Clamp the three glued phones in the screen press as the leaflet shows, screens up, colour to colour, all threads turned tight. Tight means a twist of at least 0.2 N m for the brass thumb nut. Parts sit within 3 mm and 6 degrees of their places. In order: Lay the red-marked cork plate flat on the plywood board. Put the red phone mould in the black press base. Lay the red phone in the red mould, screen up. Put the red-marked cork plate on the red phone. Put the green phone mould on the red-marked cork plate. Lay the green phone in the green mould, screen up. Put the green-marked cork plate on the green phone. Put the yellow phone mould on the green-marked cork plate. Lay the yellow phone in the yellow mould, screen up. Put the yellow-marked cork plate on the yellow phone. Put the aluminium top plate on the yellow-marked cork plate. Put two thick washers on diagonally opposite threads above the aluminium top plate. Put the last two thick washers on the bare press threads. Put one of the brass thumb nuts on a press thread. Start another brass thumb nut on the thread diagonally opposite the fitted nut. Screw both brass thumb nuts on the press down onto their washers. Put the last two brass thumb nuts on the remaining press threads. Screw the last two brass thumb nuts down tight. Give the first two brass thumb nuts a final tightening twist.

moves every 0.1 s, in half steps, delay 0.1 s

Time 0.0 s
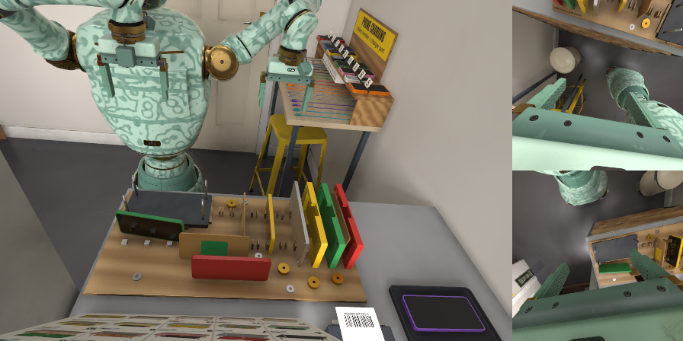C540 R436582409500600501600500502110e366537423 L526593435500600500400500497110e537537507

hold
R500492502 L498494502e490484503
R499478504e501476510 L499480504e479458507
R499462506498500500500e501460518 L499462504498500500500e475436508
R499450504e503450522 L499448504e477428505
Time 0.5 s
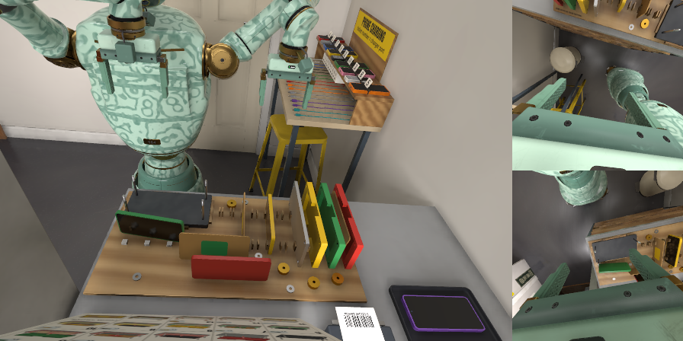C540 R436579410500600501600500502110e366535425 L526590435500600500400500497110e535532507

R500444502e505448521 L500444502e488438502
R500450500e505452519 L500450500e496448499
R500458498e504458516 L500458498e494448499
R500464498e504462512 L500462498e491446495
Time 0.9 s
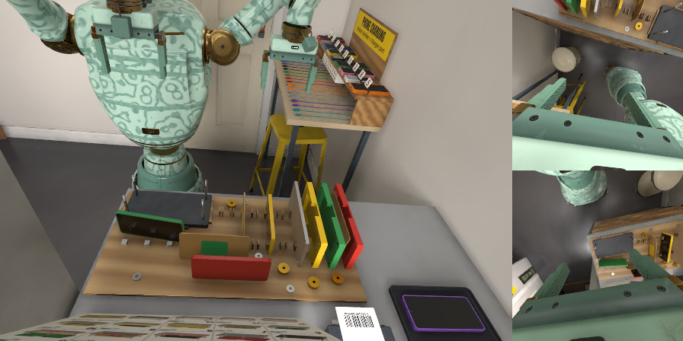C540 R436569410500600500600500502110e367524429 L526580436500600499400500497110e532519508

R500472498e501466508 L500472498e493448493
R500488498502500500500e500480502 L500488500502500500500e497468492
L500498500
hold
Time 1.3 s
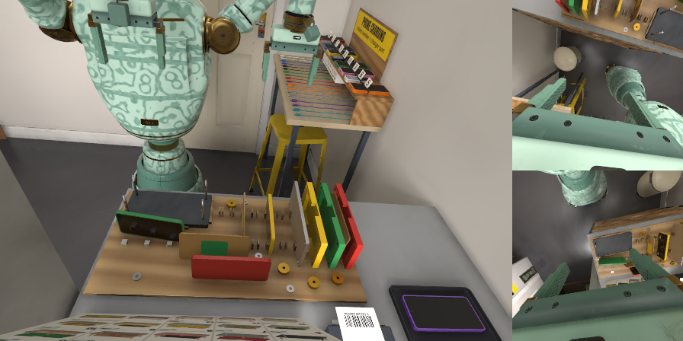C540 R436563410500600501600500502110e368517431 L526574436501600500400501497110e530508507

hold
hold
hold
B502504499
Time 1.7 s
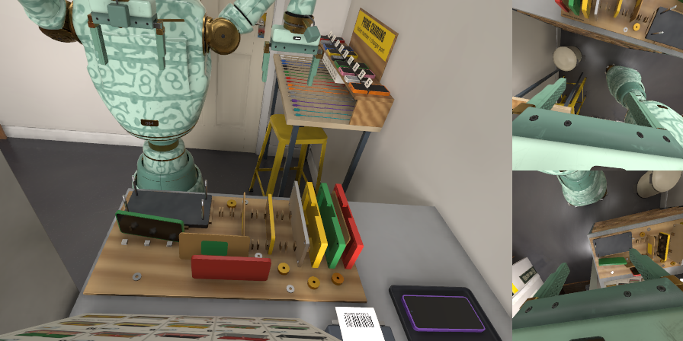C540 R436563409500600501600500502110e368517431 L526574435500600500400500497110e530509506

B507511498
B512520496
B516528495
B520535493
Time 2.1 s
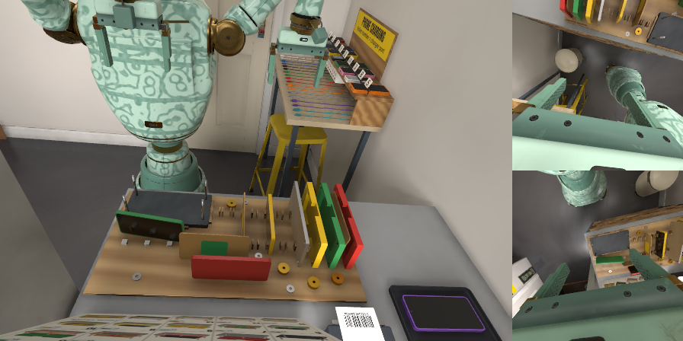C540 R441563406500600501600500501110e372517429 L531574431501600500400501497110e535508503

B524540492
B526543492
B528545491
B528546491
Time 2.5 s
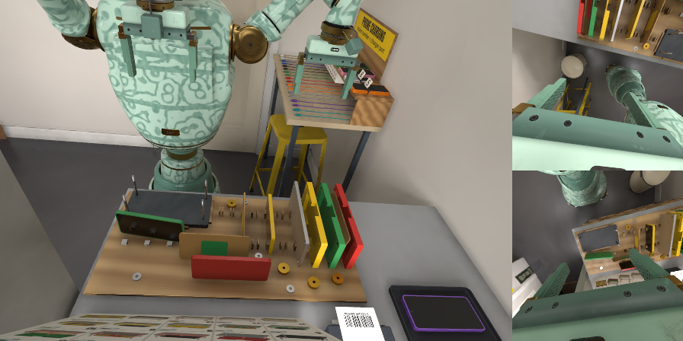C540 R456563395500600501600500499110e387517420 L547574418501600500400501500110e552508491

B526544492
B524540492
B521535493
B517529495
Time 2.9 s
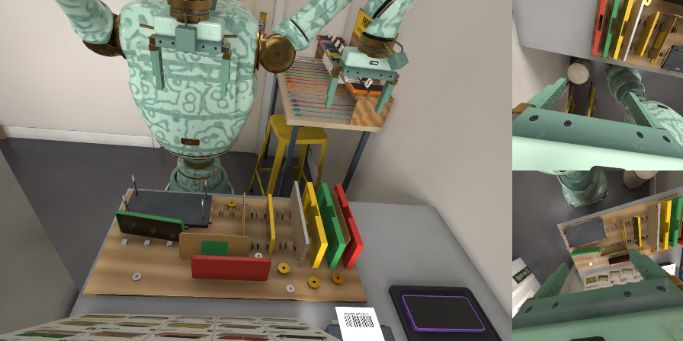C540 R473563384499600501600501497110e404517410 L564574404500600500400500502110e570509477

B512521496
B507512498
hold
hold
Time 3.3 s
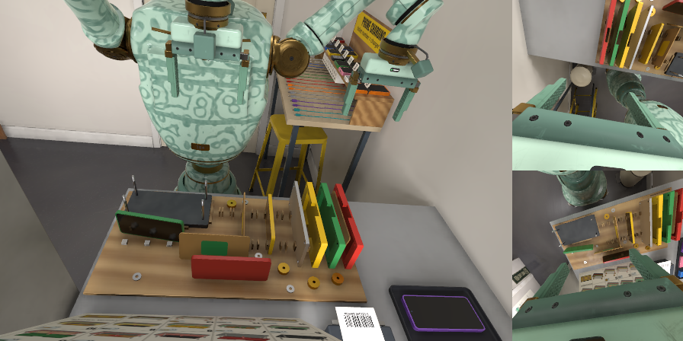C540 R479563379499600501600501496110e412517405 L571574398500600501400500503110e579509469

hold
hold
hold
hold
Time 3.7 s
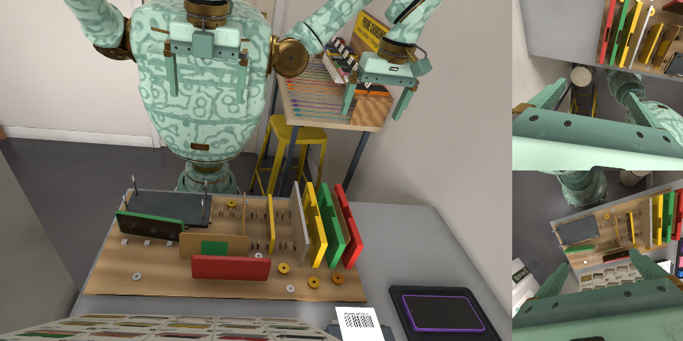C540 R479563379500600501600500496110e412517405 L570574399501600500400500503110e579508469

hold
hold
L505500503500498502500
L515502506499494504500e514514510
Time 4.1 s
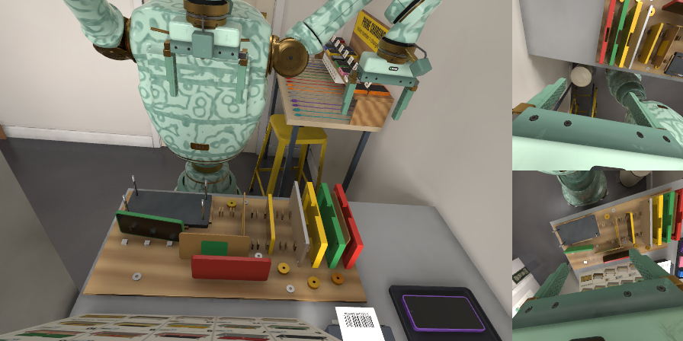C540 R479563379500600501600500496110e412517405 L570574399500600500400500503110e579508469

L524506509497490505500e525528519
L532512511495488509500e534540525
L539518515496484511500e541554528
L541526514496482513500e546568528
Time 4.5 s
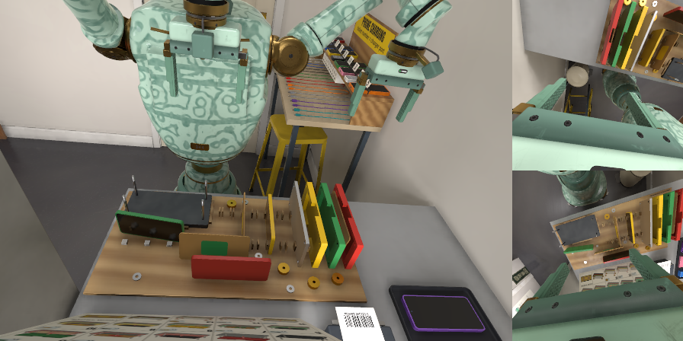C540 R479563379500600501600500496110e412517405 L575576400496600498400496497110e584514473

L538538511496484517500e550580523
L533550505498486516500e552590513
L524558498500488516500e550598499
L510564486502492516500e546602481
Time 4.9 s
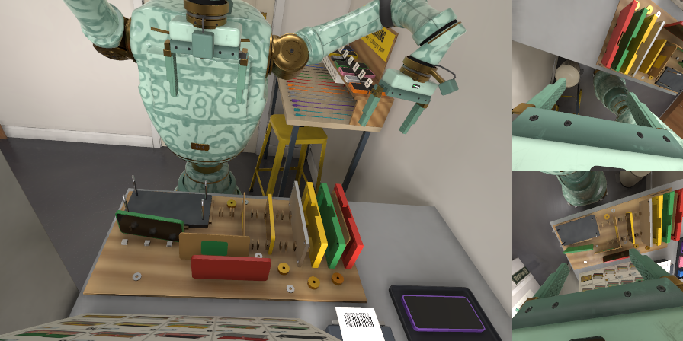C540 R479563379500600501600500496110e412517405 L584586403483598494403482484110e595531478

L496564474504496514500e539602462
L485562464505502507500e531594447
L475556453507506503500e522582432
L468546446506510497500e514568419
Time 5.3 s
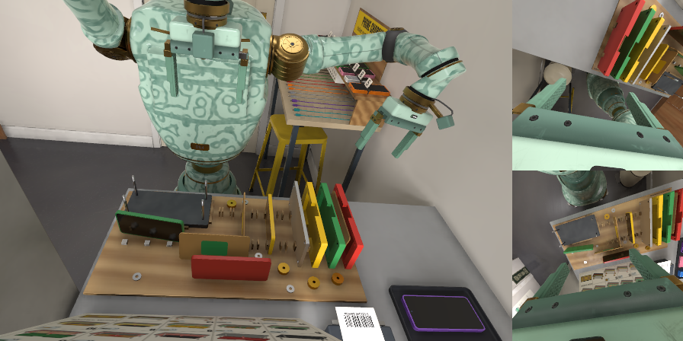C540 R479563379500600501600500496110e412517405 L583600396474597497405474482110e603553471

L465532440503512492500e508550414
L463520439502512486500
L465508442502512484500
Re498500500 L470498446499512482500e487506425
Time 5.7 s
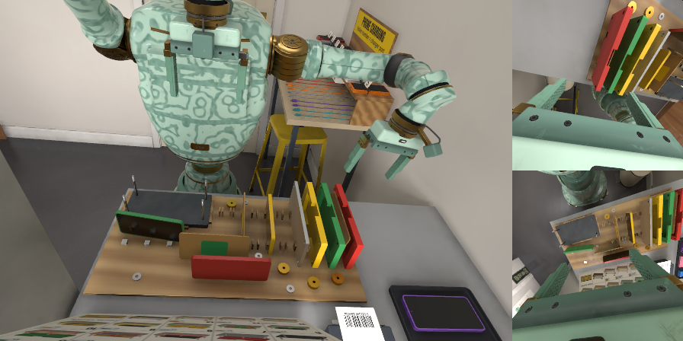C540 R479563379500600501600500496110e412517405 L575606383481598503402481490110e605564453

L475492451495510481500e486490435
L479486457495508479500e486484445
L485486468495506482500e488486457
L491488477496504488500e489486469
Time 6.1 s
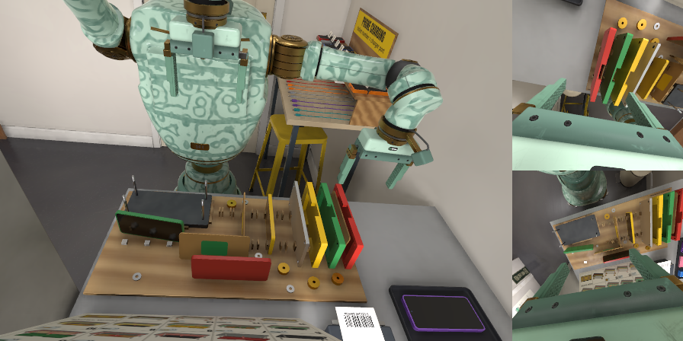C540 R479563379500600501600500496110e412517405 L570605373496600502400496497110e602564438

L494492487497502492500e493494483
hold
hold
hold
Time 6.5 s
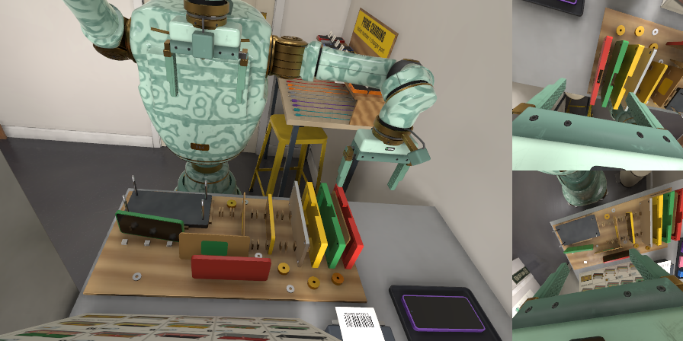C540 R479563379500600501600500496110e412517405 L569603370501600500400501498110e600562434

hold
L500524502500502500460
L500552502500502500460
L500568500500500500460
L500568500500500500460
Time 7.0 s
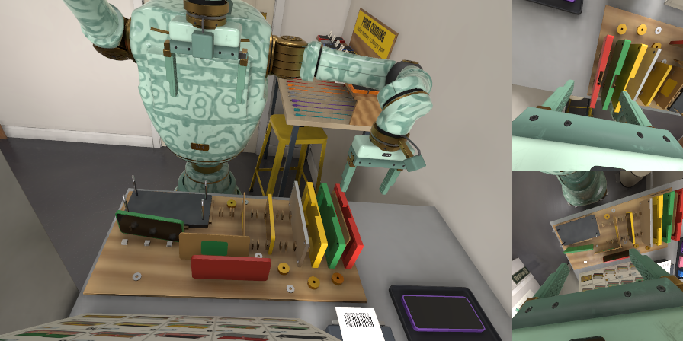C540 R479563379500600501600500496110e412517405 L569609371501600500400501499070e601564434

L500554502500500500460
L498536502500500500482
L498518502
hold
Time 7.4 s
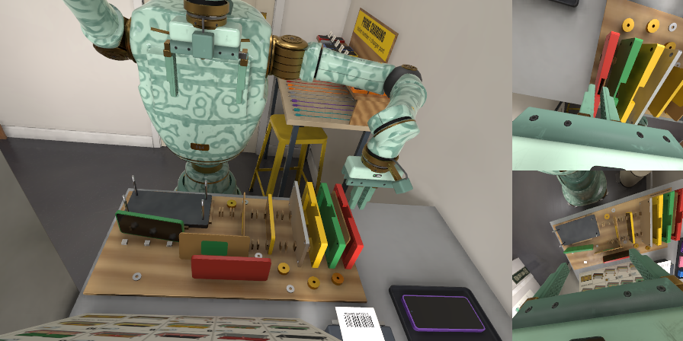C540 R479563379500600501600500496110e412517405 L569621371501600501400501499012e601567435

hold
L500498500
L500500500
L498512500
L496522503
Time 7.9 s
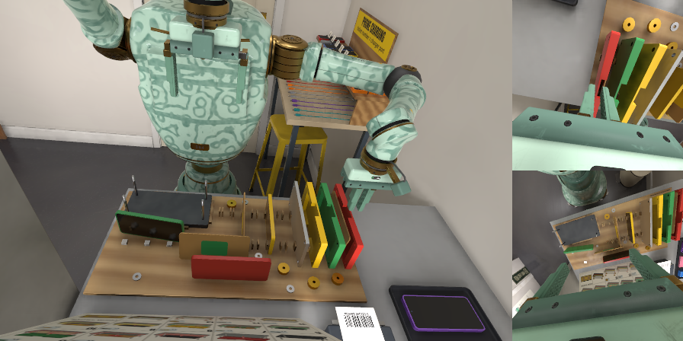C540 R479563379500600501600500496110e412517405 L569622370501600501400501499012e601567435

L496528503
L498528502498498500500
L498524502
L500516502
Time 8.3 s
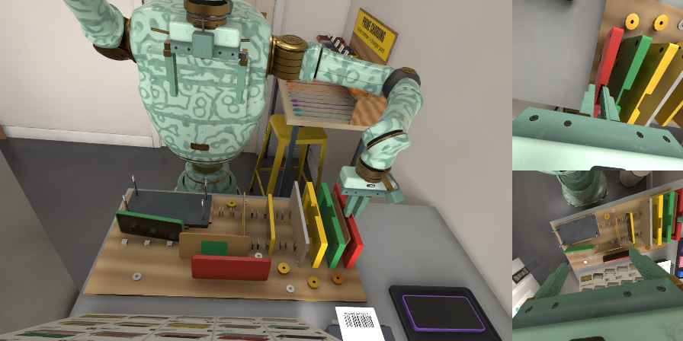C540 R479563379500600501600500496110e412517405 L569628371501600500400501498012e601569435

L500508500
L500502500
hold
L500498502500500500488
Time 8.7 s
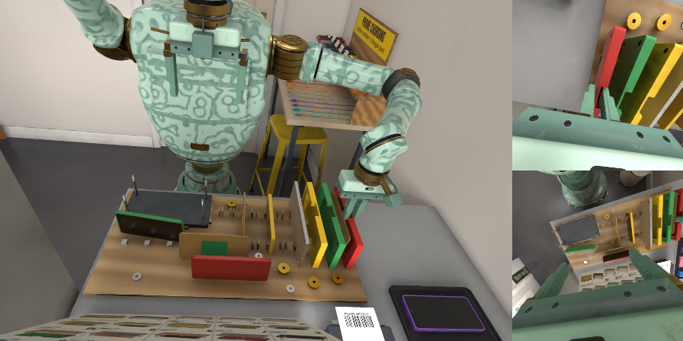C540 R479563379500600501600500496110e412517405 L569630371501600500400501498012e601569435

hold
hold
hold
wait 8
L499496492
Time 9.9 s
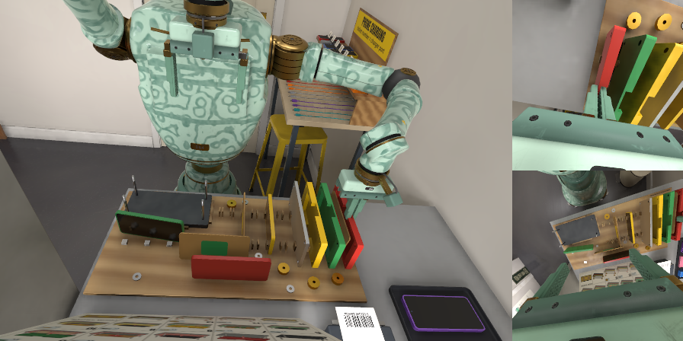C540 R479563379500600501600500496110e412517405 L569630371501600500400501498003e601569435

L499496482
L500496472
L499496468
L499498466
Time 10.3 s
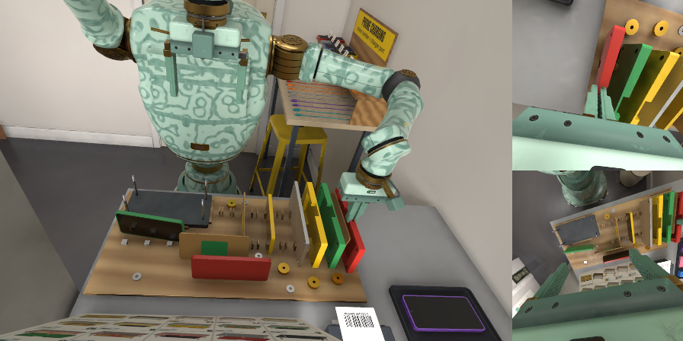C540 R479563379500600501600500496110e412517405 L569630367501600500400501498003e600570432

L499498468
L500500476
L500500484
L499498492
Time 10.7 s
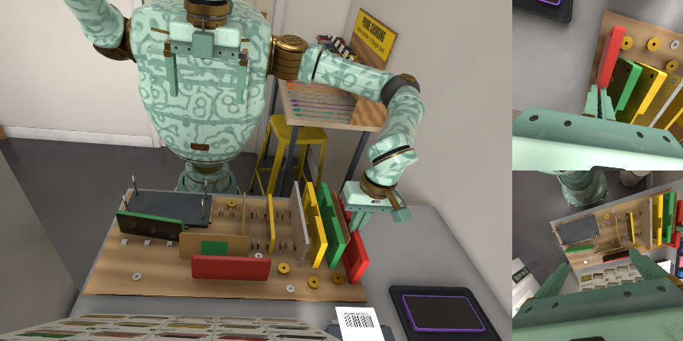C540 R479563379500600501600500496110e412517405 L569630360501600500400501498003e597570426

hold
hold
hold
L498498502500500502510
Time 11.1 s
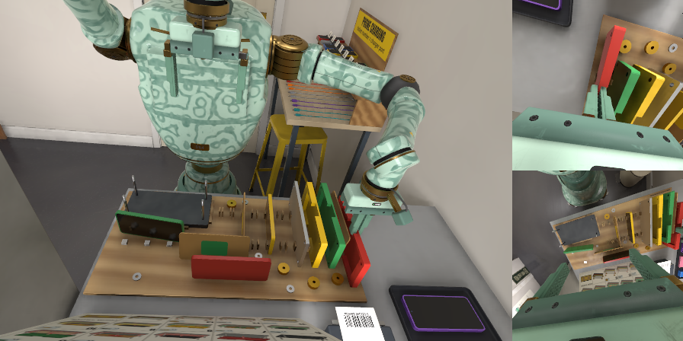C540 R479563379500600501600500496110e412517405 L569630359501600500400501498003e597570426

L500498502500500502509
L500498502500500500500
hold
hold
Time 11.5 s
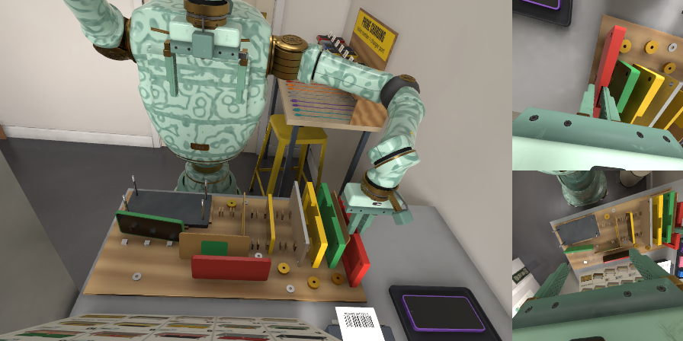C540 R479563379500600501600500496110e412517405 L569630359500600500400500498013e597570426

hold
L498490502
L499476506
L499466522500500502500
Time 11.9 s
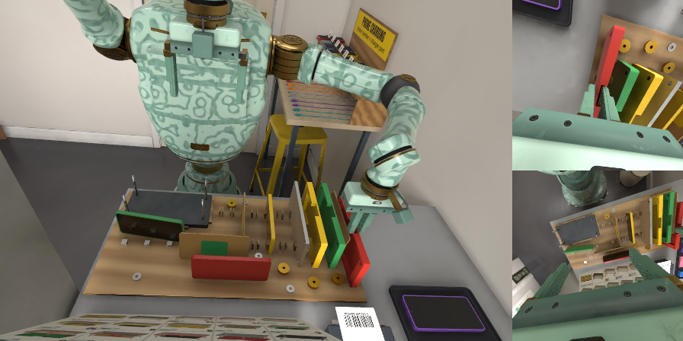C540 R479563379500600501600500496110e412517405 L569628360501600500400501498012e597570426

L497466547501500506503
L496468567501500508500
L496474581501500510500
L495478588502500512500
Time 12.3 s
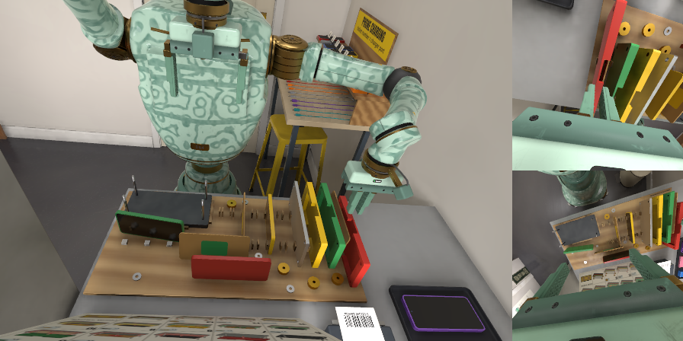C540 R479563379500600501600500496110e412517405 L568622370496600500400496498012e600568434

L495480590502500512495
L493496578501500510500
L490520556503500508500
L491534532
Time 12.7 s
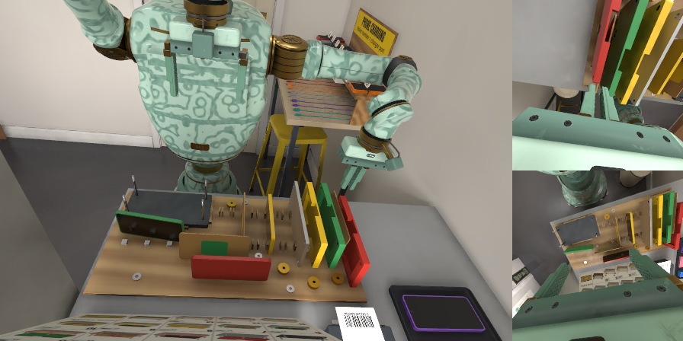C540 R479563379500600501600500496110e412517405 L567620388489599500401489498010e605566451

L494536513
L497528505
hold
hold
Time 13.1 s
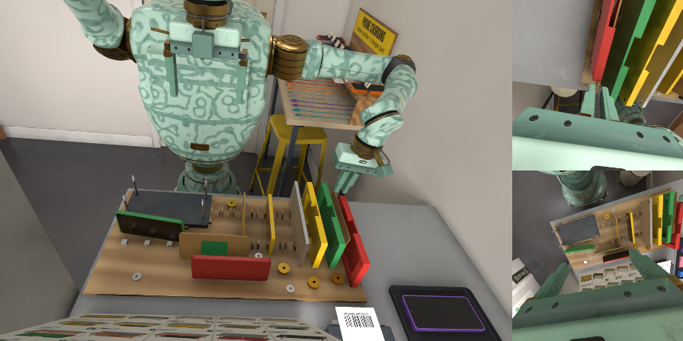C540 R479563379500600501600500496110e412517405 L566626390488599501401488498010e605566454

hold
L496514499
L492528499498500502500
L492532499
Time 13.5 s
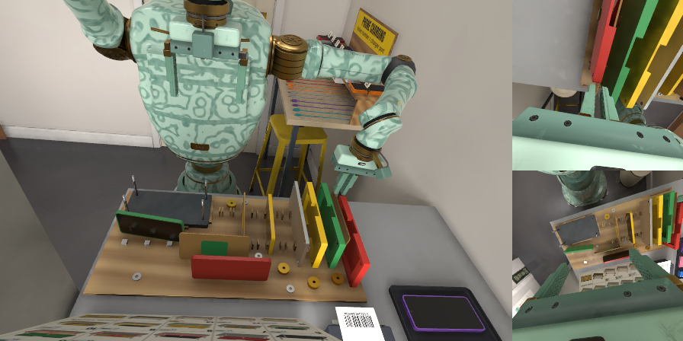C540 R479563379500600501600500496110e412517405 L565629390487599501401487498010e605566454

L494532501
L496528501
L498518500
L498508500
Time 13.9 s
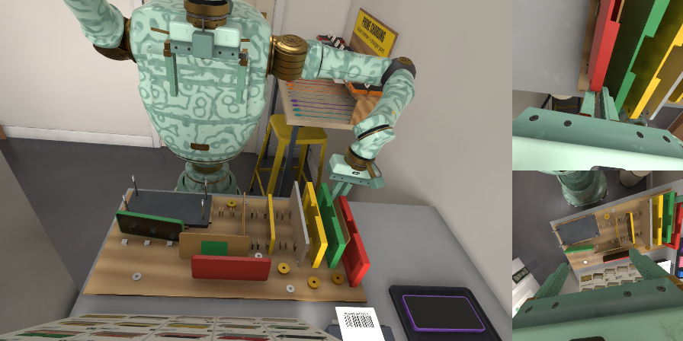C540 R479563379500600501600500496110e412517405 L564635390487599501401487498010e605567452

hold
hold
L500500502500500500497
hold
hold
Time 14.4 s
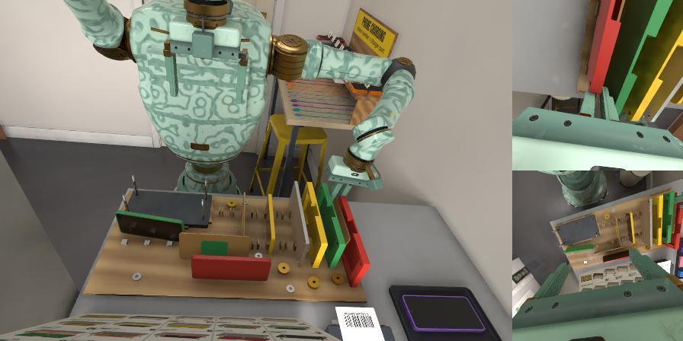C540 R479563379500600501600500496110e412517405 L564636390487599501401487498008e605567452

L498498500500500500497
hold
hold
hold
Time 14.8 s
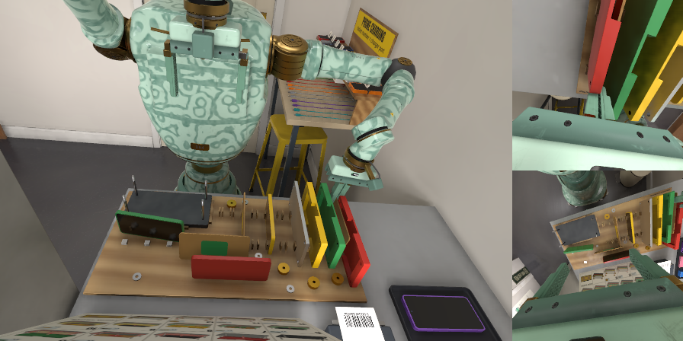C540 R479563379500600501600500496110e412517405 L564636390487599501401487498002e605568452

hold
R503512495501528494483 L498478500500500500509
R507524491502556486500 L496452501
R506532487505574481500 L496426501
R508534485507584479500 L496408501
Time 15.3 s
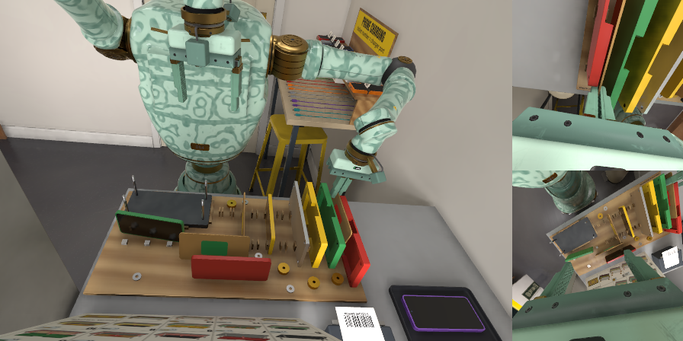C540 R480566378505600501597496475093e410520403 L564631390487599500401487498002e605567453

R510536486511588478500 L494402501
R510536486517588477500 L486406500501502504500
R510536484521588477500 L459428494502502512500
R510536482523586478500 L430454488501500520500
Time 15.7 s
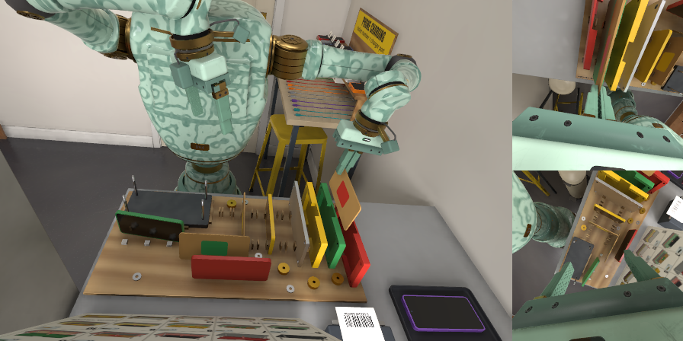C540 R482574375521598501561488422093e402528397 L562611390485599500401485499002e605565452

R510536484527586478500 L405476484500500526500
R510536484529584478500e478532489 L390486484500500530500e491496455
R508534485533582477500e469550484 L384492483501500534500
R508534485537582476500 L384490483499500535500
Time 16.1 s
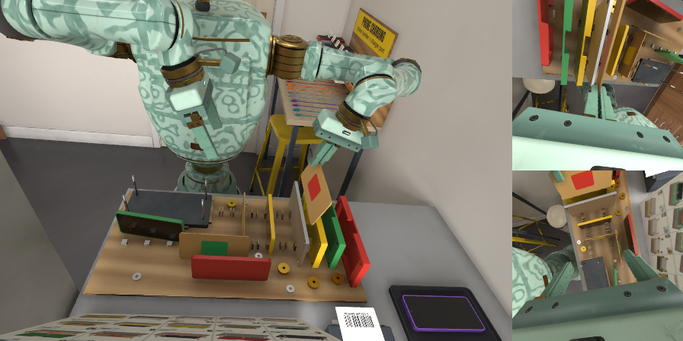C540 R484583370539592501493504400093e395537394 L540604386466594501406466498002e603565443

R508536485541580478500 L384492481499500535500
R510534484543578477500 L384492481499500535500
R510534484547574479500 L386490482497500535500
R508534485551572478500 L390488484497500535500
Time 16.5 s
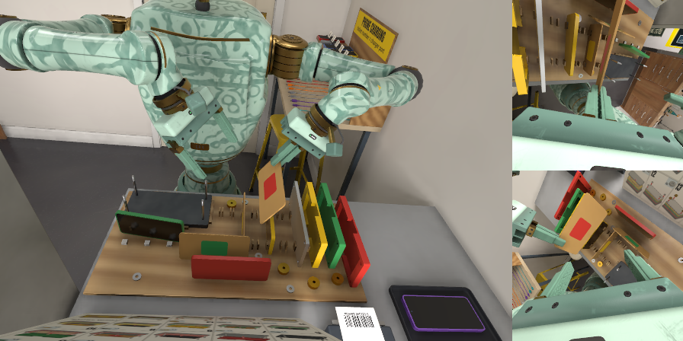C540 R486591367554584501442538427093e389550391 L515603382444583501417444499002e599566431

R508534485553572478500 L411490485498500529500e477510457
R508532487551566478500 L436494489499498520500
R508526489544552481500 L465496495500498512500
R505518493534538487500
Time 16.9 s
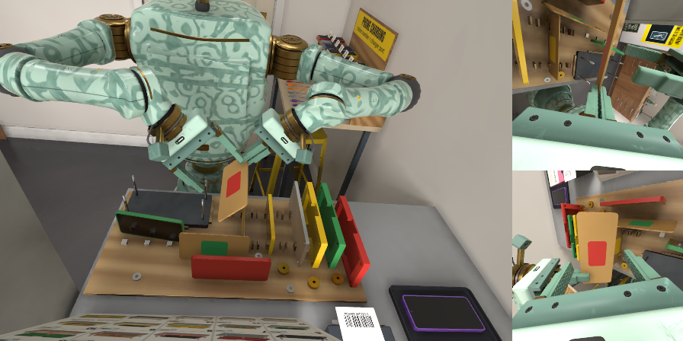C540 R488597364566575501427564476093e385563390 L499601379431573500427431499002e594569422

R502508498519520493500
R500502500
hold
hold
hold
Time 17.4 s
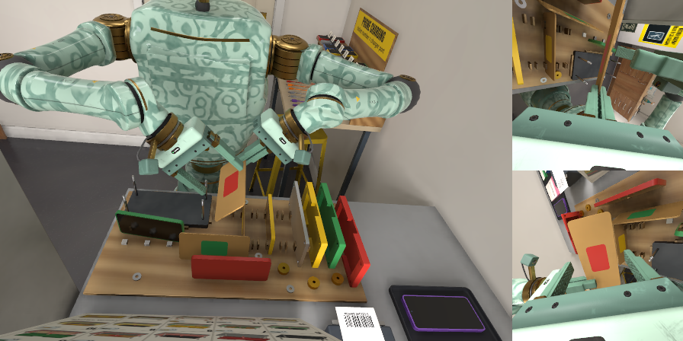C540 R489600363570571500429570500093e384568391 L497601379430571500429430499002e594569421

hold
hold
R502498502
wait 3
R507506503500500500497
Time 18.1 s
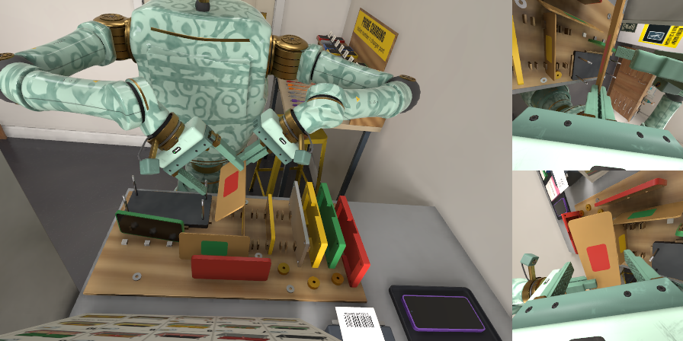C540 R489600363570571500429570500093e384568391 L497601379430571500429430499002e594569421

R513516504502500500500
R517520506502500500497
R517518504
R514512502500500500497
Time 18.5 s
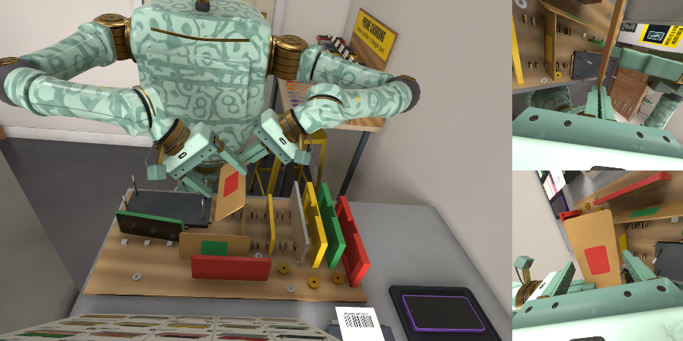C540 R491603363570571501429570501087e386569390 L497601379430571500429430499002e594569421

R508508503
R504504501
hold
hold
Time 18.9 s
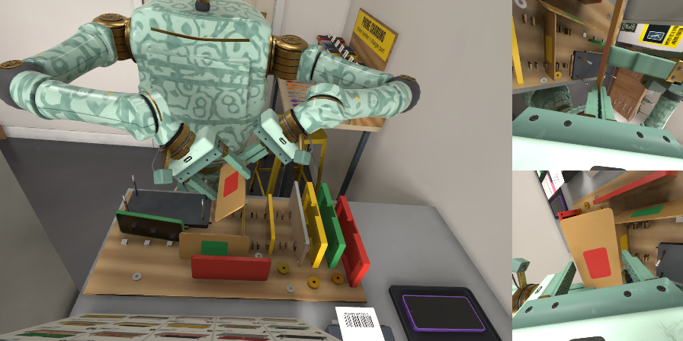C540 R494605364570571501429570501084e388570390 L497601379430571500429430499002e594569421

R498498500500500500497
R498498500500500500496
hold
R500498502500500500497
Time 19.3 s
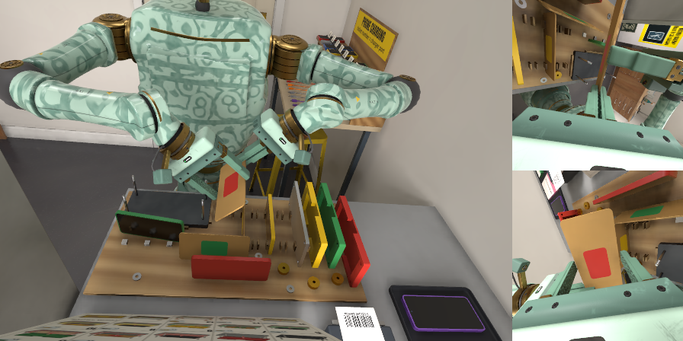C540 R493605364570571501429570501080e388570390 L497601379430571500429430499002e594569421

hold
R500500502500500500497
hold
hold
hold
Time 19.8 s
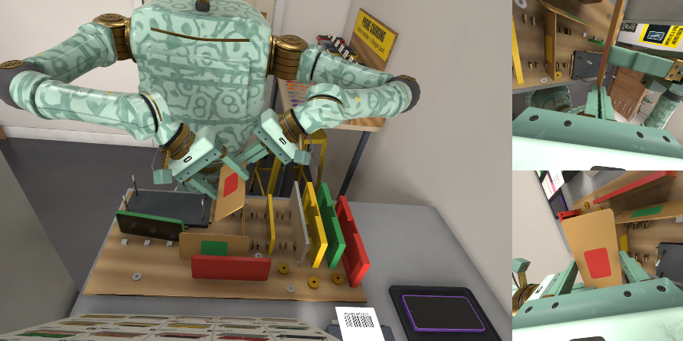C540 R493605364570571501429570501076e388570390 L497601379430571500429430499002e594569421

hold
L500498500498500500527
hold
hold
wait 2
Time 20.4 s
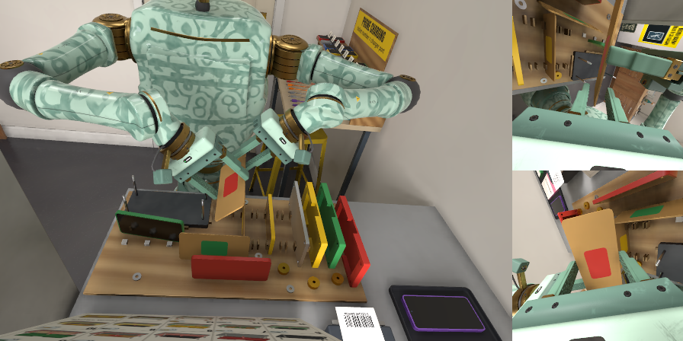C540 R493605364570571501429570501075e388570390 L497601379430571500429430499029e594569421

hold
L508492503
L525476502
L540468500493506497497
L550472495485518494500
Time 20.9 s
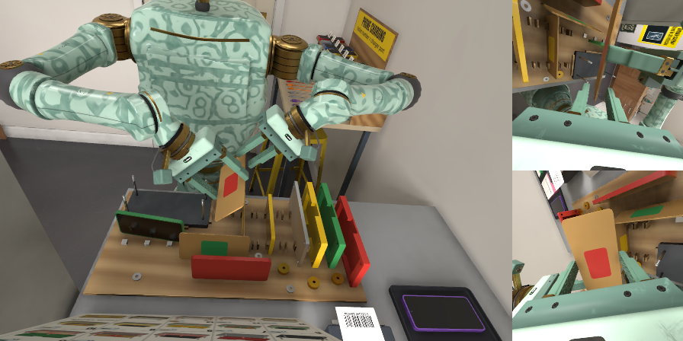C540 R493605364570571501429570501075e388570390 L501598379430571499429430500028e595568423

R487506494493492507500 L555488490472534488497
R465520479479476519500 L557508486457550482500
R445532468466460529500 L558520483448562479497
R434540461463448536500 L560524481446568478500
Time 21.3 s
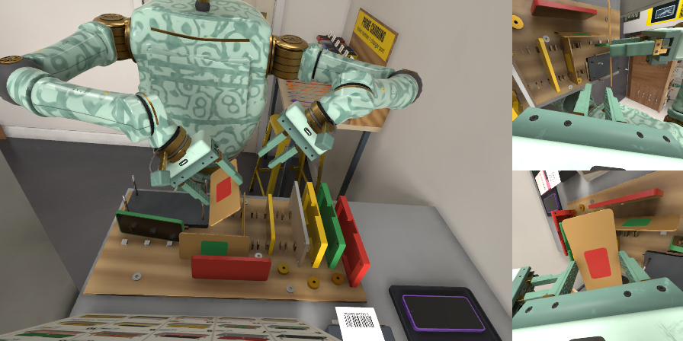C540 R488608361563577502424563484075e388568390 L513597376437578500428442538020e597567427

R427544458463442540500 L562526481448572477497
R425544456466438541500 L562528481452576477500
R425542456470436543500 L562528483454576476497
R423540455476434542500 L562526483456578478500
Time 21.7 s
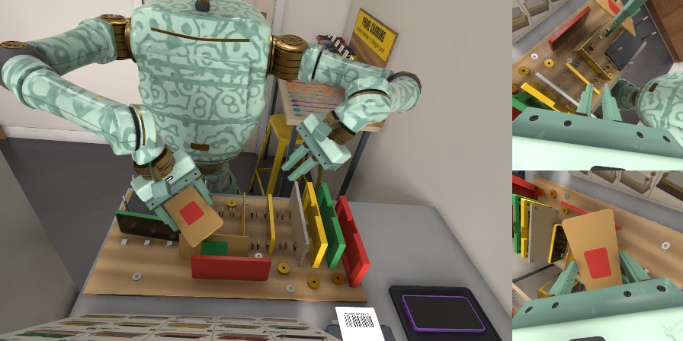C540 R472618351538593502428530438075e390561389 L526602372451587501457475587014e598569427

R425540456482432541500 L562524483462578477500
R429544458488434540500 L560526481464580477500e497502496
R440552464493446533500 L560526479468582476500
R458568478495462523500 L562524481470584476500
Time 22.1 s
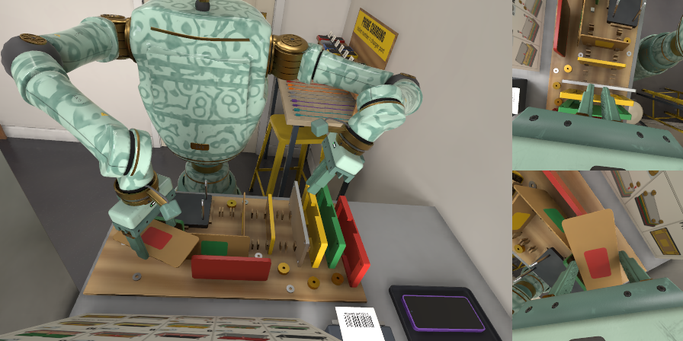C540 R457627342509600502462505408075e398557388 L540608368465594501514505599014e598570428

R478578489498478514500 L562524483474584477500
R491578495 L562524483478586477500
R500562498 L562524481482586476500
R500540500 L562524481485586478500
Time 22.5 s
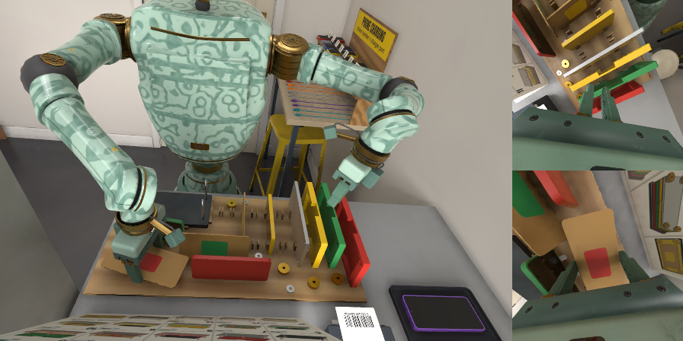C540 R452643340500600502475502403075e404565388 L554613364482598501572513569014e597572427

R500520502 L560526483489584477500
L556528484493580479500
L545528487495564482500
L527526492497540490500
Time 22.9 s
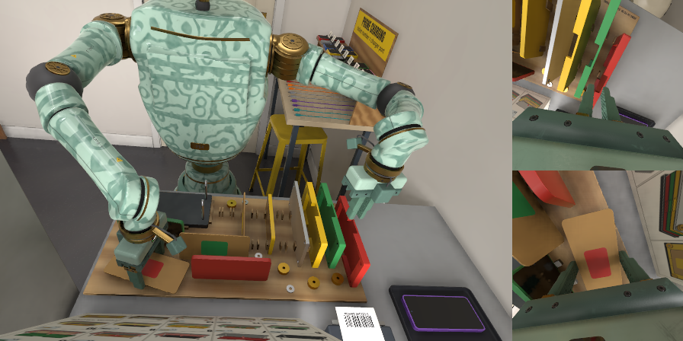C540 R453647340500600502475502403075e405568388 L566619360497600501599502514014e596575425

L512520496499518494500
L502508500500506498500
hold
L500500502
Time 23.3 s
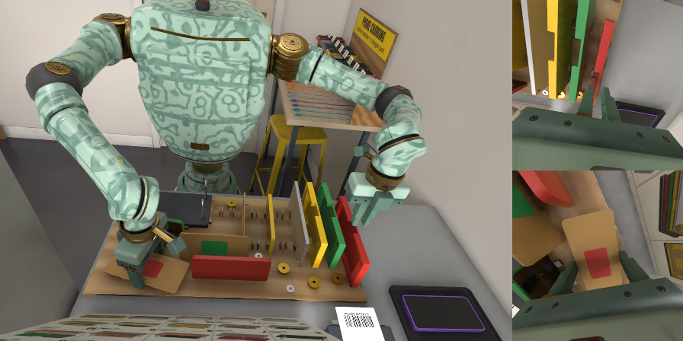C540 R453647340500600502475501403075e405568388 L569622359501600501600499501014e596577425

L500500502
R498500500
R498502498
R500506498498500500500
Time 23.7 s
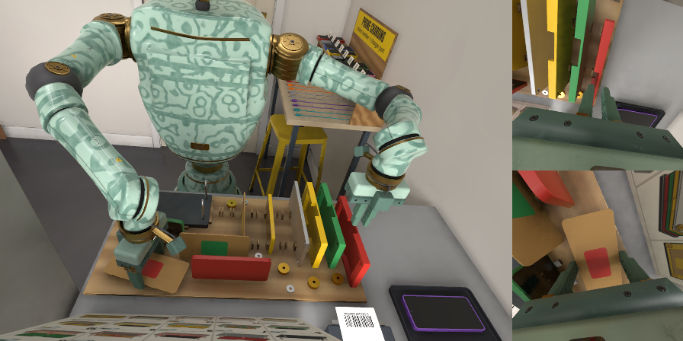C540 R452647340500600502475501403075e404568388 L569622360501600501600499501014e596577425

R502508498
R500508500
R500506500
hold
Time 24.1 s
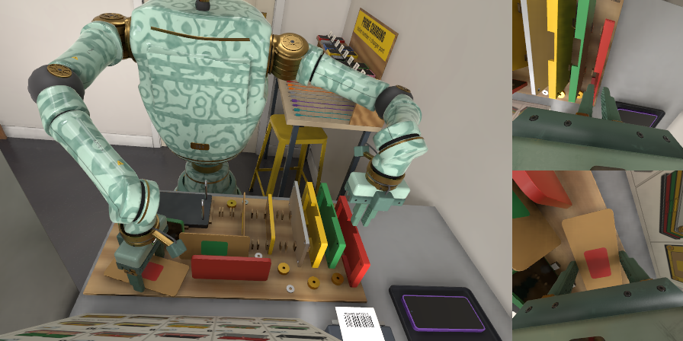C540 R453649339500600501475501403075e405569388 L569622360501600501600499501014e596577425

R500502502
hold
hold
R498498500500498500511 L500514500
L500528500500500498500
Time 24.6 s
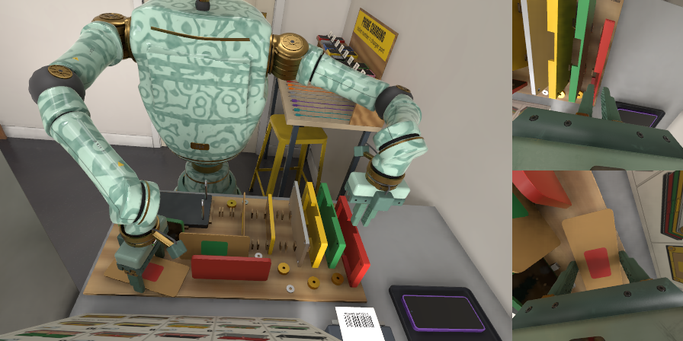C540 R453650339500600501475501403075e405570388 L569622360501600501600499501014e596577425

L498536502
R500496502 L498536502
R500476502 L500530502
R500450502 L500522502
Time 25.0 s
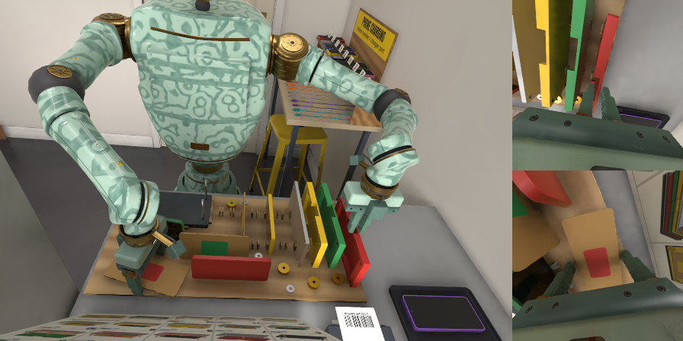C540 R452649339500600501476501403086e405570388 L569630360502600501600498501014e595580426

R500424500 L500510502
R500410502
R498418502
R500438502
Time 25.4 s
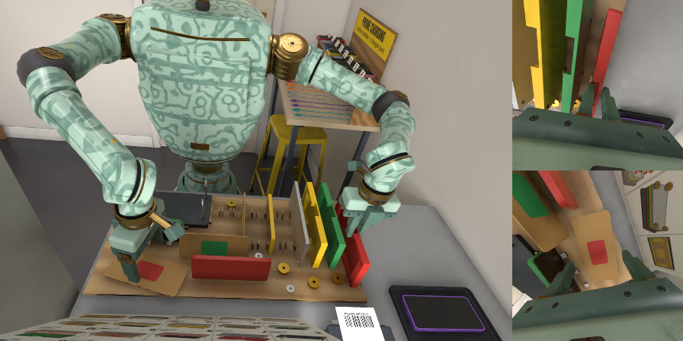C540 R453635339500600500476500403086e403560388 L569633360502600501600498501014e595581426

R500466500
hold
hold
hold
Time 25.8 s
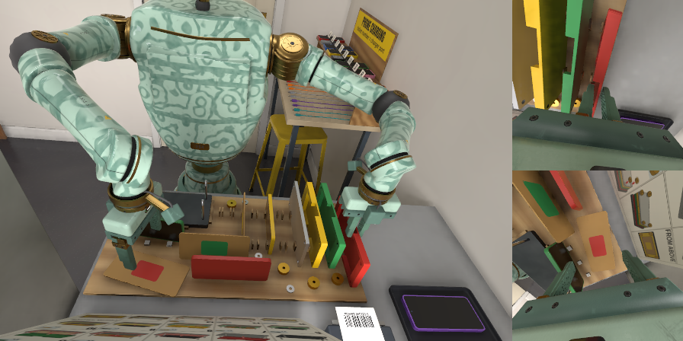C540 R452626339500600501476501403086e402555388 L569633360502600501600498501014e595581426

hold
L500498500500500500485
hold
hold
hold
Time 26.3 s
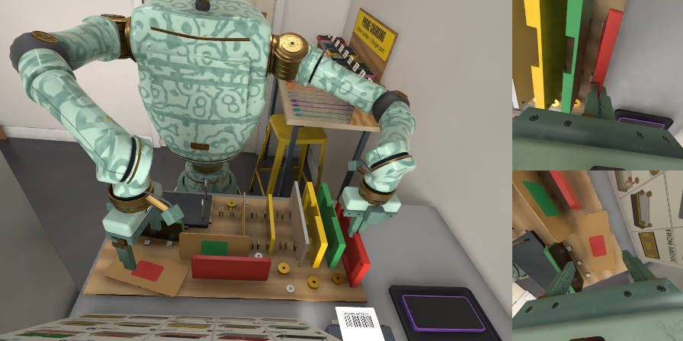C540 R452626339500600501476501403086e402555388 L569633360502600501600498501003e595581426

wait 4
R516486516499476490524 L500476502
R533474534497452478500 L500448502
R543464544494436471500 L500418502
R548462550489428467500 L498402502
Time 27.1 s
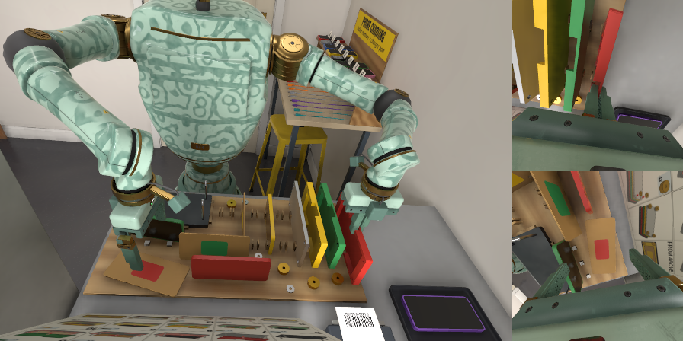C540 R456624342507600500493501400110e398554389 L569628360501600501600499501003e596579426

R550458551485424468500 L494396501500500502500
R552458551481424466500 L484404500501500506500
R552458551477426465500 L452430503500500514500
R550458551471428466500 L420460506500500524500
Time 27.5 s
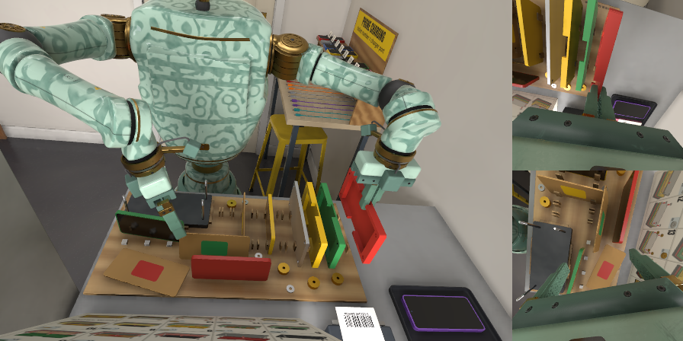C540 R467615353531595500545485412110e389554390 L567607360499600501600501501003e595571423

R550456551467430466500 L398482505499500533500
R552456551463432467500 L386494507500500538500
R552456549459436468500 L380498508500500540500e490516485
R547458548457442468500 L380496508500502540500
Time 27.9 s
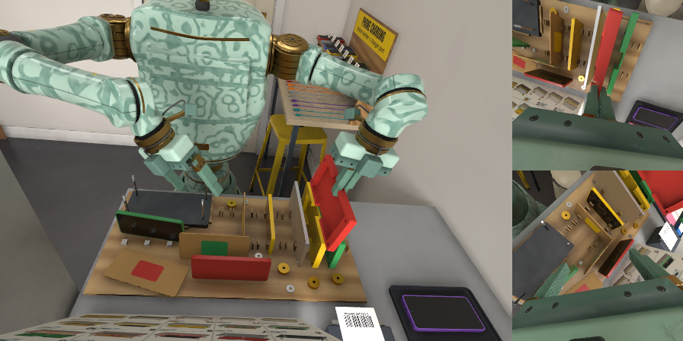C540 R478606363554584500575452454110e382558392 L547602361478597500597522502003e593572420

R538466541464454473500 L380496508500502540500
R526476528473466480500 L380496508500500542500
R514486516484482490500 L382494505500500542500
L388494506500500538500
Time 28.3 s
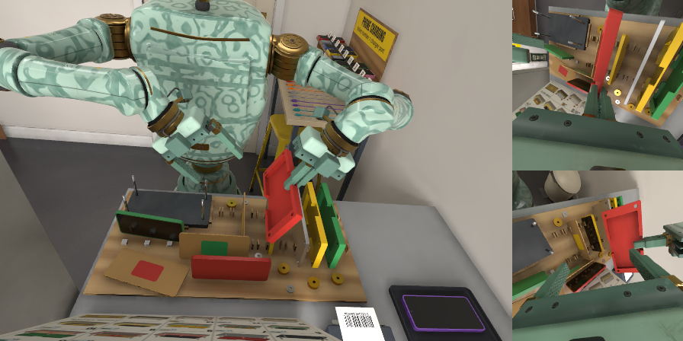C540 R487599372569572500572431497110e379562392 L521602362450587500587550501003e590578416

L406494506499500533500
L434494504500500524500
L464496503500500514500
hold
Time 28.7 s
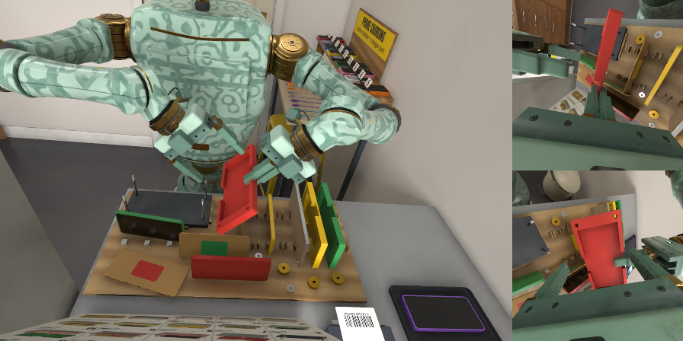C540 R487598372570571500571430500110e379562392 L501601363432573500573568501003e585585412

hold
hold
R512508502502500498500
R523518505504500497500
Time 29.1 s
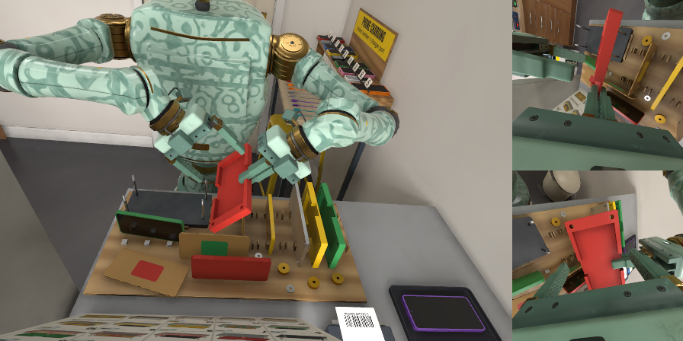C540 R488599372570571500571430500110e379562392 L500601363430572500572570501003e585586412

R527524504
R527522502
R518518501
R512512502
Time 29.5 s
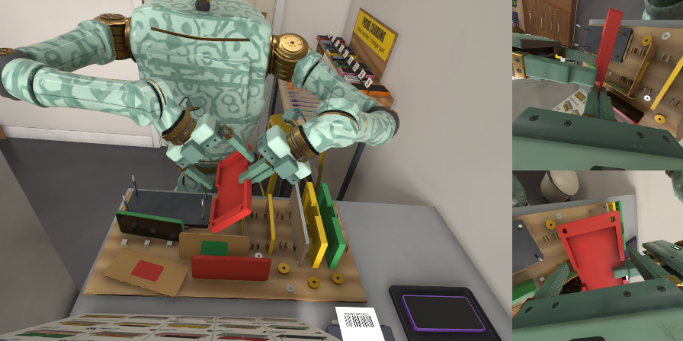C540 R493604373571571501571429499110e384565391 L500601363430572500572570501003e585586412

hold
hold
hold
R500498500502500500460
R500500500502500500460
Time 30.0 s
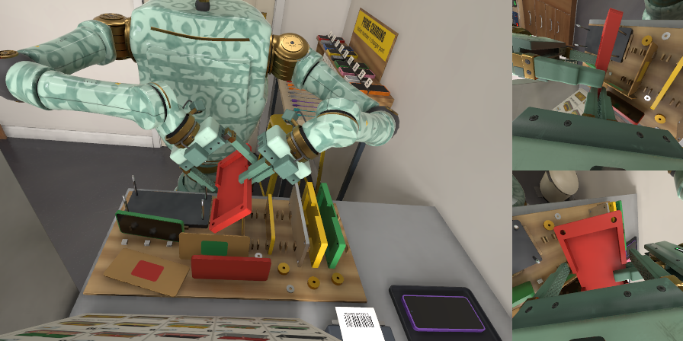C540 R494605373571571501571429499110e386566390 L500601363430572500572570501003e585586412

R500500502500500500460
R500500502500500500490
R500498502500500500490
R500500502500500500490
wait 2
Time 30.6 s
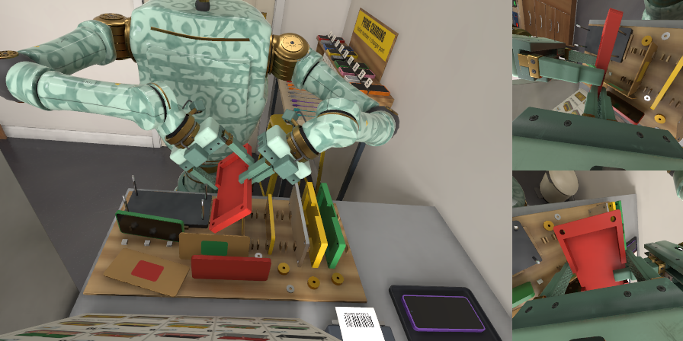C540 R494605373571571502571429498094e386566390 L500601363430572500572570501003e585586412

L500498500500498500527
hold
hold
hold
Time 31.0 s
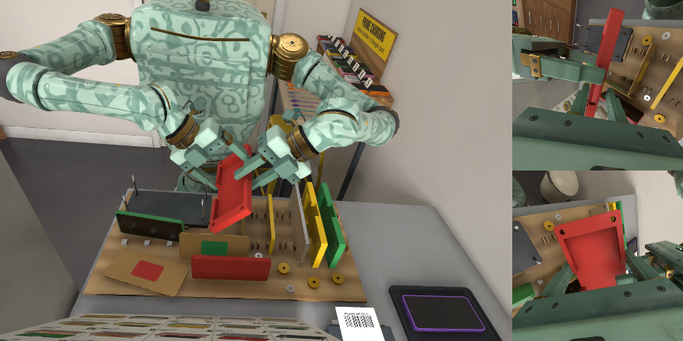C540 R494605373571571502571429498094e386567390 L500601363430572500572570501030e585586412

hold
L498500502
L507490503
L523474503
R491502505507510505500 L534468499504498497490
R473512512523526517500 L531474493511490492500
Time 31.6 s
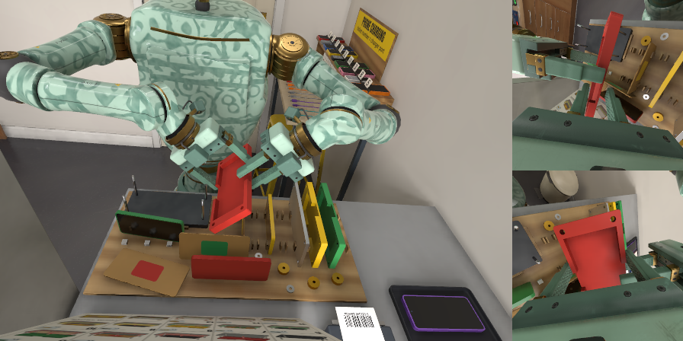C540 R494605373571571502571429498094e386567390 L502599363430572500572570501030e586585413

R456522517535544529500 L514496482522474483500
R446528520542556536500 L491524469534458473500
R442528521542562538500 L476544461541446466500
R441530523538566539500 L470552458541436462500
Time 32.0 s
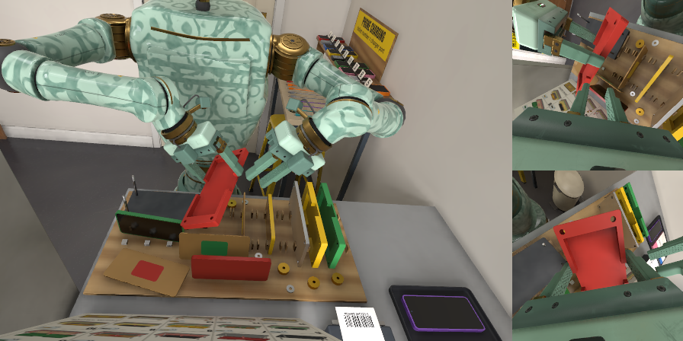C540 R488609375559581501576444467094e385560391 L506597360437578500576562520030e584579409

R441530523532570540500 L470552458537430460500
R441528523526572541500 L470552460533428461500
R441526523520574541500 L470554458527426462500
R441526525516574540500 L470554458520424461500
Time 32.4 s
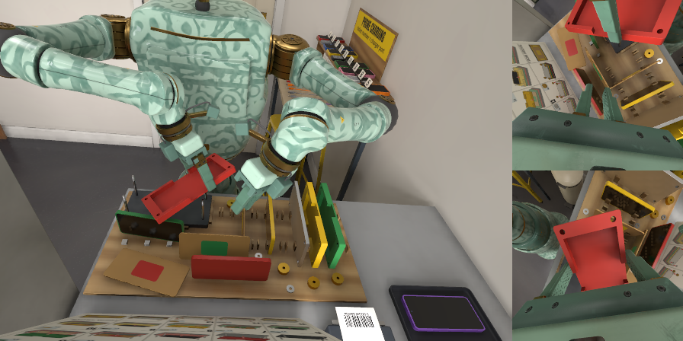C540 R475615380534594501557480420094e386553391 L500608351461592501566527570020e571573397

R447528522511568535500 L472552460515426461500
R458530516506554529500 L472552462509430464500
R471528512501536520500 L478548471506444471500
R487522506499516510500 L487540482501464482500
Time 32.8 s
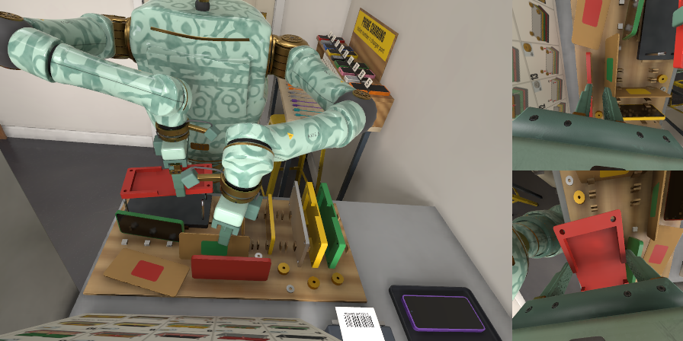C540 R462623385505600501507501400094e390550391 L493621340492600501516501599020e552568387

R499514504 L493526493499482490500
L498512500
hold
hold
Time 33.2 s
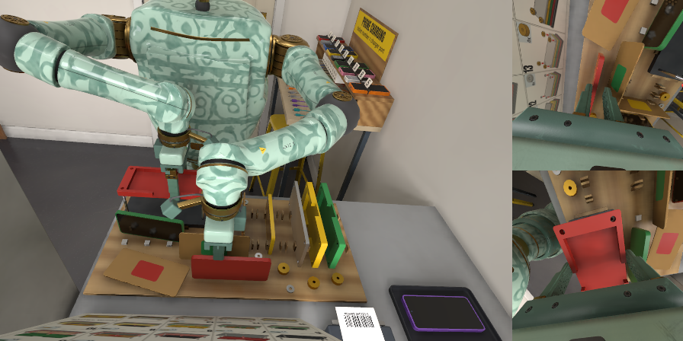C540 R461626385500600501500501400094e392551390 L491627338501600501499499600020e545568385

hold
R498500500
R498502500
R498504500
R498506500498502500500
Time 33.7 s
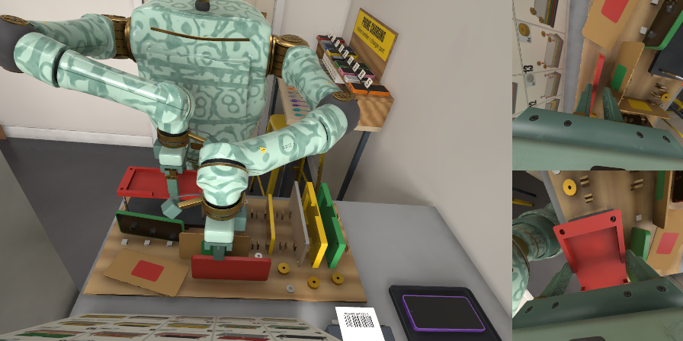C540 R461627385500600501500501400094e391551391 L491627338501600500499500600020e545568385

R500508500
R500508500
R500508500
R500508502
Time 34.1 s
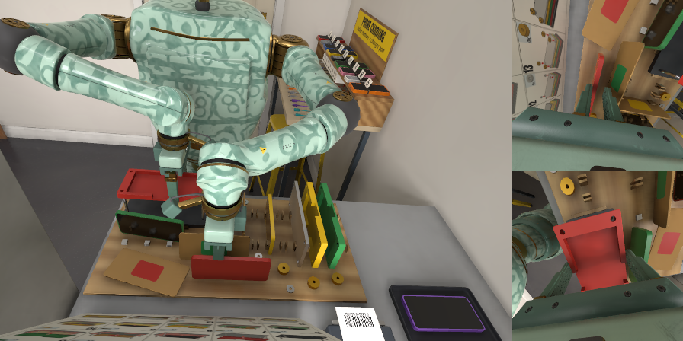C540 R460628385500600500499500400094e391552390 L491627338501600500499500600020e545568385

R500508502
R500506502
hold
hold
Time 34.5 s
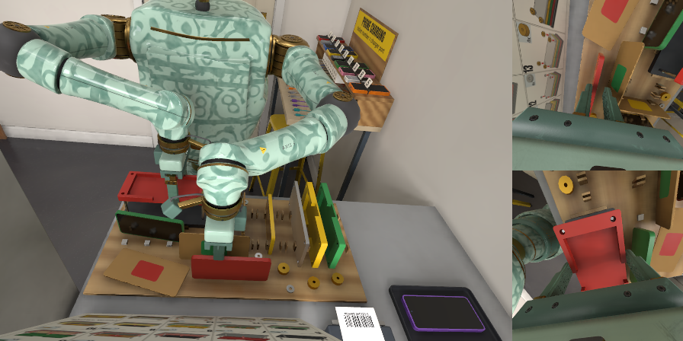C540 R460631385500600500500500400094e392553390 L491627338501600500499500600020e545568385

hold
R500500500500500502500
R500504500
R500506502
R498508502500498502500
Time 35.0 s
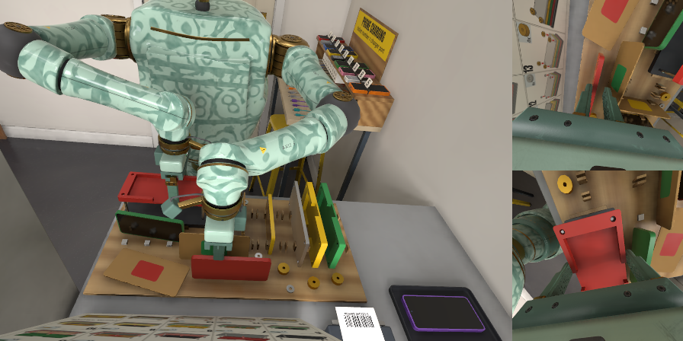C540 R460631385500600500500500400094e392553390 L491627338501600500499500600020e545568385

R498508502
R500508502500500500500
R500498502
hold
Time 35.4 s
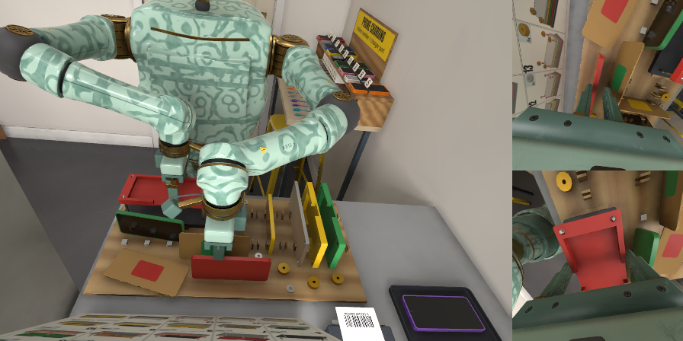C540 R460633385499600501500501400094e393555390 L491627338501600500499500600020e545568385

hold
hold
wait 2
R500492500
R500486500
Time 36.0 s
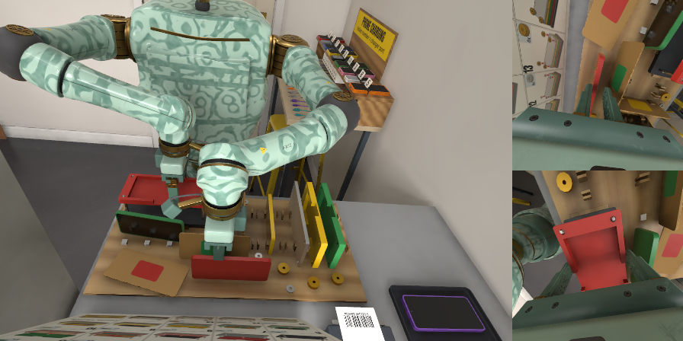C540 R460633385499600500500500400094e392554390 L491627338501600500499500600020e545568385

R500484500
R500486502
hold
R500500502
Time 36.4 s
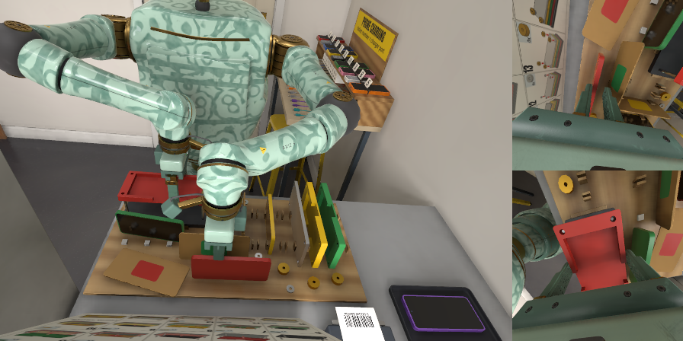C540 R461630385499600500500500400094e392553390 L491627338501600500499500600020e545568385

R500504500
hold
R500500502
hold
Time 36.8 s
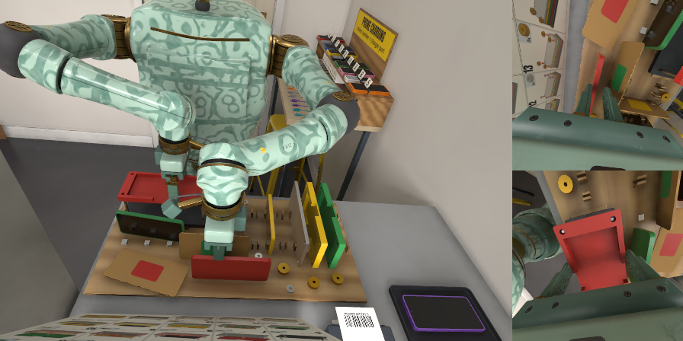C540 R461631385499600501500501400094e392553390 L491627338501600500499500600020e545568385

hold
hold
R498500500
R498504500
R500506502
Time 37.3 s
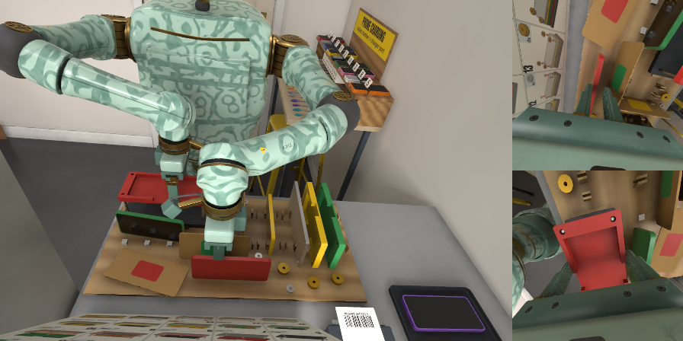C540 R460631385499600500500500400094e392553390 L491627338501600500499500600020e545568385

R500508502
R500508502
R500510502
R500510500
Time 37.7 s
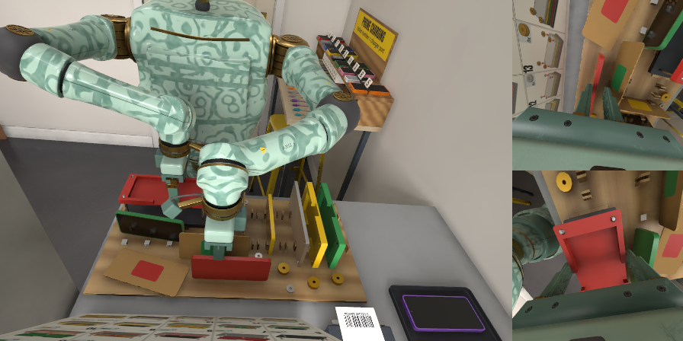C540 R460633385499600500500500400094e393554390 L491627338501600500499500600020e545568385

R500508500
R500508502
R498510502
R498510502
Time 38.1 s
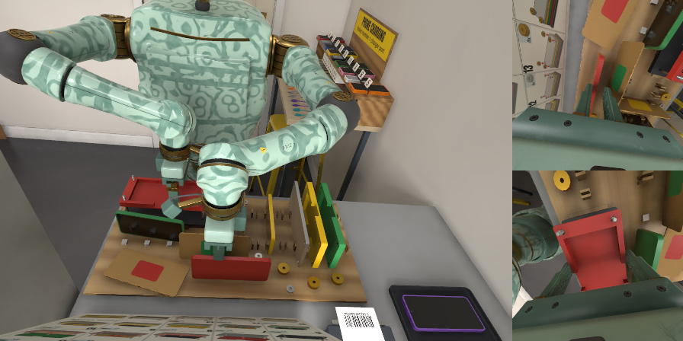C540 R460635385499600500500500400094e393556389 L491627338501600500499500600020e545568385

R500508500
R500508500
R500510502
R500510502
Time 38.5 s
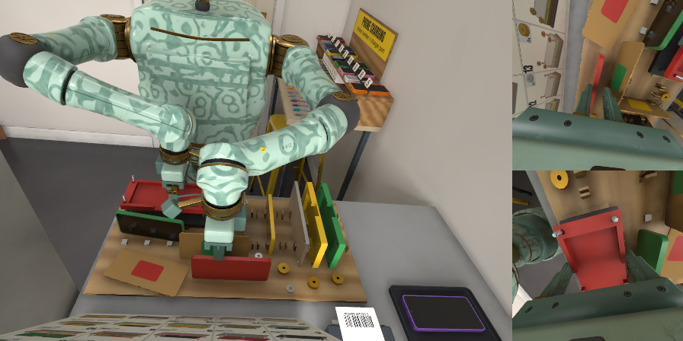C540 R460638385499600500500500400094e393557389 L491627338501600500499500600020e545568385

R500508500
R500508500
R500508502
R498508502
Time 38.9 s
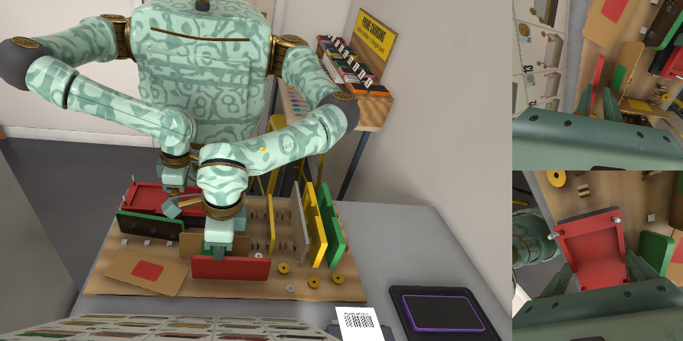C540 R460640385499600500500500400094e393559389 L491627338501600500499500600020e545568385

R498510502
R500510502
R500510500
R500508500
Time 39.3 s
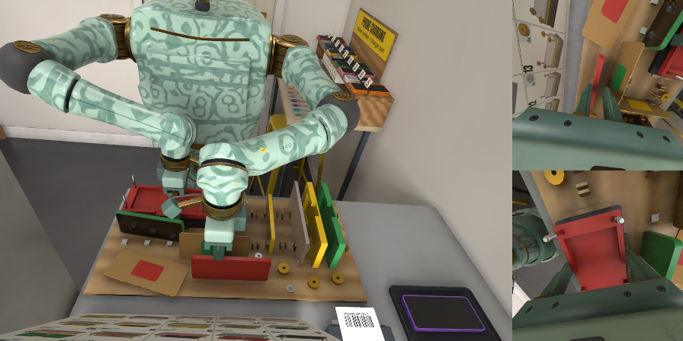C540 R460643385499600501500501400094e394560389 L491627338501600500499500600020e545568385

R498508502
R498508502
R500510500
R500508500
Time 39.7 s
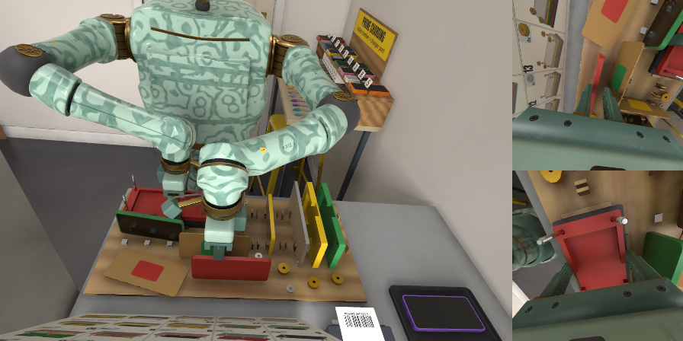C540 R460645385499600500500500400094e394562389 L491627338501600500499500600020e545568385

R500506502
hold
R500500502500500500500
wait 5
R498500500500500502512 L502512498
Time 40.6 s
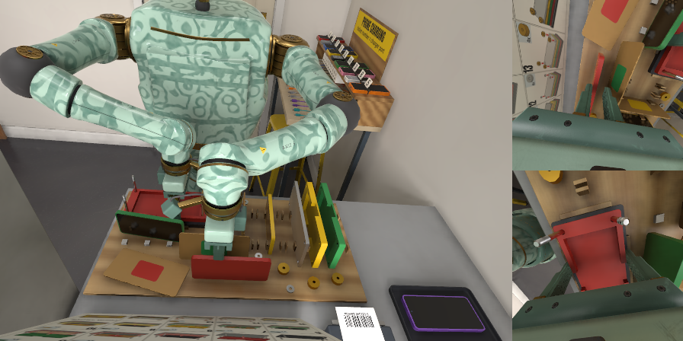C540 R460646385500600500500500400094e394563389 L491627338501600500499500600020e545568385

L503526493
L503536493498500498500
R500494502 L503536495498498498500
R500478502 L500530502
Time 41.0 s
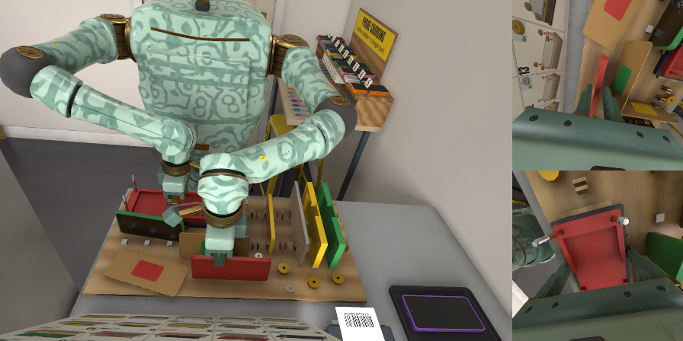C540 R460646385499600501500501400106e394563389 L492632337502600500499500600020e545571385

R500458502 L500520502
R500436502 L500510502
R500424502 L500504502500500500480
R500432502
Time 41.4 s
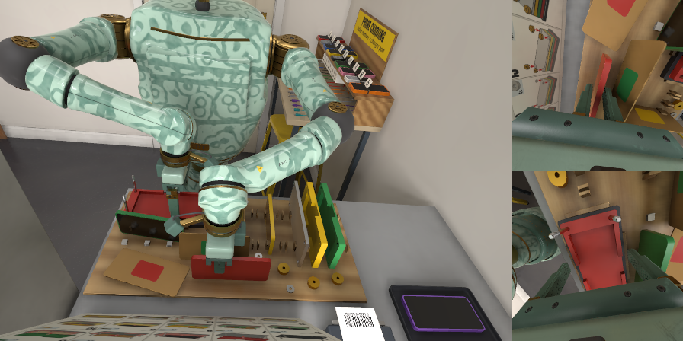C540 R460638385499600500500500400106e393557389 L492637337502600500498500600020e544574385

R500450502
R500472500 L500498500
hold
hold
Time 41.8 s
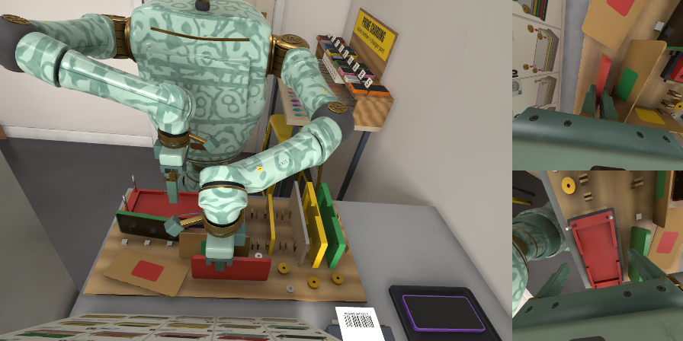C540 R460626385499600500500500400106e392550390 L492637337502600500498500600009e544574385

hold
L500474500
R504496499500496498487 L500446502
R517484491498476488500 L500422502
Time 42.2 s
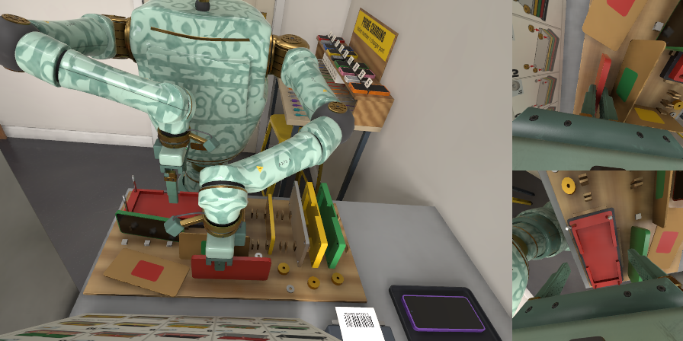C540 R460627385499600501500501400106e392550390 L492635337502600500498500600009e544573385

R530472482497452476500 L501408506501494504500
R541462474493434467500 L502416512502474514500
R548456469488424461500 L505436521503454522500
R550454466482424460500 L509456531509438531500
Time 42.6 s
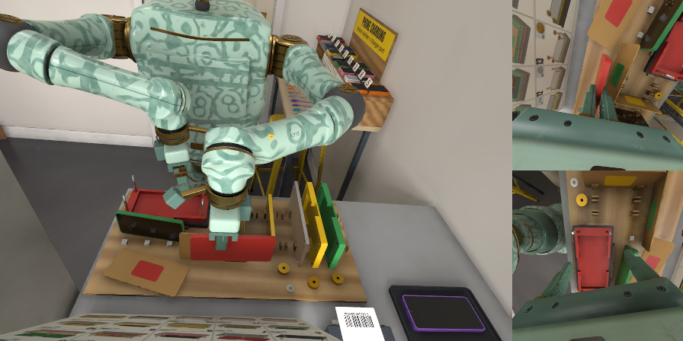C540 R465622382511599500525497403093e388551391 L492620337499600500494500600009e548564386

R550452466476424461500 L509466537513428536500
R550452466470426460500 L508472539520424540500
R550452466464428459500 L508472539526424541500
R548450467460432459500 L510472539532426542500
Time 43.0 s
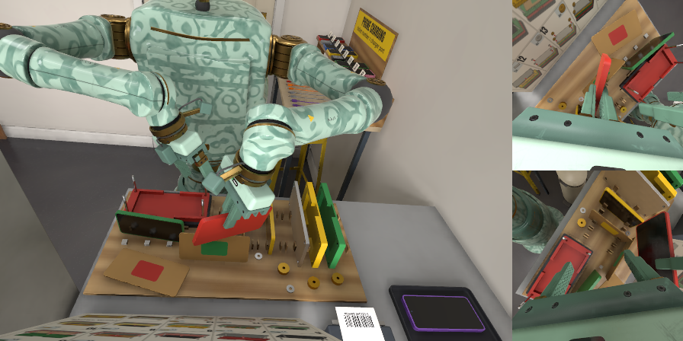C540 R477611374543590501572466439093e384555392 L494611345471596500444484581009e564562392

R546452469456438462500 L510470539538428541500
R537460476461452469500 L510470539542432540500e562504550
R526472482470466476500 L510470539544438538500
R513484492484482486500 L509474531539450533500
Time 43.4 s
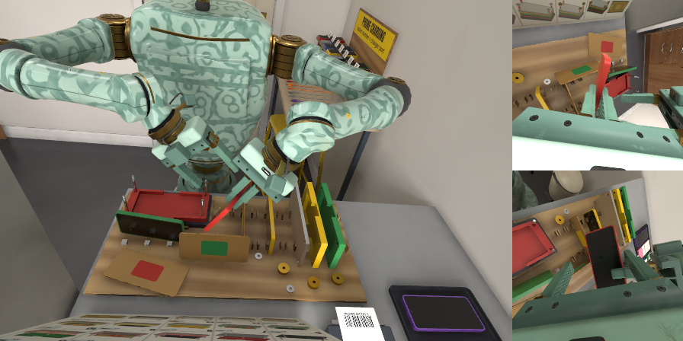C540 R487601367566576500575435489093e382562391 L496605353444583500422447534009e579564403

R504494497 L507482523532466524500
L504490512518482514500
hold
L498498502
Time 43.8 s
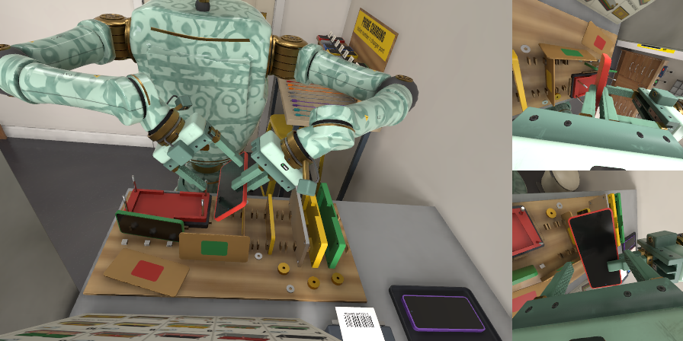C540 R488599366570571501571430500093e382564391 L497602358430572500428430500009e586565410

hold
R502500502
R510506503
R519514503502500500500
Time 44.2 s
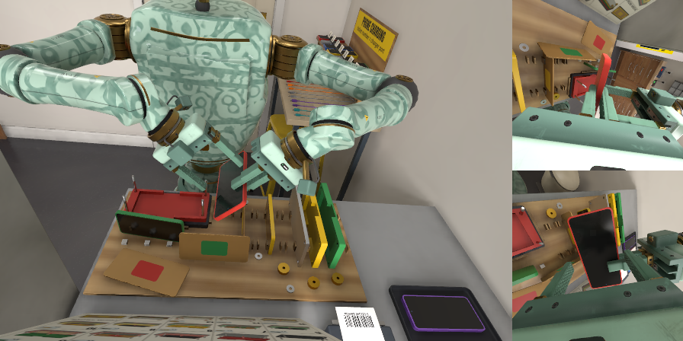C540 R489600366570571501571430500093e383564391 L497601358430571499429430499009e586565410

R521516505
R521516505
R514512502500500500500
R510508501
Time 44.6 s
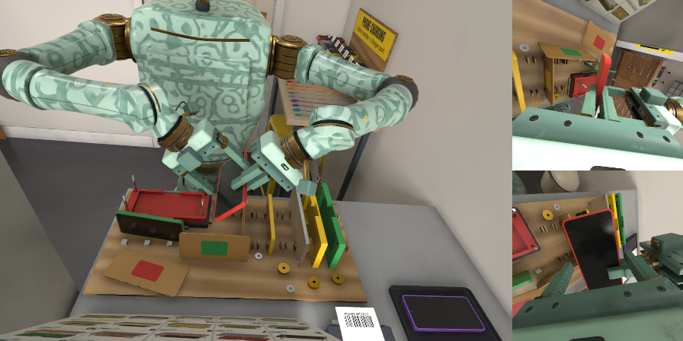C540 R493603366570571501571430499093e386566390 L497601358430571499429430499009e586565410

hold
hold
R498498502500500500460
R500498502500500500460
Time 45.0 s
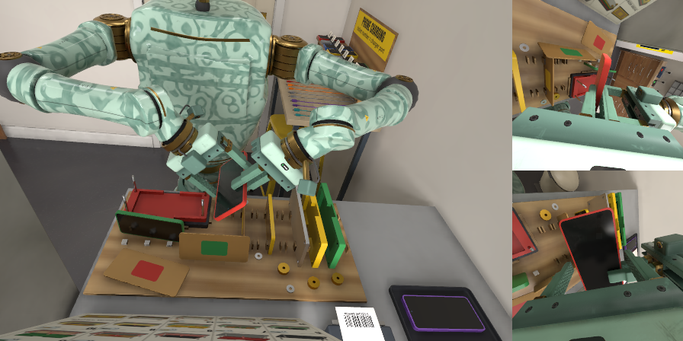C540 R494604366570571502571430499093e388567390 L497601358430571499429430499009e586565410

R500498502500500500460
R500500502500500500490
R500500502500500500490
R500498502500500500490
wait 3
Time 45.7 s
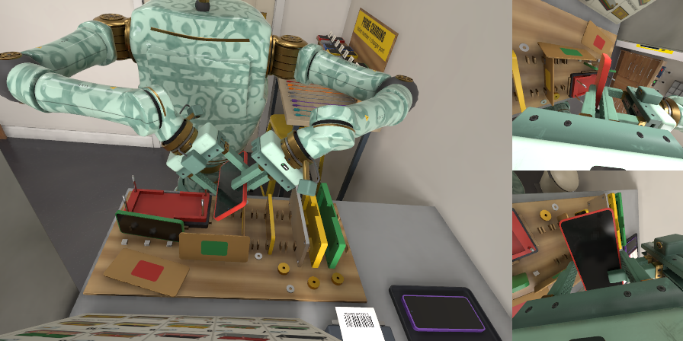C540 R494604366570571502571430499076e388566390 L497601358430571500429430499009e586565410

hold
L500500500500500500526
hold
hold
R498498500
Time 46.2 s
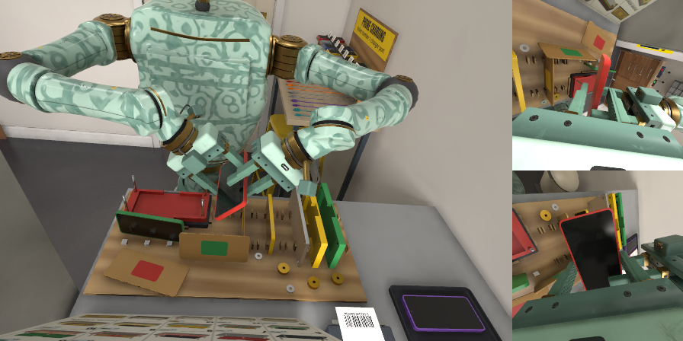C540 R494604366570572502572430499076e388566390 L497601358430571500429430499035e586566410

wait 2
L505492503
L516482502
R489502508507508507500 L527472502
R472510516523524517500 L533466501
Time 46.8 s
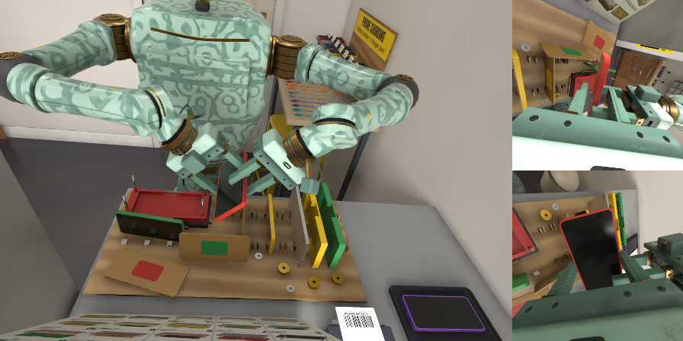C540 R494604366570571502572430499076e388566390 L499600358430571500429430499035e587565410

R455516523534540527500 L529468502
R442522529539552535500 L522474501
R436522532540558539500 L514484502
R434522532538562541500
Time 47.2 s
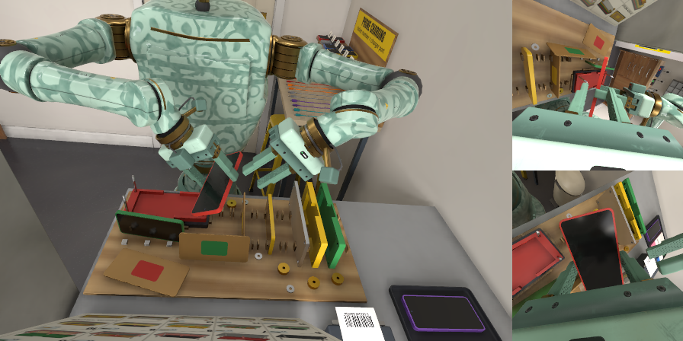C540 R485608371556583502578448464076e385560391 L505593358430571499429430499035e589563413

R436522532534566541500
R436522532528568540500
R434520534522568541500
R434518534518570540500
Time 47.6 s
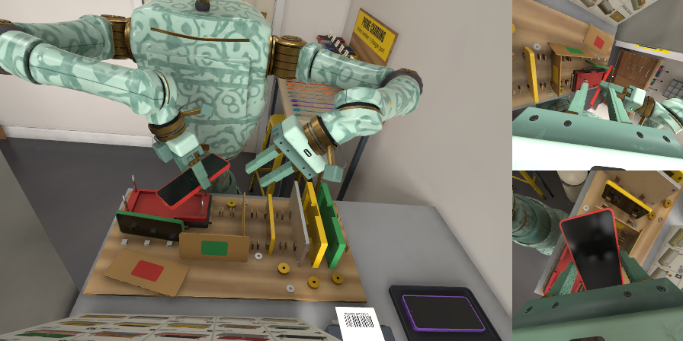C540 R471613377530595504558485420076e385552392 L505593358430571500429430499035e589563414

R438522531512568539500
R443530527507562537500
R455546521504548530500
R474568514503528518500
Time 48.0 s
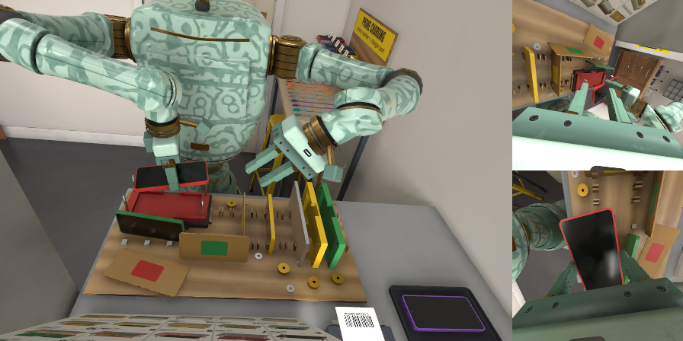C540 R458619384504600505514504401076e386547393 L505593358430571500429430499035e589563414

R487582508501512508500
R496580503
R500562502
R500536500
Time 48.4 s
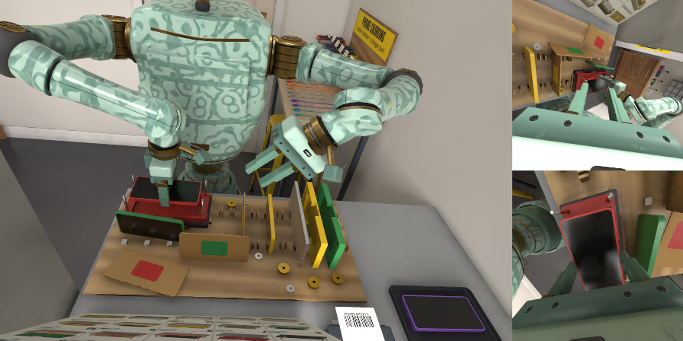C540 R454635385496600506500506400076e389555390 L505593358430571500429430499035e589563414

R498516500
hold
R500500502
hold
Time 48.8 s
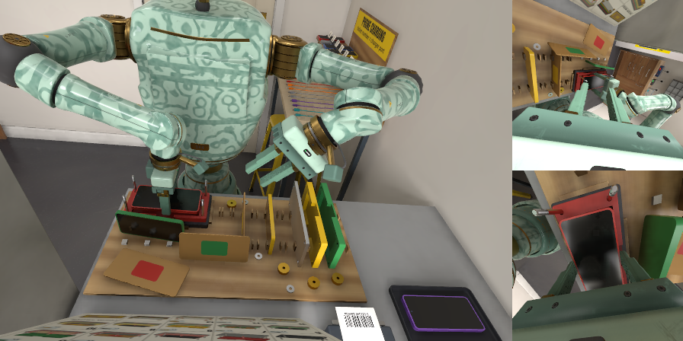C540 R454641385497600506500506400076e389558390 L505593358430571500429430499035e589563414

hold
R500500500
R498502500498500498500
R498504500
R500506502500500498500
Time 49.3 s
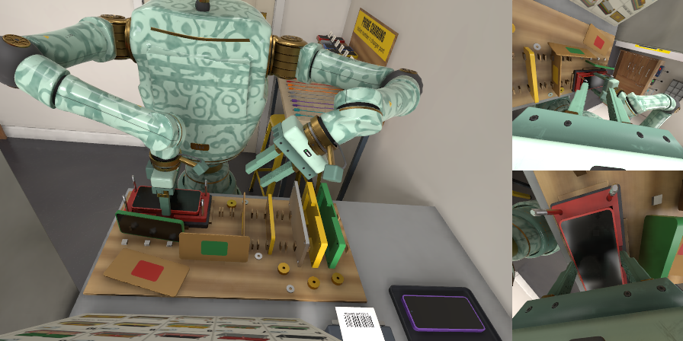C540 R454641385497600505500505400076e389559390 L505593358430571500429430499035e589563414

R502506500
R504502497
R504502497
R502504500
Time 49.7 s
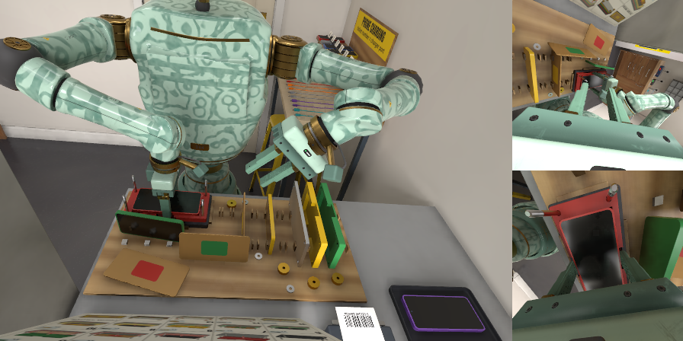C540 R454643385498600505500505400076e389560390 L505593358430571500429430499035e589563414

R500506500496500499500
R498508502493500497500
R498508502493500497500
R498508502
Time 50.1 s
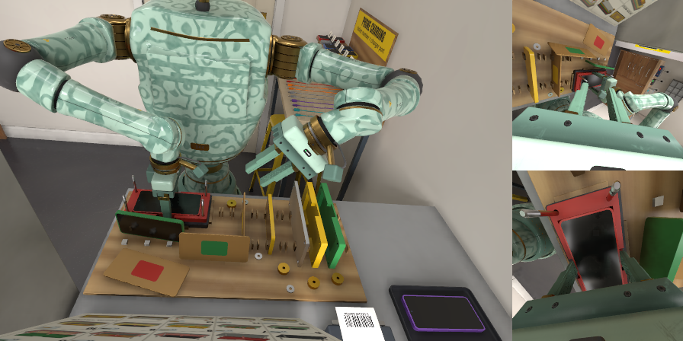C540 R454645385499600502500502400076e389561390 L505593358430571500429430499035e589563414

R498506502498500498500
hold
hold
hold
R500500502498500500510
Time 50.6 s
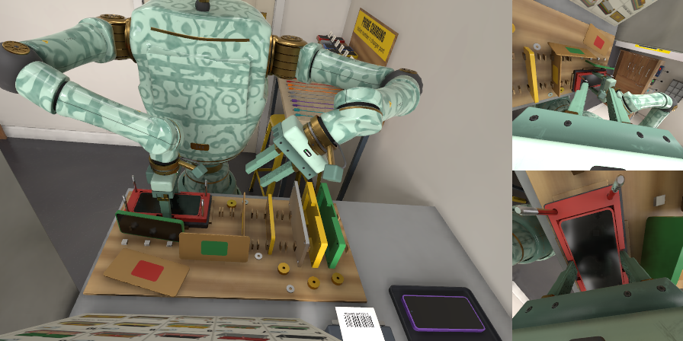C540 R454646385500600501500501400076e388561390 L505593358430571500429430499035e589563414

R500500502500500500509
hold
hold
hold
hold
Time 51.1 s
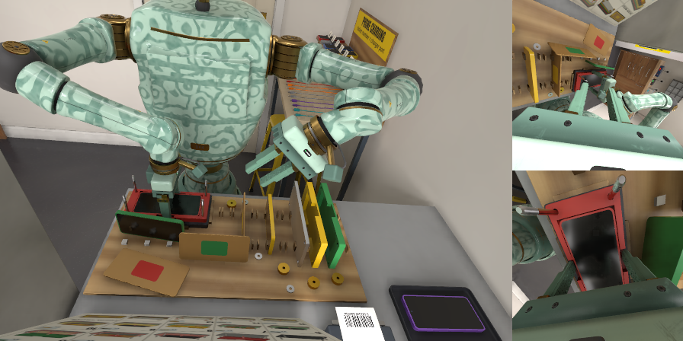C540 R454646385500600501500501400085e388562390 L505593358430571500429430499035e589563414

R498488500
R500464500
R499442496
R500428488498502502500
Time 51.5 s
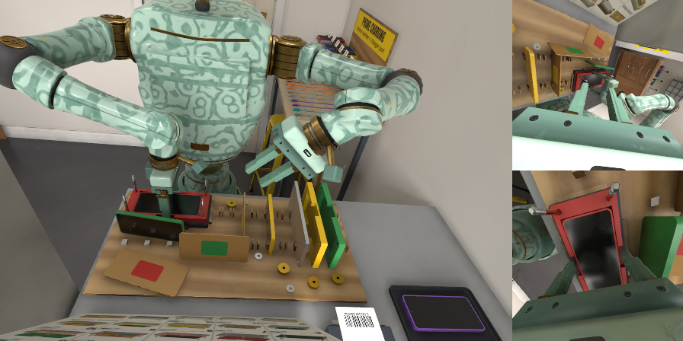C540 R454641385500600501500501400085e387559390 L505593358430571500429430499035e589563414

R499434464498506502506
R498454434498512500500
R497474411498516500500
R497484399496518503500
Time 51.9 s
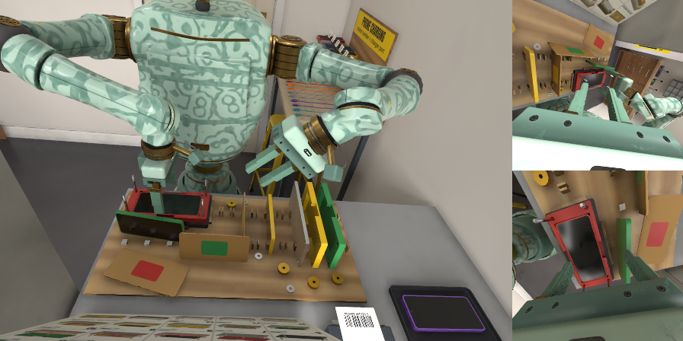C540 R454629375500600499493499400091e387552391 L505593358430571500429430499035e589563414

R498488393496518503500
R496490393494518503500
R496498402494518501500
R497512411494516501500
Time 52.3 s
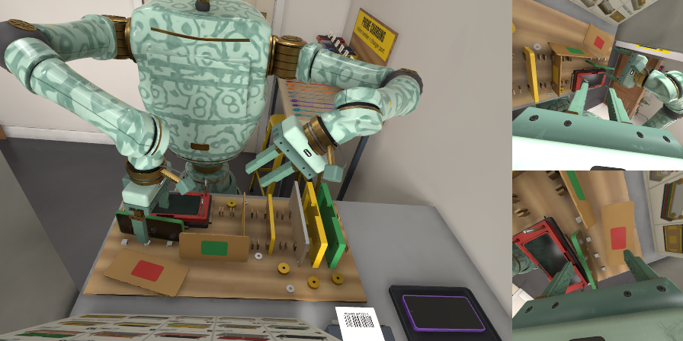C540 R453626352498600497480497402091e394552390 L505593358430571500429430499035e589563414

R497538436496510501500
R497568464
R498578484498502500500
R497564494
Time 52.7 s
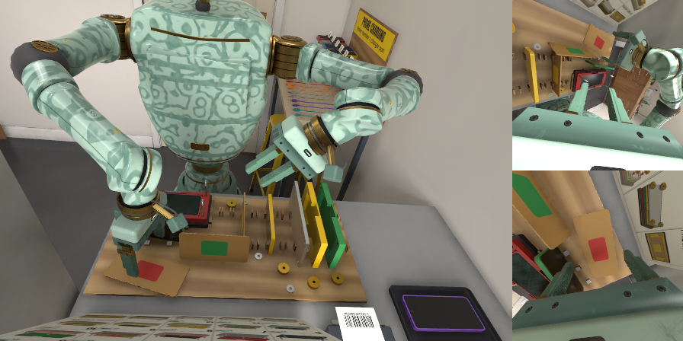C540 R453637340497600497474496404091e401559388 L505593358430571500429430499035e589563414

R498538500
R500516502
R500504502498500500500
hold
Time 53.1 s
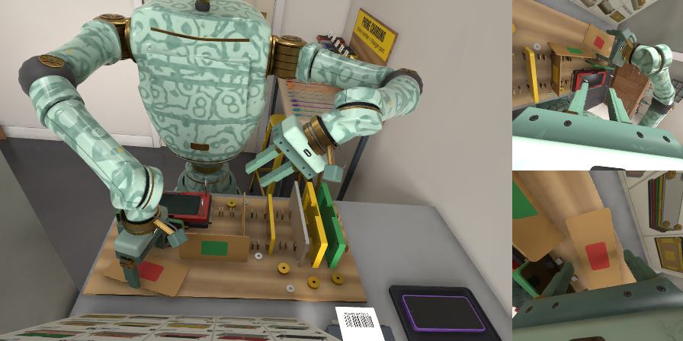C540 R452644339497600496473495404091e403565388 L505593358430571500429430499035e589563414

hold
R502510500498498498500
R502522500494498499500
R502524500
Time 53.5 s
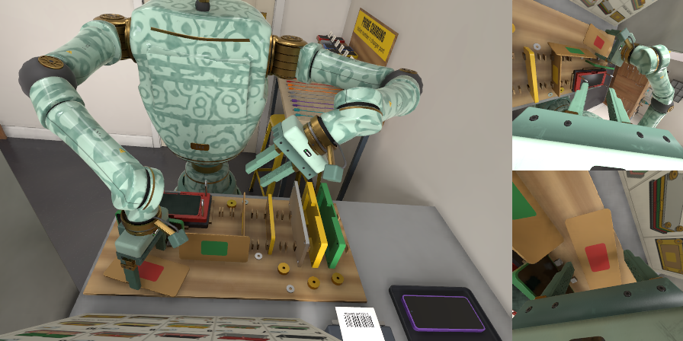C540 R453645339498600494474494404091e402566388 L505593358430571500429430499035e589563414

R500518500
R500514500
R500508500
R500504500
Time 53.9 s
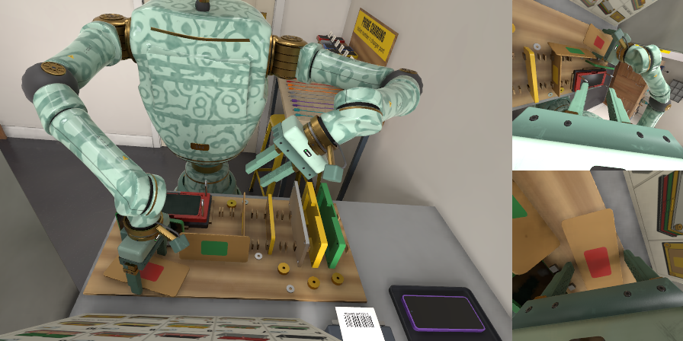C540 R453649339497600493474493404091e403569388 L505593358430571500429430499035e589563414

hold
hold
hold
hold
R498502500498500500497
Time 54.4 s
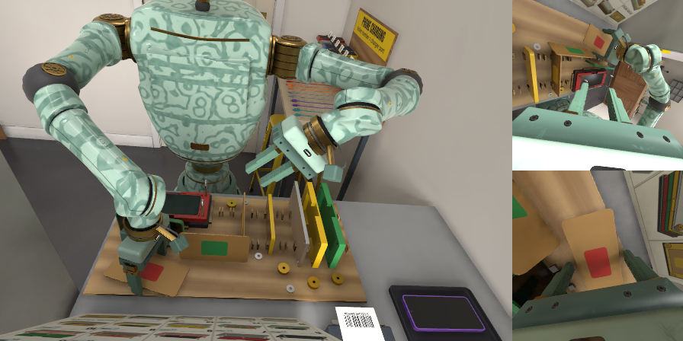C540 R453649339498600493474493404091e403569388 L505593358430571500429430499035e589563414

hold
R498502498498500500497
hold
R500502500498500500497
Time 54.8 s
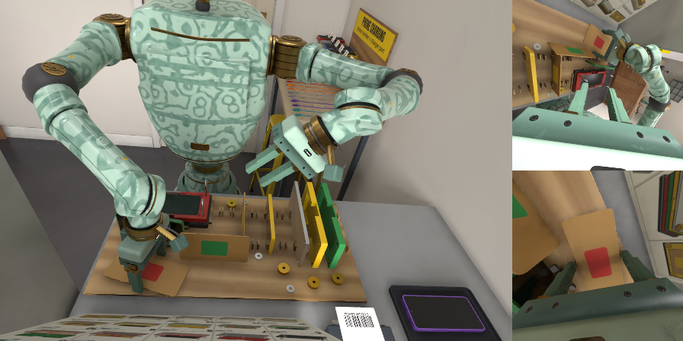C540 R453649339498600493474493404085e403569388 L505593358430571500429430499035e589563414

hold
R500502500498500500497
hold
R498502498498500500497
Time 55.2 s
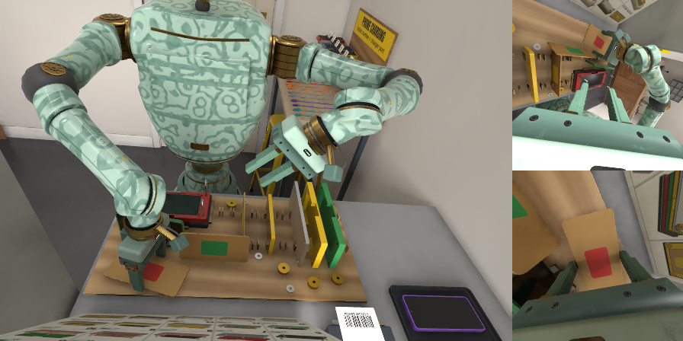C540 R453649339498600493474493404079e403569388 L505593358430571500429430499035e589563414

hold
R498502498498500500497
hold
hold
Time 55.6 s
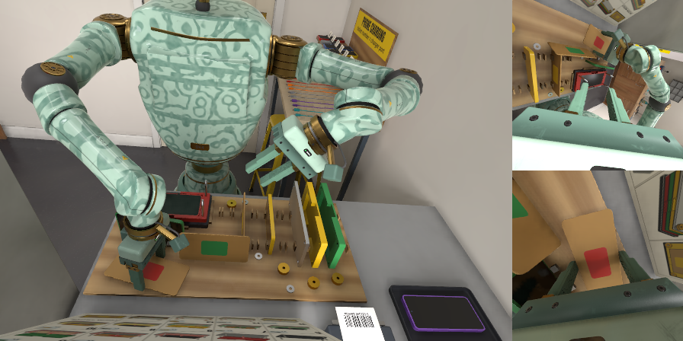C540 R453649339498600493474493404075e402569388 L505593358430571500429430499035e589563414

hold
R498478498 L532516509500500486480
R500450498 L563534519500500472500
R502420500 L587542526501500464500
R501406506500500500500 L597550530500500458500
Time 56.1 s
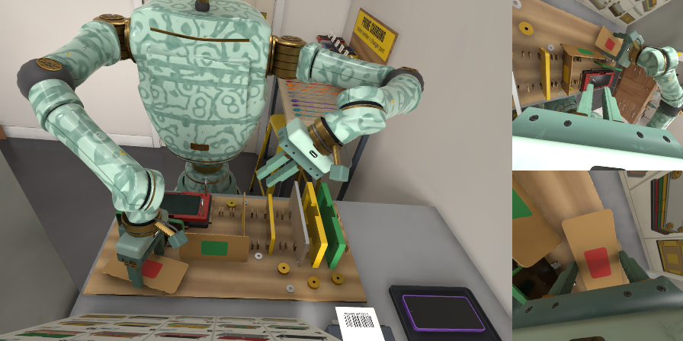C540 R453645339498600492474492404075e401566388 L512596360437578500422437499015e591562416

R500410516502498500500 L602552532500500456500
R501426534504494501500 L602552532501500453500
R501456564506490501500 L603550529501500453500
R501482593506486501500 L603548529502500455500
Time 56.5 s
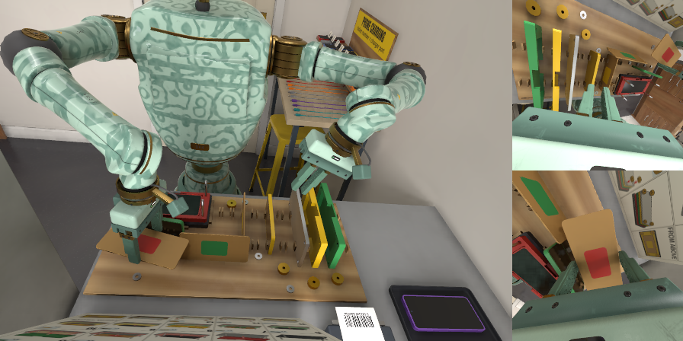C540 R453626343498600493476493403075e398554389 L534607366464593500407464499015e596562424

R502496607508482501500 L597550530502500457500
R502502611510482503500 L587548528500500462500e512502527
R502504613510482503500 L561542517500500472500
R502506609510482501500 L534532509500500484500
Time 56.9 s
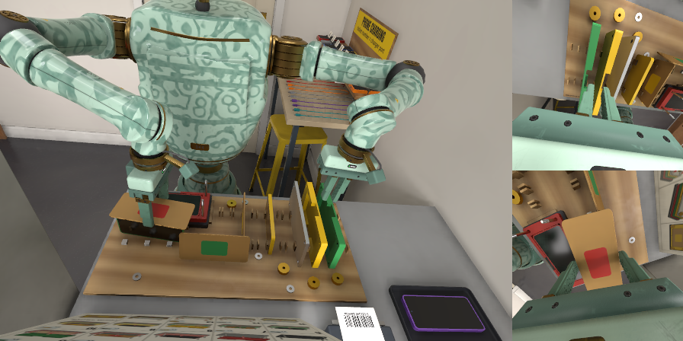C540 R453624361498600497486497401075e390549391 L552617372490600500400490498015e599563431

R501522593510484501500 L513518506
R503542572508488501500
R502560542506494499500
R499568518 L500500500
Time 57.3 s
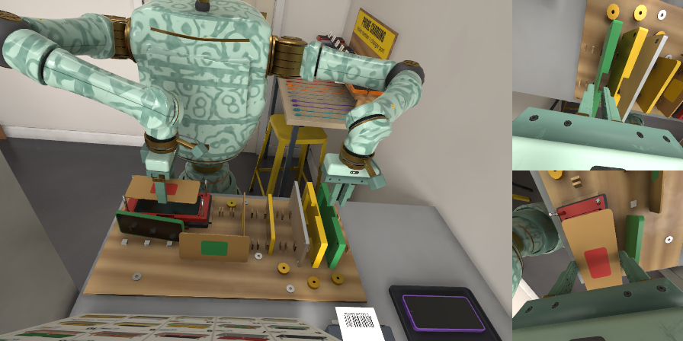C540 R454629383497600503500503400075e388550391 L559622374501600500400501498015e600564433

R499554504
R500532500
R500514500
hold
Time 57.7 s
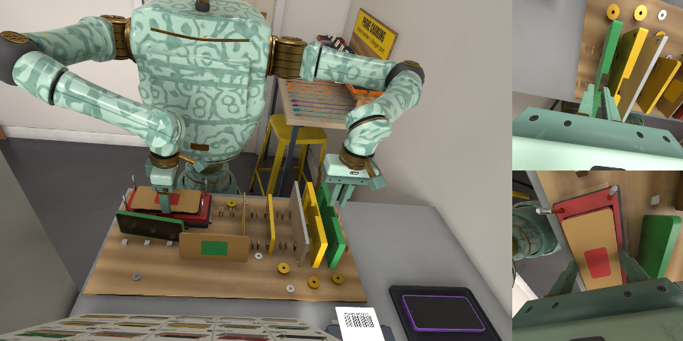C540 R454640385497600505500505400075e389558390 L559622374501600500400501499015e600564433

hold
hold
R500500502498500500500
R502502502496500499500
R504506499
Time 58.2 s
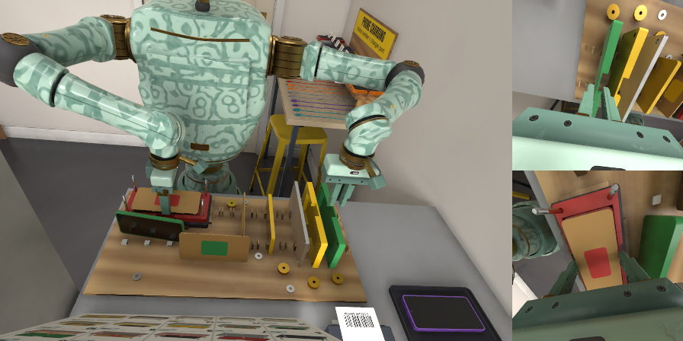C540 R454641385497600504500504400075e389558390 L559622374501600500400501499015e600564433

R502508500
hold
R502502498
R502502498496500499500
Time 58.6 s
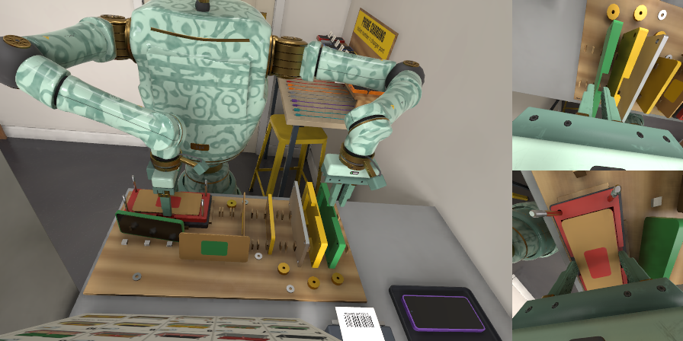C540 R455642385498600503500503400075e389559390 L559622374501600500400501499015e600564433

R500504500493500497500
R500502500493500497500
hold
hold
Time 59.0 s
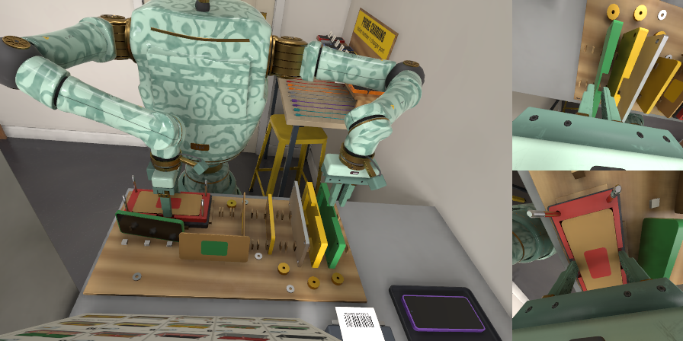C540 R455643385499600500500500400075e389559390 L559622374501600500400501499015e600564433

R500500502500500500510 L500514500
L500530498
L500538498502500500500
R500496500 L498538498
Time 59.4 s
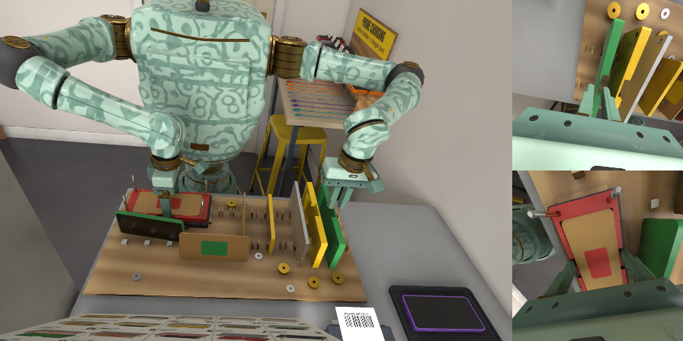C540 R455643385500600499500499400085e389559390 L559626373501600500400501499015e600564432

R500482500 L498530500
R500464502 L500522502
R500446502
R500436502 L500502502498500500485
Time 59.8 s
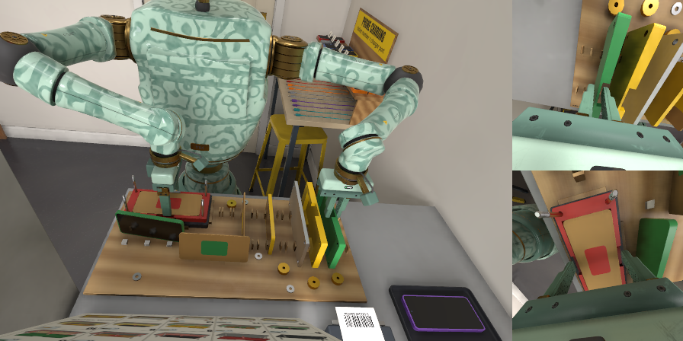C540 R455639385500600499500499400085e388557390 L559633373501600501400501499015e599566431

R500442502
R500456502
R498476500
hold
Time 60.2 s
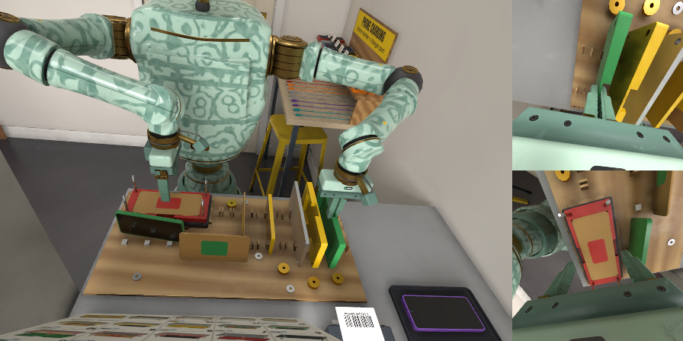C540 R455628385500600499500499400085e387549392 L559633373501600501400501499003e599566431

R500498500
hold
hold
hold
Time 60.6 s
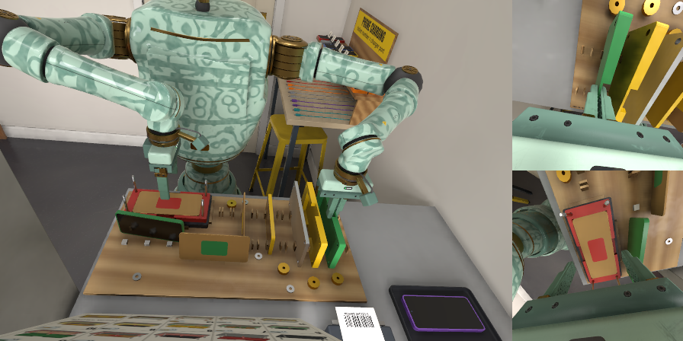C540 R455626385500600499500499400085e387549392 L559633373501600501400501499003e599566431

R518486485500524488525 L500478500
R538470470504550475500 L500454500
R549460460509566466500 L500428500
R554456454513574462500 L500412502
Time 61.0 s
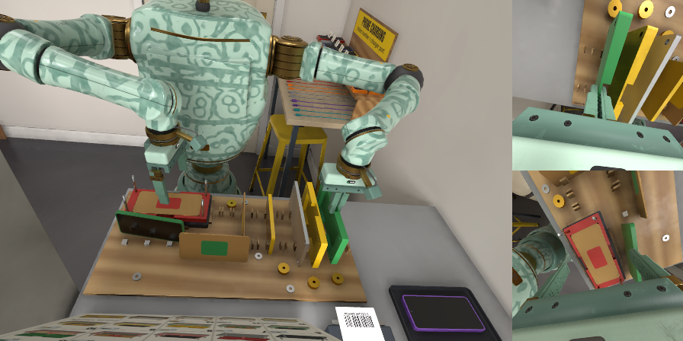C540 R460622381511599500476502403110e385551392 L559627373501600500400501499003e600565432

R558452451520576459500 L498402500
R559450451524576458500 L492406499500500502500
R559450449530574459500 L471424496501500510500
R558450451537572460500e504534497 L447448494501500518500
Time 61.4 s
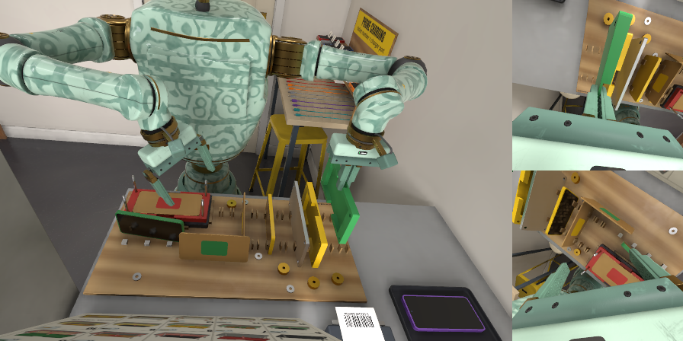C540 R471613371536593500436525428110e382559392 L558609373500600500400500499003e599560432

R558450451543568459500 L420472490500502528500
R556450451543562461500 L401488488500500538500
R545460461538550468500 L393496487498500543500
R532470473529536478500 L391496486498500543500
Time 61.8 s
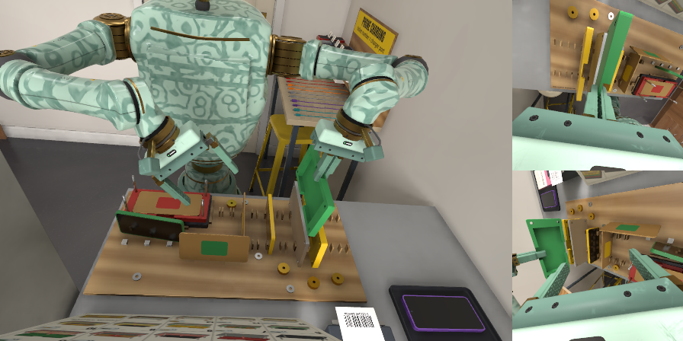C540 R485602359564577501424563484110e385566391 L539602371476597501403476498003e597558427

R516482487516518487500 L391496488498500543500
R506492497 L391494488498500543500e486510474
L391494486498500543500
L397492487498500541500
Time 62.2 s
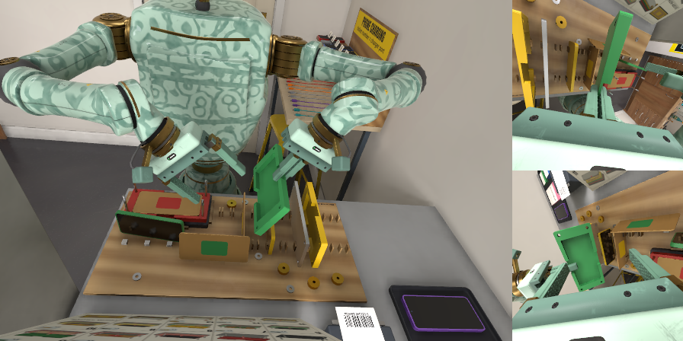C540 R488599356569572501428569500110e387569390 L516602367448585500415448499003e594561421

L418494490499500533500
L440494493500500524500
L467496497498500514500
hold
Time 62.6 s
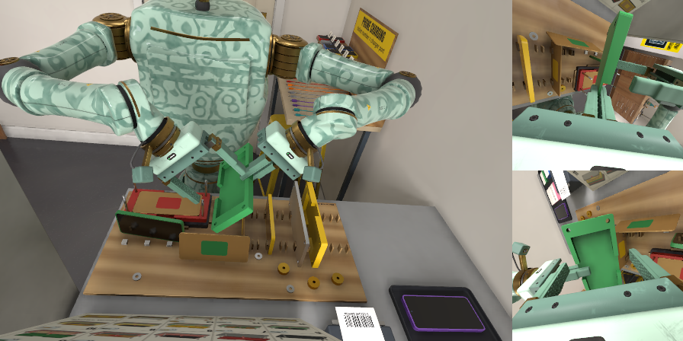C540 R488599356570572501428570500110e387569390 L500601365431573500427431500003e590565415

hold
hold
hold
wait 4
R510510503500502498500
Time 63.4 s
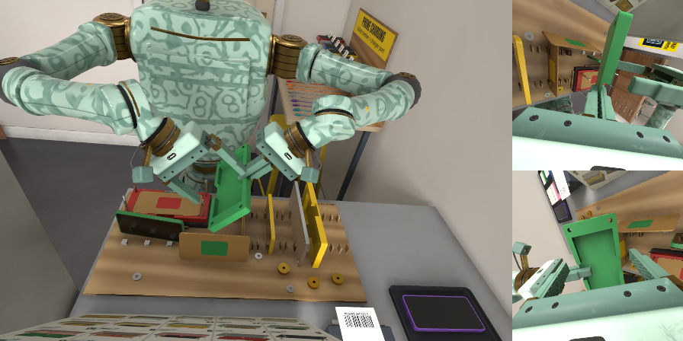C540 R488599356570572501428570500110e387569390 L499601365431572499428431500003e590565415

R521518505499502496500 L498500502
R523522507
R521520503
R516516502
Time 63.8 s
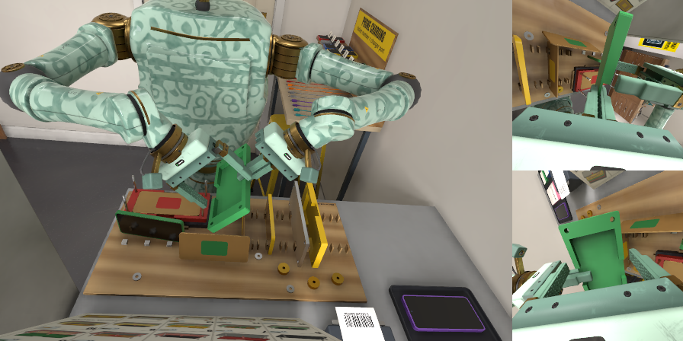C540 R492603357571571500429571500110e389572390 L499601365431572499428431500003e590565415

R512510502
hold
hold
hold
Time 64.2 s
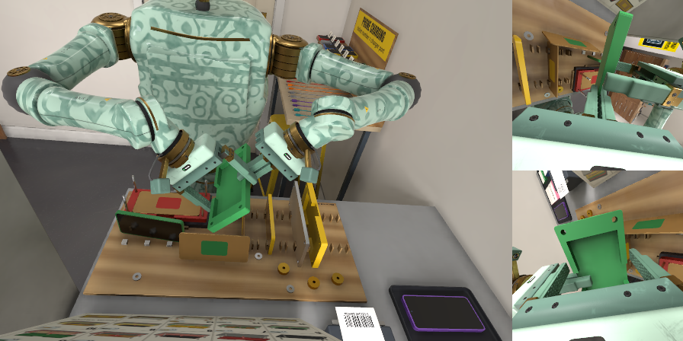C540 R494605357571571500429571500110e391573389 L499601365431572499428431500003e590565415

R500500500498500500460
R500500500498500500460
R500498502500500500460
R500498502500500500490
R500498502500500500490
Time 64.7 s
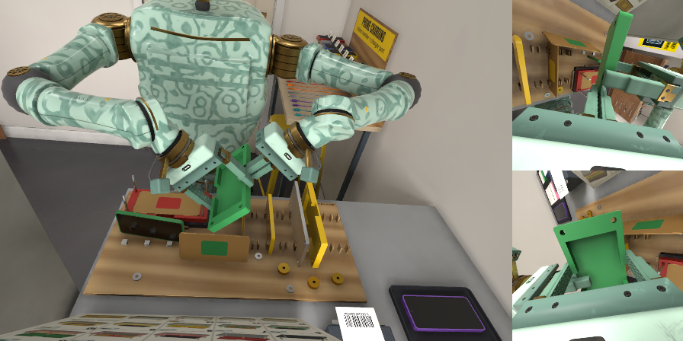C540 R494605357571571500429571500094e391573389 L499601365431572499428431500003e590565415

R500498502500500498490
hold
hold
R500498502500500500500 L500498500500500502527
hold
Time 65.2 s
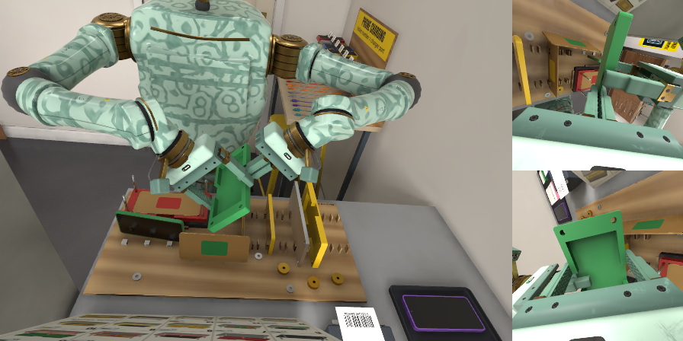C540 R494605357571571500429571500094e391573389 L499601365431572499428431500003e590565415

hold
hold
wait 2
L500498502
L510488503
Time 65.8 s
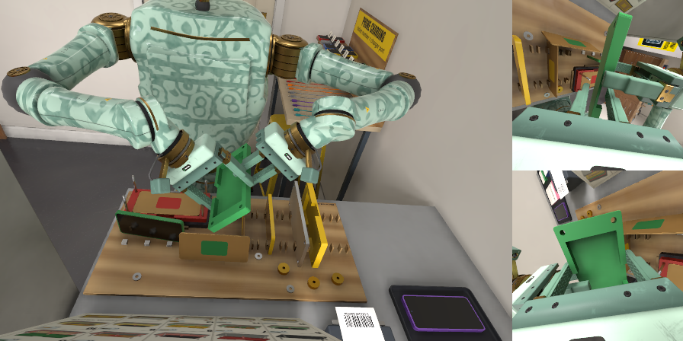C540 R494605357571571500429571500094e391573389 L499601365430572499428430500030e590566415

R494500503502504502500 L523476503
R474508516516518512500 L531468502
R450518532532536524500 L533464501
R429526543541550532500 L525470502
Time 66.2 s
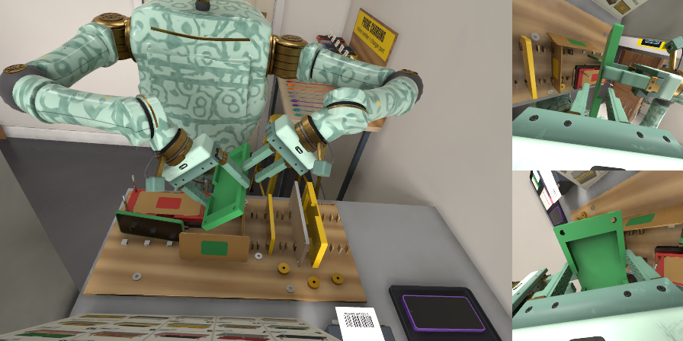C540 R490607359566575499426566513094e389572390 L504596365430572499428430500030e592564417

R418530548544560538500 L518478501
R414530549540566539500 L510488501
R414530551536568539500
R413530551532572540500
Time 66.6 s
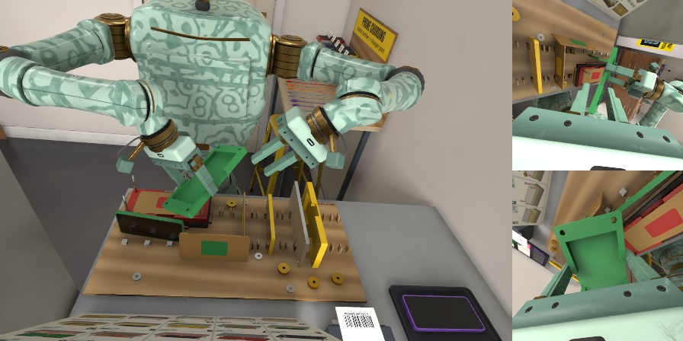C540 R473613369543590498431535563094e381565392 L508592365430572499428430500030e593563419

R412528549528574540500
R413528551522576539500
R416528549514574538500
R431528540509560533500
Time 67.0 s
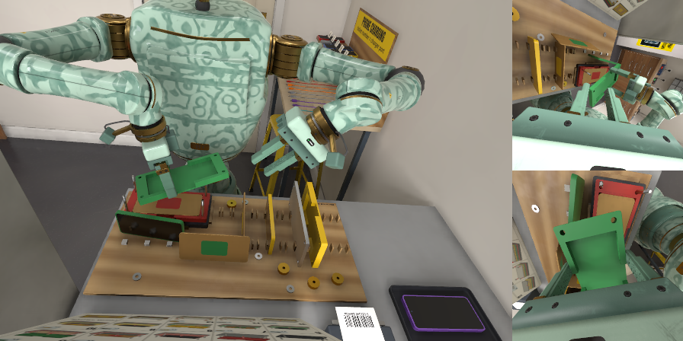C540 R455620380515599499471505596094e376560394 L508592365430572499428430500030e593563419

R448528530506546525500
R470526518502526516500
R489520508501510506500
R498510502
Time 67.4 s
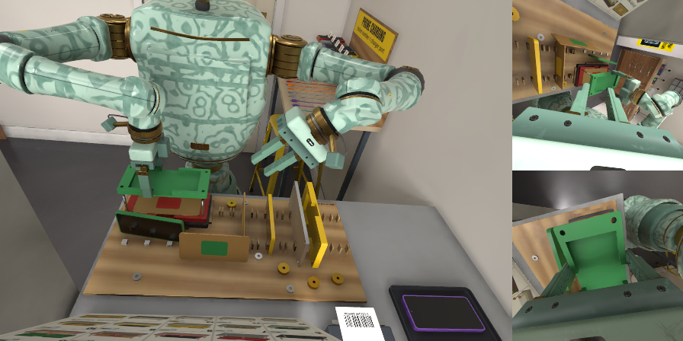C540 R445625385499600500499500600094e375559394 L508592365430572499428430500030e593563419

hold
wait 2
R500500500
R500504498
R500506498
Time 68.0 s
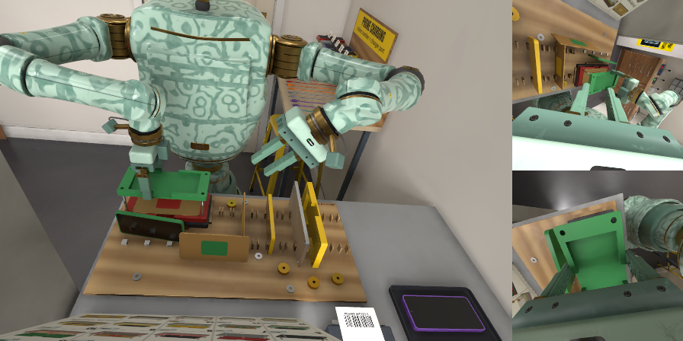C540 R445627385499600501500499600094e375560394 L508592365430572499428430500030e593563419

R500508500500498498500
R500508500
R498508502
R498508502
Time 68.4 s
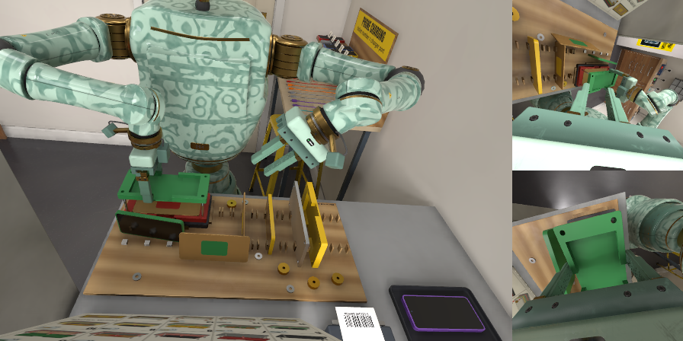C540 R445629385499600500499499600094e375561394 L508592365430572499428430500030e593563419

R500508502
R500506500
hold
R500500502
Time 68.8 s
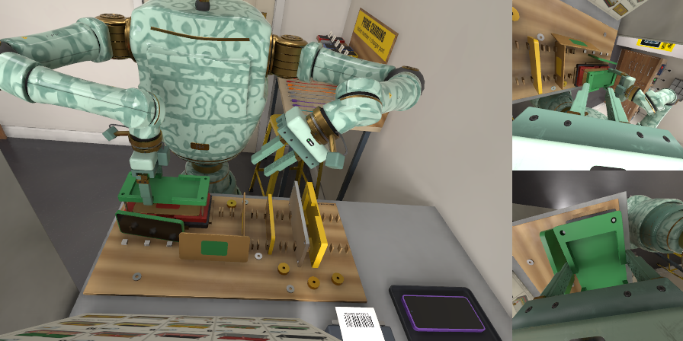C540 R445631385499600501499499600094e375563394 L508592365430572499428430500030e593563419

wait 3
R500500500
R500504500498502500500
R500506500
R500508502
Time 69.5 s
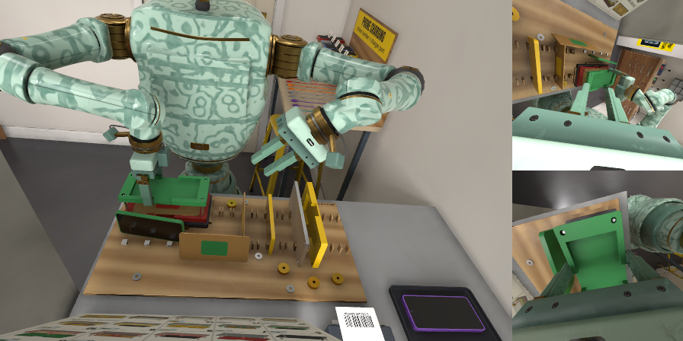C540 R445632385499600500499500600094e375563394 L508592365430572499428430500030e593563419

R500508502
R500508502
R500508500
R500508500
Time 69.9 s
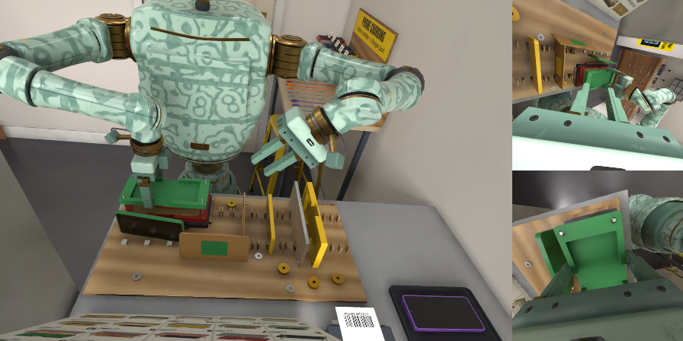C540 R445634385499600500500500600094e375564394 L508592365430572499428430500030e593563419

R498508500
R498508500
R500510502
R500510502
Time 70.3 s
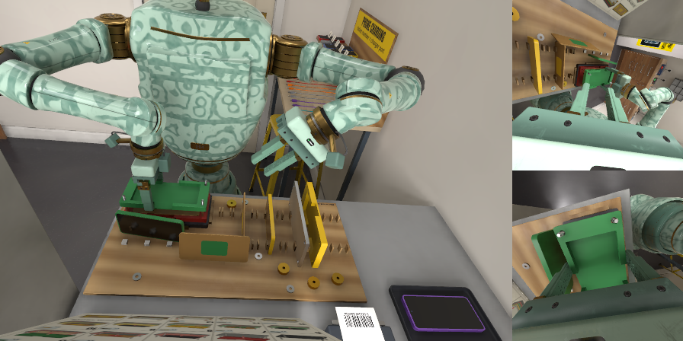C540 R445636385499600500500500600094e375566394 L508592365430572499428430500030e593563419

R500510500
R500508500
R500508502
R500508502
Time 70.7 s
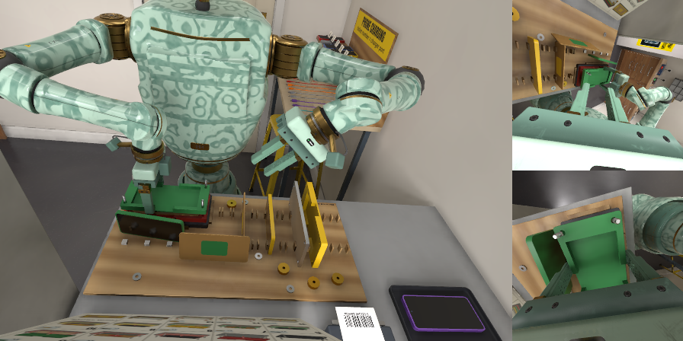C540 R445639385499600500500500600094e375567394 L508592365430572499428430500030e593563419

R500508500
R500508500
R500508500
R500508502
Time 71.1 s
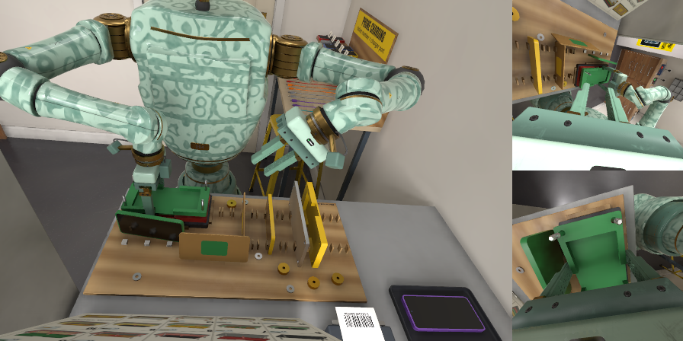C540 R445641385499600500500500600094e376569394 L508592365430572499428430500030e593563419

R498508502
R500506500
R500498500
hold
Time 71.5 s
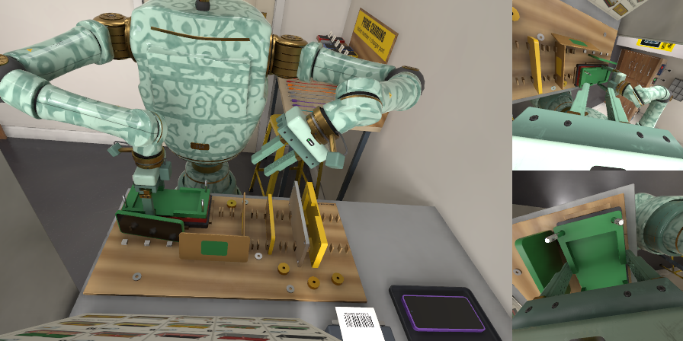C540 R445642385499600500500500600094e376570394 L508592365430572499428430500030e593563419

hold
hold
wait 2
R498498500500500500512
hold
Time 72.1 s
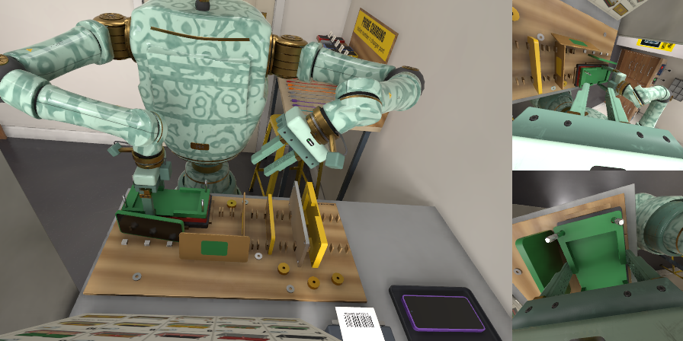C540 R445642385499600500500500600094e376570394 L508592365430572499428430500030e593563419

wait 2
R500500502
hold
R500488502
R500466502
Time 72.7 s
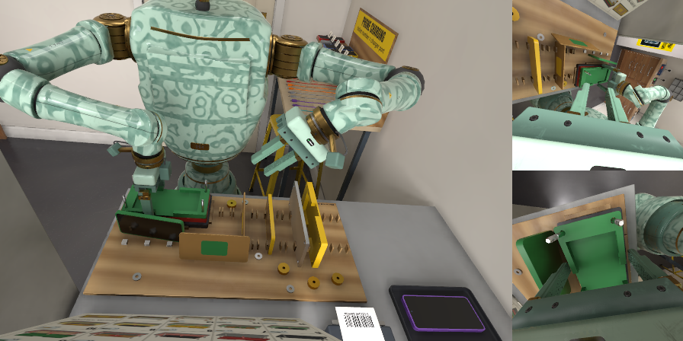C540 R445642385499600500500500600106e375570394 L508592365430572499428430500030e593563419

R502444498
R504430489500502500500
R512434470500506502460
R524456442500510502460
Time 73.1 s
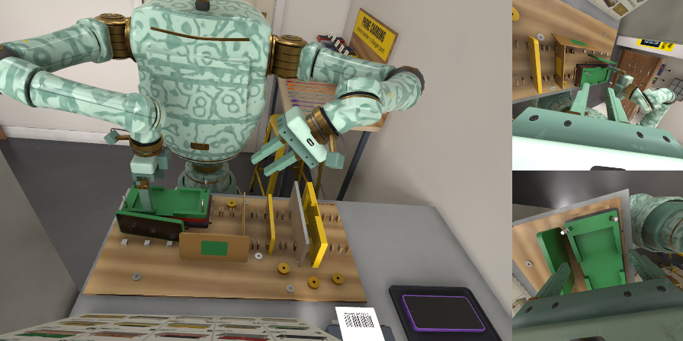C540 R445631384499600500500500600106e375563394 L508592365430572499428430500030e593563419

R531478423500512500460
R532496416500514500460
R528506429500512500468
R518514455500508500500
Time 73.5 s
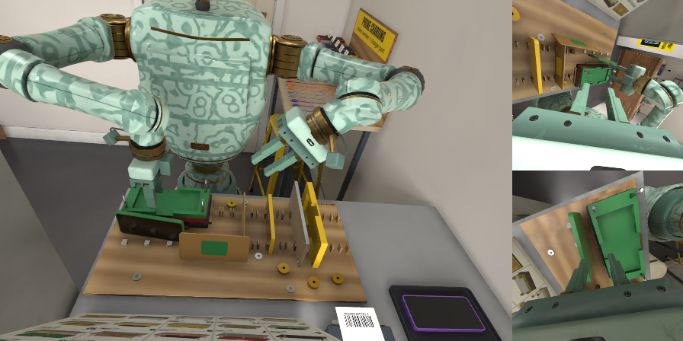C540 R451625369499600500509500600025e384560391 L508592365430572499428430500030e593563419

R507516479
R501510492
hold
R500500502
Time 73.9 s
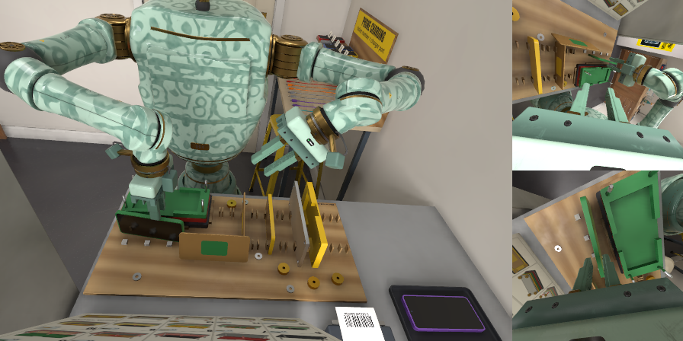C540 R453628362498600501513499599020e388562390 L508592365430572499428430500030e593563419

hold
hold
R500514500
R500528500500502498500
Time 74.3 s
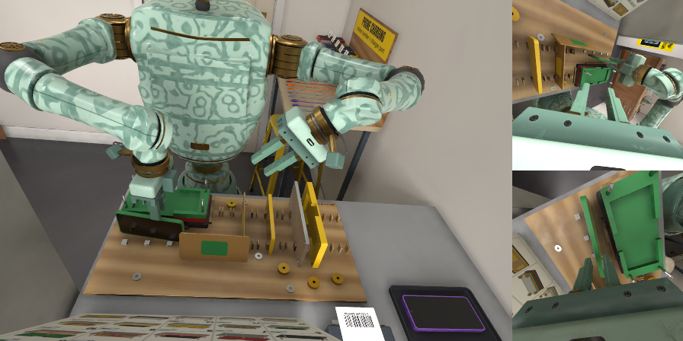C540 R454628362499600501513500599020e388562390 L508592365430572499428430500030e593563419

R500536502
R500536502
R500530502
R500522500
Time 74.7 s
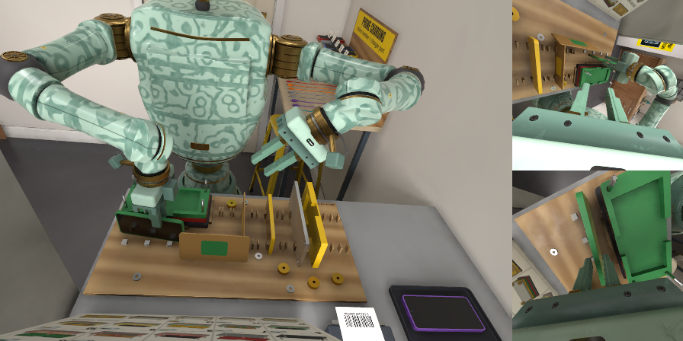C540 R454635362499600501513499599020e388567390 L508592365430572499428430500030e593563419

hold
R500502500
hold
R500500502500500500480
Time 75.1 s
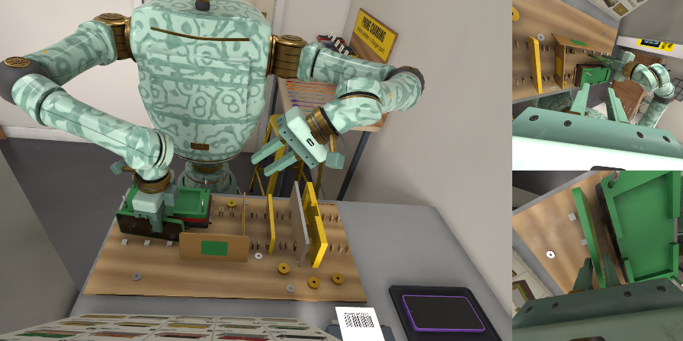C540 R454638362499600501513500599020e389569390 L508592365430572499428430500030e593563419

hold
hold
hold
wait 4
R500482502499492496500 L488500500480520501540
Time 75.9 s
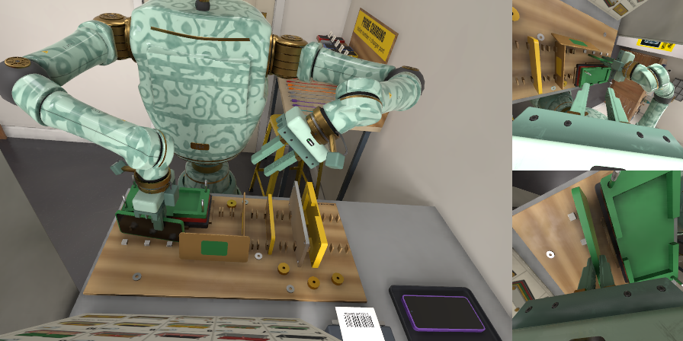C540 R454638362499600501513500599009e389569390 L508592365430572499428430500030e593563419

R503464504499478490500 L476504500460540500540
R507452507497456480500 L465506499447554500540
R510448511496438472500 L464506499439560499520
R512444512489428467500 L462506500435564499500
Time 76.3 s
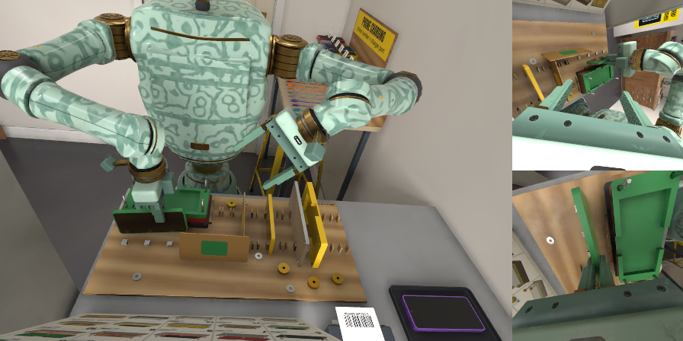C540 R455631363510599500489501599009e384566391 L502593365430571500435437543090e591565416

R512446514485424464500 L462504500437564499500
R512446514478424463500 L461504498437562501500
R512446514472426464500 L461506498436562501500
R512446514468428464500 L462506500435562499500e478518477
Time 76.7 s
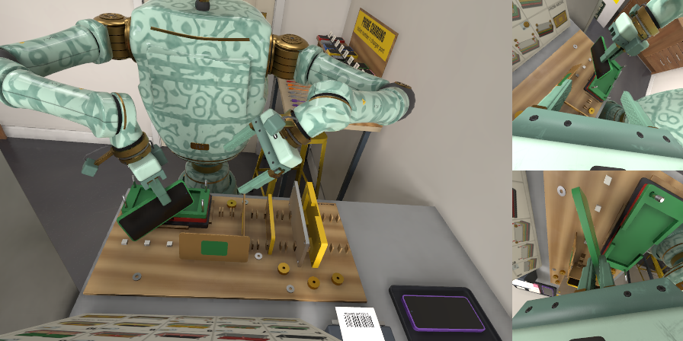C540 R458619366537593500441523577009e373567395 L494595364430571500469470590090e587570411

R510444515464428463500 L462506500435564499500e476520477
R510444513458432464500 L461506498437564499500e474522475
R510446513454438464500 L463506497437562501500
R508456511461452471500 L463506497436562501500
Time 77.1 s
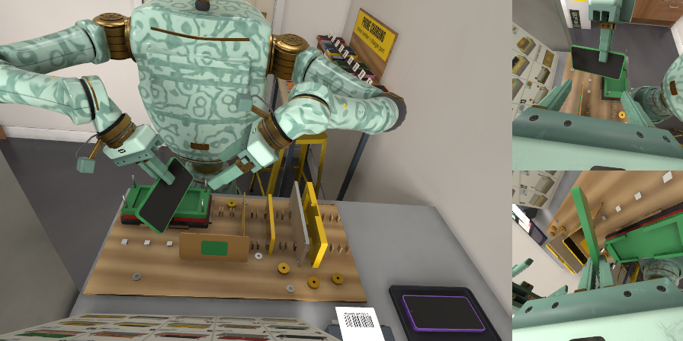C540 R460608369560580501423558528009e364569400 L485596363430572500516516597090e581574405

R505466507470466478500 L464506499435562499500
R503482506484482488500 L462504500437562499500
L461504498437564501500
L461506498436562501500
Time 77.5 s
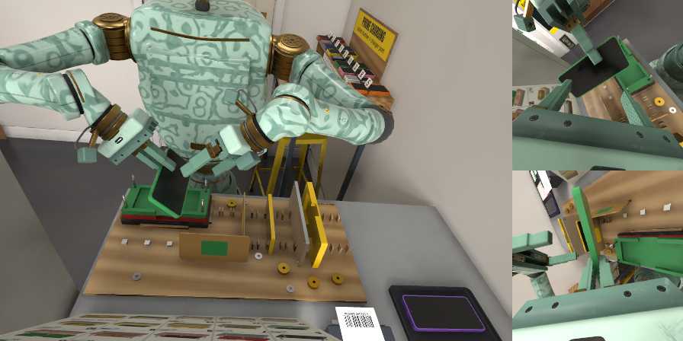C540 R461602370570571501429570500009e359573403 L477598363430571500556555561090e574581400

L465506499437558501500
L472504500449548499500
L478504499464536499500
L488500500480518501500
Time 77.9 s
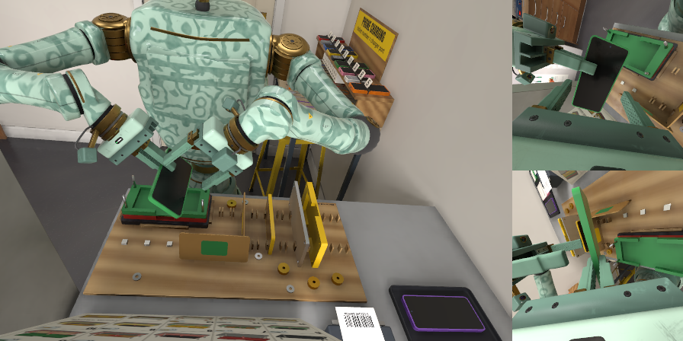C540 R461602370570571501429570501009e359573403 L470599362430571500571570508090e567586397

L496500503494506501500
L500500502500500500500
hold
L498500500500500500497
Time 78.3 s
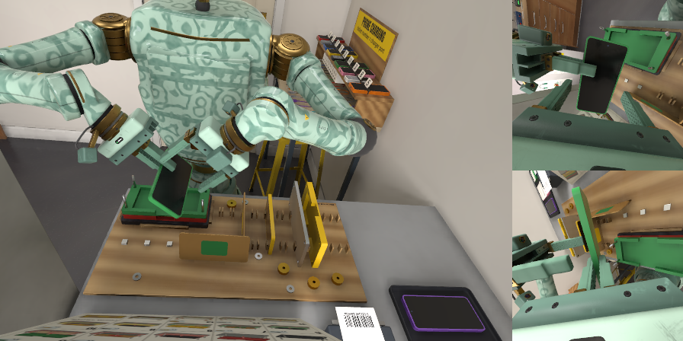C540 R461602370570571501429570501009e359573403 L469599362430571500571570501090e565588396

L492508499500500500500
L486518498
L481522497500498502500
L480520499
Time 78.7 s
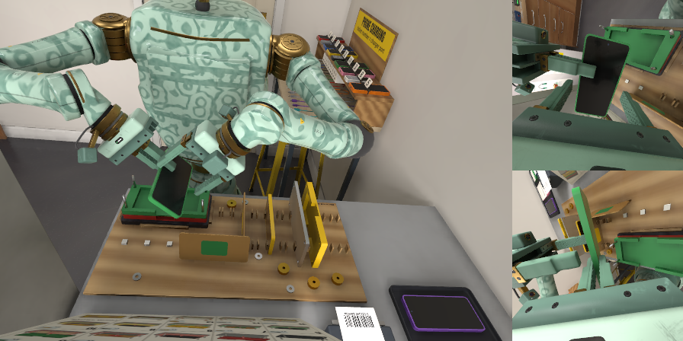C540 R461602370570571501429570501009e359573403 L467602362430571500571570501087e564589396

L484514500
L490508501
L494504501
hold
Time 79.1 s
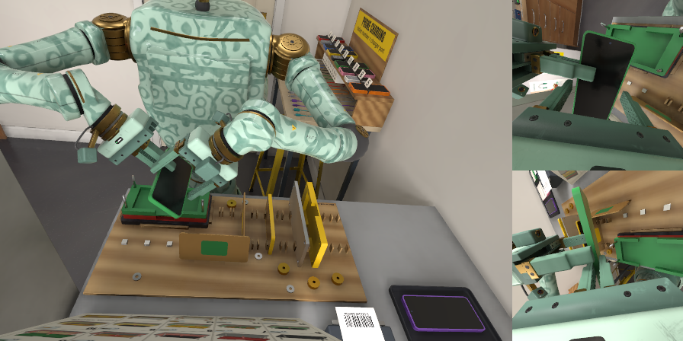C540 R461602370570571501429570501009e359573403 L464605362429571499571571501087e562591396

hold
L500498502500500500460
L500498502500500500460
L500498502500500500460
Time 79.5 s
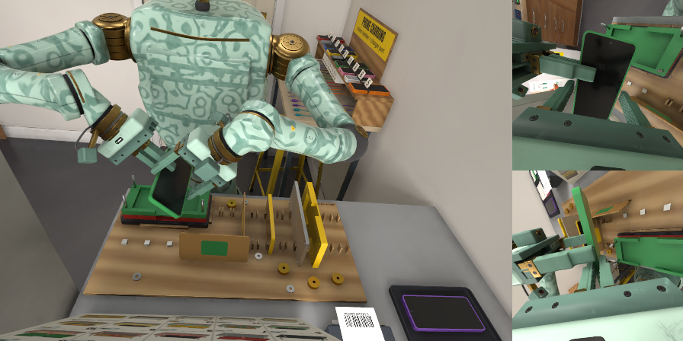C540 R461602370570571501429570501009e359573403 L463605362429571499570571501074e561592396

L500500502500500500490
L500500502500500500490
L500500502500500500490
hold
R500496500
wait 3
L500500502
hold
hold
R500498500498500498526
hold
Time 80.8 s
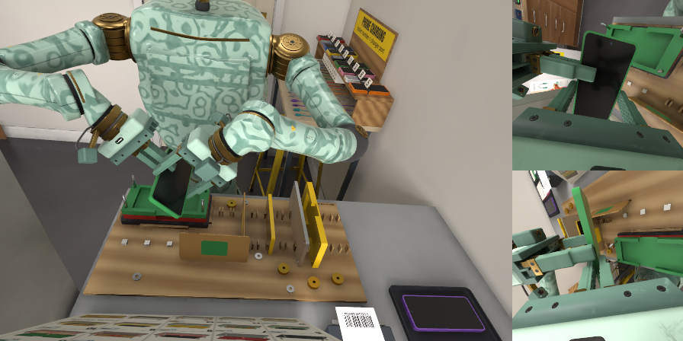C540 R461602370570571501429570501009e360573403 L464605362429570499570571502073e561592396

R498498502500500500500
R500500502
hold
R500500502
R492492503
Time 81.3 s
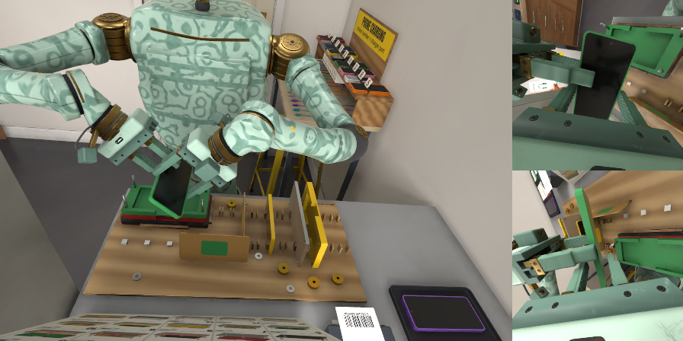C540 R461602370570571501429570500035e360573403 L464606362429571499571571501073e561592396

R480480503
R468468501
R458460500
R450456501 L497502508509490493500
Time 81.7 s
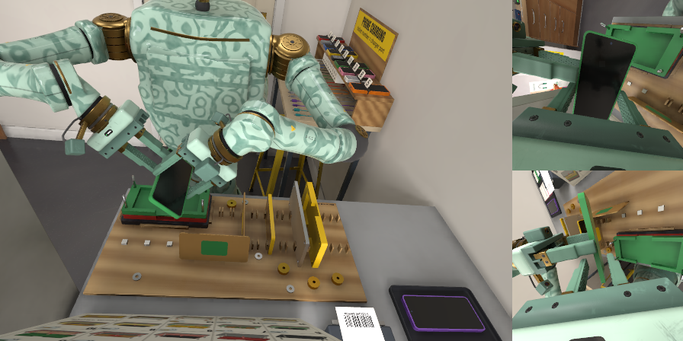C540 R456597370570571501429570500035e357571405 L463605362429571499571571501073e561592396

R439458501 L493514519526474482500
R429460500 L488522530538458472500
R425460501 L485528539545446465500
R431464500e467480537 L486530542547438461500
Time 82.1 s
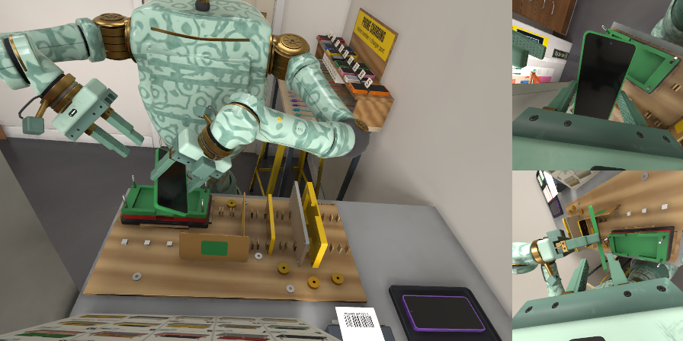C540 R442588370570571501429570500035e349567412 L462609366441581500576556533073e559587393

R448474502e478482528 L486530542543434461500
R468484501 L488528542537430460500
R486492500 L488528542532428459500
L488528542526426460500
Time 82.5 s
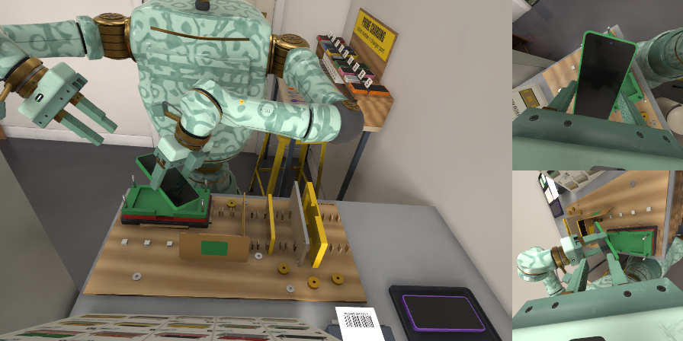C540 R433583370571571501429571500035e344564418 L459616375467594501557519580073e550573387

L488528542520424459500
L489526538515432463500
L491528532510446470500
L495526521505464481500
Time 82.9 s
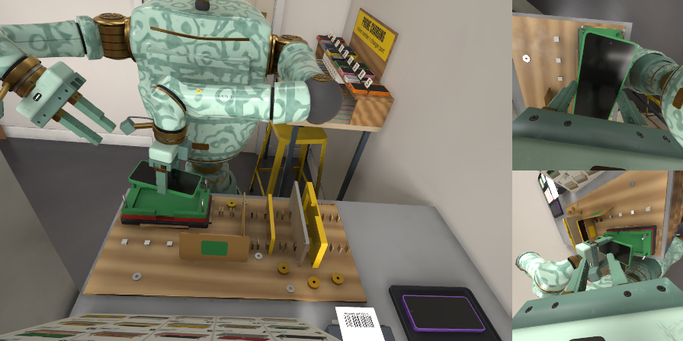C540 R432583370570571501429570500035e344564418 L456622383493600503510497599073e534560383

L497520508501484492500
L501514504
L500506502
hold
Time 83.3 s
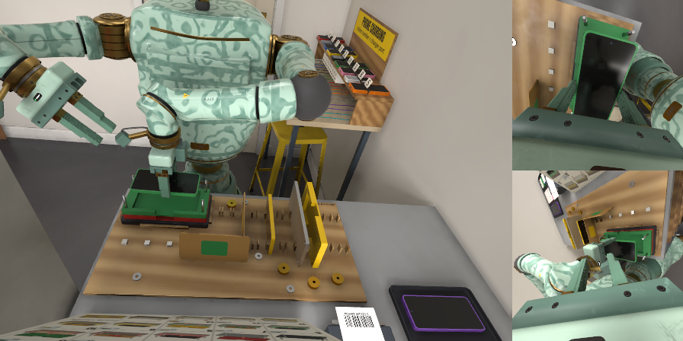C540 R432583370570571501429570500035e344564418 L456627385499600504499496600073e527559383

hold
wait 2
L500496502
hold
L500496500
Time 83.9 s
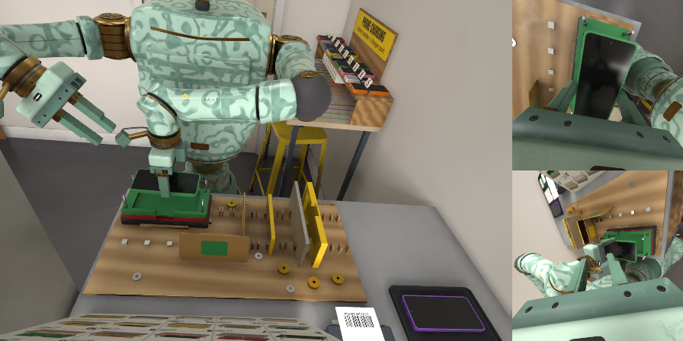C540 R432583370570571501429570500035e344564418 L456627385499600504499496600073e527559383

hold
hold
L502508498496498499500
L501520494492498497500
L499532494
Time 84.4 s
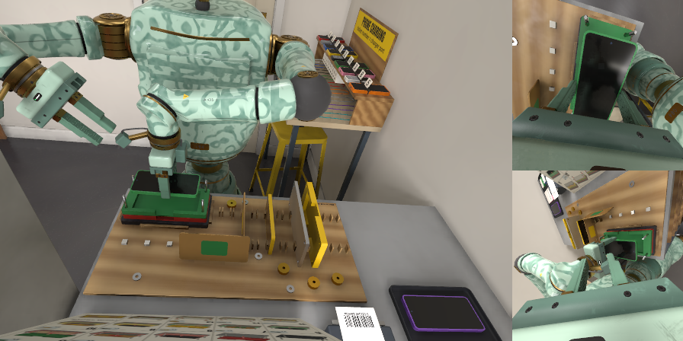C540 R432583370570571501429570500035e344564418 L456628384500600502498498600073e527559383

L499540496
L500534500504500501500
L500520502507500503500
L500508502
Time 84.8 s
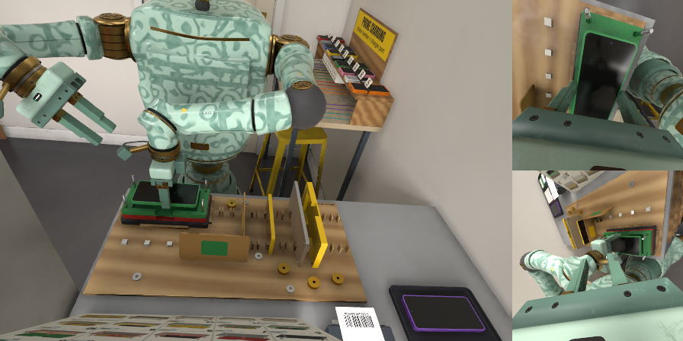C540 R432583370570571501429570500035e344564418 L456635383500600502498498600073e526564383

hold
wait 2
L500502502500500502500
L500506502498500502500
L500506500
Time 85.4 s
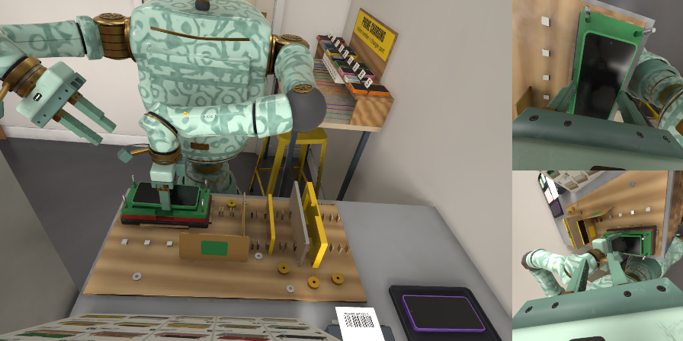C540 R432583370570571501429570500035e344564418 L456637383499600503498496600073e527566383

L500504500
L502502500
L504502497
L504504497
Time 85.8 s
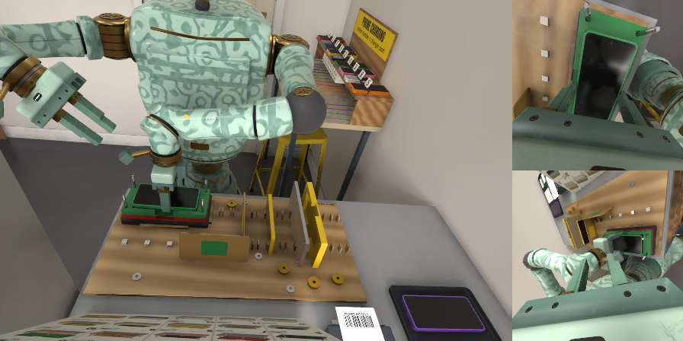C540 R432583370570571501429570500035e344564418 L456638383498600503498497600073e527567383

L502506500
L500508500496500499500
L500510500493500497500
L498508502493500497500
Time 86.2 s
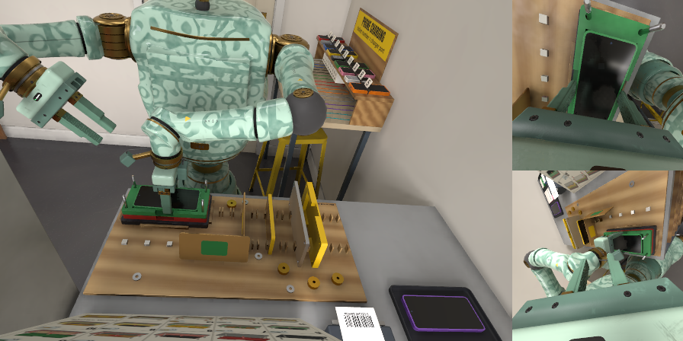C540 R432583370570571501429570500035e344564418 L456640383499600502498498600073e527568383

L498506502495500497500
L500504502498500498500
hold
L500500502
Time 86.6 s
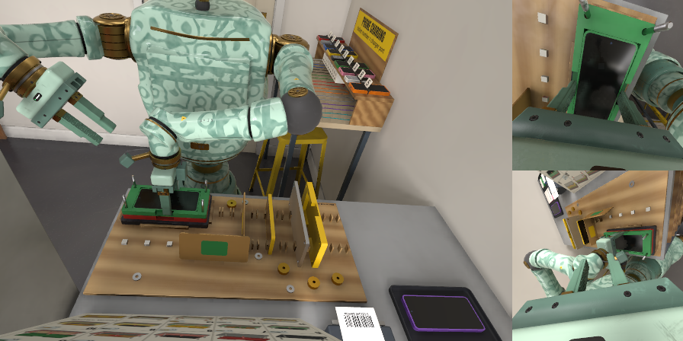C540 R432583370570571501429570500035e344564418 L456641383501600498498502600073e525567383

hold
L500500502500500502510
L500500502500500502509
hold
hold
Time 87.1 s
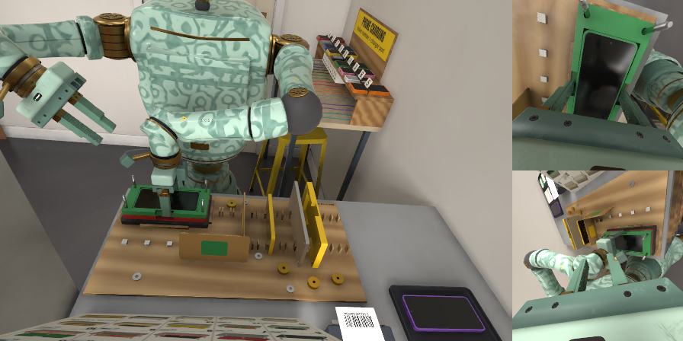C540 R432583370570571501429570500035e344564418 L456642383501600498498502600082e525568383

L500496500
L500476500
L502454500
L508436497
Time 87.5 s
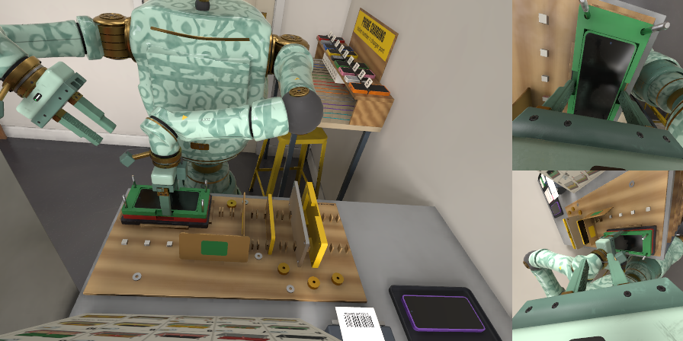C540 R432583370570571501429570500035e344564418 L456640383501600498498502600082e525566383

L517430489496500499460
L540448472492500499460
L562470453488502500460
L576486442486502500472
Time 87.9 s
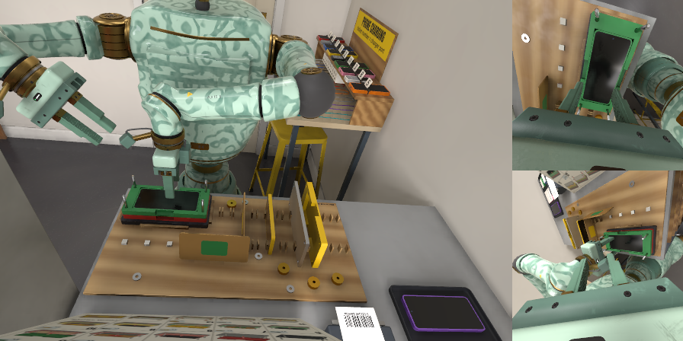C540 R432583370571571501429571500035e344564418 L460627380501600495498505600042e531557384

L584494437486500500500
L585498435484500498500
L584500437484502498500
L578502440484502498500
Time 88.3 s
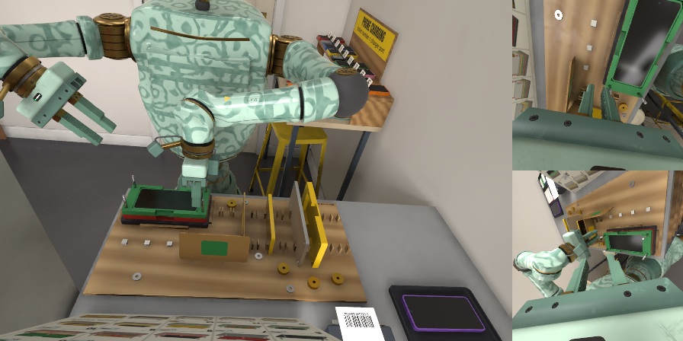C540 R432583370570571501429570500035e344564418 L478625367500599484499516599014e548557386

L571506445486500500500
L549512460490500499500
L525516476494500499500
L508510489
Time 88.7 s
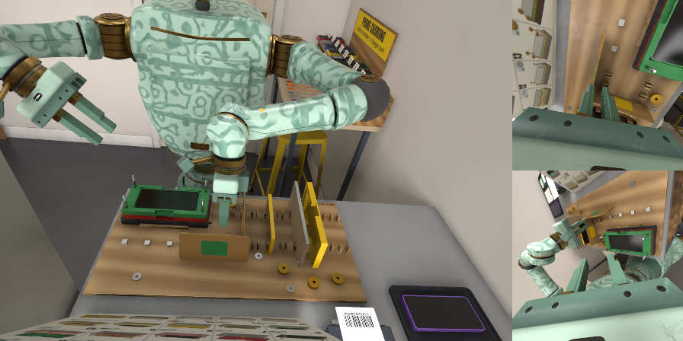C540 R433583370570571501429570500035e344564418 L492626356500597475500525597014e560560391

hold
hold
hold
L499514496
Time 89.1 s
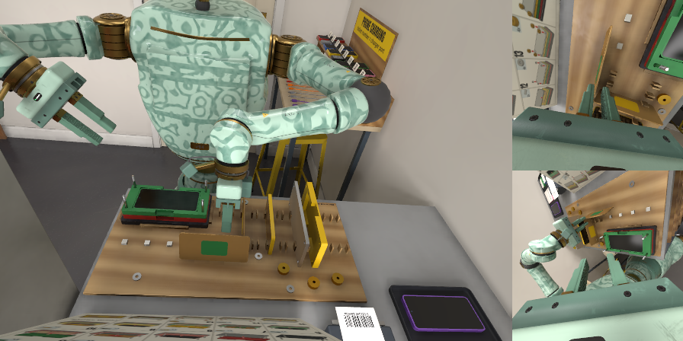C540 R432583370570571501429570500035e344564418 L494628354501596474500526596014e561562391

L501530490
L500536488
L501536490
L499530492
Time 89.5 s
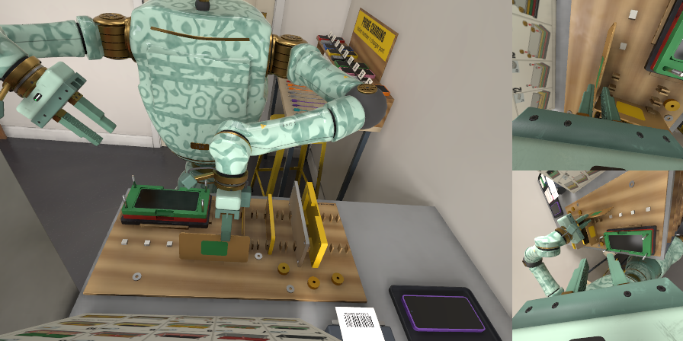C540 R432583370570571501429570500035e344564418 L494634351501596474500526596014e560565390

L499522496
L502510498
hold
hold
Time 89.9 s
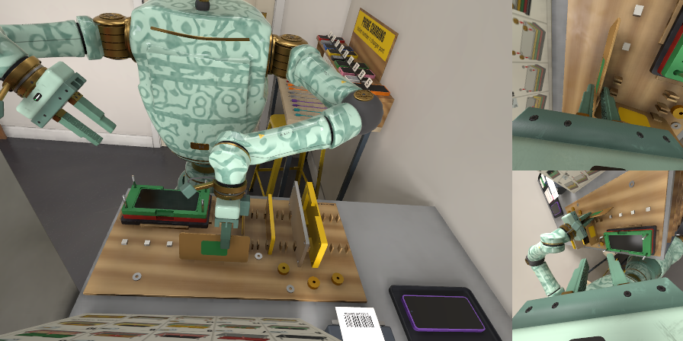C540 R432583370570571501429570500035e344564418 L494638350501596474500526596014e559568390

L500500502500500500497
L500500502500500500496
hold
L500498500500500500497
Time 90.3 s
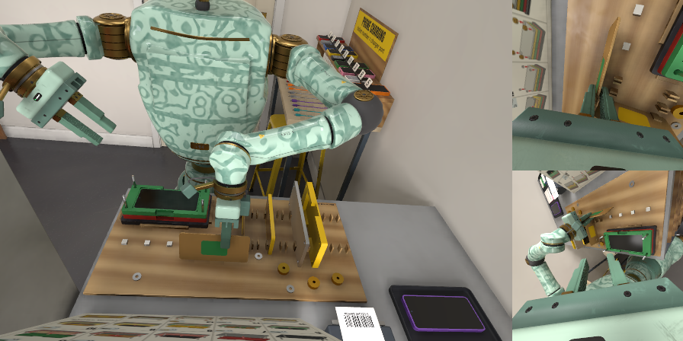C540 R432583370570571501429570500035e344564418 L494638351501596474500526596010e559568390

hold
L500498500498500500497
hold
L500500502
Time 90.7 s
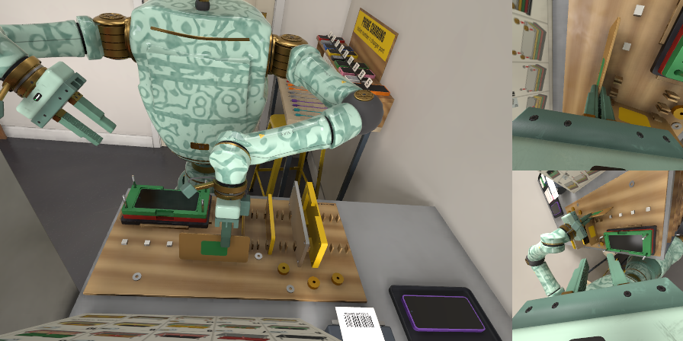C540 R432583370570571501429570500035e344564418 L494638350501596473500527596002e559568390

hold
hold
L500498502500500500509
hold
R510502501490490499540 L500490502502504500500
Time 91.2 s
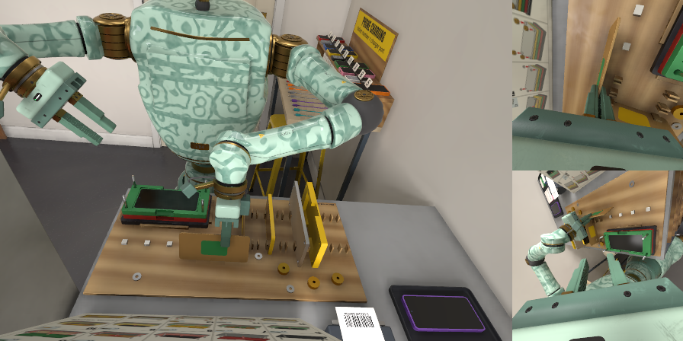C540 R432583370570571501429570500035e344564418 L494638351501596473500527596002e559568390

R526506500470470500540 L500476502502512502500
R542512498454454501538 L501462504503528508500
R552514498443442500500 L503452508504548514500
R556516498437438499500 L506448511503564518500
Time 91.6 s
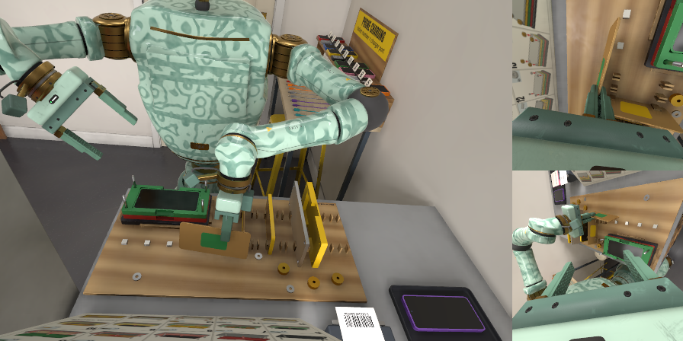C540 R439585369570571501433566465090e347565415 L494632351494597476514525596002e562567391

R558516496437436497500 L504446512499572520500
R556516496437436499500 L504446512493574523500
R556516496437438499500 L504446512488574526500
R556514498435436497500 L504446514484574527500
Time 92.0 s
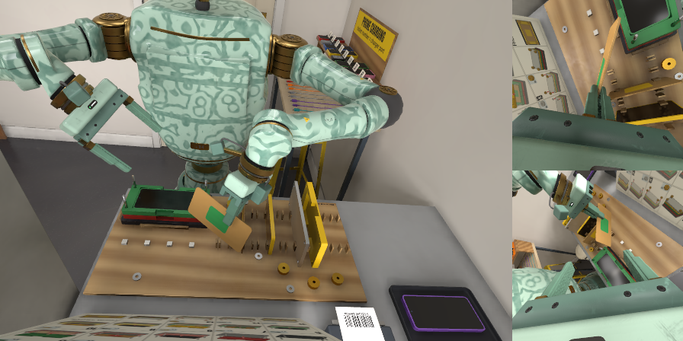C540 R451589368570571501465536414090e354567408 L495621354468593484557532576002e573568398

R556514498435436499500 L504444514478572530500
R554516498437438499500 L504442514474568532500
R556516498437436499500 L506442513470566533500
R556516498437436499500 L506450511470556531500
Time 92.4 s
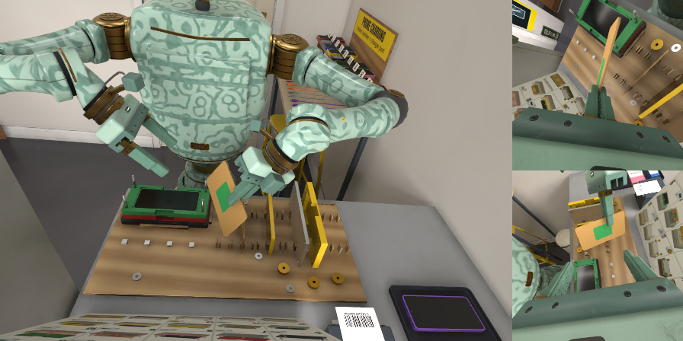C540 R464593368570571501511491401090e362569401 L496609357442581494576557532002e581573405

R556514498437436497500 L503462508475542524500
R556516498437436497500 L503476506482526517500
R554516496435436499500 L501490504
R554514496435438499500
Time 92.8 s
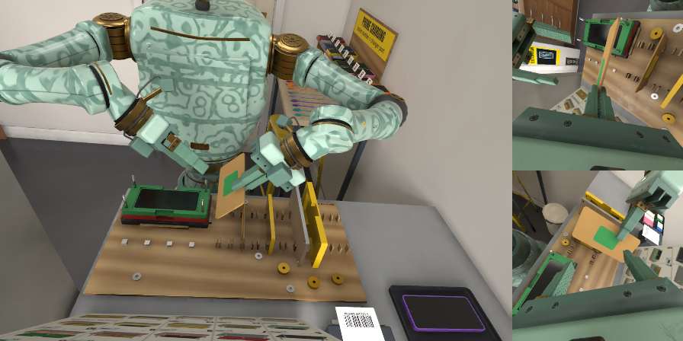C540 R475596367570571502549453427090e371570396 L496602358430571500571570502002e584577409

R556514498437438499500 L498498500
R548514499445444498500
R536510497457456498500
R522506499472474500500
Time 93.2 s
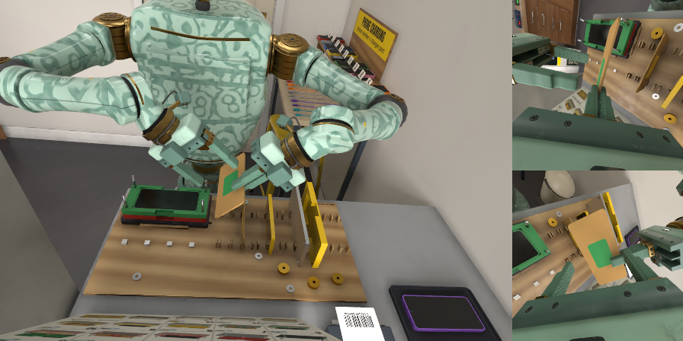C540 R487600366570571502571430488090e381570392 L496602358429570500570571501002e584577409

R510500501488490500500
hold
hold
R500500502500500500500
hold
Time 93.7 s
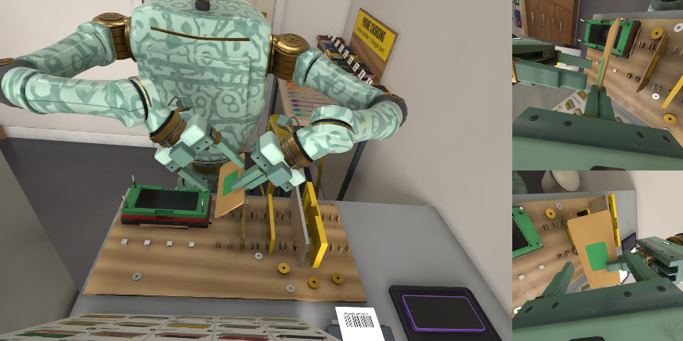C540 R489600366570571501571430500090e384570391 L496602358429571500571571501002e584577409

L500500502
R498498500
hold
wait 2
R511508504500500500497
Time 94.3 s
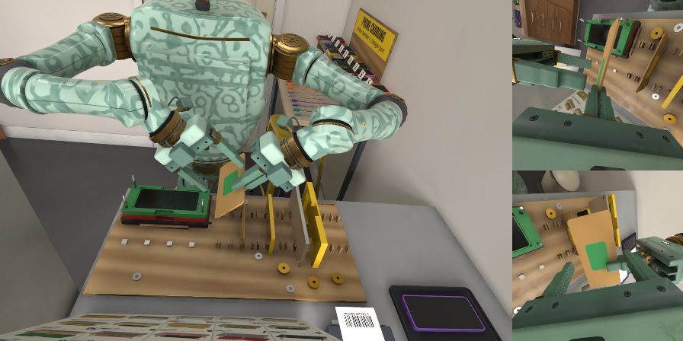C540 R489600366570571501571430500090e384570391 L496602358429571500571571501002e584577409

R521518507500500502496
R521520505 L500500502
R514514502500500500497
R507506503
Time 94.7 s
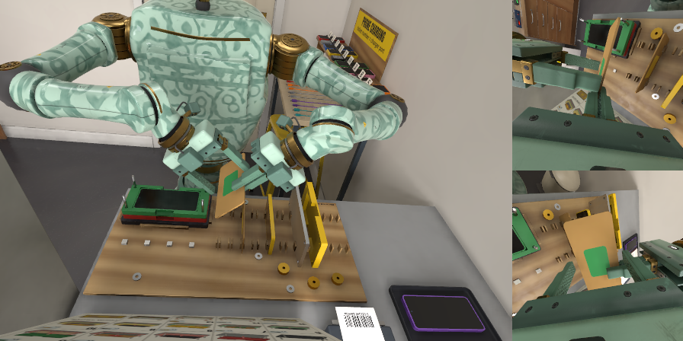C540 R493603366569572502572431500083e387571390 L496602358429571500571571501002e584577409

hold
hold
R500498500500500500497
R500498500500500500496
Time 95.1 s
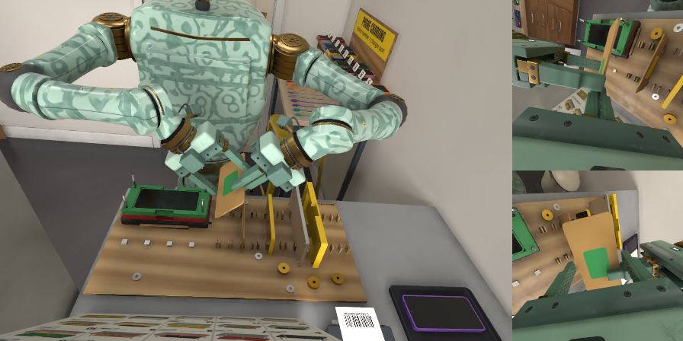C540 R493604366570572502572430500080e387572390 L496602358429571500571571501002e584577409

hold
R498500502500500500497
hold
R500500502500500500497
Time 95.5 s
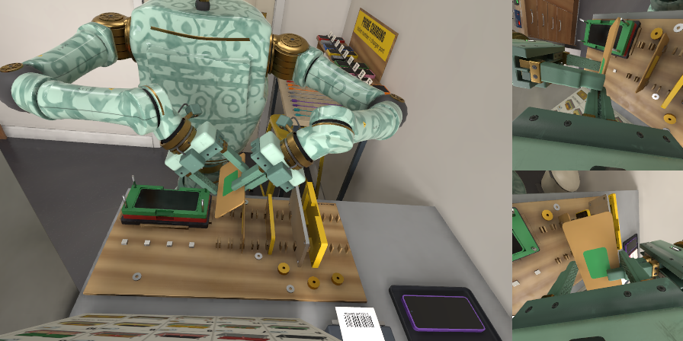C540 R493604366570572502572430500076e387572390 L496602358429571500571571501002e584577409

hold
R500498500500500500497
hold
hold
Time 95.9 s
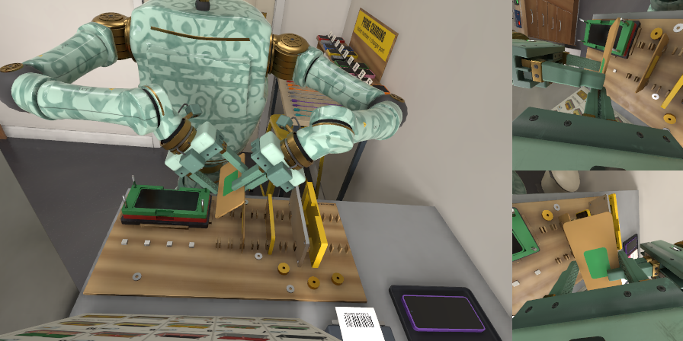C540 R493604366570572502572430500072e387572390 L496602358429571500571571501002e584577409

hold
hold
L498500502500502500527
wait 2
L500498500
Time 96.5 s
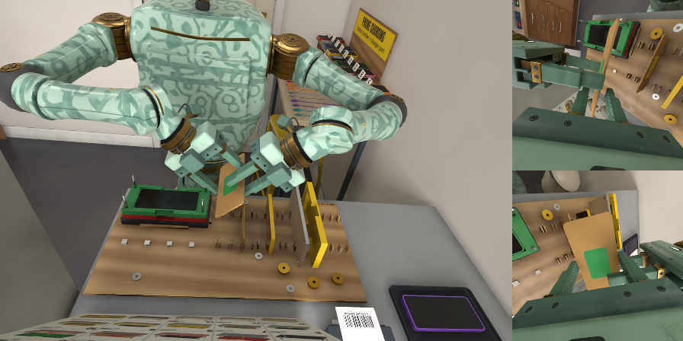C540 R493604366570572502572430500072e387572390 L496602358429570500570571501029e584577409

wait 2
R500500502 L506494501
L516482502
L527472502
L533466501
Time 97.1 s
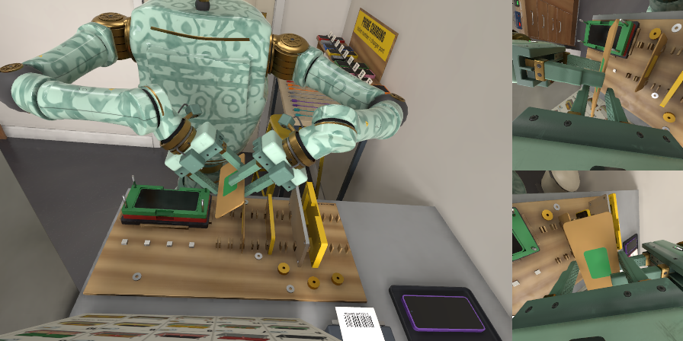C540 R493604366570572502572430500072e387572390 L498600358429570500570571501029e585576410

R495494505505504503500 L531470502
R483484509514514510500 L524476500
R468492515525528519500 L516484502
R451516525535544529500
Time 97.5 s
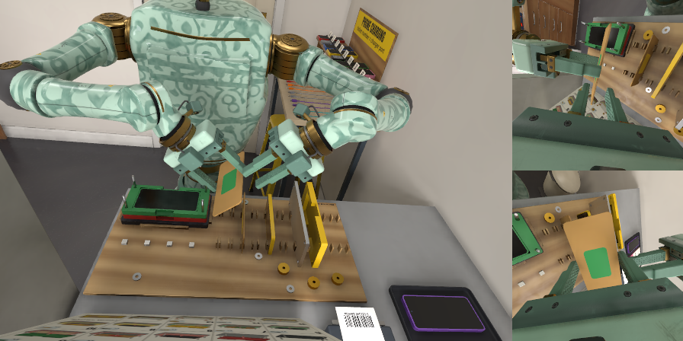C540 R493603367568573502573432496072e387570390 L504595358429570500570571501029e587573412

R438536531542558538500
R432544532542564540500
R432546532536568541500 L507504503510490497497
R430546534533572544500 L517510506527472490500
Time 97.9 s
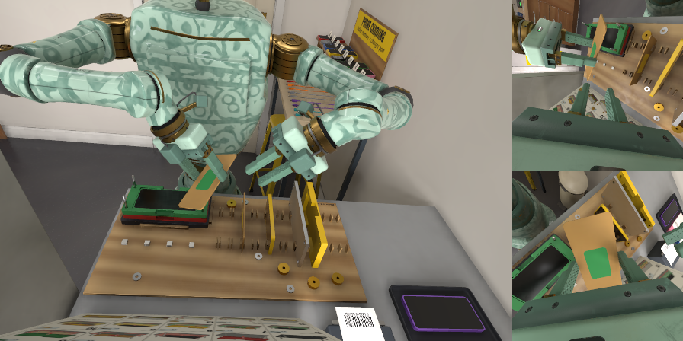C540 R480609373548588502575461447072e384563391 L505593358429570500570571501029e588573412

R430544534526574543500 L528518510542454484497
R430544533523576543500 L536522513550442481500
R432548532516574542500 L540524512551436478497e512470514
R438552529510568539500 L540524512551432478500
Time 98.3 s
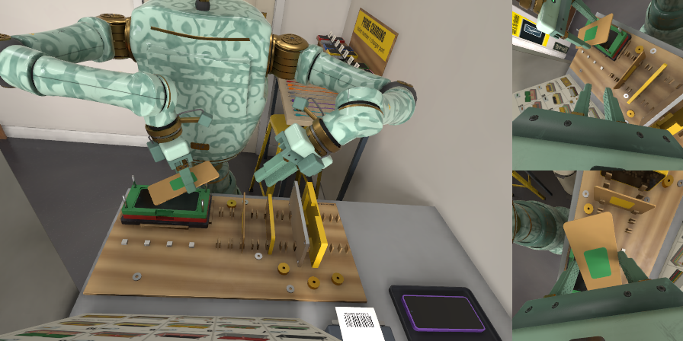C540 R466617379523597503547492412072e383559391 L509596359435576500571561534023e590570415

R453558523504552530500 L540524512549430479497
R472564514501530518500 L540524512547428479500
R487558506499514508500 L540526512543426477497
R496540503501504504500 L540526512539424478500
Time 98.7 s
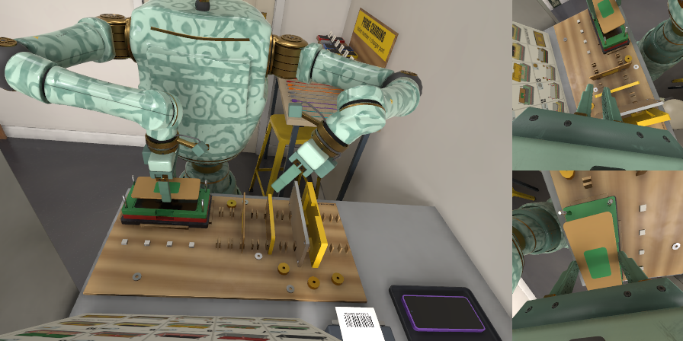C540 R455629385500600504504504400072e384562391 L518602362448586500547529584017e592565418

R500522502 L541524514537422478500
R500508502 L541522514533422479500
L540522512529422480500
L538522513527420478500e503482508
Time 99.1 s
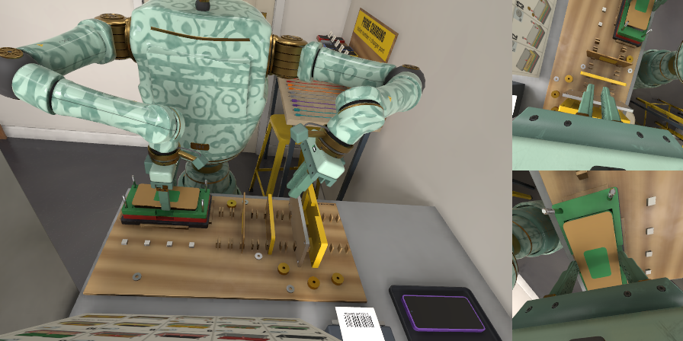C540 R454637385498600505501505400072e385565390 L527607365463593500494498600014e594562421

L538522513525418478500e503480508
L540522512521418479500
L542524514517416479500
L541522514515416478500
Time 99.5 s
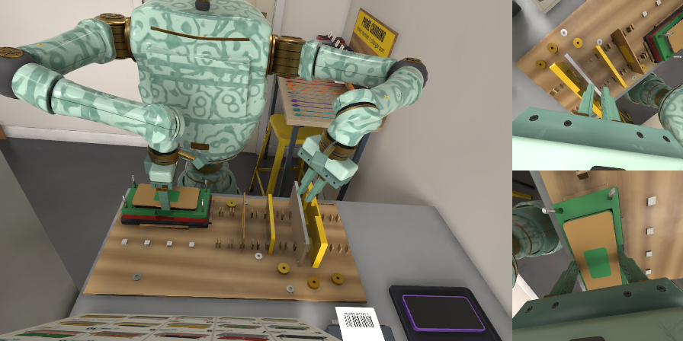C540 R454637385498600505501505400072e385565390 L537613368480598500431486571014e595559423

L540522512511418478500
L536526511505424481500
L528528510504440485500
L517526506503462492500
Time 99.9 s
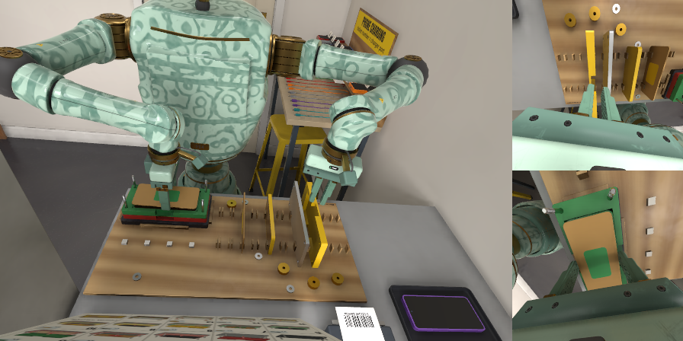C540 R454637385498600505501505400072e385565390 L546618370496600500402496517014e596558424

L508520503501482496500
L502508502500494498500
hold
hold
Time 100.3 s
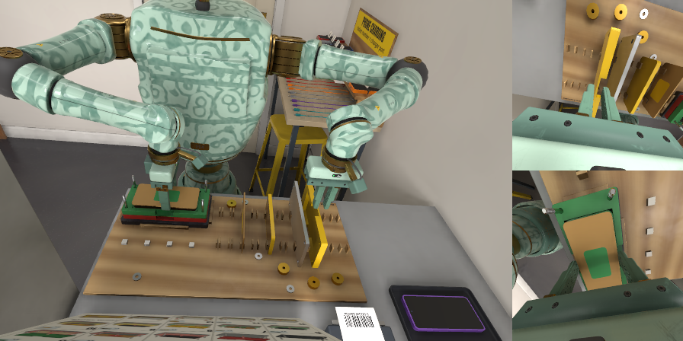C540 R454637385498600505501505400072e385565390 L548623371500600501400500499014e596559424

hold
R500502500
R500506500
R500508502500502500500
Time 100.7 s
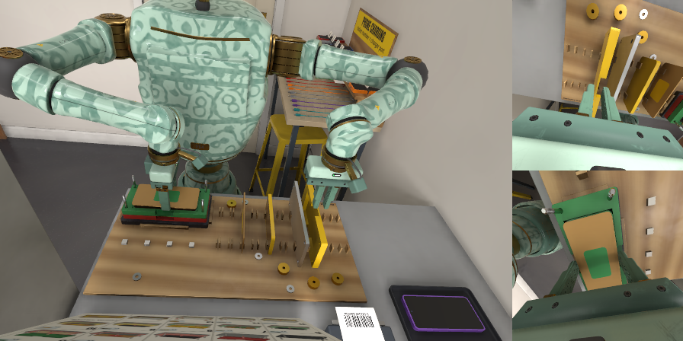C540 R454637385498600505501505400072e385565390 L548622371500600501400500499014e596559424

R500508502
R502506500
R504502497
R504502497498500498500
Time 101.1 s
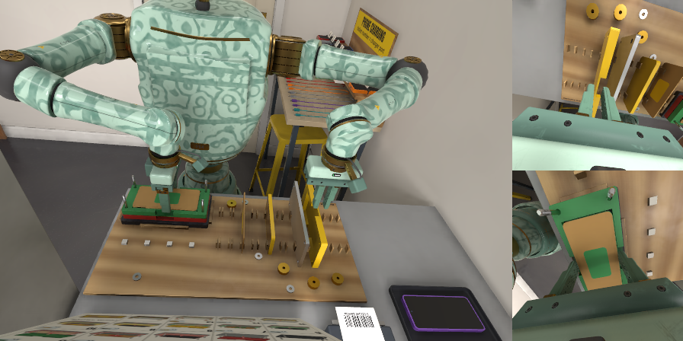C540 R454639385498600505500505400072e386566390 L548622371500600501400500499014e596559424

R502504500493500497500
R500504502493500495500
hold
hold
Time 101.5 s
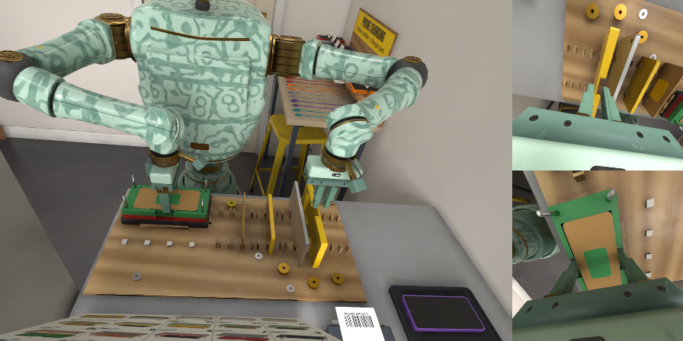C540 R455639385500600501500501400072e385566391 L548622371500600501400500499014e596559424

R500500500500500500500
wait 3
R500500500500500500510 L500514500
L502530498
L502538498500498498500
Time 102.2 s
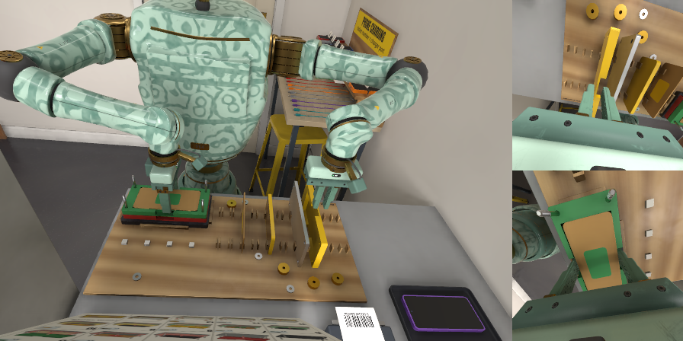C540 R455639385500600501500501400082e385566391 L548624371500600501400500499014e596559424

R500496502 L502536500
R500486502 L500530500
R498474502 L500522500
R498460502
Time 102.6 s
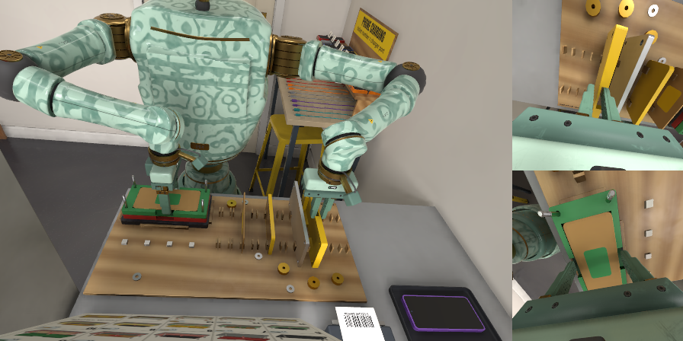C540 R455638385500600501500501400082e385566391 L549631370501600501400501498014e595562423

R500450502
R500452500
R500462500
R500480500
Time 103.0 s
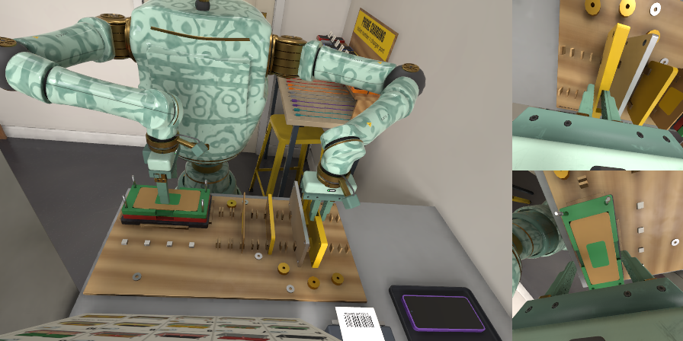C540 R455630385500600501500501400082e384560391 L549633370501600501400501498014e595562423

hold
hold
R500500502 L500500502500500500485
hold
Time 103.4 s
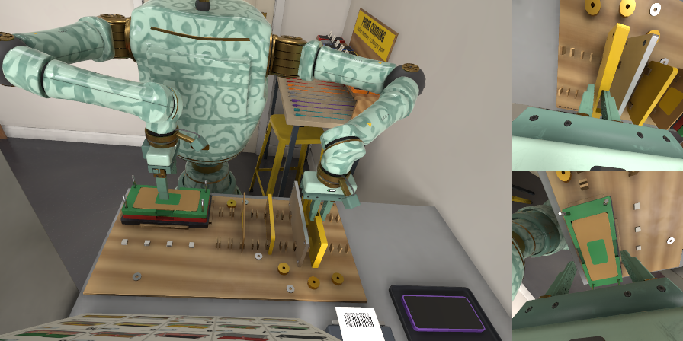C540 R455627385500600501500501400082e384558391 L549633370501600501400501498014e595562423

hold
hold
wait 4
R517484493498474488528 L500478500
R538468486497448476500 L500454502
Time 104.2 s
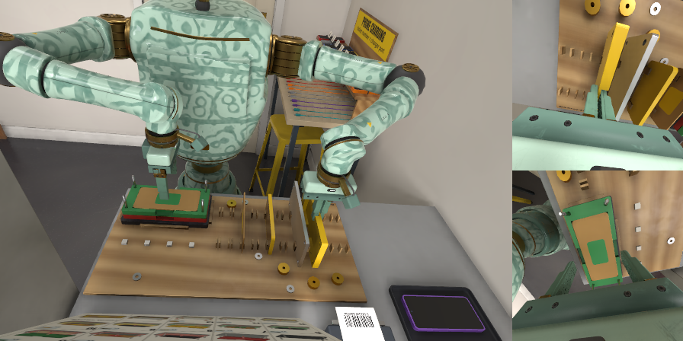C540 R455626385501600501502501400083e384559391 L549633371501600501400501498003e595562423

R550458483491434467500 L500426502
R556454480486426462500 L500410500
R558452479482424460500 L498402500
R558452479476424459500 L492406499501500504500
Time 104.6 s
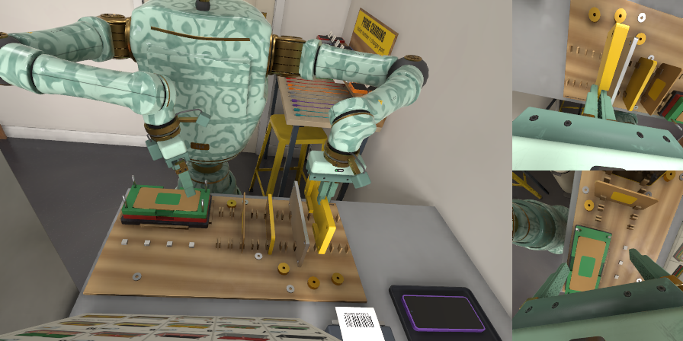C540 R466617380526597500550487415110e381559392 L549616371501600500400501498003e596558424

R557450477470426460500 L469424496500502514500
R557448477464428459500 L442448492500502524500
R555448478460432459500 L415472488499500536500
R552452480458438462500 L397490485499500547500
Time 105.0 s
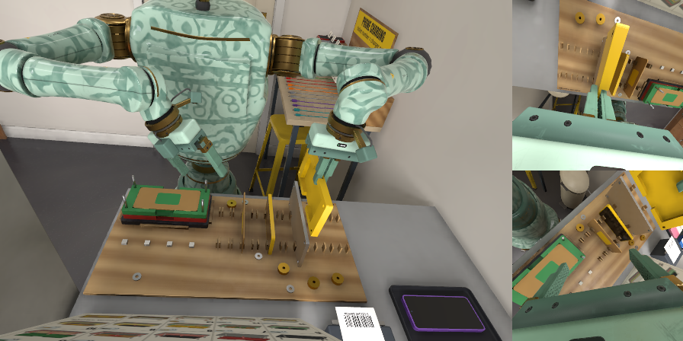C540 R479606375553585501577452459110e379562392 L540602369488599500401488498003e594553424

R544460483461452467500 L388496482499500551500e491514481
R533470489470466476500 L388496484500500553500e486516476
R518482495484482486500 L388492484498500553500
L394492483497500551500
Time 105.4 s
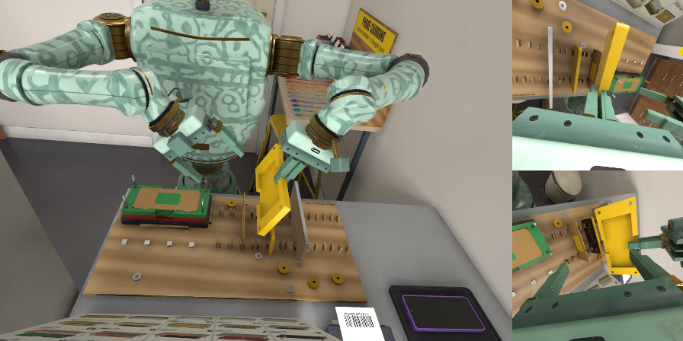C540 R487599372570572501572430499110e380567392 L516602365453588500412453499004e592555419

L413492486498500543500
L438494491498500531500
L467496497498500516500
hold
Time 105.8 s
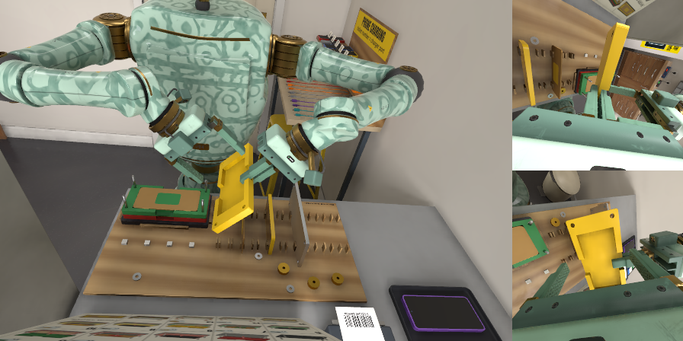C540 R488599372570571501571430500110e380568392 L500601363431573499427431499004e589561414

L498498502500500502500
hold
R500502502 L500498500
R510510503
R521518505500502498500
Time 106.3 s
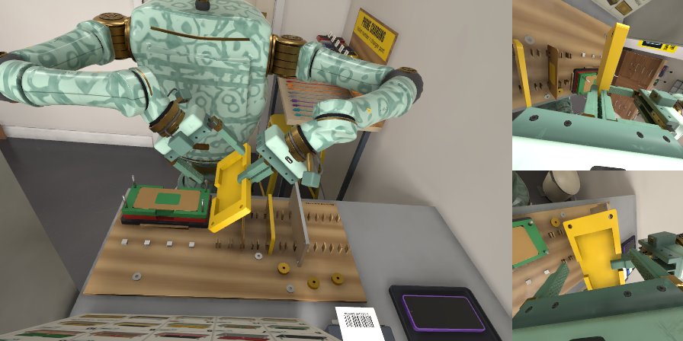C540 R488599372570571501571430500110e380568392 L499601363430572499428430499004e589562414

R525522504
R523522505
R516516502
R512510502
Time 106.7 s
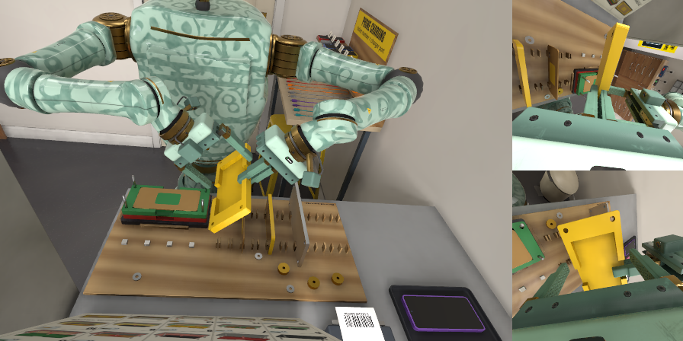C540 R492603373571570501570429499110e384571391 L499601362431572499428431499004e589562414

hold
hold
hold
R500500502500500500460
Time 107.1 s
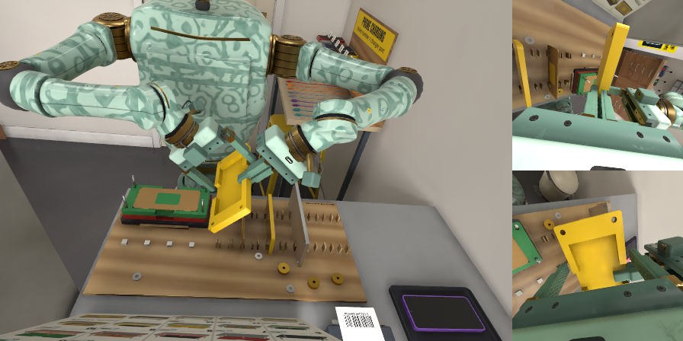C540 R494605373571570501570429499110e385571391 L499601362430572499428430499004e589562414

R500500502500500500460
R500500500500500500460
R498500500500500500490
R498500502500500500490
R500500502500500500490
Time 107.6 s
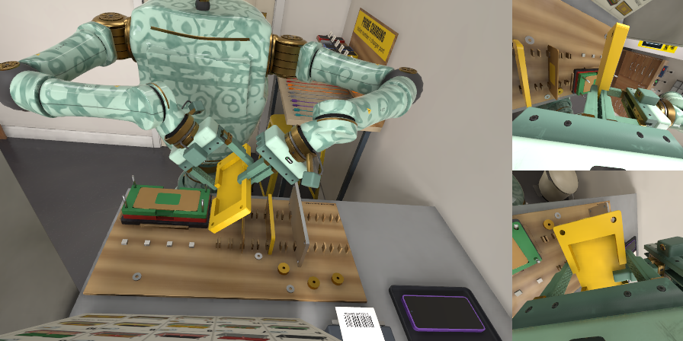C540 R494605373571570501570429499094e385572391 L499601362431572499428431499004e589562414

L500496502500500502500
hold
hold
L500498502500500500526
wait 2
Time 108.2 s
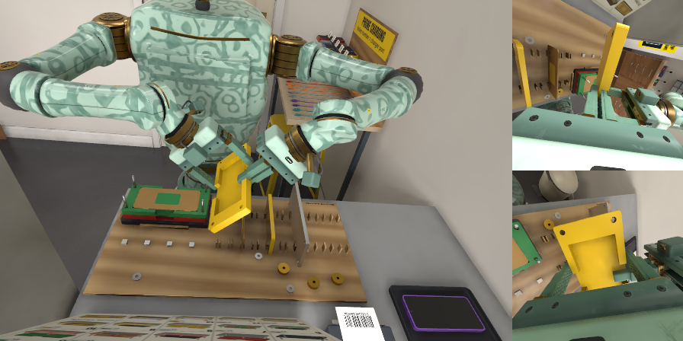C540 R494605373571570501570429499094e385572391 L499601363431572499428431499004e589562414

hold
hold
hold
L504492501
L516482502
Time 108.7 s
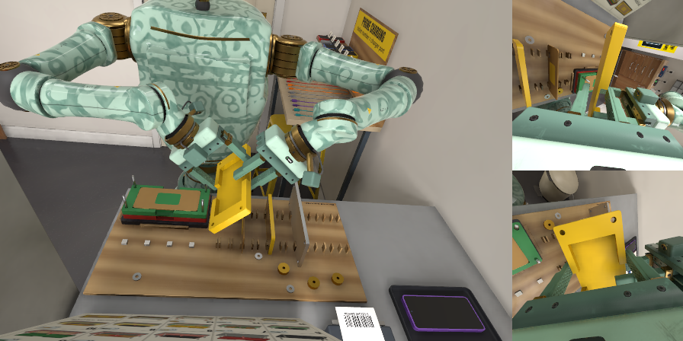C540 R494605373571570501570429499094e385572391 L500601363430572499428430499030e589562414

R490502503507510507500 L527472502
R473512510523526519500 L533466501
R458522516537544529500 L531468502
R449530522542556536500 L523476503
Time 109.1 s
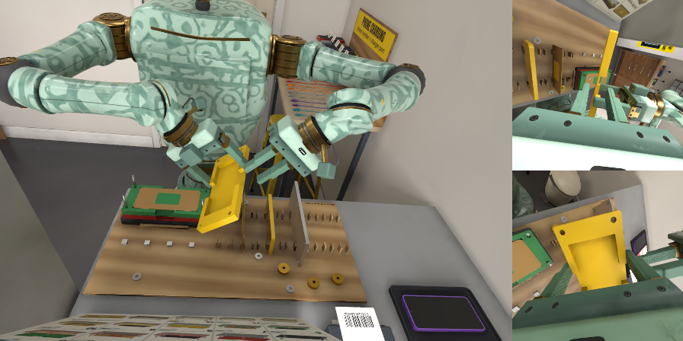C540 R492606373566575500574434487094e385569391 L505596363430572499428430499030e591561417

R443530523540562539500 L512484502
R443530523538568539500 L506492501
R441530523532572540500
R441528523526572541500
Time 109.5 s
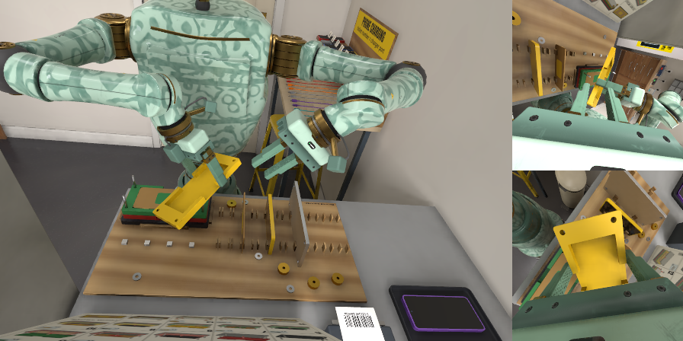C540 R478614379540592500566472431094e385563391 L508592363430572499428430499030e592560418

R441528523522574539500 L504514501501500492490
R443528523516576540500 L513540504500500476500
R448528520509568537500 L519562507500500460500e485482482
R458528516504554530500 L526576510501500449500
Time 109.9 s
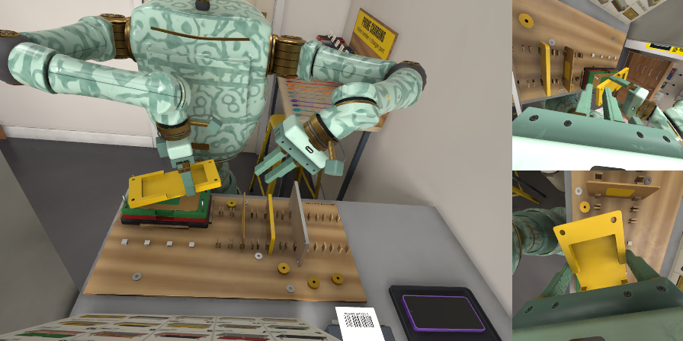C540 R466620383511599500522498402094e388557390 L510598363439580500420439499020e592559417

R471526512501536518500 L530582510500500443500
R487522508501516510500 L532582509500500443500
R496516503 L529578508498500446500
L527574508499500450500
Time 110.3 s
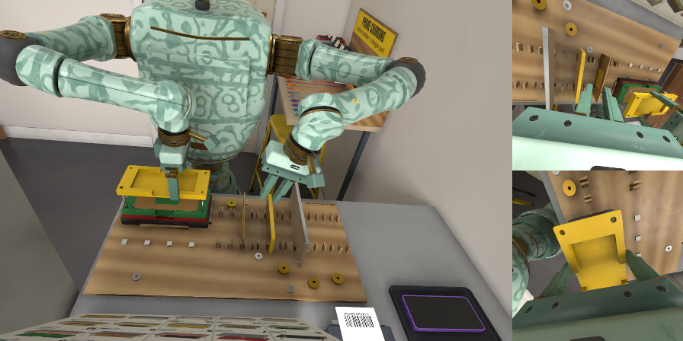C540 R461625385500600500500500400094e390557390 L516614365471596500404471499020e586556411

L522564509500500462500
L513546506501498478500
L505526503499498490500
L502512502499500496500
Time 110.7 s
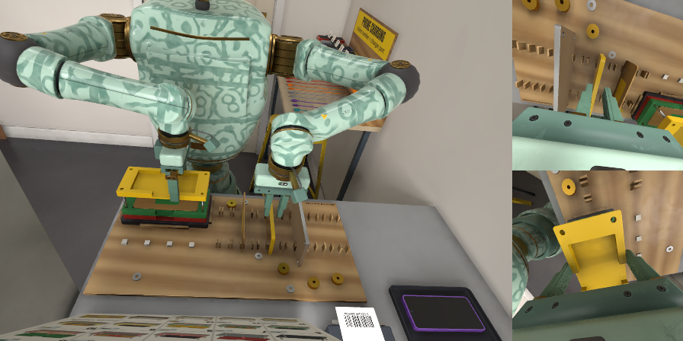C540 R461626385499600501500501400094e390557390 L520628366500600500400500498020e580556404

hold
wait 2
R498500502
R498502502
R498504502
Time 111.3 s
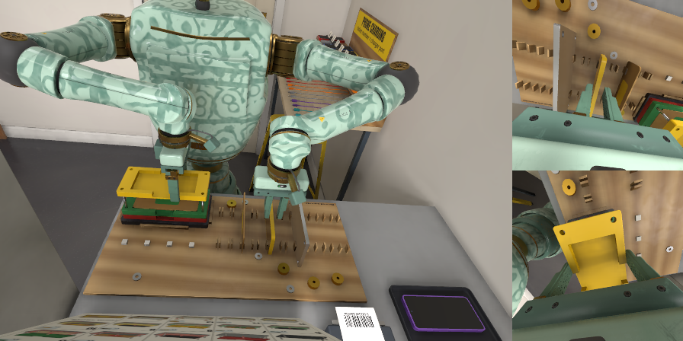C540 R461627385499600501500501400094e390558390 L521629366501600500400501498020e579556404

R500506502
R500508502
R500508500498500500500
R500508500
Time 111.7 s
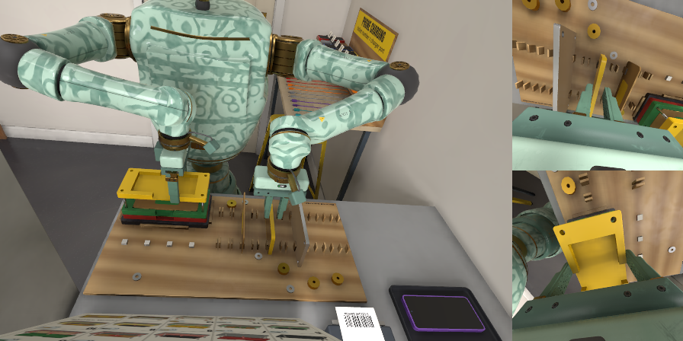C540 R461628385499600501500501400094e390559390 L521629366501600500400501498020e579556404

R500508502
R500506502
R500504502
hold
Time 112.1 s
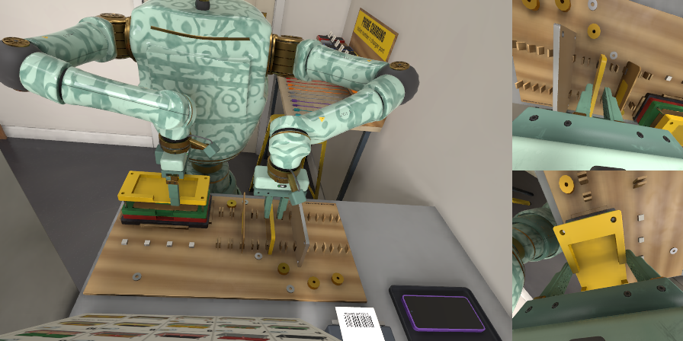C540 R461630385499600500500500400094e391560389 L521629366501600500400501498020e579556404

hold
hold
R498500500
R498502500
R500506500500502502500
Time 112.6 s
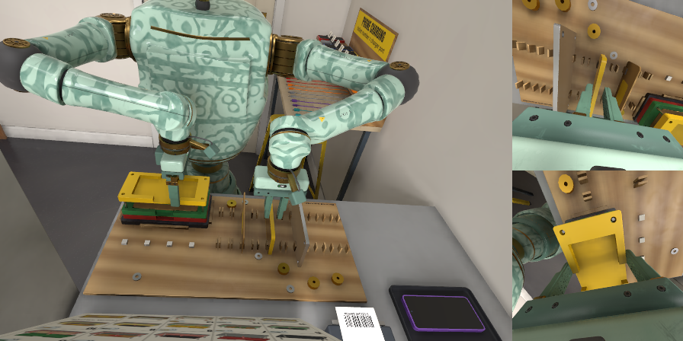C540 R461631385499600500500500400094e391560389 L521629366501600500400501498020e579556404

R500508500
R500508502
R500508502
R500508500
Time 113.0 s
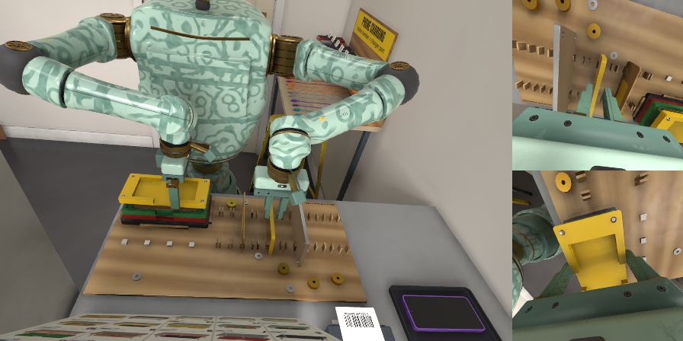C540 R461633385498600500500500400094e391561389 L521629366501600500400501498020e579556404

R500498500
hold
hold
hold
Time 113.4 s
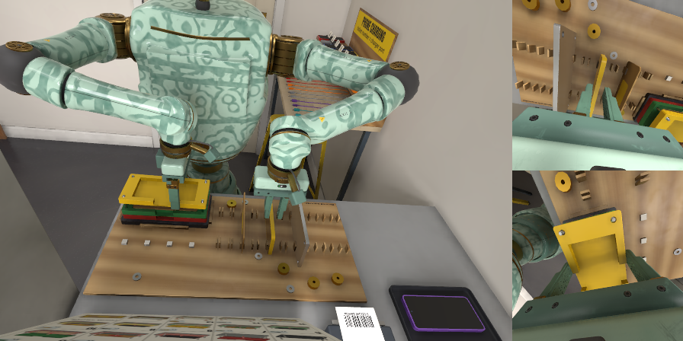C540 R461633385498600500500500400094e391561389 L521629366501600500400501498020e579556404

hold
hold
R500490500
R500484502
R498484502
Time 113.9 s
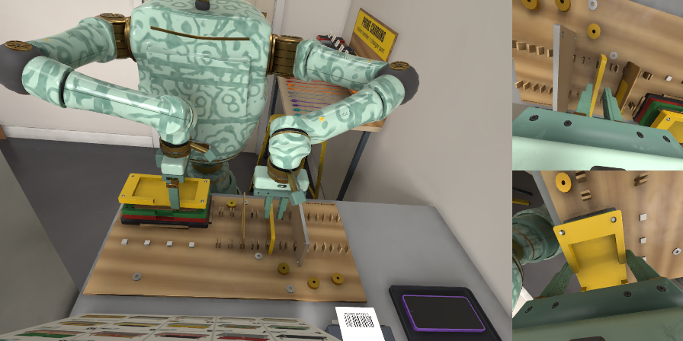C540 R461632385499600500500500400094e391561389 L521629366501600500400501498020e579556404

R498488502
hold
R500498500
R500502500
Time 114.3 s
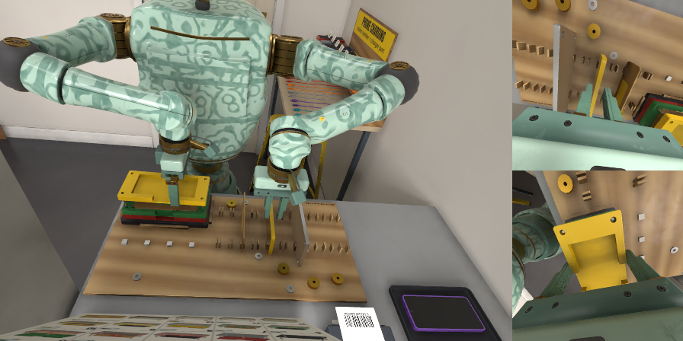C540 R461631385499600500500500400094e391560389 L521629366501600500400501498020e579556404

R500502502
hold
R500500502
hold
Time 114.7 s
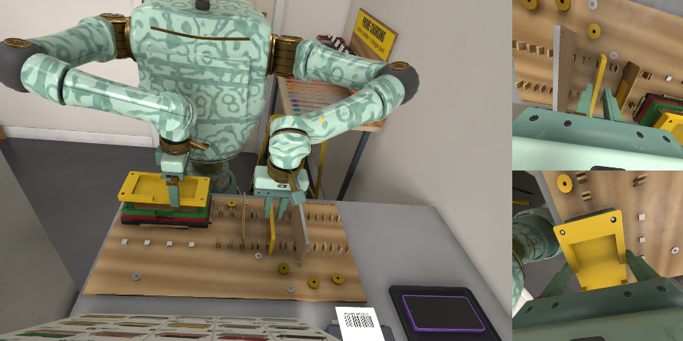C540 R461631385498600500500500400094e391560389 L521629366501600500400501498020e579556404

hold
hold
R500500500500498500500
R500504500
R498508502
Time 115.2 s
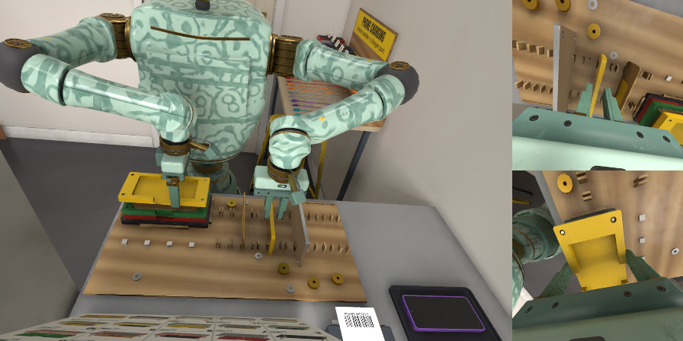C540 R461631385499600500500500400094e391560389 L521629366501600500400501498020e579556404

R500510502
R500508502
R500508500
R500508500
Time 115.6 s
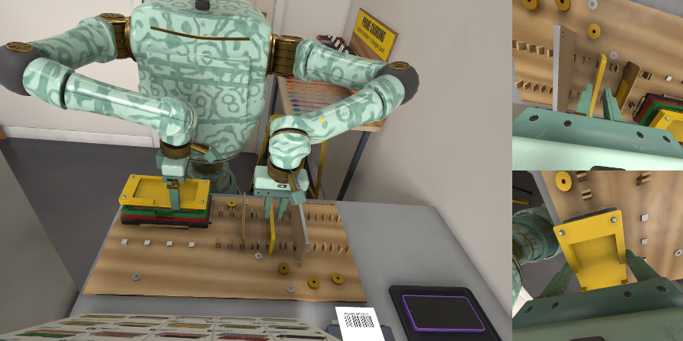C540 R461634385499600500500500400094e391562389 L521629366501600500400501498020e579556404

R500508500
R500508502
R500510502502500500500
R498510502
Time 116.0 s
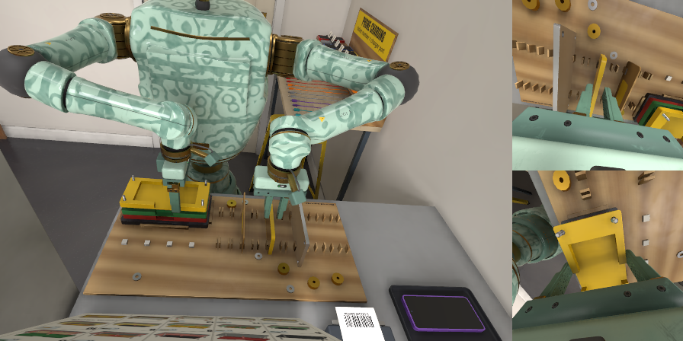C540 R461636385499600500501500400094e391563389 L521629366501600500400501498020e579556404

R498508500500500500500
R500506502
R500504502
hold
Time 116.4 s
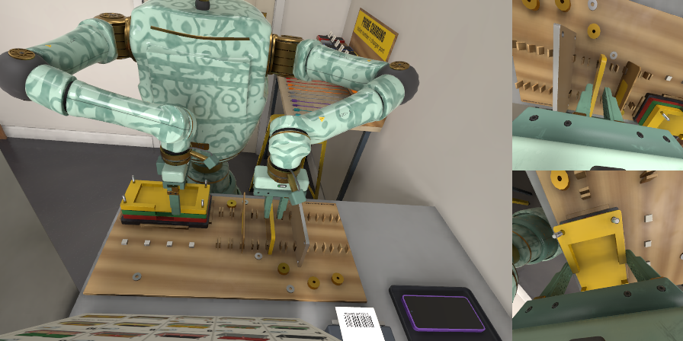C540 R461638385499600501500501400094e391564389 L521629366501600500400501498020e579556404

R500500500500500500500
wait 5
R498500502500500502512 L500514498
L501528494500500498500
L499536496
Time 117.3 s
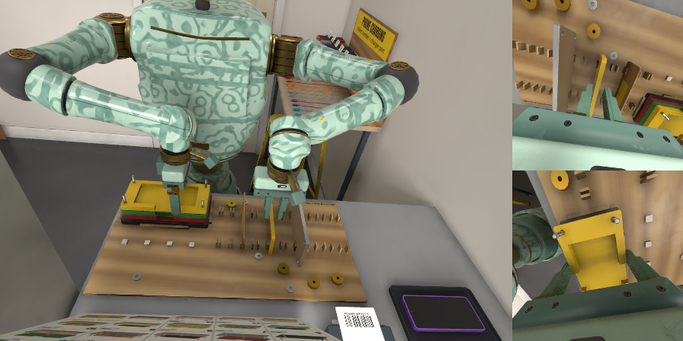C540 R461638385499600500500500400096e391564389 L521630366501600500400501498020e579557404

R500494500 L500536498
R500474500 L500528500
R500454502 L500520502
R500446502 L500510502
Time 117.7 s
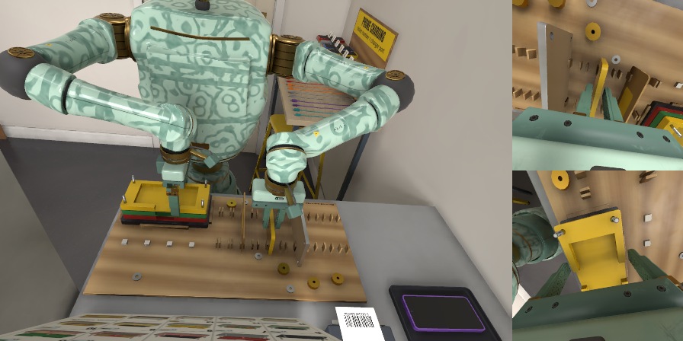C540 R461636385499600501500501400106e391563389 L521637365502600500400502498020e578561402

R500452502
R500472502
R500490502
hold
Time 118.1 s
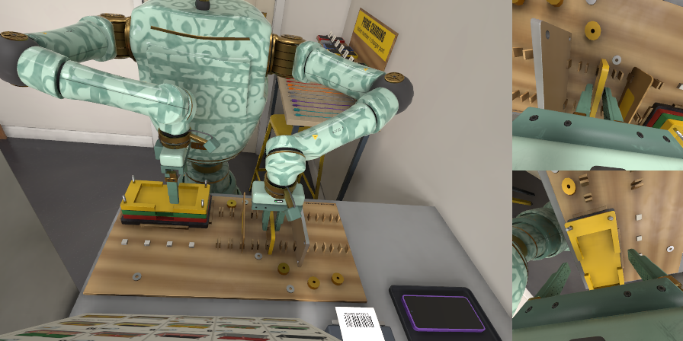C540 R461627385499600501500501400106e391557390 L521639365502600500400502499020e578562402

L500500500500500500480
hold
hold
hold
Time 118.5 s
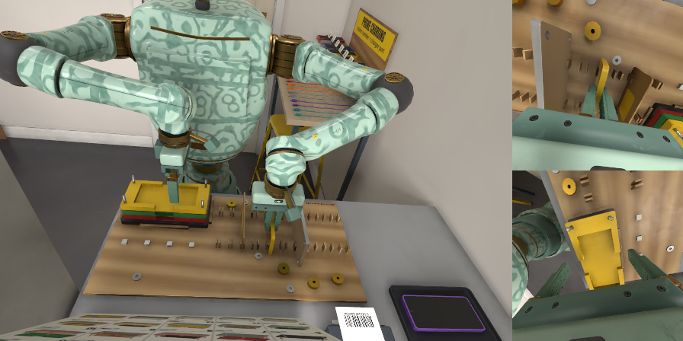C540 R461627385499600501500501400106e391557390 L521639365502600500400502499009e578562402

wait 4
R517484489498474488480 L500478502
R533470479496448474500 L500456502
R540460472493432467500 L496434501501500504500
R546456469488426461500 L488422498500500512500
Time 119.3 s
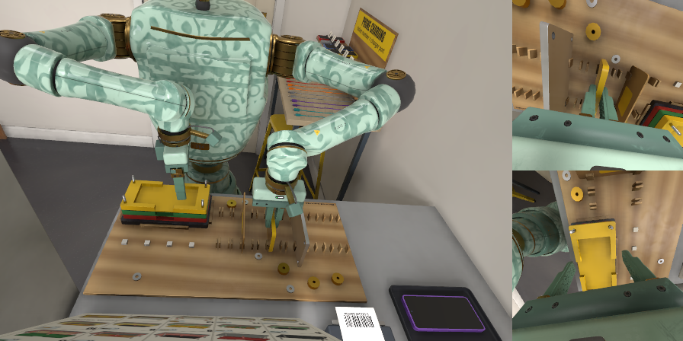C540 R464624383508600500519499402086e389557390 L521635365501600500400501499008e578559403

R550452466482424460500 L468424491500500528500
R550452466478424459500 L452434487500500542500
R550452466472426460500 L443440482500502553500
R548452467466430461500 L439440481499502559500
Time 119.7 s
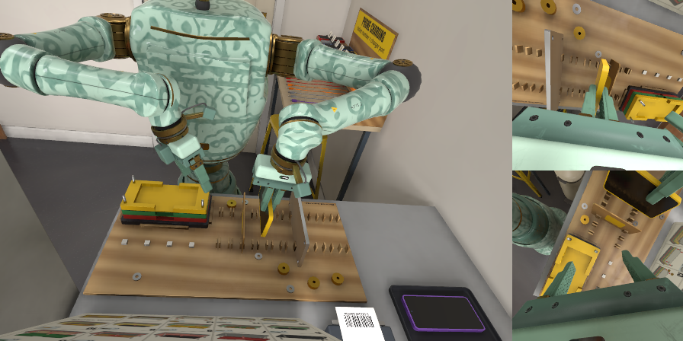C540 R475614376536593501565475429086e384559391 L514619363482598500402482498008e582556406

R548450467460432459500 L437438481499500561500
R546452469458438460500 L441440480499500559500
R537460474463452467500 L451450485499500547500
R526470482470466476500 L466464489499498535500
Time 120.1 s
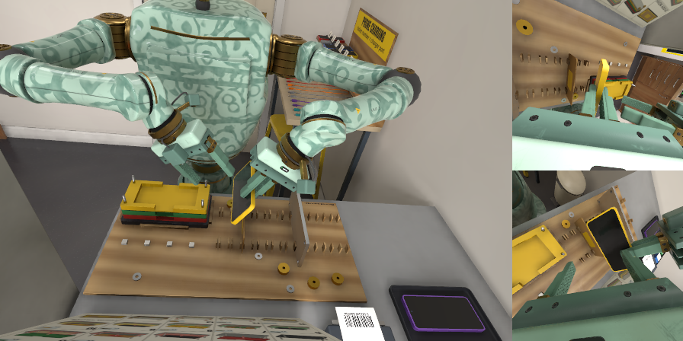C540 R485603368562579502577440479086e383565391 L501607359443582500418443500008e585562409

R515484492482482486500 L481480495499498520500
L494492499
hold
hold
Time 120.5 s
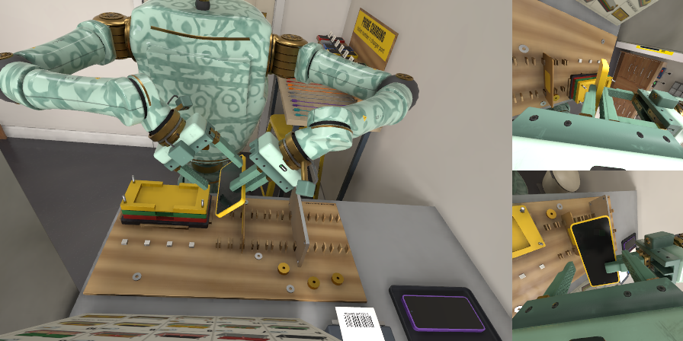C540 R489599366570572502572430500086e383568391 L496602357430572498428430499008e586564410

hold
hold
R508506503
R517514504
R519518503500500498500
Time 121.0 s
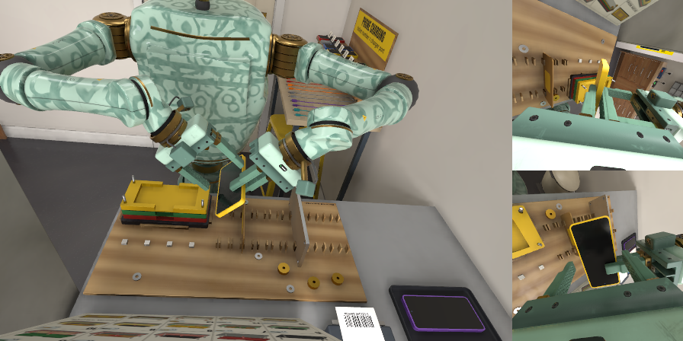C540 R490601366570571501571430500086e384568391 L496602358430572498428430499008e586564410

R516518502
R512514500
R510508501
hold
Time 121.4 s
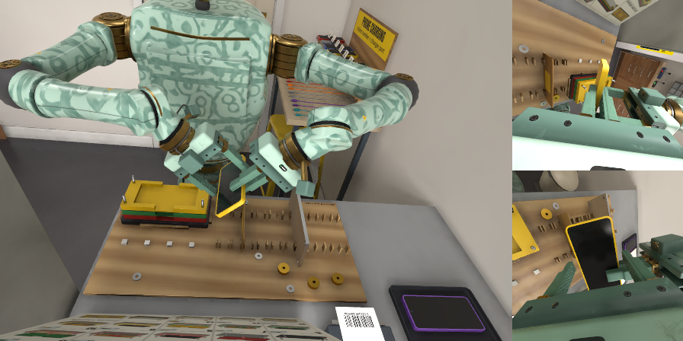C540 R493604366571571501571429500086e387570390 L496602357430572498428430499008e586564409

R500500502
R498500502500500500460
R500500502500500500460
R500498502500500500460
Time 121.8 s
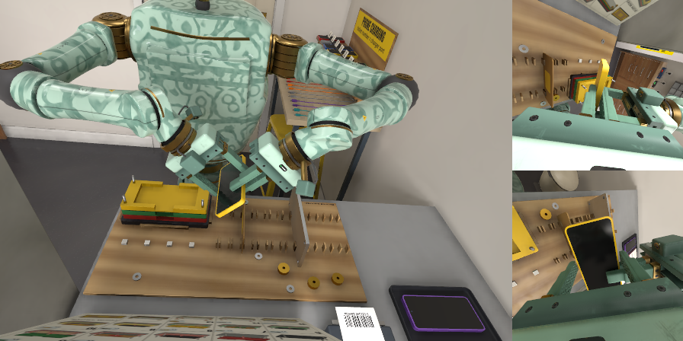C540 R494605366571571501571429500077e387571390 L496602357430572498428430499008e586564409

R500500502500500500490
R498498502500500500490
R498498500500500500490
hold
hold
R500500502
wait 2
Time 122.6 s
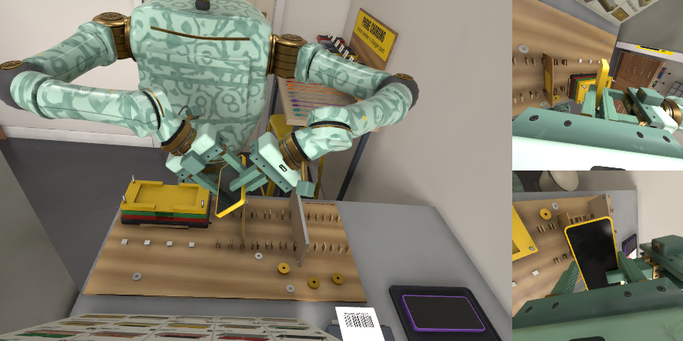C540 R494604366571571502571429500069e387571390 L496602357430572498428430499008e586564409

L500498502500500500526
hold
hold
hold
hold
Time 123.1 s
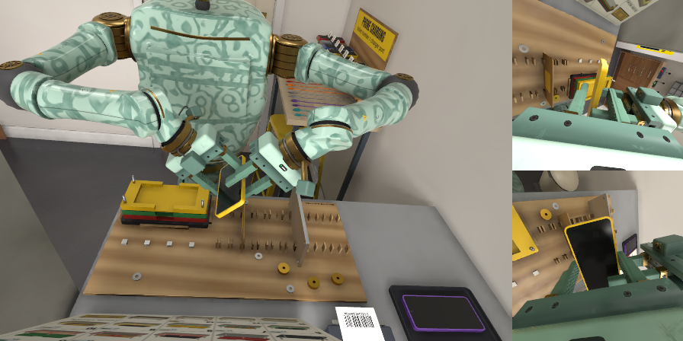C540 R494605366570571502571430500069e387571390 L496602358430572498428430499034e586564410

hold
L504494501
L514482502
R489502506507508507500 L527472502
R472514514521524517500 L533466503
R455524525534538527500 L529468502500502500500
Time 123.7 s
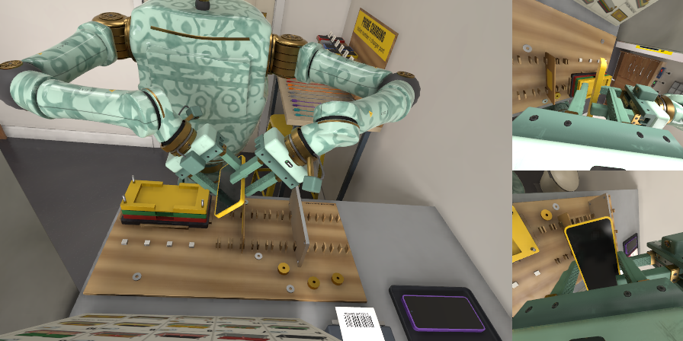C540 R494605366570571502571430499069e387570390 L498600358430571498429430499034e587563411

R444528529539550535500 L522474501
R440530529540556537500 L514484502
R440532531538560537500
R438532533534562537500
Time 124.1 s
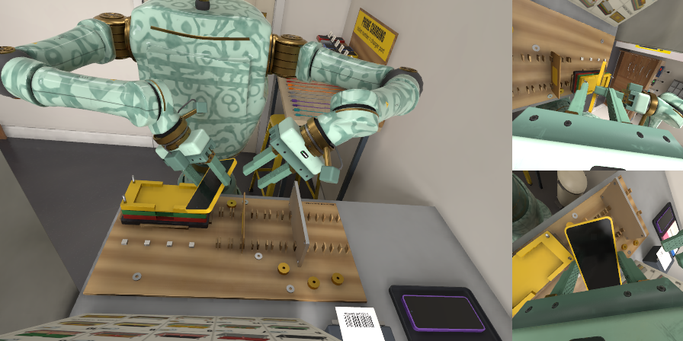C540 R482611372551586502577455454069e384564391 L505594358430571499429430500034e589562414

R436530532528564540500 L500498500
R436530532524566541500 L500504502489510496479
R438528531520568540500 L499514504472528490500e495494495
R440530531514566538500 L497524507459546484500e493498491
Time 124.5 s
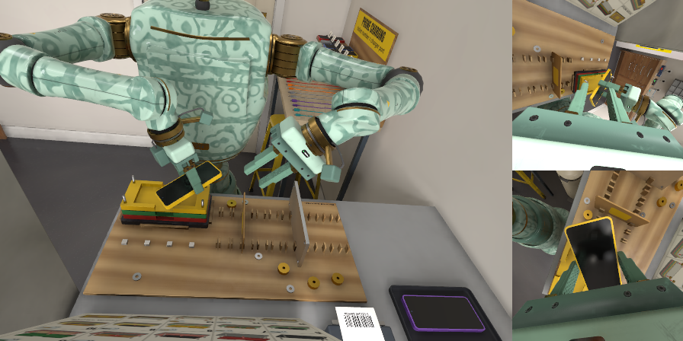C540 R470617378529596503557486419069e384558391 L505593358430572499428430501034e589562414

R442532529509564537500 L497526508451558481500
R451538525507554531500 L499530510448564479500
R468544517503534520500 L499530510450568479500
R483542511502518512500 L497530508452570479500
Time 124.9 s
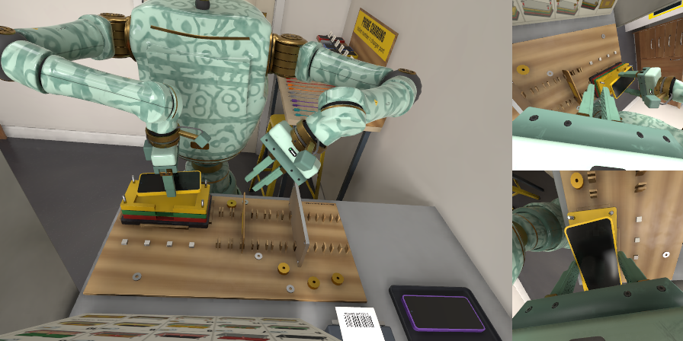C540 R457624384504600505513504401069e385556391 L505599359439579499430447548013e587563411

R493530505 L497530508456572478500
R498516502 L499528508458574478500
L499530508460574478500
L497528508465576479500
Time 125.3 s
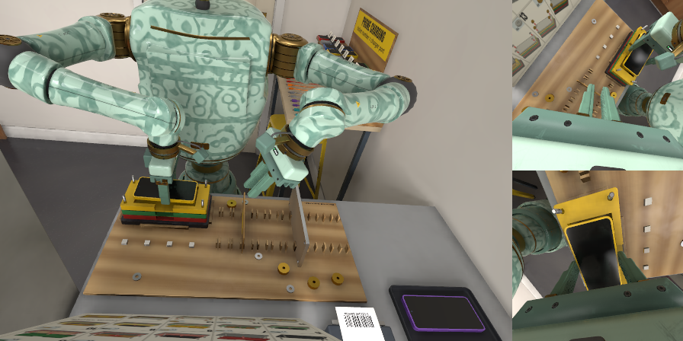C540 R454633386497600506500506400069e386559391 L504606361454589500469484594013e584566408

R500498500 L499530510469578478500
L499528510470580478500
L499528508473580480500e479506481
L499528508477580479500
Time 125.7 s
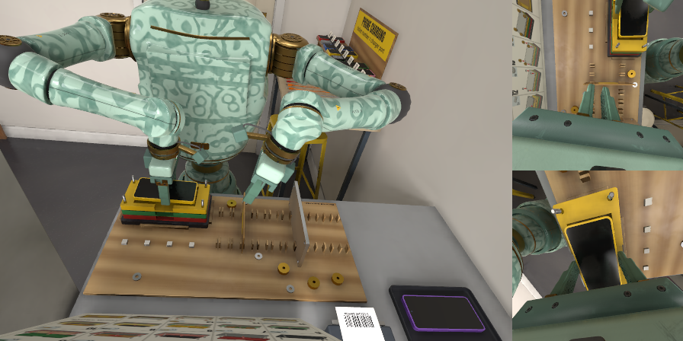C540 R454633385497600506501506400069e386560391 L504613363469595500527509596013e580569404

L499528508481582479500
L499528510485584478500
L499528510487584480500
L499528510489580479500
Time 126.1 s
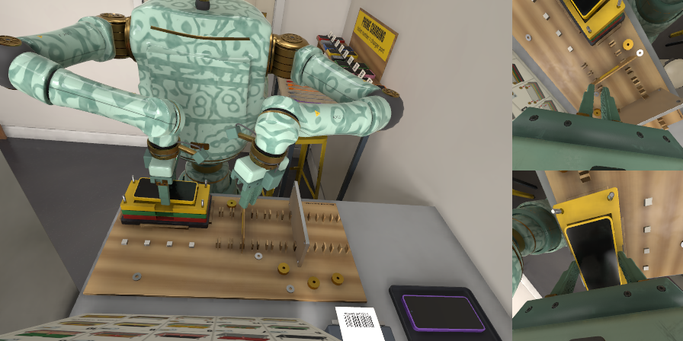C540 R454633385497600506501506400069e386560391 L504619364485599501579512560013e575571399

L499530508493574481500
L499532506496560486500
L499528504499536492500
L501520504499516496500
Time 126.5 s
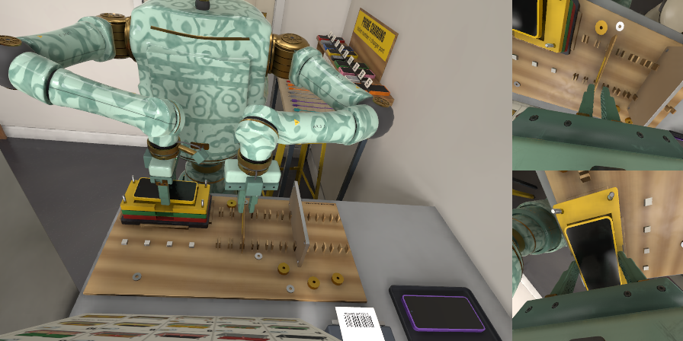C540 R454633385497600506501506400069e386560391 L504626366499600500600501509013e570575396

L500508502500506498500
hold
hold
hold
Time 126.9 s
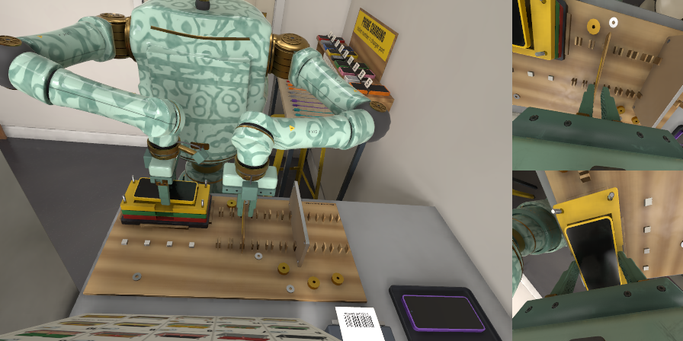C540 R454633386497600506501506400069e386560391 L504628366501600500600499501013e569577396

R500500502498500500500
R502502502
R502504500498502498500
R500504500
R500504500500500500500
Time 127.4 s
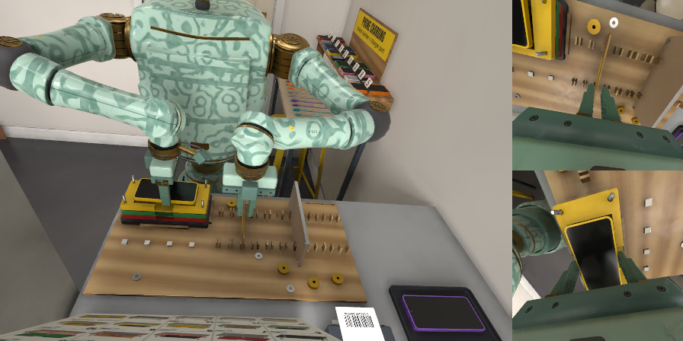C540 R454634385497600505500505400069e386560390 L504628366501600500600499501013e569577396

R504502497
R504502497
R502504500
R500508502496500499500
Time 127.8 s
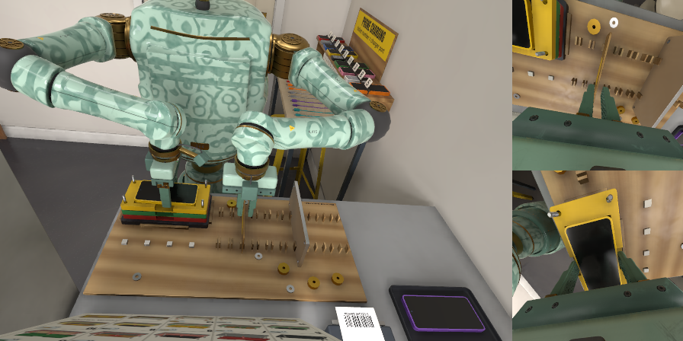C540 R455635385497600505500505400069e387561390 L504628366501600500600499501013e569577396

R500508502493500497500
R498508502493500497500
R498508502493500497500
R498506502
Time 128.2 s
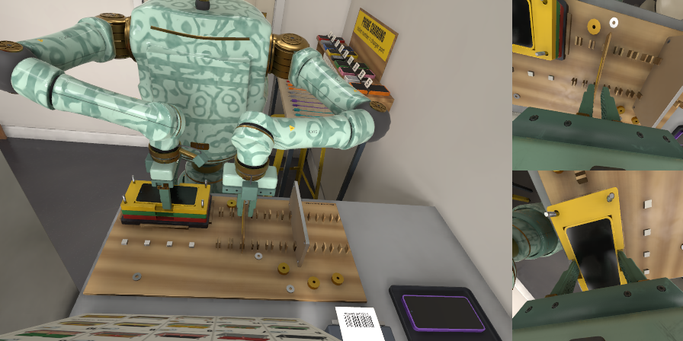C540 R455637385499600502500502400069e386562390 L504628366501600500600499501013e569577396

hold
hold
R500500502500500500510 L500514498
R500500502500500500509 L499530494500500498500
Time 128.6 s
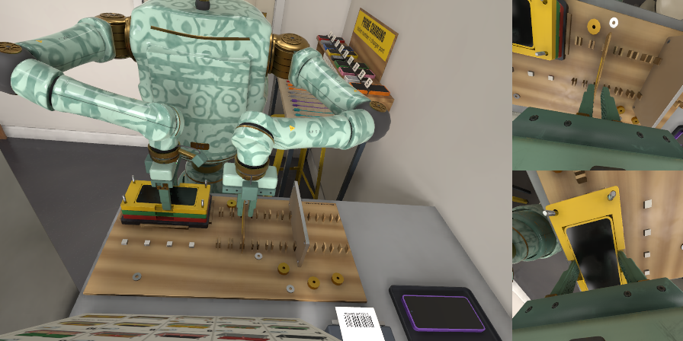C540 R455638385500600500500500400069e385563391 L504628366501600500600499501013e569577396

L501538496
R498494500 L502538498
R500476500 L500530500
R500456500 L500520500
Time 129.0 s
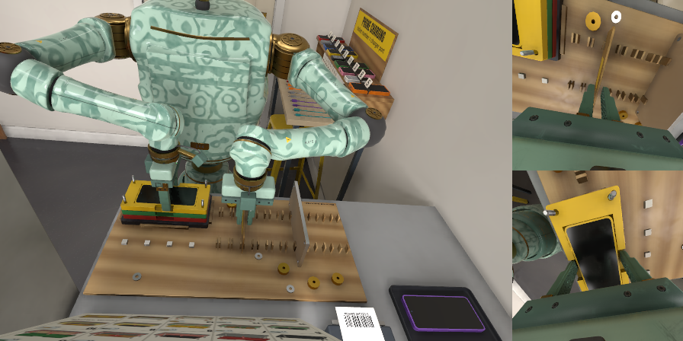C540 R454637385500600500500500400078e385563391 L504636365502600500600498501013e568581397

R500448502 L500510500
R500454502
R500472502
hold
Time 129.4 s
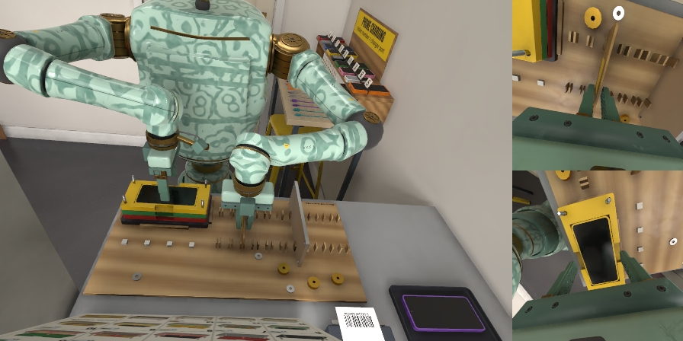C540 R455628385500600500500500400078e384557391 L504639365502600500600498501013e568583397

hold
L500498502500500500497
hold
L500500502500500500497
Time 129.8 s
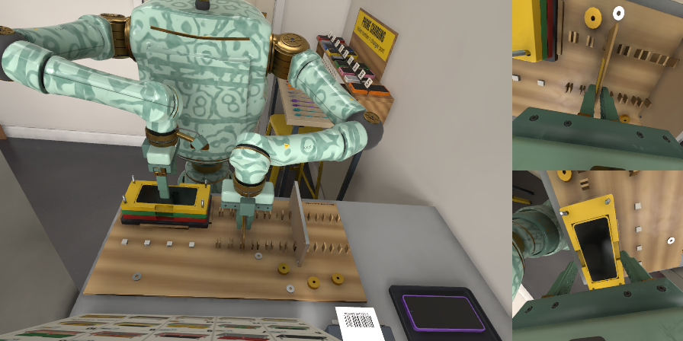C540 R455627385500600500500500400078e384556392 L504639365502600500600498501010e568583397

L500500500
L500500500500500500497
hold
hold
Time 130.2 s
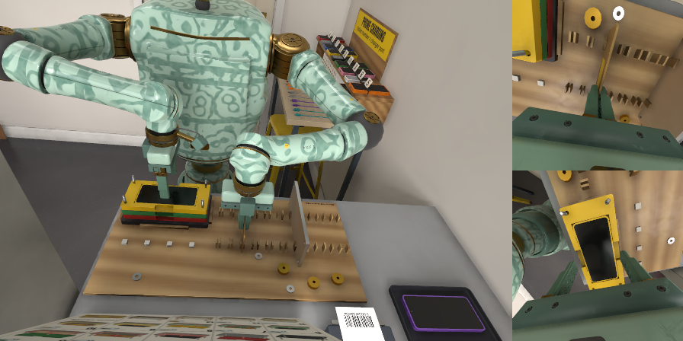C540 R455627385500600500500500400078e384556392 L504639365501600500600499501002e568583397

hold
R519484489498476488508 L500478502
R539470478497448476500 L500456502498500500509
R553460472493432469500 L500436500499500504500
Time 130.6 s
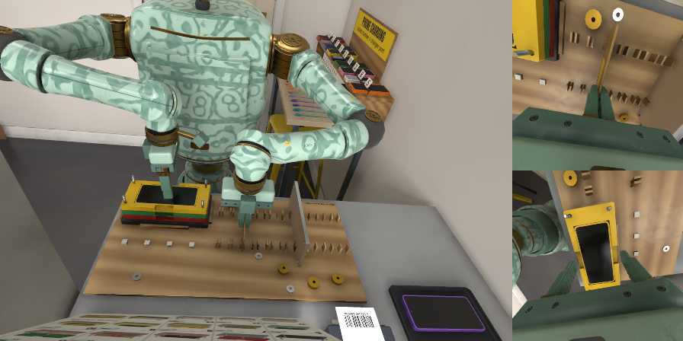C540 R456625384504600500507500400080e384556392 L504638365501600500600499501002e568582397

R558458469489426463500 L498426498502500512500
R562454467482424460500 L491426491502500528500
R562452467476424459500 L484434486500500542500
R562452469470426460500 L482440485500500553500
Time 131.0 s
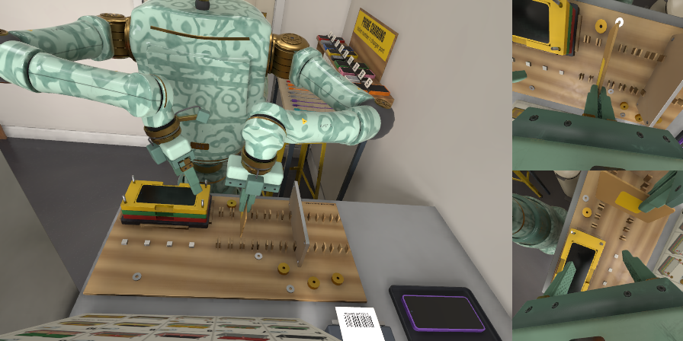C540 R470615377533594501561479423086e382557392 L502621364486599500599514501003e572576398

R562452467464428461500 L481440483499500559500
R562452467460432459500 L481440481499500561500
R558452469458436462500 L481442483499500559500
R547460475463450467500 L486452486499500547500
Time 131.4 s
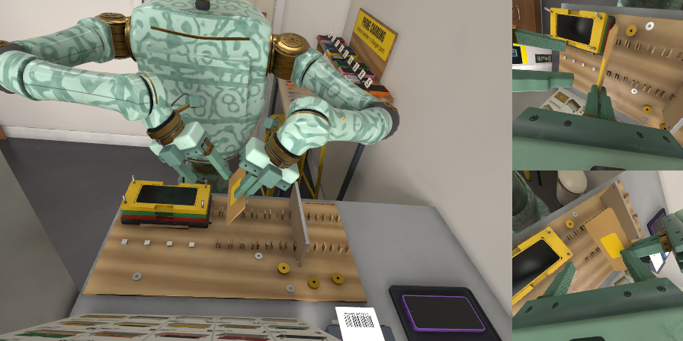C540 R483605369559581501578444473086e382562392 L498608360447585499585553501003e579580405

R532472481470466476500 L490466489499500535500
R517484491484484486500 L493482495501500520500
L498494498
hold
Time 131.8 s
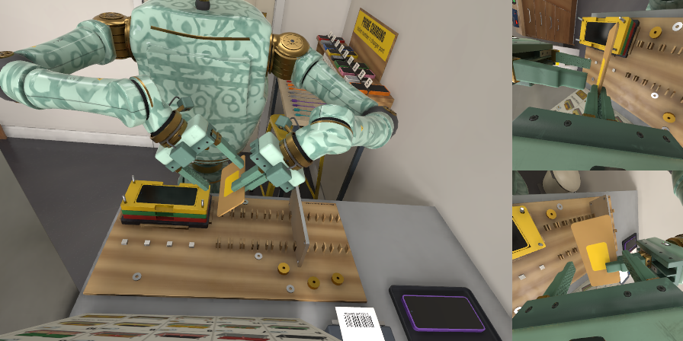C540 R489600366570572502572430500086e384567391 L496602358430571500571570501003e582585409

R498500500500500500500
hold
hold
R512508502500500500497
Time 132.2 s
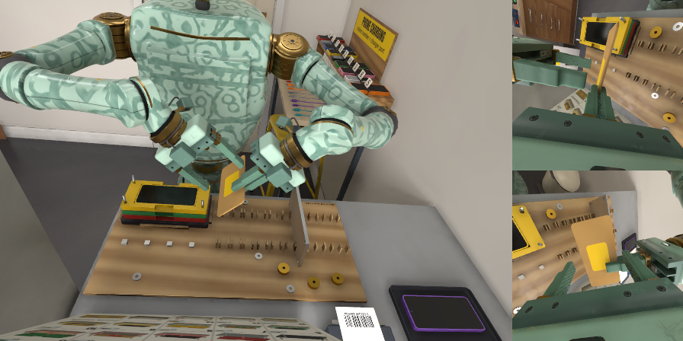C540 R489600366570572502572430500086e384567391 L496602358430571500571570501003e582585409

R523516503
R523518503500502500497
R514514502 L500498502
R507508503500500500497
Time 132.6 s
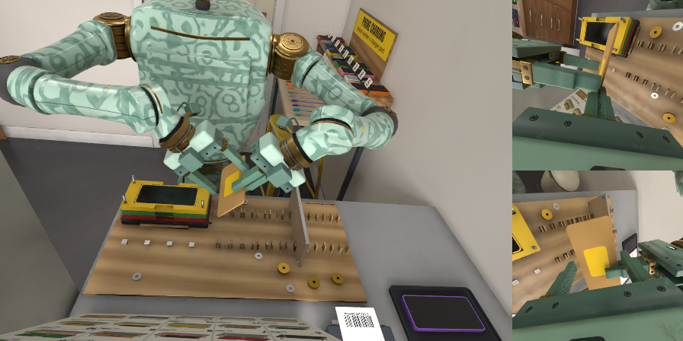C540 R493603366570572502572430500080e387568390 L496602358430571500571570501003e582585409

hold
hold
R500498500500500500497
hold
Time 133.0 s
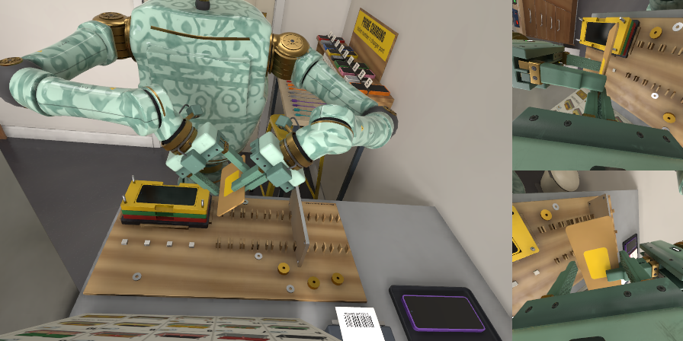C540 R494604366570572502572430500074e388569390 L496602358430571500571570501003e582585409

R500498500500500500497
hold
R500498502500500500497
hold
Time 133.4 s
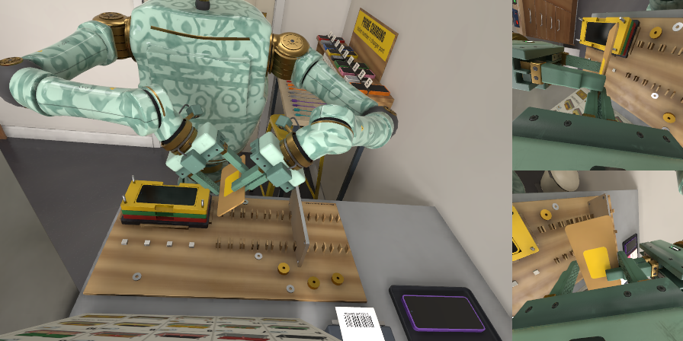C540 R494604366570572502572430499069e388569390 L496602358430571500571570501003e582585409

hold
hold
L500500500498500500526
hold
hold
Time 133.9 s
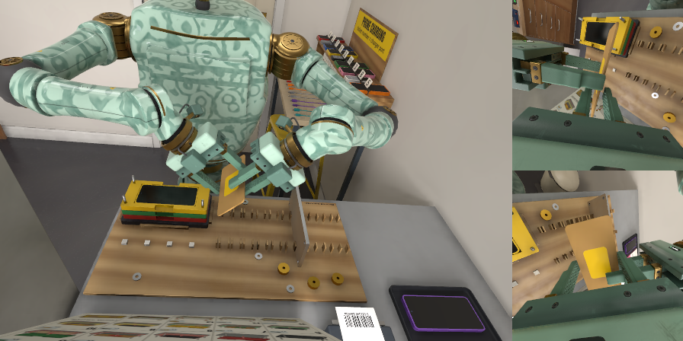C540 R494604366570572502572430499069e388569390 L496602358430571499571570500029e582585409

hold
R498500500
R498500500498500500497
R500500502498500500496 L504492501
R500498502500500500509 L514482502
R500498502500500500497 L527472502
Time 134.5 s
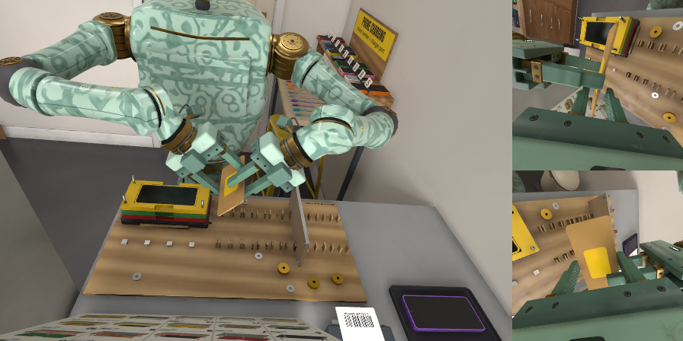C540 R494604366570572501572430500068e388569390 L497602358430571499571570500029e582584409

L533466503
R489506506509510505497 L531468502
R479512509516518512500 L520480501
R485508508511512508497 L506490501
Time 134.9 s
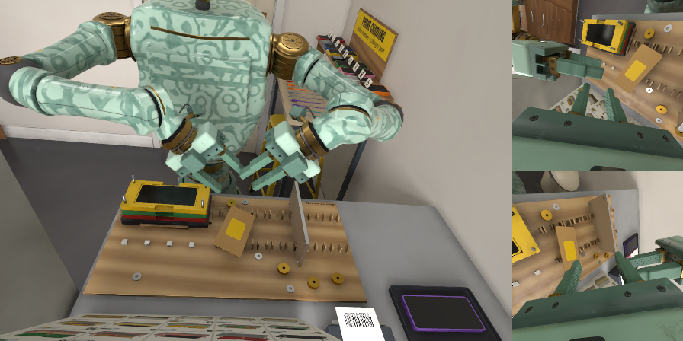C540 R493605367569573501573431496061e387569390 L503596358430571499571570500029e585581411

hold
R500498502500500500497
R500498500
R500500502500500500497
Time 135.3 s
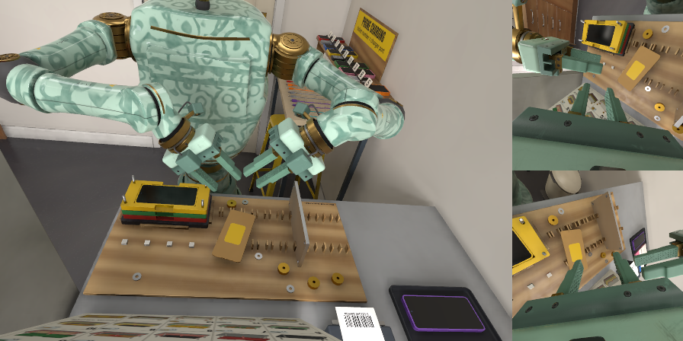C540 R491606367566575501575434489055e386568390 L504594358430571499571570500029e585580411

hold
R500500502500500500497
hold
R500498500500500500497
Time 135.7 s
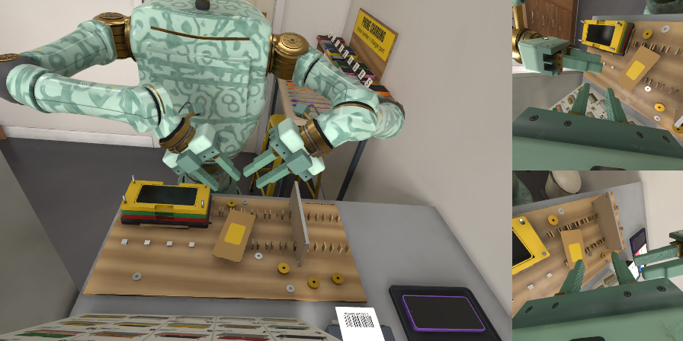C540 R491606367566575501575434489049e386568390 L504594358430571499571570500029e585580411

hold
R500498502500500500497
hold
R498500500500500500497
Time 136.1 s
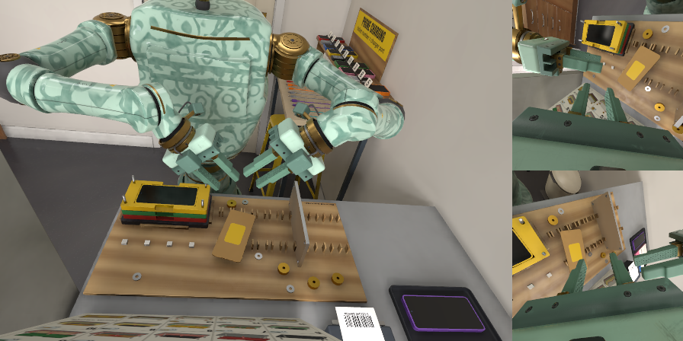C540 R491606367566575501575434489043e387568390 L504594358430571499571570500029e585580411

R498500500
R500500500500500500497
R500498502
R500498502500500500497
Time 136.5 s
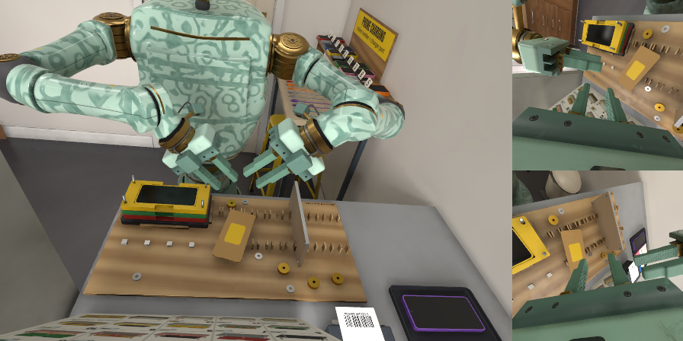C540 R491606367566575501575434489037e387568390 L504594358430571499571570500029e585580411

hold
R500500500500500500497
hold
R500500502500500500497
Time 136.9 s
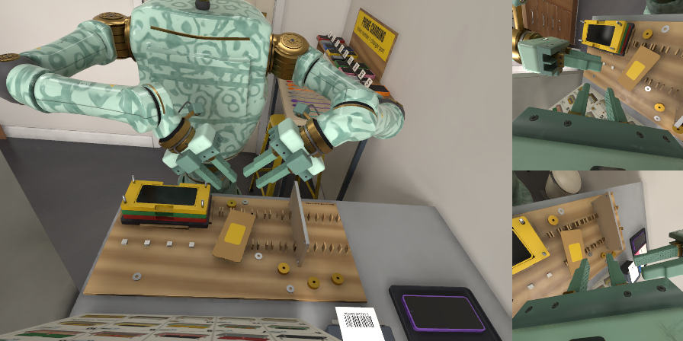C540 R491606367566575501575434489031e387568390 L504594358430571499571570500029e585580411

hold
R498498502500500500497
hold
R500498500500500500497
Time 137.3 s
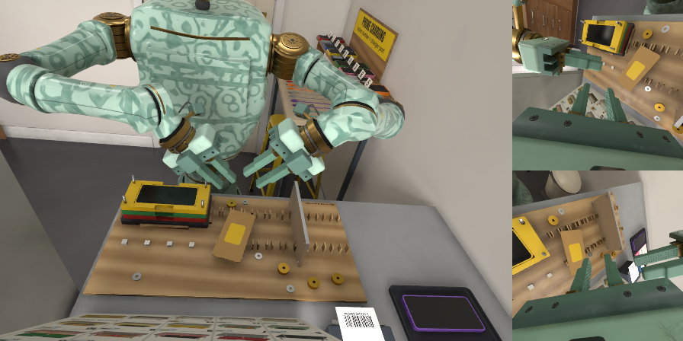C540 R491606368566575502575435488025e386568390 L504594358430571499571570500029e585580411

hold
R500500502500500500497
hold
R500498500500500500497
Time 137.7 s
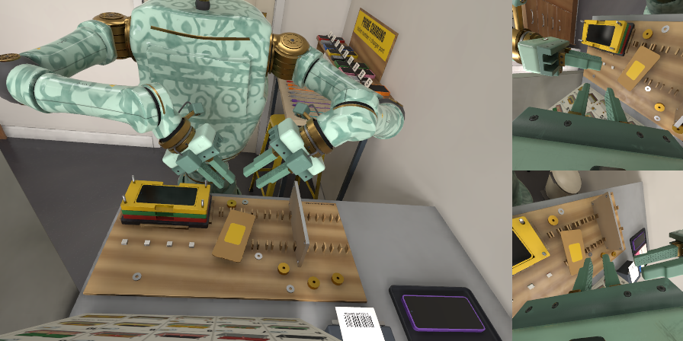C540 R491606367566575502575435488019e387568390 L504594358430571499571570500029e585580411

R500498500
R500498502498500500497
hold
R498500500500500500497
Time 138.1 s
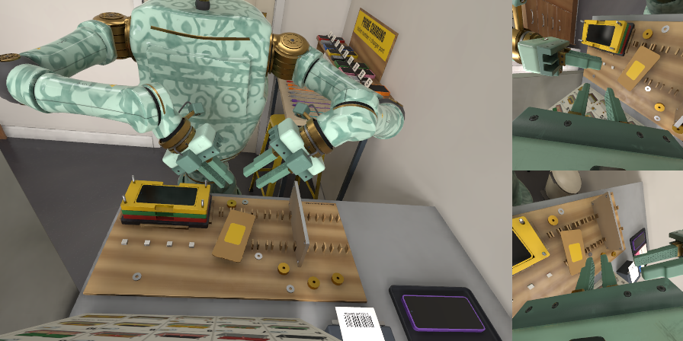C540 R491606367566575501575435489013e387567390 L504594358430571499571570500029e585580411

hold
R500500502500500500497
R500498502
R494494501500500500497 L500498502500500500497
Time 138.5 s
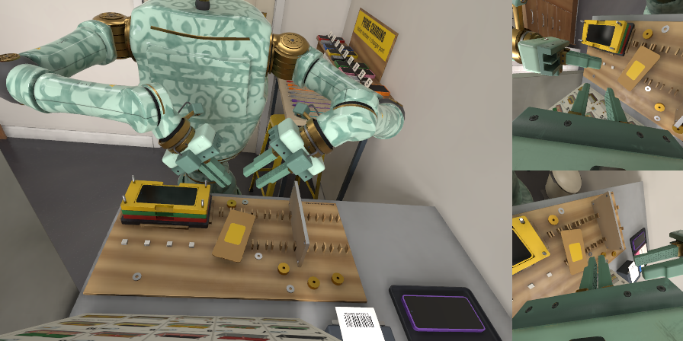C540 R491606367566575501575435489005e386568390 L504594358430571499571570500029e585580411

R472484500
R448474502 L498506502499500496540
R429464500 L495534509495504481540
R425462501 L490566516493510465540
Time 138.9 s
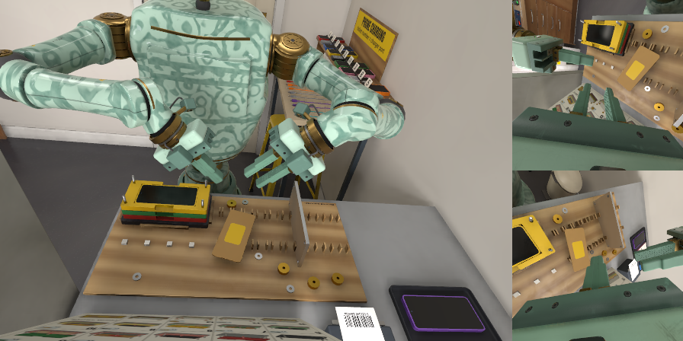C540 R485603367566575501575435489000e381566392 L504595358431572499572569500031e585580411

R436468501 L489588520493514453522
R453476499 L491598524492514445500
R478488499 L491600524492516443500
L491598524494516444500
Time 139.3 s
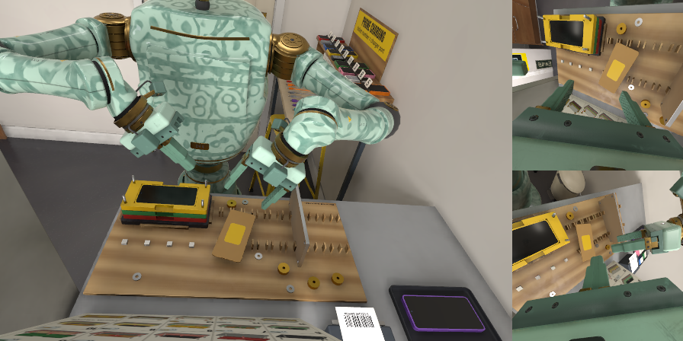C540 R473596367566575501575434489000e370563396 L502610361453588500588547491084e580581406

L493594521496516448500
L495586519499514454500
L496564515500510470500
L497540508500506484500
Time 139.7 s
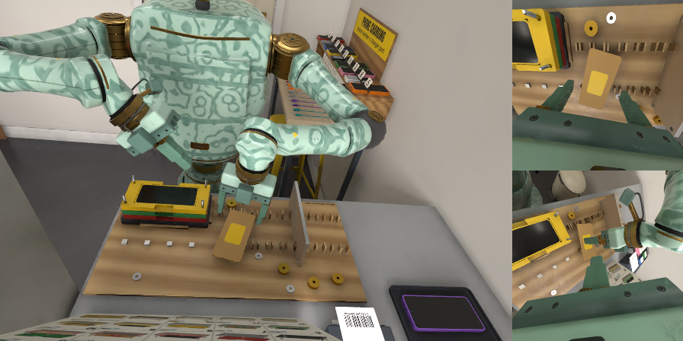C540 R471596367566575501575435489000e370563397 L501633366495600500597505478084e568584397

L501520504
hold
hold
L498500502
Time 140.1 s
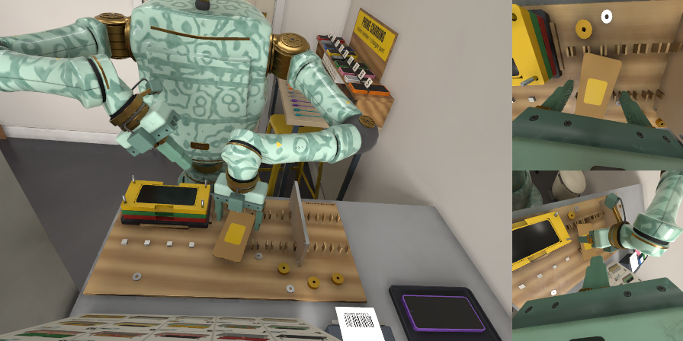C540 R471596367566575501575435489000e370563397 L501639367503600500597498475084e565585396

L498510502
L498520502
L500522502
L500518502
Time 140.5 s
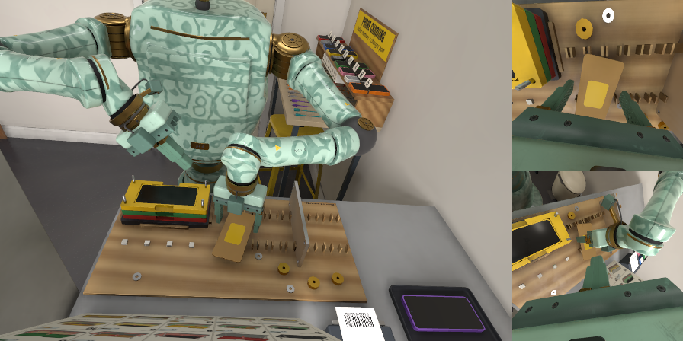C540 R471596367566575501575435489000e370563397 L500642368502600500597498475084e565587396

L500514502
L500508500
L500504500
hold
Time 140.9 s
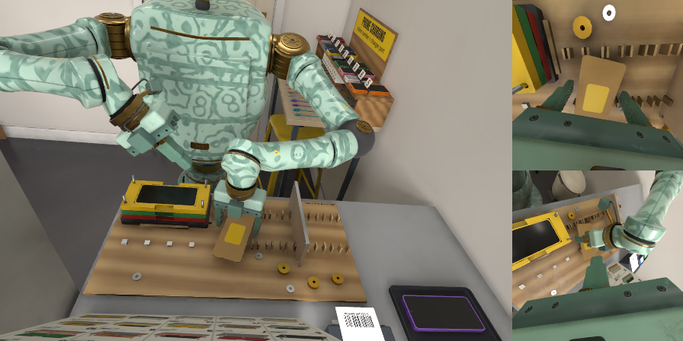C540 R471596367566575501575435489000e370563397 L500645368502600500597498475084e565589397

hold
L500498502500500500497
hold
L500498500500500500497
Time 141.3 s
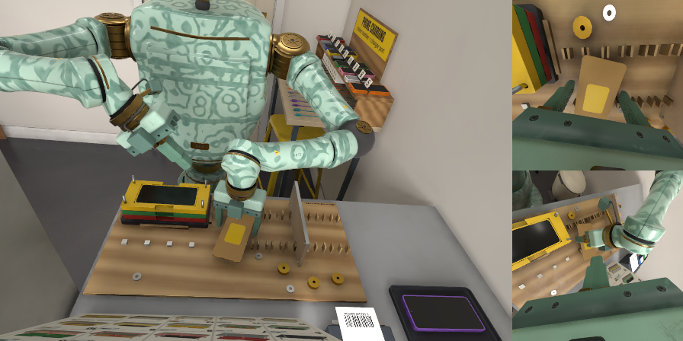C540 R471596367566575501575435489000e370563397 L500645368502600500597498475081e565589397

hold
L498500500500500500497
hold
L500500502500500500497
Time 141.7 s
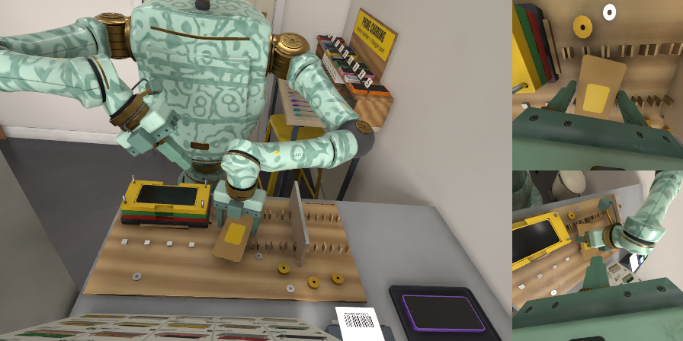C540 R471596367566575501575435489000e370563397 L500645368502600500597498475075e565589397

hold
L500498502500500500497
hold
L500498500500500500497
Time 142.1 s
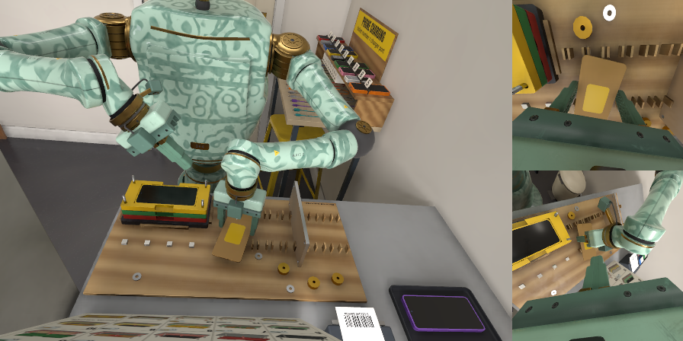C540 R471596367566575501575435489000e370563397 L500645368502600501597498475069e565589397

hold
hold
L500500502
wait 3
R475488483 L500478500
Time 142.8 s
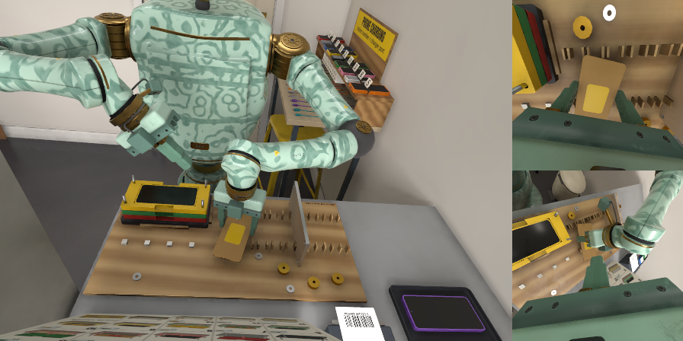C540 R471596367566575501575435489000e370563397 L500645368502600501597498475067e565589397

R450476465 L500452502
R432468451 L498428502
R425464446 L494416503500504500500
R423464443 L479426509502520500500
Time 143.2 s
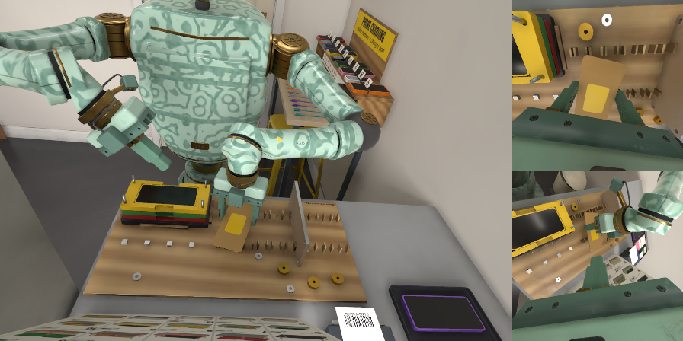C540 R460591359566575501575434489000e366562399 L500634368502600500597498475067e566583396

R425466444 L459446520502540500500
R439472456 L433472528504562499500
R457480470 L414488535504578499500
R478490485 L409498538504584501500
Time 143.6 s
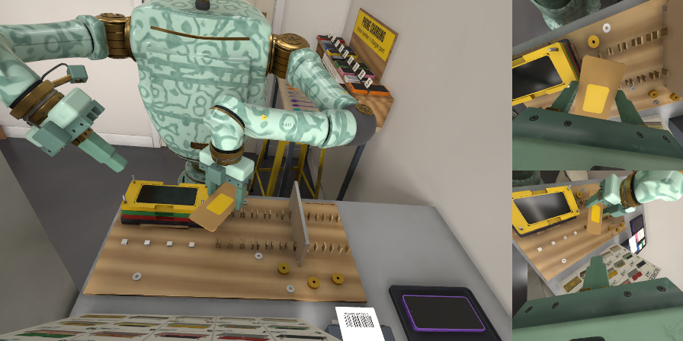C540 R446584348566575502574434489000e363558401 L489624372503600502582499442067e559577391

L409498540504584501500
R500498500 L409500540505584503500e411528485
L413500539505580503500e412532491
L428506531503564504500
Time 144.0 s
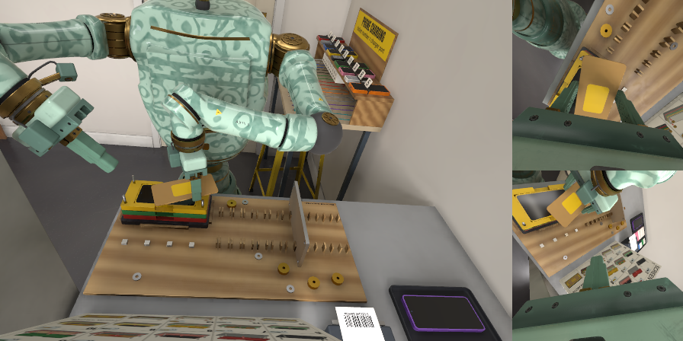C540 R444583347566575501575434489000e363557401 L469624380504600504531503405067e540581386

L449514522503548504500
L473516512502526502500
L491516505
hold
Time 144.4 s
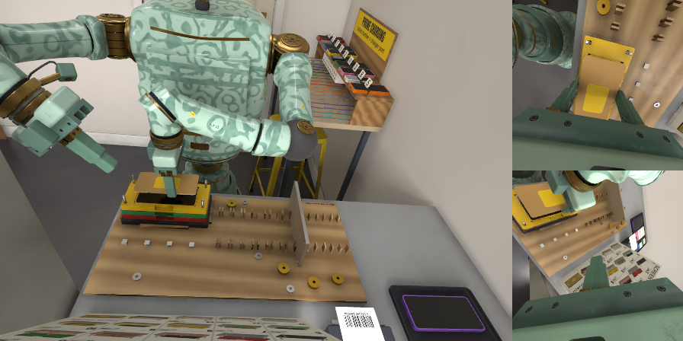C540 R444583347566575501575434489000e363557401 L459626384504600505501505400067e528586386

hold
L502500500498500502500
hold
L500500502500500500500
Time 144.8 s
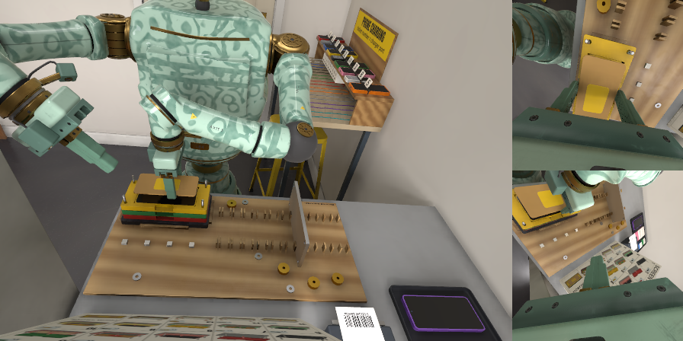C540 R444583347566575501575434489000e363557401 L459628384503600505501504400067e528588386

hold
L500504498496500501500
L499512496492500503500
L500520498494500501500
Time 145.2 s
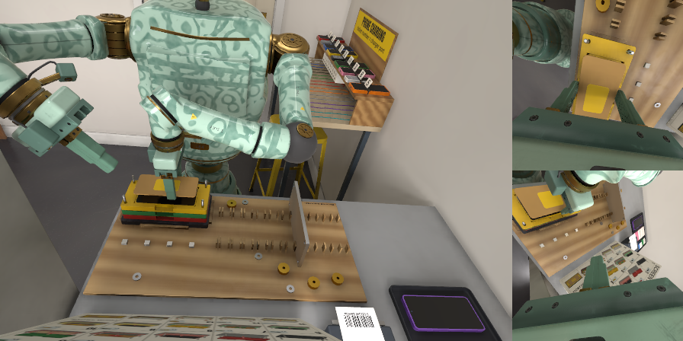C540 R444583347566575501575434489000e363557401 L459629384503600503501503400067e528588386

L502522500
L502518502502500498500
L502512502504500497500
L500504502504500499500
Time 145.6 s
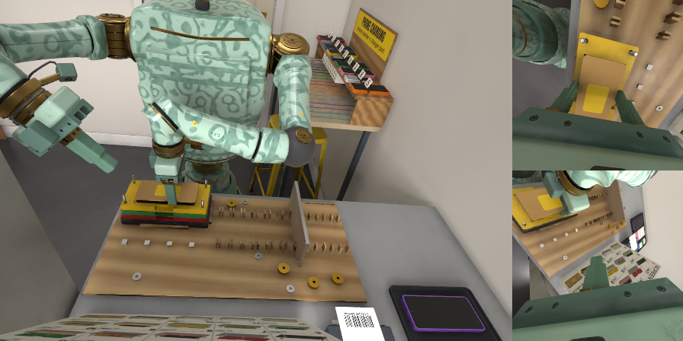C540 R444583347566575501575434489000e363557401 L460633384504600502501502400067e528592388

hold
L500500500
hold
hold
L500502502498502500500
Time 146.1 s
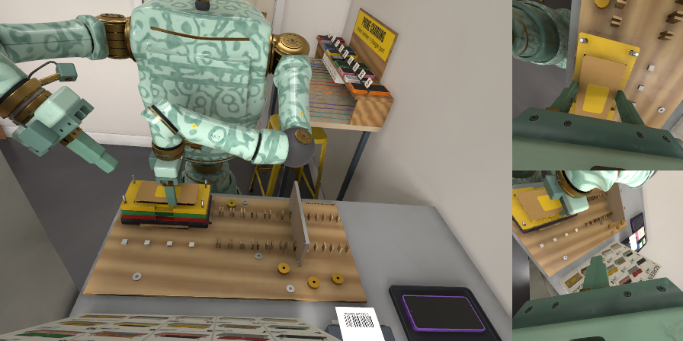C540 R444583347566575501575434489000e363557401 L460634384504600504501504400067e528592388

L500506502
L500508502498500498500
L500508500
L498504498
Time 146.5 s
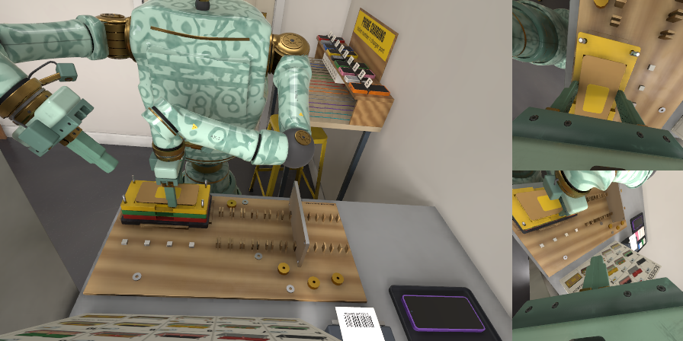C540 R444583347566575501575434489000e363557401 L460635384504600502500502400067e528593388

L495502497
L496504499496500503500
R500500500 L498506500493500505500
hold
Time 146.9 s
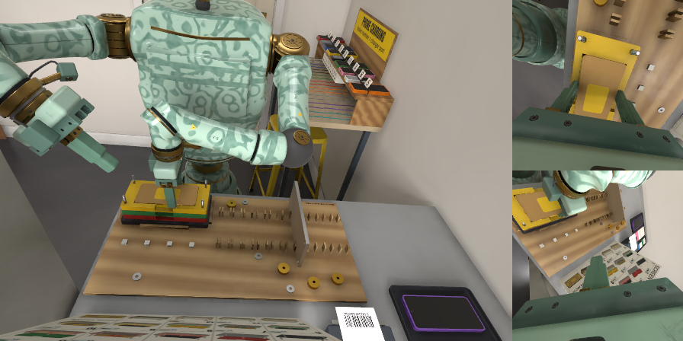C540 R444583347566575501575434489000e363557401 L459635383504600501501501400067e528594388

L500504500498502502500
hold
L500504500498500500500
hold
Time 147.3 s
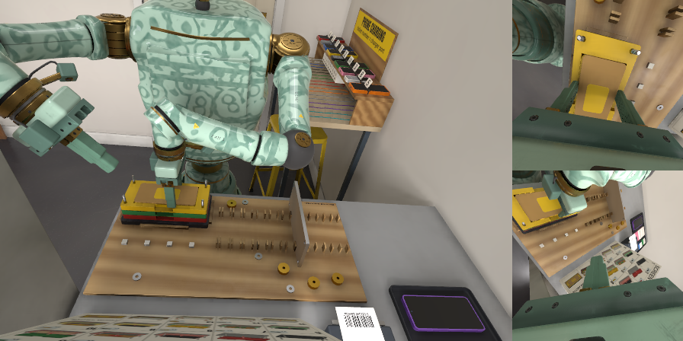C540 R444583347566575501575434489000e363557401 L459635383502600499500499400067e528595389

hold
L500498502
L500492502
L500488500
L500486500
hold
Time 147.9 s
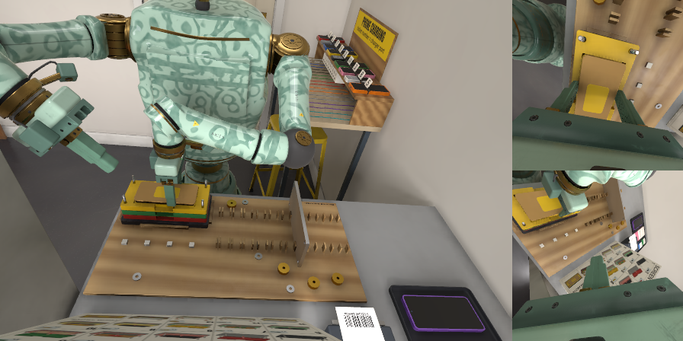C540 R444583347566575501575434489000e363557401 L459634383502600498500498400067e528594388

L500500502
L500504502
L500504500
L500502500
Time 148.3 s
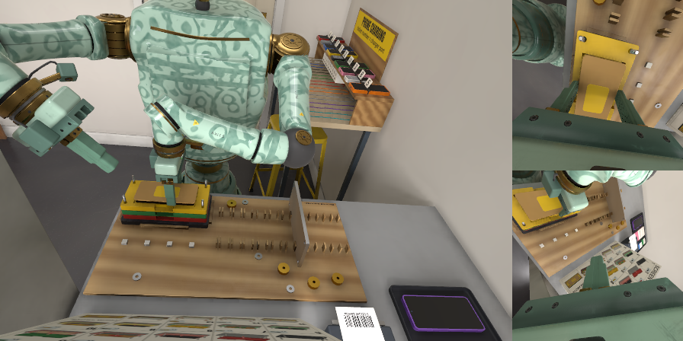C540 R444583347566575501575434489000e363557401 L459634384502600498500498400067e528593388

hold
hold
L502500502504500497500
L503502506508500497500
L501504506508498497500
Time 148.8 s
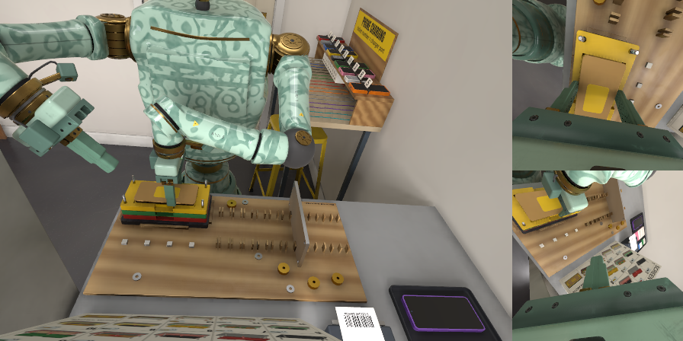C540 R444583347566575501575434489000e363557401 L459634383503600499500499400067e528593388

L501506504
L500504500
L498502498
L497504496498500500500
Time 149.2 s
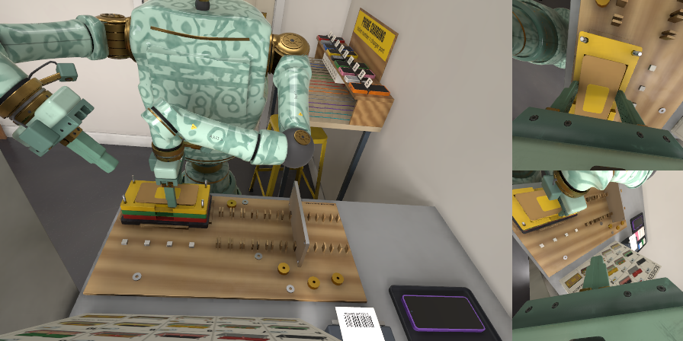C540 R444583347566575501575434489000e363557401 L459635384504600502501502400067e528593388

L498504498494500503500e501516508
L498506498492502503500
L500504500496502503500
hold
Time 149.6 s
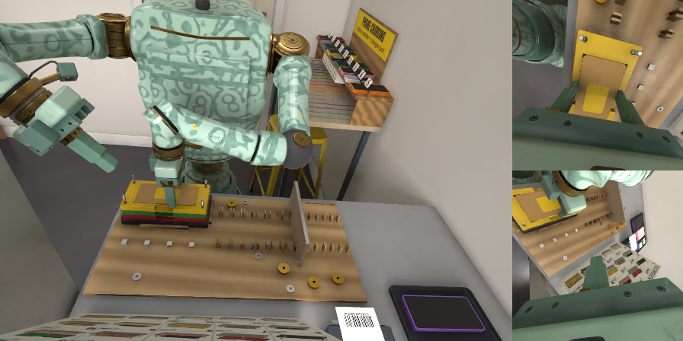C540 R444583347566575501575434489000e363557401 L459635384503600499501499400067e528595389

hold
hold
L500498500
L500492500
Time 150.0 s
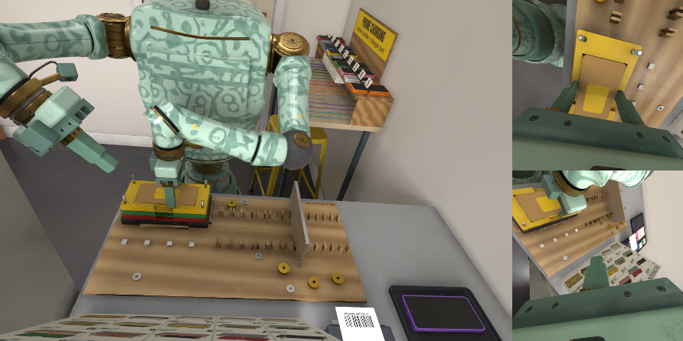C540 R444583347566575501575434489000e363557401 L459635384502600499501499400067e528595389

L500486502
L500486502
hold
L500500500
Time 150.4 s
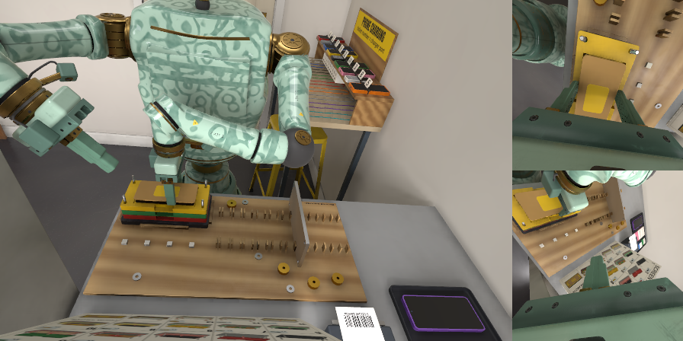C540 R444583347566575501575434489000e363557401 L459633384502600498501498400067e528593388

L500504500
L500504502
L500502502
hold
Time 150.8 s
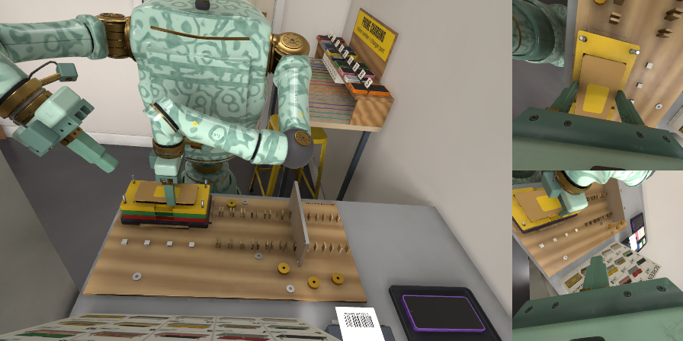C540 R444583347566575501575434489000e363557401 L459634384502600499501499400067e528594388

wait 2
L502500502504500497500
L502502502508500497500
L500504502506500497500
L500506502
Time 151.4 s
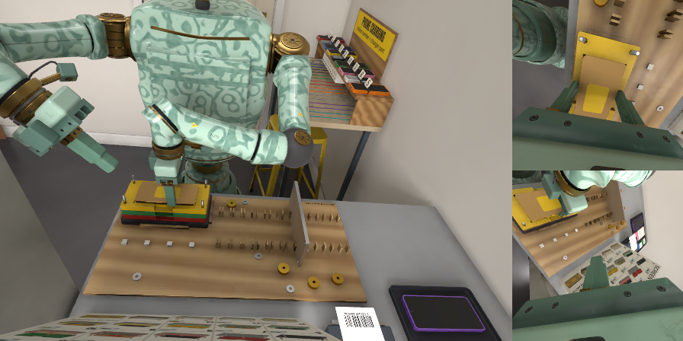C540 R444583347566575501575434489000e363557401 L459634384504600501501501400067e528593388

L498504500
L496502499
L498504498496500503500
L498504498493500505500
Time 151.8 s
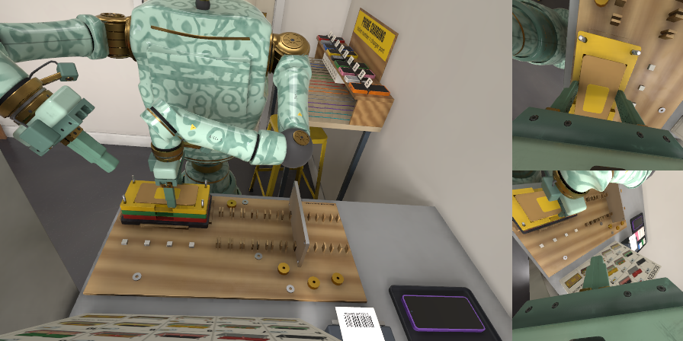C540 R444583347566575501575434489000e363557401 L459635384504600502501502400067e527594388

hold
hold
hold
hold
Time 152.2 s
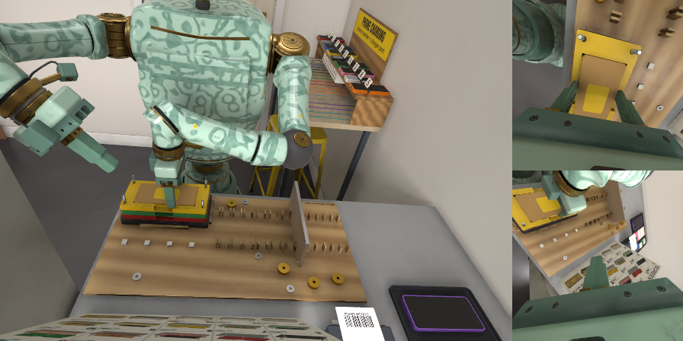C540 R444583347566575501575434489000e363557401 L459635383502600499501499400067e528595389

L500502502
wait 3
L500498502
hold
L500500500
hold
L500500500500500500511
hold
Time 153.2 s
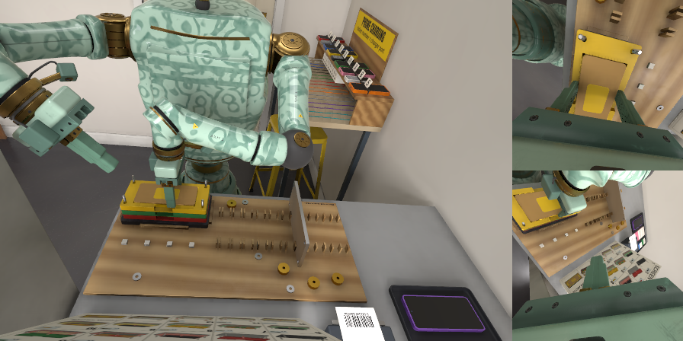C540 R444583347566575501575434489000e363557401 L459635384502600499501499400067e528595389

hold
hold
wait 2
L502492502
L502472502498498500500
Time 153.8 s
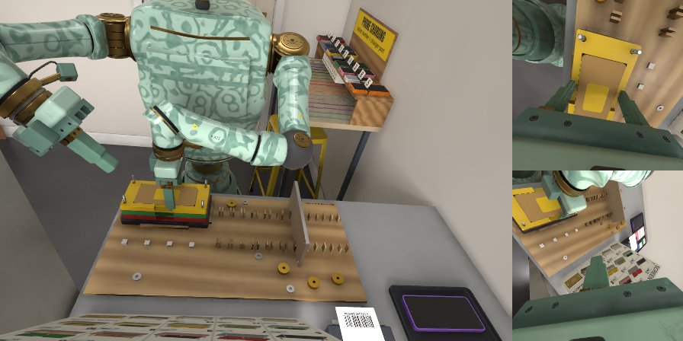C540 R444583347566575501575434489000e363557401 L459635384502600499501499400078e528595389

L514456500498492500497
L538452498500478500500
L564460495500464500497
L590474491500450500500
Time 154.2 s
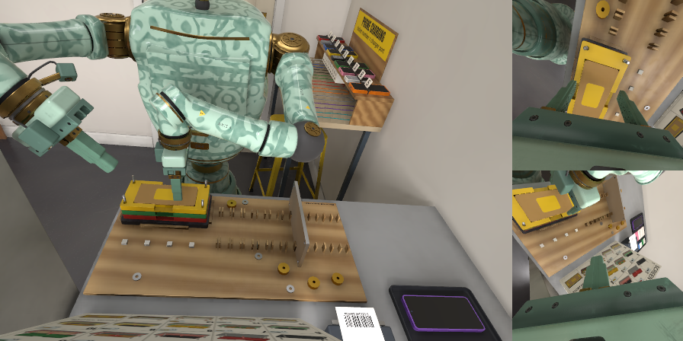C540 R444583347566575501575434489000e363557401 L464626383502600498512498401072e532587386

L603486489500442500497
L609490488502438500500e605480527
L610490490502436500497
L610492490502436500500
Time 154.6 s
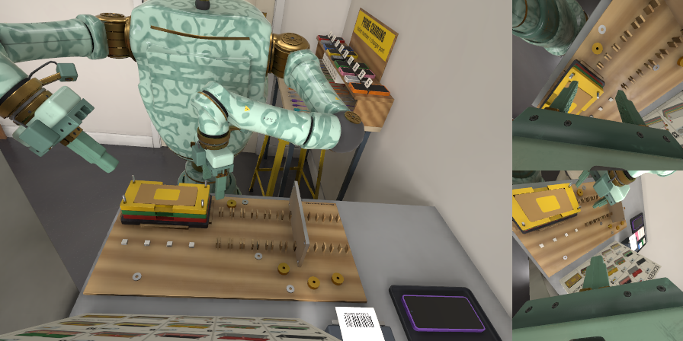C540 R444583347566575501575434489000e363557401 L483623381502600499548498412069e553581389

L609492488500436500497
L609490488500438500500
L611490488500438498497
L611490488502436498500
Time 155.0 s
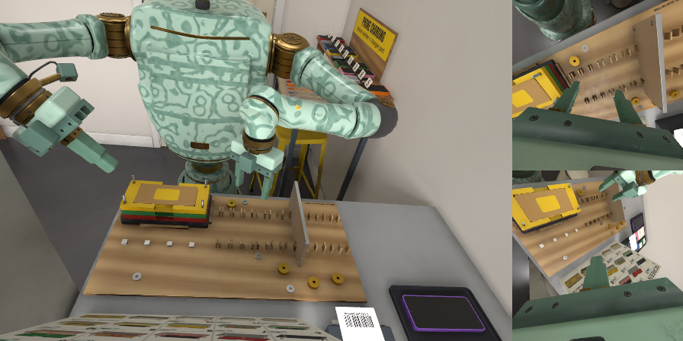C540 R444583347566575501575434489000e363557401 L510621378501600499586499448060e574576400

L605492489502438500497
L600496489500442500500
L584502492500452498497
L554512494500470498500
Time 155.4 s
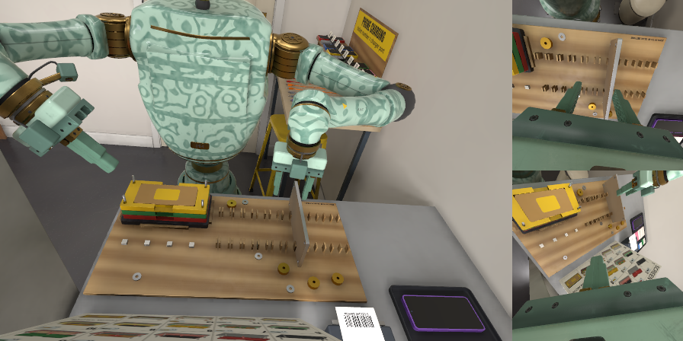C540 R444583347566575501575434489000e363557401 L532620375501600500600499491054e590572415

L528516496500484498497
L510508499
L502500502500500500497
L500498502
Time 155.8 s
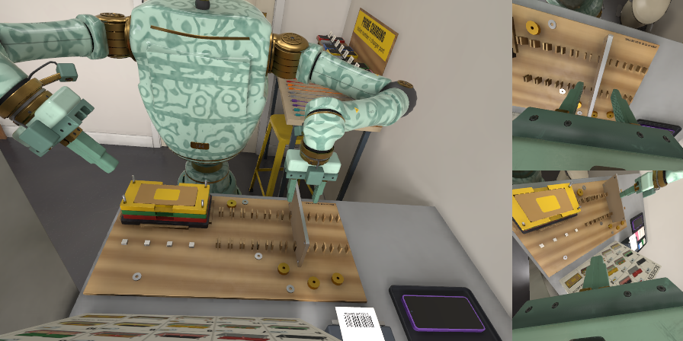C540 R444583347566575501575434489000e363557401 L538622375502600500600498502051e593572420

L500500502500500500497
L500500500
L500500500500500500497
hold
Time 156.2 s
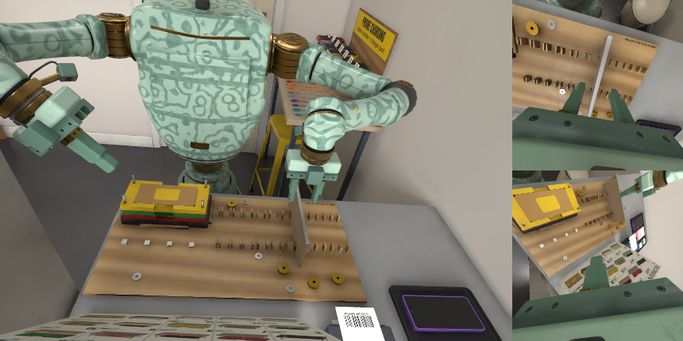C540 R444583347566575501575434489000e363557401 L538622375501600500600499502045e593572420

L500498502500500500497
hold
L500500500500500500497
L498500500
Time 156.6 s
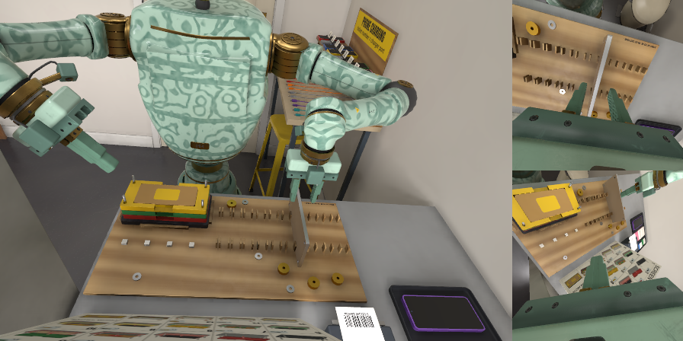C540 R444583347566575501575434489000e363557401 L538622375501600500600499502036e593572420

L498498502500500500497
L500498502
L500500500500500500497
L500500500
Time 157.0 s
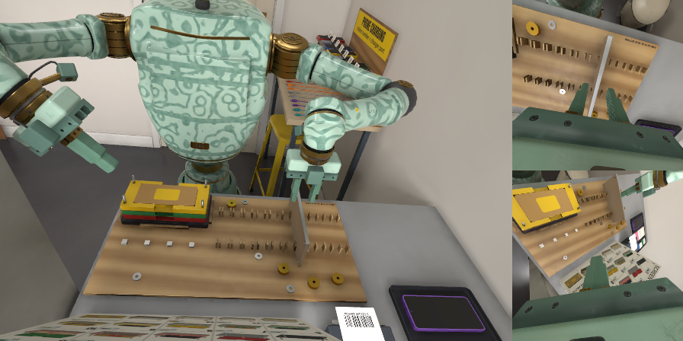C540 R444583347566575501575434489000e363557401 L538622375501600500600499502030e593572420

L500498502500500500497
L500498502
L500500500500500500497
L500500500
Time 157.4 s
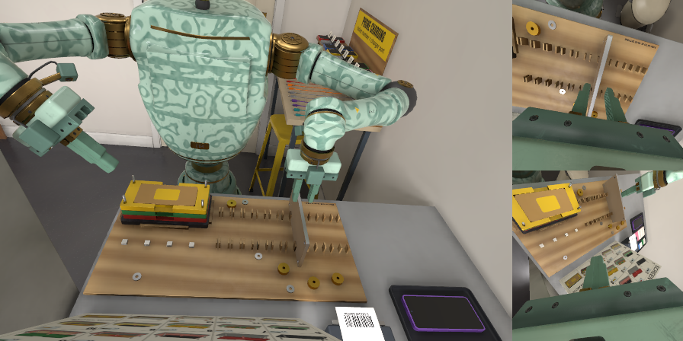C540 R444583347566575501575434489000e363557401 L538622375501600500600499502024e593572420

L500504502500500500495
L500516502
L500530502
L498538502
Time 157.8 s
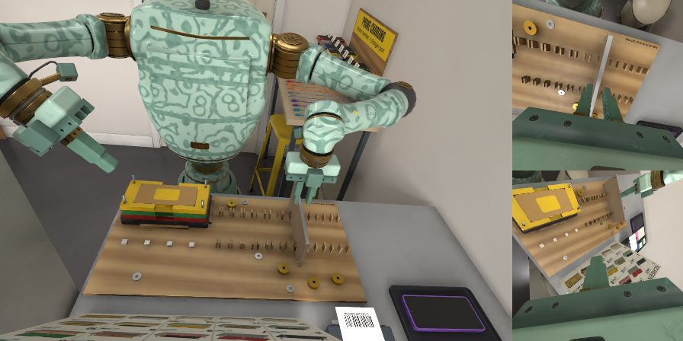C540 R444583347566575501575434489000e363557401 L538624375501600500600499502019e593573420

L498538502
L500530502
L502518502
L500508502
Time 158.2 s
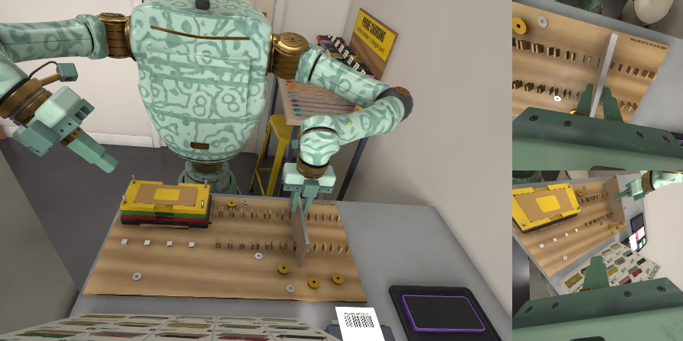C540 R444583347566575501575434489000e363557401 L538632375502600501600498501019e593576420

L500502500
hold
hold
L500498502500500500481
hold
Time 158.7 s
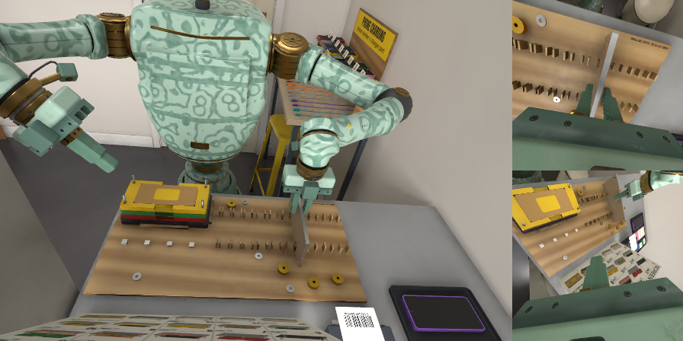C540 R444583347566575501575434489000e363557401 L538633375502600500600498501019e593577421

hold
hold
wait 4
R524508513498498498540 L500476500
R550518525498498498540 L500452500500498500500
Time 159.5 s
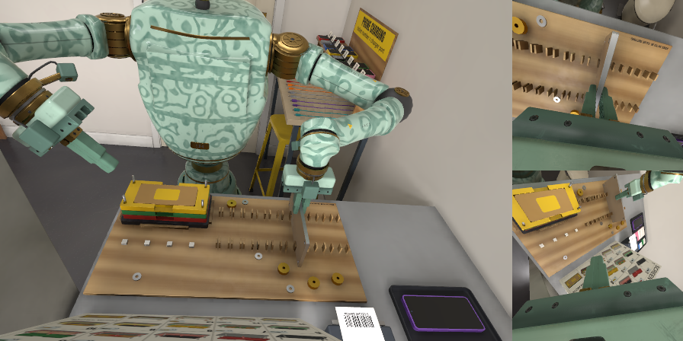C540 R444583347566575501575434489000e363557401 L538633375501600501600499501008e593577421

R568522535498496498540 L496432499498490502500
R577526539495496497540 L492426497499478506500
R579526541495496497540 L479440495502454512500
R577526541495496497540 L468462491503432518500
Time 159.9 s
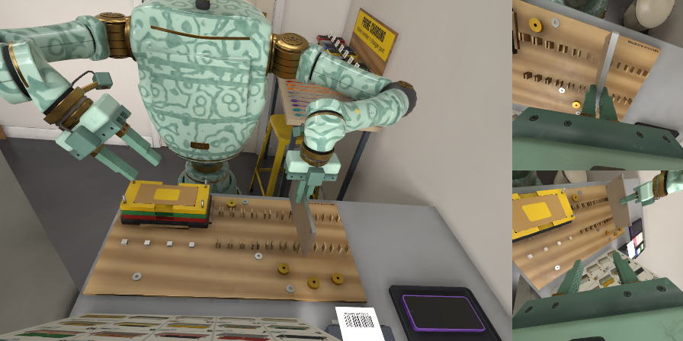C540 R458588353567574501574433492070e366560399 L537621375499600501600501510008e593572420

R578528539495496497500 L464474487505420519500
R579528541497496496500 L464478487509418521500
R577526541497496496500 L462480487513418522500
R572526538495496497500 L462480487517418522500
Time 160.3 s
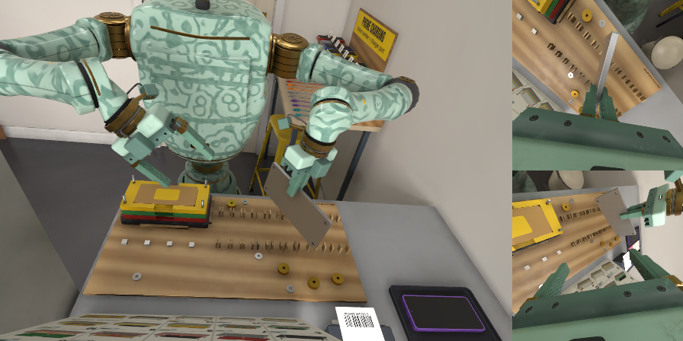C540 R475594362569573502573432496110e374564395 L530615372485599500578512562008e592569419

R561520531495498497500 L462480487521418521500
R544514524497498496500 L462480487523418521500
R522506513 L462480487527420520500
L462478487530420522500
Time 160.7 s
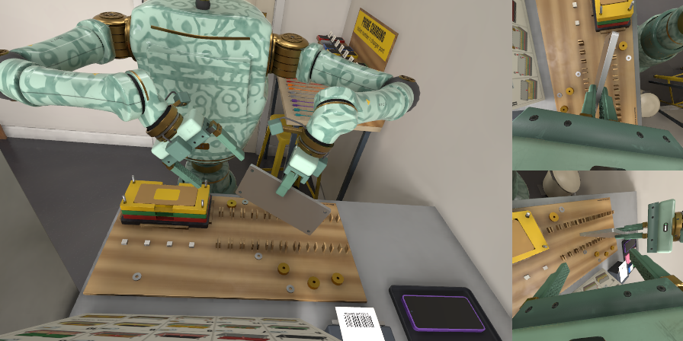C540 R488599368570571501571430499110e382567392 L521611369469595500524508597008e591568417

L464478487531422522500
L464478487535424521500
L464480487542426522500
L464480487544426522500
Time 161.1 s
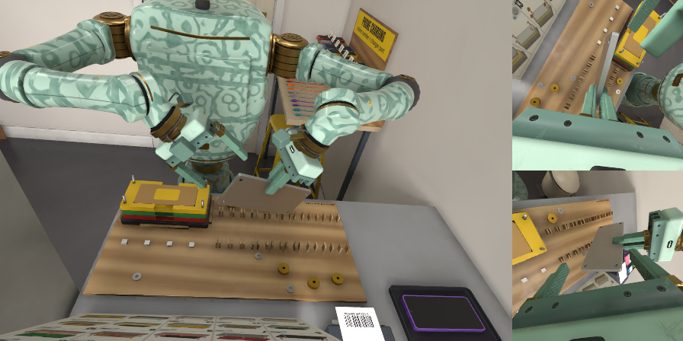C540 R489599369570571501571430500110e382567392 L513608366454589499466483592008e590567416

L464478487546428522500
L464478489548430521500
L464478489550434523500
L466478489552438523500e495490493
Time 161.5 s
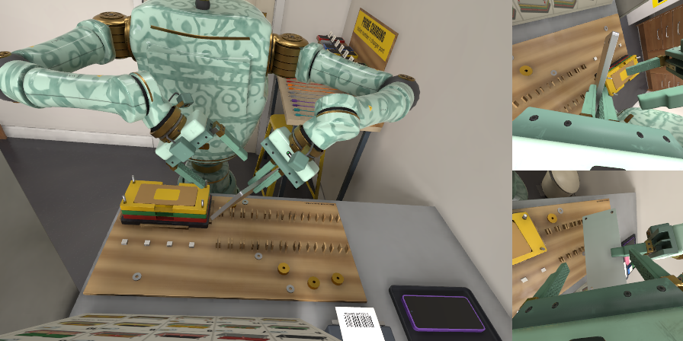C540 R489599369570571501571430500110e382567392 L505604363440580499430449550008e589566414

L473482492545452518500
L481486495532466511500
L490490497517482508500
L496494501505494503500
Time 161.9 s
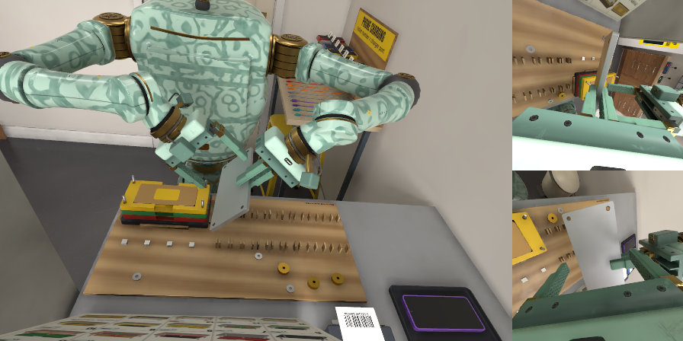C540 R489599368570571501571430500110e382567391 L499601360431572499428431503008e588565412

R500500502
hold
hold
L500496502500500502500
R504504501
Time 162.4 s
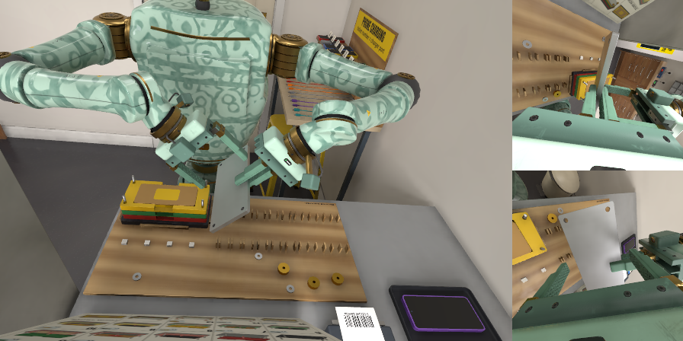C540 R489599369570571501571430500110e382568391 L498601360430572499428430499008e588565412

R512514502498500500500
R517520504
R519520503
R517516504
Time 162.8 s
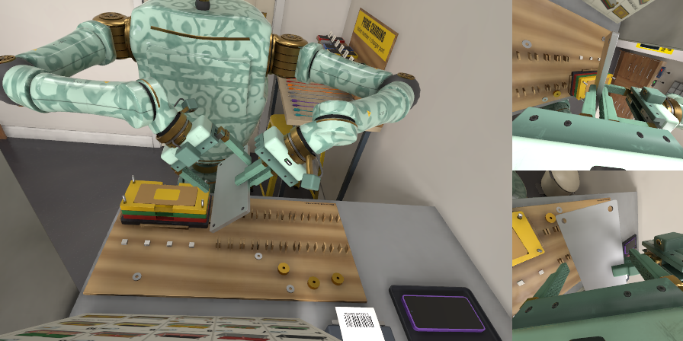C540 R492603369570571501571430500110e384569391 L498600360430571499429430499008e588565412

R512512502
R506506501
R502502502
hold
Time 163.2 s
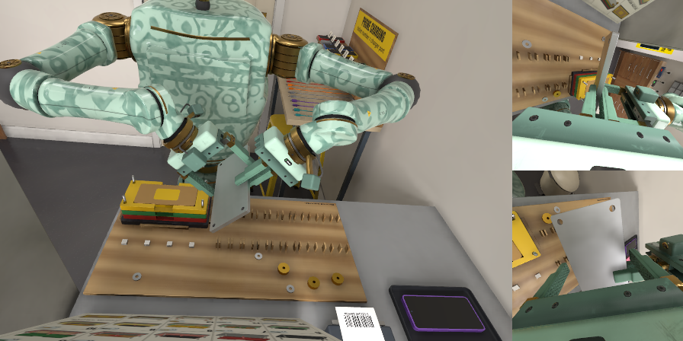C540 R494605369570571501571430500110e386570390 L498600360430571499429430499008e588565412

R500500502500500500460
R500498502500500500460
R500498502500500500460
R498498500500500500490
R498498500500500500490
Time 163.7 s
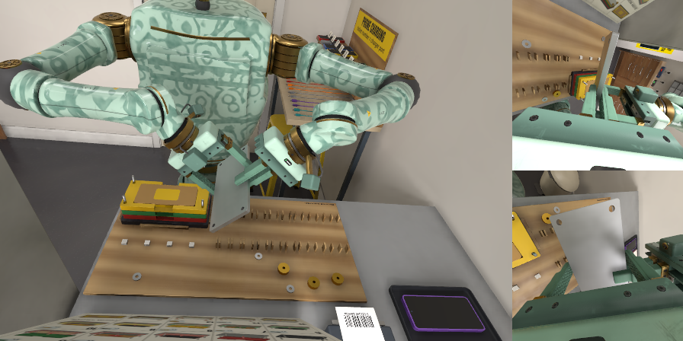C540 R494605369570571501571430500094e387570390 L498600360430571499429430499008e588565412

R498500500500500500490
hold
hold
R498498502
hold
hold
L502498502500500500526
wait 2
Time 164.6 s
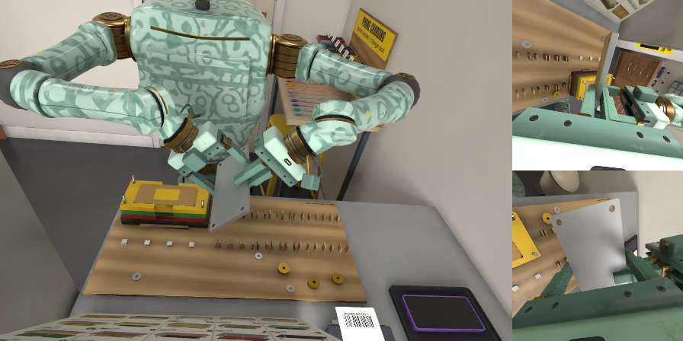C540 R494606369570571501571430500094e387571390 L498600360430571498429430499026e588565412

hold
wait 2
L504494501
L516482502
R489502506507510507500 L527472502
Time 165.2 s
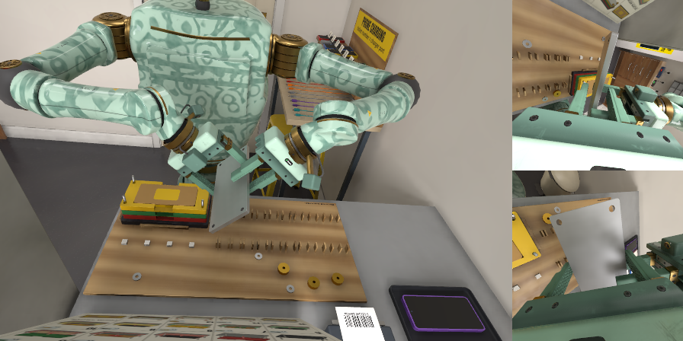C540 R494605369570571501571430500094e387570390 L499600360430571499429430499034e588565412

R472512514523528519500 L531466504
R455522523534544527500 L531468504
R443526527539556533500 L525474502
R437528527540564537500 L514484502
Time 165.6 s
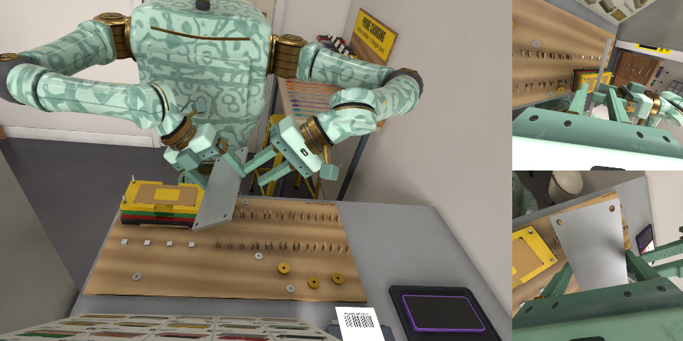C540 R488609371561579500577441475094e385567391 L505594360430571498429430499034e591563416

R436530530538568539500
R436530530532570540500
R436528530526572539500
R436526530522574539500
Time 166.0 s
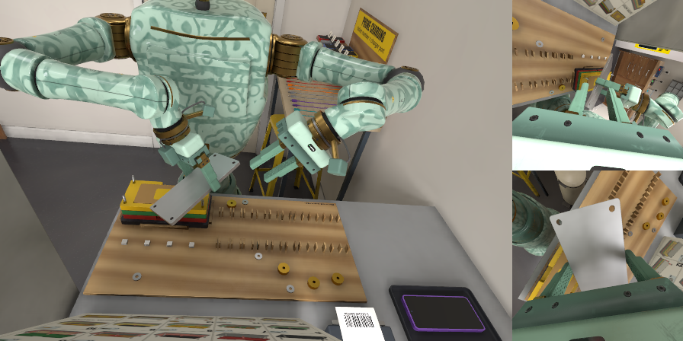C540 R477615377539592500567472431094e384560391 L507592360430571499429430499034e591562417

R436526530516576538500
R441528527509568535500 L500498502
R455528521506554527500
R470526515503536520500
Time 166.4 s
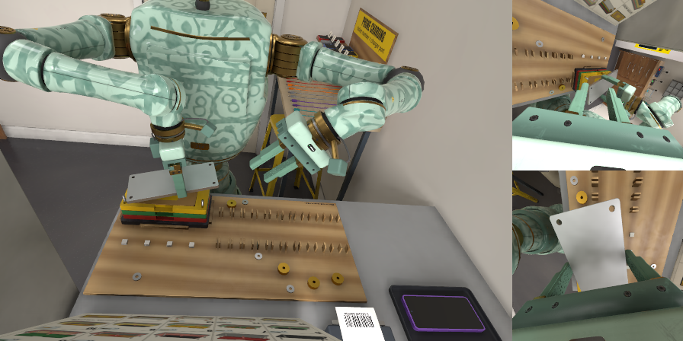C540 R463621383512599500523497403094e386556391 L507592360430571499429430499034e591562417

R485522508501516510500
R495514505
hold
hold
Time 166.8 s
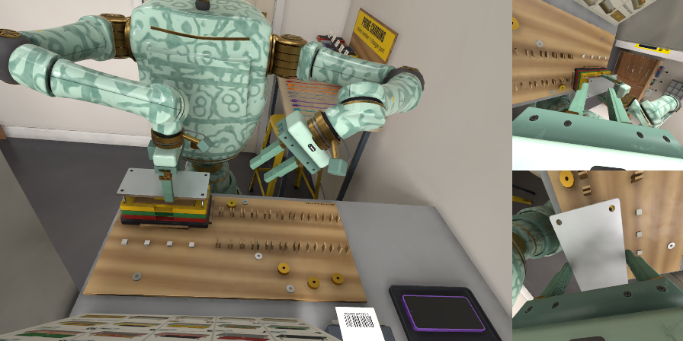C540 R457627385500600501501501400094e387557391 L507592360430571499429430499034e591562417

hold
hold
hold
R500494500
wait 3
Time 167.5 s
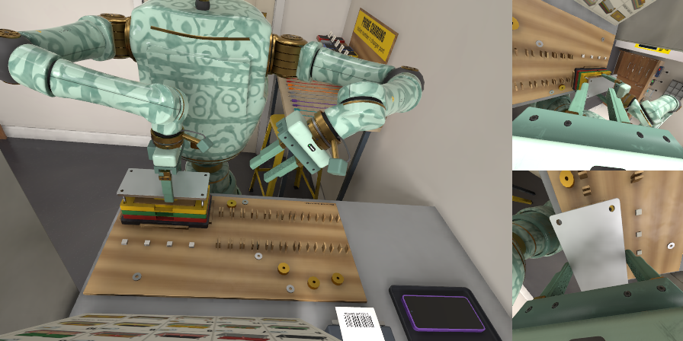C540 R457627385500600501501501400094e387557391 L507592360430571499429430499034e591562417

R500498502
R498502502498502502500
R498504502
R500506502
R500508502
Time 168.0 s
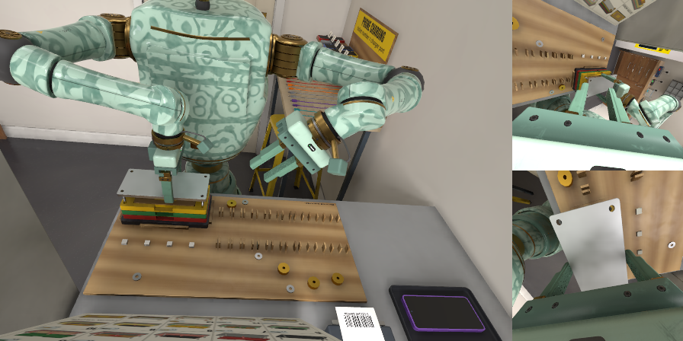C540 R457628385499600500500500400094e387557390 L507592360430571499429430499034e591562417

R500508502
R500506502
R500506502
R498506502
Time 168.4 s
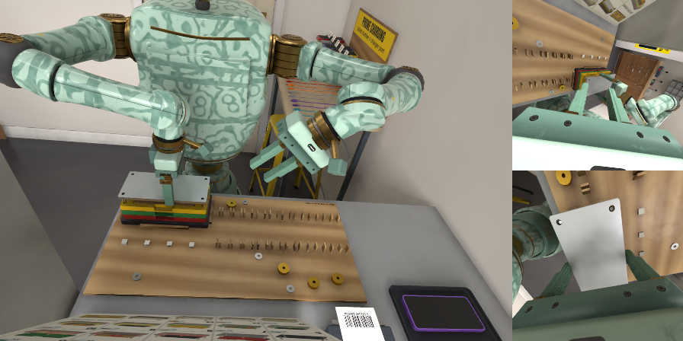C540 R457631385499600500500500400094e388558390 L507592360430571499429430499034e591562417

R498504500
hold
R500498502
hold
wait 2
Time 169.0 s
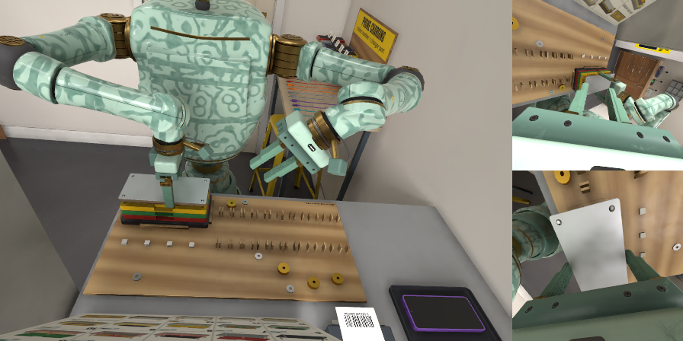C540 R457632385499600500500500400094e388559390 L507592360430571499429430499034e591562417

R500498500
R500500500
R500504502
R500506502
R500508500
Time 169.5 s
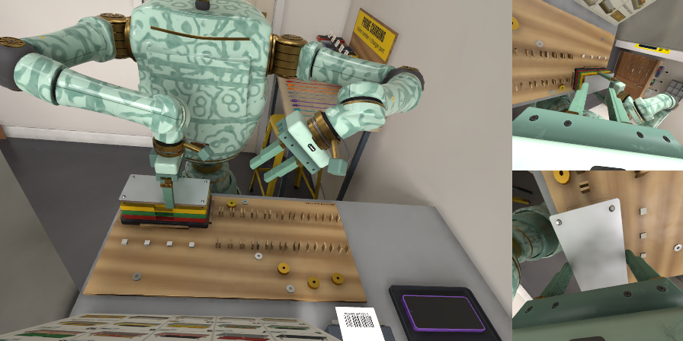C540 R457633385499600500500500400094e388560390 L507592360430571499429430499034e591562417

R500508500
R498506502
R498504502
hold
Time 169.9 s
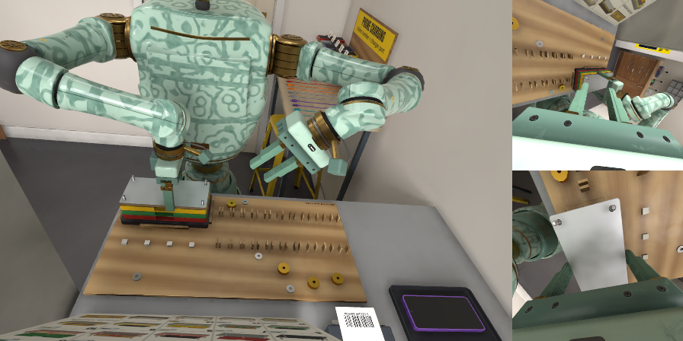C540 R457635385499600500500500400094e388561390 L507592360430571499429430499034e591562417

hold
hold
hold
hold
R500502500
R500504500
R500500500
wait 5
R500500502500500502512 L503530495498504486496
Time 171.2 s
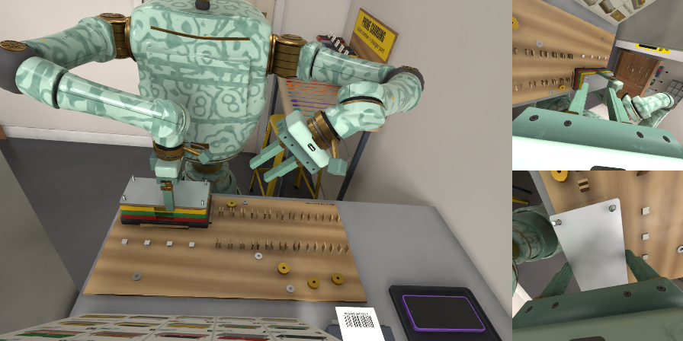C540 R457635385499600500500500400094e388561390 L507592360430571499429430499034e591562417

L506564489494506473500
L510584484493510463500
R498494500 L512592486494512456500
R498476500 L512596486493512454500
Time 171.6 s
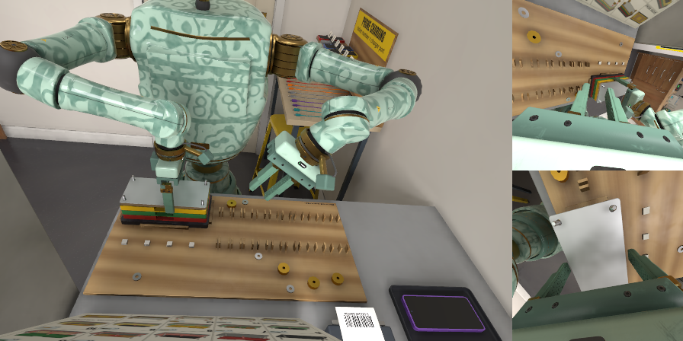C540 R457635385499600500500500400106e388561390 L509606358446584500416446506030e588563412

R500456500 L512596484493512454500
R499440496500504500500 L514594484495514454500
R498436486500512500460 L514592484496514456500
R490464461500530500460 L512590486496512458500
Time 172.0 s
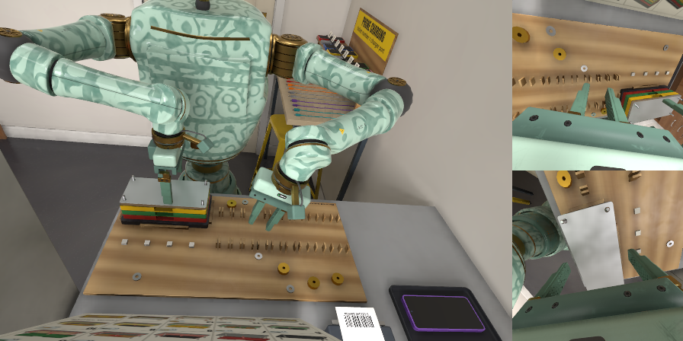C540 R457627385499600500499500400106e388556390 L512624355473596500405474515030e579565403

R487498437500548500460 L510584488499510464500
R482524422500560500463 L507566491500508476500e462514473
R481534414500566500500 L503542495498504486500
R479540412498568500500 L502520500
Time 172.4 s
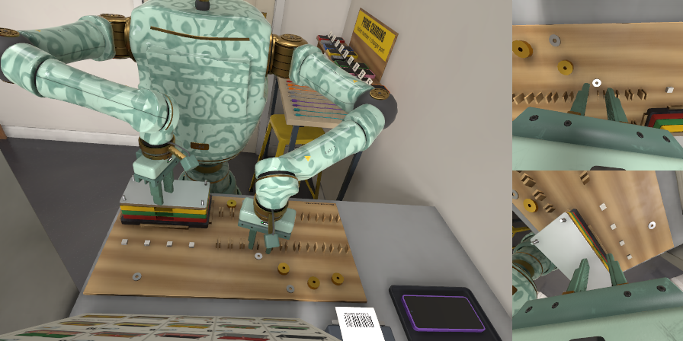C540 R454626370499600501462501408030e387556391 L514643352500600501403500524030e569569396

R479540410498570500500
R481540410498570500500 L500500502500500500500
R481540410498568500500
R482542416496564501500
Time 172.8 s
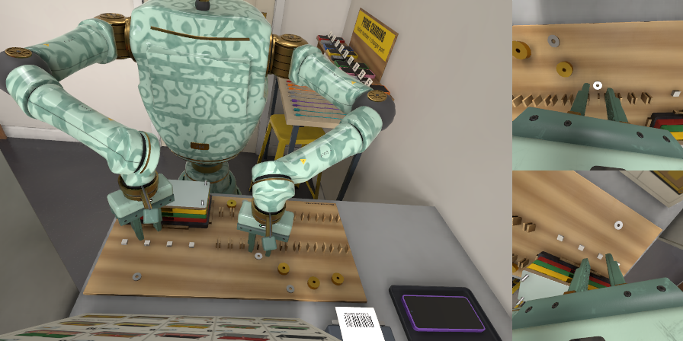C540 R450635351499600502421500439030e390564389 L514644352501600500403501524030e568570395

R483544426496558501500
R488538449498540500500
R494530473498522500500
R499516490
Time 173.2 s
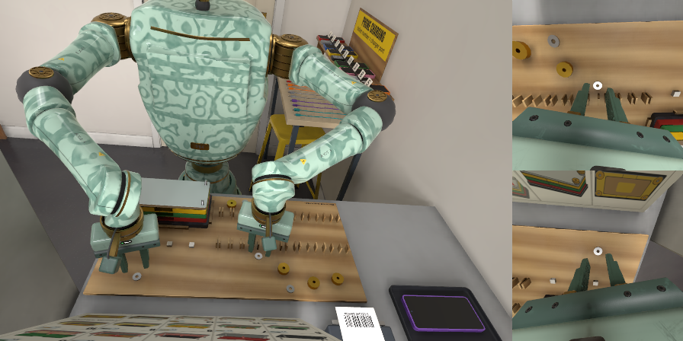C540 R446643337499600502404499471030e399572388 L514644352501600500403501524030e568570395

hold
hold
hold
R500510500498500498500 L500510500
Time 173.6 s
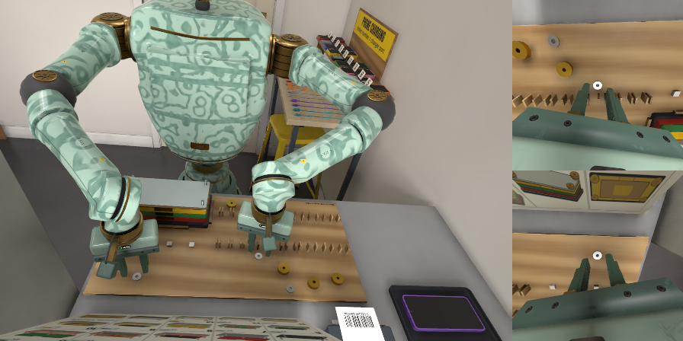C540 R446645336499600501404499473030e400573388 L514644352501600500403501524030e568570395

R500522500 L500520500500502500500
R500524500500500498500 L500520500
R502518500 L500516500
R500512500 L500512502
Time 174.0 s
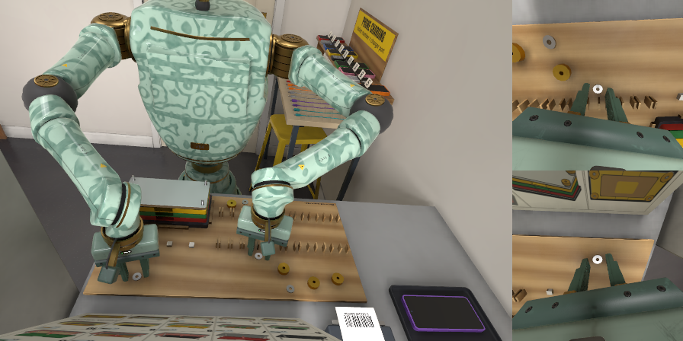C540 R446649336500600501404500473030e400576389 L515648352501600500403501525030e568572395

R500508500 L500508502
hold
R500500502
R500500502500500500482 L500500500500500500482
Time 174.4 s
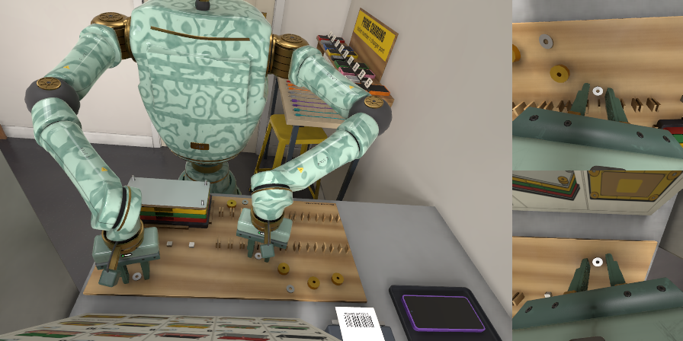C540 R446650336500600501404500473030e400577389 L515650352501600500403501525030e567573395

hold
hold
hold
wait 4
R494484515500496500500 L500474502
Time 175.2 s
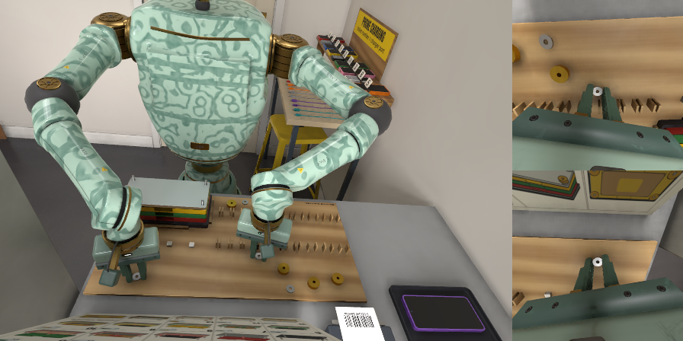C540 R446650336500600501404500473017e400577389 L515650352501600500403501525017e567573395

R488466530500492500500 L500446502
R477452552500486500500 L497422507500502500500
R470450573500478500500 L492414511500506500500
R466448582500474500500 L476428530502516500500
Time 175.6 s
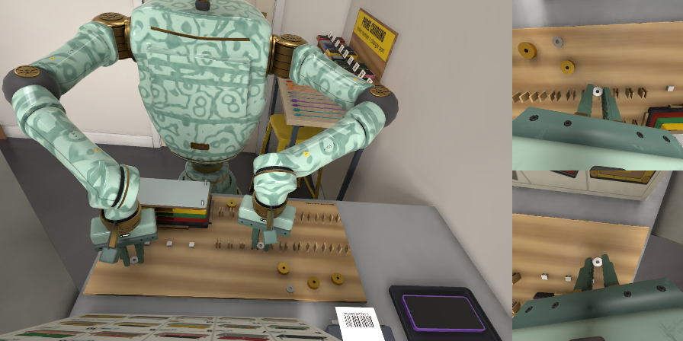C540 R444644342500600500405500468017e392572389 L514640352501600500403501525017e569567395

R464448584502474500500 L457452549502528498500
R462448586504474501500 L441472565500540498500
R464450586502476502500 L432484577500546500500
R466456582502476502500 L431488581502548500500
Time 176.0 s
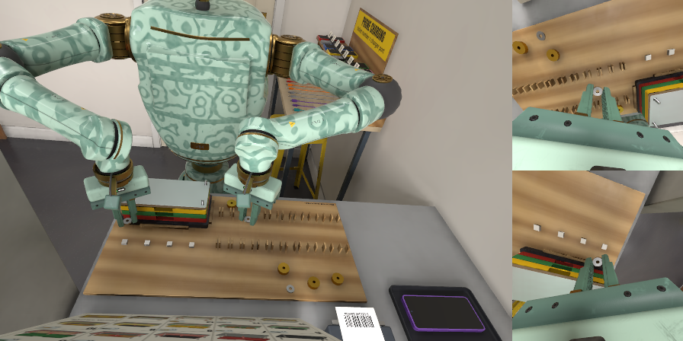C540 R436632362500600500415499448017e375564394 L504628363502600499412502548017e568561395

R470464571502478502500 L431488579502548500500
R479480550502486502500 L429490579502548502500
R490496528502492502500 L431490579502546502500
R496502511 L436494574502544500500
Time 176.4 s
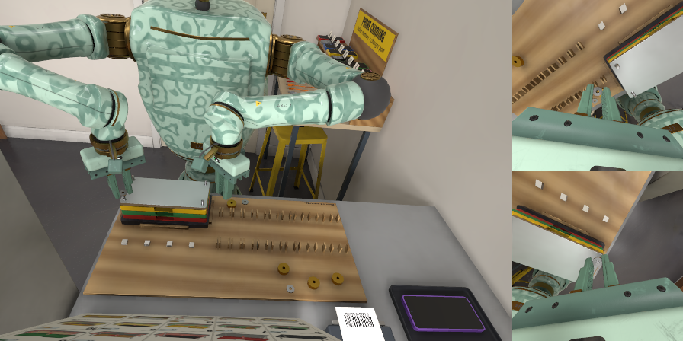C540 R430626375499600500422499437017e365558400 L488626380501600499435501576017e560559390

L443498565500540500500
L458504547500528502500
L477508526502514502500
L492506511
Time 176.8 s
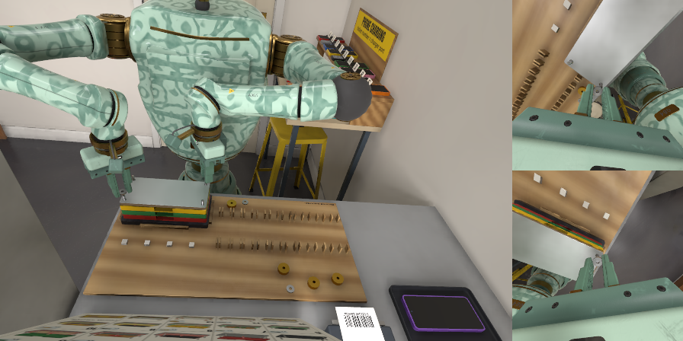C540 R430627376499600501423499437017e364558400 L478626392501600499456501590017e548559386

L498502502500502500500
hold
hold
R500500500500500498500 L500500500
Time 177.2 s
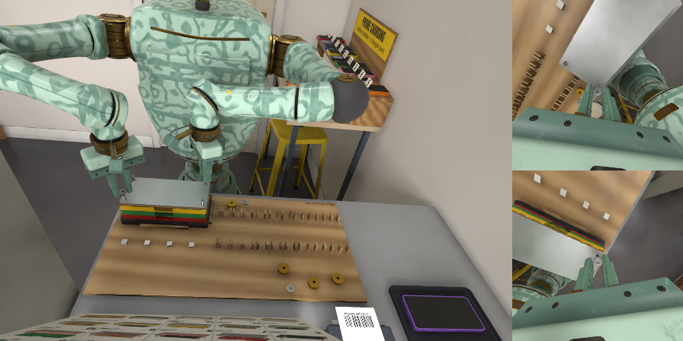C540 R430627376499600501423499437017e364558400 L477627393501600500457501590017e547560386

R500504502 L500504500498498500500
R498508502502500498500 L500508502
R498510502 L500508502498500500500
R500510502 L500510500
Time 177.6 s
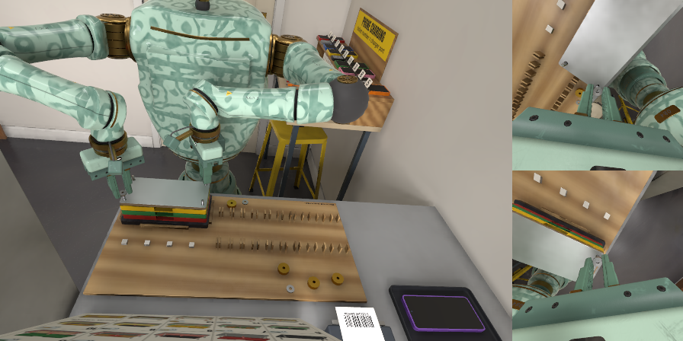C540 R430628376500600501423501437017e364559401 L477628393501600499456502590017e547560386

R500510502 L502510500
R500510500 L502510502
R500510500 L500510500
R500510500 L500510500
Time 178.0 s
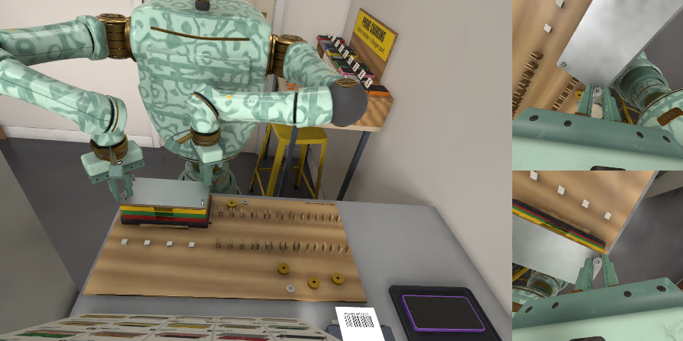C540 R430630376500600501423501437017e363561400 L477630393501600499457502590017e547562386

R500510502 L500510500
R500508502 L500508500
R500506500 L500506500
R500504500 L500504500
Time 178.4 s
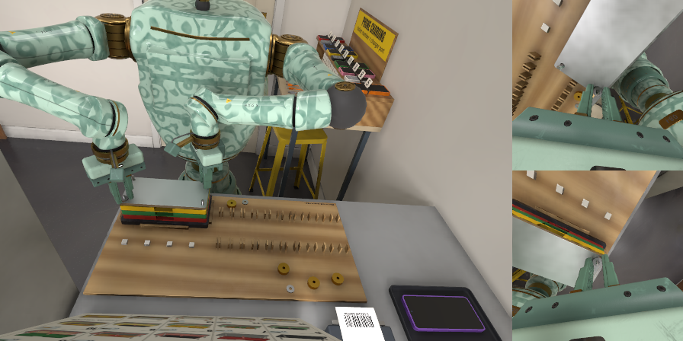C540 R430632376500600501423501437017e364562400 L477632393501600499457502590017e547563386

hold
hold
R500498502500500500510 L500500500500500500510
hold
hold
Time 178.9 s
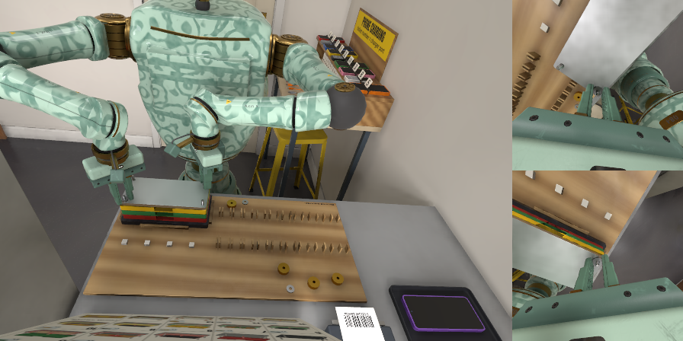C540 R430633376500600501423501437027e364562400 L477633392501600499457502590025e547564386

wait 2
R500500500
R500496500 L500496502
R500476502 L500476502
R500452502 L502452500
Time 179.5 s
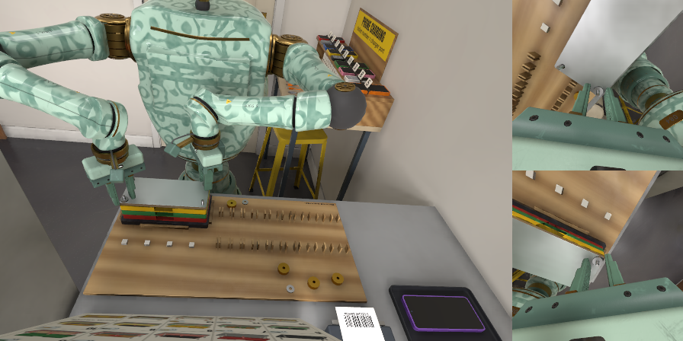C540 R430632376500600501423501437027e364562400 L477632393501600499457502590027e547564386

R500428502 L507436495
R502410502 L516436486500500500503
R502402502 L533462465500498500500
R506406501500500500503 L550494442
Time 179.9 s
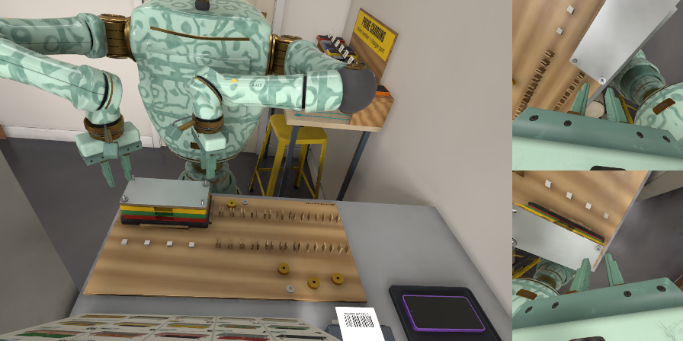C540 R430615376500600501423501437027e363554402 L480619390501600498456502590030e550555387

R523432507500496500500 L563518430500498500500e559534520
R542466514502494500500 L568528423500496500500e554542520
R565506519502490502500 L571532421500496500500
R580536523500488502500 L571532421500496500500
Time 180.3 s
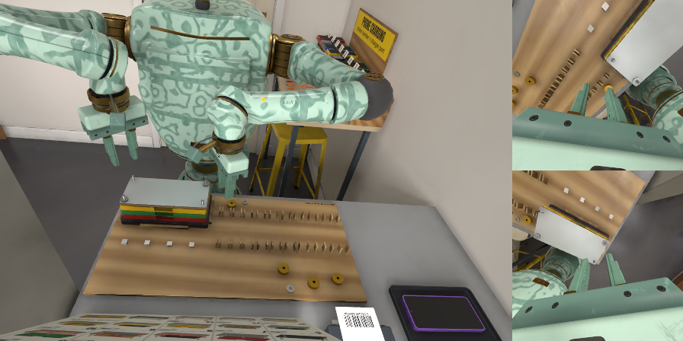C540 R435604377501600501424501435030e366546401 L491622377501600499455501589030e561560391

R589550525500488500500 L571532421500496498500
R589550527500488498500 L569530421498496498500
R589550529500488498500 L569530421498496500500
R589550527500486500500 L569530421498496500500
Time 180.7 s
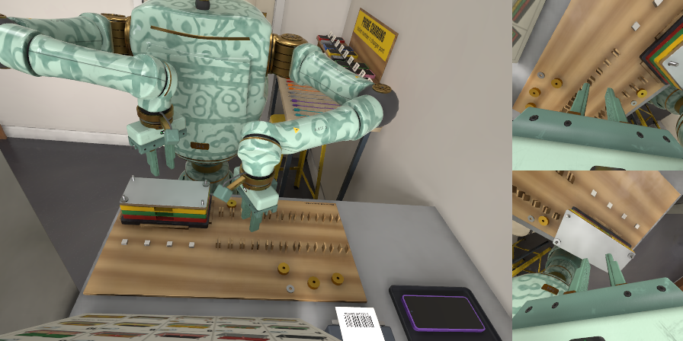C540 R455614383499600502431501427030e382551393 L509630358501600500452500588030e569566395

R589550527498486500500 L571532421
R589550527498488498500 L570532423498496498500
R589552527500488498500 L564534426498496498500
R589550527500488498500 L557536433498496500500
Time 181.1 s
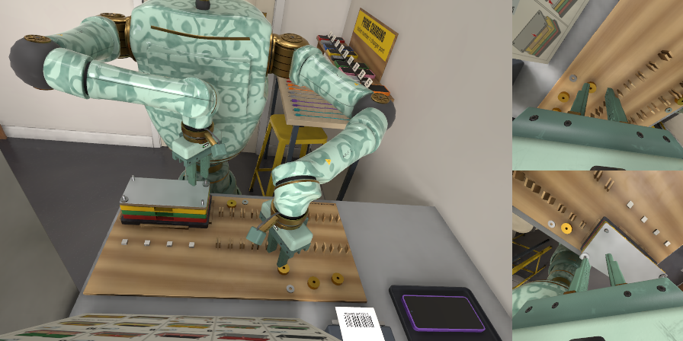C540 R475625389499600501439500421030e401557388 L524637341501600501450500586030e570572396

R589550527500486500500e590542505 L540534454
R589552525500486500500 L523528474
R582552524498488498500 L506514489
R572550522498490498500 L500504498
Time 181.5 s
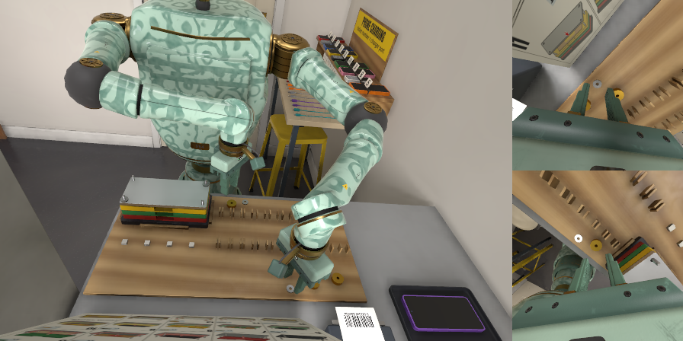C540 R494636394498600502447500415030e422566389 L532644332501600501449500586030e566577394

R549544517500492498500
R528534510
R510518503
hold
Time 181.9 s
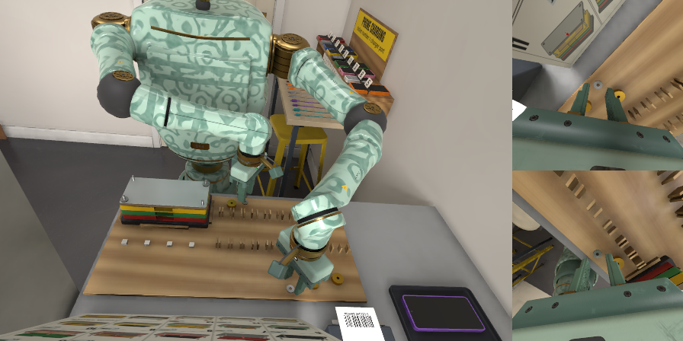C540 R503644397498600502451500413030e434572393 L532644332501600500449501586030e566577394

R500500500
hold
R500502500 L500502502
R500510500 L498510502
R502518500498500498500 L498520500
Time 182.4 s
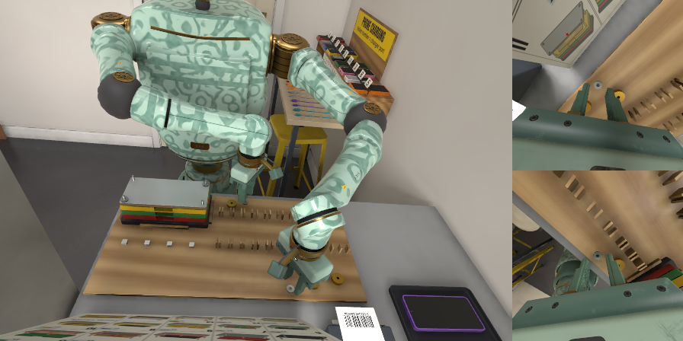C540 R503645397499600501451501413030e434573393 L532645332501600500449501586030e566577395

R500520500 L498522500
R500518500 L500518502
R500512500 L500512502
R500508502 L500508500
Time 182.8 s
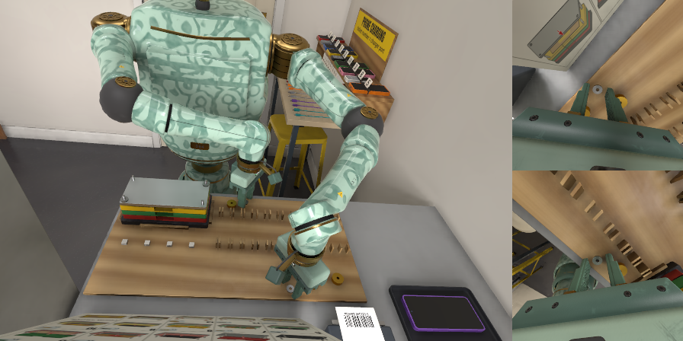C540 R504650397499600500451500413030e434575393 L532649332501600500449501586030e565579394

L500504500
hold
hold
R500502500500500500482 L500500502500500500482
hold
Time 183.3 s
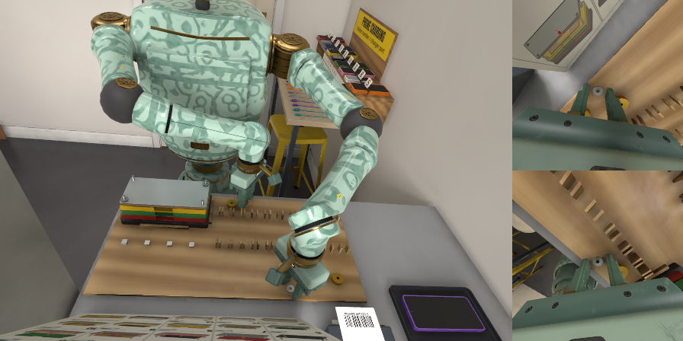C540 R504650397500600500451500413029e434576394 L532650332501600500449501586029e565580394

hold
hold
hold
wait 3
R498476502
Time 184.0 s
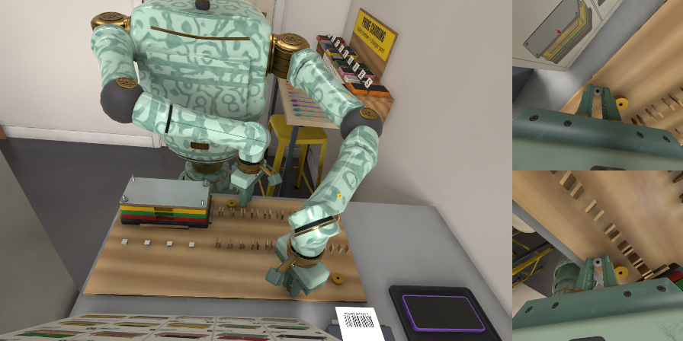C540 R504650397500600501451500413016e434576394 L532650332501600500449501586016e565580394

R498448502
R500420500
R498406500 L498496500
R482414501500502500500 L495478505500502498500
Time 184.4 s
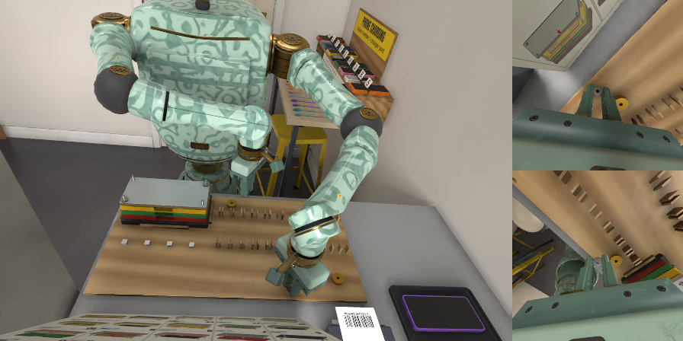C540 R504637397500600500451500413016e433569393 L532650332501600500449501586016e565580394

R462432500500504500500 L486458512500508498500
R431460498500508502500 L466450527500518500500
R408482495502510502500e412494481 L444454545502528500500
R396496495502512502500 L428460557502536500500
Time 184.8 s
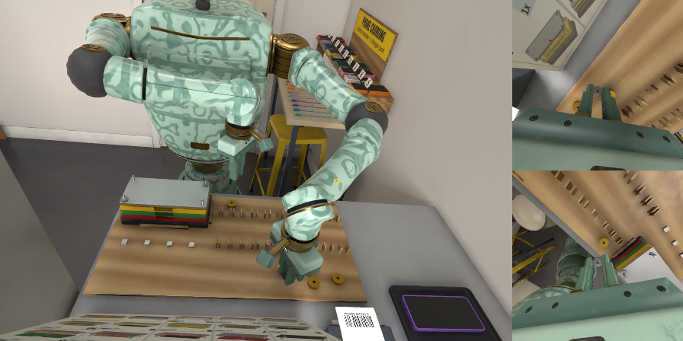C540 R493625396500600500447500415016e424559390 L527642336502600499457501590016e567577395

R392498496500512502500 L419466565502542500500
R390498496500512502500 L417470569502544502500
R392500496500512502500 L417472569500544502500
R392500496500512502500 L415470567500544502500
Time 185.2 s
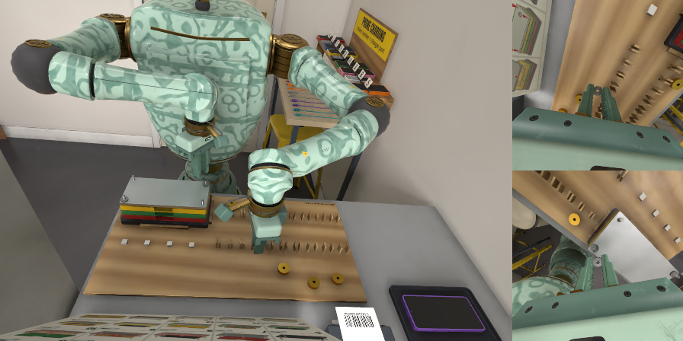C540 R470624395500600500440500420016e402559388 L510635350502600499486501599016e566573394

R392500496500512502500 L415470567502544500500
R390498496500512502500 L413470567502544500500
R392500496502512502500 L415472567500544500500
R398502497502512502500 L422476564500540502500
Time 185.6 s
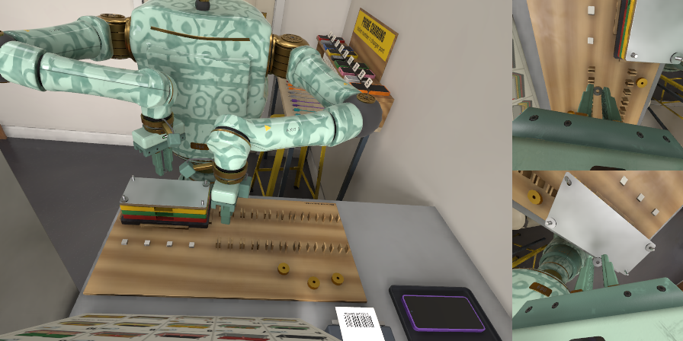C540 R447624394500600500433500426016e378558393 L491629364501600499519501598016e559570390

R411506497500510502500 L431482557502536502500
R439510497500506502500 L451494540502526500500
R465514499500504502500 L473504522500514500500
R486510500 L491506509
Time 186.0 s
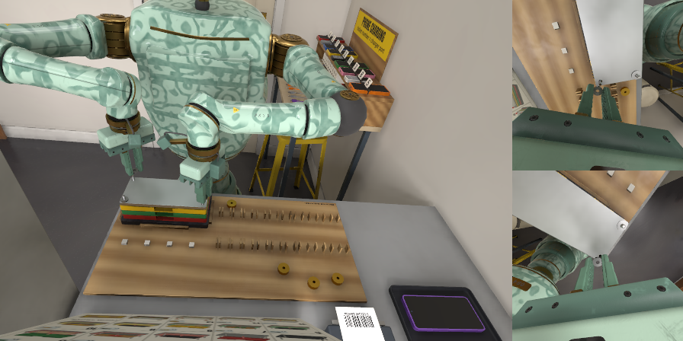C540 R431626394500600501429500430016e361558402 L478626374501600499541500591016e549568386

hold
hold
hold
L500500502
R500504502498500502500 L500504502498500502500
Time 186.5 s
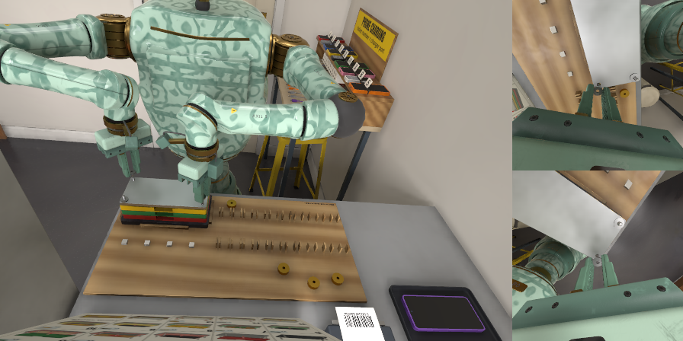C540 R430627394499600500428500430016e360559403 L478627375501600499542500591016e548569386

R500508502 L500506502
R500510502498500500500 L500508502
R498510500498500500500 L500510502498500500500
R498510500 L500510502
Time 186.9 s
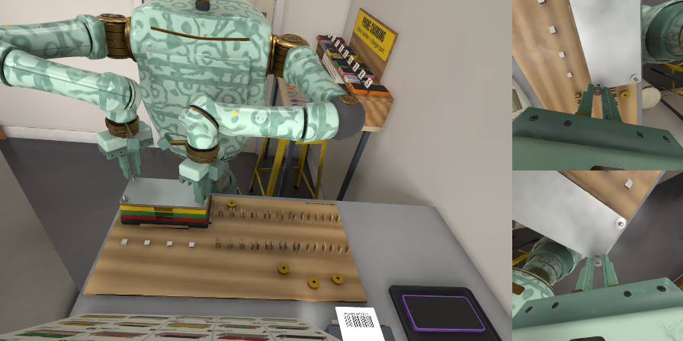C540 R430628394498600499428498430016e360559403 L478628375500600499542501591016e549570386

R500510502 L500510502
R502510502 L500510500
R500512502 L500510500
R500510500 L500510500
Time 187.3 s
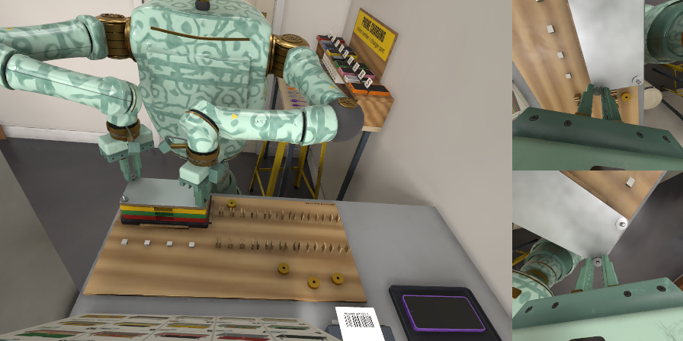C540 R430631394498600499428498430016e361561403 L478631375500600498542502591016e549572386

R500508500 L500508502
R500506502 L500506502
R498504502
hold
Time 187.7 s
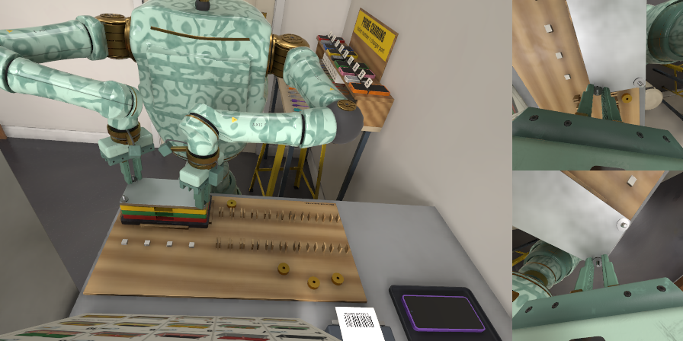C540 R430633394498600499428498430016e361562402 L478632375500600498542502591016e549573387

L500500500
hold
hold
R500500500500500500511 L500500502500500500511
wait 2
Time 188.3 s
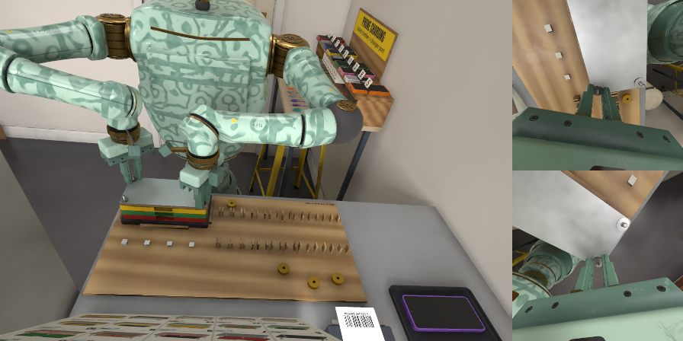C540 R430633394498600499428498430027e360562402 L478633375500600498542502591024e549573387

hold
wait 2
R500494502 L500488500
R500484502 L500468500
R500476502 L508456497500492500511
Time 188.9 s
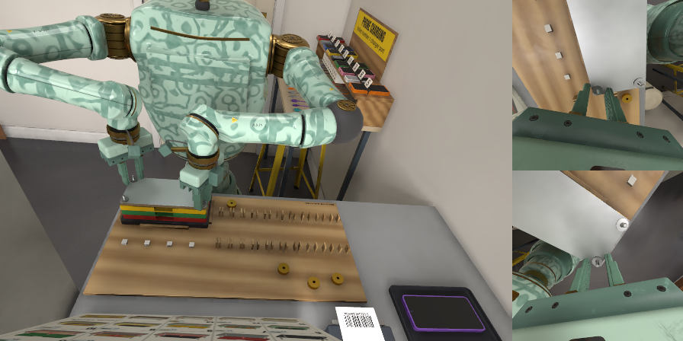C540 R430632394498600499428498430027e360562403 L478632375500600498542502591027e549573386

R500474500 L521458489500476500500
R500480500 L539476476500454500500
L558500465502434500500
L569516458502422502500
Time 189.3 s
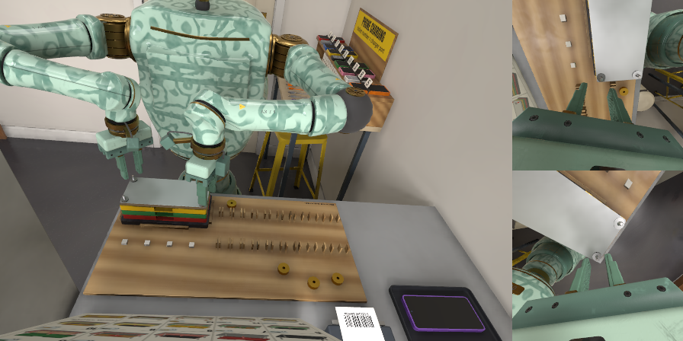C540 R430628394498600499428498430027e360559403 L482624372500600498525502597038e553566387

L572518453502418502500
L572520455502416500500
L570522455502416500500
L570522455500416500500
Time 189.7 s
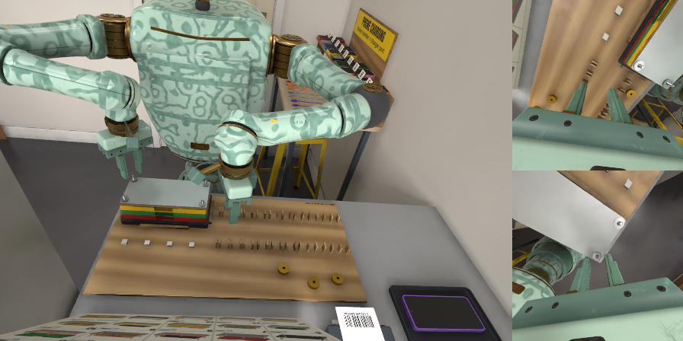C540 R430627394498600499428498430027e360559403 L498628363500600499465501594038e563565392

L572522455500418498500
L572520455500418498500
L570520455500418500500
L569522458500420500500
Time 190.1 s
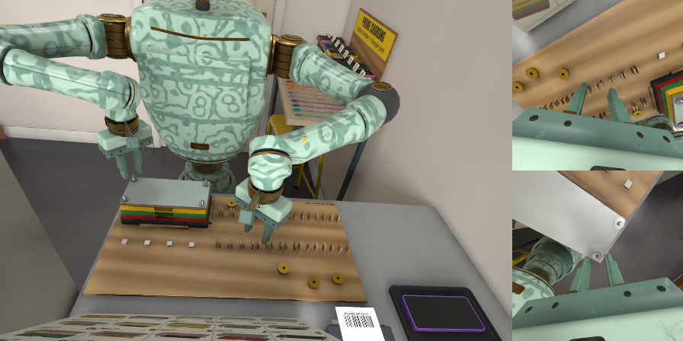C540 R430627394498600499428498430027e360559403 L511633354501600499421501561038e569565395

L565526460500426500500
L550526468500442500500
L530526482500464500500
L513518492500484500500
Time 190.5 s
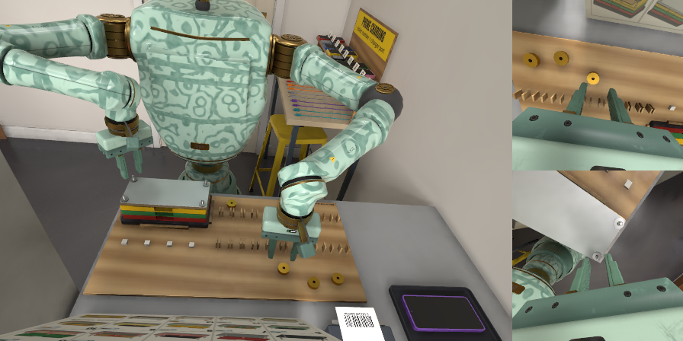C540 R430627394498600499428498430027e360559403 L527639344501600500400501504038e572567397

R500498502
hold
hold
L500500502
L500506502498500498500
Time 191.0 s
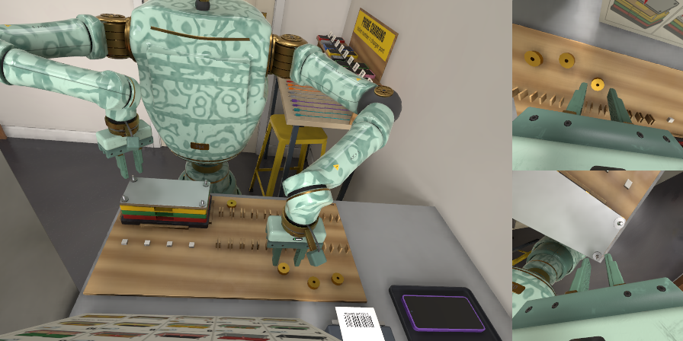C540 R430627394498600499428498430027e360559403 L529641343501600500400501496038e572568397

L500518500
L500524500
L500524500
L500520502
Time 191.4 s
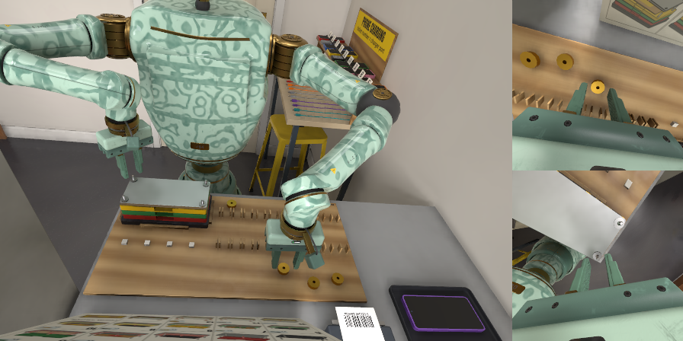C540 R430627394498600499428498430027e360559403 L529645343502600500400502496038e572570397

L500518502
L500516500
L498512500
L498506500
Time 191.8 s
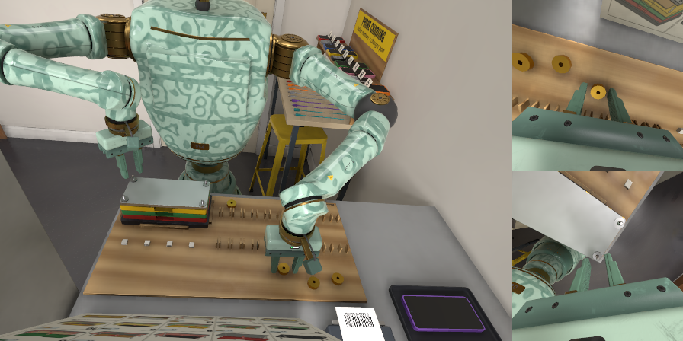C540 R430627394498600499428498430027e360559403 L529649343502600500400502497038e571572397

hold
hold
L500500502500500500481
hold
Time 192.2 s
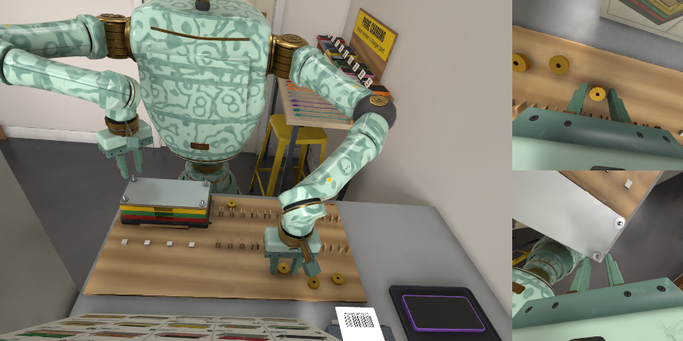C540 R430627394498600499428498430027e360559403 L529650343502600500400502497038e571573397

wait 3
L500498500500500500493
hold
hold
R471488494 L485486506498504500500
R440478489 L468474513498510500500
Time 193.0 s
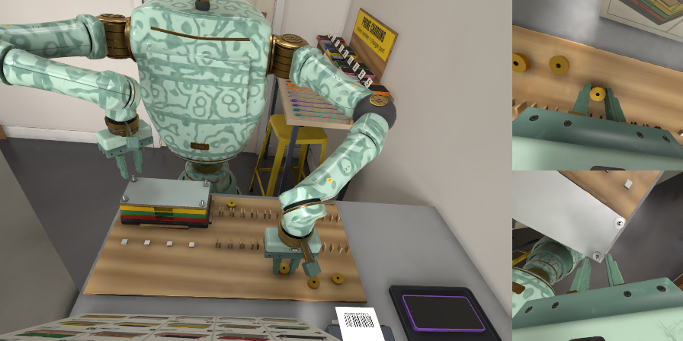C540 R430627394498600499428498430027e360559403 L529650343502600500400502497026e571573397

R419472488 L440470521500516500500
R411468485 L417474528502520500500
R409466483 L407476530502522500500
R407466483 L406476532500522500500
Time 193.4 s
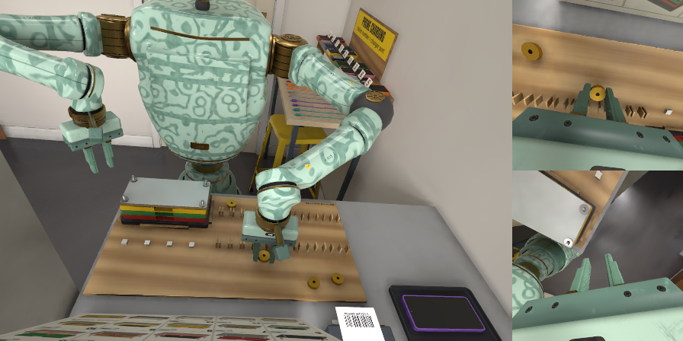C540 R412621390499600499428498430027e347556415 L514644348502600499400502509026e567570394

R407466483 L406476532500524500500
R411468485 L404476532500524500500
R428474488 L404476532500524500500
R448480491 L404476532500524502500
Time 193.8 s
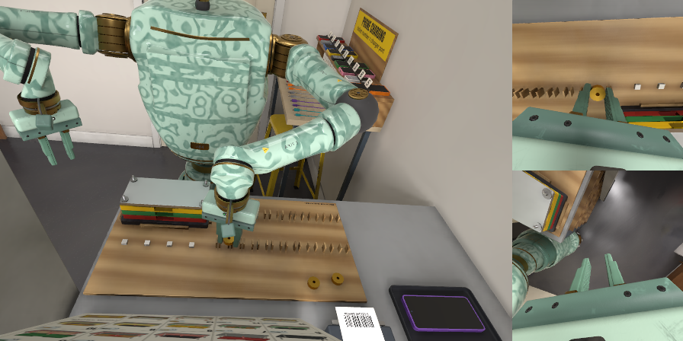C540 R392614387499600499428499430027e337555431 L493639354502600499404502527026e556567388

R473488494 L406476532502524502500
L408476532502524500500
L406476532500522500500
L404476532500522502500
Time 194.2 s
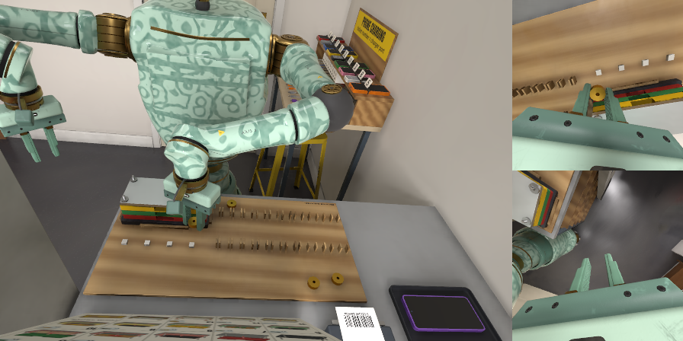C540 R387612386499600499428499430027e335555436 L472634361502600499410502544026e540565384

L406476532500524502500
L406476532500524500500
L406476532500524500500
L405478530498524502500
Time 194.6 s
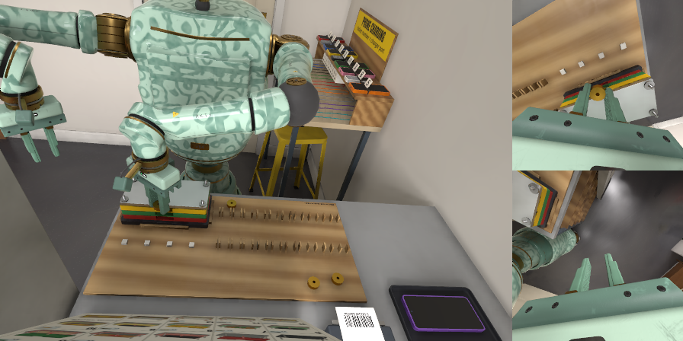C540 R387612386498600499428498430027e335555435 L452629367502600499419502559026e522563383

L411482529498522502500
L423488525500518502500
L446496518500512502500
L471506510498508500500
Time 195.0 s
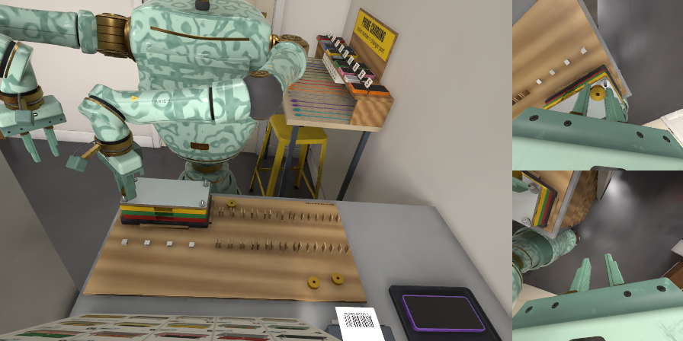C540 R387612386498600499428498430027e335555435 L433626373501600500429501570026e504562386

L490506503
hold
hold
hold
hold
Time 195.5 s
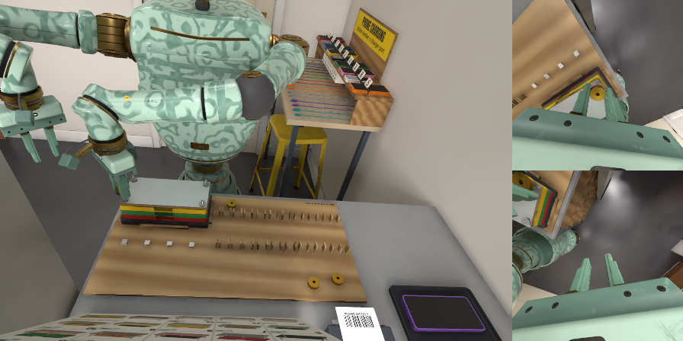C540 R387612386499600499428498430027e335555435 L431627374501600499431502572026e501563388

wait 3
L502500500
L502504502
L502506502
L502506502
L502508500
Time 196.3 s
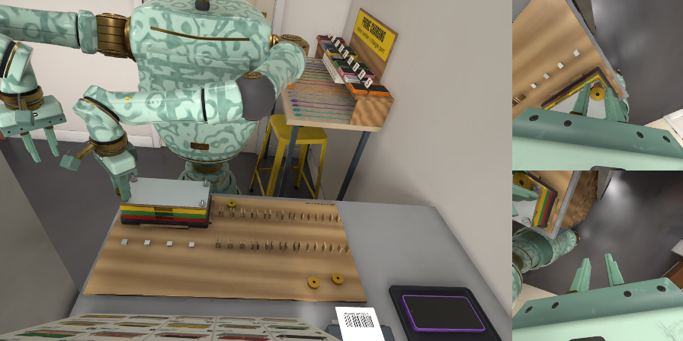C540 R387612386499600499428498430027e335555435 L431628374501600499431502572026e501564387

L500508500
L500508502
L500510502
L500508500
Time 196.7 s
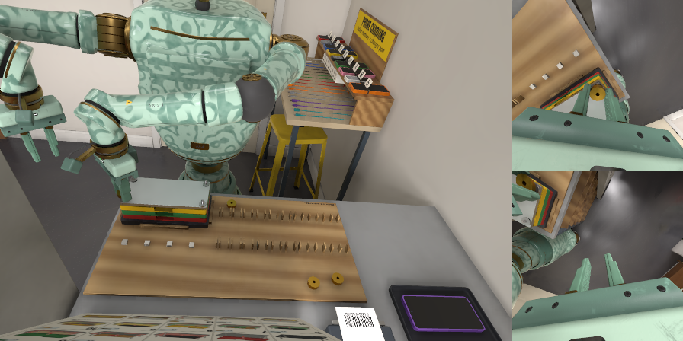C540 R387612386499600499428498430027e335555435 L431630374501600498431502572026e501565387

L500504500
L502502500
hold
hold
L500500500
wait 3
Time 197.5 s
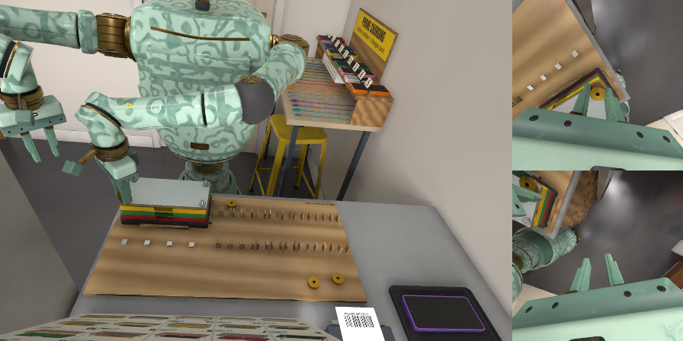C540 R387612386499600499428498430027e335555435 L431631374501600499431502572026e501566387

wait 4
L500500500500500500510
L500500500500500500509
hold
L500498502
hold
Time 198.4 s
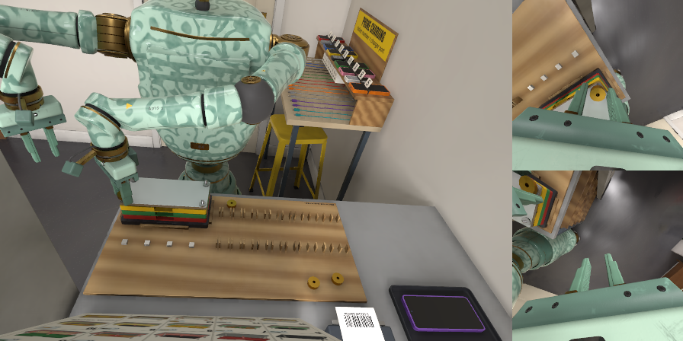C540 R387612386499600499428498430027e335555435 L431631374501600499431502572035e501566387

hold
L500494500
L502472500
L506450499500498500500
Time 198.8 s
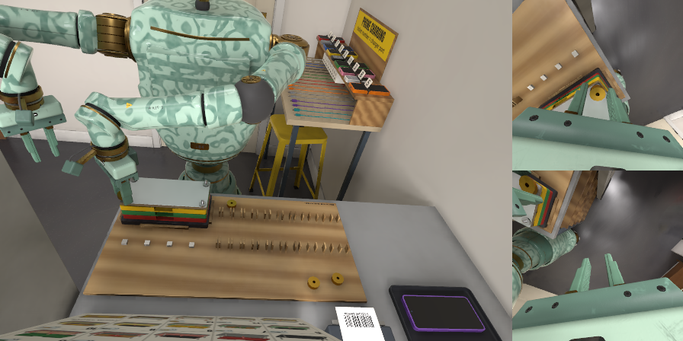C540 R387612386499600499428498430027e335555435 L431630374501600499431502572035e501566387

L516438496500492500500
L533444489500482500503
L560470481500468500500
L585498471500456500500
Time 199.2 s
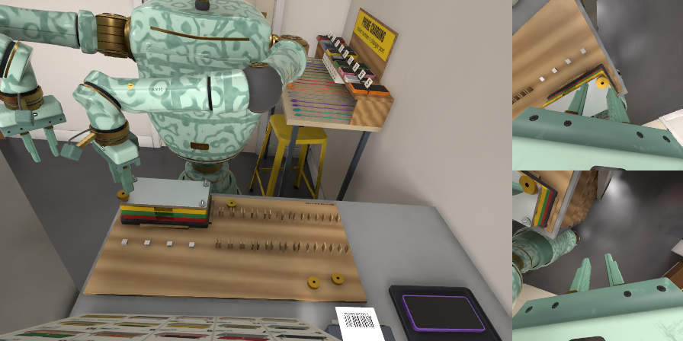C540 R387612386499600499428498430027e335555435 L435619372501600498426502567035e505557387

L598512467502448500500
L602518467502446500500
L602520467500446500500
L600518467500446498500
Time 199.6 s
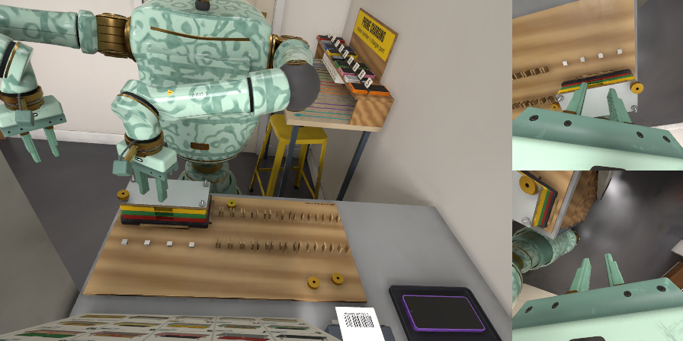C540 R387612386499600499428498430027e335555435 L455620366501600499407501536038e523554384

L600518467502446498500
L600518465502446500500
L602518465500446500500
L602518467500446500500
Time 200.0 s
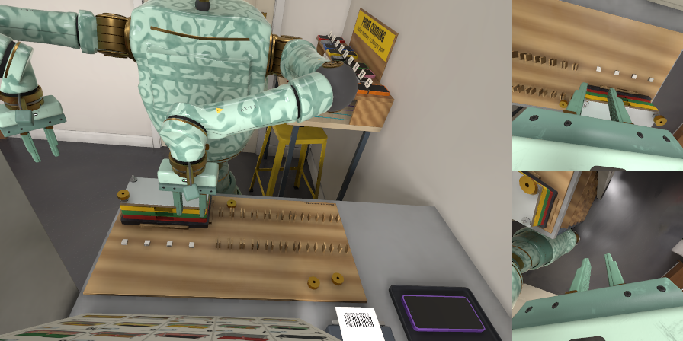C540 R387612386499600499428498430027e335555435 L477624358501600499400501496038e541554385

L600518467500446500500
L600518465500446498500
L600518465500446498500
L600518465500446500500
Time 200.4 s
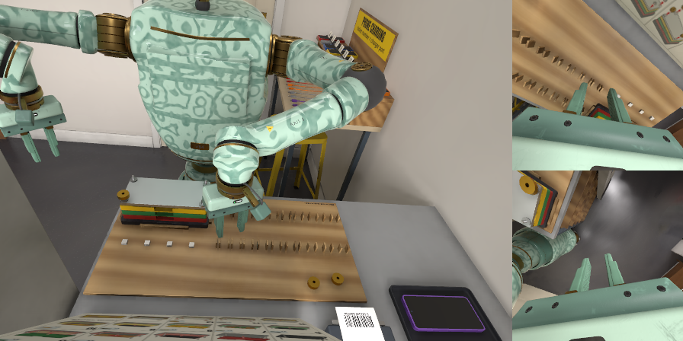C540 R387612386499600499428498430027e335555435 L499629351501600499410501456038e556554390

L602520467500446500500
L602520467500446500500
L602518465500446498500
L600518465500446498500
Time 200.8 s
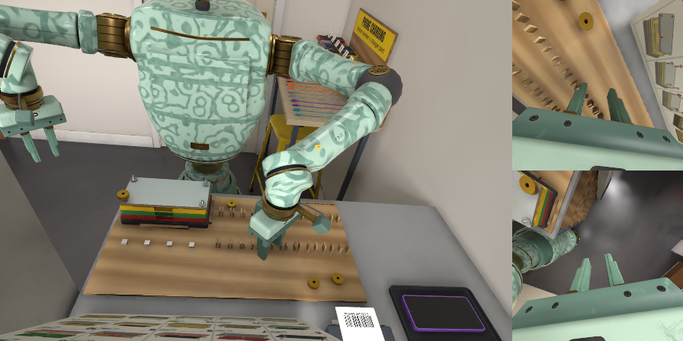C540 R387612386499600499428498430027e335555435 L521633343501600500435500424038e567557395

L592522468500448500500
L581524472500456500500
L556526482498470498500
L529524492498484498500
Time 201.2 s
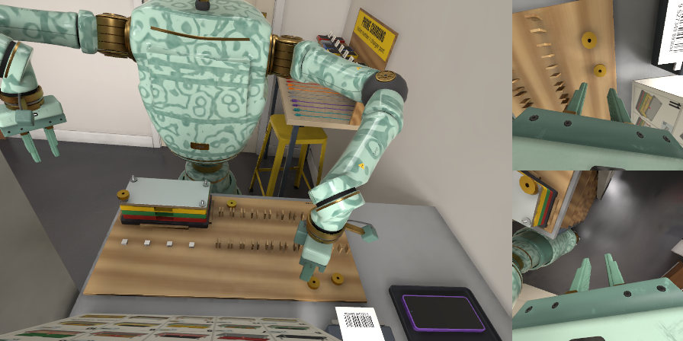C540 R387612386499600499428498430027e335555435 L541638337501600501469501405038e572560397

L512512496
hold
hold
hold
hold
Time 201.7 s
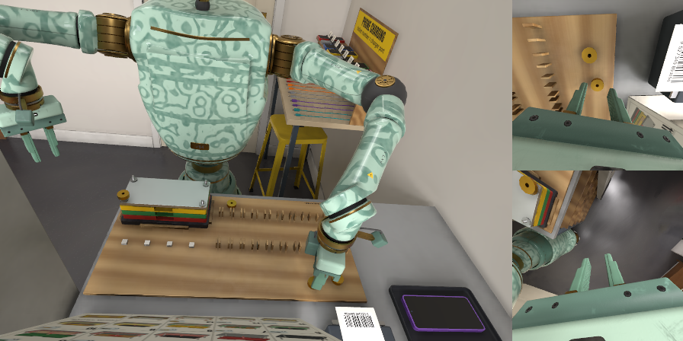C540 R387612386499600499428498430027e335555435 L545641335502600500476500403038e572562397

hold
L498498502
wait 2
L500502500
L500512500
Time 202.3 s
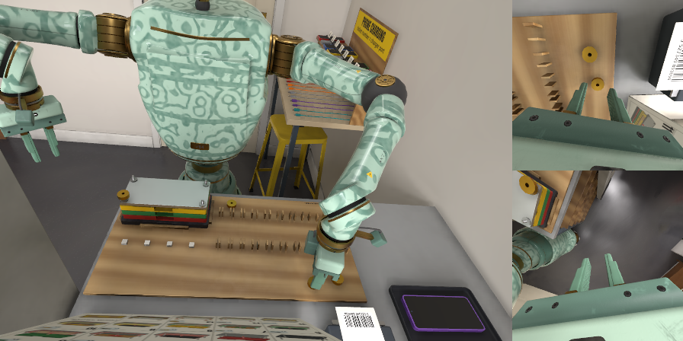C540 R387612386499600499428498430027e335555435 L545641335502600500475500403038e572562398

L500522502
L500524502
L500522500
L500520500
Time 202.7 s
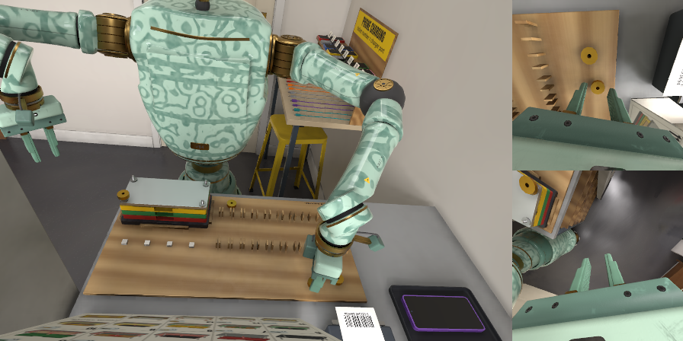C540 R387612386499600499428498430027e335555435 L545645335502600500475500403038e572564397

L500518500
L500514500
L500510502
hold
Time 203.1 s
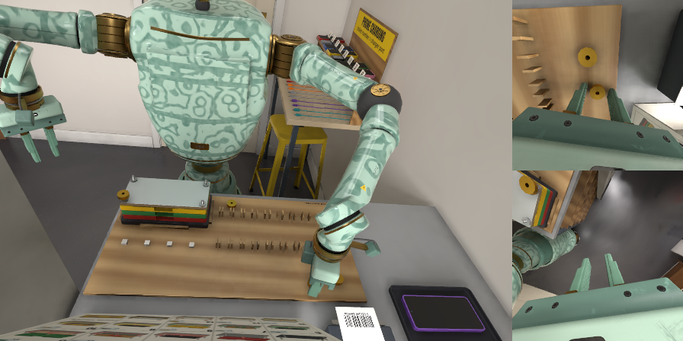C540 R387612386499600499428498430027e335555435 L545649335502600500475500403038e571566396

hold
L500498500500500500481
hold
hold
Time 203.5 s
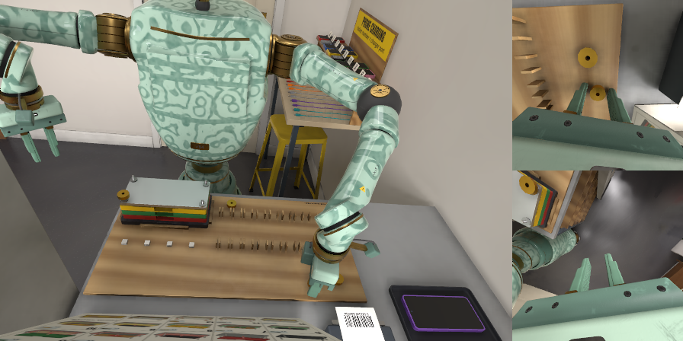C540 R387612386499600499428498430027e335555435 L545650335502600500475500403025e571567396

hold
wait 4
L490486512500506500500
L475474524500510500500
L453470541500518500500
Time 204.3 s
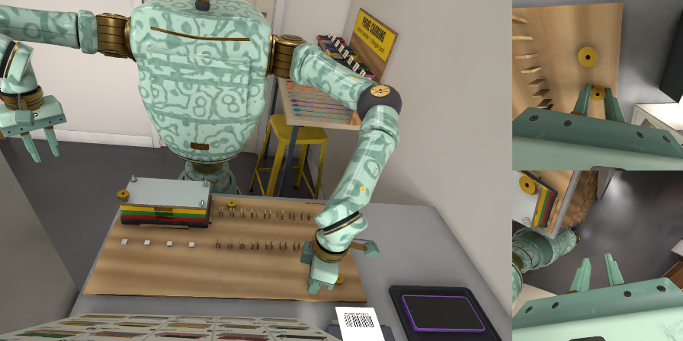C540 R387612386499600499428498430027e335555435 L544649336502600500473500404024e571566397

L437470556502524500500
L428472563502526500500
L424472564502528502500e496474499
L425474566500528502500e492470497
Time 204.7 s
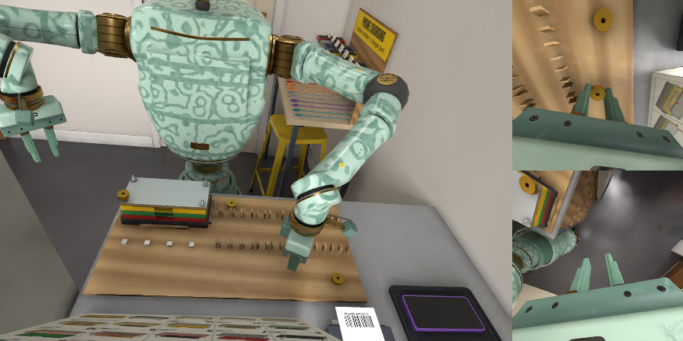C540 R387612386499600499428498430027e335555435 L532643347502600499459500409024e573561398

L425474566500528500500e487474494
L425474568502530500500
L425474566502530500500
L425472566502528500500
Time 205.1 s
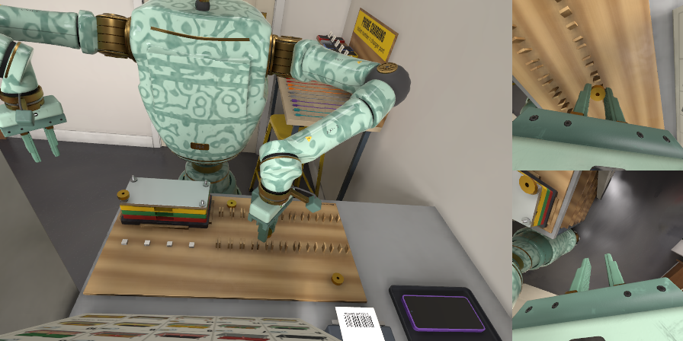C540 R387612386498600499428498430027e335555435 L516637360502600499440500420024e571555397

L425474566502528502500
L425474566502528502500
L425474566500528500500
L425474566500528500500
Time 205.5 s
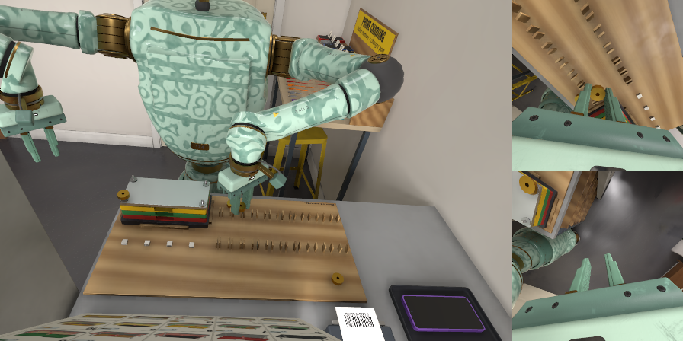C540 R387612386498600499428498430027e335555435 L499632374501600499424501434024e563550393

L426474563502528502500
L432478561502526502500
L439484555500524500500
L459496536500516500500
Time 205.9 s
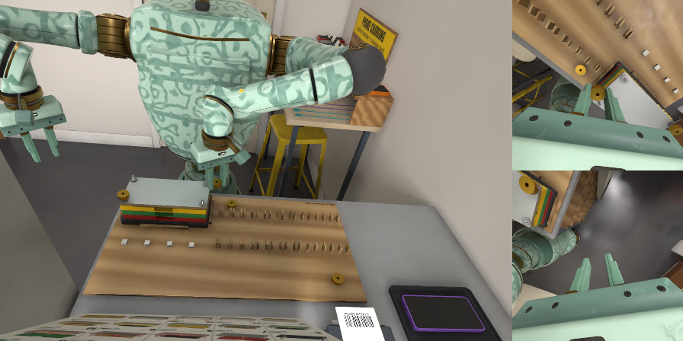C540 R387612386498600499428498430027e335555435 L483626388501600499413501451024e550545389

L477504520500508502500
L493506507500504502500
L500502502
hold
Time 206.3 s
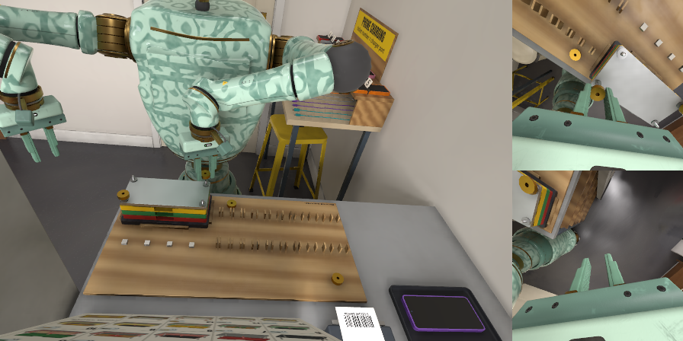C540 R387612386499600499428498430027e335555435 L477627393501600499409500459024e543545388

hold
L500500500
L502504500502500500500
L502506500
L500506500
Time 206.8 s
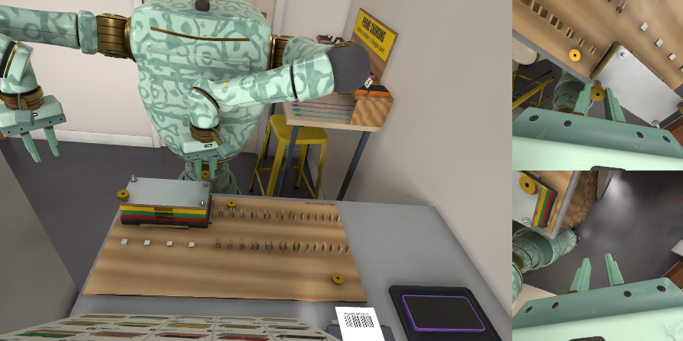C540 R387612386499600499428498430027e335555435 L477627393501600500409501459024e543545387

L500508502500500502500
L500508502
L500508502
L500508500
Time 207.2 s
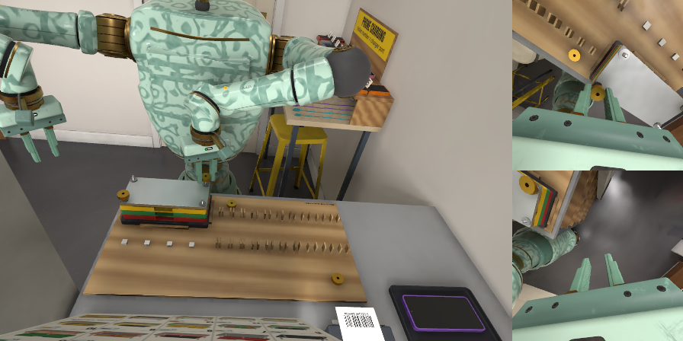C540 R387612386499600499428498430027e335555435 L477629393500600500409500459024e544547387

L500506500
L500504502
L500502502
hold
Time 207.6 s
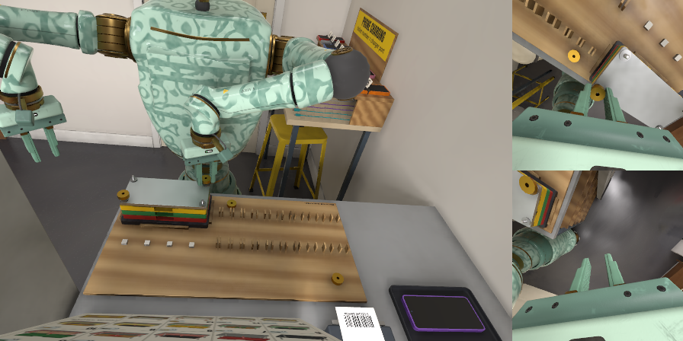C540 R387612386499600499428498430027e335555435 L477630393500600500409500459024e543548387

hold
R516504498500472502513
R531508493500442502500
R543510492502422502500
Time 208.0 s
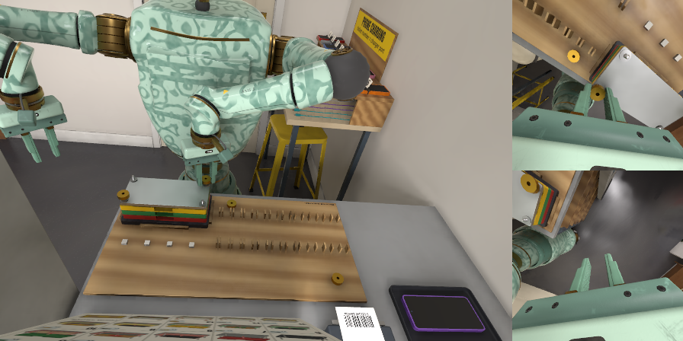C540 R389612386498600499434498425039e336554434 L477631393500600500409500459024e543548387

R547510491502412502500
R549512489502410502500
R549512489502408500500
R549512491502408500500e535484461
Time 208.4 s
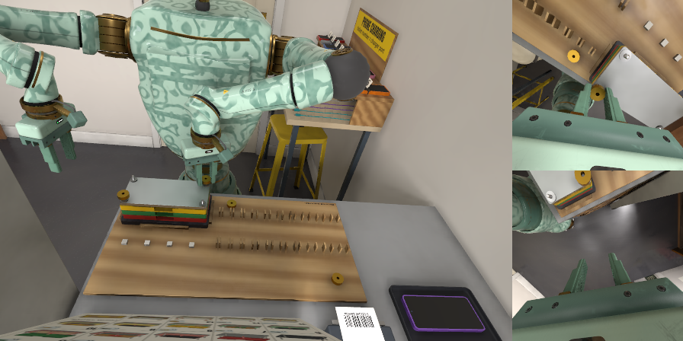C540 R399615383497600499491499400040e341552425 L477631393500600500409500459024e543548387

R549510491502408500500
R549510491502410500500
R549512491502408500500
R549512489502408500500
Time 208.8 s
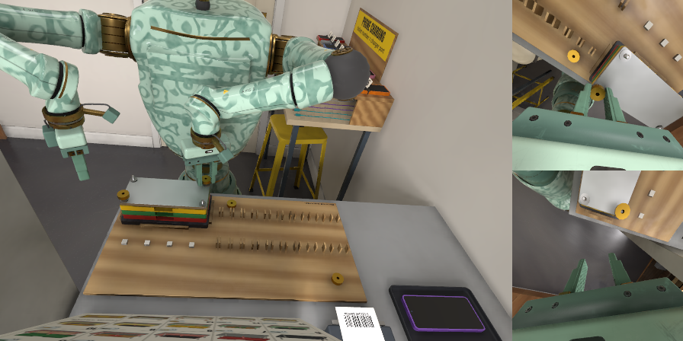C540 R409618381498600500557501418040e348549416 L477631393500600500409500459024e543548387

R549510489502410500500
R549512491502408500500
R549512491502408500500
R547514491500412500500
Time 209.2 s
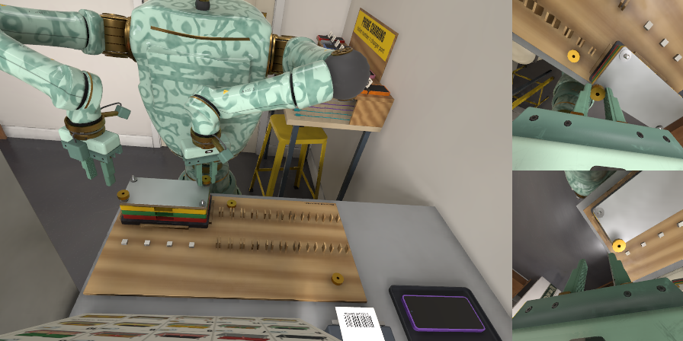C540 R420621378498600501596502473040e357548407 L477631393500600500409500459024e543548387

R543514492500420500500
R531516493502442500500
R518516497500466500500
R508512499500484498500
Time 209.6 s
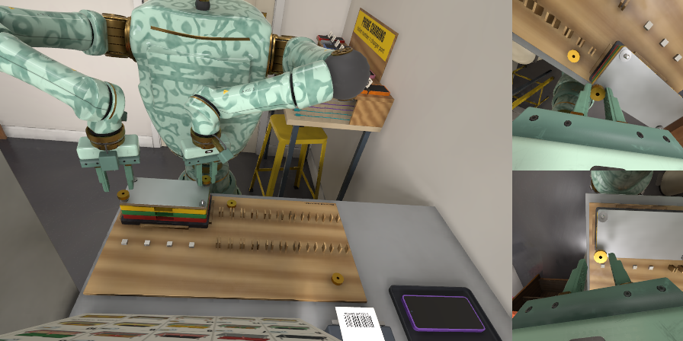C540 R429624376498600501595502530040e366547401 L477631393500600500409500459024e543548387

hold
R500498502500500500500
R498498502
hold
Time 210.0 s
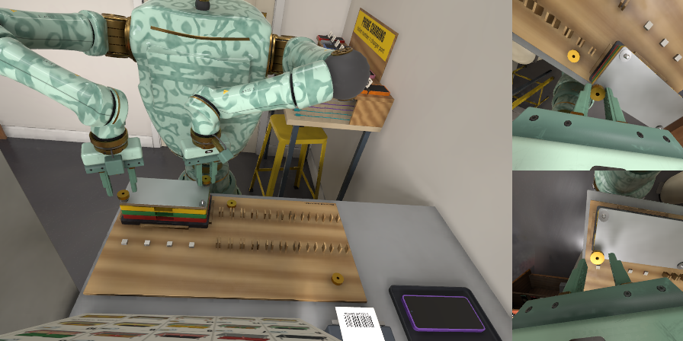C540 R430626376498600501593501537040e367548401 L477631393500600500409500459024e543548387

hold
R500510500500510498494
R498522502500520498500
R498524502500522498500
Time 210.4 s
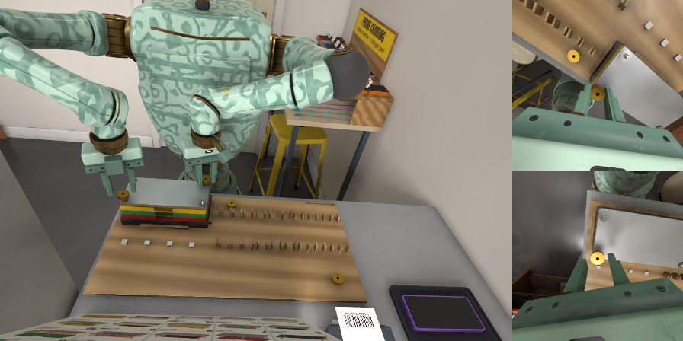C540 R430626376499600501594501534034e366549401 L477631393500600500409500459024e543548387

R498520502500518498500
R500510500
R500504502
R500500502
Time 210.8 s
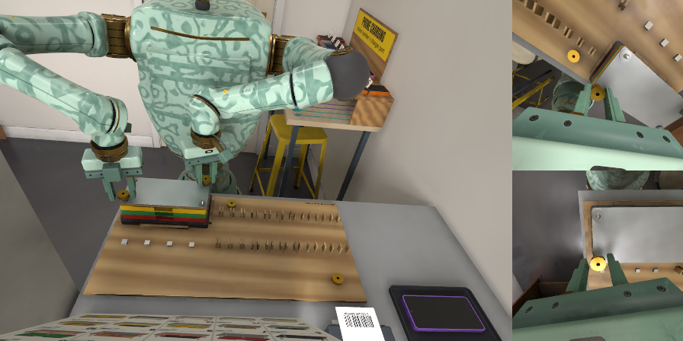C540 R430631376500600501597500523034e366552400 L477631393500600500409500459024e543548387

hold
R500498500500504500485 L500498500500504500500
R500498500500524500500 L500498500500522500500
R498500502500548500500 L500498500500546500500
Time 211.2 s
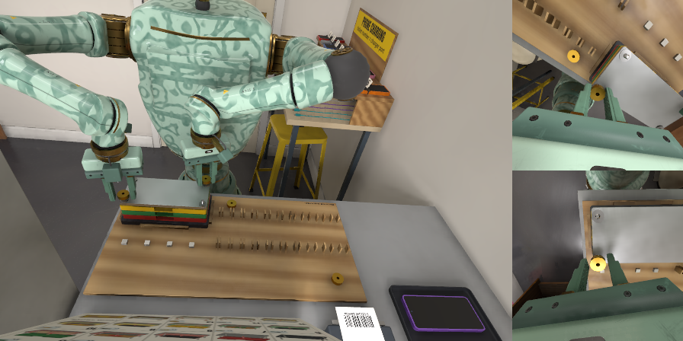C540 R430631376500600501598500522034e366552400 L477631393500600500409500460024e543548387

R498500502500576500500 L500498500500574500500e512530496
R498500502500596500500 L500498500500596502500
R498500500500606500500 L500498500500606502500
R498500502500608500500 L500498500498608502500
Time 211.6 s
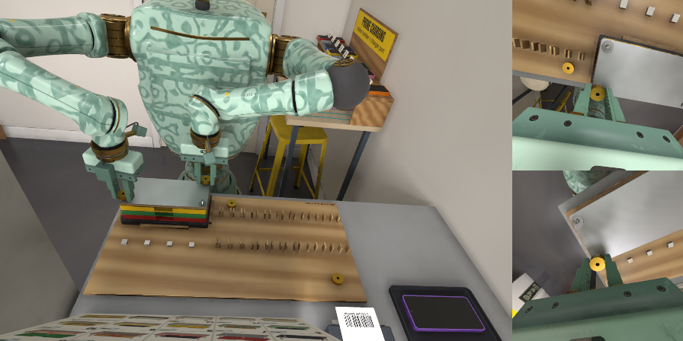C540 R430631376500600501598500479025e365555400 L477631393501600500400501501024e545553386

R498500502500610500500 L500498500498608502500
R498500502500610500500 L500498500498608502500
R498500502500608500500 L500498500498608502500e510536501
R498500500500608500500 L500498500500608502500
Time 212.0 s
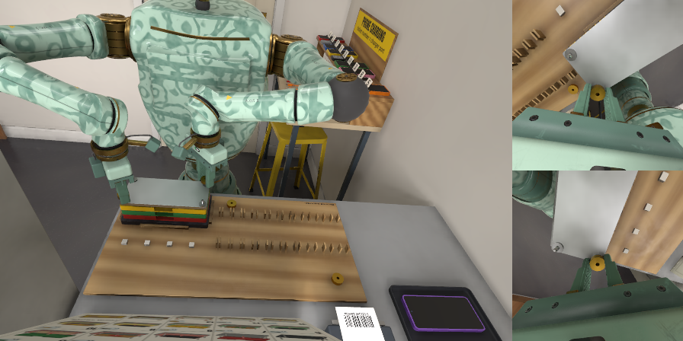C540 R430631376500600501543501410024e364559400 L477631393501600500440500580024e547560386

R498500500500608500500 L500498500500608500500
R498500500500610500500 L500498498498608502500
R498500500500608500500 L500498498498606502500e507538503
R498500500500608500500 L500498498498608502500
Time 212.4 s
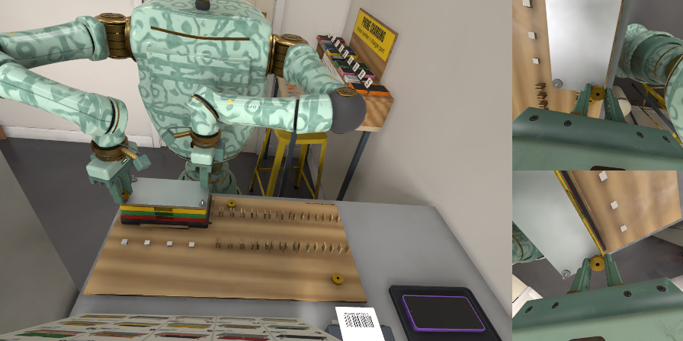C540 R430631376500600501464501407024e363564401 L477631393500600501517499599024e548567386

R498500500500610500500 L500498498498608502500
R498500500500608500500 L500498498498608502500
R498500500500608500500 L500498498496608503500e501534504
R498500500500608500500 L500498498496608503500
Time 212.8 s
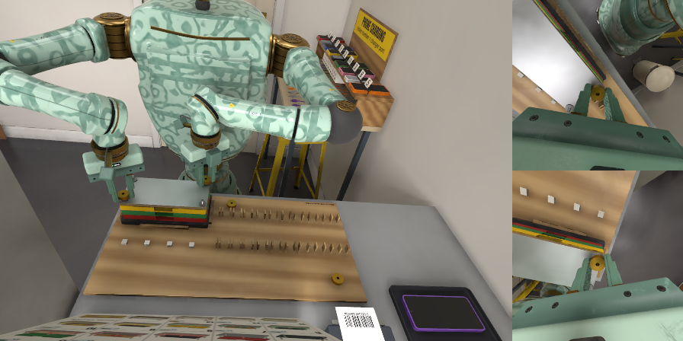C540 R430631376500600501412500453024e363569401 L477631393500600501577499564024e549575387

R498500500500608500500 L500498498496608503500
R498500500500608500500 L500498498498606502500e499536508
R498500500500610500500 L502498498498606502500
R498500500500610500500 L501498496498608502500
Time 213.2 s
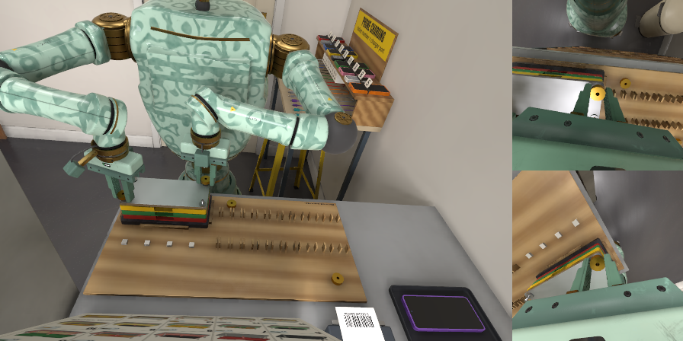C540 R430631376500600501408499540024e362574401 L477631393501600501598499478024e548582388

R496500501500608500500 L501498496498608502500e497538508
R496500501500608500500 L501496496496608503500
R496500501500610500500 L501496496496608503500
R496500501500606500500 L501498496498604502500e494536513
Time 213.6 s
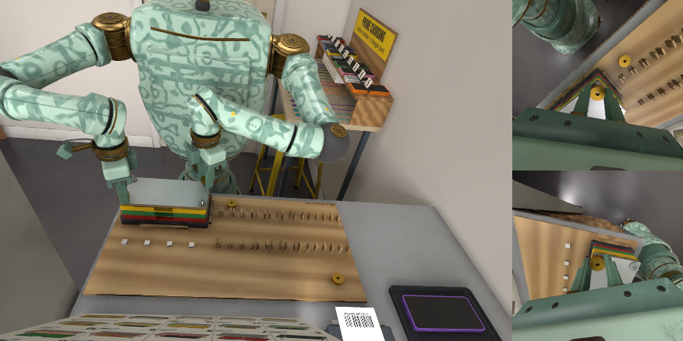C540 R430631376500600501466499594024e363581402 L477631393501600501551501414024e548590390

R496500501500586500500 L501498496498586500500
R496500501500558502510 L501498496498558500510
R496500501500512502500 L502498498498510500500
R500498500500464500500 L500498498498464500500
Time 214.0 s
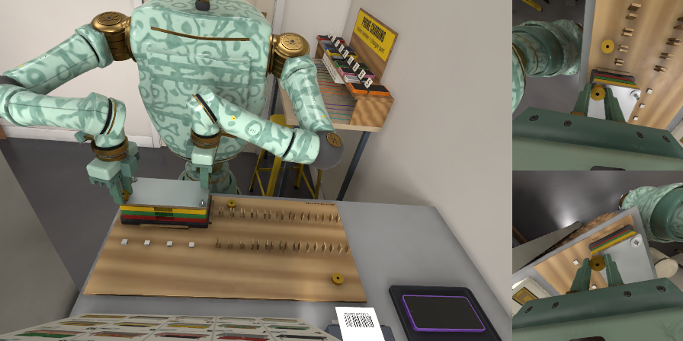C540 R430631376500600501529499596035e364585403 L477631393501600501491501400026e546596392

R502498500500424500500 L500498502500426500500e505478493
R500498502500402500500 L500498502502402500500
R500498502500394500500 L498498502502392500500
R500498502500390500500 L498500502500390498500e504464489
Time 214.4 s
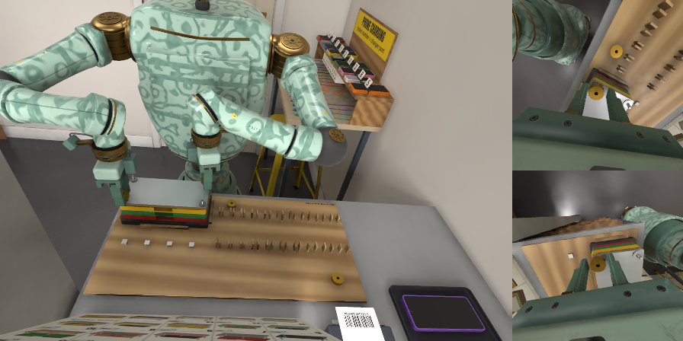C540 R430631376500600501482499598034e363581403 L477631393500600501538500407034e548591390

R500498500500390500500 L500500502500392498500
R500498500500390500500 L500498502502392500500
R500498502500392500500 L500498502502392500500e505468493
R500498502500392500500 L500498502502390500500
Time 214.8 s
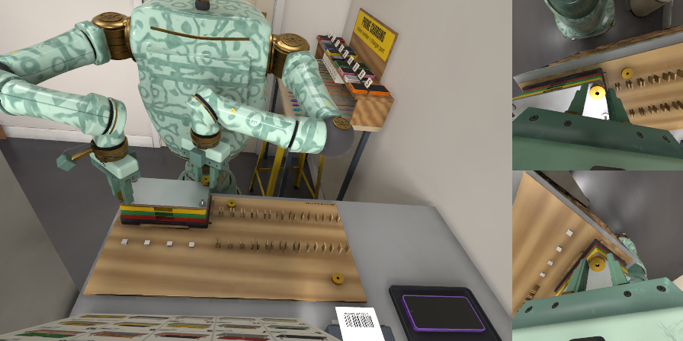C540 R430631376500600501421499561034e362575402 L477631393501600500589499455034e549583388

R500500500500390500500 L500498502500390500500
R500500500500390500500 L500498502500392498500
R500498502500392500500 L500500502502392498500e495470495
R500498502500392500500 L498500500502390500500
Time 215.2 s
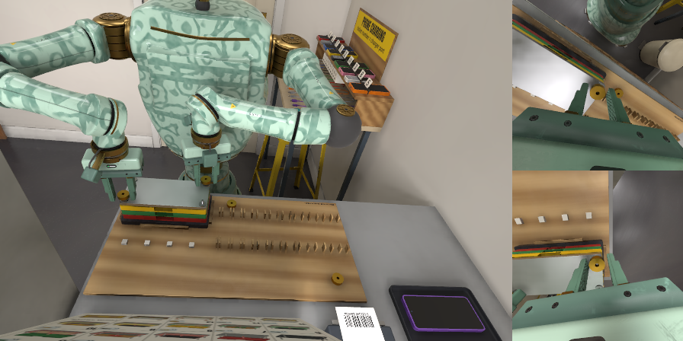C540 R430631376499600501401500484034e363569401 L477631393500600500593500536034e549575387

R500498500500392500500 L500498500502392500500
R500498500500390500500 L500498502500392500500
R500498502500390500500 L500498502500392498500e496470499
R500498502500390500500 L500498502502390498500
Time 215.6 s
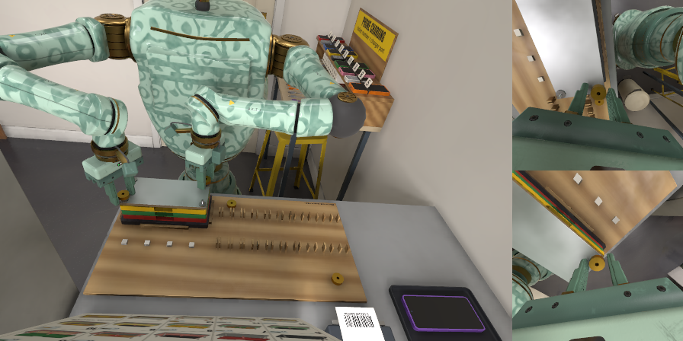C540 R430631376499600501453500412034e363564401 L477631393500600500528500596034e549568386

R500498500500390500500 L500500502502390500500
R500500500500390500500 L500500502502390500500
R500498500500392500500 L500498500500392500500
R500498502500396500500 L498498500500396500500e496472501
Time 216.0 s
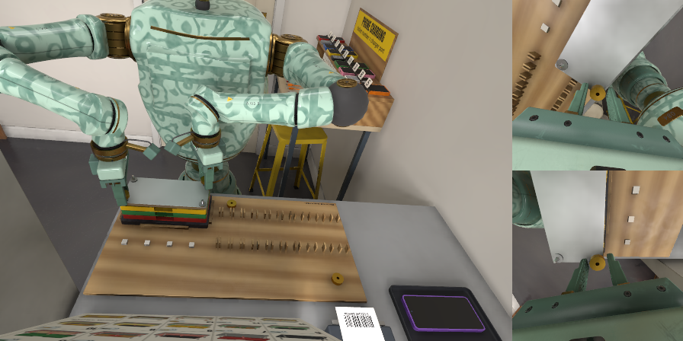C540 R430631376500600500534500406034e364559400 L477631393501600500448500585034e547561386

R500498502500414500500 L498498502502414500500
R500500502500438502500 L500500502502438500500
R500500500500466502500 L500498500500466500500
hold
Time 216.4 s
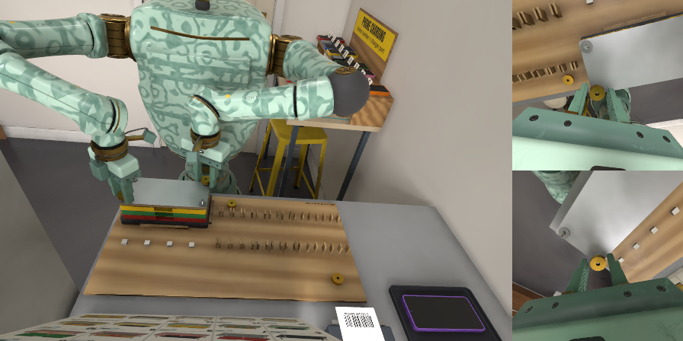C540 R430631376500600500583501445034e365555400 L477631393500600501407500537034e546556386

L500498502
R500498502
R500498502500504500485 L500500500500504500485
R500498502500524500500 L500500500500524500500
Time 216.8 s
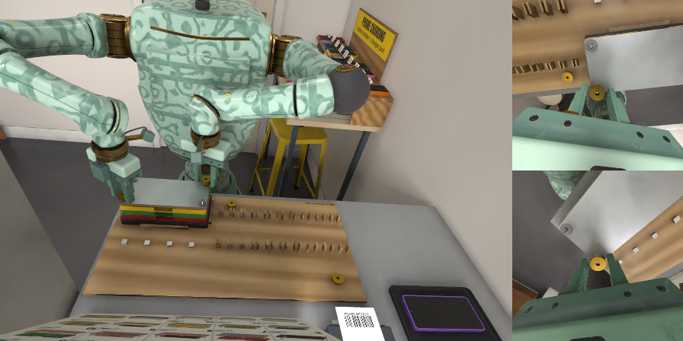C540 R430631376499600500586501449034e365555400 L477631393500600500405500533034e546555386

R500500500500548500500 L500498502500548500500
R498500502500576498500 L500498502500576500500
R498500502500598498500 L500498502500598502493
R498500502500608500493 L500498500498608502504e512538500
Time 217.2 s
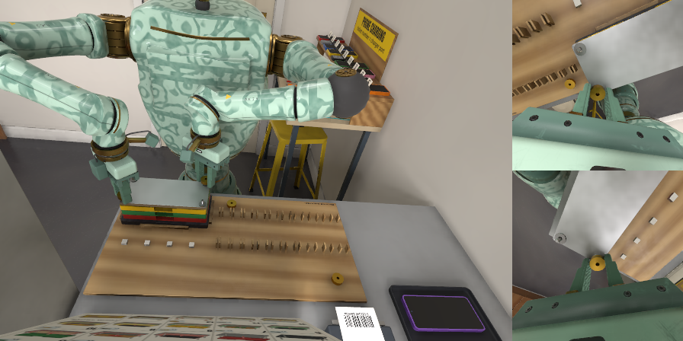C540 R430631376500600500564500423026e364557400 L477631393501600501422500562026e546558386

R500500502500610500504 L500498500498608502500
R500500500500610500500 L500498500498608500500
R500500500500610500500 L500498500498608500500
R500500500500610500500 L500498500500610502500e504536501
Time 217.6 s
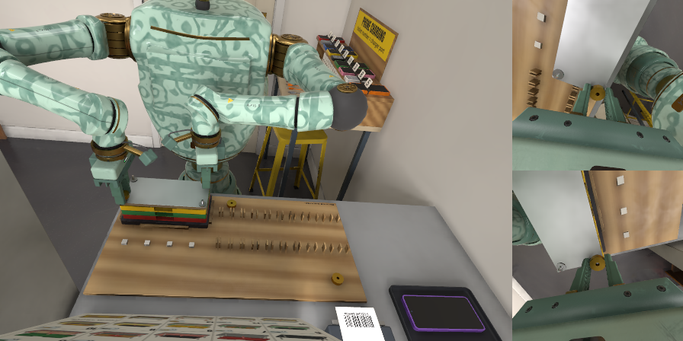C540 R430631376499600501488500401026e364561400 L477631393501600500492500600026e548565386

R498500500500608500500 L500498500500610502500
R498500500500610498500 L500498500498610502500
R498500500500610500500 L500498498498610502500
R498500500500610500500 L500498498498610500500e499536504
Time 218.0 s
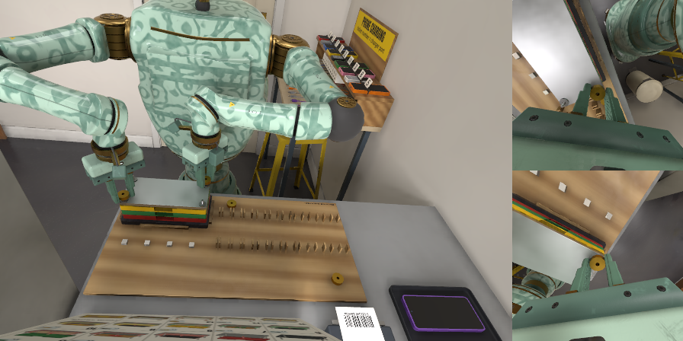C540 R430631376500600501419500441026e363567401 L477631393500600501568499574026e549572386

R498500500500610500500 L500498498498608500500
R498500500500610500500 L500498498498608502500
R498500500500610500500 L500498498498610502500
R498500500500610500500 L500498500498610502500e499538508
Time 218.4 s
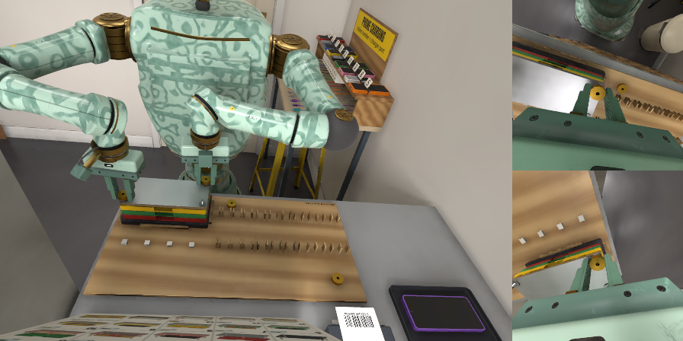C540 R430631376500600501402500520026e362572401 L477631393501600501600499501025e549580387

R498500500500610500500 L502498500498610502500
R498500500500610500500 L502500500498610502504
R496500501500610500500 L502500500498608502500
R496500501500610500500 L502500500498608500500e494538511
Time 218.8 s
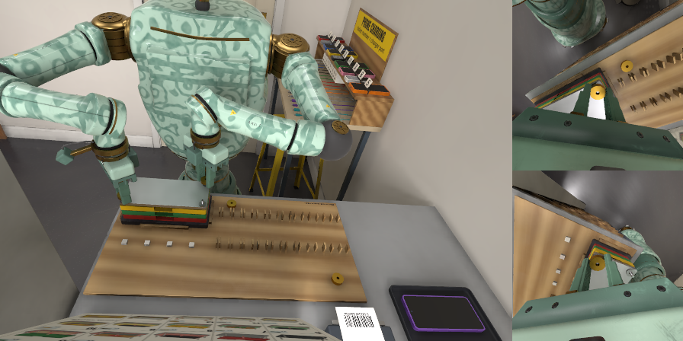C540 R430631376500600501448499585026e363578402 L477631393500600501568500427024e548587389

R496500501500606502500 L502500498498606500500
R498500500500586502500 L504500497498586500500
R498500500500558502510 L504500497498558500510
R500500500500510500509 L504500497498512500500
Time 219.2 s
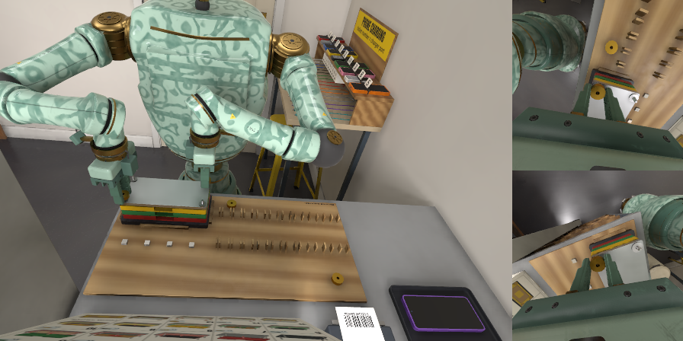C540 R430631376500600500514500599025e363584403 L477631393501600501506501400024e547594391

R502500500500464500500 L502500498500464500500
R502498502500426500500 L500498502500424500500e505480493
R500498502500402500500 L498498502500402500500
R500498500500392500500 L498500502500394500500
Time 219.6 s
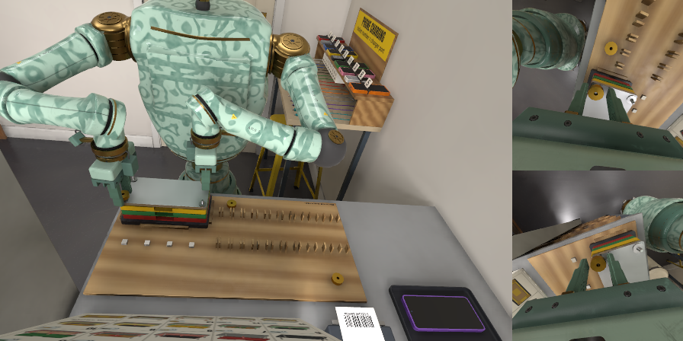C540 R430631376500600501501499600034e363582403 L477631392501600500519500402034e547593391

R500498500500390500500 L500500502502392500500e505466491
R500498502500390500500 L500498502502390500500
R500498502500390500500 L500498502502390498500
R500498500500392500500 L500498502502392498500e503468493
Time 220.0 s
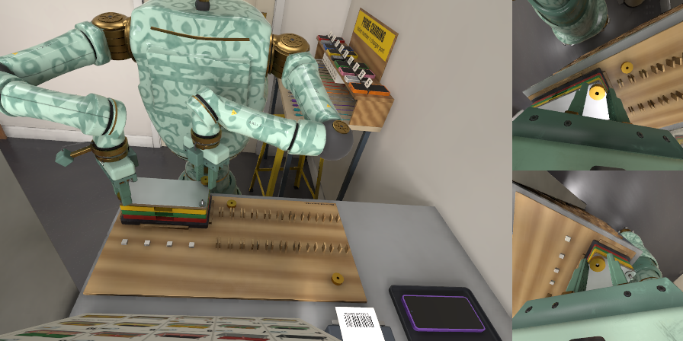C540 R430631376500600501428499569034e362576402 L477631393500600500585500447034e549585388

R500500500500392500500 L500498500500392500500
R500500502500390500500 L500500500500390500500
R500498502500390500500 L500500502502390500500
R500498500500390500500 L500498502502392498500e497468494
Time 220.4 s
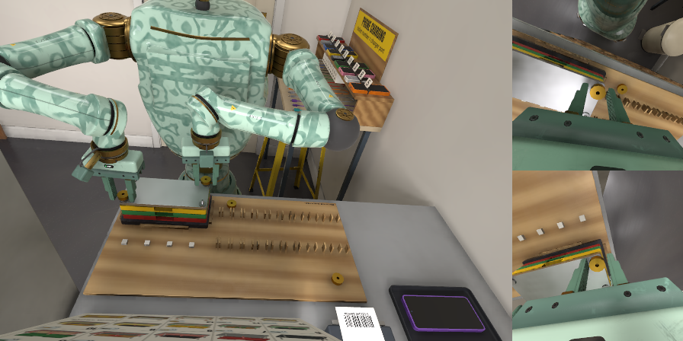C540 R430632376500600501400500494034e362570401 L477631393500600500597500526034e549577387

R500498500500392500500 L500498502502392498500
R500498502500392500500 L498498502500390500500
R500498502500390500500 L498498502500390500500
R500498502500390500500 L500498502502392500500e496470499
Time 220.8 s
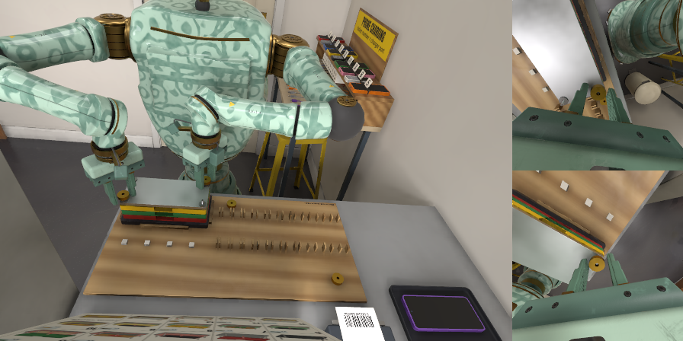C540 R430631376499600501436500423034e363564401 L477631393500600500547500588034e549570386

R500498500500392500500 L500498500502392498500
R500498500500392500500 L500500502502392498500
R500498500500390500500 L500500502502390500500
R500500502500390500500 L500498502500390500500e494474501
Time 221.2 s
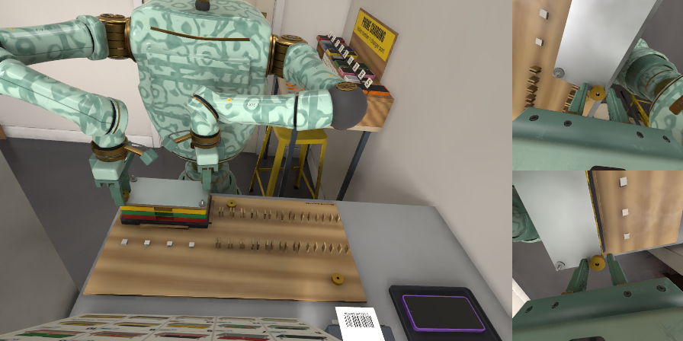C540 R430631376499600500513501401034e364559400 L477631393501600500467500595034e547562386

R500500502500396500500 L500498502500396498500
R500498502500414500500 L500500502502414500500
R500498500500438500500 L500500500502438500500
R500498500500466500500 L500498500500466500500
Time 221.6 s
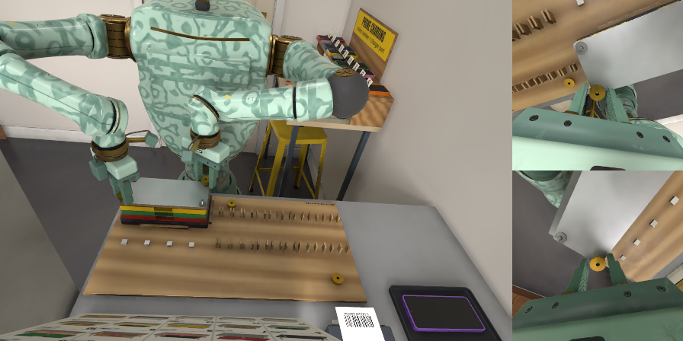C540 R430631376500600500578500437034e365555400 L477631393501600500411500546034e546556386

R500498500
hold
hold
R500500500500524500485 L500500502500524500485
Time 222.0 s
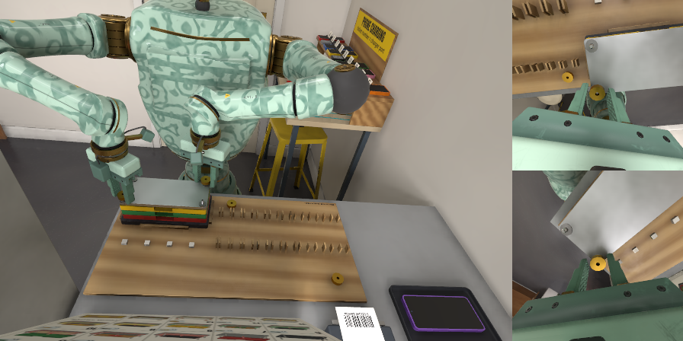C540 R430631376500600500586500449034e365555400 L477631393500600500405500532034e546555386

R500500500500550500500 L500500502500550500500
R500500502500578500500 L500498500500578500500
R500500502500598500500 L500498500500598502500
R500500502500608500493 L500498500498608502500
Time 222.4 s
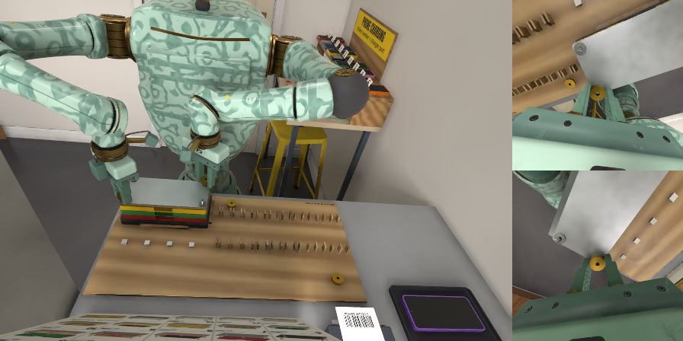C540 R430631376500600500564500423026e364556400 L477631393501600500422501562026e546558386

R500500502500610500500 L500498500498610502493e508540501
R500500502500610500500 L500498500500610502500
R500500500500610498500 L500498500500608502500
R500500500500608498500 L500498500498608502500
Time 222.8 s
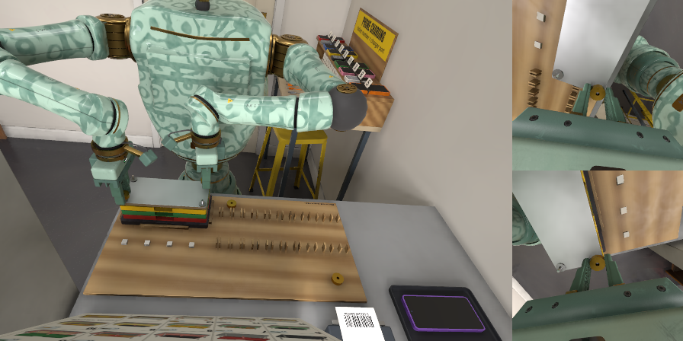C540 R430631376499600500498500400026e364561400 L477631393501600500482500598026e548565386

R500500500500608500500 L500498500498610502500
R500500500500610500500 L500498500498610502500e503536504
R500500500500610500500 L500498500498610500500
R500500500500610500500 L500498500498608502500
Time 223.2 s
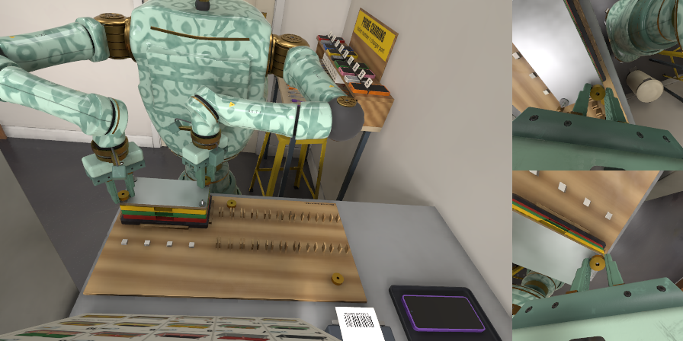C540 R430631376499600501419500441026e363566401 L477631393501600501568499574026e549572386

R498500500500610500500 L500498500498608502500e501536506
R498500498500610500500 L500498500498610502500
R498500498498610500500 L500498500498610502500
R498500498498608500500 L500498498498608502500
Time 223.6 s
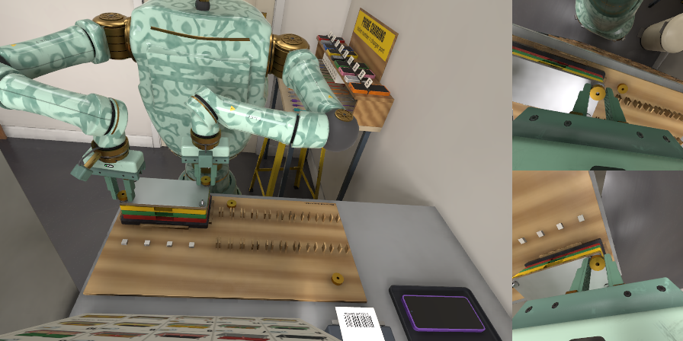C540 R430631376500600501402499520026e363571401 L477631393501600501600499500026e549580387

R498500498500610500500 L500498498498610502500e499540510
R498500498500610500500 L502498498498610502500
R498500500498610500500 L502498498498608502500
R496500501498610500500 L502498498498608502500e496536511
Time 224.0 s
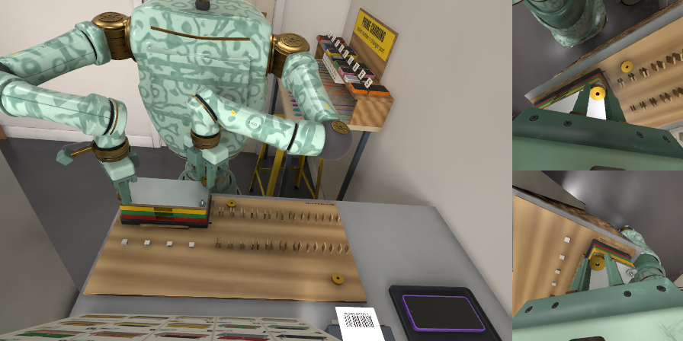C540 R430631376500600501447499585026e363577402 L477631393501600500568500427026e548587389

R496500501500606500500 L502498498498606500500
R496500501500588500500 L502498498498588500500
R496500501500558500510 L502498498498558500510
R496500501500510500508 L502498498500510500508
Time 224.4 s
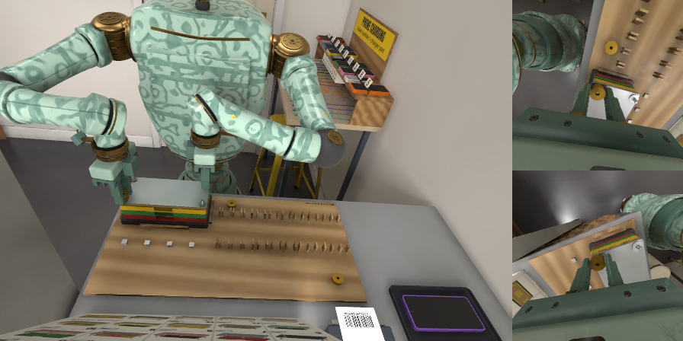C540 R430631376500600500514500599026e363583403 L477631393500600501506501400026e547594391

R496500501500464502500 L502498498500464500500e504492497
R500498502500426502500 L500500502500426498500
R502498502500402500500 L500500502500402498500
R500498502500392500500 L500498500500392500500e507466491
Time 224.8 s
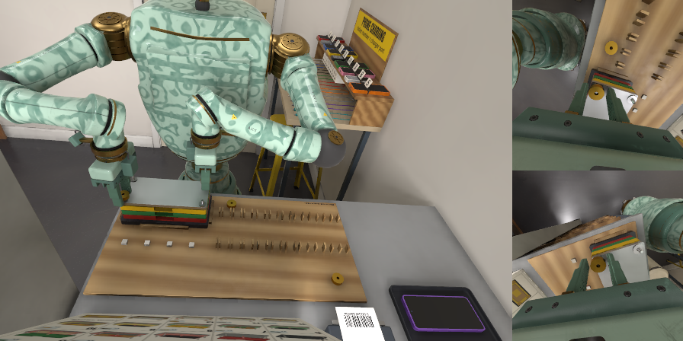C540 R429632376499600500502500600034e363582403 L477631393501600500518500402034e547592390

R500498502500390500500 L500498502502390500500
R500498500500390500500 L500498502502390500500
R500498500500390500500 L500498502502390500500e503468493
R500498502500390500500 L498500502500392500500
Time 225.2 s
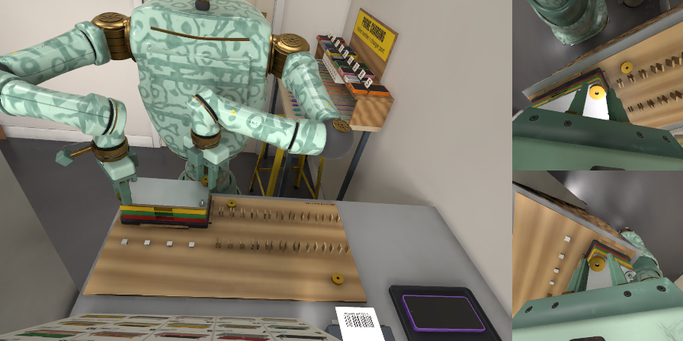C540 R430631376500600500428500569034e362575402 L477631393500600500585500447034e549584388

R500500502500390500500 L498500502500392498500
R500500502500390500500 L500498502502390498500
R500498500500392500500 L500498500502390500500e501470496
R502498500500392500500 L500498500502392500500
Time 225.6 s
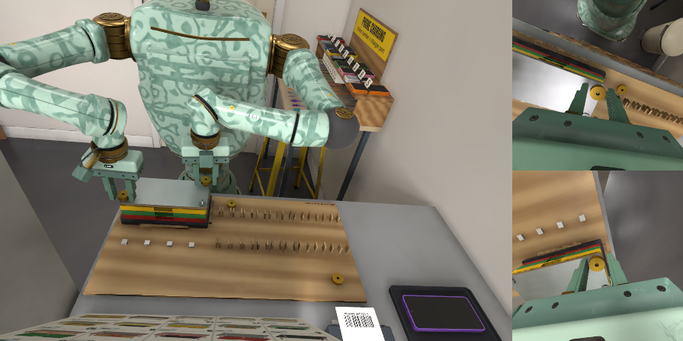C540 R429632376500600501400500494034e362569401 L477631393501600500597499526034e549577387

R502498500500390500500 L500500502502392500500
R500498502500392500500 L500498502500392498500
R498498502500392500500 L500498502500392498500e495470497
R500498502500390500500 L500498502502390500500
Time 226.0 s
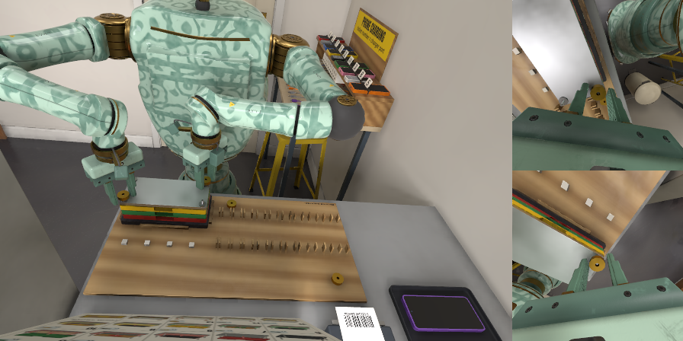C540 R430631376500600501429500430034e363564401 L477631393500600500556500583034e548569386

R500498500500390500500 L500500502502390500500
R500500500500392500500 L500500502502392498500
R500500502500392500500 L498498502500392498500e494470499
R500498502500390500500 L500498500500390500500
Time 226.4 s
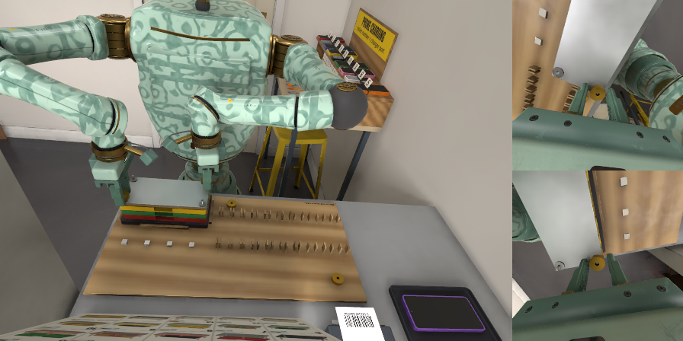C540 R430632376500600501513501401034e364559400 L477631393501600500467500594034e547562386

R500498500500394500500 L500500502502394500500
R500498500500414500500 L500498502502414500500
R500498502500438500500 L500498502500438500500
R500498502500466500500 L500500502500468500500
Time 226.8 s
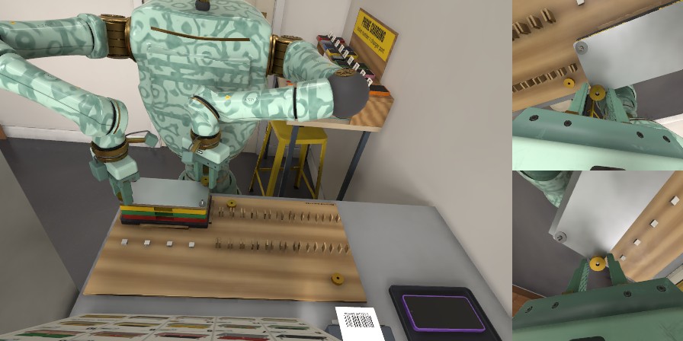C540 R430631376500600501573501432034e365555400 L477631393500600501414500552034e546556386

L500498500500490500500
R500500500
hold
R500500500500504500485 L500500502500504500486
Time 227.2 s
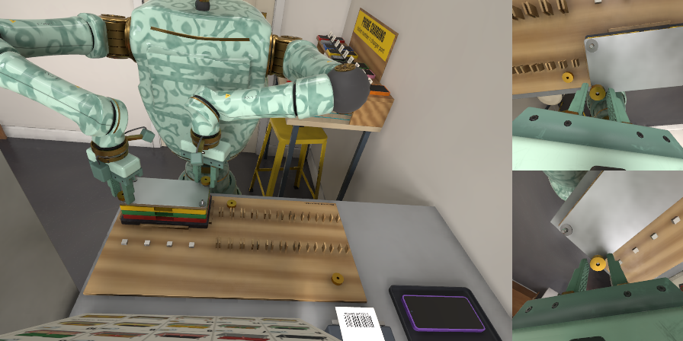C540 R430631376500600501586501449034e365555400 L477631393500600500405500532034e546555386

R500498502500524500500 L500500502500524500500
R500498502500548500500 L500500502500548500500
R500498502500576500500 L500500500500576500500
R498500500500598500500 L500500500498598502493e512536500
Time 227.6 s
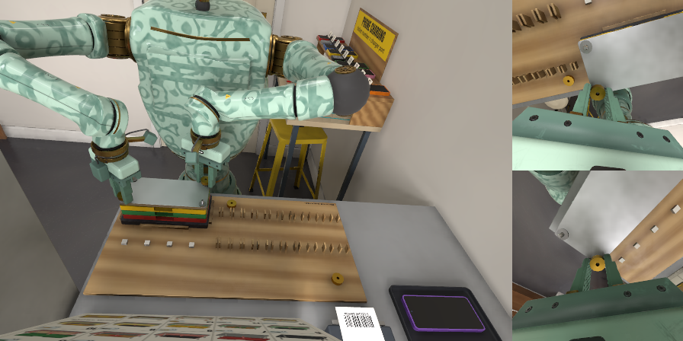C540 R430631376500600501576501435025e365555400 L477631393501600500413500549026e546556386

R498500500500608500500 L500500500498608502504
R498500500498610500500 L500500500500610502500
R498500500500610500500 L500500500500610500500
R498498500500610500500 L500500500498608502500e506538501
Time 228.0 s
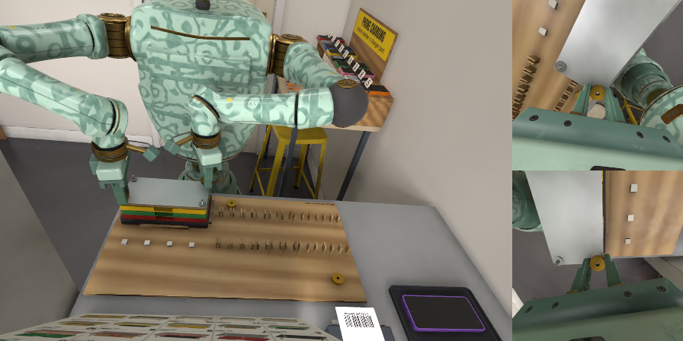C540 R430632376500600501509501400024e364559400 L477631393500600501472500596025e548563386

R498498500500610500500 L500498500498608502500
R500500500500610500500 L500498500498610500504
R498500500500610500500 L500498500498610500500
R498500500500608500500 L500498500498608502500e505538505
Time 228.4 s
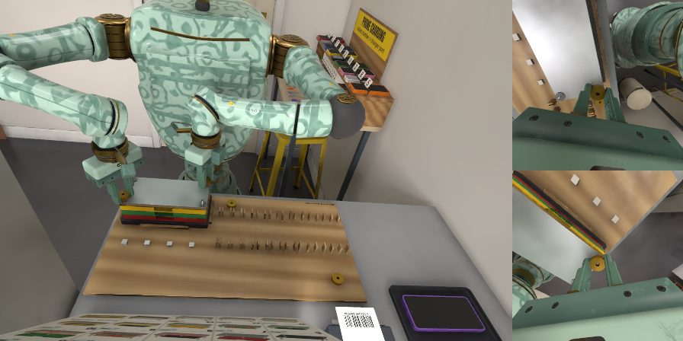C540 R430632376500600501433500426024e363564401 L477631393501600501551499586024e549570386

R498500500500608500500 L500498500498608502500
R498498500500610500500 L500498500498610502500
R498498500500610500500 L500498500498610502500
R498500500500610500500 L500498498498610502500e501538508
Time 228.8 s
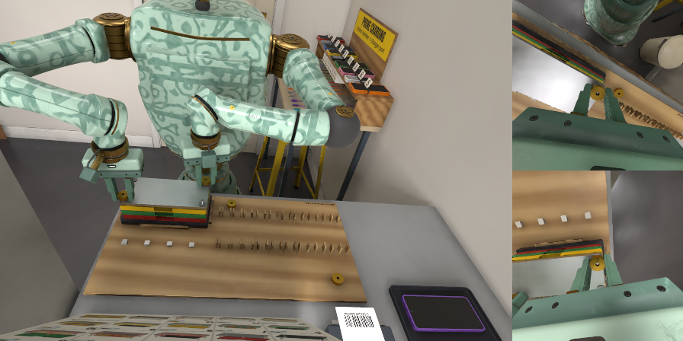C540 R430632376500600501400500499024e362570401 L477631393501600501598499521024e549577387

R498500500500610500500 L500498498498608502500
R498500500500610500500 L500498498498608502500
R498500500500610500500 L500498498498610502500
R498498500500610500500 L502498498499610504500e500542512
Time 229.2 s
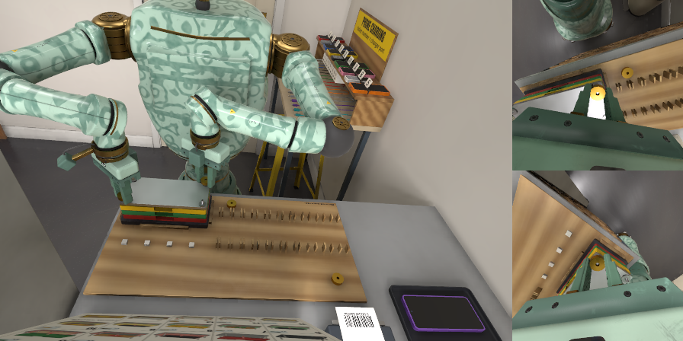C540 R430632376500600501431499573024e362575402 L477631393501600501582499443024e548585388

R498500500500610500500 L502498498499608504500
R498500500500606500500 L502498498498604502500
R496500501500586500500 L502498498498586500500
R496500501500558500510 L502498498498558500510e495524509
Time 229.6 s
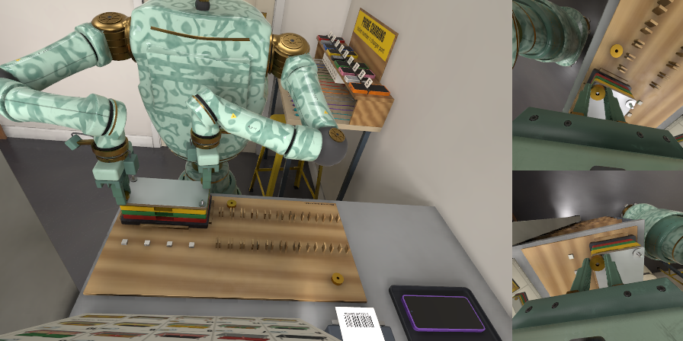C540 R430632376500600501506499600024e363582403 L477631393501600501515501401024e547592391

R496498501500512500500 L502498498498510500500
R500498502500464500500 L502498498498464500500
R502500502500424502500 L500500502500426500500
R500500500500402500500 L498500502502402500500
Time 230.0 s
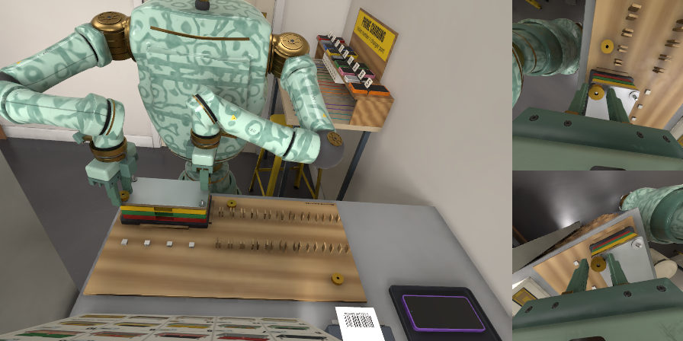C540 R429632376500600501518499598034e363583403 L477631392501600500503500400034e547594391

R500498500500392500500 L500498500502392500500e506466489
R500498502500390500500 L500498502502392500500
R502498502500390500500 L500500502500392500500
R500498500500392500500 L500498502500392498500e501466494
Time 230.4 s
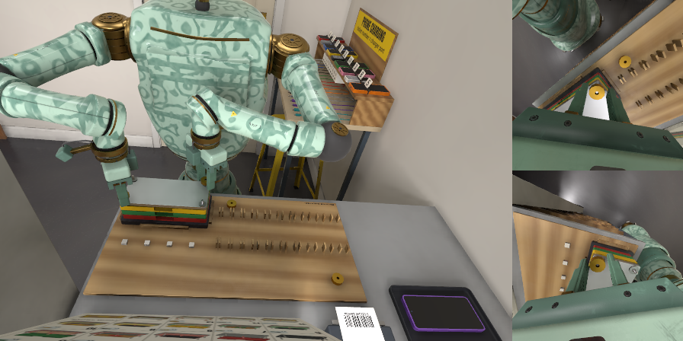C540 R429632376499600501443499582034e362576402 L477631393500600501572500430034e549587389

R500498500500392500500 L498498502502390498500
R500498502500392500500 L498498502502390500500
R500498502500390500500 L500500502502390500500
R500498500500390500500 L500498500500392500500e499468494
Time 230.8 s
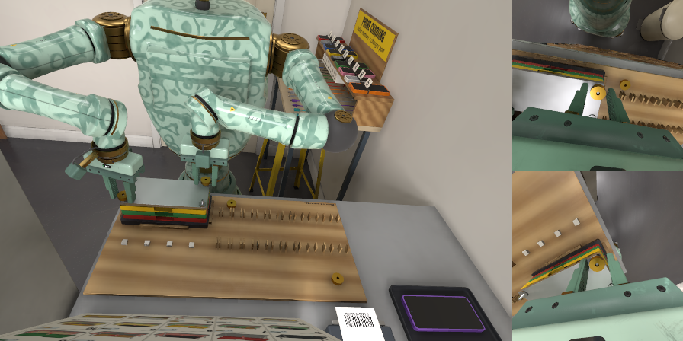C540 R429632376499600501401499515034e363570401 L477631393501600500600499506034e549579387

R500498500500390500500 L500498500500392498500
R500498500500390500500 L500498502502390498500
R500498502500392500500 L500498502502390500500e500470498
R500498502500392500500 L500500502502390500500
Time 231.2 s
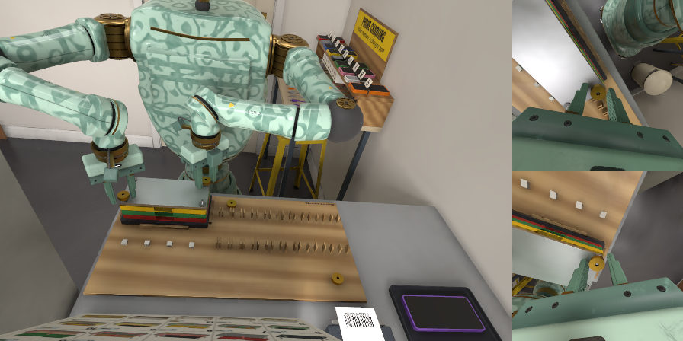C540 R429632376499600501416500446034e363565401 L477631393501600500572499570034e548571386

R500498502500390500500 L500500502502392500500
R500500500500390500500 L500498502500392498500
R500500500500392500500 L500498502500392498500e494470499
R500498500500392500500 L500498502502392500500
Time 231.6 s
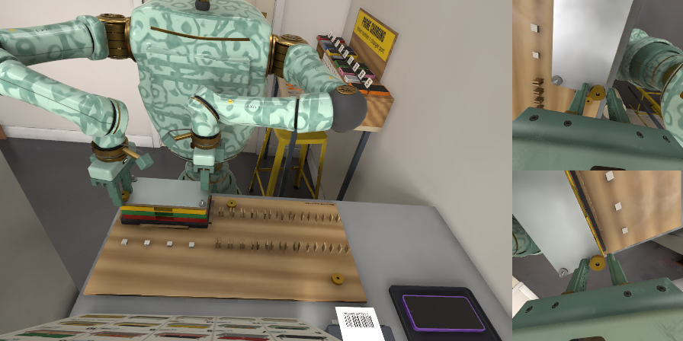C540 R429632376499600500493500400034e364560400 L477631393501600500487500599034e548564386

R500498502502390500500 L500500502502390500500
R500498502502394500500 L500500500500394500500
R500498500500414500500 L498498500500414500500
R500500502500438500500 L500498502502438500500
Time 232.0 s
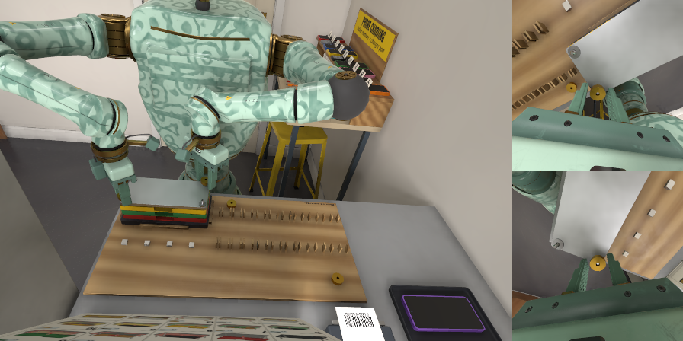C540 R430632376500600501560501420034e365556400 L477632393500600500425500566034e546557386

R500498500500466500500 L500498502502468500500
L500498500500490500500
L500500500
R500500502
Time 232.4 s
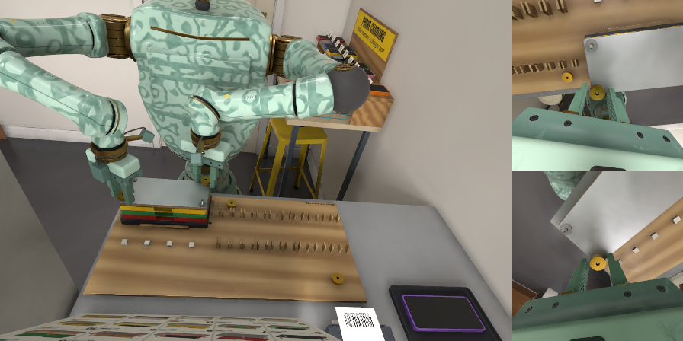C540 R429632376500600501586501450034e365554400 L477631393500600501405500533034e546554386

hold
hold
R500500502500524500485 L500498502500522500485
R500500502500550500500 L500498502500550500500e508522499
R500498500500576500500 L500500500500578500500
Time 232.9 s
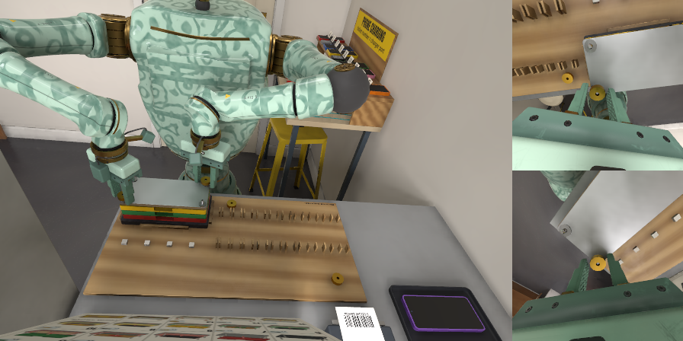C540 R429632376500600501582501443029e365555400 L477631393500600500408500539032e546555386

R500498502500598500500 L500500500498598502500
R500498502500608500500 L500500500498606502500
R500498502500610500493 L500500500498610502493
R500498500500610500500 L500500500498610500500
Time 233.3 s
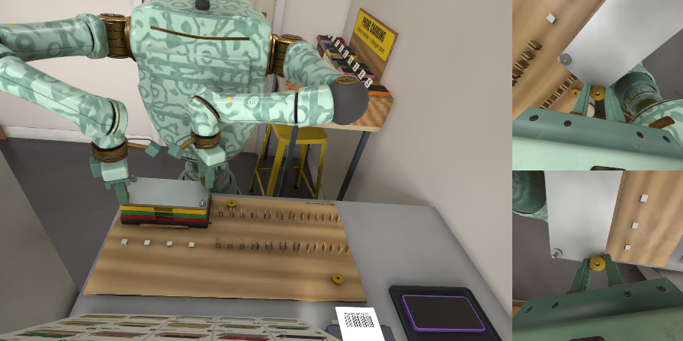C540 R430632376500600501529501404026e364558400 L477631393500600500452500588026e547561386

R500498500500608500500 L500498500498608500500e502536500
R500498500500608500500 L500498500498608502500
R500498500500610500500 L500498500500610502500
R500498500500610500500 L500498500498610502500
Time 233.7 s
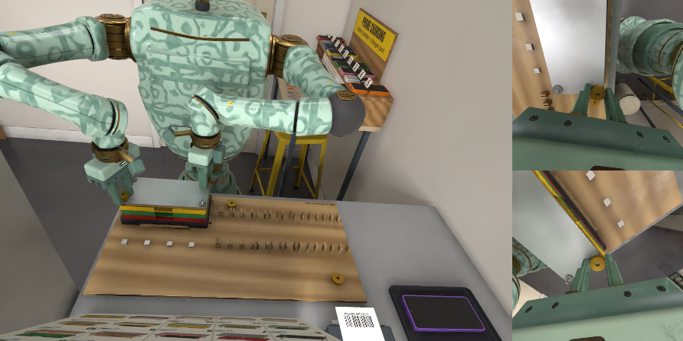C540 R430632376500600501450501413026e363563400 L477631393501600501532499595026e549569386

R500498500500610500500 L500498500498610502500
R500498500500610500500 L500498500498610500500e499536504
R498498500500610500500 L500498500498610502500
R498498498498610500500 L500498500498608502500
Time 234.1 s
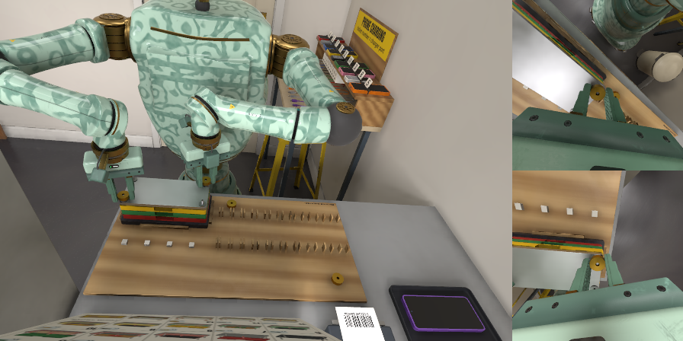C540 R430632376500600501402500478026e363568401 L477632393501600501592499540026e549576387

R498498498498610500500 L500498500498608502500
R498498498500610500500 L500498500498610502500
R498498498500610500500 L500498500498610502504e499538510
R498498498498610500500 L502498500498608502500
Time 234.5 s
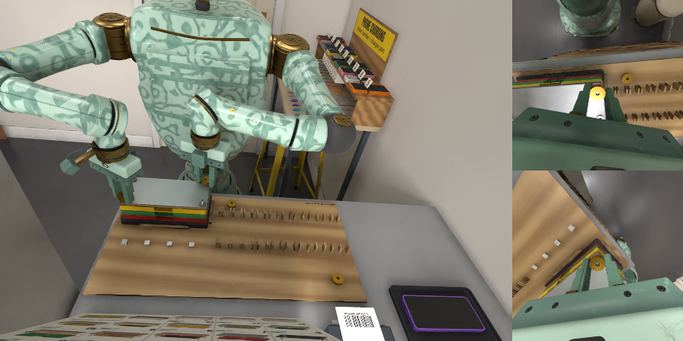C540 R430632376500600501418499557026e362574401 L477632393501600501592500460026e549583388

R498498500498610500500 L502498498498608502500
R498498500500610500500 L502498498498610500500e496538511
R496498501500604500500 L502498498498606500500
R496498501500586500500 L502498498498586500500
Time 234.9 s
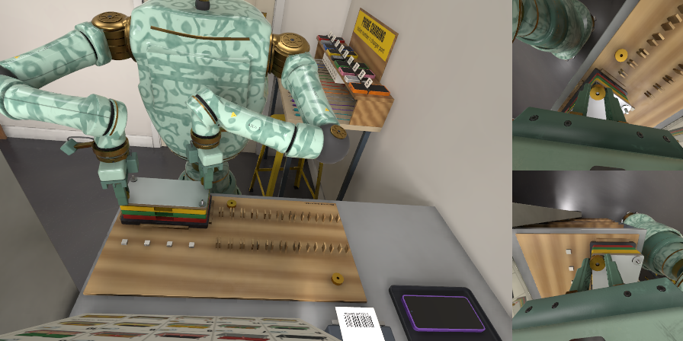C540 R430632376500600500476499597026e363580402 L477632393500600501543500410026e548591390

R496498501500560500510 L502498498498558500510
R496498501500512500508 L502498498500510500508
R498500500500462502500 L500500502502462500500
R500500502500422502500 L500500502500424500500e505482493
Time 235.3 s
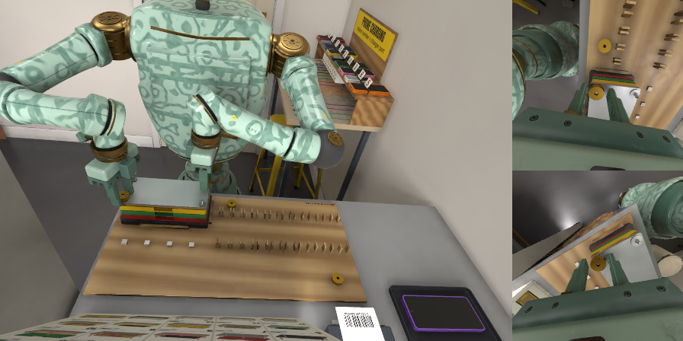C540 R429632376500600500528500596034e363583403 L477631393500600500492500400034e547594391

R502498502500400500500 L500500502500400500500
R500498502500392500500 L500500502502390500500
R500498502500390500500 L498498502502390498500
R500498502500388500500 L498498502502390498500e503466492
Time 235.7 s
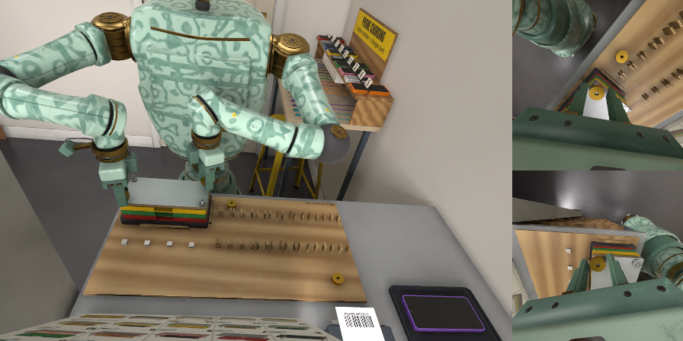C540 R430632376500600500461499592034e362578402 L477632393500600500557500418034e548588389

R500498500500388500500 L500498502502390500500
R500498500500390500500 L500498500500390500500
R500500500500390500500 L500500500500390498500
R500500500500390500500 L500500502502390498500e499468494
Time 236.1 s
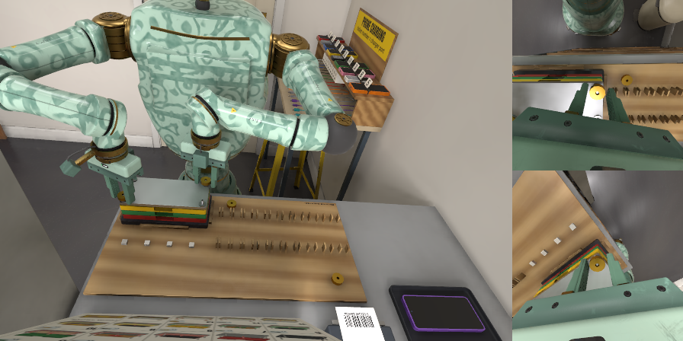C540 R430632376500600501405499532034e362571401 L477632393500600500599500487034e549580388

R500498502500388500500 L500498502502388500500
R500498502500388500500 L500498502500388500500
R500498502500390500500 L500498502500390500500
R500498500500390500500 L498498502502390500500e497472496
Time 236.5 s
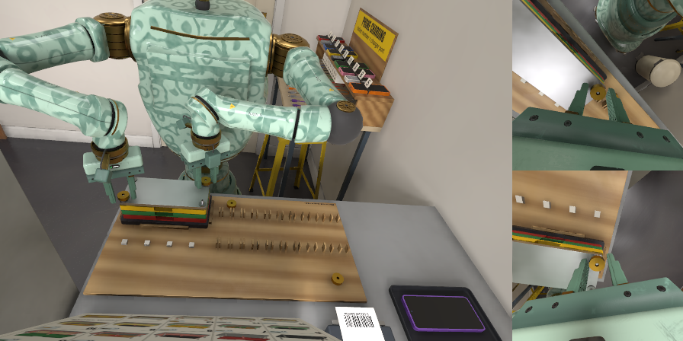C540 R430632376500600501413500451034e363566401 L477632393500600500576500565034e549573387

R500498500500388500500 L498498502502390500500
R500498502500390500500 L500500502502390498500
R500498502500390500500 L500498500502390498500
R500498502500388500500 L500498500502388500500e496470501
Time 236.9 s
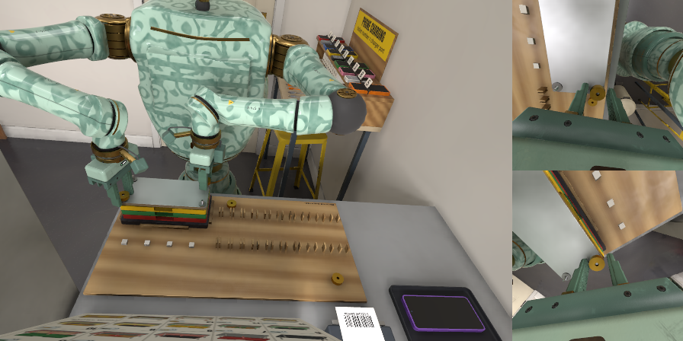C540 R429632376499600501477501403034e364561400 L477632393500600500503500600034e548566386

R500498500500390500500 L500498502500390500500
R502498500500390500500 L500500502500388498500
R500500502500388500500 L500500502502390498500
R498500500500388500500 L500498502502390500500e492474501
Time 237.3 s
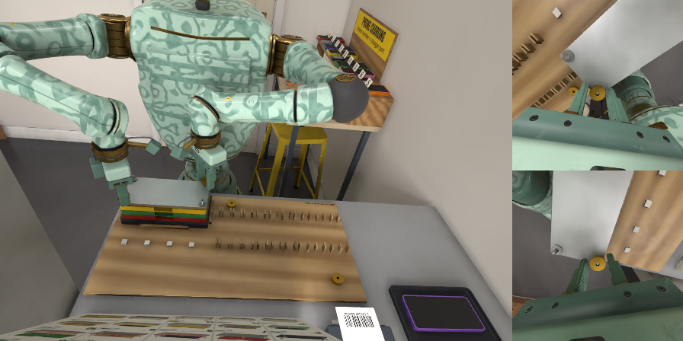C540 R430632376500600501548501412034e365556400 L477632393500600500436500576034e546558386

R500498500500390500500 L500498502500390500500
R502498500500390502500 L500500502500388500500
R500498502500392502500 L500498500502392500500
R500500502500412500500 L500498502502412500500
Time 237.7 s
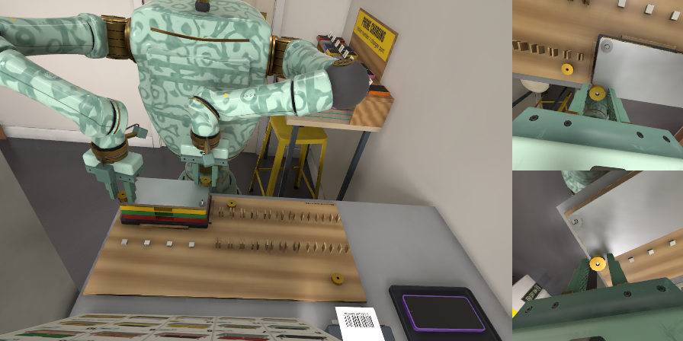C540 R430632376500600500597500477034e366552400 L477632393500600500400500503034e544551386

R500498500500438500500 L500498502500438498500
R500498500500466500500 L500500500500468498500
L500500500500490500500
R500500502
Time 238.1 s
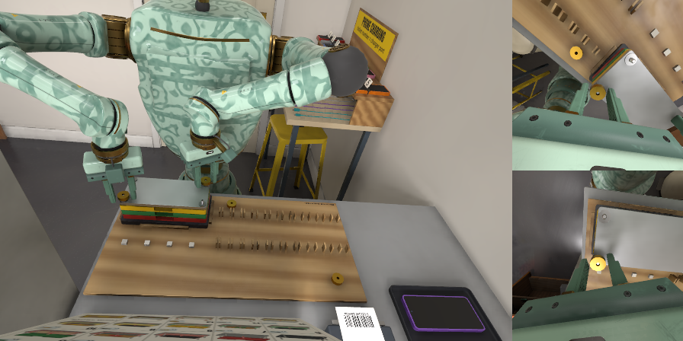C540 R430632376500600500593500535034e367550400 L477632393501600500415501447034e542546387

hold
R500500502500504500485 L500498502500504500486
R500498500500524500500 L500498502500524500500e510512499
R500498500500548500500 L500498502500548500500
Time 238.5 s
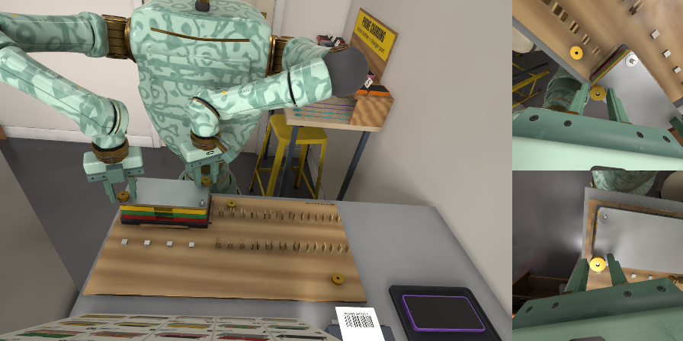C540 R430632376500600500593500536034e367550400 L477632393501600500416501446034e542546387

R500498500500576500500 L500498500500576502500
R498498500500600500500 L500498500500600502493
R498498500500610500500 L500498500498610502500
R498498500500612500504 L500498500498610502500e512540496
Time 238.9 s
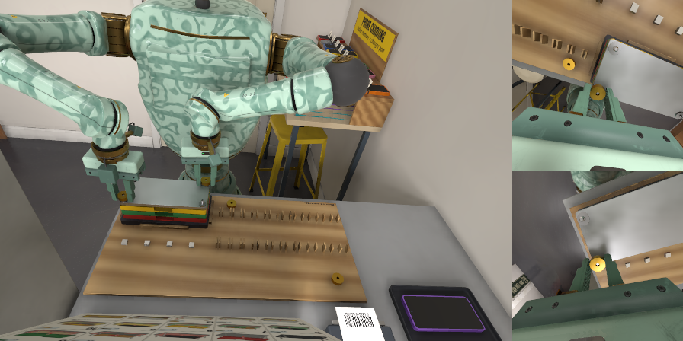C540 R430632376500600501598501483026e366552400 L477632393501600501400501498026e544552386

R498498500500612500500 L500498500498610502500
R498498500500612500500 L500498500500612502500
R498498500498612500500 L498498500498612502500
R500498502498612500500 L498498500498610502500
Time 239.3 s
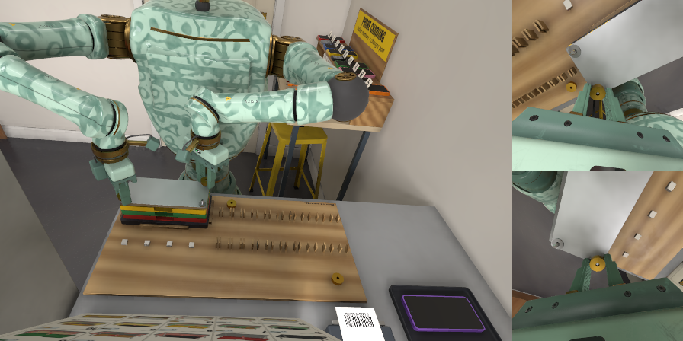C540 R430632376500600501553501415026e365557400 L478632393501600501431500573026e547559386

R500498502500610500504 L498498500500610502500
R500500500500610500500 L498498500500612502500
R500498500500612500500 L500498500498612502500e508538503
R500498500500608500500 L500498500498606502500
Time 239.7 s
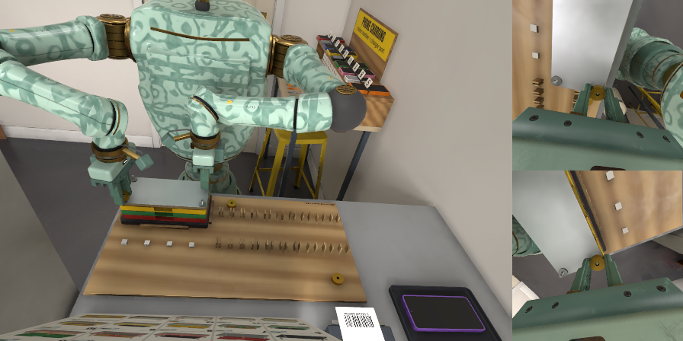C540 R429632376499600501473501404024e364561400 L477632393501600501508499600025e548566386

R500498500500582500500 L500498500500580500500
R500498500498554500500 L500498500500552500500
R500500500500482500500 L500500500500482500500
hold
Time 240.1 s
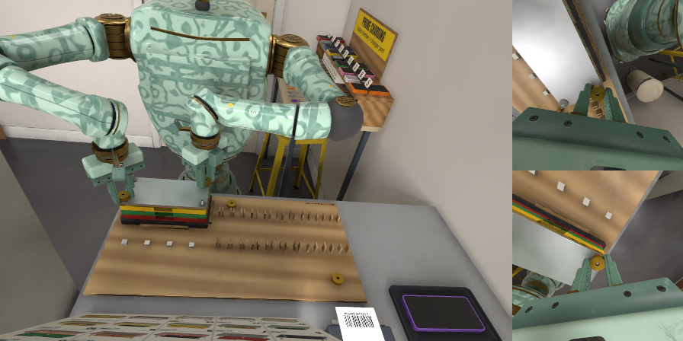C540 R430632376499600501423500437024e363565401 L477632393501600501563499578024e548571386

hold
hold
hold
L500500500500520500500
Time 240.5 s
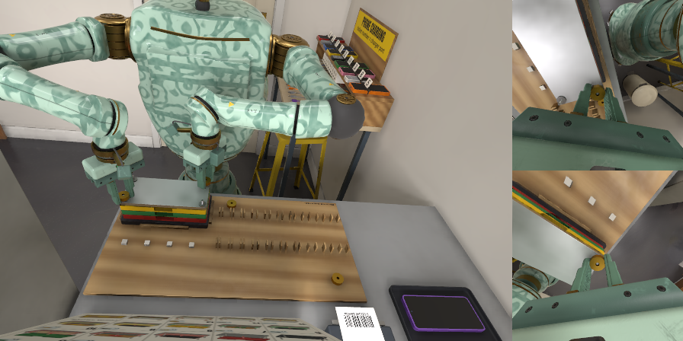C540 R430632376499600501433500426024e363564400 L477632393501600501551499586024e548570386

L500500500500544500500
L500500500498570502500
R500500500500500500500 L500500500500488500500
hold
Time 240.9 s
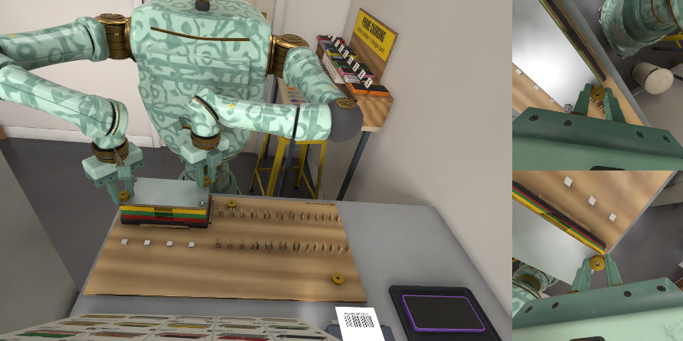C540 R430632376499600501433500425024e363564400 L477632393500600501574499567024e549572386

hold
hold
hold
R500500500500520500500 L500500500500518500500
R500500500500544500500 L500500500500542500500
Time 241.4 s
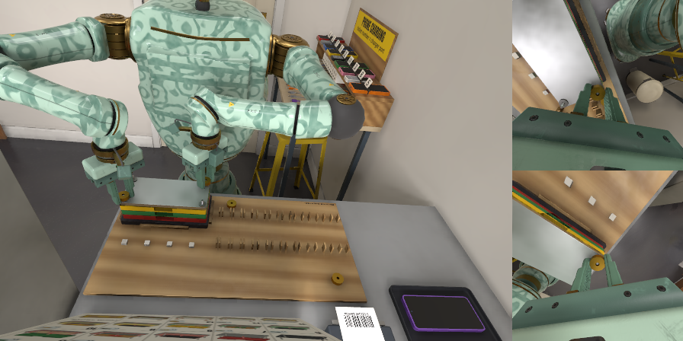C540 R430632376499600501433500425024e363564400 L477632393500600501559499580024e548570386

R500500500500570500500 L500500500500570500500
R500500500500590500500 L500500500500590502500e503534504
R500500500500598500500 L500500500498598502500
R500500500498596500500 L500500500498596502500
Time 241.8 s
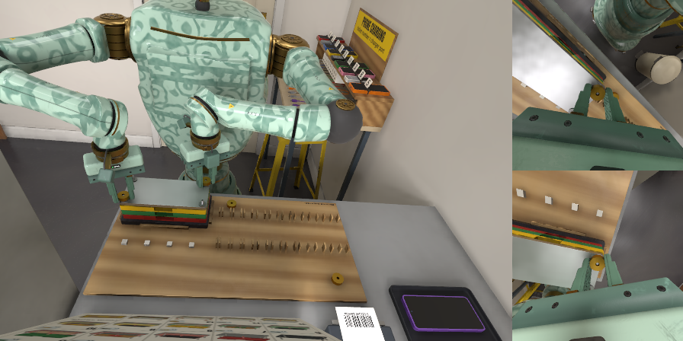C540 R430632376499600501407500464024e363567401 L477632393501600501589499545024e549574386

R498500500498580500500 L500500500498578502500
R498500500500560500500 L500500500500558500500
R498500500500532500500 L500500502500532500500
L500500502500512500500
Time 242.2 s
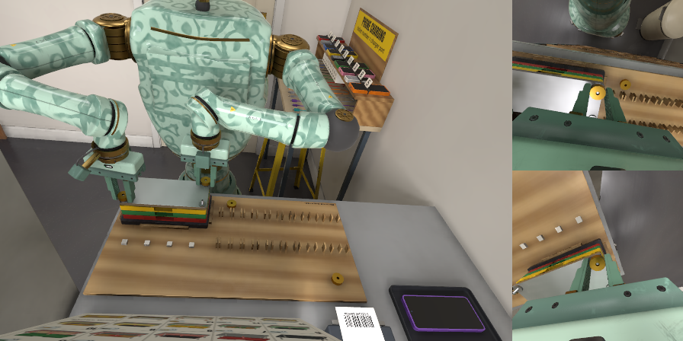C540 R430632376500600501401500516026e362571401 L477632393500600501600500494026e549579387

hold
hold
R498500502500502502510 L500500502500500500510
R498500502500502502509
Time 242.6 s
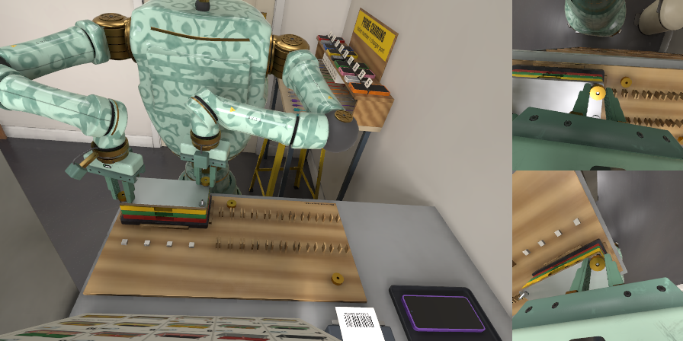C540 R430632376500600501403500525026e362571401 L477632393501600501599499484026e549579387

R500498500500500500500
hold
L500498500
hold
R500486502 L500484500
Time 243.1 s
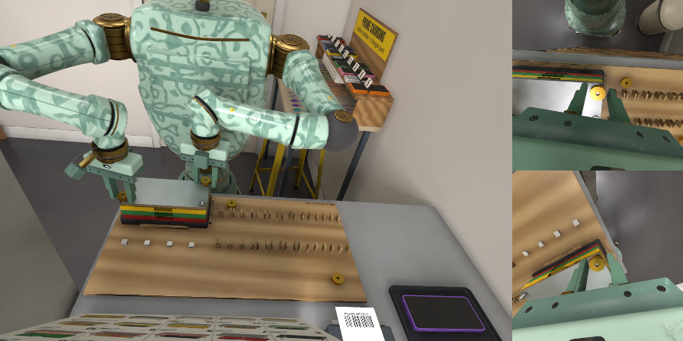C540 R429632376499600501403499526035e362571401 L477632393501600501599499484036e549579387

R500464502 L500460502e499474496
R500438502 L508442497500494500503
R500416502 L519438489500482500500
R502404502 L541456476500462500500
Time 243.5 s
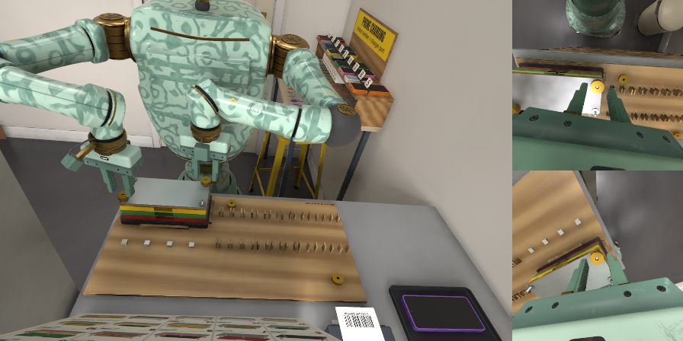C540 R429627376499600501403499526035e362567401 L477626393501600501599500485037e549574387

R505404503502498500500 L565486458500440498500
R517426506502490500504 L581510448500426498500
R538462511500480502500 L589518443500418498500
R561500515500470502500 L590522440500416498500
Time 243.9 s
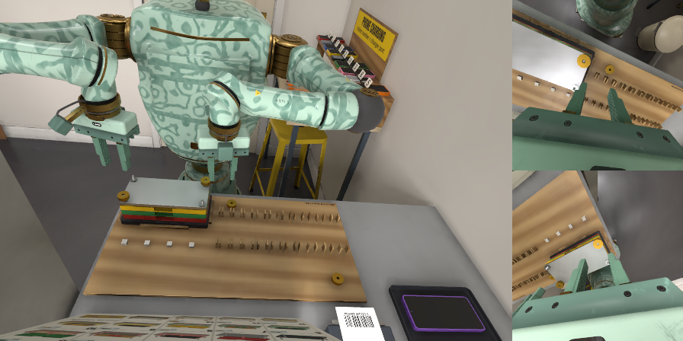C540 R431606377500600501403500523039e363556401 L490620384501600501596499527039e562567391

R578528521500460500500 L590522440500416498500
R586544524500454498500 L590522440500416498500
R588550523500454498500 L590522440498416498500
R588550523500454500500 L590522440498414498500
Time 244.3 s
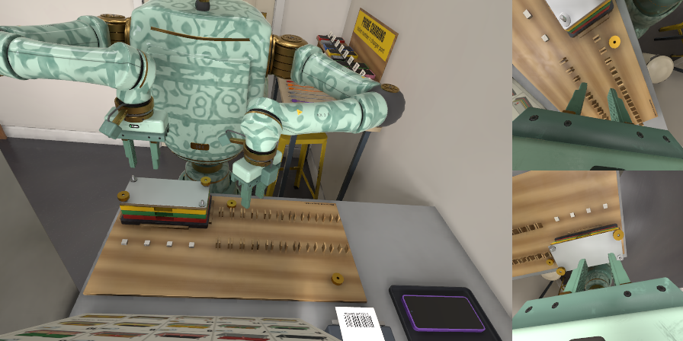C540 R444608380499600501400499499039e376557394 L508624373501600501568499574039e576567400

R588548523500454500500 L590522440500414500500
R588548523500454498500 L590522440498416500500
R588550523500454498500 L588520441498416498500
R588550523500452498500 L588522441500416498500
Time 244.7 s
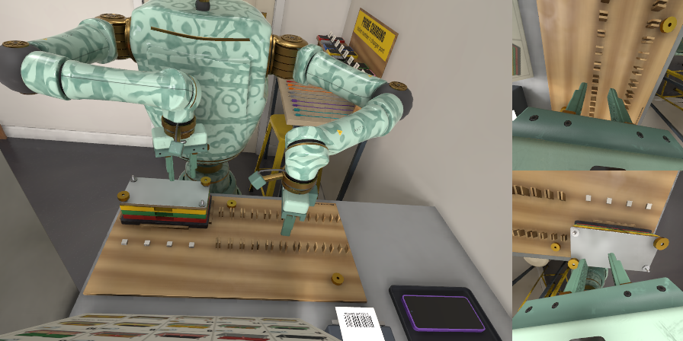C540 R466620385499600501408499462039e394561389 L530630358501600501502499600039e583568406

R588548523500454498500 L589522443500416498500
R586548522500456498500 L587524443498418498500
R580550521500458498500 L581526446498424498500
R561546517500466498500 L562528456498440500500
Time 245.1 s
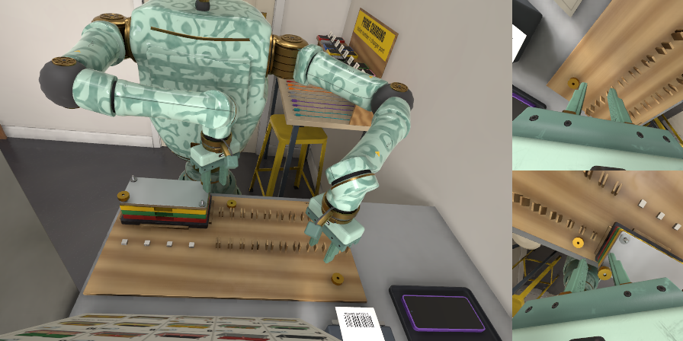C540 R485631390498600501426500433039e414566388 L550635345501600501442500581039e584569407

R538540511500480498500 L537528474498464500500
R517526506499492496500 L516520487498484498500
L503508495498494498500
R500502500
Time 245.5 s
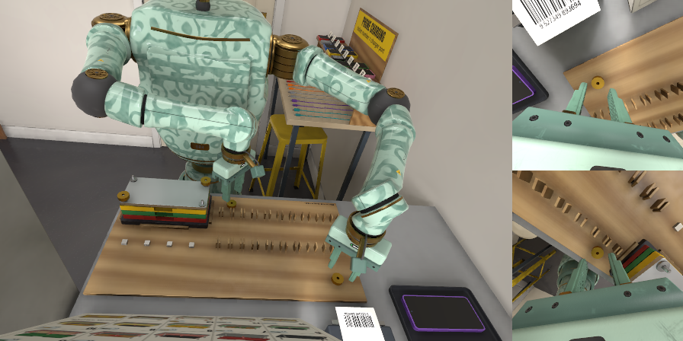C540 R494639393499600501439501421039e423571390 L560641339501600500419501559039e582572406

hold
hold
R500510500498498500500 L496512501500502500500
R500522498 L496522501
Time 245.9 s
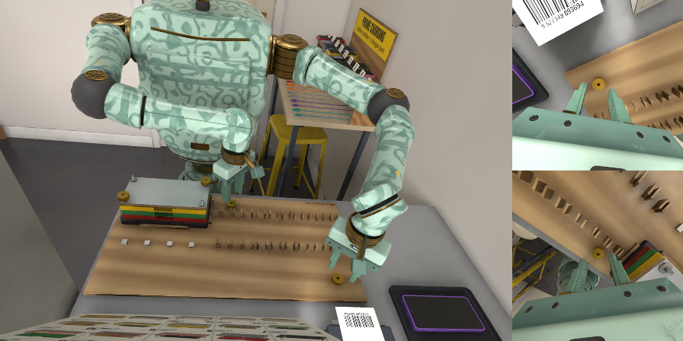C540 R494640392500600501439501421039e423572390 L560641339502600500419501558039e582572406

R500526500500498502500 L496526501500502500500
R500522500 L498522500
R500518500 L500520502
R500516500 L500516500
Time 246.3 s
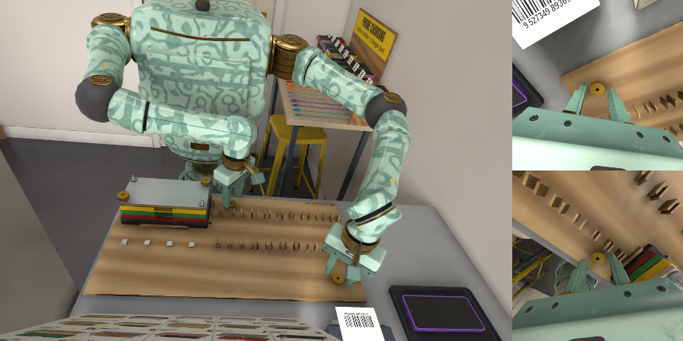C540 R494645392499600501440500420039e424574390 L559646339502600500420501559039e581575405

R498514502 L498512500
R498510502 L500510500
R500506500
hold
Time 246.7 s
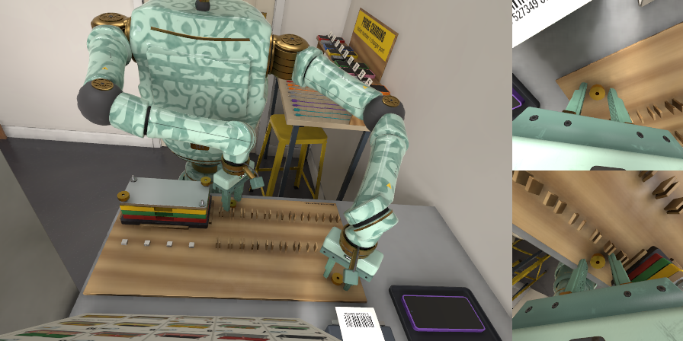C540 R494648392499600501440500420039e424576390 L559649339502600500420501560039e580576405

hold
R498498502500500498480 L498498502500500502481
hold
R500498500500500500500
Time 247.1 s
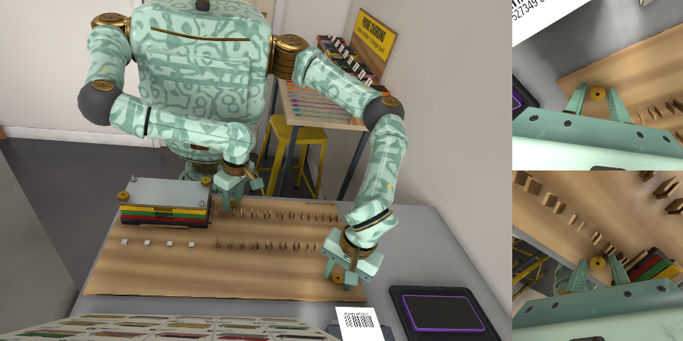C540 R494648392499600501440500420030e424576390 L559650339501600500420501560027e581576405

L500500500
hold
L500500500500500498493
hold
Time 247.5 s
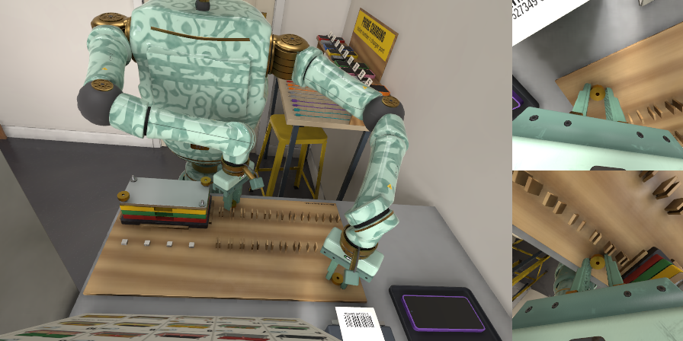C540 R494648392499600501440500420026e424576390 L559650339501600500420500559026e581576405

hold
R500474502
R500446502
R498422500e493458495
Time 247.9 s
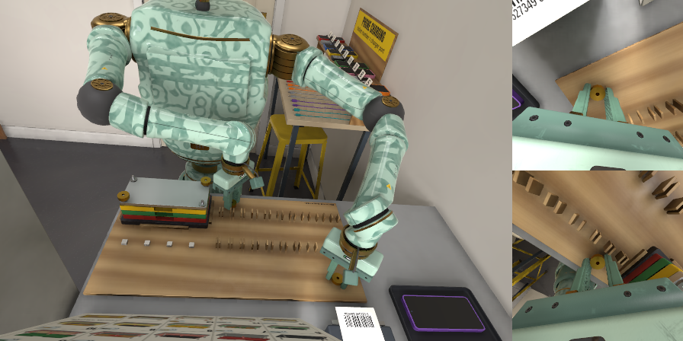C540 R494646392500600501440500420026e424575390 L559650339501600500420501560026e580576405

R496410501500498500500 L498498502
R488416502500486500500 L487486508500494500500
R476432503500470502500 L470474515500486500500
R456458502500446502500 L445470526500476500500
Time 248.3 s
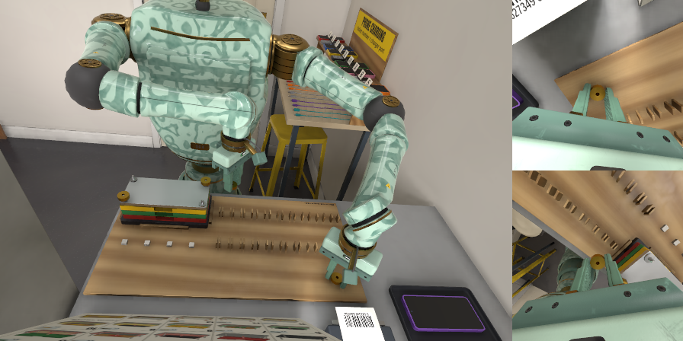C540 R493629392500600500443500418026e421565389 L558649339501600500419501558026e581576405

R440482503500426500500 L424470535500466500500
R430494502502416500500 L413470539500460502500
R428496503502414502500 L409472540502458502500
R430498502500412502500 L409474542502458502500
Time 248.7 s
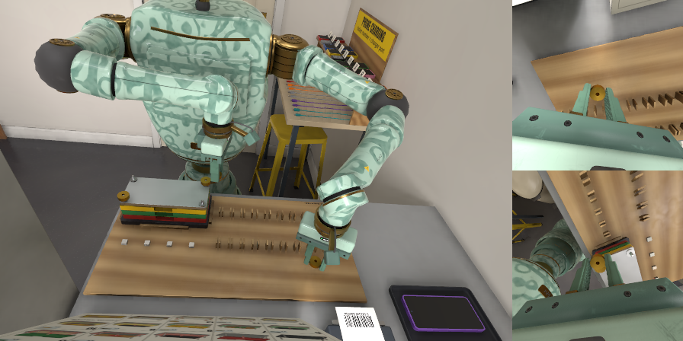C540 R481623392500600500490500400026e410557388 L543643346502600499407502537026e581572405

R430498502500412500500 L409472542502460502500
R428498503500412500500e435484510 L409472542500460502500
R428498505500412502500 L409472542500458500500
R430500502500412502500 L409474542502458500500
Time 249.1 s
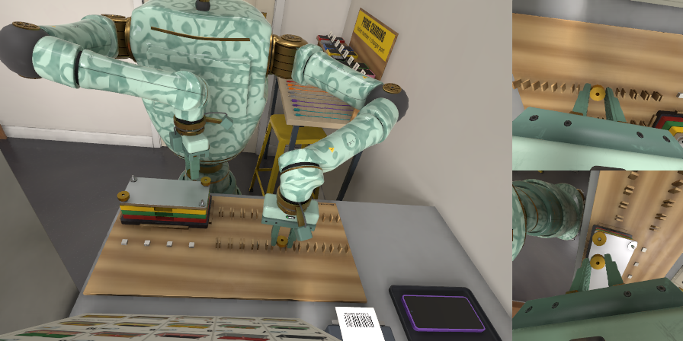C540 R466623393500600500554500416026e395552390 L524637354501600499400501507026e577567401

R430498502502412502500 L411474541502458502500
R428498503500414502500 L411472541500458502500
R428498503500412500500 L411472541500458500500
R430498502500412500500 L411474541502460500500
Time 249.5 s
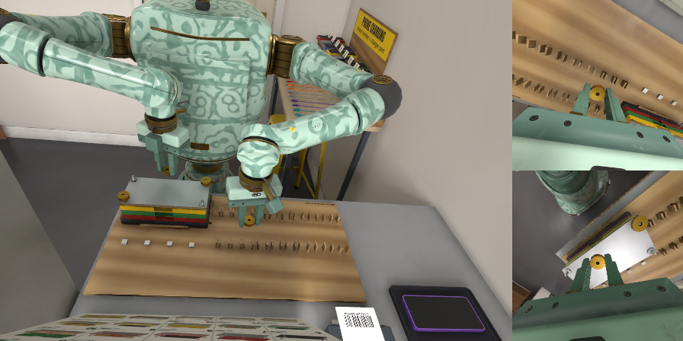C540 R450623393500600501594500467026e381548394 L504631363501600499403501475026e567561394

R430498502500412502500 L411474541502460502500
R434500502500418502500 L417478540500462502500
R442504502500428502500 L426484535500466500500
R460510502500450502500 L451496523500476500500
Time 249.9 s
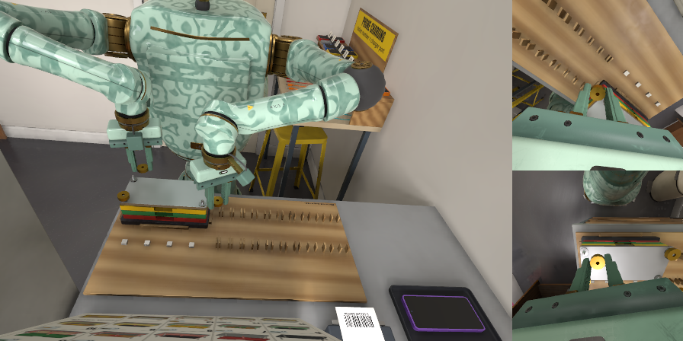C540 R435623394500600501595500530026e367544402 L485626371501600499415501448026e552553388

R480512501500472502500 L473504512500486502500
R494506501500488500500
hold
L500500502
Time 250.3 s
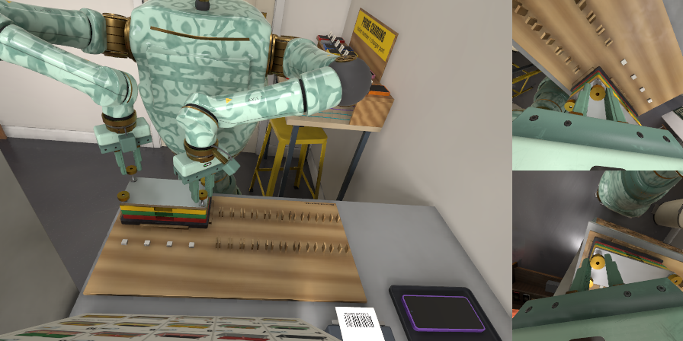C540 R430625394500600501584500554026e363544404 L478626374501600500422500438026e545551387

R500500500
hold
L500498500
hold
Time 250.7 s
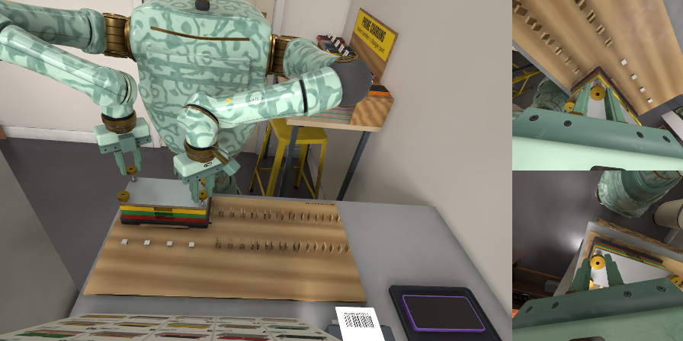C540 R429625394500600501584499554026e363544405 L478626374501600500422500438026e546551387

R502498500
hold
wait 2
R498500502 L500500502
R499502504500500502500 L502504502500500498500
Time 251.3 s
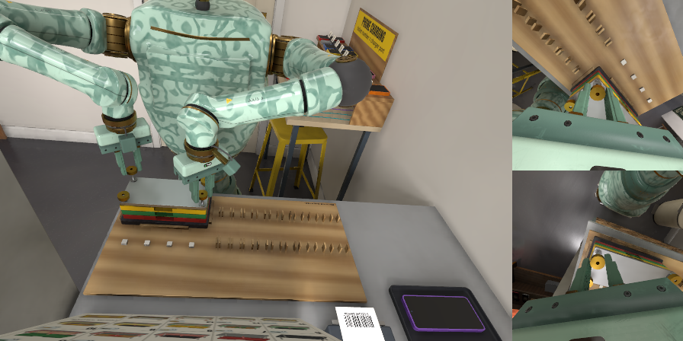C540 R430625394500600501585499553026e363544404 L478626374501600500422500438026e545551387

R501506504 L502506502
R501508504502500502500 L500508502498500498500
R500508502 L500508502
R500508502 L500508502
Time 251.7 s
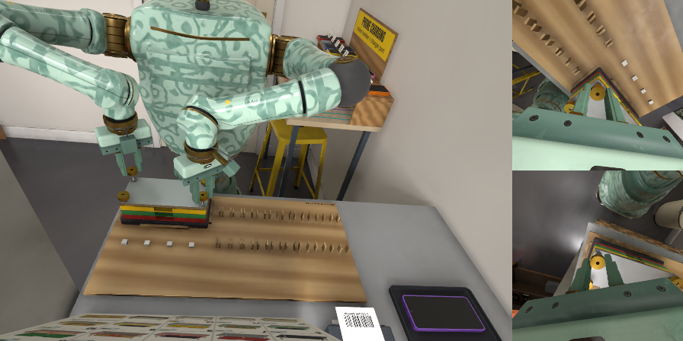C540 R430626394499600502585500553026e364545404 L478628374502600499422501438026e545551386

R500508502 L500510502
R500508500 L500510502
R500508502 L500508500
R500506502 L500504500
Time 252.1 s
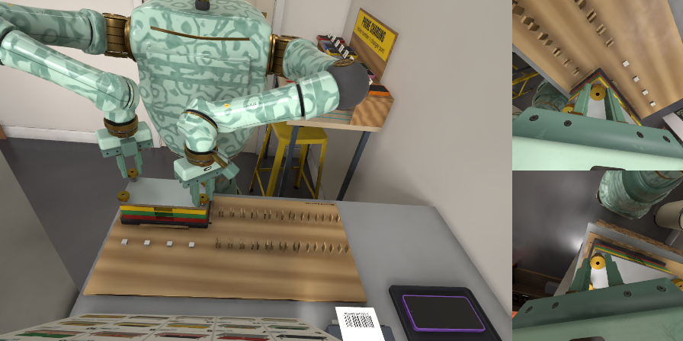C540 R430628394499600502584500554026e364546403 L478630375502600499422501438026e545553386

L500502502
hold
hold
R500500502500500500510 L502502502500500500510
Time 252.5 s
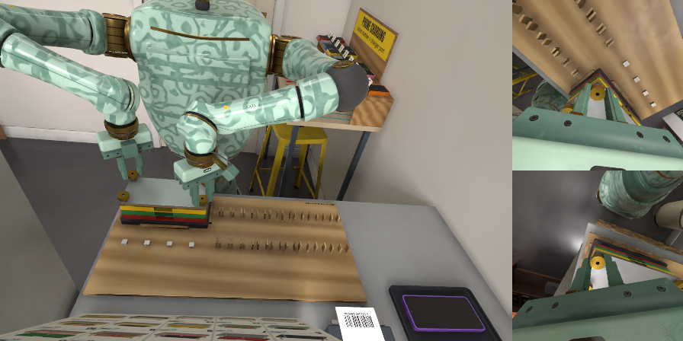C540 R430629394499600502584500553026e364546403 L478631374502600499422501438026e545553386

R500500502500500500508 L502502502500500500508
hold
L500498500
R500500500
R500504500498500500500 L500500500500500502500
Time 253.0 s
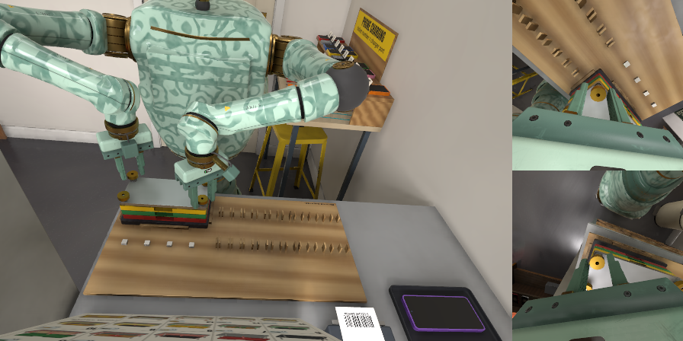C540 R430629394499600502584500554034e364546403 L478631375502600499422501438036e545553386

R500508500 L500500500500512502485
R500508500 L500500500500534500500
R502506500498512500485 L502498502500562500500
R502502502498534500500 L502498502500590500500
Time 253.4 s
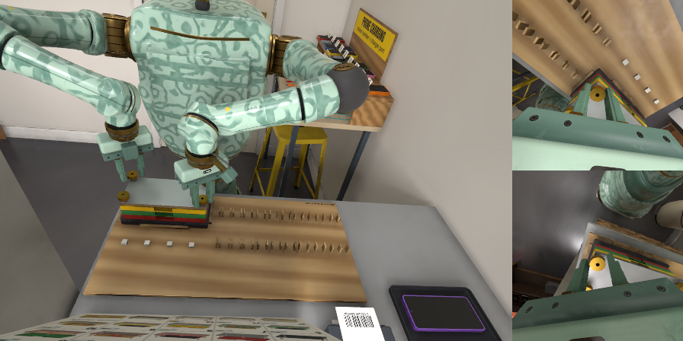C540 R429631394499600501584500553034e364547402 L478631374501600499415501447026e545555386

R500500502500562498500 L502498502500606500493
R500500502500590500500 L502498502500612500500
R500500502498606500500 L502498502500612500500
R500500500498612500500 L504498501500612500500
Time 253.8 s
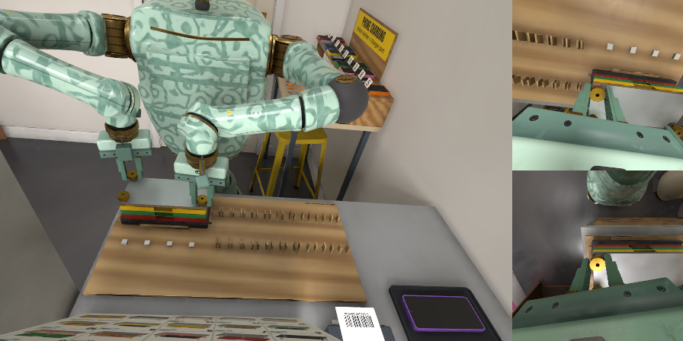C540 R430631394499600501597501522026e363550402 L478631374501600499400501508026e547561386

R500500500498612500500 L504498499500610500500
R500500500498612500500 L504498499500610498500
R500500500498612500500 L504498499498612498500e504536501
R500500502500612500500 L506498499498612500500
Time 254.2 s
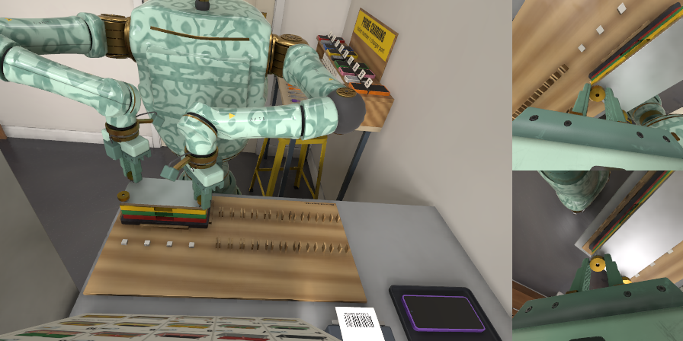C540 R430631394499600501576501435026e362555402 L477631375501600500448501585026e548567386

R500500502500610500500 L506498499498610500500
R498500502498610500500 L506498497498610498500
R498500502498612500500 L506498497498610498500
R498500502498612500500 L506498497498612498500e497534505
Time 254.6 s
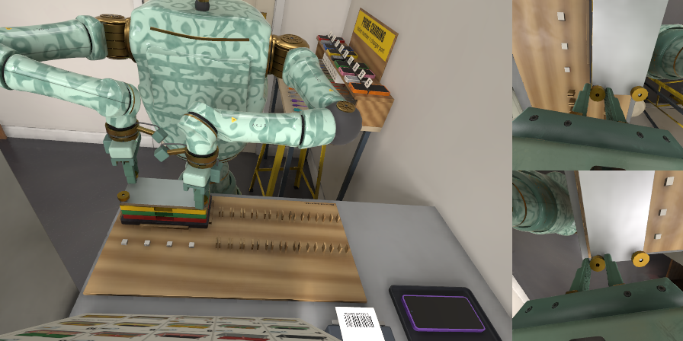C540 R430631394499600501503501400026e360561403 L477631375500600500528500596026e549575386

R498500502500610500500 L505498495498612498500
R498500502500612500500 L505498495498610500500
R498500502500612500500 L504498497498610500500
R500500502500612500500 L502498502498612498500
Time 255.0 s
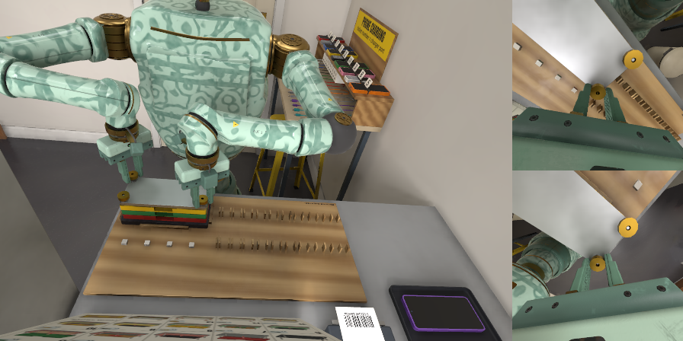C540 R430631394499600501427500431026e359567403 L478631374501600500590499543024e548582388

R498500502500612502500 L502498502498612500500e495536509
R498500502498610502500 L504498501498610500500
R498500502498612502500 L506498501498612500500
R498500502500612500500 L506498501498612498500e494536511
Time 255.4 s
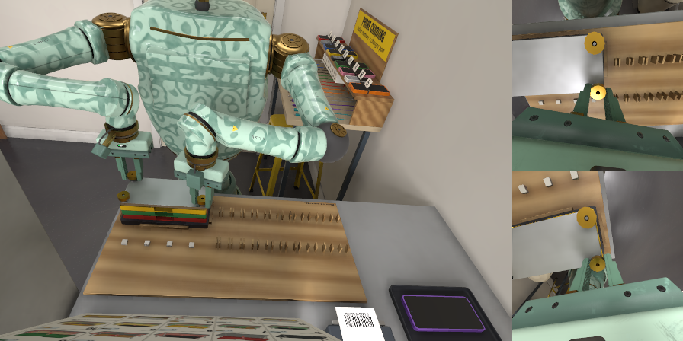C540 R430631394499600501400499508026e359574404 L477631374501600500592499462024e547589389

R498500502500610500500 L508498501498610498500
R498500502500610502500 L510498499498610498500
R500500502500612502500 L510498499498598498500e499514504
R500500502500612502500 L510498497500576498500e500506502
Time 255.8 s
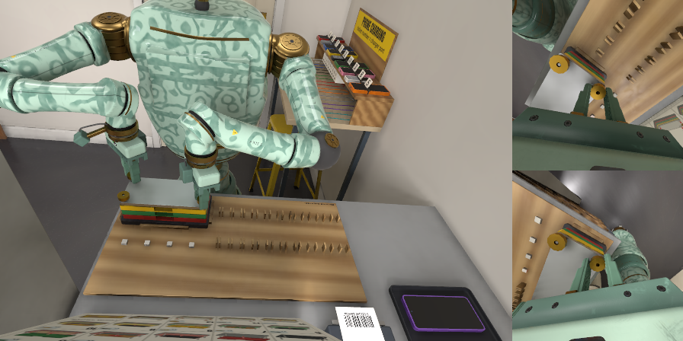C540 R430631394499600501438499579026e359581405 L477631375500600500534500406024e545596391

R500500502500598500500 L510498497500536498510e502498500
R500500502500578500500 L509498495498488498500e506490497
R500500502500536502510 L509498495499444496500e511478492
R500500502500486500508 L502498502502412498500e509470491
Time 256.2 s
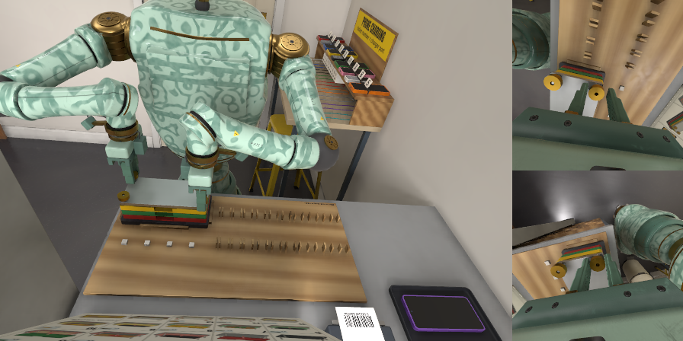C540 R430631394499600501500499600026e360587406 L477631375500600500502500400034e545597392

R500500502500442500500 L500498502500396500500
R500498502500412500500 L500498502500392500500
R502498500500396500500 L500498500500392500500
R502498500502392500500 L498498500500392500500e505470491
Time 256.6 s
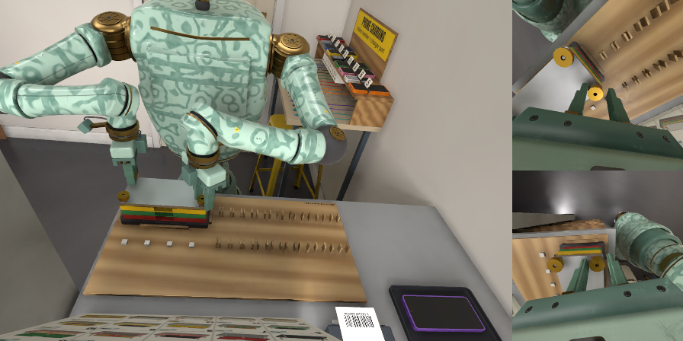C540 R430631394499600501482499598034e359584406 L478631375501600499564499423034e547590390

R500498500502392500500 L498500502500392500500
R500498500500392500500 L500500502500392502500
R500498502500392500500 L500498502500392502500
R500498502500392500500 L500498502502392500500
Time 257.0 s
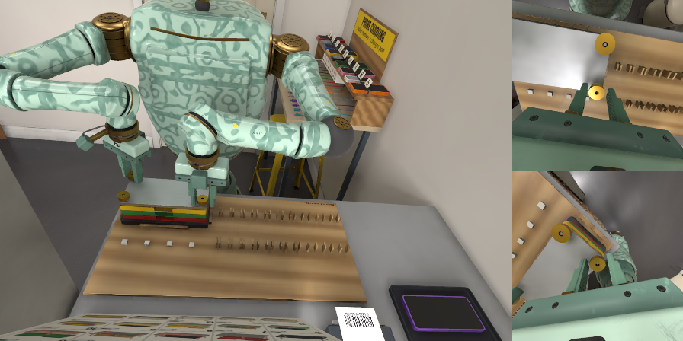C540 R430631394499600501416498555034e359577404 L478631374501600499600499493034e548583388

R500498500502392500500 L498498502502392500500e499472494
R500500500502392500500 L498498502500392500500
R500500500500392500500 L500500502500392500500
R500498502500392500500 L500498500500392500500
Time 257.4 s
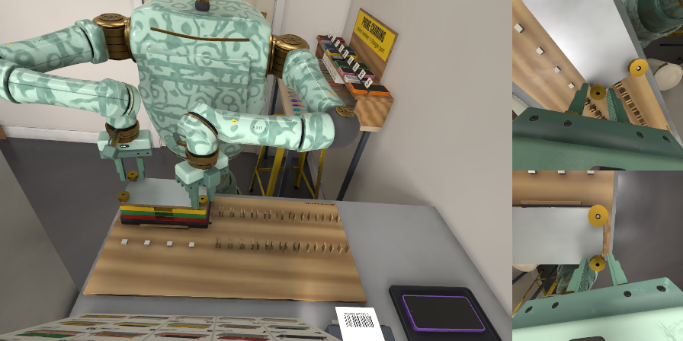C540 R430631394499600501406499466034e359570403 L478631375501600499566500576034e549576387

R500498502502392500500 L500498500500392500500
R500498502502392500500 L500498502500392500500e498474498
R500498502502390500500 L500500502500392502500
R500498502500390500500 L500500502500392502500
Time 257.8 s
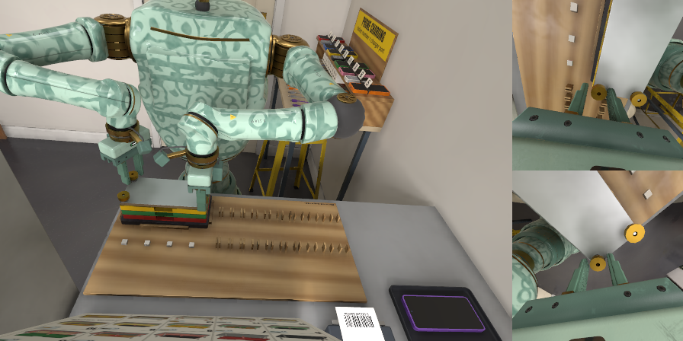C540 R430631394499600501460500409034e360564403 L478631374501600499490501600034e548569386

R500498500500392500500 L500498500502392500500
R500498500502392500500 L498498502502390500500
R500500500502392500500 L500498502500404500500
R500500502502392500500 L500498502500426500500
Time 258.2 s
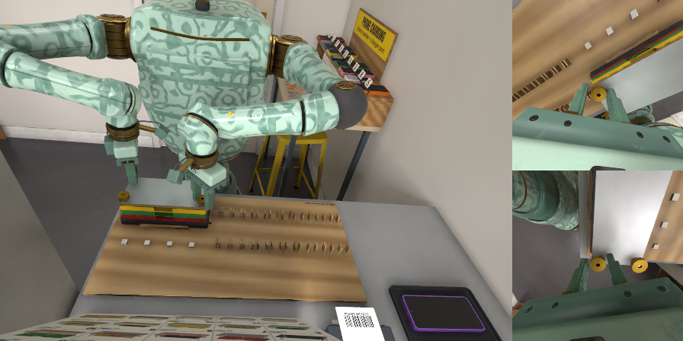C540 R430631394499600501540501408034e361558402 L478631374501600499420501560034e547562386

R500498502500404500500 L500500502500454500500
R500498500500426500500 L500500500500480500500
R500500500500454500500
R500500500500480500500
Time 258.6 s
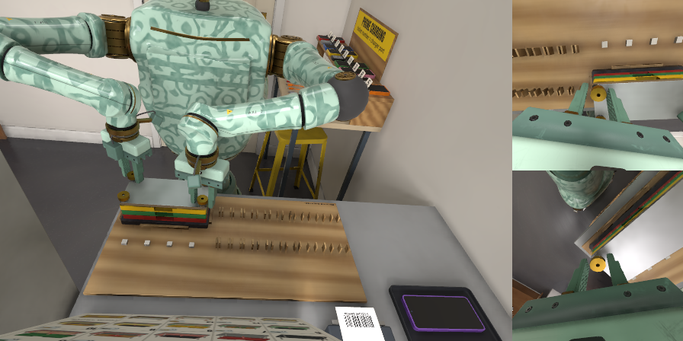C540 R430631394499600501590501455034e362554402 L478631374501600499404502526034e546558386

L500498502
hold
hold
R500498502500524500485 L500500500500522500485
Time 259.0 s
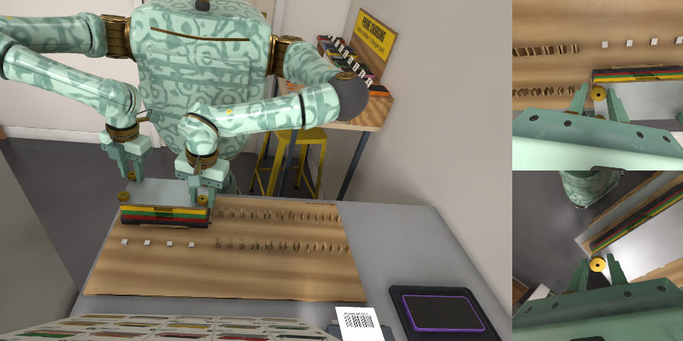C540 R430631394499600501593501464034e362553402 L478631374501600499404502527034e546558386

R500498502500550500500 L500500500500550500500
R500500500500576500500 L502500500500576500500
R498500500500598500500 L502500500500598500500e510536501
R498500500498608500500 L504500499500608500494
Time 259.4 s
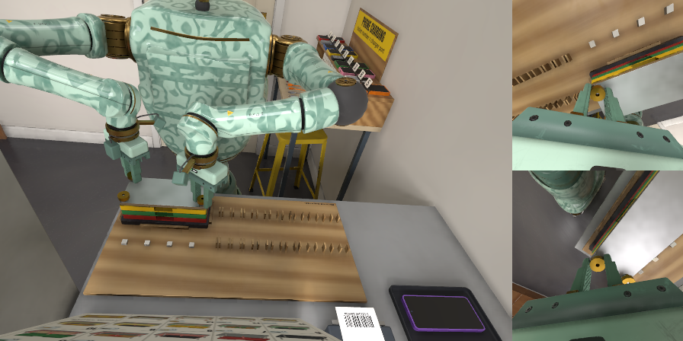C540 R430631394499600501569501428024e362555402 L478631375501600499423501564024e547561386

R498500500498610500500 L504498499500610500500
R498500502500610500500 L504498499498610500500
R498500502500610500500 L504498497498610500500
R498500502498608500500 L504498497498608498500
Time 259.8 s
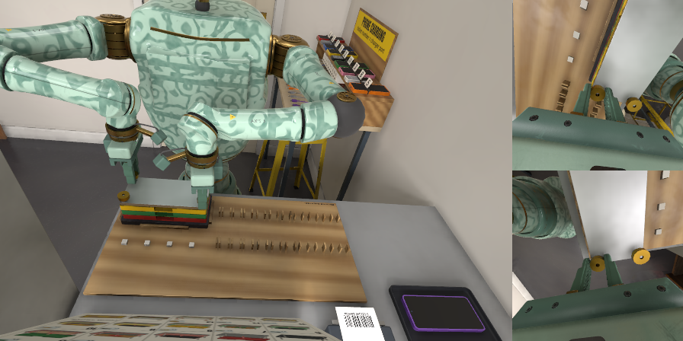C540 R430631394499600501495501400024e360561403 L478631375501600500495500600024e548569386

R498500502498608500500 L504498497498608498500
R498500502498610500500 L504498497498610500500e503536506
R498500502500610500500 L504498497498610500500
R498500502500610500500 L503498495498610500500
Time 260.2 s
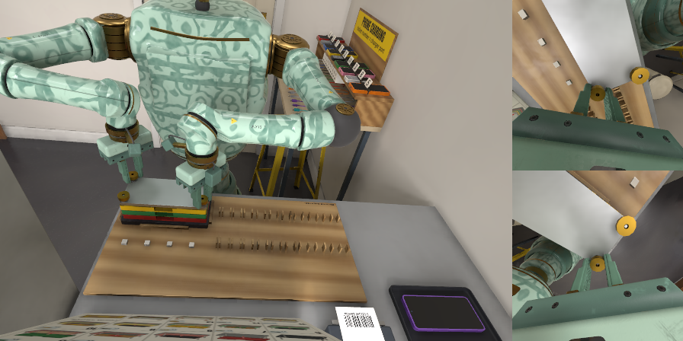C540 R430631394499600501431500428024e359567403 L478631375501600500561499579024e548575387

R499500504500608500500 L503498495498608500500
R499500504500610500500 L503498495496610501500
R499500504500608500500 L503498495496610501500e499538508
R499500504500608500500 L503498495496608501500
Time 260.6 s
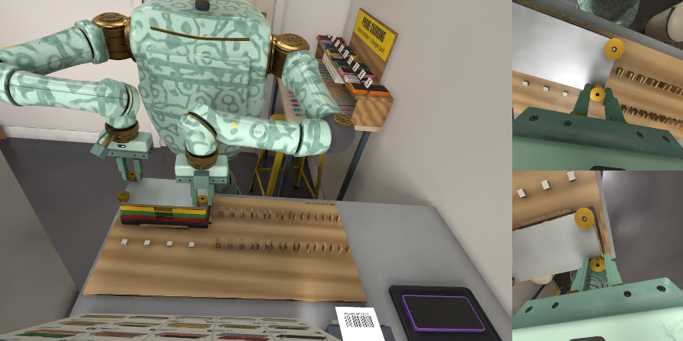C540 R430631394499600501401499512024e359573404 L478631375501600500600499499024e548582388

R501500504500610500500 L503498495498608500500
R501500504500610500500 L503498495498610500500
R501500504500608500500 L503498495498610500500e496536511
R501500504500608500500 L503498495498608500500
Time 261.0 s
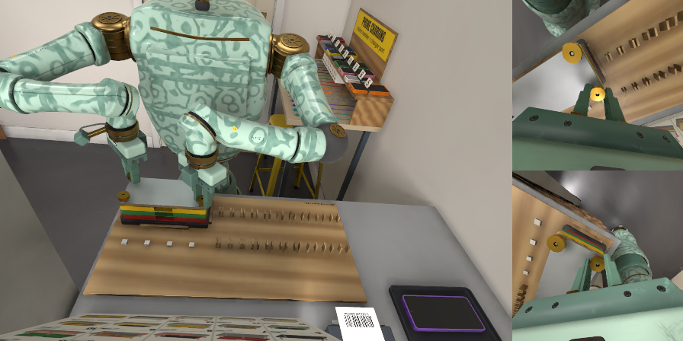C540 R430631394499600501440499580024e359580405 L478631375502600500568499426024e547589389

R500500502500606500500 L503498495498606502500
R500500502500586500500 L503498495498586502500
R500500502500558500510 L503498495498558500510
R500500502500510500500 L503498495498512500500
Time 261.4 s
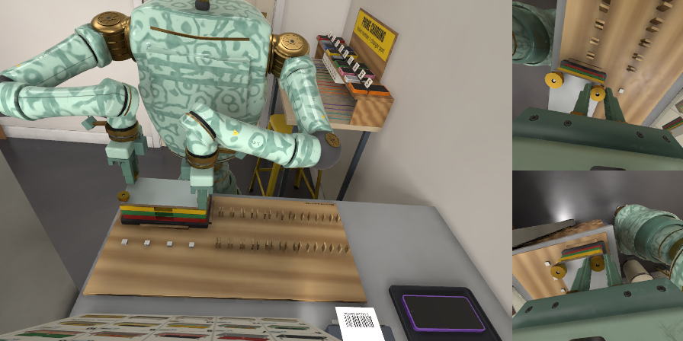C540 R430631394499600501506499600024e360586406 L478632375501600500505500400024e545595391

R500500502500464500500 L503498495498466500500e504496497
R500498500500426500500 L502500500500426500500
R500498500500402500500 L500498502500402500500
R500498502500394500500 L500496500500394500500e509468491
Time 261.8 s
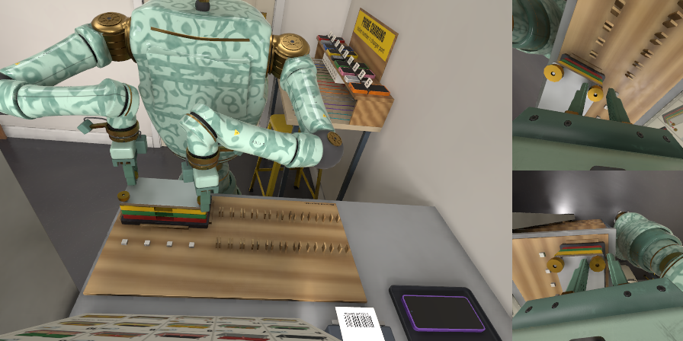C540 R430631394499600501473499596034e360585406 L478632374501600500538499407034e546594391

R500498502502392500500 L500498502500392500500
R500498502502392500500 L498500502500392500500
R500498500500390500500 L498498500500392500500
R500500500500392500500 L500498500500392500500e505472495
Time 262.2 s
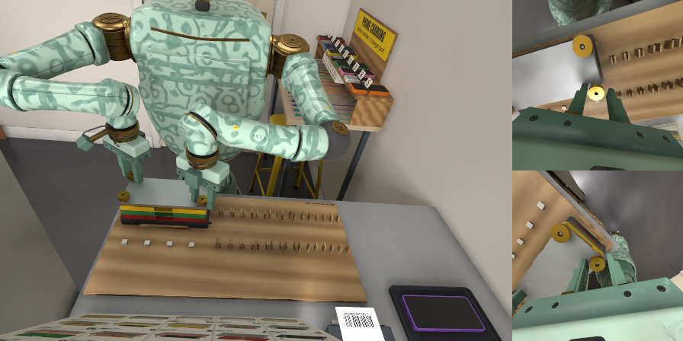C540 R430631394499600501411498546034e359578405 L478631374501600499593498464034e547587389

R500500502502392500500 L500498502500392502500
R500498502502392500500 L500500502500392502500
R500498500500392500500 L500498502502392500500
R500498500500392500500 L500498502502392500500
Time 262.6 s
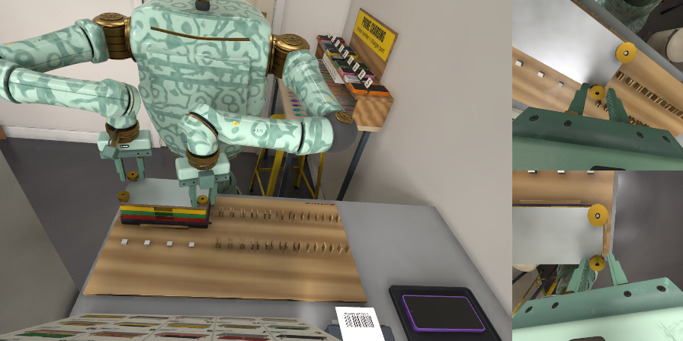C540 R430631394499600501406499467034e359571404 L478631374501600499590500543034e549580387

R500498502502392500500 L500498502500392500500e501472496
R502498502502392500500 L500498500500392500500
R502498500500392500500 L498500500500392500500
R500498500500392500500 L498500502500392500500
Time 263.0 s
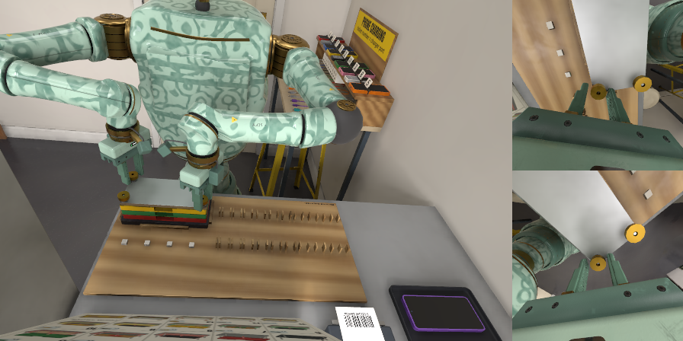C540 R430631394499600501460500408034e360565403 L478631374501600499530500595034e549573386

R500500502502392500500 L500498502500392500500
R500500502502390500500 L500498502500392502500e500474500
R500498500502392500500 L500498502500392502500
R500498500502392500500 L500500502502392500500
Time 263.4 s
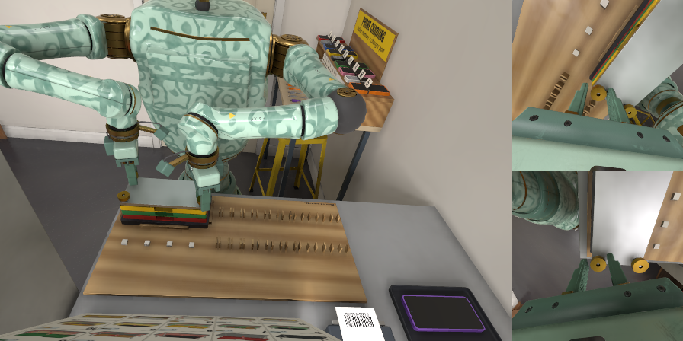C540 R430631394499600501530501404034e361559402 L478631374501600499461501592034e548566386

R500498502500396500500 L500500500502396500500
R500498502500414500500 L500498500500414500500
R500498500500438500500 L500498502500438500500
R500500500500466500500 L500498502500466500500
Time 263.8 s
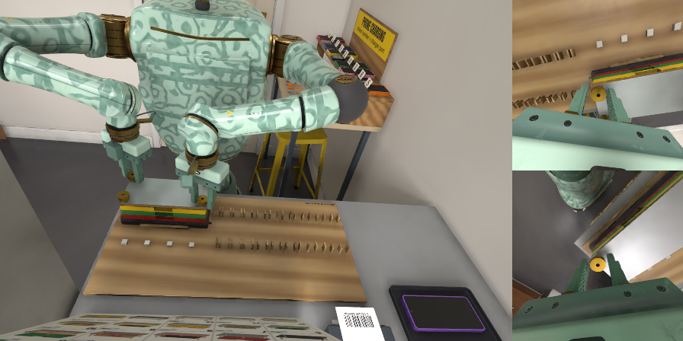C540 R430631394499600501587501450034e362554402 L478631374501600499409501541034e547560386

hold
hold
hold
R500498502500524500485 L500500502500524500485
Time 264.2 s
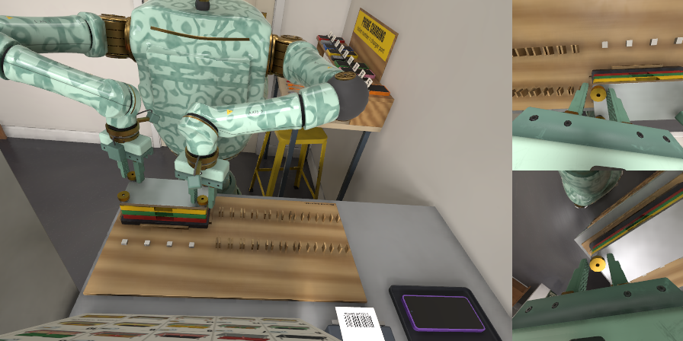C540 R430631394499600500593501464034e362553402 L478631374501600499404501526034e546558386

R500498502500550500500 L500500502500550500500
R500500500500576500500 L502498500500576500500
R498500502500598500500 L502498500500598500500e510536501
R498500502500608500493 L502498500500608500493
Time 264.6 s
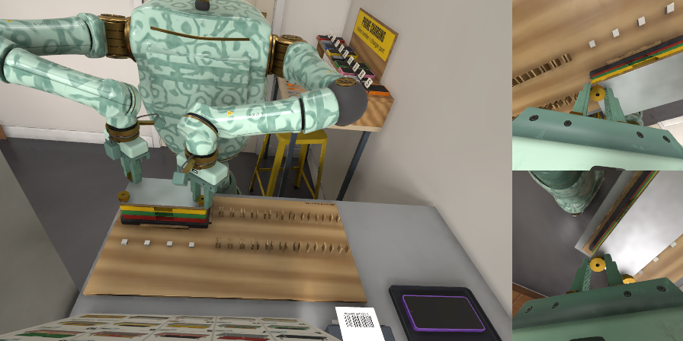C540 R430631394499600501569501428026e362555402 L478631375501600500423501564026e547561386

R498500502500610500500 L504498499498610500500
R498500502498608500500 L504498497498608500500
R498500502498610500500 L504498497498608500500
R498500502498610500500 L504498497498610498500
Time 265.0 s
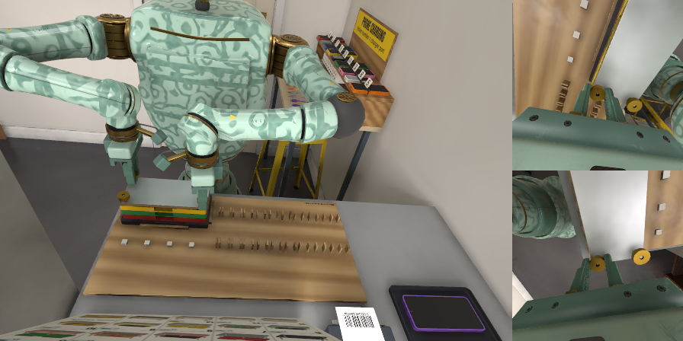C540 R430631394499600501505501400026e360561403 L478631375501600500484500599026e548569386

R498500502500608500500 L504498497498610498500
R498500502500610500500 L504498497498610498500
R498500502500610500500 L504498497498610500500e501536506
R498500502500608500500 L504498497498608500500
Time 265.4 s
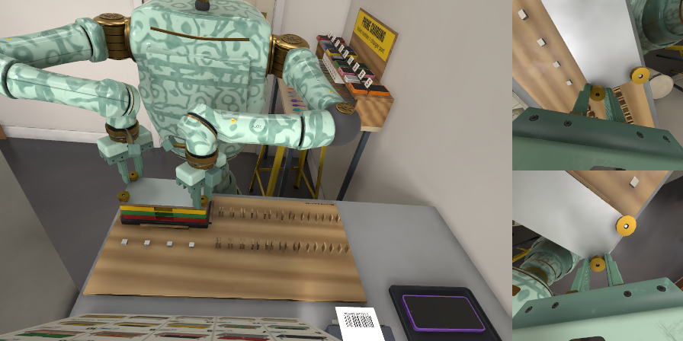C540 R430631394499600501424500436026e359567403 L478632375501600500569499572026e548575386

R499500504500608500500 L503498495498608500500
R499500504500610500500 L503498495498610500500
R499500504500610500500 L503498495496608501500
R499500504500608500500 L503498495496608501500e495536507
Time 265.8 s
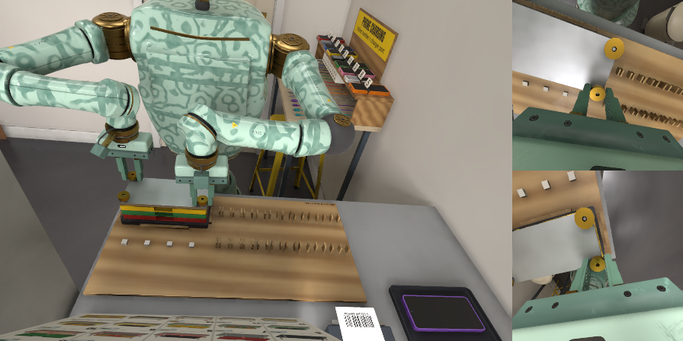C540 R430631394499600500401499512026e359573404 L478632375501600501600499499026e548582388

R499500504500608500500e501526504 L503498495498608500500
R501500504500610500500 L503498495498610500500
R501500504500610500500 L503498495498610500500
R500500502500608500500 L503498495498608500500
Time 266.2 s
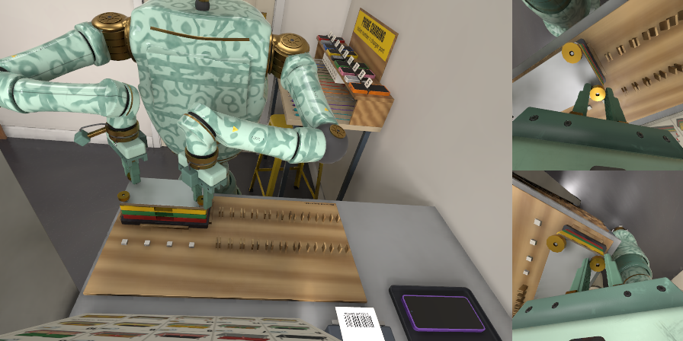C540 R430631394499600500433499574026e359579405 L478632375501600500575499434026e547589389

R500500502500604500500 L503498495498604500500e494536511
R500500502500586500500 L505498495498586500500
R500500502500558500510 L505498495498560500510
R500500502500510500508 L503498495498512500508
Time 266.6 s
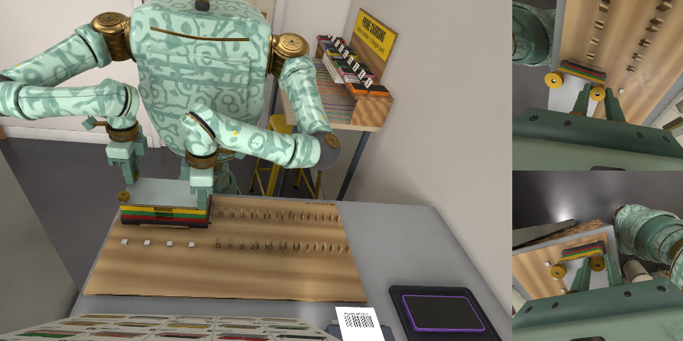C540 R430631394499600501506499600026e360586406 L478632375501600500505500400026e545596391

R500500502500464500500 L503498495498464500500
R500498502500426500500 L500498500500426500500
R500498500500402500500 L500498502500402500500e509472493
R500498500502392500500 L500498502500392500500
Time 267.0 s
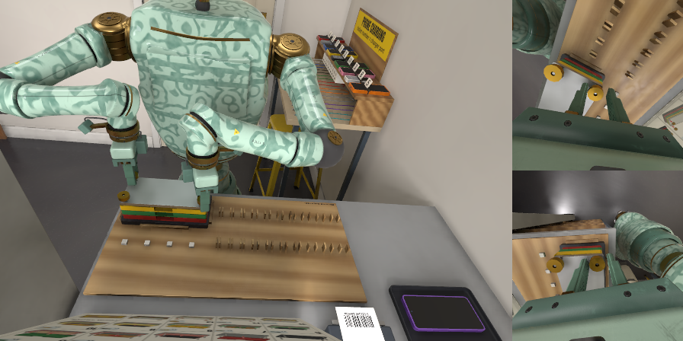C540 R430631394499600501482499598034e360584406 L478632374501600500528499404034e546593390

R500498502502392500500 L500500502500392500500
R500500502500392500500 L500500500500392500500
R500500500500392500500 L500498500500392500500e505474493
R500498500502392500500 L500498502500392502500
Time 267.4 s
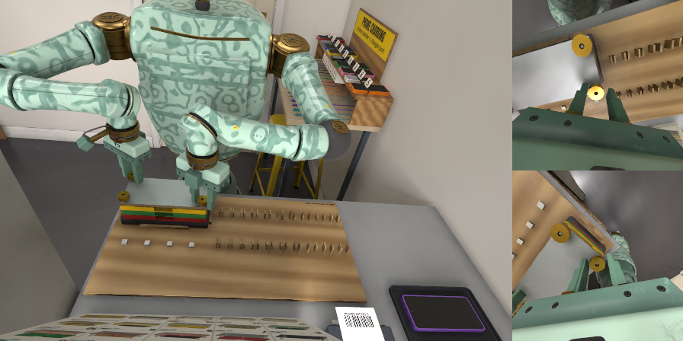C540 R430632394498600501411498546034e359577405 L478632374502600499593498464034e548586389

R500498502502392500500 L500498502500392502500
R500498502500392500500 L500498502500392500500
R500498502500390500500 L498498502502392500500
R500498500502390500500 L498498500502392500500
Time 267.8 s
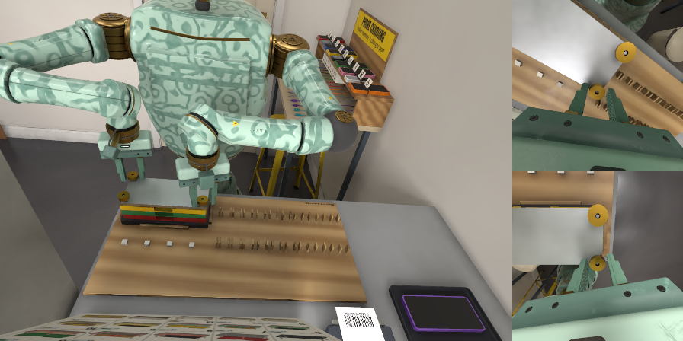C540 R430632394499600501403499477034e359570404 L478632374501600499594499534034e549580387

R500498500502392500500 L500498500500392500500e501474496
R500500502502392500500 L500498502500392500500
R500500502500392500500 L500498502500392500500
R500498500500392500500 L500498502500392500500
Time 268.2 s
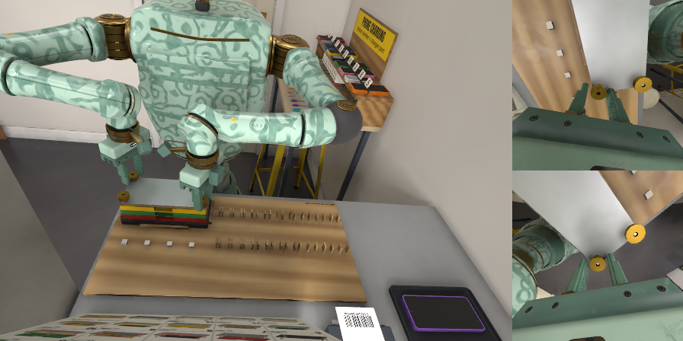C540 R430632394499600501451500413034e360564403 L478632374501600499540500592034e549573386

R500498502502392500500 L500500502500392500500
R500498502502392500500 L500500502500392502500
R500498500500392500500 L498498500500392502500e498476500
R500498500500392500500 L500498500500392500500
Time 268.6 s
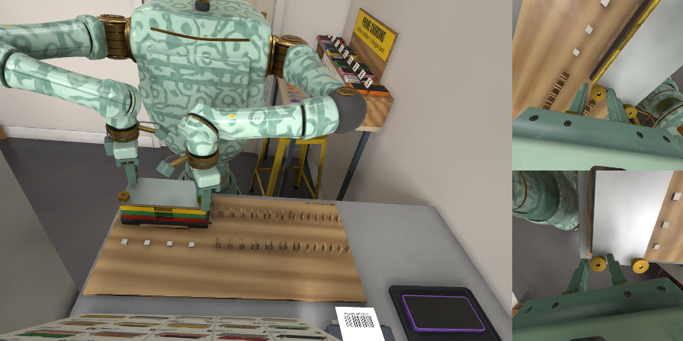C540 R430632394499600501539501408034e361559402 L478632374501600499451501587034e548566386

R500498500502396500500 L500500502502396500500
R500500502502414500500 L500500502500414500500
R500500502500438500500 L500498500500438500500
R500498502500468500500 L500498502500468500500
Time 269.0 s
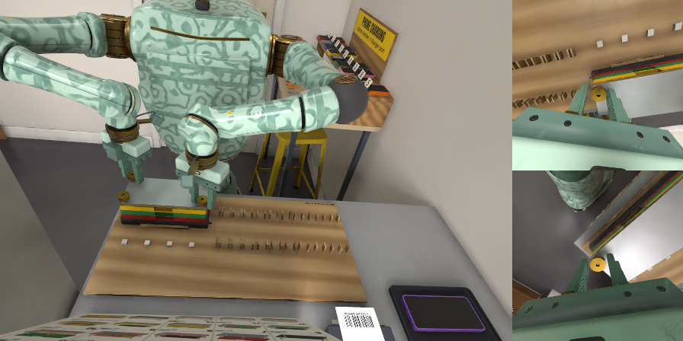C540 R430632394499600501589501455034e362554402 L478632374501600499406502535034e547560386

R500498500500490500500 L500498502500490500500
hold
hold
R500500502500522500485 L500500502500524500485
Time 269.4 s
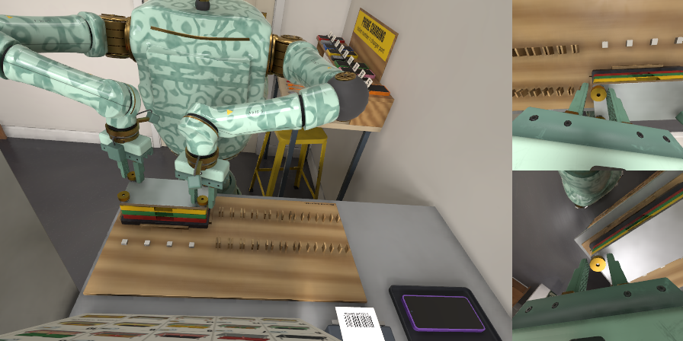C540 R430631394499600501593501463034e362553402 L478631374501600499404502527034e546559386

R500498502500550500500 L500500502500550500500
R500498500500578500500 L502498500500576500500
R498498500500598500500 L502498500500596500500
R498498500498606500500 L502498498500606500500
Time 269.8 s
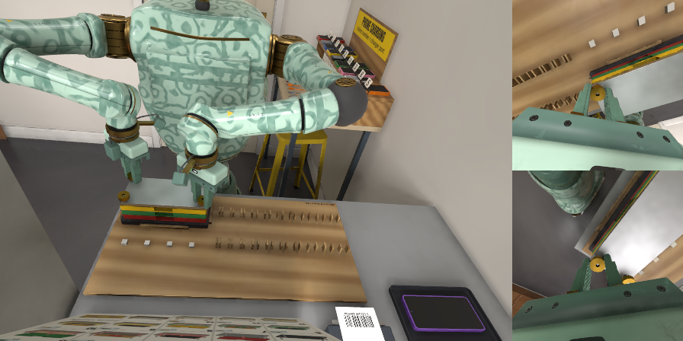C540 R430632394499600501569501428024e362555402 L478632375501600499424501564024e547561386

R498498502498610500500 L502498498500610500500e506538501
R498498502500610500500 L502498498498610500500
R498498502500610500500 L504498497498610500500
R498498502500610500500 L504498497498610500500
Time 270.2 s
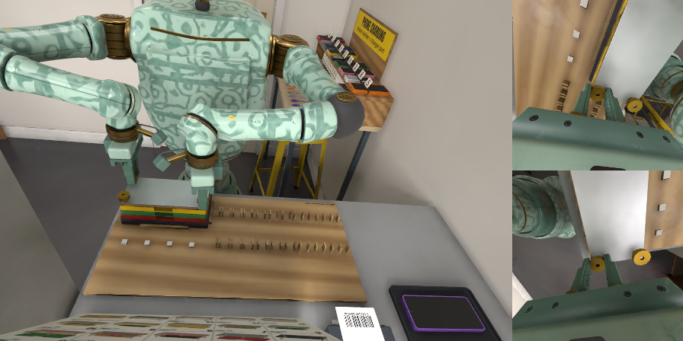C540 R430632394499600501496501400024e360561403 L478632375501600500495500600024e548569386

R498498502500610500500 L504498497498608500500
R498498502500612500500 L504498497498608500500
R498498502500610502500 L504498497498608500500
R499498504500610502500 L504498497498610500500e499536506
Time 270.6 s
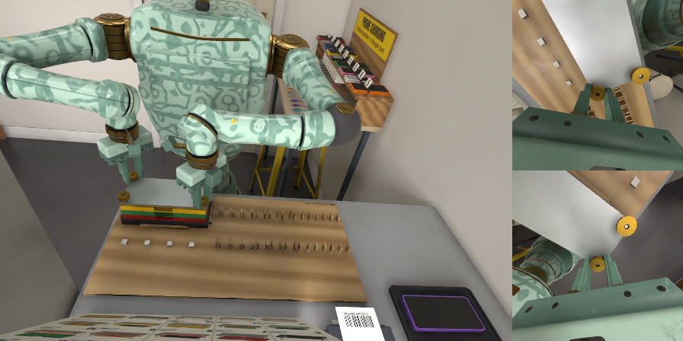C540 R430632394499600501424500435024e359567403 L478632375501600500569499573024e549575387

R499498504498610500500 L504498497498610500500
R499498504498610500500 L503498495498610500500
R499498504500610500500 L503498495496608501500
R499498504500610500500 L503498495496608501500e497536507
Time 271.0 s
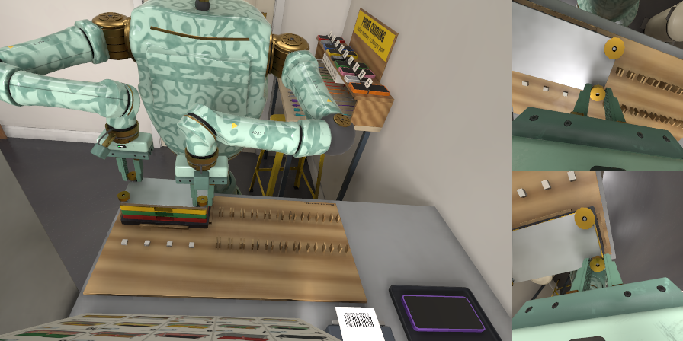C540 R430632394499600500401499511024e359573404 L478632375501600501600499499024e548582388

R499498504500610500500 L503498495498608500500
R499498504500608500500 L503498495498608500500
R501498504500608500500 L503498495498610500500
R501498504500610500500 L505498495498610500500e494536513
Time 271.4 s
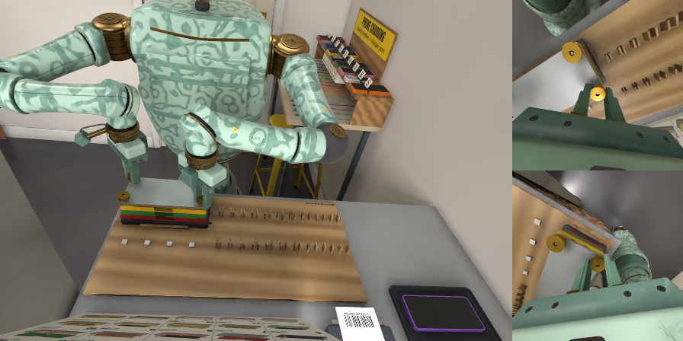C540 R430632394499600500440499580024e359580405 L478632375501600500568499427024e547589389

R500498502500606500500 L505498495498606500500
R500498502500588500500 L505498495498586500500
R500498502500560500510 L505498495498558500510
R500498502500512500500 L505498495498510500500
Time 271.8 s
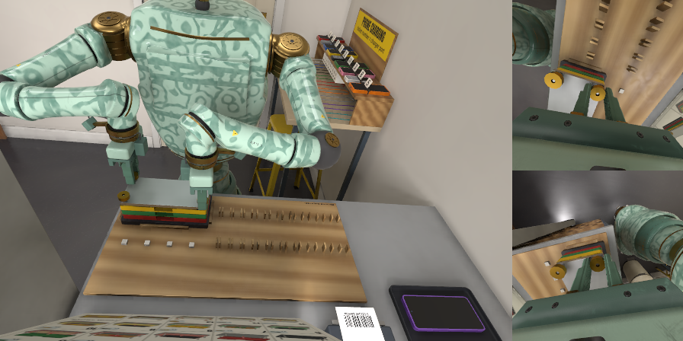C540 R430632394498600501500499600024e360586406 L478632375501600500510500400024e545595391

R500500502500464500500 L502498500498464500500
R500500502500426500500 L498498502500426500500e507482493
R500498502502402500500 L498498500500404502500
R500498500502392500500 L500500500500394500500
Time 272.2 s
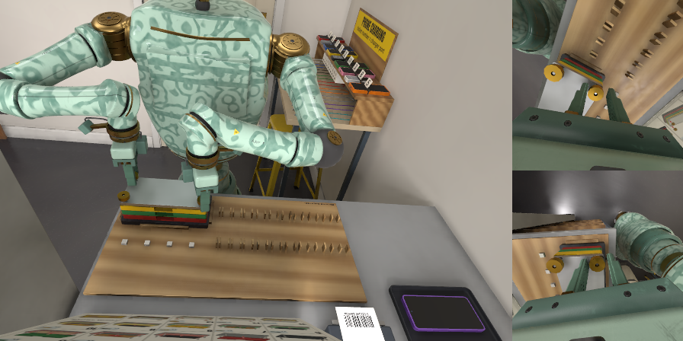C540 R430632394498600501473499596034e360584406 L478632375501600500538499407034e546594391

R500498500502392500500 L500498502500392500500
R500498502500392500500 L500498502500390500500e507470493
R500498502500392500500 L500498502500392500500
R500500502502390500500 L500498502500392502500
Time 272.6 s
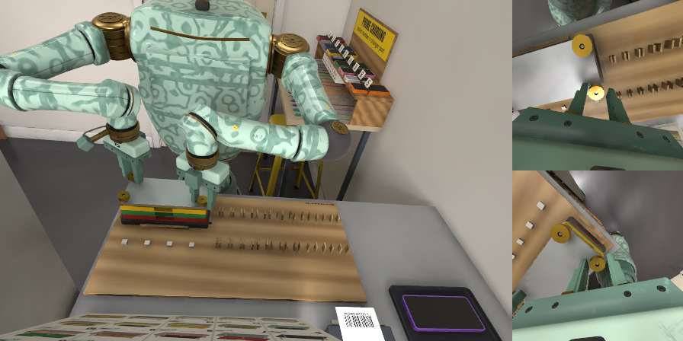C540 R430632394498600501416498555034e359577404 L478632374501600499589498455034e548587389

R500500500502392500500 L500498502500392502500
R500498500502392500500 L500500500502392500500
R500498502500392500500 L498500500502392500500e499474494
R500498502500392500500 L498498502500392500500
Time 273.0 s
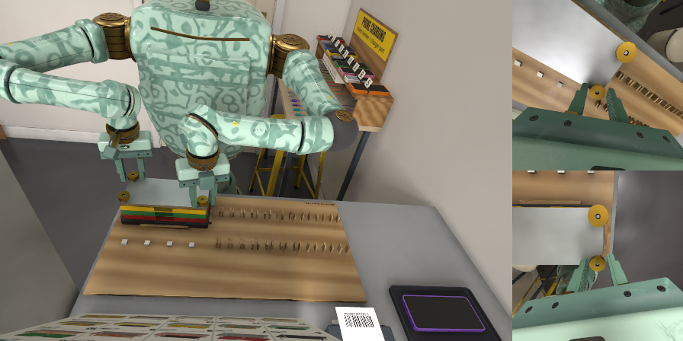C540 R430632394498600501406499467034e359571403 L478632374501600500590499543034e549579387

R500498502502392500500 L500498502500392500500
R500498502502392500500 L500498502500392500500
R500498500502392500500 L500498502500392500500
R500498500500392500500 L500498502500392500500e498474498
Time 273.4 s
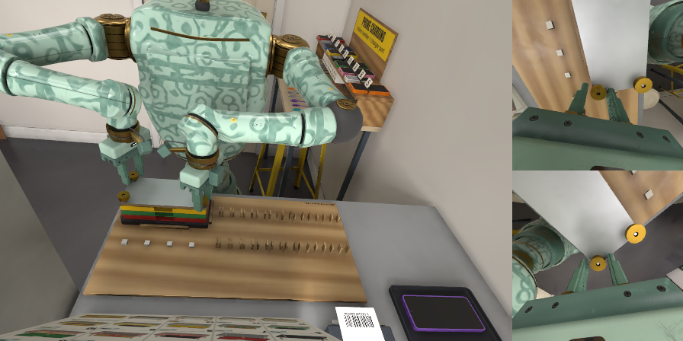C540 R430632394499600501460500408034e360565403 L478632374501600499530501595034e549573386

R500500500500392500500 L500498500500392502500
R500500502502392500500 L500500500500392502500
R500498502502392500500 L500500502502392500500
R500498500502392500500 L498498502502392500500
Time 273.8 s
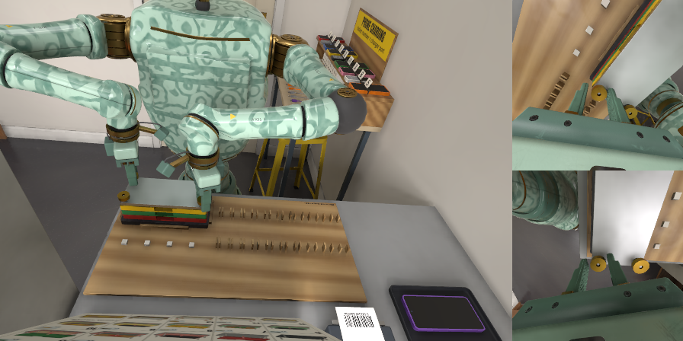C540 R430632394499600501539501408034e361559402 L478632374501600499451501587034e548567386

R500498500500396500500 L500498502500396500500
R500498502500414500500 L500498502500414500500
R500498502500438500500 L500498502500438500500
R500500500502466500500 L500500500500468500500
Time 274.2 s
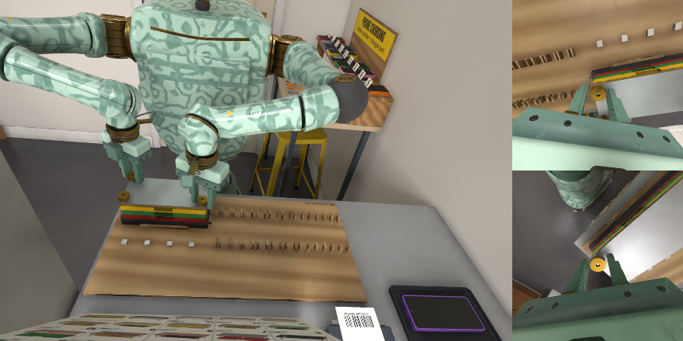C540 R430632394499600500589501455034e362554402 L478632374501600499406502535034e547560386

L500500502500490500500
hold
R500498502
hold
hold
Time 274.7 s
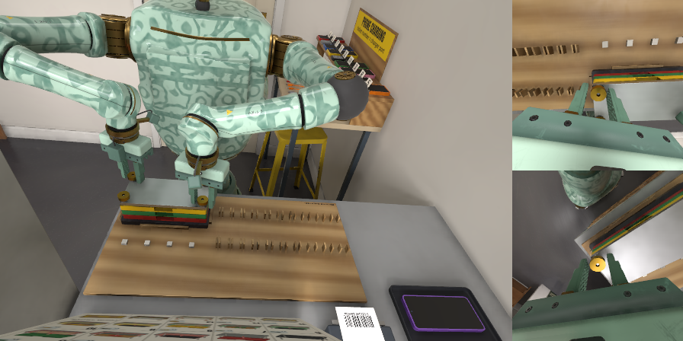C540 R430632394499600501593501463034e362553402 L478632374501600499404502526034e546558386

hold
R498498502
hold
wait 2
R500500502498522500485 L500498500500522500485
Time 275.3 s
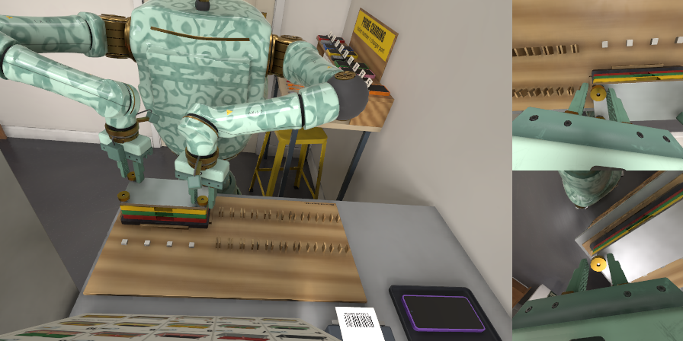C540 R429631394499600501593501463034e362553403 L478632374501600499404502527034e546558386

R500500502498548500500 L500498500500550500500e506522499
R498500502500576500500 L500500500500576500500
R498500502500598500500 L502500500500598500500
R498500502500608500493e496518501 L502500498500608500500
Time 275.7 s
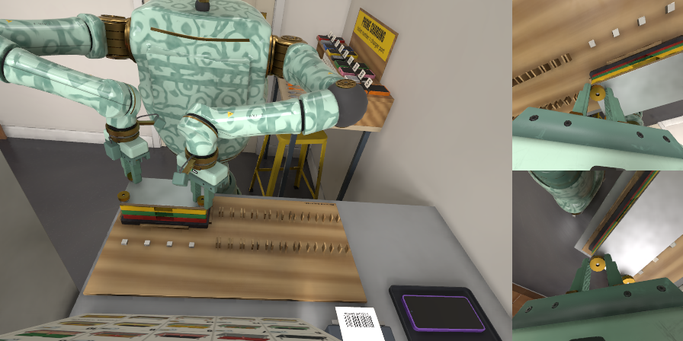C540 R430631394499600500570501428026e362555402 L478632375501600500423501564026e547562386

R498500502500610500500 L502500498500608500493
R498500502500612500500 L502498498498608500500
R496500503500610500500 L504498497498610500500
R497500505500610500500 L504498497498610500500
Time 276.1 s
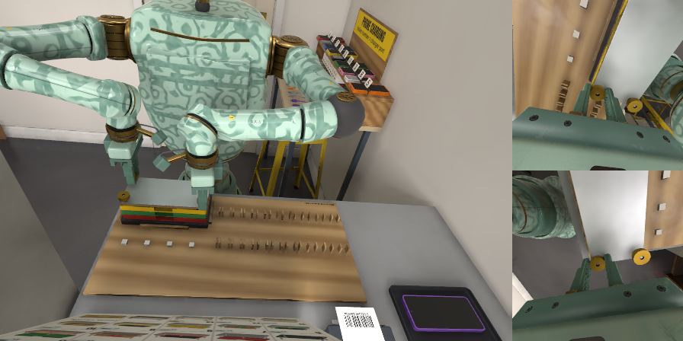C540 R430631394499600501495501400026e360560402 L478632375501600500494500600026e548569386

R497500505498610500500 L504498497498608500500
R497500505500610502500 L504498497498608500500
R497500505500610502500 L504498497498608500500e501536506
R497500505500612502500 L504498497498610498500
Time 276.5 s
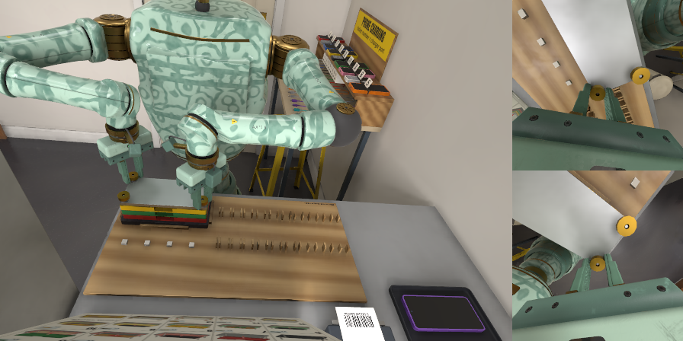C540 R430631394499600500424500435026e359566403 L478632375501600500569499573026e549575386

R497500505500610500500 L504498497496610501500
R497500505500610500500 L503498495496610501500
R499500504500610500500 L503498495498608500500
R499500504502610500500 L503498495498608500500
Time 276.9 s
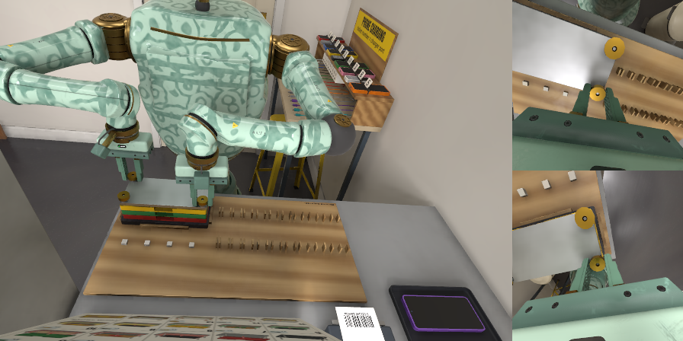C540 R430632394499600500400499501026e359572404 L478632375501600500600499509026e548582387

R499500504502610500500 L503498495496608501500e495536509
R499500504500610500500 L503498495496608501500
R499500504500610500500 L503498495498610500500
R499500504500610500500 L505498495498610500500e494534511
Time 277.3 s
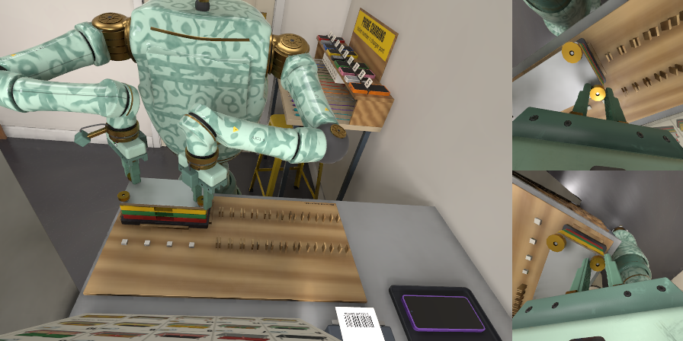C540 R430632394499600500440499580026e359579405 L478632375501600500568500427026e547589389

R499500504500606500500 L505498495498604500500
R499500504500588500500 L505498495498586500500
R499500504500560500510 L505498495498558498510
R499500504502512500508 L505498495498510498508
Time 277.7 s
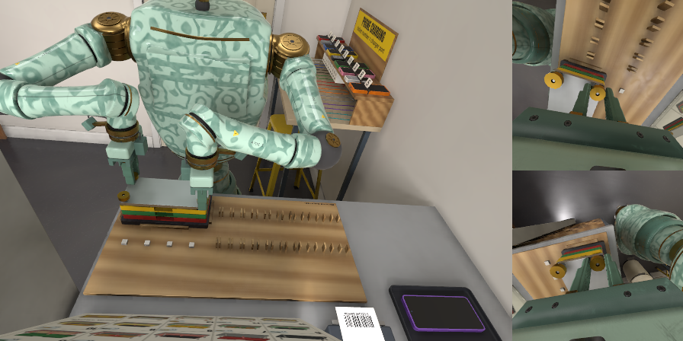C540 R430632394499600500505500600026e360585406 L478632375501600500505500400028e545595391

R499500504502464500500 L500500500498464500500
R500498500500426500500 L498498502500426500500e505484495
R500498500500402500500 L500498502500400500500
R500498500500392502500 L502500502500390500500
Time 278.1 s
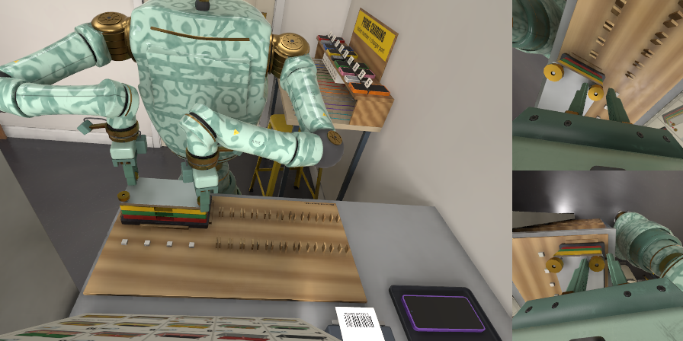C540 R430632394499600501471499596034e359583406 L478632375501600500538499408034e546594391

R500498502500390500500 L500498500500390500500
R500498502502388500500 L498498500500390500500e507470493
R500500500502388500500 L498498502500390502500
R500498500500388500500 L500498502500390502500
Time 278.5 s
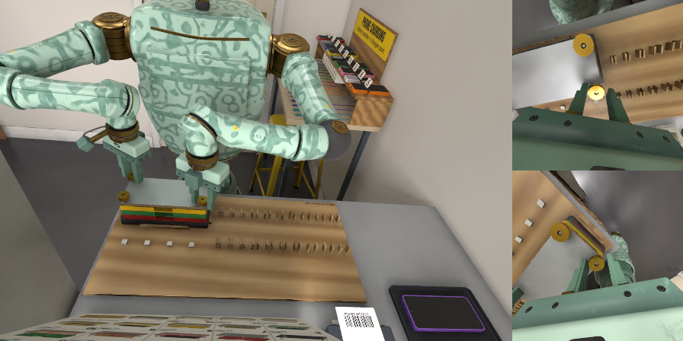C540 R429632394499600501415498553034e359576405 L478632374501600499590498457034e548586389

R500498502500390500500 L502500502500390500500
R500498502500390500500 L500498502502390500500e501472494
R500498500502390500500 L498498502502390500500
R500498500502390500500 L500500500500390500500
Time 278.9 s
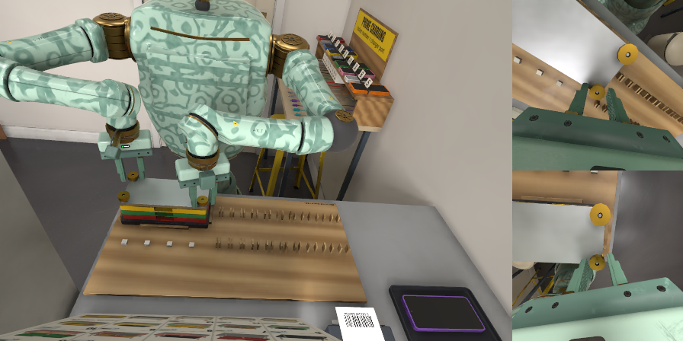C540 R429632395499600501407499462034e359569404 L478632375501600500588499547034e549580387

R500498502500390500500 L500498500500388500500
R500500502500390500500 L500498502500390500500
R500500502502388500500 L498498502500390500500
R500498500502388500500 L500498502500388500500e498474498
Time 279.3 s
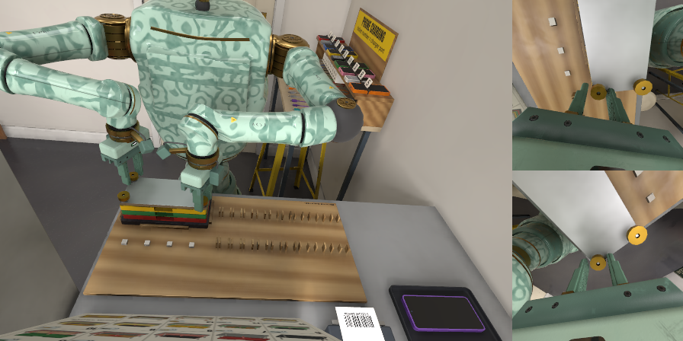C540 R430632394499600501466500406034e360563403 L478632374501600499524501597034e549572386

R500498500500390500500 L500500502502390500500
R500498502500390500500 L500500502502390502500
R500498502502390500500 L500498500500390502500
R500498500502388500500 L500498500500388500500
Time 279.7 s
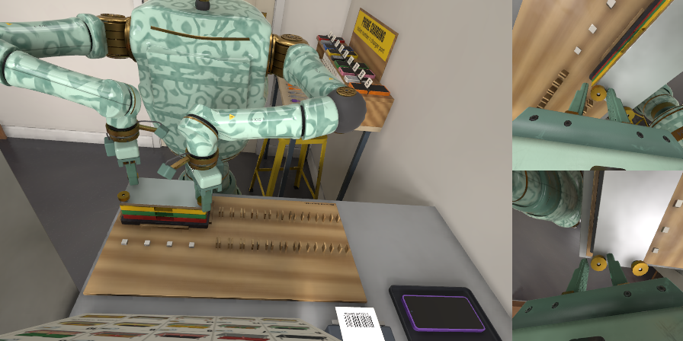C540 R429632395499600501547501412034e361557403 L478632374501600500444501583034e548566386

R500500500502388500500 L500498502500390500500
R500500500500388500500 L500498502500390500500
R500498502500390500500 L500500502500390500500
R500498502500390500500 L498500502500388500500e488474500
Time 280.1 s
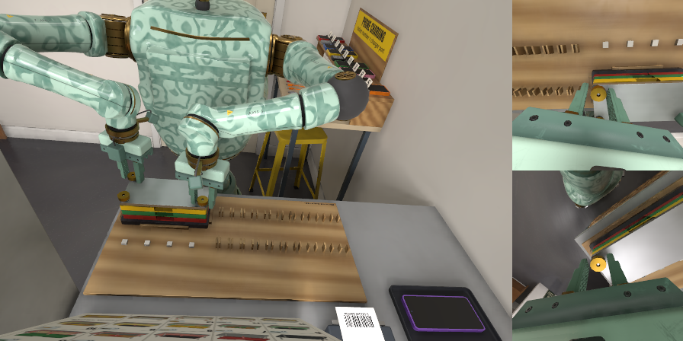C540 R430632394499600501594501466034e362552402 L478632374501600499403501525034e546558386

R500498502502392500500 L498498502500392500500
R500498500500412502500 L500498502500412502500
R500498500500438502500 L500498502500438502500
R500500502500466500500 L500500502500466500500
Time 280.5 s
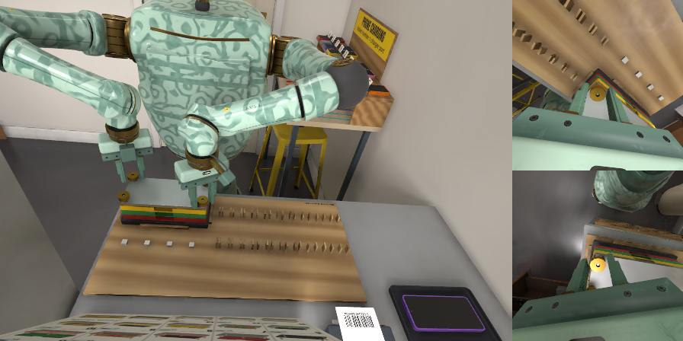C540 R429632394499600501589501545034e364548402 L478632374501600499416500446034e544552386

R500500502
hold
hold
R500498500500522500486 L502498500500522500485
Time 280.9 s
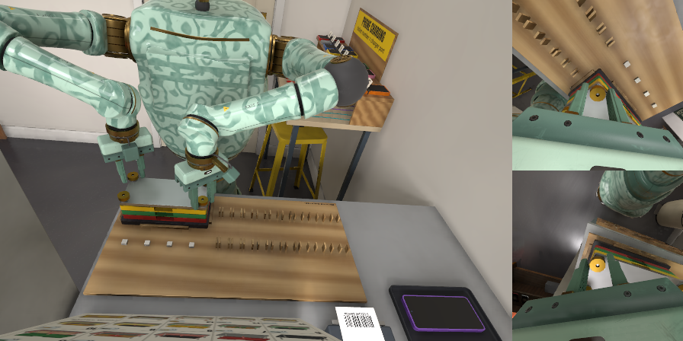C540 R430632394499600501584501554034e365547402 L478632374501600499422500438034e544551386

R500500500500548500500 L500498500500548500500
R500500500500574500500 L500498502500574500500
R500500502500592500500 L500500502500592500500
R500500500498602500500 L500500502500600500500
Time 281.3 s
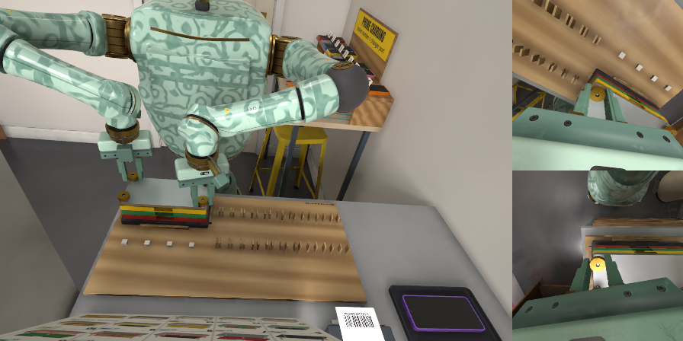C540 R430632394499600501599501515026e364549402 L478632374501600499403501475024e545554386

R498500500498604500493 L502498502500604500500
R498500500498604500504 L502498502500604500500
R498500500498604500500 L502498500500602500500
R496500501498604500500 L502498500500604500500
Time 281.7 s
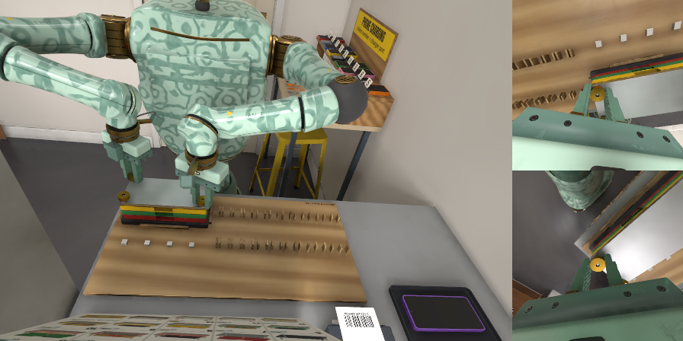C540 R430632394499600501587501450026e362554402 L478632374501600499409501541024e547560386

R496500503500604500500 L504498499500604500500
R499500504500602500500 L504498499500602500500e508536503
R499500504500602500504 L504498499498602500500
R499500504500604500500 L504498497498604500500
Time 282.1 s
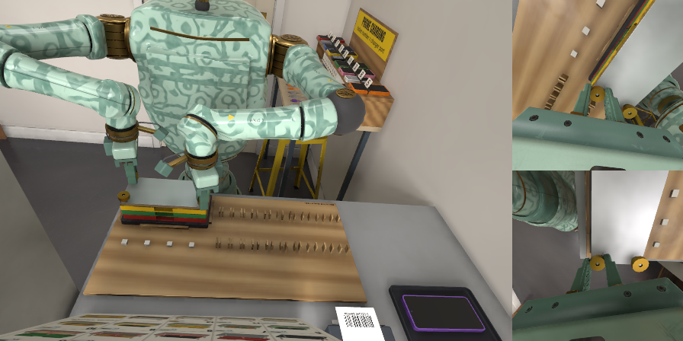C540 R430632394499600501517501401024e361559403 L478632375501600500473500596024e548567386

R499500504500604500500 L504498497498602500500
R499500504500604500500 L506498497498602498500
R499500504500604500500 L506498497498604498500
R498500502500602500500 L505498495498604498500
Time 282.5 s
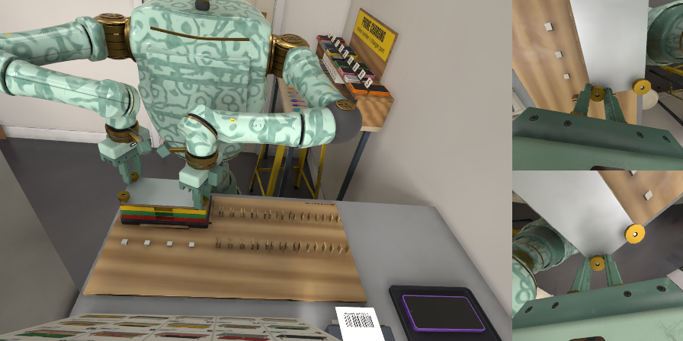C540 R430632394499600501443500418024e359564403 L478632375501600500548500588024e548573386

R498500502500604502500 L505498495498602500500e501534504
R498500502500604502500e496522503 L505498495498602500500
R498500502500604502500 L505498493496604501500
R498500502498604500500 L503498493496602501500
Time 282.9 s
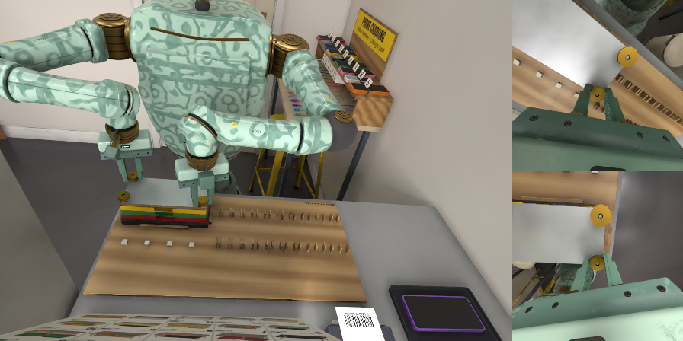C540 R430632394499600501402500481024e359570404 L478632375501600501596499529024e548580387

R498500502498600500500 L503498493496598501500
R498500502500576500500 L503498493498574500500
R500500500500464500500 L500500500500464500500
hold
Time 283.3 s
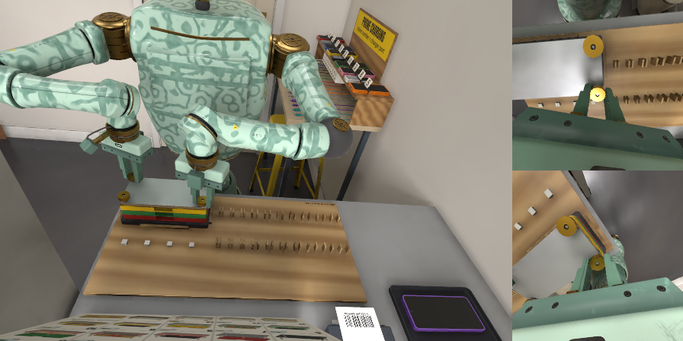C540 R430632394499600500408499538024e359575404 L478632375501600501596499471024e548585388

hold
hold
hold
L500500500500518500500
L500500500500544500500
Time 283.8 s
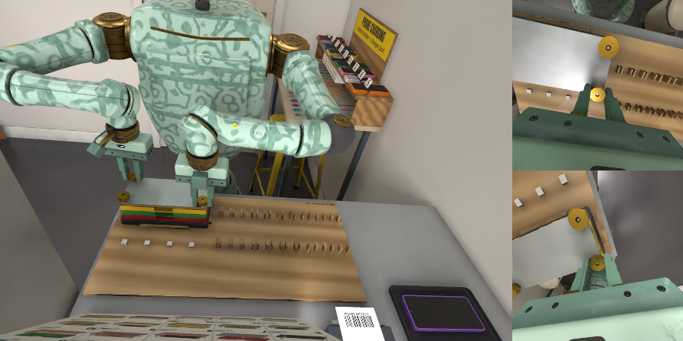C540 R430632394500600500401500513024e359573404 L478632375501600500600499498024e548582388

L500500500500570500500e495526505
L500500500500584500500
R500500500500500500500 L500500500500496500500
hold
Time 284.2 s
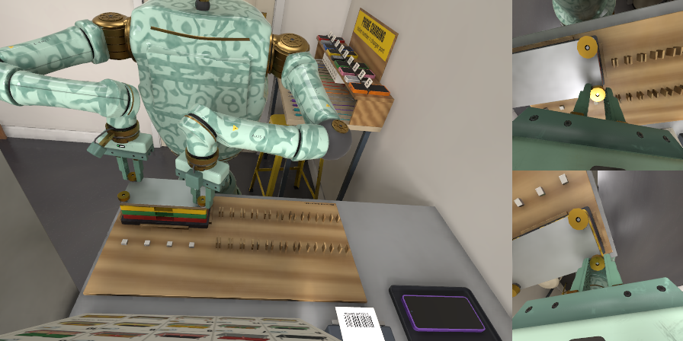C540 R430632394500600500401500512024e359573404 L478632375501600501588499453024e547586389

hold
hold
hold
R500500500500520500500 L500500500500520500500
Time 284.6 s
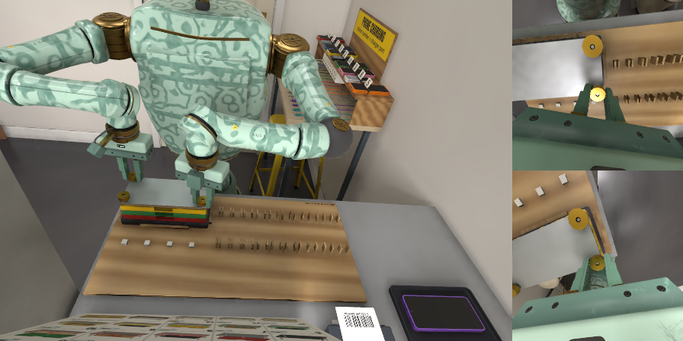C540 R430632394500600500401500512024e359573404 L478632375501600500595499469024e548585388

R500500500500544500500 L500500500500544500500
R500500500500570500500 L500500500500570500500
R500500500500590500500 L500500500500588502500
R500500502500598498500 L500500500498596502500e495534509
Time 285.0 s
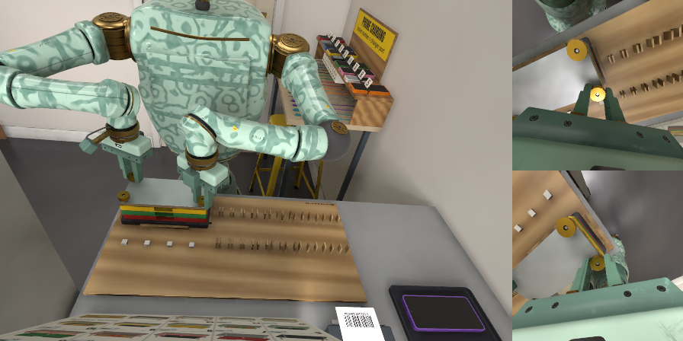C540 R430632394499600500412499548025e359575404 L478632375501600501577499436024e547587389

R500500502500596498504 L500500500498596502500
R500500502500580500500 L500500502500580500500
R498500502500558500500 L500500500500558500500
R498500502500530500500 L500500500500532500500
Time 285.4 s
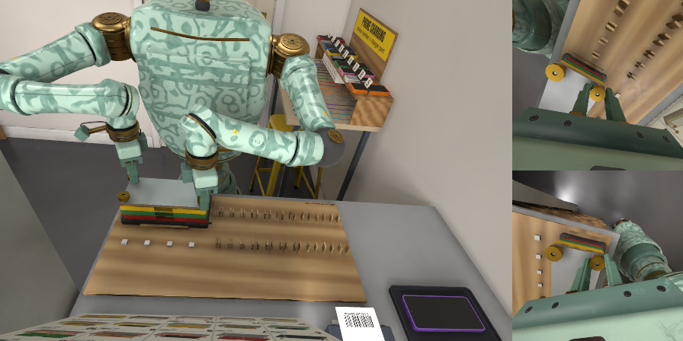C540 R430632394500600500458500591025e359581405 L478632375501600501525500403026e546592390

R500500502500510500504
hold
hold
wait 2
R500500502500500500511 L500500500500500500510
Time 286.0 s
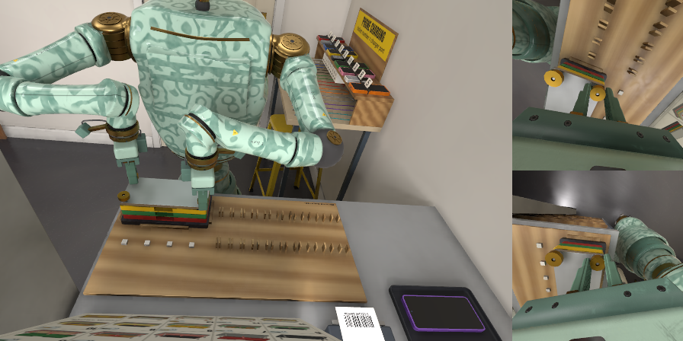C540 R430632394500600500466500594024e359583406 L478632375501600501516500401025e546593390

hold
L500498502
L500498502
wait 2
R500486500 L500488502
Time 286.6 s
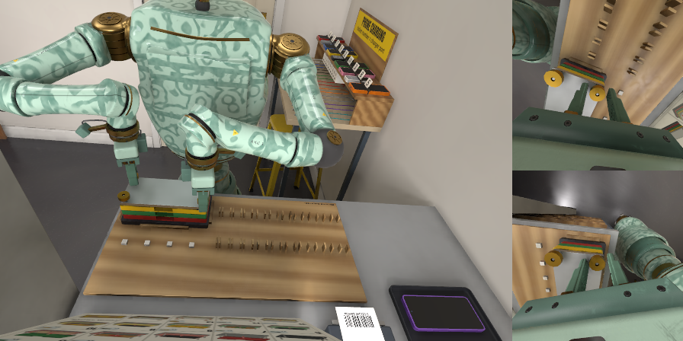C540 R430632394500600500466500594035e359583406 L478632375501600501516500401035e546593390

R500464502 L500466502
R500446500500496500500 L501448504500496500500
R499438494500488500500 L501436506500490500500e502450486
R499450482502468502505 L500446514500474500505e503450490
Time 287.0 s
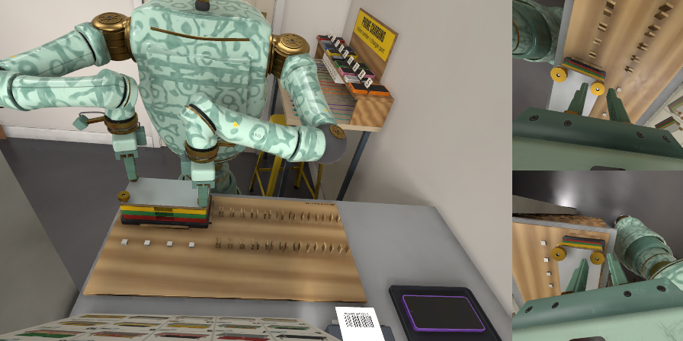C540 R430625394500600500465500594035e359579405 L478626375501600500517500402035e546588388

R501478467502446502500 L500472524500452500500
R502504457500430500500 L499498533500436498500
R501518451500420500500 L499510536500426498500
R501522449500418500500 L500514538500420500500
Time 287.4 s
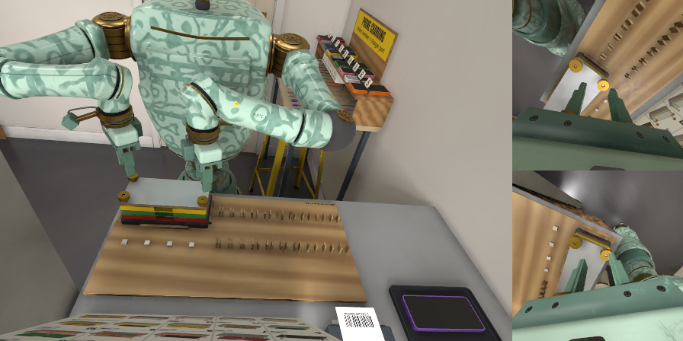C540 R430619389499600501440499580040e360572403 L478619379501600500542500409040e547579387

R501524453500420500500 L500514540500420500500
R501524464498436498500 L500516540500422500500e500486498
R498522476498458498500 L497518537500426500500
R498516488498478500500 L498518531502440500500
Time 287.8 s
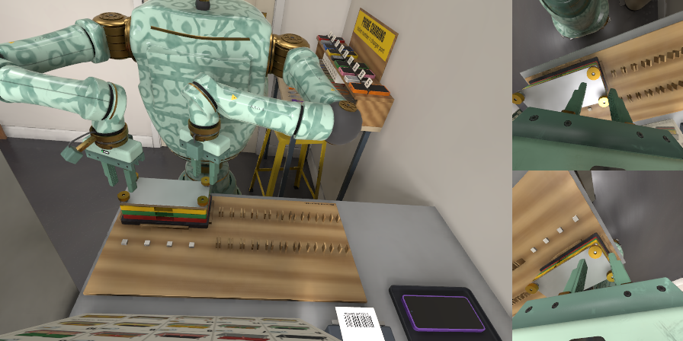C540 R430625378500600501404500528040e362569401 L478623388502600499589498454040e548574386

R501506496 L499518520500460500500
R502502500 L499516510500480500500
hold
L500500502
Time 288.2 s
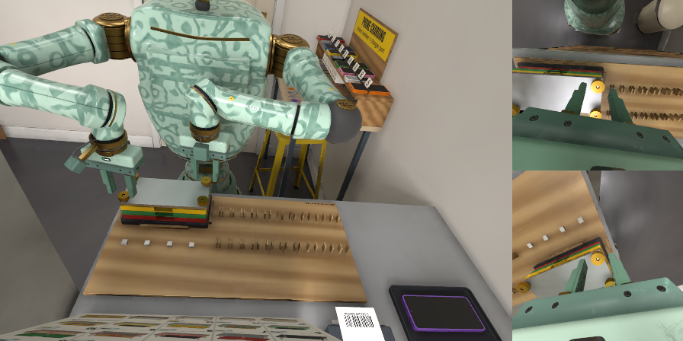C540 R430627376500600501402500518040e362570401 L477627393502600499599498486040e548573386

L500498502500500500500
hold
hold
R500508502502506500494 L502510500500512500494
R500518502502510500500 L502520502500522500500
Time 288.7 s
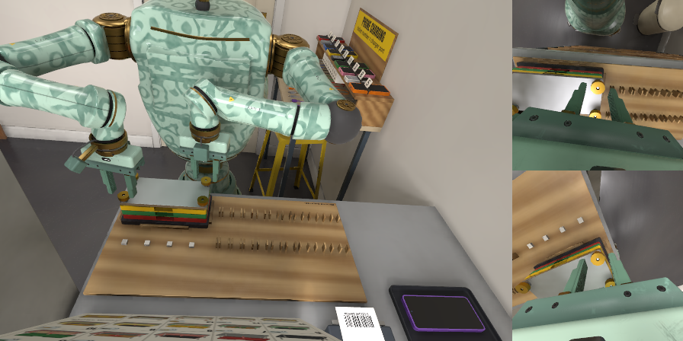C540 R430627376500600500402500519040e362570401 L477627393502600500599498486040e548573386

R500522502500512500500 L502522502500524500500
R500518502500510500500 L500518502500520500500
R498510502500506500500 L500510500498512500500
hold
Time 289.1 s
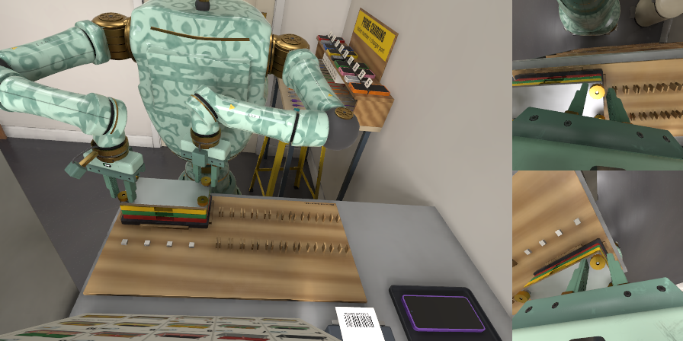C540 R430631376500600501404500526034e363573401 L478631393502600500595498470034e548578387

hold
hold
R500500500500500500485 L500500502500500500485
hold
hold
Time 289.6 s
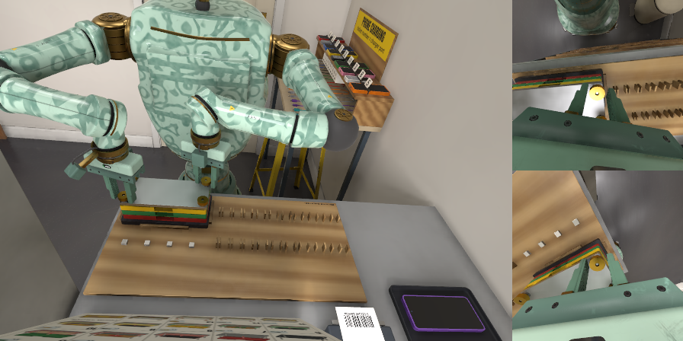C540 R430632376500600501404500527034e362573401 L478632393502600499595498468034e549579387

hold
R500500502500506500500 L502498500500506500500
R500500502500518500493 L502498500500518500494
R500500502500534500500 L502498500500532500500
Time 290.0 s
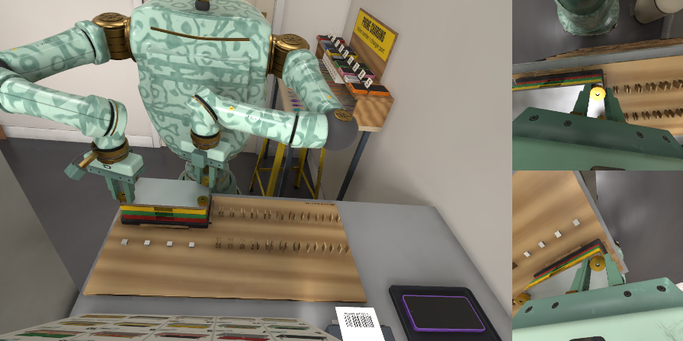C540 R430632376500600501404500529026e362574401 L477632393501600499594498467025e549579387

R500500500500548500500 L502500500500546500500
R500500500500548500500 L502500500500548500500e499520504
R500500502500534500500 L502500502500536498500
R500498502500522500500 L502500502500526498500
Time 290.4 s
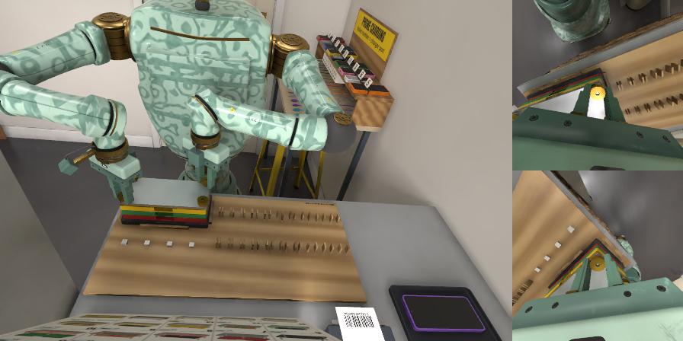C540 R430632376500600501415500553025e362576402 L477632393501600499583499445024e549582388

R500498502500520500500 L502500500500522500500
R500500502500522502500 L502500500500522500500
R500500500500522502500 L502500500500522500500
R500500500500520500500 L502500500500522500500
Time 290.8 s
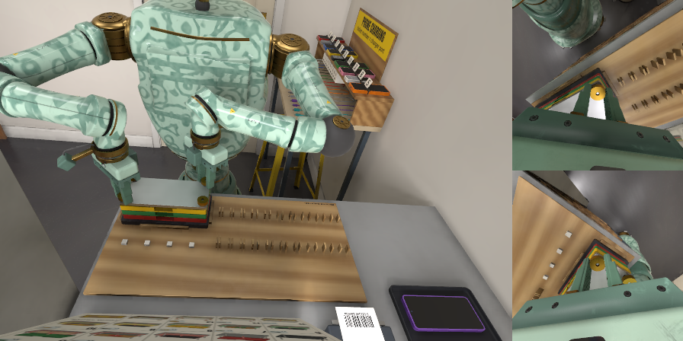C540 R430632376500600501427499568024e363577402 L477632393501600499571499429024e548583388

R500500500500494500500 L500500500500494500500
hold
hold
hold
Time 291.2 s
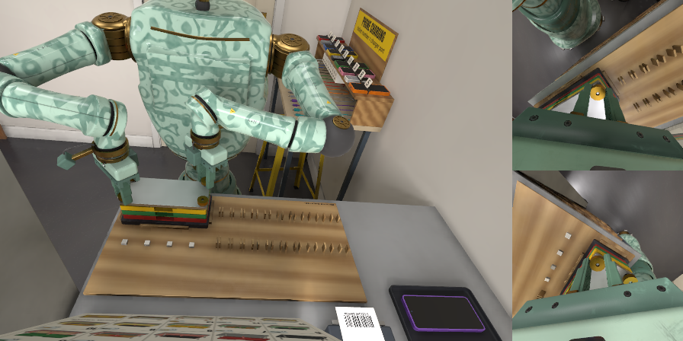C540 R430632376500600501428499570024e363577402 L477632393501600499569499428024e548583388

hold
R500500502500514500500 L500500500500514500500
R500500502500532500500 L500500500500532500500
R500500500500552500500 L502500502500552500500
R500500500500564500500 L502500502500566500500
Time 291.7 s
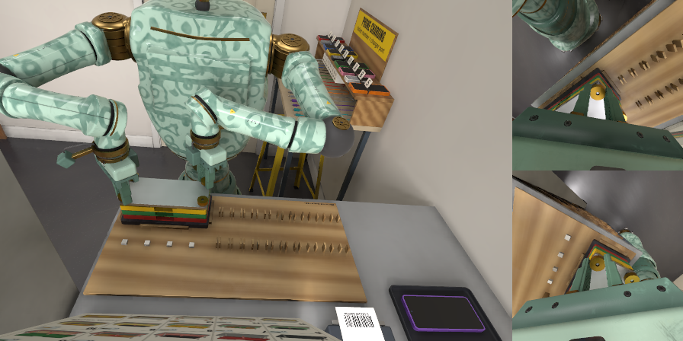C540 R430632376500600501436499577024e363578402 L477632393501600500562499421024e548584388

R500500500500560500500 L502500500500560500500
R500500502500544500500 L500500500500544500500
R500500502500524500500 L500500500500524500500
L500500500500510500492
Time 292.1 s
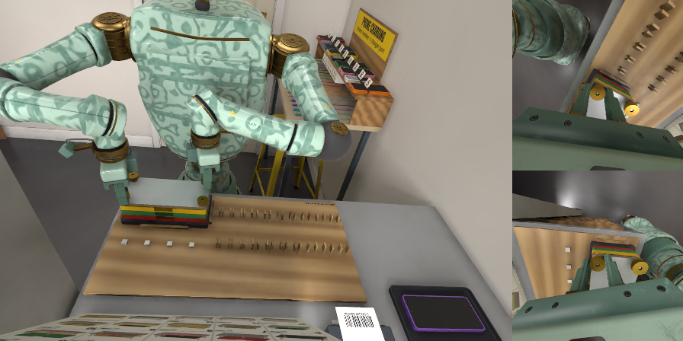C540 R430632376500600501470499595026e363581402 L477632393501600500526499403026e548587389

hold
hold
hold
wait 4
R500500500500502500510 L502500500498500500510
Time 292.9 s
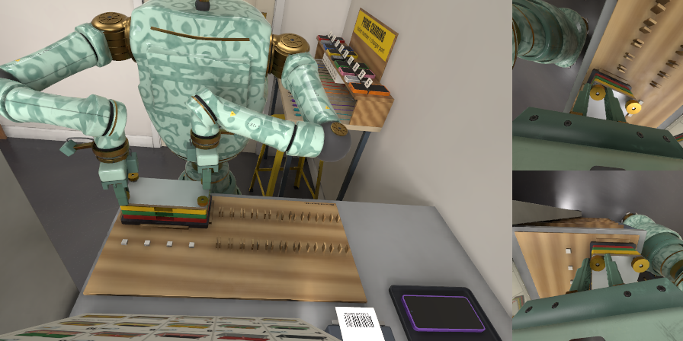C540 R430632376500600501474499596026e363581402 L477632393501600500522500402026e548588389

R500500500500502500509 L500500500498500500509
hold
hold
R500498502 L500498502
Le498506502
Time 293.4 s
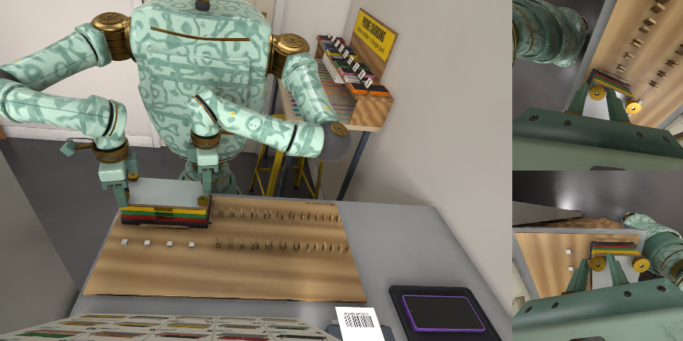C540 R430632376500600501475499597035e363581402 L477632393501600499522499402035e548588389

R498490500 L504490499
R494474499 L508474501
R484456498500500500525 L518456499500500500525
R467444497 L532444497
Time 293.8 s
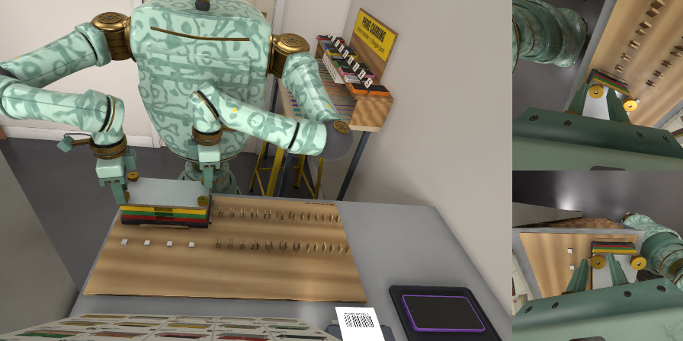C540 R429628376500600501475499597035e363580402 L479628393501600499522499402035e549586389

R454438493 L544440496
R450436491 L550438495
R452444493 L548442495
R463456493 L538456494
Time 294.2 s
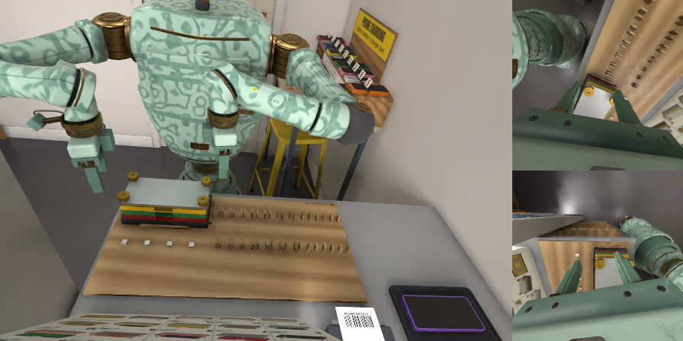C540 R419615374500600500475500597060e356571406 L488615391500600499522499403060e557575390

R477472495 L524472497
R492488499
hold
hold
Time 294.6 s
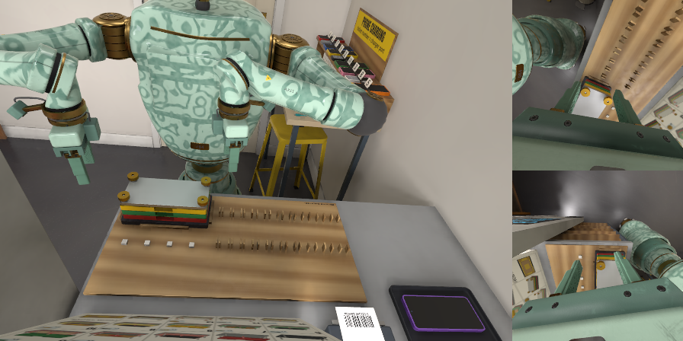C540 R415610373500600501475499597060e353567408 L492610391501600499522499403060e563570392

hold
hold
hold
hold
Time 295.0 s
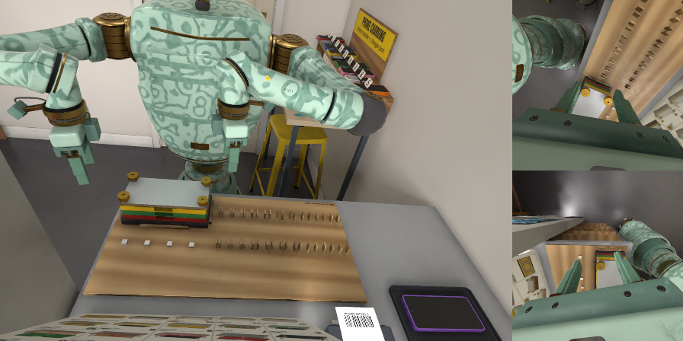C540 R415610373500600501475499597060e353567408 L492610391501600500522499403060e562570392

hold
hold
hold
hold
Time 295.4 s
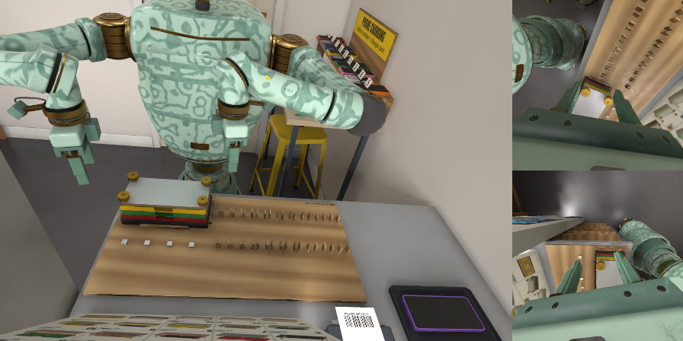C540 R415610373500600501475499597060e353567408 L492610391501600500522499403060e562570392

done
